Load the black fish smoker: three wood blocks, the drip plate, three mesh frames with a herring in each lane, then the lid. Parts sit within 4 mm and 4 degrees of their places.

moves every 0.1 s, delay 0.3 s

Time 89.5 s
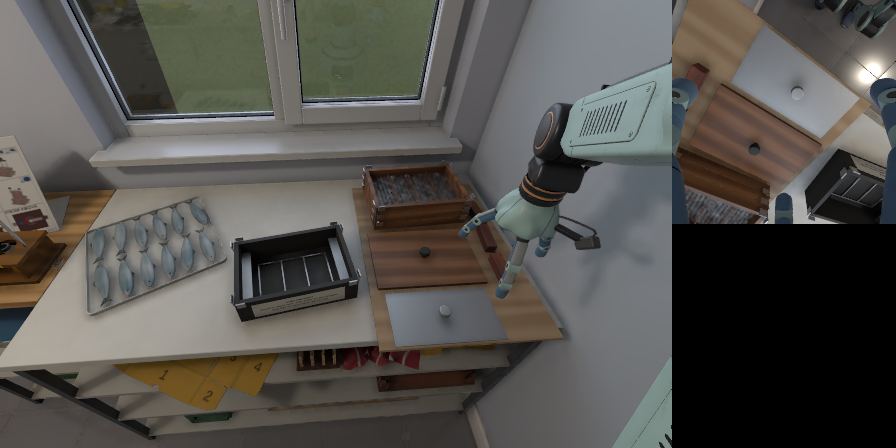C545 R577612341500600500401500484142t500418647i571541647m429541647e553512267

hold
R500501500
Re501495503
R500501500e502490505
Re502485507
R500502500e503484509
Re504482510
Re504482511
R500500500e504483510
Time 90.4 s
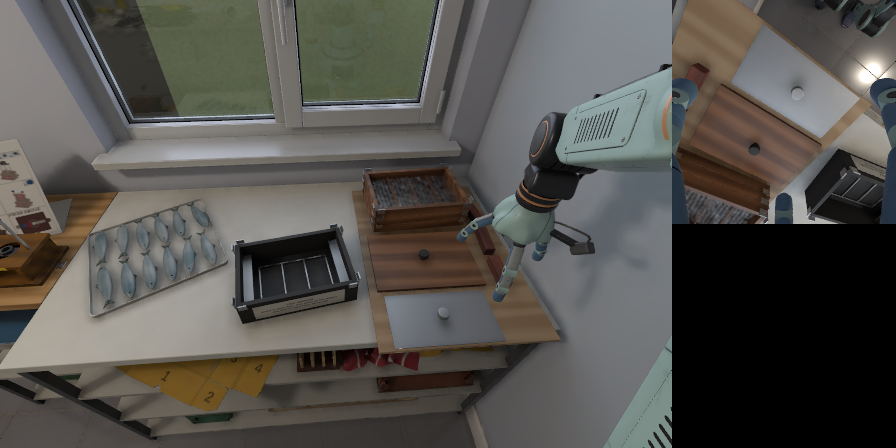C545 R577617342500600500401500484142t500418647i571541647m429541647e554512270

Re503486509
R500500500e502490506
Re501495504
hold
R500499499
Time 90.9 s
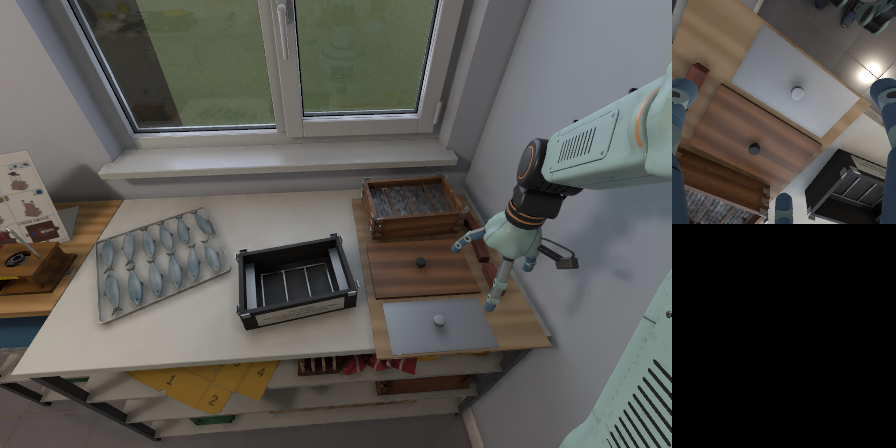C545 R576627342500600500401500484142t500418647i571541647m429541647e556513275

hold
hold
hold
R505507506500501500500t500512500i490494500m510494500
R512515512
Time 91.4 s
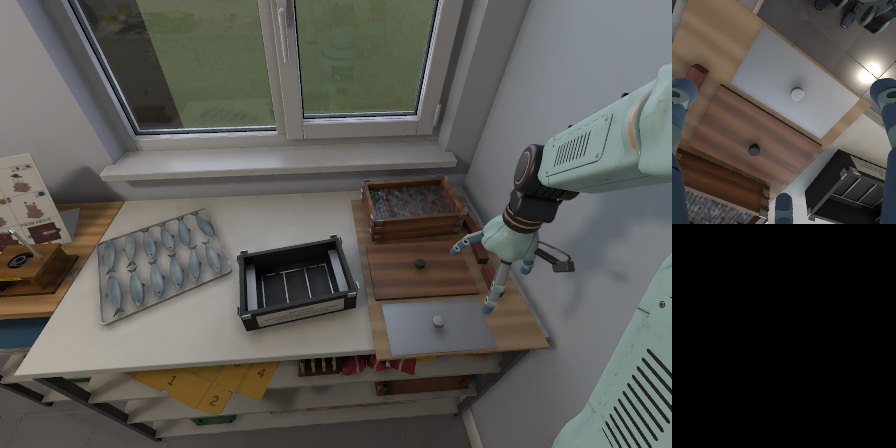C545 R576628343500600500401500484142t500418647i571541647m429541647e556514276

R518524520500502500500t500510499i491495499m509495499
R523530526500503500500t500507499i491495499m509495499
R526534529500503500500t500506500i490495500m510495500
R527534529501503500500t500505500i489494500m510494500
R527535528501504499500t500506500i489494500m511494500
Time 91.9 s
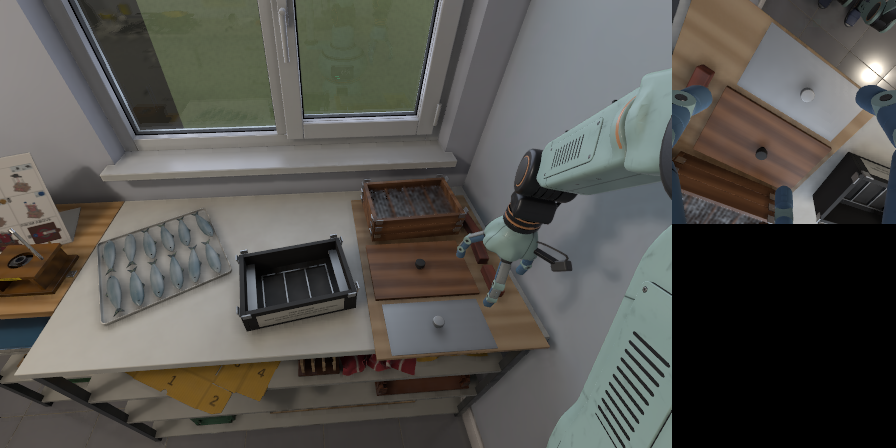C545 R582635349500600499401500486122t500431647i560534647m440534647e562520288

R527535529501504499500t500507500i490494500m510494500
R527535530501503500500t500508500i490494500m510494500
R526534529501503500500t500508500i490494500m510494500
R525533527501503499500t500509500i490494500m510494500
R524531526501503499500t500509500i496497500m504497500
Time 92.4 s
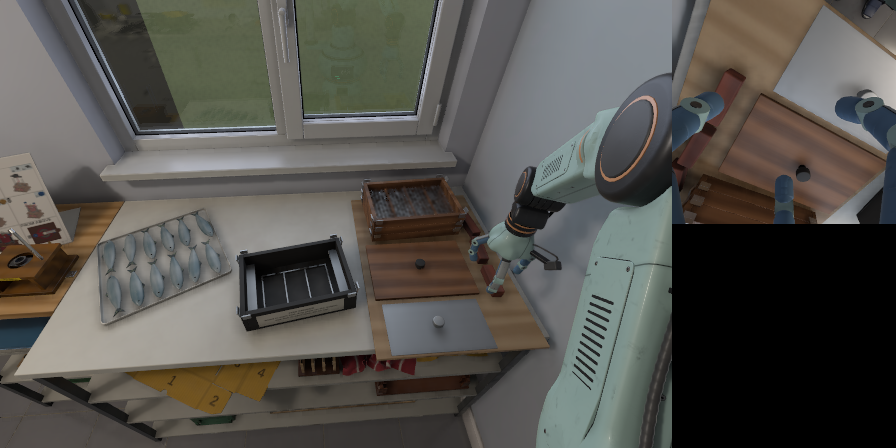C545 R598656366499600499400499493088t500442647i542525647m457525647e573537307

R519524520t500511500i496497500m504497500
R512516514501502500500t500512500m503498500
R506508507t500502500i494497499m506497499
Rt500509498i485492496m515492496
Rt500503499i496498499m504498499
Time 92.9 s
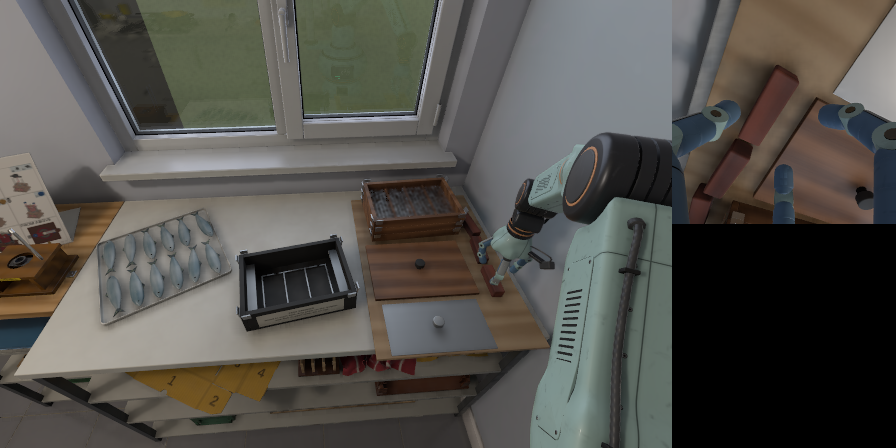C545 R609670378500600499400500497065t500456647i534519647m466519647e581554317

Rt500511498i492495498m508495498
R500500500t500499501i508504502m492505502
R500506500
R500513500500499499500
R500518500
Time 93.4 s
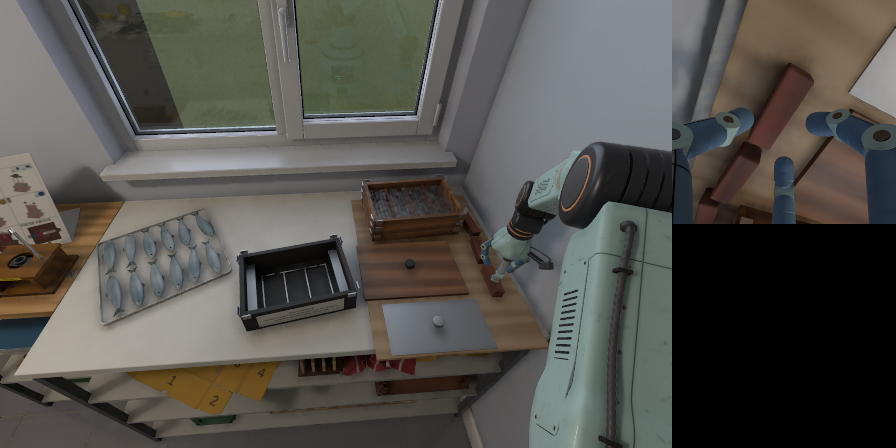C545 R610672379500600500400500498043t500467645i524514645m476514645e581555318

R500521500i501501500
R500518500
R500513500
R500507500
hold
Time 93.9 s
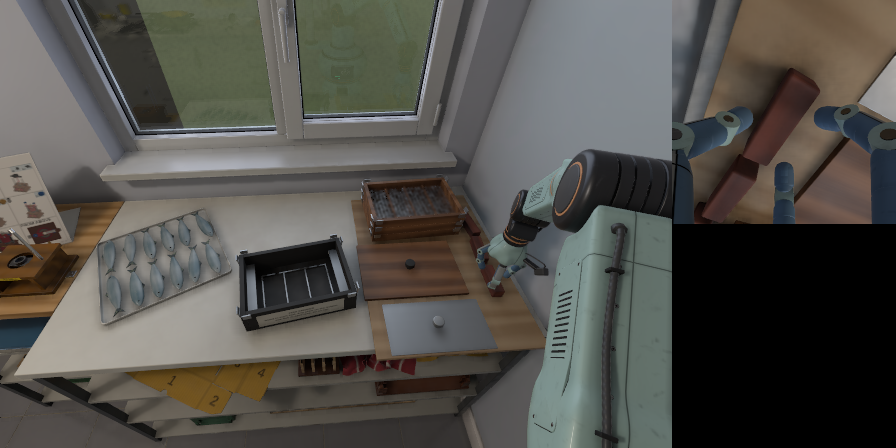C545 R610680379500600500400500497058t500463646i532518646m468519646e582560320

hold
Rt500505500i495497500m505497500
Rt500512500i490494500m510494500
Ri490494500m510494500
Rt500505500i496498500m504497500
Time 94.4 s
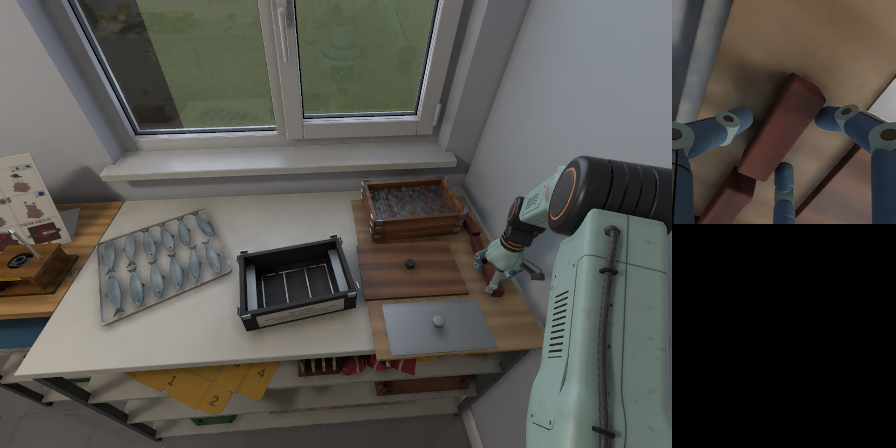C545 R610683379500600500400500497056t500464646i531518646m469518646e582561321

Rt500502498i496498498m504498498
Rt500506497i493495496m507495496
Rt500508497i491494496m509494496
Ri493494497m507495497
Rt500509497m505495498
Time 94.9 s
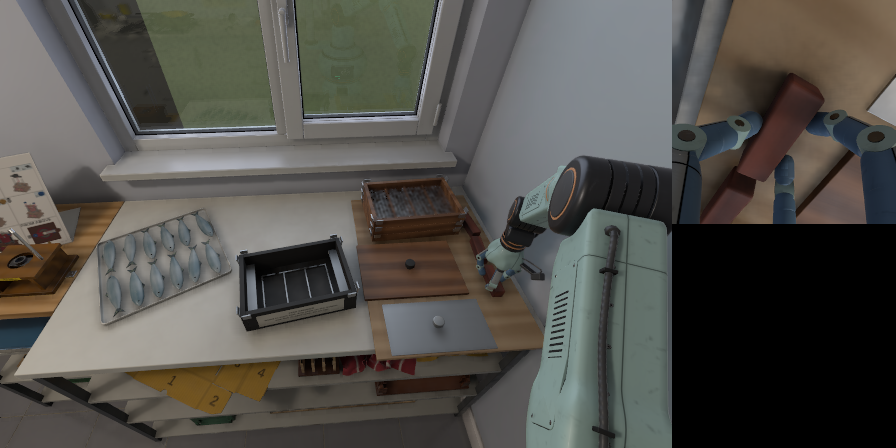C545 R610683379500600500400500497037t500472646i522514646m478514646e582561321

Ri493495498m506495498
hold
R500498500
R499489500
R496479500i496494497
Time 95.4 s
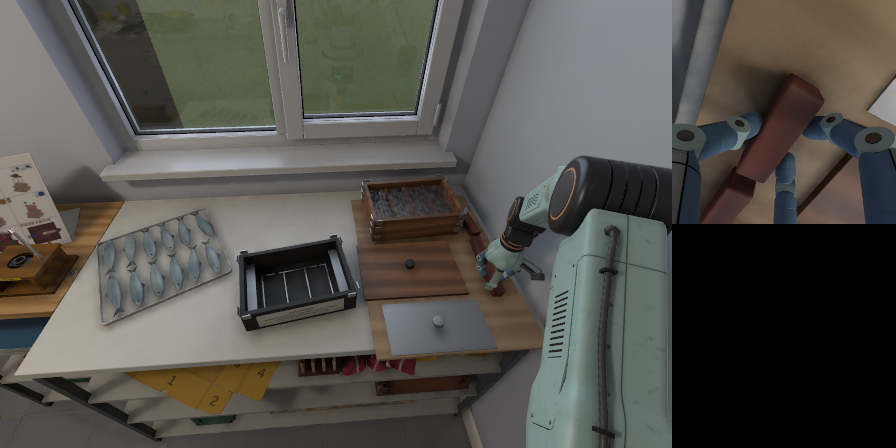C545 R610683379500600500400500497033t500472646i518513645m481513645e582561321

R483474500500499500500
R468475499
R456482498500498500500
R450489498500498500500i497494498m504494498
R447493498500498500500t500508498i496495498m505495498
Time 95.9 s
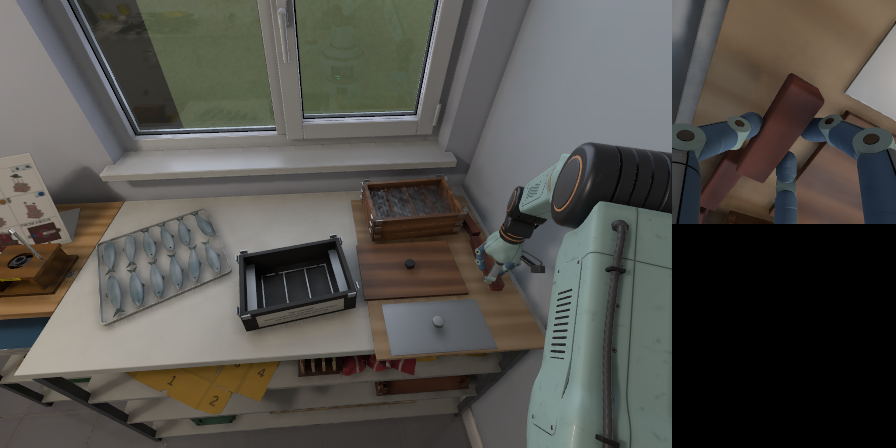C545 R600671379501600500400501496032t500472646i518513645m482513645e577553318

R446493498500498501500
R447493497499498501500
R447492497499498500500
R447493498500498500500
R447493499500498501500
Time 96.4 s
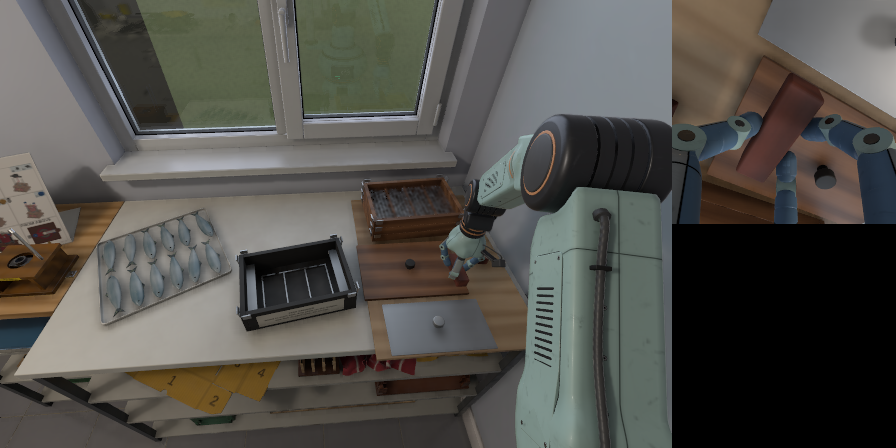C545 R574668377501600500400501493032t500472646i518513645m482513645e562544316

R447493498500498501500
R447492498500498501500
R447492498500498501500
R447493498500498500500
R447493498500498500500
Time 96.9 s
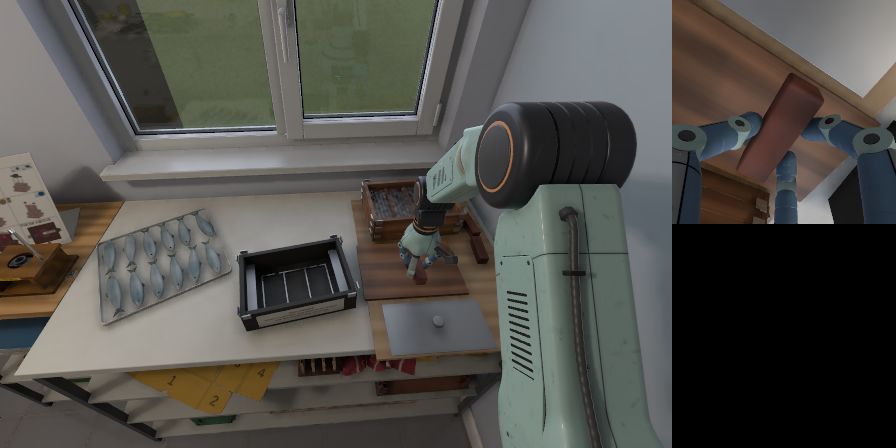C545 R545664376501600501401501489032t500472646i518513645m482513645e547540314

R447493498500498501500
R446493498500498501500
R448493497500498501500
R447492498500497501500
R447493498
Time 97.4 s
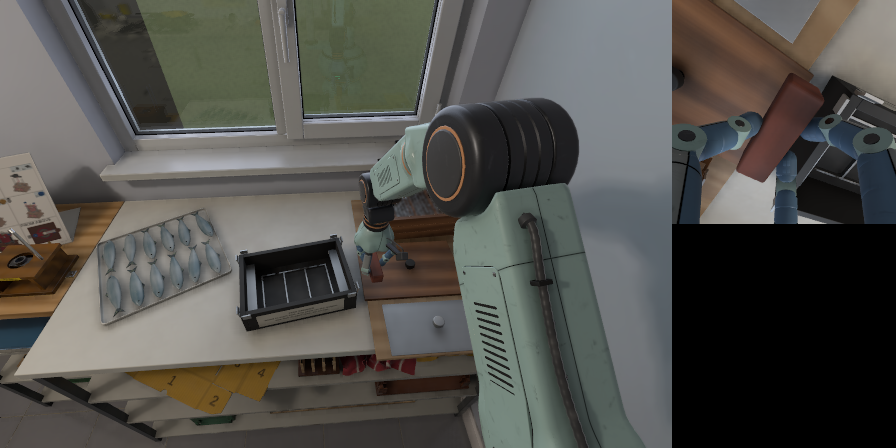C545 R516660375501600501401501485032t500472646i518513645m482513645e533540311

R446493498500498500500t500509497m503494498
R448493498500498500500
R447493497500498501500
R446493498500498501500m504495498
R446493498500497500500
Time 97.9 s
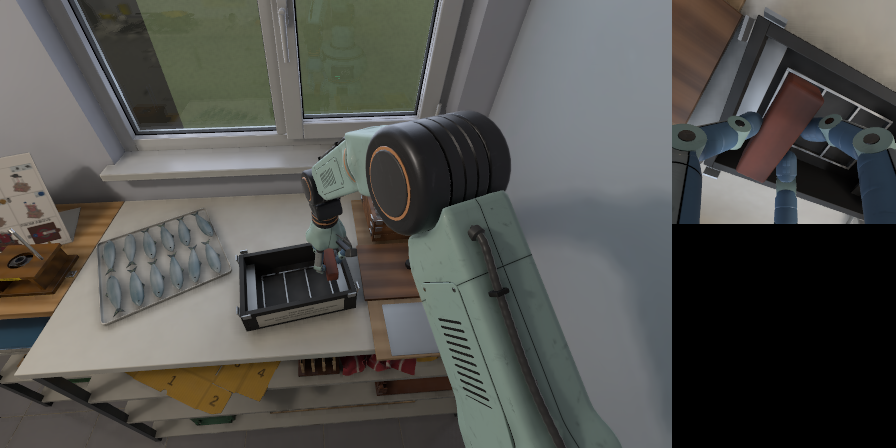C545 R487656373501600501402501481032t500472646i518513645m482513645e519543310

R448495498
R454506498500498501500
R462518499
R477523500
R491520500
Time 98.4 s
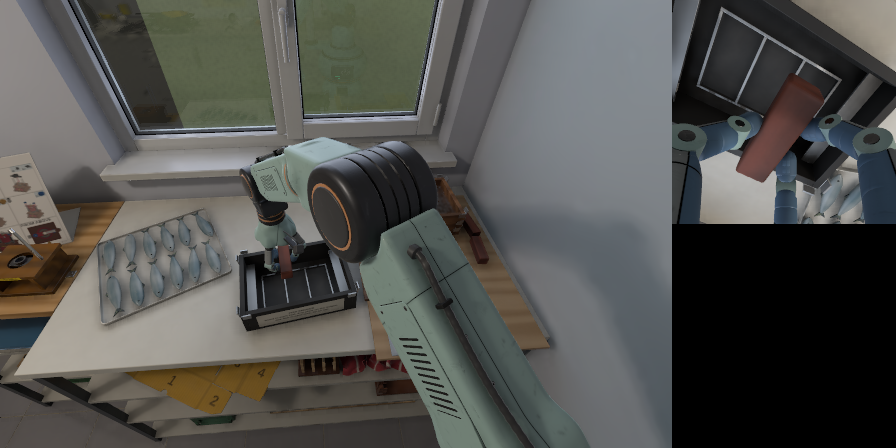C545 R458654372501600501403501477032t500472646i518513645m482513645e505553310

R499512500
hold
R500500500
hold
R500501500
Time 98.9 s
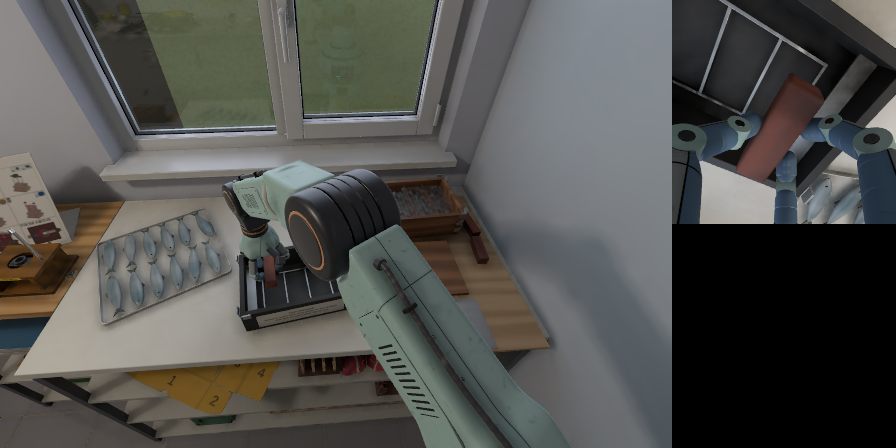C545 R452662372500600501403500477032t500472646i518513645m482513645e501560311

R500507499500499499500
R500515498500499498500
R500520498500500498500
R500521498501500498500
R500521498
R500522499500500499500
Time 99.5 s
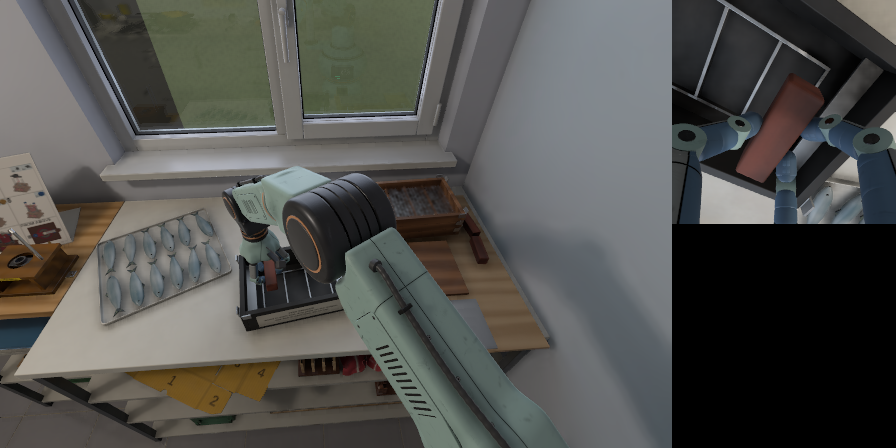C545 R452668371502600500403502476032t500472646i518513645m482513645e499563312

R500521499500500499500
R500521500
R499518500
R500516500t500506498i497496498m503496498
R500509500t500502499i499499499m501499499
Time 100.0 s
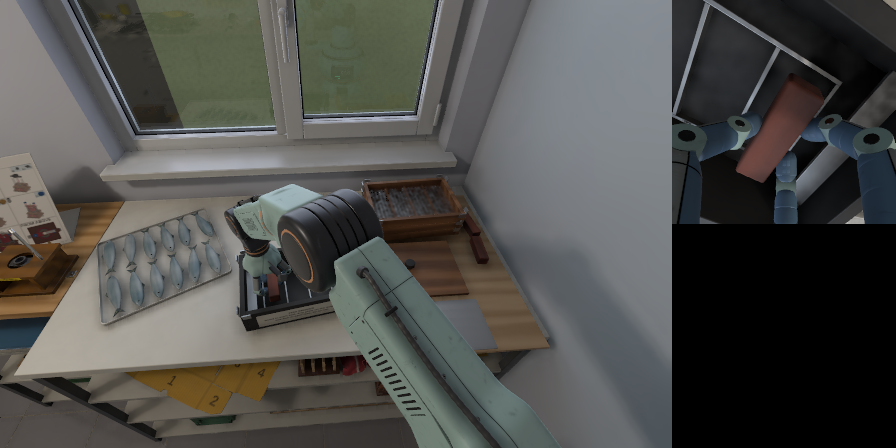C545 R452679371504600501403505476032t500472646i518513645m482513645e497570314

Rt500499500i501501500m499501500
Rt500497500i503502500m497502500
Rt500496500i504502500m496502500
Ri503501500
Rt500499500i504501501m495501501
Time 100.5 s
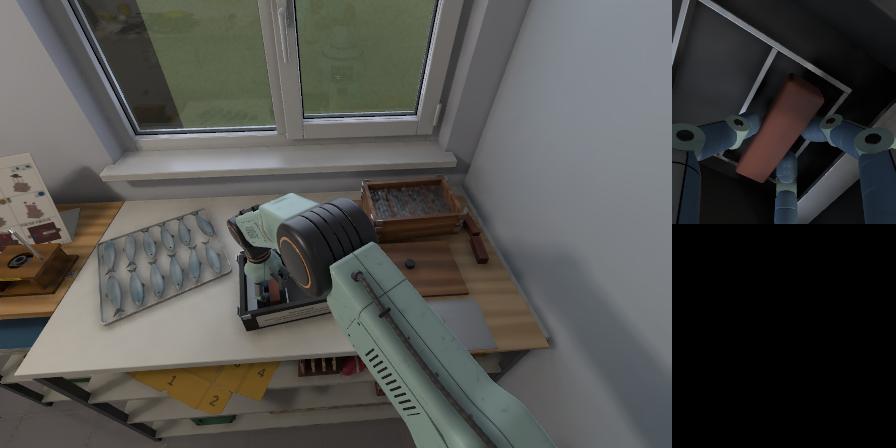C545 R452684371504600501403505476035t500470646i519514645m481514645e496573315

Ri505501501m495501501
Rt500501500i505501501m495501501
Ri504501501
Ri502500501m498500501
R500499500
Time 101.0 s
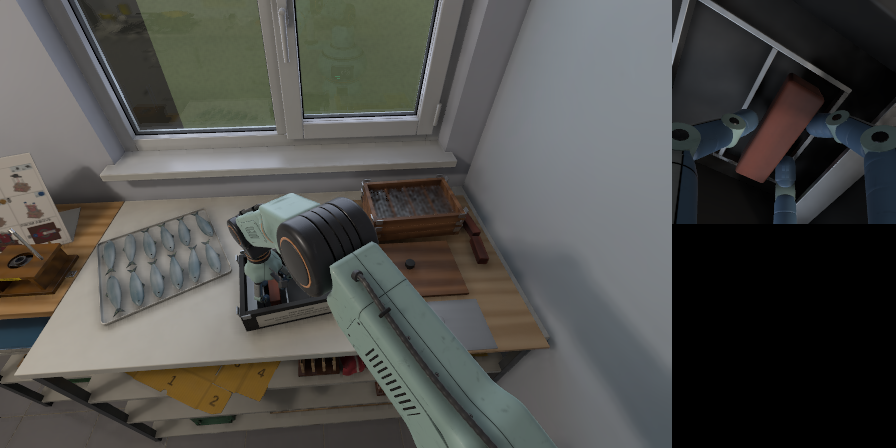C545 R452684371504600501403505476045t500468646i525516645m475516646e496573314

R500498500
R500493500
R500488500
R500482500
R500479500t500498500i502501500m498501500
R500478500
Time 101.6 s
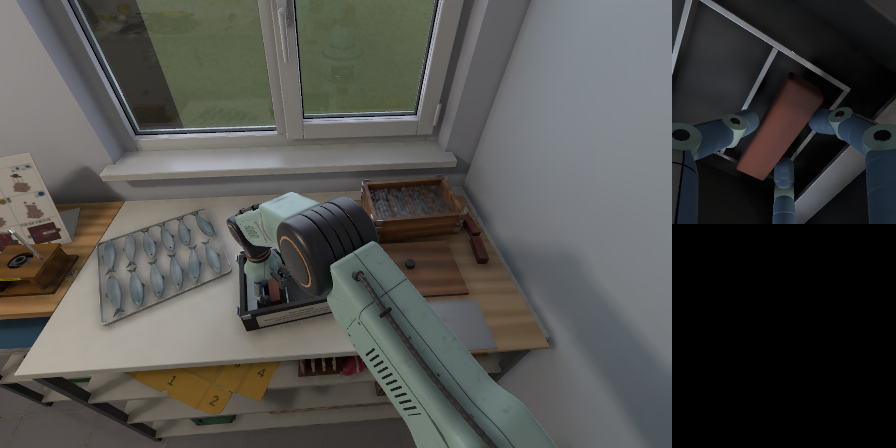C545 R452682371504600501403505476047t500468646i527516646m473516646e497571314

R500481500
R500488500
hold
hold
hold
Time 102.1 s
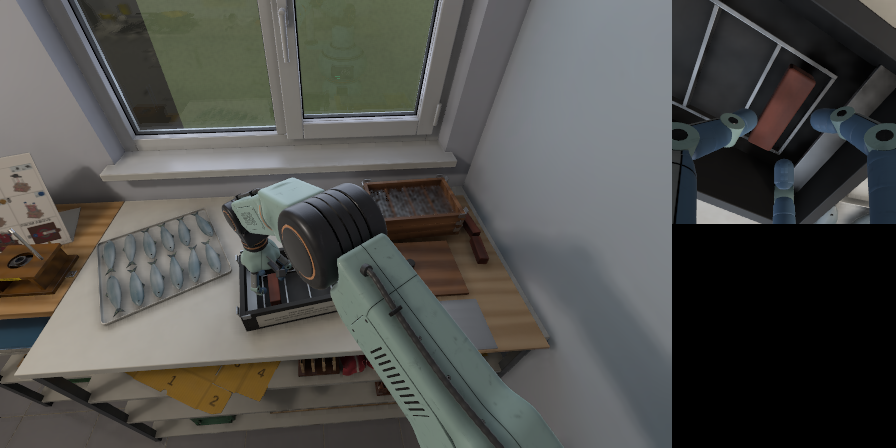C545 R452671371504600502403504476051t500466646i529517646m471517647e498565312

R500490500
R500479500
R500476499
R500480499
R500488500
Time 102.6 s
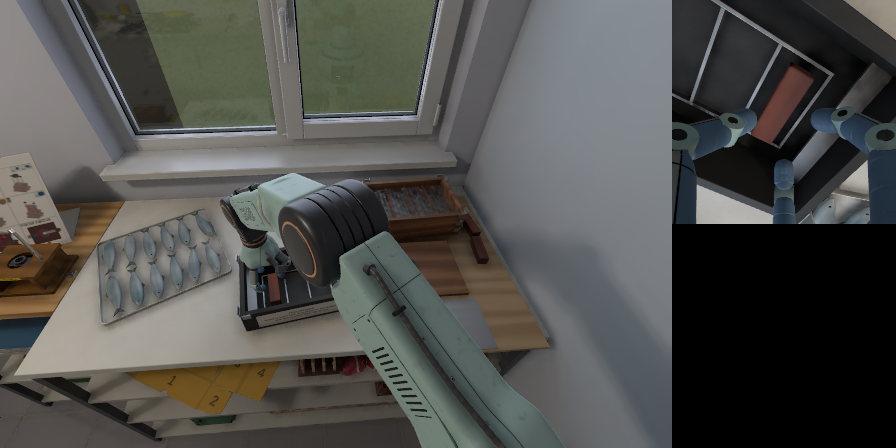C545 R452666371504600502403504476051t500466646i529517646m471517647e499563311

hold
hold
hold
B504501497
B516504490
B532506480
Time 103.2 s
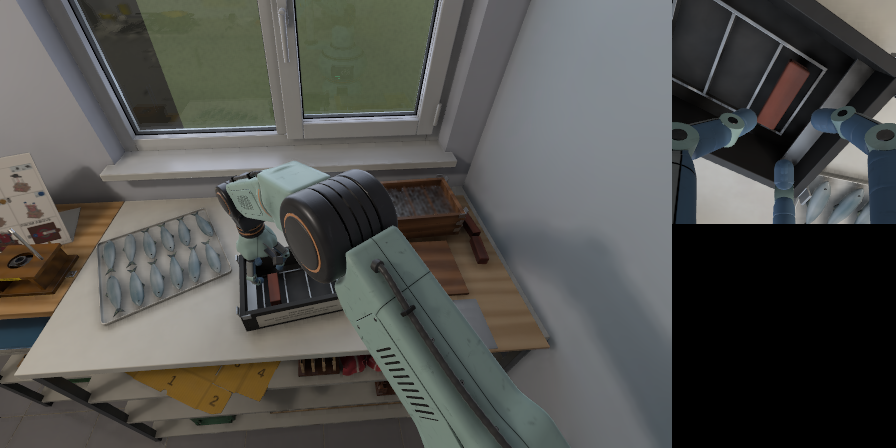C545 R452661371504600501403505476051t500466646i529517646m471517647e499560310

B542508474
B542508474
B531507481
B514503491
hold
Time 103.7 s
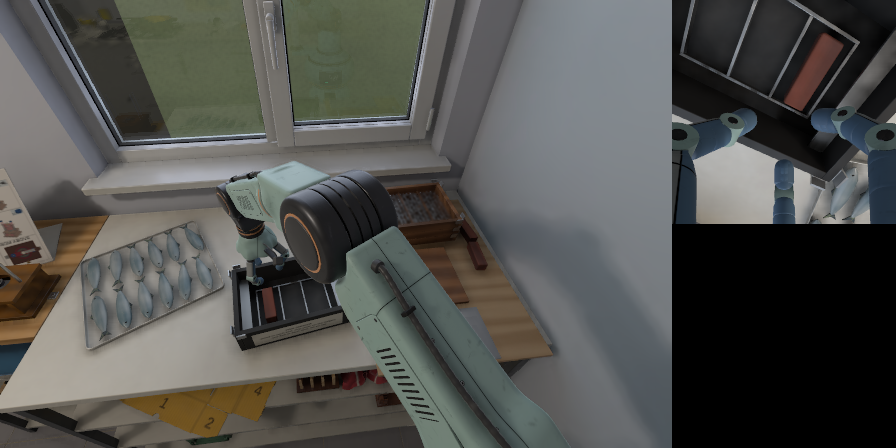C545 R452661371504600501403505476051t500466646i529517646m471517647e500560312

hold
hold
hold
hold
hold
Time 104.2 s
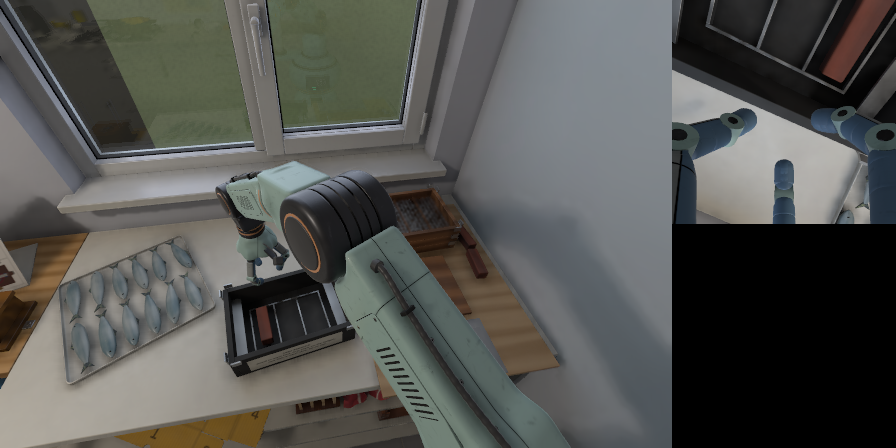C545 R452661371504600501403504476051t500466646i529517646m471517647e499560311

hold
R511500502t500497500i503502500m497501500
R523500504500501500500
R536499506m498501500
R546499507500502501500
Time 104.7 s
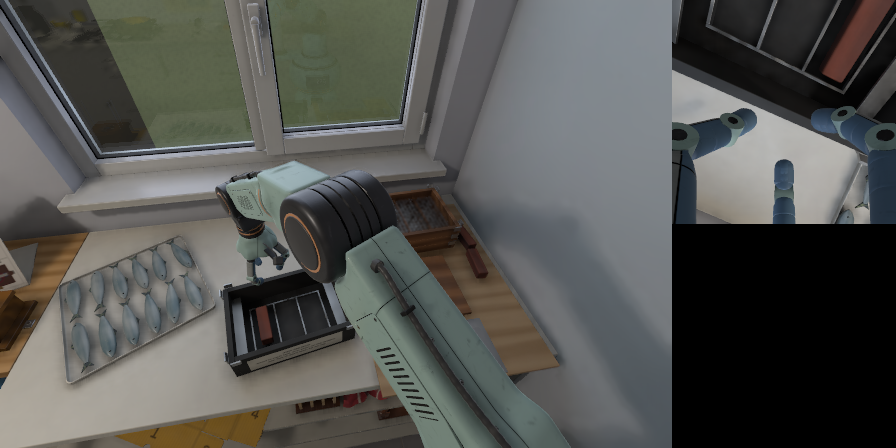C545 R453661371504600501403505476052t500466646i529517646m471517647e500559310

R551500507
R553500508500502500500
R553499509500502500500
R552499508500502500500
R552500508500502500500
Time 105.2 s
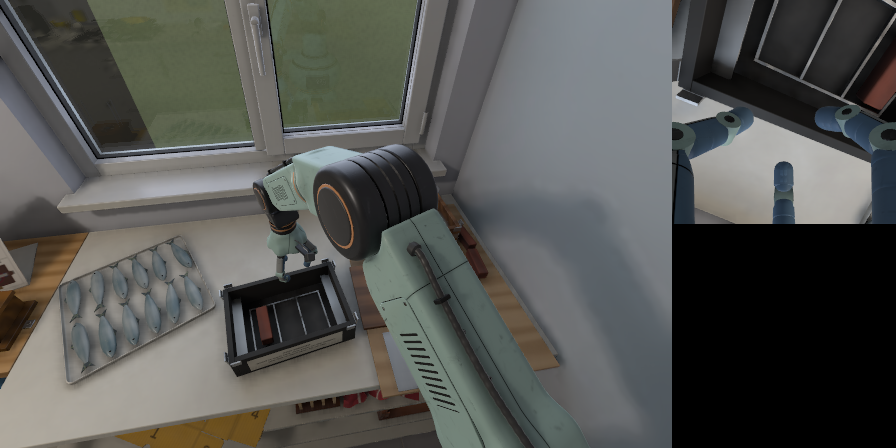C545 R475661374503600501402503478057t500463646i532519646m468518647e513550312

R553500508500502500500
R553500508499502500500
R552499508500502500500
R552499508500502499500
R552499508500502499500
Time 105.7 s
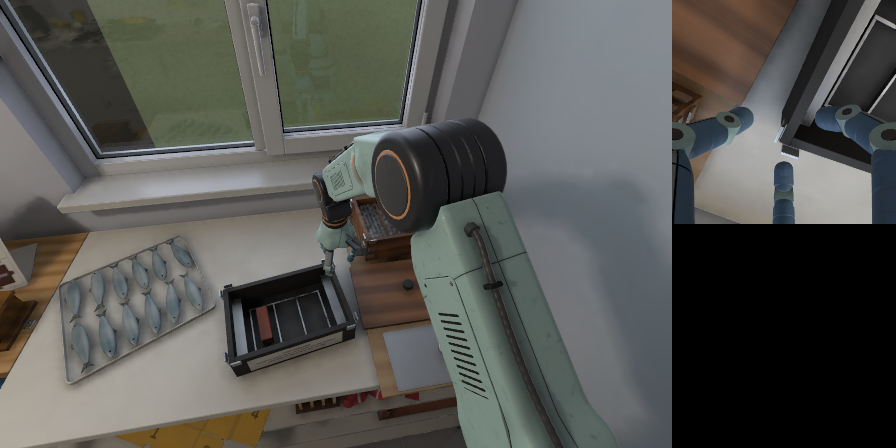C545 R504661379502600501402502482057t500463646i532519646m468518647e528545314

R553500508500502500500
R553500508500502500500
R553500509500502500500
R552499509500502500500
R552500508500502500500
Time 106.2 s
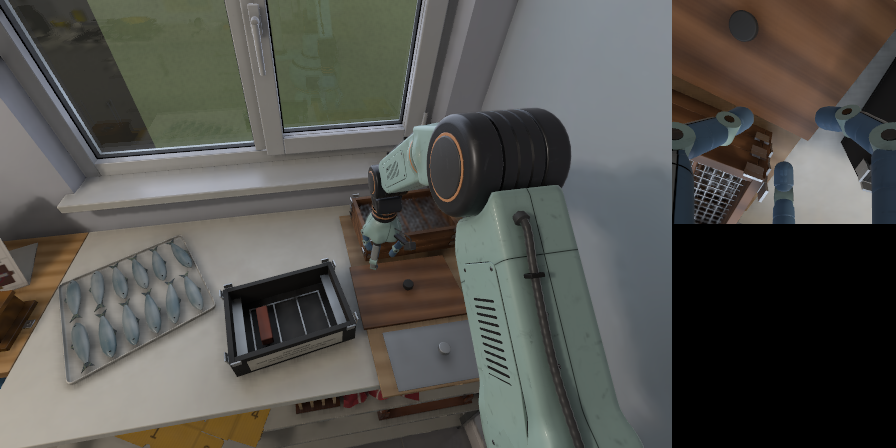C545 R533661383502600501401502486057t500463646i532519646m468518647e542543316

R552500508500502500500
R553500508500502500500
R553499508500502500500
R553500508500502500500
R553500508500502500500
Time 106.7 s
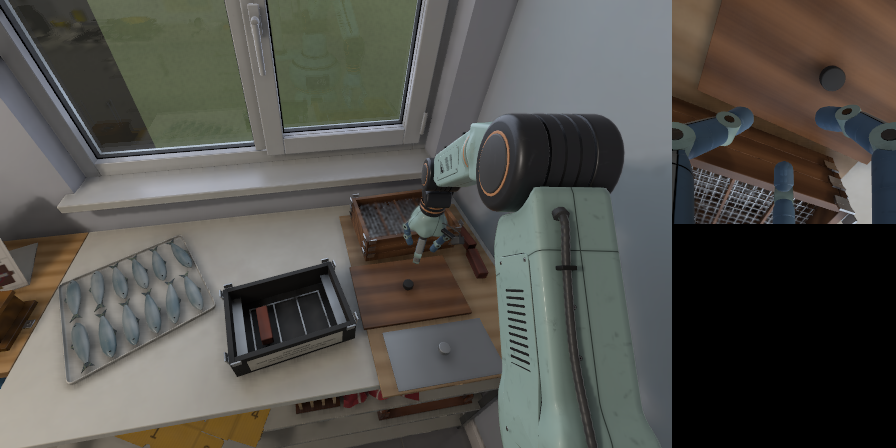C545 R562660388501600501401501490057t500463646i532519646m468518647e557547318

R552500508500502500500
R551503508500502500500
R544514507500502500500
R536523506
R521525504
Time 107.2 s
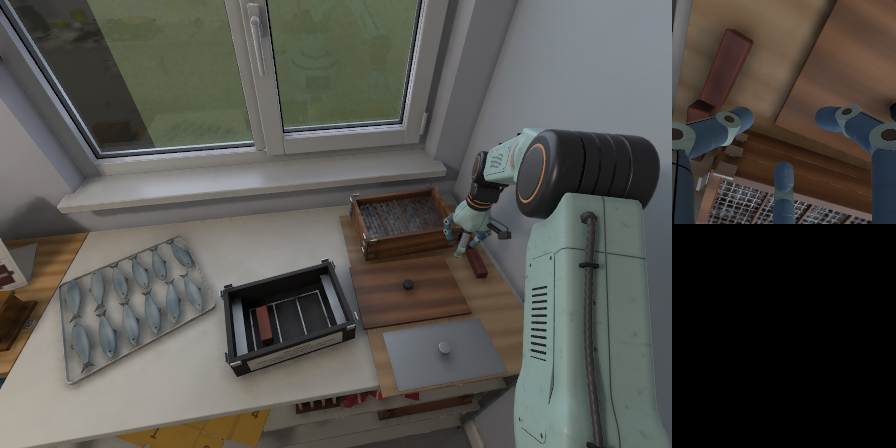C545 R591660393499600500400499494057t500463646i532519646m468518647e572555321

R508521501
R501512500
hold
hold
hold
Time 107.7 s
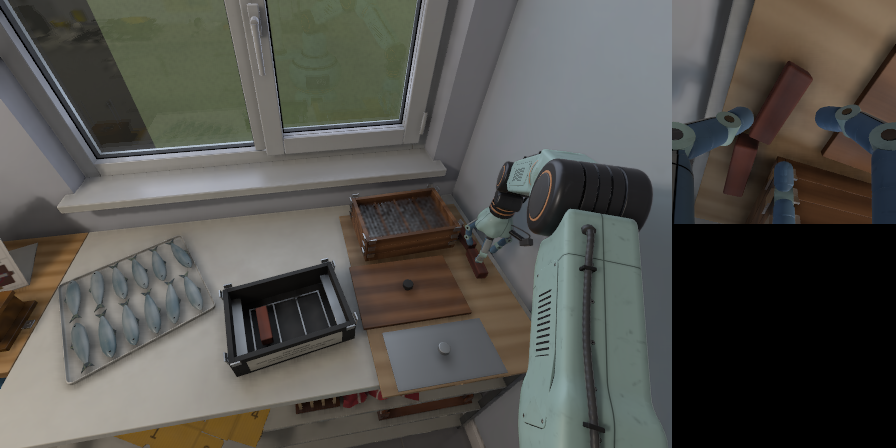C545 R604671395499600500400499495057t500463646i532519646m468518647e578565324

R500507500
R500514500
R500519500500500499500
R500522500
R500519499
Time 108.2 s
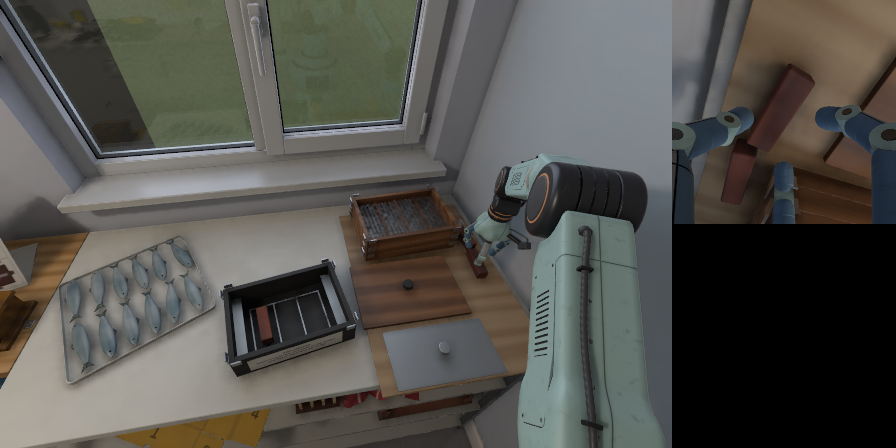C545 R604674395500600500400500495057t500463646i532519646m468518647e578567325

R500514500
R500507500
R500502500
hold
Rt500512500i490494500m510494500
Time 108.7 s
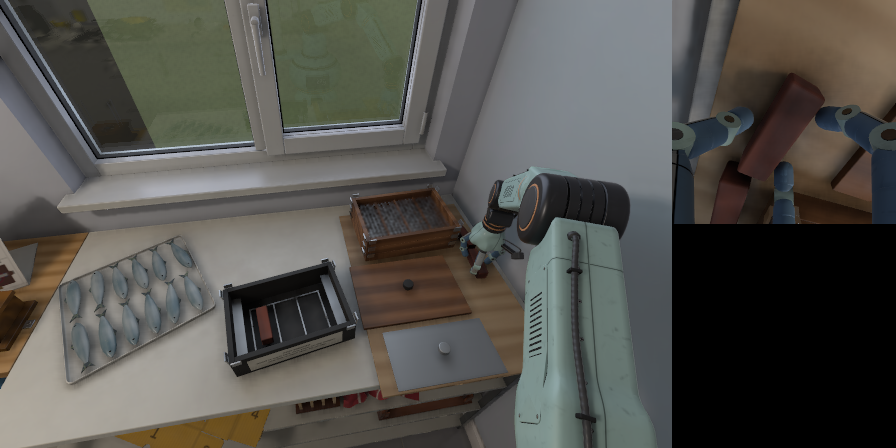C545 R604683395500600500400500495057t500463646i532519646m468518647e579572327

hold
Rt500512500i490494500m511494500
Rt500501499i498499499m502499499
Rt500504497i496497497m505496497
Rt500508496i492494495m508494495
Ri493494497
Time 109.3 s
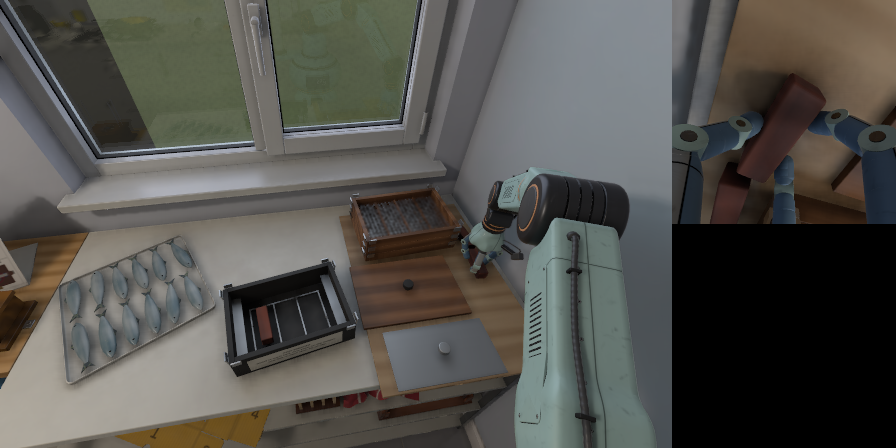C545 R604683395500600500400500495039t500473647i524515647m477514647e579572327

Rt500509497i494494498m507493497
Rt500510497m505493498
Ri496494498m504493498
Rt500509497
R499494500
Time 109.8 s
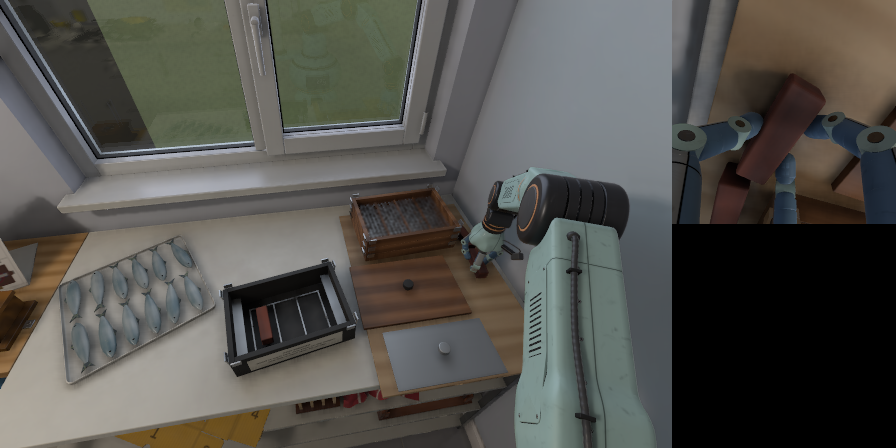C545 R604683395500600500400500495035t500473646i521513645m480513645e579572327

R497484499
R486479495
R469483489500498500500i497493498m503492498
R455487486500497500500
R450490484500497500500
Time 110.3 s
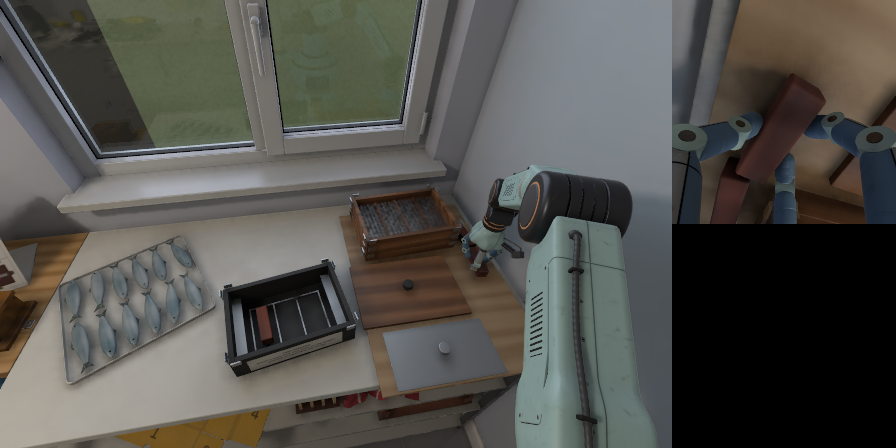C545 R603679394500600500400500495035t500473646i521513645m480513645e577567325

R448491484499497500500
R448491484499497501500
R448491484500496501500i498493499m503493498
R450491484500496500500
R449491483499497500500
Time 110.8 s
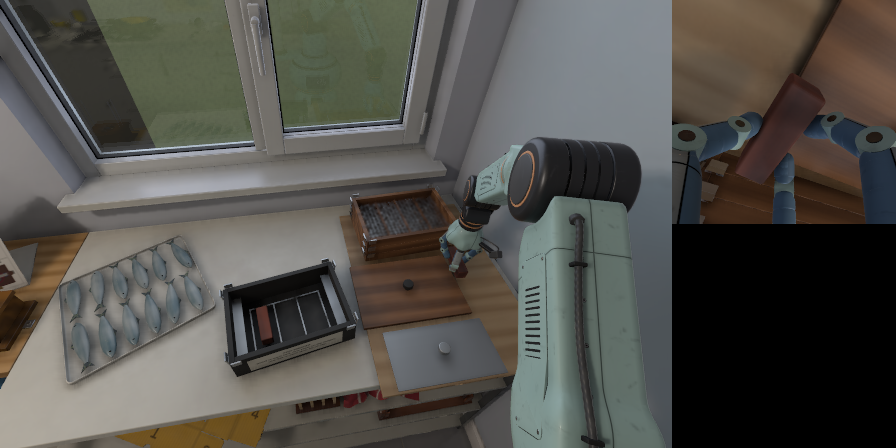C545 R578672386501600500401501490035t500472646i521513645m479512645e562551321

R448491483499497501500
R449491484500497501500
R449491484500497501500i499493498m502492498
R449491484499497500500
R449491484499496500500
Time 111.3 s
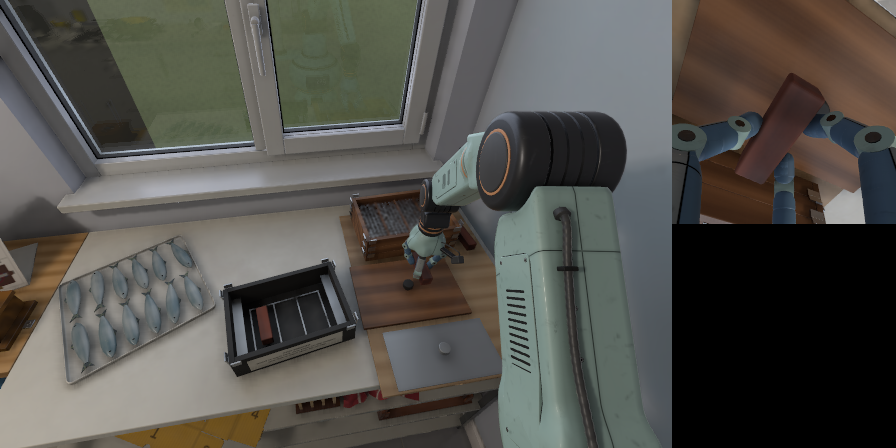C545 R550668377501600501401501483035t500472646i521513646m479512645e548542315

R449492484500496501500
R449491484500497501500
R449491484500497500500
R449491484500497500500
R449492484499497501500
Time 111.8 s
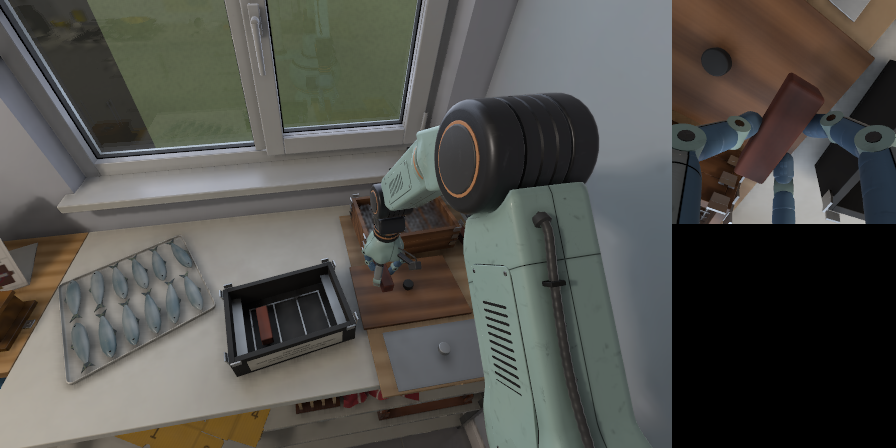C545 R522663368501600501403501477035t500472646i521512645m479512645e534537309

R449492484499497501500
R451499485500497501500
R454512485500497501500
R464527488500497500500
R480539494
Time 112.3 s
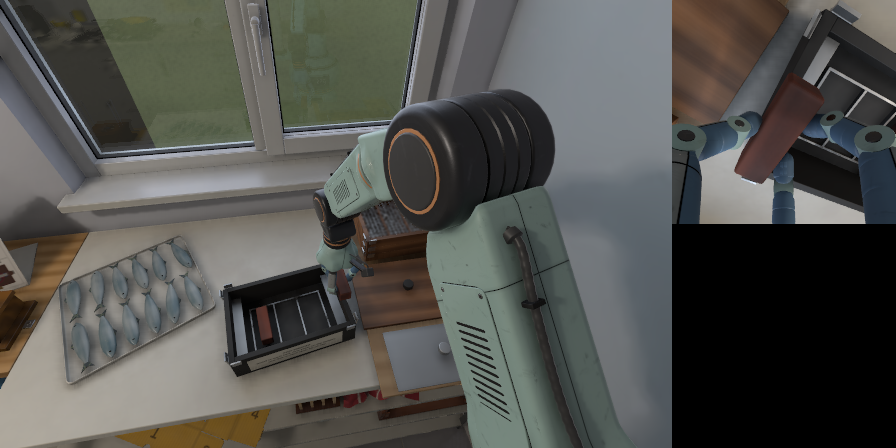C545 R494658359501600500404501472035t500472646i521512645m479512645e521536303

R493540498
R499531500500500501500
R500518500
R500507500
R500501500
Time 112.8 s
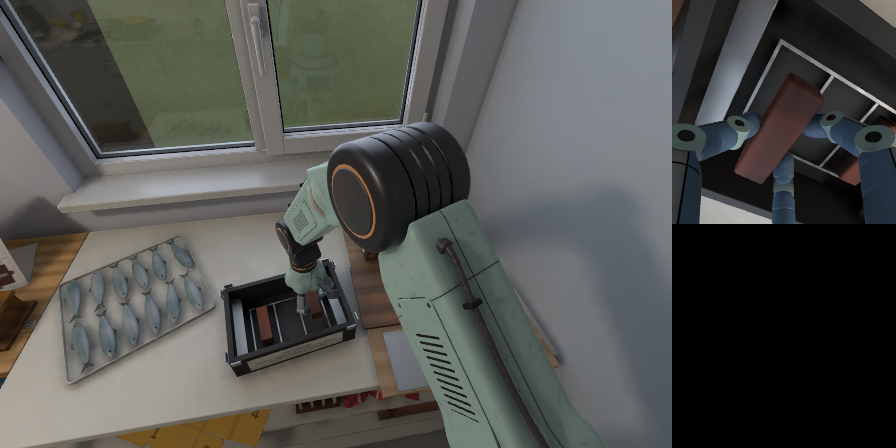C545 R481675355501600500405501469035t500472646i521512645m479512645e512547309

hold
hold
R500506499499499498500
R500512498499498497500
R499514498499499497500t500511496m502493499
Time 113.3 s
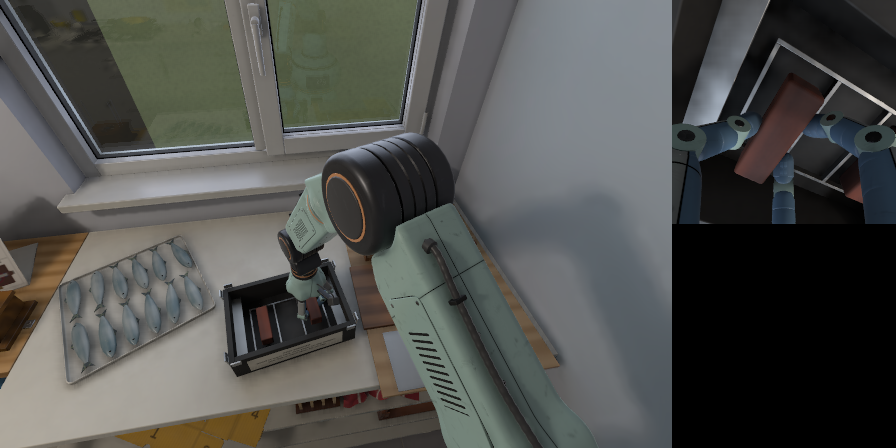C545 R480678355500600500405501469035t500472646i521512645m479512645e511548310

R499512499t500509497i499496499m502495499
R500507500t500503499i500498499m500498499
Rt500499500i501500500m499500500
R500500500t500497500i503501500m497501500
Rt500497500m497501500
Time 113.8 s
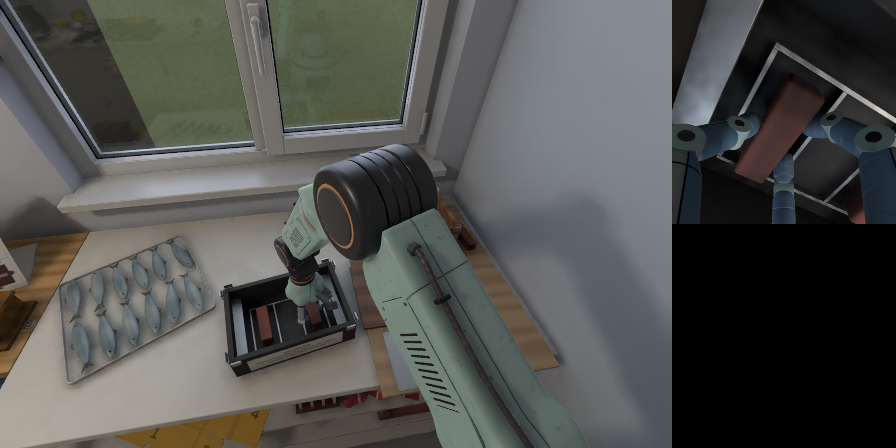C545 R480684354504600499406504467036t500471646i521513645m479512646e509553312

Rm497501500
Ri501501500
Rt500501500i502502501m497502501
Rt500501500i503502501m497502501
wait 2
R500499500m499501500
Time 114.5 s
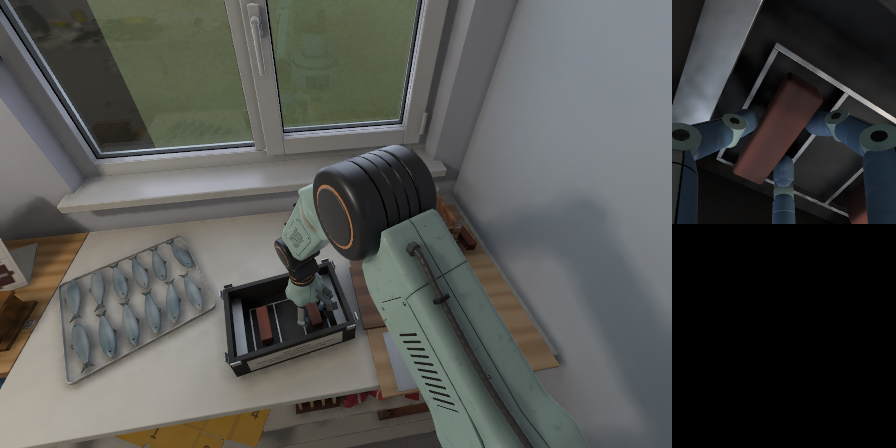C545 R480684354504600499406504467046t500468647i526515646m473515646e509553312

R500497500
R500493500
R500488500
R500483500
R500479500t500498500i503501500m498501500
R500478500
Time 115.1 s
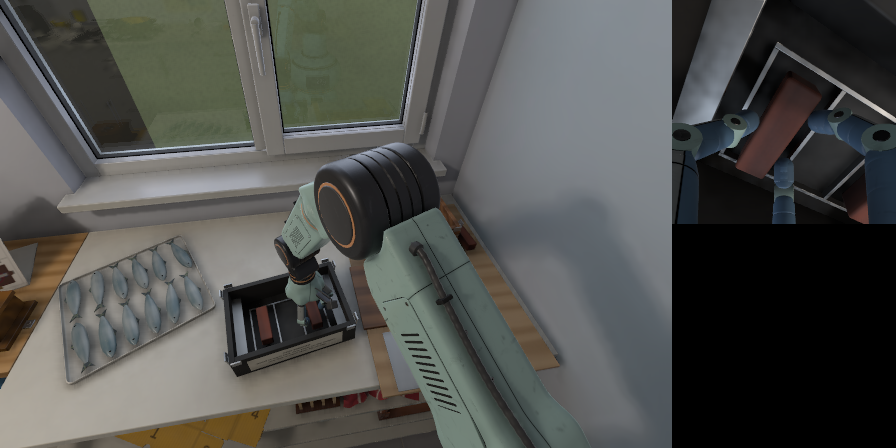C545 R480681354504600499406504467047t500468647i527516646m473516646e509551310

R500480500t500498500i502501500
R500488500
hold
hold
hold
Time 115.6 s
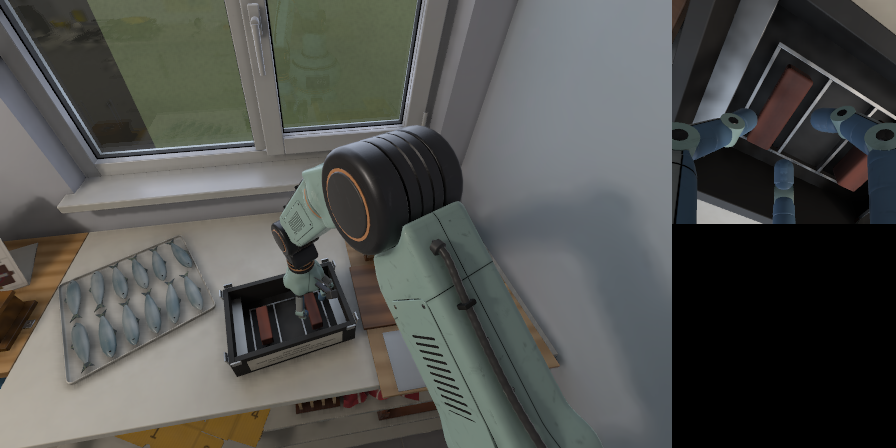C545 R480671354504600499406504467051t500466647i529517646m471517646e512544307

R503490501
R508481504t500505500i496498500m504498500
R522482513502500499500
R536488522503501498500t500505500i496498500m504498500
R543492526503501498500t500503499i497498499m503498499
R546493527503501498500t500506498i493496498m507496498
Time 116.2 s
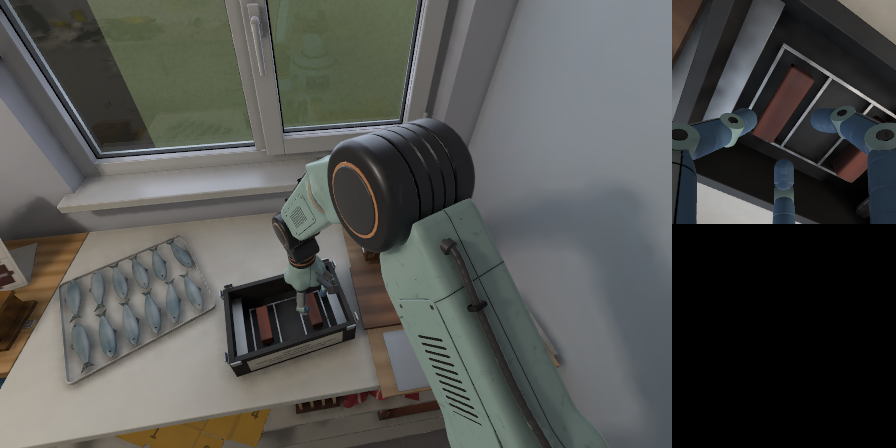C545 R483666356504600500406504467047t500469647i528516646m472516646e515541306

R547494528503501498500t500502500i498499500m502499500
R546495528504501498500t500504499i495497499m505497499
R546495527504501497500t500497501i503502501m497501501
R546495527504501497500
R547495528504501497500m497502501
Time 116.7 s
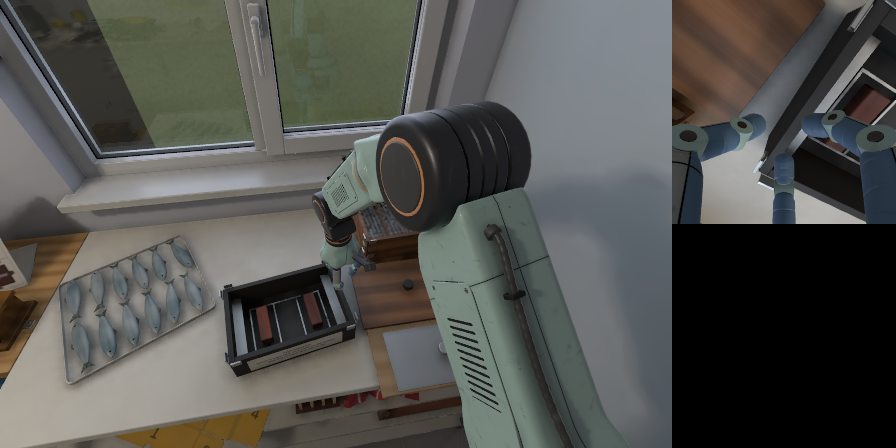C545 R507662370507600505405509469034t500475646i522513646m478513646e528539310

R546495528503501498500
R546494528503501498500
R546495527504501497500
R546495527504501497500
R546495527504501498500
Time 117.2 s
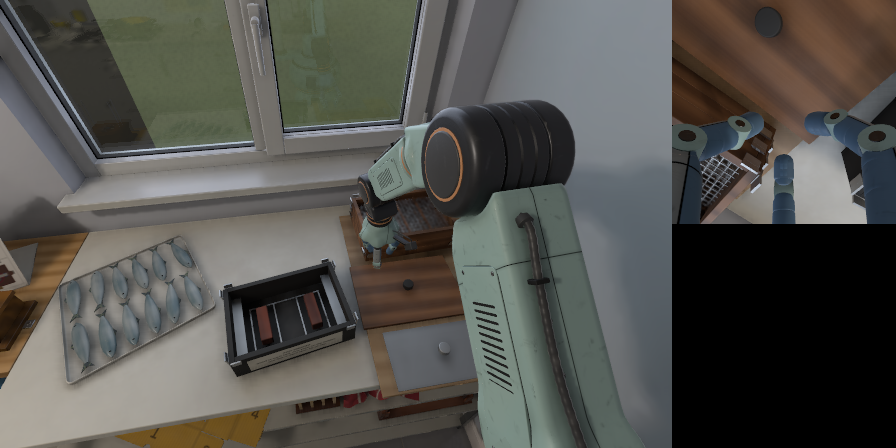C545 R533659386511599511405514472039t500472646i524514646m476514646e539541314

R547494527504501498500
R546494527504501498500
R545495527504501497500
R546495528504501497500
R546495528504501498500
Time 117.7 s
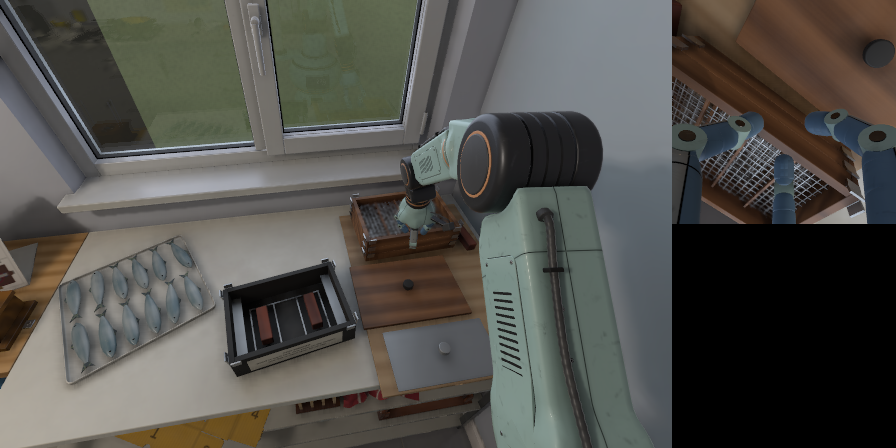C545 R558656401515597517405519474039t500472646i524514646m476514646e550547319

R546495527504501498500
R547495527504501498500
R546496527504501498500
R545502527504501498500
R542511525504501497500
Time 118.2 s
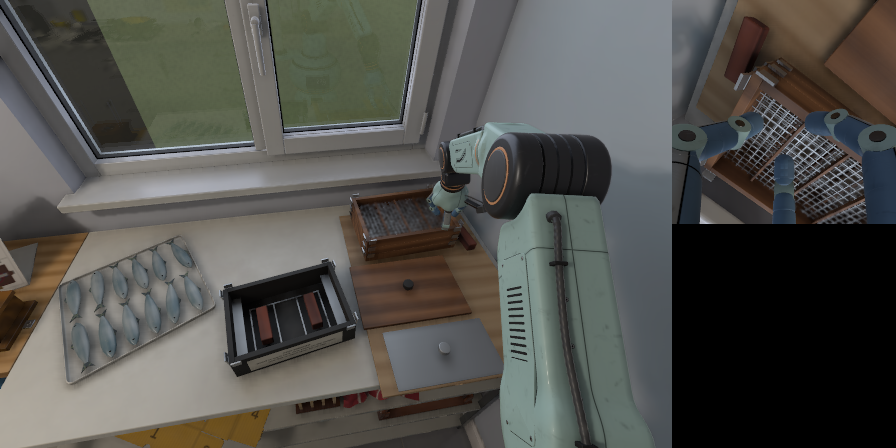C545 R584653416519595523406524478039t500472646i524514646m476514646e562557325

R532527519503501498500
R519538512
R508535506
R502525502
R500513500501500499500
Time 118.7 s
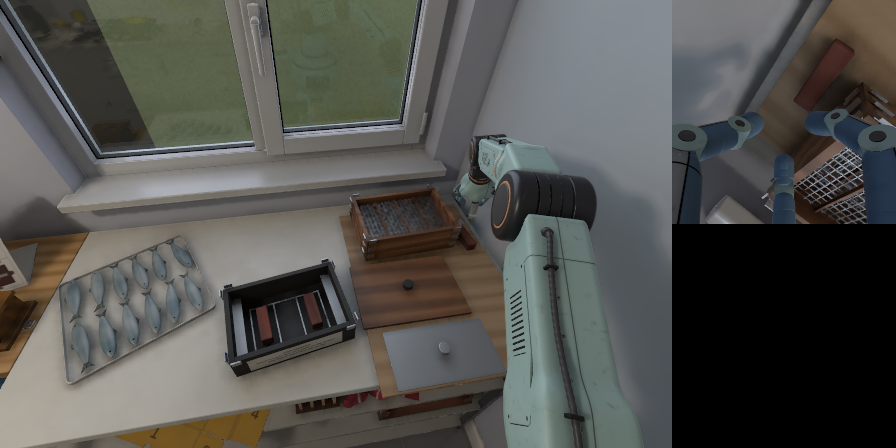C545 R605660428522594527406528481039t500472646i524514646m476514646e571579331

hold
hold
hold
R499508499501500500500
R499516498
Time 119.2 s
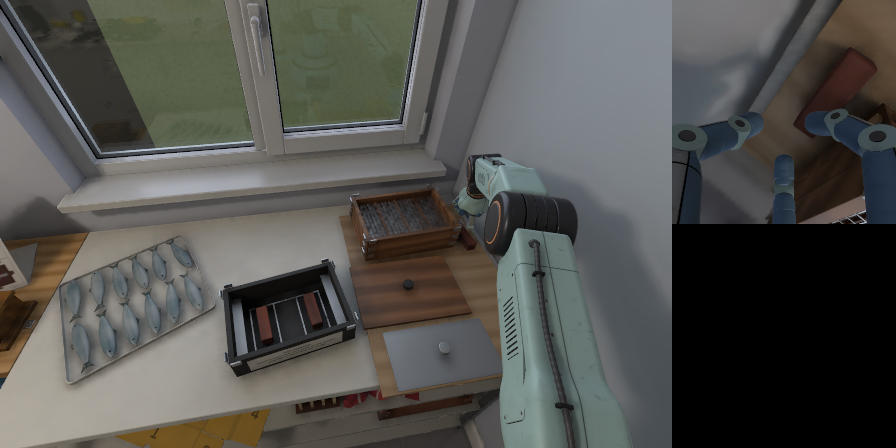C545 R606669429523593528406529481039t500472646i524514646m476514646e572583332

R500518498
R500515499
R500510500
R500503499
R502503490497501501500i501501501
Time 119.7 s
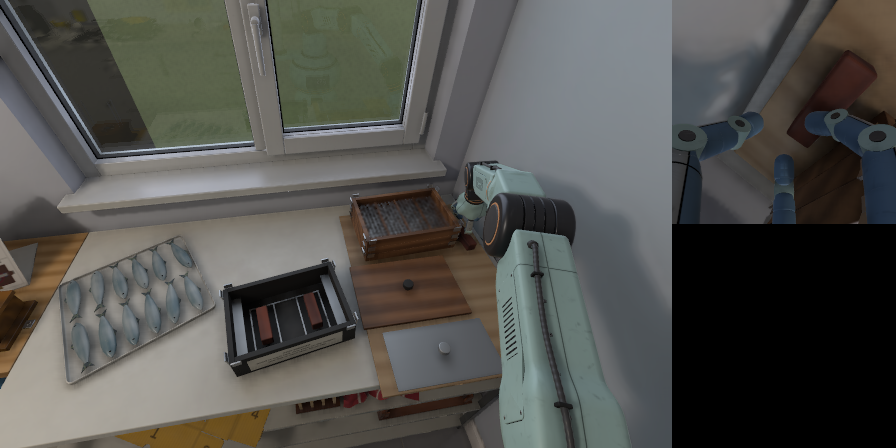C545 R606675429523593529406529481039t500472646i524514646m476514646e572585332

R504503480494501502500i502502502
R505502473493500503500i504502502
R505502470494500502500i506503503
R504502472i507503503
R503502478i508504503
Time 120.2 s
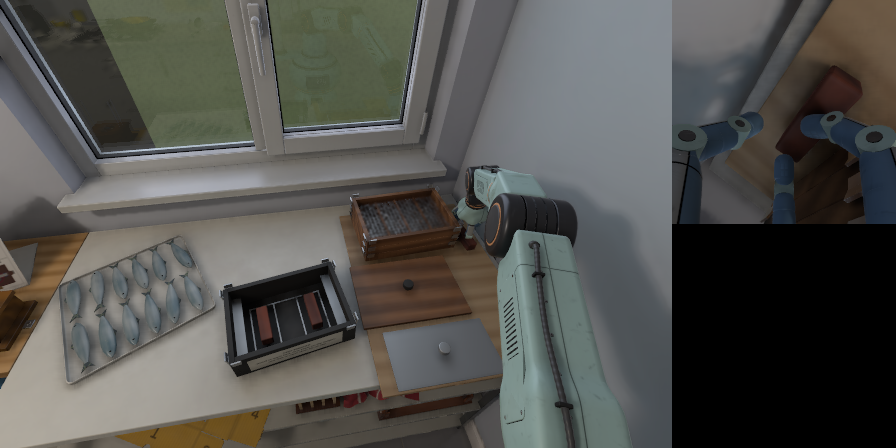C545 R607677423521595524405526480036t500472646i520512645m476514646e573581331

R502502487i509504503
R501500496499500500500i503502501
Ri498499499
hold
R499500500500500501500t500494500i503502499m494503500
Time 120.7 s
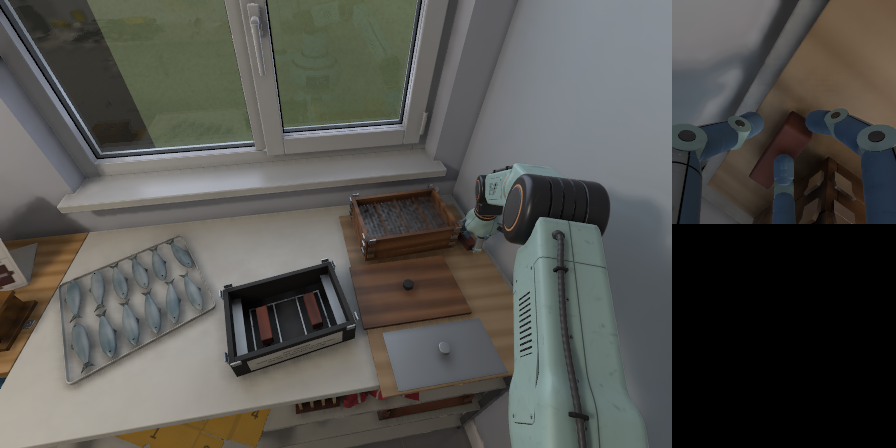C545 R608678412520596520405524480042t500472646i527515648m476514646e574572328

R497500502501503504500t500486500i511506499m487507500
R496499504501505507500i511506500m487508500
R495499505500506509500m489507500
R494499506500508510500i503502500m492505500
R494500506501508510500m497502500
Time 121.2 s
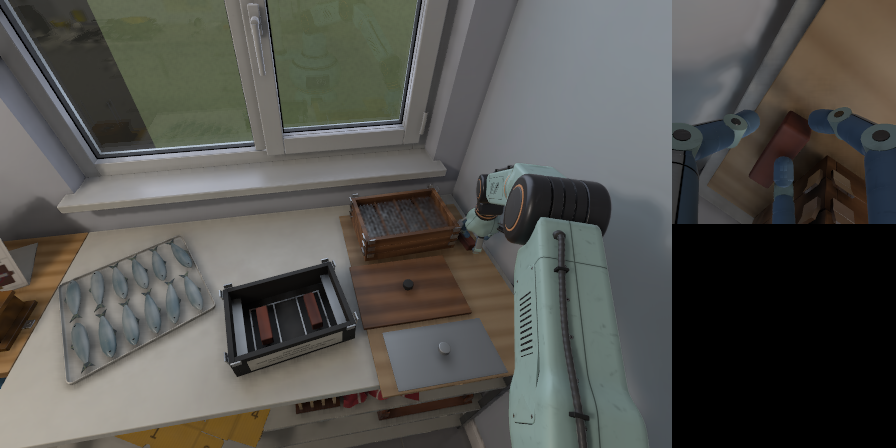C545 R608678412517597520404520483057t500463647i532518647m469517647e575574329

R494500505500507510500m501499500
R494499505500507510500m503498500
R494501505500508510500
R495505505500507509500m502499500
R496509503499505507500
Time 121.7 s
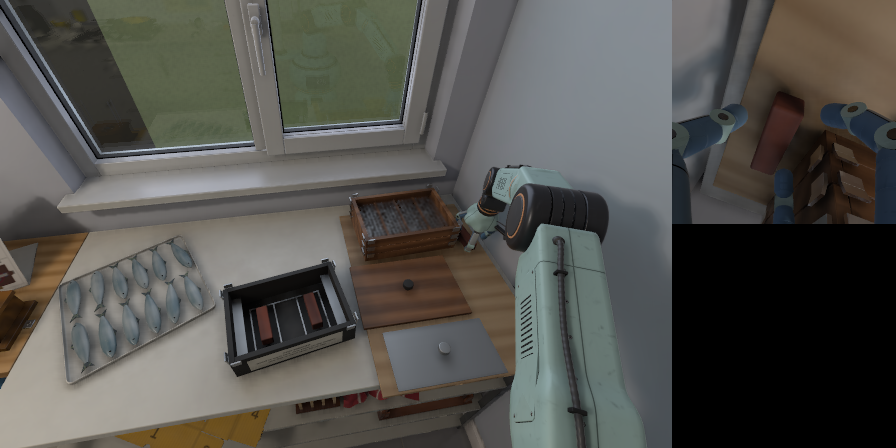C545 R604677415501598518400502496069t500458646i536521647m461522647e578580329

R498512502
R499513501t500506500i495497500m505497500
R500508500t500512500i490494500m511494500
R501503500500498500500t500512500i490494500
R502500500500497500500t500509500i489494500m511494500
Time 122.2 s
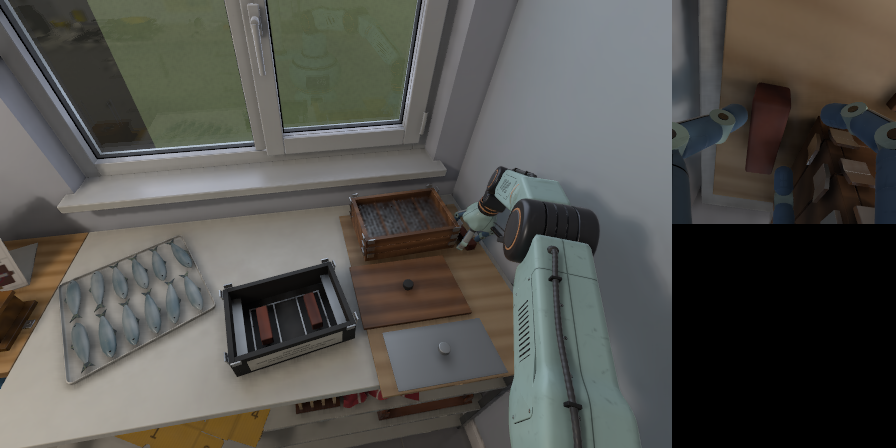C545 R601682417491598518401490505066t500460646i536521647m464520647e580588330

R503500500500496499500t500501500i495497500m505497500
R503500500500496498500t500503499i496498498m504497498
R502500501500496499500t500507497i493496496m508495496
R502500501500496499500t500510496i491495495m510493494
R502500500500496499500m508494496
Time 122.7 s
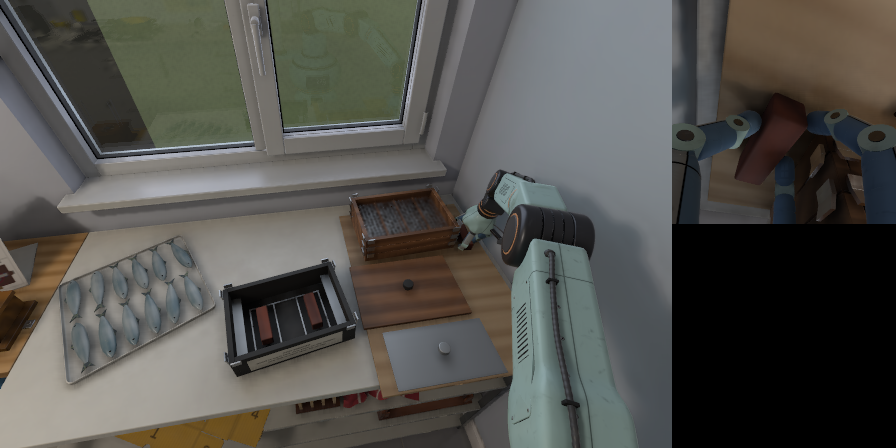C545 R602683417491598517400491500041t500470647i524514647m475515647e581589330

R502500500500496499500t500511497i492493497m508494497
R502500500500497499500i493494497m508494497
R502500500500497499500
R502500501500497499500m506494497
hold
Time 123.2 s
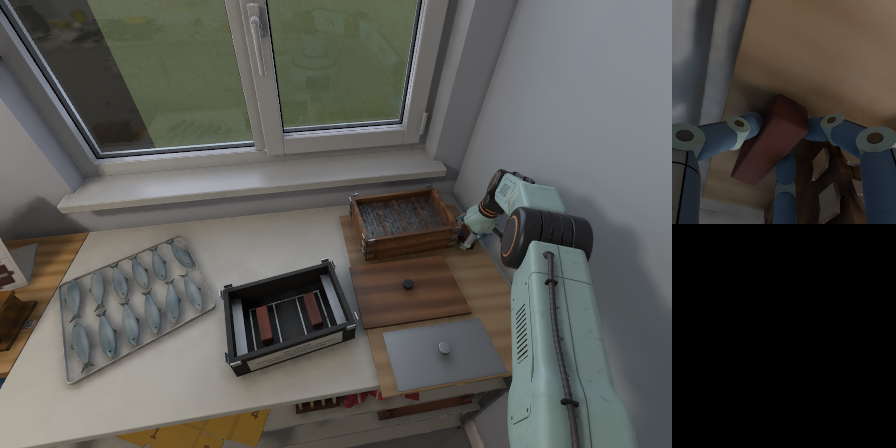C545 R603683417492598516400493493032t500472646i519513644m481513644e581591330

hold
Ri494493497m504493497
hold
R500499498
R503497490500503499500
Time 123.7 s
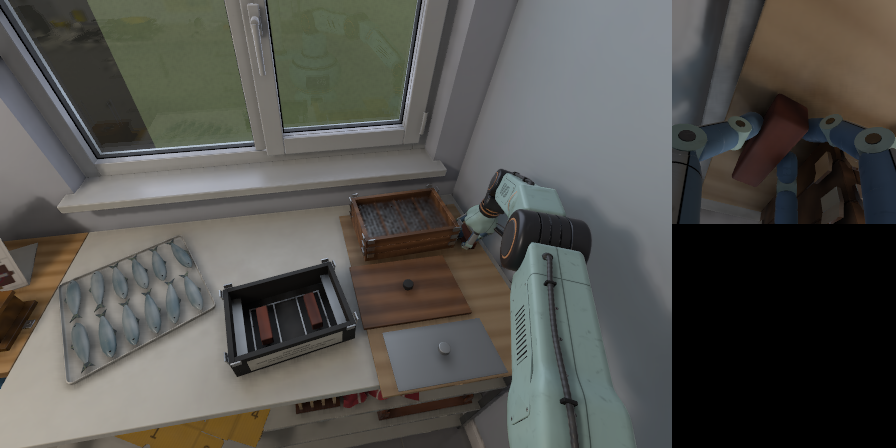C545 R604683418493598516401494490031t500473646i518513644m483513644e581592330

R506495480501507498500
R508492468501509498500
R509489461500511498500t500511496i496493498m504493498
R507484463500511498500
R501481468500508498500
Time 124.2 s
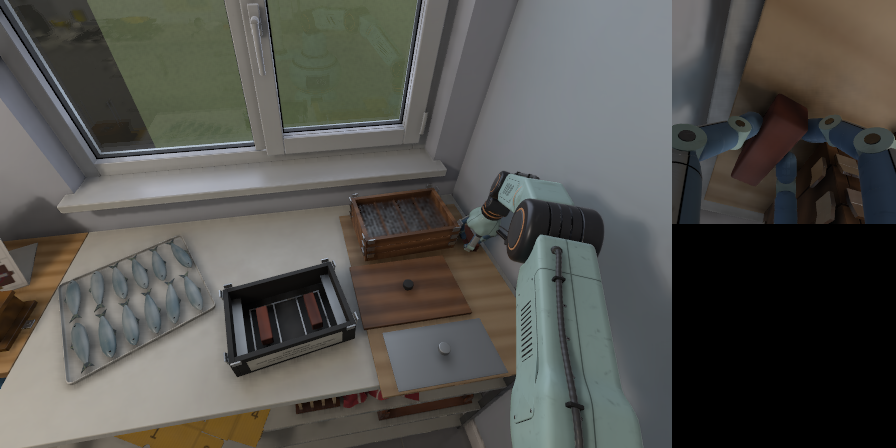C545 R606682411495598518400496497031t500472646i517513644m482513644e581577327

R481483475
R461489480499498500500
R451492482499495500500
R450493482499495500500
R449493482499496501500
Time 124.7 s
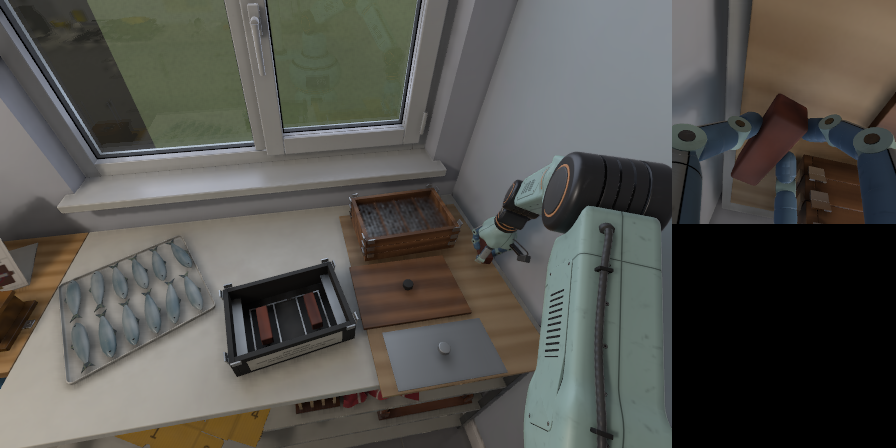C545 R603673394501598519400499510031t500472646i517513644m482512644e576555320

R450493482499496501500
R450493482499495501500
R450493482499495501500
R450493482499495501500
R450493482499495501500i496492497m504492497
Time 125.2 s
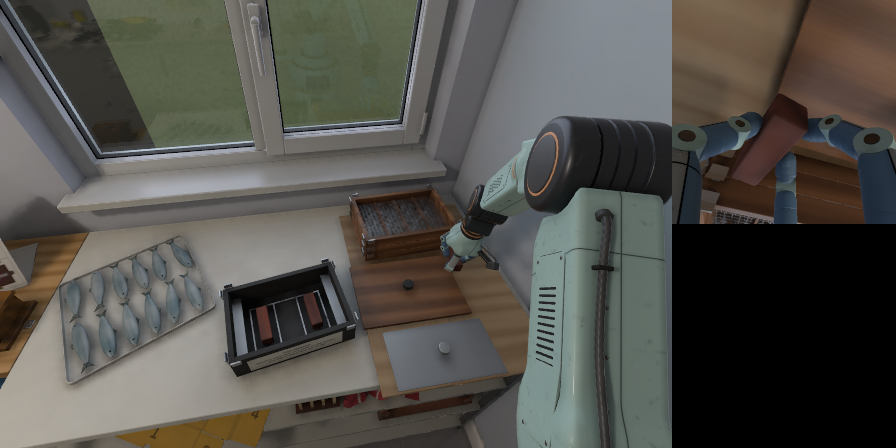C545 R576670384499598518400499501031t500472646i517513644m482512644e562543315

R450493482499496501500
R450493482499496501500
R450493482500495501500
R450493482500495501500
R450493482499495501500
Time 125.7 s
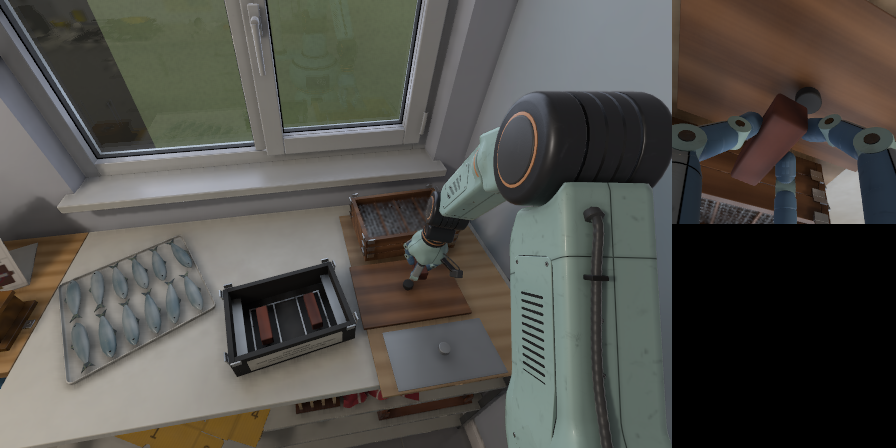C545 R548666374497599517400498493031t500472646i517512644m482512644e548535309

R449493482499496501500
R450493482500496501500i497492498m504492498
R450493482500495501500
R450493482499495501500
R450493482499496501500
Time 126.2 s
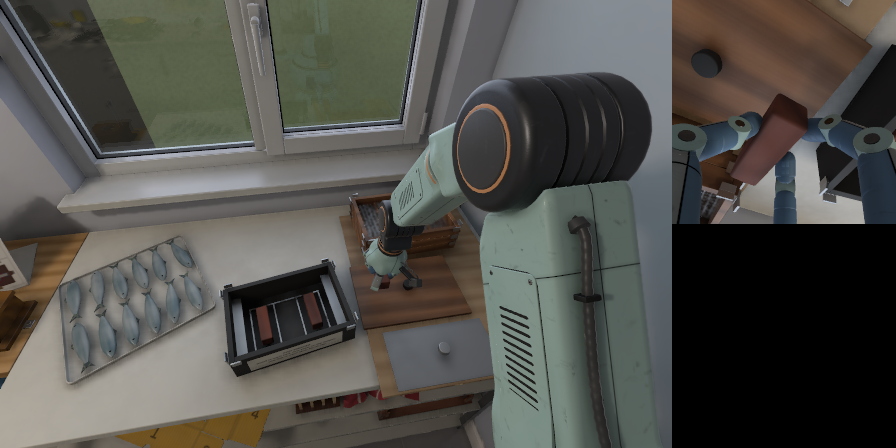C545 R520662364494599516401497484031t500472646i517512644m482512644e535530303

R450493482500495501500
R450493482500495501500
R449493482500495501500
R450496482500496501500
R453508483499496502500
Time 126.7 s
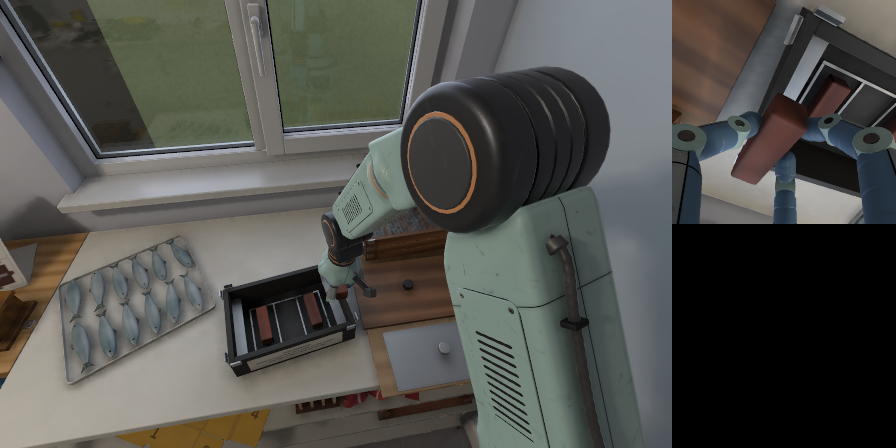C545 R493658354492598515403496476031t500472646i518512644m482512645e524529296

R460522485499496501500
R474534491
R488541496500499501500
R497536499
R500525500
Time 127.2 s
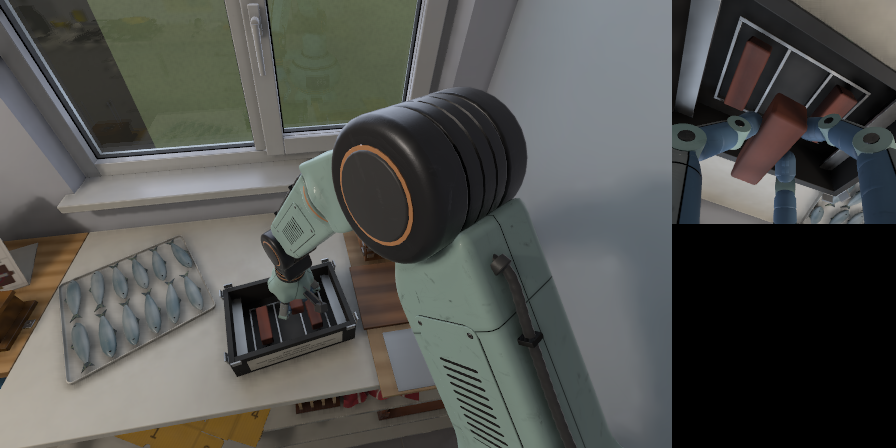C545 R469663345491599514405496469031t500472646i518512644m482512645e510535297

R501512500i498492498m502492498
hold
hold
hold
R499507499501500498500
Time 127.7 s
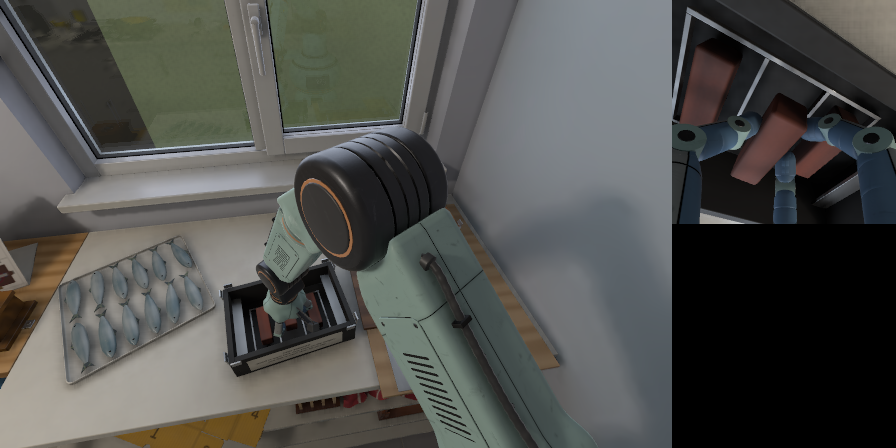C545 R467677345490598514405495468031t500472646i518512644m482512645e506543301

R498514499501500496500
R498516499
R499513499500500499500t500509497i495496498m505496497
R501508499t500503499i498499499m502499499
R501503500t500499500i501500500m499500500
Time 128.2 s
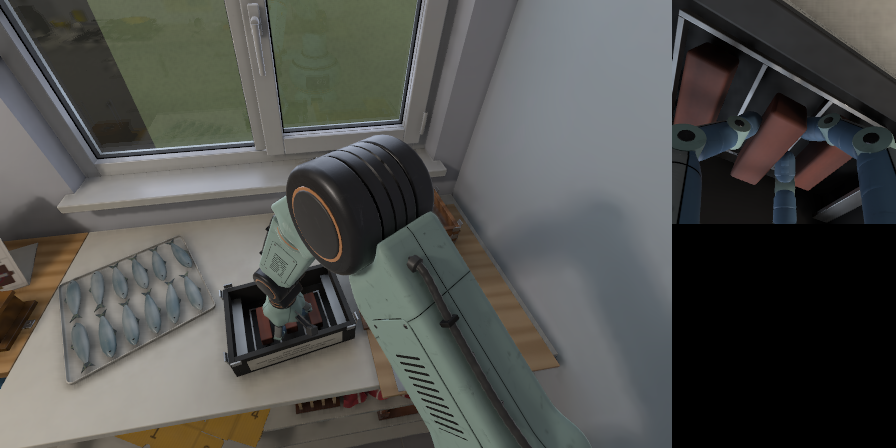C545 R467682344493599515405498468032t500472647i518512644m482512645e503546303

Rt500497500i503501500m496501500
Rt500497500i503501500
Ri503501500
hold
Rt500501500i504501501m496501501
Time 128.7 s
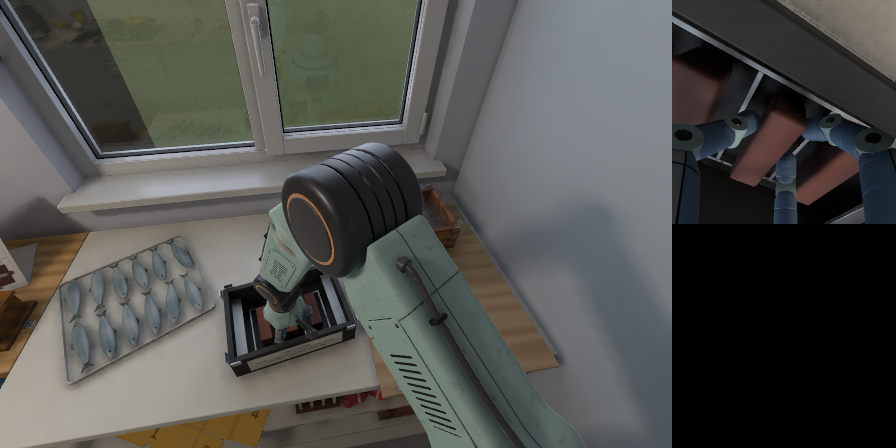C545 R467684344493599515405499468037t500468647i520513644m480513644e502548303

Ri505502502m495502502
R499499501
R499497502i503501501m497501501
R499492502
R499487502
R499483502
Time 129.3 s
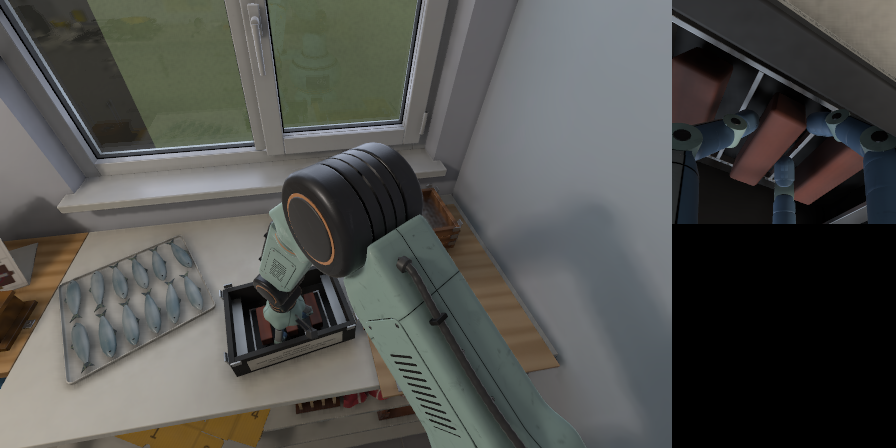C545 R467684344494599515405499468045t500469647i525515646m474515646e503547303

R500480501t500497500i503502500m497502500
R500478501
R500480500t500498500
R500488500
hold
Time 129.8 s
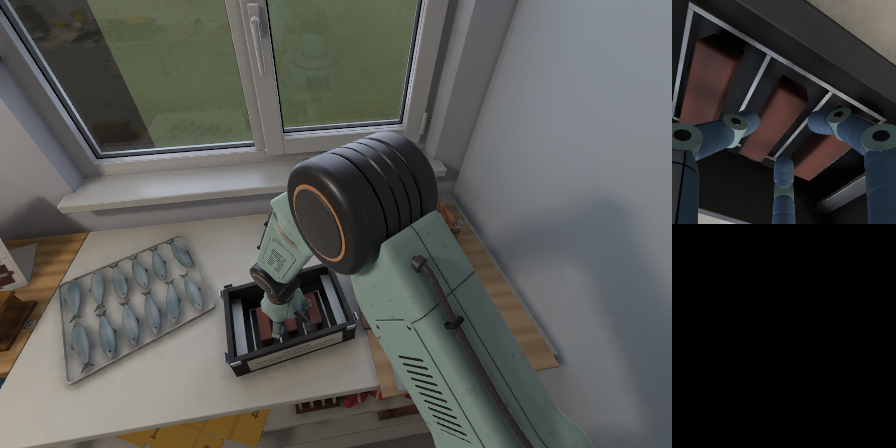C545 R466675345493599515405498468049t500467647i528516646m472516646e506541300

hold
R501490500
R505480499500501500500t500501500
R518477497499504500500t500504499i496497499m504498499
R532480494498506500500t500503500i498498500m503499500
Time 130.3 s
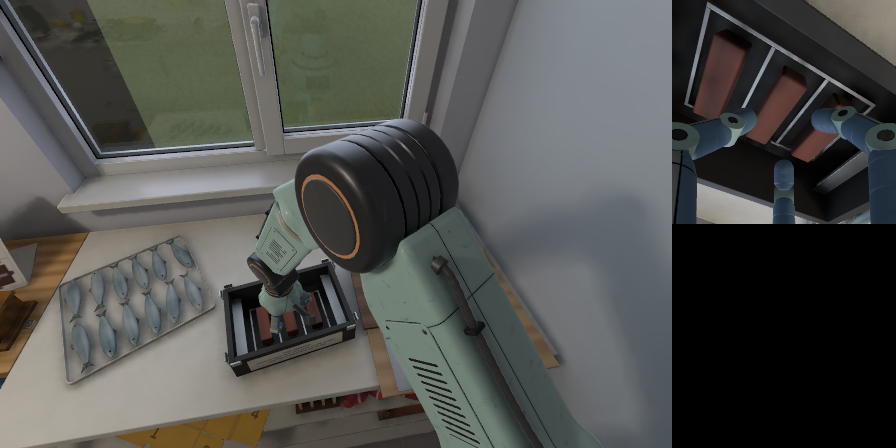C545 R466670345494599515405499468052t500466647i529517646m471517646e507538298

R543488493497508500500t500504499i495497499m505497499
R549497492496510499500t500500501i500500501m500500501
R551501492496511499500
R551501491496511499500
R551501491497510499500
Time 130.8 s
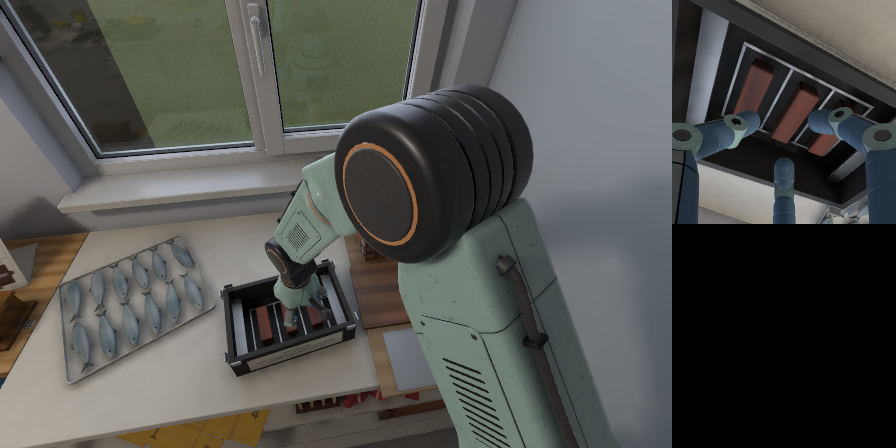C545 R482661343495599512402497478044t500470646i526515646m474515646e519529294

R551501491497510499500
R550501492496510499500
R551501492496511498500
R551501491497511498500
R552501491497511498500
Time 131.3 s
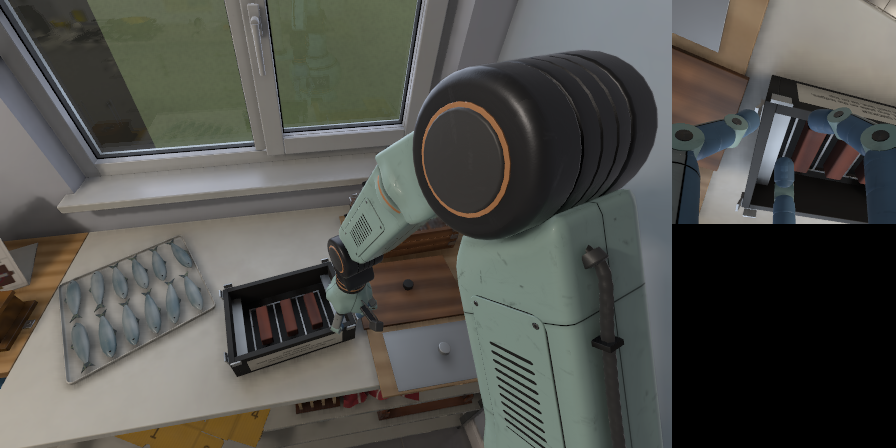C545 R510662338497600507400497498046t500469647i527515647m473516647e532524293

R551501492497510498500
R551501492497510498500
R551501491497511498500
R550502491497510498500
R546507493497509498500
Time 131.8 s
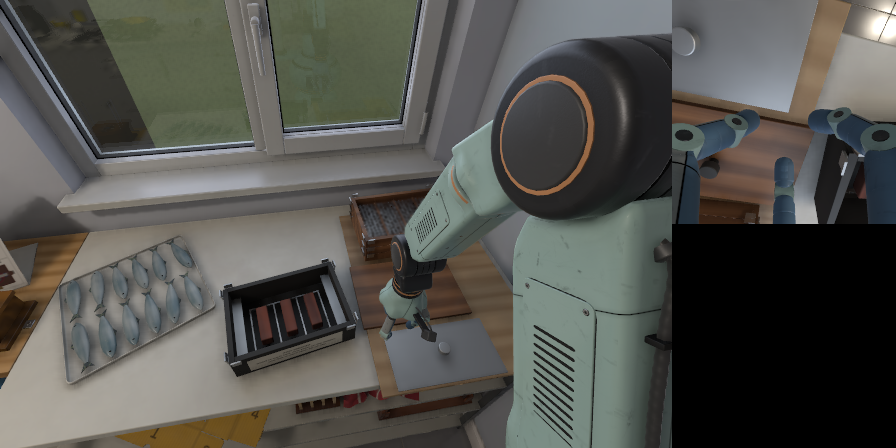C545 R541662333500600500402500520046t500469647i527515647m473516647e545522293

R540513494497508498500
R525517496498505498500
R510517499
R502511500
hold
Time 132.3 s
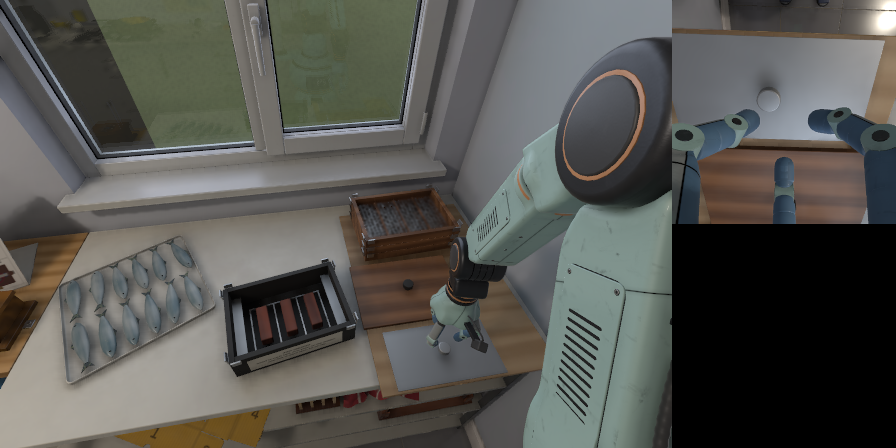C545 R562666329501600495406503535046t500469647i527515647m473516647e556525297

hold
hold
R501508500500501500500
R501517499
R501524499
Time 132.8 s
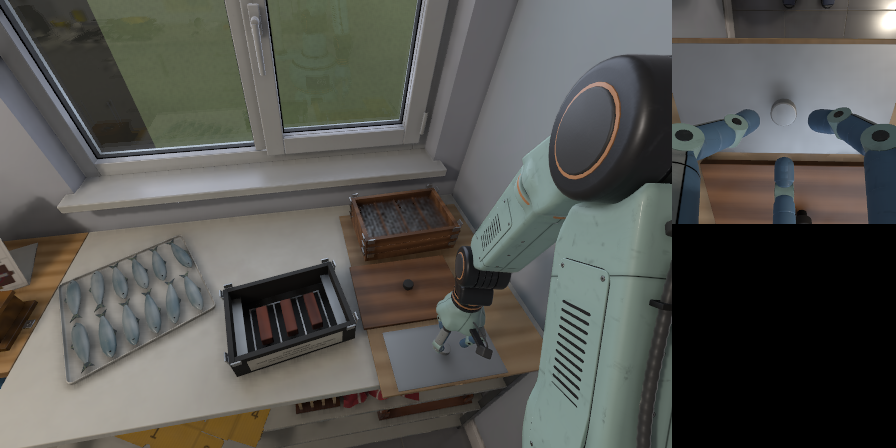C545 R564670329502600495407504535046t500469647i527515647m473516647e556527300

R501525499
R501522499
R500517500
R500509500
R500503500
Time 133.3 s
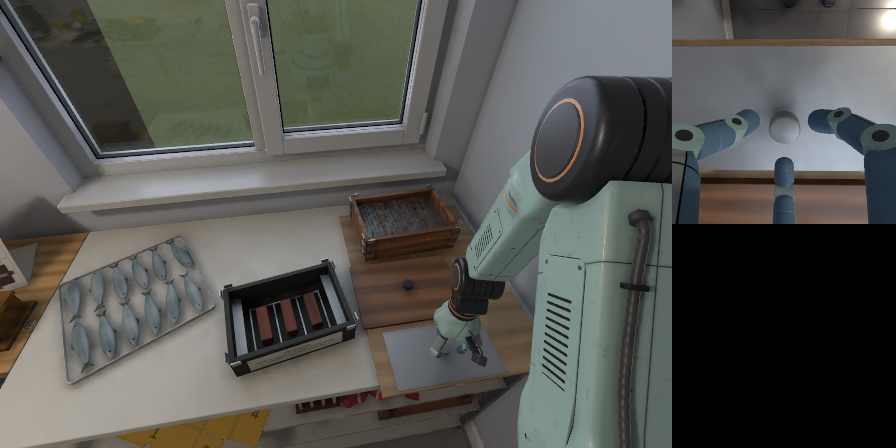C545 R564681328502600495407504536046t500469647i527515647m473516647e558535309

hold
Rt500508500i494497500m505497500
Rt500514500i489494500m511494500
Rt500514499i489494500m511494500
Rt500507499i489493499m511493499
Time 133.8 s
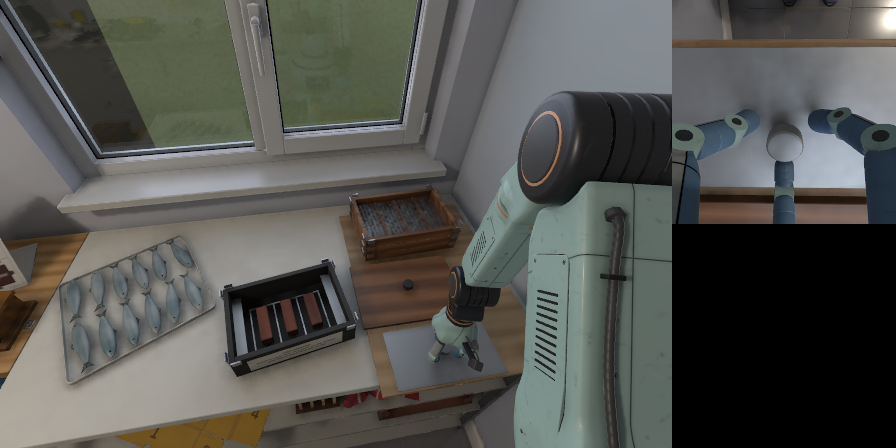C545 R564684328502600495407504536044t500471647i526515647m474515647e558537311

Rt500501499i499499499m502498499
Rt500509496i490494495m509494495
Rt500517492i481489489m518490489
Rt500522489i475486484m525486484
hold
Ri476485484m523486485
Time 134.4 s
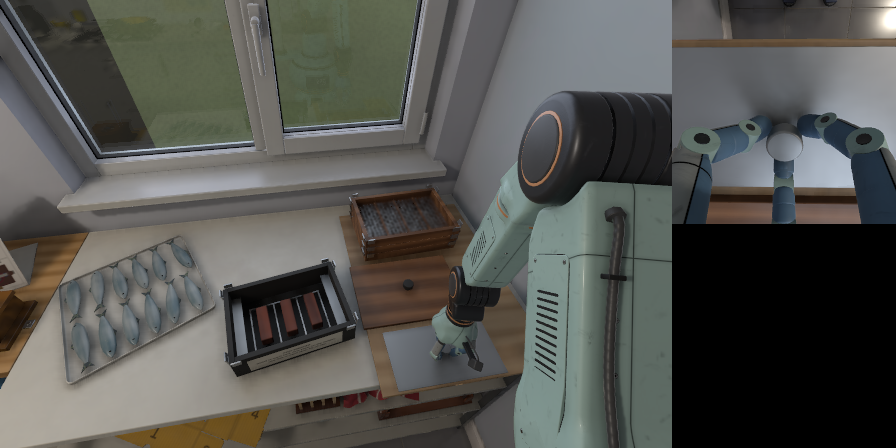C545 R564684328502600495407504536024t500481647i518510647m482510647e558537311

Rt500519490
hold
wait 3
R500498500
hold
R500498499
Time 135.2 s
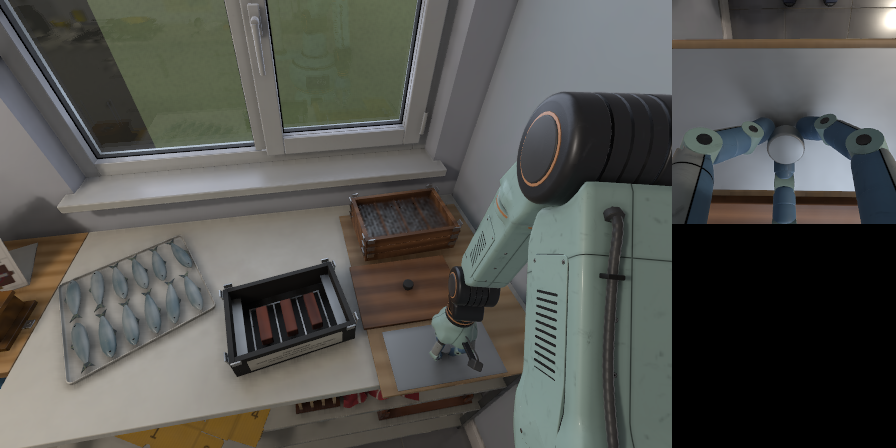C545 R564684328503600495407504536021t500483646i517511646m483510646e558537311

hold
hold
R500488500
R500476500500501500500
R500466499501507500500i477484484m523487486
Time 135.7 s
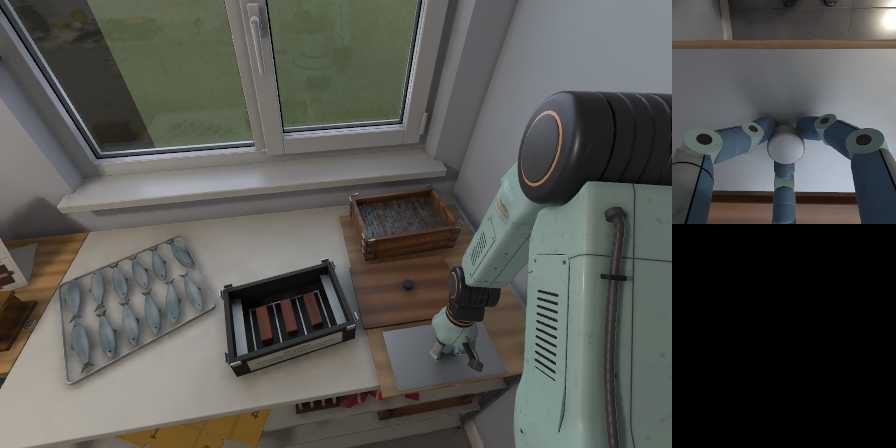C545 R564684328503600495407504536021t500483646i517511646m483510646e558537310

R499461499501515500500
R498462501501521499500
R496468501501523499500
R493473502501524500500
R489477502501525500500
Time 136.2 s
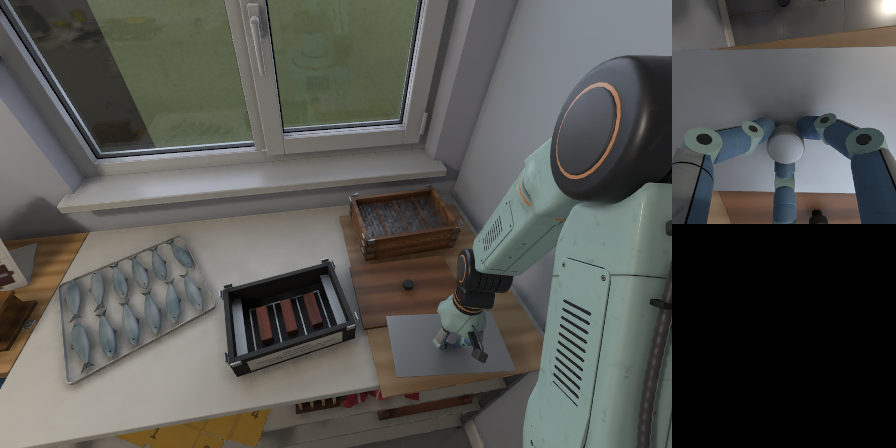C545 R564667328502600496416504554021t500483646i517510646m484510646e556525297

R483483503501524500500
R479487505501524500500
R475492506501524500500
R471495507501525501500
R468497507501525501500
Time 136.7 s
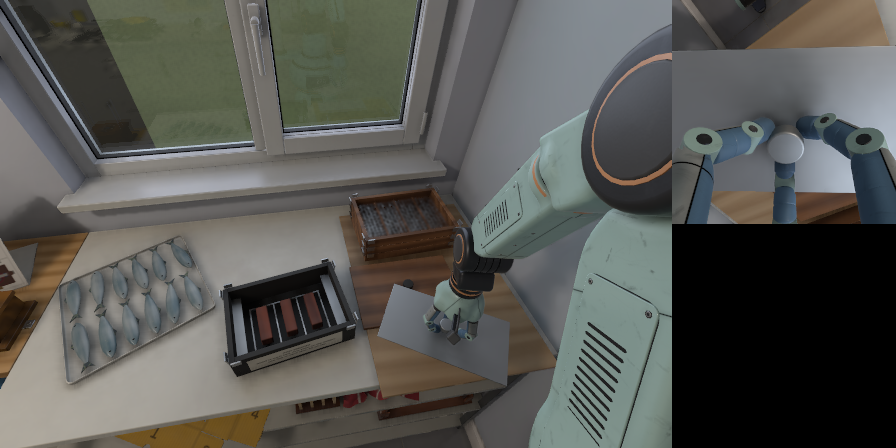C545 R556656330502600498449503586021t500483646i517510646m484510646e551519287

R467499507501525500500
R467500507501524500500
R467500508501524501500
R467500508501525501500
R467500507501525501500
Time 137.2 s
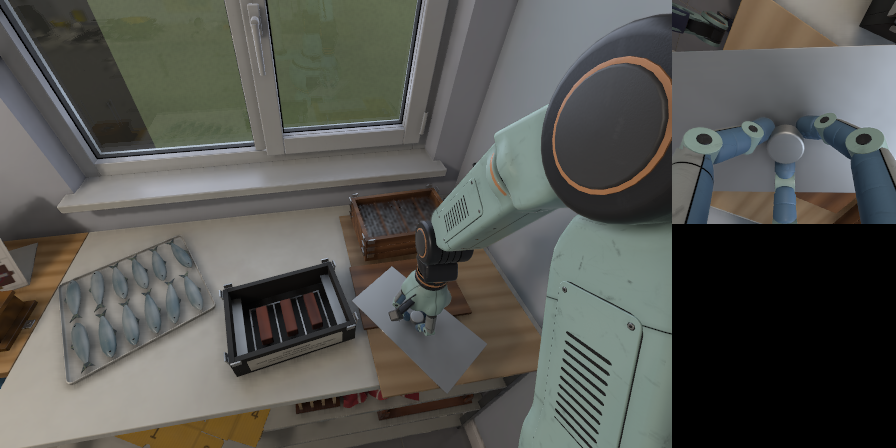C545 R539656333501600499493502600021t500483646i517510646m484510646e544519288

R467499507501524501500i476484484m521486487
R467499507501524501500
R467500507501525501500
R467500507501525502500
R467500507501524502500
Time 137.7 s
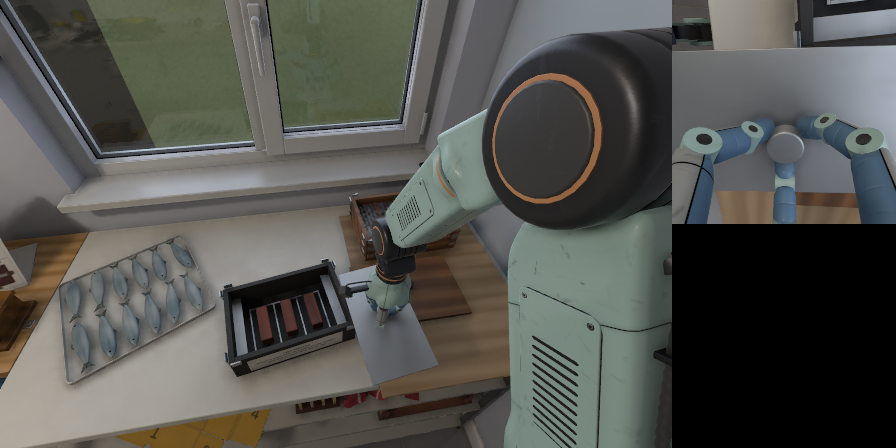C545 R521656337500600500538500592021t500483646i517510646m484510646e536522291

R466499507501525501500
R466499507501525501500
R467500507501524502500
R468500507501524502500
R468499507500524501500
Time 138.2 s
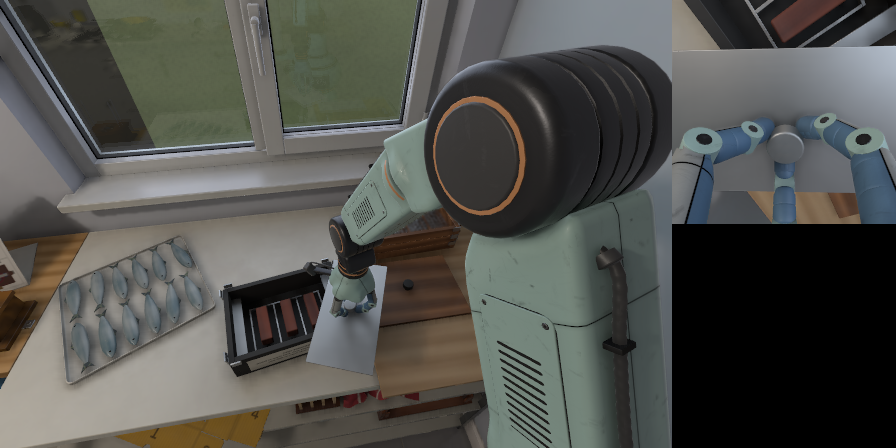C545 R503657341499600502576500565021t500483646i517510646m484510646e528525293

R467499508500525501500
R467500507501525502500
R467500507501524502500
R467499507500524502500
R468500507500524502500
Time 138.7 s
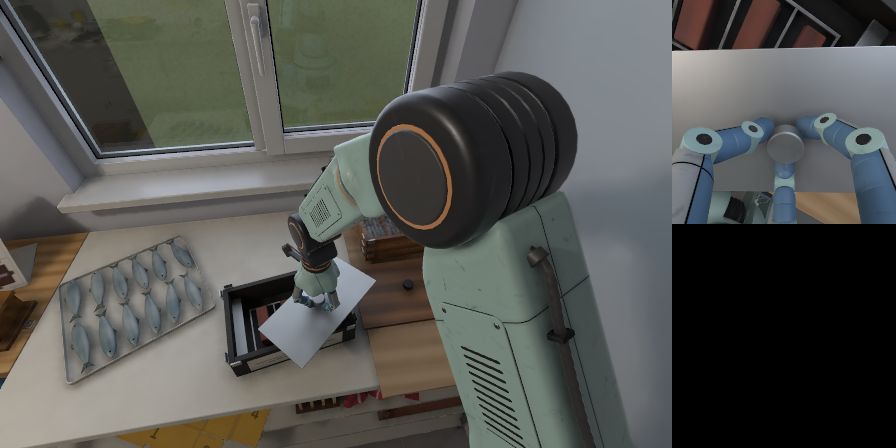C545 R483657346498600503598501520021t500483646i517510646m484510646e519530296

R470501507500523502500
R478506505500517501500
R487511503501510501500
R495508501
hold
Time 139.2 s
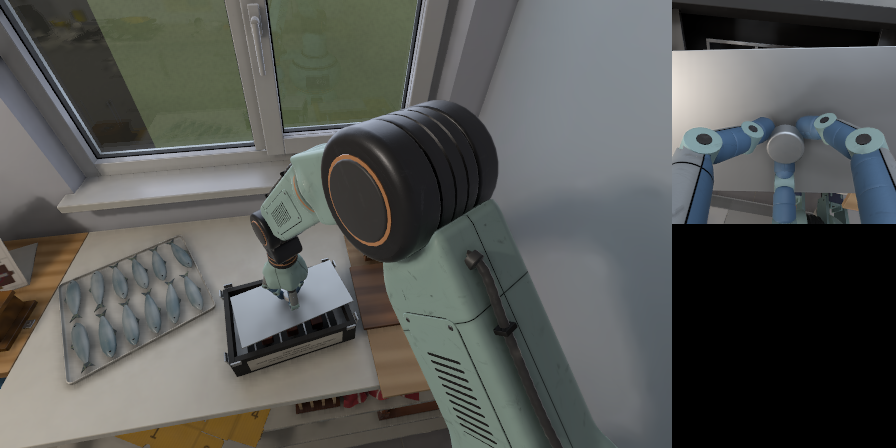C545 R468659349497600504599503483021t500483646i517510646m484510646e511537298

hold
hold
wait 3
R500499499
hold
hold
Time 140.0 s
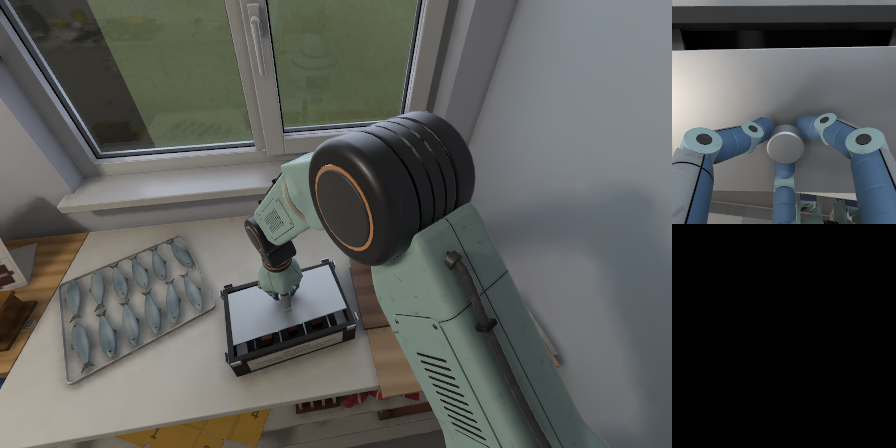C545 R467661349497600505598504480021t500483646i517510646m484510646e510538299

R501499500
hold
R501504500500501501500
R501512500501501502500
R501519500502501502500t501519490i477483483m521487487
R501522500502501502500
R500522500
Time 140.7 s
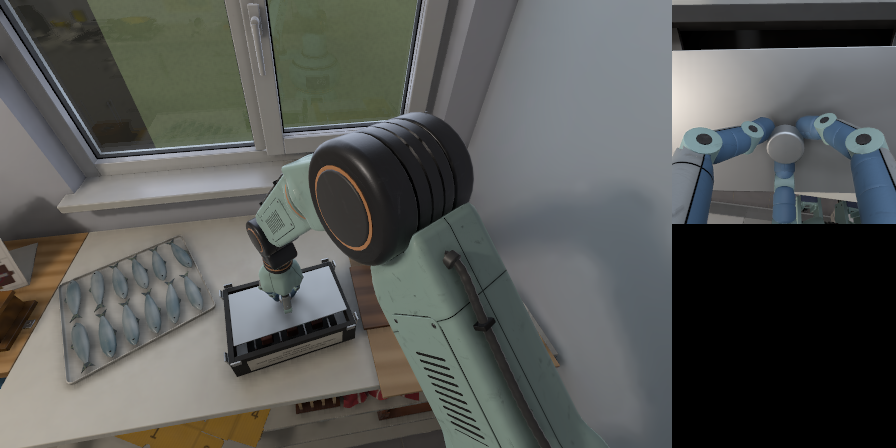C545 R467664349495600505598506479021t500483646i517510646m484510646e509539300

R500520500
R500515500t500510495i487491493m511493494
Rt500501500i499500500m501500500
Rt500498500i502501500m498501500
Rt500496500i503502500m497502500
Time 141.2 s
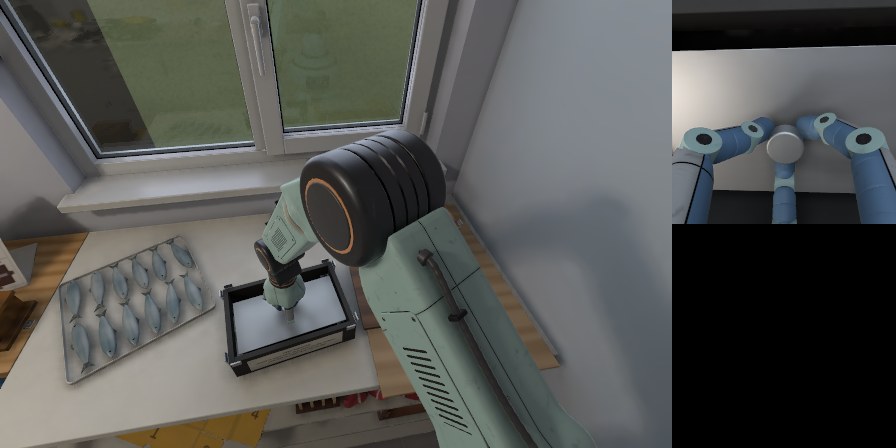C545 R467676349494600507597508479022t500482647i517510646m484510646e506545304

Rt500490499i507504499m492504499
Ri507504500m492504500
Rt500494500i504502500m495502500
hold
hold
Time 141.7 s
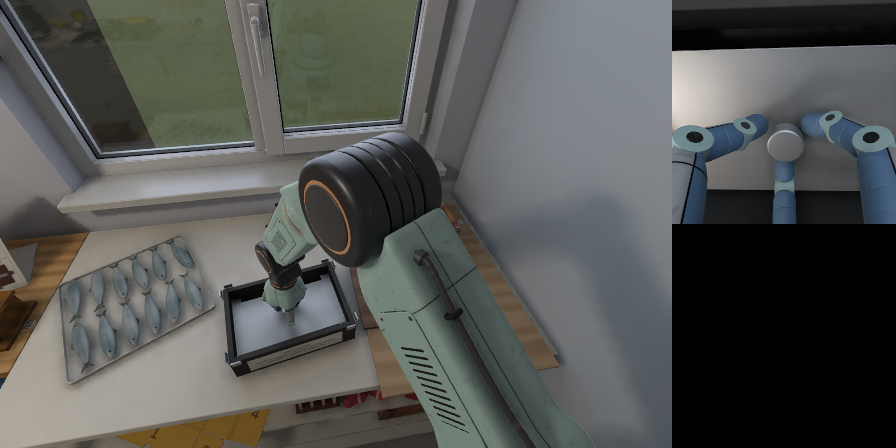C545 R467676350494600507597508479039t500473646i524514646m477514646e506545304

hold
R500499500
R500497500
R500492500
R500483500
R500476500
R500473500
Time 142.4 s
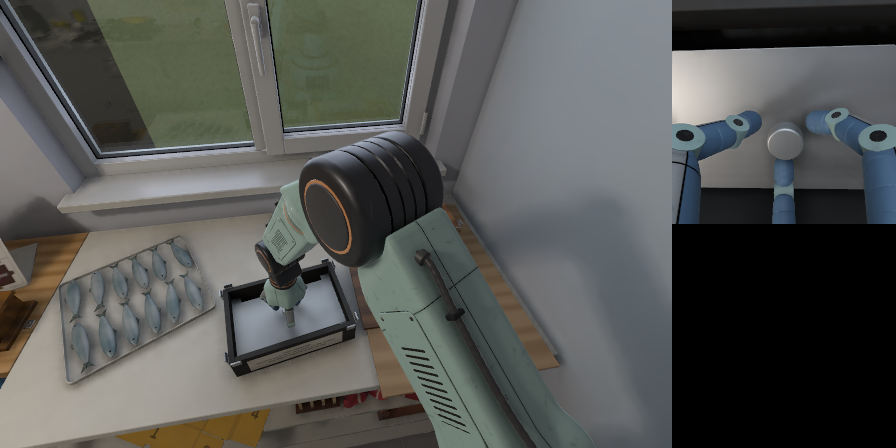C545 R467674350494600507597508479042t500471647i525514647m475514646e507544304

R501480499
R500490500
hold
hold
hold
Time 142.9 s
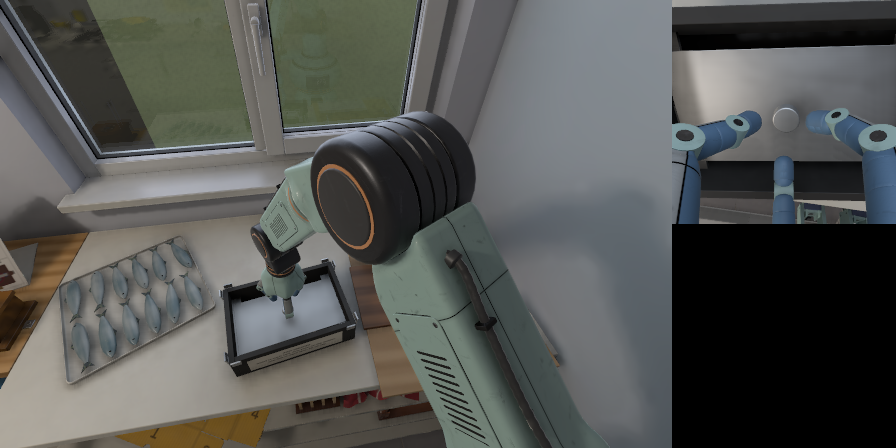C545 R467664350494600507597508479042t500471647i525514647m475514646e510538300

R500495500
R500489500
R500488500
R500491500
R500494500
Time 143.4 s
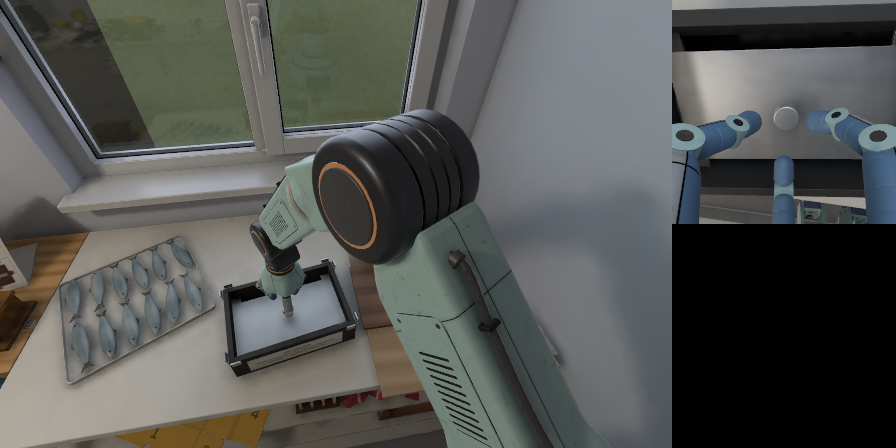C545 R467661350494600507597508479042t500471647i525514647m475514646e511537299

hold
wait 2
B500501500
B500504500
B500508500
B500513500
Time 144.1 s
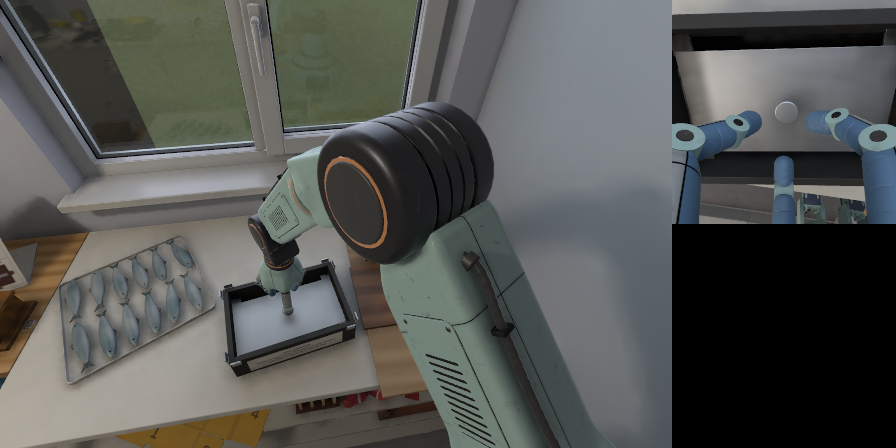C545 R467659350494600507597508479042t500471647i525514647m475514646e511535298

B500517500
B500521499
B501525499
B501528499
B501530499
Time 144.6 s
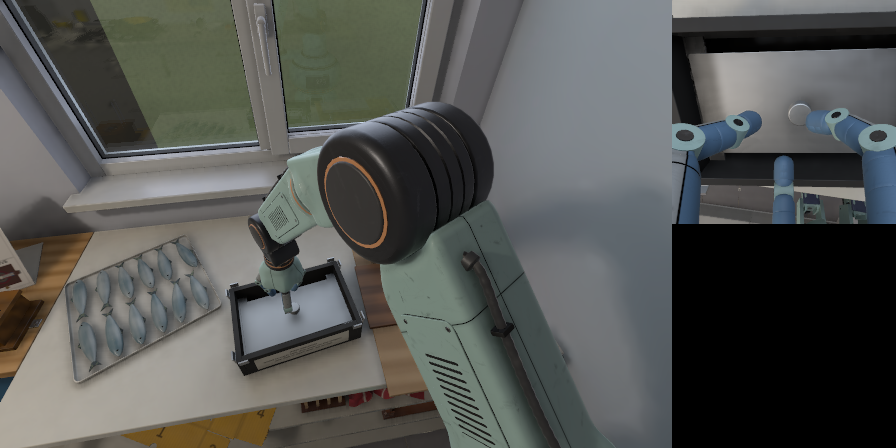C545 R467659350494600507597508479042t500471647i525514647m475514646e510535297

B500533499
B500535500
B501536500
B501537499
B501538499
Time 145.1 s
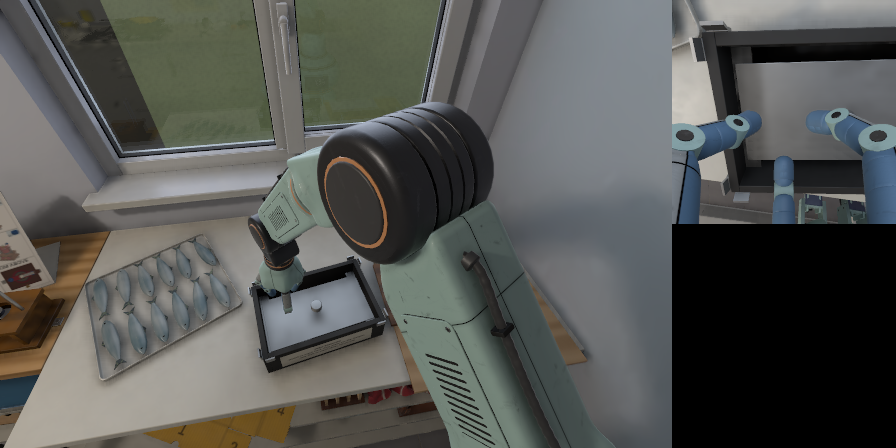C545 R467659350494600507597508479042t500471647i525514647m475514646e511535298

B501538499
B500537499
B500536499
B501534499
B501532499
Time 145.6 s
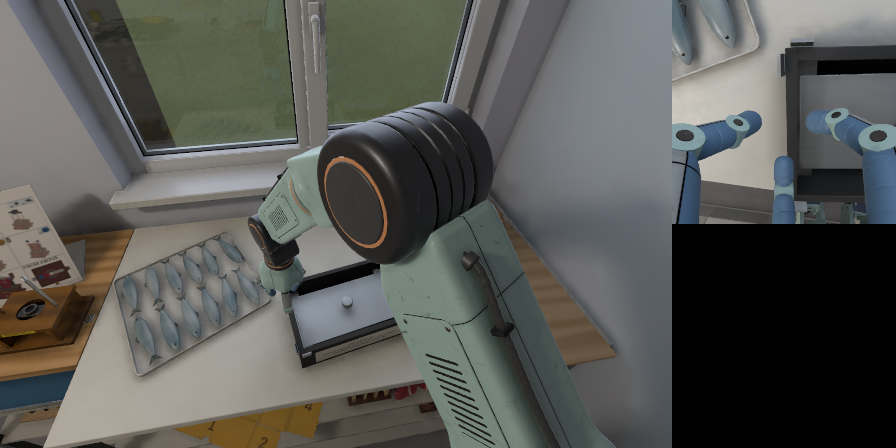C545 R467659350494600507597508479042t500471647i525514647m475514646e510535297

B501529499
B500526500
B500523500
B500519500
B500515499
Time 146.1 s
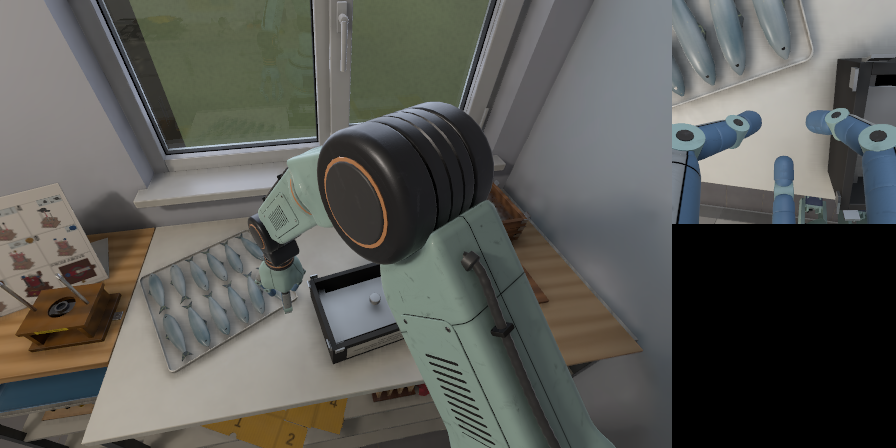C545 R467659350494600507597508479042t500471647i525514647m475514646e510535297

B500511499
B501507500
hold
hold
hold
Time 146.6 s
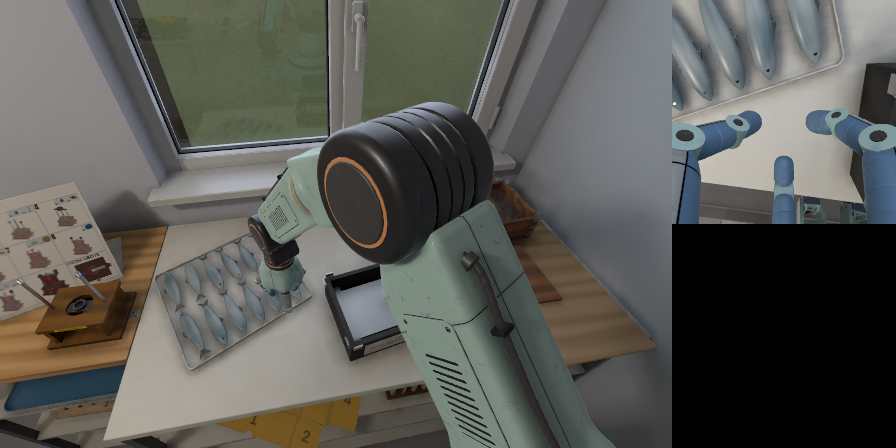C545 R467659350494600507597508479042t500471647i525514647m475514646e511535298

hold
hold
hold
hold
R502500501t500501500i499500500
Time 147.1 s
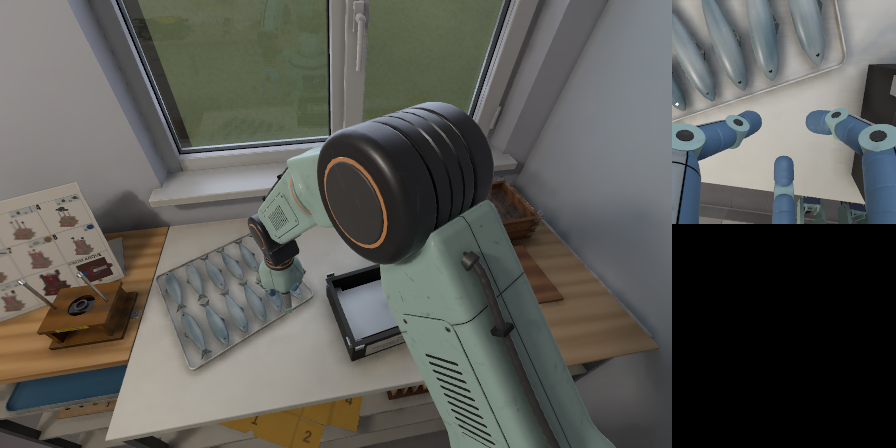C545 R467659350494600507597508479042t500471647i525514647m475514646e511535298

R510500504500502500500t500503499i496498499m503499499
R520500508501505500500t500506498i492496497m507496498
R533500513501507501500t500502500i498499500m502499500
R542500517502508501500t500498501i502501501m498501501
R548499519502510501500t500497501
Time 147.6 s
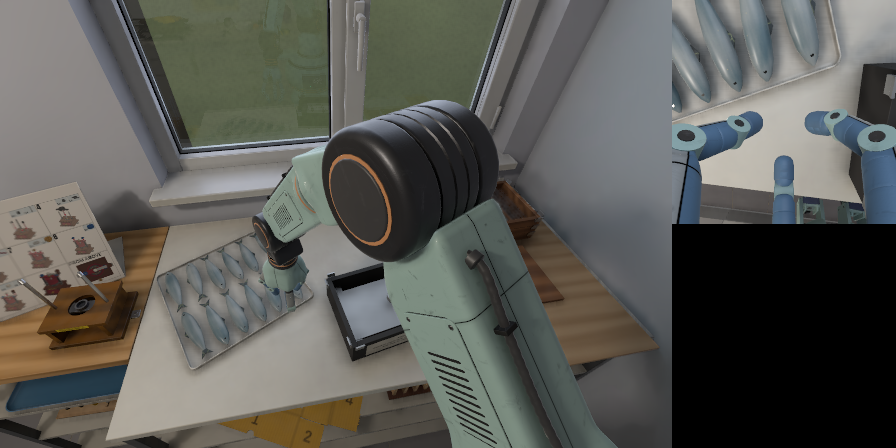C545 R473659352494599508596508474033t500475645i520512645m479512645e514535298

R548499519502510501500m498501501
R549500520502510501500
R550500520502511501500
R550500521502511501500
R549500520501510501500
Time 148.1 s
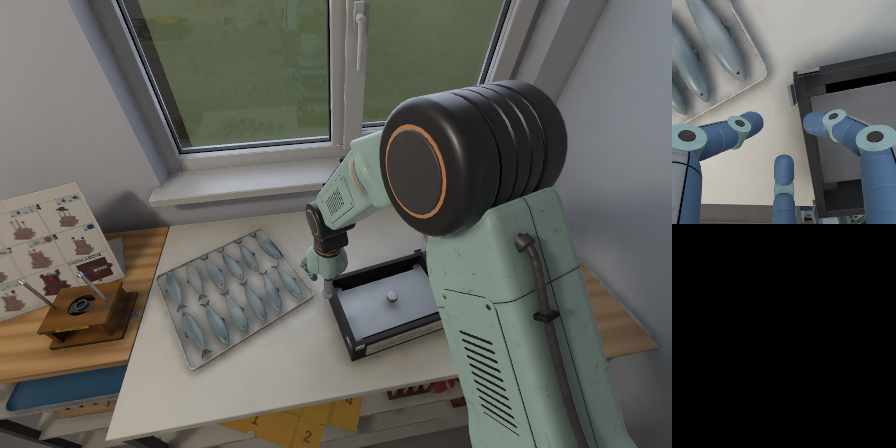C545 R499658363493599513590512457039t500472646i523513646m476514647e526532301

R549500520502510501500
R549500519502510501500
R549500519502510501500
R549500520502510501500
R548500520502510501500
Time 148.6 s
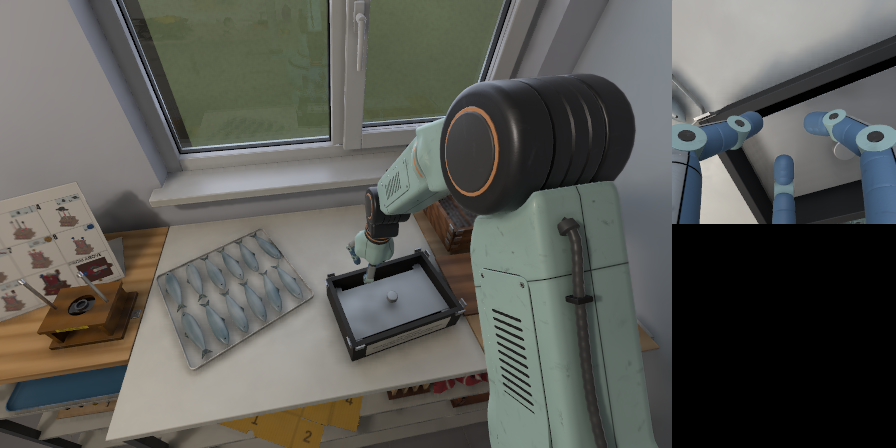C545 R526658374493598517579516441039t500472646i524514646m476514647e539532305

R549500520502510501500
R549500519502510502500
R549500520502510502500
R549500520502510502500
R549500520502511502500
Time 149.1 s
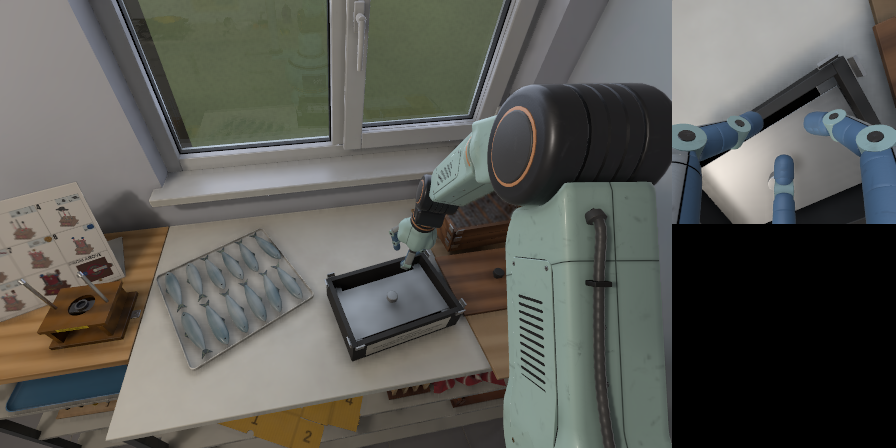C545 R553658385493597522566521428039t500472646i524514646m476514647e552535310

R549500519502510502500
R549500519502510502500
R548500519502510502500
R548500520502510502500
R549500520502510502500
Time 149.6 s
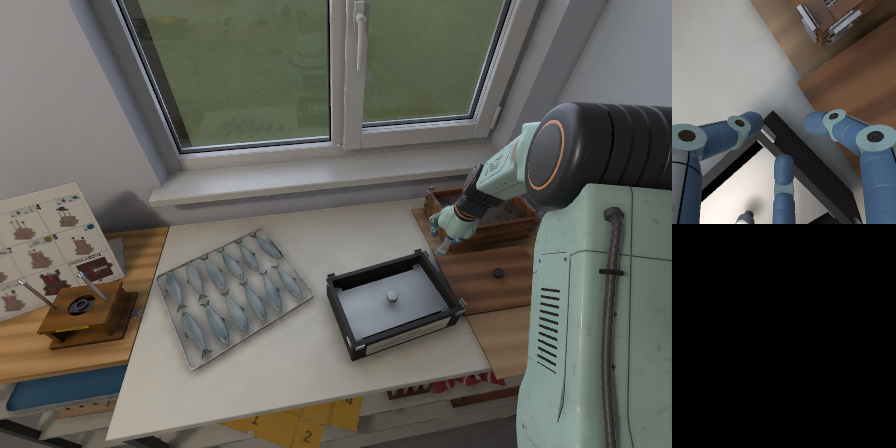C545 R577658395493596525551525418039t500472646i524514646m476514647e565543314

R549500519502510503500
R549500520502510503500
R549500520502510503500
R547500519503510503500
R543500517503509502500
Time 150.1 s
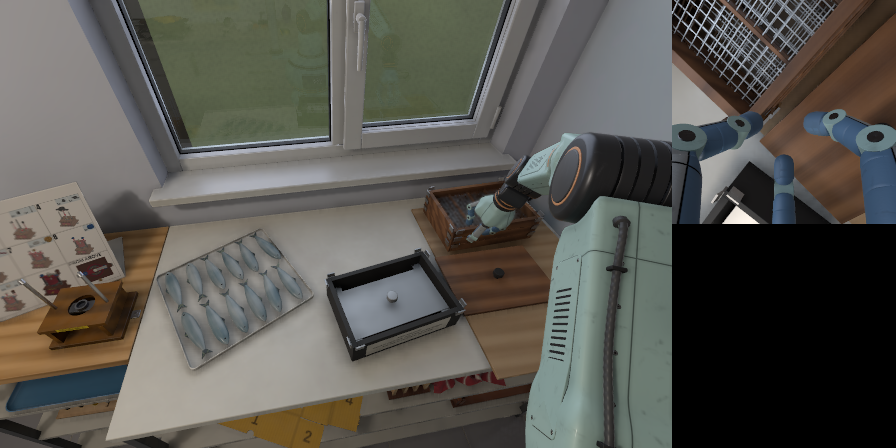C545 R604658406492595529534530411039t500472646i524514646m476514647e579555319

R533500513502507501500
R523501509501505501500
R511500505
hold
hold
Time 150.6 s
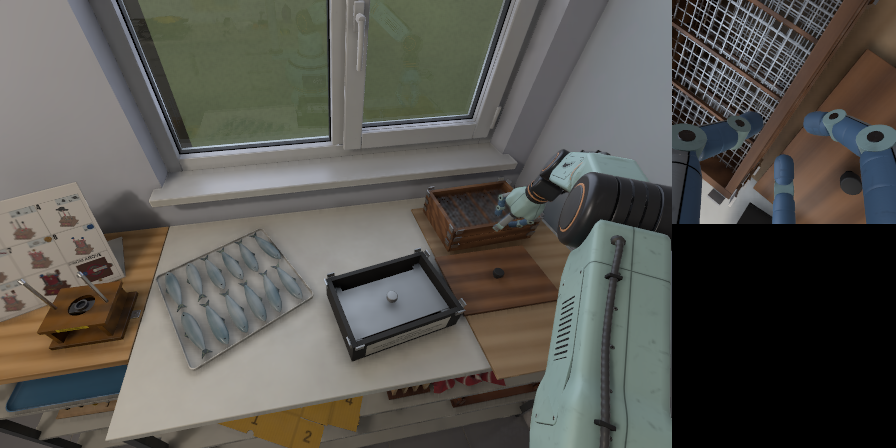C545 R624658414493594533519534408039t500472646i524514646m476514647e590570321

hold
hold
hold
R500501501
hold
hold
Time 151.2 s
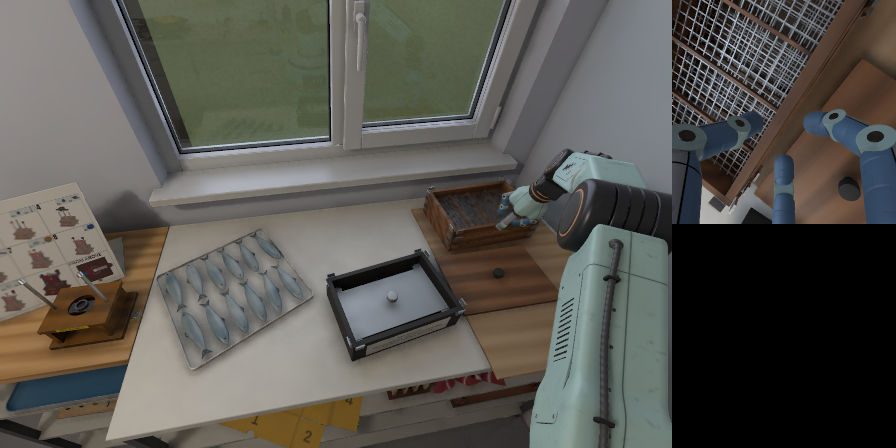C545 R625658414493594534519534408039t500472646i524514646m476514647e591571321

hold
R497509503
R495519505
R496524505
R499521503
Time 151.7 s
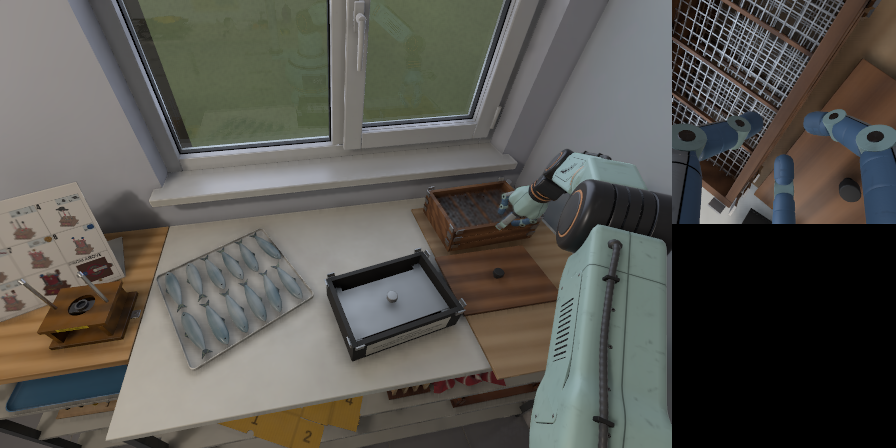C545 R625660415493594534519534408039t500472646i524514646m476514647e591572322

R500513500
R500504500500499500500
hold
Rt500505500i496498500m504498500
hold
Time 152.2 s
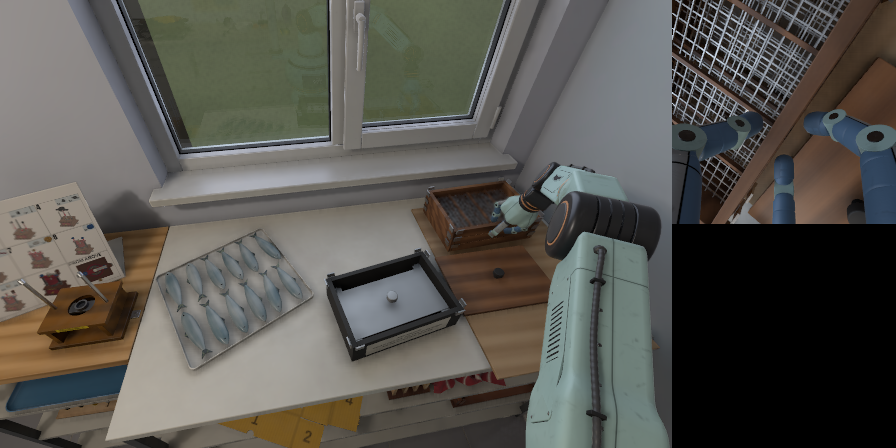C545 R624668417493594533519534408039t500472646i524514646m476514647e591578324

Rt500505500i496498500m504497500
Rt500505500i496498500m504497500
Rt500505500i496498500m504497500
Rt500505500i496497500m505498500
Rt500499500i496497500m505498500
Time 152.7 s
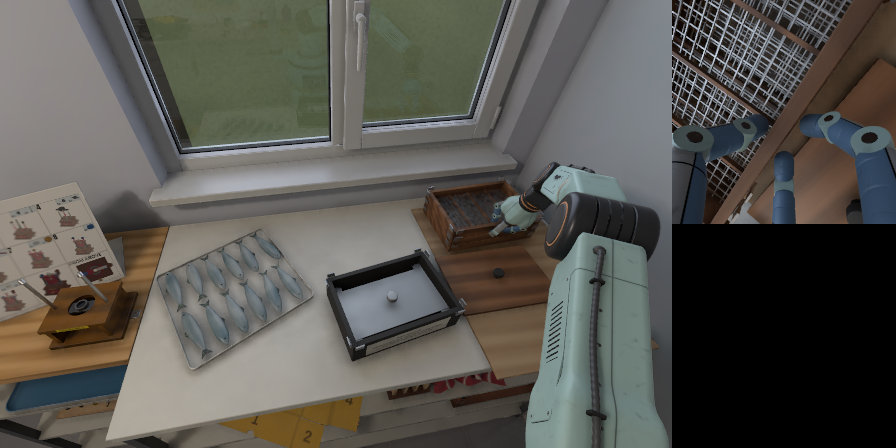C545 R624668416493594533519534408028t500478646i519511647m480511647e591578324

Rt500499500i496497500m505498500
Ri495497500m505497500
Ri495497500m505497500
Ri495497500m505497500
Ri494496499m505496499
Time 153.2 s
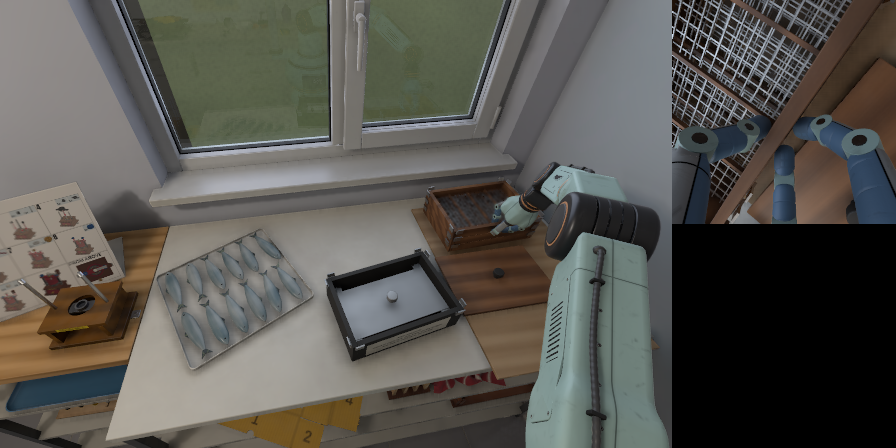C545 R624668416493594533519534408019t500479647i514508647m487508647e591578324

Ri494495499m506495499
Ri494495499m506495499
Rt500502499
Rt500510496i489492492m511492492
Rt500519491i480487484m519487484
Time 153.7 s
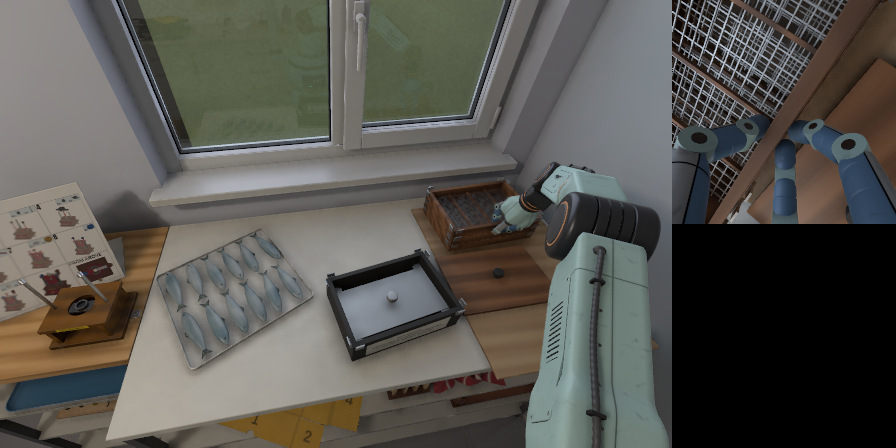C545 R624668416493594533519534408012t500478647i508506648m492506648e591578324

Rt500524488i474484478m525484478
Ri476485479
Rt500524488
hold
hold
R500491500
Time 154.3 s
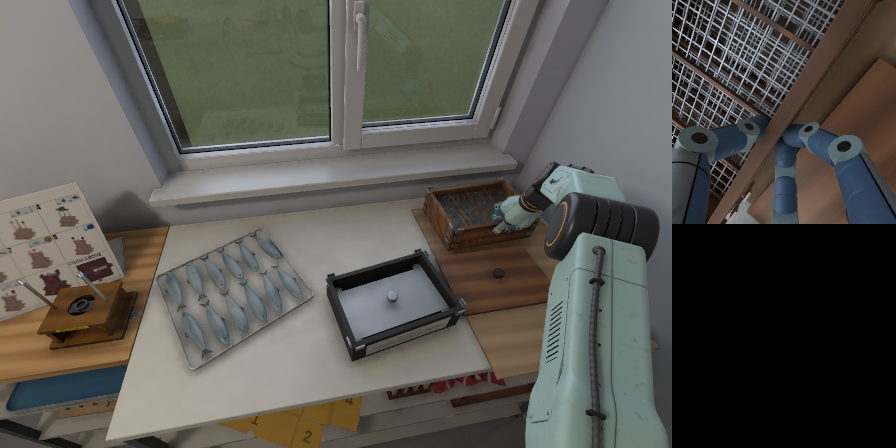C545 R624668416493594533519533408007t500479647i505505646m495505646e591578324

R500482500
R501476499
R501476497
R501479493
R502484491
R502492494
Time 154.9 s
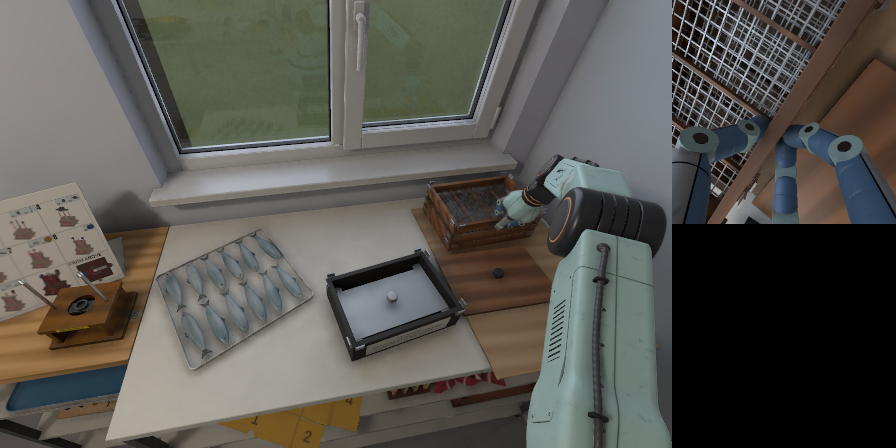C545 R624661416493594533519533408007t500479647i505505646m495505646e590573322

R501497498501500501500
hold
hold
R500488500
R500474500
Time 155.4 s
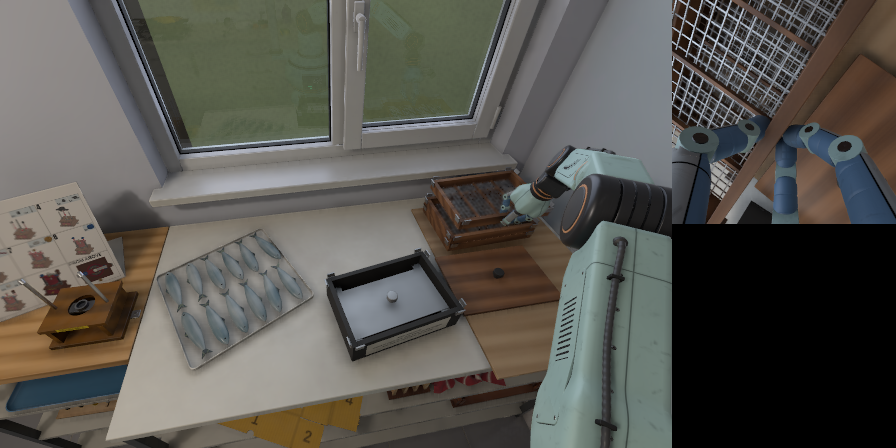C545 R624656413492594533519534408007t500479647i505505646m495505646e590568320

R499460499502499499500
R496453498501497499500
R489455495499490496500
R481464492498482493500
R476480491497479492500i477484480
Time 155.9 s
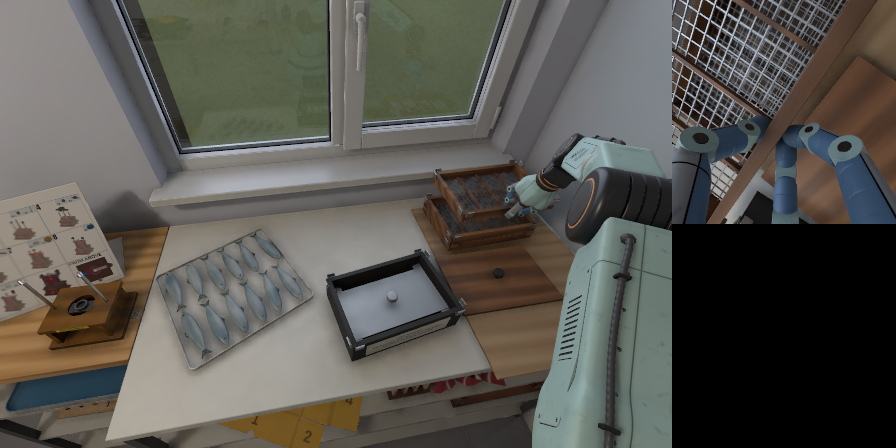C545 R624643413493594534520534408007t500479647i505505646m495505646e588561318

R475492491497477492500
R475500490497476493500
R476502490497476493500
R476502490497477493500
R474502490496476494500
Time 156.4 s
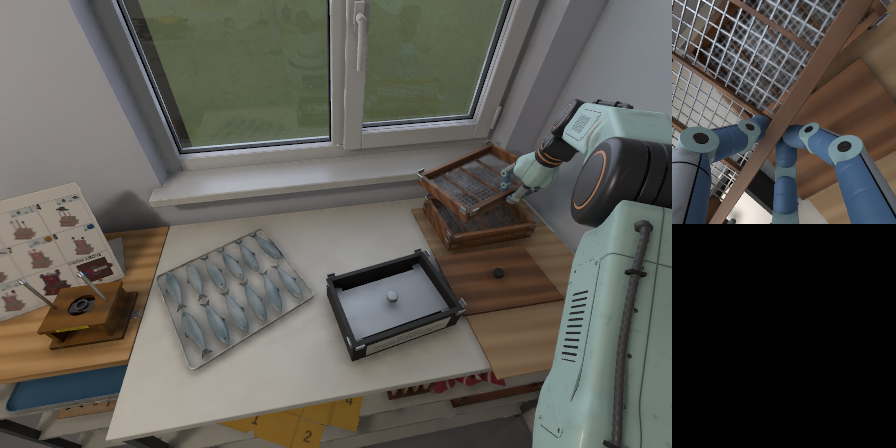C545 R613631408495596526556524421007t500480647i505505646m495505646e580550315

R475501490496476495500
R476502491496476495500
R475502490496476495500
R474502490496476496500
R475502490495476497500
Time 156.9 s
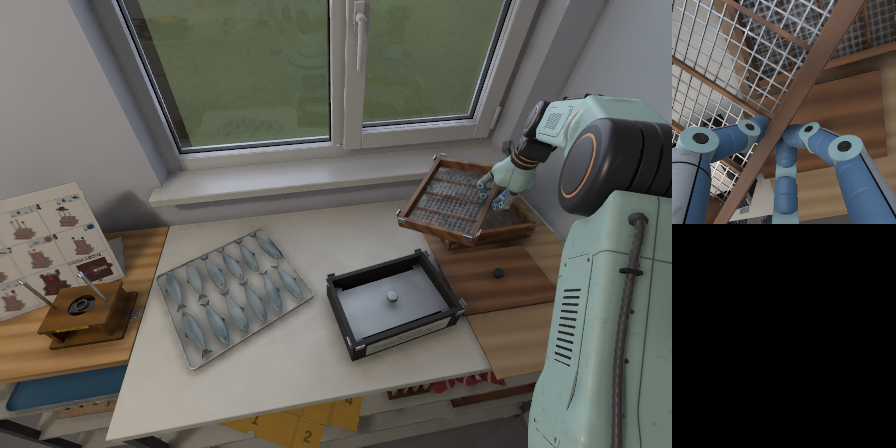C545 R600632402498598517587510452007t500480647i505505646m495505646e572544313

R476502490495476497500
R475503490495476497500
R475502490495476498500
R475502490495476499500
R475502490495476499500
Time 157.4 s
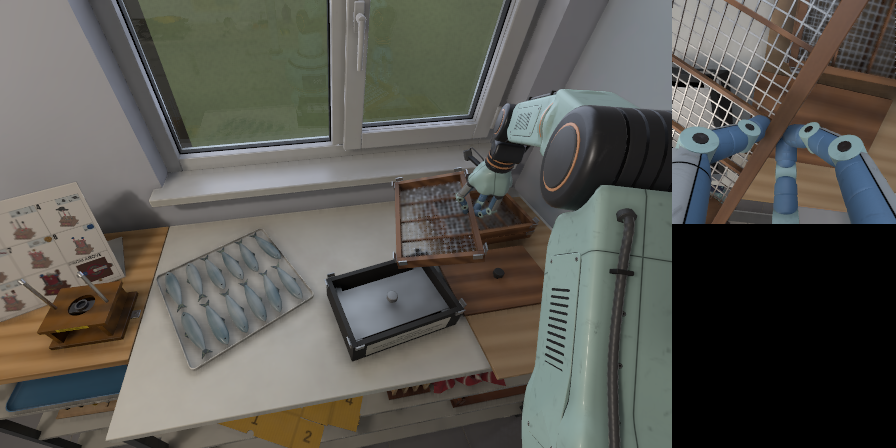C545 R586634397501600508600499496007t500480647i505505646m495505646e565541313

R475502490494476499500
R475502490494476500500
R475502490494476500500
R476502490494476500500
R476502490494476501500
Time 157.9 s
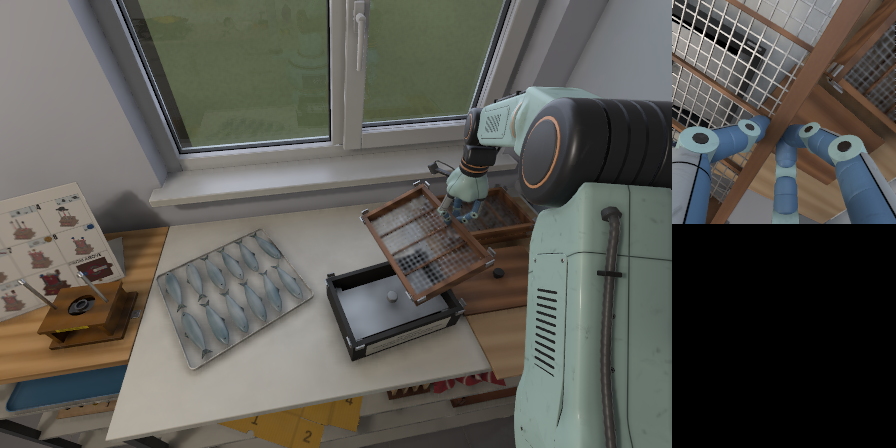C545 R572636391503600499591497541007t500480647i505505646m495505646e558539312

R475502490493476502500
R475502490493476502500
R475503490493476502500
R476502490493476502500
R475502490493476503500
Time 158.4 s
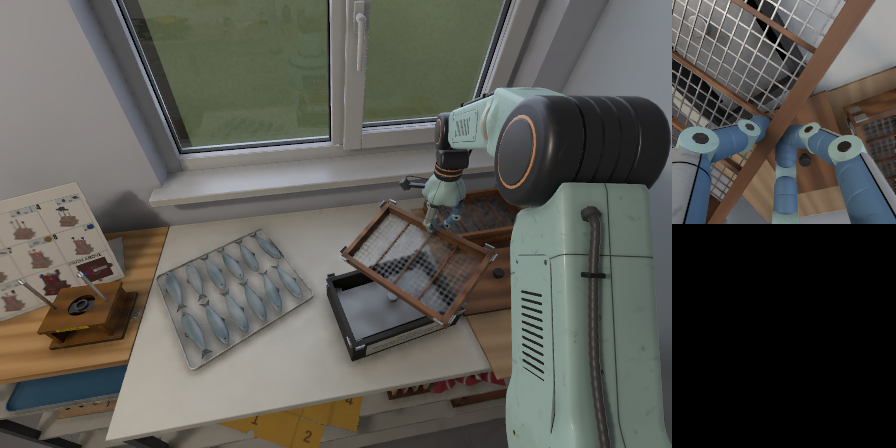C545 R559637385505599490563504578007t500480647i505505646m495505646e551539313

R475503490492477503500
R475503490492477504500
R475503490492477504500
R475504490492476505500
R476509490492476505500
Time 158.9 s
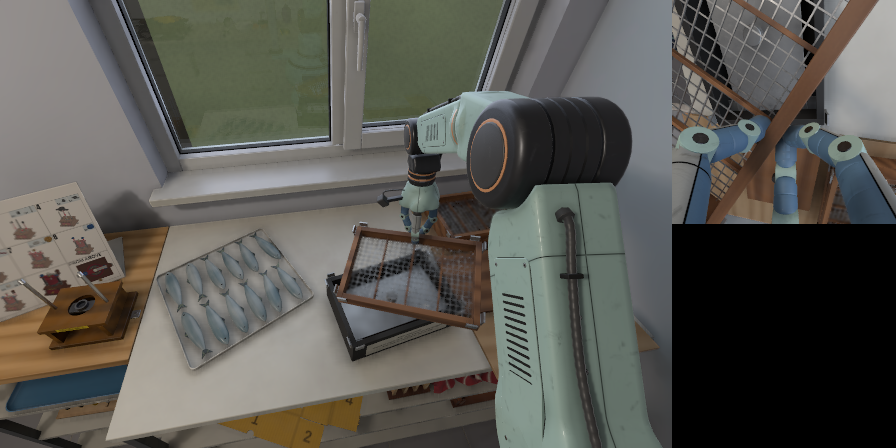C545 R546639379508598481522517596007t500480647i505505646m495505646e545540313

R476517491492478505500
R481530493493483504500
R487540495494488503500
R493536497497494502500
R498526499499498501500
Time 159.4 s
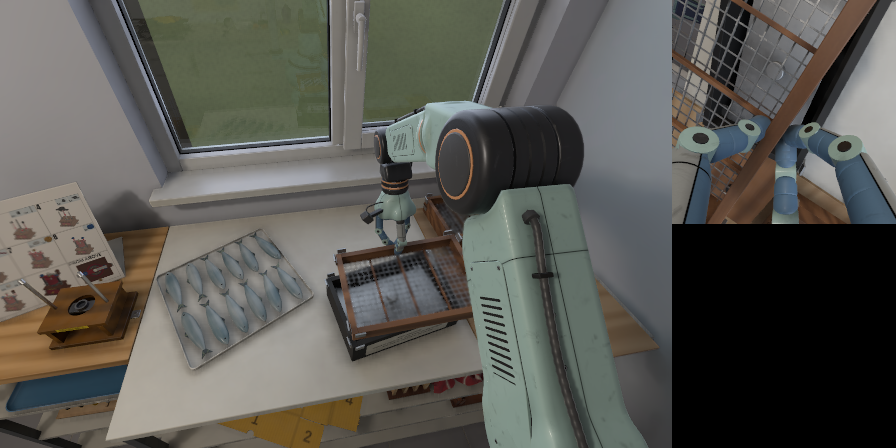C545 R532645374510595472478530593007t500480647i505505646m495505646e538545317

R501513499
hold
hold
hold
R500499500499500499500
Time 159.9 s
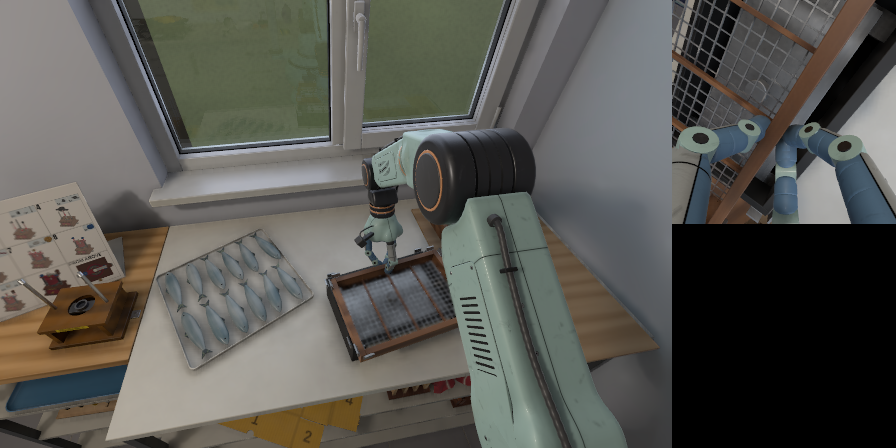C545 R530660373510595470469532590007t500480647i505505646m495505646e537552321

R499499501
R497500508
R495502516
R493504522
R493505523500500500500
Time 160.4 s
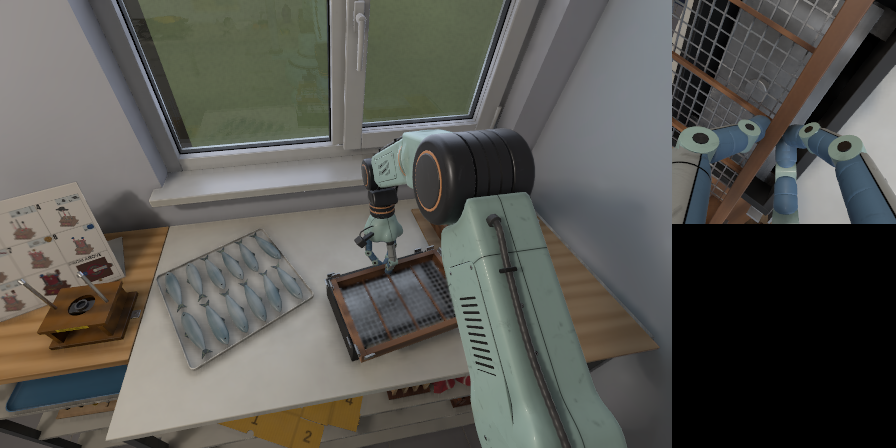C545 R530659374511595470470532590007t500480647i505505646m495505646e536553322

R495507516
R498510508
R499512502
R500512500500500500500i477485481m523485481
R500507499t500516492i486490488m514490488
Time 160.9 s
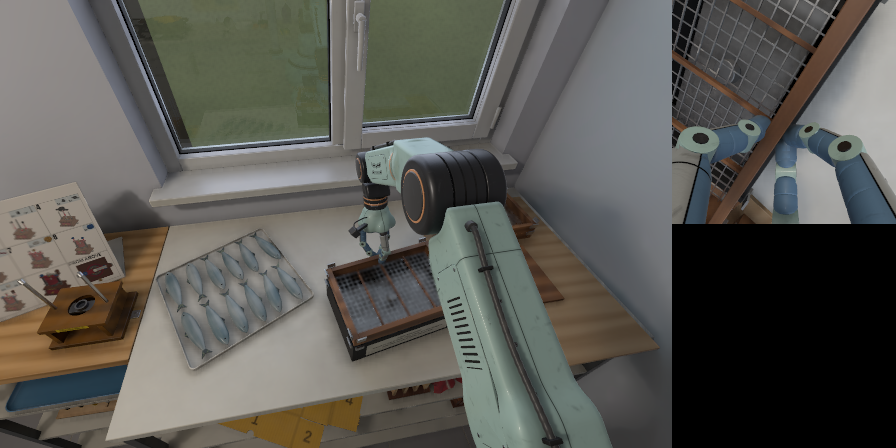C545 R527663383511595470470532590007t500480647i505505646m495505646e535563327

Rt500502497i505501497m495501497
Rt500493500i518509501m481509501
Rt500491500i519509502m480509502
Rt500491501i516508503m484508503
Rt500496500
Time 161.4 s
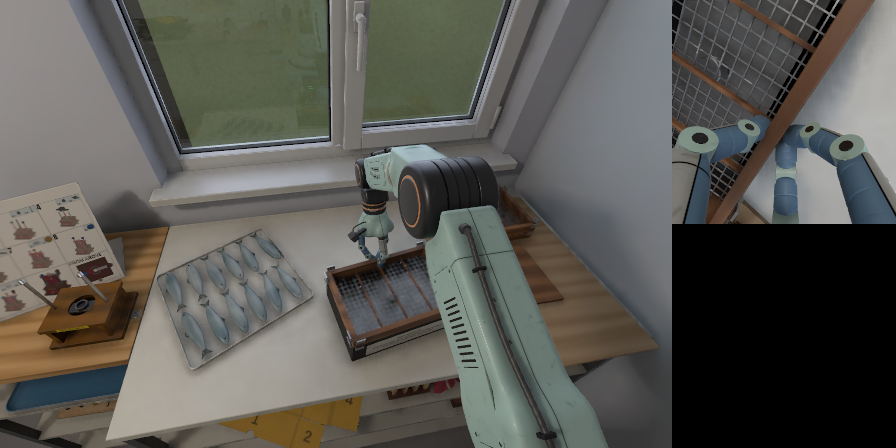C545 R527667383510595470470532590014t500478646i510507644m490507644e535565328

Ri503501500
Rt500501500
hold
R501500499
R501499498
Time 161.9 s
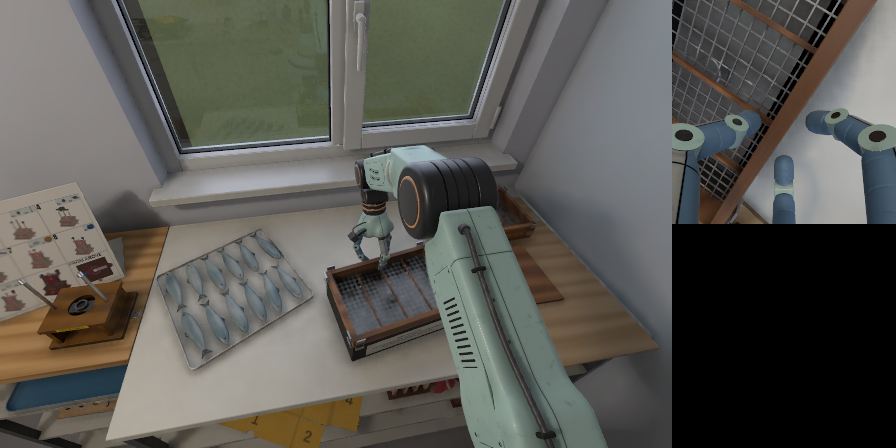C545 R527667383511595470470532590042t500471647i525514647m475515647e535565328

hold
R500499499
R500497499
R500491500
R500485500
R500482500
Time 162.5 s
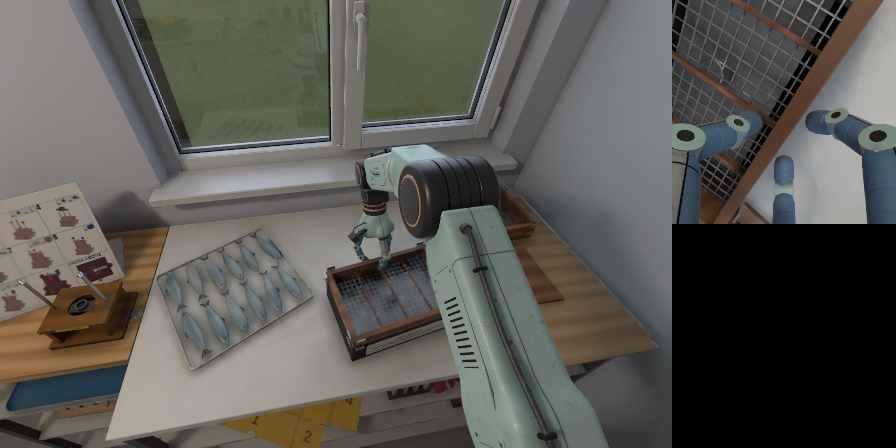C545 R527666383511595470470532590042t500471647i525514647m475515647e535564327

R500483500
R500489500
hold
hold
hold
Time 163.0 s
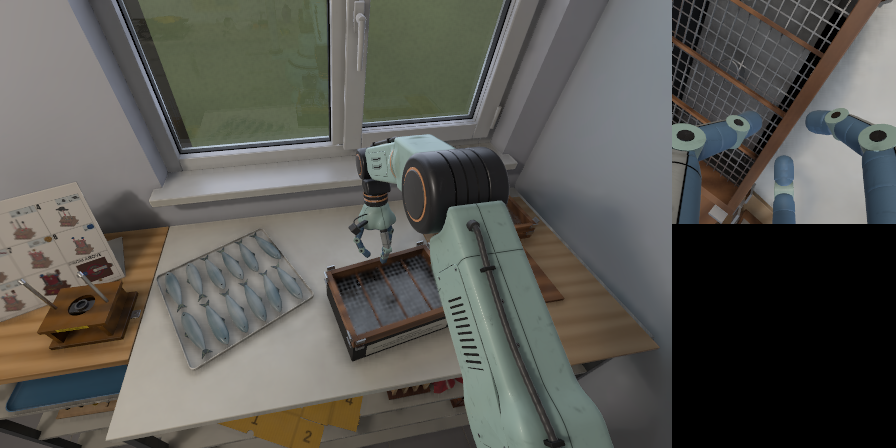C545 R527658383511595470470532590042t500471647i525514647m475515647e535560325

R498490500501501500500
R493481499502504499500t500494500i505503500m495503500
R477485497505512497500t500492500i507504500m493504500
R460495496508521495500i506504500
R450501495510526495500
R447503495511528495500
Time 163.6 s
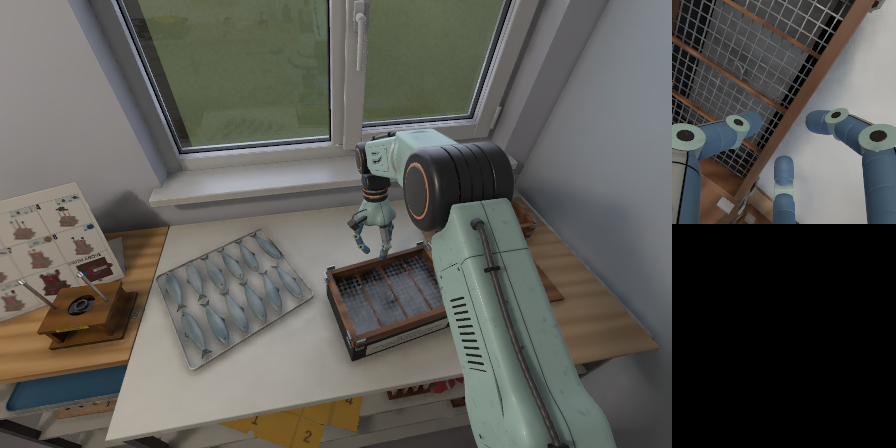C545 R524653383510595472475530592048t500468647i527515647m472516647e533556323

R447504494511529496500
R446503494511530497500
R446503494511530498500
R447505495510529499500
R449512495510529501500
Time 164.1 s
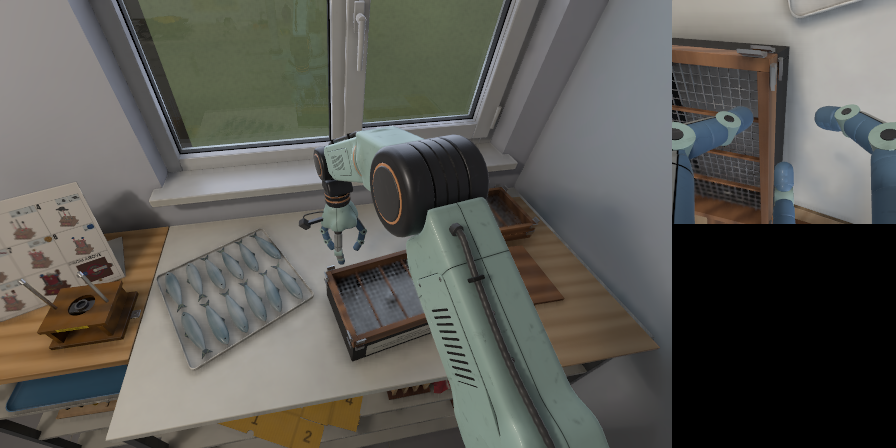C545 R497654380509599486525511596058t500463647i532518647m468519647e520553317

R455521495510528501500
R468533496508524501500
R481540498506517502500
R492535500504509502500
R498525500502504501500
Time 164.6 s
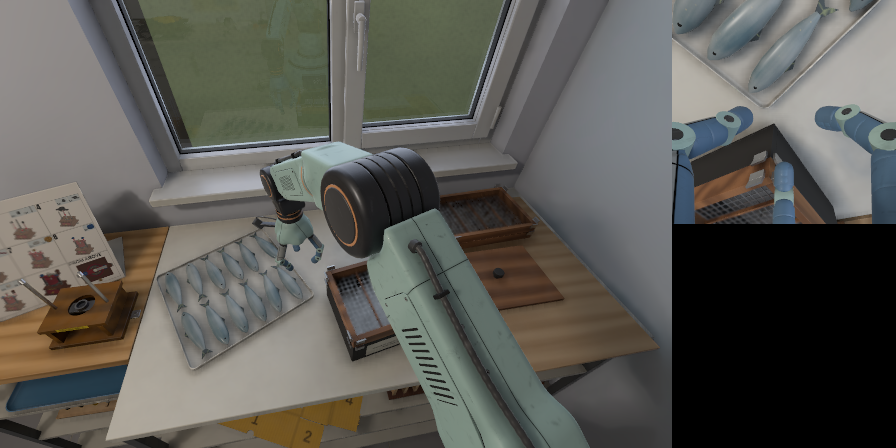C545 R470661377507600500571495570058t500463647i532519647m468519647e507558314

R501512500
R501504500
hold
hold
R500506500
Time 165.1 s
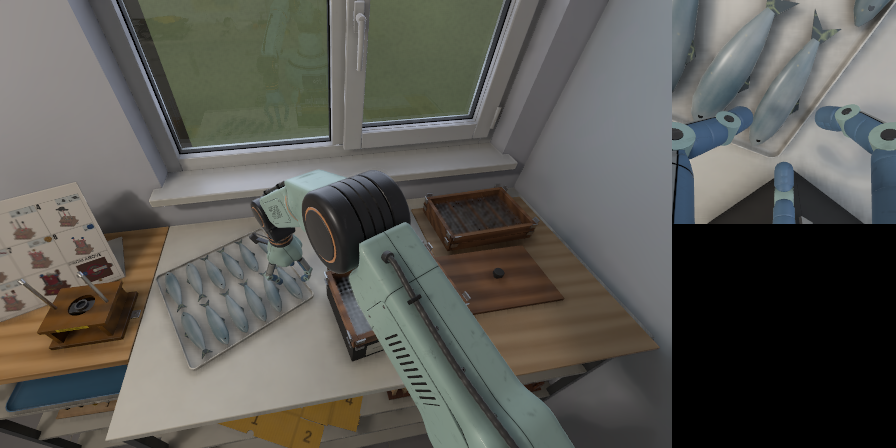C545 R467675377506600504580493560058t500463647i532519647m468519647e505564316

R499513500500499500500
R499519500
R500521500
R500518500
R500514500
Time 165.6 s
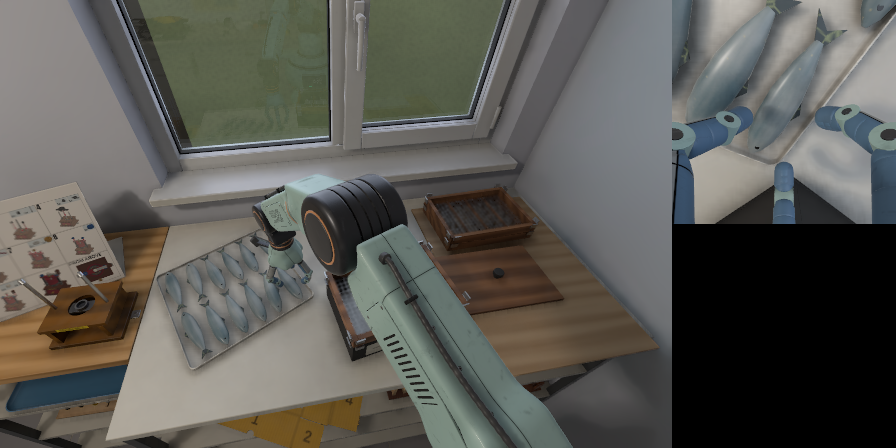C545 R467680377505600504579493561058t500463647i532519647m468519647e504567317

R500507499
hold
R500500500
Rt500506500i495497500m506497500
Rt500512500i490494500m511494500
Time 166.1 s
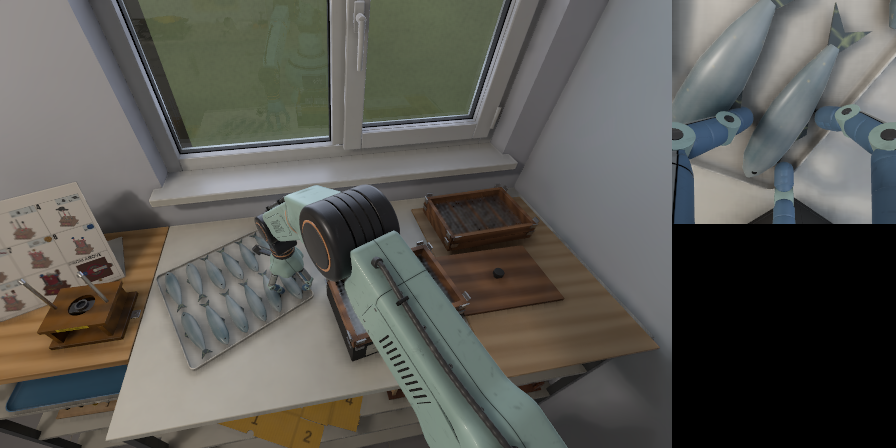C545 R467686377505600504579493561058t500463647i532519647m468519647e503571318

Rt500512500i490494500m511494500
Rt500501499i498499499m502499499
R500501500t500503498i495497497m505496497
Rt500506497i491494496m509493495
hold
Rt500509497i492494497m509494496
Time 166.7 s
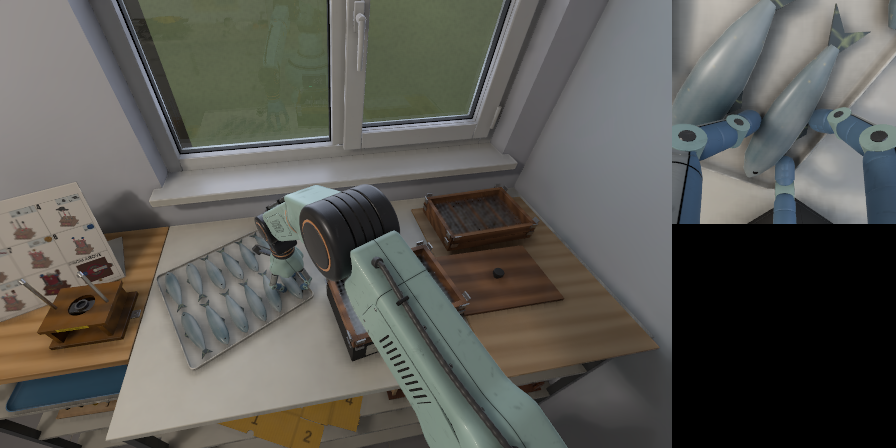C545 R467686377505600504579493561046t500469647i527516647m473516648e503571318

Rm508494497
Ri494495498
hold
R500498500
R500489500t500507498i495495498m507493497
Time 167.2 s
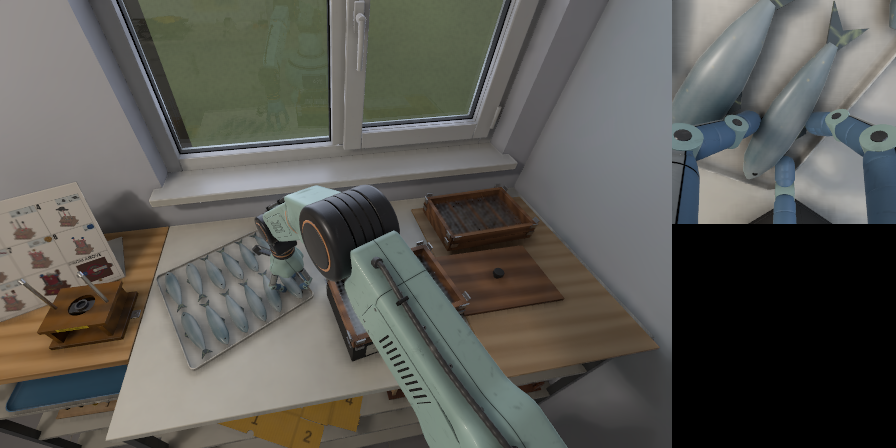C545 R467686377505600504579493561042t500470646i524515646m475515646e503571318

R500477500m506493498
R500463500i496496498
R501452500m505493498
R506449499t500506499
R514451498500501499500
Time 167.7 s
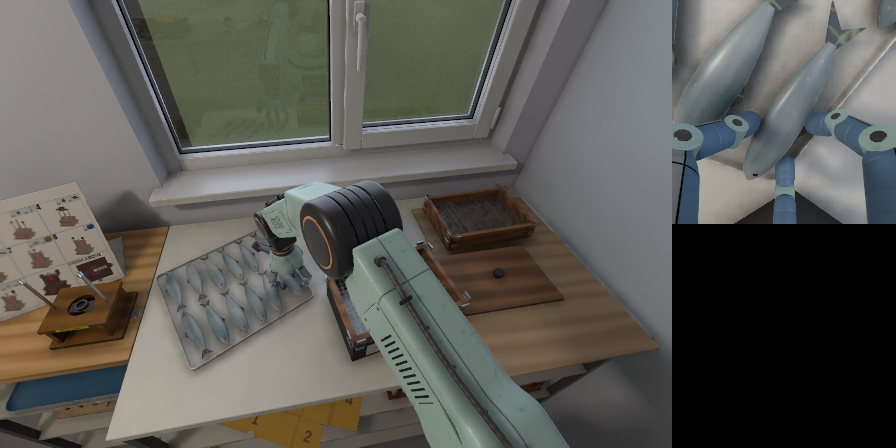C545 R467679377505600504579493561042t500470646i524514646m475515646e504564316

R529462496500503499500i497496499
R543474494500505499500t500507498i498496499
R550487493500505499500
R553495492500505499500m505494498
R554499492499505498500
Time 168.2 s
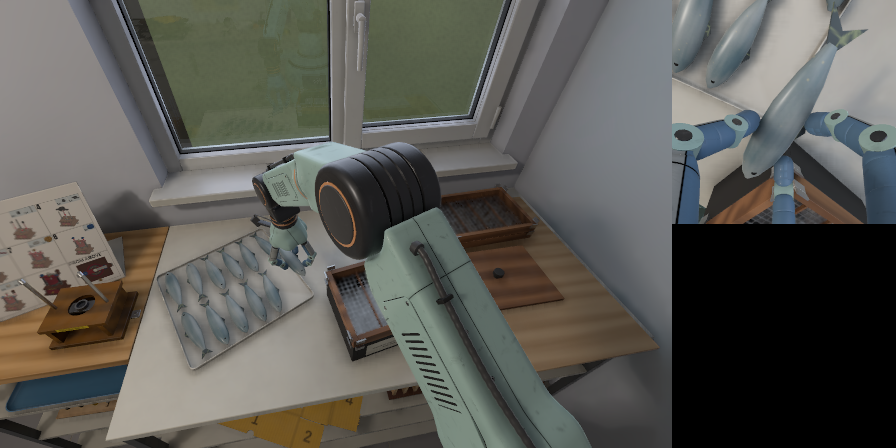C545 R476655376506600505581492559042t500469647i524514646m475514646e514546310

R554499492500505498500
R553498492500506499500
R553498491500506499500
R553499492500505498500
R553499492500505498500
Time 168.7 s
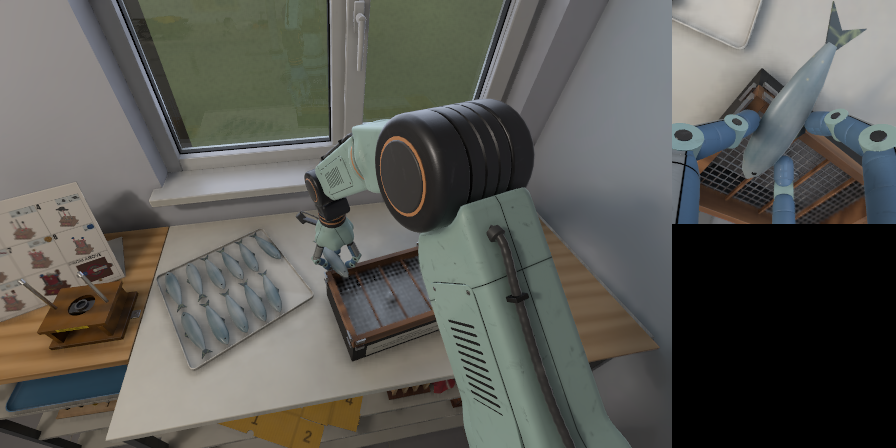C545 R505653372508600505586491551042t500469647i524514646m475514646e528535306

R554499492501505498500
R554498492501505498500
R554498492500506499500i499496500
R552500492500505499500
R549504493501505498500
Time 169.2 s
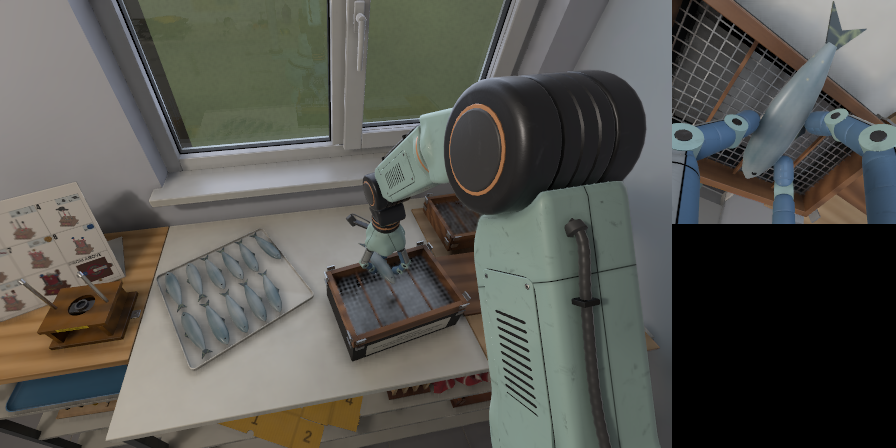C545 R535652367511599505590488542042t500469647i524514646m475514646e541529302

R544510493501504498500
R527515496500502499500
R512518498500501499500
R503512500
hold
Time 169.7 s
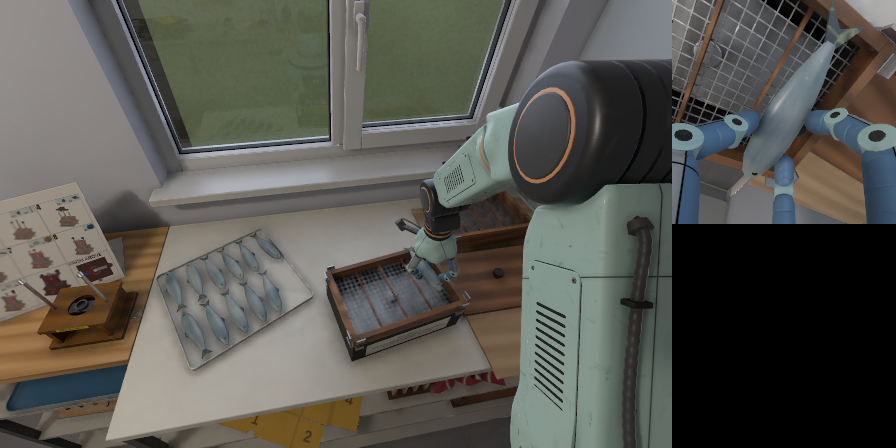C545 R561656363512599504593487533043t500469647i525514647m475514646e551529303

hold
R500503500502501498500
R499507501503501496500
R499510501503500496500
R499511501502500497500
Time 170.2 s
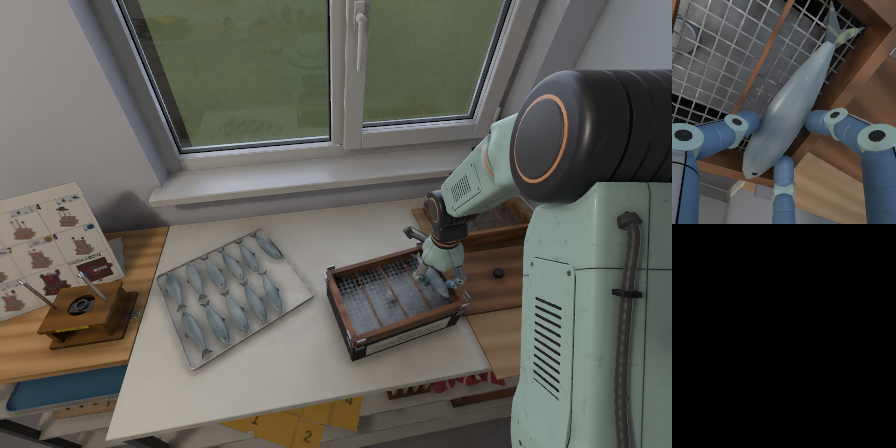C545 R562659363514599505593485533043t500469647i525514647m475514646e551531305

R500510500
R500509500t500506498i499497499m503495499
Rt500502500i500499500m501498500
R499502500t500499500i501501500m499501500
Rt500498500i502501500m499501500
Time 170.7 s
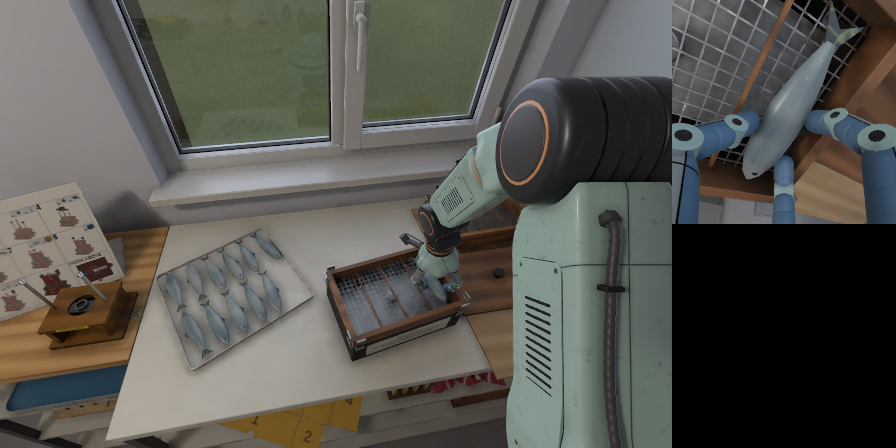C545 R562665364519598508593479531043t500469647i525514647m475514646e550533307

hold
hold
R500500500
Rm500499499
R500499500
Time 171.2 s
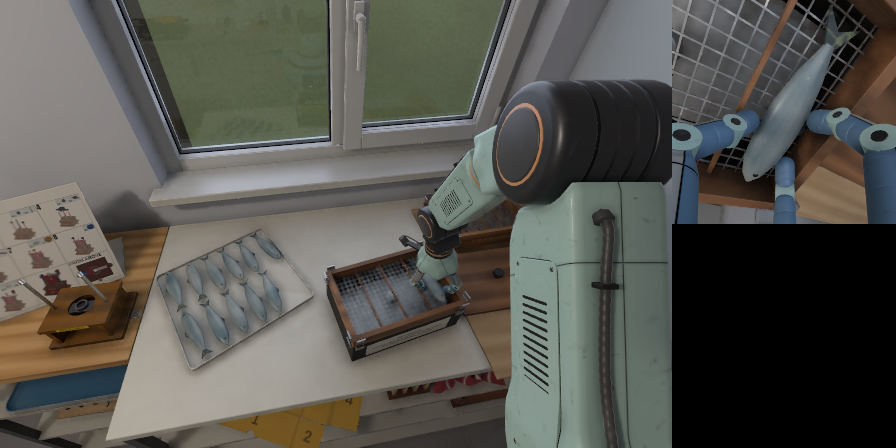C545 R562665364519598508593480531046t500469646i527515647m473516647e550534308

R500495500t500498501
R500492500t500494500i505503500m495502500
R500489500t500496500
R500487500
R500491500
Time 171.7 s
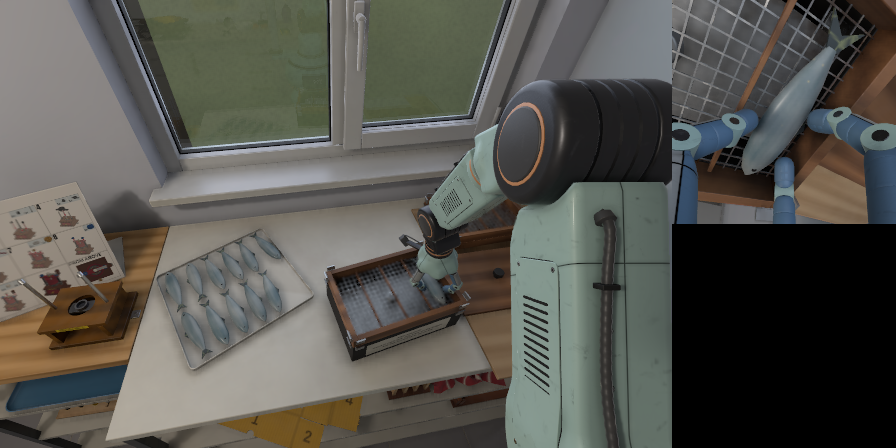C545 R562664364519598509593480531049t500466647i528515647m473516646e550533307

hold
hold
R495495500500497500500
R488490500499492500500i500501500
R477491501496484500500
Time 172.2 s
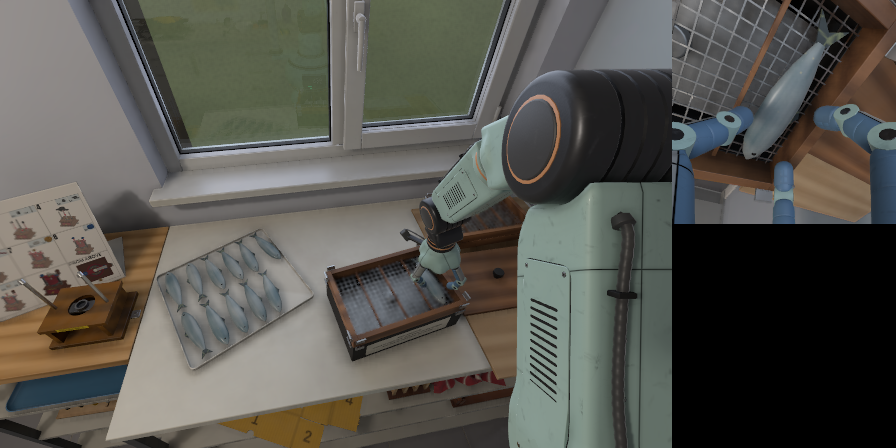C545 R562660364519598509593480531057t500463647i532518647m469518646e550531304

R467495502495476500500
R460497502494472500500
R458497501494471500500
R458497501494470500500
R458497501495470501500
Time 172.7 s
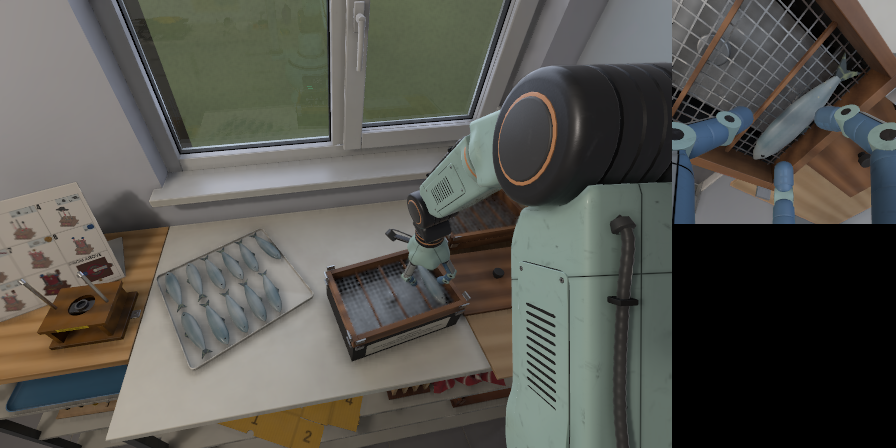C545 R550656364517598508580482557057t500463647i532518647m469518646e544529302

R457497501495470501500
R458497502495470501500
R458497502495469501500
R457497502495469501500
R457497501496470501500
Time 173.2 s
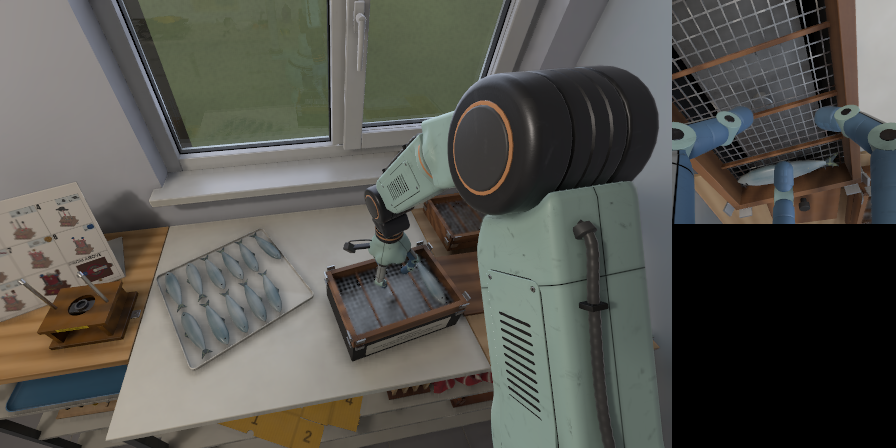C545 R527655364512599506536490593057t500463647i532519647m469518646e534531302

R457497501496470501500
R458496502496470502500
R457497502497469502500
R458497502497469502500
R457496502497469502500
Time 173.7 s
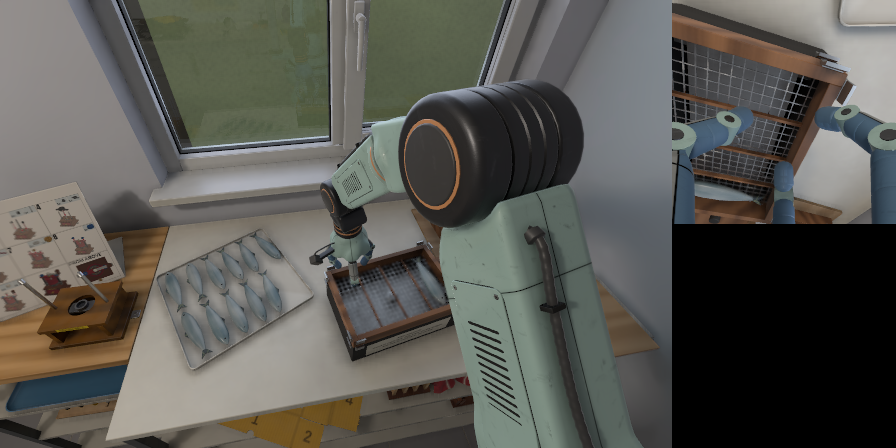C545 R503653365508600504479498598057t500463647i532519647m469518646e525534303

R457497502498469502500
R458497501498470502500
R458497501498470502500
R458497502498469503500
R460500502499469503500
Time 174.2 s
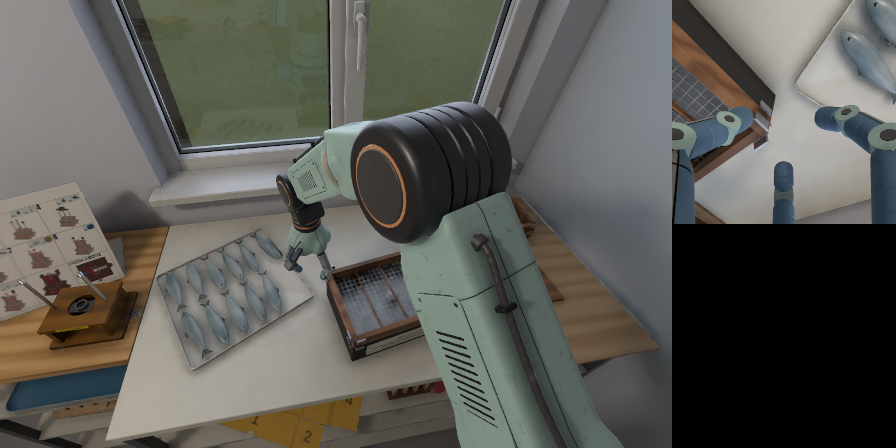C545 R478651366503600501425502566057t500463647i532519647m469518646e515540305

R464504501499469503500
R470510501499469502500
R476517501500469503500
R484526501500470503500
R492532501500470503500
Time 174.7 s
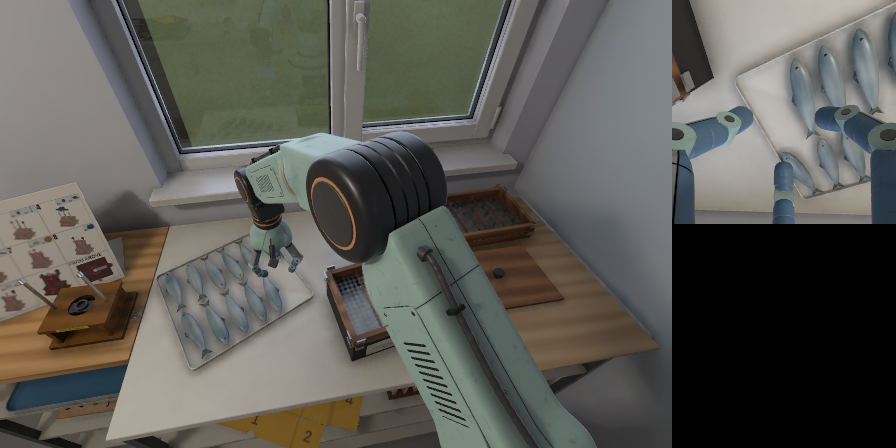C545 R459651367499600499402499518057t500463647i532519647m469518646e505549307

R496535501500471503500
R499534500501475503500
R500529500501484502500
R501523500500493501500
R500512500500498501500
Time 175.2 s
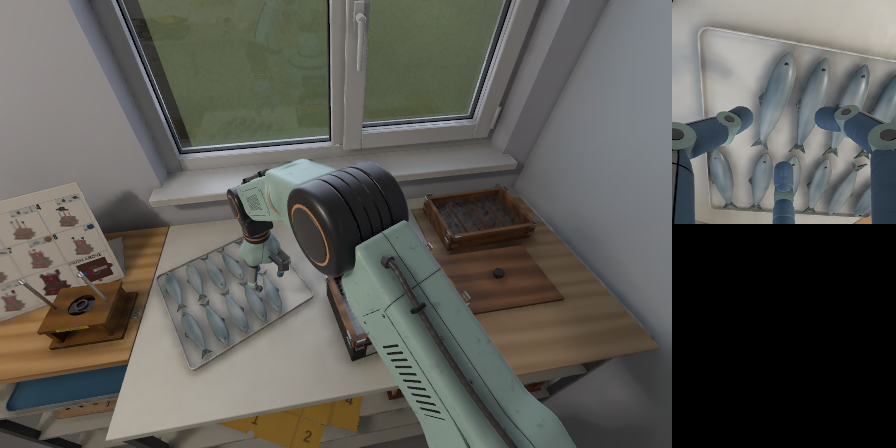C545 R452667367495600497407494463057t500463647i532519647m469518646e501560311

R500504500
hold
hold
R500506500
R501513499
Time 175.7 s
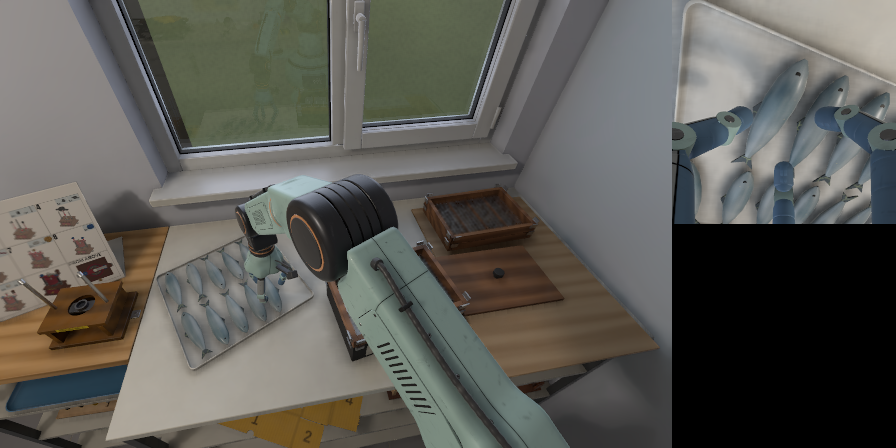C545 R452675367494600497412493454057t500463647i532519647m469518646e500563313

R501519499
R501521499
R500518500
R500513500
R500507500500499500500
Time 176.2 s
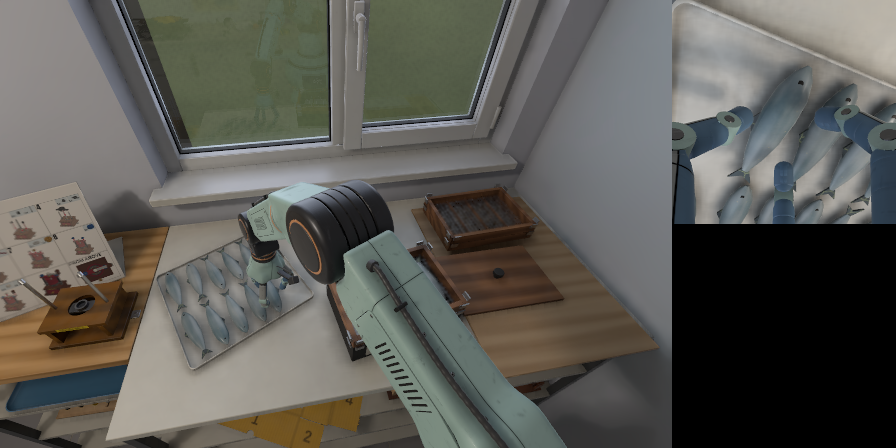C545 R452682366494600497412493454057t500463647i532519647m469518646e499567314

hold
hold
Rt500507500i495497500m505498501
Rt500513500i490494500m510495501
R499500499t500512500i489494500m510494500
Rt500501499i498498499m503498499
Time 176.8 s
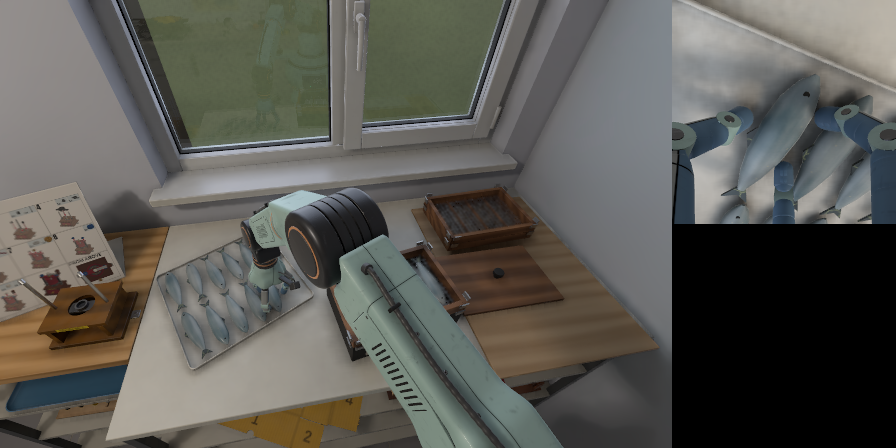C545 R452686367494600497412493453057t500463647i532518647m469518646e499570315

R500501500t500503497i495496497m506495496
Rt500506496i492495495m510493495
Rm508494496
Rt500510498i493496498m508493497
Ri496497500m507492497
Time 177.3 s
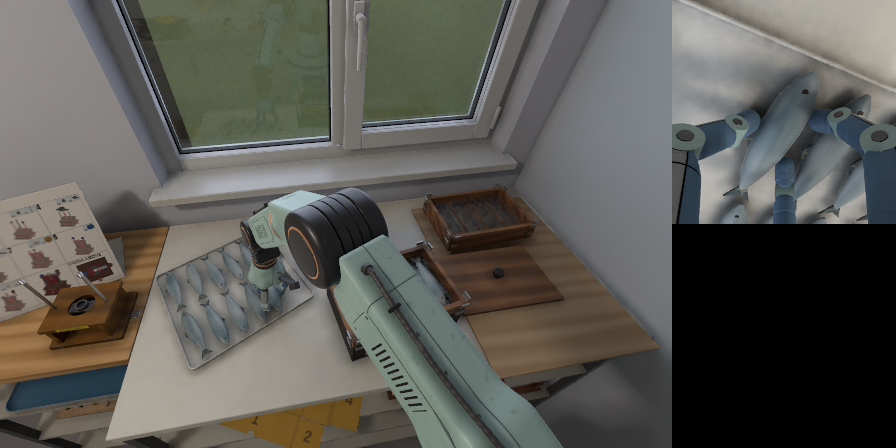C545 R452686366494600497412493453045t500469647i526515646m474516647e499570315

Rt500509498i497497500m507491497
hold
R500498500
R500489500t500507497i498497499m506491497
R500478500i499497499m505491497
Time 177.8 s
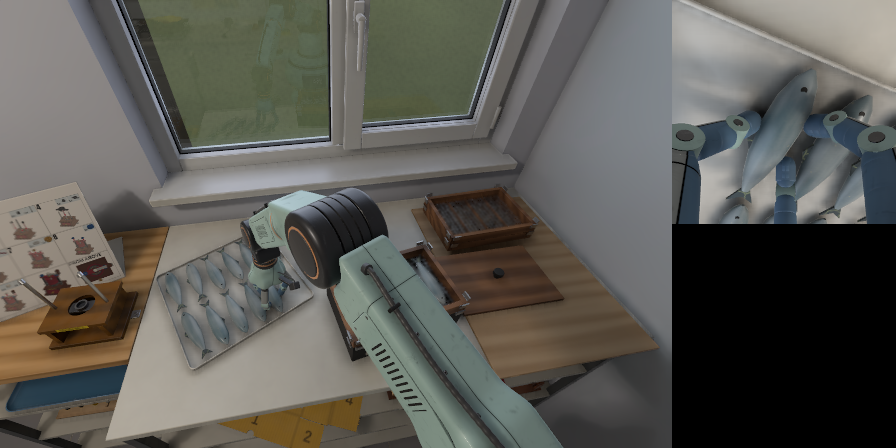C545 R452686366494600497412493453041t500470647i522514646m475516646e499570315

R501464499
R504455498500501500500t500507498
R515453495i500498500m505492498
R527458490499502500500
R538469486499503501500
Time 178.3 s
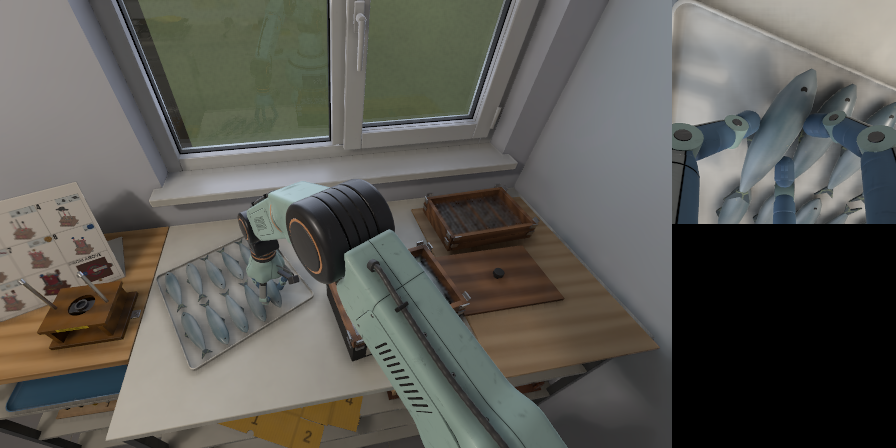C545 R453674366494600497412493453041t500470646i522514645m475515646e502560312

R545480484499504501500
R549486483499504501500i500497499
R549488483499503501500
R549489482499503501500
R550489482499504501500i501498500
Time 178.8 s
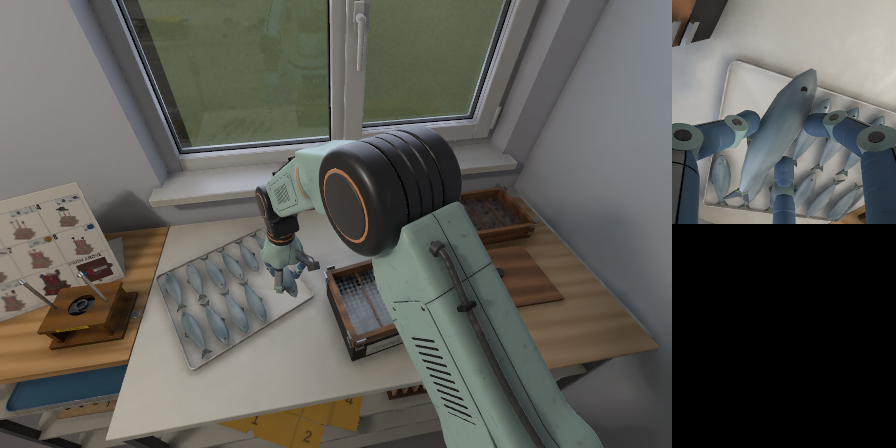C545 R471657360491600497410491458042t500470646i523514646m474515646e516539304

R550489483499504501500
R548492483498504501500
R543503484498503501500
R536515487499503500500
R522521493
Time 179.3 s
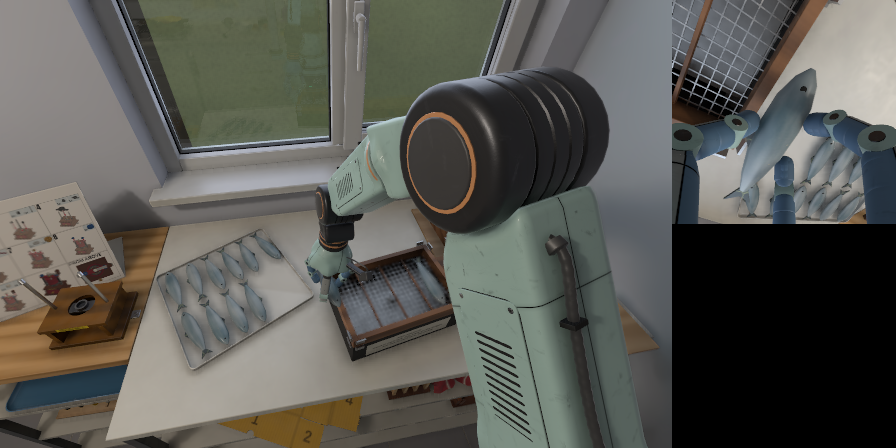C545 R498651350488599497407488464042t500469646i523513646m475515646e531526296

R509520497
R502513499
hold
hold
hold
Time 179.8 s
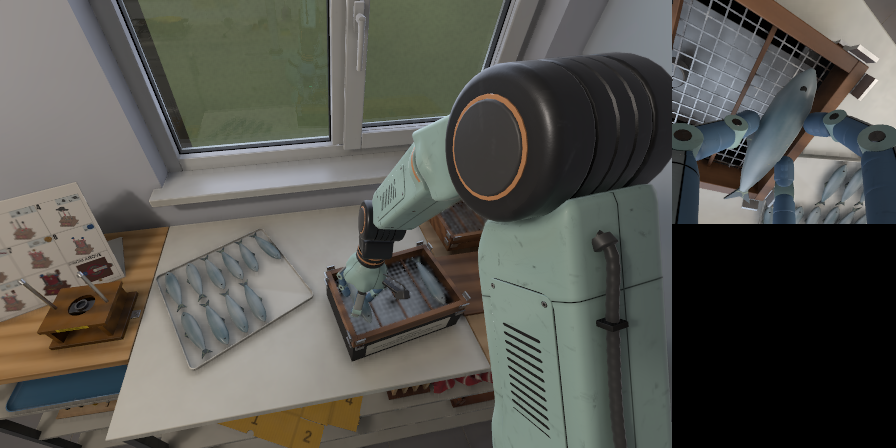C545 R511659345487599496406486468042t500469646i523513646m475515646e535527299

R501503501498501503500
R501505502496502506500
R501508502496503506500
R501509502497502506500
R500510501498501504500
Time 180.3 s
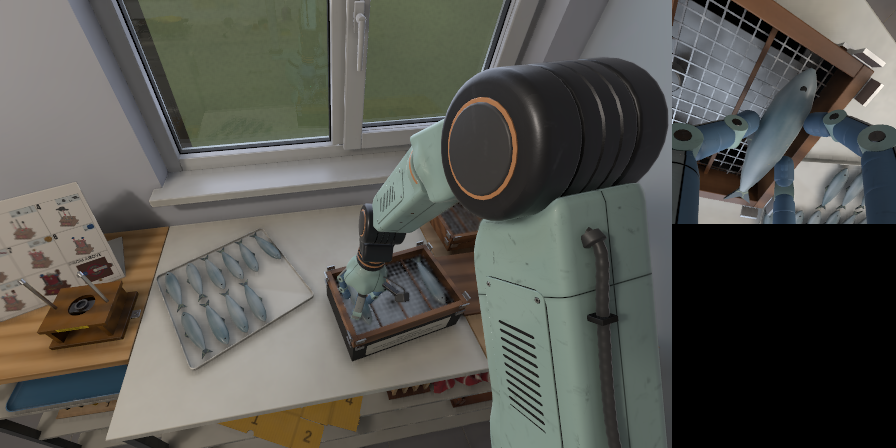C545 R511660345484599494406483469042t500469646i523513646m475515646e536529301

R500509501t500506498i501498500m504495498
R500506500t500502499i500499500m501498499
Rt500499500i501501500m499500500
hold
R500498500i501500500
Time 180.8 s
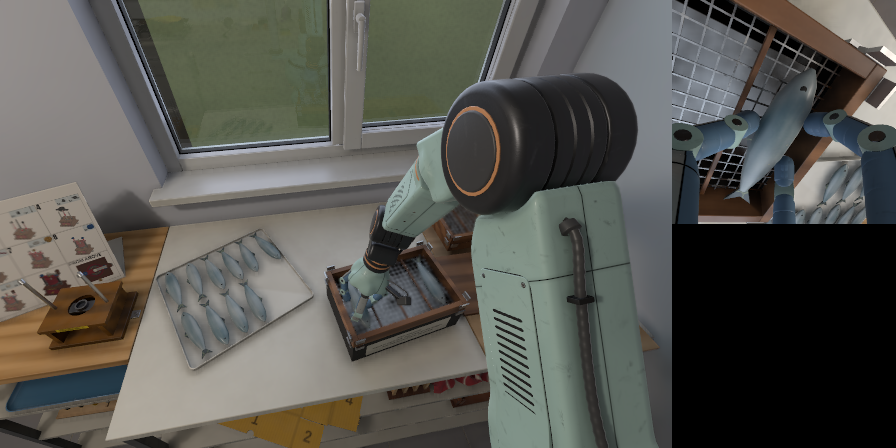C545 R511665346477597490407475472042t500469646i523513646m475515646e537532305

R500495500
R500492500t500495500i506503500m496502500
R500489500m495503500
R500488500i506503501
R500492500t500499500
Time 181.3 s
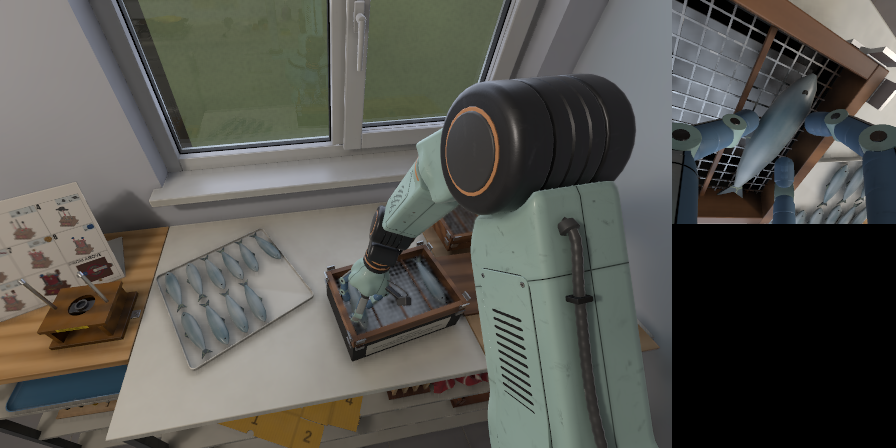C545 R511664346477597490407476472044t500468647i524514646m473515646e537531304

Ri502501501
hold
R500500500i501501500
R500499500500500499500t500506500i494497500m505497500
R499498500502501496500t500512500i489494500m510494500
R498497500503502492500t500512500i489494500m510494500
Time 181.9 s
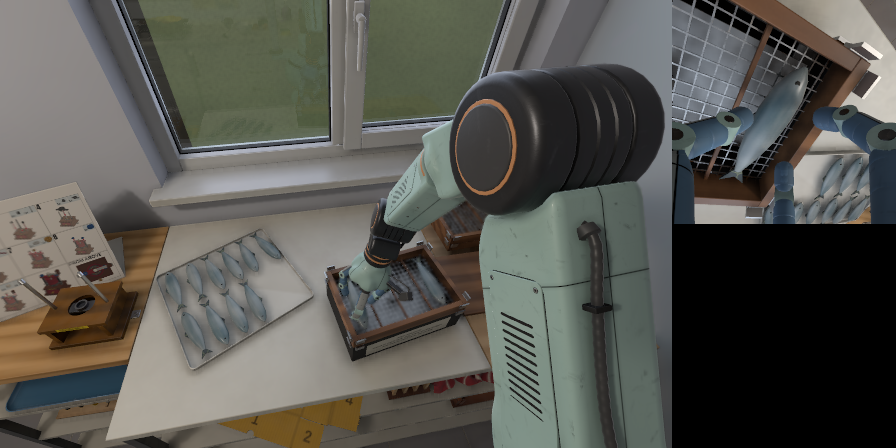C545 R511660346477597490407476472056t500463647i531518647m468518647e537529302

R497497500504502488500t500505500i499499500m505497500
R497499501505502486500t500504499i494497498m506497498
R497502501505502489500t500504500i497498500m504498500
R498505501503501493500t500502499i496498499m503498499
R500508501t500505498i493496497m506496498
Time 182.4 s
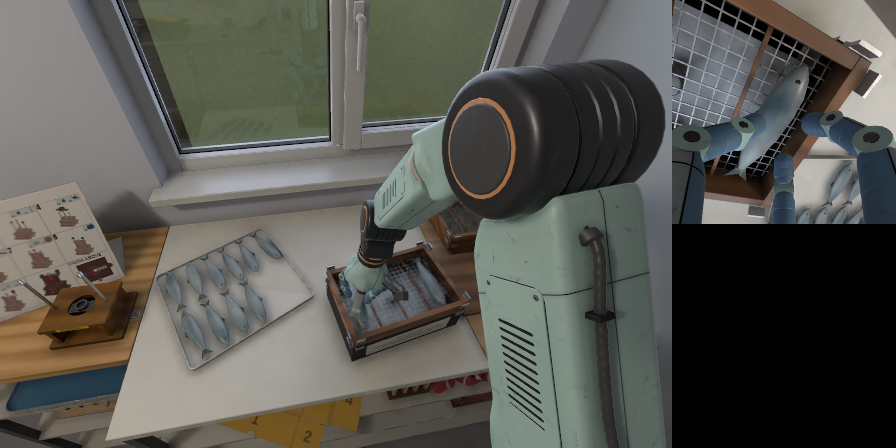C545 R511659346491599495404490474035t500475647i522513647m478513647e533528298

R500510500501500499500t500501500i499499500m501499500
R500507500t500503500i496498499m504498499
Rt500499502i503501502m498501502
Rt500501500i498499500m502499500
Rt500498500i503501501m498501501
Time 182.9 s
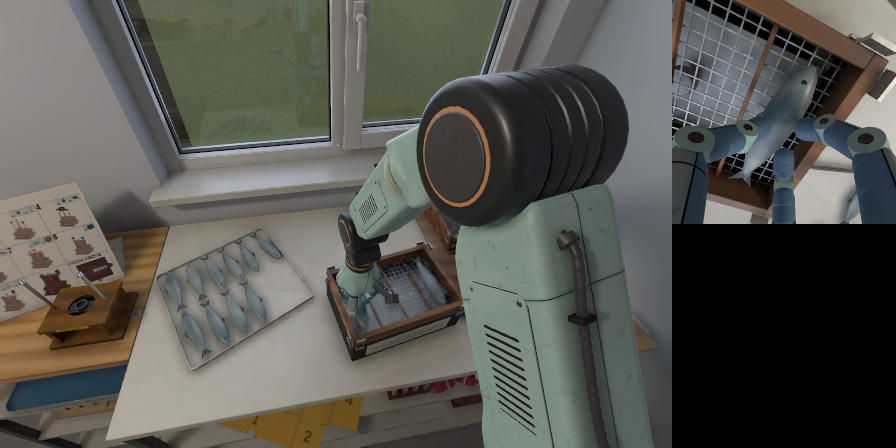C545 R510662346500600500403500475022t500480645i516509645m483509645e530529300

Ri502501501
R500501500t500499501
R500502500
R500503500
R501503500
R500500500
R500499500
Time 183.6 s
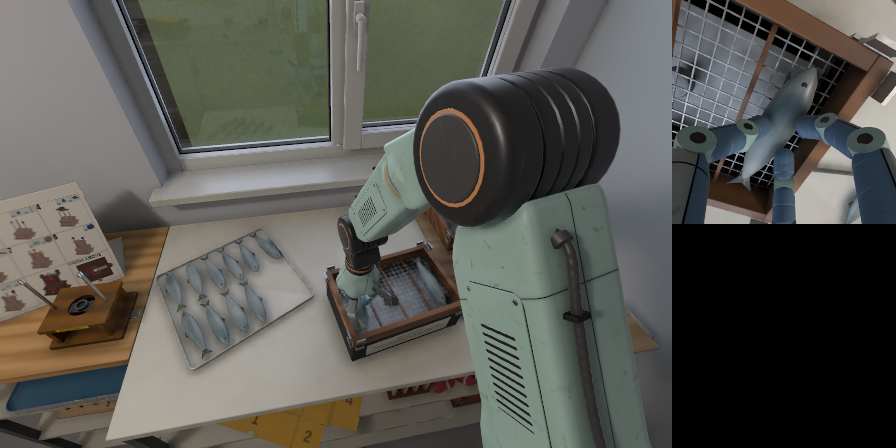C545 R510663347500600500403500475025t500479647i518510647m482510646e530530300

hold
hold
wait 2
R500500500500499500500
R500501499500497500500
R500501498500496500500
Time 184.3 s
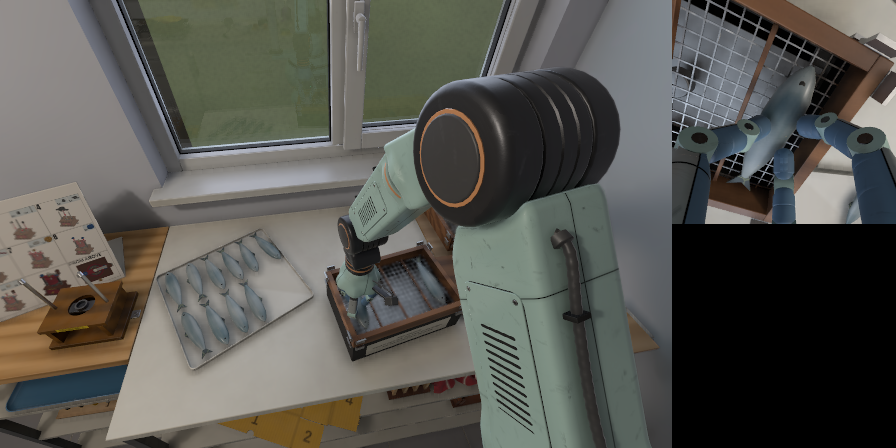C545 R510663347500600500403500475025t500479647i518510647m482510646e530530300

R500501498500496500500
R500501498500496500500
hold
Rt500500499
hold
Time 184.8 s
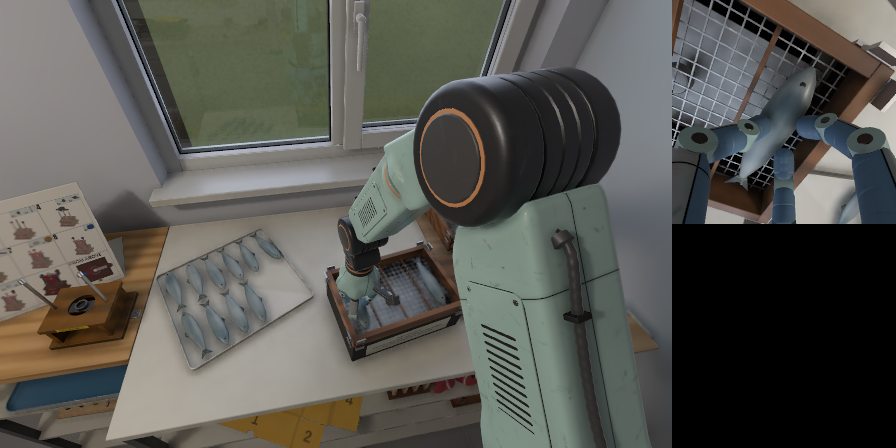C545 R510663346500600500405500469025t500479647i518510647m482510646e530529300

hold
hold
R500496500
R500491500t500493500i508504500m494504500
R500485500t500488501i511506500m489506501
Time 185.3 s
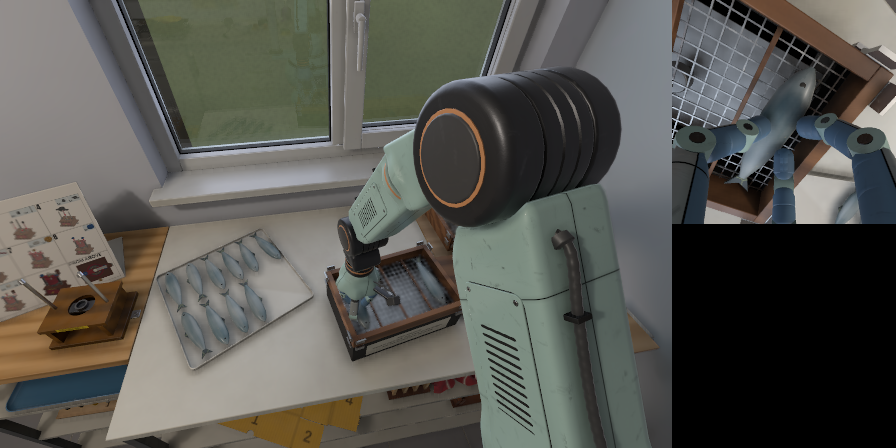C545 R510663346500600500405500468025t500479646i518511647m482510646e530529300

R500482500
R500482500t500494500
R500485501
R500492500
hold
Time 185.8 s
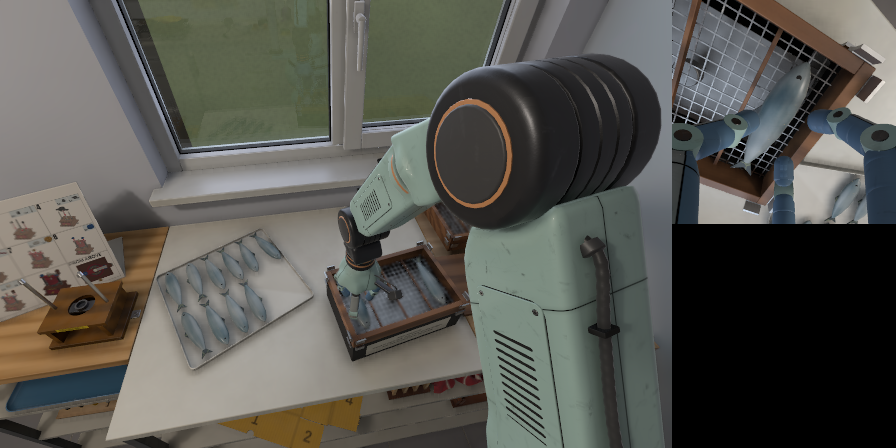C545 R510655346500600500405500468049t500467647i528516647m472516647e531525295

R500500500
hold
R498500501t500496500i503502500m496502499
R489501502499499500500
R478503504499497500500m497502500
R465506507500496500500
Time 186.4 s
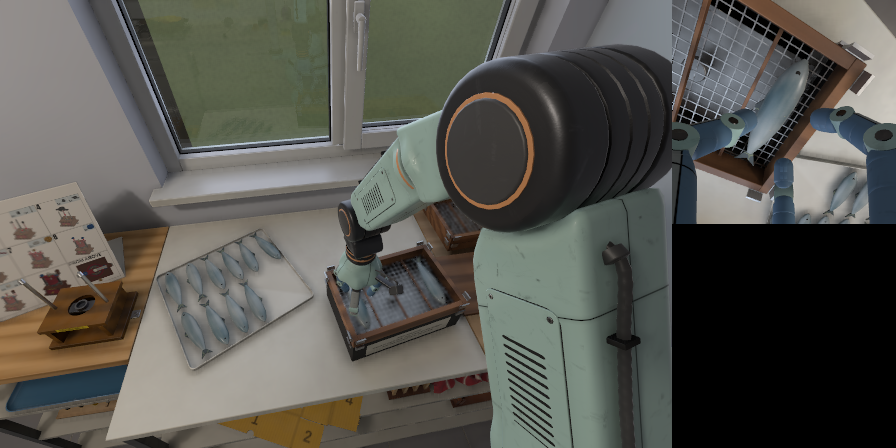C545 R510653346500600500405500468053t500465646i530517647m470517647e532525294

R455508508500495500500
R450508509500494500500
R449508510500494501500
R448508510500494501500
R448508510501494501500
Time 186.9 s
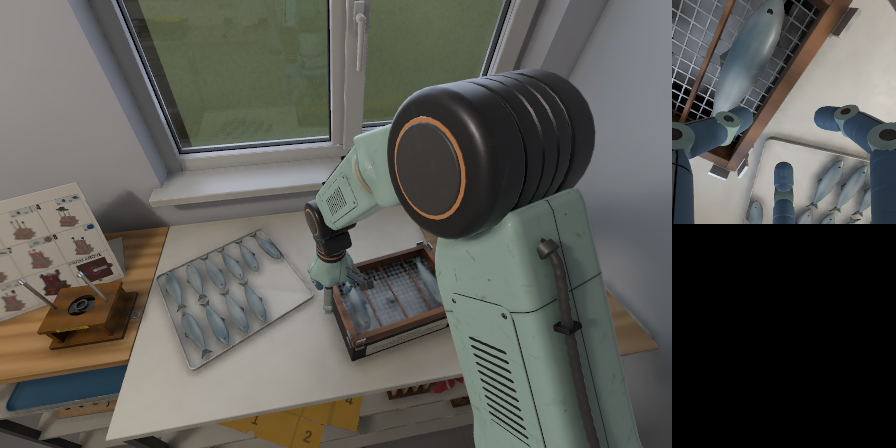C545 R491656349501600499408500461058t500463646i532518647m468518647e521531298

R448508509501494501500
R448509509500494501500
R448509510500494501500
R450511510500494501500
R458520508500495500500
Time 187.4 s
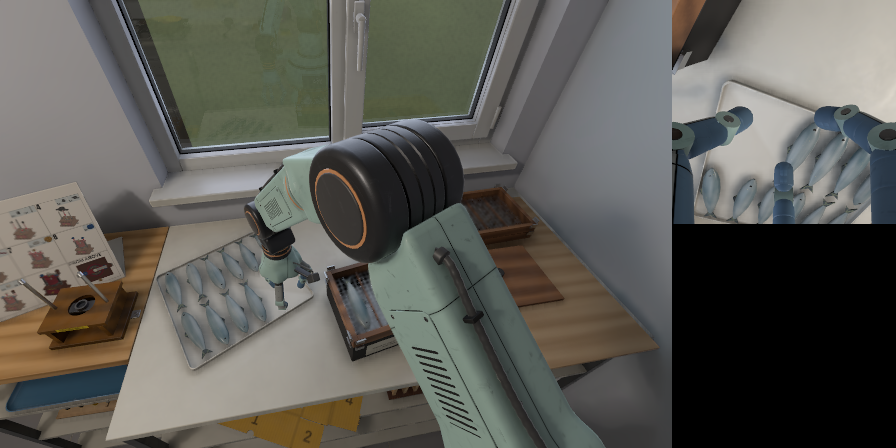C545 R462661355500600499413500450058t500463646i532518647m468518647e506544303

R468529506501496500500
R481528503
R493522501500499501500
R499511500
R501504500
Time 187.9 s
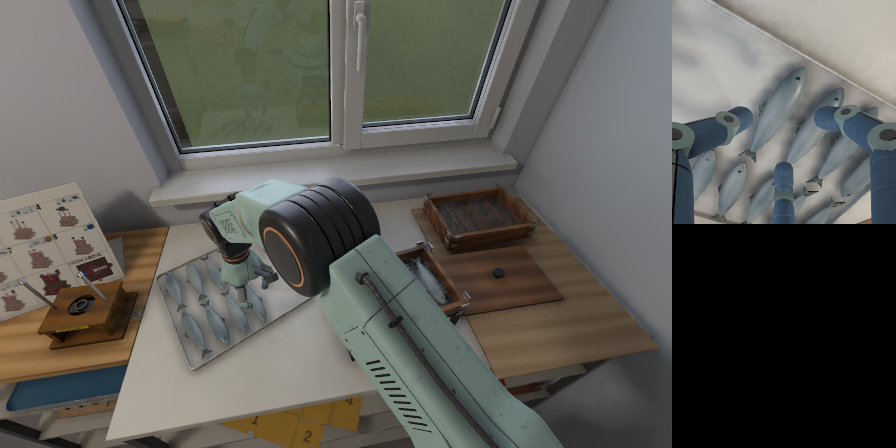C545 R442672358501600499418500443058t500463646i532518647m468518647e493563307

hold
hold
R500507500501501500500
R500514500
R500519500501501501500
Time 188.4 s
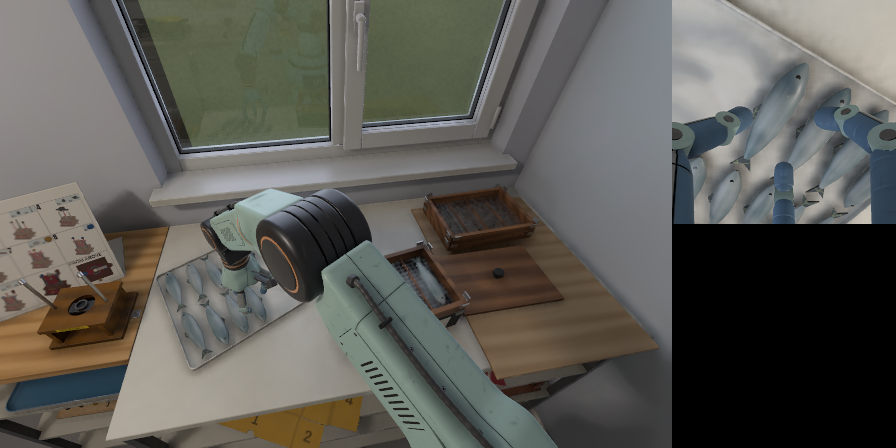C545 R441675358500600499418500443058t500463646i532518647m468518647e493565308

R500521501
R500518500500501500500
R500513500
R500507500
hold
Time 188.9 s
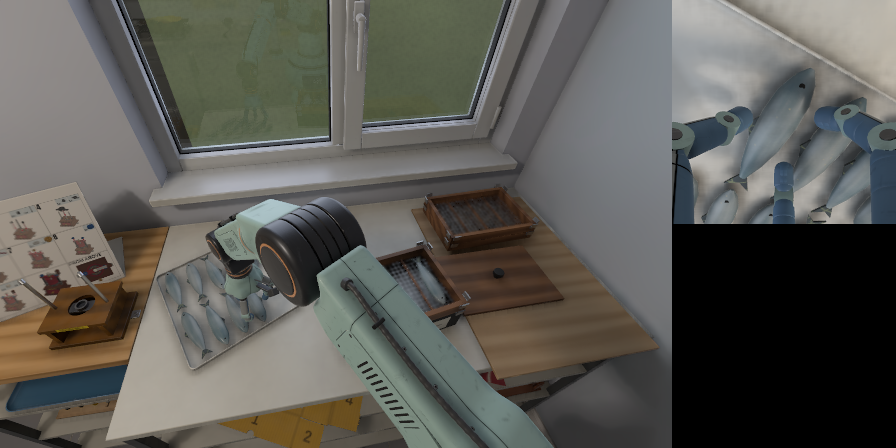C545 R441684359500600500417500445058t500463646i532518647m468518647e491570309

hold
Rt500506500i494497500m506497500
Rt500512500i489494500m511494500
R500501500t500512500i489494500m511494500
Rt500500499i498499499m502499499
Rt500502498i495496497m506496497
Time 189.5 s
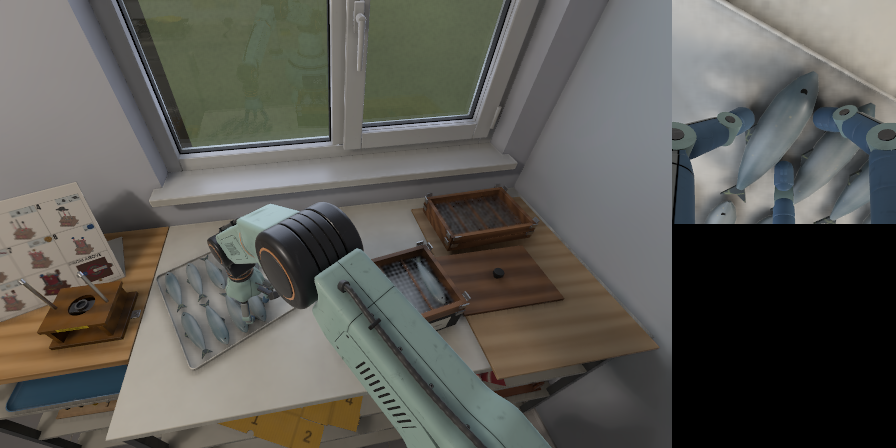C545 R441686359500600500417500445047t500469647i527516647m473516648e491571310

Rt500506497i492494495m509493495
Rm508494496
Rt500509498i492495498m508494497
Ri495496499m507494498
Rt500510497m507493498
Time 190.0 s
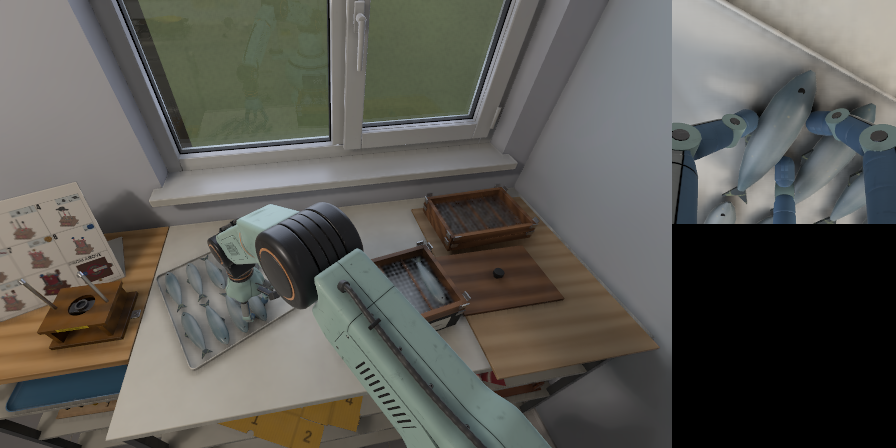C545 R441686359500600500417500445043t500468646i524514645m475515646e491572310

Rt500509497
R500498500
R500490500t500507498i496496498m505492497
R500478500
R500465500i497496499m504492498
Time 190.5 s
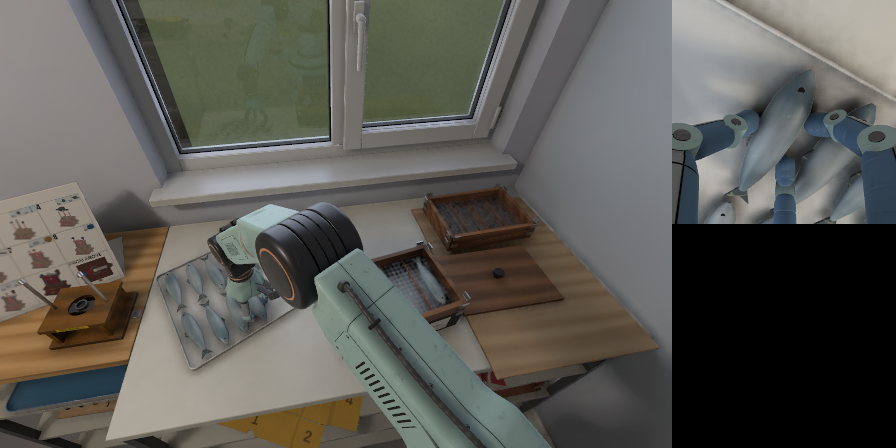C545 R441686359500600500417500445042t500469646i523514646m476515646e491571309

R501456499t500507498
R505451499i498497499
R511452500
R524460500500502500500
R538471500500503500500i499496499
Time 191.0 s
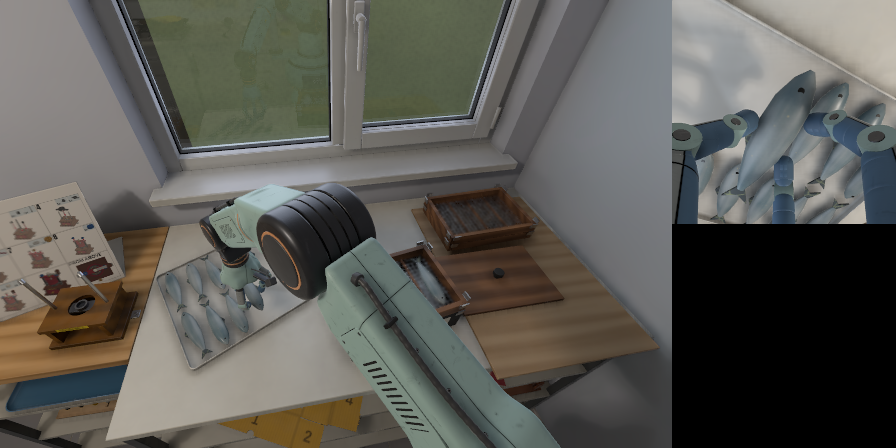C545 R442667358499600500417500445042t500468647i523514646m475514646e495558306

R547484499499503499500m504493498
R550494499499504499500
R552499499500504500500
R552499499500504500500
R552499499500504499500
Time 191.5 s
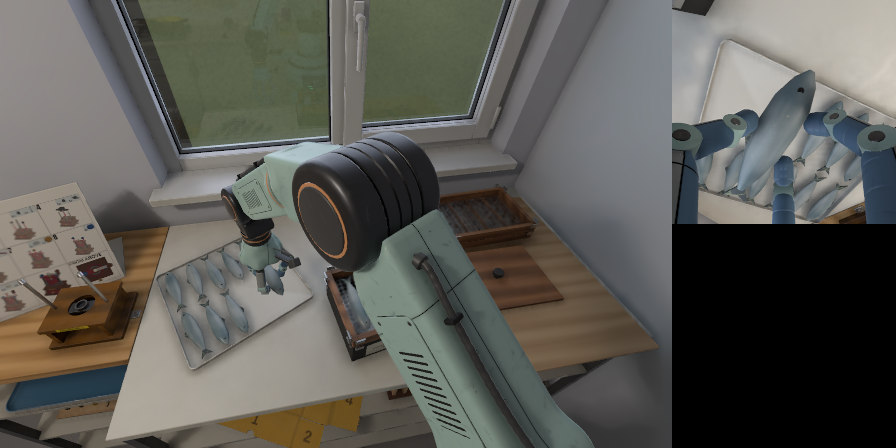C545 R462654358499600500414500449042t500468647i523513646m475514646e508542302

R552499499500503499500
R552499499500503499500
R553499499500504499500
R552499499499504500500i500496500m504494498
R552499499499504500500
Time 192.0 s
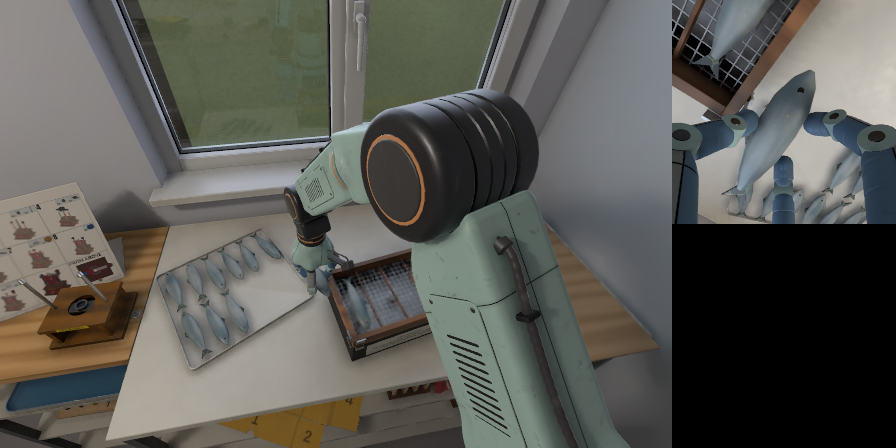C545 R491653358499600501411500455042t500468647i523513646m475514646e523533301

R552499499500504499500
R552500499500504499500
R551499499500503499500
R551500499500503499500
R547505499500504499500
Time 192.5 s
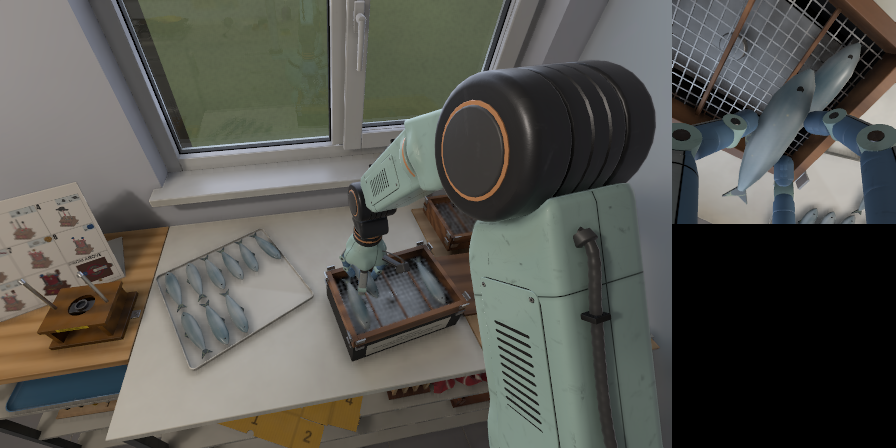C545 R520653357499600500408499462043t500468647i524513646m475514646e536528299

R541512499500503499500
R525516500
R510517500500501500500
R502512500
hold
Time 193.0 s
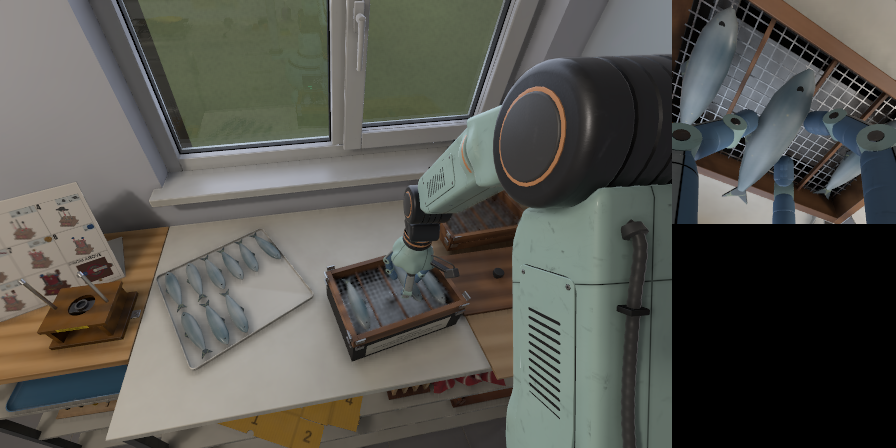C545 R542657357499600500406499467043t500468647i524513646m475514646e546528301

hold
hold
R499506499500501499500
R499512499499502499500
R499514500
R500512501t500506498i499498499m503495498
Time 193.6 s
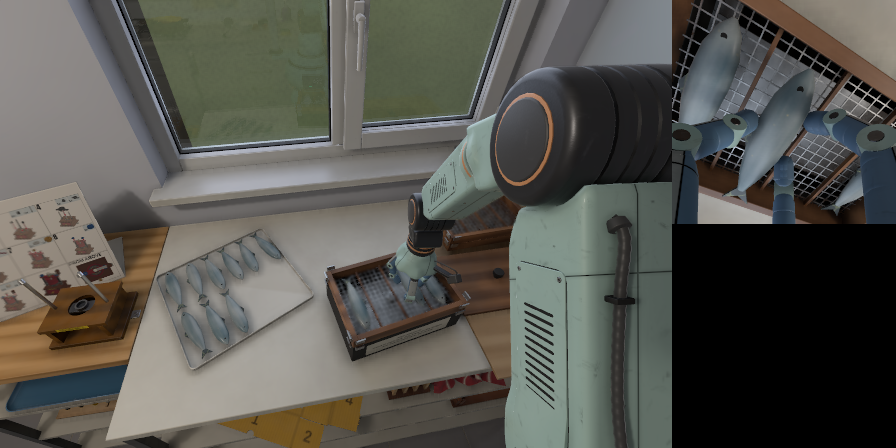C545 R543661357500600500405500468043t500468647i524513646m475514646e546530304

R500507500t500502500i500499500m501498500
R500502500t500499500i501501500m499501500
Rt500498500i502501500m498501500
Ri502501500
hold
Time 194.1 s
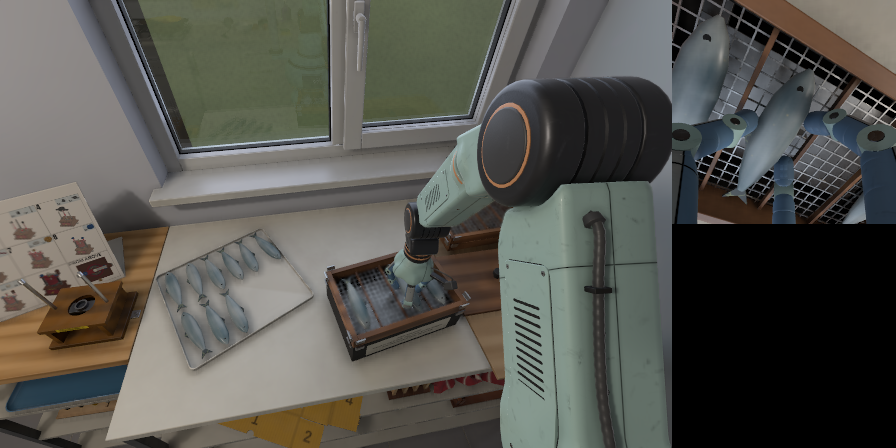C545 R543666357500600499405500469044t500467647i524513646m475515647e546533307

hold
R501499500
R501498500
R500495500t500501500
R500492500t500498500i506503500m496502500
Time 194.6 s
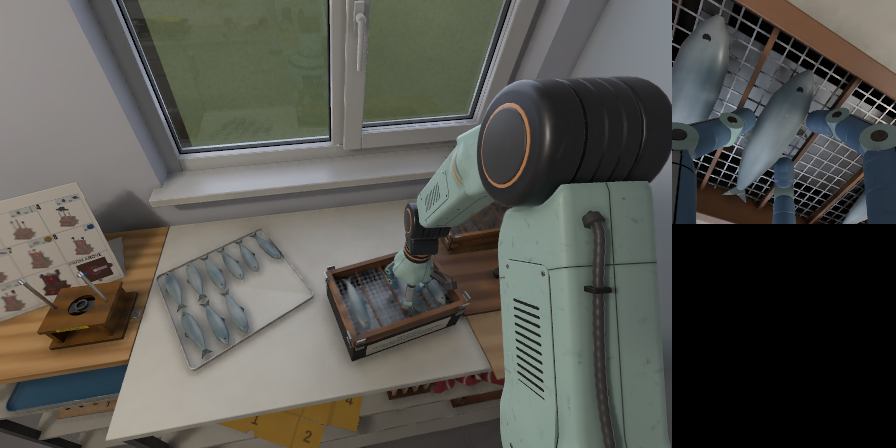C545 R543666357500600499405500469048t500465647i526514646m473516646e546533307

R500489500
R500488500m496502500
R500492500i502502500
R500497500
hold
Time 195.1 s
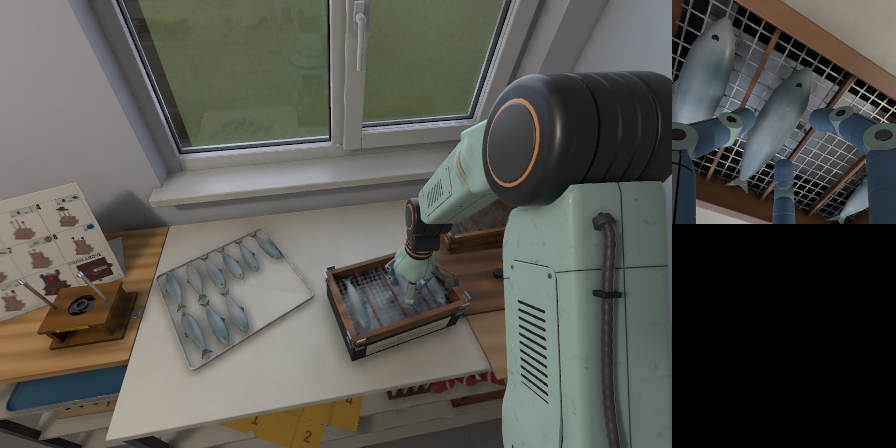C545 R543662357500600499405500469054t500464647i531517646m470517646e546530304

hold
R498489500
R494479500
R479479499500498500500
R463486498500497500500
R452495498500496500500
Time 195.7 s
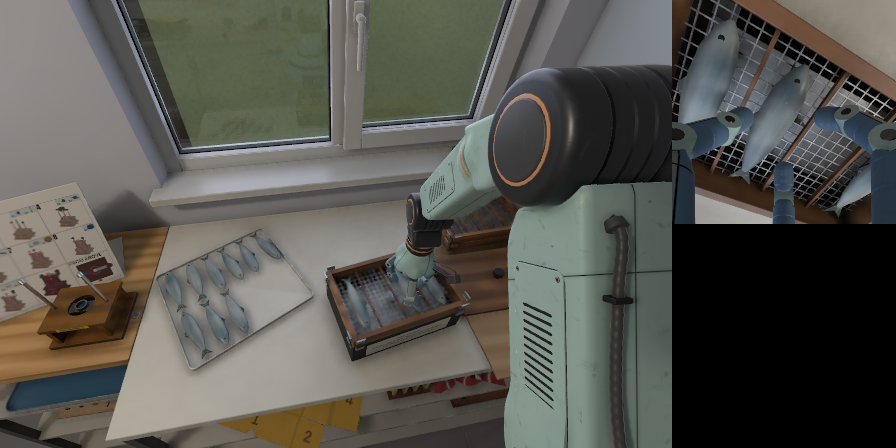C545 R542657357500600499405500469057t500464647i532518647m468518646e545528300

R448502498500496500500
R448506497500496500500
R446507497500495500500
R446507497500495501500
R447507497500496501500
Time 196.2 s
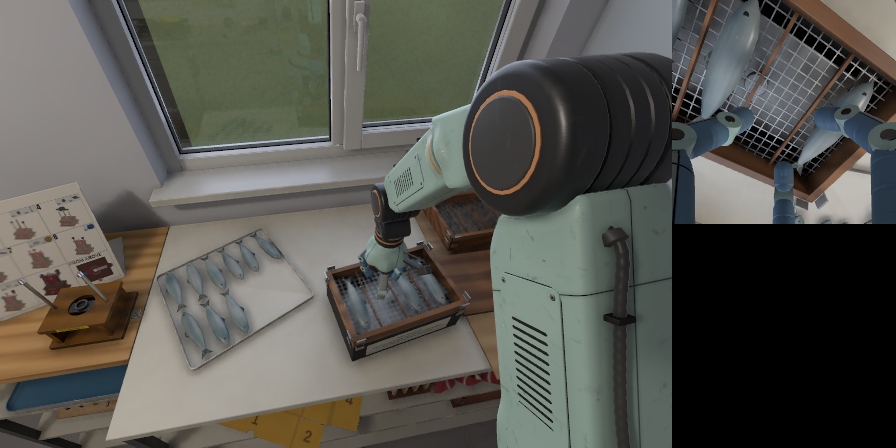C545 R520653356501600500407501463057t500464647i532518647m468518646e534528299

R447507497500496501500
R446507497500496501500
R447507497500496501500
R446507497500495500500
R447506498500495500500
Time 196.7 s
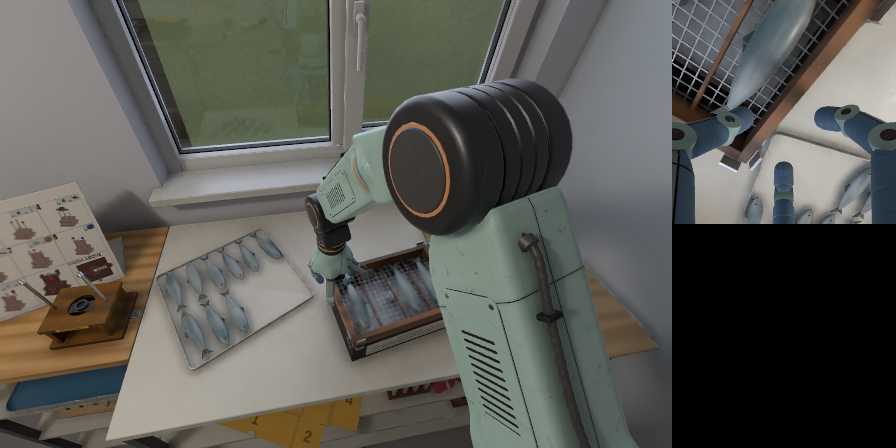C545 R488657354501600500411501455057t500464647i532518647m468518646e520534301

R447507497500496501500
R446507497500496501500
R447507497500496501500
R447507497500495501500
R448510498500495501500
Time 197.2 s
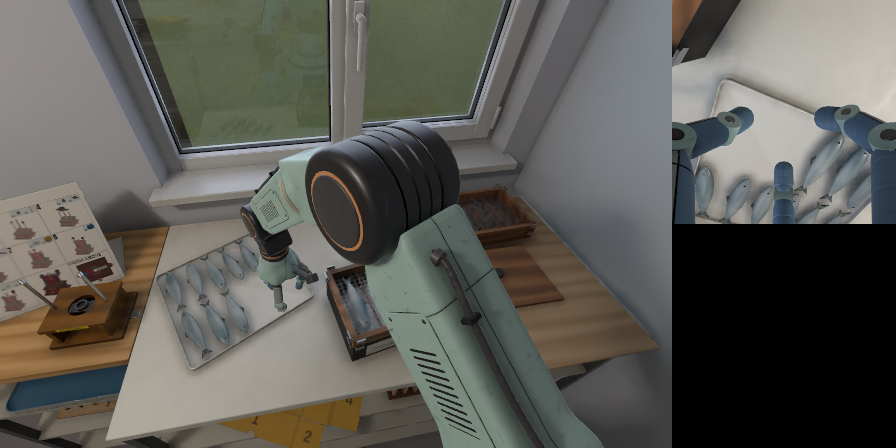C545 R461661352501600499415501448057t500464647i532518647m468518646e504545302

R455519498501496501500
R465528498
R480528499500499501500
R493522500500499501500
R499512501
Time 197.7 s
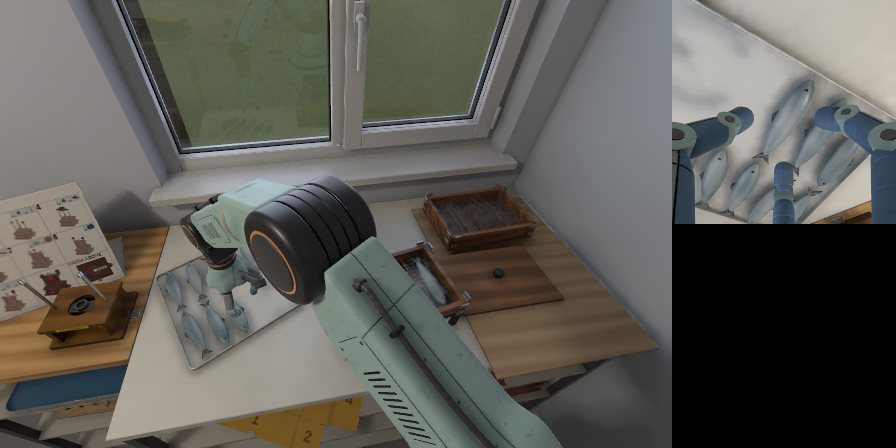C545 R434668351501600500419501441057t500464647i532518647m468518646e489562302

hold
hold
hold
R500506500
R500513499
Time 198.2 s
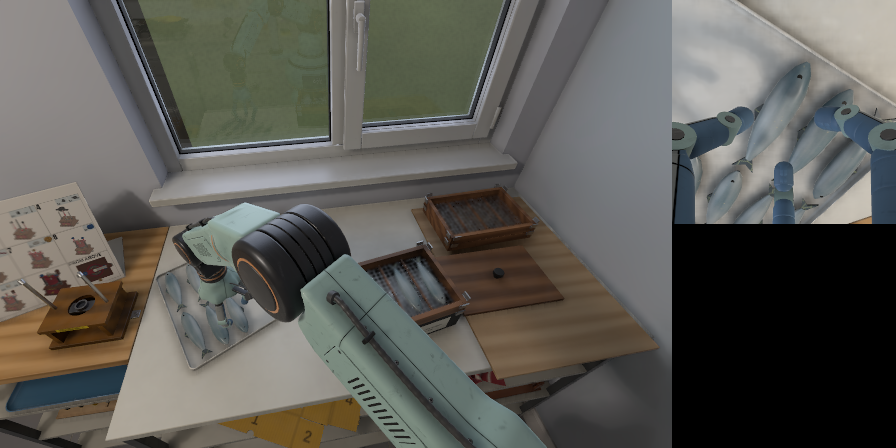C545 R431676351500600500420500441057t500464647i532518647m468518646e487567303

R500519499
R500521500
R500518500
R500513500
R500506500
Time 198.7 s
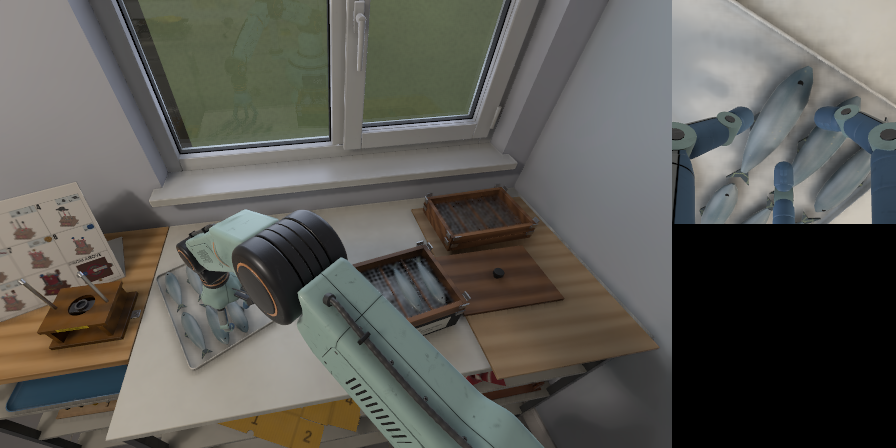C545 R431684350500600500420500441057t500464647i532518647m468518646e486572304

hold
R500500500
Rt500512500i490494500m510494500
R500501500t500513500
Rt500508500i490494500m510495500
Rt500502498i498498498m503498498
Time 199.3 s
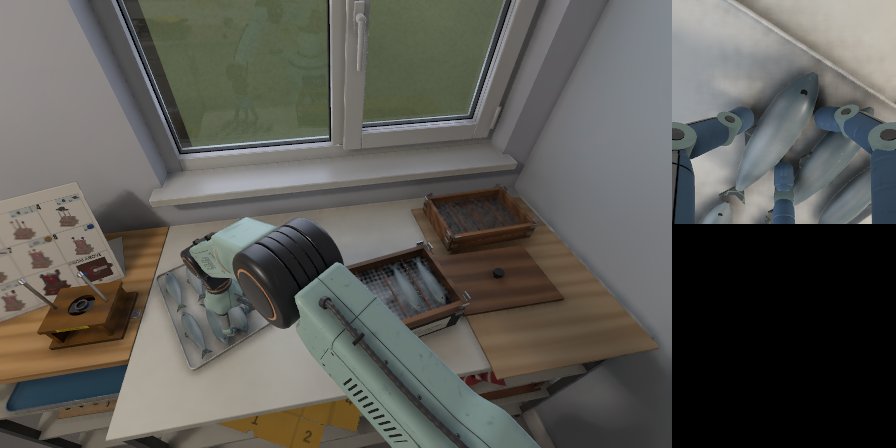C545 R431686350500600500420500441052t500466647i530517647m470517647e485574305

Rt500505496i493496496m507495496
Rt500507496i492495495m509494495
Rt500510497i490494496m510493496
Ri491495497
hold
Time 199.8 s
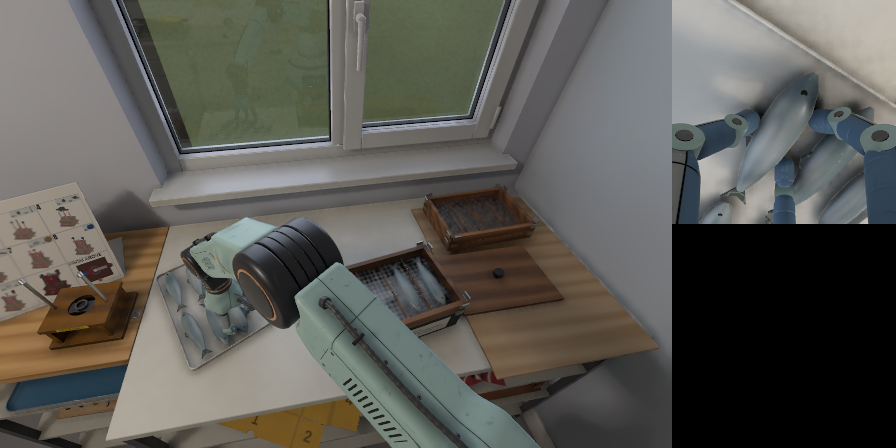C545 R431687350500600500420500441046t500469646i527515646m473516646e485574305

hold
R500490500
R502478500t500508498i493495498m508493497
R508466500500501500500t500507498
R516461500500502500500m507494498
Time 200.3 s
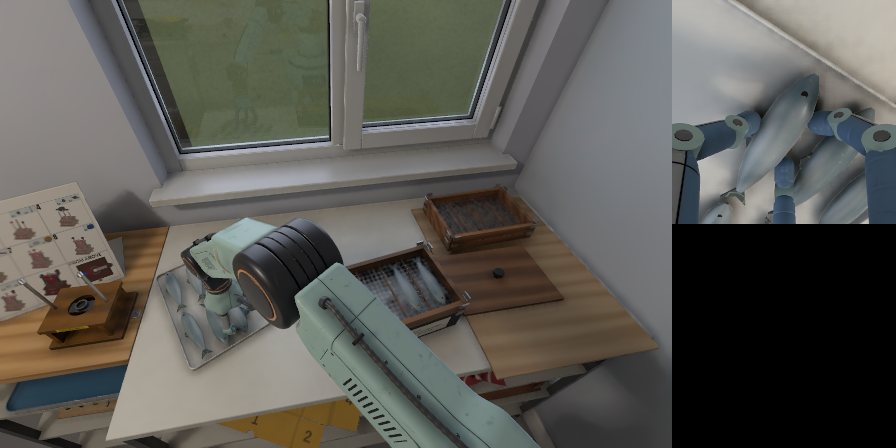C545 R431686350500600500420500441044t500470646i526515646m474516646e485573305

R528463500500502500500
R538470500500503500500i494496498
R545479500499504500500
R549485500499504499500
R550487500500505499500
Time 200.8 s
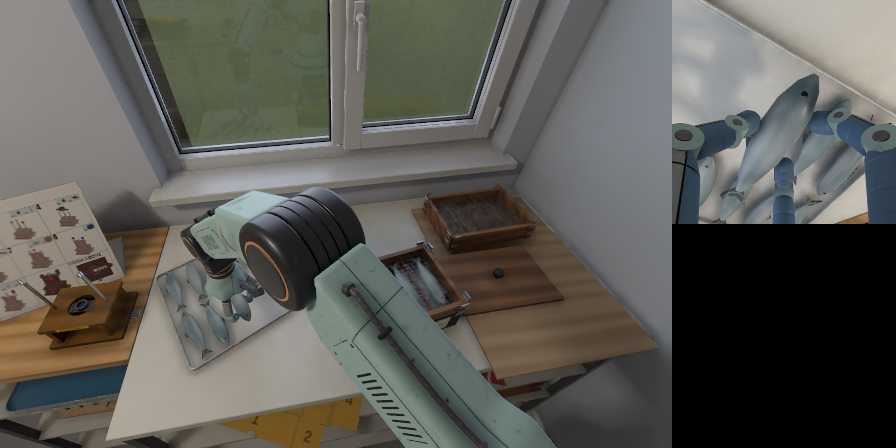C545 R440668351500600500418500443045t500470647i526515646m473515646e495554302

R549487500500505499500t500507498
R549487500499504499500
R550487500499504499500
R550487500500505500500
R550488500500505500500
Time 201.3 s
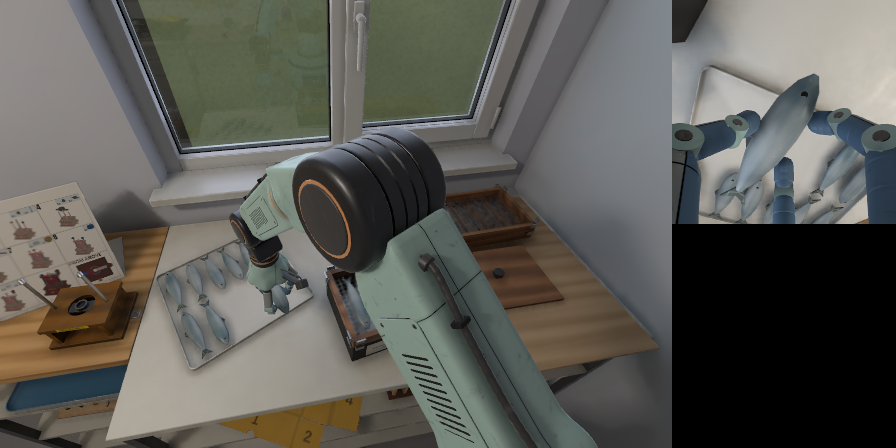C545 R466660351500600500413500450045t500470647i526515646m473515646e510539301

R550488500500504499500
R549487500500504499500
R549487501500504499500
R550488501500505499500
R550491500499505499500
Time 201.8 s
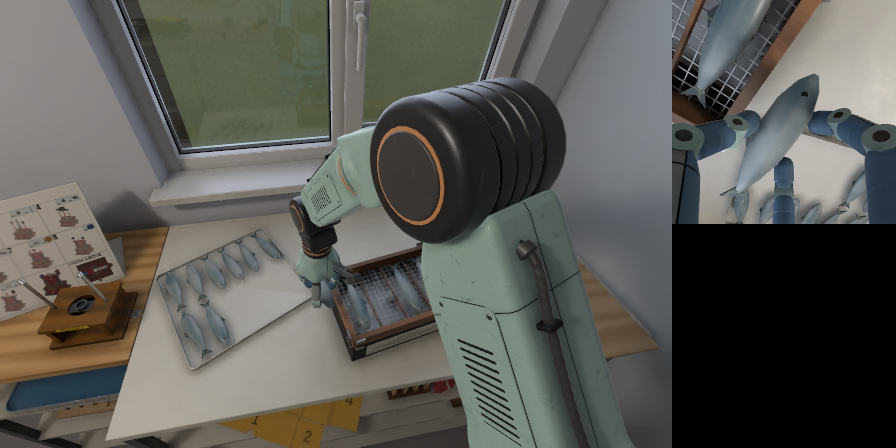C545 R494653350500600500409500458045t500470647i526515646m473515646e526528296

R548496500499504499500
R540511500500503499500i495495499m507493497
R530525500500503499500
R516527501
R506521500
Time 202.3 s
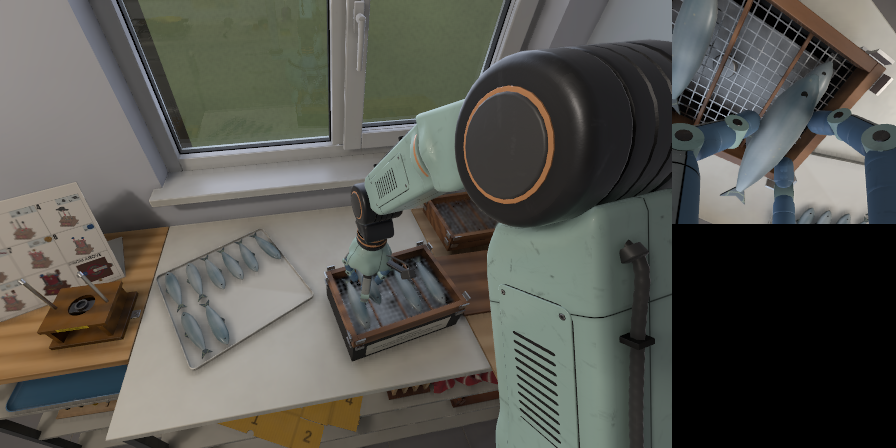C545 R522651351500600500406500466045t500470647i526515646m473515646e537524295

R501511499
hold
R500500500
hold
R500501501
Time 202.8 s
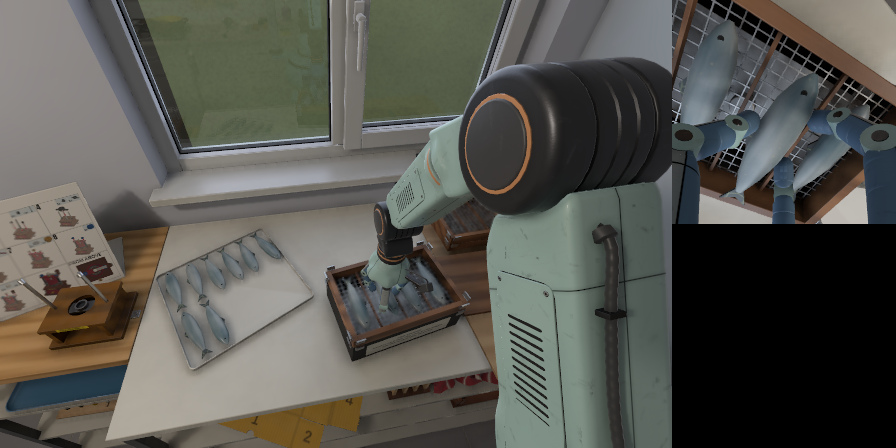C545 R527660351500600499406500467045t500470647i526515647m473515646e538528300

R499507501
R499512501500501501500
R499514501
R500513501t500505498i496497498m505495498
R500508500t500502500i499499500m502498500
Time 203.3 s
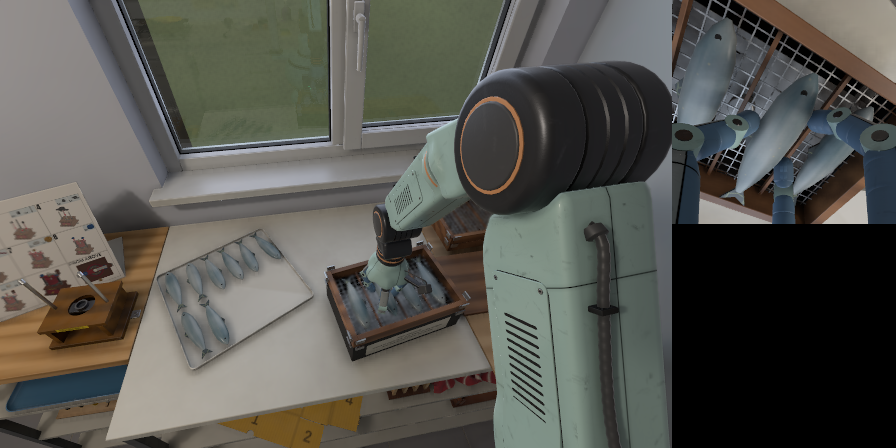C545 R527663351500600499405500468045t500470647i526515647m473515646e538529302

Rt500499500i501501500m499501500
Rt500498500i502501500m498501500
hold
R500500500
hold
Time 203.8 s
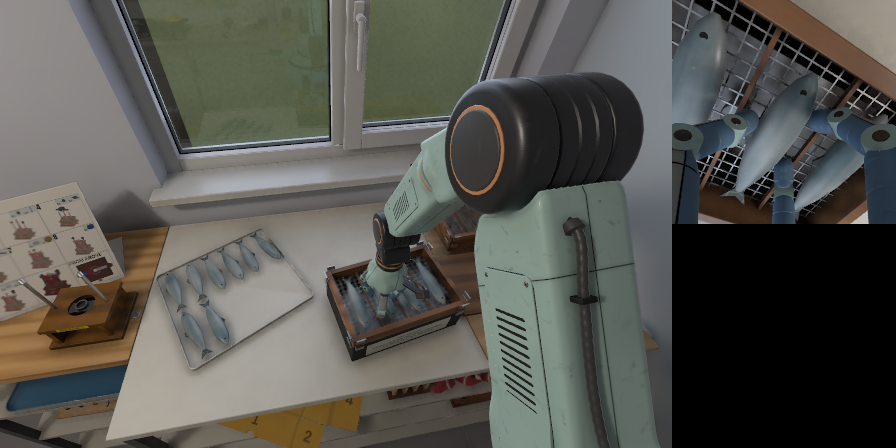C545 R527666351500600499405499468048t500467647i527516647m472516647e538532304

Rm501500500
R500498500
R500495500
R500492500t500497500i503502500m497501500
R500489500m497502500
R500487500m497502500
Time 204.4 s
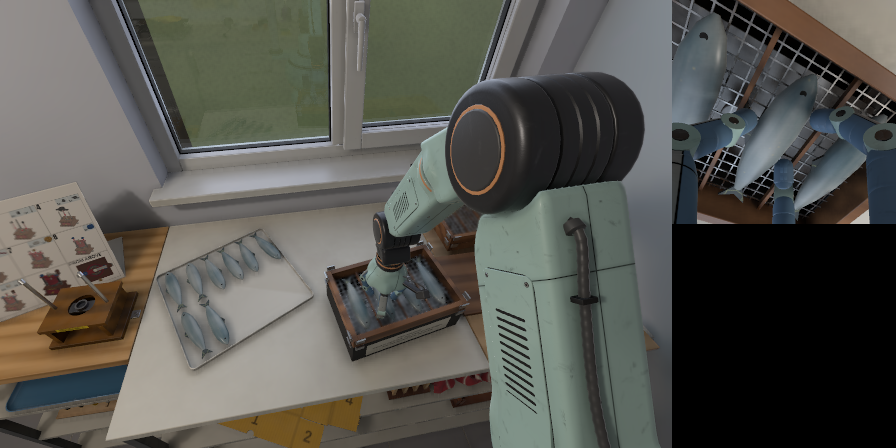C545 R527666351500600499405499468049t500467647i528516646m472516646e538531304

R500492500
hold
R500500500
hold
R500498500
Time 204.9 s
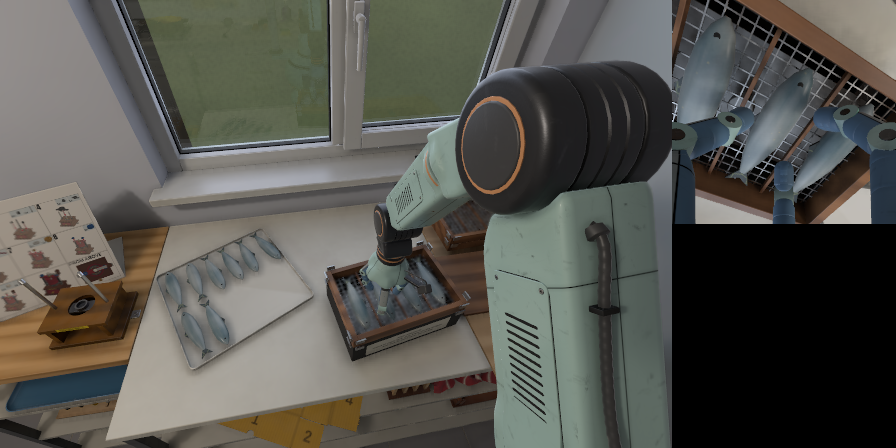C545 R527661351500600500405500468056t500464647i531518647m469518646e538529301

R500489500500502500500
R500479500501505500500
R501476501501514500500
R503478502501523500500t500506500i496498500m504498500
R508484505502529501500
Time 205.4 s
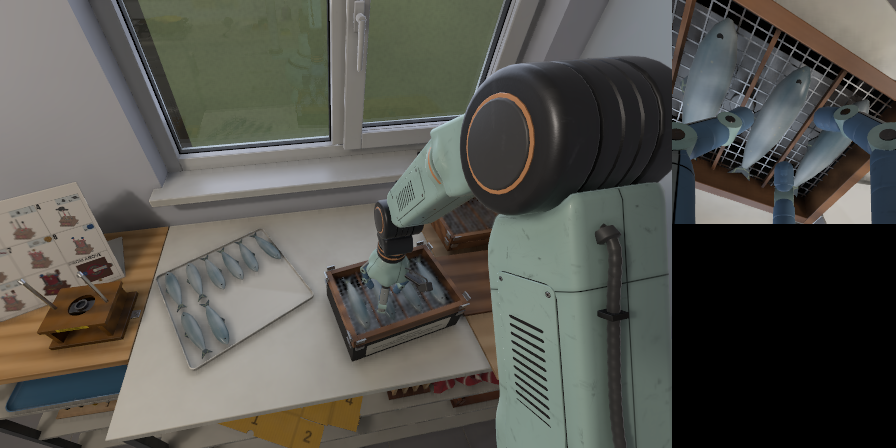C545 R527656351500600500404500471056t500464647i531518647m469518646e539526298

R512489508502531501500t500506500i496498500m504498500
R517495511502531501500t500504500i496498500m504498500
R520500513502531502500i498499500m501499500
R523503515502532502500t500506498i494496498m506496498
R524504516502531502500t500502499i498499499m502499499
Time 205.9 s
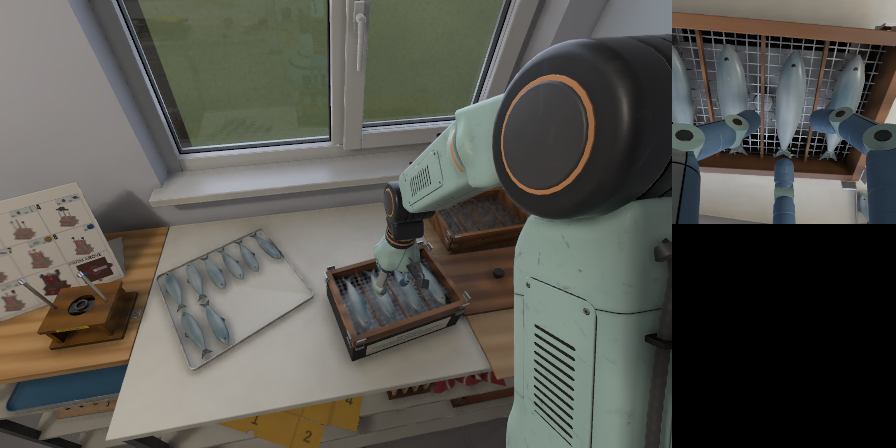C545 R532648355499600504403498523045t500471647i527516647m473516646e542523293

R524505516502531502500t500499500i499499500m501499500
R524505515502532503500
R523504515502531503500
R524504515502531503500m500500501
R524505515502531503500
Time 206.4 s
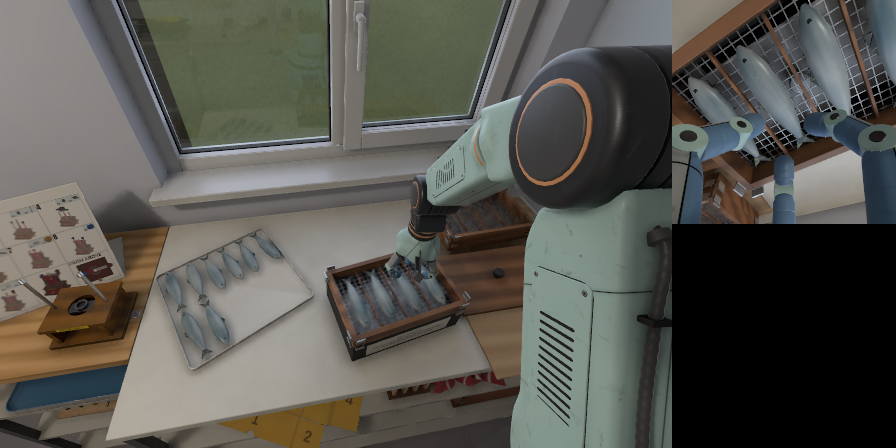C545 R544651363498600508433493574039t500473646i524514646m476514646e548525298

R523505516501531503500
R523505516501530504500
R524504515502531504500
R524504515502531504500
R524504515502531505500
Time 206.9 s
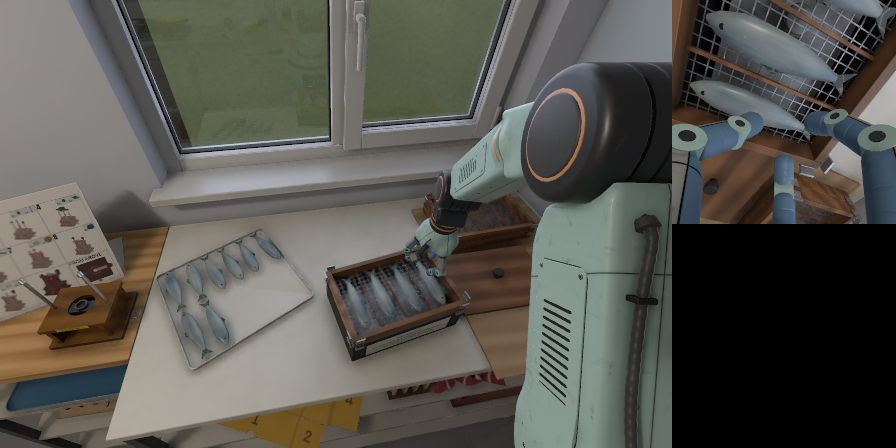C545 R557653372497599511486488598040t500472646i524514646m475514647e554530303

R524505515502531505500
R524504515501531505500
R523505516501531505500
R523505516502531505500
R523504515502531506500
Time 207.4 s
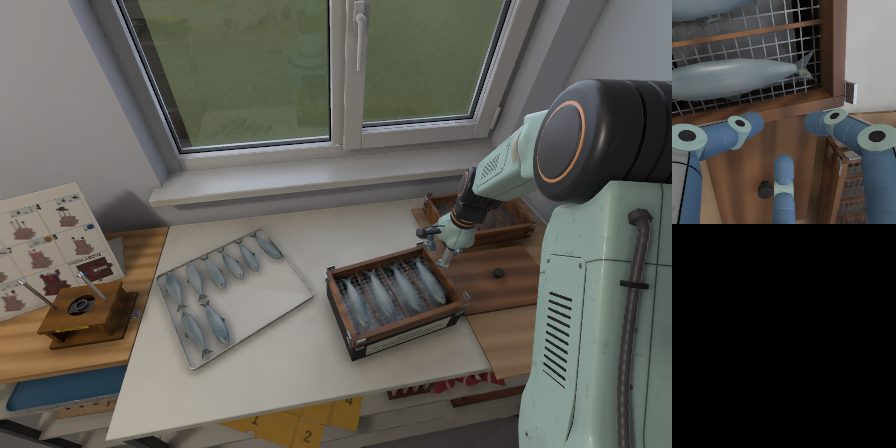C545 R570655380496599516545488589040t500472646i524514646m476514647e560535308

R524504515501531506500
R525505515501530506500
R524505516502530507500
R524504516502531507500
R523504515501530507500
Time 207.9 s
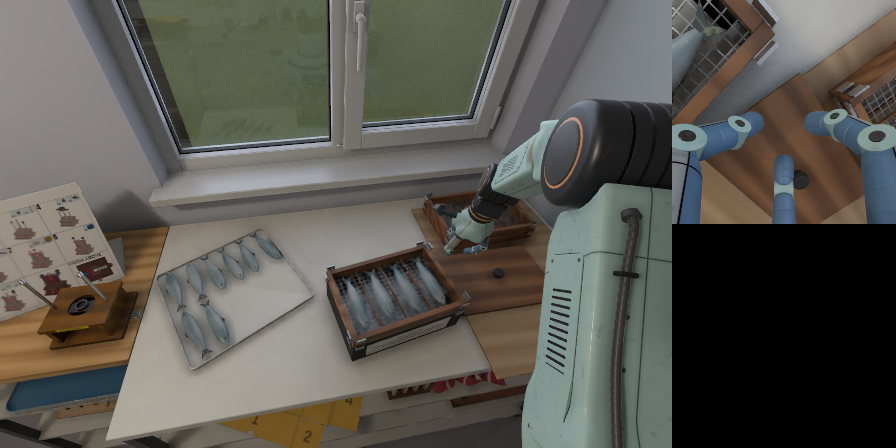C545 R583658389496598520587494549040t500472646i524514646m476514647e567541312

R524504515501531508500
R523505515501530508500
R524505515501530508500
R523505515501530508500
R523504515501530508500
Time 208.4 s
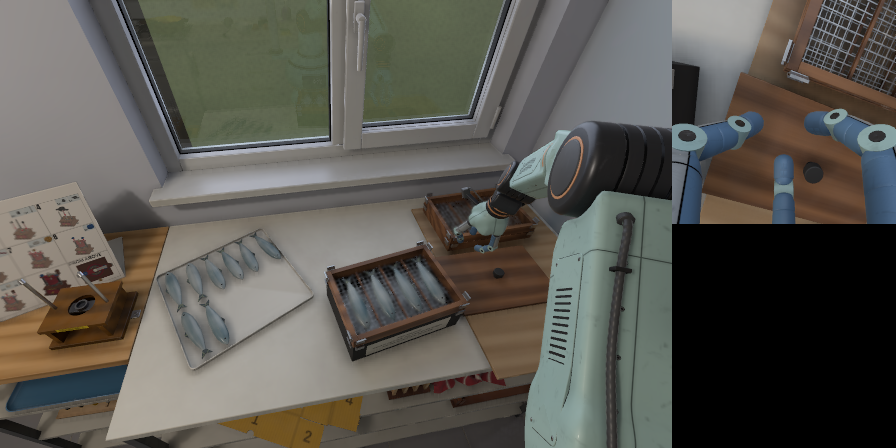C545 R598661399494597525599509487040t500472646i524514646m476514647e575549316

R524504516501530508500
R524505516501530509500
R524505515501530509500
R523504515501530509500
R523504515501530510500
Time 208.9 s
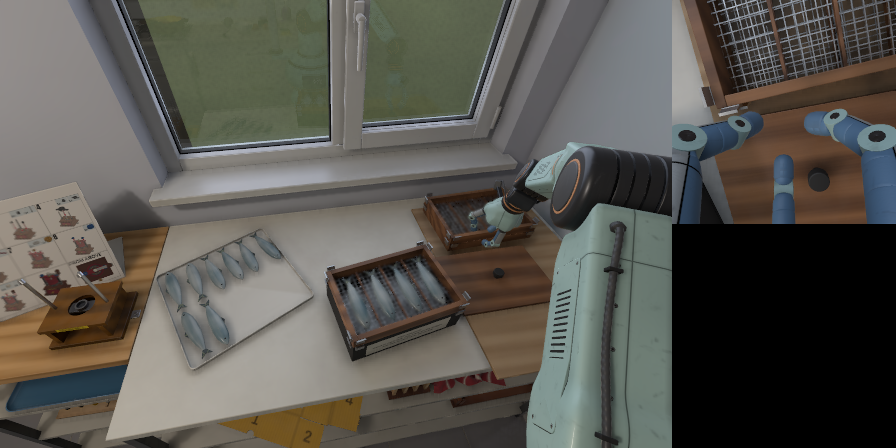C545 R611663407494596529573524436040t500472646i524514646m476514647e582559320

R522505514501528510500
R520504513501525509500
R515503510500519506500
R510502507500513504500
hold
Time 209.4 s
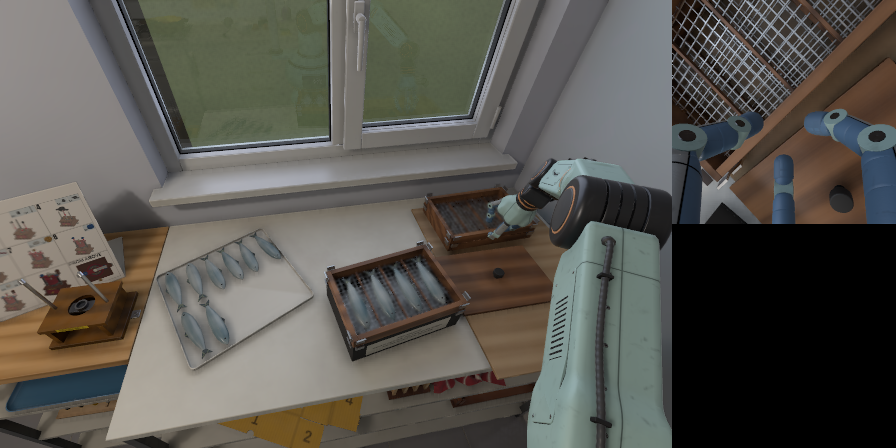C545 R621665414493594532531533411040t500472646i524514646m476514647e589572323

R501500501
hold
hold
R500511502
R501522503
R500526502500500501500
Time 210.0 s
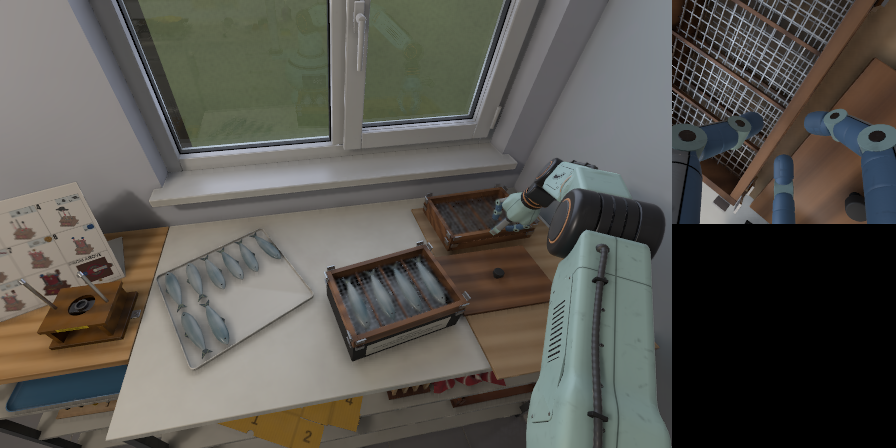C545 R624665416493594533519534408040t500472646i524514646m476514647e591576323

R500521501
R500512500
hold
R500500500
Rt500505500i497498501m505497500
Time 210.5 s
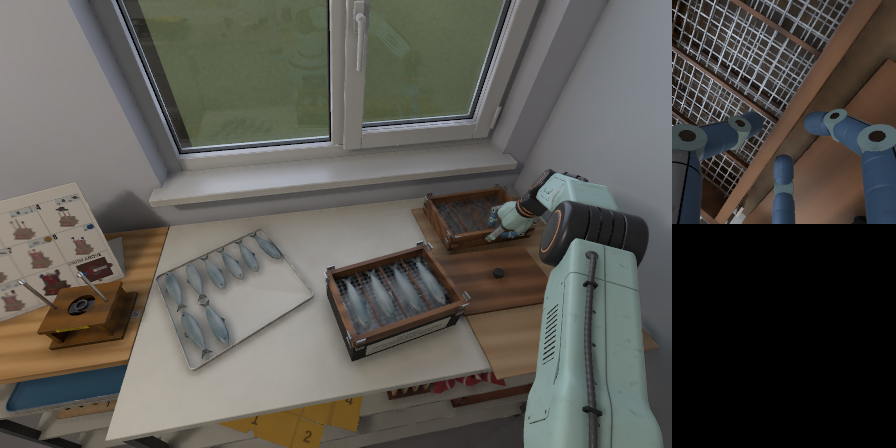C545 R624676417492594533519534408040t500472646i524514646m476514647e592584325

hold
Rt500505500i496498500m505497500
Rt500505500i495497500m505497500
Rt500505500i495497500m505497500
Rt500505500i495497500m505497500
Rt500499500i495497500m505497500
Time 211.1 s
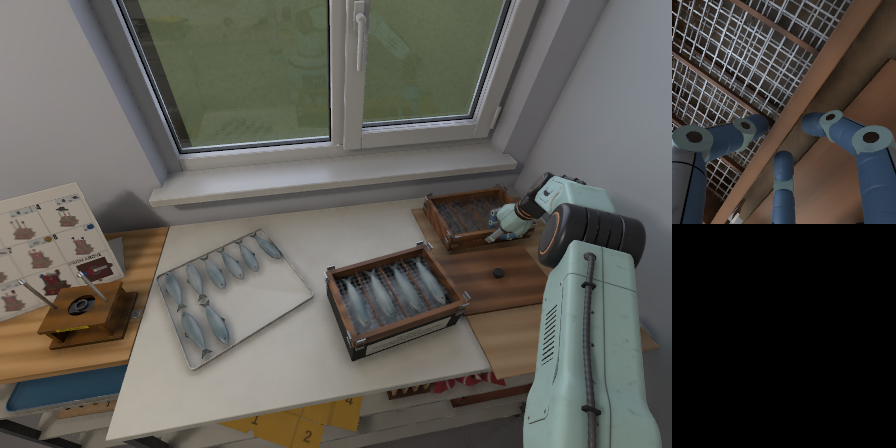C545 R624676417492594533519534408030t500478646i521512647m480511647e592584325

Rt500499500i495497500m506497500
Ri495497499m506496499
Ri494497499m506496499
Ri494496500m506495499
Ri495497500m506495499
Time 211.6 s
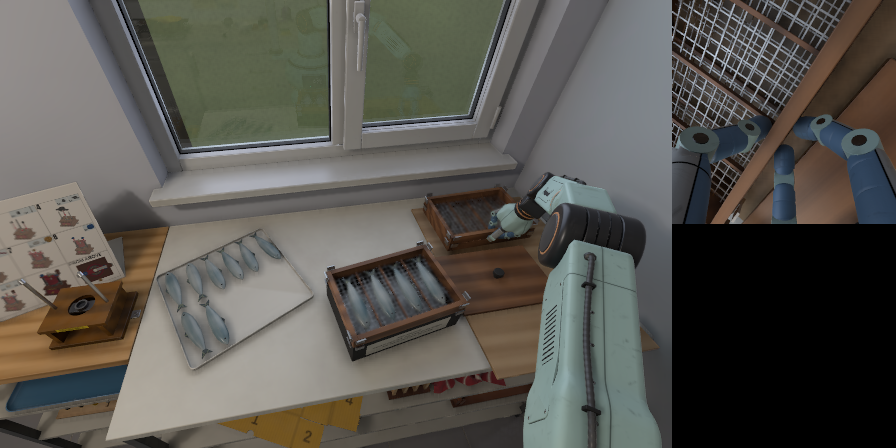C545 R624676417492594533519534408019t500479647i514508647m487508648e592584325

Ri495496499m506495498
Rt500502499i495496498m504496498
Rt500511496i489493493m512492493
Rt500519491i480488485m520487484
Rt500524488i475484479m526483478
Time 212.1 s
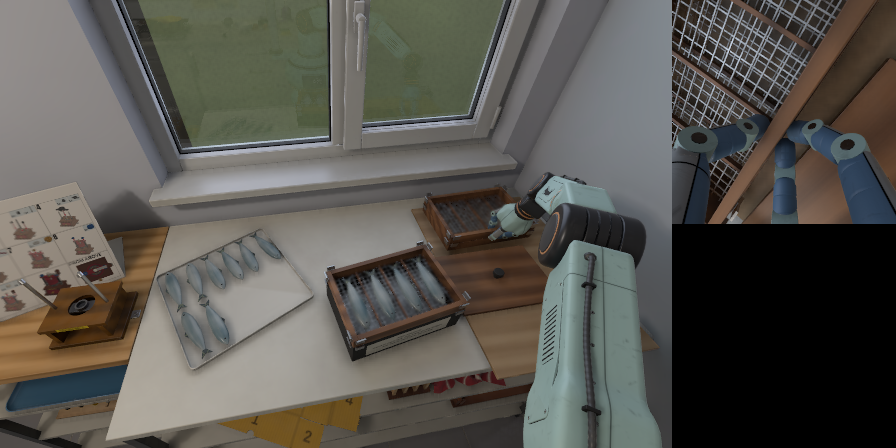C545 R624676417492594533519534408012t500478648i508506648m492506648e592584325

hold
Rt500524488
hold
R500500500501500500500
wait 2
R500491501
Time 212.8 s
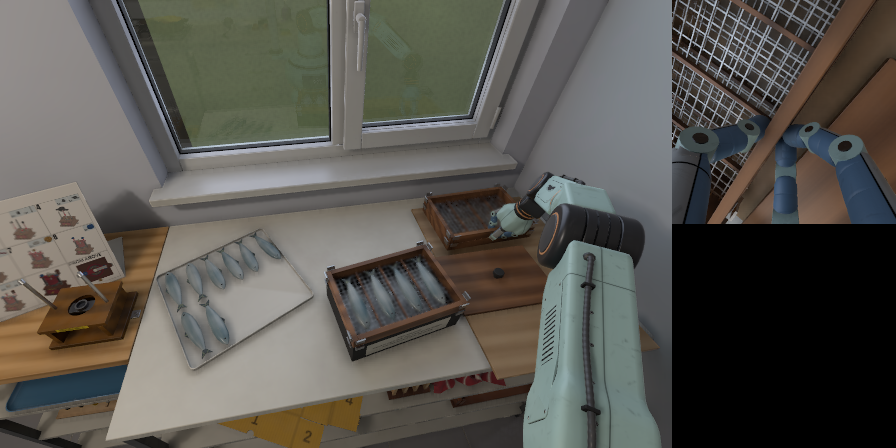C545 R624676417493594533519534408007t500479647i505505646m495505646e592584325

R500483500
R500477499
R501476497
R502479494
R502484491
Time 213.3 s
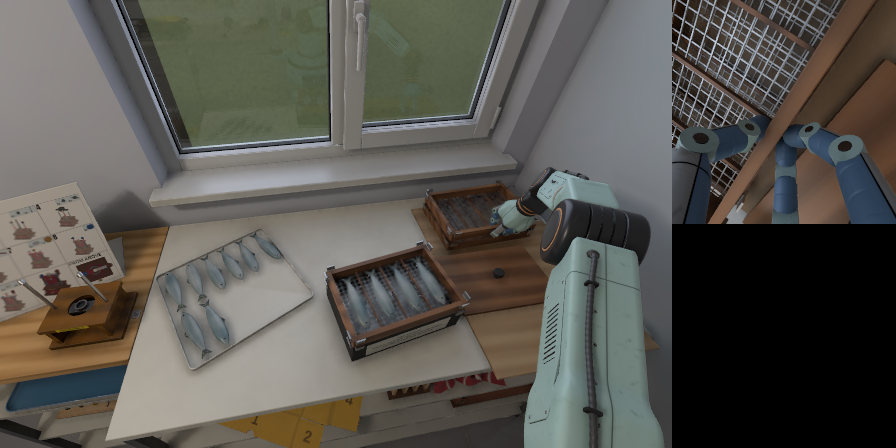C545 R624670417493594533519534408007t500479647i505505646m495505646e591580324

R501491494
R501496498
hold
hold
R500488500
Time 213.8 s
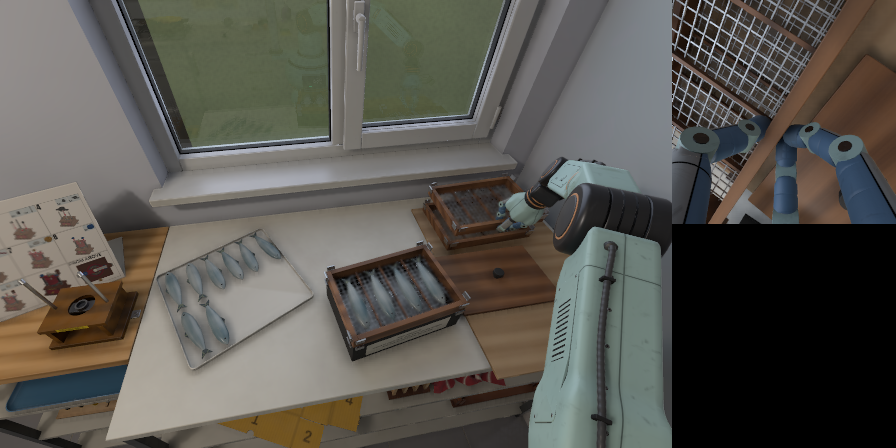C545 R625663414493594533519534408007t500480647i505505646m495505646e591573322

R500475500502500500500
R500460499
R499451499501499500500
R493448497500493498500
R486453494499487495500
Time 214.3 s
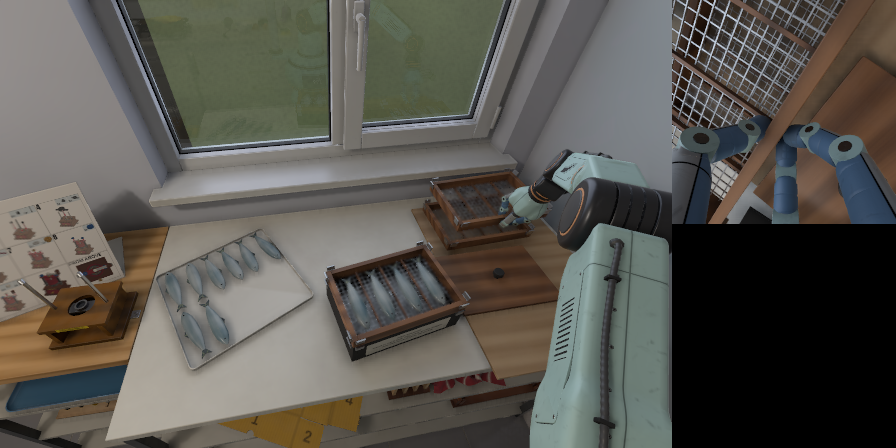C545 R625654414493594534519535408007t500479647i505505646m495505646e590567320

R480466492498482493500
R476481491497478492500
R475491491497477492500
R475495491497476493500
R475497490497476493500
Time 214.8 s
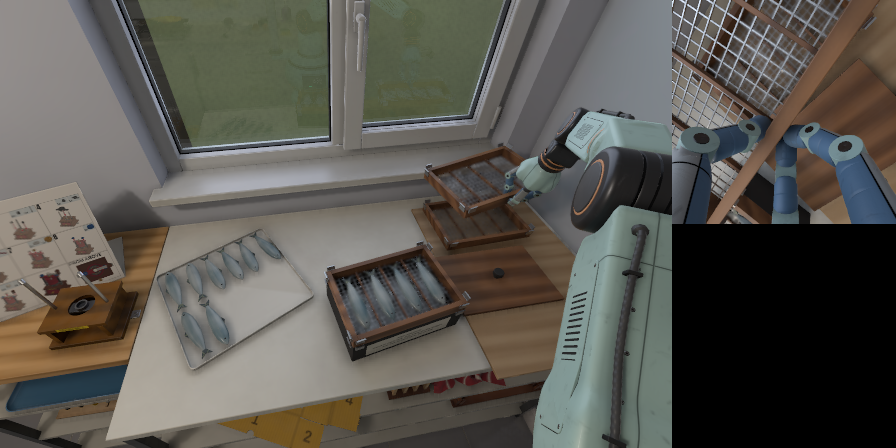C545 R617633410494596529546528416007t500480647i505505646m495505646e583554316

R476497490496477493500
R475496490496476494500
R474497490496476495500
R474497490496476495500
R475497490496476495500
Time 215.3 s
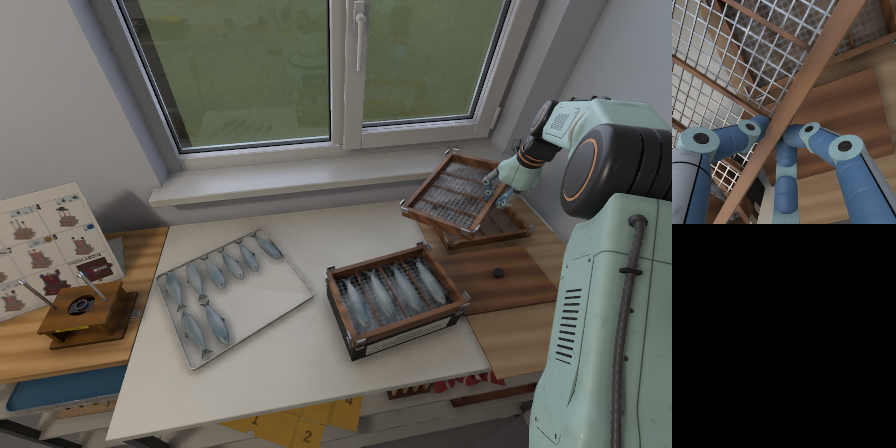C545 R603632405497598520581514443007t500480647i505505646m495505646e575546314

R476497490496476496500
R476497490496476497500
R475497490495476497500
R475497490495476498500
R475497491495476498500
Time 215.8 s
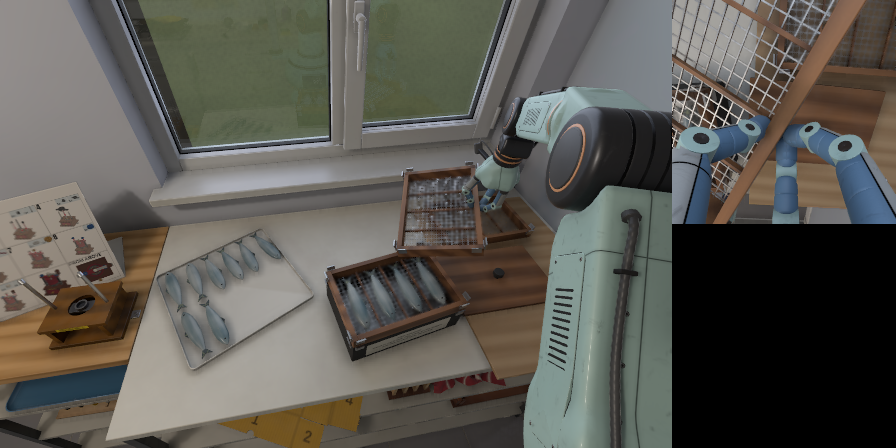C545 R590630399500599511599502485007t500480647i505505646m495505646e567541312

R476497490495476498500
R475498490494476499500
R475497490494476499500
R475497490494476500500
R475497490494476500500
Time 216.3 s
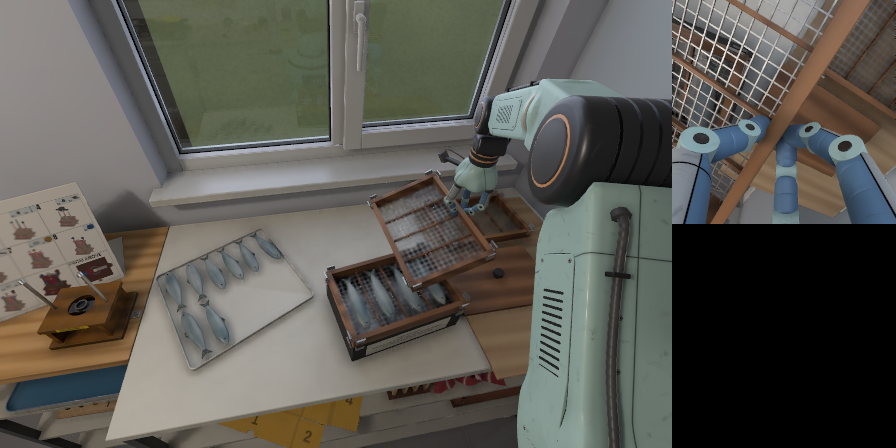C545 R576629393503600502595497530007t500480647i505505646m495505646e560538311

R476497490494476501500
R475497491494476501500
R475497490493476501500
R475497490493476502500
R475497490493476502500
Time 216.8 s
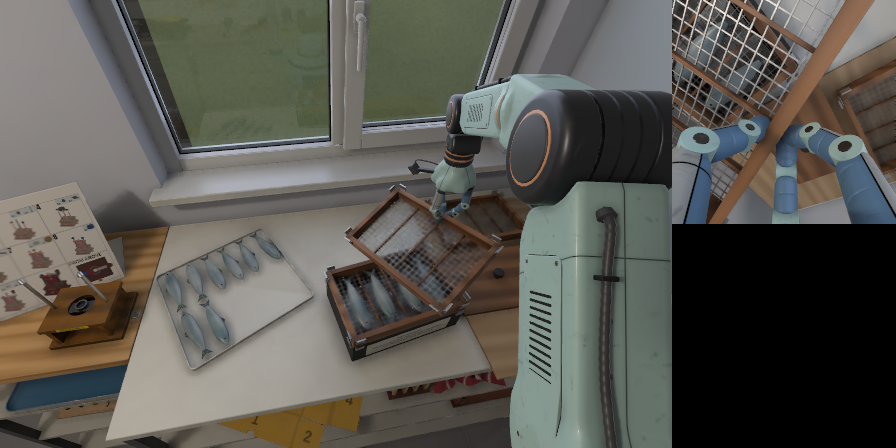C545 R563628388505600493571501570007t500480647i505505646m495505646e554536310

R475498490493476502500m524484479
R475498490492476503500
R475498490492476504500
R475498490492477504500
R476498490492477504500
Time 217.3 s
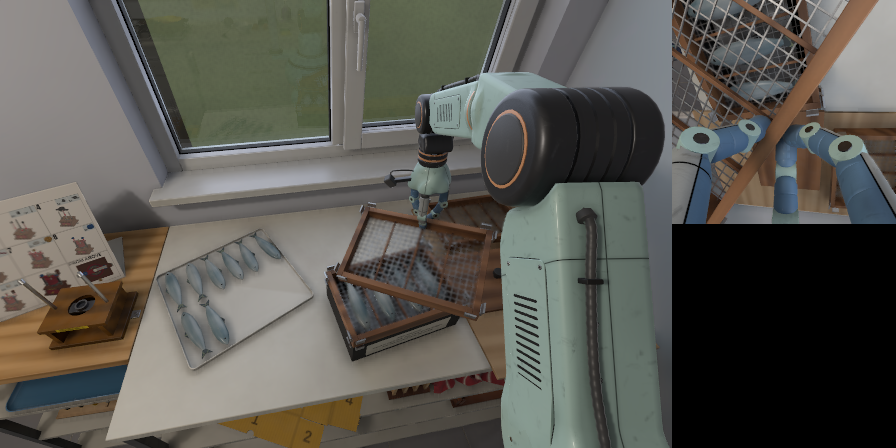C545 R548627381508598483528514595007t500480647i505505646m495505646e547536310

R476500490492477504500
R476504491492477505500
R477518491492478505500
R480532492493481504500
R488542496495489503500
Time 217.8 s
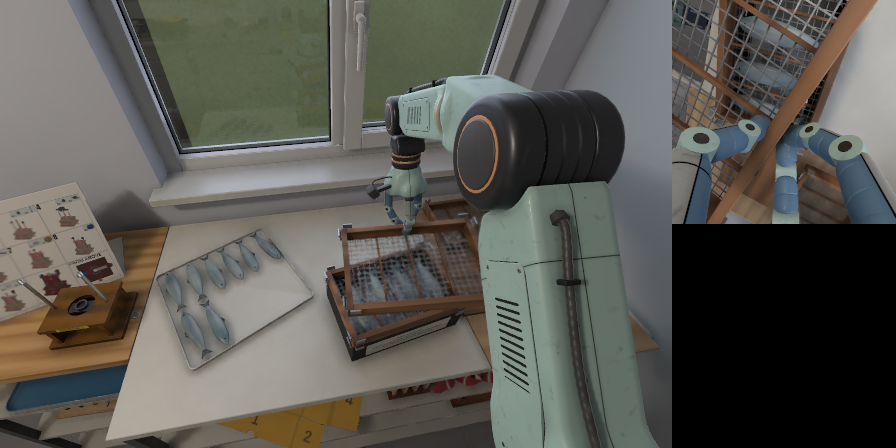C545 R536627376510596475488526596007t500480647i505505646m495505646e541538311

R495546499498496501500
R499539499
R500525499
R501512500
R501504500499500500500
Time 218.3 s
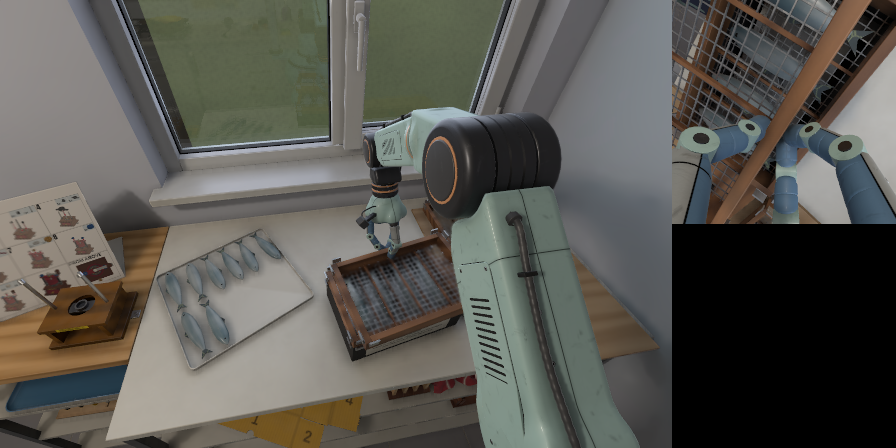C545 R530649374511595471469531590007t500480647i505505646m495505646e537546317

R500499500
hold
hold
hold
R497500508498501499500
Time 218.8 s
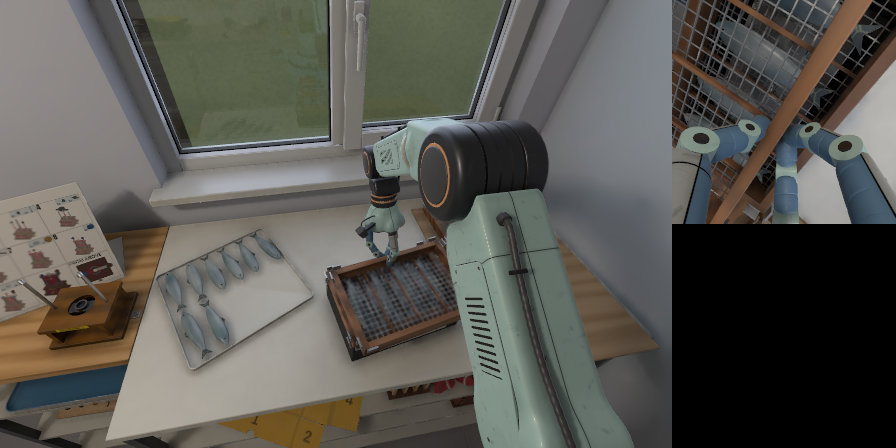C545 R530652374511595471469531590007t500480647i505505646m495505646e537548319

R494502517
R492505521
R492505521498501500500
R495507514
R498511507499500499500
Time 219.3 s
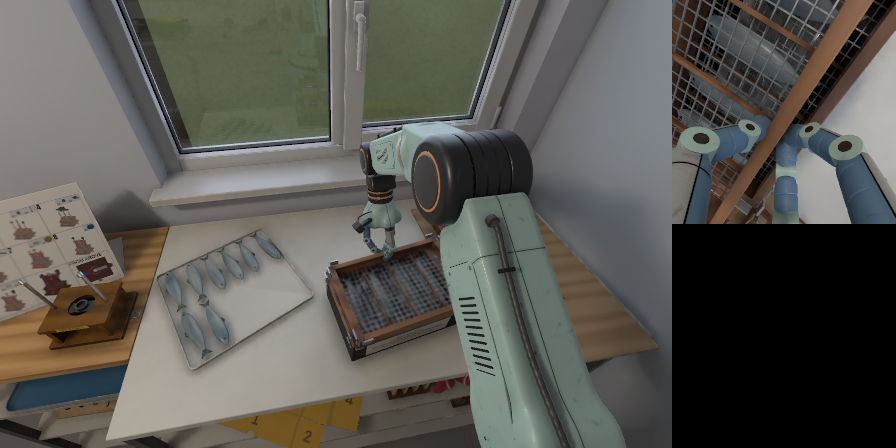C545 R528653380511595470470532590007t500480647i505505646m495505646e536554323

R499512502
R499511500500500500500t500523488i477485481m524484480
R500506499t500516491i486490488m514489487
R501502499t500502497i505501498m495501497
Rt500493499i518509501m481509500
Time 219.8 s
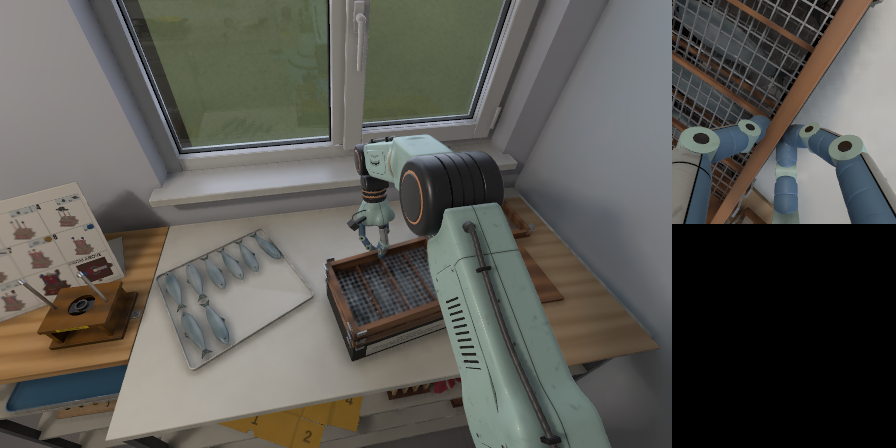C545 R526658384511594469470533590007t500480647i505505646m495505646e535562327

Rt500491500i519509502m480509502
Rt500491501
Rt500497500
hold
Rt500501500
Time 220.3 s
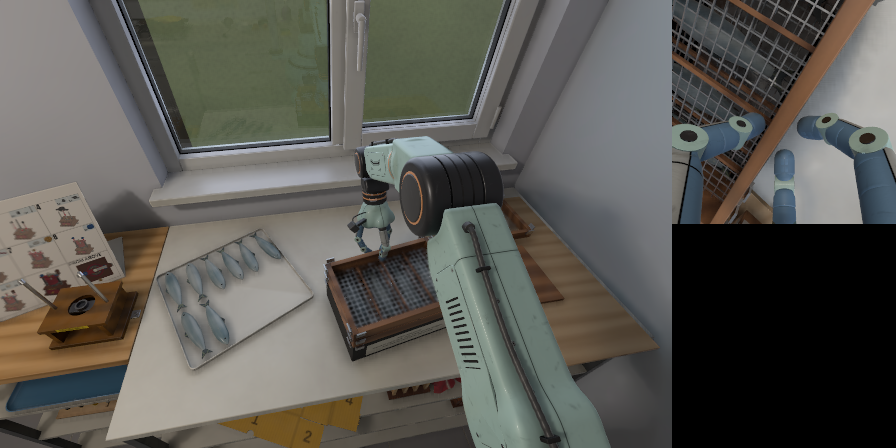C545 R526659384511594468470533590038t500471646i522513646m477513646e535562327

R500500499
hold
R500500499
R500499498
R501498499
R501496499
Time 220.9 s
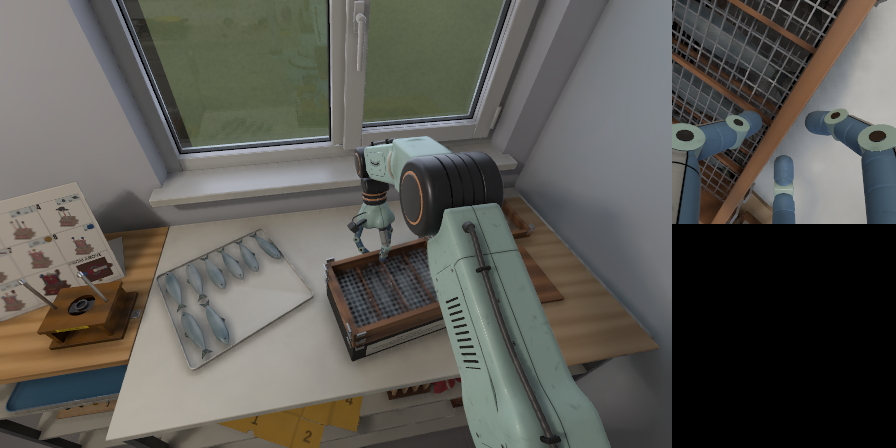C545 R526659383511594468470534589042t500471647i525514646m475514647e535562327

R500491500
R500486500
R500482500
R500483500
R500490500
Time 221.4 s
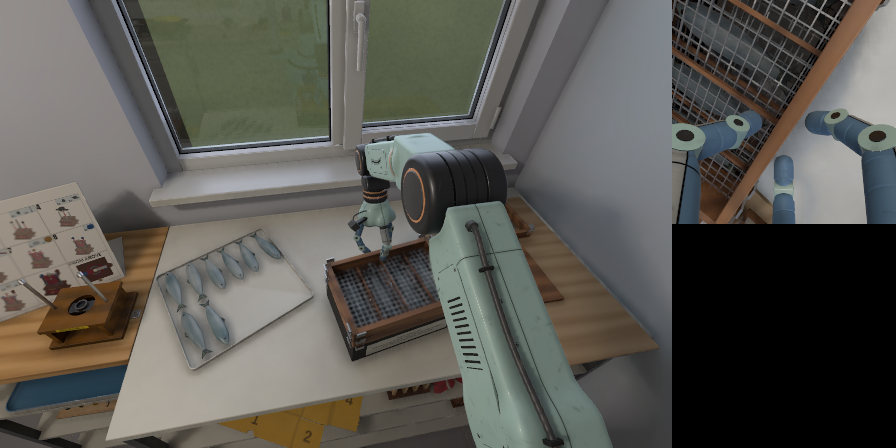C545 R527655383511594468470533589042t500471647i525514646m475514647e535560325

hold
R500500500
hold
R499498500
R498490500
R494482498501501500500t500494500i506503500m495503500
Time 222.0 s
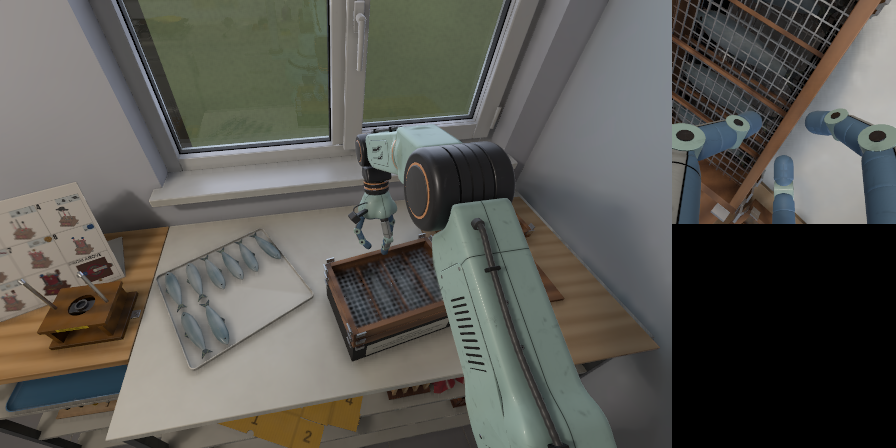C545 R527650383511594468470534589042t500471647i525514646m475514647e535558324

R479485491503505499500t500489500i510506500m491506500
R464493485505509499500
R455498482506510499500
R452500481506511499500
R451501480506512499500
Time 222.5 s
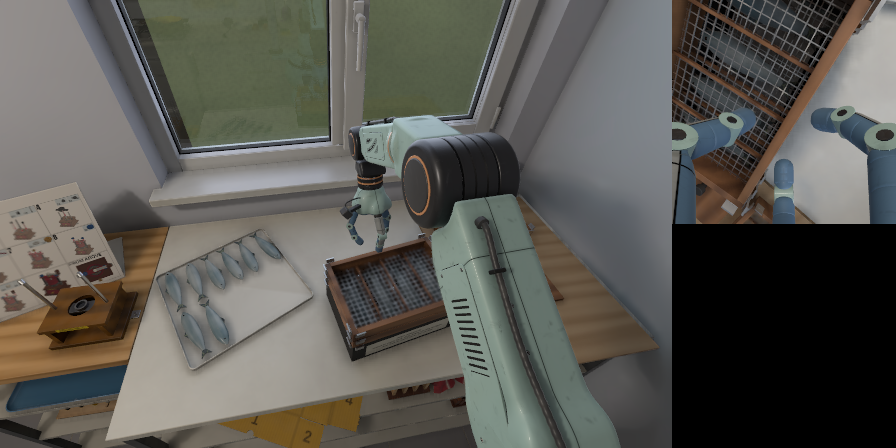C545 R518645380510595472477530593059t500462647i532519647m468519647e531551320

R452501481506512499500m499500500
R451502480506511500500
R451501480506511500500
R451501480506512500500
R452501481505512501500
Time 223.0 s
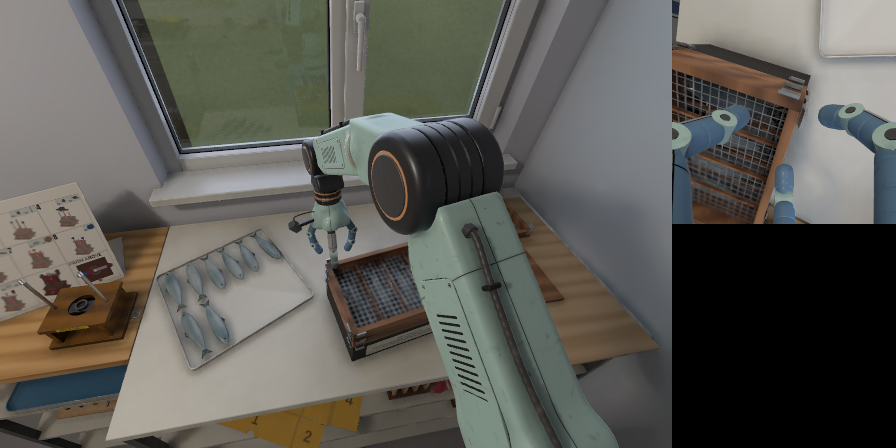C545 R489645368507598482500518598064t500460647i535520647m466520647e520544311

R452502481505512501500
R451502481506512501500
R452501480506511501500
R452503480505511502500
R454510482505511502500
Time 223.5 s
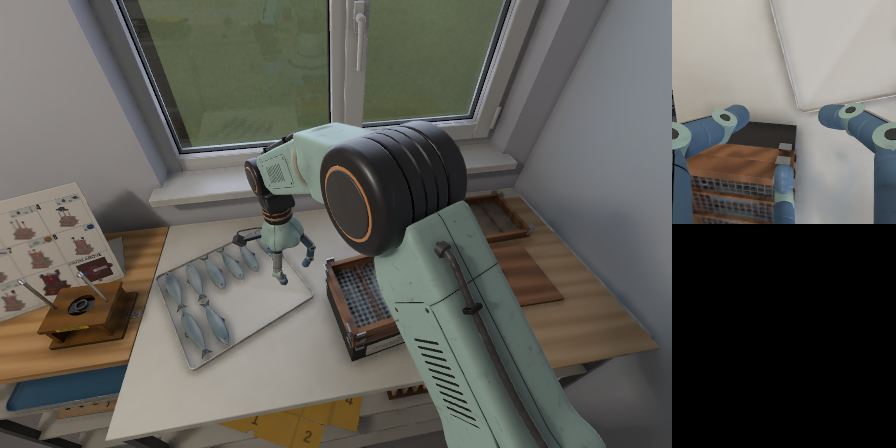C545 R465646359504600491520508598064t500460647i535520647m465520647e509543304

R459520484505510502500
R471534488503507502500
R483544493502505501500
R493548498
R498546500
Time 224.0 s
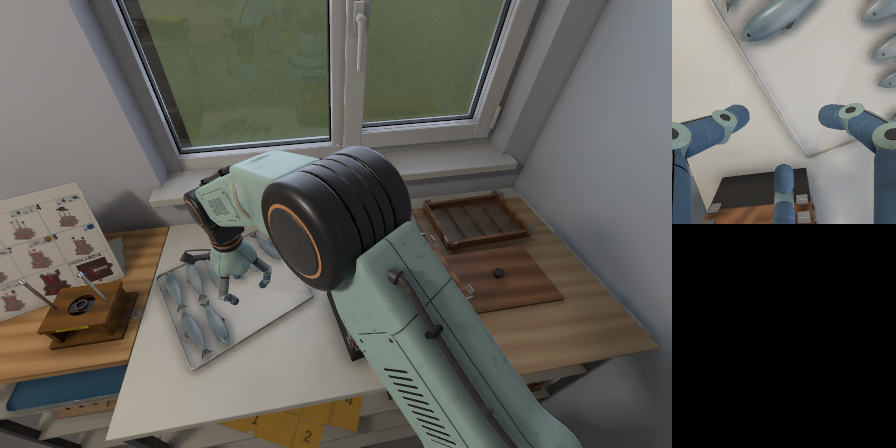C545 R442655350501600499538500593064t500460647i535520647m465520647e497548300

R501536500
R501524500
R501511500
R500503500
hold
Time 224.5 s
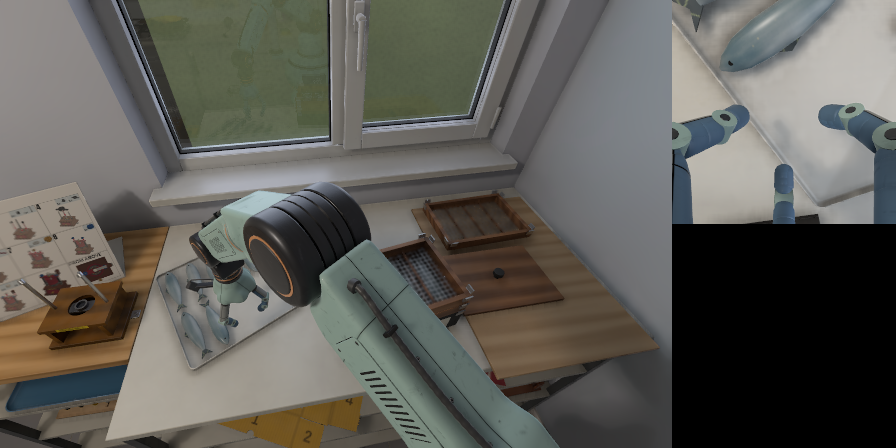C545 R440676349501600500540500592064t500460647i535520647m465520647e491560303

hold
R501511501
R503521502499500501500
R503524500
R503519496
R506511488
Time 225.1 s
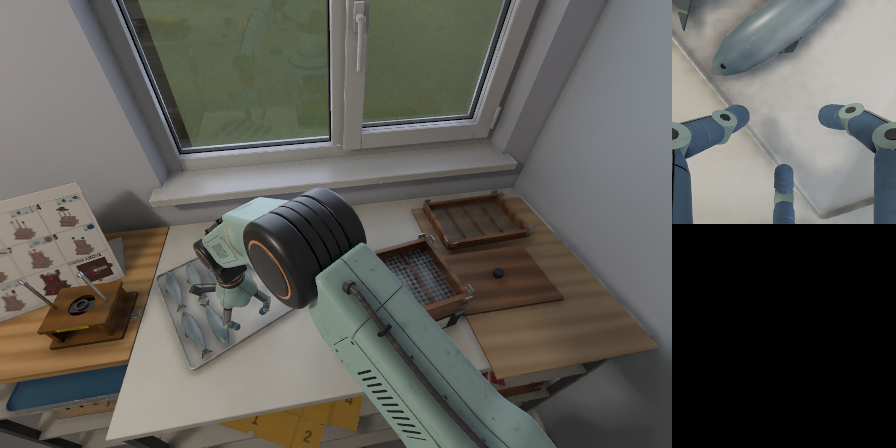C545 R441682349500600499540500592064t500460647i535520647m465520647e491564305

R510503482
R513501476
R514501472
R514501470
R514501472
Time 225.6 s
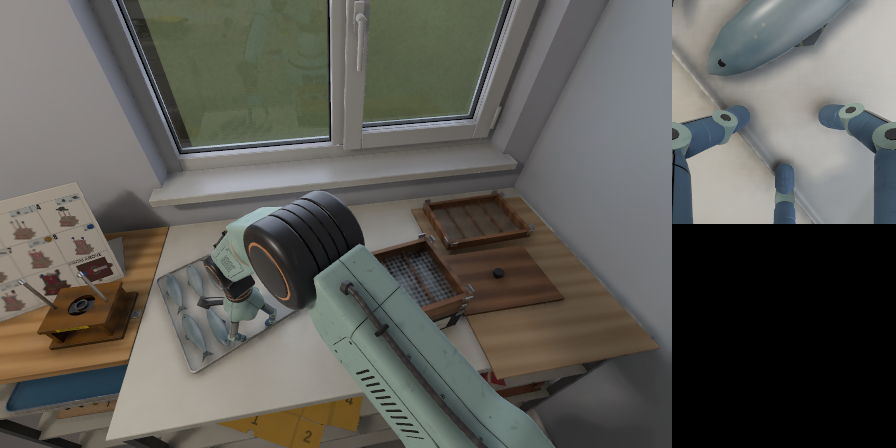C545 R445687341500600500540501592063t500461646i535520647m466521646e491561304

R513501474
R510500480
R504499491m498499500
R499496501t500498500
R497488504m499499500
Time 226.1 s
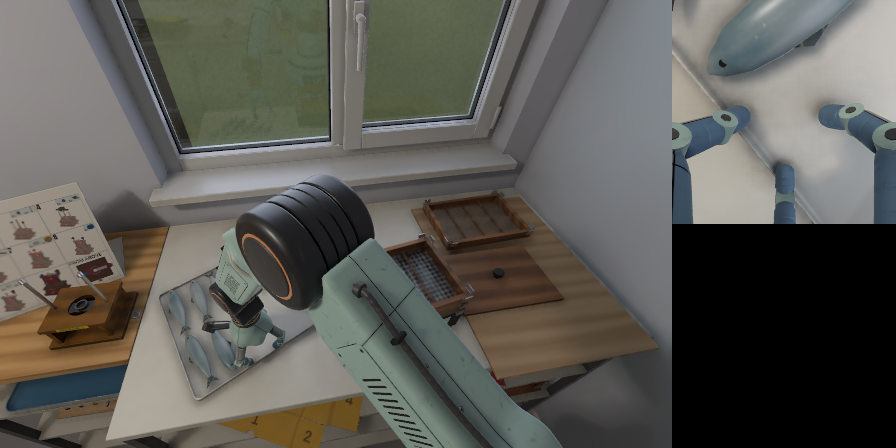C545 R451687329500600500540500592063t500461646i535520647m466521646e492553299

R498483503t500500501
R499488501t500501500m501500500
hold
hold
hold
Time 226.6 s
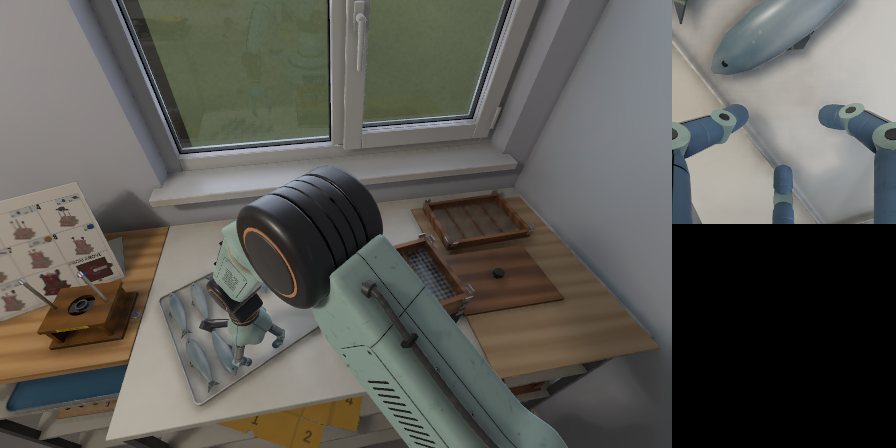C545 R451681329500600499540501592065t500460647i535520647m465520647e493550298

R495494500501503499500
R489489499501508499500
R479490496501515498500t500505499i493496499m507496499
R471493495502521498500t500503500i497498500m503499500
R467494495503524498500t500507499i491495498m509495498
R469495495503523498500t500500501i501501501m499501501
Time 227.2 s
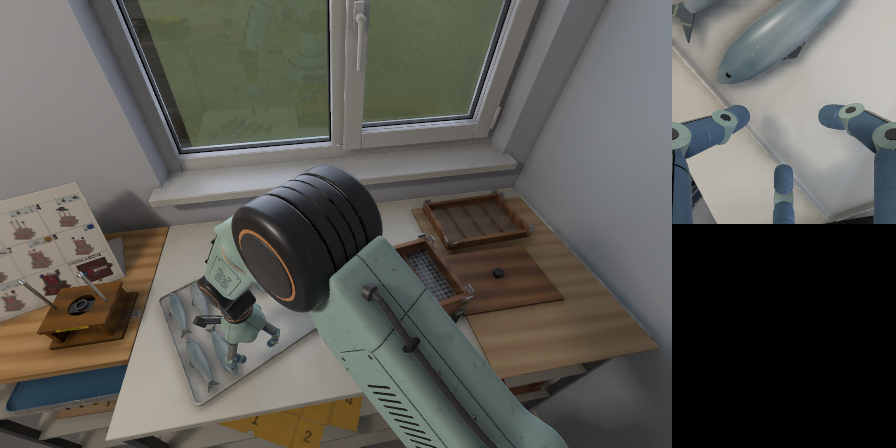C545 R444678328502600501555498584058t500463646i532518646m468518646e491550295

R476496496502517498500i502501501m498501501
R484498497502511499500
R492499499501506500500
hold
hold
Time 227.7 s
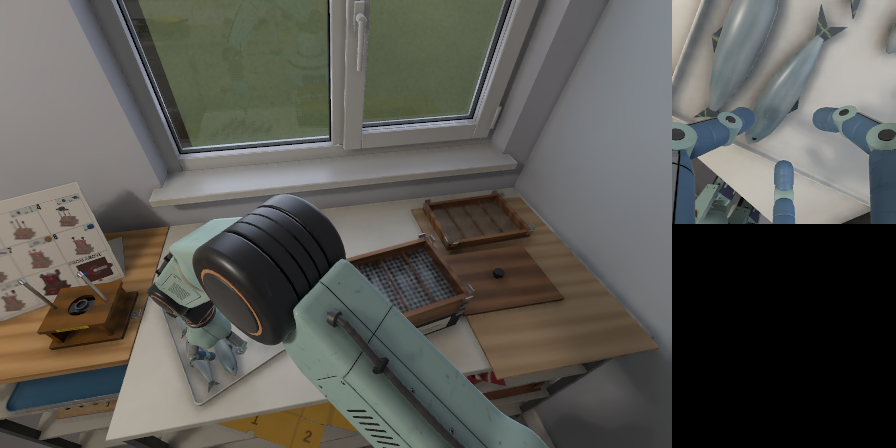C545 R432676326506600504578493563056t500464647i531518647m469518647e484555291

R501511500
R502521500
R501525500
R500521500
R500512499
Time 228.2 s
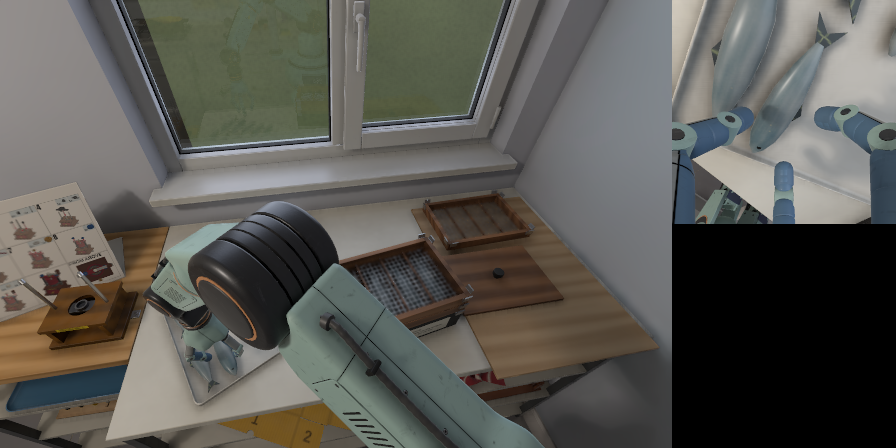C545 R432681326506600504579493561057t500464647i532518647m468518647e483558292

R501504499501501501500
R500500500
R500500500500500500500t500507500i494497500m506497500
Rt500513500i489494500m511494500
Ri489494500m511494500
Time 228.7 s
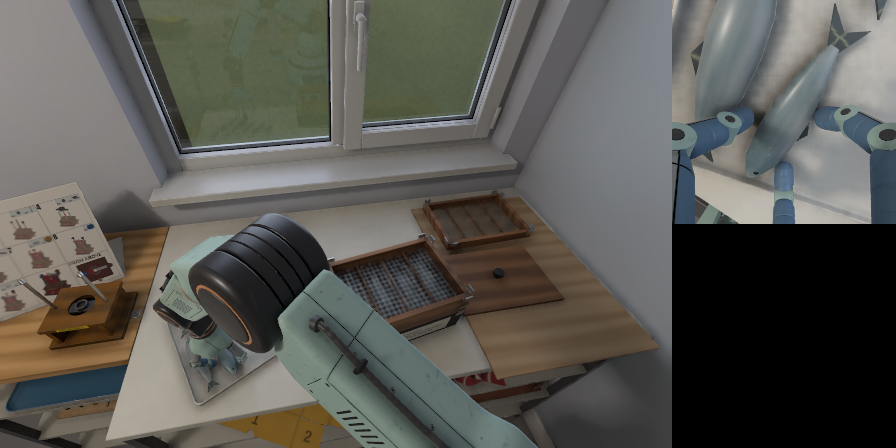C545 R432686326505600504579493561057t500464647i532518647m468518647e481561293

Rt500502498i497498498m504498498
Rt500504497i493495496m507495496
Rt500507496i491493495m509493495
Ri493495497
Rt500509498i493495498m509493497
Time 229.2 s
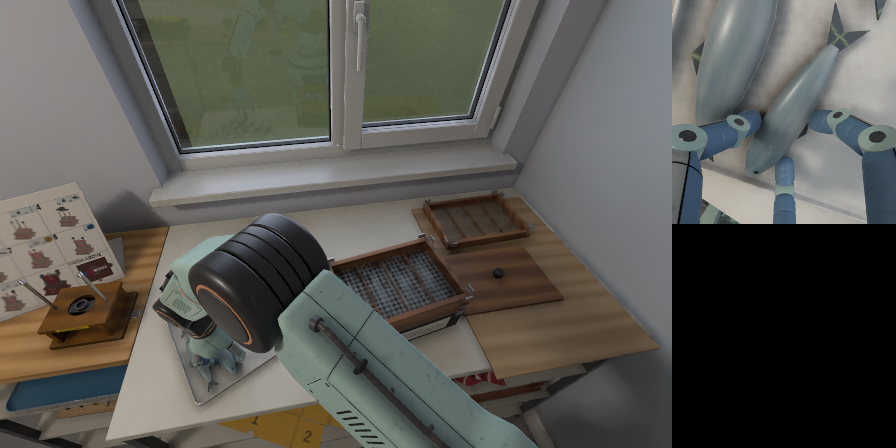C545 R432686326506600504579493561044t500470647i525515646m474516647e481561293

Rt500509498i494495498
hold
hold
R500489500t500507498m507492497
R500477500
R500463500i498497499
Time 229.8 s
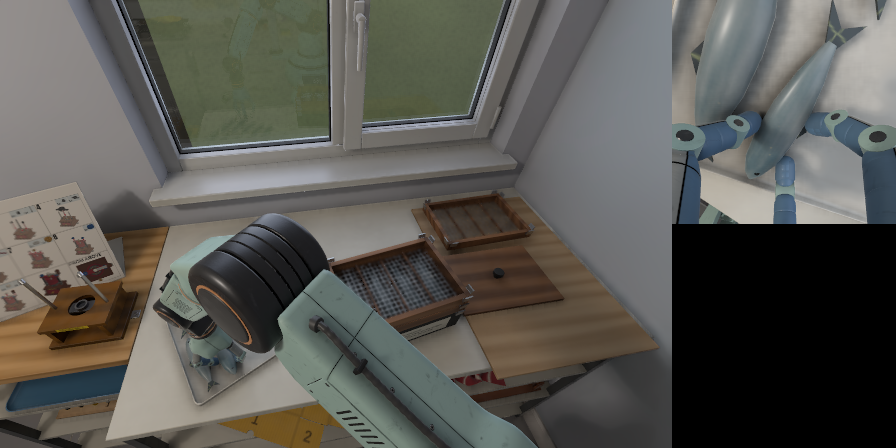C545 R432686326506600504579493561041t500471646i523514646m475516647e481561293

R500453500m506492497
R500447501i499497499
R503447501m505492497
R512451503500501499500
R523456507500502499500t500506498i499497500m505491497
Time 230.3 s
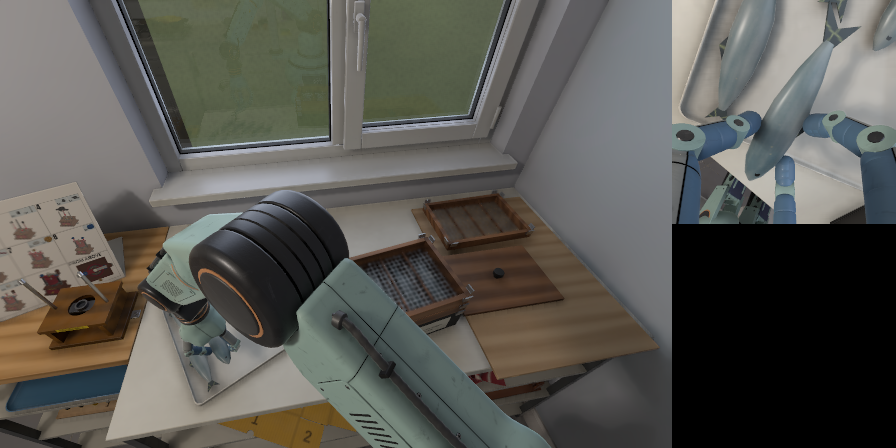C545 R432665326505600504579493561040t500471647i522514645m475515647e487549289

R537471511500503499500i500497500
R547486514500503499500
R550494515500503499500
R551498515500504499500
R552499514500504499500
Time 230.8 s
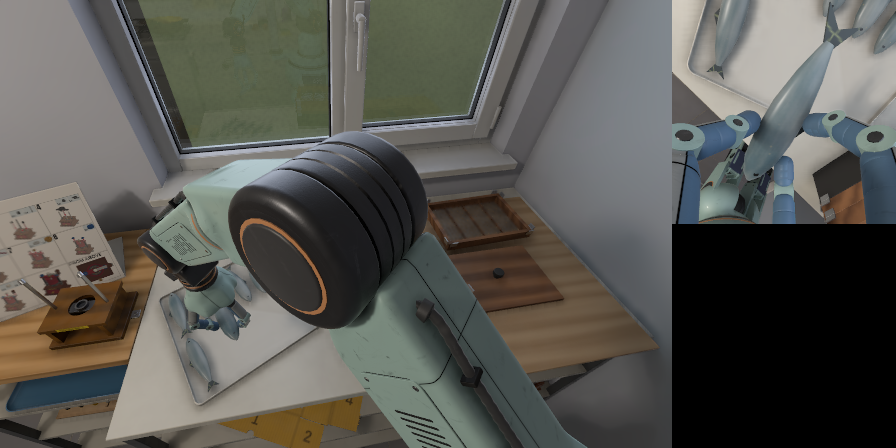C545 R447646331506600505581492558041t500470647i522513646m474514646e501534286

R553499515500504499500
R552499515500504498500
R551499515501504498500
R551499514501504499500
R552499514500504499500
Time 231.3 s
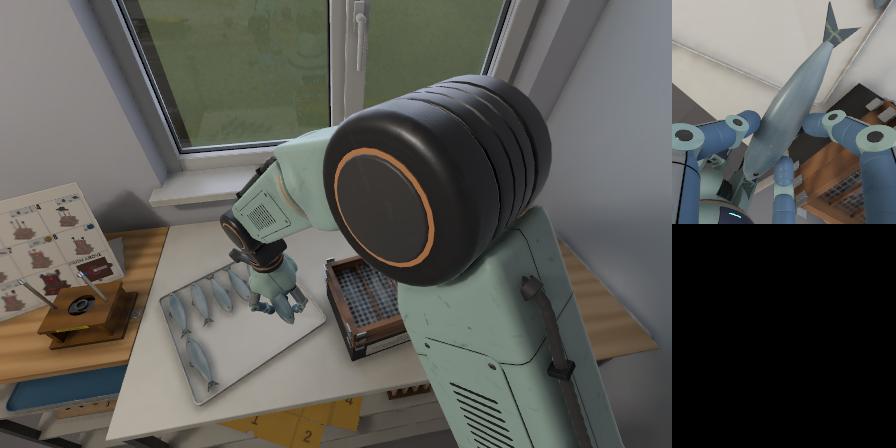C545 R476645339507600504585492552041t500470647i522513646m475514646e516526288

R552499515500503498500i501498500m506493497
R551499515501503498500
R551499514501504499500
R552499514501504499500
R552499515500504499500
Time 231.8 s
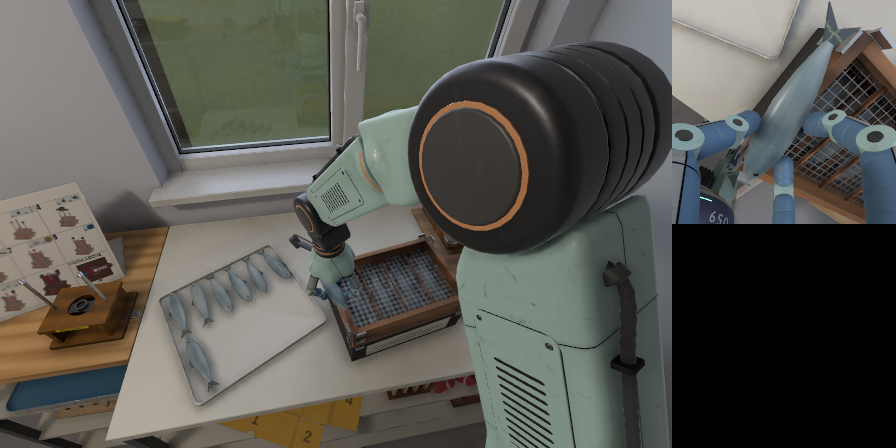C545 R507645348509599504589490545041t500470647i523513646m475515646e529523289

R552499515500504498500
R551499515501504498500
R552499515501503499500
R552499515501503499500
R551500514501504498500
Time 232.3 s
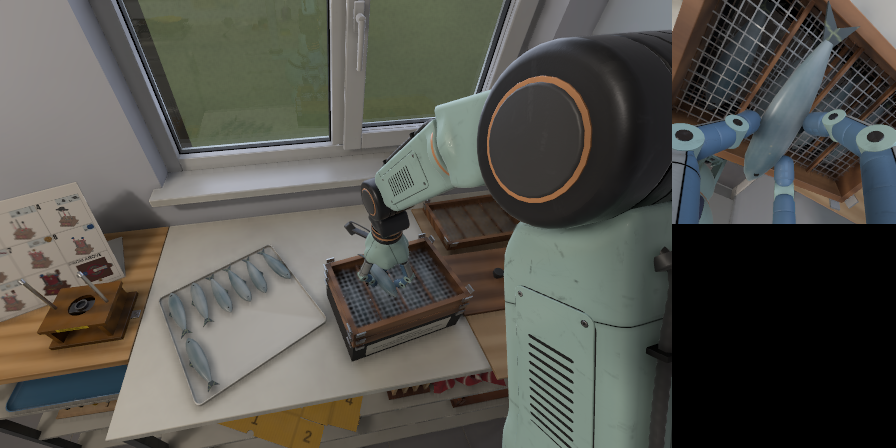C545 R532645355511599504591488539041t500470647i523513646m475515646e540522292

R548504514501504498500
R542510512500503499500
R527516508
R511518503501501499500
R502511500
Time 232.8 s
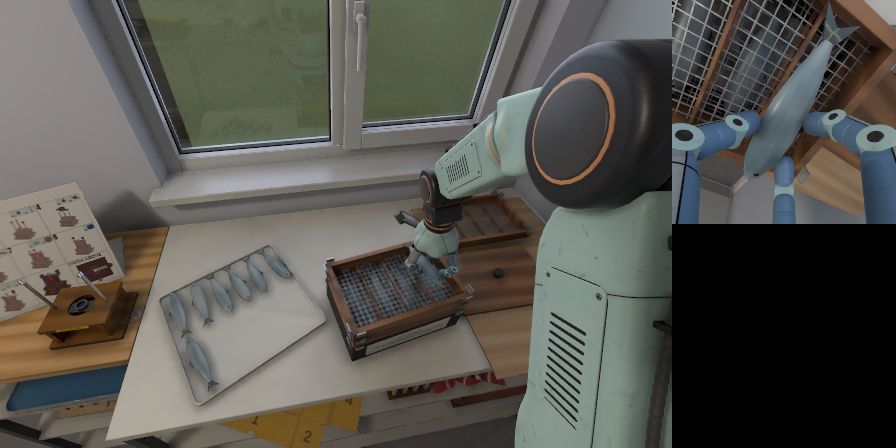C545 R559646363512599504594487533041t500470647i523513646m475515646e550525297

hold
R500500500
hold
R500501500
R500503499503500498500
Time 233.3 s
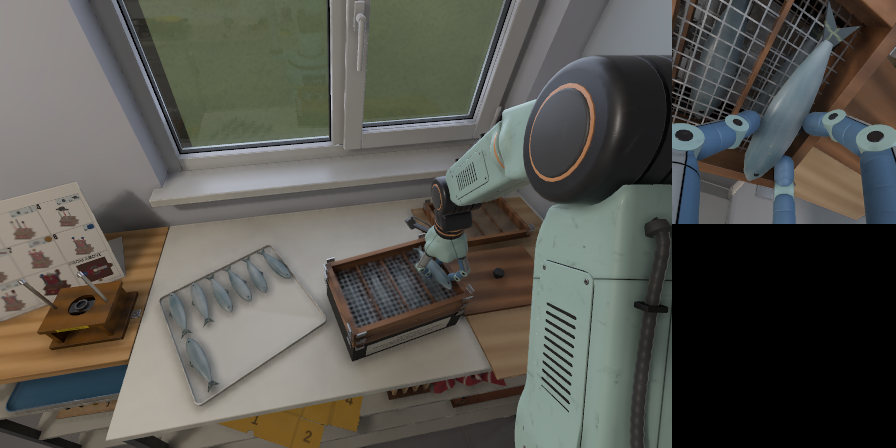C545 R562652363513599505594486532041t500470647i523513646m475515646e551527300

R499505499506500496500
R499506499507499495500
R499508499506499496500
R499510499504500498500
R499511499t500506498m504495498
Rt500502500i500499500m501498500
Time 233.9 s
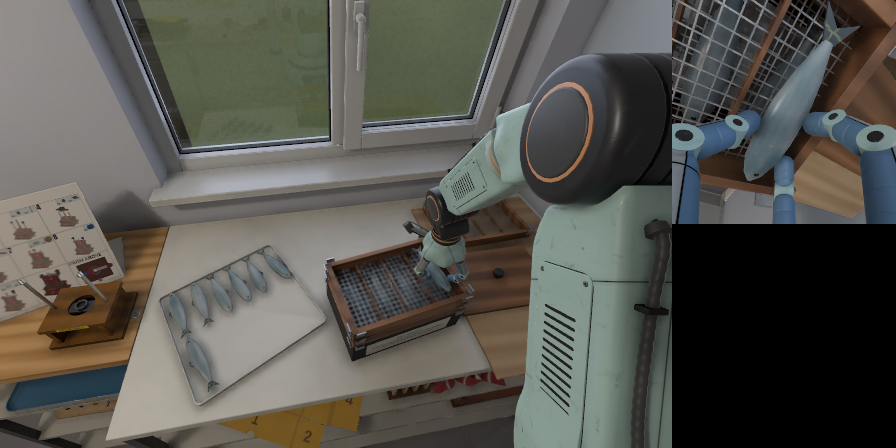C545 R562654363519597513592478531041t500470647i523513646m475515646e550527299

R500502500t500499500i501501500m499500500
Rt500498500i502501500m498500500
hold
hold
R500500500
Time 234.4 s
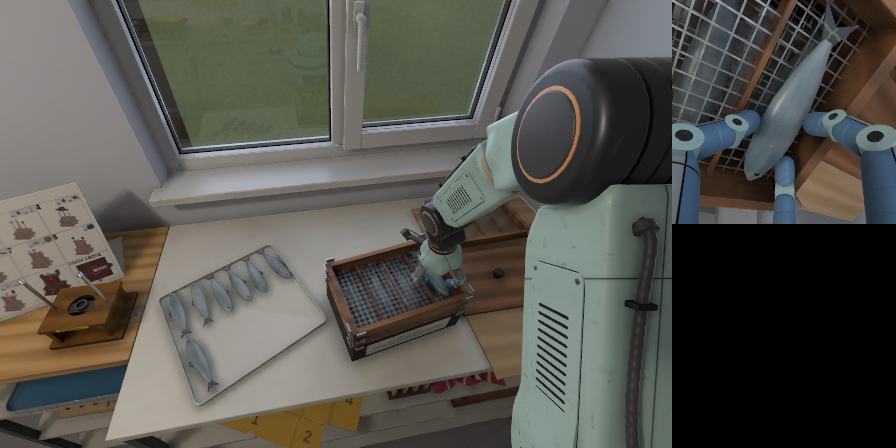C545 R562657363520597515592477531043t500469647i523514646m474516647e549528301

R500499500
R500498500t500498500
R500496500t500499500i501501500
R500492500t500496500i506504500m496503500
R500488500
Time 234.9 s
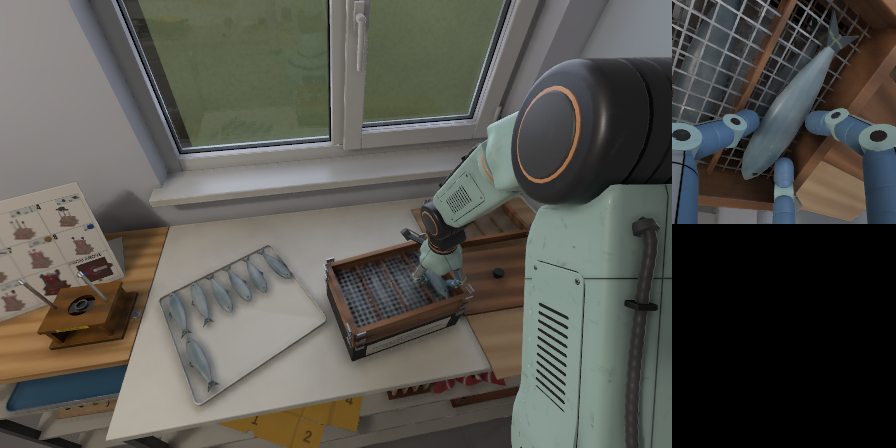C545 R562657363520597515592477531045t500468647i525514646m473516647e549527301

R500487500
R500492500i503501500
hold
hold
R501498501497501503500t500506500i495498500m505497500
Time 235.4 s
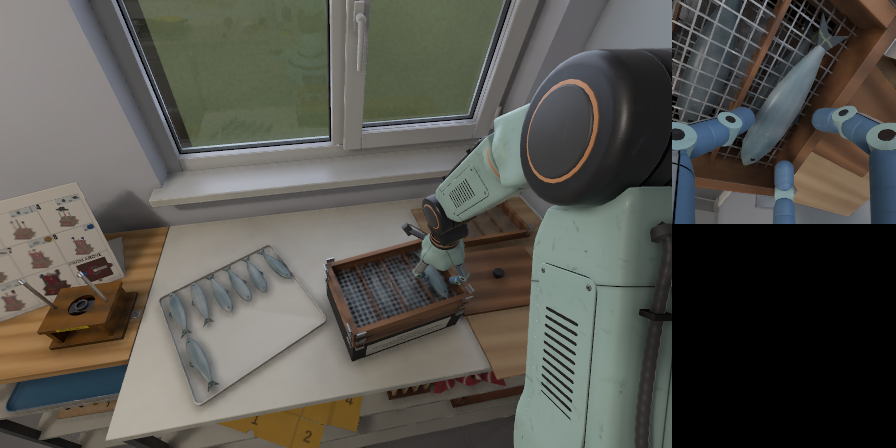C545 R562652363520597515592477531055t500464647i530518646m469518647e549525297

R502496501494502507500t500512500i490495500m510494500
R502497502493503510500t500512500i490495500m510494500
R502499502492503512500t500505500i491495500m509495500
R501503501492502510500t500505500i496498500m505497500
R500506501495501507500i496498500m503498500
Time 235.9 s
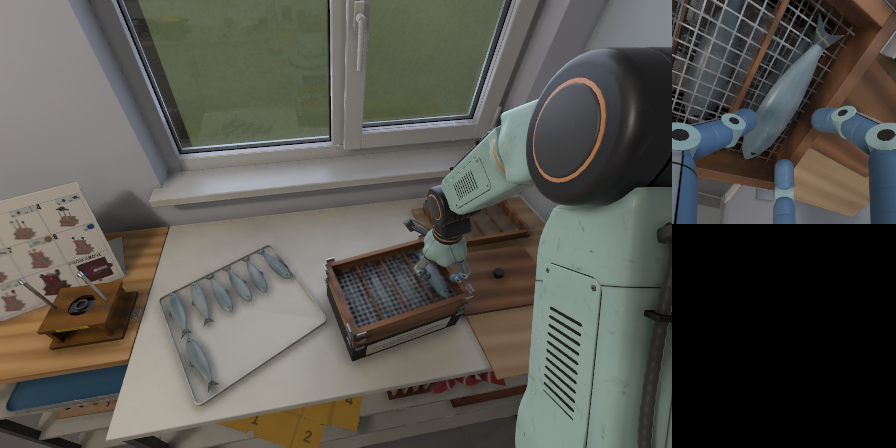C545 R562651363513599509594485530042t500472647i526515646m475515647e552526298

R500508501498501504500t500504499i497498499m504498498
R500509500t500501500i499499500m501499500
R500506500
R500503500i500500501
hold
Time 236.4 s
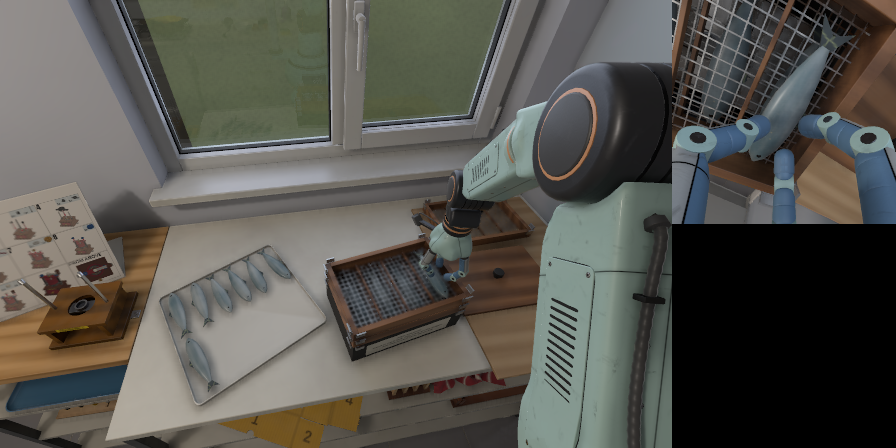C545 R562653364500600500596500528025t500479646i518511646m482510646e555529303

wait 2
R501501500
R501502500
R500503500
R500503500
R500500500
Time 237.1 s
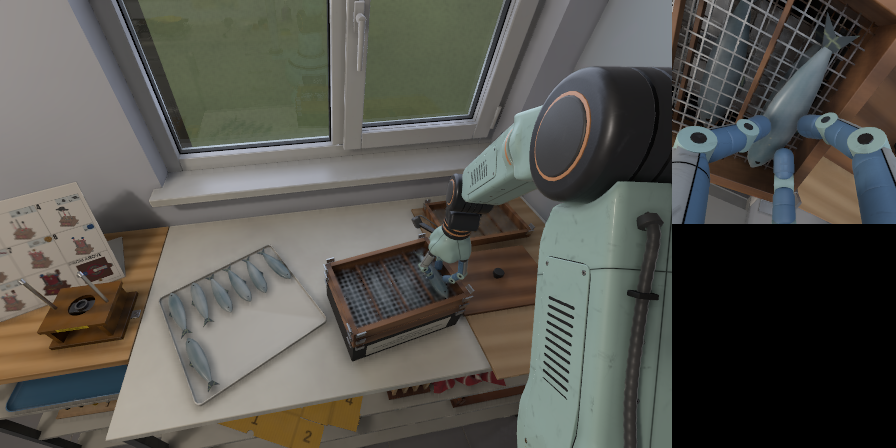C545 R562655363500600500596500528026t500479647i518511647m482510647e555530303

hold
hold
hold
hold
hold
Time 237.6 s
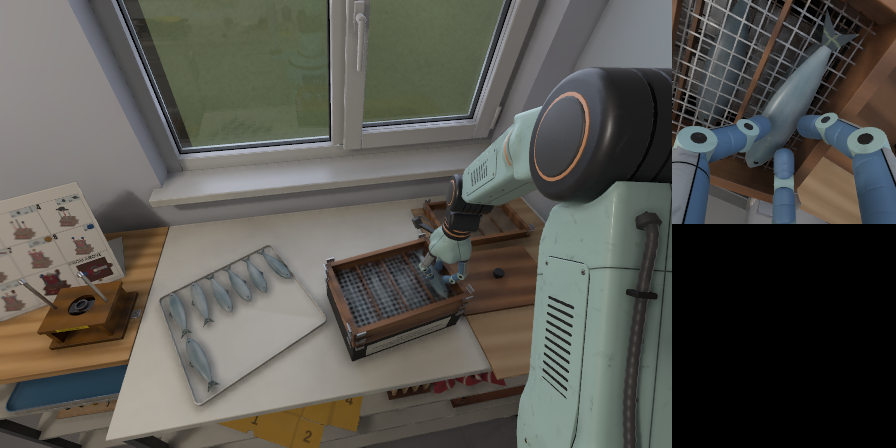C545 R562655363500600500596500528026t500479647i518511647m482510647e555530304

hold
R499500501499498500500
R499501501499496500500
R500501502500496500500
R500501502500496500500
R500501501500497500500
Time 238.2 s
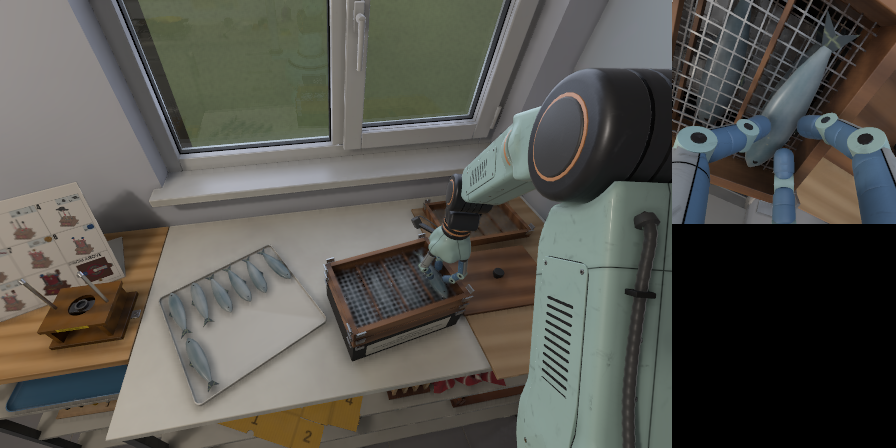C545 R562655364500600499595500530026t500479647i518511647m482510647e555530304

hold
Ri501499500
hold
R500500500i502499500
R500496500
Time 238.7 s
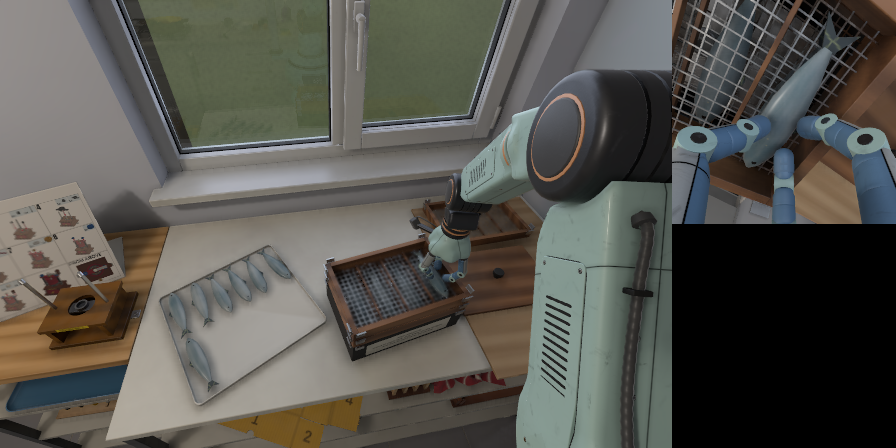C545 R562655364500600499594500534026t500479647i517511647m482510647e555531304

R500492500t500496500i506502500m496502500
R500486500t500488500i511506500m489506500
R500482500i509506500m490506500
R500482500
R500485500
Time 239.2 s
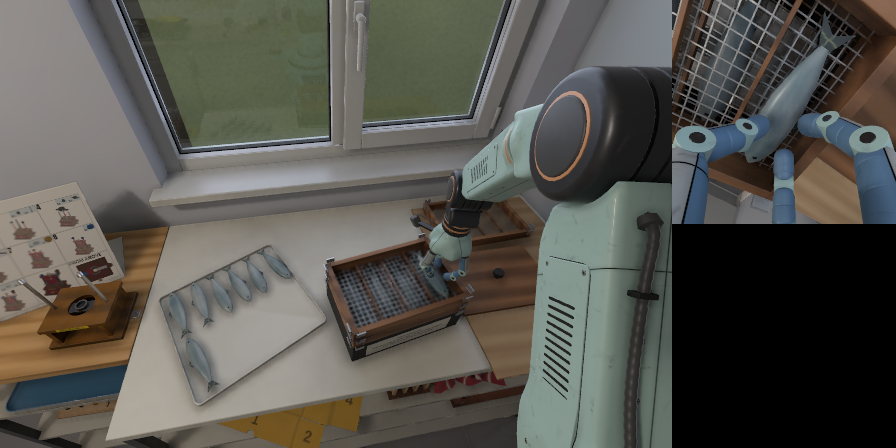C545 R562652364500600499594500534035t500474647i523512646m478512647e555529302

R500492500
hold
R500499501
hold
R499500500t500496500i503502500m497502500
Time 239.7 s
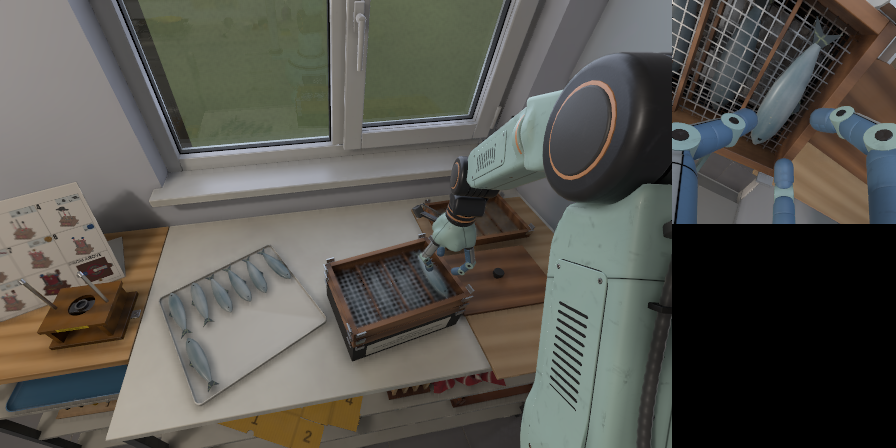C545 R562646364500600499594500534050t500467647i529516647m471516647e555526299

R491501497500499500500
R480501495
R467502492501498499500
R457503488501497499500
R451502487500496500500
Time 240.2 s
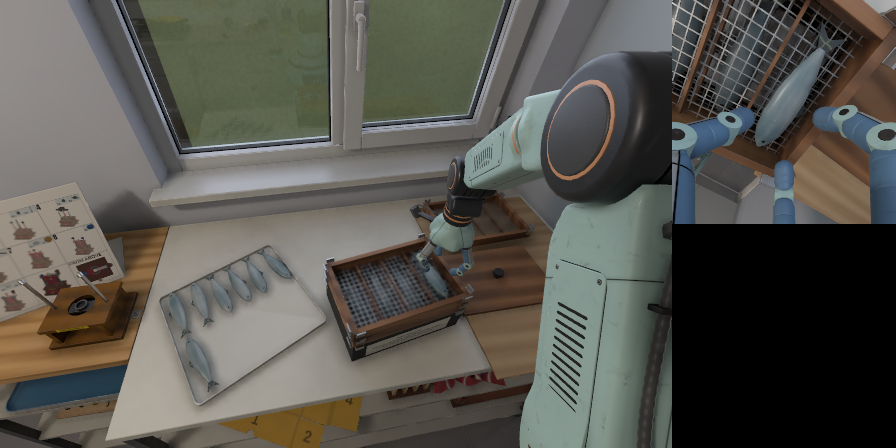C545 R558646363500600499594500535056t500463647i531518647m469518647e553526298

R449502487500496500500
R449503487500496500500
R450503487500496500500
R449503487500497500500
R449502487501497500500
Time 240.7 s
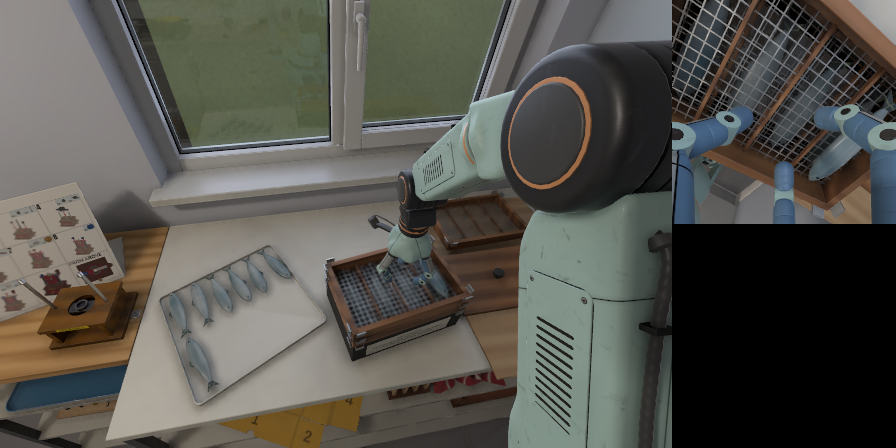C545 R532647356502600501591498541057t500463647i532518647m468518647e541524295

R449502487501496500500
R448503487500496500500
R449503487500496500500
R449503487500496500500
R449502487500497500500
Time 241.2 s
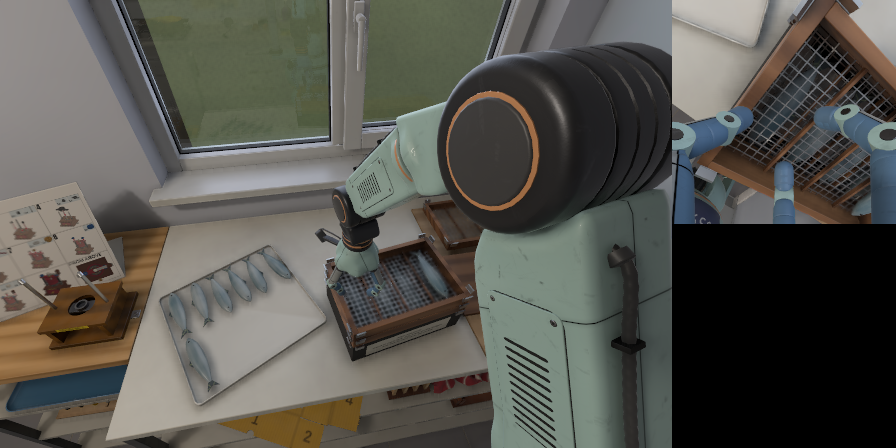C545 R504649349503600502588496547057t500463647i532518647m468518647e529525293

R450503487500497500500
R449503487501496501500
R449503487500496501500
R449502487500496500500
R450503487500496500500
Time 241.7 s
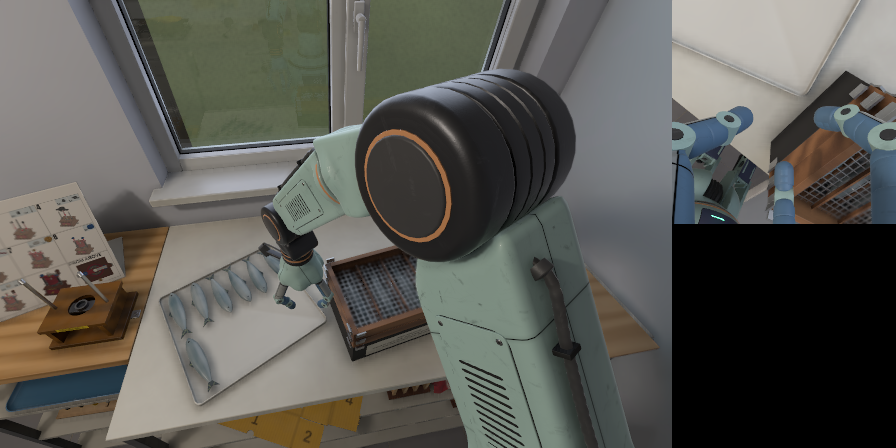C545 R476650342504600503584495553057t500463647i532518647m468518647e516529292

R449503487500496500500
R449503487501497500500
R450503487501497500500
R449503487500496500500
R450504487500496500500
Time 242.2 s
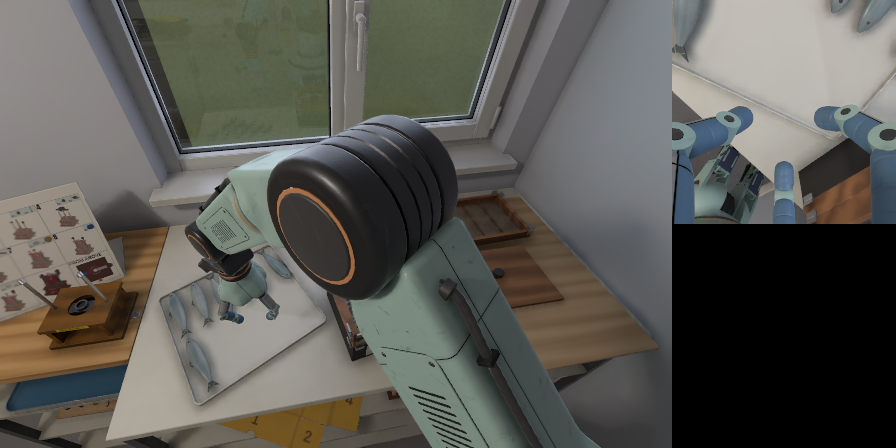C545 R448651335505600504581494559057t500463647i532518647m468518647e500537290

R450507487500497500500
R455517488500497500500
R462529490500497500500
R475539494
R489543498501499501500
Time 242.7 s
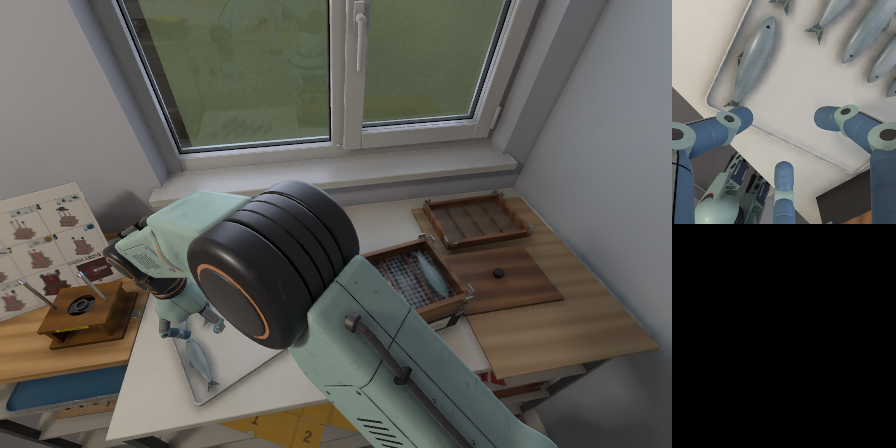C545 R422656328506600504576493564057t500463647i532518647m468518647e484551288

R497536500
R500525500
R501513500
R501505500
hold
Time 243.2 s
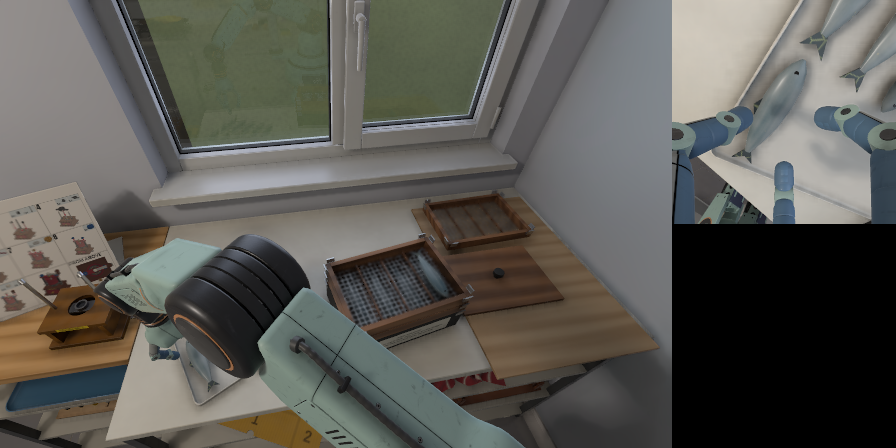C545 R414674326506600505575492566057t500463647i532518647m468518647e476566289

hold
R501510502499501500500
R503520503
R503523503500501500500
R501520501
R501513501
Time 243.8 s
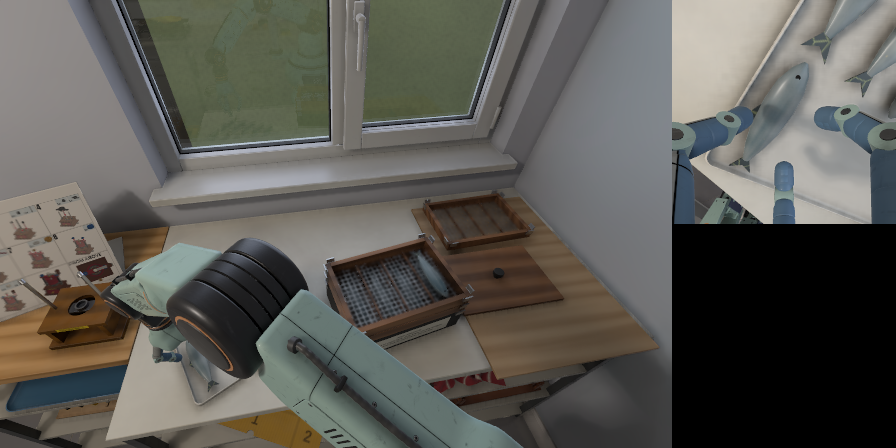C545 R415679326506600504576493565057t500463647i532518647m468518647e475569290

R502504502
R501497501
R499494500
R499495499
hold
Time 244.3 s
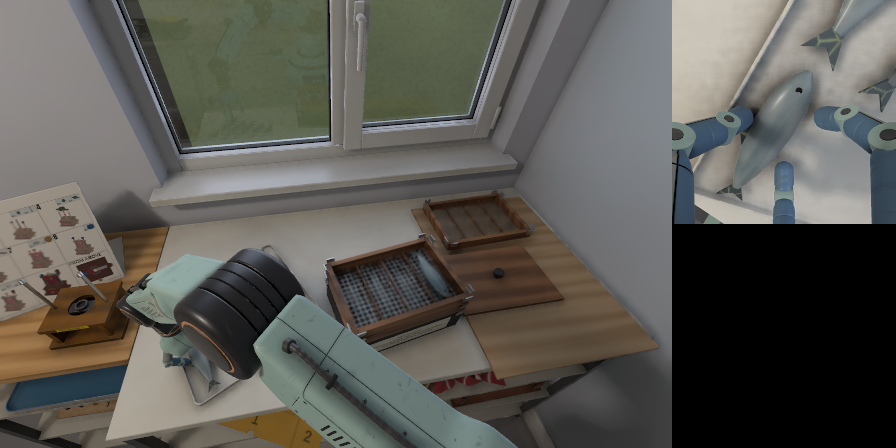C545 R416685327506600504576493564057t500463647i532518647m468518647e475572291

hold
hold
R500505499
R501509498t500506500i495497500m506497500
R500507498t500512500i489494500m511494500
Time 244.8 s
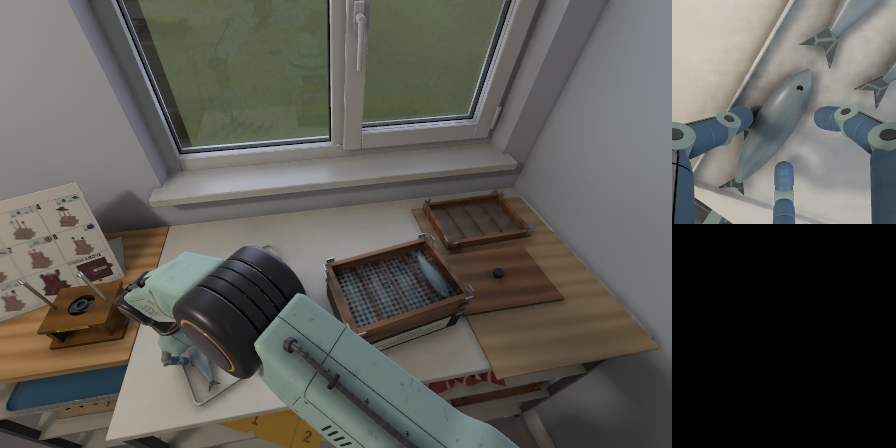C545 R416684327506600504576493564057t500463647i532518647m468518647e475571291

Rt500512500m511494500
R500502500t500501499i498499499m502498499
Rt500503497i495497496m506495496
Rt500505497i491495496m509493495
Rt500506498i492495497
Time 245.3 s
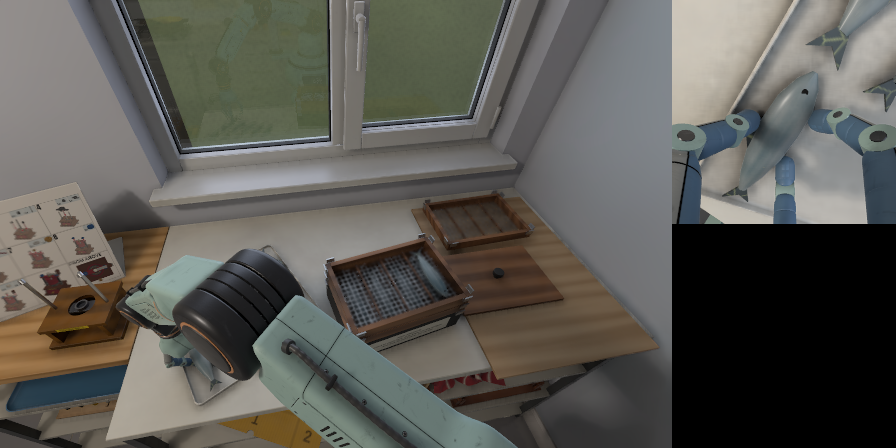C545 R415686326505600504576493564046t500469648i527516648m473517648e474572291

Rt500508499m508493497
Rt500508498i497497499m508492497
Rm507492497
hold
R501499500
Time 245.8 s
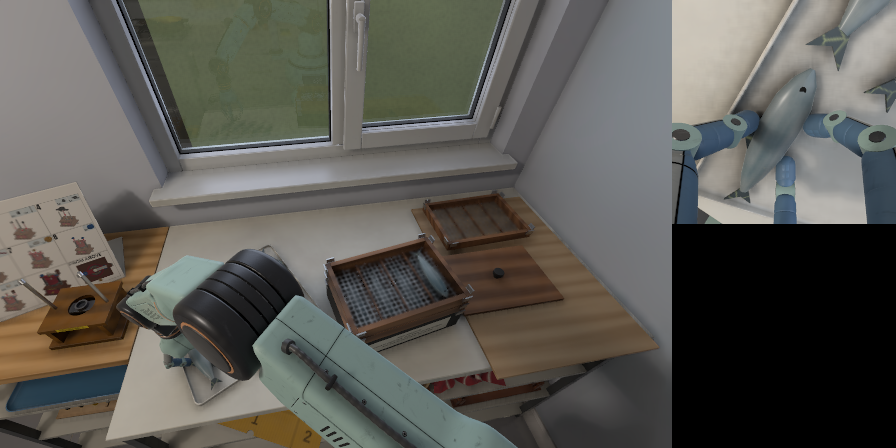C545 R416686326505600504576493564041t500469646i522513645m476516646e474573291

R502490501t500506498i499497499m505492497
R504480502500497500500i499497500
R517474504499488500500i499498500m504492498
R531473506498478500500i499498500
R540473508497472501500
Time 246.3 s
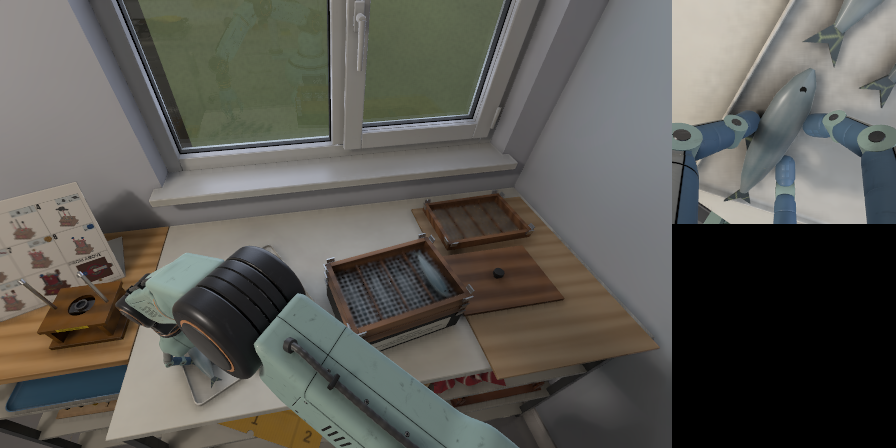C545 R417682327505600504575493566041t500469646i523513645m476515646e476569291

R543474508497470501500
R544474509498470501500i500498500
R544474509499470501500
R544474509499469500500
R544475509498469500500
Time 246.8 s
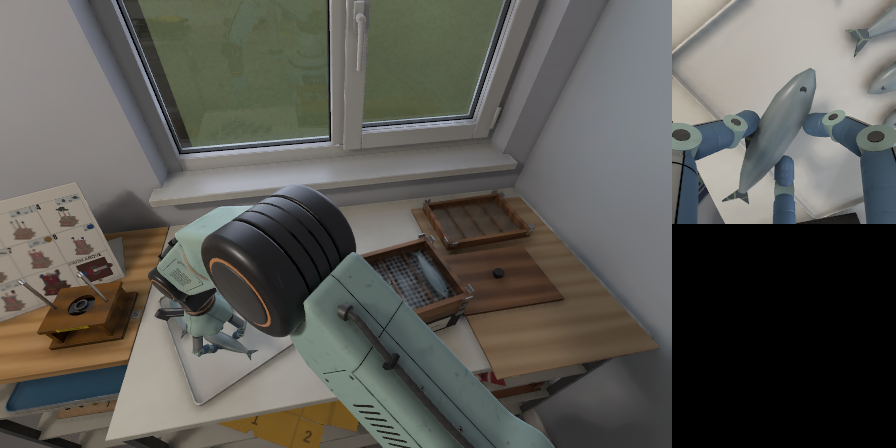C545 R437668331501600503534497594041t500469646i523513646m475515646e491548292

R544475509498469501500
R544475509499469501500
R544474509500469501500
R544474509500469501500
R544474509500469501500
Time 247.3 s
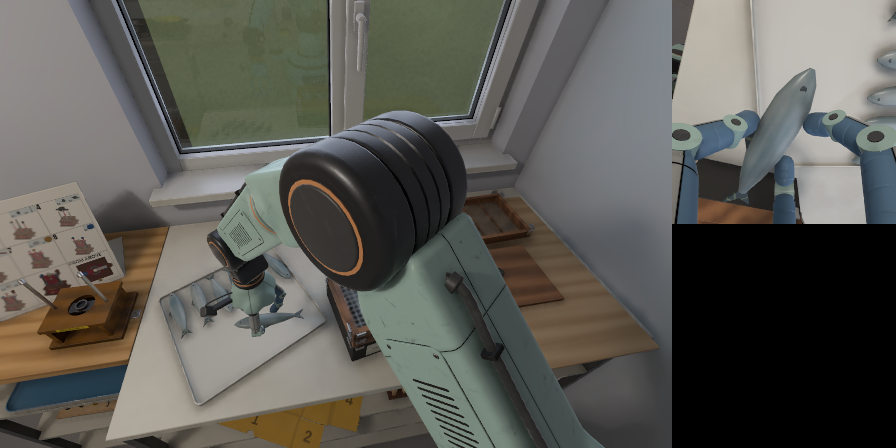C545 R461654336498600500477499597041t500469646i523513646m475515646e509532291

R544475509500469501500i501498500
R543475509500469501500
R544475509501469501500
R543476509501469502500
R542478508501469502500
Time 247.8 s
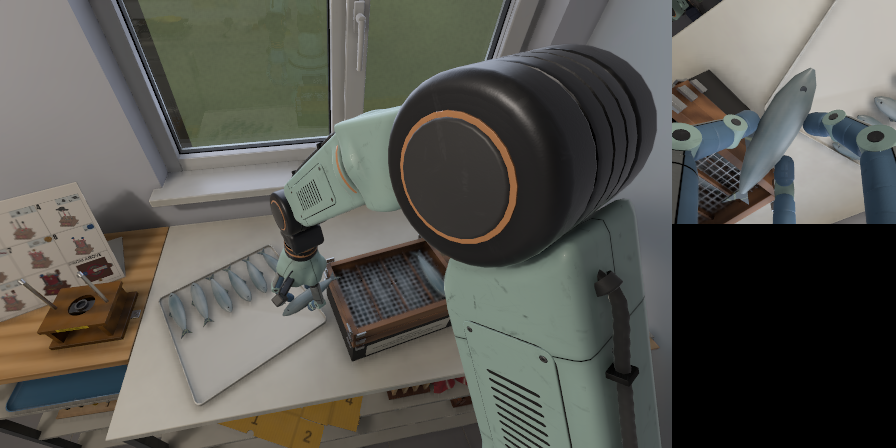C545 R485640340494600499427497568041t500469646i523513646m475515646e526521286

R537487507501468502500
R530499506502469502500
R522513505502469502500
R514525503502470502500
R507535502502472502500
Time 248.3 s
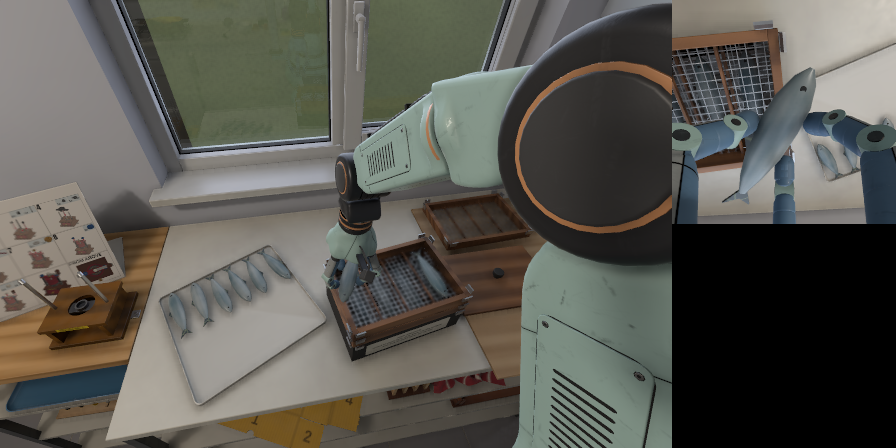C545 R506632345490599497402491516041t500469646i523513646m475515646e537517282

R503538501502475502500
R501533500502484502500
R500524500501493501500
R500512500
hold
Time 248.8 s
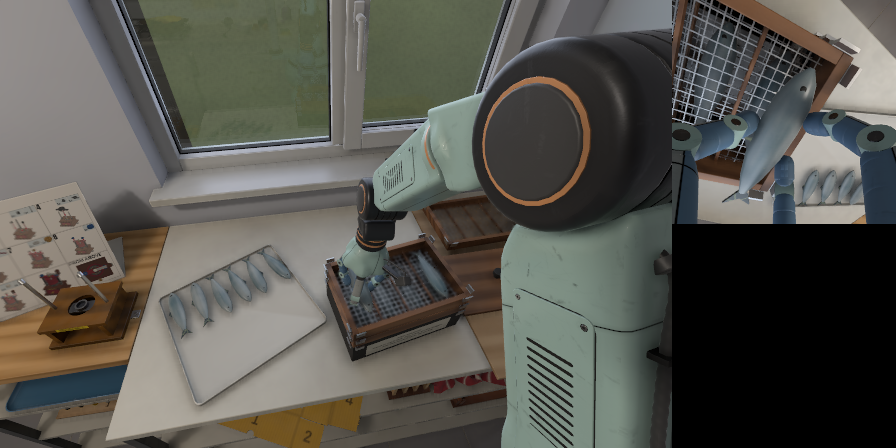C545 R510649345487599495406486470041t500469646i523513646m475515646e536523292

hold
R501502500499501503500t500506499i502497500
R501506501497502505500
R502508502496503506500
R501509502497502505500
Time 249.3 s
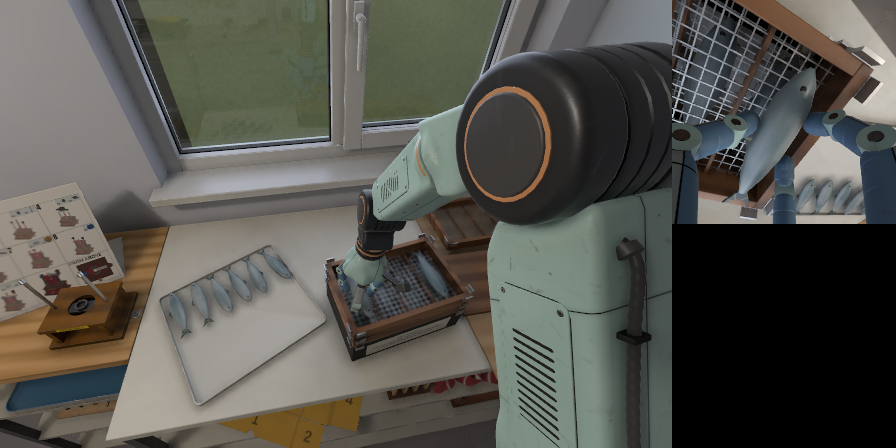C545 R510652346486599494406485469041t500469646i523513646m475515646e536524295

R501510500498501503500
R500510500t500505498i501499499m503495498
R500506500t500502500i500499500m501498500
Rt500499500i501501500m499501500
R500500500m499500500
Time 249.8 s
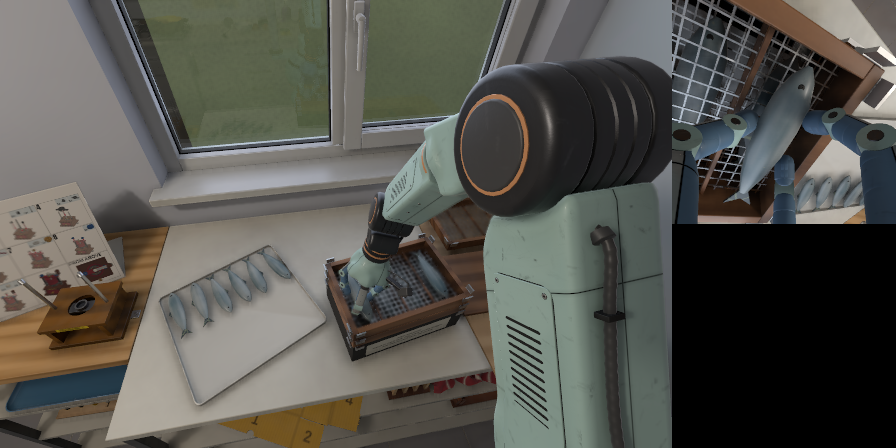C545 R511657346479597490407477473042t500469646i524512646m476515646e537528300

R500499500i501500500
R500496500
R500492500t500494500i506503500m495502500
R500489500t500496500i507504500m494502500
R500487500i506504501m495502500
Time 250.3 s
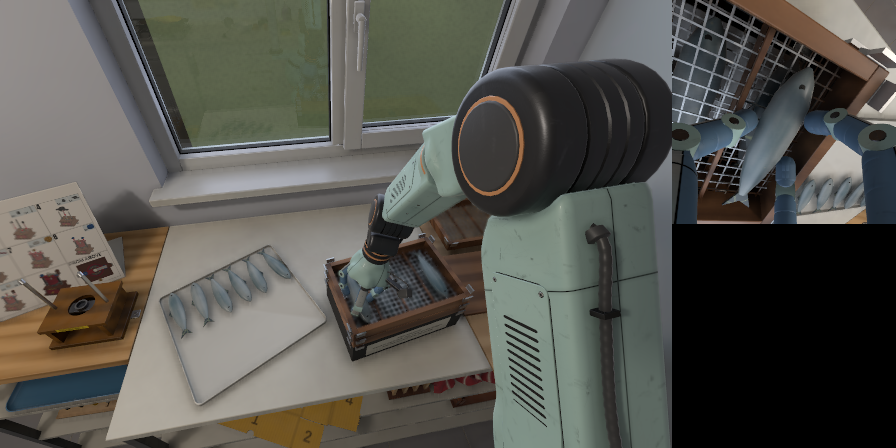C545 R511657346479597490407477473044t500467647i525513646m475516646e537528300

R500491500
Ri501502500
hold
Ri500501500m499500500
R500498500
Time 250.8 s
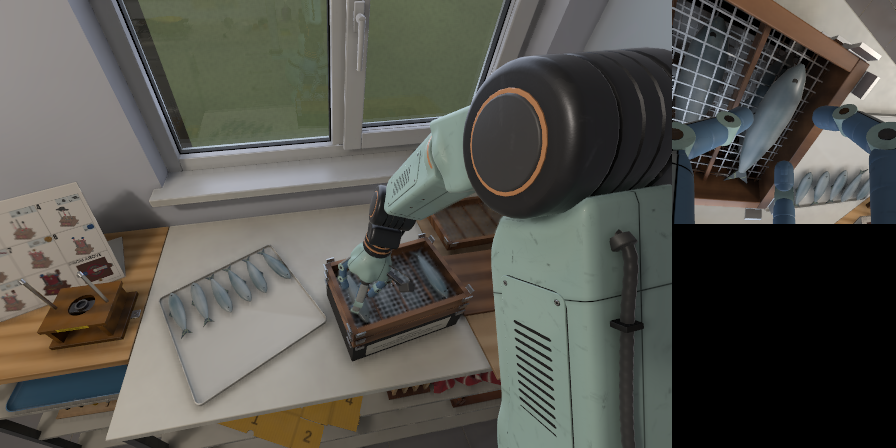C545 R511652346479597490407477473056t500463647i531518646m469518646e538526297

R499489501
R496479502
R485474507501498499500
R472476513502497498500
R461490519503496498500
R454504522503494497500
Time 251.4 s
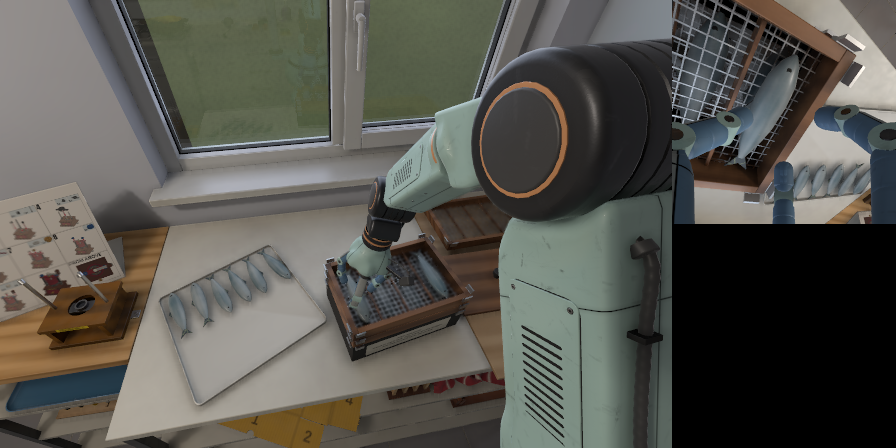C545 R508644347479597490407477471057t500463647i532518647m468518647e537523293

R451512524503494497500
R450513524504494497500
R451512523504494497500
R452512523504495497500
R452513523503495497500
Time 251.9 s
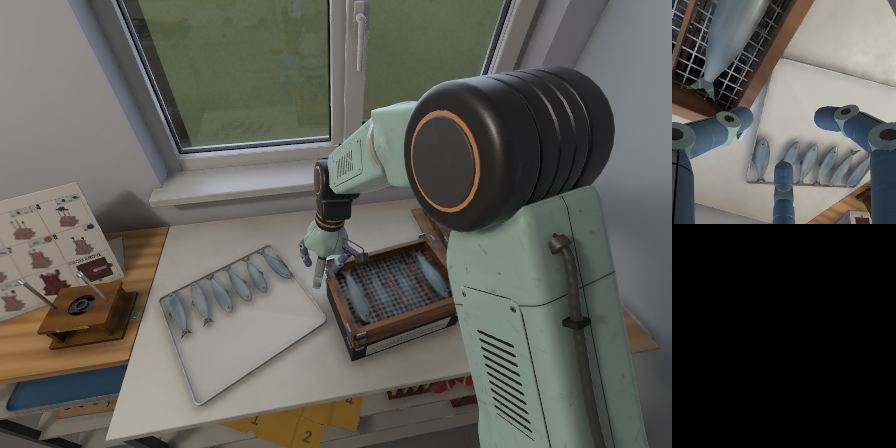C545 R484645359486599494409485461057t500463647i532518647m468518647e524532300

R451513523503494497500
R451513523504494497500
R453514522504495497500
R455520521503495498500
R460528520503495498500
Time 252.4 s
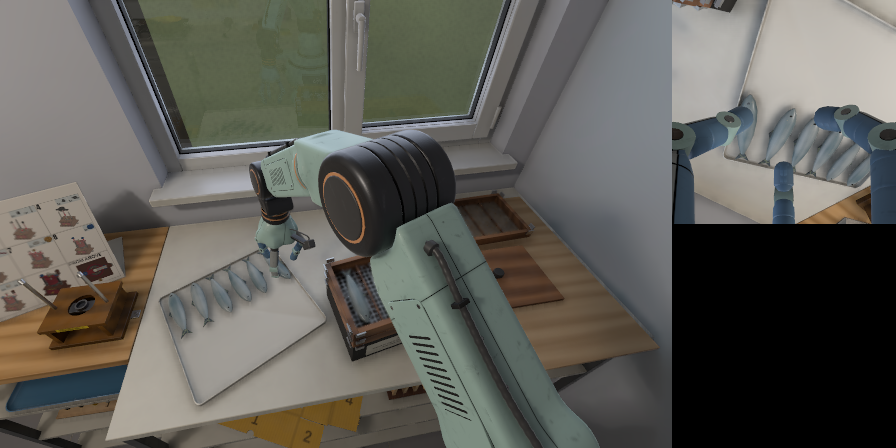C545 R457652372494600498413494451057t500463647i532518647m468518647e507551309

R471538515502497498500
R483543508501498499500
R493537504
R499525502
R500513501501500501500
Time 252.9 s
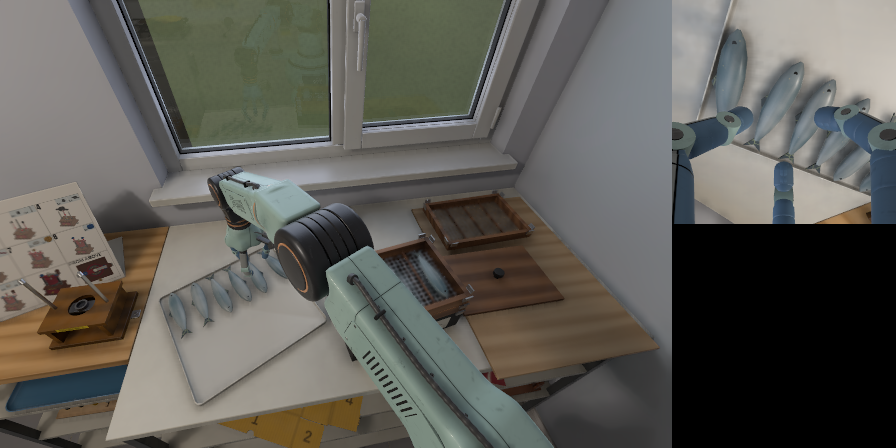C545 R439669380499600501417499445057t500463647i532518647m468518647e494581315

R500504500
hold
hold
R500506500
R500513500
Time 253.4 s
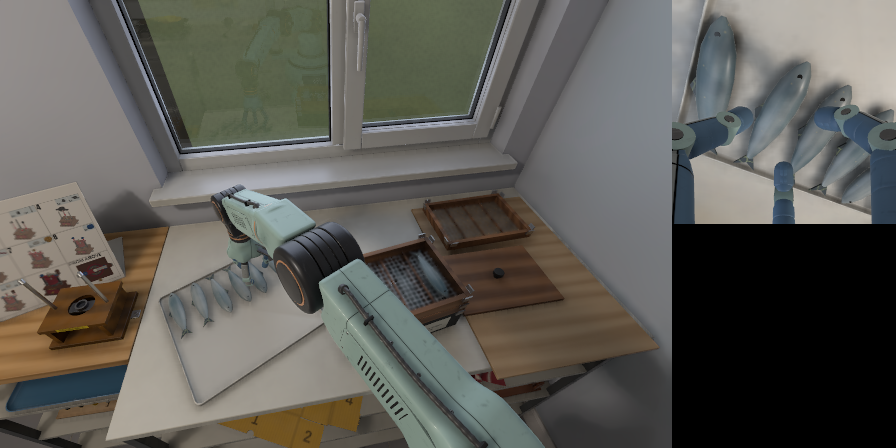C545 R439676381498600502417499444057t500463647i532518647m468518647e493586316

R500518499
R500520499
R500517500501499500500
R500513500
R500506500
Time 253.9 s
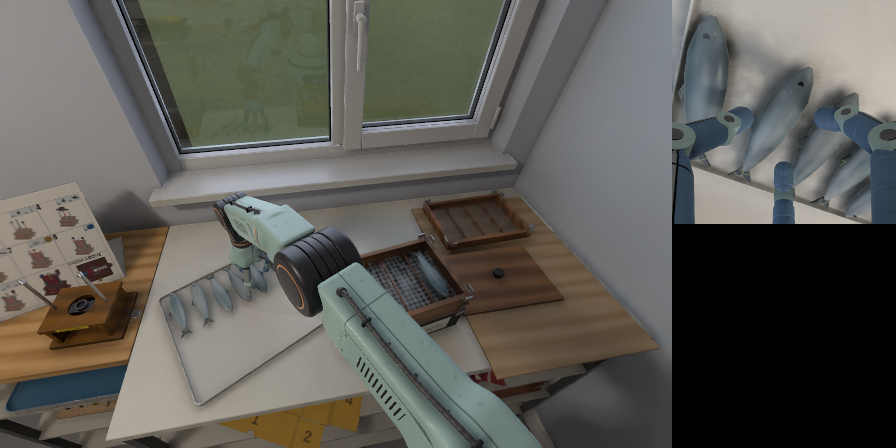C545 R439682380498600502417499444057t500463647i532518647m468518647e493590316

hold
hold
R500501500t500512500i490494500m510494500
hold
Rt500511500i490494500m510494500
Rt500501498i497498498m503498498
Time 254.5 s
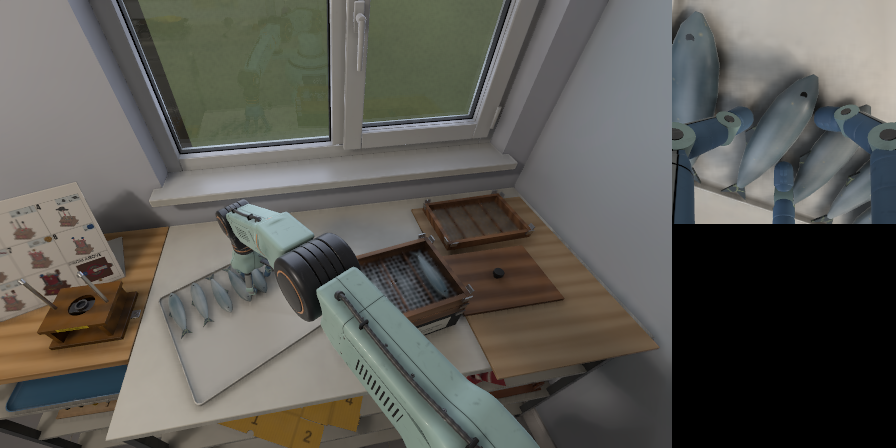C545 R439686380498600503417500444056t500464647i531518647m469518647e492592316

Rt500504497i493496496m507495496
Rt500506496i492495495m509494495
Rt500510497i490494496m510494496
Ri493494497m506496498
Ri494493498
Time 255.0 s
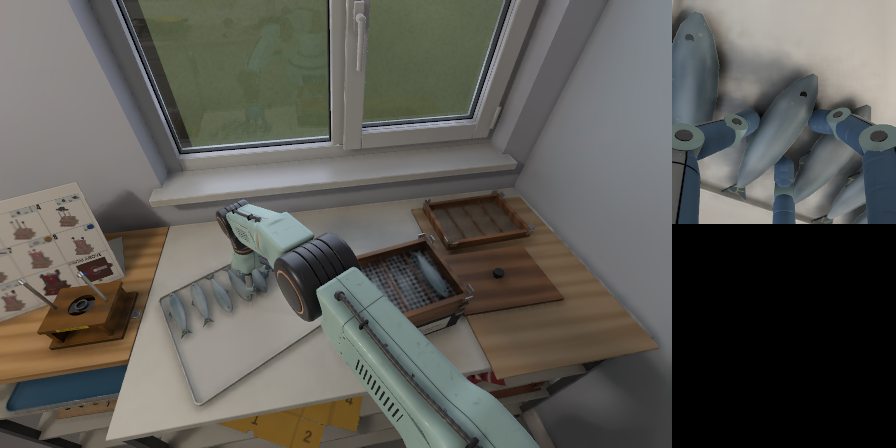C545 R439686380498600503417500444044t500469647i525515646m474515646e492592316

Ri494492498m504496499
hold
R500494500
R500484500t500507498i495492497m502495499
R499471500
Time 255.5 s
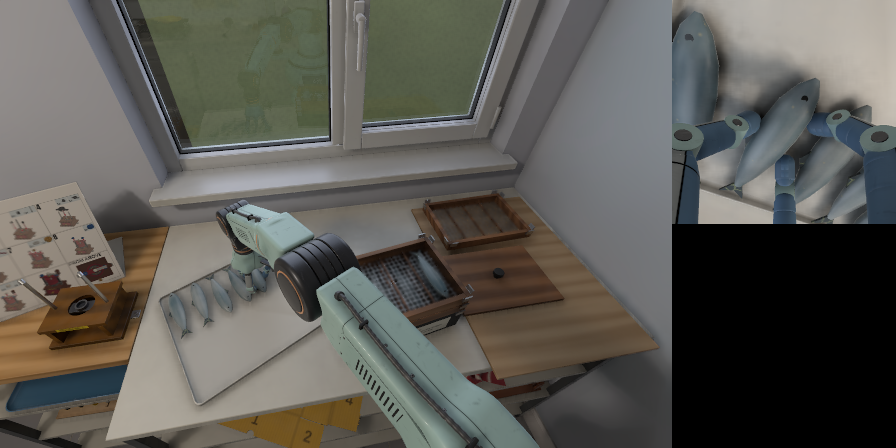C545 R439686380498600503417500444041t500470646i524515646m477514645e492592316

R499459500i495493498
R500452500i496493498m502496499
R501449500
R506450499m501497499
R514451497499501499500
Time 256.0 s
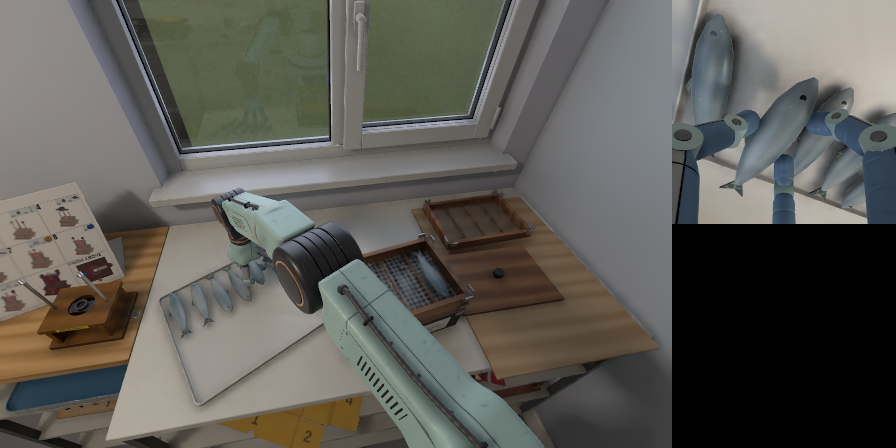C545 R438672380497600503417500444041t500469647i524514646m477513646e494581315

R527461494499503499500i496493498
R540476491500503500500
R548487489500503500500
R551494488500504500500
R551498488499504499500m500496500
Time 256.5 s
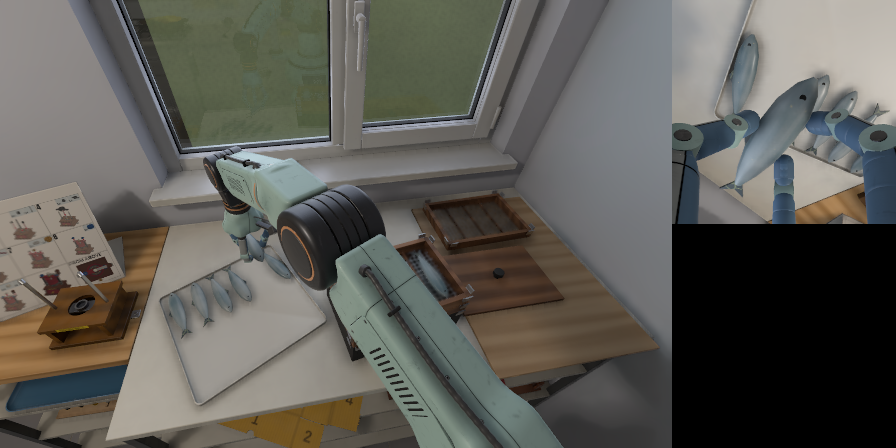C545 R447648379498600503416500446041t500469647i525514646m477513646e502558311

R550499488499504499500
R551499488500504499500
R551499487500503500500
R552499487499503500500
R551499488499504499500
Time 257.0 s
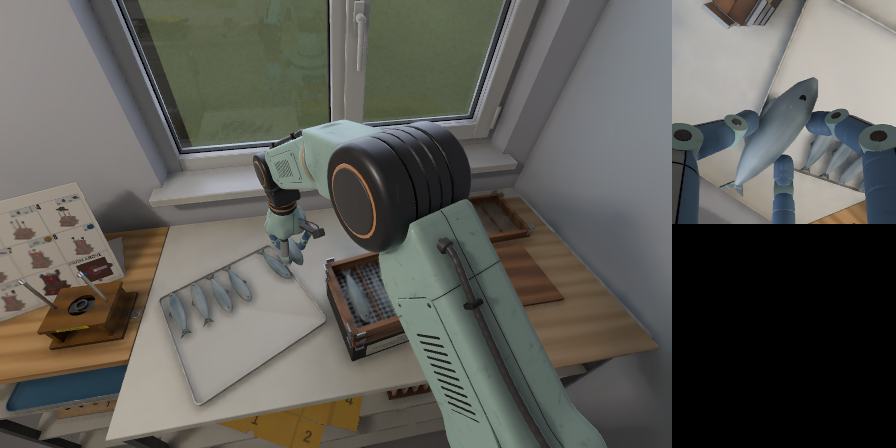C545 R475646372498600503412500452042t500469647i525514646m476513646e517539305

R550498489500504499500
R551498488500504499500
R552499488500504499500
R551499488500504499500
R551499488499503500500
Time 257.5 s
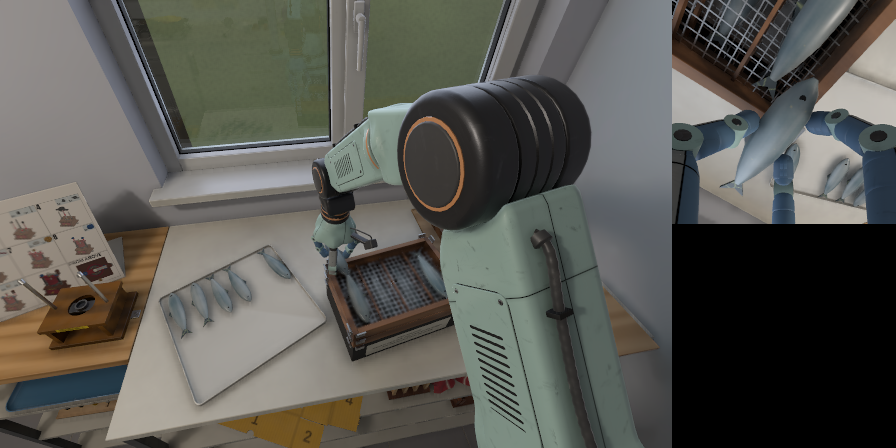C545 R503645366498600503409500458042t500469647i525514646m476513646e531529299

R551499488499503500500
R549502489500504499500
R544508489500504499500
R533513492
R517517496
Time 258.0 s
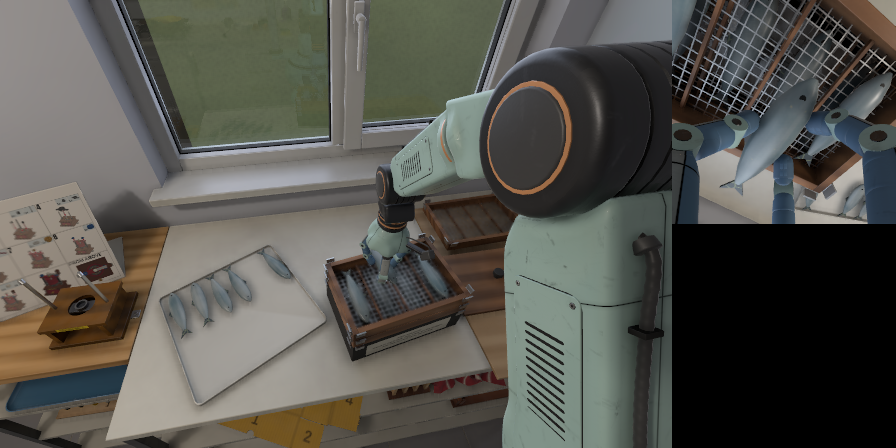C545 R531645359498600503407499464042t500469647i525514646m476513646e543523294

R505515499
R501508500
hold
hold
hold
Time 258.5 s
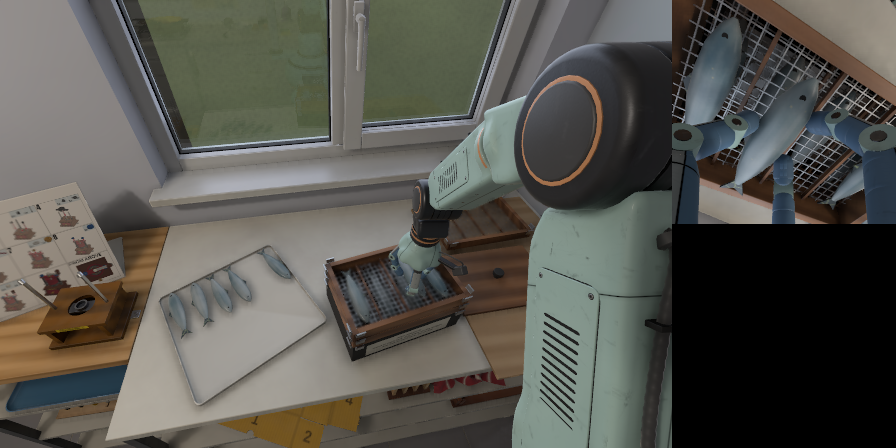C545 R543652356498600503406499467042t500469647i525514646m476513646e547524296

R500506500503501501500
R500512499505501502500
R501514498504501501500
R501512499502500501500t500506498i497496499m500497499
R500508500t500502500i499498500m500499500
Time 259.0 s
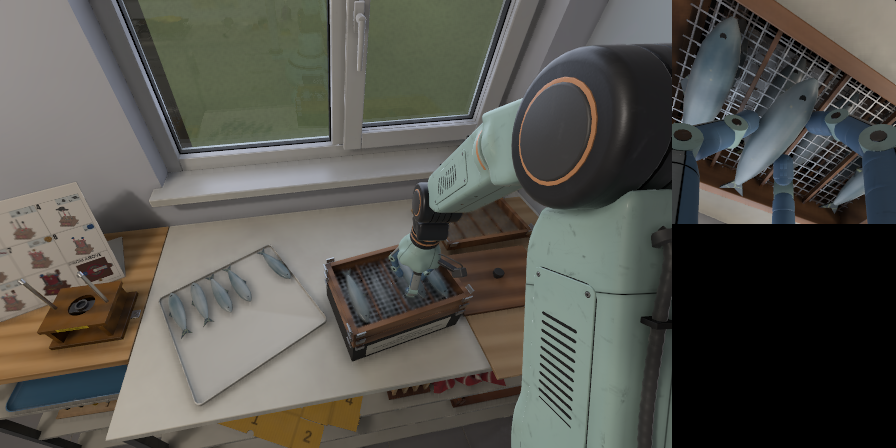C545 R543654356498600506405500467042t500469647i525514646m476513646e547525297

Rt500499500i501500500m499501500
R500500500t500498500i502501500m498501500
hold
hold
Rt500501500m498501500
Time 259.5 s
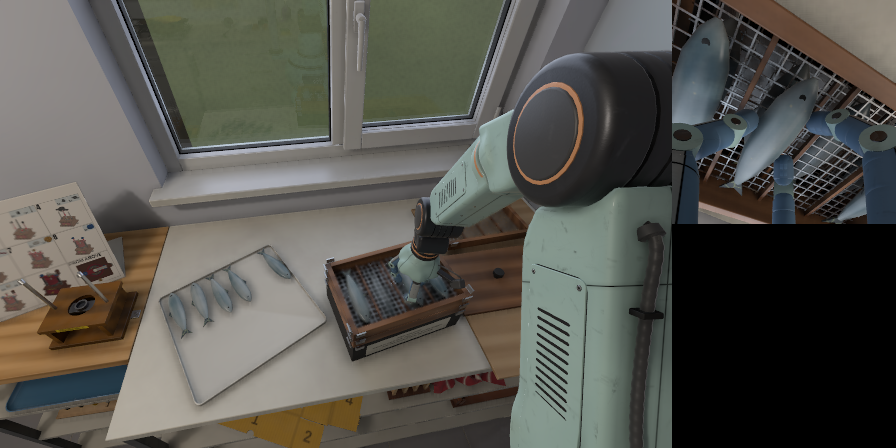C545 R543658356496600508405499468044t500467647i525515646m476514646e547526299

Ri501500500
R500498500m498501500
R500495500
R500492500t500496499i504502500m496503500
R500489500
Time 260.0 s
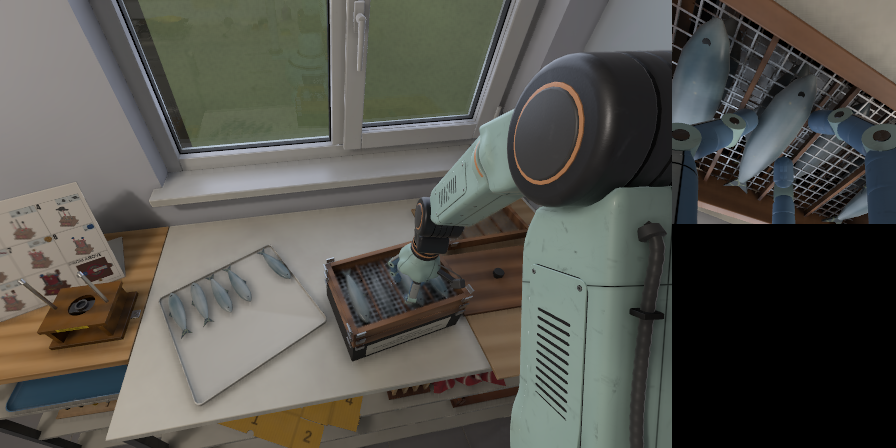C545 R543658356496600508405499468047t500467647i527516646m473515646e547526298

R500487500t500497500
R500492500i502501500
hold
hold
R497490502
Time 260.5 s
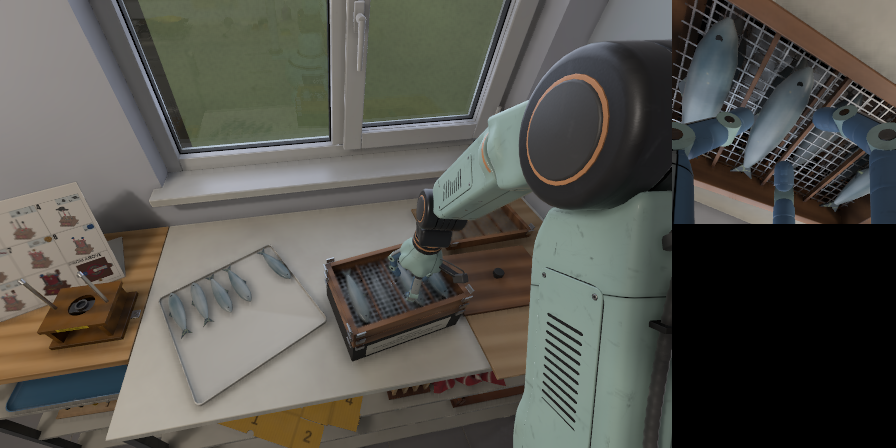C545 R543653356496600509405499468056t500464646i531518646m469518646e547523295

R492481503500499500500t500499500m499501500
R477483509500497499500
R462492515499494499500
R452497519499493499500
R450499519499493499500
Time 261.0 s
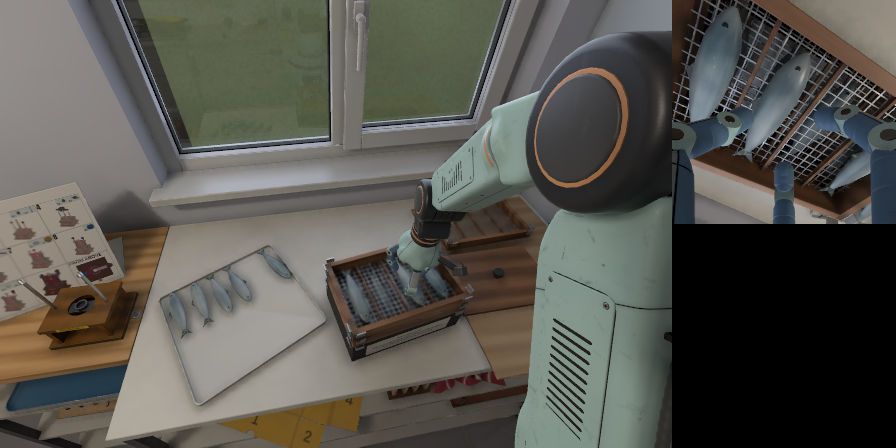C545 R538647358497600509406500466057t500463647i531518646m468518646e545522293

R450500519500492500500
R450500519500492500500
R450500520500493500500
R450500520499493500500
R450500519499492500500
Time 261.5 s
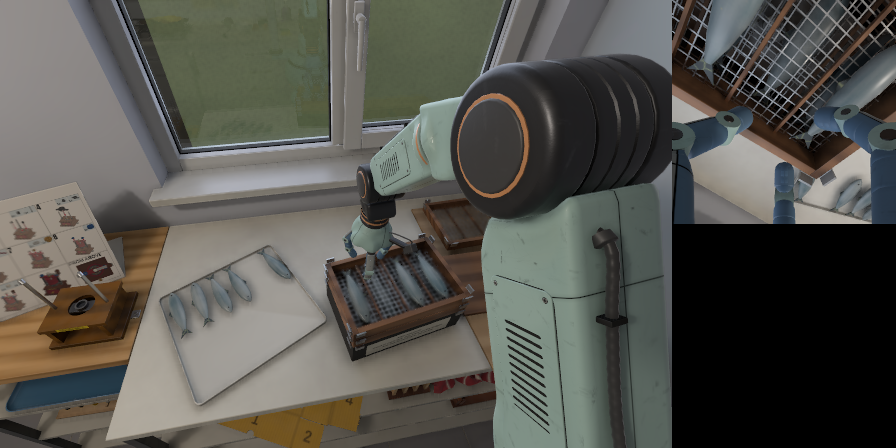C545 R509646369498600506412501452058t500463647i531518646m468519646e534529300

R451500519500493500500
R450500519500493500500
R451500519500493500500
R450500520500492500500
R451501520499492500500
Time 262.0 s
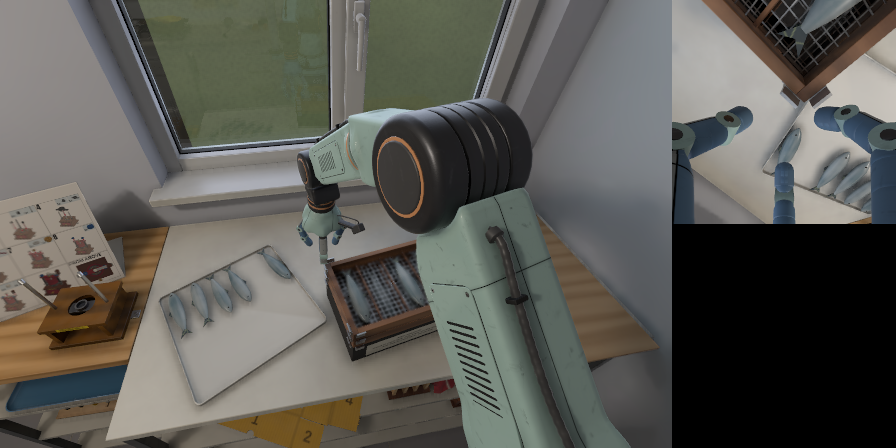C545 R484646378498600505419501441058t500463647i531518646m468519646e520541308

R452508519499493500500
R456517518500494500500
R468531513501495501500
R480543508501497501500
R491547505
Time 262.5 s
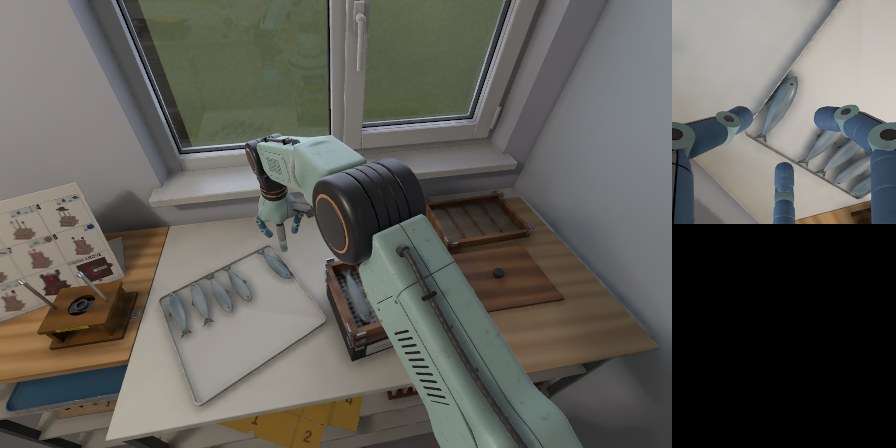C545 R458649388499600502428501431058t500463647i531518646m468519646e505565317

R498545502
R501536501
R501525501
R500512500
R500504500500500500500
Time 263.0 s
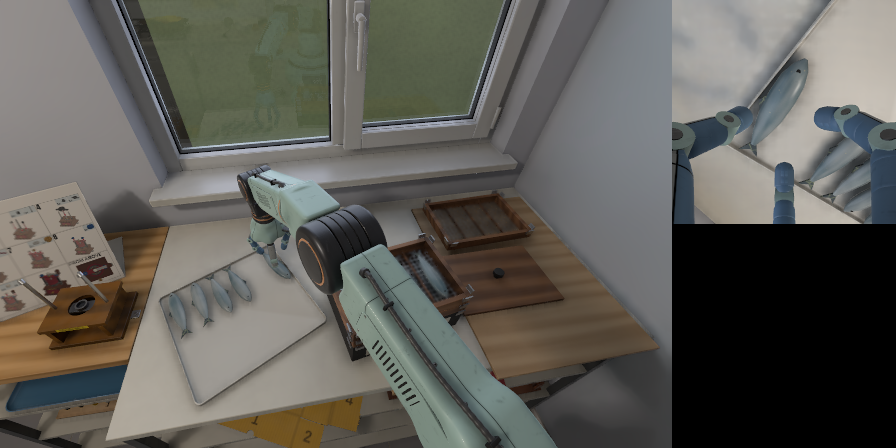C545 R453672390499600503430501429058t500463647i531518646m468519646e500583320

hold
hold
R499508500
R499518500
R499521500
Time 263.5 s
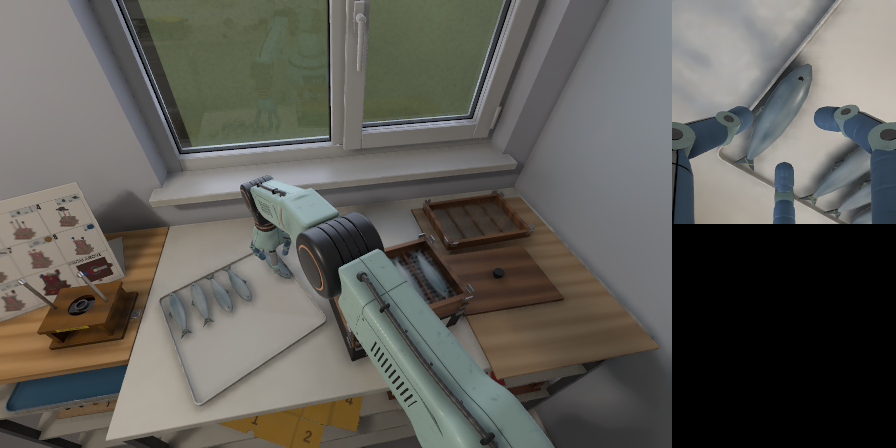C545 R453676391499600503430501429058t500463647i531518646m468519646e500585321

R499518499
R497510497
R495504495
R494500494
R494500494
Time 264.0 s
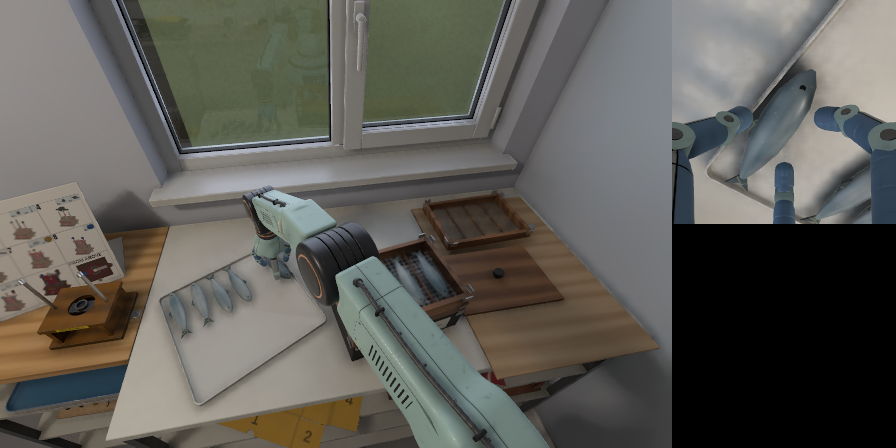C545 R452684390499600503430501429058t500463647i531518646m468519646e499591321

R494500494
R495500495
R499497499
R503494502
hold
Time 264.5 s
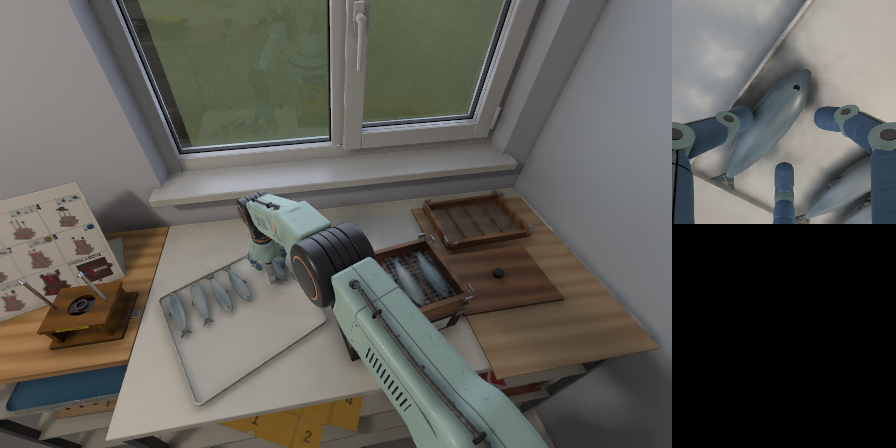C545 R449684387499600503430501429058t500463647i531518646m468519646e498590320

R501499501
hold
hold
R499501501499504501500
R499504502499507501500
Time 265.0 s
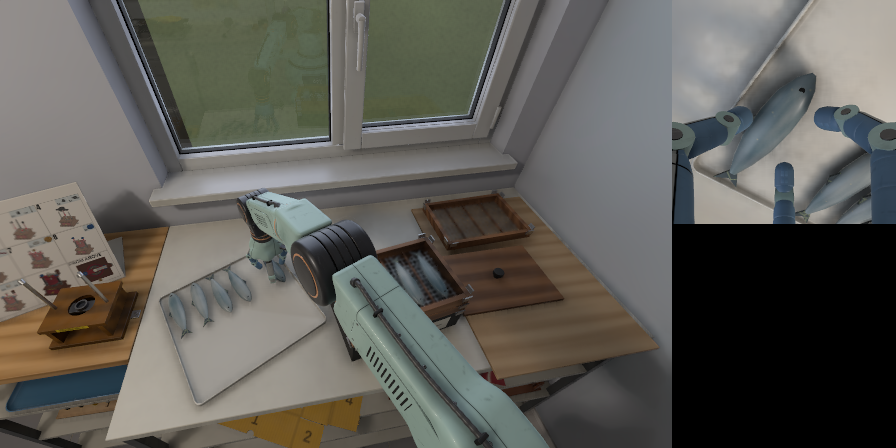C545 R450683388499600503430501429058t500463647i531518646m468519646e498589320

R499508502500507500500
R499509501500505500500t500506500i495497500m504497500
R499506501t500512500i490494500m509494500
R501503501t500512500i490494500m510494500
Rt500501500i499500500m503498501
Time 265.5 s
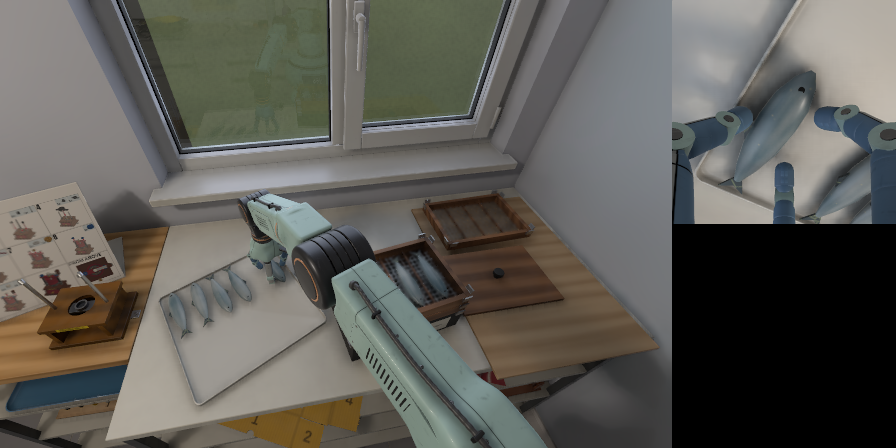C545 R449685388498600502423500436056t500464647i531518646m469518646e498593320

Rt500503498i496497498m503497498
Rt500506497i491494496m508495496
Rt500508497i490493496m509494496
R500499500i491494497m508495497
R500490500t500506498i493495497m507495498
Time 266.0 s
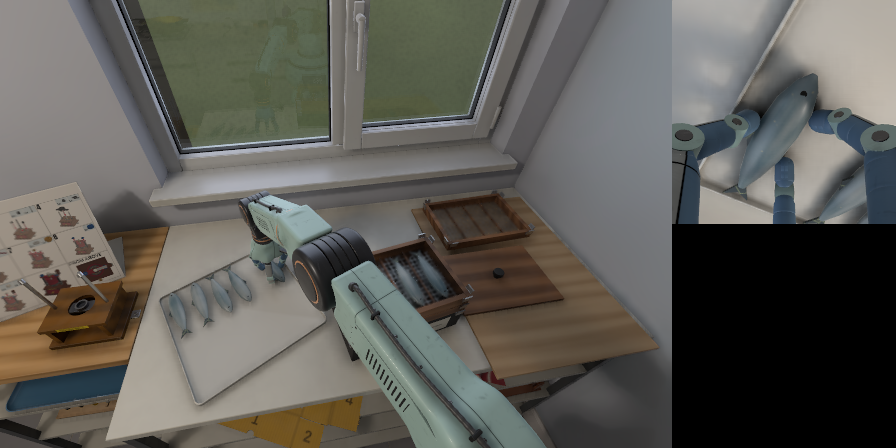C545 R450686389498600502423500436045t500470647i526516647m473516646e498593321

R500478500m505496498
R500464500i495494498m500498500
R500454500i496494498
R500449499i496493498
R502447499500501500500
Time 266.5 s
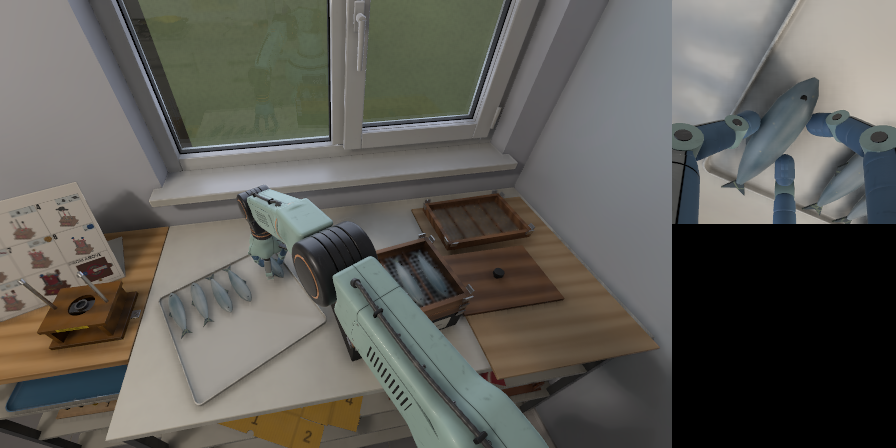C545 R450677389498600502423500436041t500470646i524516646m477514645e499587320

R510450495500502500500i497493498
R520456490499503500500
R532470484499504500500i497493498
R542482479500505500500m499499500
R547492477500506499500
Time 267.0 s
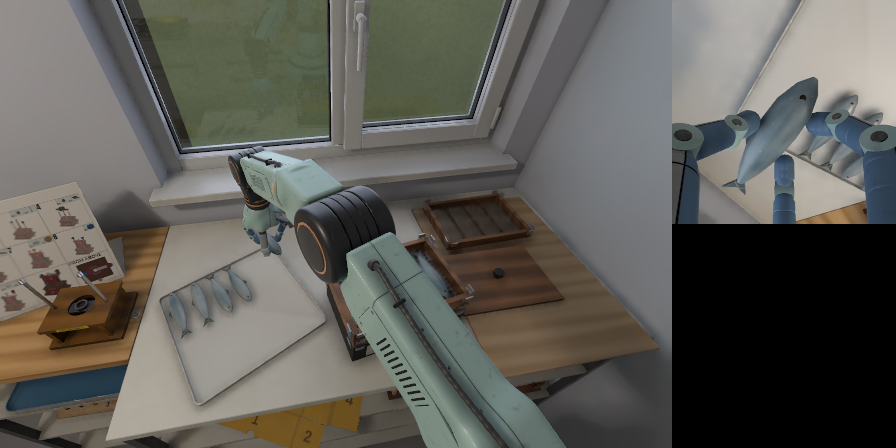C545 R454651386498600503421500438041t500470646i525515646m477514645e503565316

R548497476499506499500
R547499476499506500500
R547499476499507500500
R548499476499507499500
R547499476499506499500
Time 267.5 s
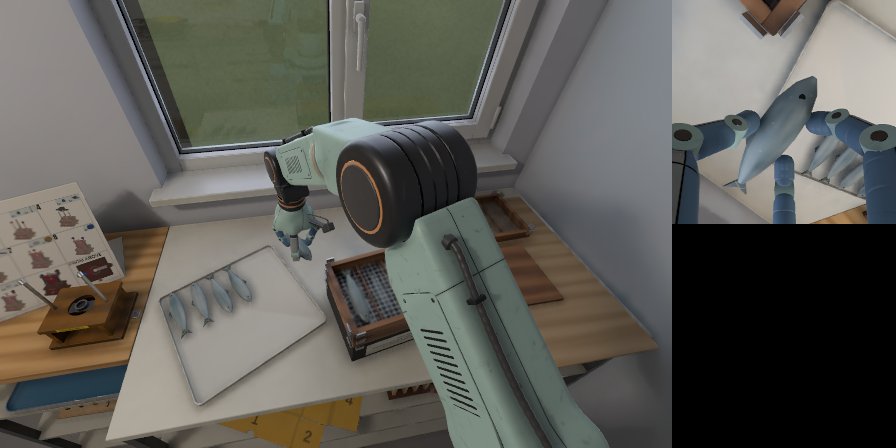C545 R478646374497600503415499447041t500470646i525514646m477514645e518541307

R547499476500506499500
R547499477500506499500
R547499477499506499500
R547500477499506500500t500507498m498498500
R543505478500506500500
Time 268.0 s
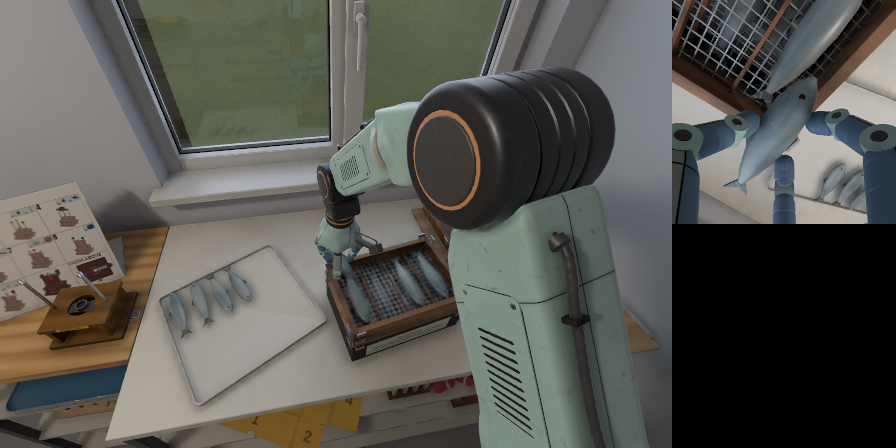C545 R505645361498600503409500458041t500470646i525514646m477514645e531527297

R537510481500505499500
R523515488499503499500
R510517495
R503512499
hold
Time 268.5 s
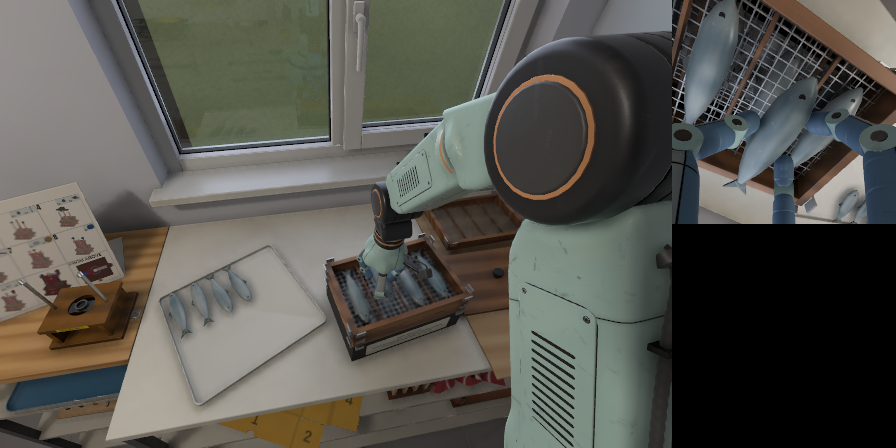C545 R525649351498600503406499467042t500470646i525514646m476514645e539522292

hold
hold
R501505499504501501500
R502511499507502502500
R502513499506501501500
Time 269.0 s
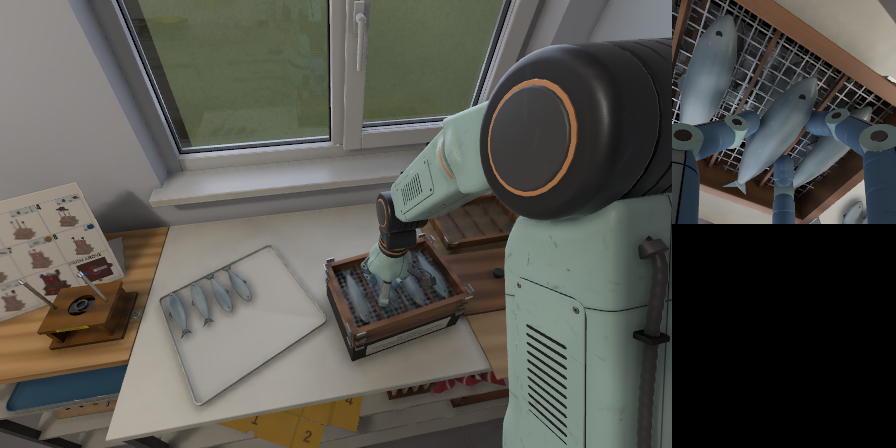C545 R526652351499600503406500467042t500470646i525514646m476514645e539523294

R501513500503500501500t500505498i497495498
R500508500t500502500i499498500m499499500
Rt500499500i501501500m499501500
R500499500m499501500
R500498500
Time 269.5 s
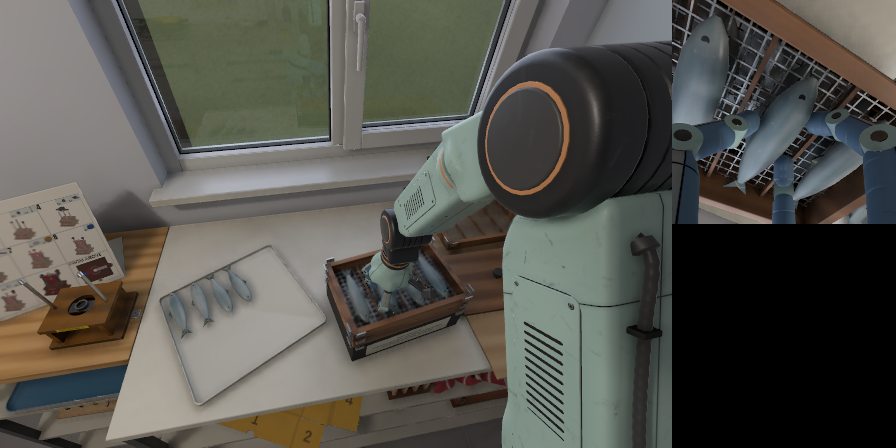C545 R527658350496599510405500468042t500469647i525514646m476513645e540524295

R500495500
R500492500t500496500i504502500m495503500
R500489500i505502501m495503501
R500488500t500496500m495503501
R500492500i503501500m497502501
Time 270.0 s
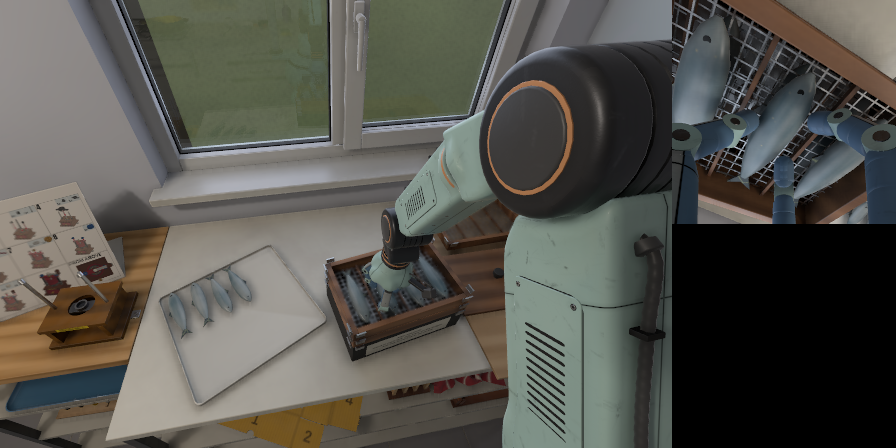C545 R527656350496599510405500468046t500467647i526516646m474515645e540523294

R500497500i502501500
hold
hold
R500489500500502500500
R500477500500505500500
R500471500500514502500
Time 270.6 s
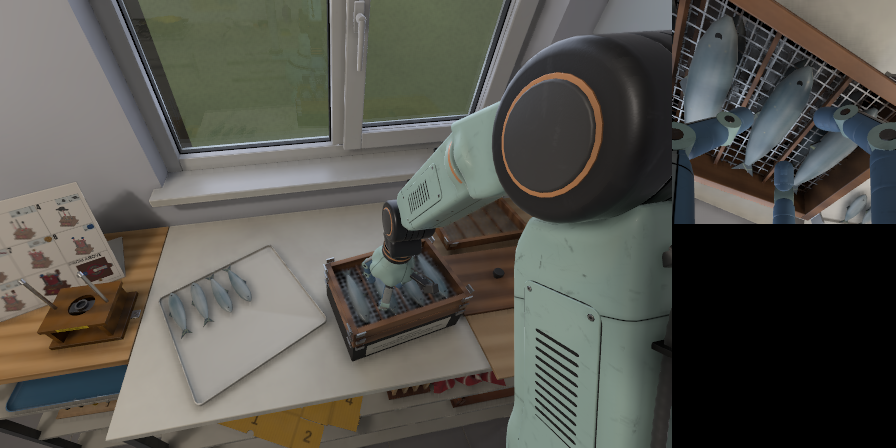C545 R527653350496599510405500468056t500464647i531518646m469518647e540522292

R500470500500523503500
R500469500500529503500
R500468500500530504500
R503472502501531504500
R507478505500531504500t500505500i496498500m504498500
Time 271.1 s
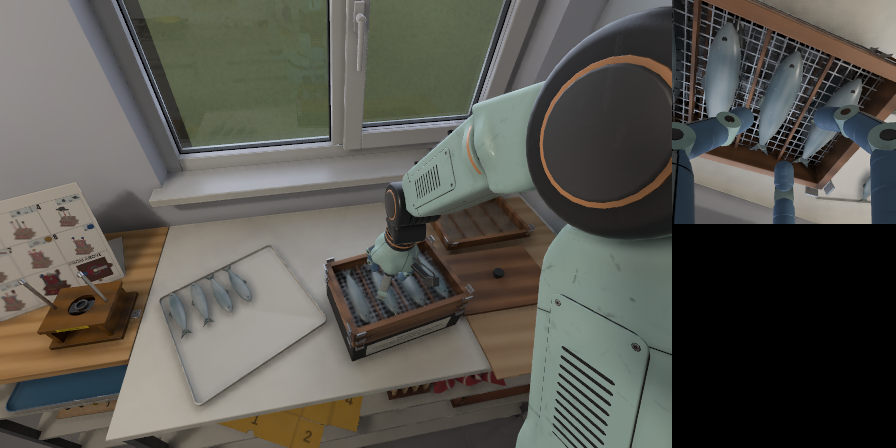C545 R527639351496599512400497493056t500464647i531518647m469518647e542516281

R511486508500531505500
R515493510500531505500t500505500i496498500m504498500
R520502513500531505500t500505500i496498500m504497500
R523508516500531505500t500501500i498499500m501499500
R525511517500531505500t500505499i494496498m506496498
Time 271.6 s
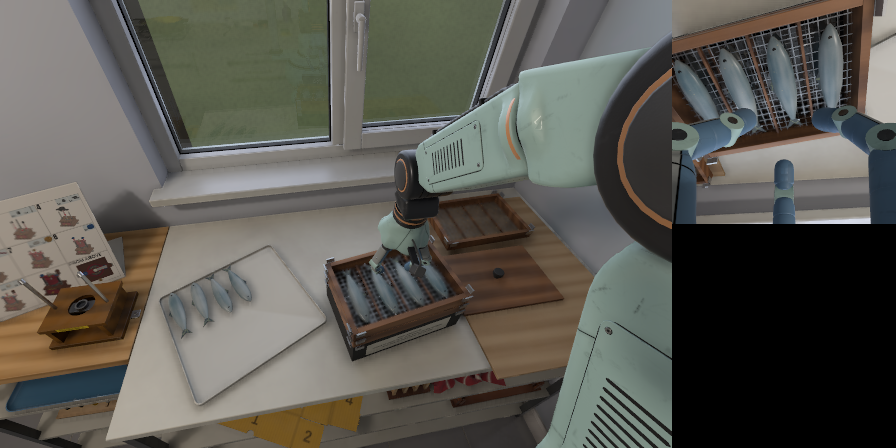C545 R530627353496599515414489550049t500468647i528516647m472516647e545513276

R526513517501531505500t500502500i498499500m502499500
R526513517501530505500t500505498i495497498m506497498
R526513517500530506500t500501500i499500500m501500500
R526513518500531506500t500498501i501501501m498501501
R526514517501530505500
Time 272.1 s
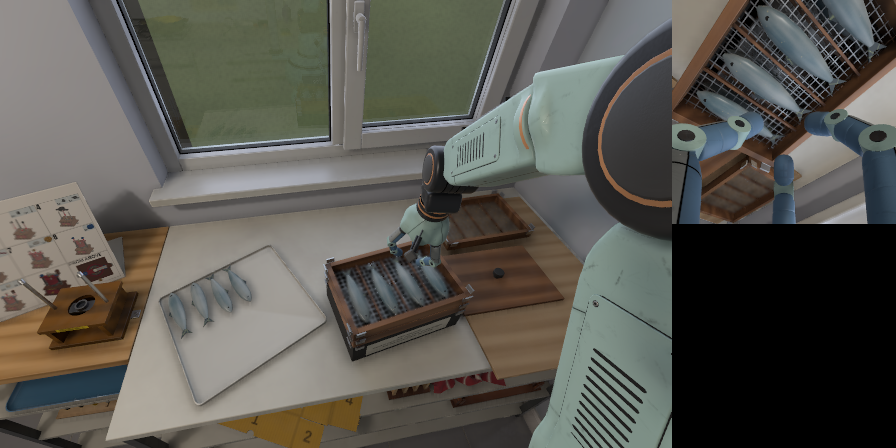C545 R543632362495598517458482589038t500473646i523514646m477513646e548517284

R526513517501530506500
R526513517500531506500
R527513518500531506500
R526514518501530507500
R526513517501530507500
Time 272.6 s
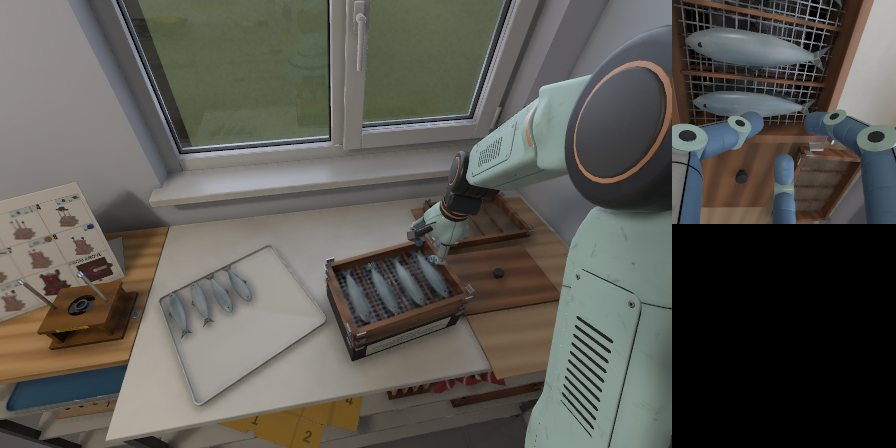C545 R559640373495598520522482596040t500472647i524514647m476514647e554523294

R526513517500531507500
R526513517500531507500
R526513517500530507500
R526513517500530507500
R526514517500530508500
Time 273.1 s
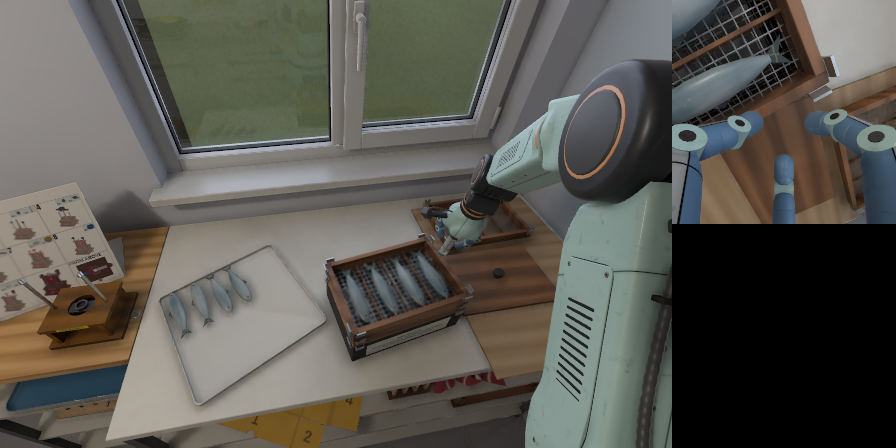C545 R572647381494597523569488571040t500472647i524514647m476514647e562531303

R526514517501530508500
R527513517501531508500
R526513517500530508500
R526513517500530508500
R526514518500530508500
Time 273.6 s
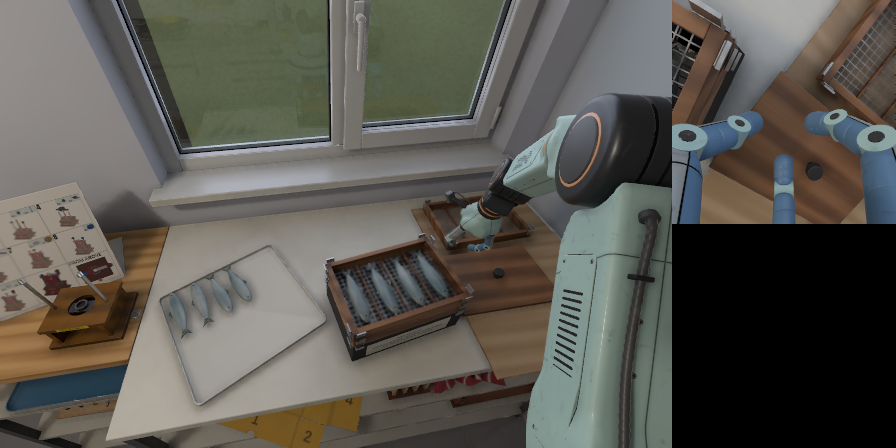C545 R588655392494596526599502515040t500472647i524514647m476514647e570540311

R526513517500530509500
R526513518500530509500
R526513517500530509500
R526514517500530509500
R526513517500530509500
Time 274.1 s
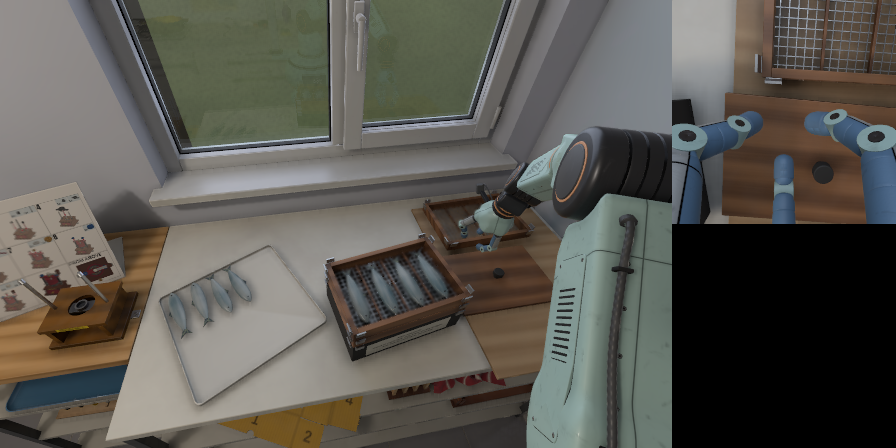C545 R601661401493596528592517465040t500472647i524514647m476514647e578553318

R526513518500530509500
R526513518500530510500
R524513516500528509500
R522511514501525508500
R517508511501519506500
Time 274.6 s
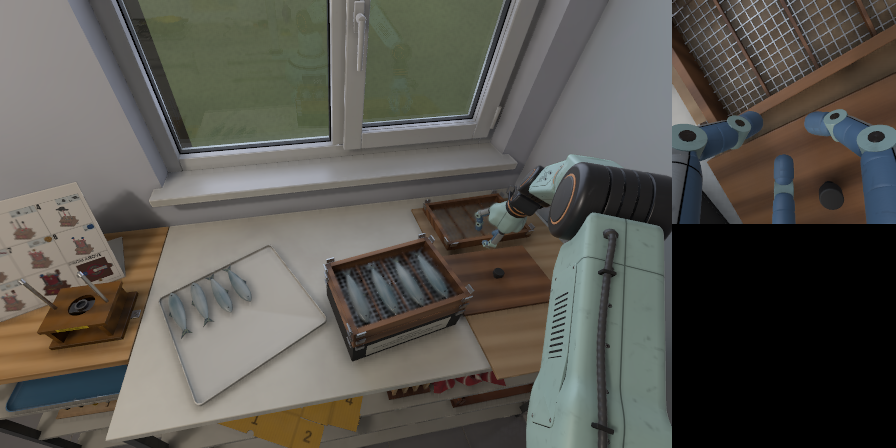C545 R615669410493595531555529422040t500472647i524514647m476514647e587570323

R511505507500512504500
R505503504500506502500
hold
hold
hold
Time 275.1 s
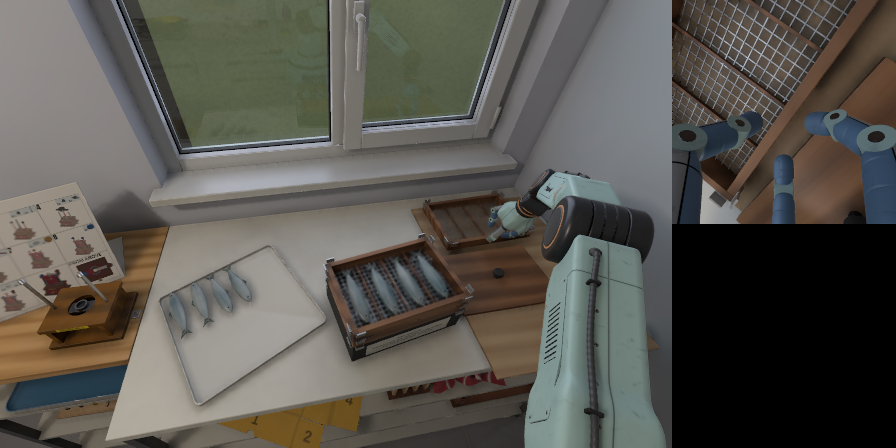C545 R624673416493594533520534408040t500472647i524514647m476514647e591582324

R499510502
R499521503
R500525503
R500521502
R500513500
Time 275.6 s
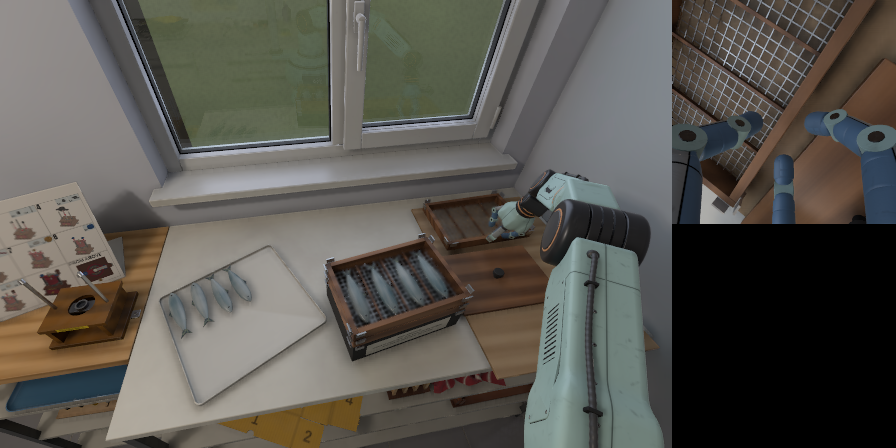C545 R624676417493594533519534408040t500472647i524514647m476514647e592586325

hold
hold
Rt500506500i496497500m504498500
hold
Rt500506500i496497500m504498500
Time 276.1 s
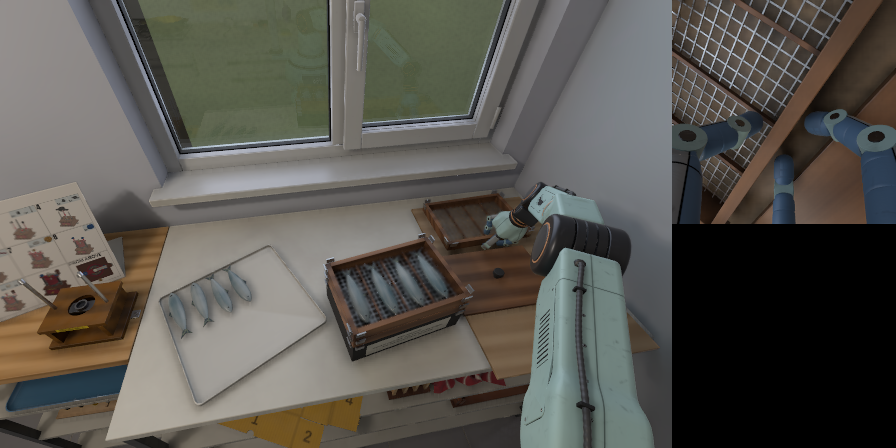C545 R624684418493594533519534408040t500472647i524514647m476514647e592591326

Rt500506500i496497500m504497500
Rt500505500i496498500m504497500
Rt500506500i495498500m504497500
Rt500500499i495498500m505498500
Ri495497500m505497500
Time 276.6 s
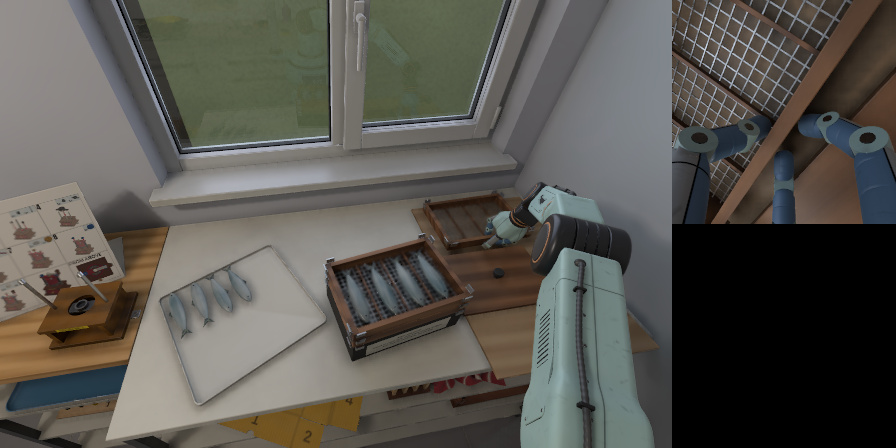C545 R624684418493594533519534408025t500481647i518510647m481510647e592591326

Rt500499499i495496499m505497499
Ri495496500m505496500
Ri495496500m505497500
Ri495496500m505497500
Ri494496499m506496499
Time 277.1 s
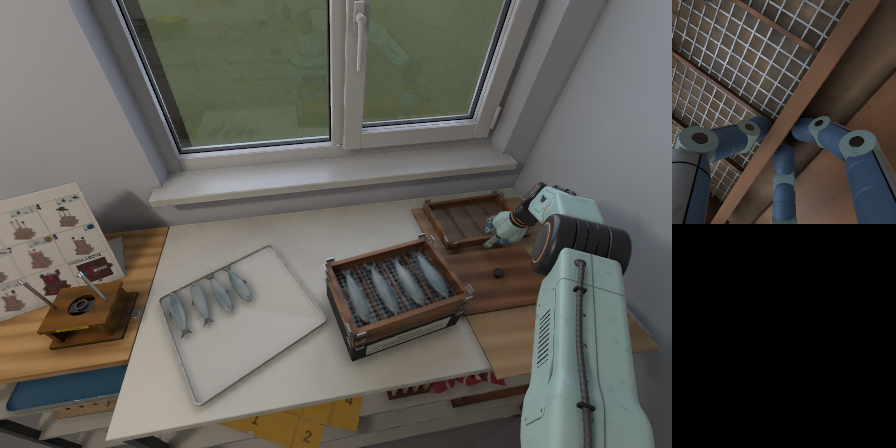C545 R624684418493594533519534408018t500479647i512508647m487508647e592591326

Ri493495499m506496499
Rm506495499
Rt500510496i489492492m511493493
Rt500518492i480487484m519488485
Rt500524487i474484476m525484477
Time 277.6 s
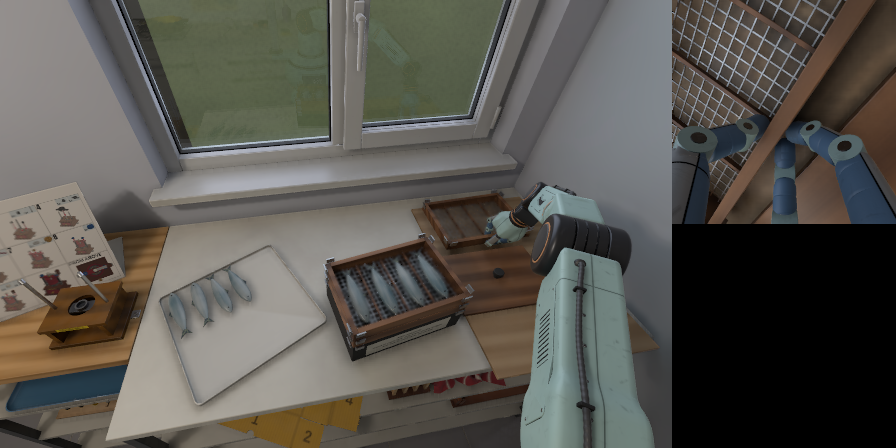C545 R624684418493594533519534408011t500478647i507505649m493505648e592591326

Ri475484478m524485479
Rt500525488
Rm524485480
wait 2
R500491500
R500482500
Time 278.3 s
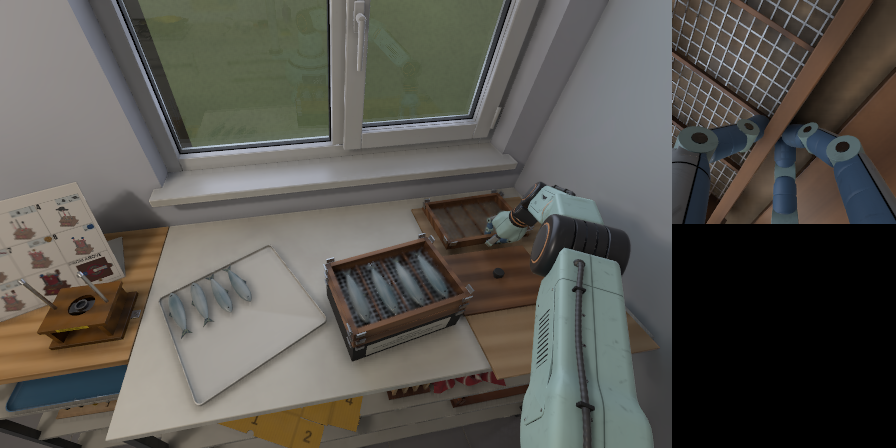C545 R624684417493594533519533408007t500479647i505504646m495504646e592591326

R501476499t500524487
R501476497
R501479494502500501500
R502485492
R502492494501500500500
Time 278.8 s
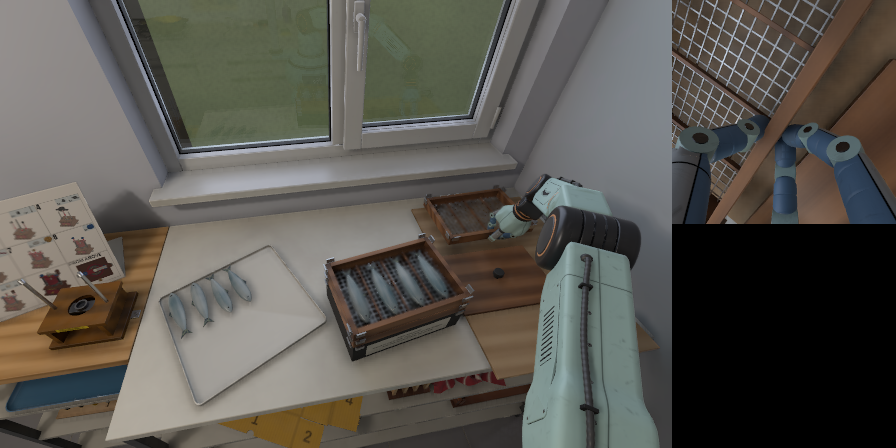C545 R624675417493594533519533408007t500479647i505505646m495505646e591584325

hold
R500499500
hold
R501499500
R508499500
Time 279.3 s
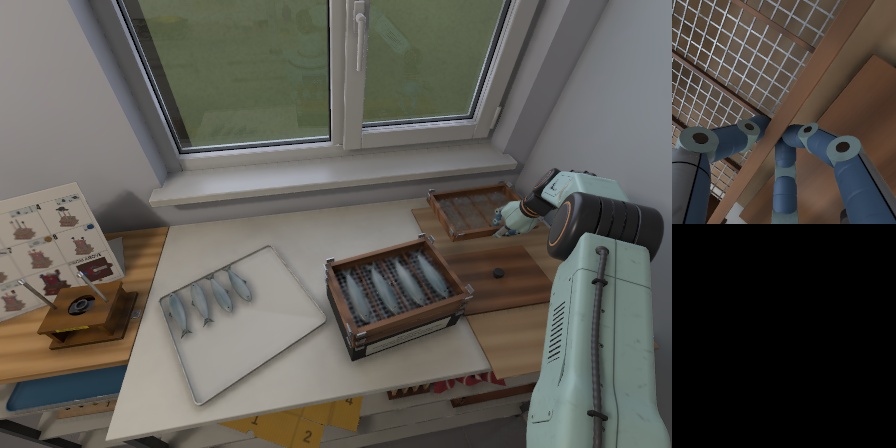C545 R625671414493594533519534408007t500479647i505505646m495505646e591578323

R515499500
R523499500
R526499500
R523500501
R517499501
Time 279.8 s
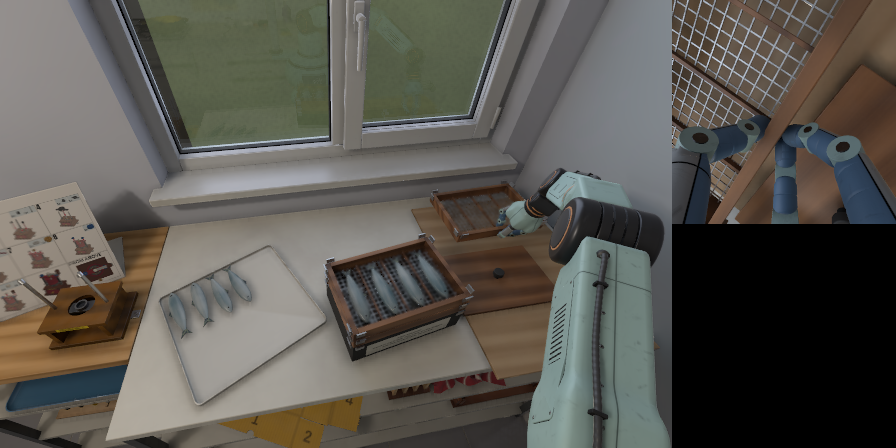C545 R631671414493594533519534408007t500479647i505505646m495505646e595582323

R508499500
hold
hold
R500499501
B500504500
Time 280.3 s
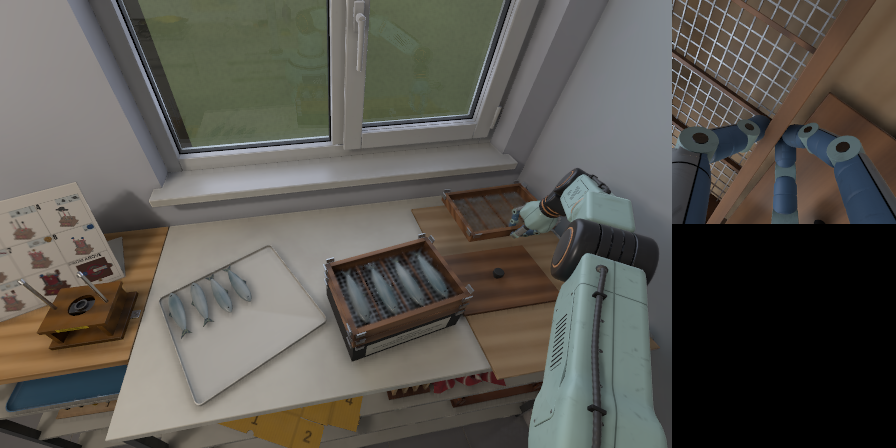C545 R638671414493594533519534408007t500479647i505505646m495505646e598590322

B500511500
B499518501
B498524501
B498529501
B499532500
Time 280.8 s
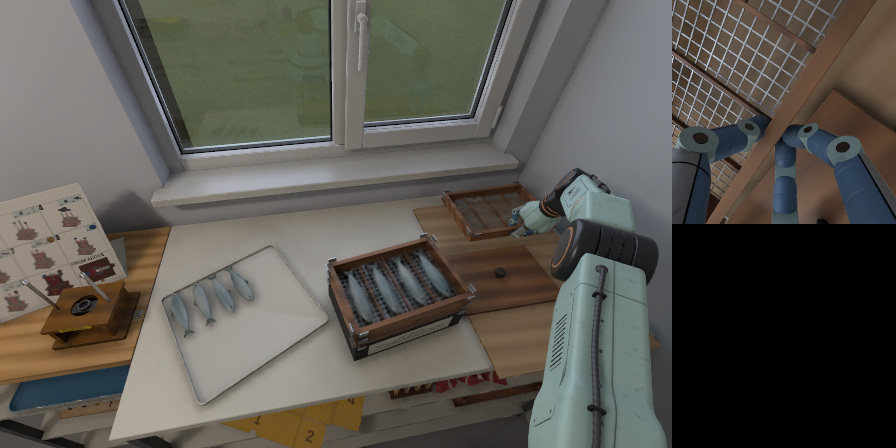C545 R638672415493594533519534408007t500479647i505505646m495505646e598590322

B499533501
B499532501
B498529501
B499525500
B499519500
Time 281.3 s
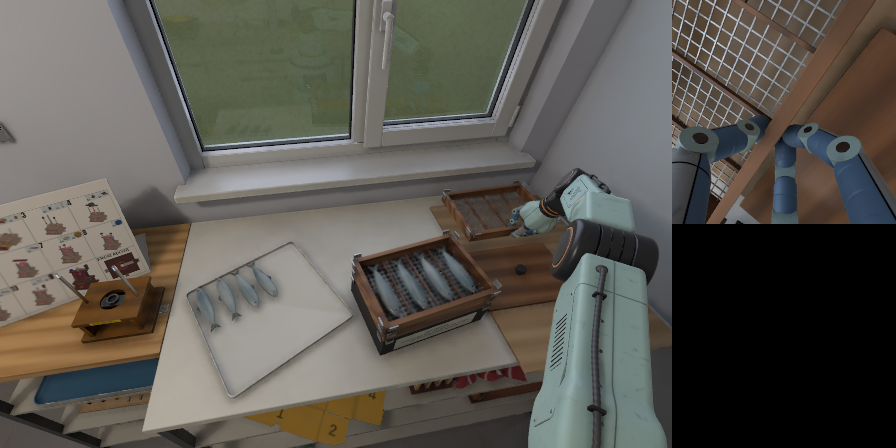C545 R638671415493594533519534408007t500479647i505505646m495505646e599590322

B499512500
hold
hold
hold
hold
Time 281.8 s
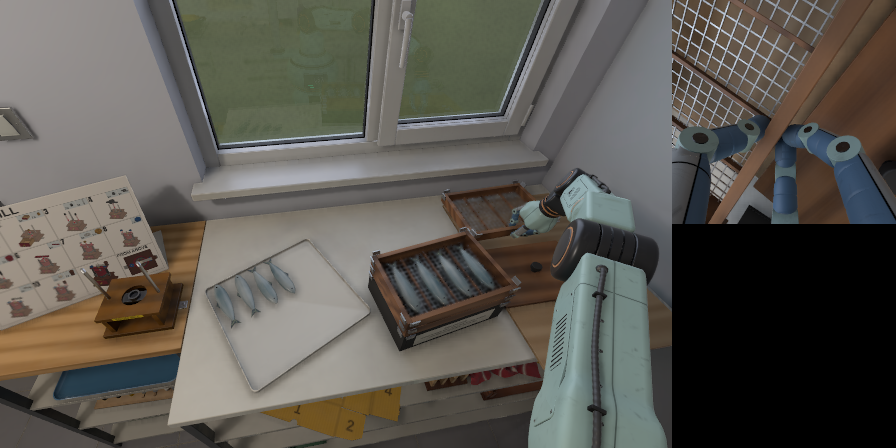C545 R638671415493594533519534408007t500479647i505505646m495505646e599590322

hold
hold
hold
hold
R500489499
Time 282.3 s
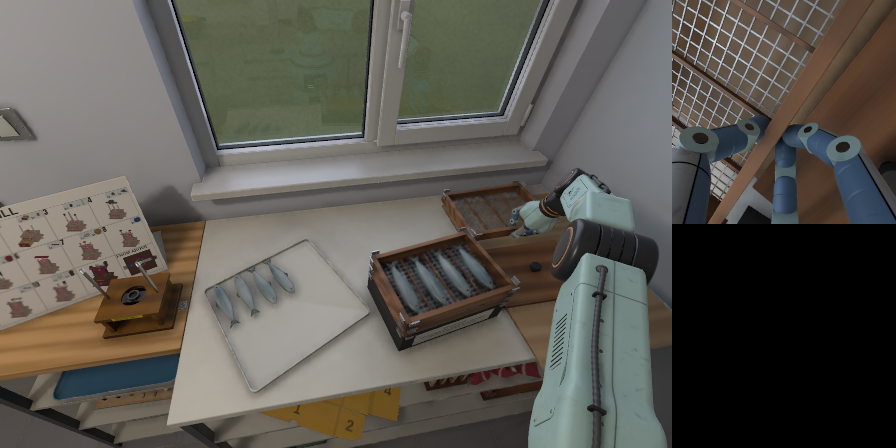C545 R638671415493594533519534408007t500479647i505505646m495505646e598590322

R499476499
R499463499
R499454499
R497449496
R493450493
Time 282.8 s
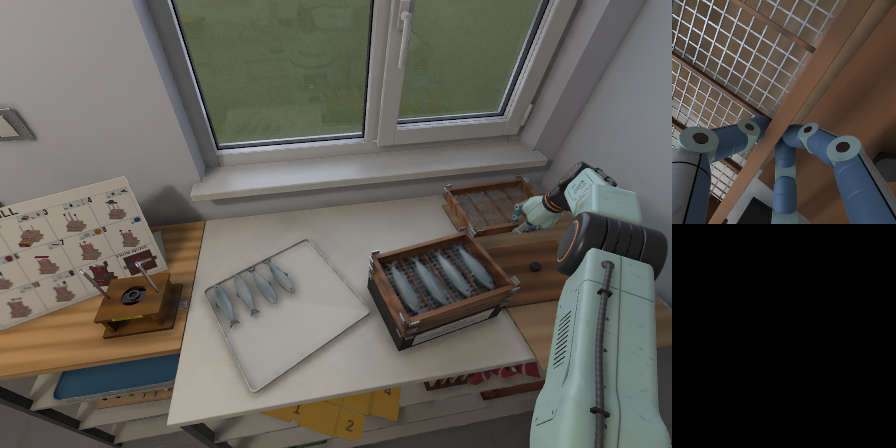C545 R638662414493594533519534408007t500479647i505505646m495505646e598583321

R483459484501499500500
R473470475500498500500
R465482468500498500500
R462494465500498501500
R461500464500498501500
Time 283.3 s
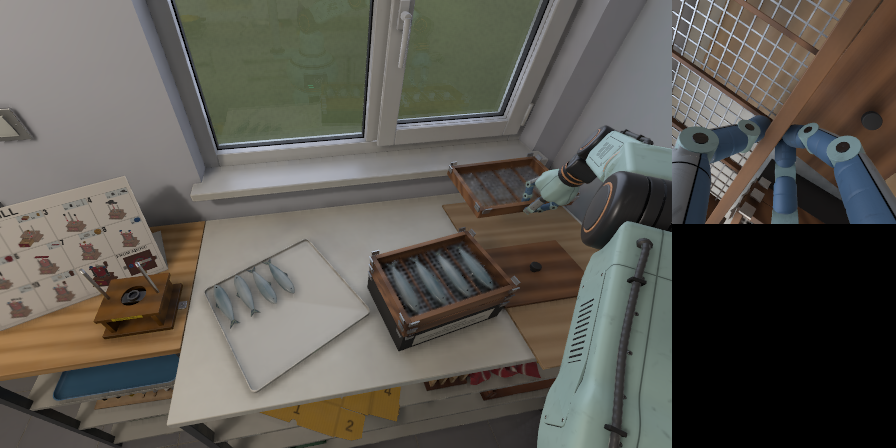C545 R630639407493594533521534408007t500479647i505505646m495505646e591558315

R462501464500498500500
R462501463500497500500
R461501463
R461501464500498501500
R462501465499497501500
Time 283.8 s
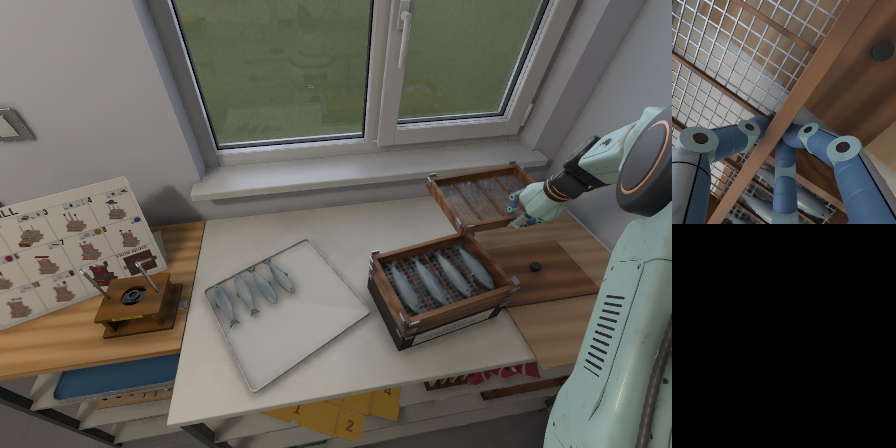C545 R610638388492594533524534409007t500480647i505505646m495505646e578535302

R462500465
R462500464500498501500
R461500464500497500500
R462501465
R464501467500498501500
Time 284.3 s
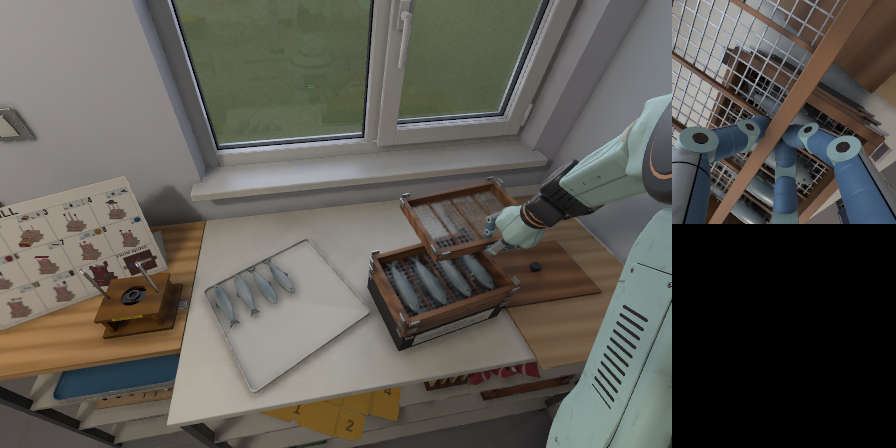C545 R589639368491594532528534410007t500480647i505505646m495505646e567522290

R467502470500498501500
R477507479500498501500
R488512488
R496509496
hold
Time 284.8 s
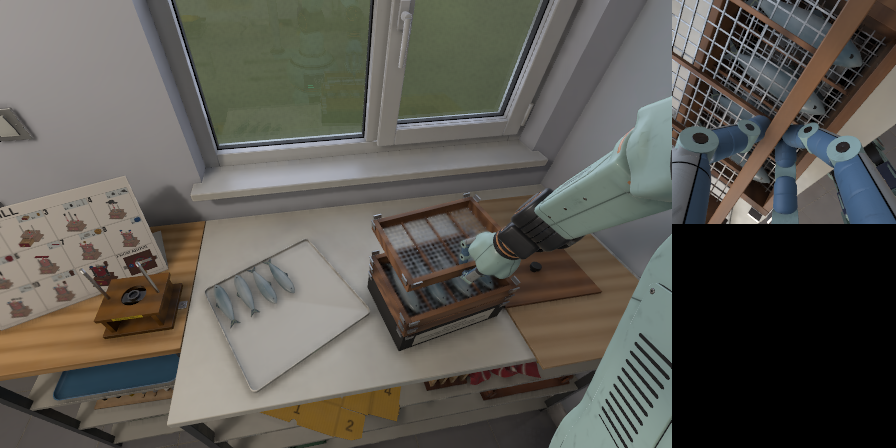C545 R571641352490594531531533411007t500480647i505505646m495505646e559515280

hold
hold
hold
hold
hold
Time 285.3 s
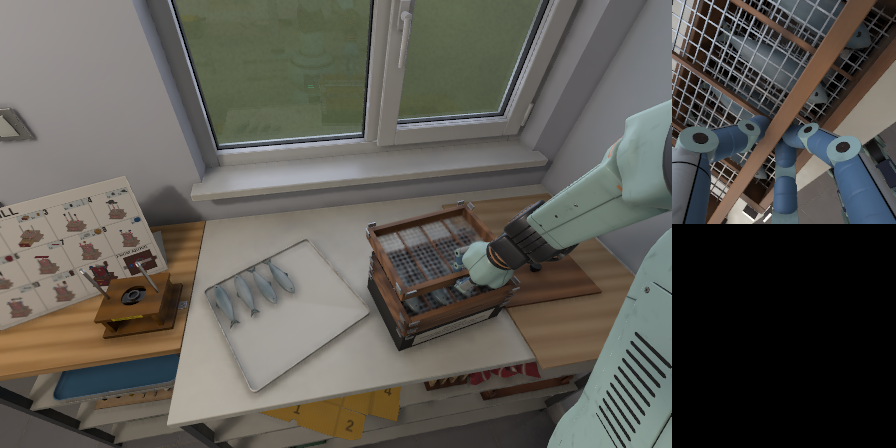C545 R570644351489594531531533411007t500480647i505505646m495505646e559516281

R500498501
hold
hold
hold
R502500492
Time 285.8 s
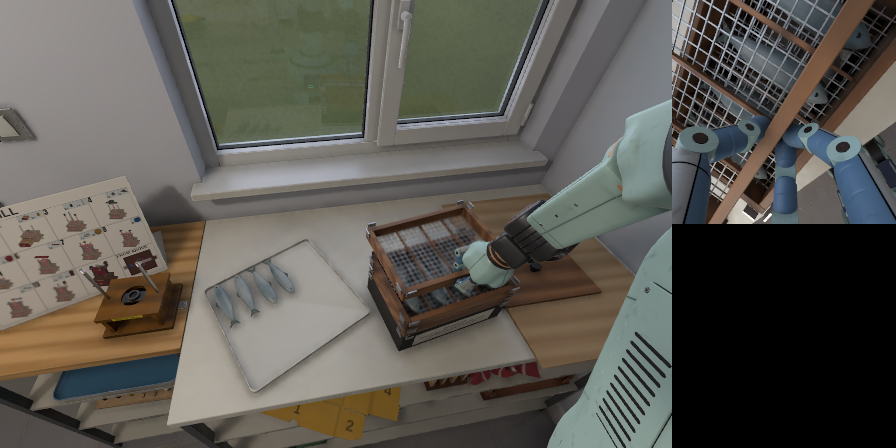C545 R570644351489594531531533411007t500480647i505505646m495505646e559516281

R505502483500500500500
R506504478499500500500
R506505479499500500500
R504508486
R502511493
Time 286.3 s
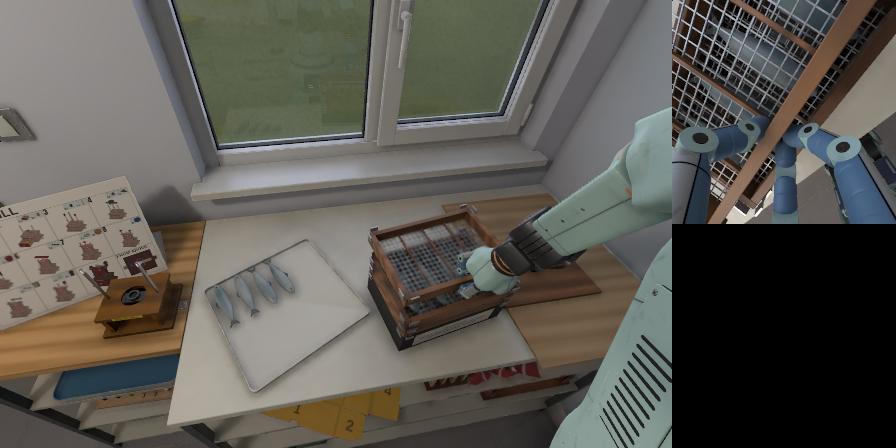C545 R572645345489595530531532410007t500480647i505505646m495505646e559515279

R501512498500500500500
R501511500499501500500t500523488i476484479
R500506500t500516492i485490487m514490488
Rt500502497i505501497m495501497
Rt500493499i519509500m482509500
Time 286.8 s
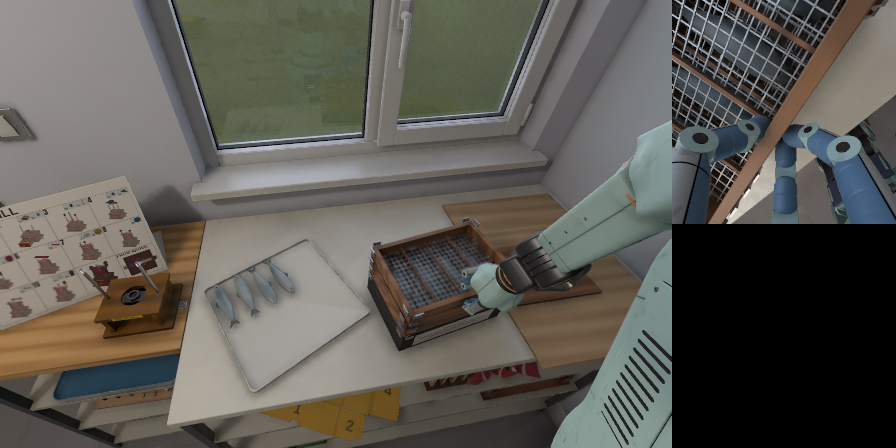C545 R573651341490595528531530410007t500479647i505505646m495505646e561517282

Rt500491500i519509502m481509502
R500500500t500491501i516508503
Rt500496501i507504501
Rt500500501
Rt500501500
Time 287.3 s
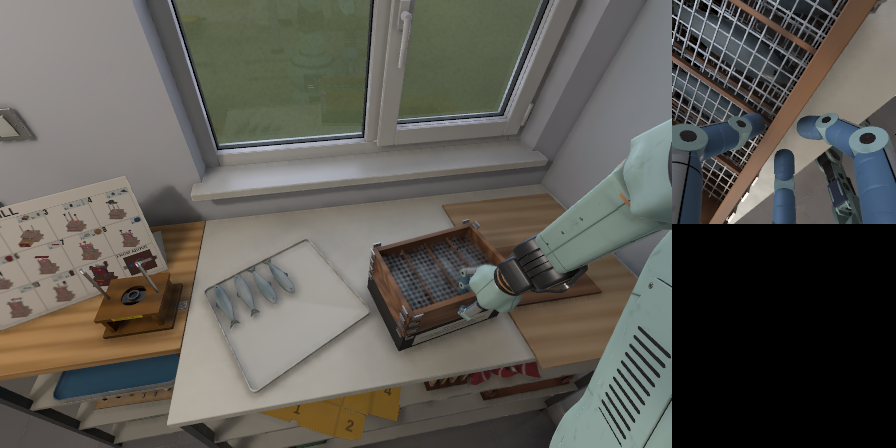C545 R573651341490595528530530410037t500471646i522513646m478513646e561517282

R499500501m499501500
hold
R500499502
R500499502
R499498501
R499496501
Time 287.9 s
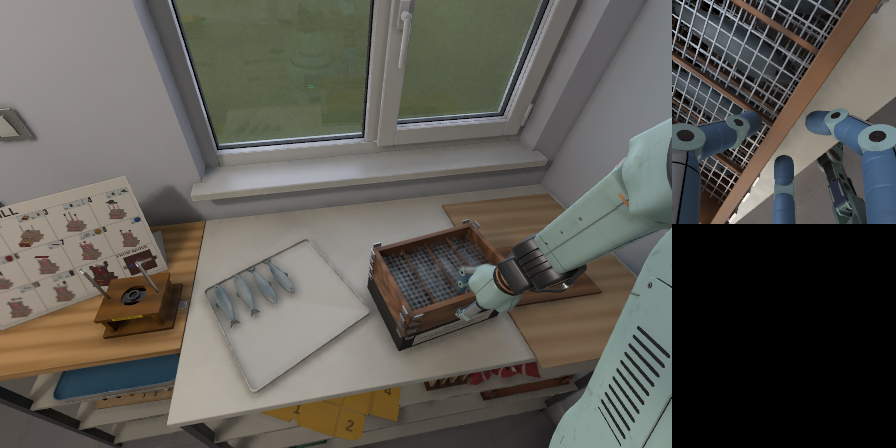C545 R573651341490595528530530410042t500471647i525514647m475515647e561517282

R500491500
R500486500
R500483500
R500483500
R500490500
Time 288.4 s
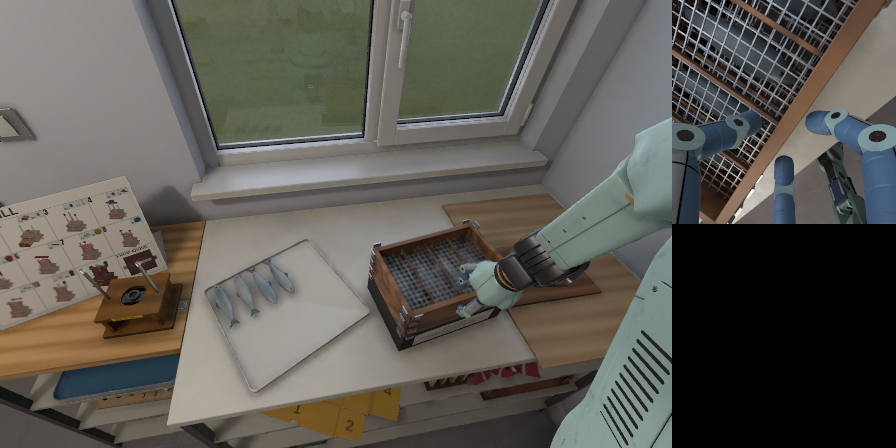C545 R572647342489595528530530410042t500471647i525514647m475515647e560515279

R500497500
hold
hold
hold
hold
hold
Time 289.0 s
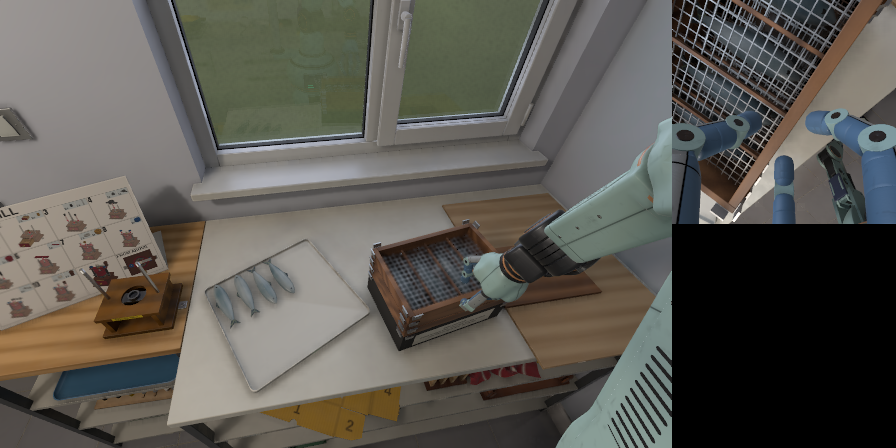C545 R572643342490595528531530410042t500471647i525514647m475515647e558514276

hold
R499489500500499500500
R495479501500498499500t500494500i505503500m495503500
R480479504500492497500t500492500i507504500m493504500
R464486509500485494500
R453497513499480493500
R449505515499478493500
R447509515499477493500
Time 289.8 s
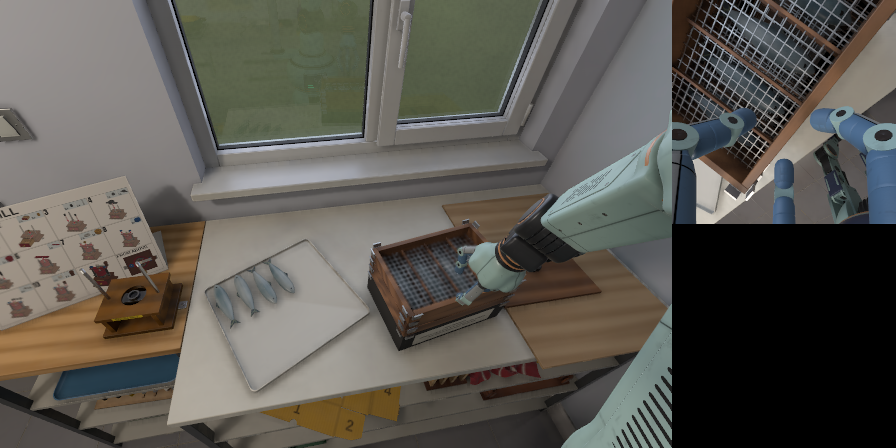C545 R562635344492596527546528416056t500463647i531518647m469518647e554511270

R446508514499477493500
R446508513498477493500
R447509514498478494500
R447509514498478495500
R447509514498477495500
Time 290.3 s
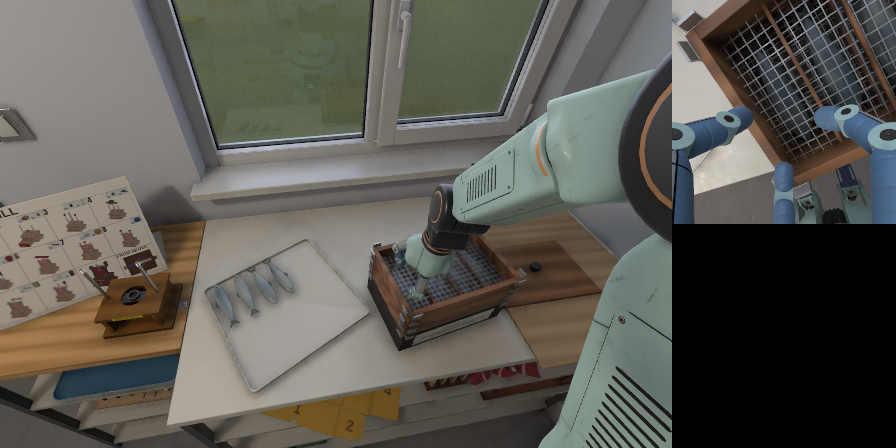C545 R536639351495598521578517440058t500463647i532518647m468519647e546514278

R448509513498477495500
R446509514498477495500
R447509514498477495500
R447509514498477495500
R447509514497477496500
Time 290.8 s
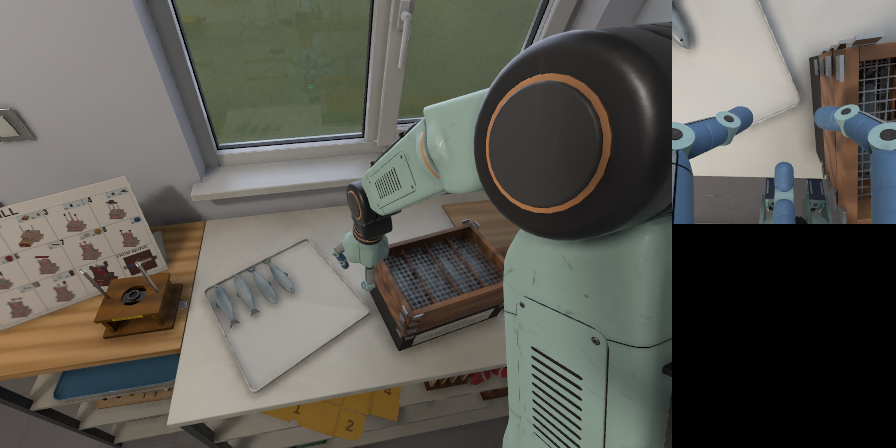C545 R507643358499599516597505478058t500463647i532518647m468519647e533522290

R448509513497477496500
R448508514497477496500
R447509514497477496500
R447510514497477497500
R449512513496477497500
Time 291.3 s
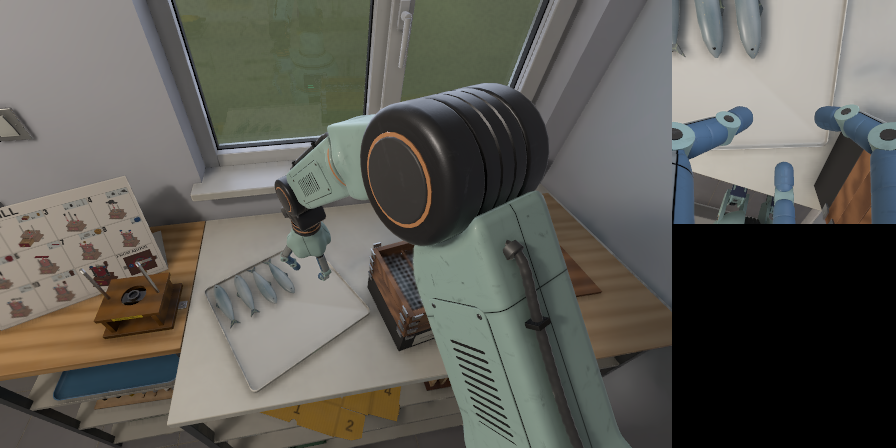C545 R475649366503600509597495526058t500463647i532518647m468519647e516536301

R454522512496480498500
R462532511498484498500
R475541508499489499500
R488545504500494500500
R497538502
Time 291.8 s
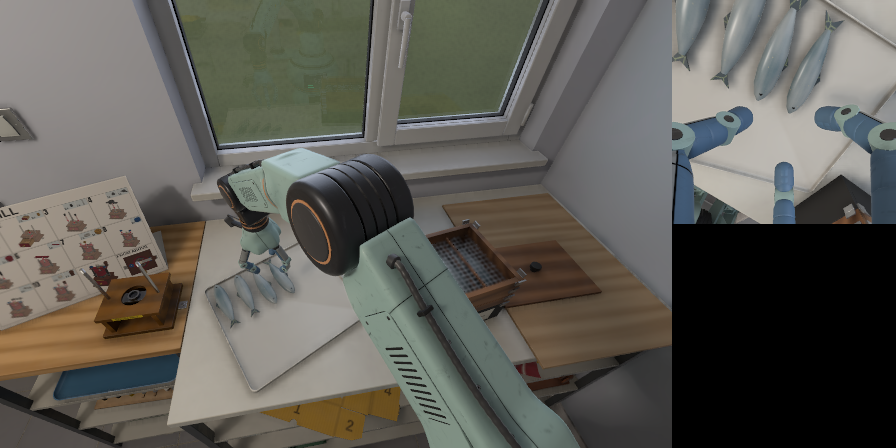C545 R452659372506600504582492557058t500463647i532518647m468519647e499559309

R500525501
R501512500
hold
R500500500
hold
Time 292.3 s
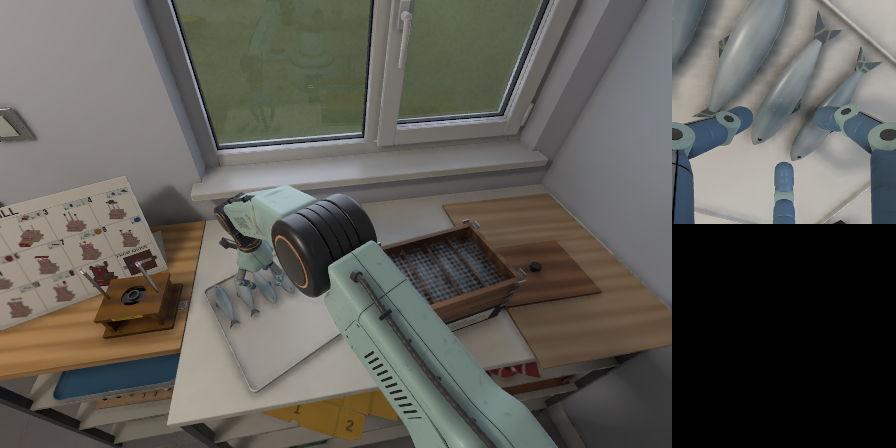C545 R449675373506600504578492562058t500463647i532518647m468519647e495571313

R500502500
R500511501499500501500
R500520502
R500524502
R500522501
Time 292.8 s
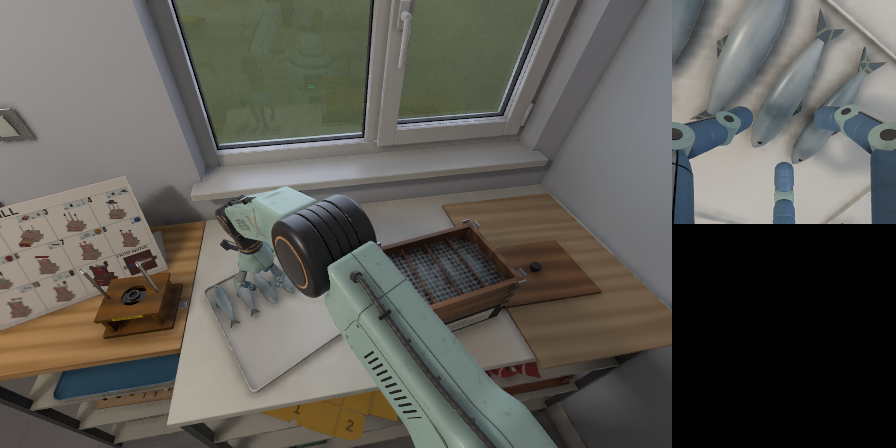C545 R449677373506600504578493562058t500463647i532518647m468519647e495572313

R500513500
R500504500
hold
Rt500506500i495497500m505497500
Rt500512500i489494500m511494500
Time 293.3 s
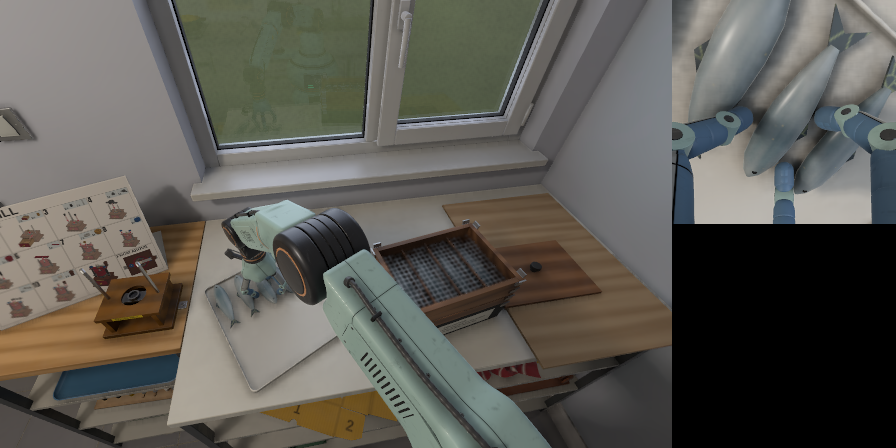C545 R449686374505600504578494562058t500463647i532518647m468519647e494578315

Rt500512500m511494500
R500501500t500501499i498499499m502499499
Rt500503498i495496497m505496497
Rt500506497i491494495m509494495
Rm508494496
R500500500t500509498i491494497m507494498
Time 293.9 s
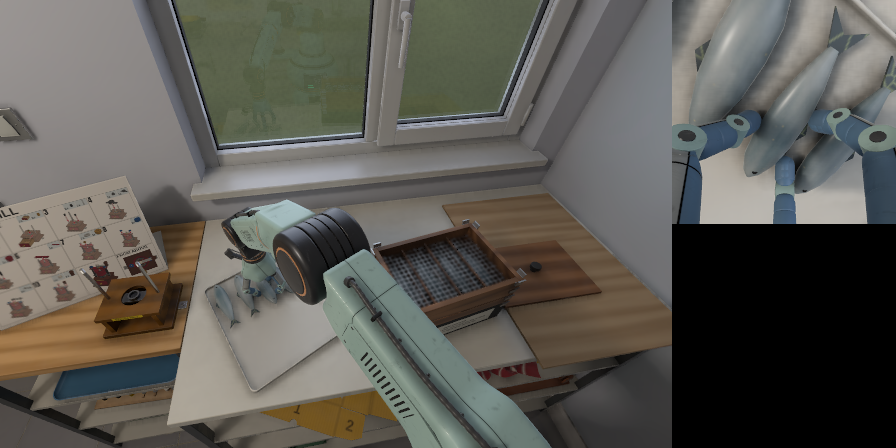C545 R449686374505600504578494562046t500469647i527516647m473516647e494579315

Ri492493498m505496499
Ri493493498
Rt500508497i493492497m505495498
R500498500
R500489500t500507497i494492497m504496498
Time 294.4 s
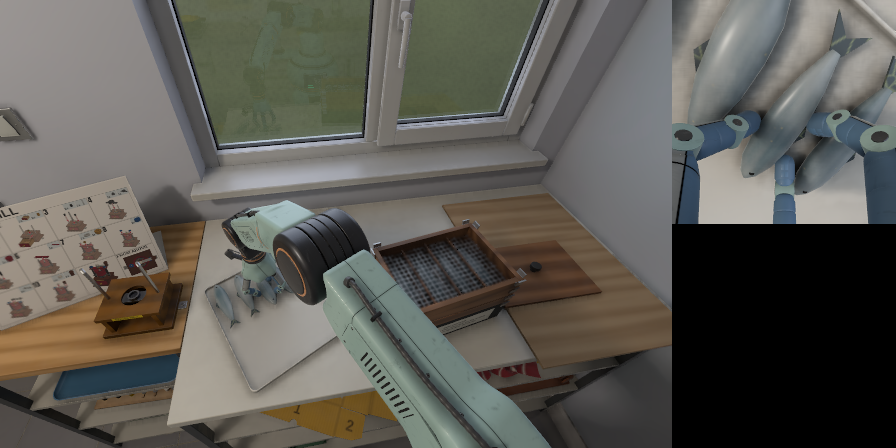C545 R449686374505600504578494562041t500470647i524516646m477514646e494579315

R500477500t500507498i495493497m503496499
R500462500
R500452500t500507498m502496499
R500446500i496493498
R501446500
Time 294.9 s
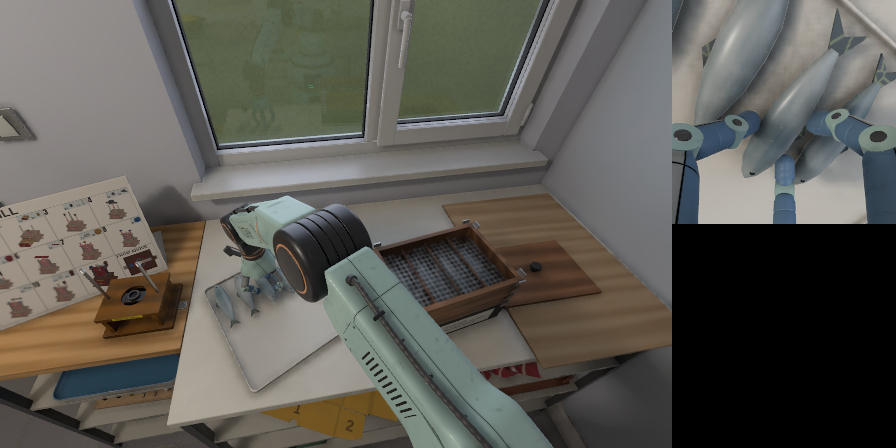C545 R449679374505600504578493562041t500470646i525515646m477514646e495572313

R503445500500501500500t500507498m502497499
R509447500
R524456499500502499500m501497499
R538469499499503499500
R548482499499503499500
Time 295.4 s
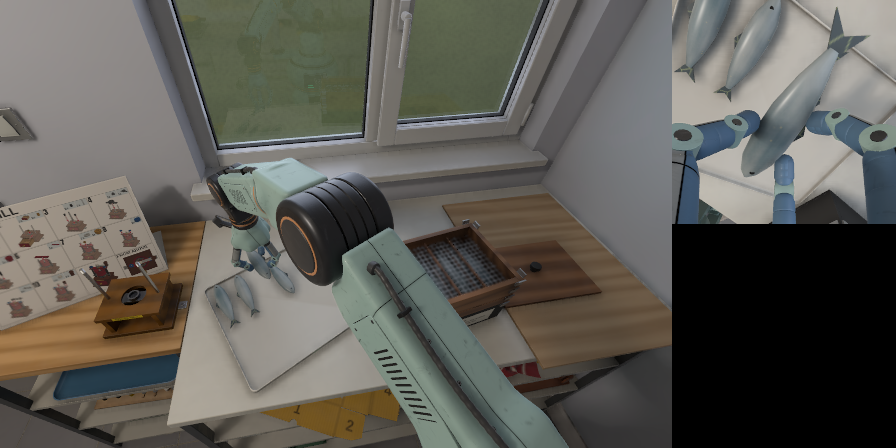C545 R450650374505600504579494561042t500469646i525514646m477514646e501555308

R552494498500503499500
R554499498500504499500
R555499498500504499500
R554499498500504499500
R555499498500504499500
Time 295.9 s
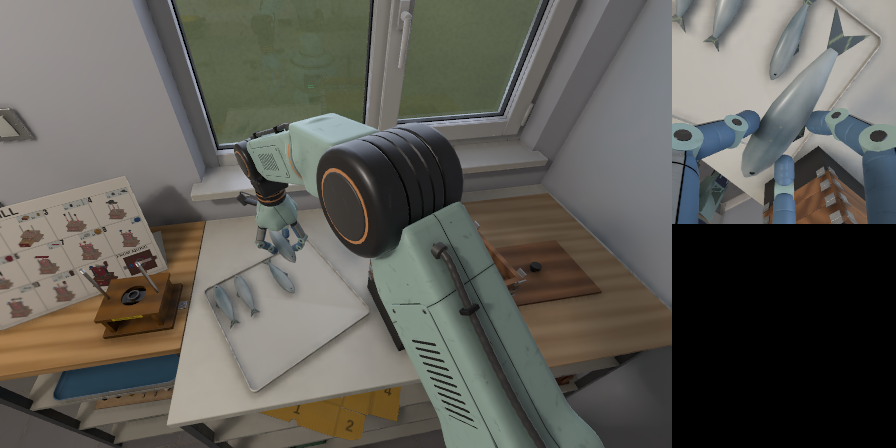C545 R473638373506600504582493557042t500469646i525514646m476514646e515539304

R555499498500504499500m500496500
R554499498500503498500
R554499498500503498500
R554499498500504499500
R555499498500504499500
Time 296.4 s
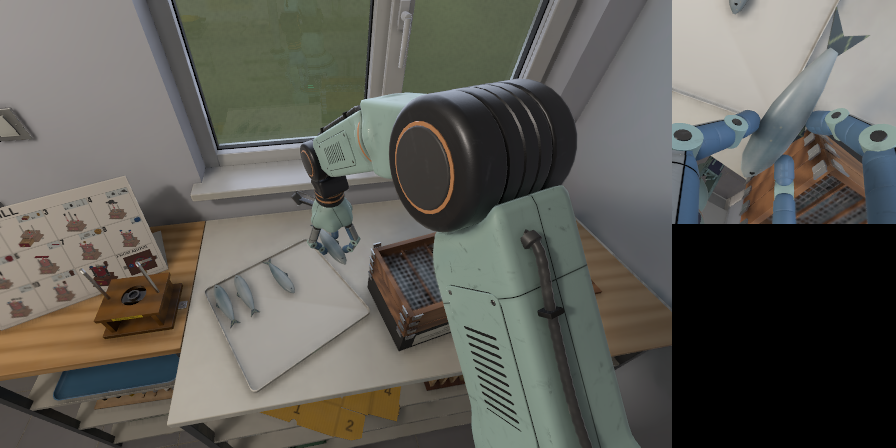C545 R504638372507600504586492551042t500469646i525514646m476514646e529530301

R555499498500504499500
R554499498501504499500
R554499498501504498500
R553499498500503498500
R554499498500503499500
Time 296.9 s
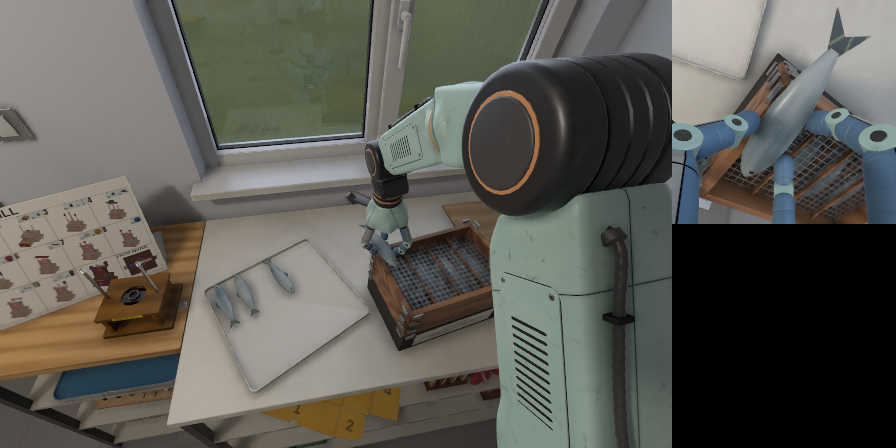C545 R534638371509600504589491544042t500469647i525514646m476514646e542526298

R554499499500504499500
R555499499501504499500
R555499498501504498500
R555500498500504498500
R550505499500503499500
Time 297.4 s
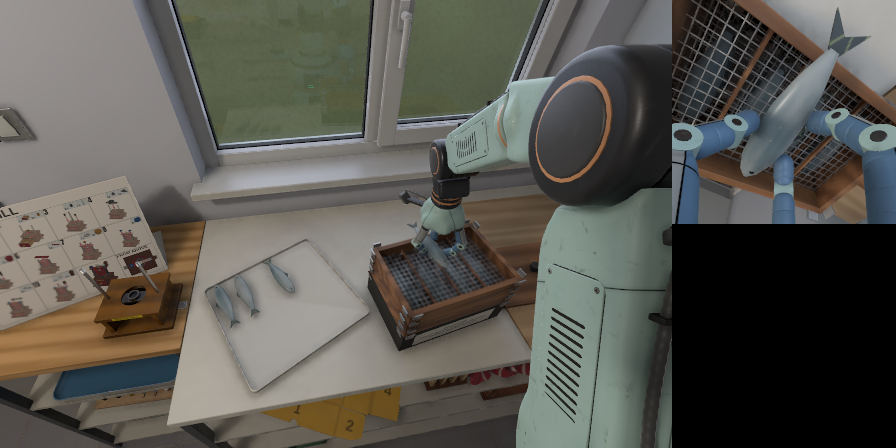C545 R563637370510599504592489538042t500469647i525514646m476514646e553525297

R545511499501503499500
R528516499
R512517499500501499500
R502512499
R500504500
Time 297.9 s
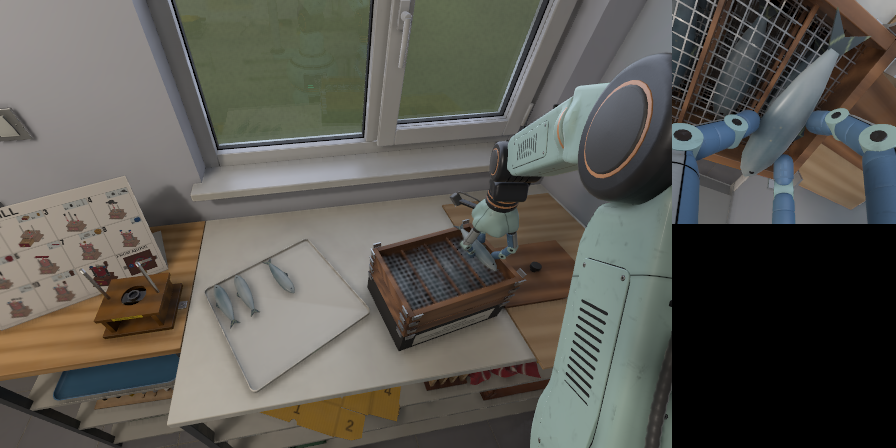C545 R590640369512599504594488532042t500469647i525514646m476514646e563528299

hold
hold
R498504502501498497500
R497508504501496494500
R498511503501497494500
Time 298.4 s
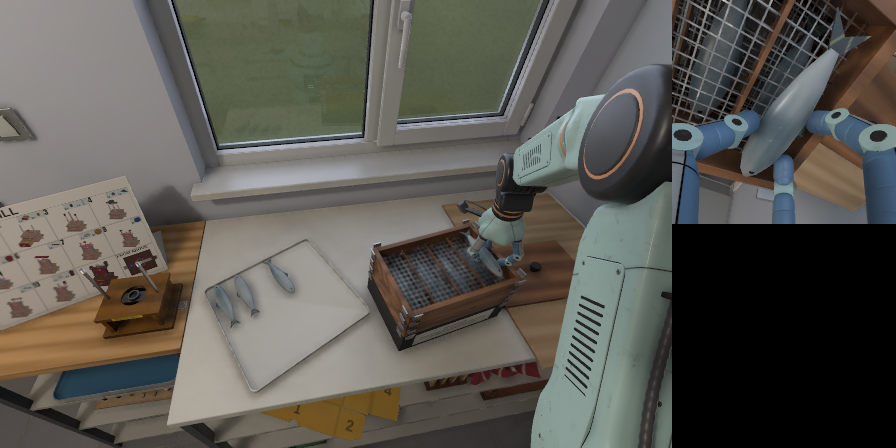C545 R592644369512599504594487532042t500469647i525514646m476514646e564529301

R499512501t500505498i497495498m500497499
R500508500500499499500t500502500i499498500m500499500
Rt500499500i501501500m499501500
R500499500500500500500t500499500i502501500m498501500
R500498500
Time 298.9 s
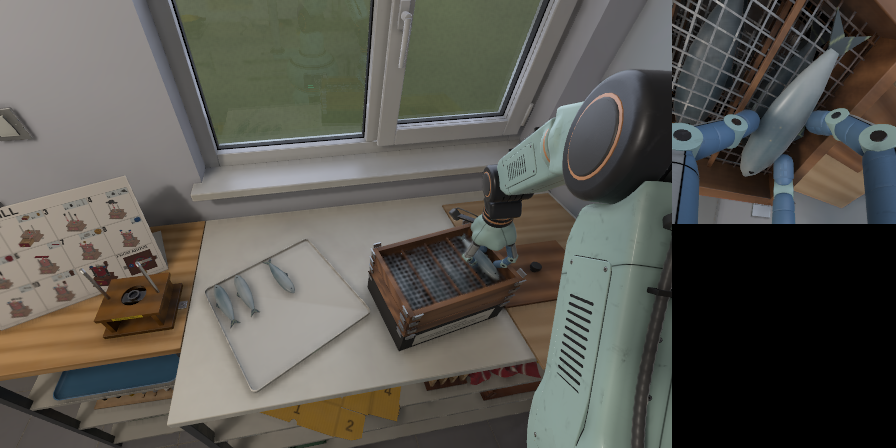C545 R591650370519598506591480536043t500468647i525514646m476513646e563531303

R500495500m499500500
R500492500t500496500i505503500m494504500
R500489500
R500487500
R500491500
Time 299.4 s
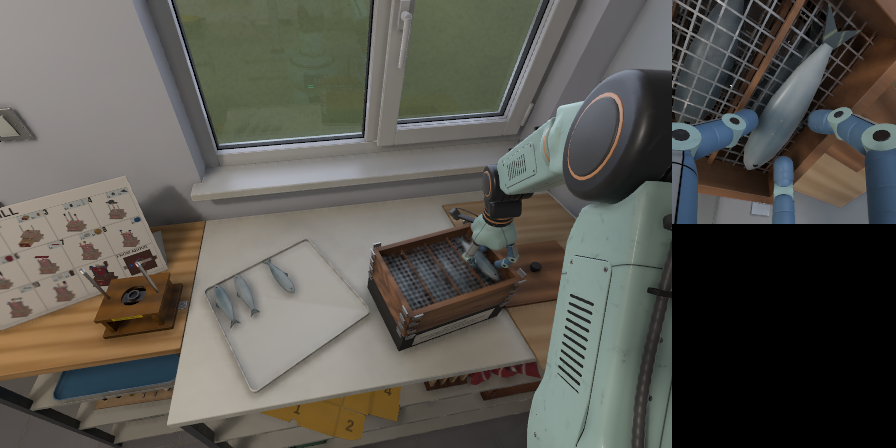C545 R591648370519598506591480536048t500467647i528516646m473515646e562530302

hold
hold
hold
R494495500499497500500
R486491501498492500500
R472492502497484500500
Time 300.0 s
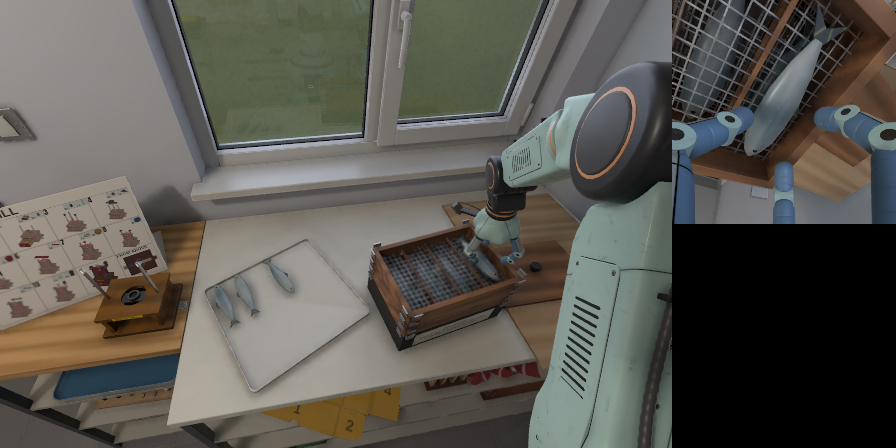C545 R591644370519598506591480536057t500464647i531518646m468518646e562529301

R460496503495477501500
R453497504494473501500
R450497504494472501500
R448497504494471501500
R448497504494470501500
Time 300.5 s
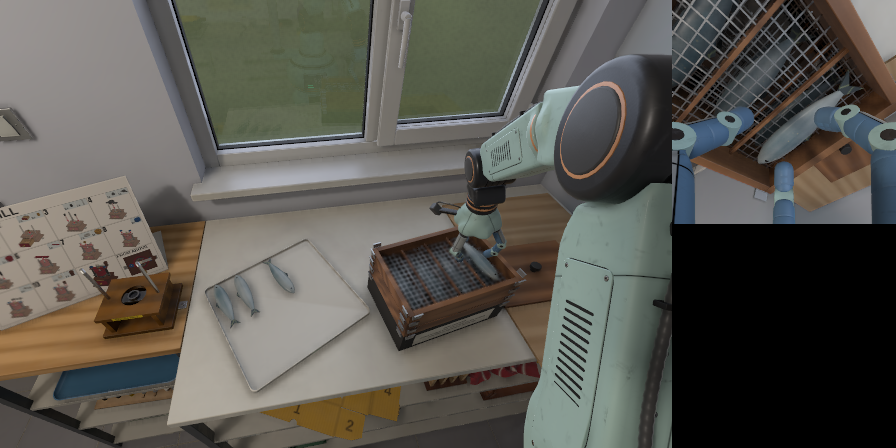C545 R572640372517598505571485569057t500464647i531518646m468518646e555527299

R449497504495470501500
R448497504495470502500
R448497504495470502500
R448498504495470502500
R449498504496471502500
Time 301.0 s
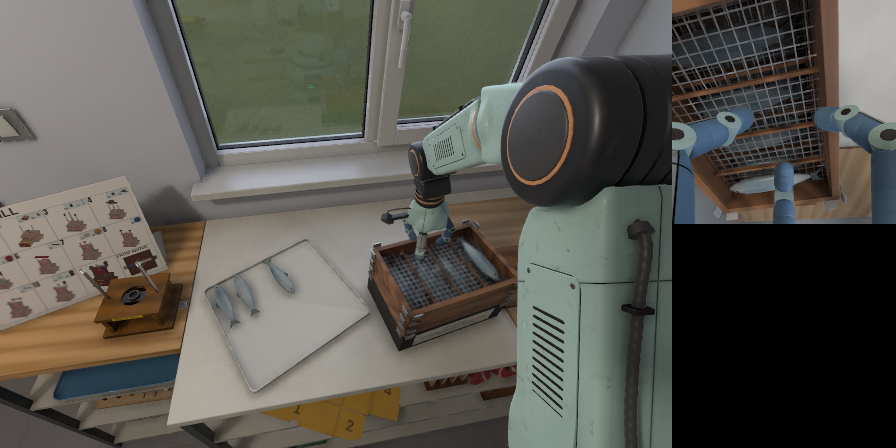C545 R546639373513599503528493596057t500464647i531518646m468518646e544527300

R449497504496470502500
R449497504496470502500
R448498504496470502500
R448497504497470503500
R449497504497470503500
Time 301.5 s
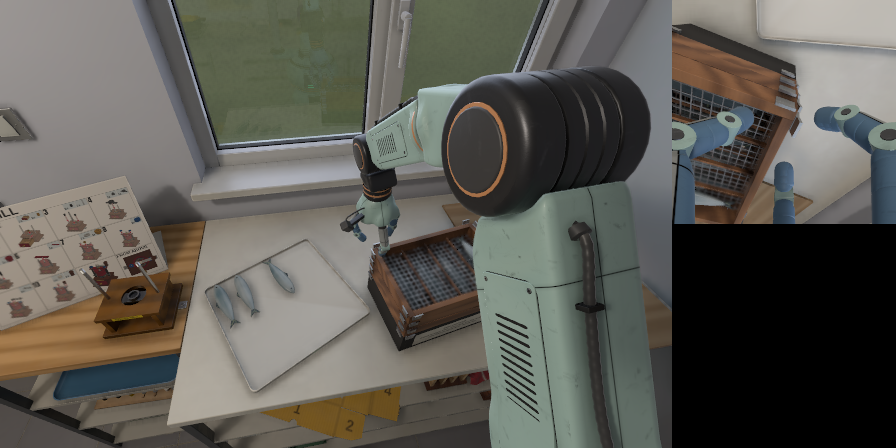C545 R518637375510600501471501596057t500464647i531518646m468518646e533531303

R449497504497470503500
R449498504497470503500
R448498504498470502500
R449498504498470503500
R450499504498470503500
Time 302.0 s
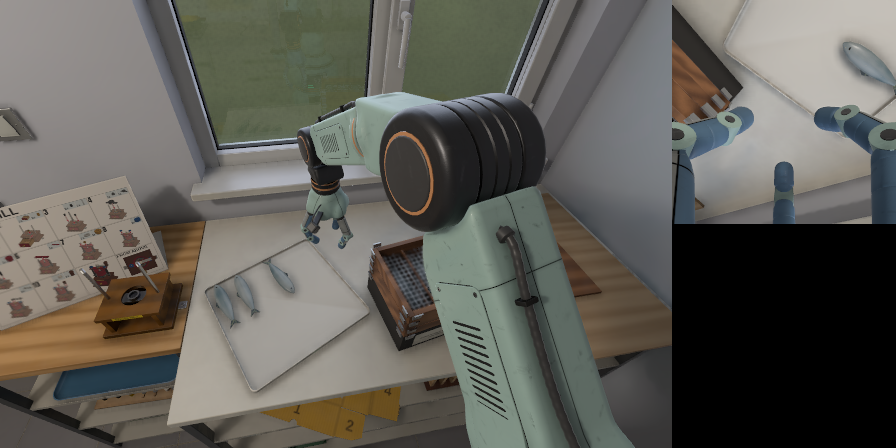C545 R489636377505600499424504565057t500464647i531518646m468518646e522538306

R454503504499471503500
R462511503499470503500
R471520502499470503500
R480531502500470504500
R489540501500470504500
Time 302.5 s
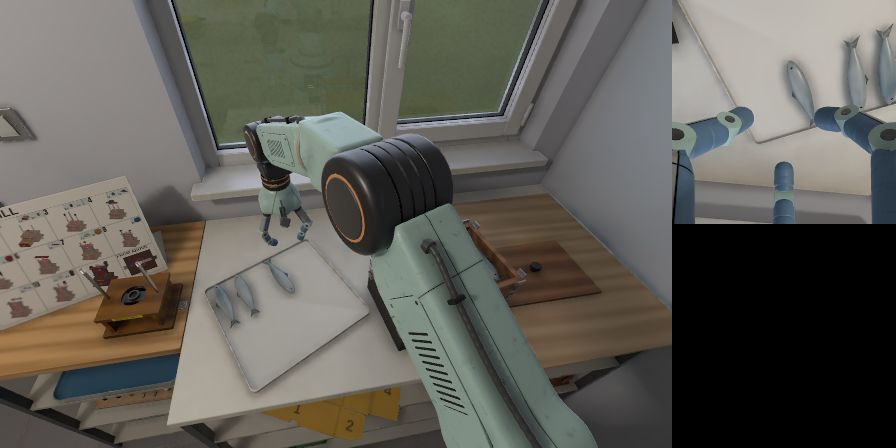C545 R462638379501600497400501507057t500464647i531518646m468518646e509551311

R496546501500470504500
R499549500500471504500
R501548500500472503500
R501544500501476503500
R500533500501485502500
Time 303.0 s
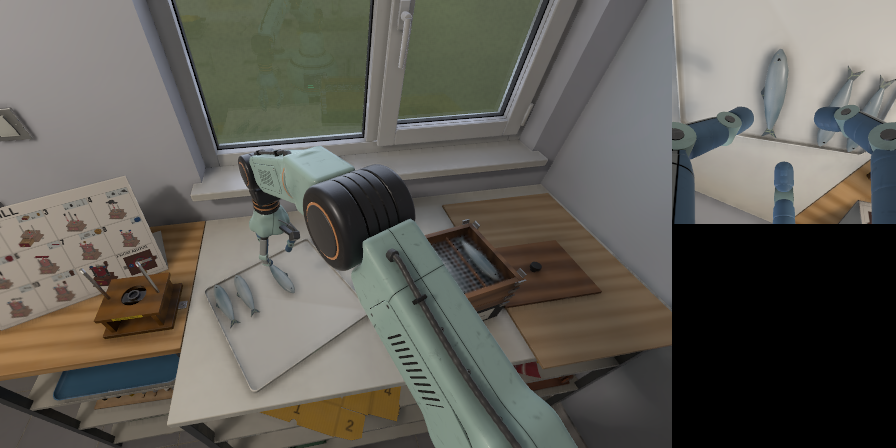C545 R457659379496600496409495458057t500464647i531518646m468518646e505563316

R500523500500493501500
R500512500
hold
hold
hold
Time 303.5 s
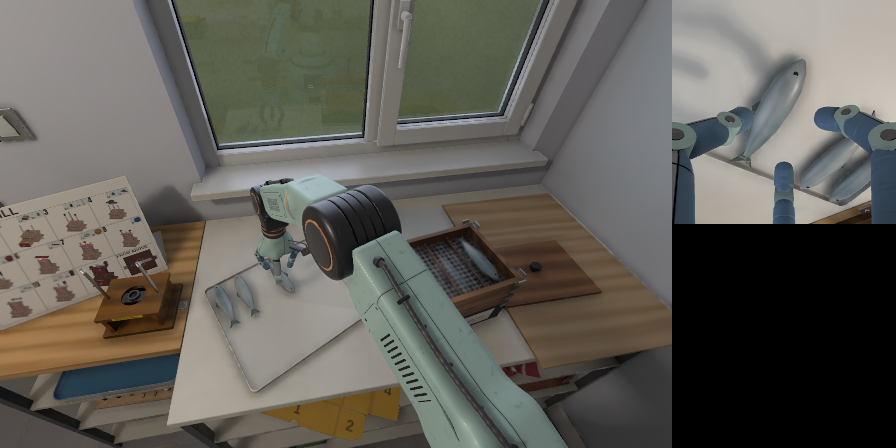C545 R458675379495600495423492437057t500464647i531518646m468518646e504572319

R500506500501500500500
R500513500
R500518499
R500520499
R500518500
R501514500
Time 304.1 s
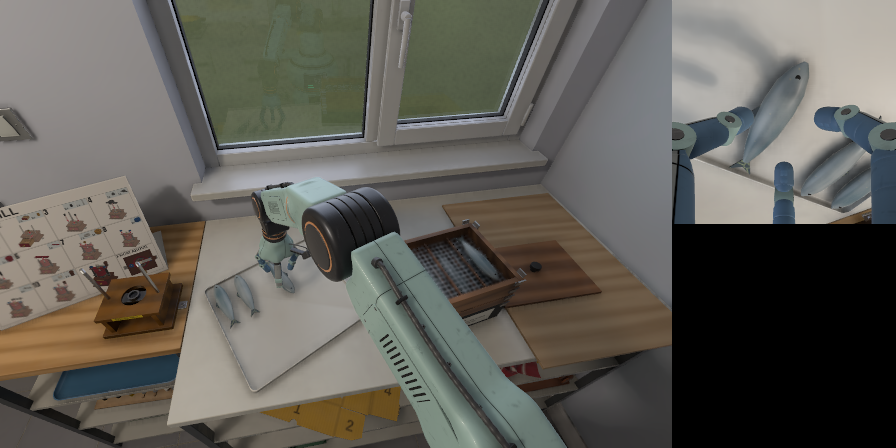C545 R458679379495600496423493437057t500464647i531518646m468518646e503574320

R500507500
R500502500
hold
Rt500506500i495497500m505497500
Rt500512500i490494500m510494500
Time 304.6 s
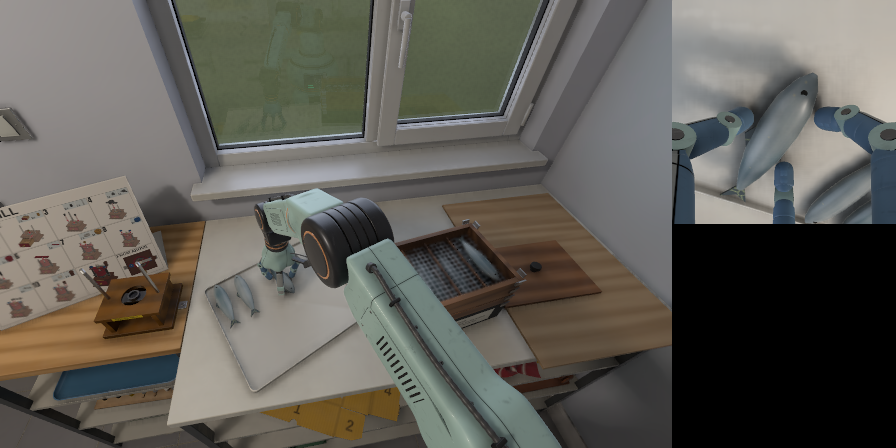C545 R458686379495600496423493437057t500464647i531518646m468518646e502578320

Rt500512500i490494500m510494500
Rt500501499i499500499m501499499
R500501500t500503497i496497497m505496497
Rt500506497i492495496m509494496
Rm508494497
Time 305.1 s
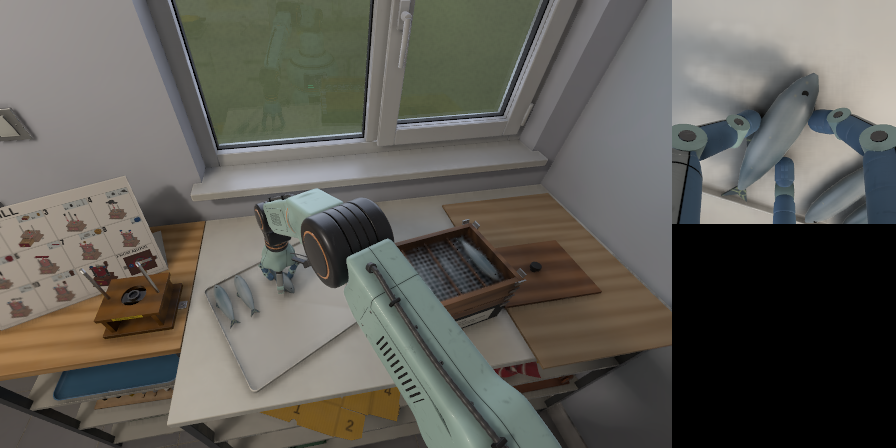C545 R458686379495600496423493437046t500470648i527516647m473516647e502578320

Rt500508498m508494497
hold
Rt500508498i496496499m507493497
hold
R500498500
R500489500
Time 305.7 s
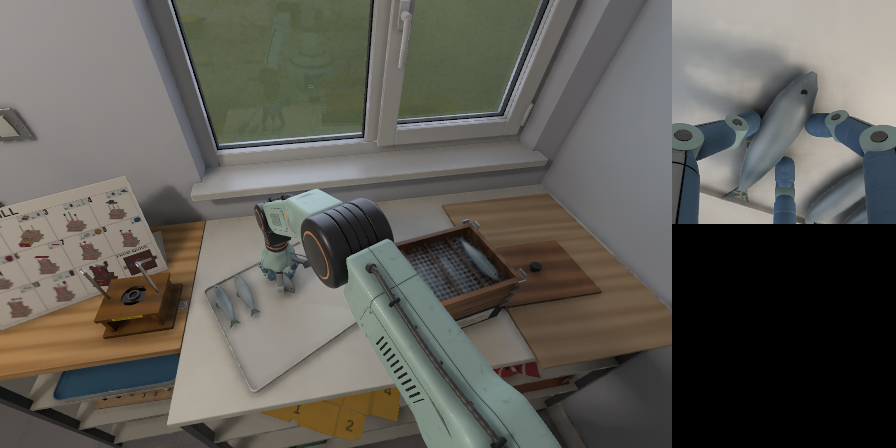C545 R458686379495600496423493437042t500470646i523515645m475516646e503578320

R500477499t500506498i498496499m505493498
R504462498
R510453496500501500500
R522453493500503500500i498497499m504493498
R533460489500504501500
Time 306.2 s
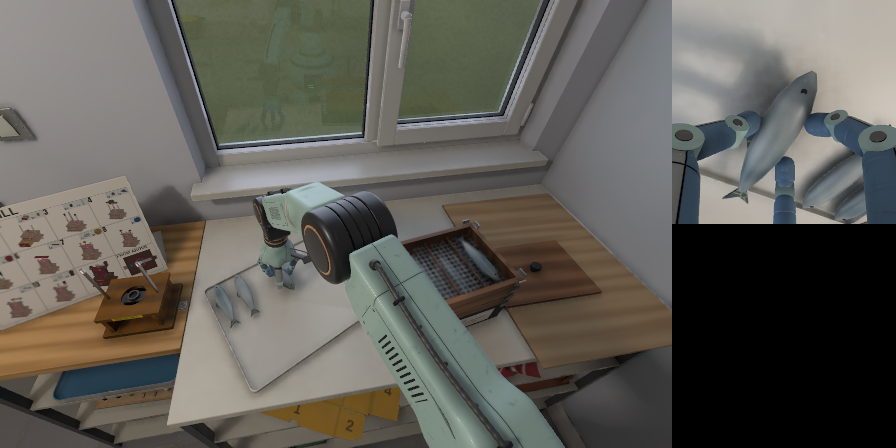C545 R458677379494600496423493437042t500470646i524514646m475515646e504571319

R543468486499505501500i499497499
R547475485499506500500
R548478484499506500500
R549478484499506501500
R550479484499506501500
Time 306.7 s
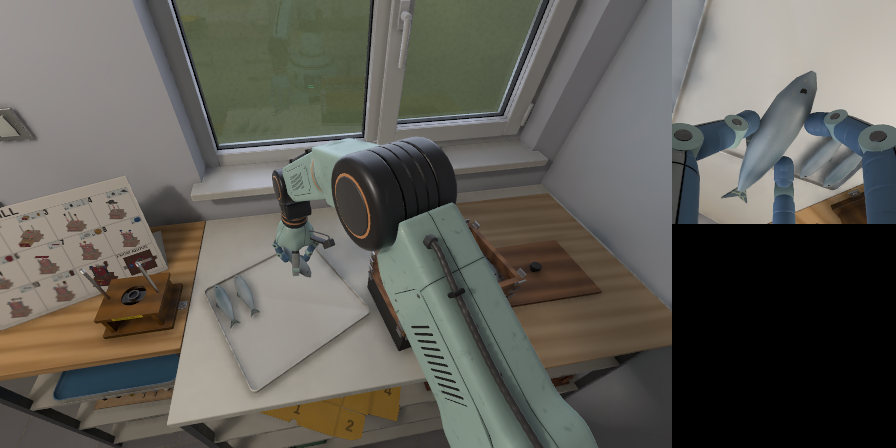C545 R477657373493600497418492443042t500470647i524514645m474515646e516547311

R550479484498506501500
R549479484498506500500
R549479484499507500500
R549479484499506500500
R549479484499506501500i500497500
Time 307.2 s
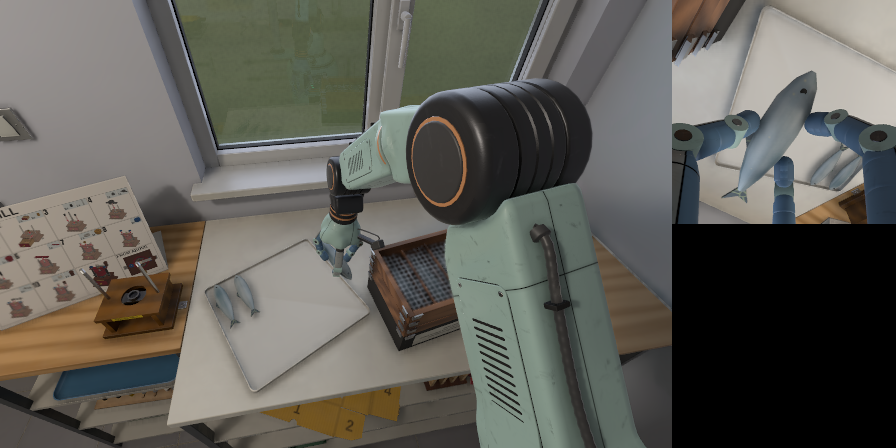C545 R504645364490599496412489453042t500470647i524514645m474515646e532530301

R549480484498506501500
R549484484498506500500
R544501486499505500500
R536517488499504500500
R521525494499503500500
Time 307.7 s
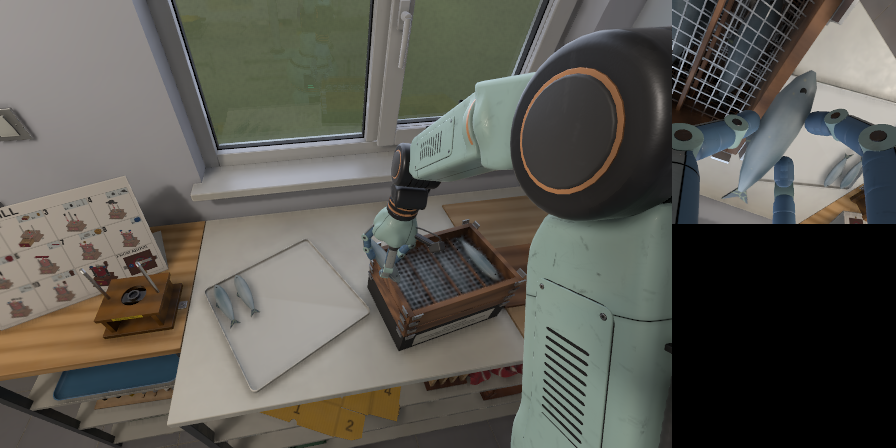C545 R530634355487599496408487464043t500470647i524514646m474515646e545520289

R508522498
R501513499
R500504500
hold
hold
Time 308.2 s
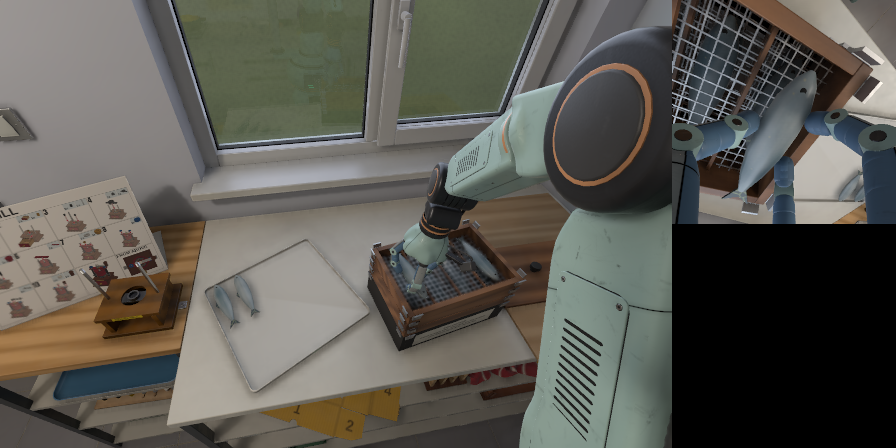C545 R541644352486599496406486468043t500470647i524514646m474515646e549521292

R500502500499501502500
R500505501497502505500
R501507501497502506500
R501508501497502505500
R501509501498501503500
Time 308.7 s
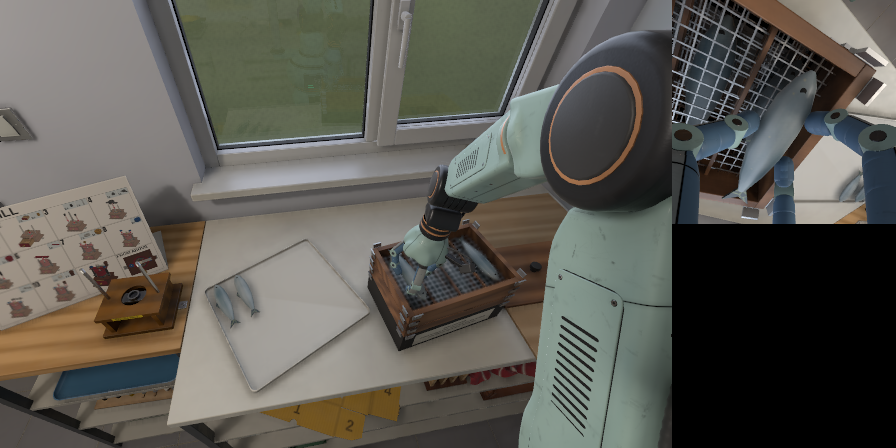C545 R540645352483598494406482470043t500470647i524514646m474515646e550523294

R500509500t500505499i500498500m503495499
R500505500t500502500i500499500m501498500
Rt500499500i501501500m499501500
hold
R500498500
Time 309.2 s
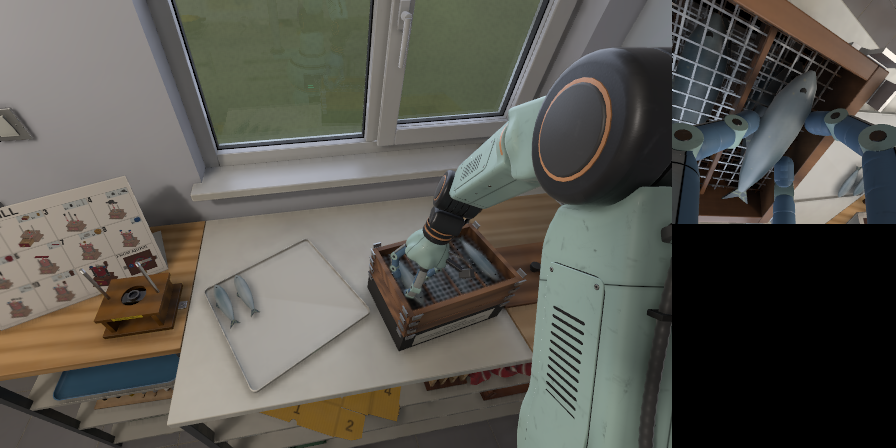C545 R541649352478597491407477472043t500469647i524514646m474515646e551525298

R500495500i501500500
R500492500t500495500i506503500m495502500
R500489500
R500488500
R500492500
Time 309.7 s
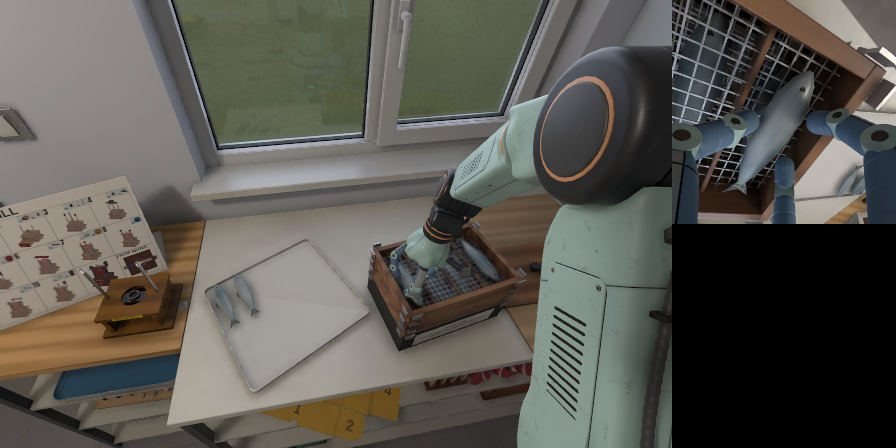C545 R541647352478597491407477472047t500467647i527515646m473516646e551525297

R500497500
hold
hold
R500489500500501500500
R499478500499504500500
R495475500498512499500
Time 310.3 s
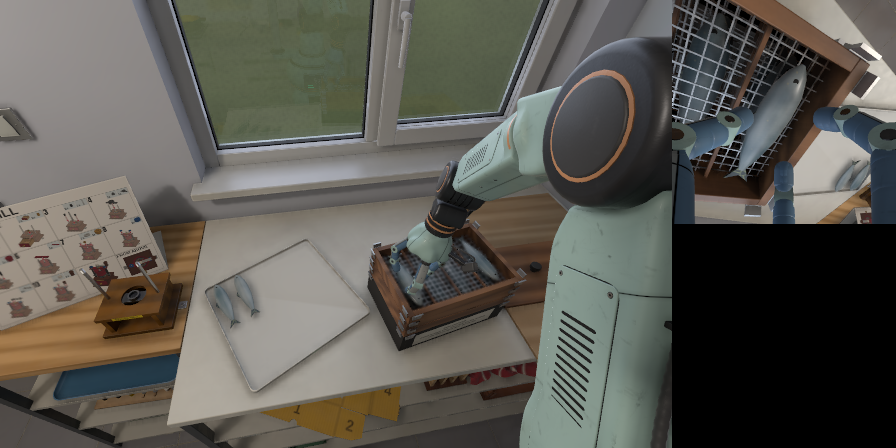C545 R541644352478597491407477472056t500463647i531518646m469518646e551523295

R488479502496522497500i501501501
R477490505495528496500
R467502507495529496500m499501500
R461511508495530496500
R458516509495530496500
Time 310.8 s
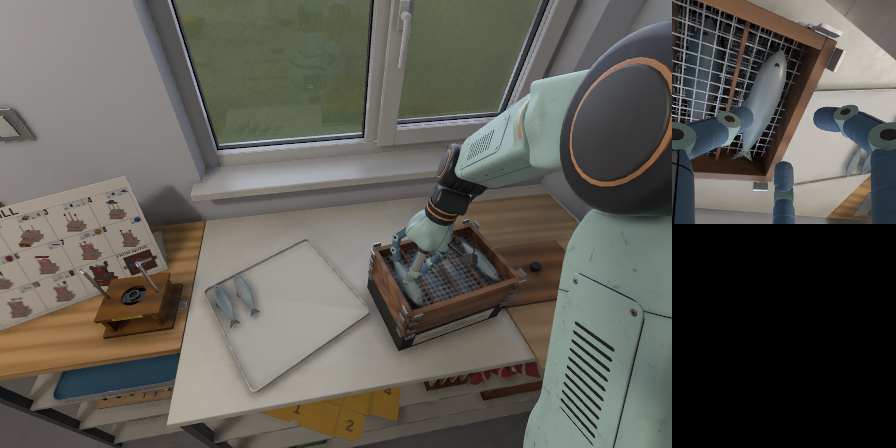C545 R537634353479598493402479496057t500463647i532518647m469518646e548520289

R456518509496531496500
R456518508496531497500
R456518508497531497500
R456518509497531497500
R456518509497531497500
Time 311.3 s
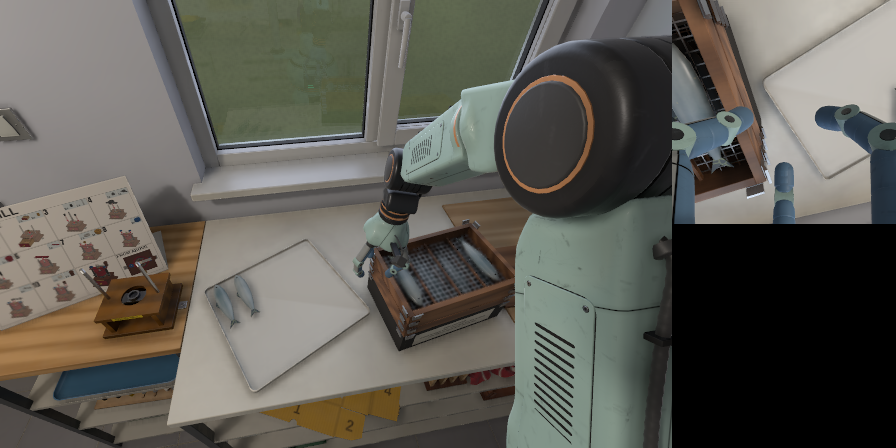C545 R515641357484599494415489551058t500463647i532519647m468519646e538525296

R456518508497531498500
R456518508498532498500
R457518509498531498500
R456518509498531498500
R456518508498531498500
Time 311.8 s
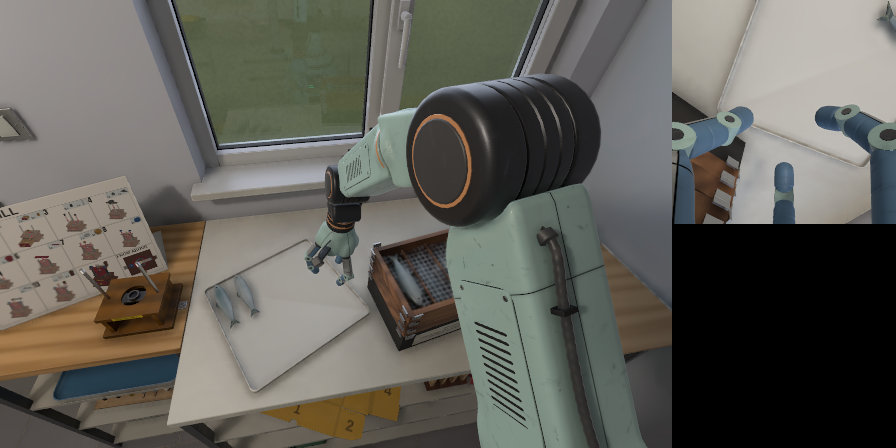C545 R491651362488599496457498590058t500463647i532519647m468519646e525534304

R457518508499531498500
R456519508499532498500
R456518509499531498500
R456518509499531498500
R456518509500532499500
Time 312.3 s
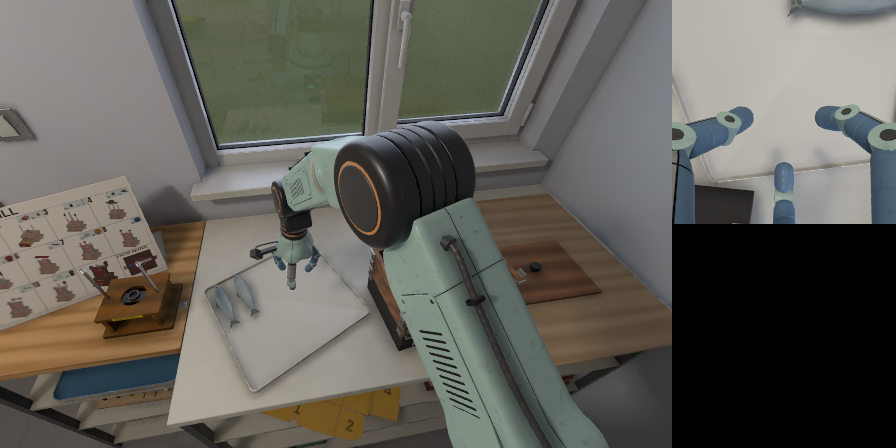C545 R467661367492600499514502599058t500463647i532519647m468519646e510549309

R457518508501531499500
R460517508501529499500
R464515507500526499500
R472512506500520500500
R482508504501513500500
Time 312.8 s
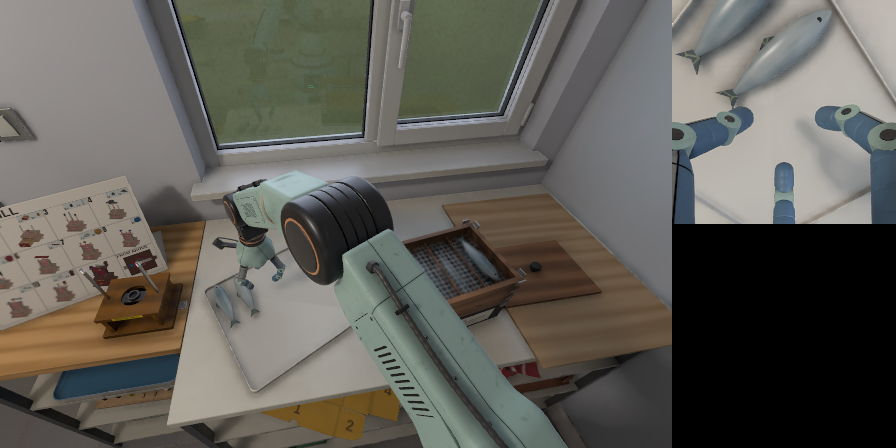C545 R443670371496600501566502575058t500463647i532519647m468519646e495570312

R492503502501506500500
hold
hold
hold
R499506501
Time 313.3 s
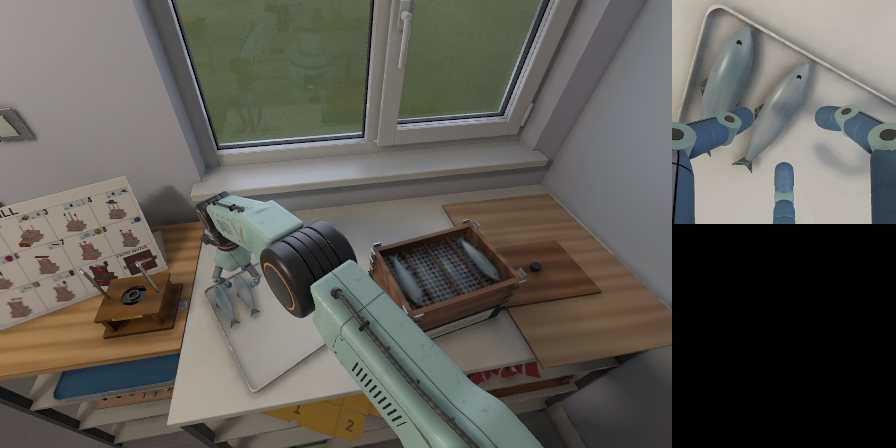C545 R433675373498600502584501554058t500463647i532519647m468519646e490582312

R499514501500501500500
R500520501
R500521501
R500518500
R500514500
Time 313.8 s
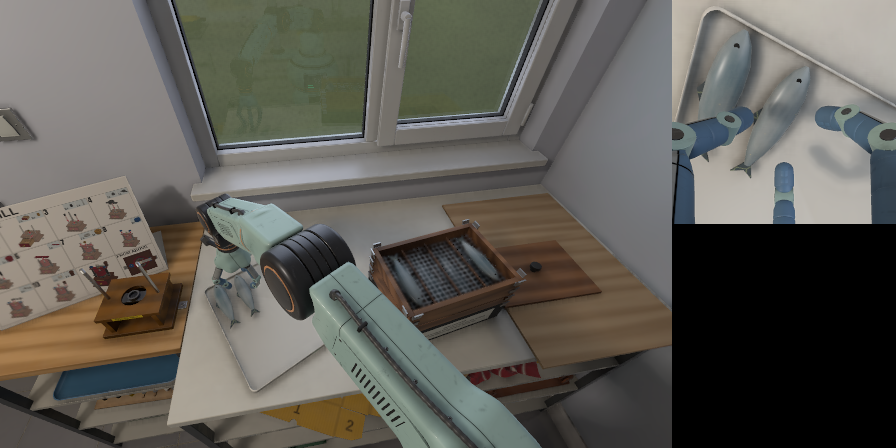C545 R432679374498600502584501554058t500463647i532519647m468519646e489586313

R500508500
hold
hold
Rt500506500i494497500m504497501
Rt500512500i489494500m510494501
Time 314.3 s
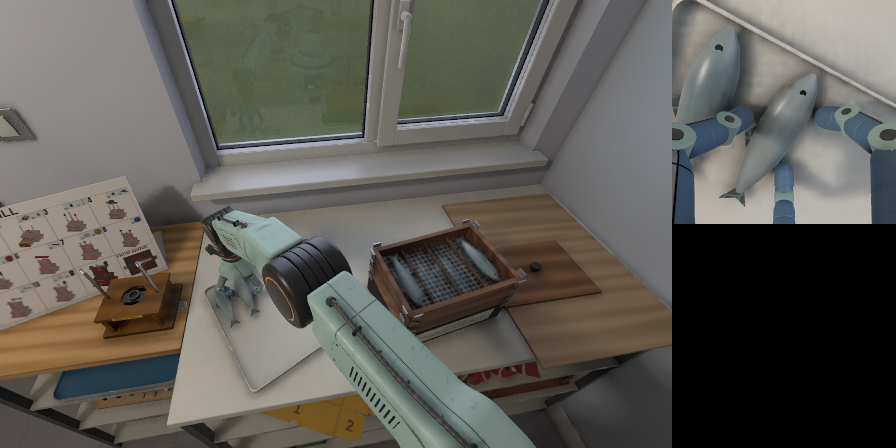C545 R432686374498600502584501554058t500463647i532519647m468519646e489591313

Rt500512500i489493500m510494500
Rt500501499i498499499m502499499
R500501500t500503498i495496497m505496497
Rt500507496i491494495m509494495
hold
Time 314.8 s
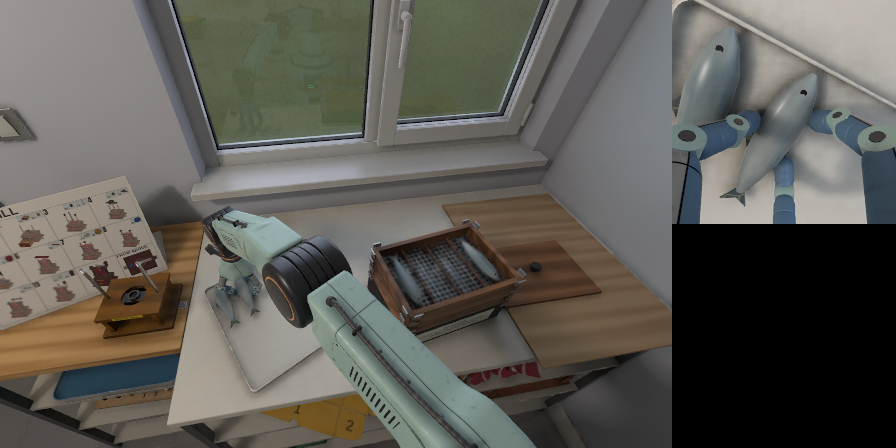C545 R432686374498600502584501554047t500469647i526516648m472517647e489591313

Rt500510497i491494497m510494497
Rm509494497
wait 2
R500489500
R500476500t500507498i492495497m507494498
R500462500500499500500i493495497
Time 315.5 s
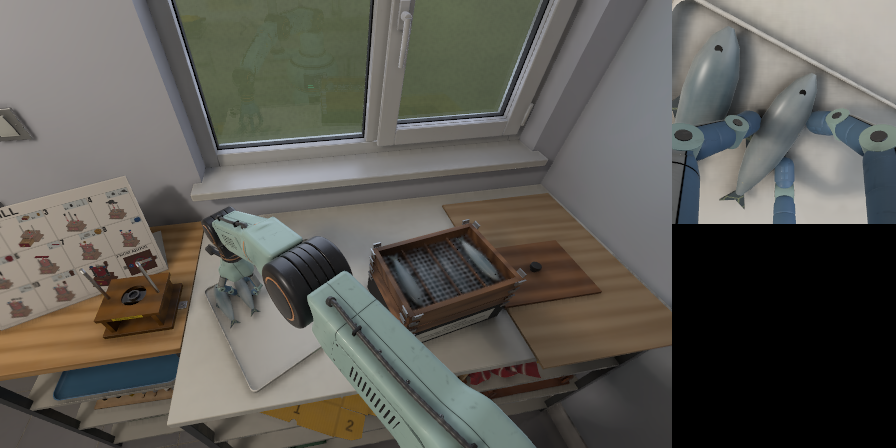C545 R432686374498600502584501554044t500470646i525515646m474516646e489591313

R500454499500498500500
R500447500500497500500m507494498
R501445500500496500500i494495498
R503446500500494499500
R508448499500491499500t500507498
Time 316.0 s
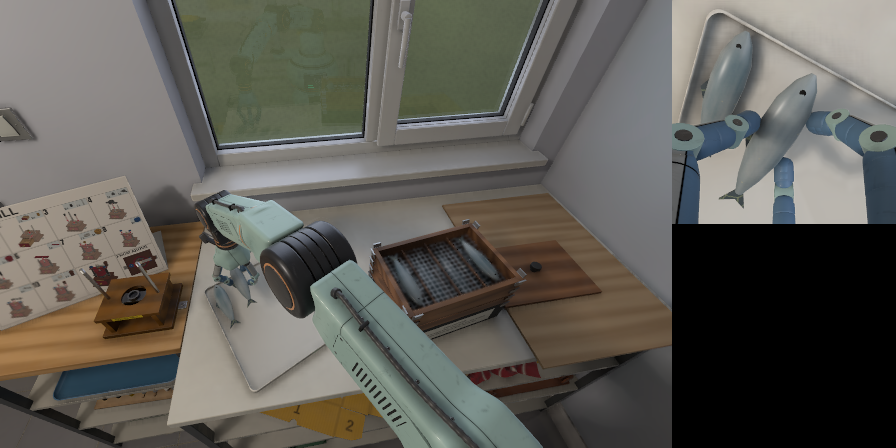C545 R432668374497600503583501556044t500470646i525515646m473515646e491577311

R522457498499485499500
R537466497499477499500m506494498
R548481497500472499500i494495498
R553492496500469499500
R555498495499468498500
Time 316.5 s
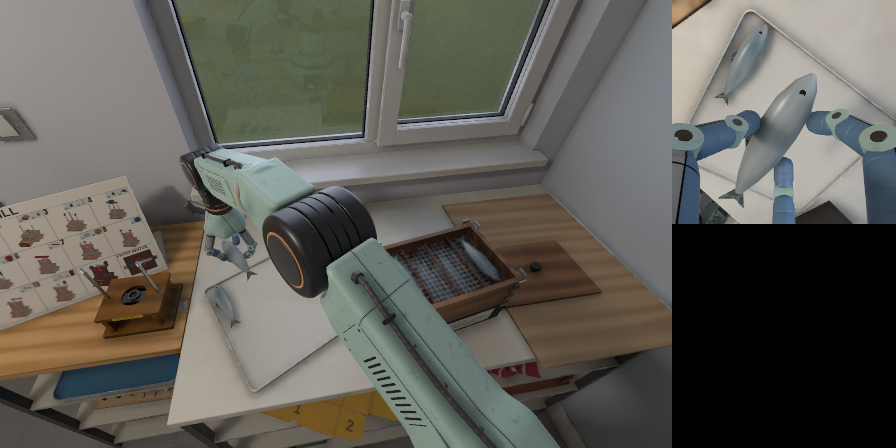C545 R439642373498600502570500571044t500470647i525515646m473515646e499557308

R554499496499469498500
R554499496500469499500
R554499496500468499500
R555499496499468498500
R554499496499469498500
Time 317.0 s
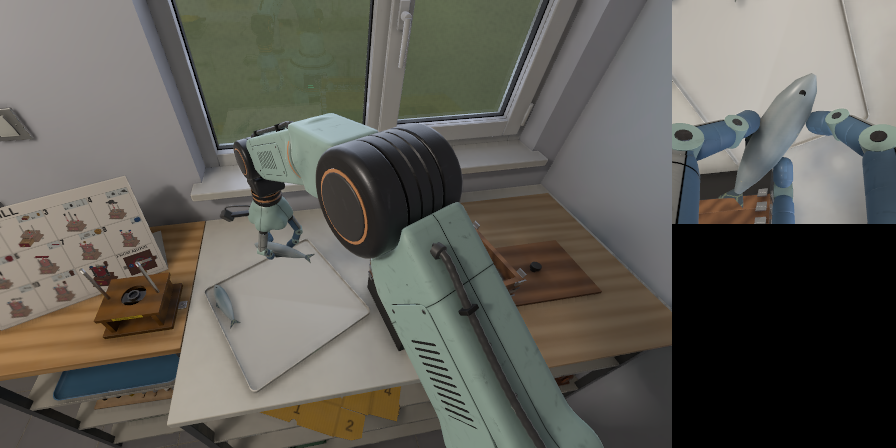C545 R471638371498600501514499599044t500470647i525515646m473515646e515539304

R554499496499469499500
R554499496499468499500
R555499496499468499500
R555499496499468499500i495494498
R555499495500468499500
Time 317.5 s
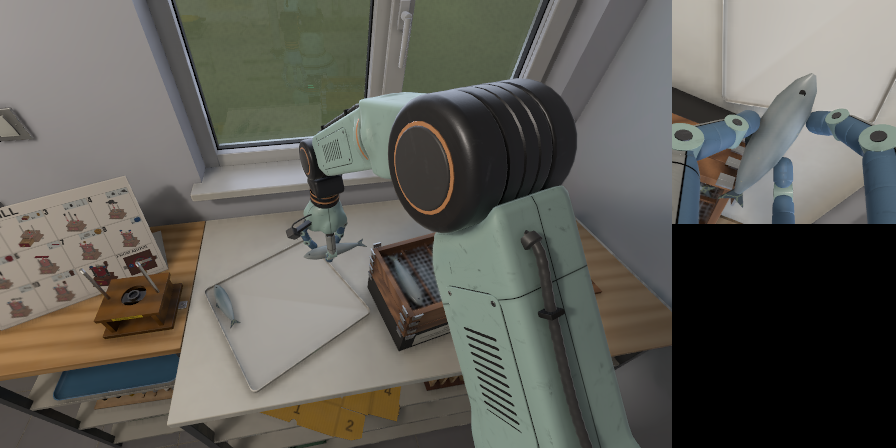C545 R498638369499600500461500592044t500470647i525515646m473515646e529530300

R554499496500468499500
R553499496499469499500
R554500496499469499500
R555499496499468499500
R554499496499468499500
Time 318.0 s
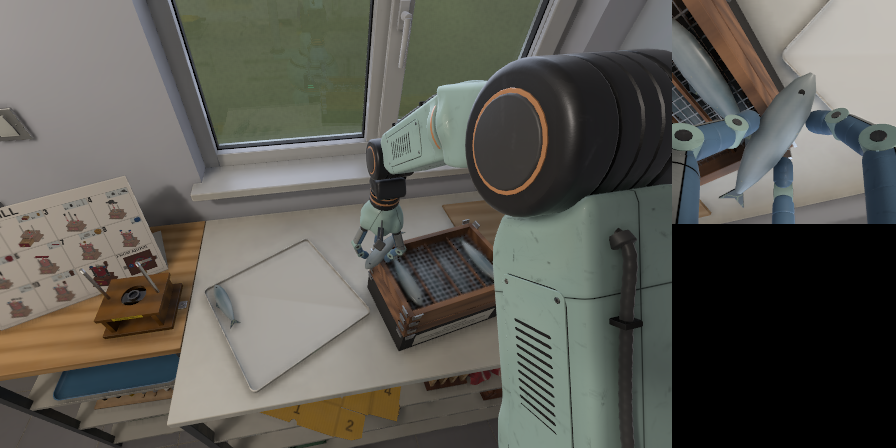C545 R528637367500600499416501554044t500469647i525514646m473515646e542525297

R554500495499468500500
R554500496499469500500
R549504497499471499500
R541510497499475499500
R524516498499485499500
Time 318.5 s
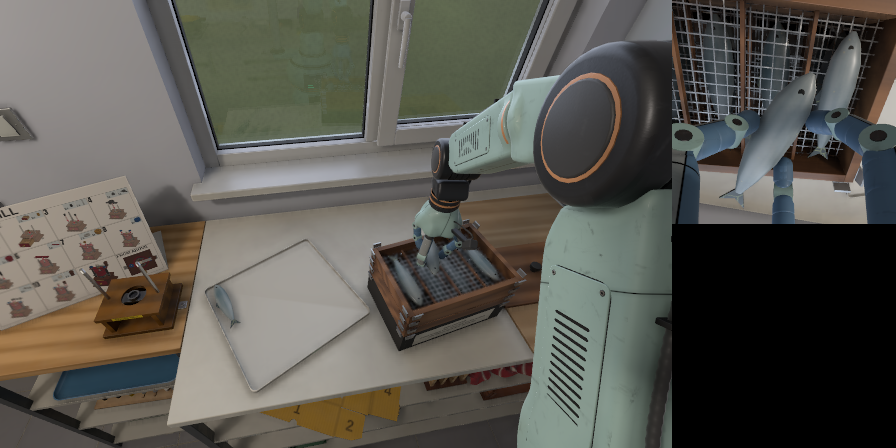C545 R558637364500600497400500497044t500469647i525514646m473515646e554524296

R508518499500494499500
R500513500i495496499
hold
hold
hold
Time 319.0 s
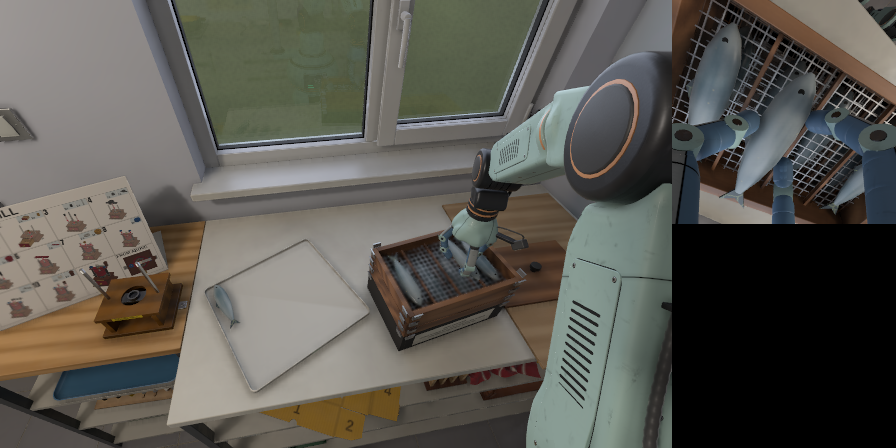C545 R573644363502600496405500467044t500469647i525514646m473515646e558527299

R500505499500501500500
R500511499
R500513499500501500500
R500512499t500506498i497496498m504496498
R500507500t500502500i499499500m502499500
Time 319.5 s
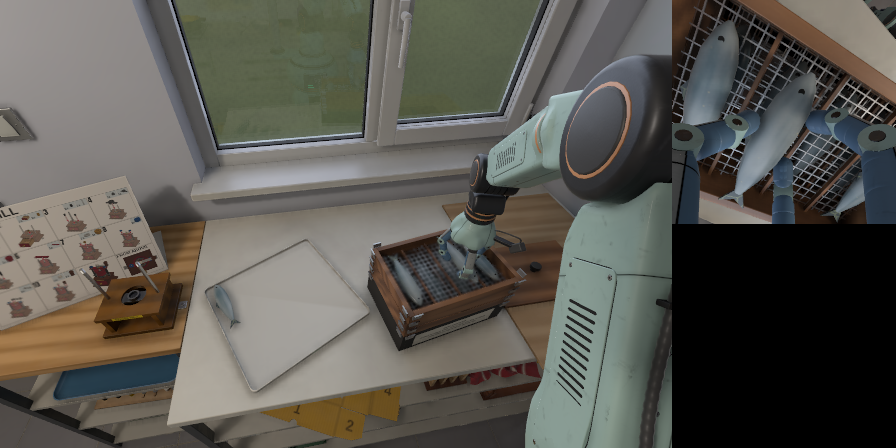C545 R573646363502600497405501468044t500470647i525514647m473515646e559528300

Rt500499500i501501500m499501500
Rt500497500i503502500m497501500
Rm497501500
hold
Ri502501500m500501500
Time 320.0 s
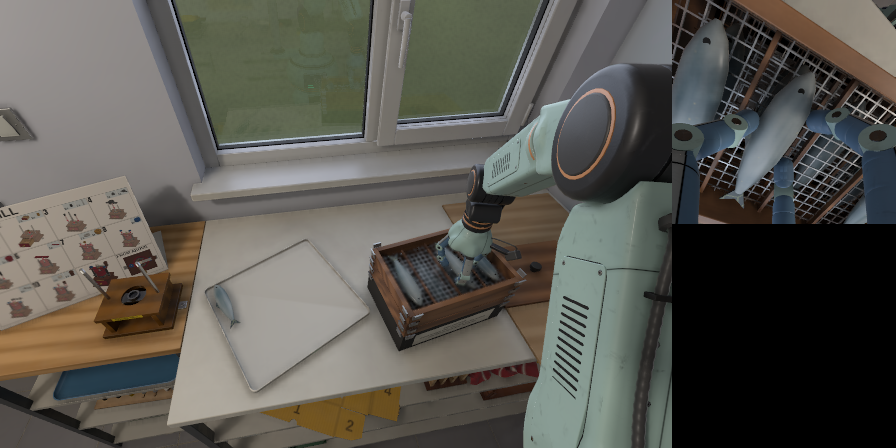C545 R573650363502600497405501469048t500467647i527515647m472516647e559529302

hold
R500498500
R500495500
R500492500t500497500i502501500m498501500
R500489500
R500487500
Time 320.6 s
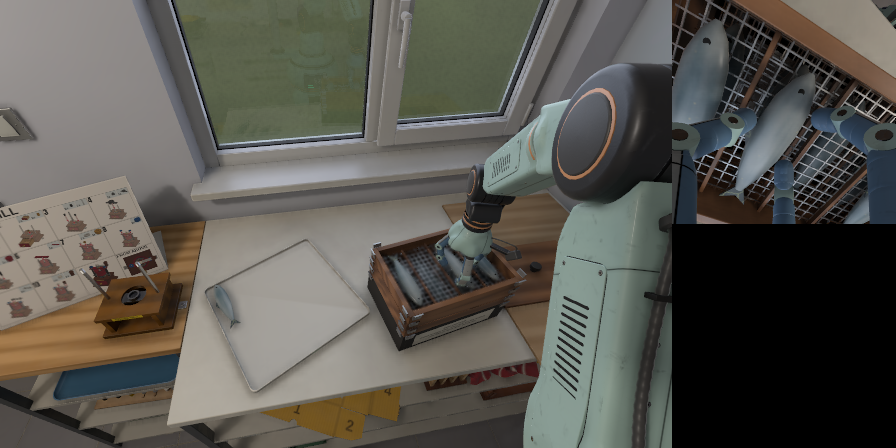C545 R573650363502600497405501469052t500466647i529517647m470517647e559529301

R500492500
hold
R500500500
hold
R500498500
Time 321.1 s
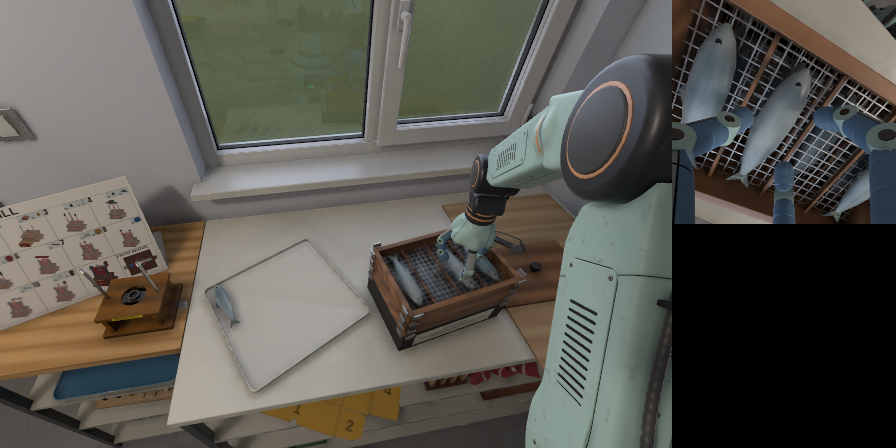C545 R573645363502600497405501469057t500463647i531518647m469518647e558527299

R499489500
R497478500500502501500
R487468500500507500500
R475466501500514500500
R461480501500521500500
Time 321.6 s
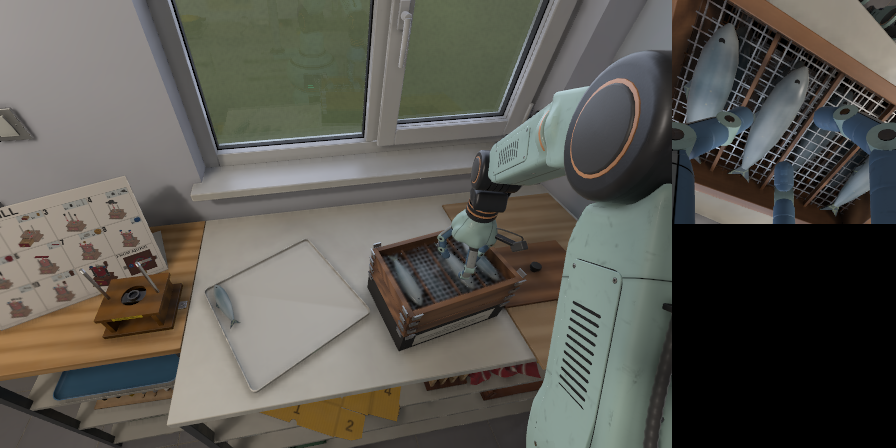C545 R572640363501600497405500470057t500463647i531518647m468518647e558525296

R451497500501527500500
R447506501501529500500
R447510501501530500500
R447512501500530500500
R447511501501529501500
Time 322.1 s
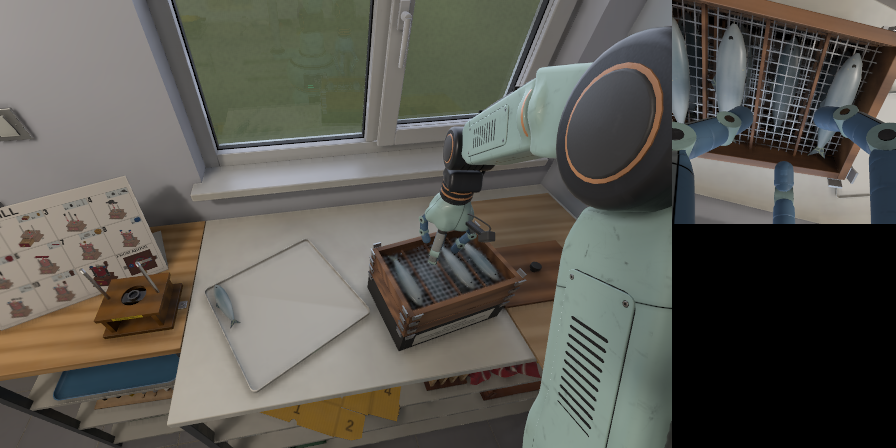C545 R550632363501600498401502510057t500463647i531518647m468518647e549521292

R447511500501529501500
R446511500501530501500
R446512501501530501500
R447512501500530501500
R447511501500530501500
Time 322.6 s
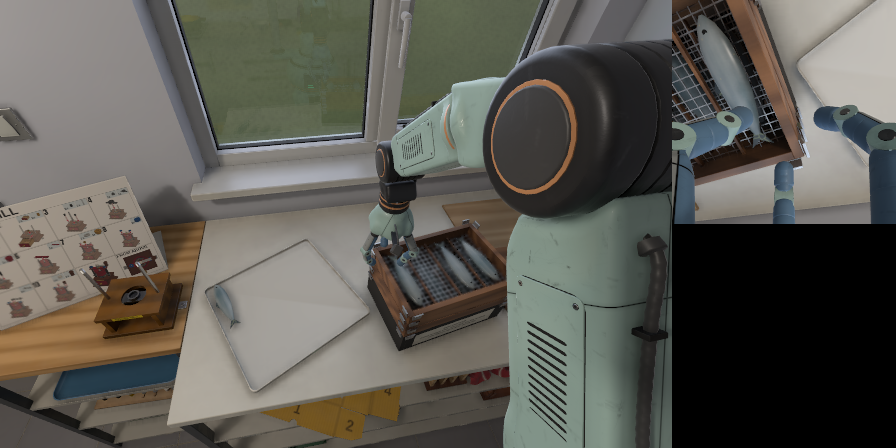C545 R521638363501600499421501562057t500463647i531518647m468518647e538525296

R447511501501530501500
R447511500501529501500
R447512500501529501500
R447512501501530501500
R447511501500530501500
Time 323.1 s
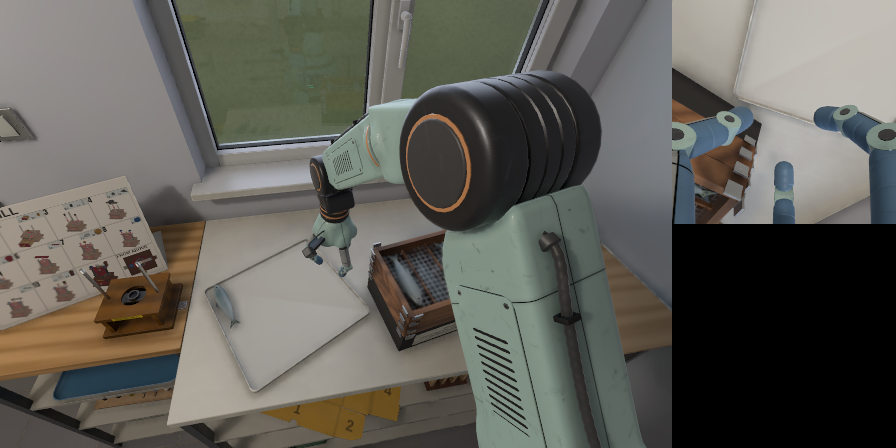C545 R492644363500600499466501594057t500463647i531518647m468518647e524532300

R446511501500530502500
R446512501501530502500
R447512500501530501500
R447512500500530501500
R448511501500529502500
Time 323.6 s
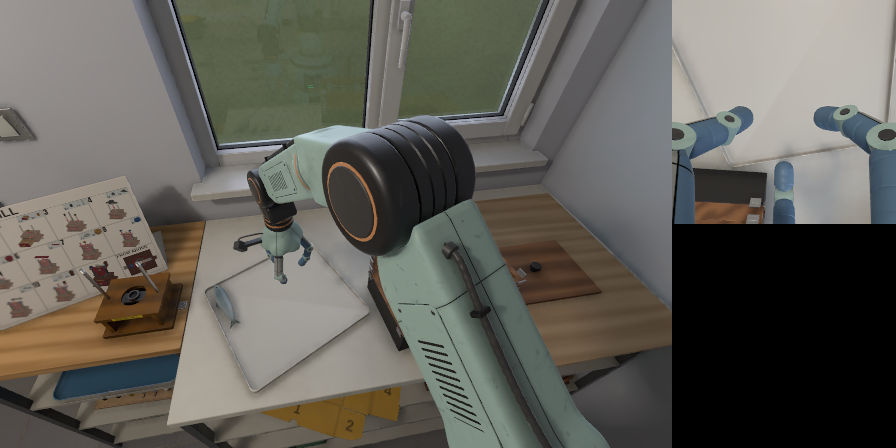C545 R462650364499600500521500598057t500463647i531518647m468518647e509544304

R448512501501529502500
R449515501501529501500
R451521501500527501500
R461530501500521502500
R473537501501515502500
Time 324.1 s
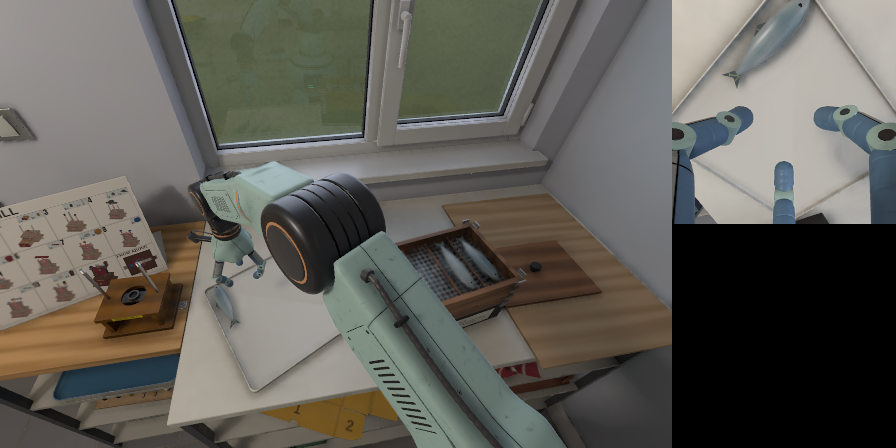C545 R433657364499600501570500572057t500463647i531518647m468518647e492563306

R486533501501509501500
R495524500
R498513500
hold
hold
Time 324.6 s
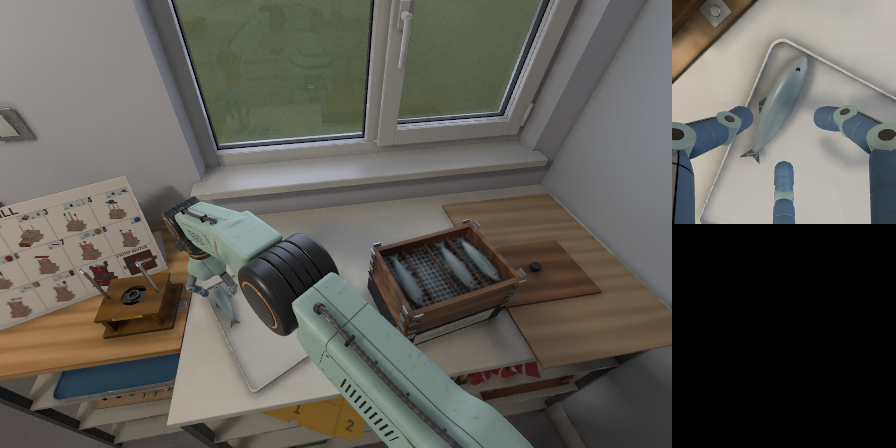C545 R421673364498600502585501552057t500463647i531518647m468518647e484585307

hold
R502506503500498500500
R502513505500496500500
R502519504500496500500
R501520503500497500500
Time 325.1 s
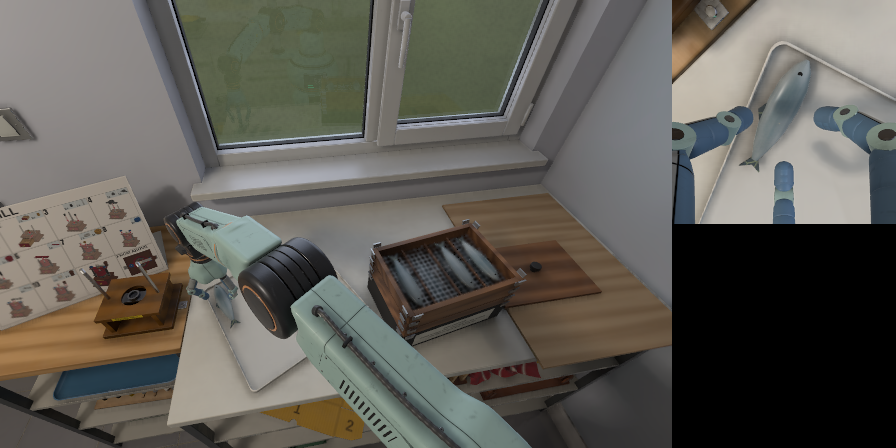C545 R420675365497600502585501553057t500463647i531518647m468518647e483586308

R501518502
R501514502
R502507502
R504502502
R502497501
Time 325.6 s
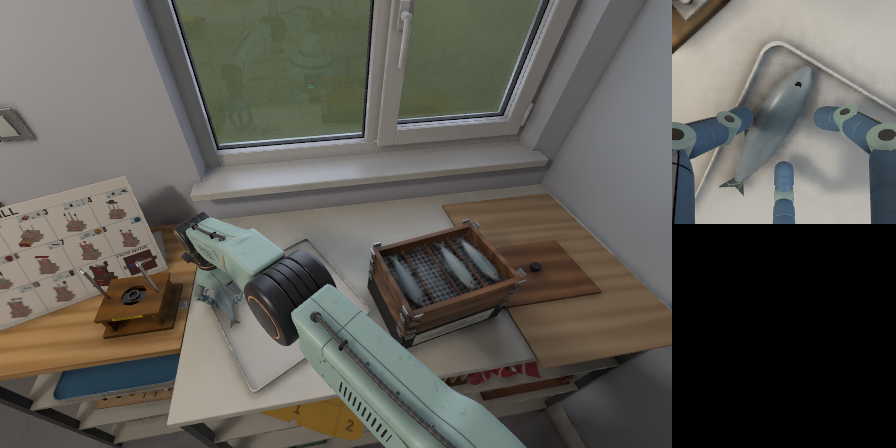C545 R421685366497600502582501557057t500463647i531518647m468518647e483595309

R499495499
R498496499
hold
hold
R500504499
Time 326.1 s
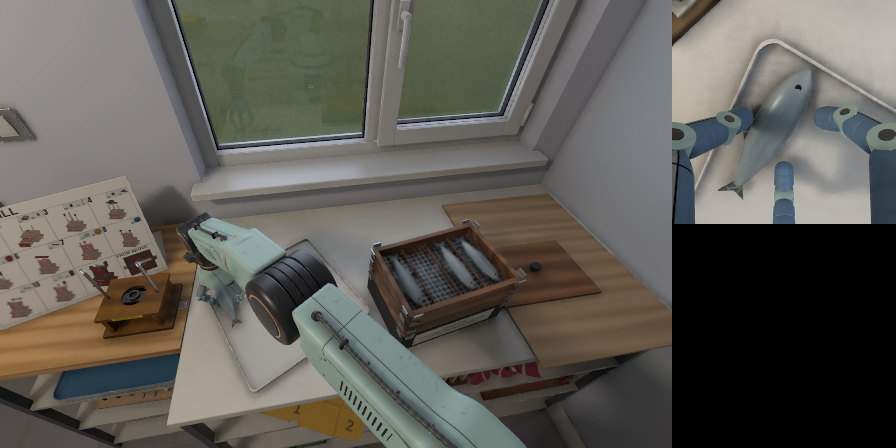C545 R422684366497600502582501557057t500463647i531518647m468518647e484594309

R499508498t500507500i494497500m505497500
R499507498t500513500i489494500m511494500
Rt500512500m511494500
R500501500500499500500t500502499i497498499m503498499
Rt500504497i493495496m506495496
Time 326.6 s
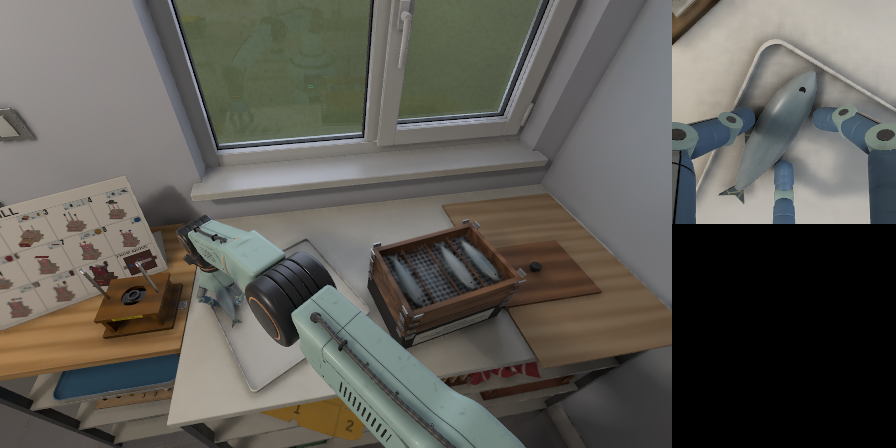C545 R421686366497600502582501557047t500469648i527516648m472516648e483595309

Rt500506496i491494495m509494495
Rt500507497m508494496
R500499500i493495497m507495497
R500489500t500506498i494496497m506496498
R500476500i494496498
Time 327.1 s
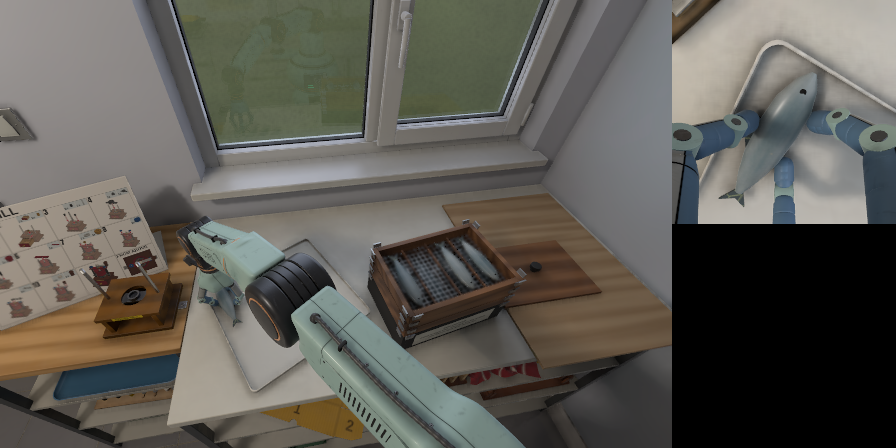C545 R421686366497600502582501558044t500469646i525515646m474515646e483595309

R500462500500498500500
R500453500500496499500i495496498m505496498
R501448500500495499500
R503446499500492500500
R513448499500486500500
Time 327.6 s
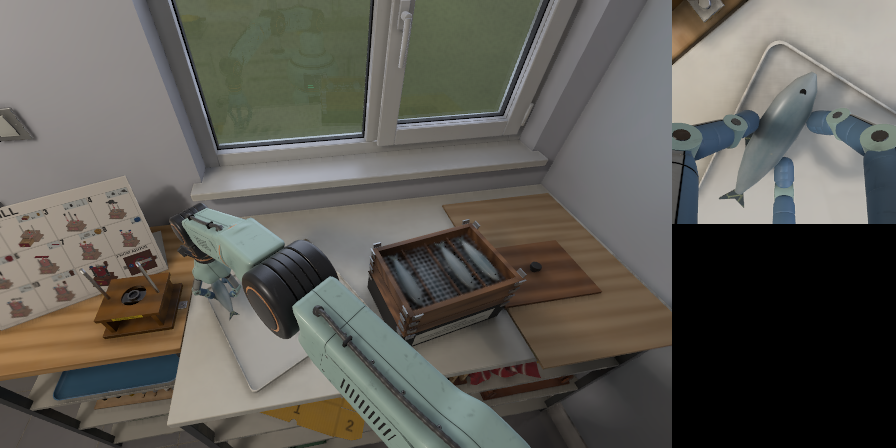C545 R421671366498600502580500560045t500469646i526515646m474515646e484585308

R525455498499480499500t500505498
R539469497499475498500
R549482497500471498500
R554489497500469499500
R555492496499468499500
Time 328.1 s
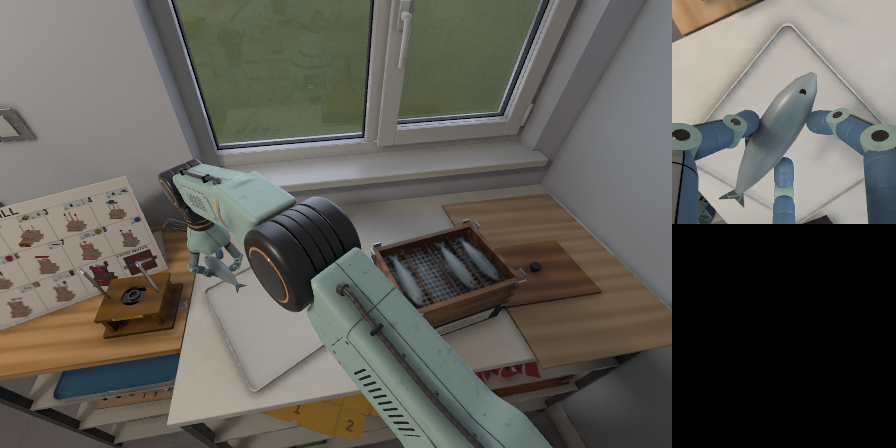C545 R432647365498600502558500582045t500469646i526515646m473515646e493561305

R555494496499468498500
R555495496499468498500
R554495497499468499500
R554494497499468499500
R555494496499468499500
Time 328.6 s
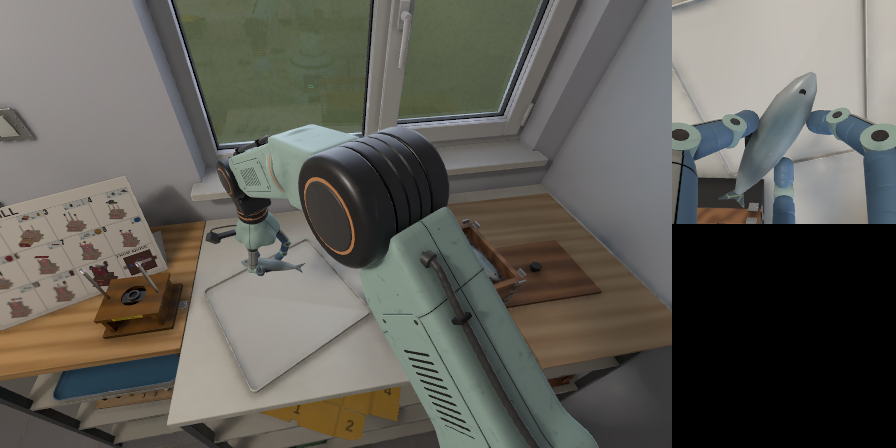C545 R462642363499600500502500600045t500469646i526514646m473515646e510540302

R555494496499468499500
R555494497500468499500m504495499
R554494497500469499500
R555495496499468498500
R554495497499468499500
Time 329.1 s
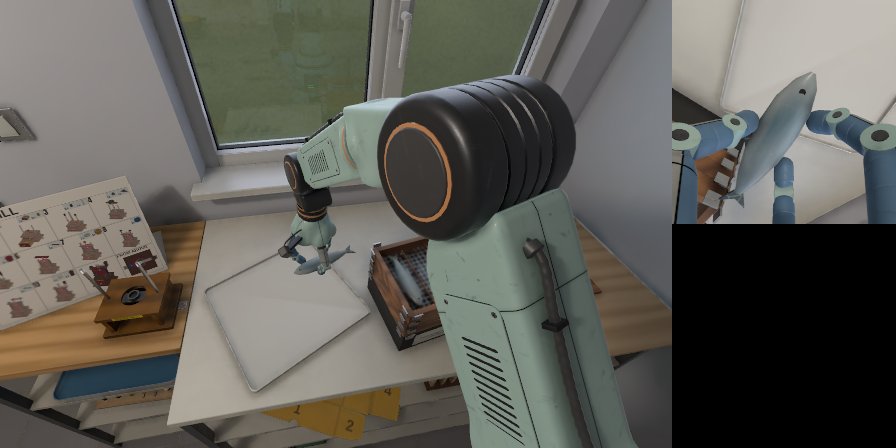C545 R492639361499600499445500583045t500469646i526514646m473515646e525529297

R555494497499468499500
R555494497499468499500t500506499i496496499m505496498
R555494497499467499500
R555494496498467499500
R554495496498468499500
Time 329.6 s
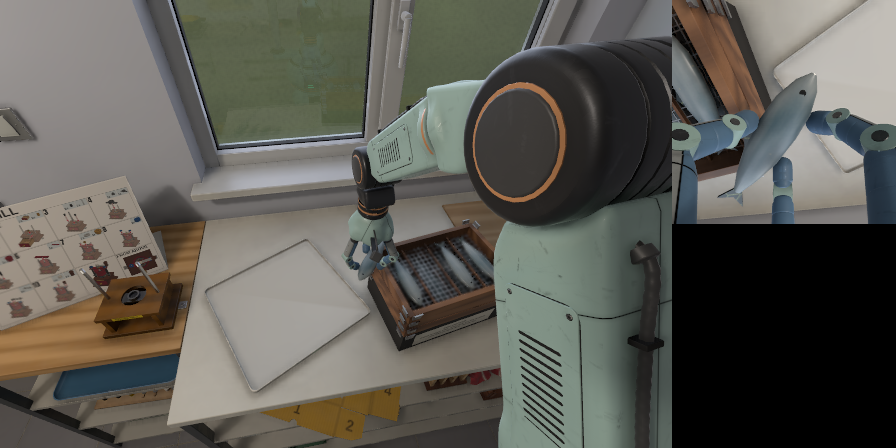C545 R522636359500600498407501537045t500468646i525515646m473514646e539522292

R554497497499468500500
R547507498499471500500
R536519498499477499500
R519524499499486499500
R506521500500494499500
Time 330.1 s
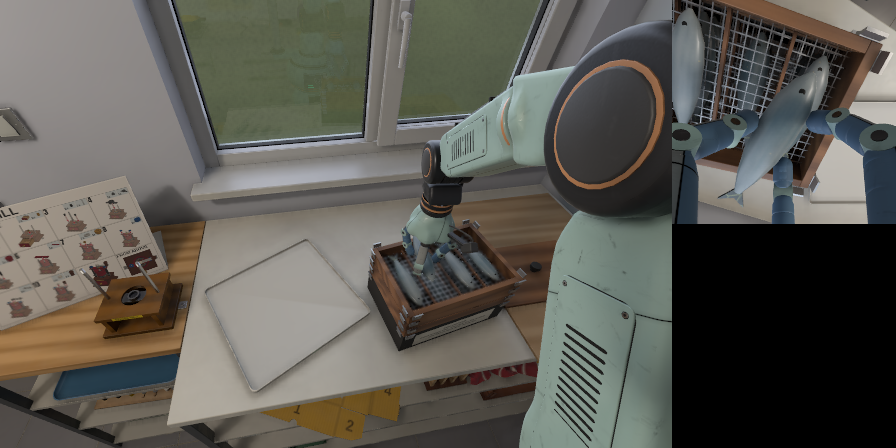C545 R551636357501600497402500479045t500468646i526514646m473514646e549520291

R500513500
hold
hold
hold
R500506500501501500500
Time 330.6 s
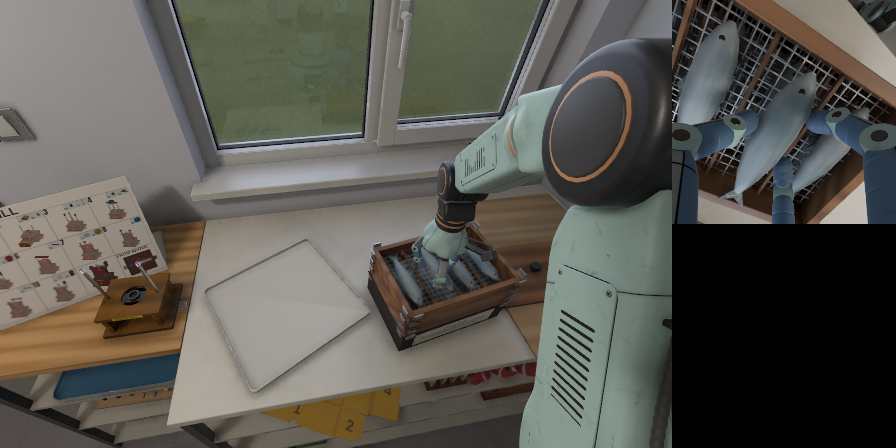C545 R556644357502600496406501467045t500468646i526514646m473514646e551523295

R501513501501502501500
R501515501
R501513501t500505499i497497499m504497499
R500507500t500502500i499499500m501499500
Rt500499500i501501500m499501500
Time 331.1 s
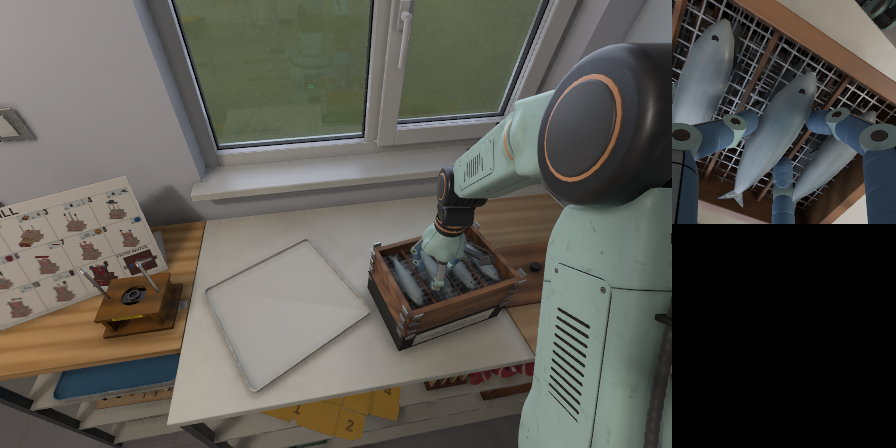C545 R556649357502600497405501468045t500468646i526514646m473514646e551525297

Rt500498500i501501500m498501500
R500500500
Ri501500500
Rt500501500
hold
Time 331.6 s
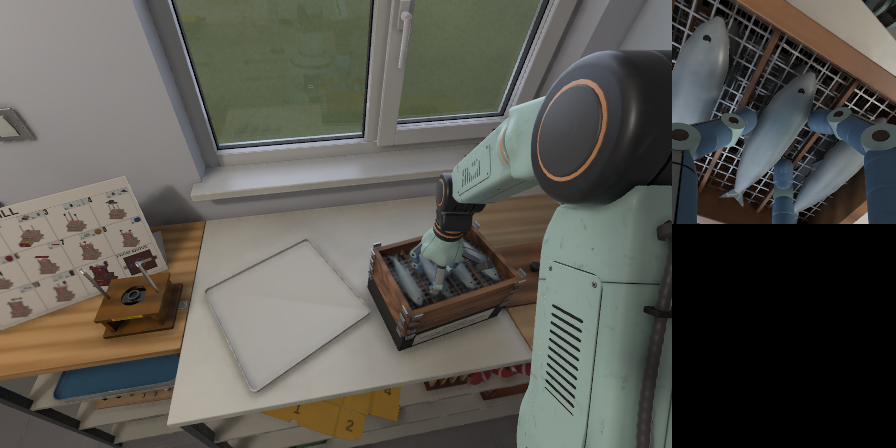C545 R556651357502600497405501468049t500466647i527515647m471516646e552526298

R500498500
R500495500
R500492500t500497500i503501500m498501500
R500489500i504503500
R500487500m498502500
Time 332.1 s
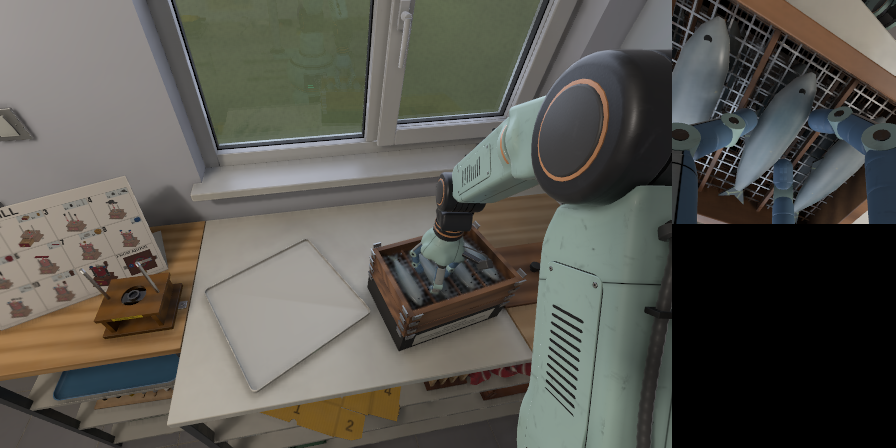C545 R556650357502600497405501468049t500467647i528515647m471516646e552525298

R500491500
hold
hold
R499490499
R495480497500498500500t500496500i503502500m497502500
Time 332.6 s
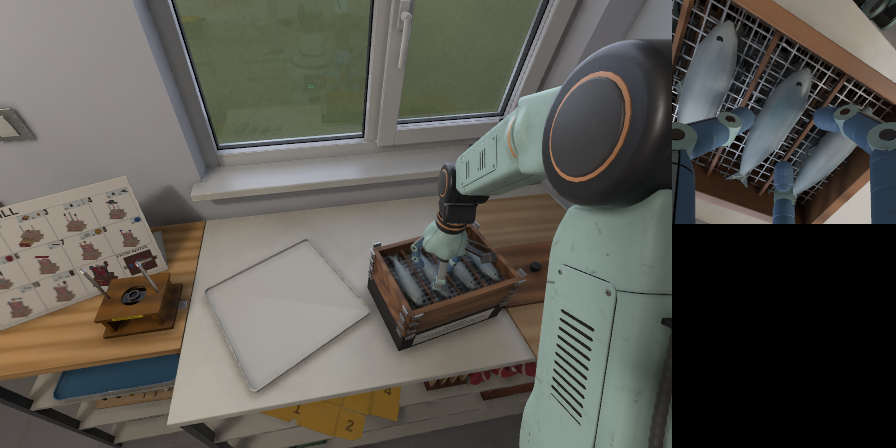C545 R556645357502600497405501468056t500464647i531518647m469518646e551524295

R483479490500494500500
R469486483500490500500
R459496479500486501500
R455504477500485501500
R454508475500484501500
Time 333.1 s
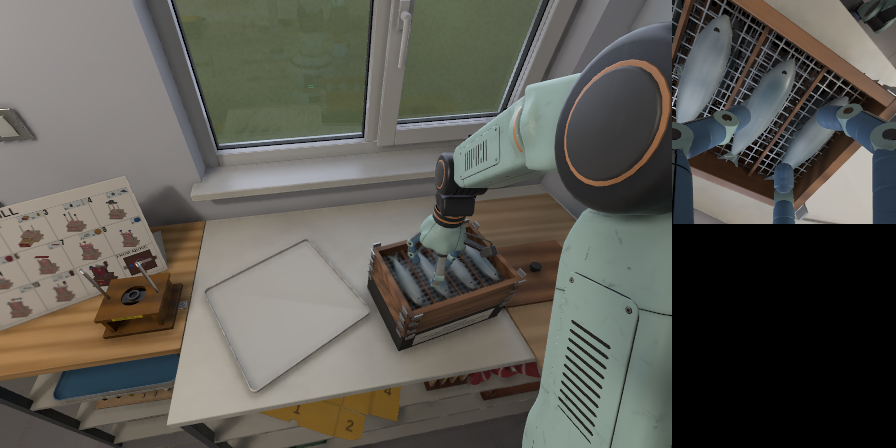C545 R549637353502600498408501460063t500460647i534520647m466519646e548519288

R454509475500484501500
R455508476500485501500
R454508476500485501500
R454508475500484501500
R455508475500484501500
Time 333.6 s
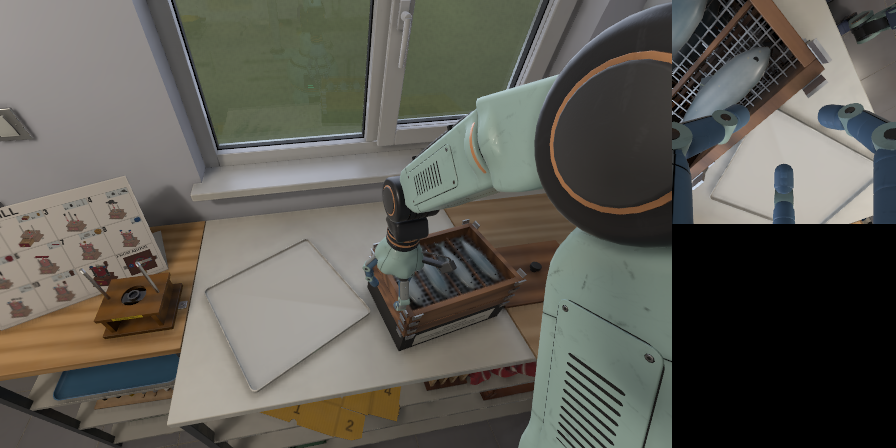C545 R522641339502600499425501433063t500460647i534520647m466520646e540517282

R455509475500485501500
R455511476499485502500
R458517478499486501500
R462525480500487501500
R473537486500491501500
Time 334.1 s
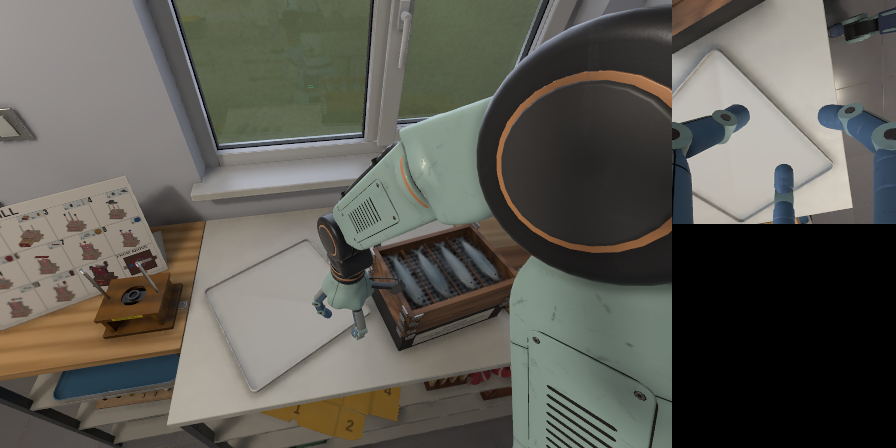C545 R499646326501600499446500416063t500460647i534520647m466520646e530517280

R485545492500495501500
R494549497
R498545499500499501500
R500535499
R501524499
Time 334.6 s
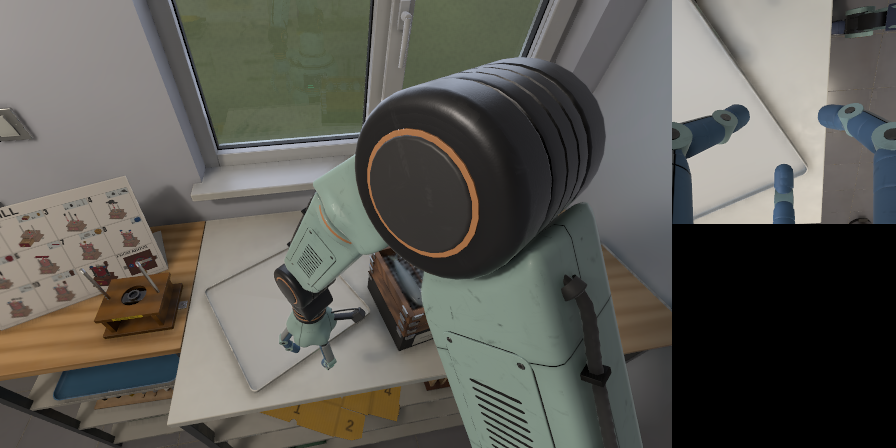C545 R487667320501600499459500409063t500460647i534520647m466520646e515528290

R501512500
hold
hold
hold
R500510498
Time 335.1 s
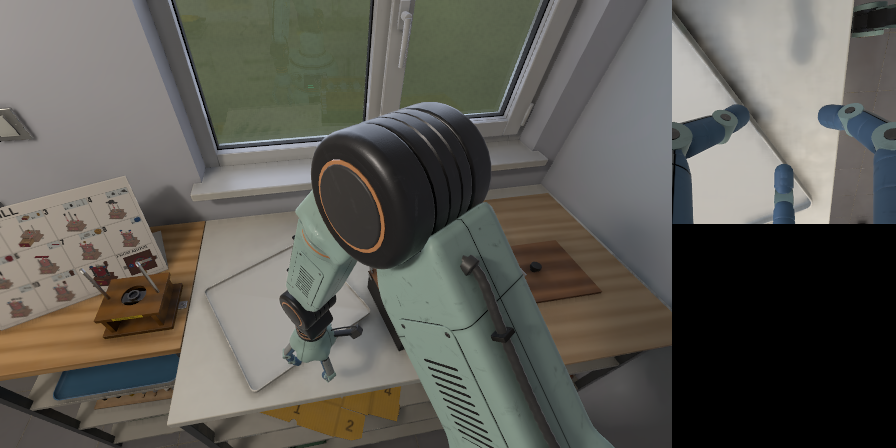C545 R487678319500600500459500409063t500460647i534520647m466520646e510535296

R500520497
R500523499
R498520503
R494512509
R491504515
R489500522
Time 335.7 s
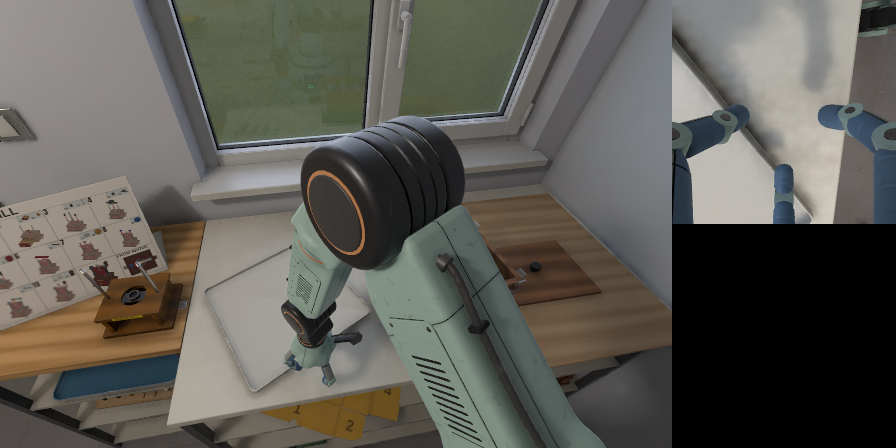C545 R486687319501600499459500409063t500460647i534520647m466520646e507542301

R487500526m499500500
R486500528
R486500527
R488500523
R491500518
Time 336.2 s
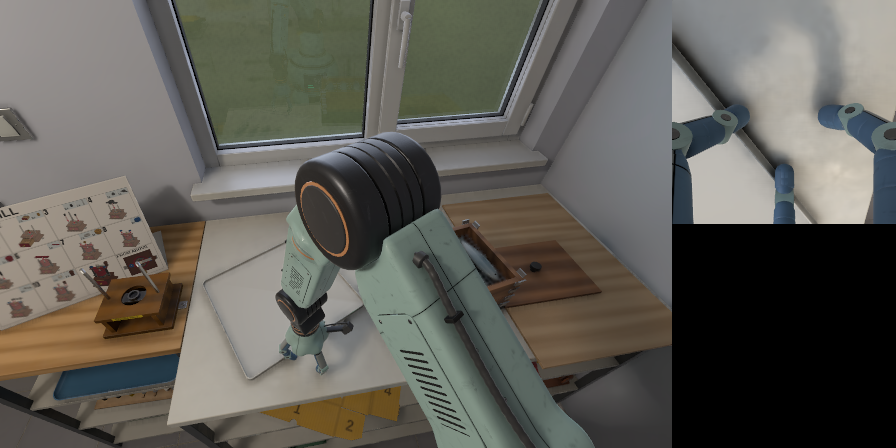C545 R481688329501600499459500409063t500460647i534520647m466520646e505546305

R496498508
R502495499
R503488496
R502484497
R501489499
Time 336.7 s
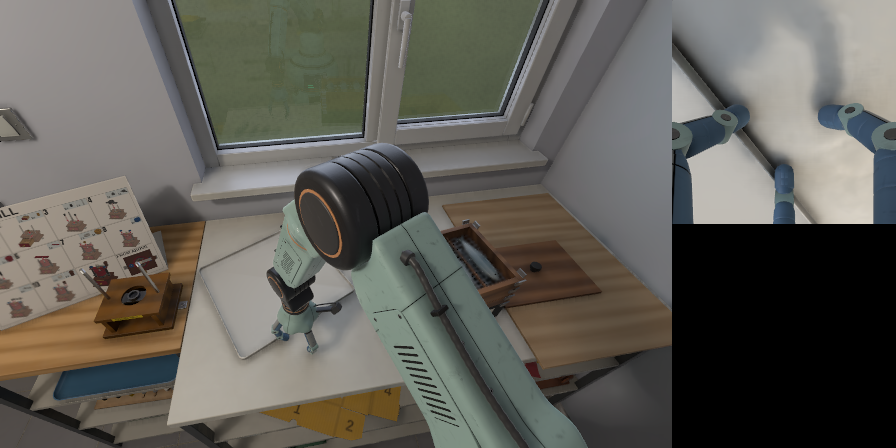C545 R476687338501600499459500409064t500460647i534520647m466520646e505548306

hold
R500500500
hold
R500498500
R500488500
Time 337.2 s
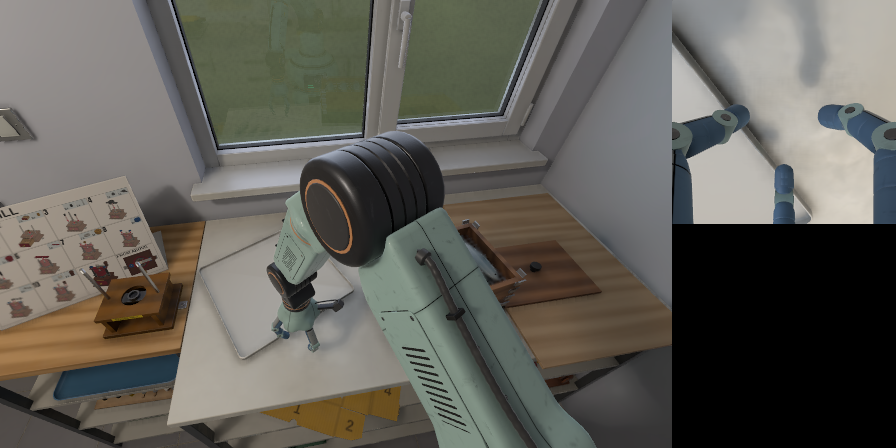C545 R477682337500600500459500409064t500460647i534520647m466520646e507545304

R500477500
R500464500
R500454500
R500448500
R503446500500501500500
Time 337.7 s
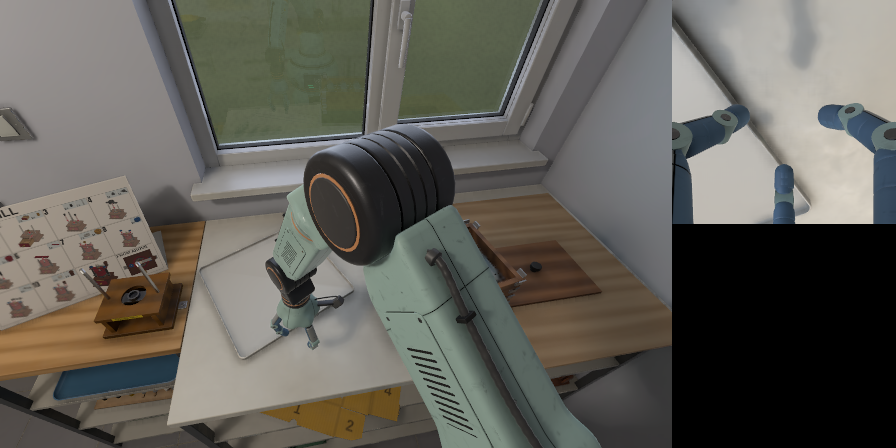C545 R477675337500600500459500409064t500460647i534520647m466520646e510539300

R513451503500504500500
R525457507500506500500t500506500i496497500m504498500
R537472512499509500500
R547486515499512500500t500506500i496498500m504498500
R551495516500513499500t500505500i495498500m504497500
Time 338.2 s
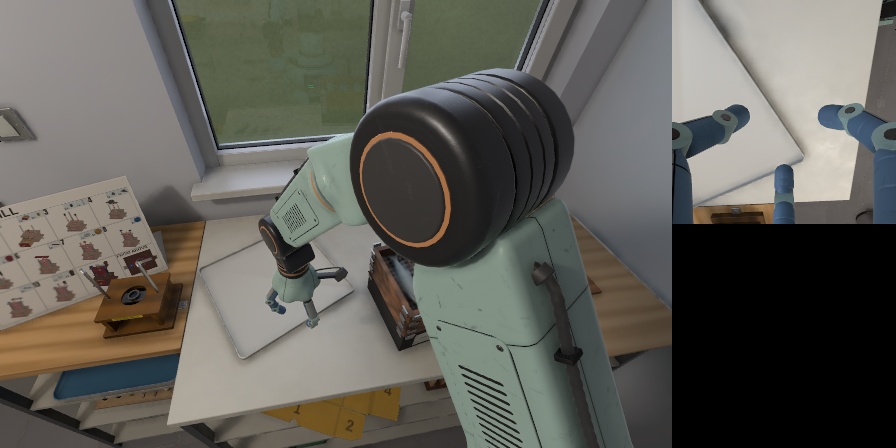C545 R481648338500600500456500410063t500460647i534520647m466520646e522524288

R552498516500514499500i496498500m504497500
R552499516500514499500t500502499i498499499m502499499
R552499515500513499500t500506498i494496498m506497498
R552499515500513499500t500499500i499500500m501499500
R552499516500513500500t500499501m500500501
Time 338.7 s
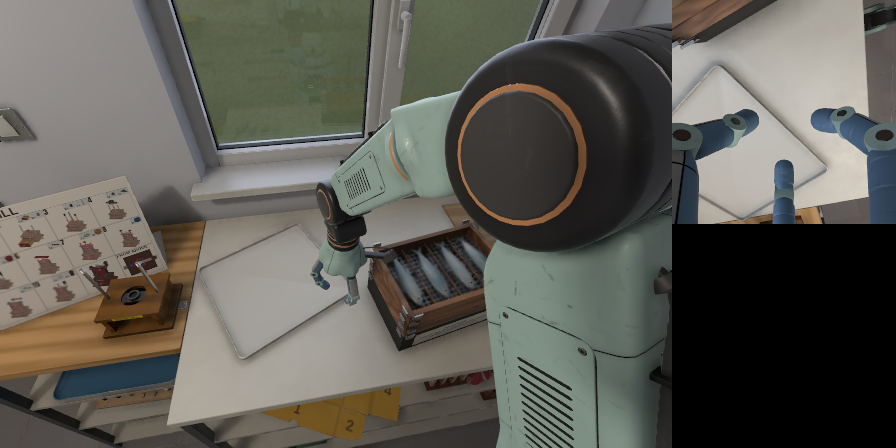C545 R510641347500600500434499425047t500469647i527516646m472516646e534520288

R551499516500513500500t500497501i502501501
R551499516500513499500
R552499516500513499500
R553499516500514499500
R552499515501514499500
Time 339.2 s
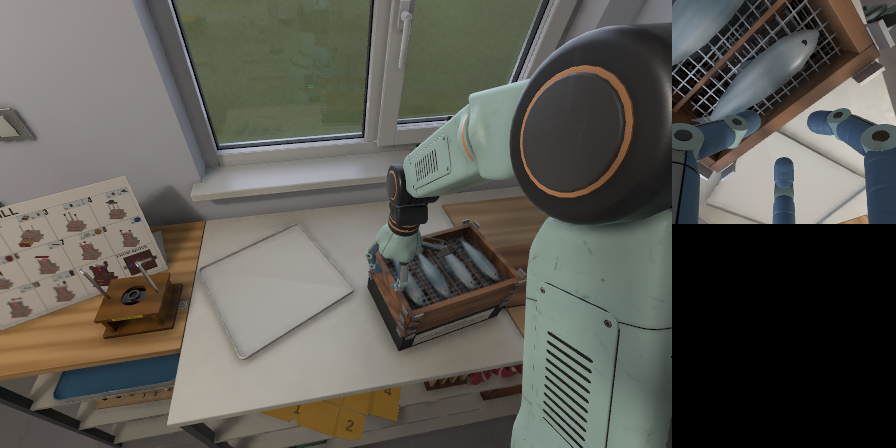C545 R535641355499600499419499441046t500469647i526515646m473516646e545521291

R551499515501513499500
R551499515500513499500
R552499516500513499500
R552500516500513499500
R552499516500514499500
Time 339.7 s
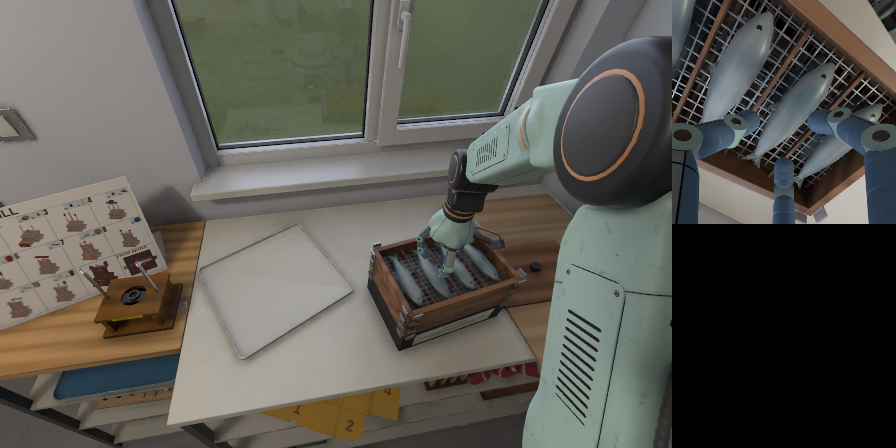C545 R564640363499600500407499464046t500469647i526515646m473516646e556525297

R551499515500513500500
R552499515500513500500
R552499516500514499500
R553499516501514499500
R552499516501513499500
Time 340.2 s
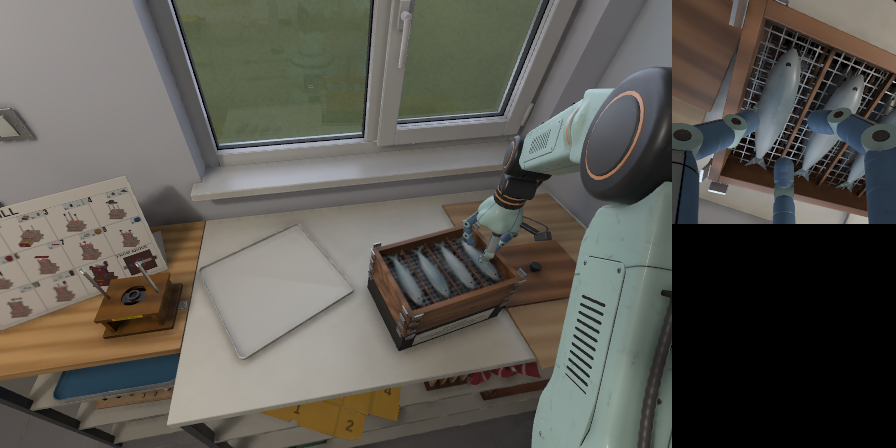C545 R593640372499600499401499488046t500469647i527515646m473516646e570533304

R552499516500513499500
R552500516500513500500
R551501515501513500500
R550506515501513499500
R547514515500512499500
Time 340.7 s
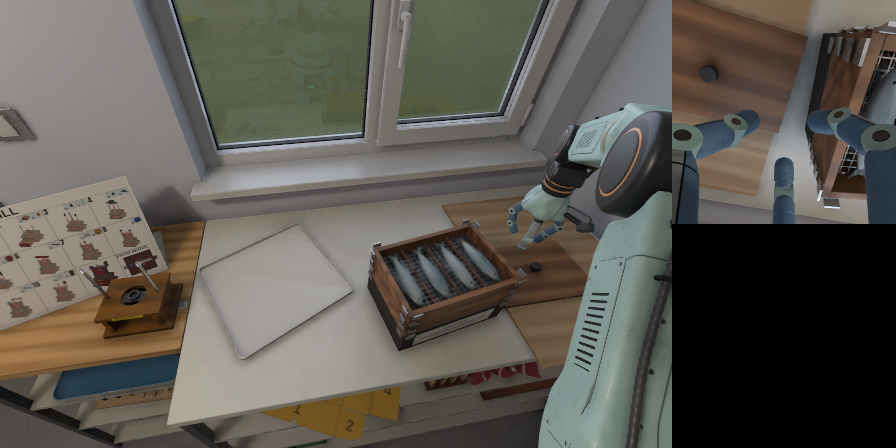C545 R621639381499600499401499514046t500469647i527515646m473516646e585547311

R536530512500509499500
R523543508501506499500
R511548504
R503548502501501500500
R500537501
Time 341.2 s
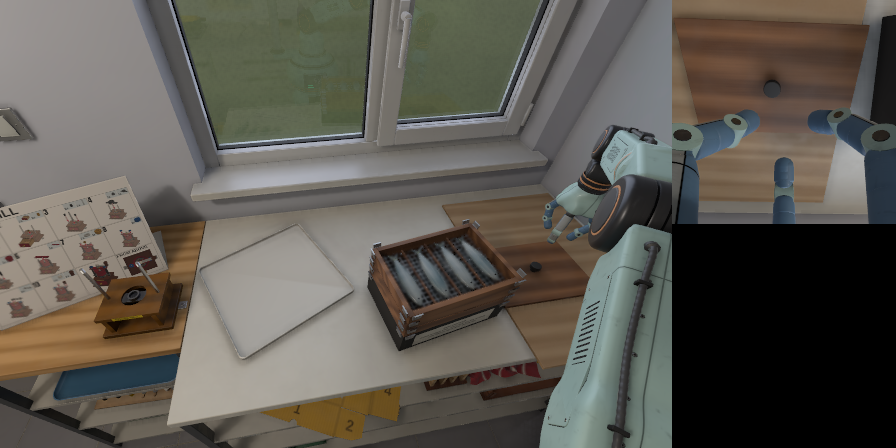C545 R645651388499600499406500535046t500469647i527515646m473516646e598572317

R500526500
R500513500
hold
hold
hold
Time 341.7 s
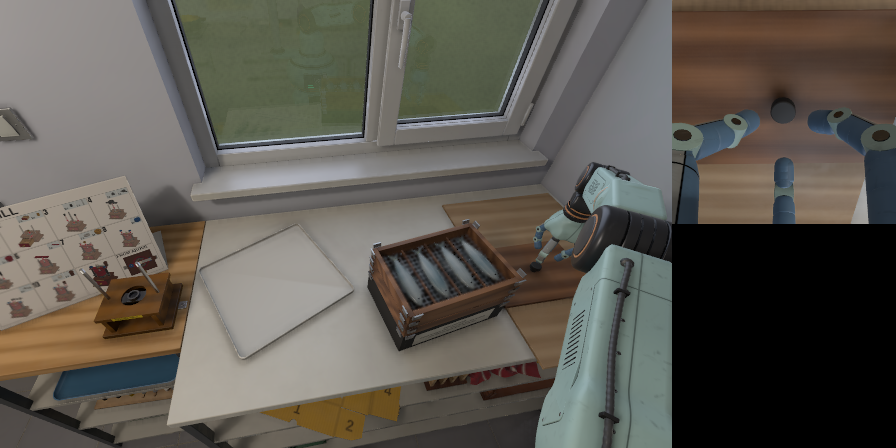C545 R646669388499600500407499536046t500469647i527515646m473516646e600582319

R500508501
R500517501499499499500
R500524501
R500525501
R500522500
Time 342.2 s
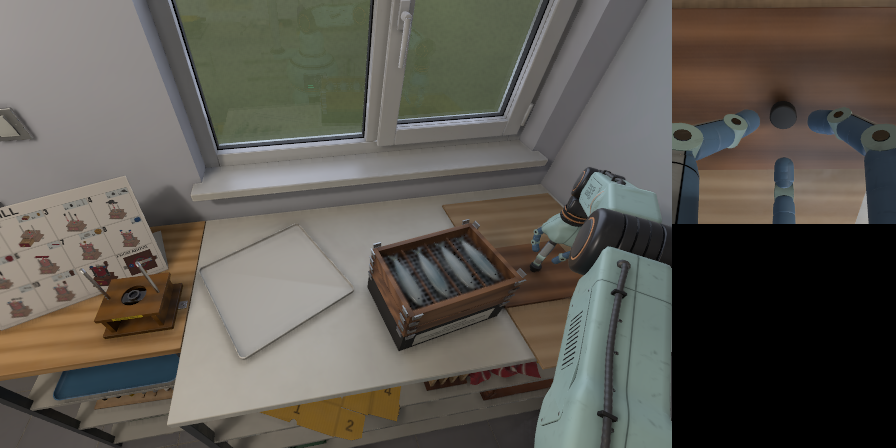C545 R646672389500600499406500535046t500469647i527515646m473516646e600585320

R500516500
R500508501
R500503501
hold
Rt500506500i495497500m505497500
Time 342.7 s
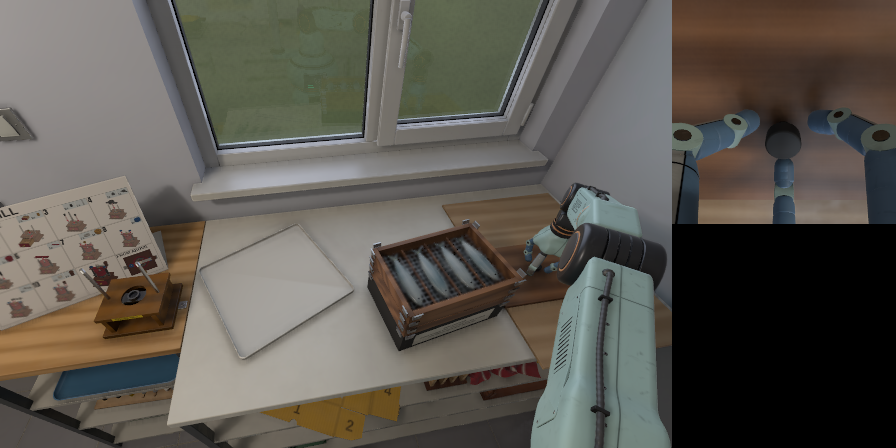C545 R646682389500600499406500535046t500469647i527515646m473516646e601592321

Rt500512500i490494500m510494500
Rt500512500i490494500m510494500
Rt500513500i490494500m510494500
Rt500502499i498499499m502499499
Rt500509494i489493493m511494493
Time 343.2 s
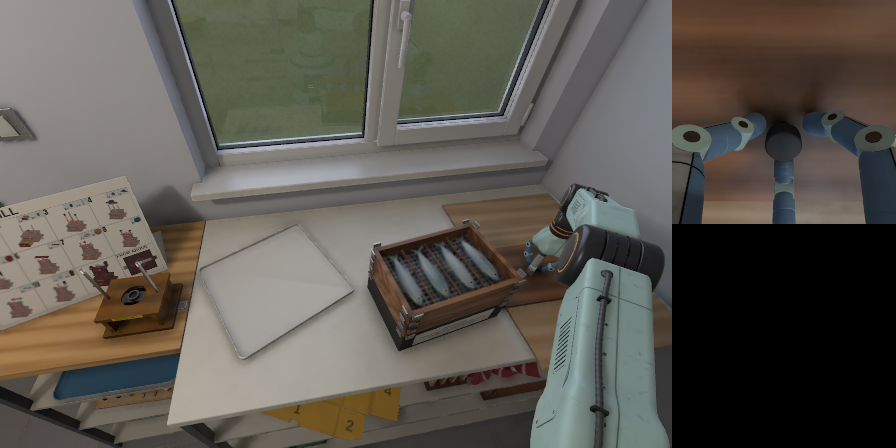C545 R646682389500600499406500535028t500478647i519511647m480511647e601592321

Rt500516490i479487486m521488486
Rt500520489i476485484m524486484
hold
Ri477486485
hold
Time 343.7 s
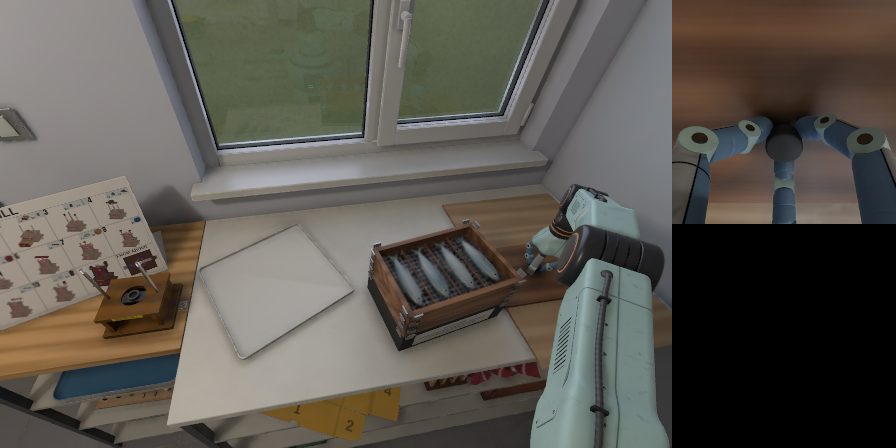C545 R646683389500600499406500535022t500481646i517510646m483510645e601592321

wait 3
R500497499
hold
R501497500
hold
hold
R499488499
R499476499
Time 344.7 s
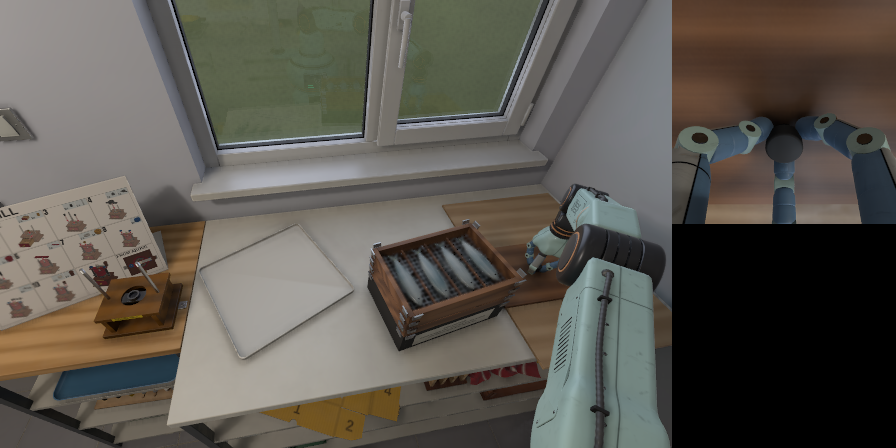C545 R647682389500600499406500535022t500481646i517510646m483510645e601592321

R499463499
R499454498
R499447498
R499447498
R499446498
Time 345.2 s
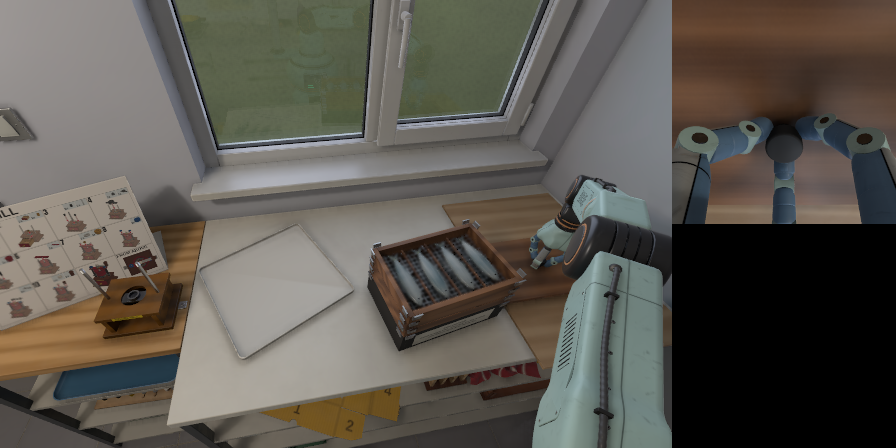C545 R646671389500600499406500535022t500481646i517510646m483510645e600581319

R497448498
R490449496
R481454494500499500500
R468467491500498500500
R457481488500497500500
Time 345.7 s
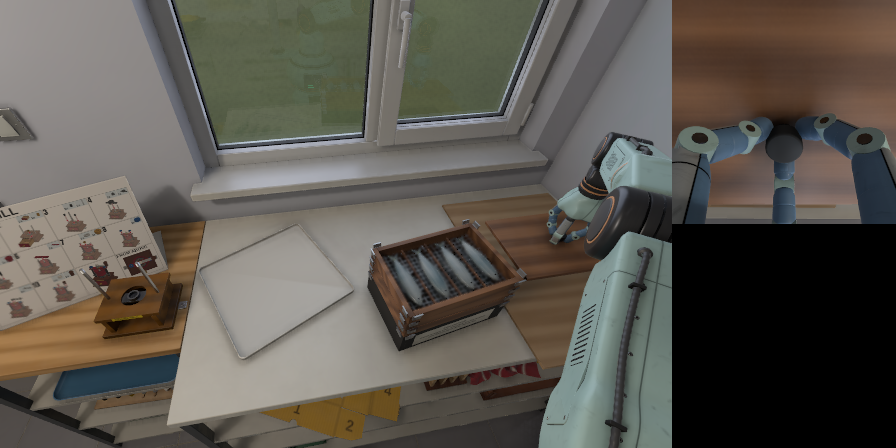C545 R645643388500600500406500535022t500481646i517510646m483510645e596566316

R451490486500497500500i477486484m522486486
R451495486499497501500
R451498487499497501500
R450499487500497500500
R449498486500497500500
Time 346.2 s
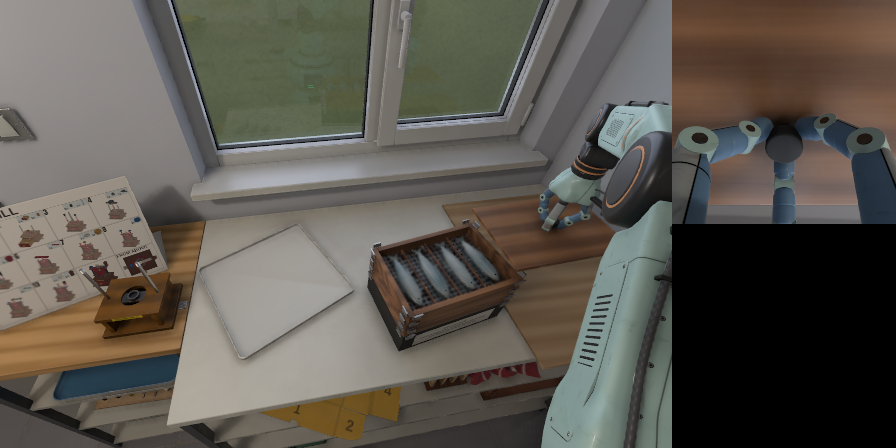C545 R625630382501600500405501531022t500481646i516510645m483510645e582542308

R450497486499497501500
R451498487499497501500
R450498487500497500500
R449498486500497500500
R450498486500497501500
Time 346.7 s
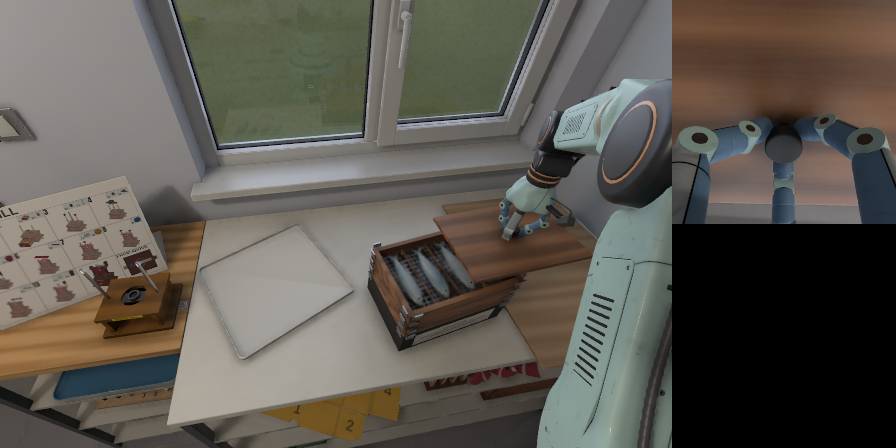C545 R598630374500600499403501525022t500481646i516510645m483509645e568530301

R453499487500497501500i478485485m522487486
R458500489
R471505492499499501500
R485510496499499501500
R495508499
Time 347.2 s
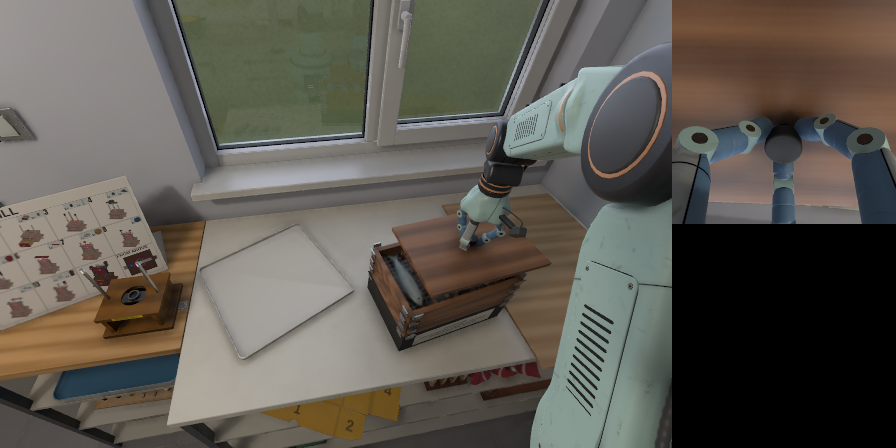C545 R571630367501600500402501520022t500481646i516509645m483509645e556523293

hold
hold
R500498499
R500499499
R500504500500499499500
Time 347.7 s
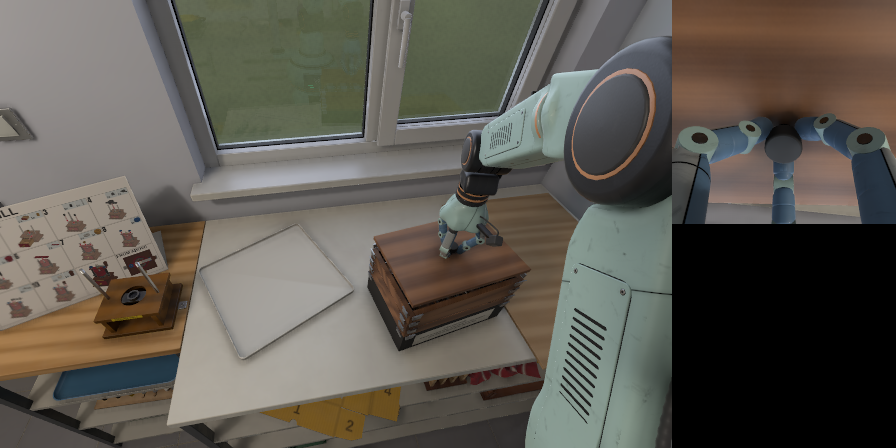C545 R565634365500600499402500519022t500481646i516509645m483509645e555523294

R500509500
R499511500500499499500
R500511500
R500511499500500499500
R500511499t500515493i483489490m517490491
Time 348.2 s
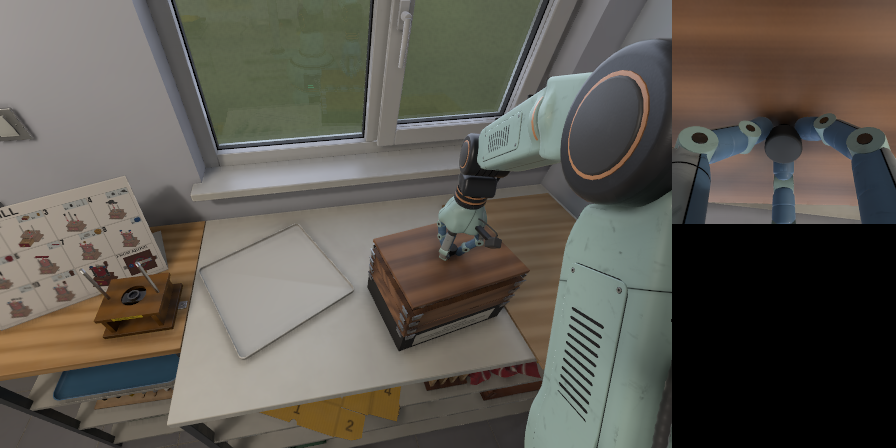C545 R565637365501600499402501518022t500481646i516509645m483509645e555524296

R500506500t500505498i494496497m506497497
Rt500499500i501500500m499500500
Rt500497500i502501500m497501500
Rt500495500i504502500m496502500
Rt500492500i506504500m494504500
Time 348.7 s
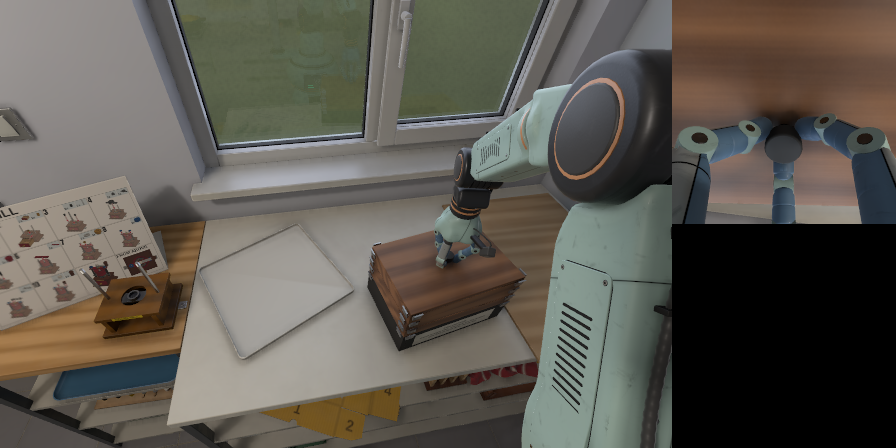C545 R565642365502600499402502518024t500480646i517510645m483510645e555526298

Rt500494500i506504501m495503501
Ri504502501
hold
R500499500i501500500m499501500
hold
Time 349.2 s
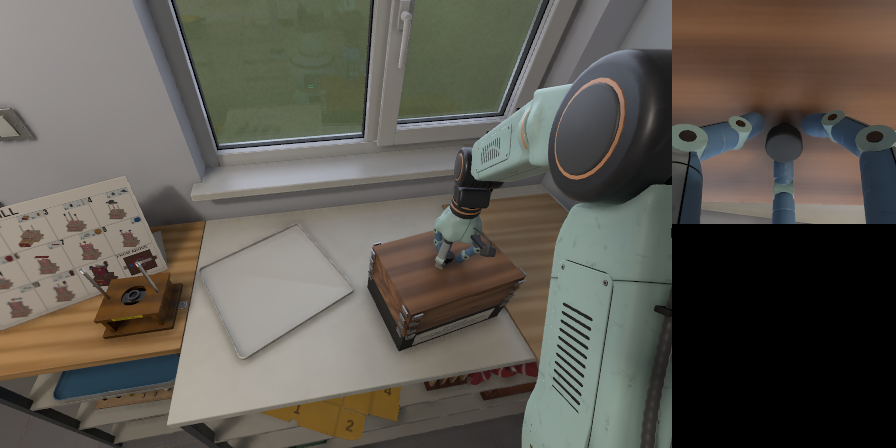C545 R565642365502600499402502518040t500472646i524514646m476513646e555526298

R500498500
R500498500
R500498500
hold
hold
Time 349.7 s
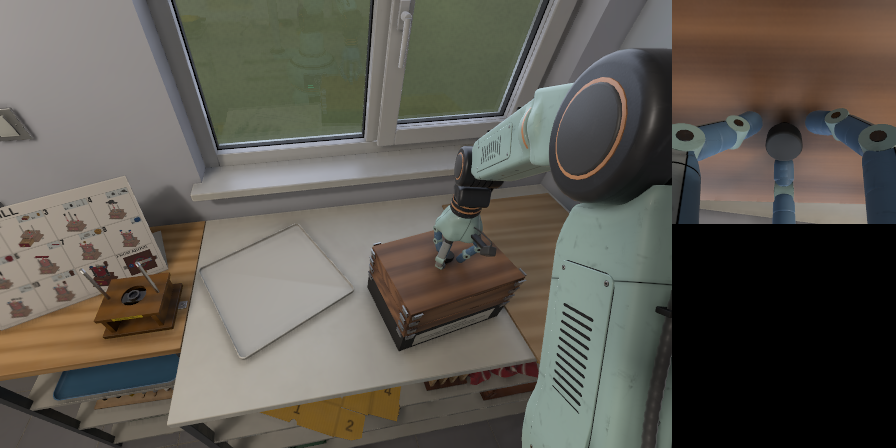C545 R565641365502600499402502518042t500471646i525514646m475514646e555525298

hold
hold
hold
R500502500
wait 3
R500491500
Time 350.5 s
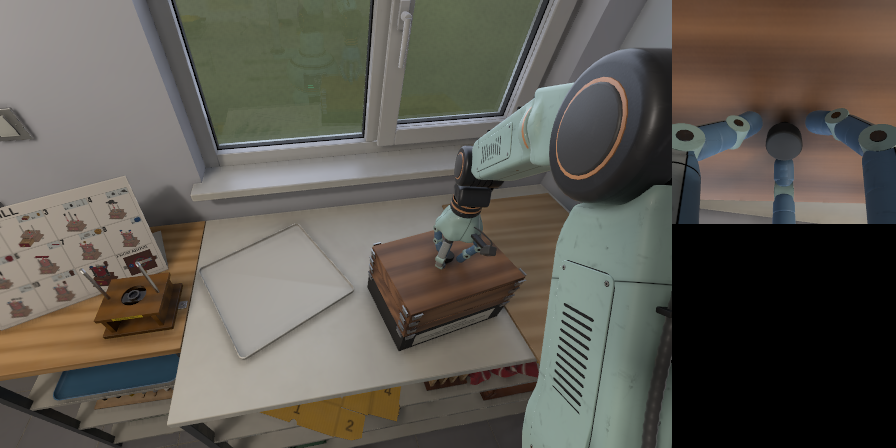C545 R565641365502600499402502518042t500471646i525514646m475514646e555526298

R500481499
R499475495
R498473489t500493500i506504500m494503500
R497474477t500486500i512507500m488507500
R496476466500500501500
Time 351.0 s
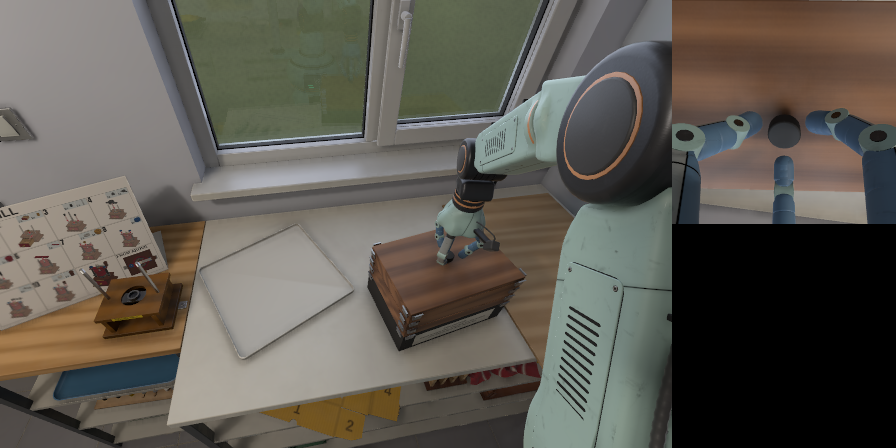C545 R564635364502600499402502518042t500471646i525514646m475514646e554523294

R495477459
R494477457500500501500m497502500
R495478459
R495480463
R496485472499500501500
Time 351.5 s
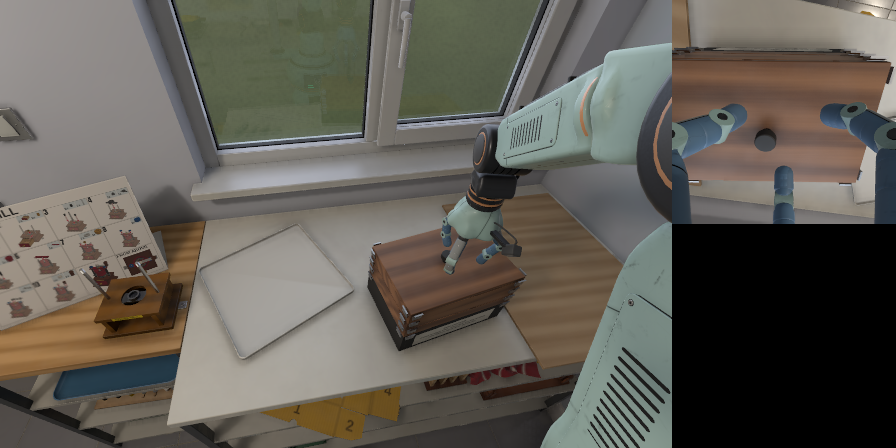C545 R562621347501600500402501518069t500458646i537521646m463521646e552513273

R498490481
R499495491
hold
hold
hold
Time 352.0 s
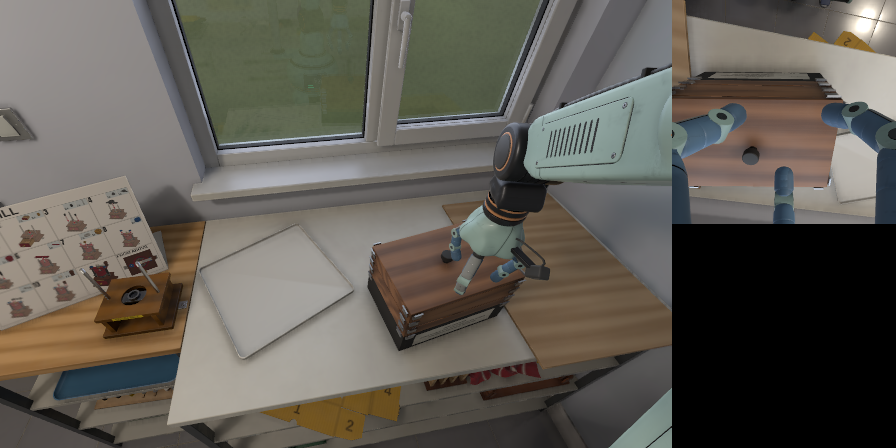C545 R560614333500600500402500518069t500457646i537521646m463521646e550509258

hold
hold
hold
hold
hold
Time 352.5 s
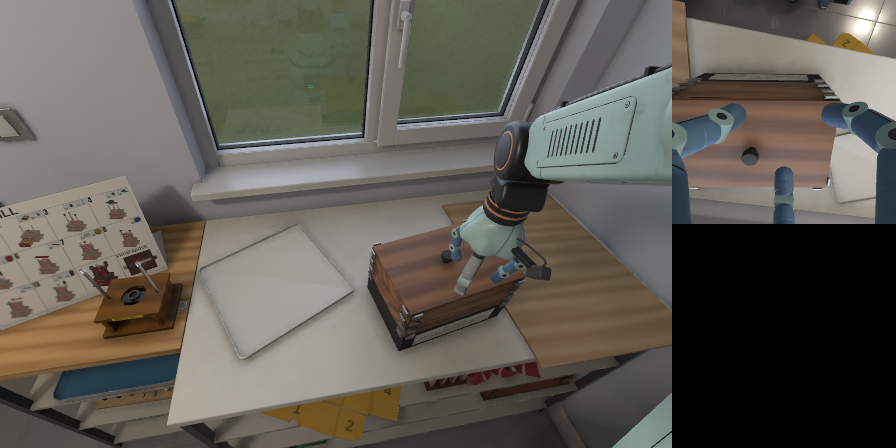C545 R560614333500600500402500518069t500457646i537521646m463521646e550509258

hold
hold
hold
hold
hold
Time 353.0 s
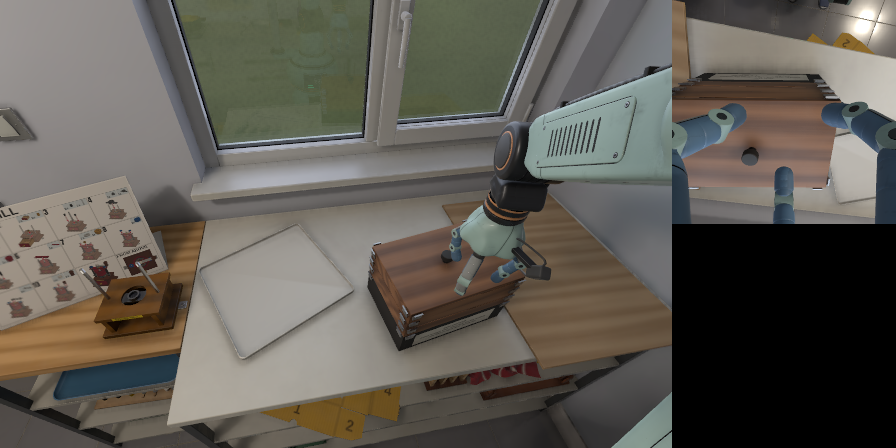C545 R560614333500600500402500518069t500457646i537521646m463521646e550509258

done
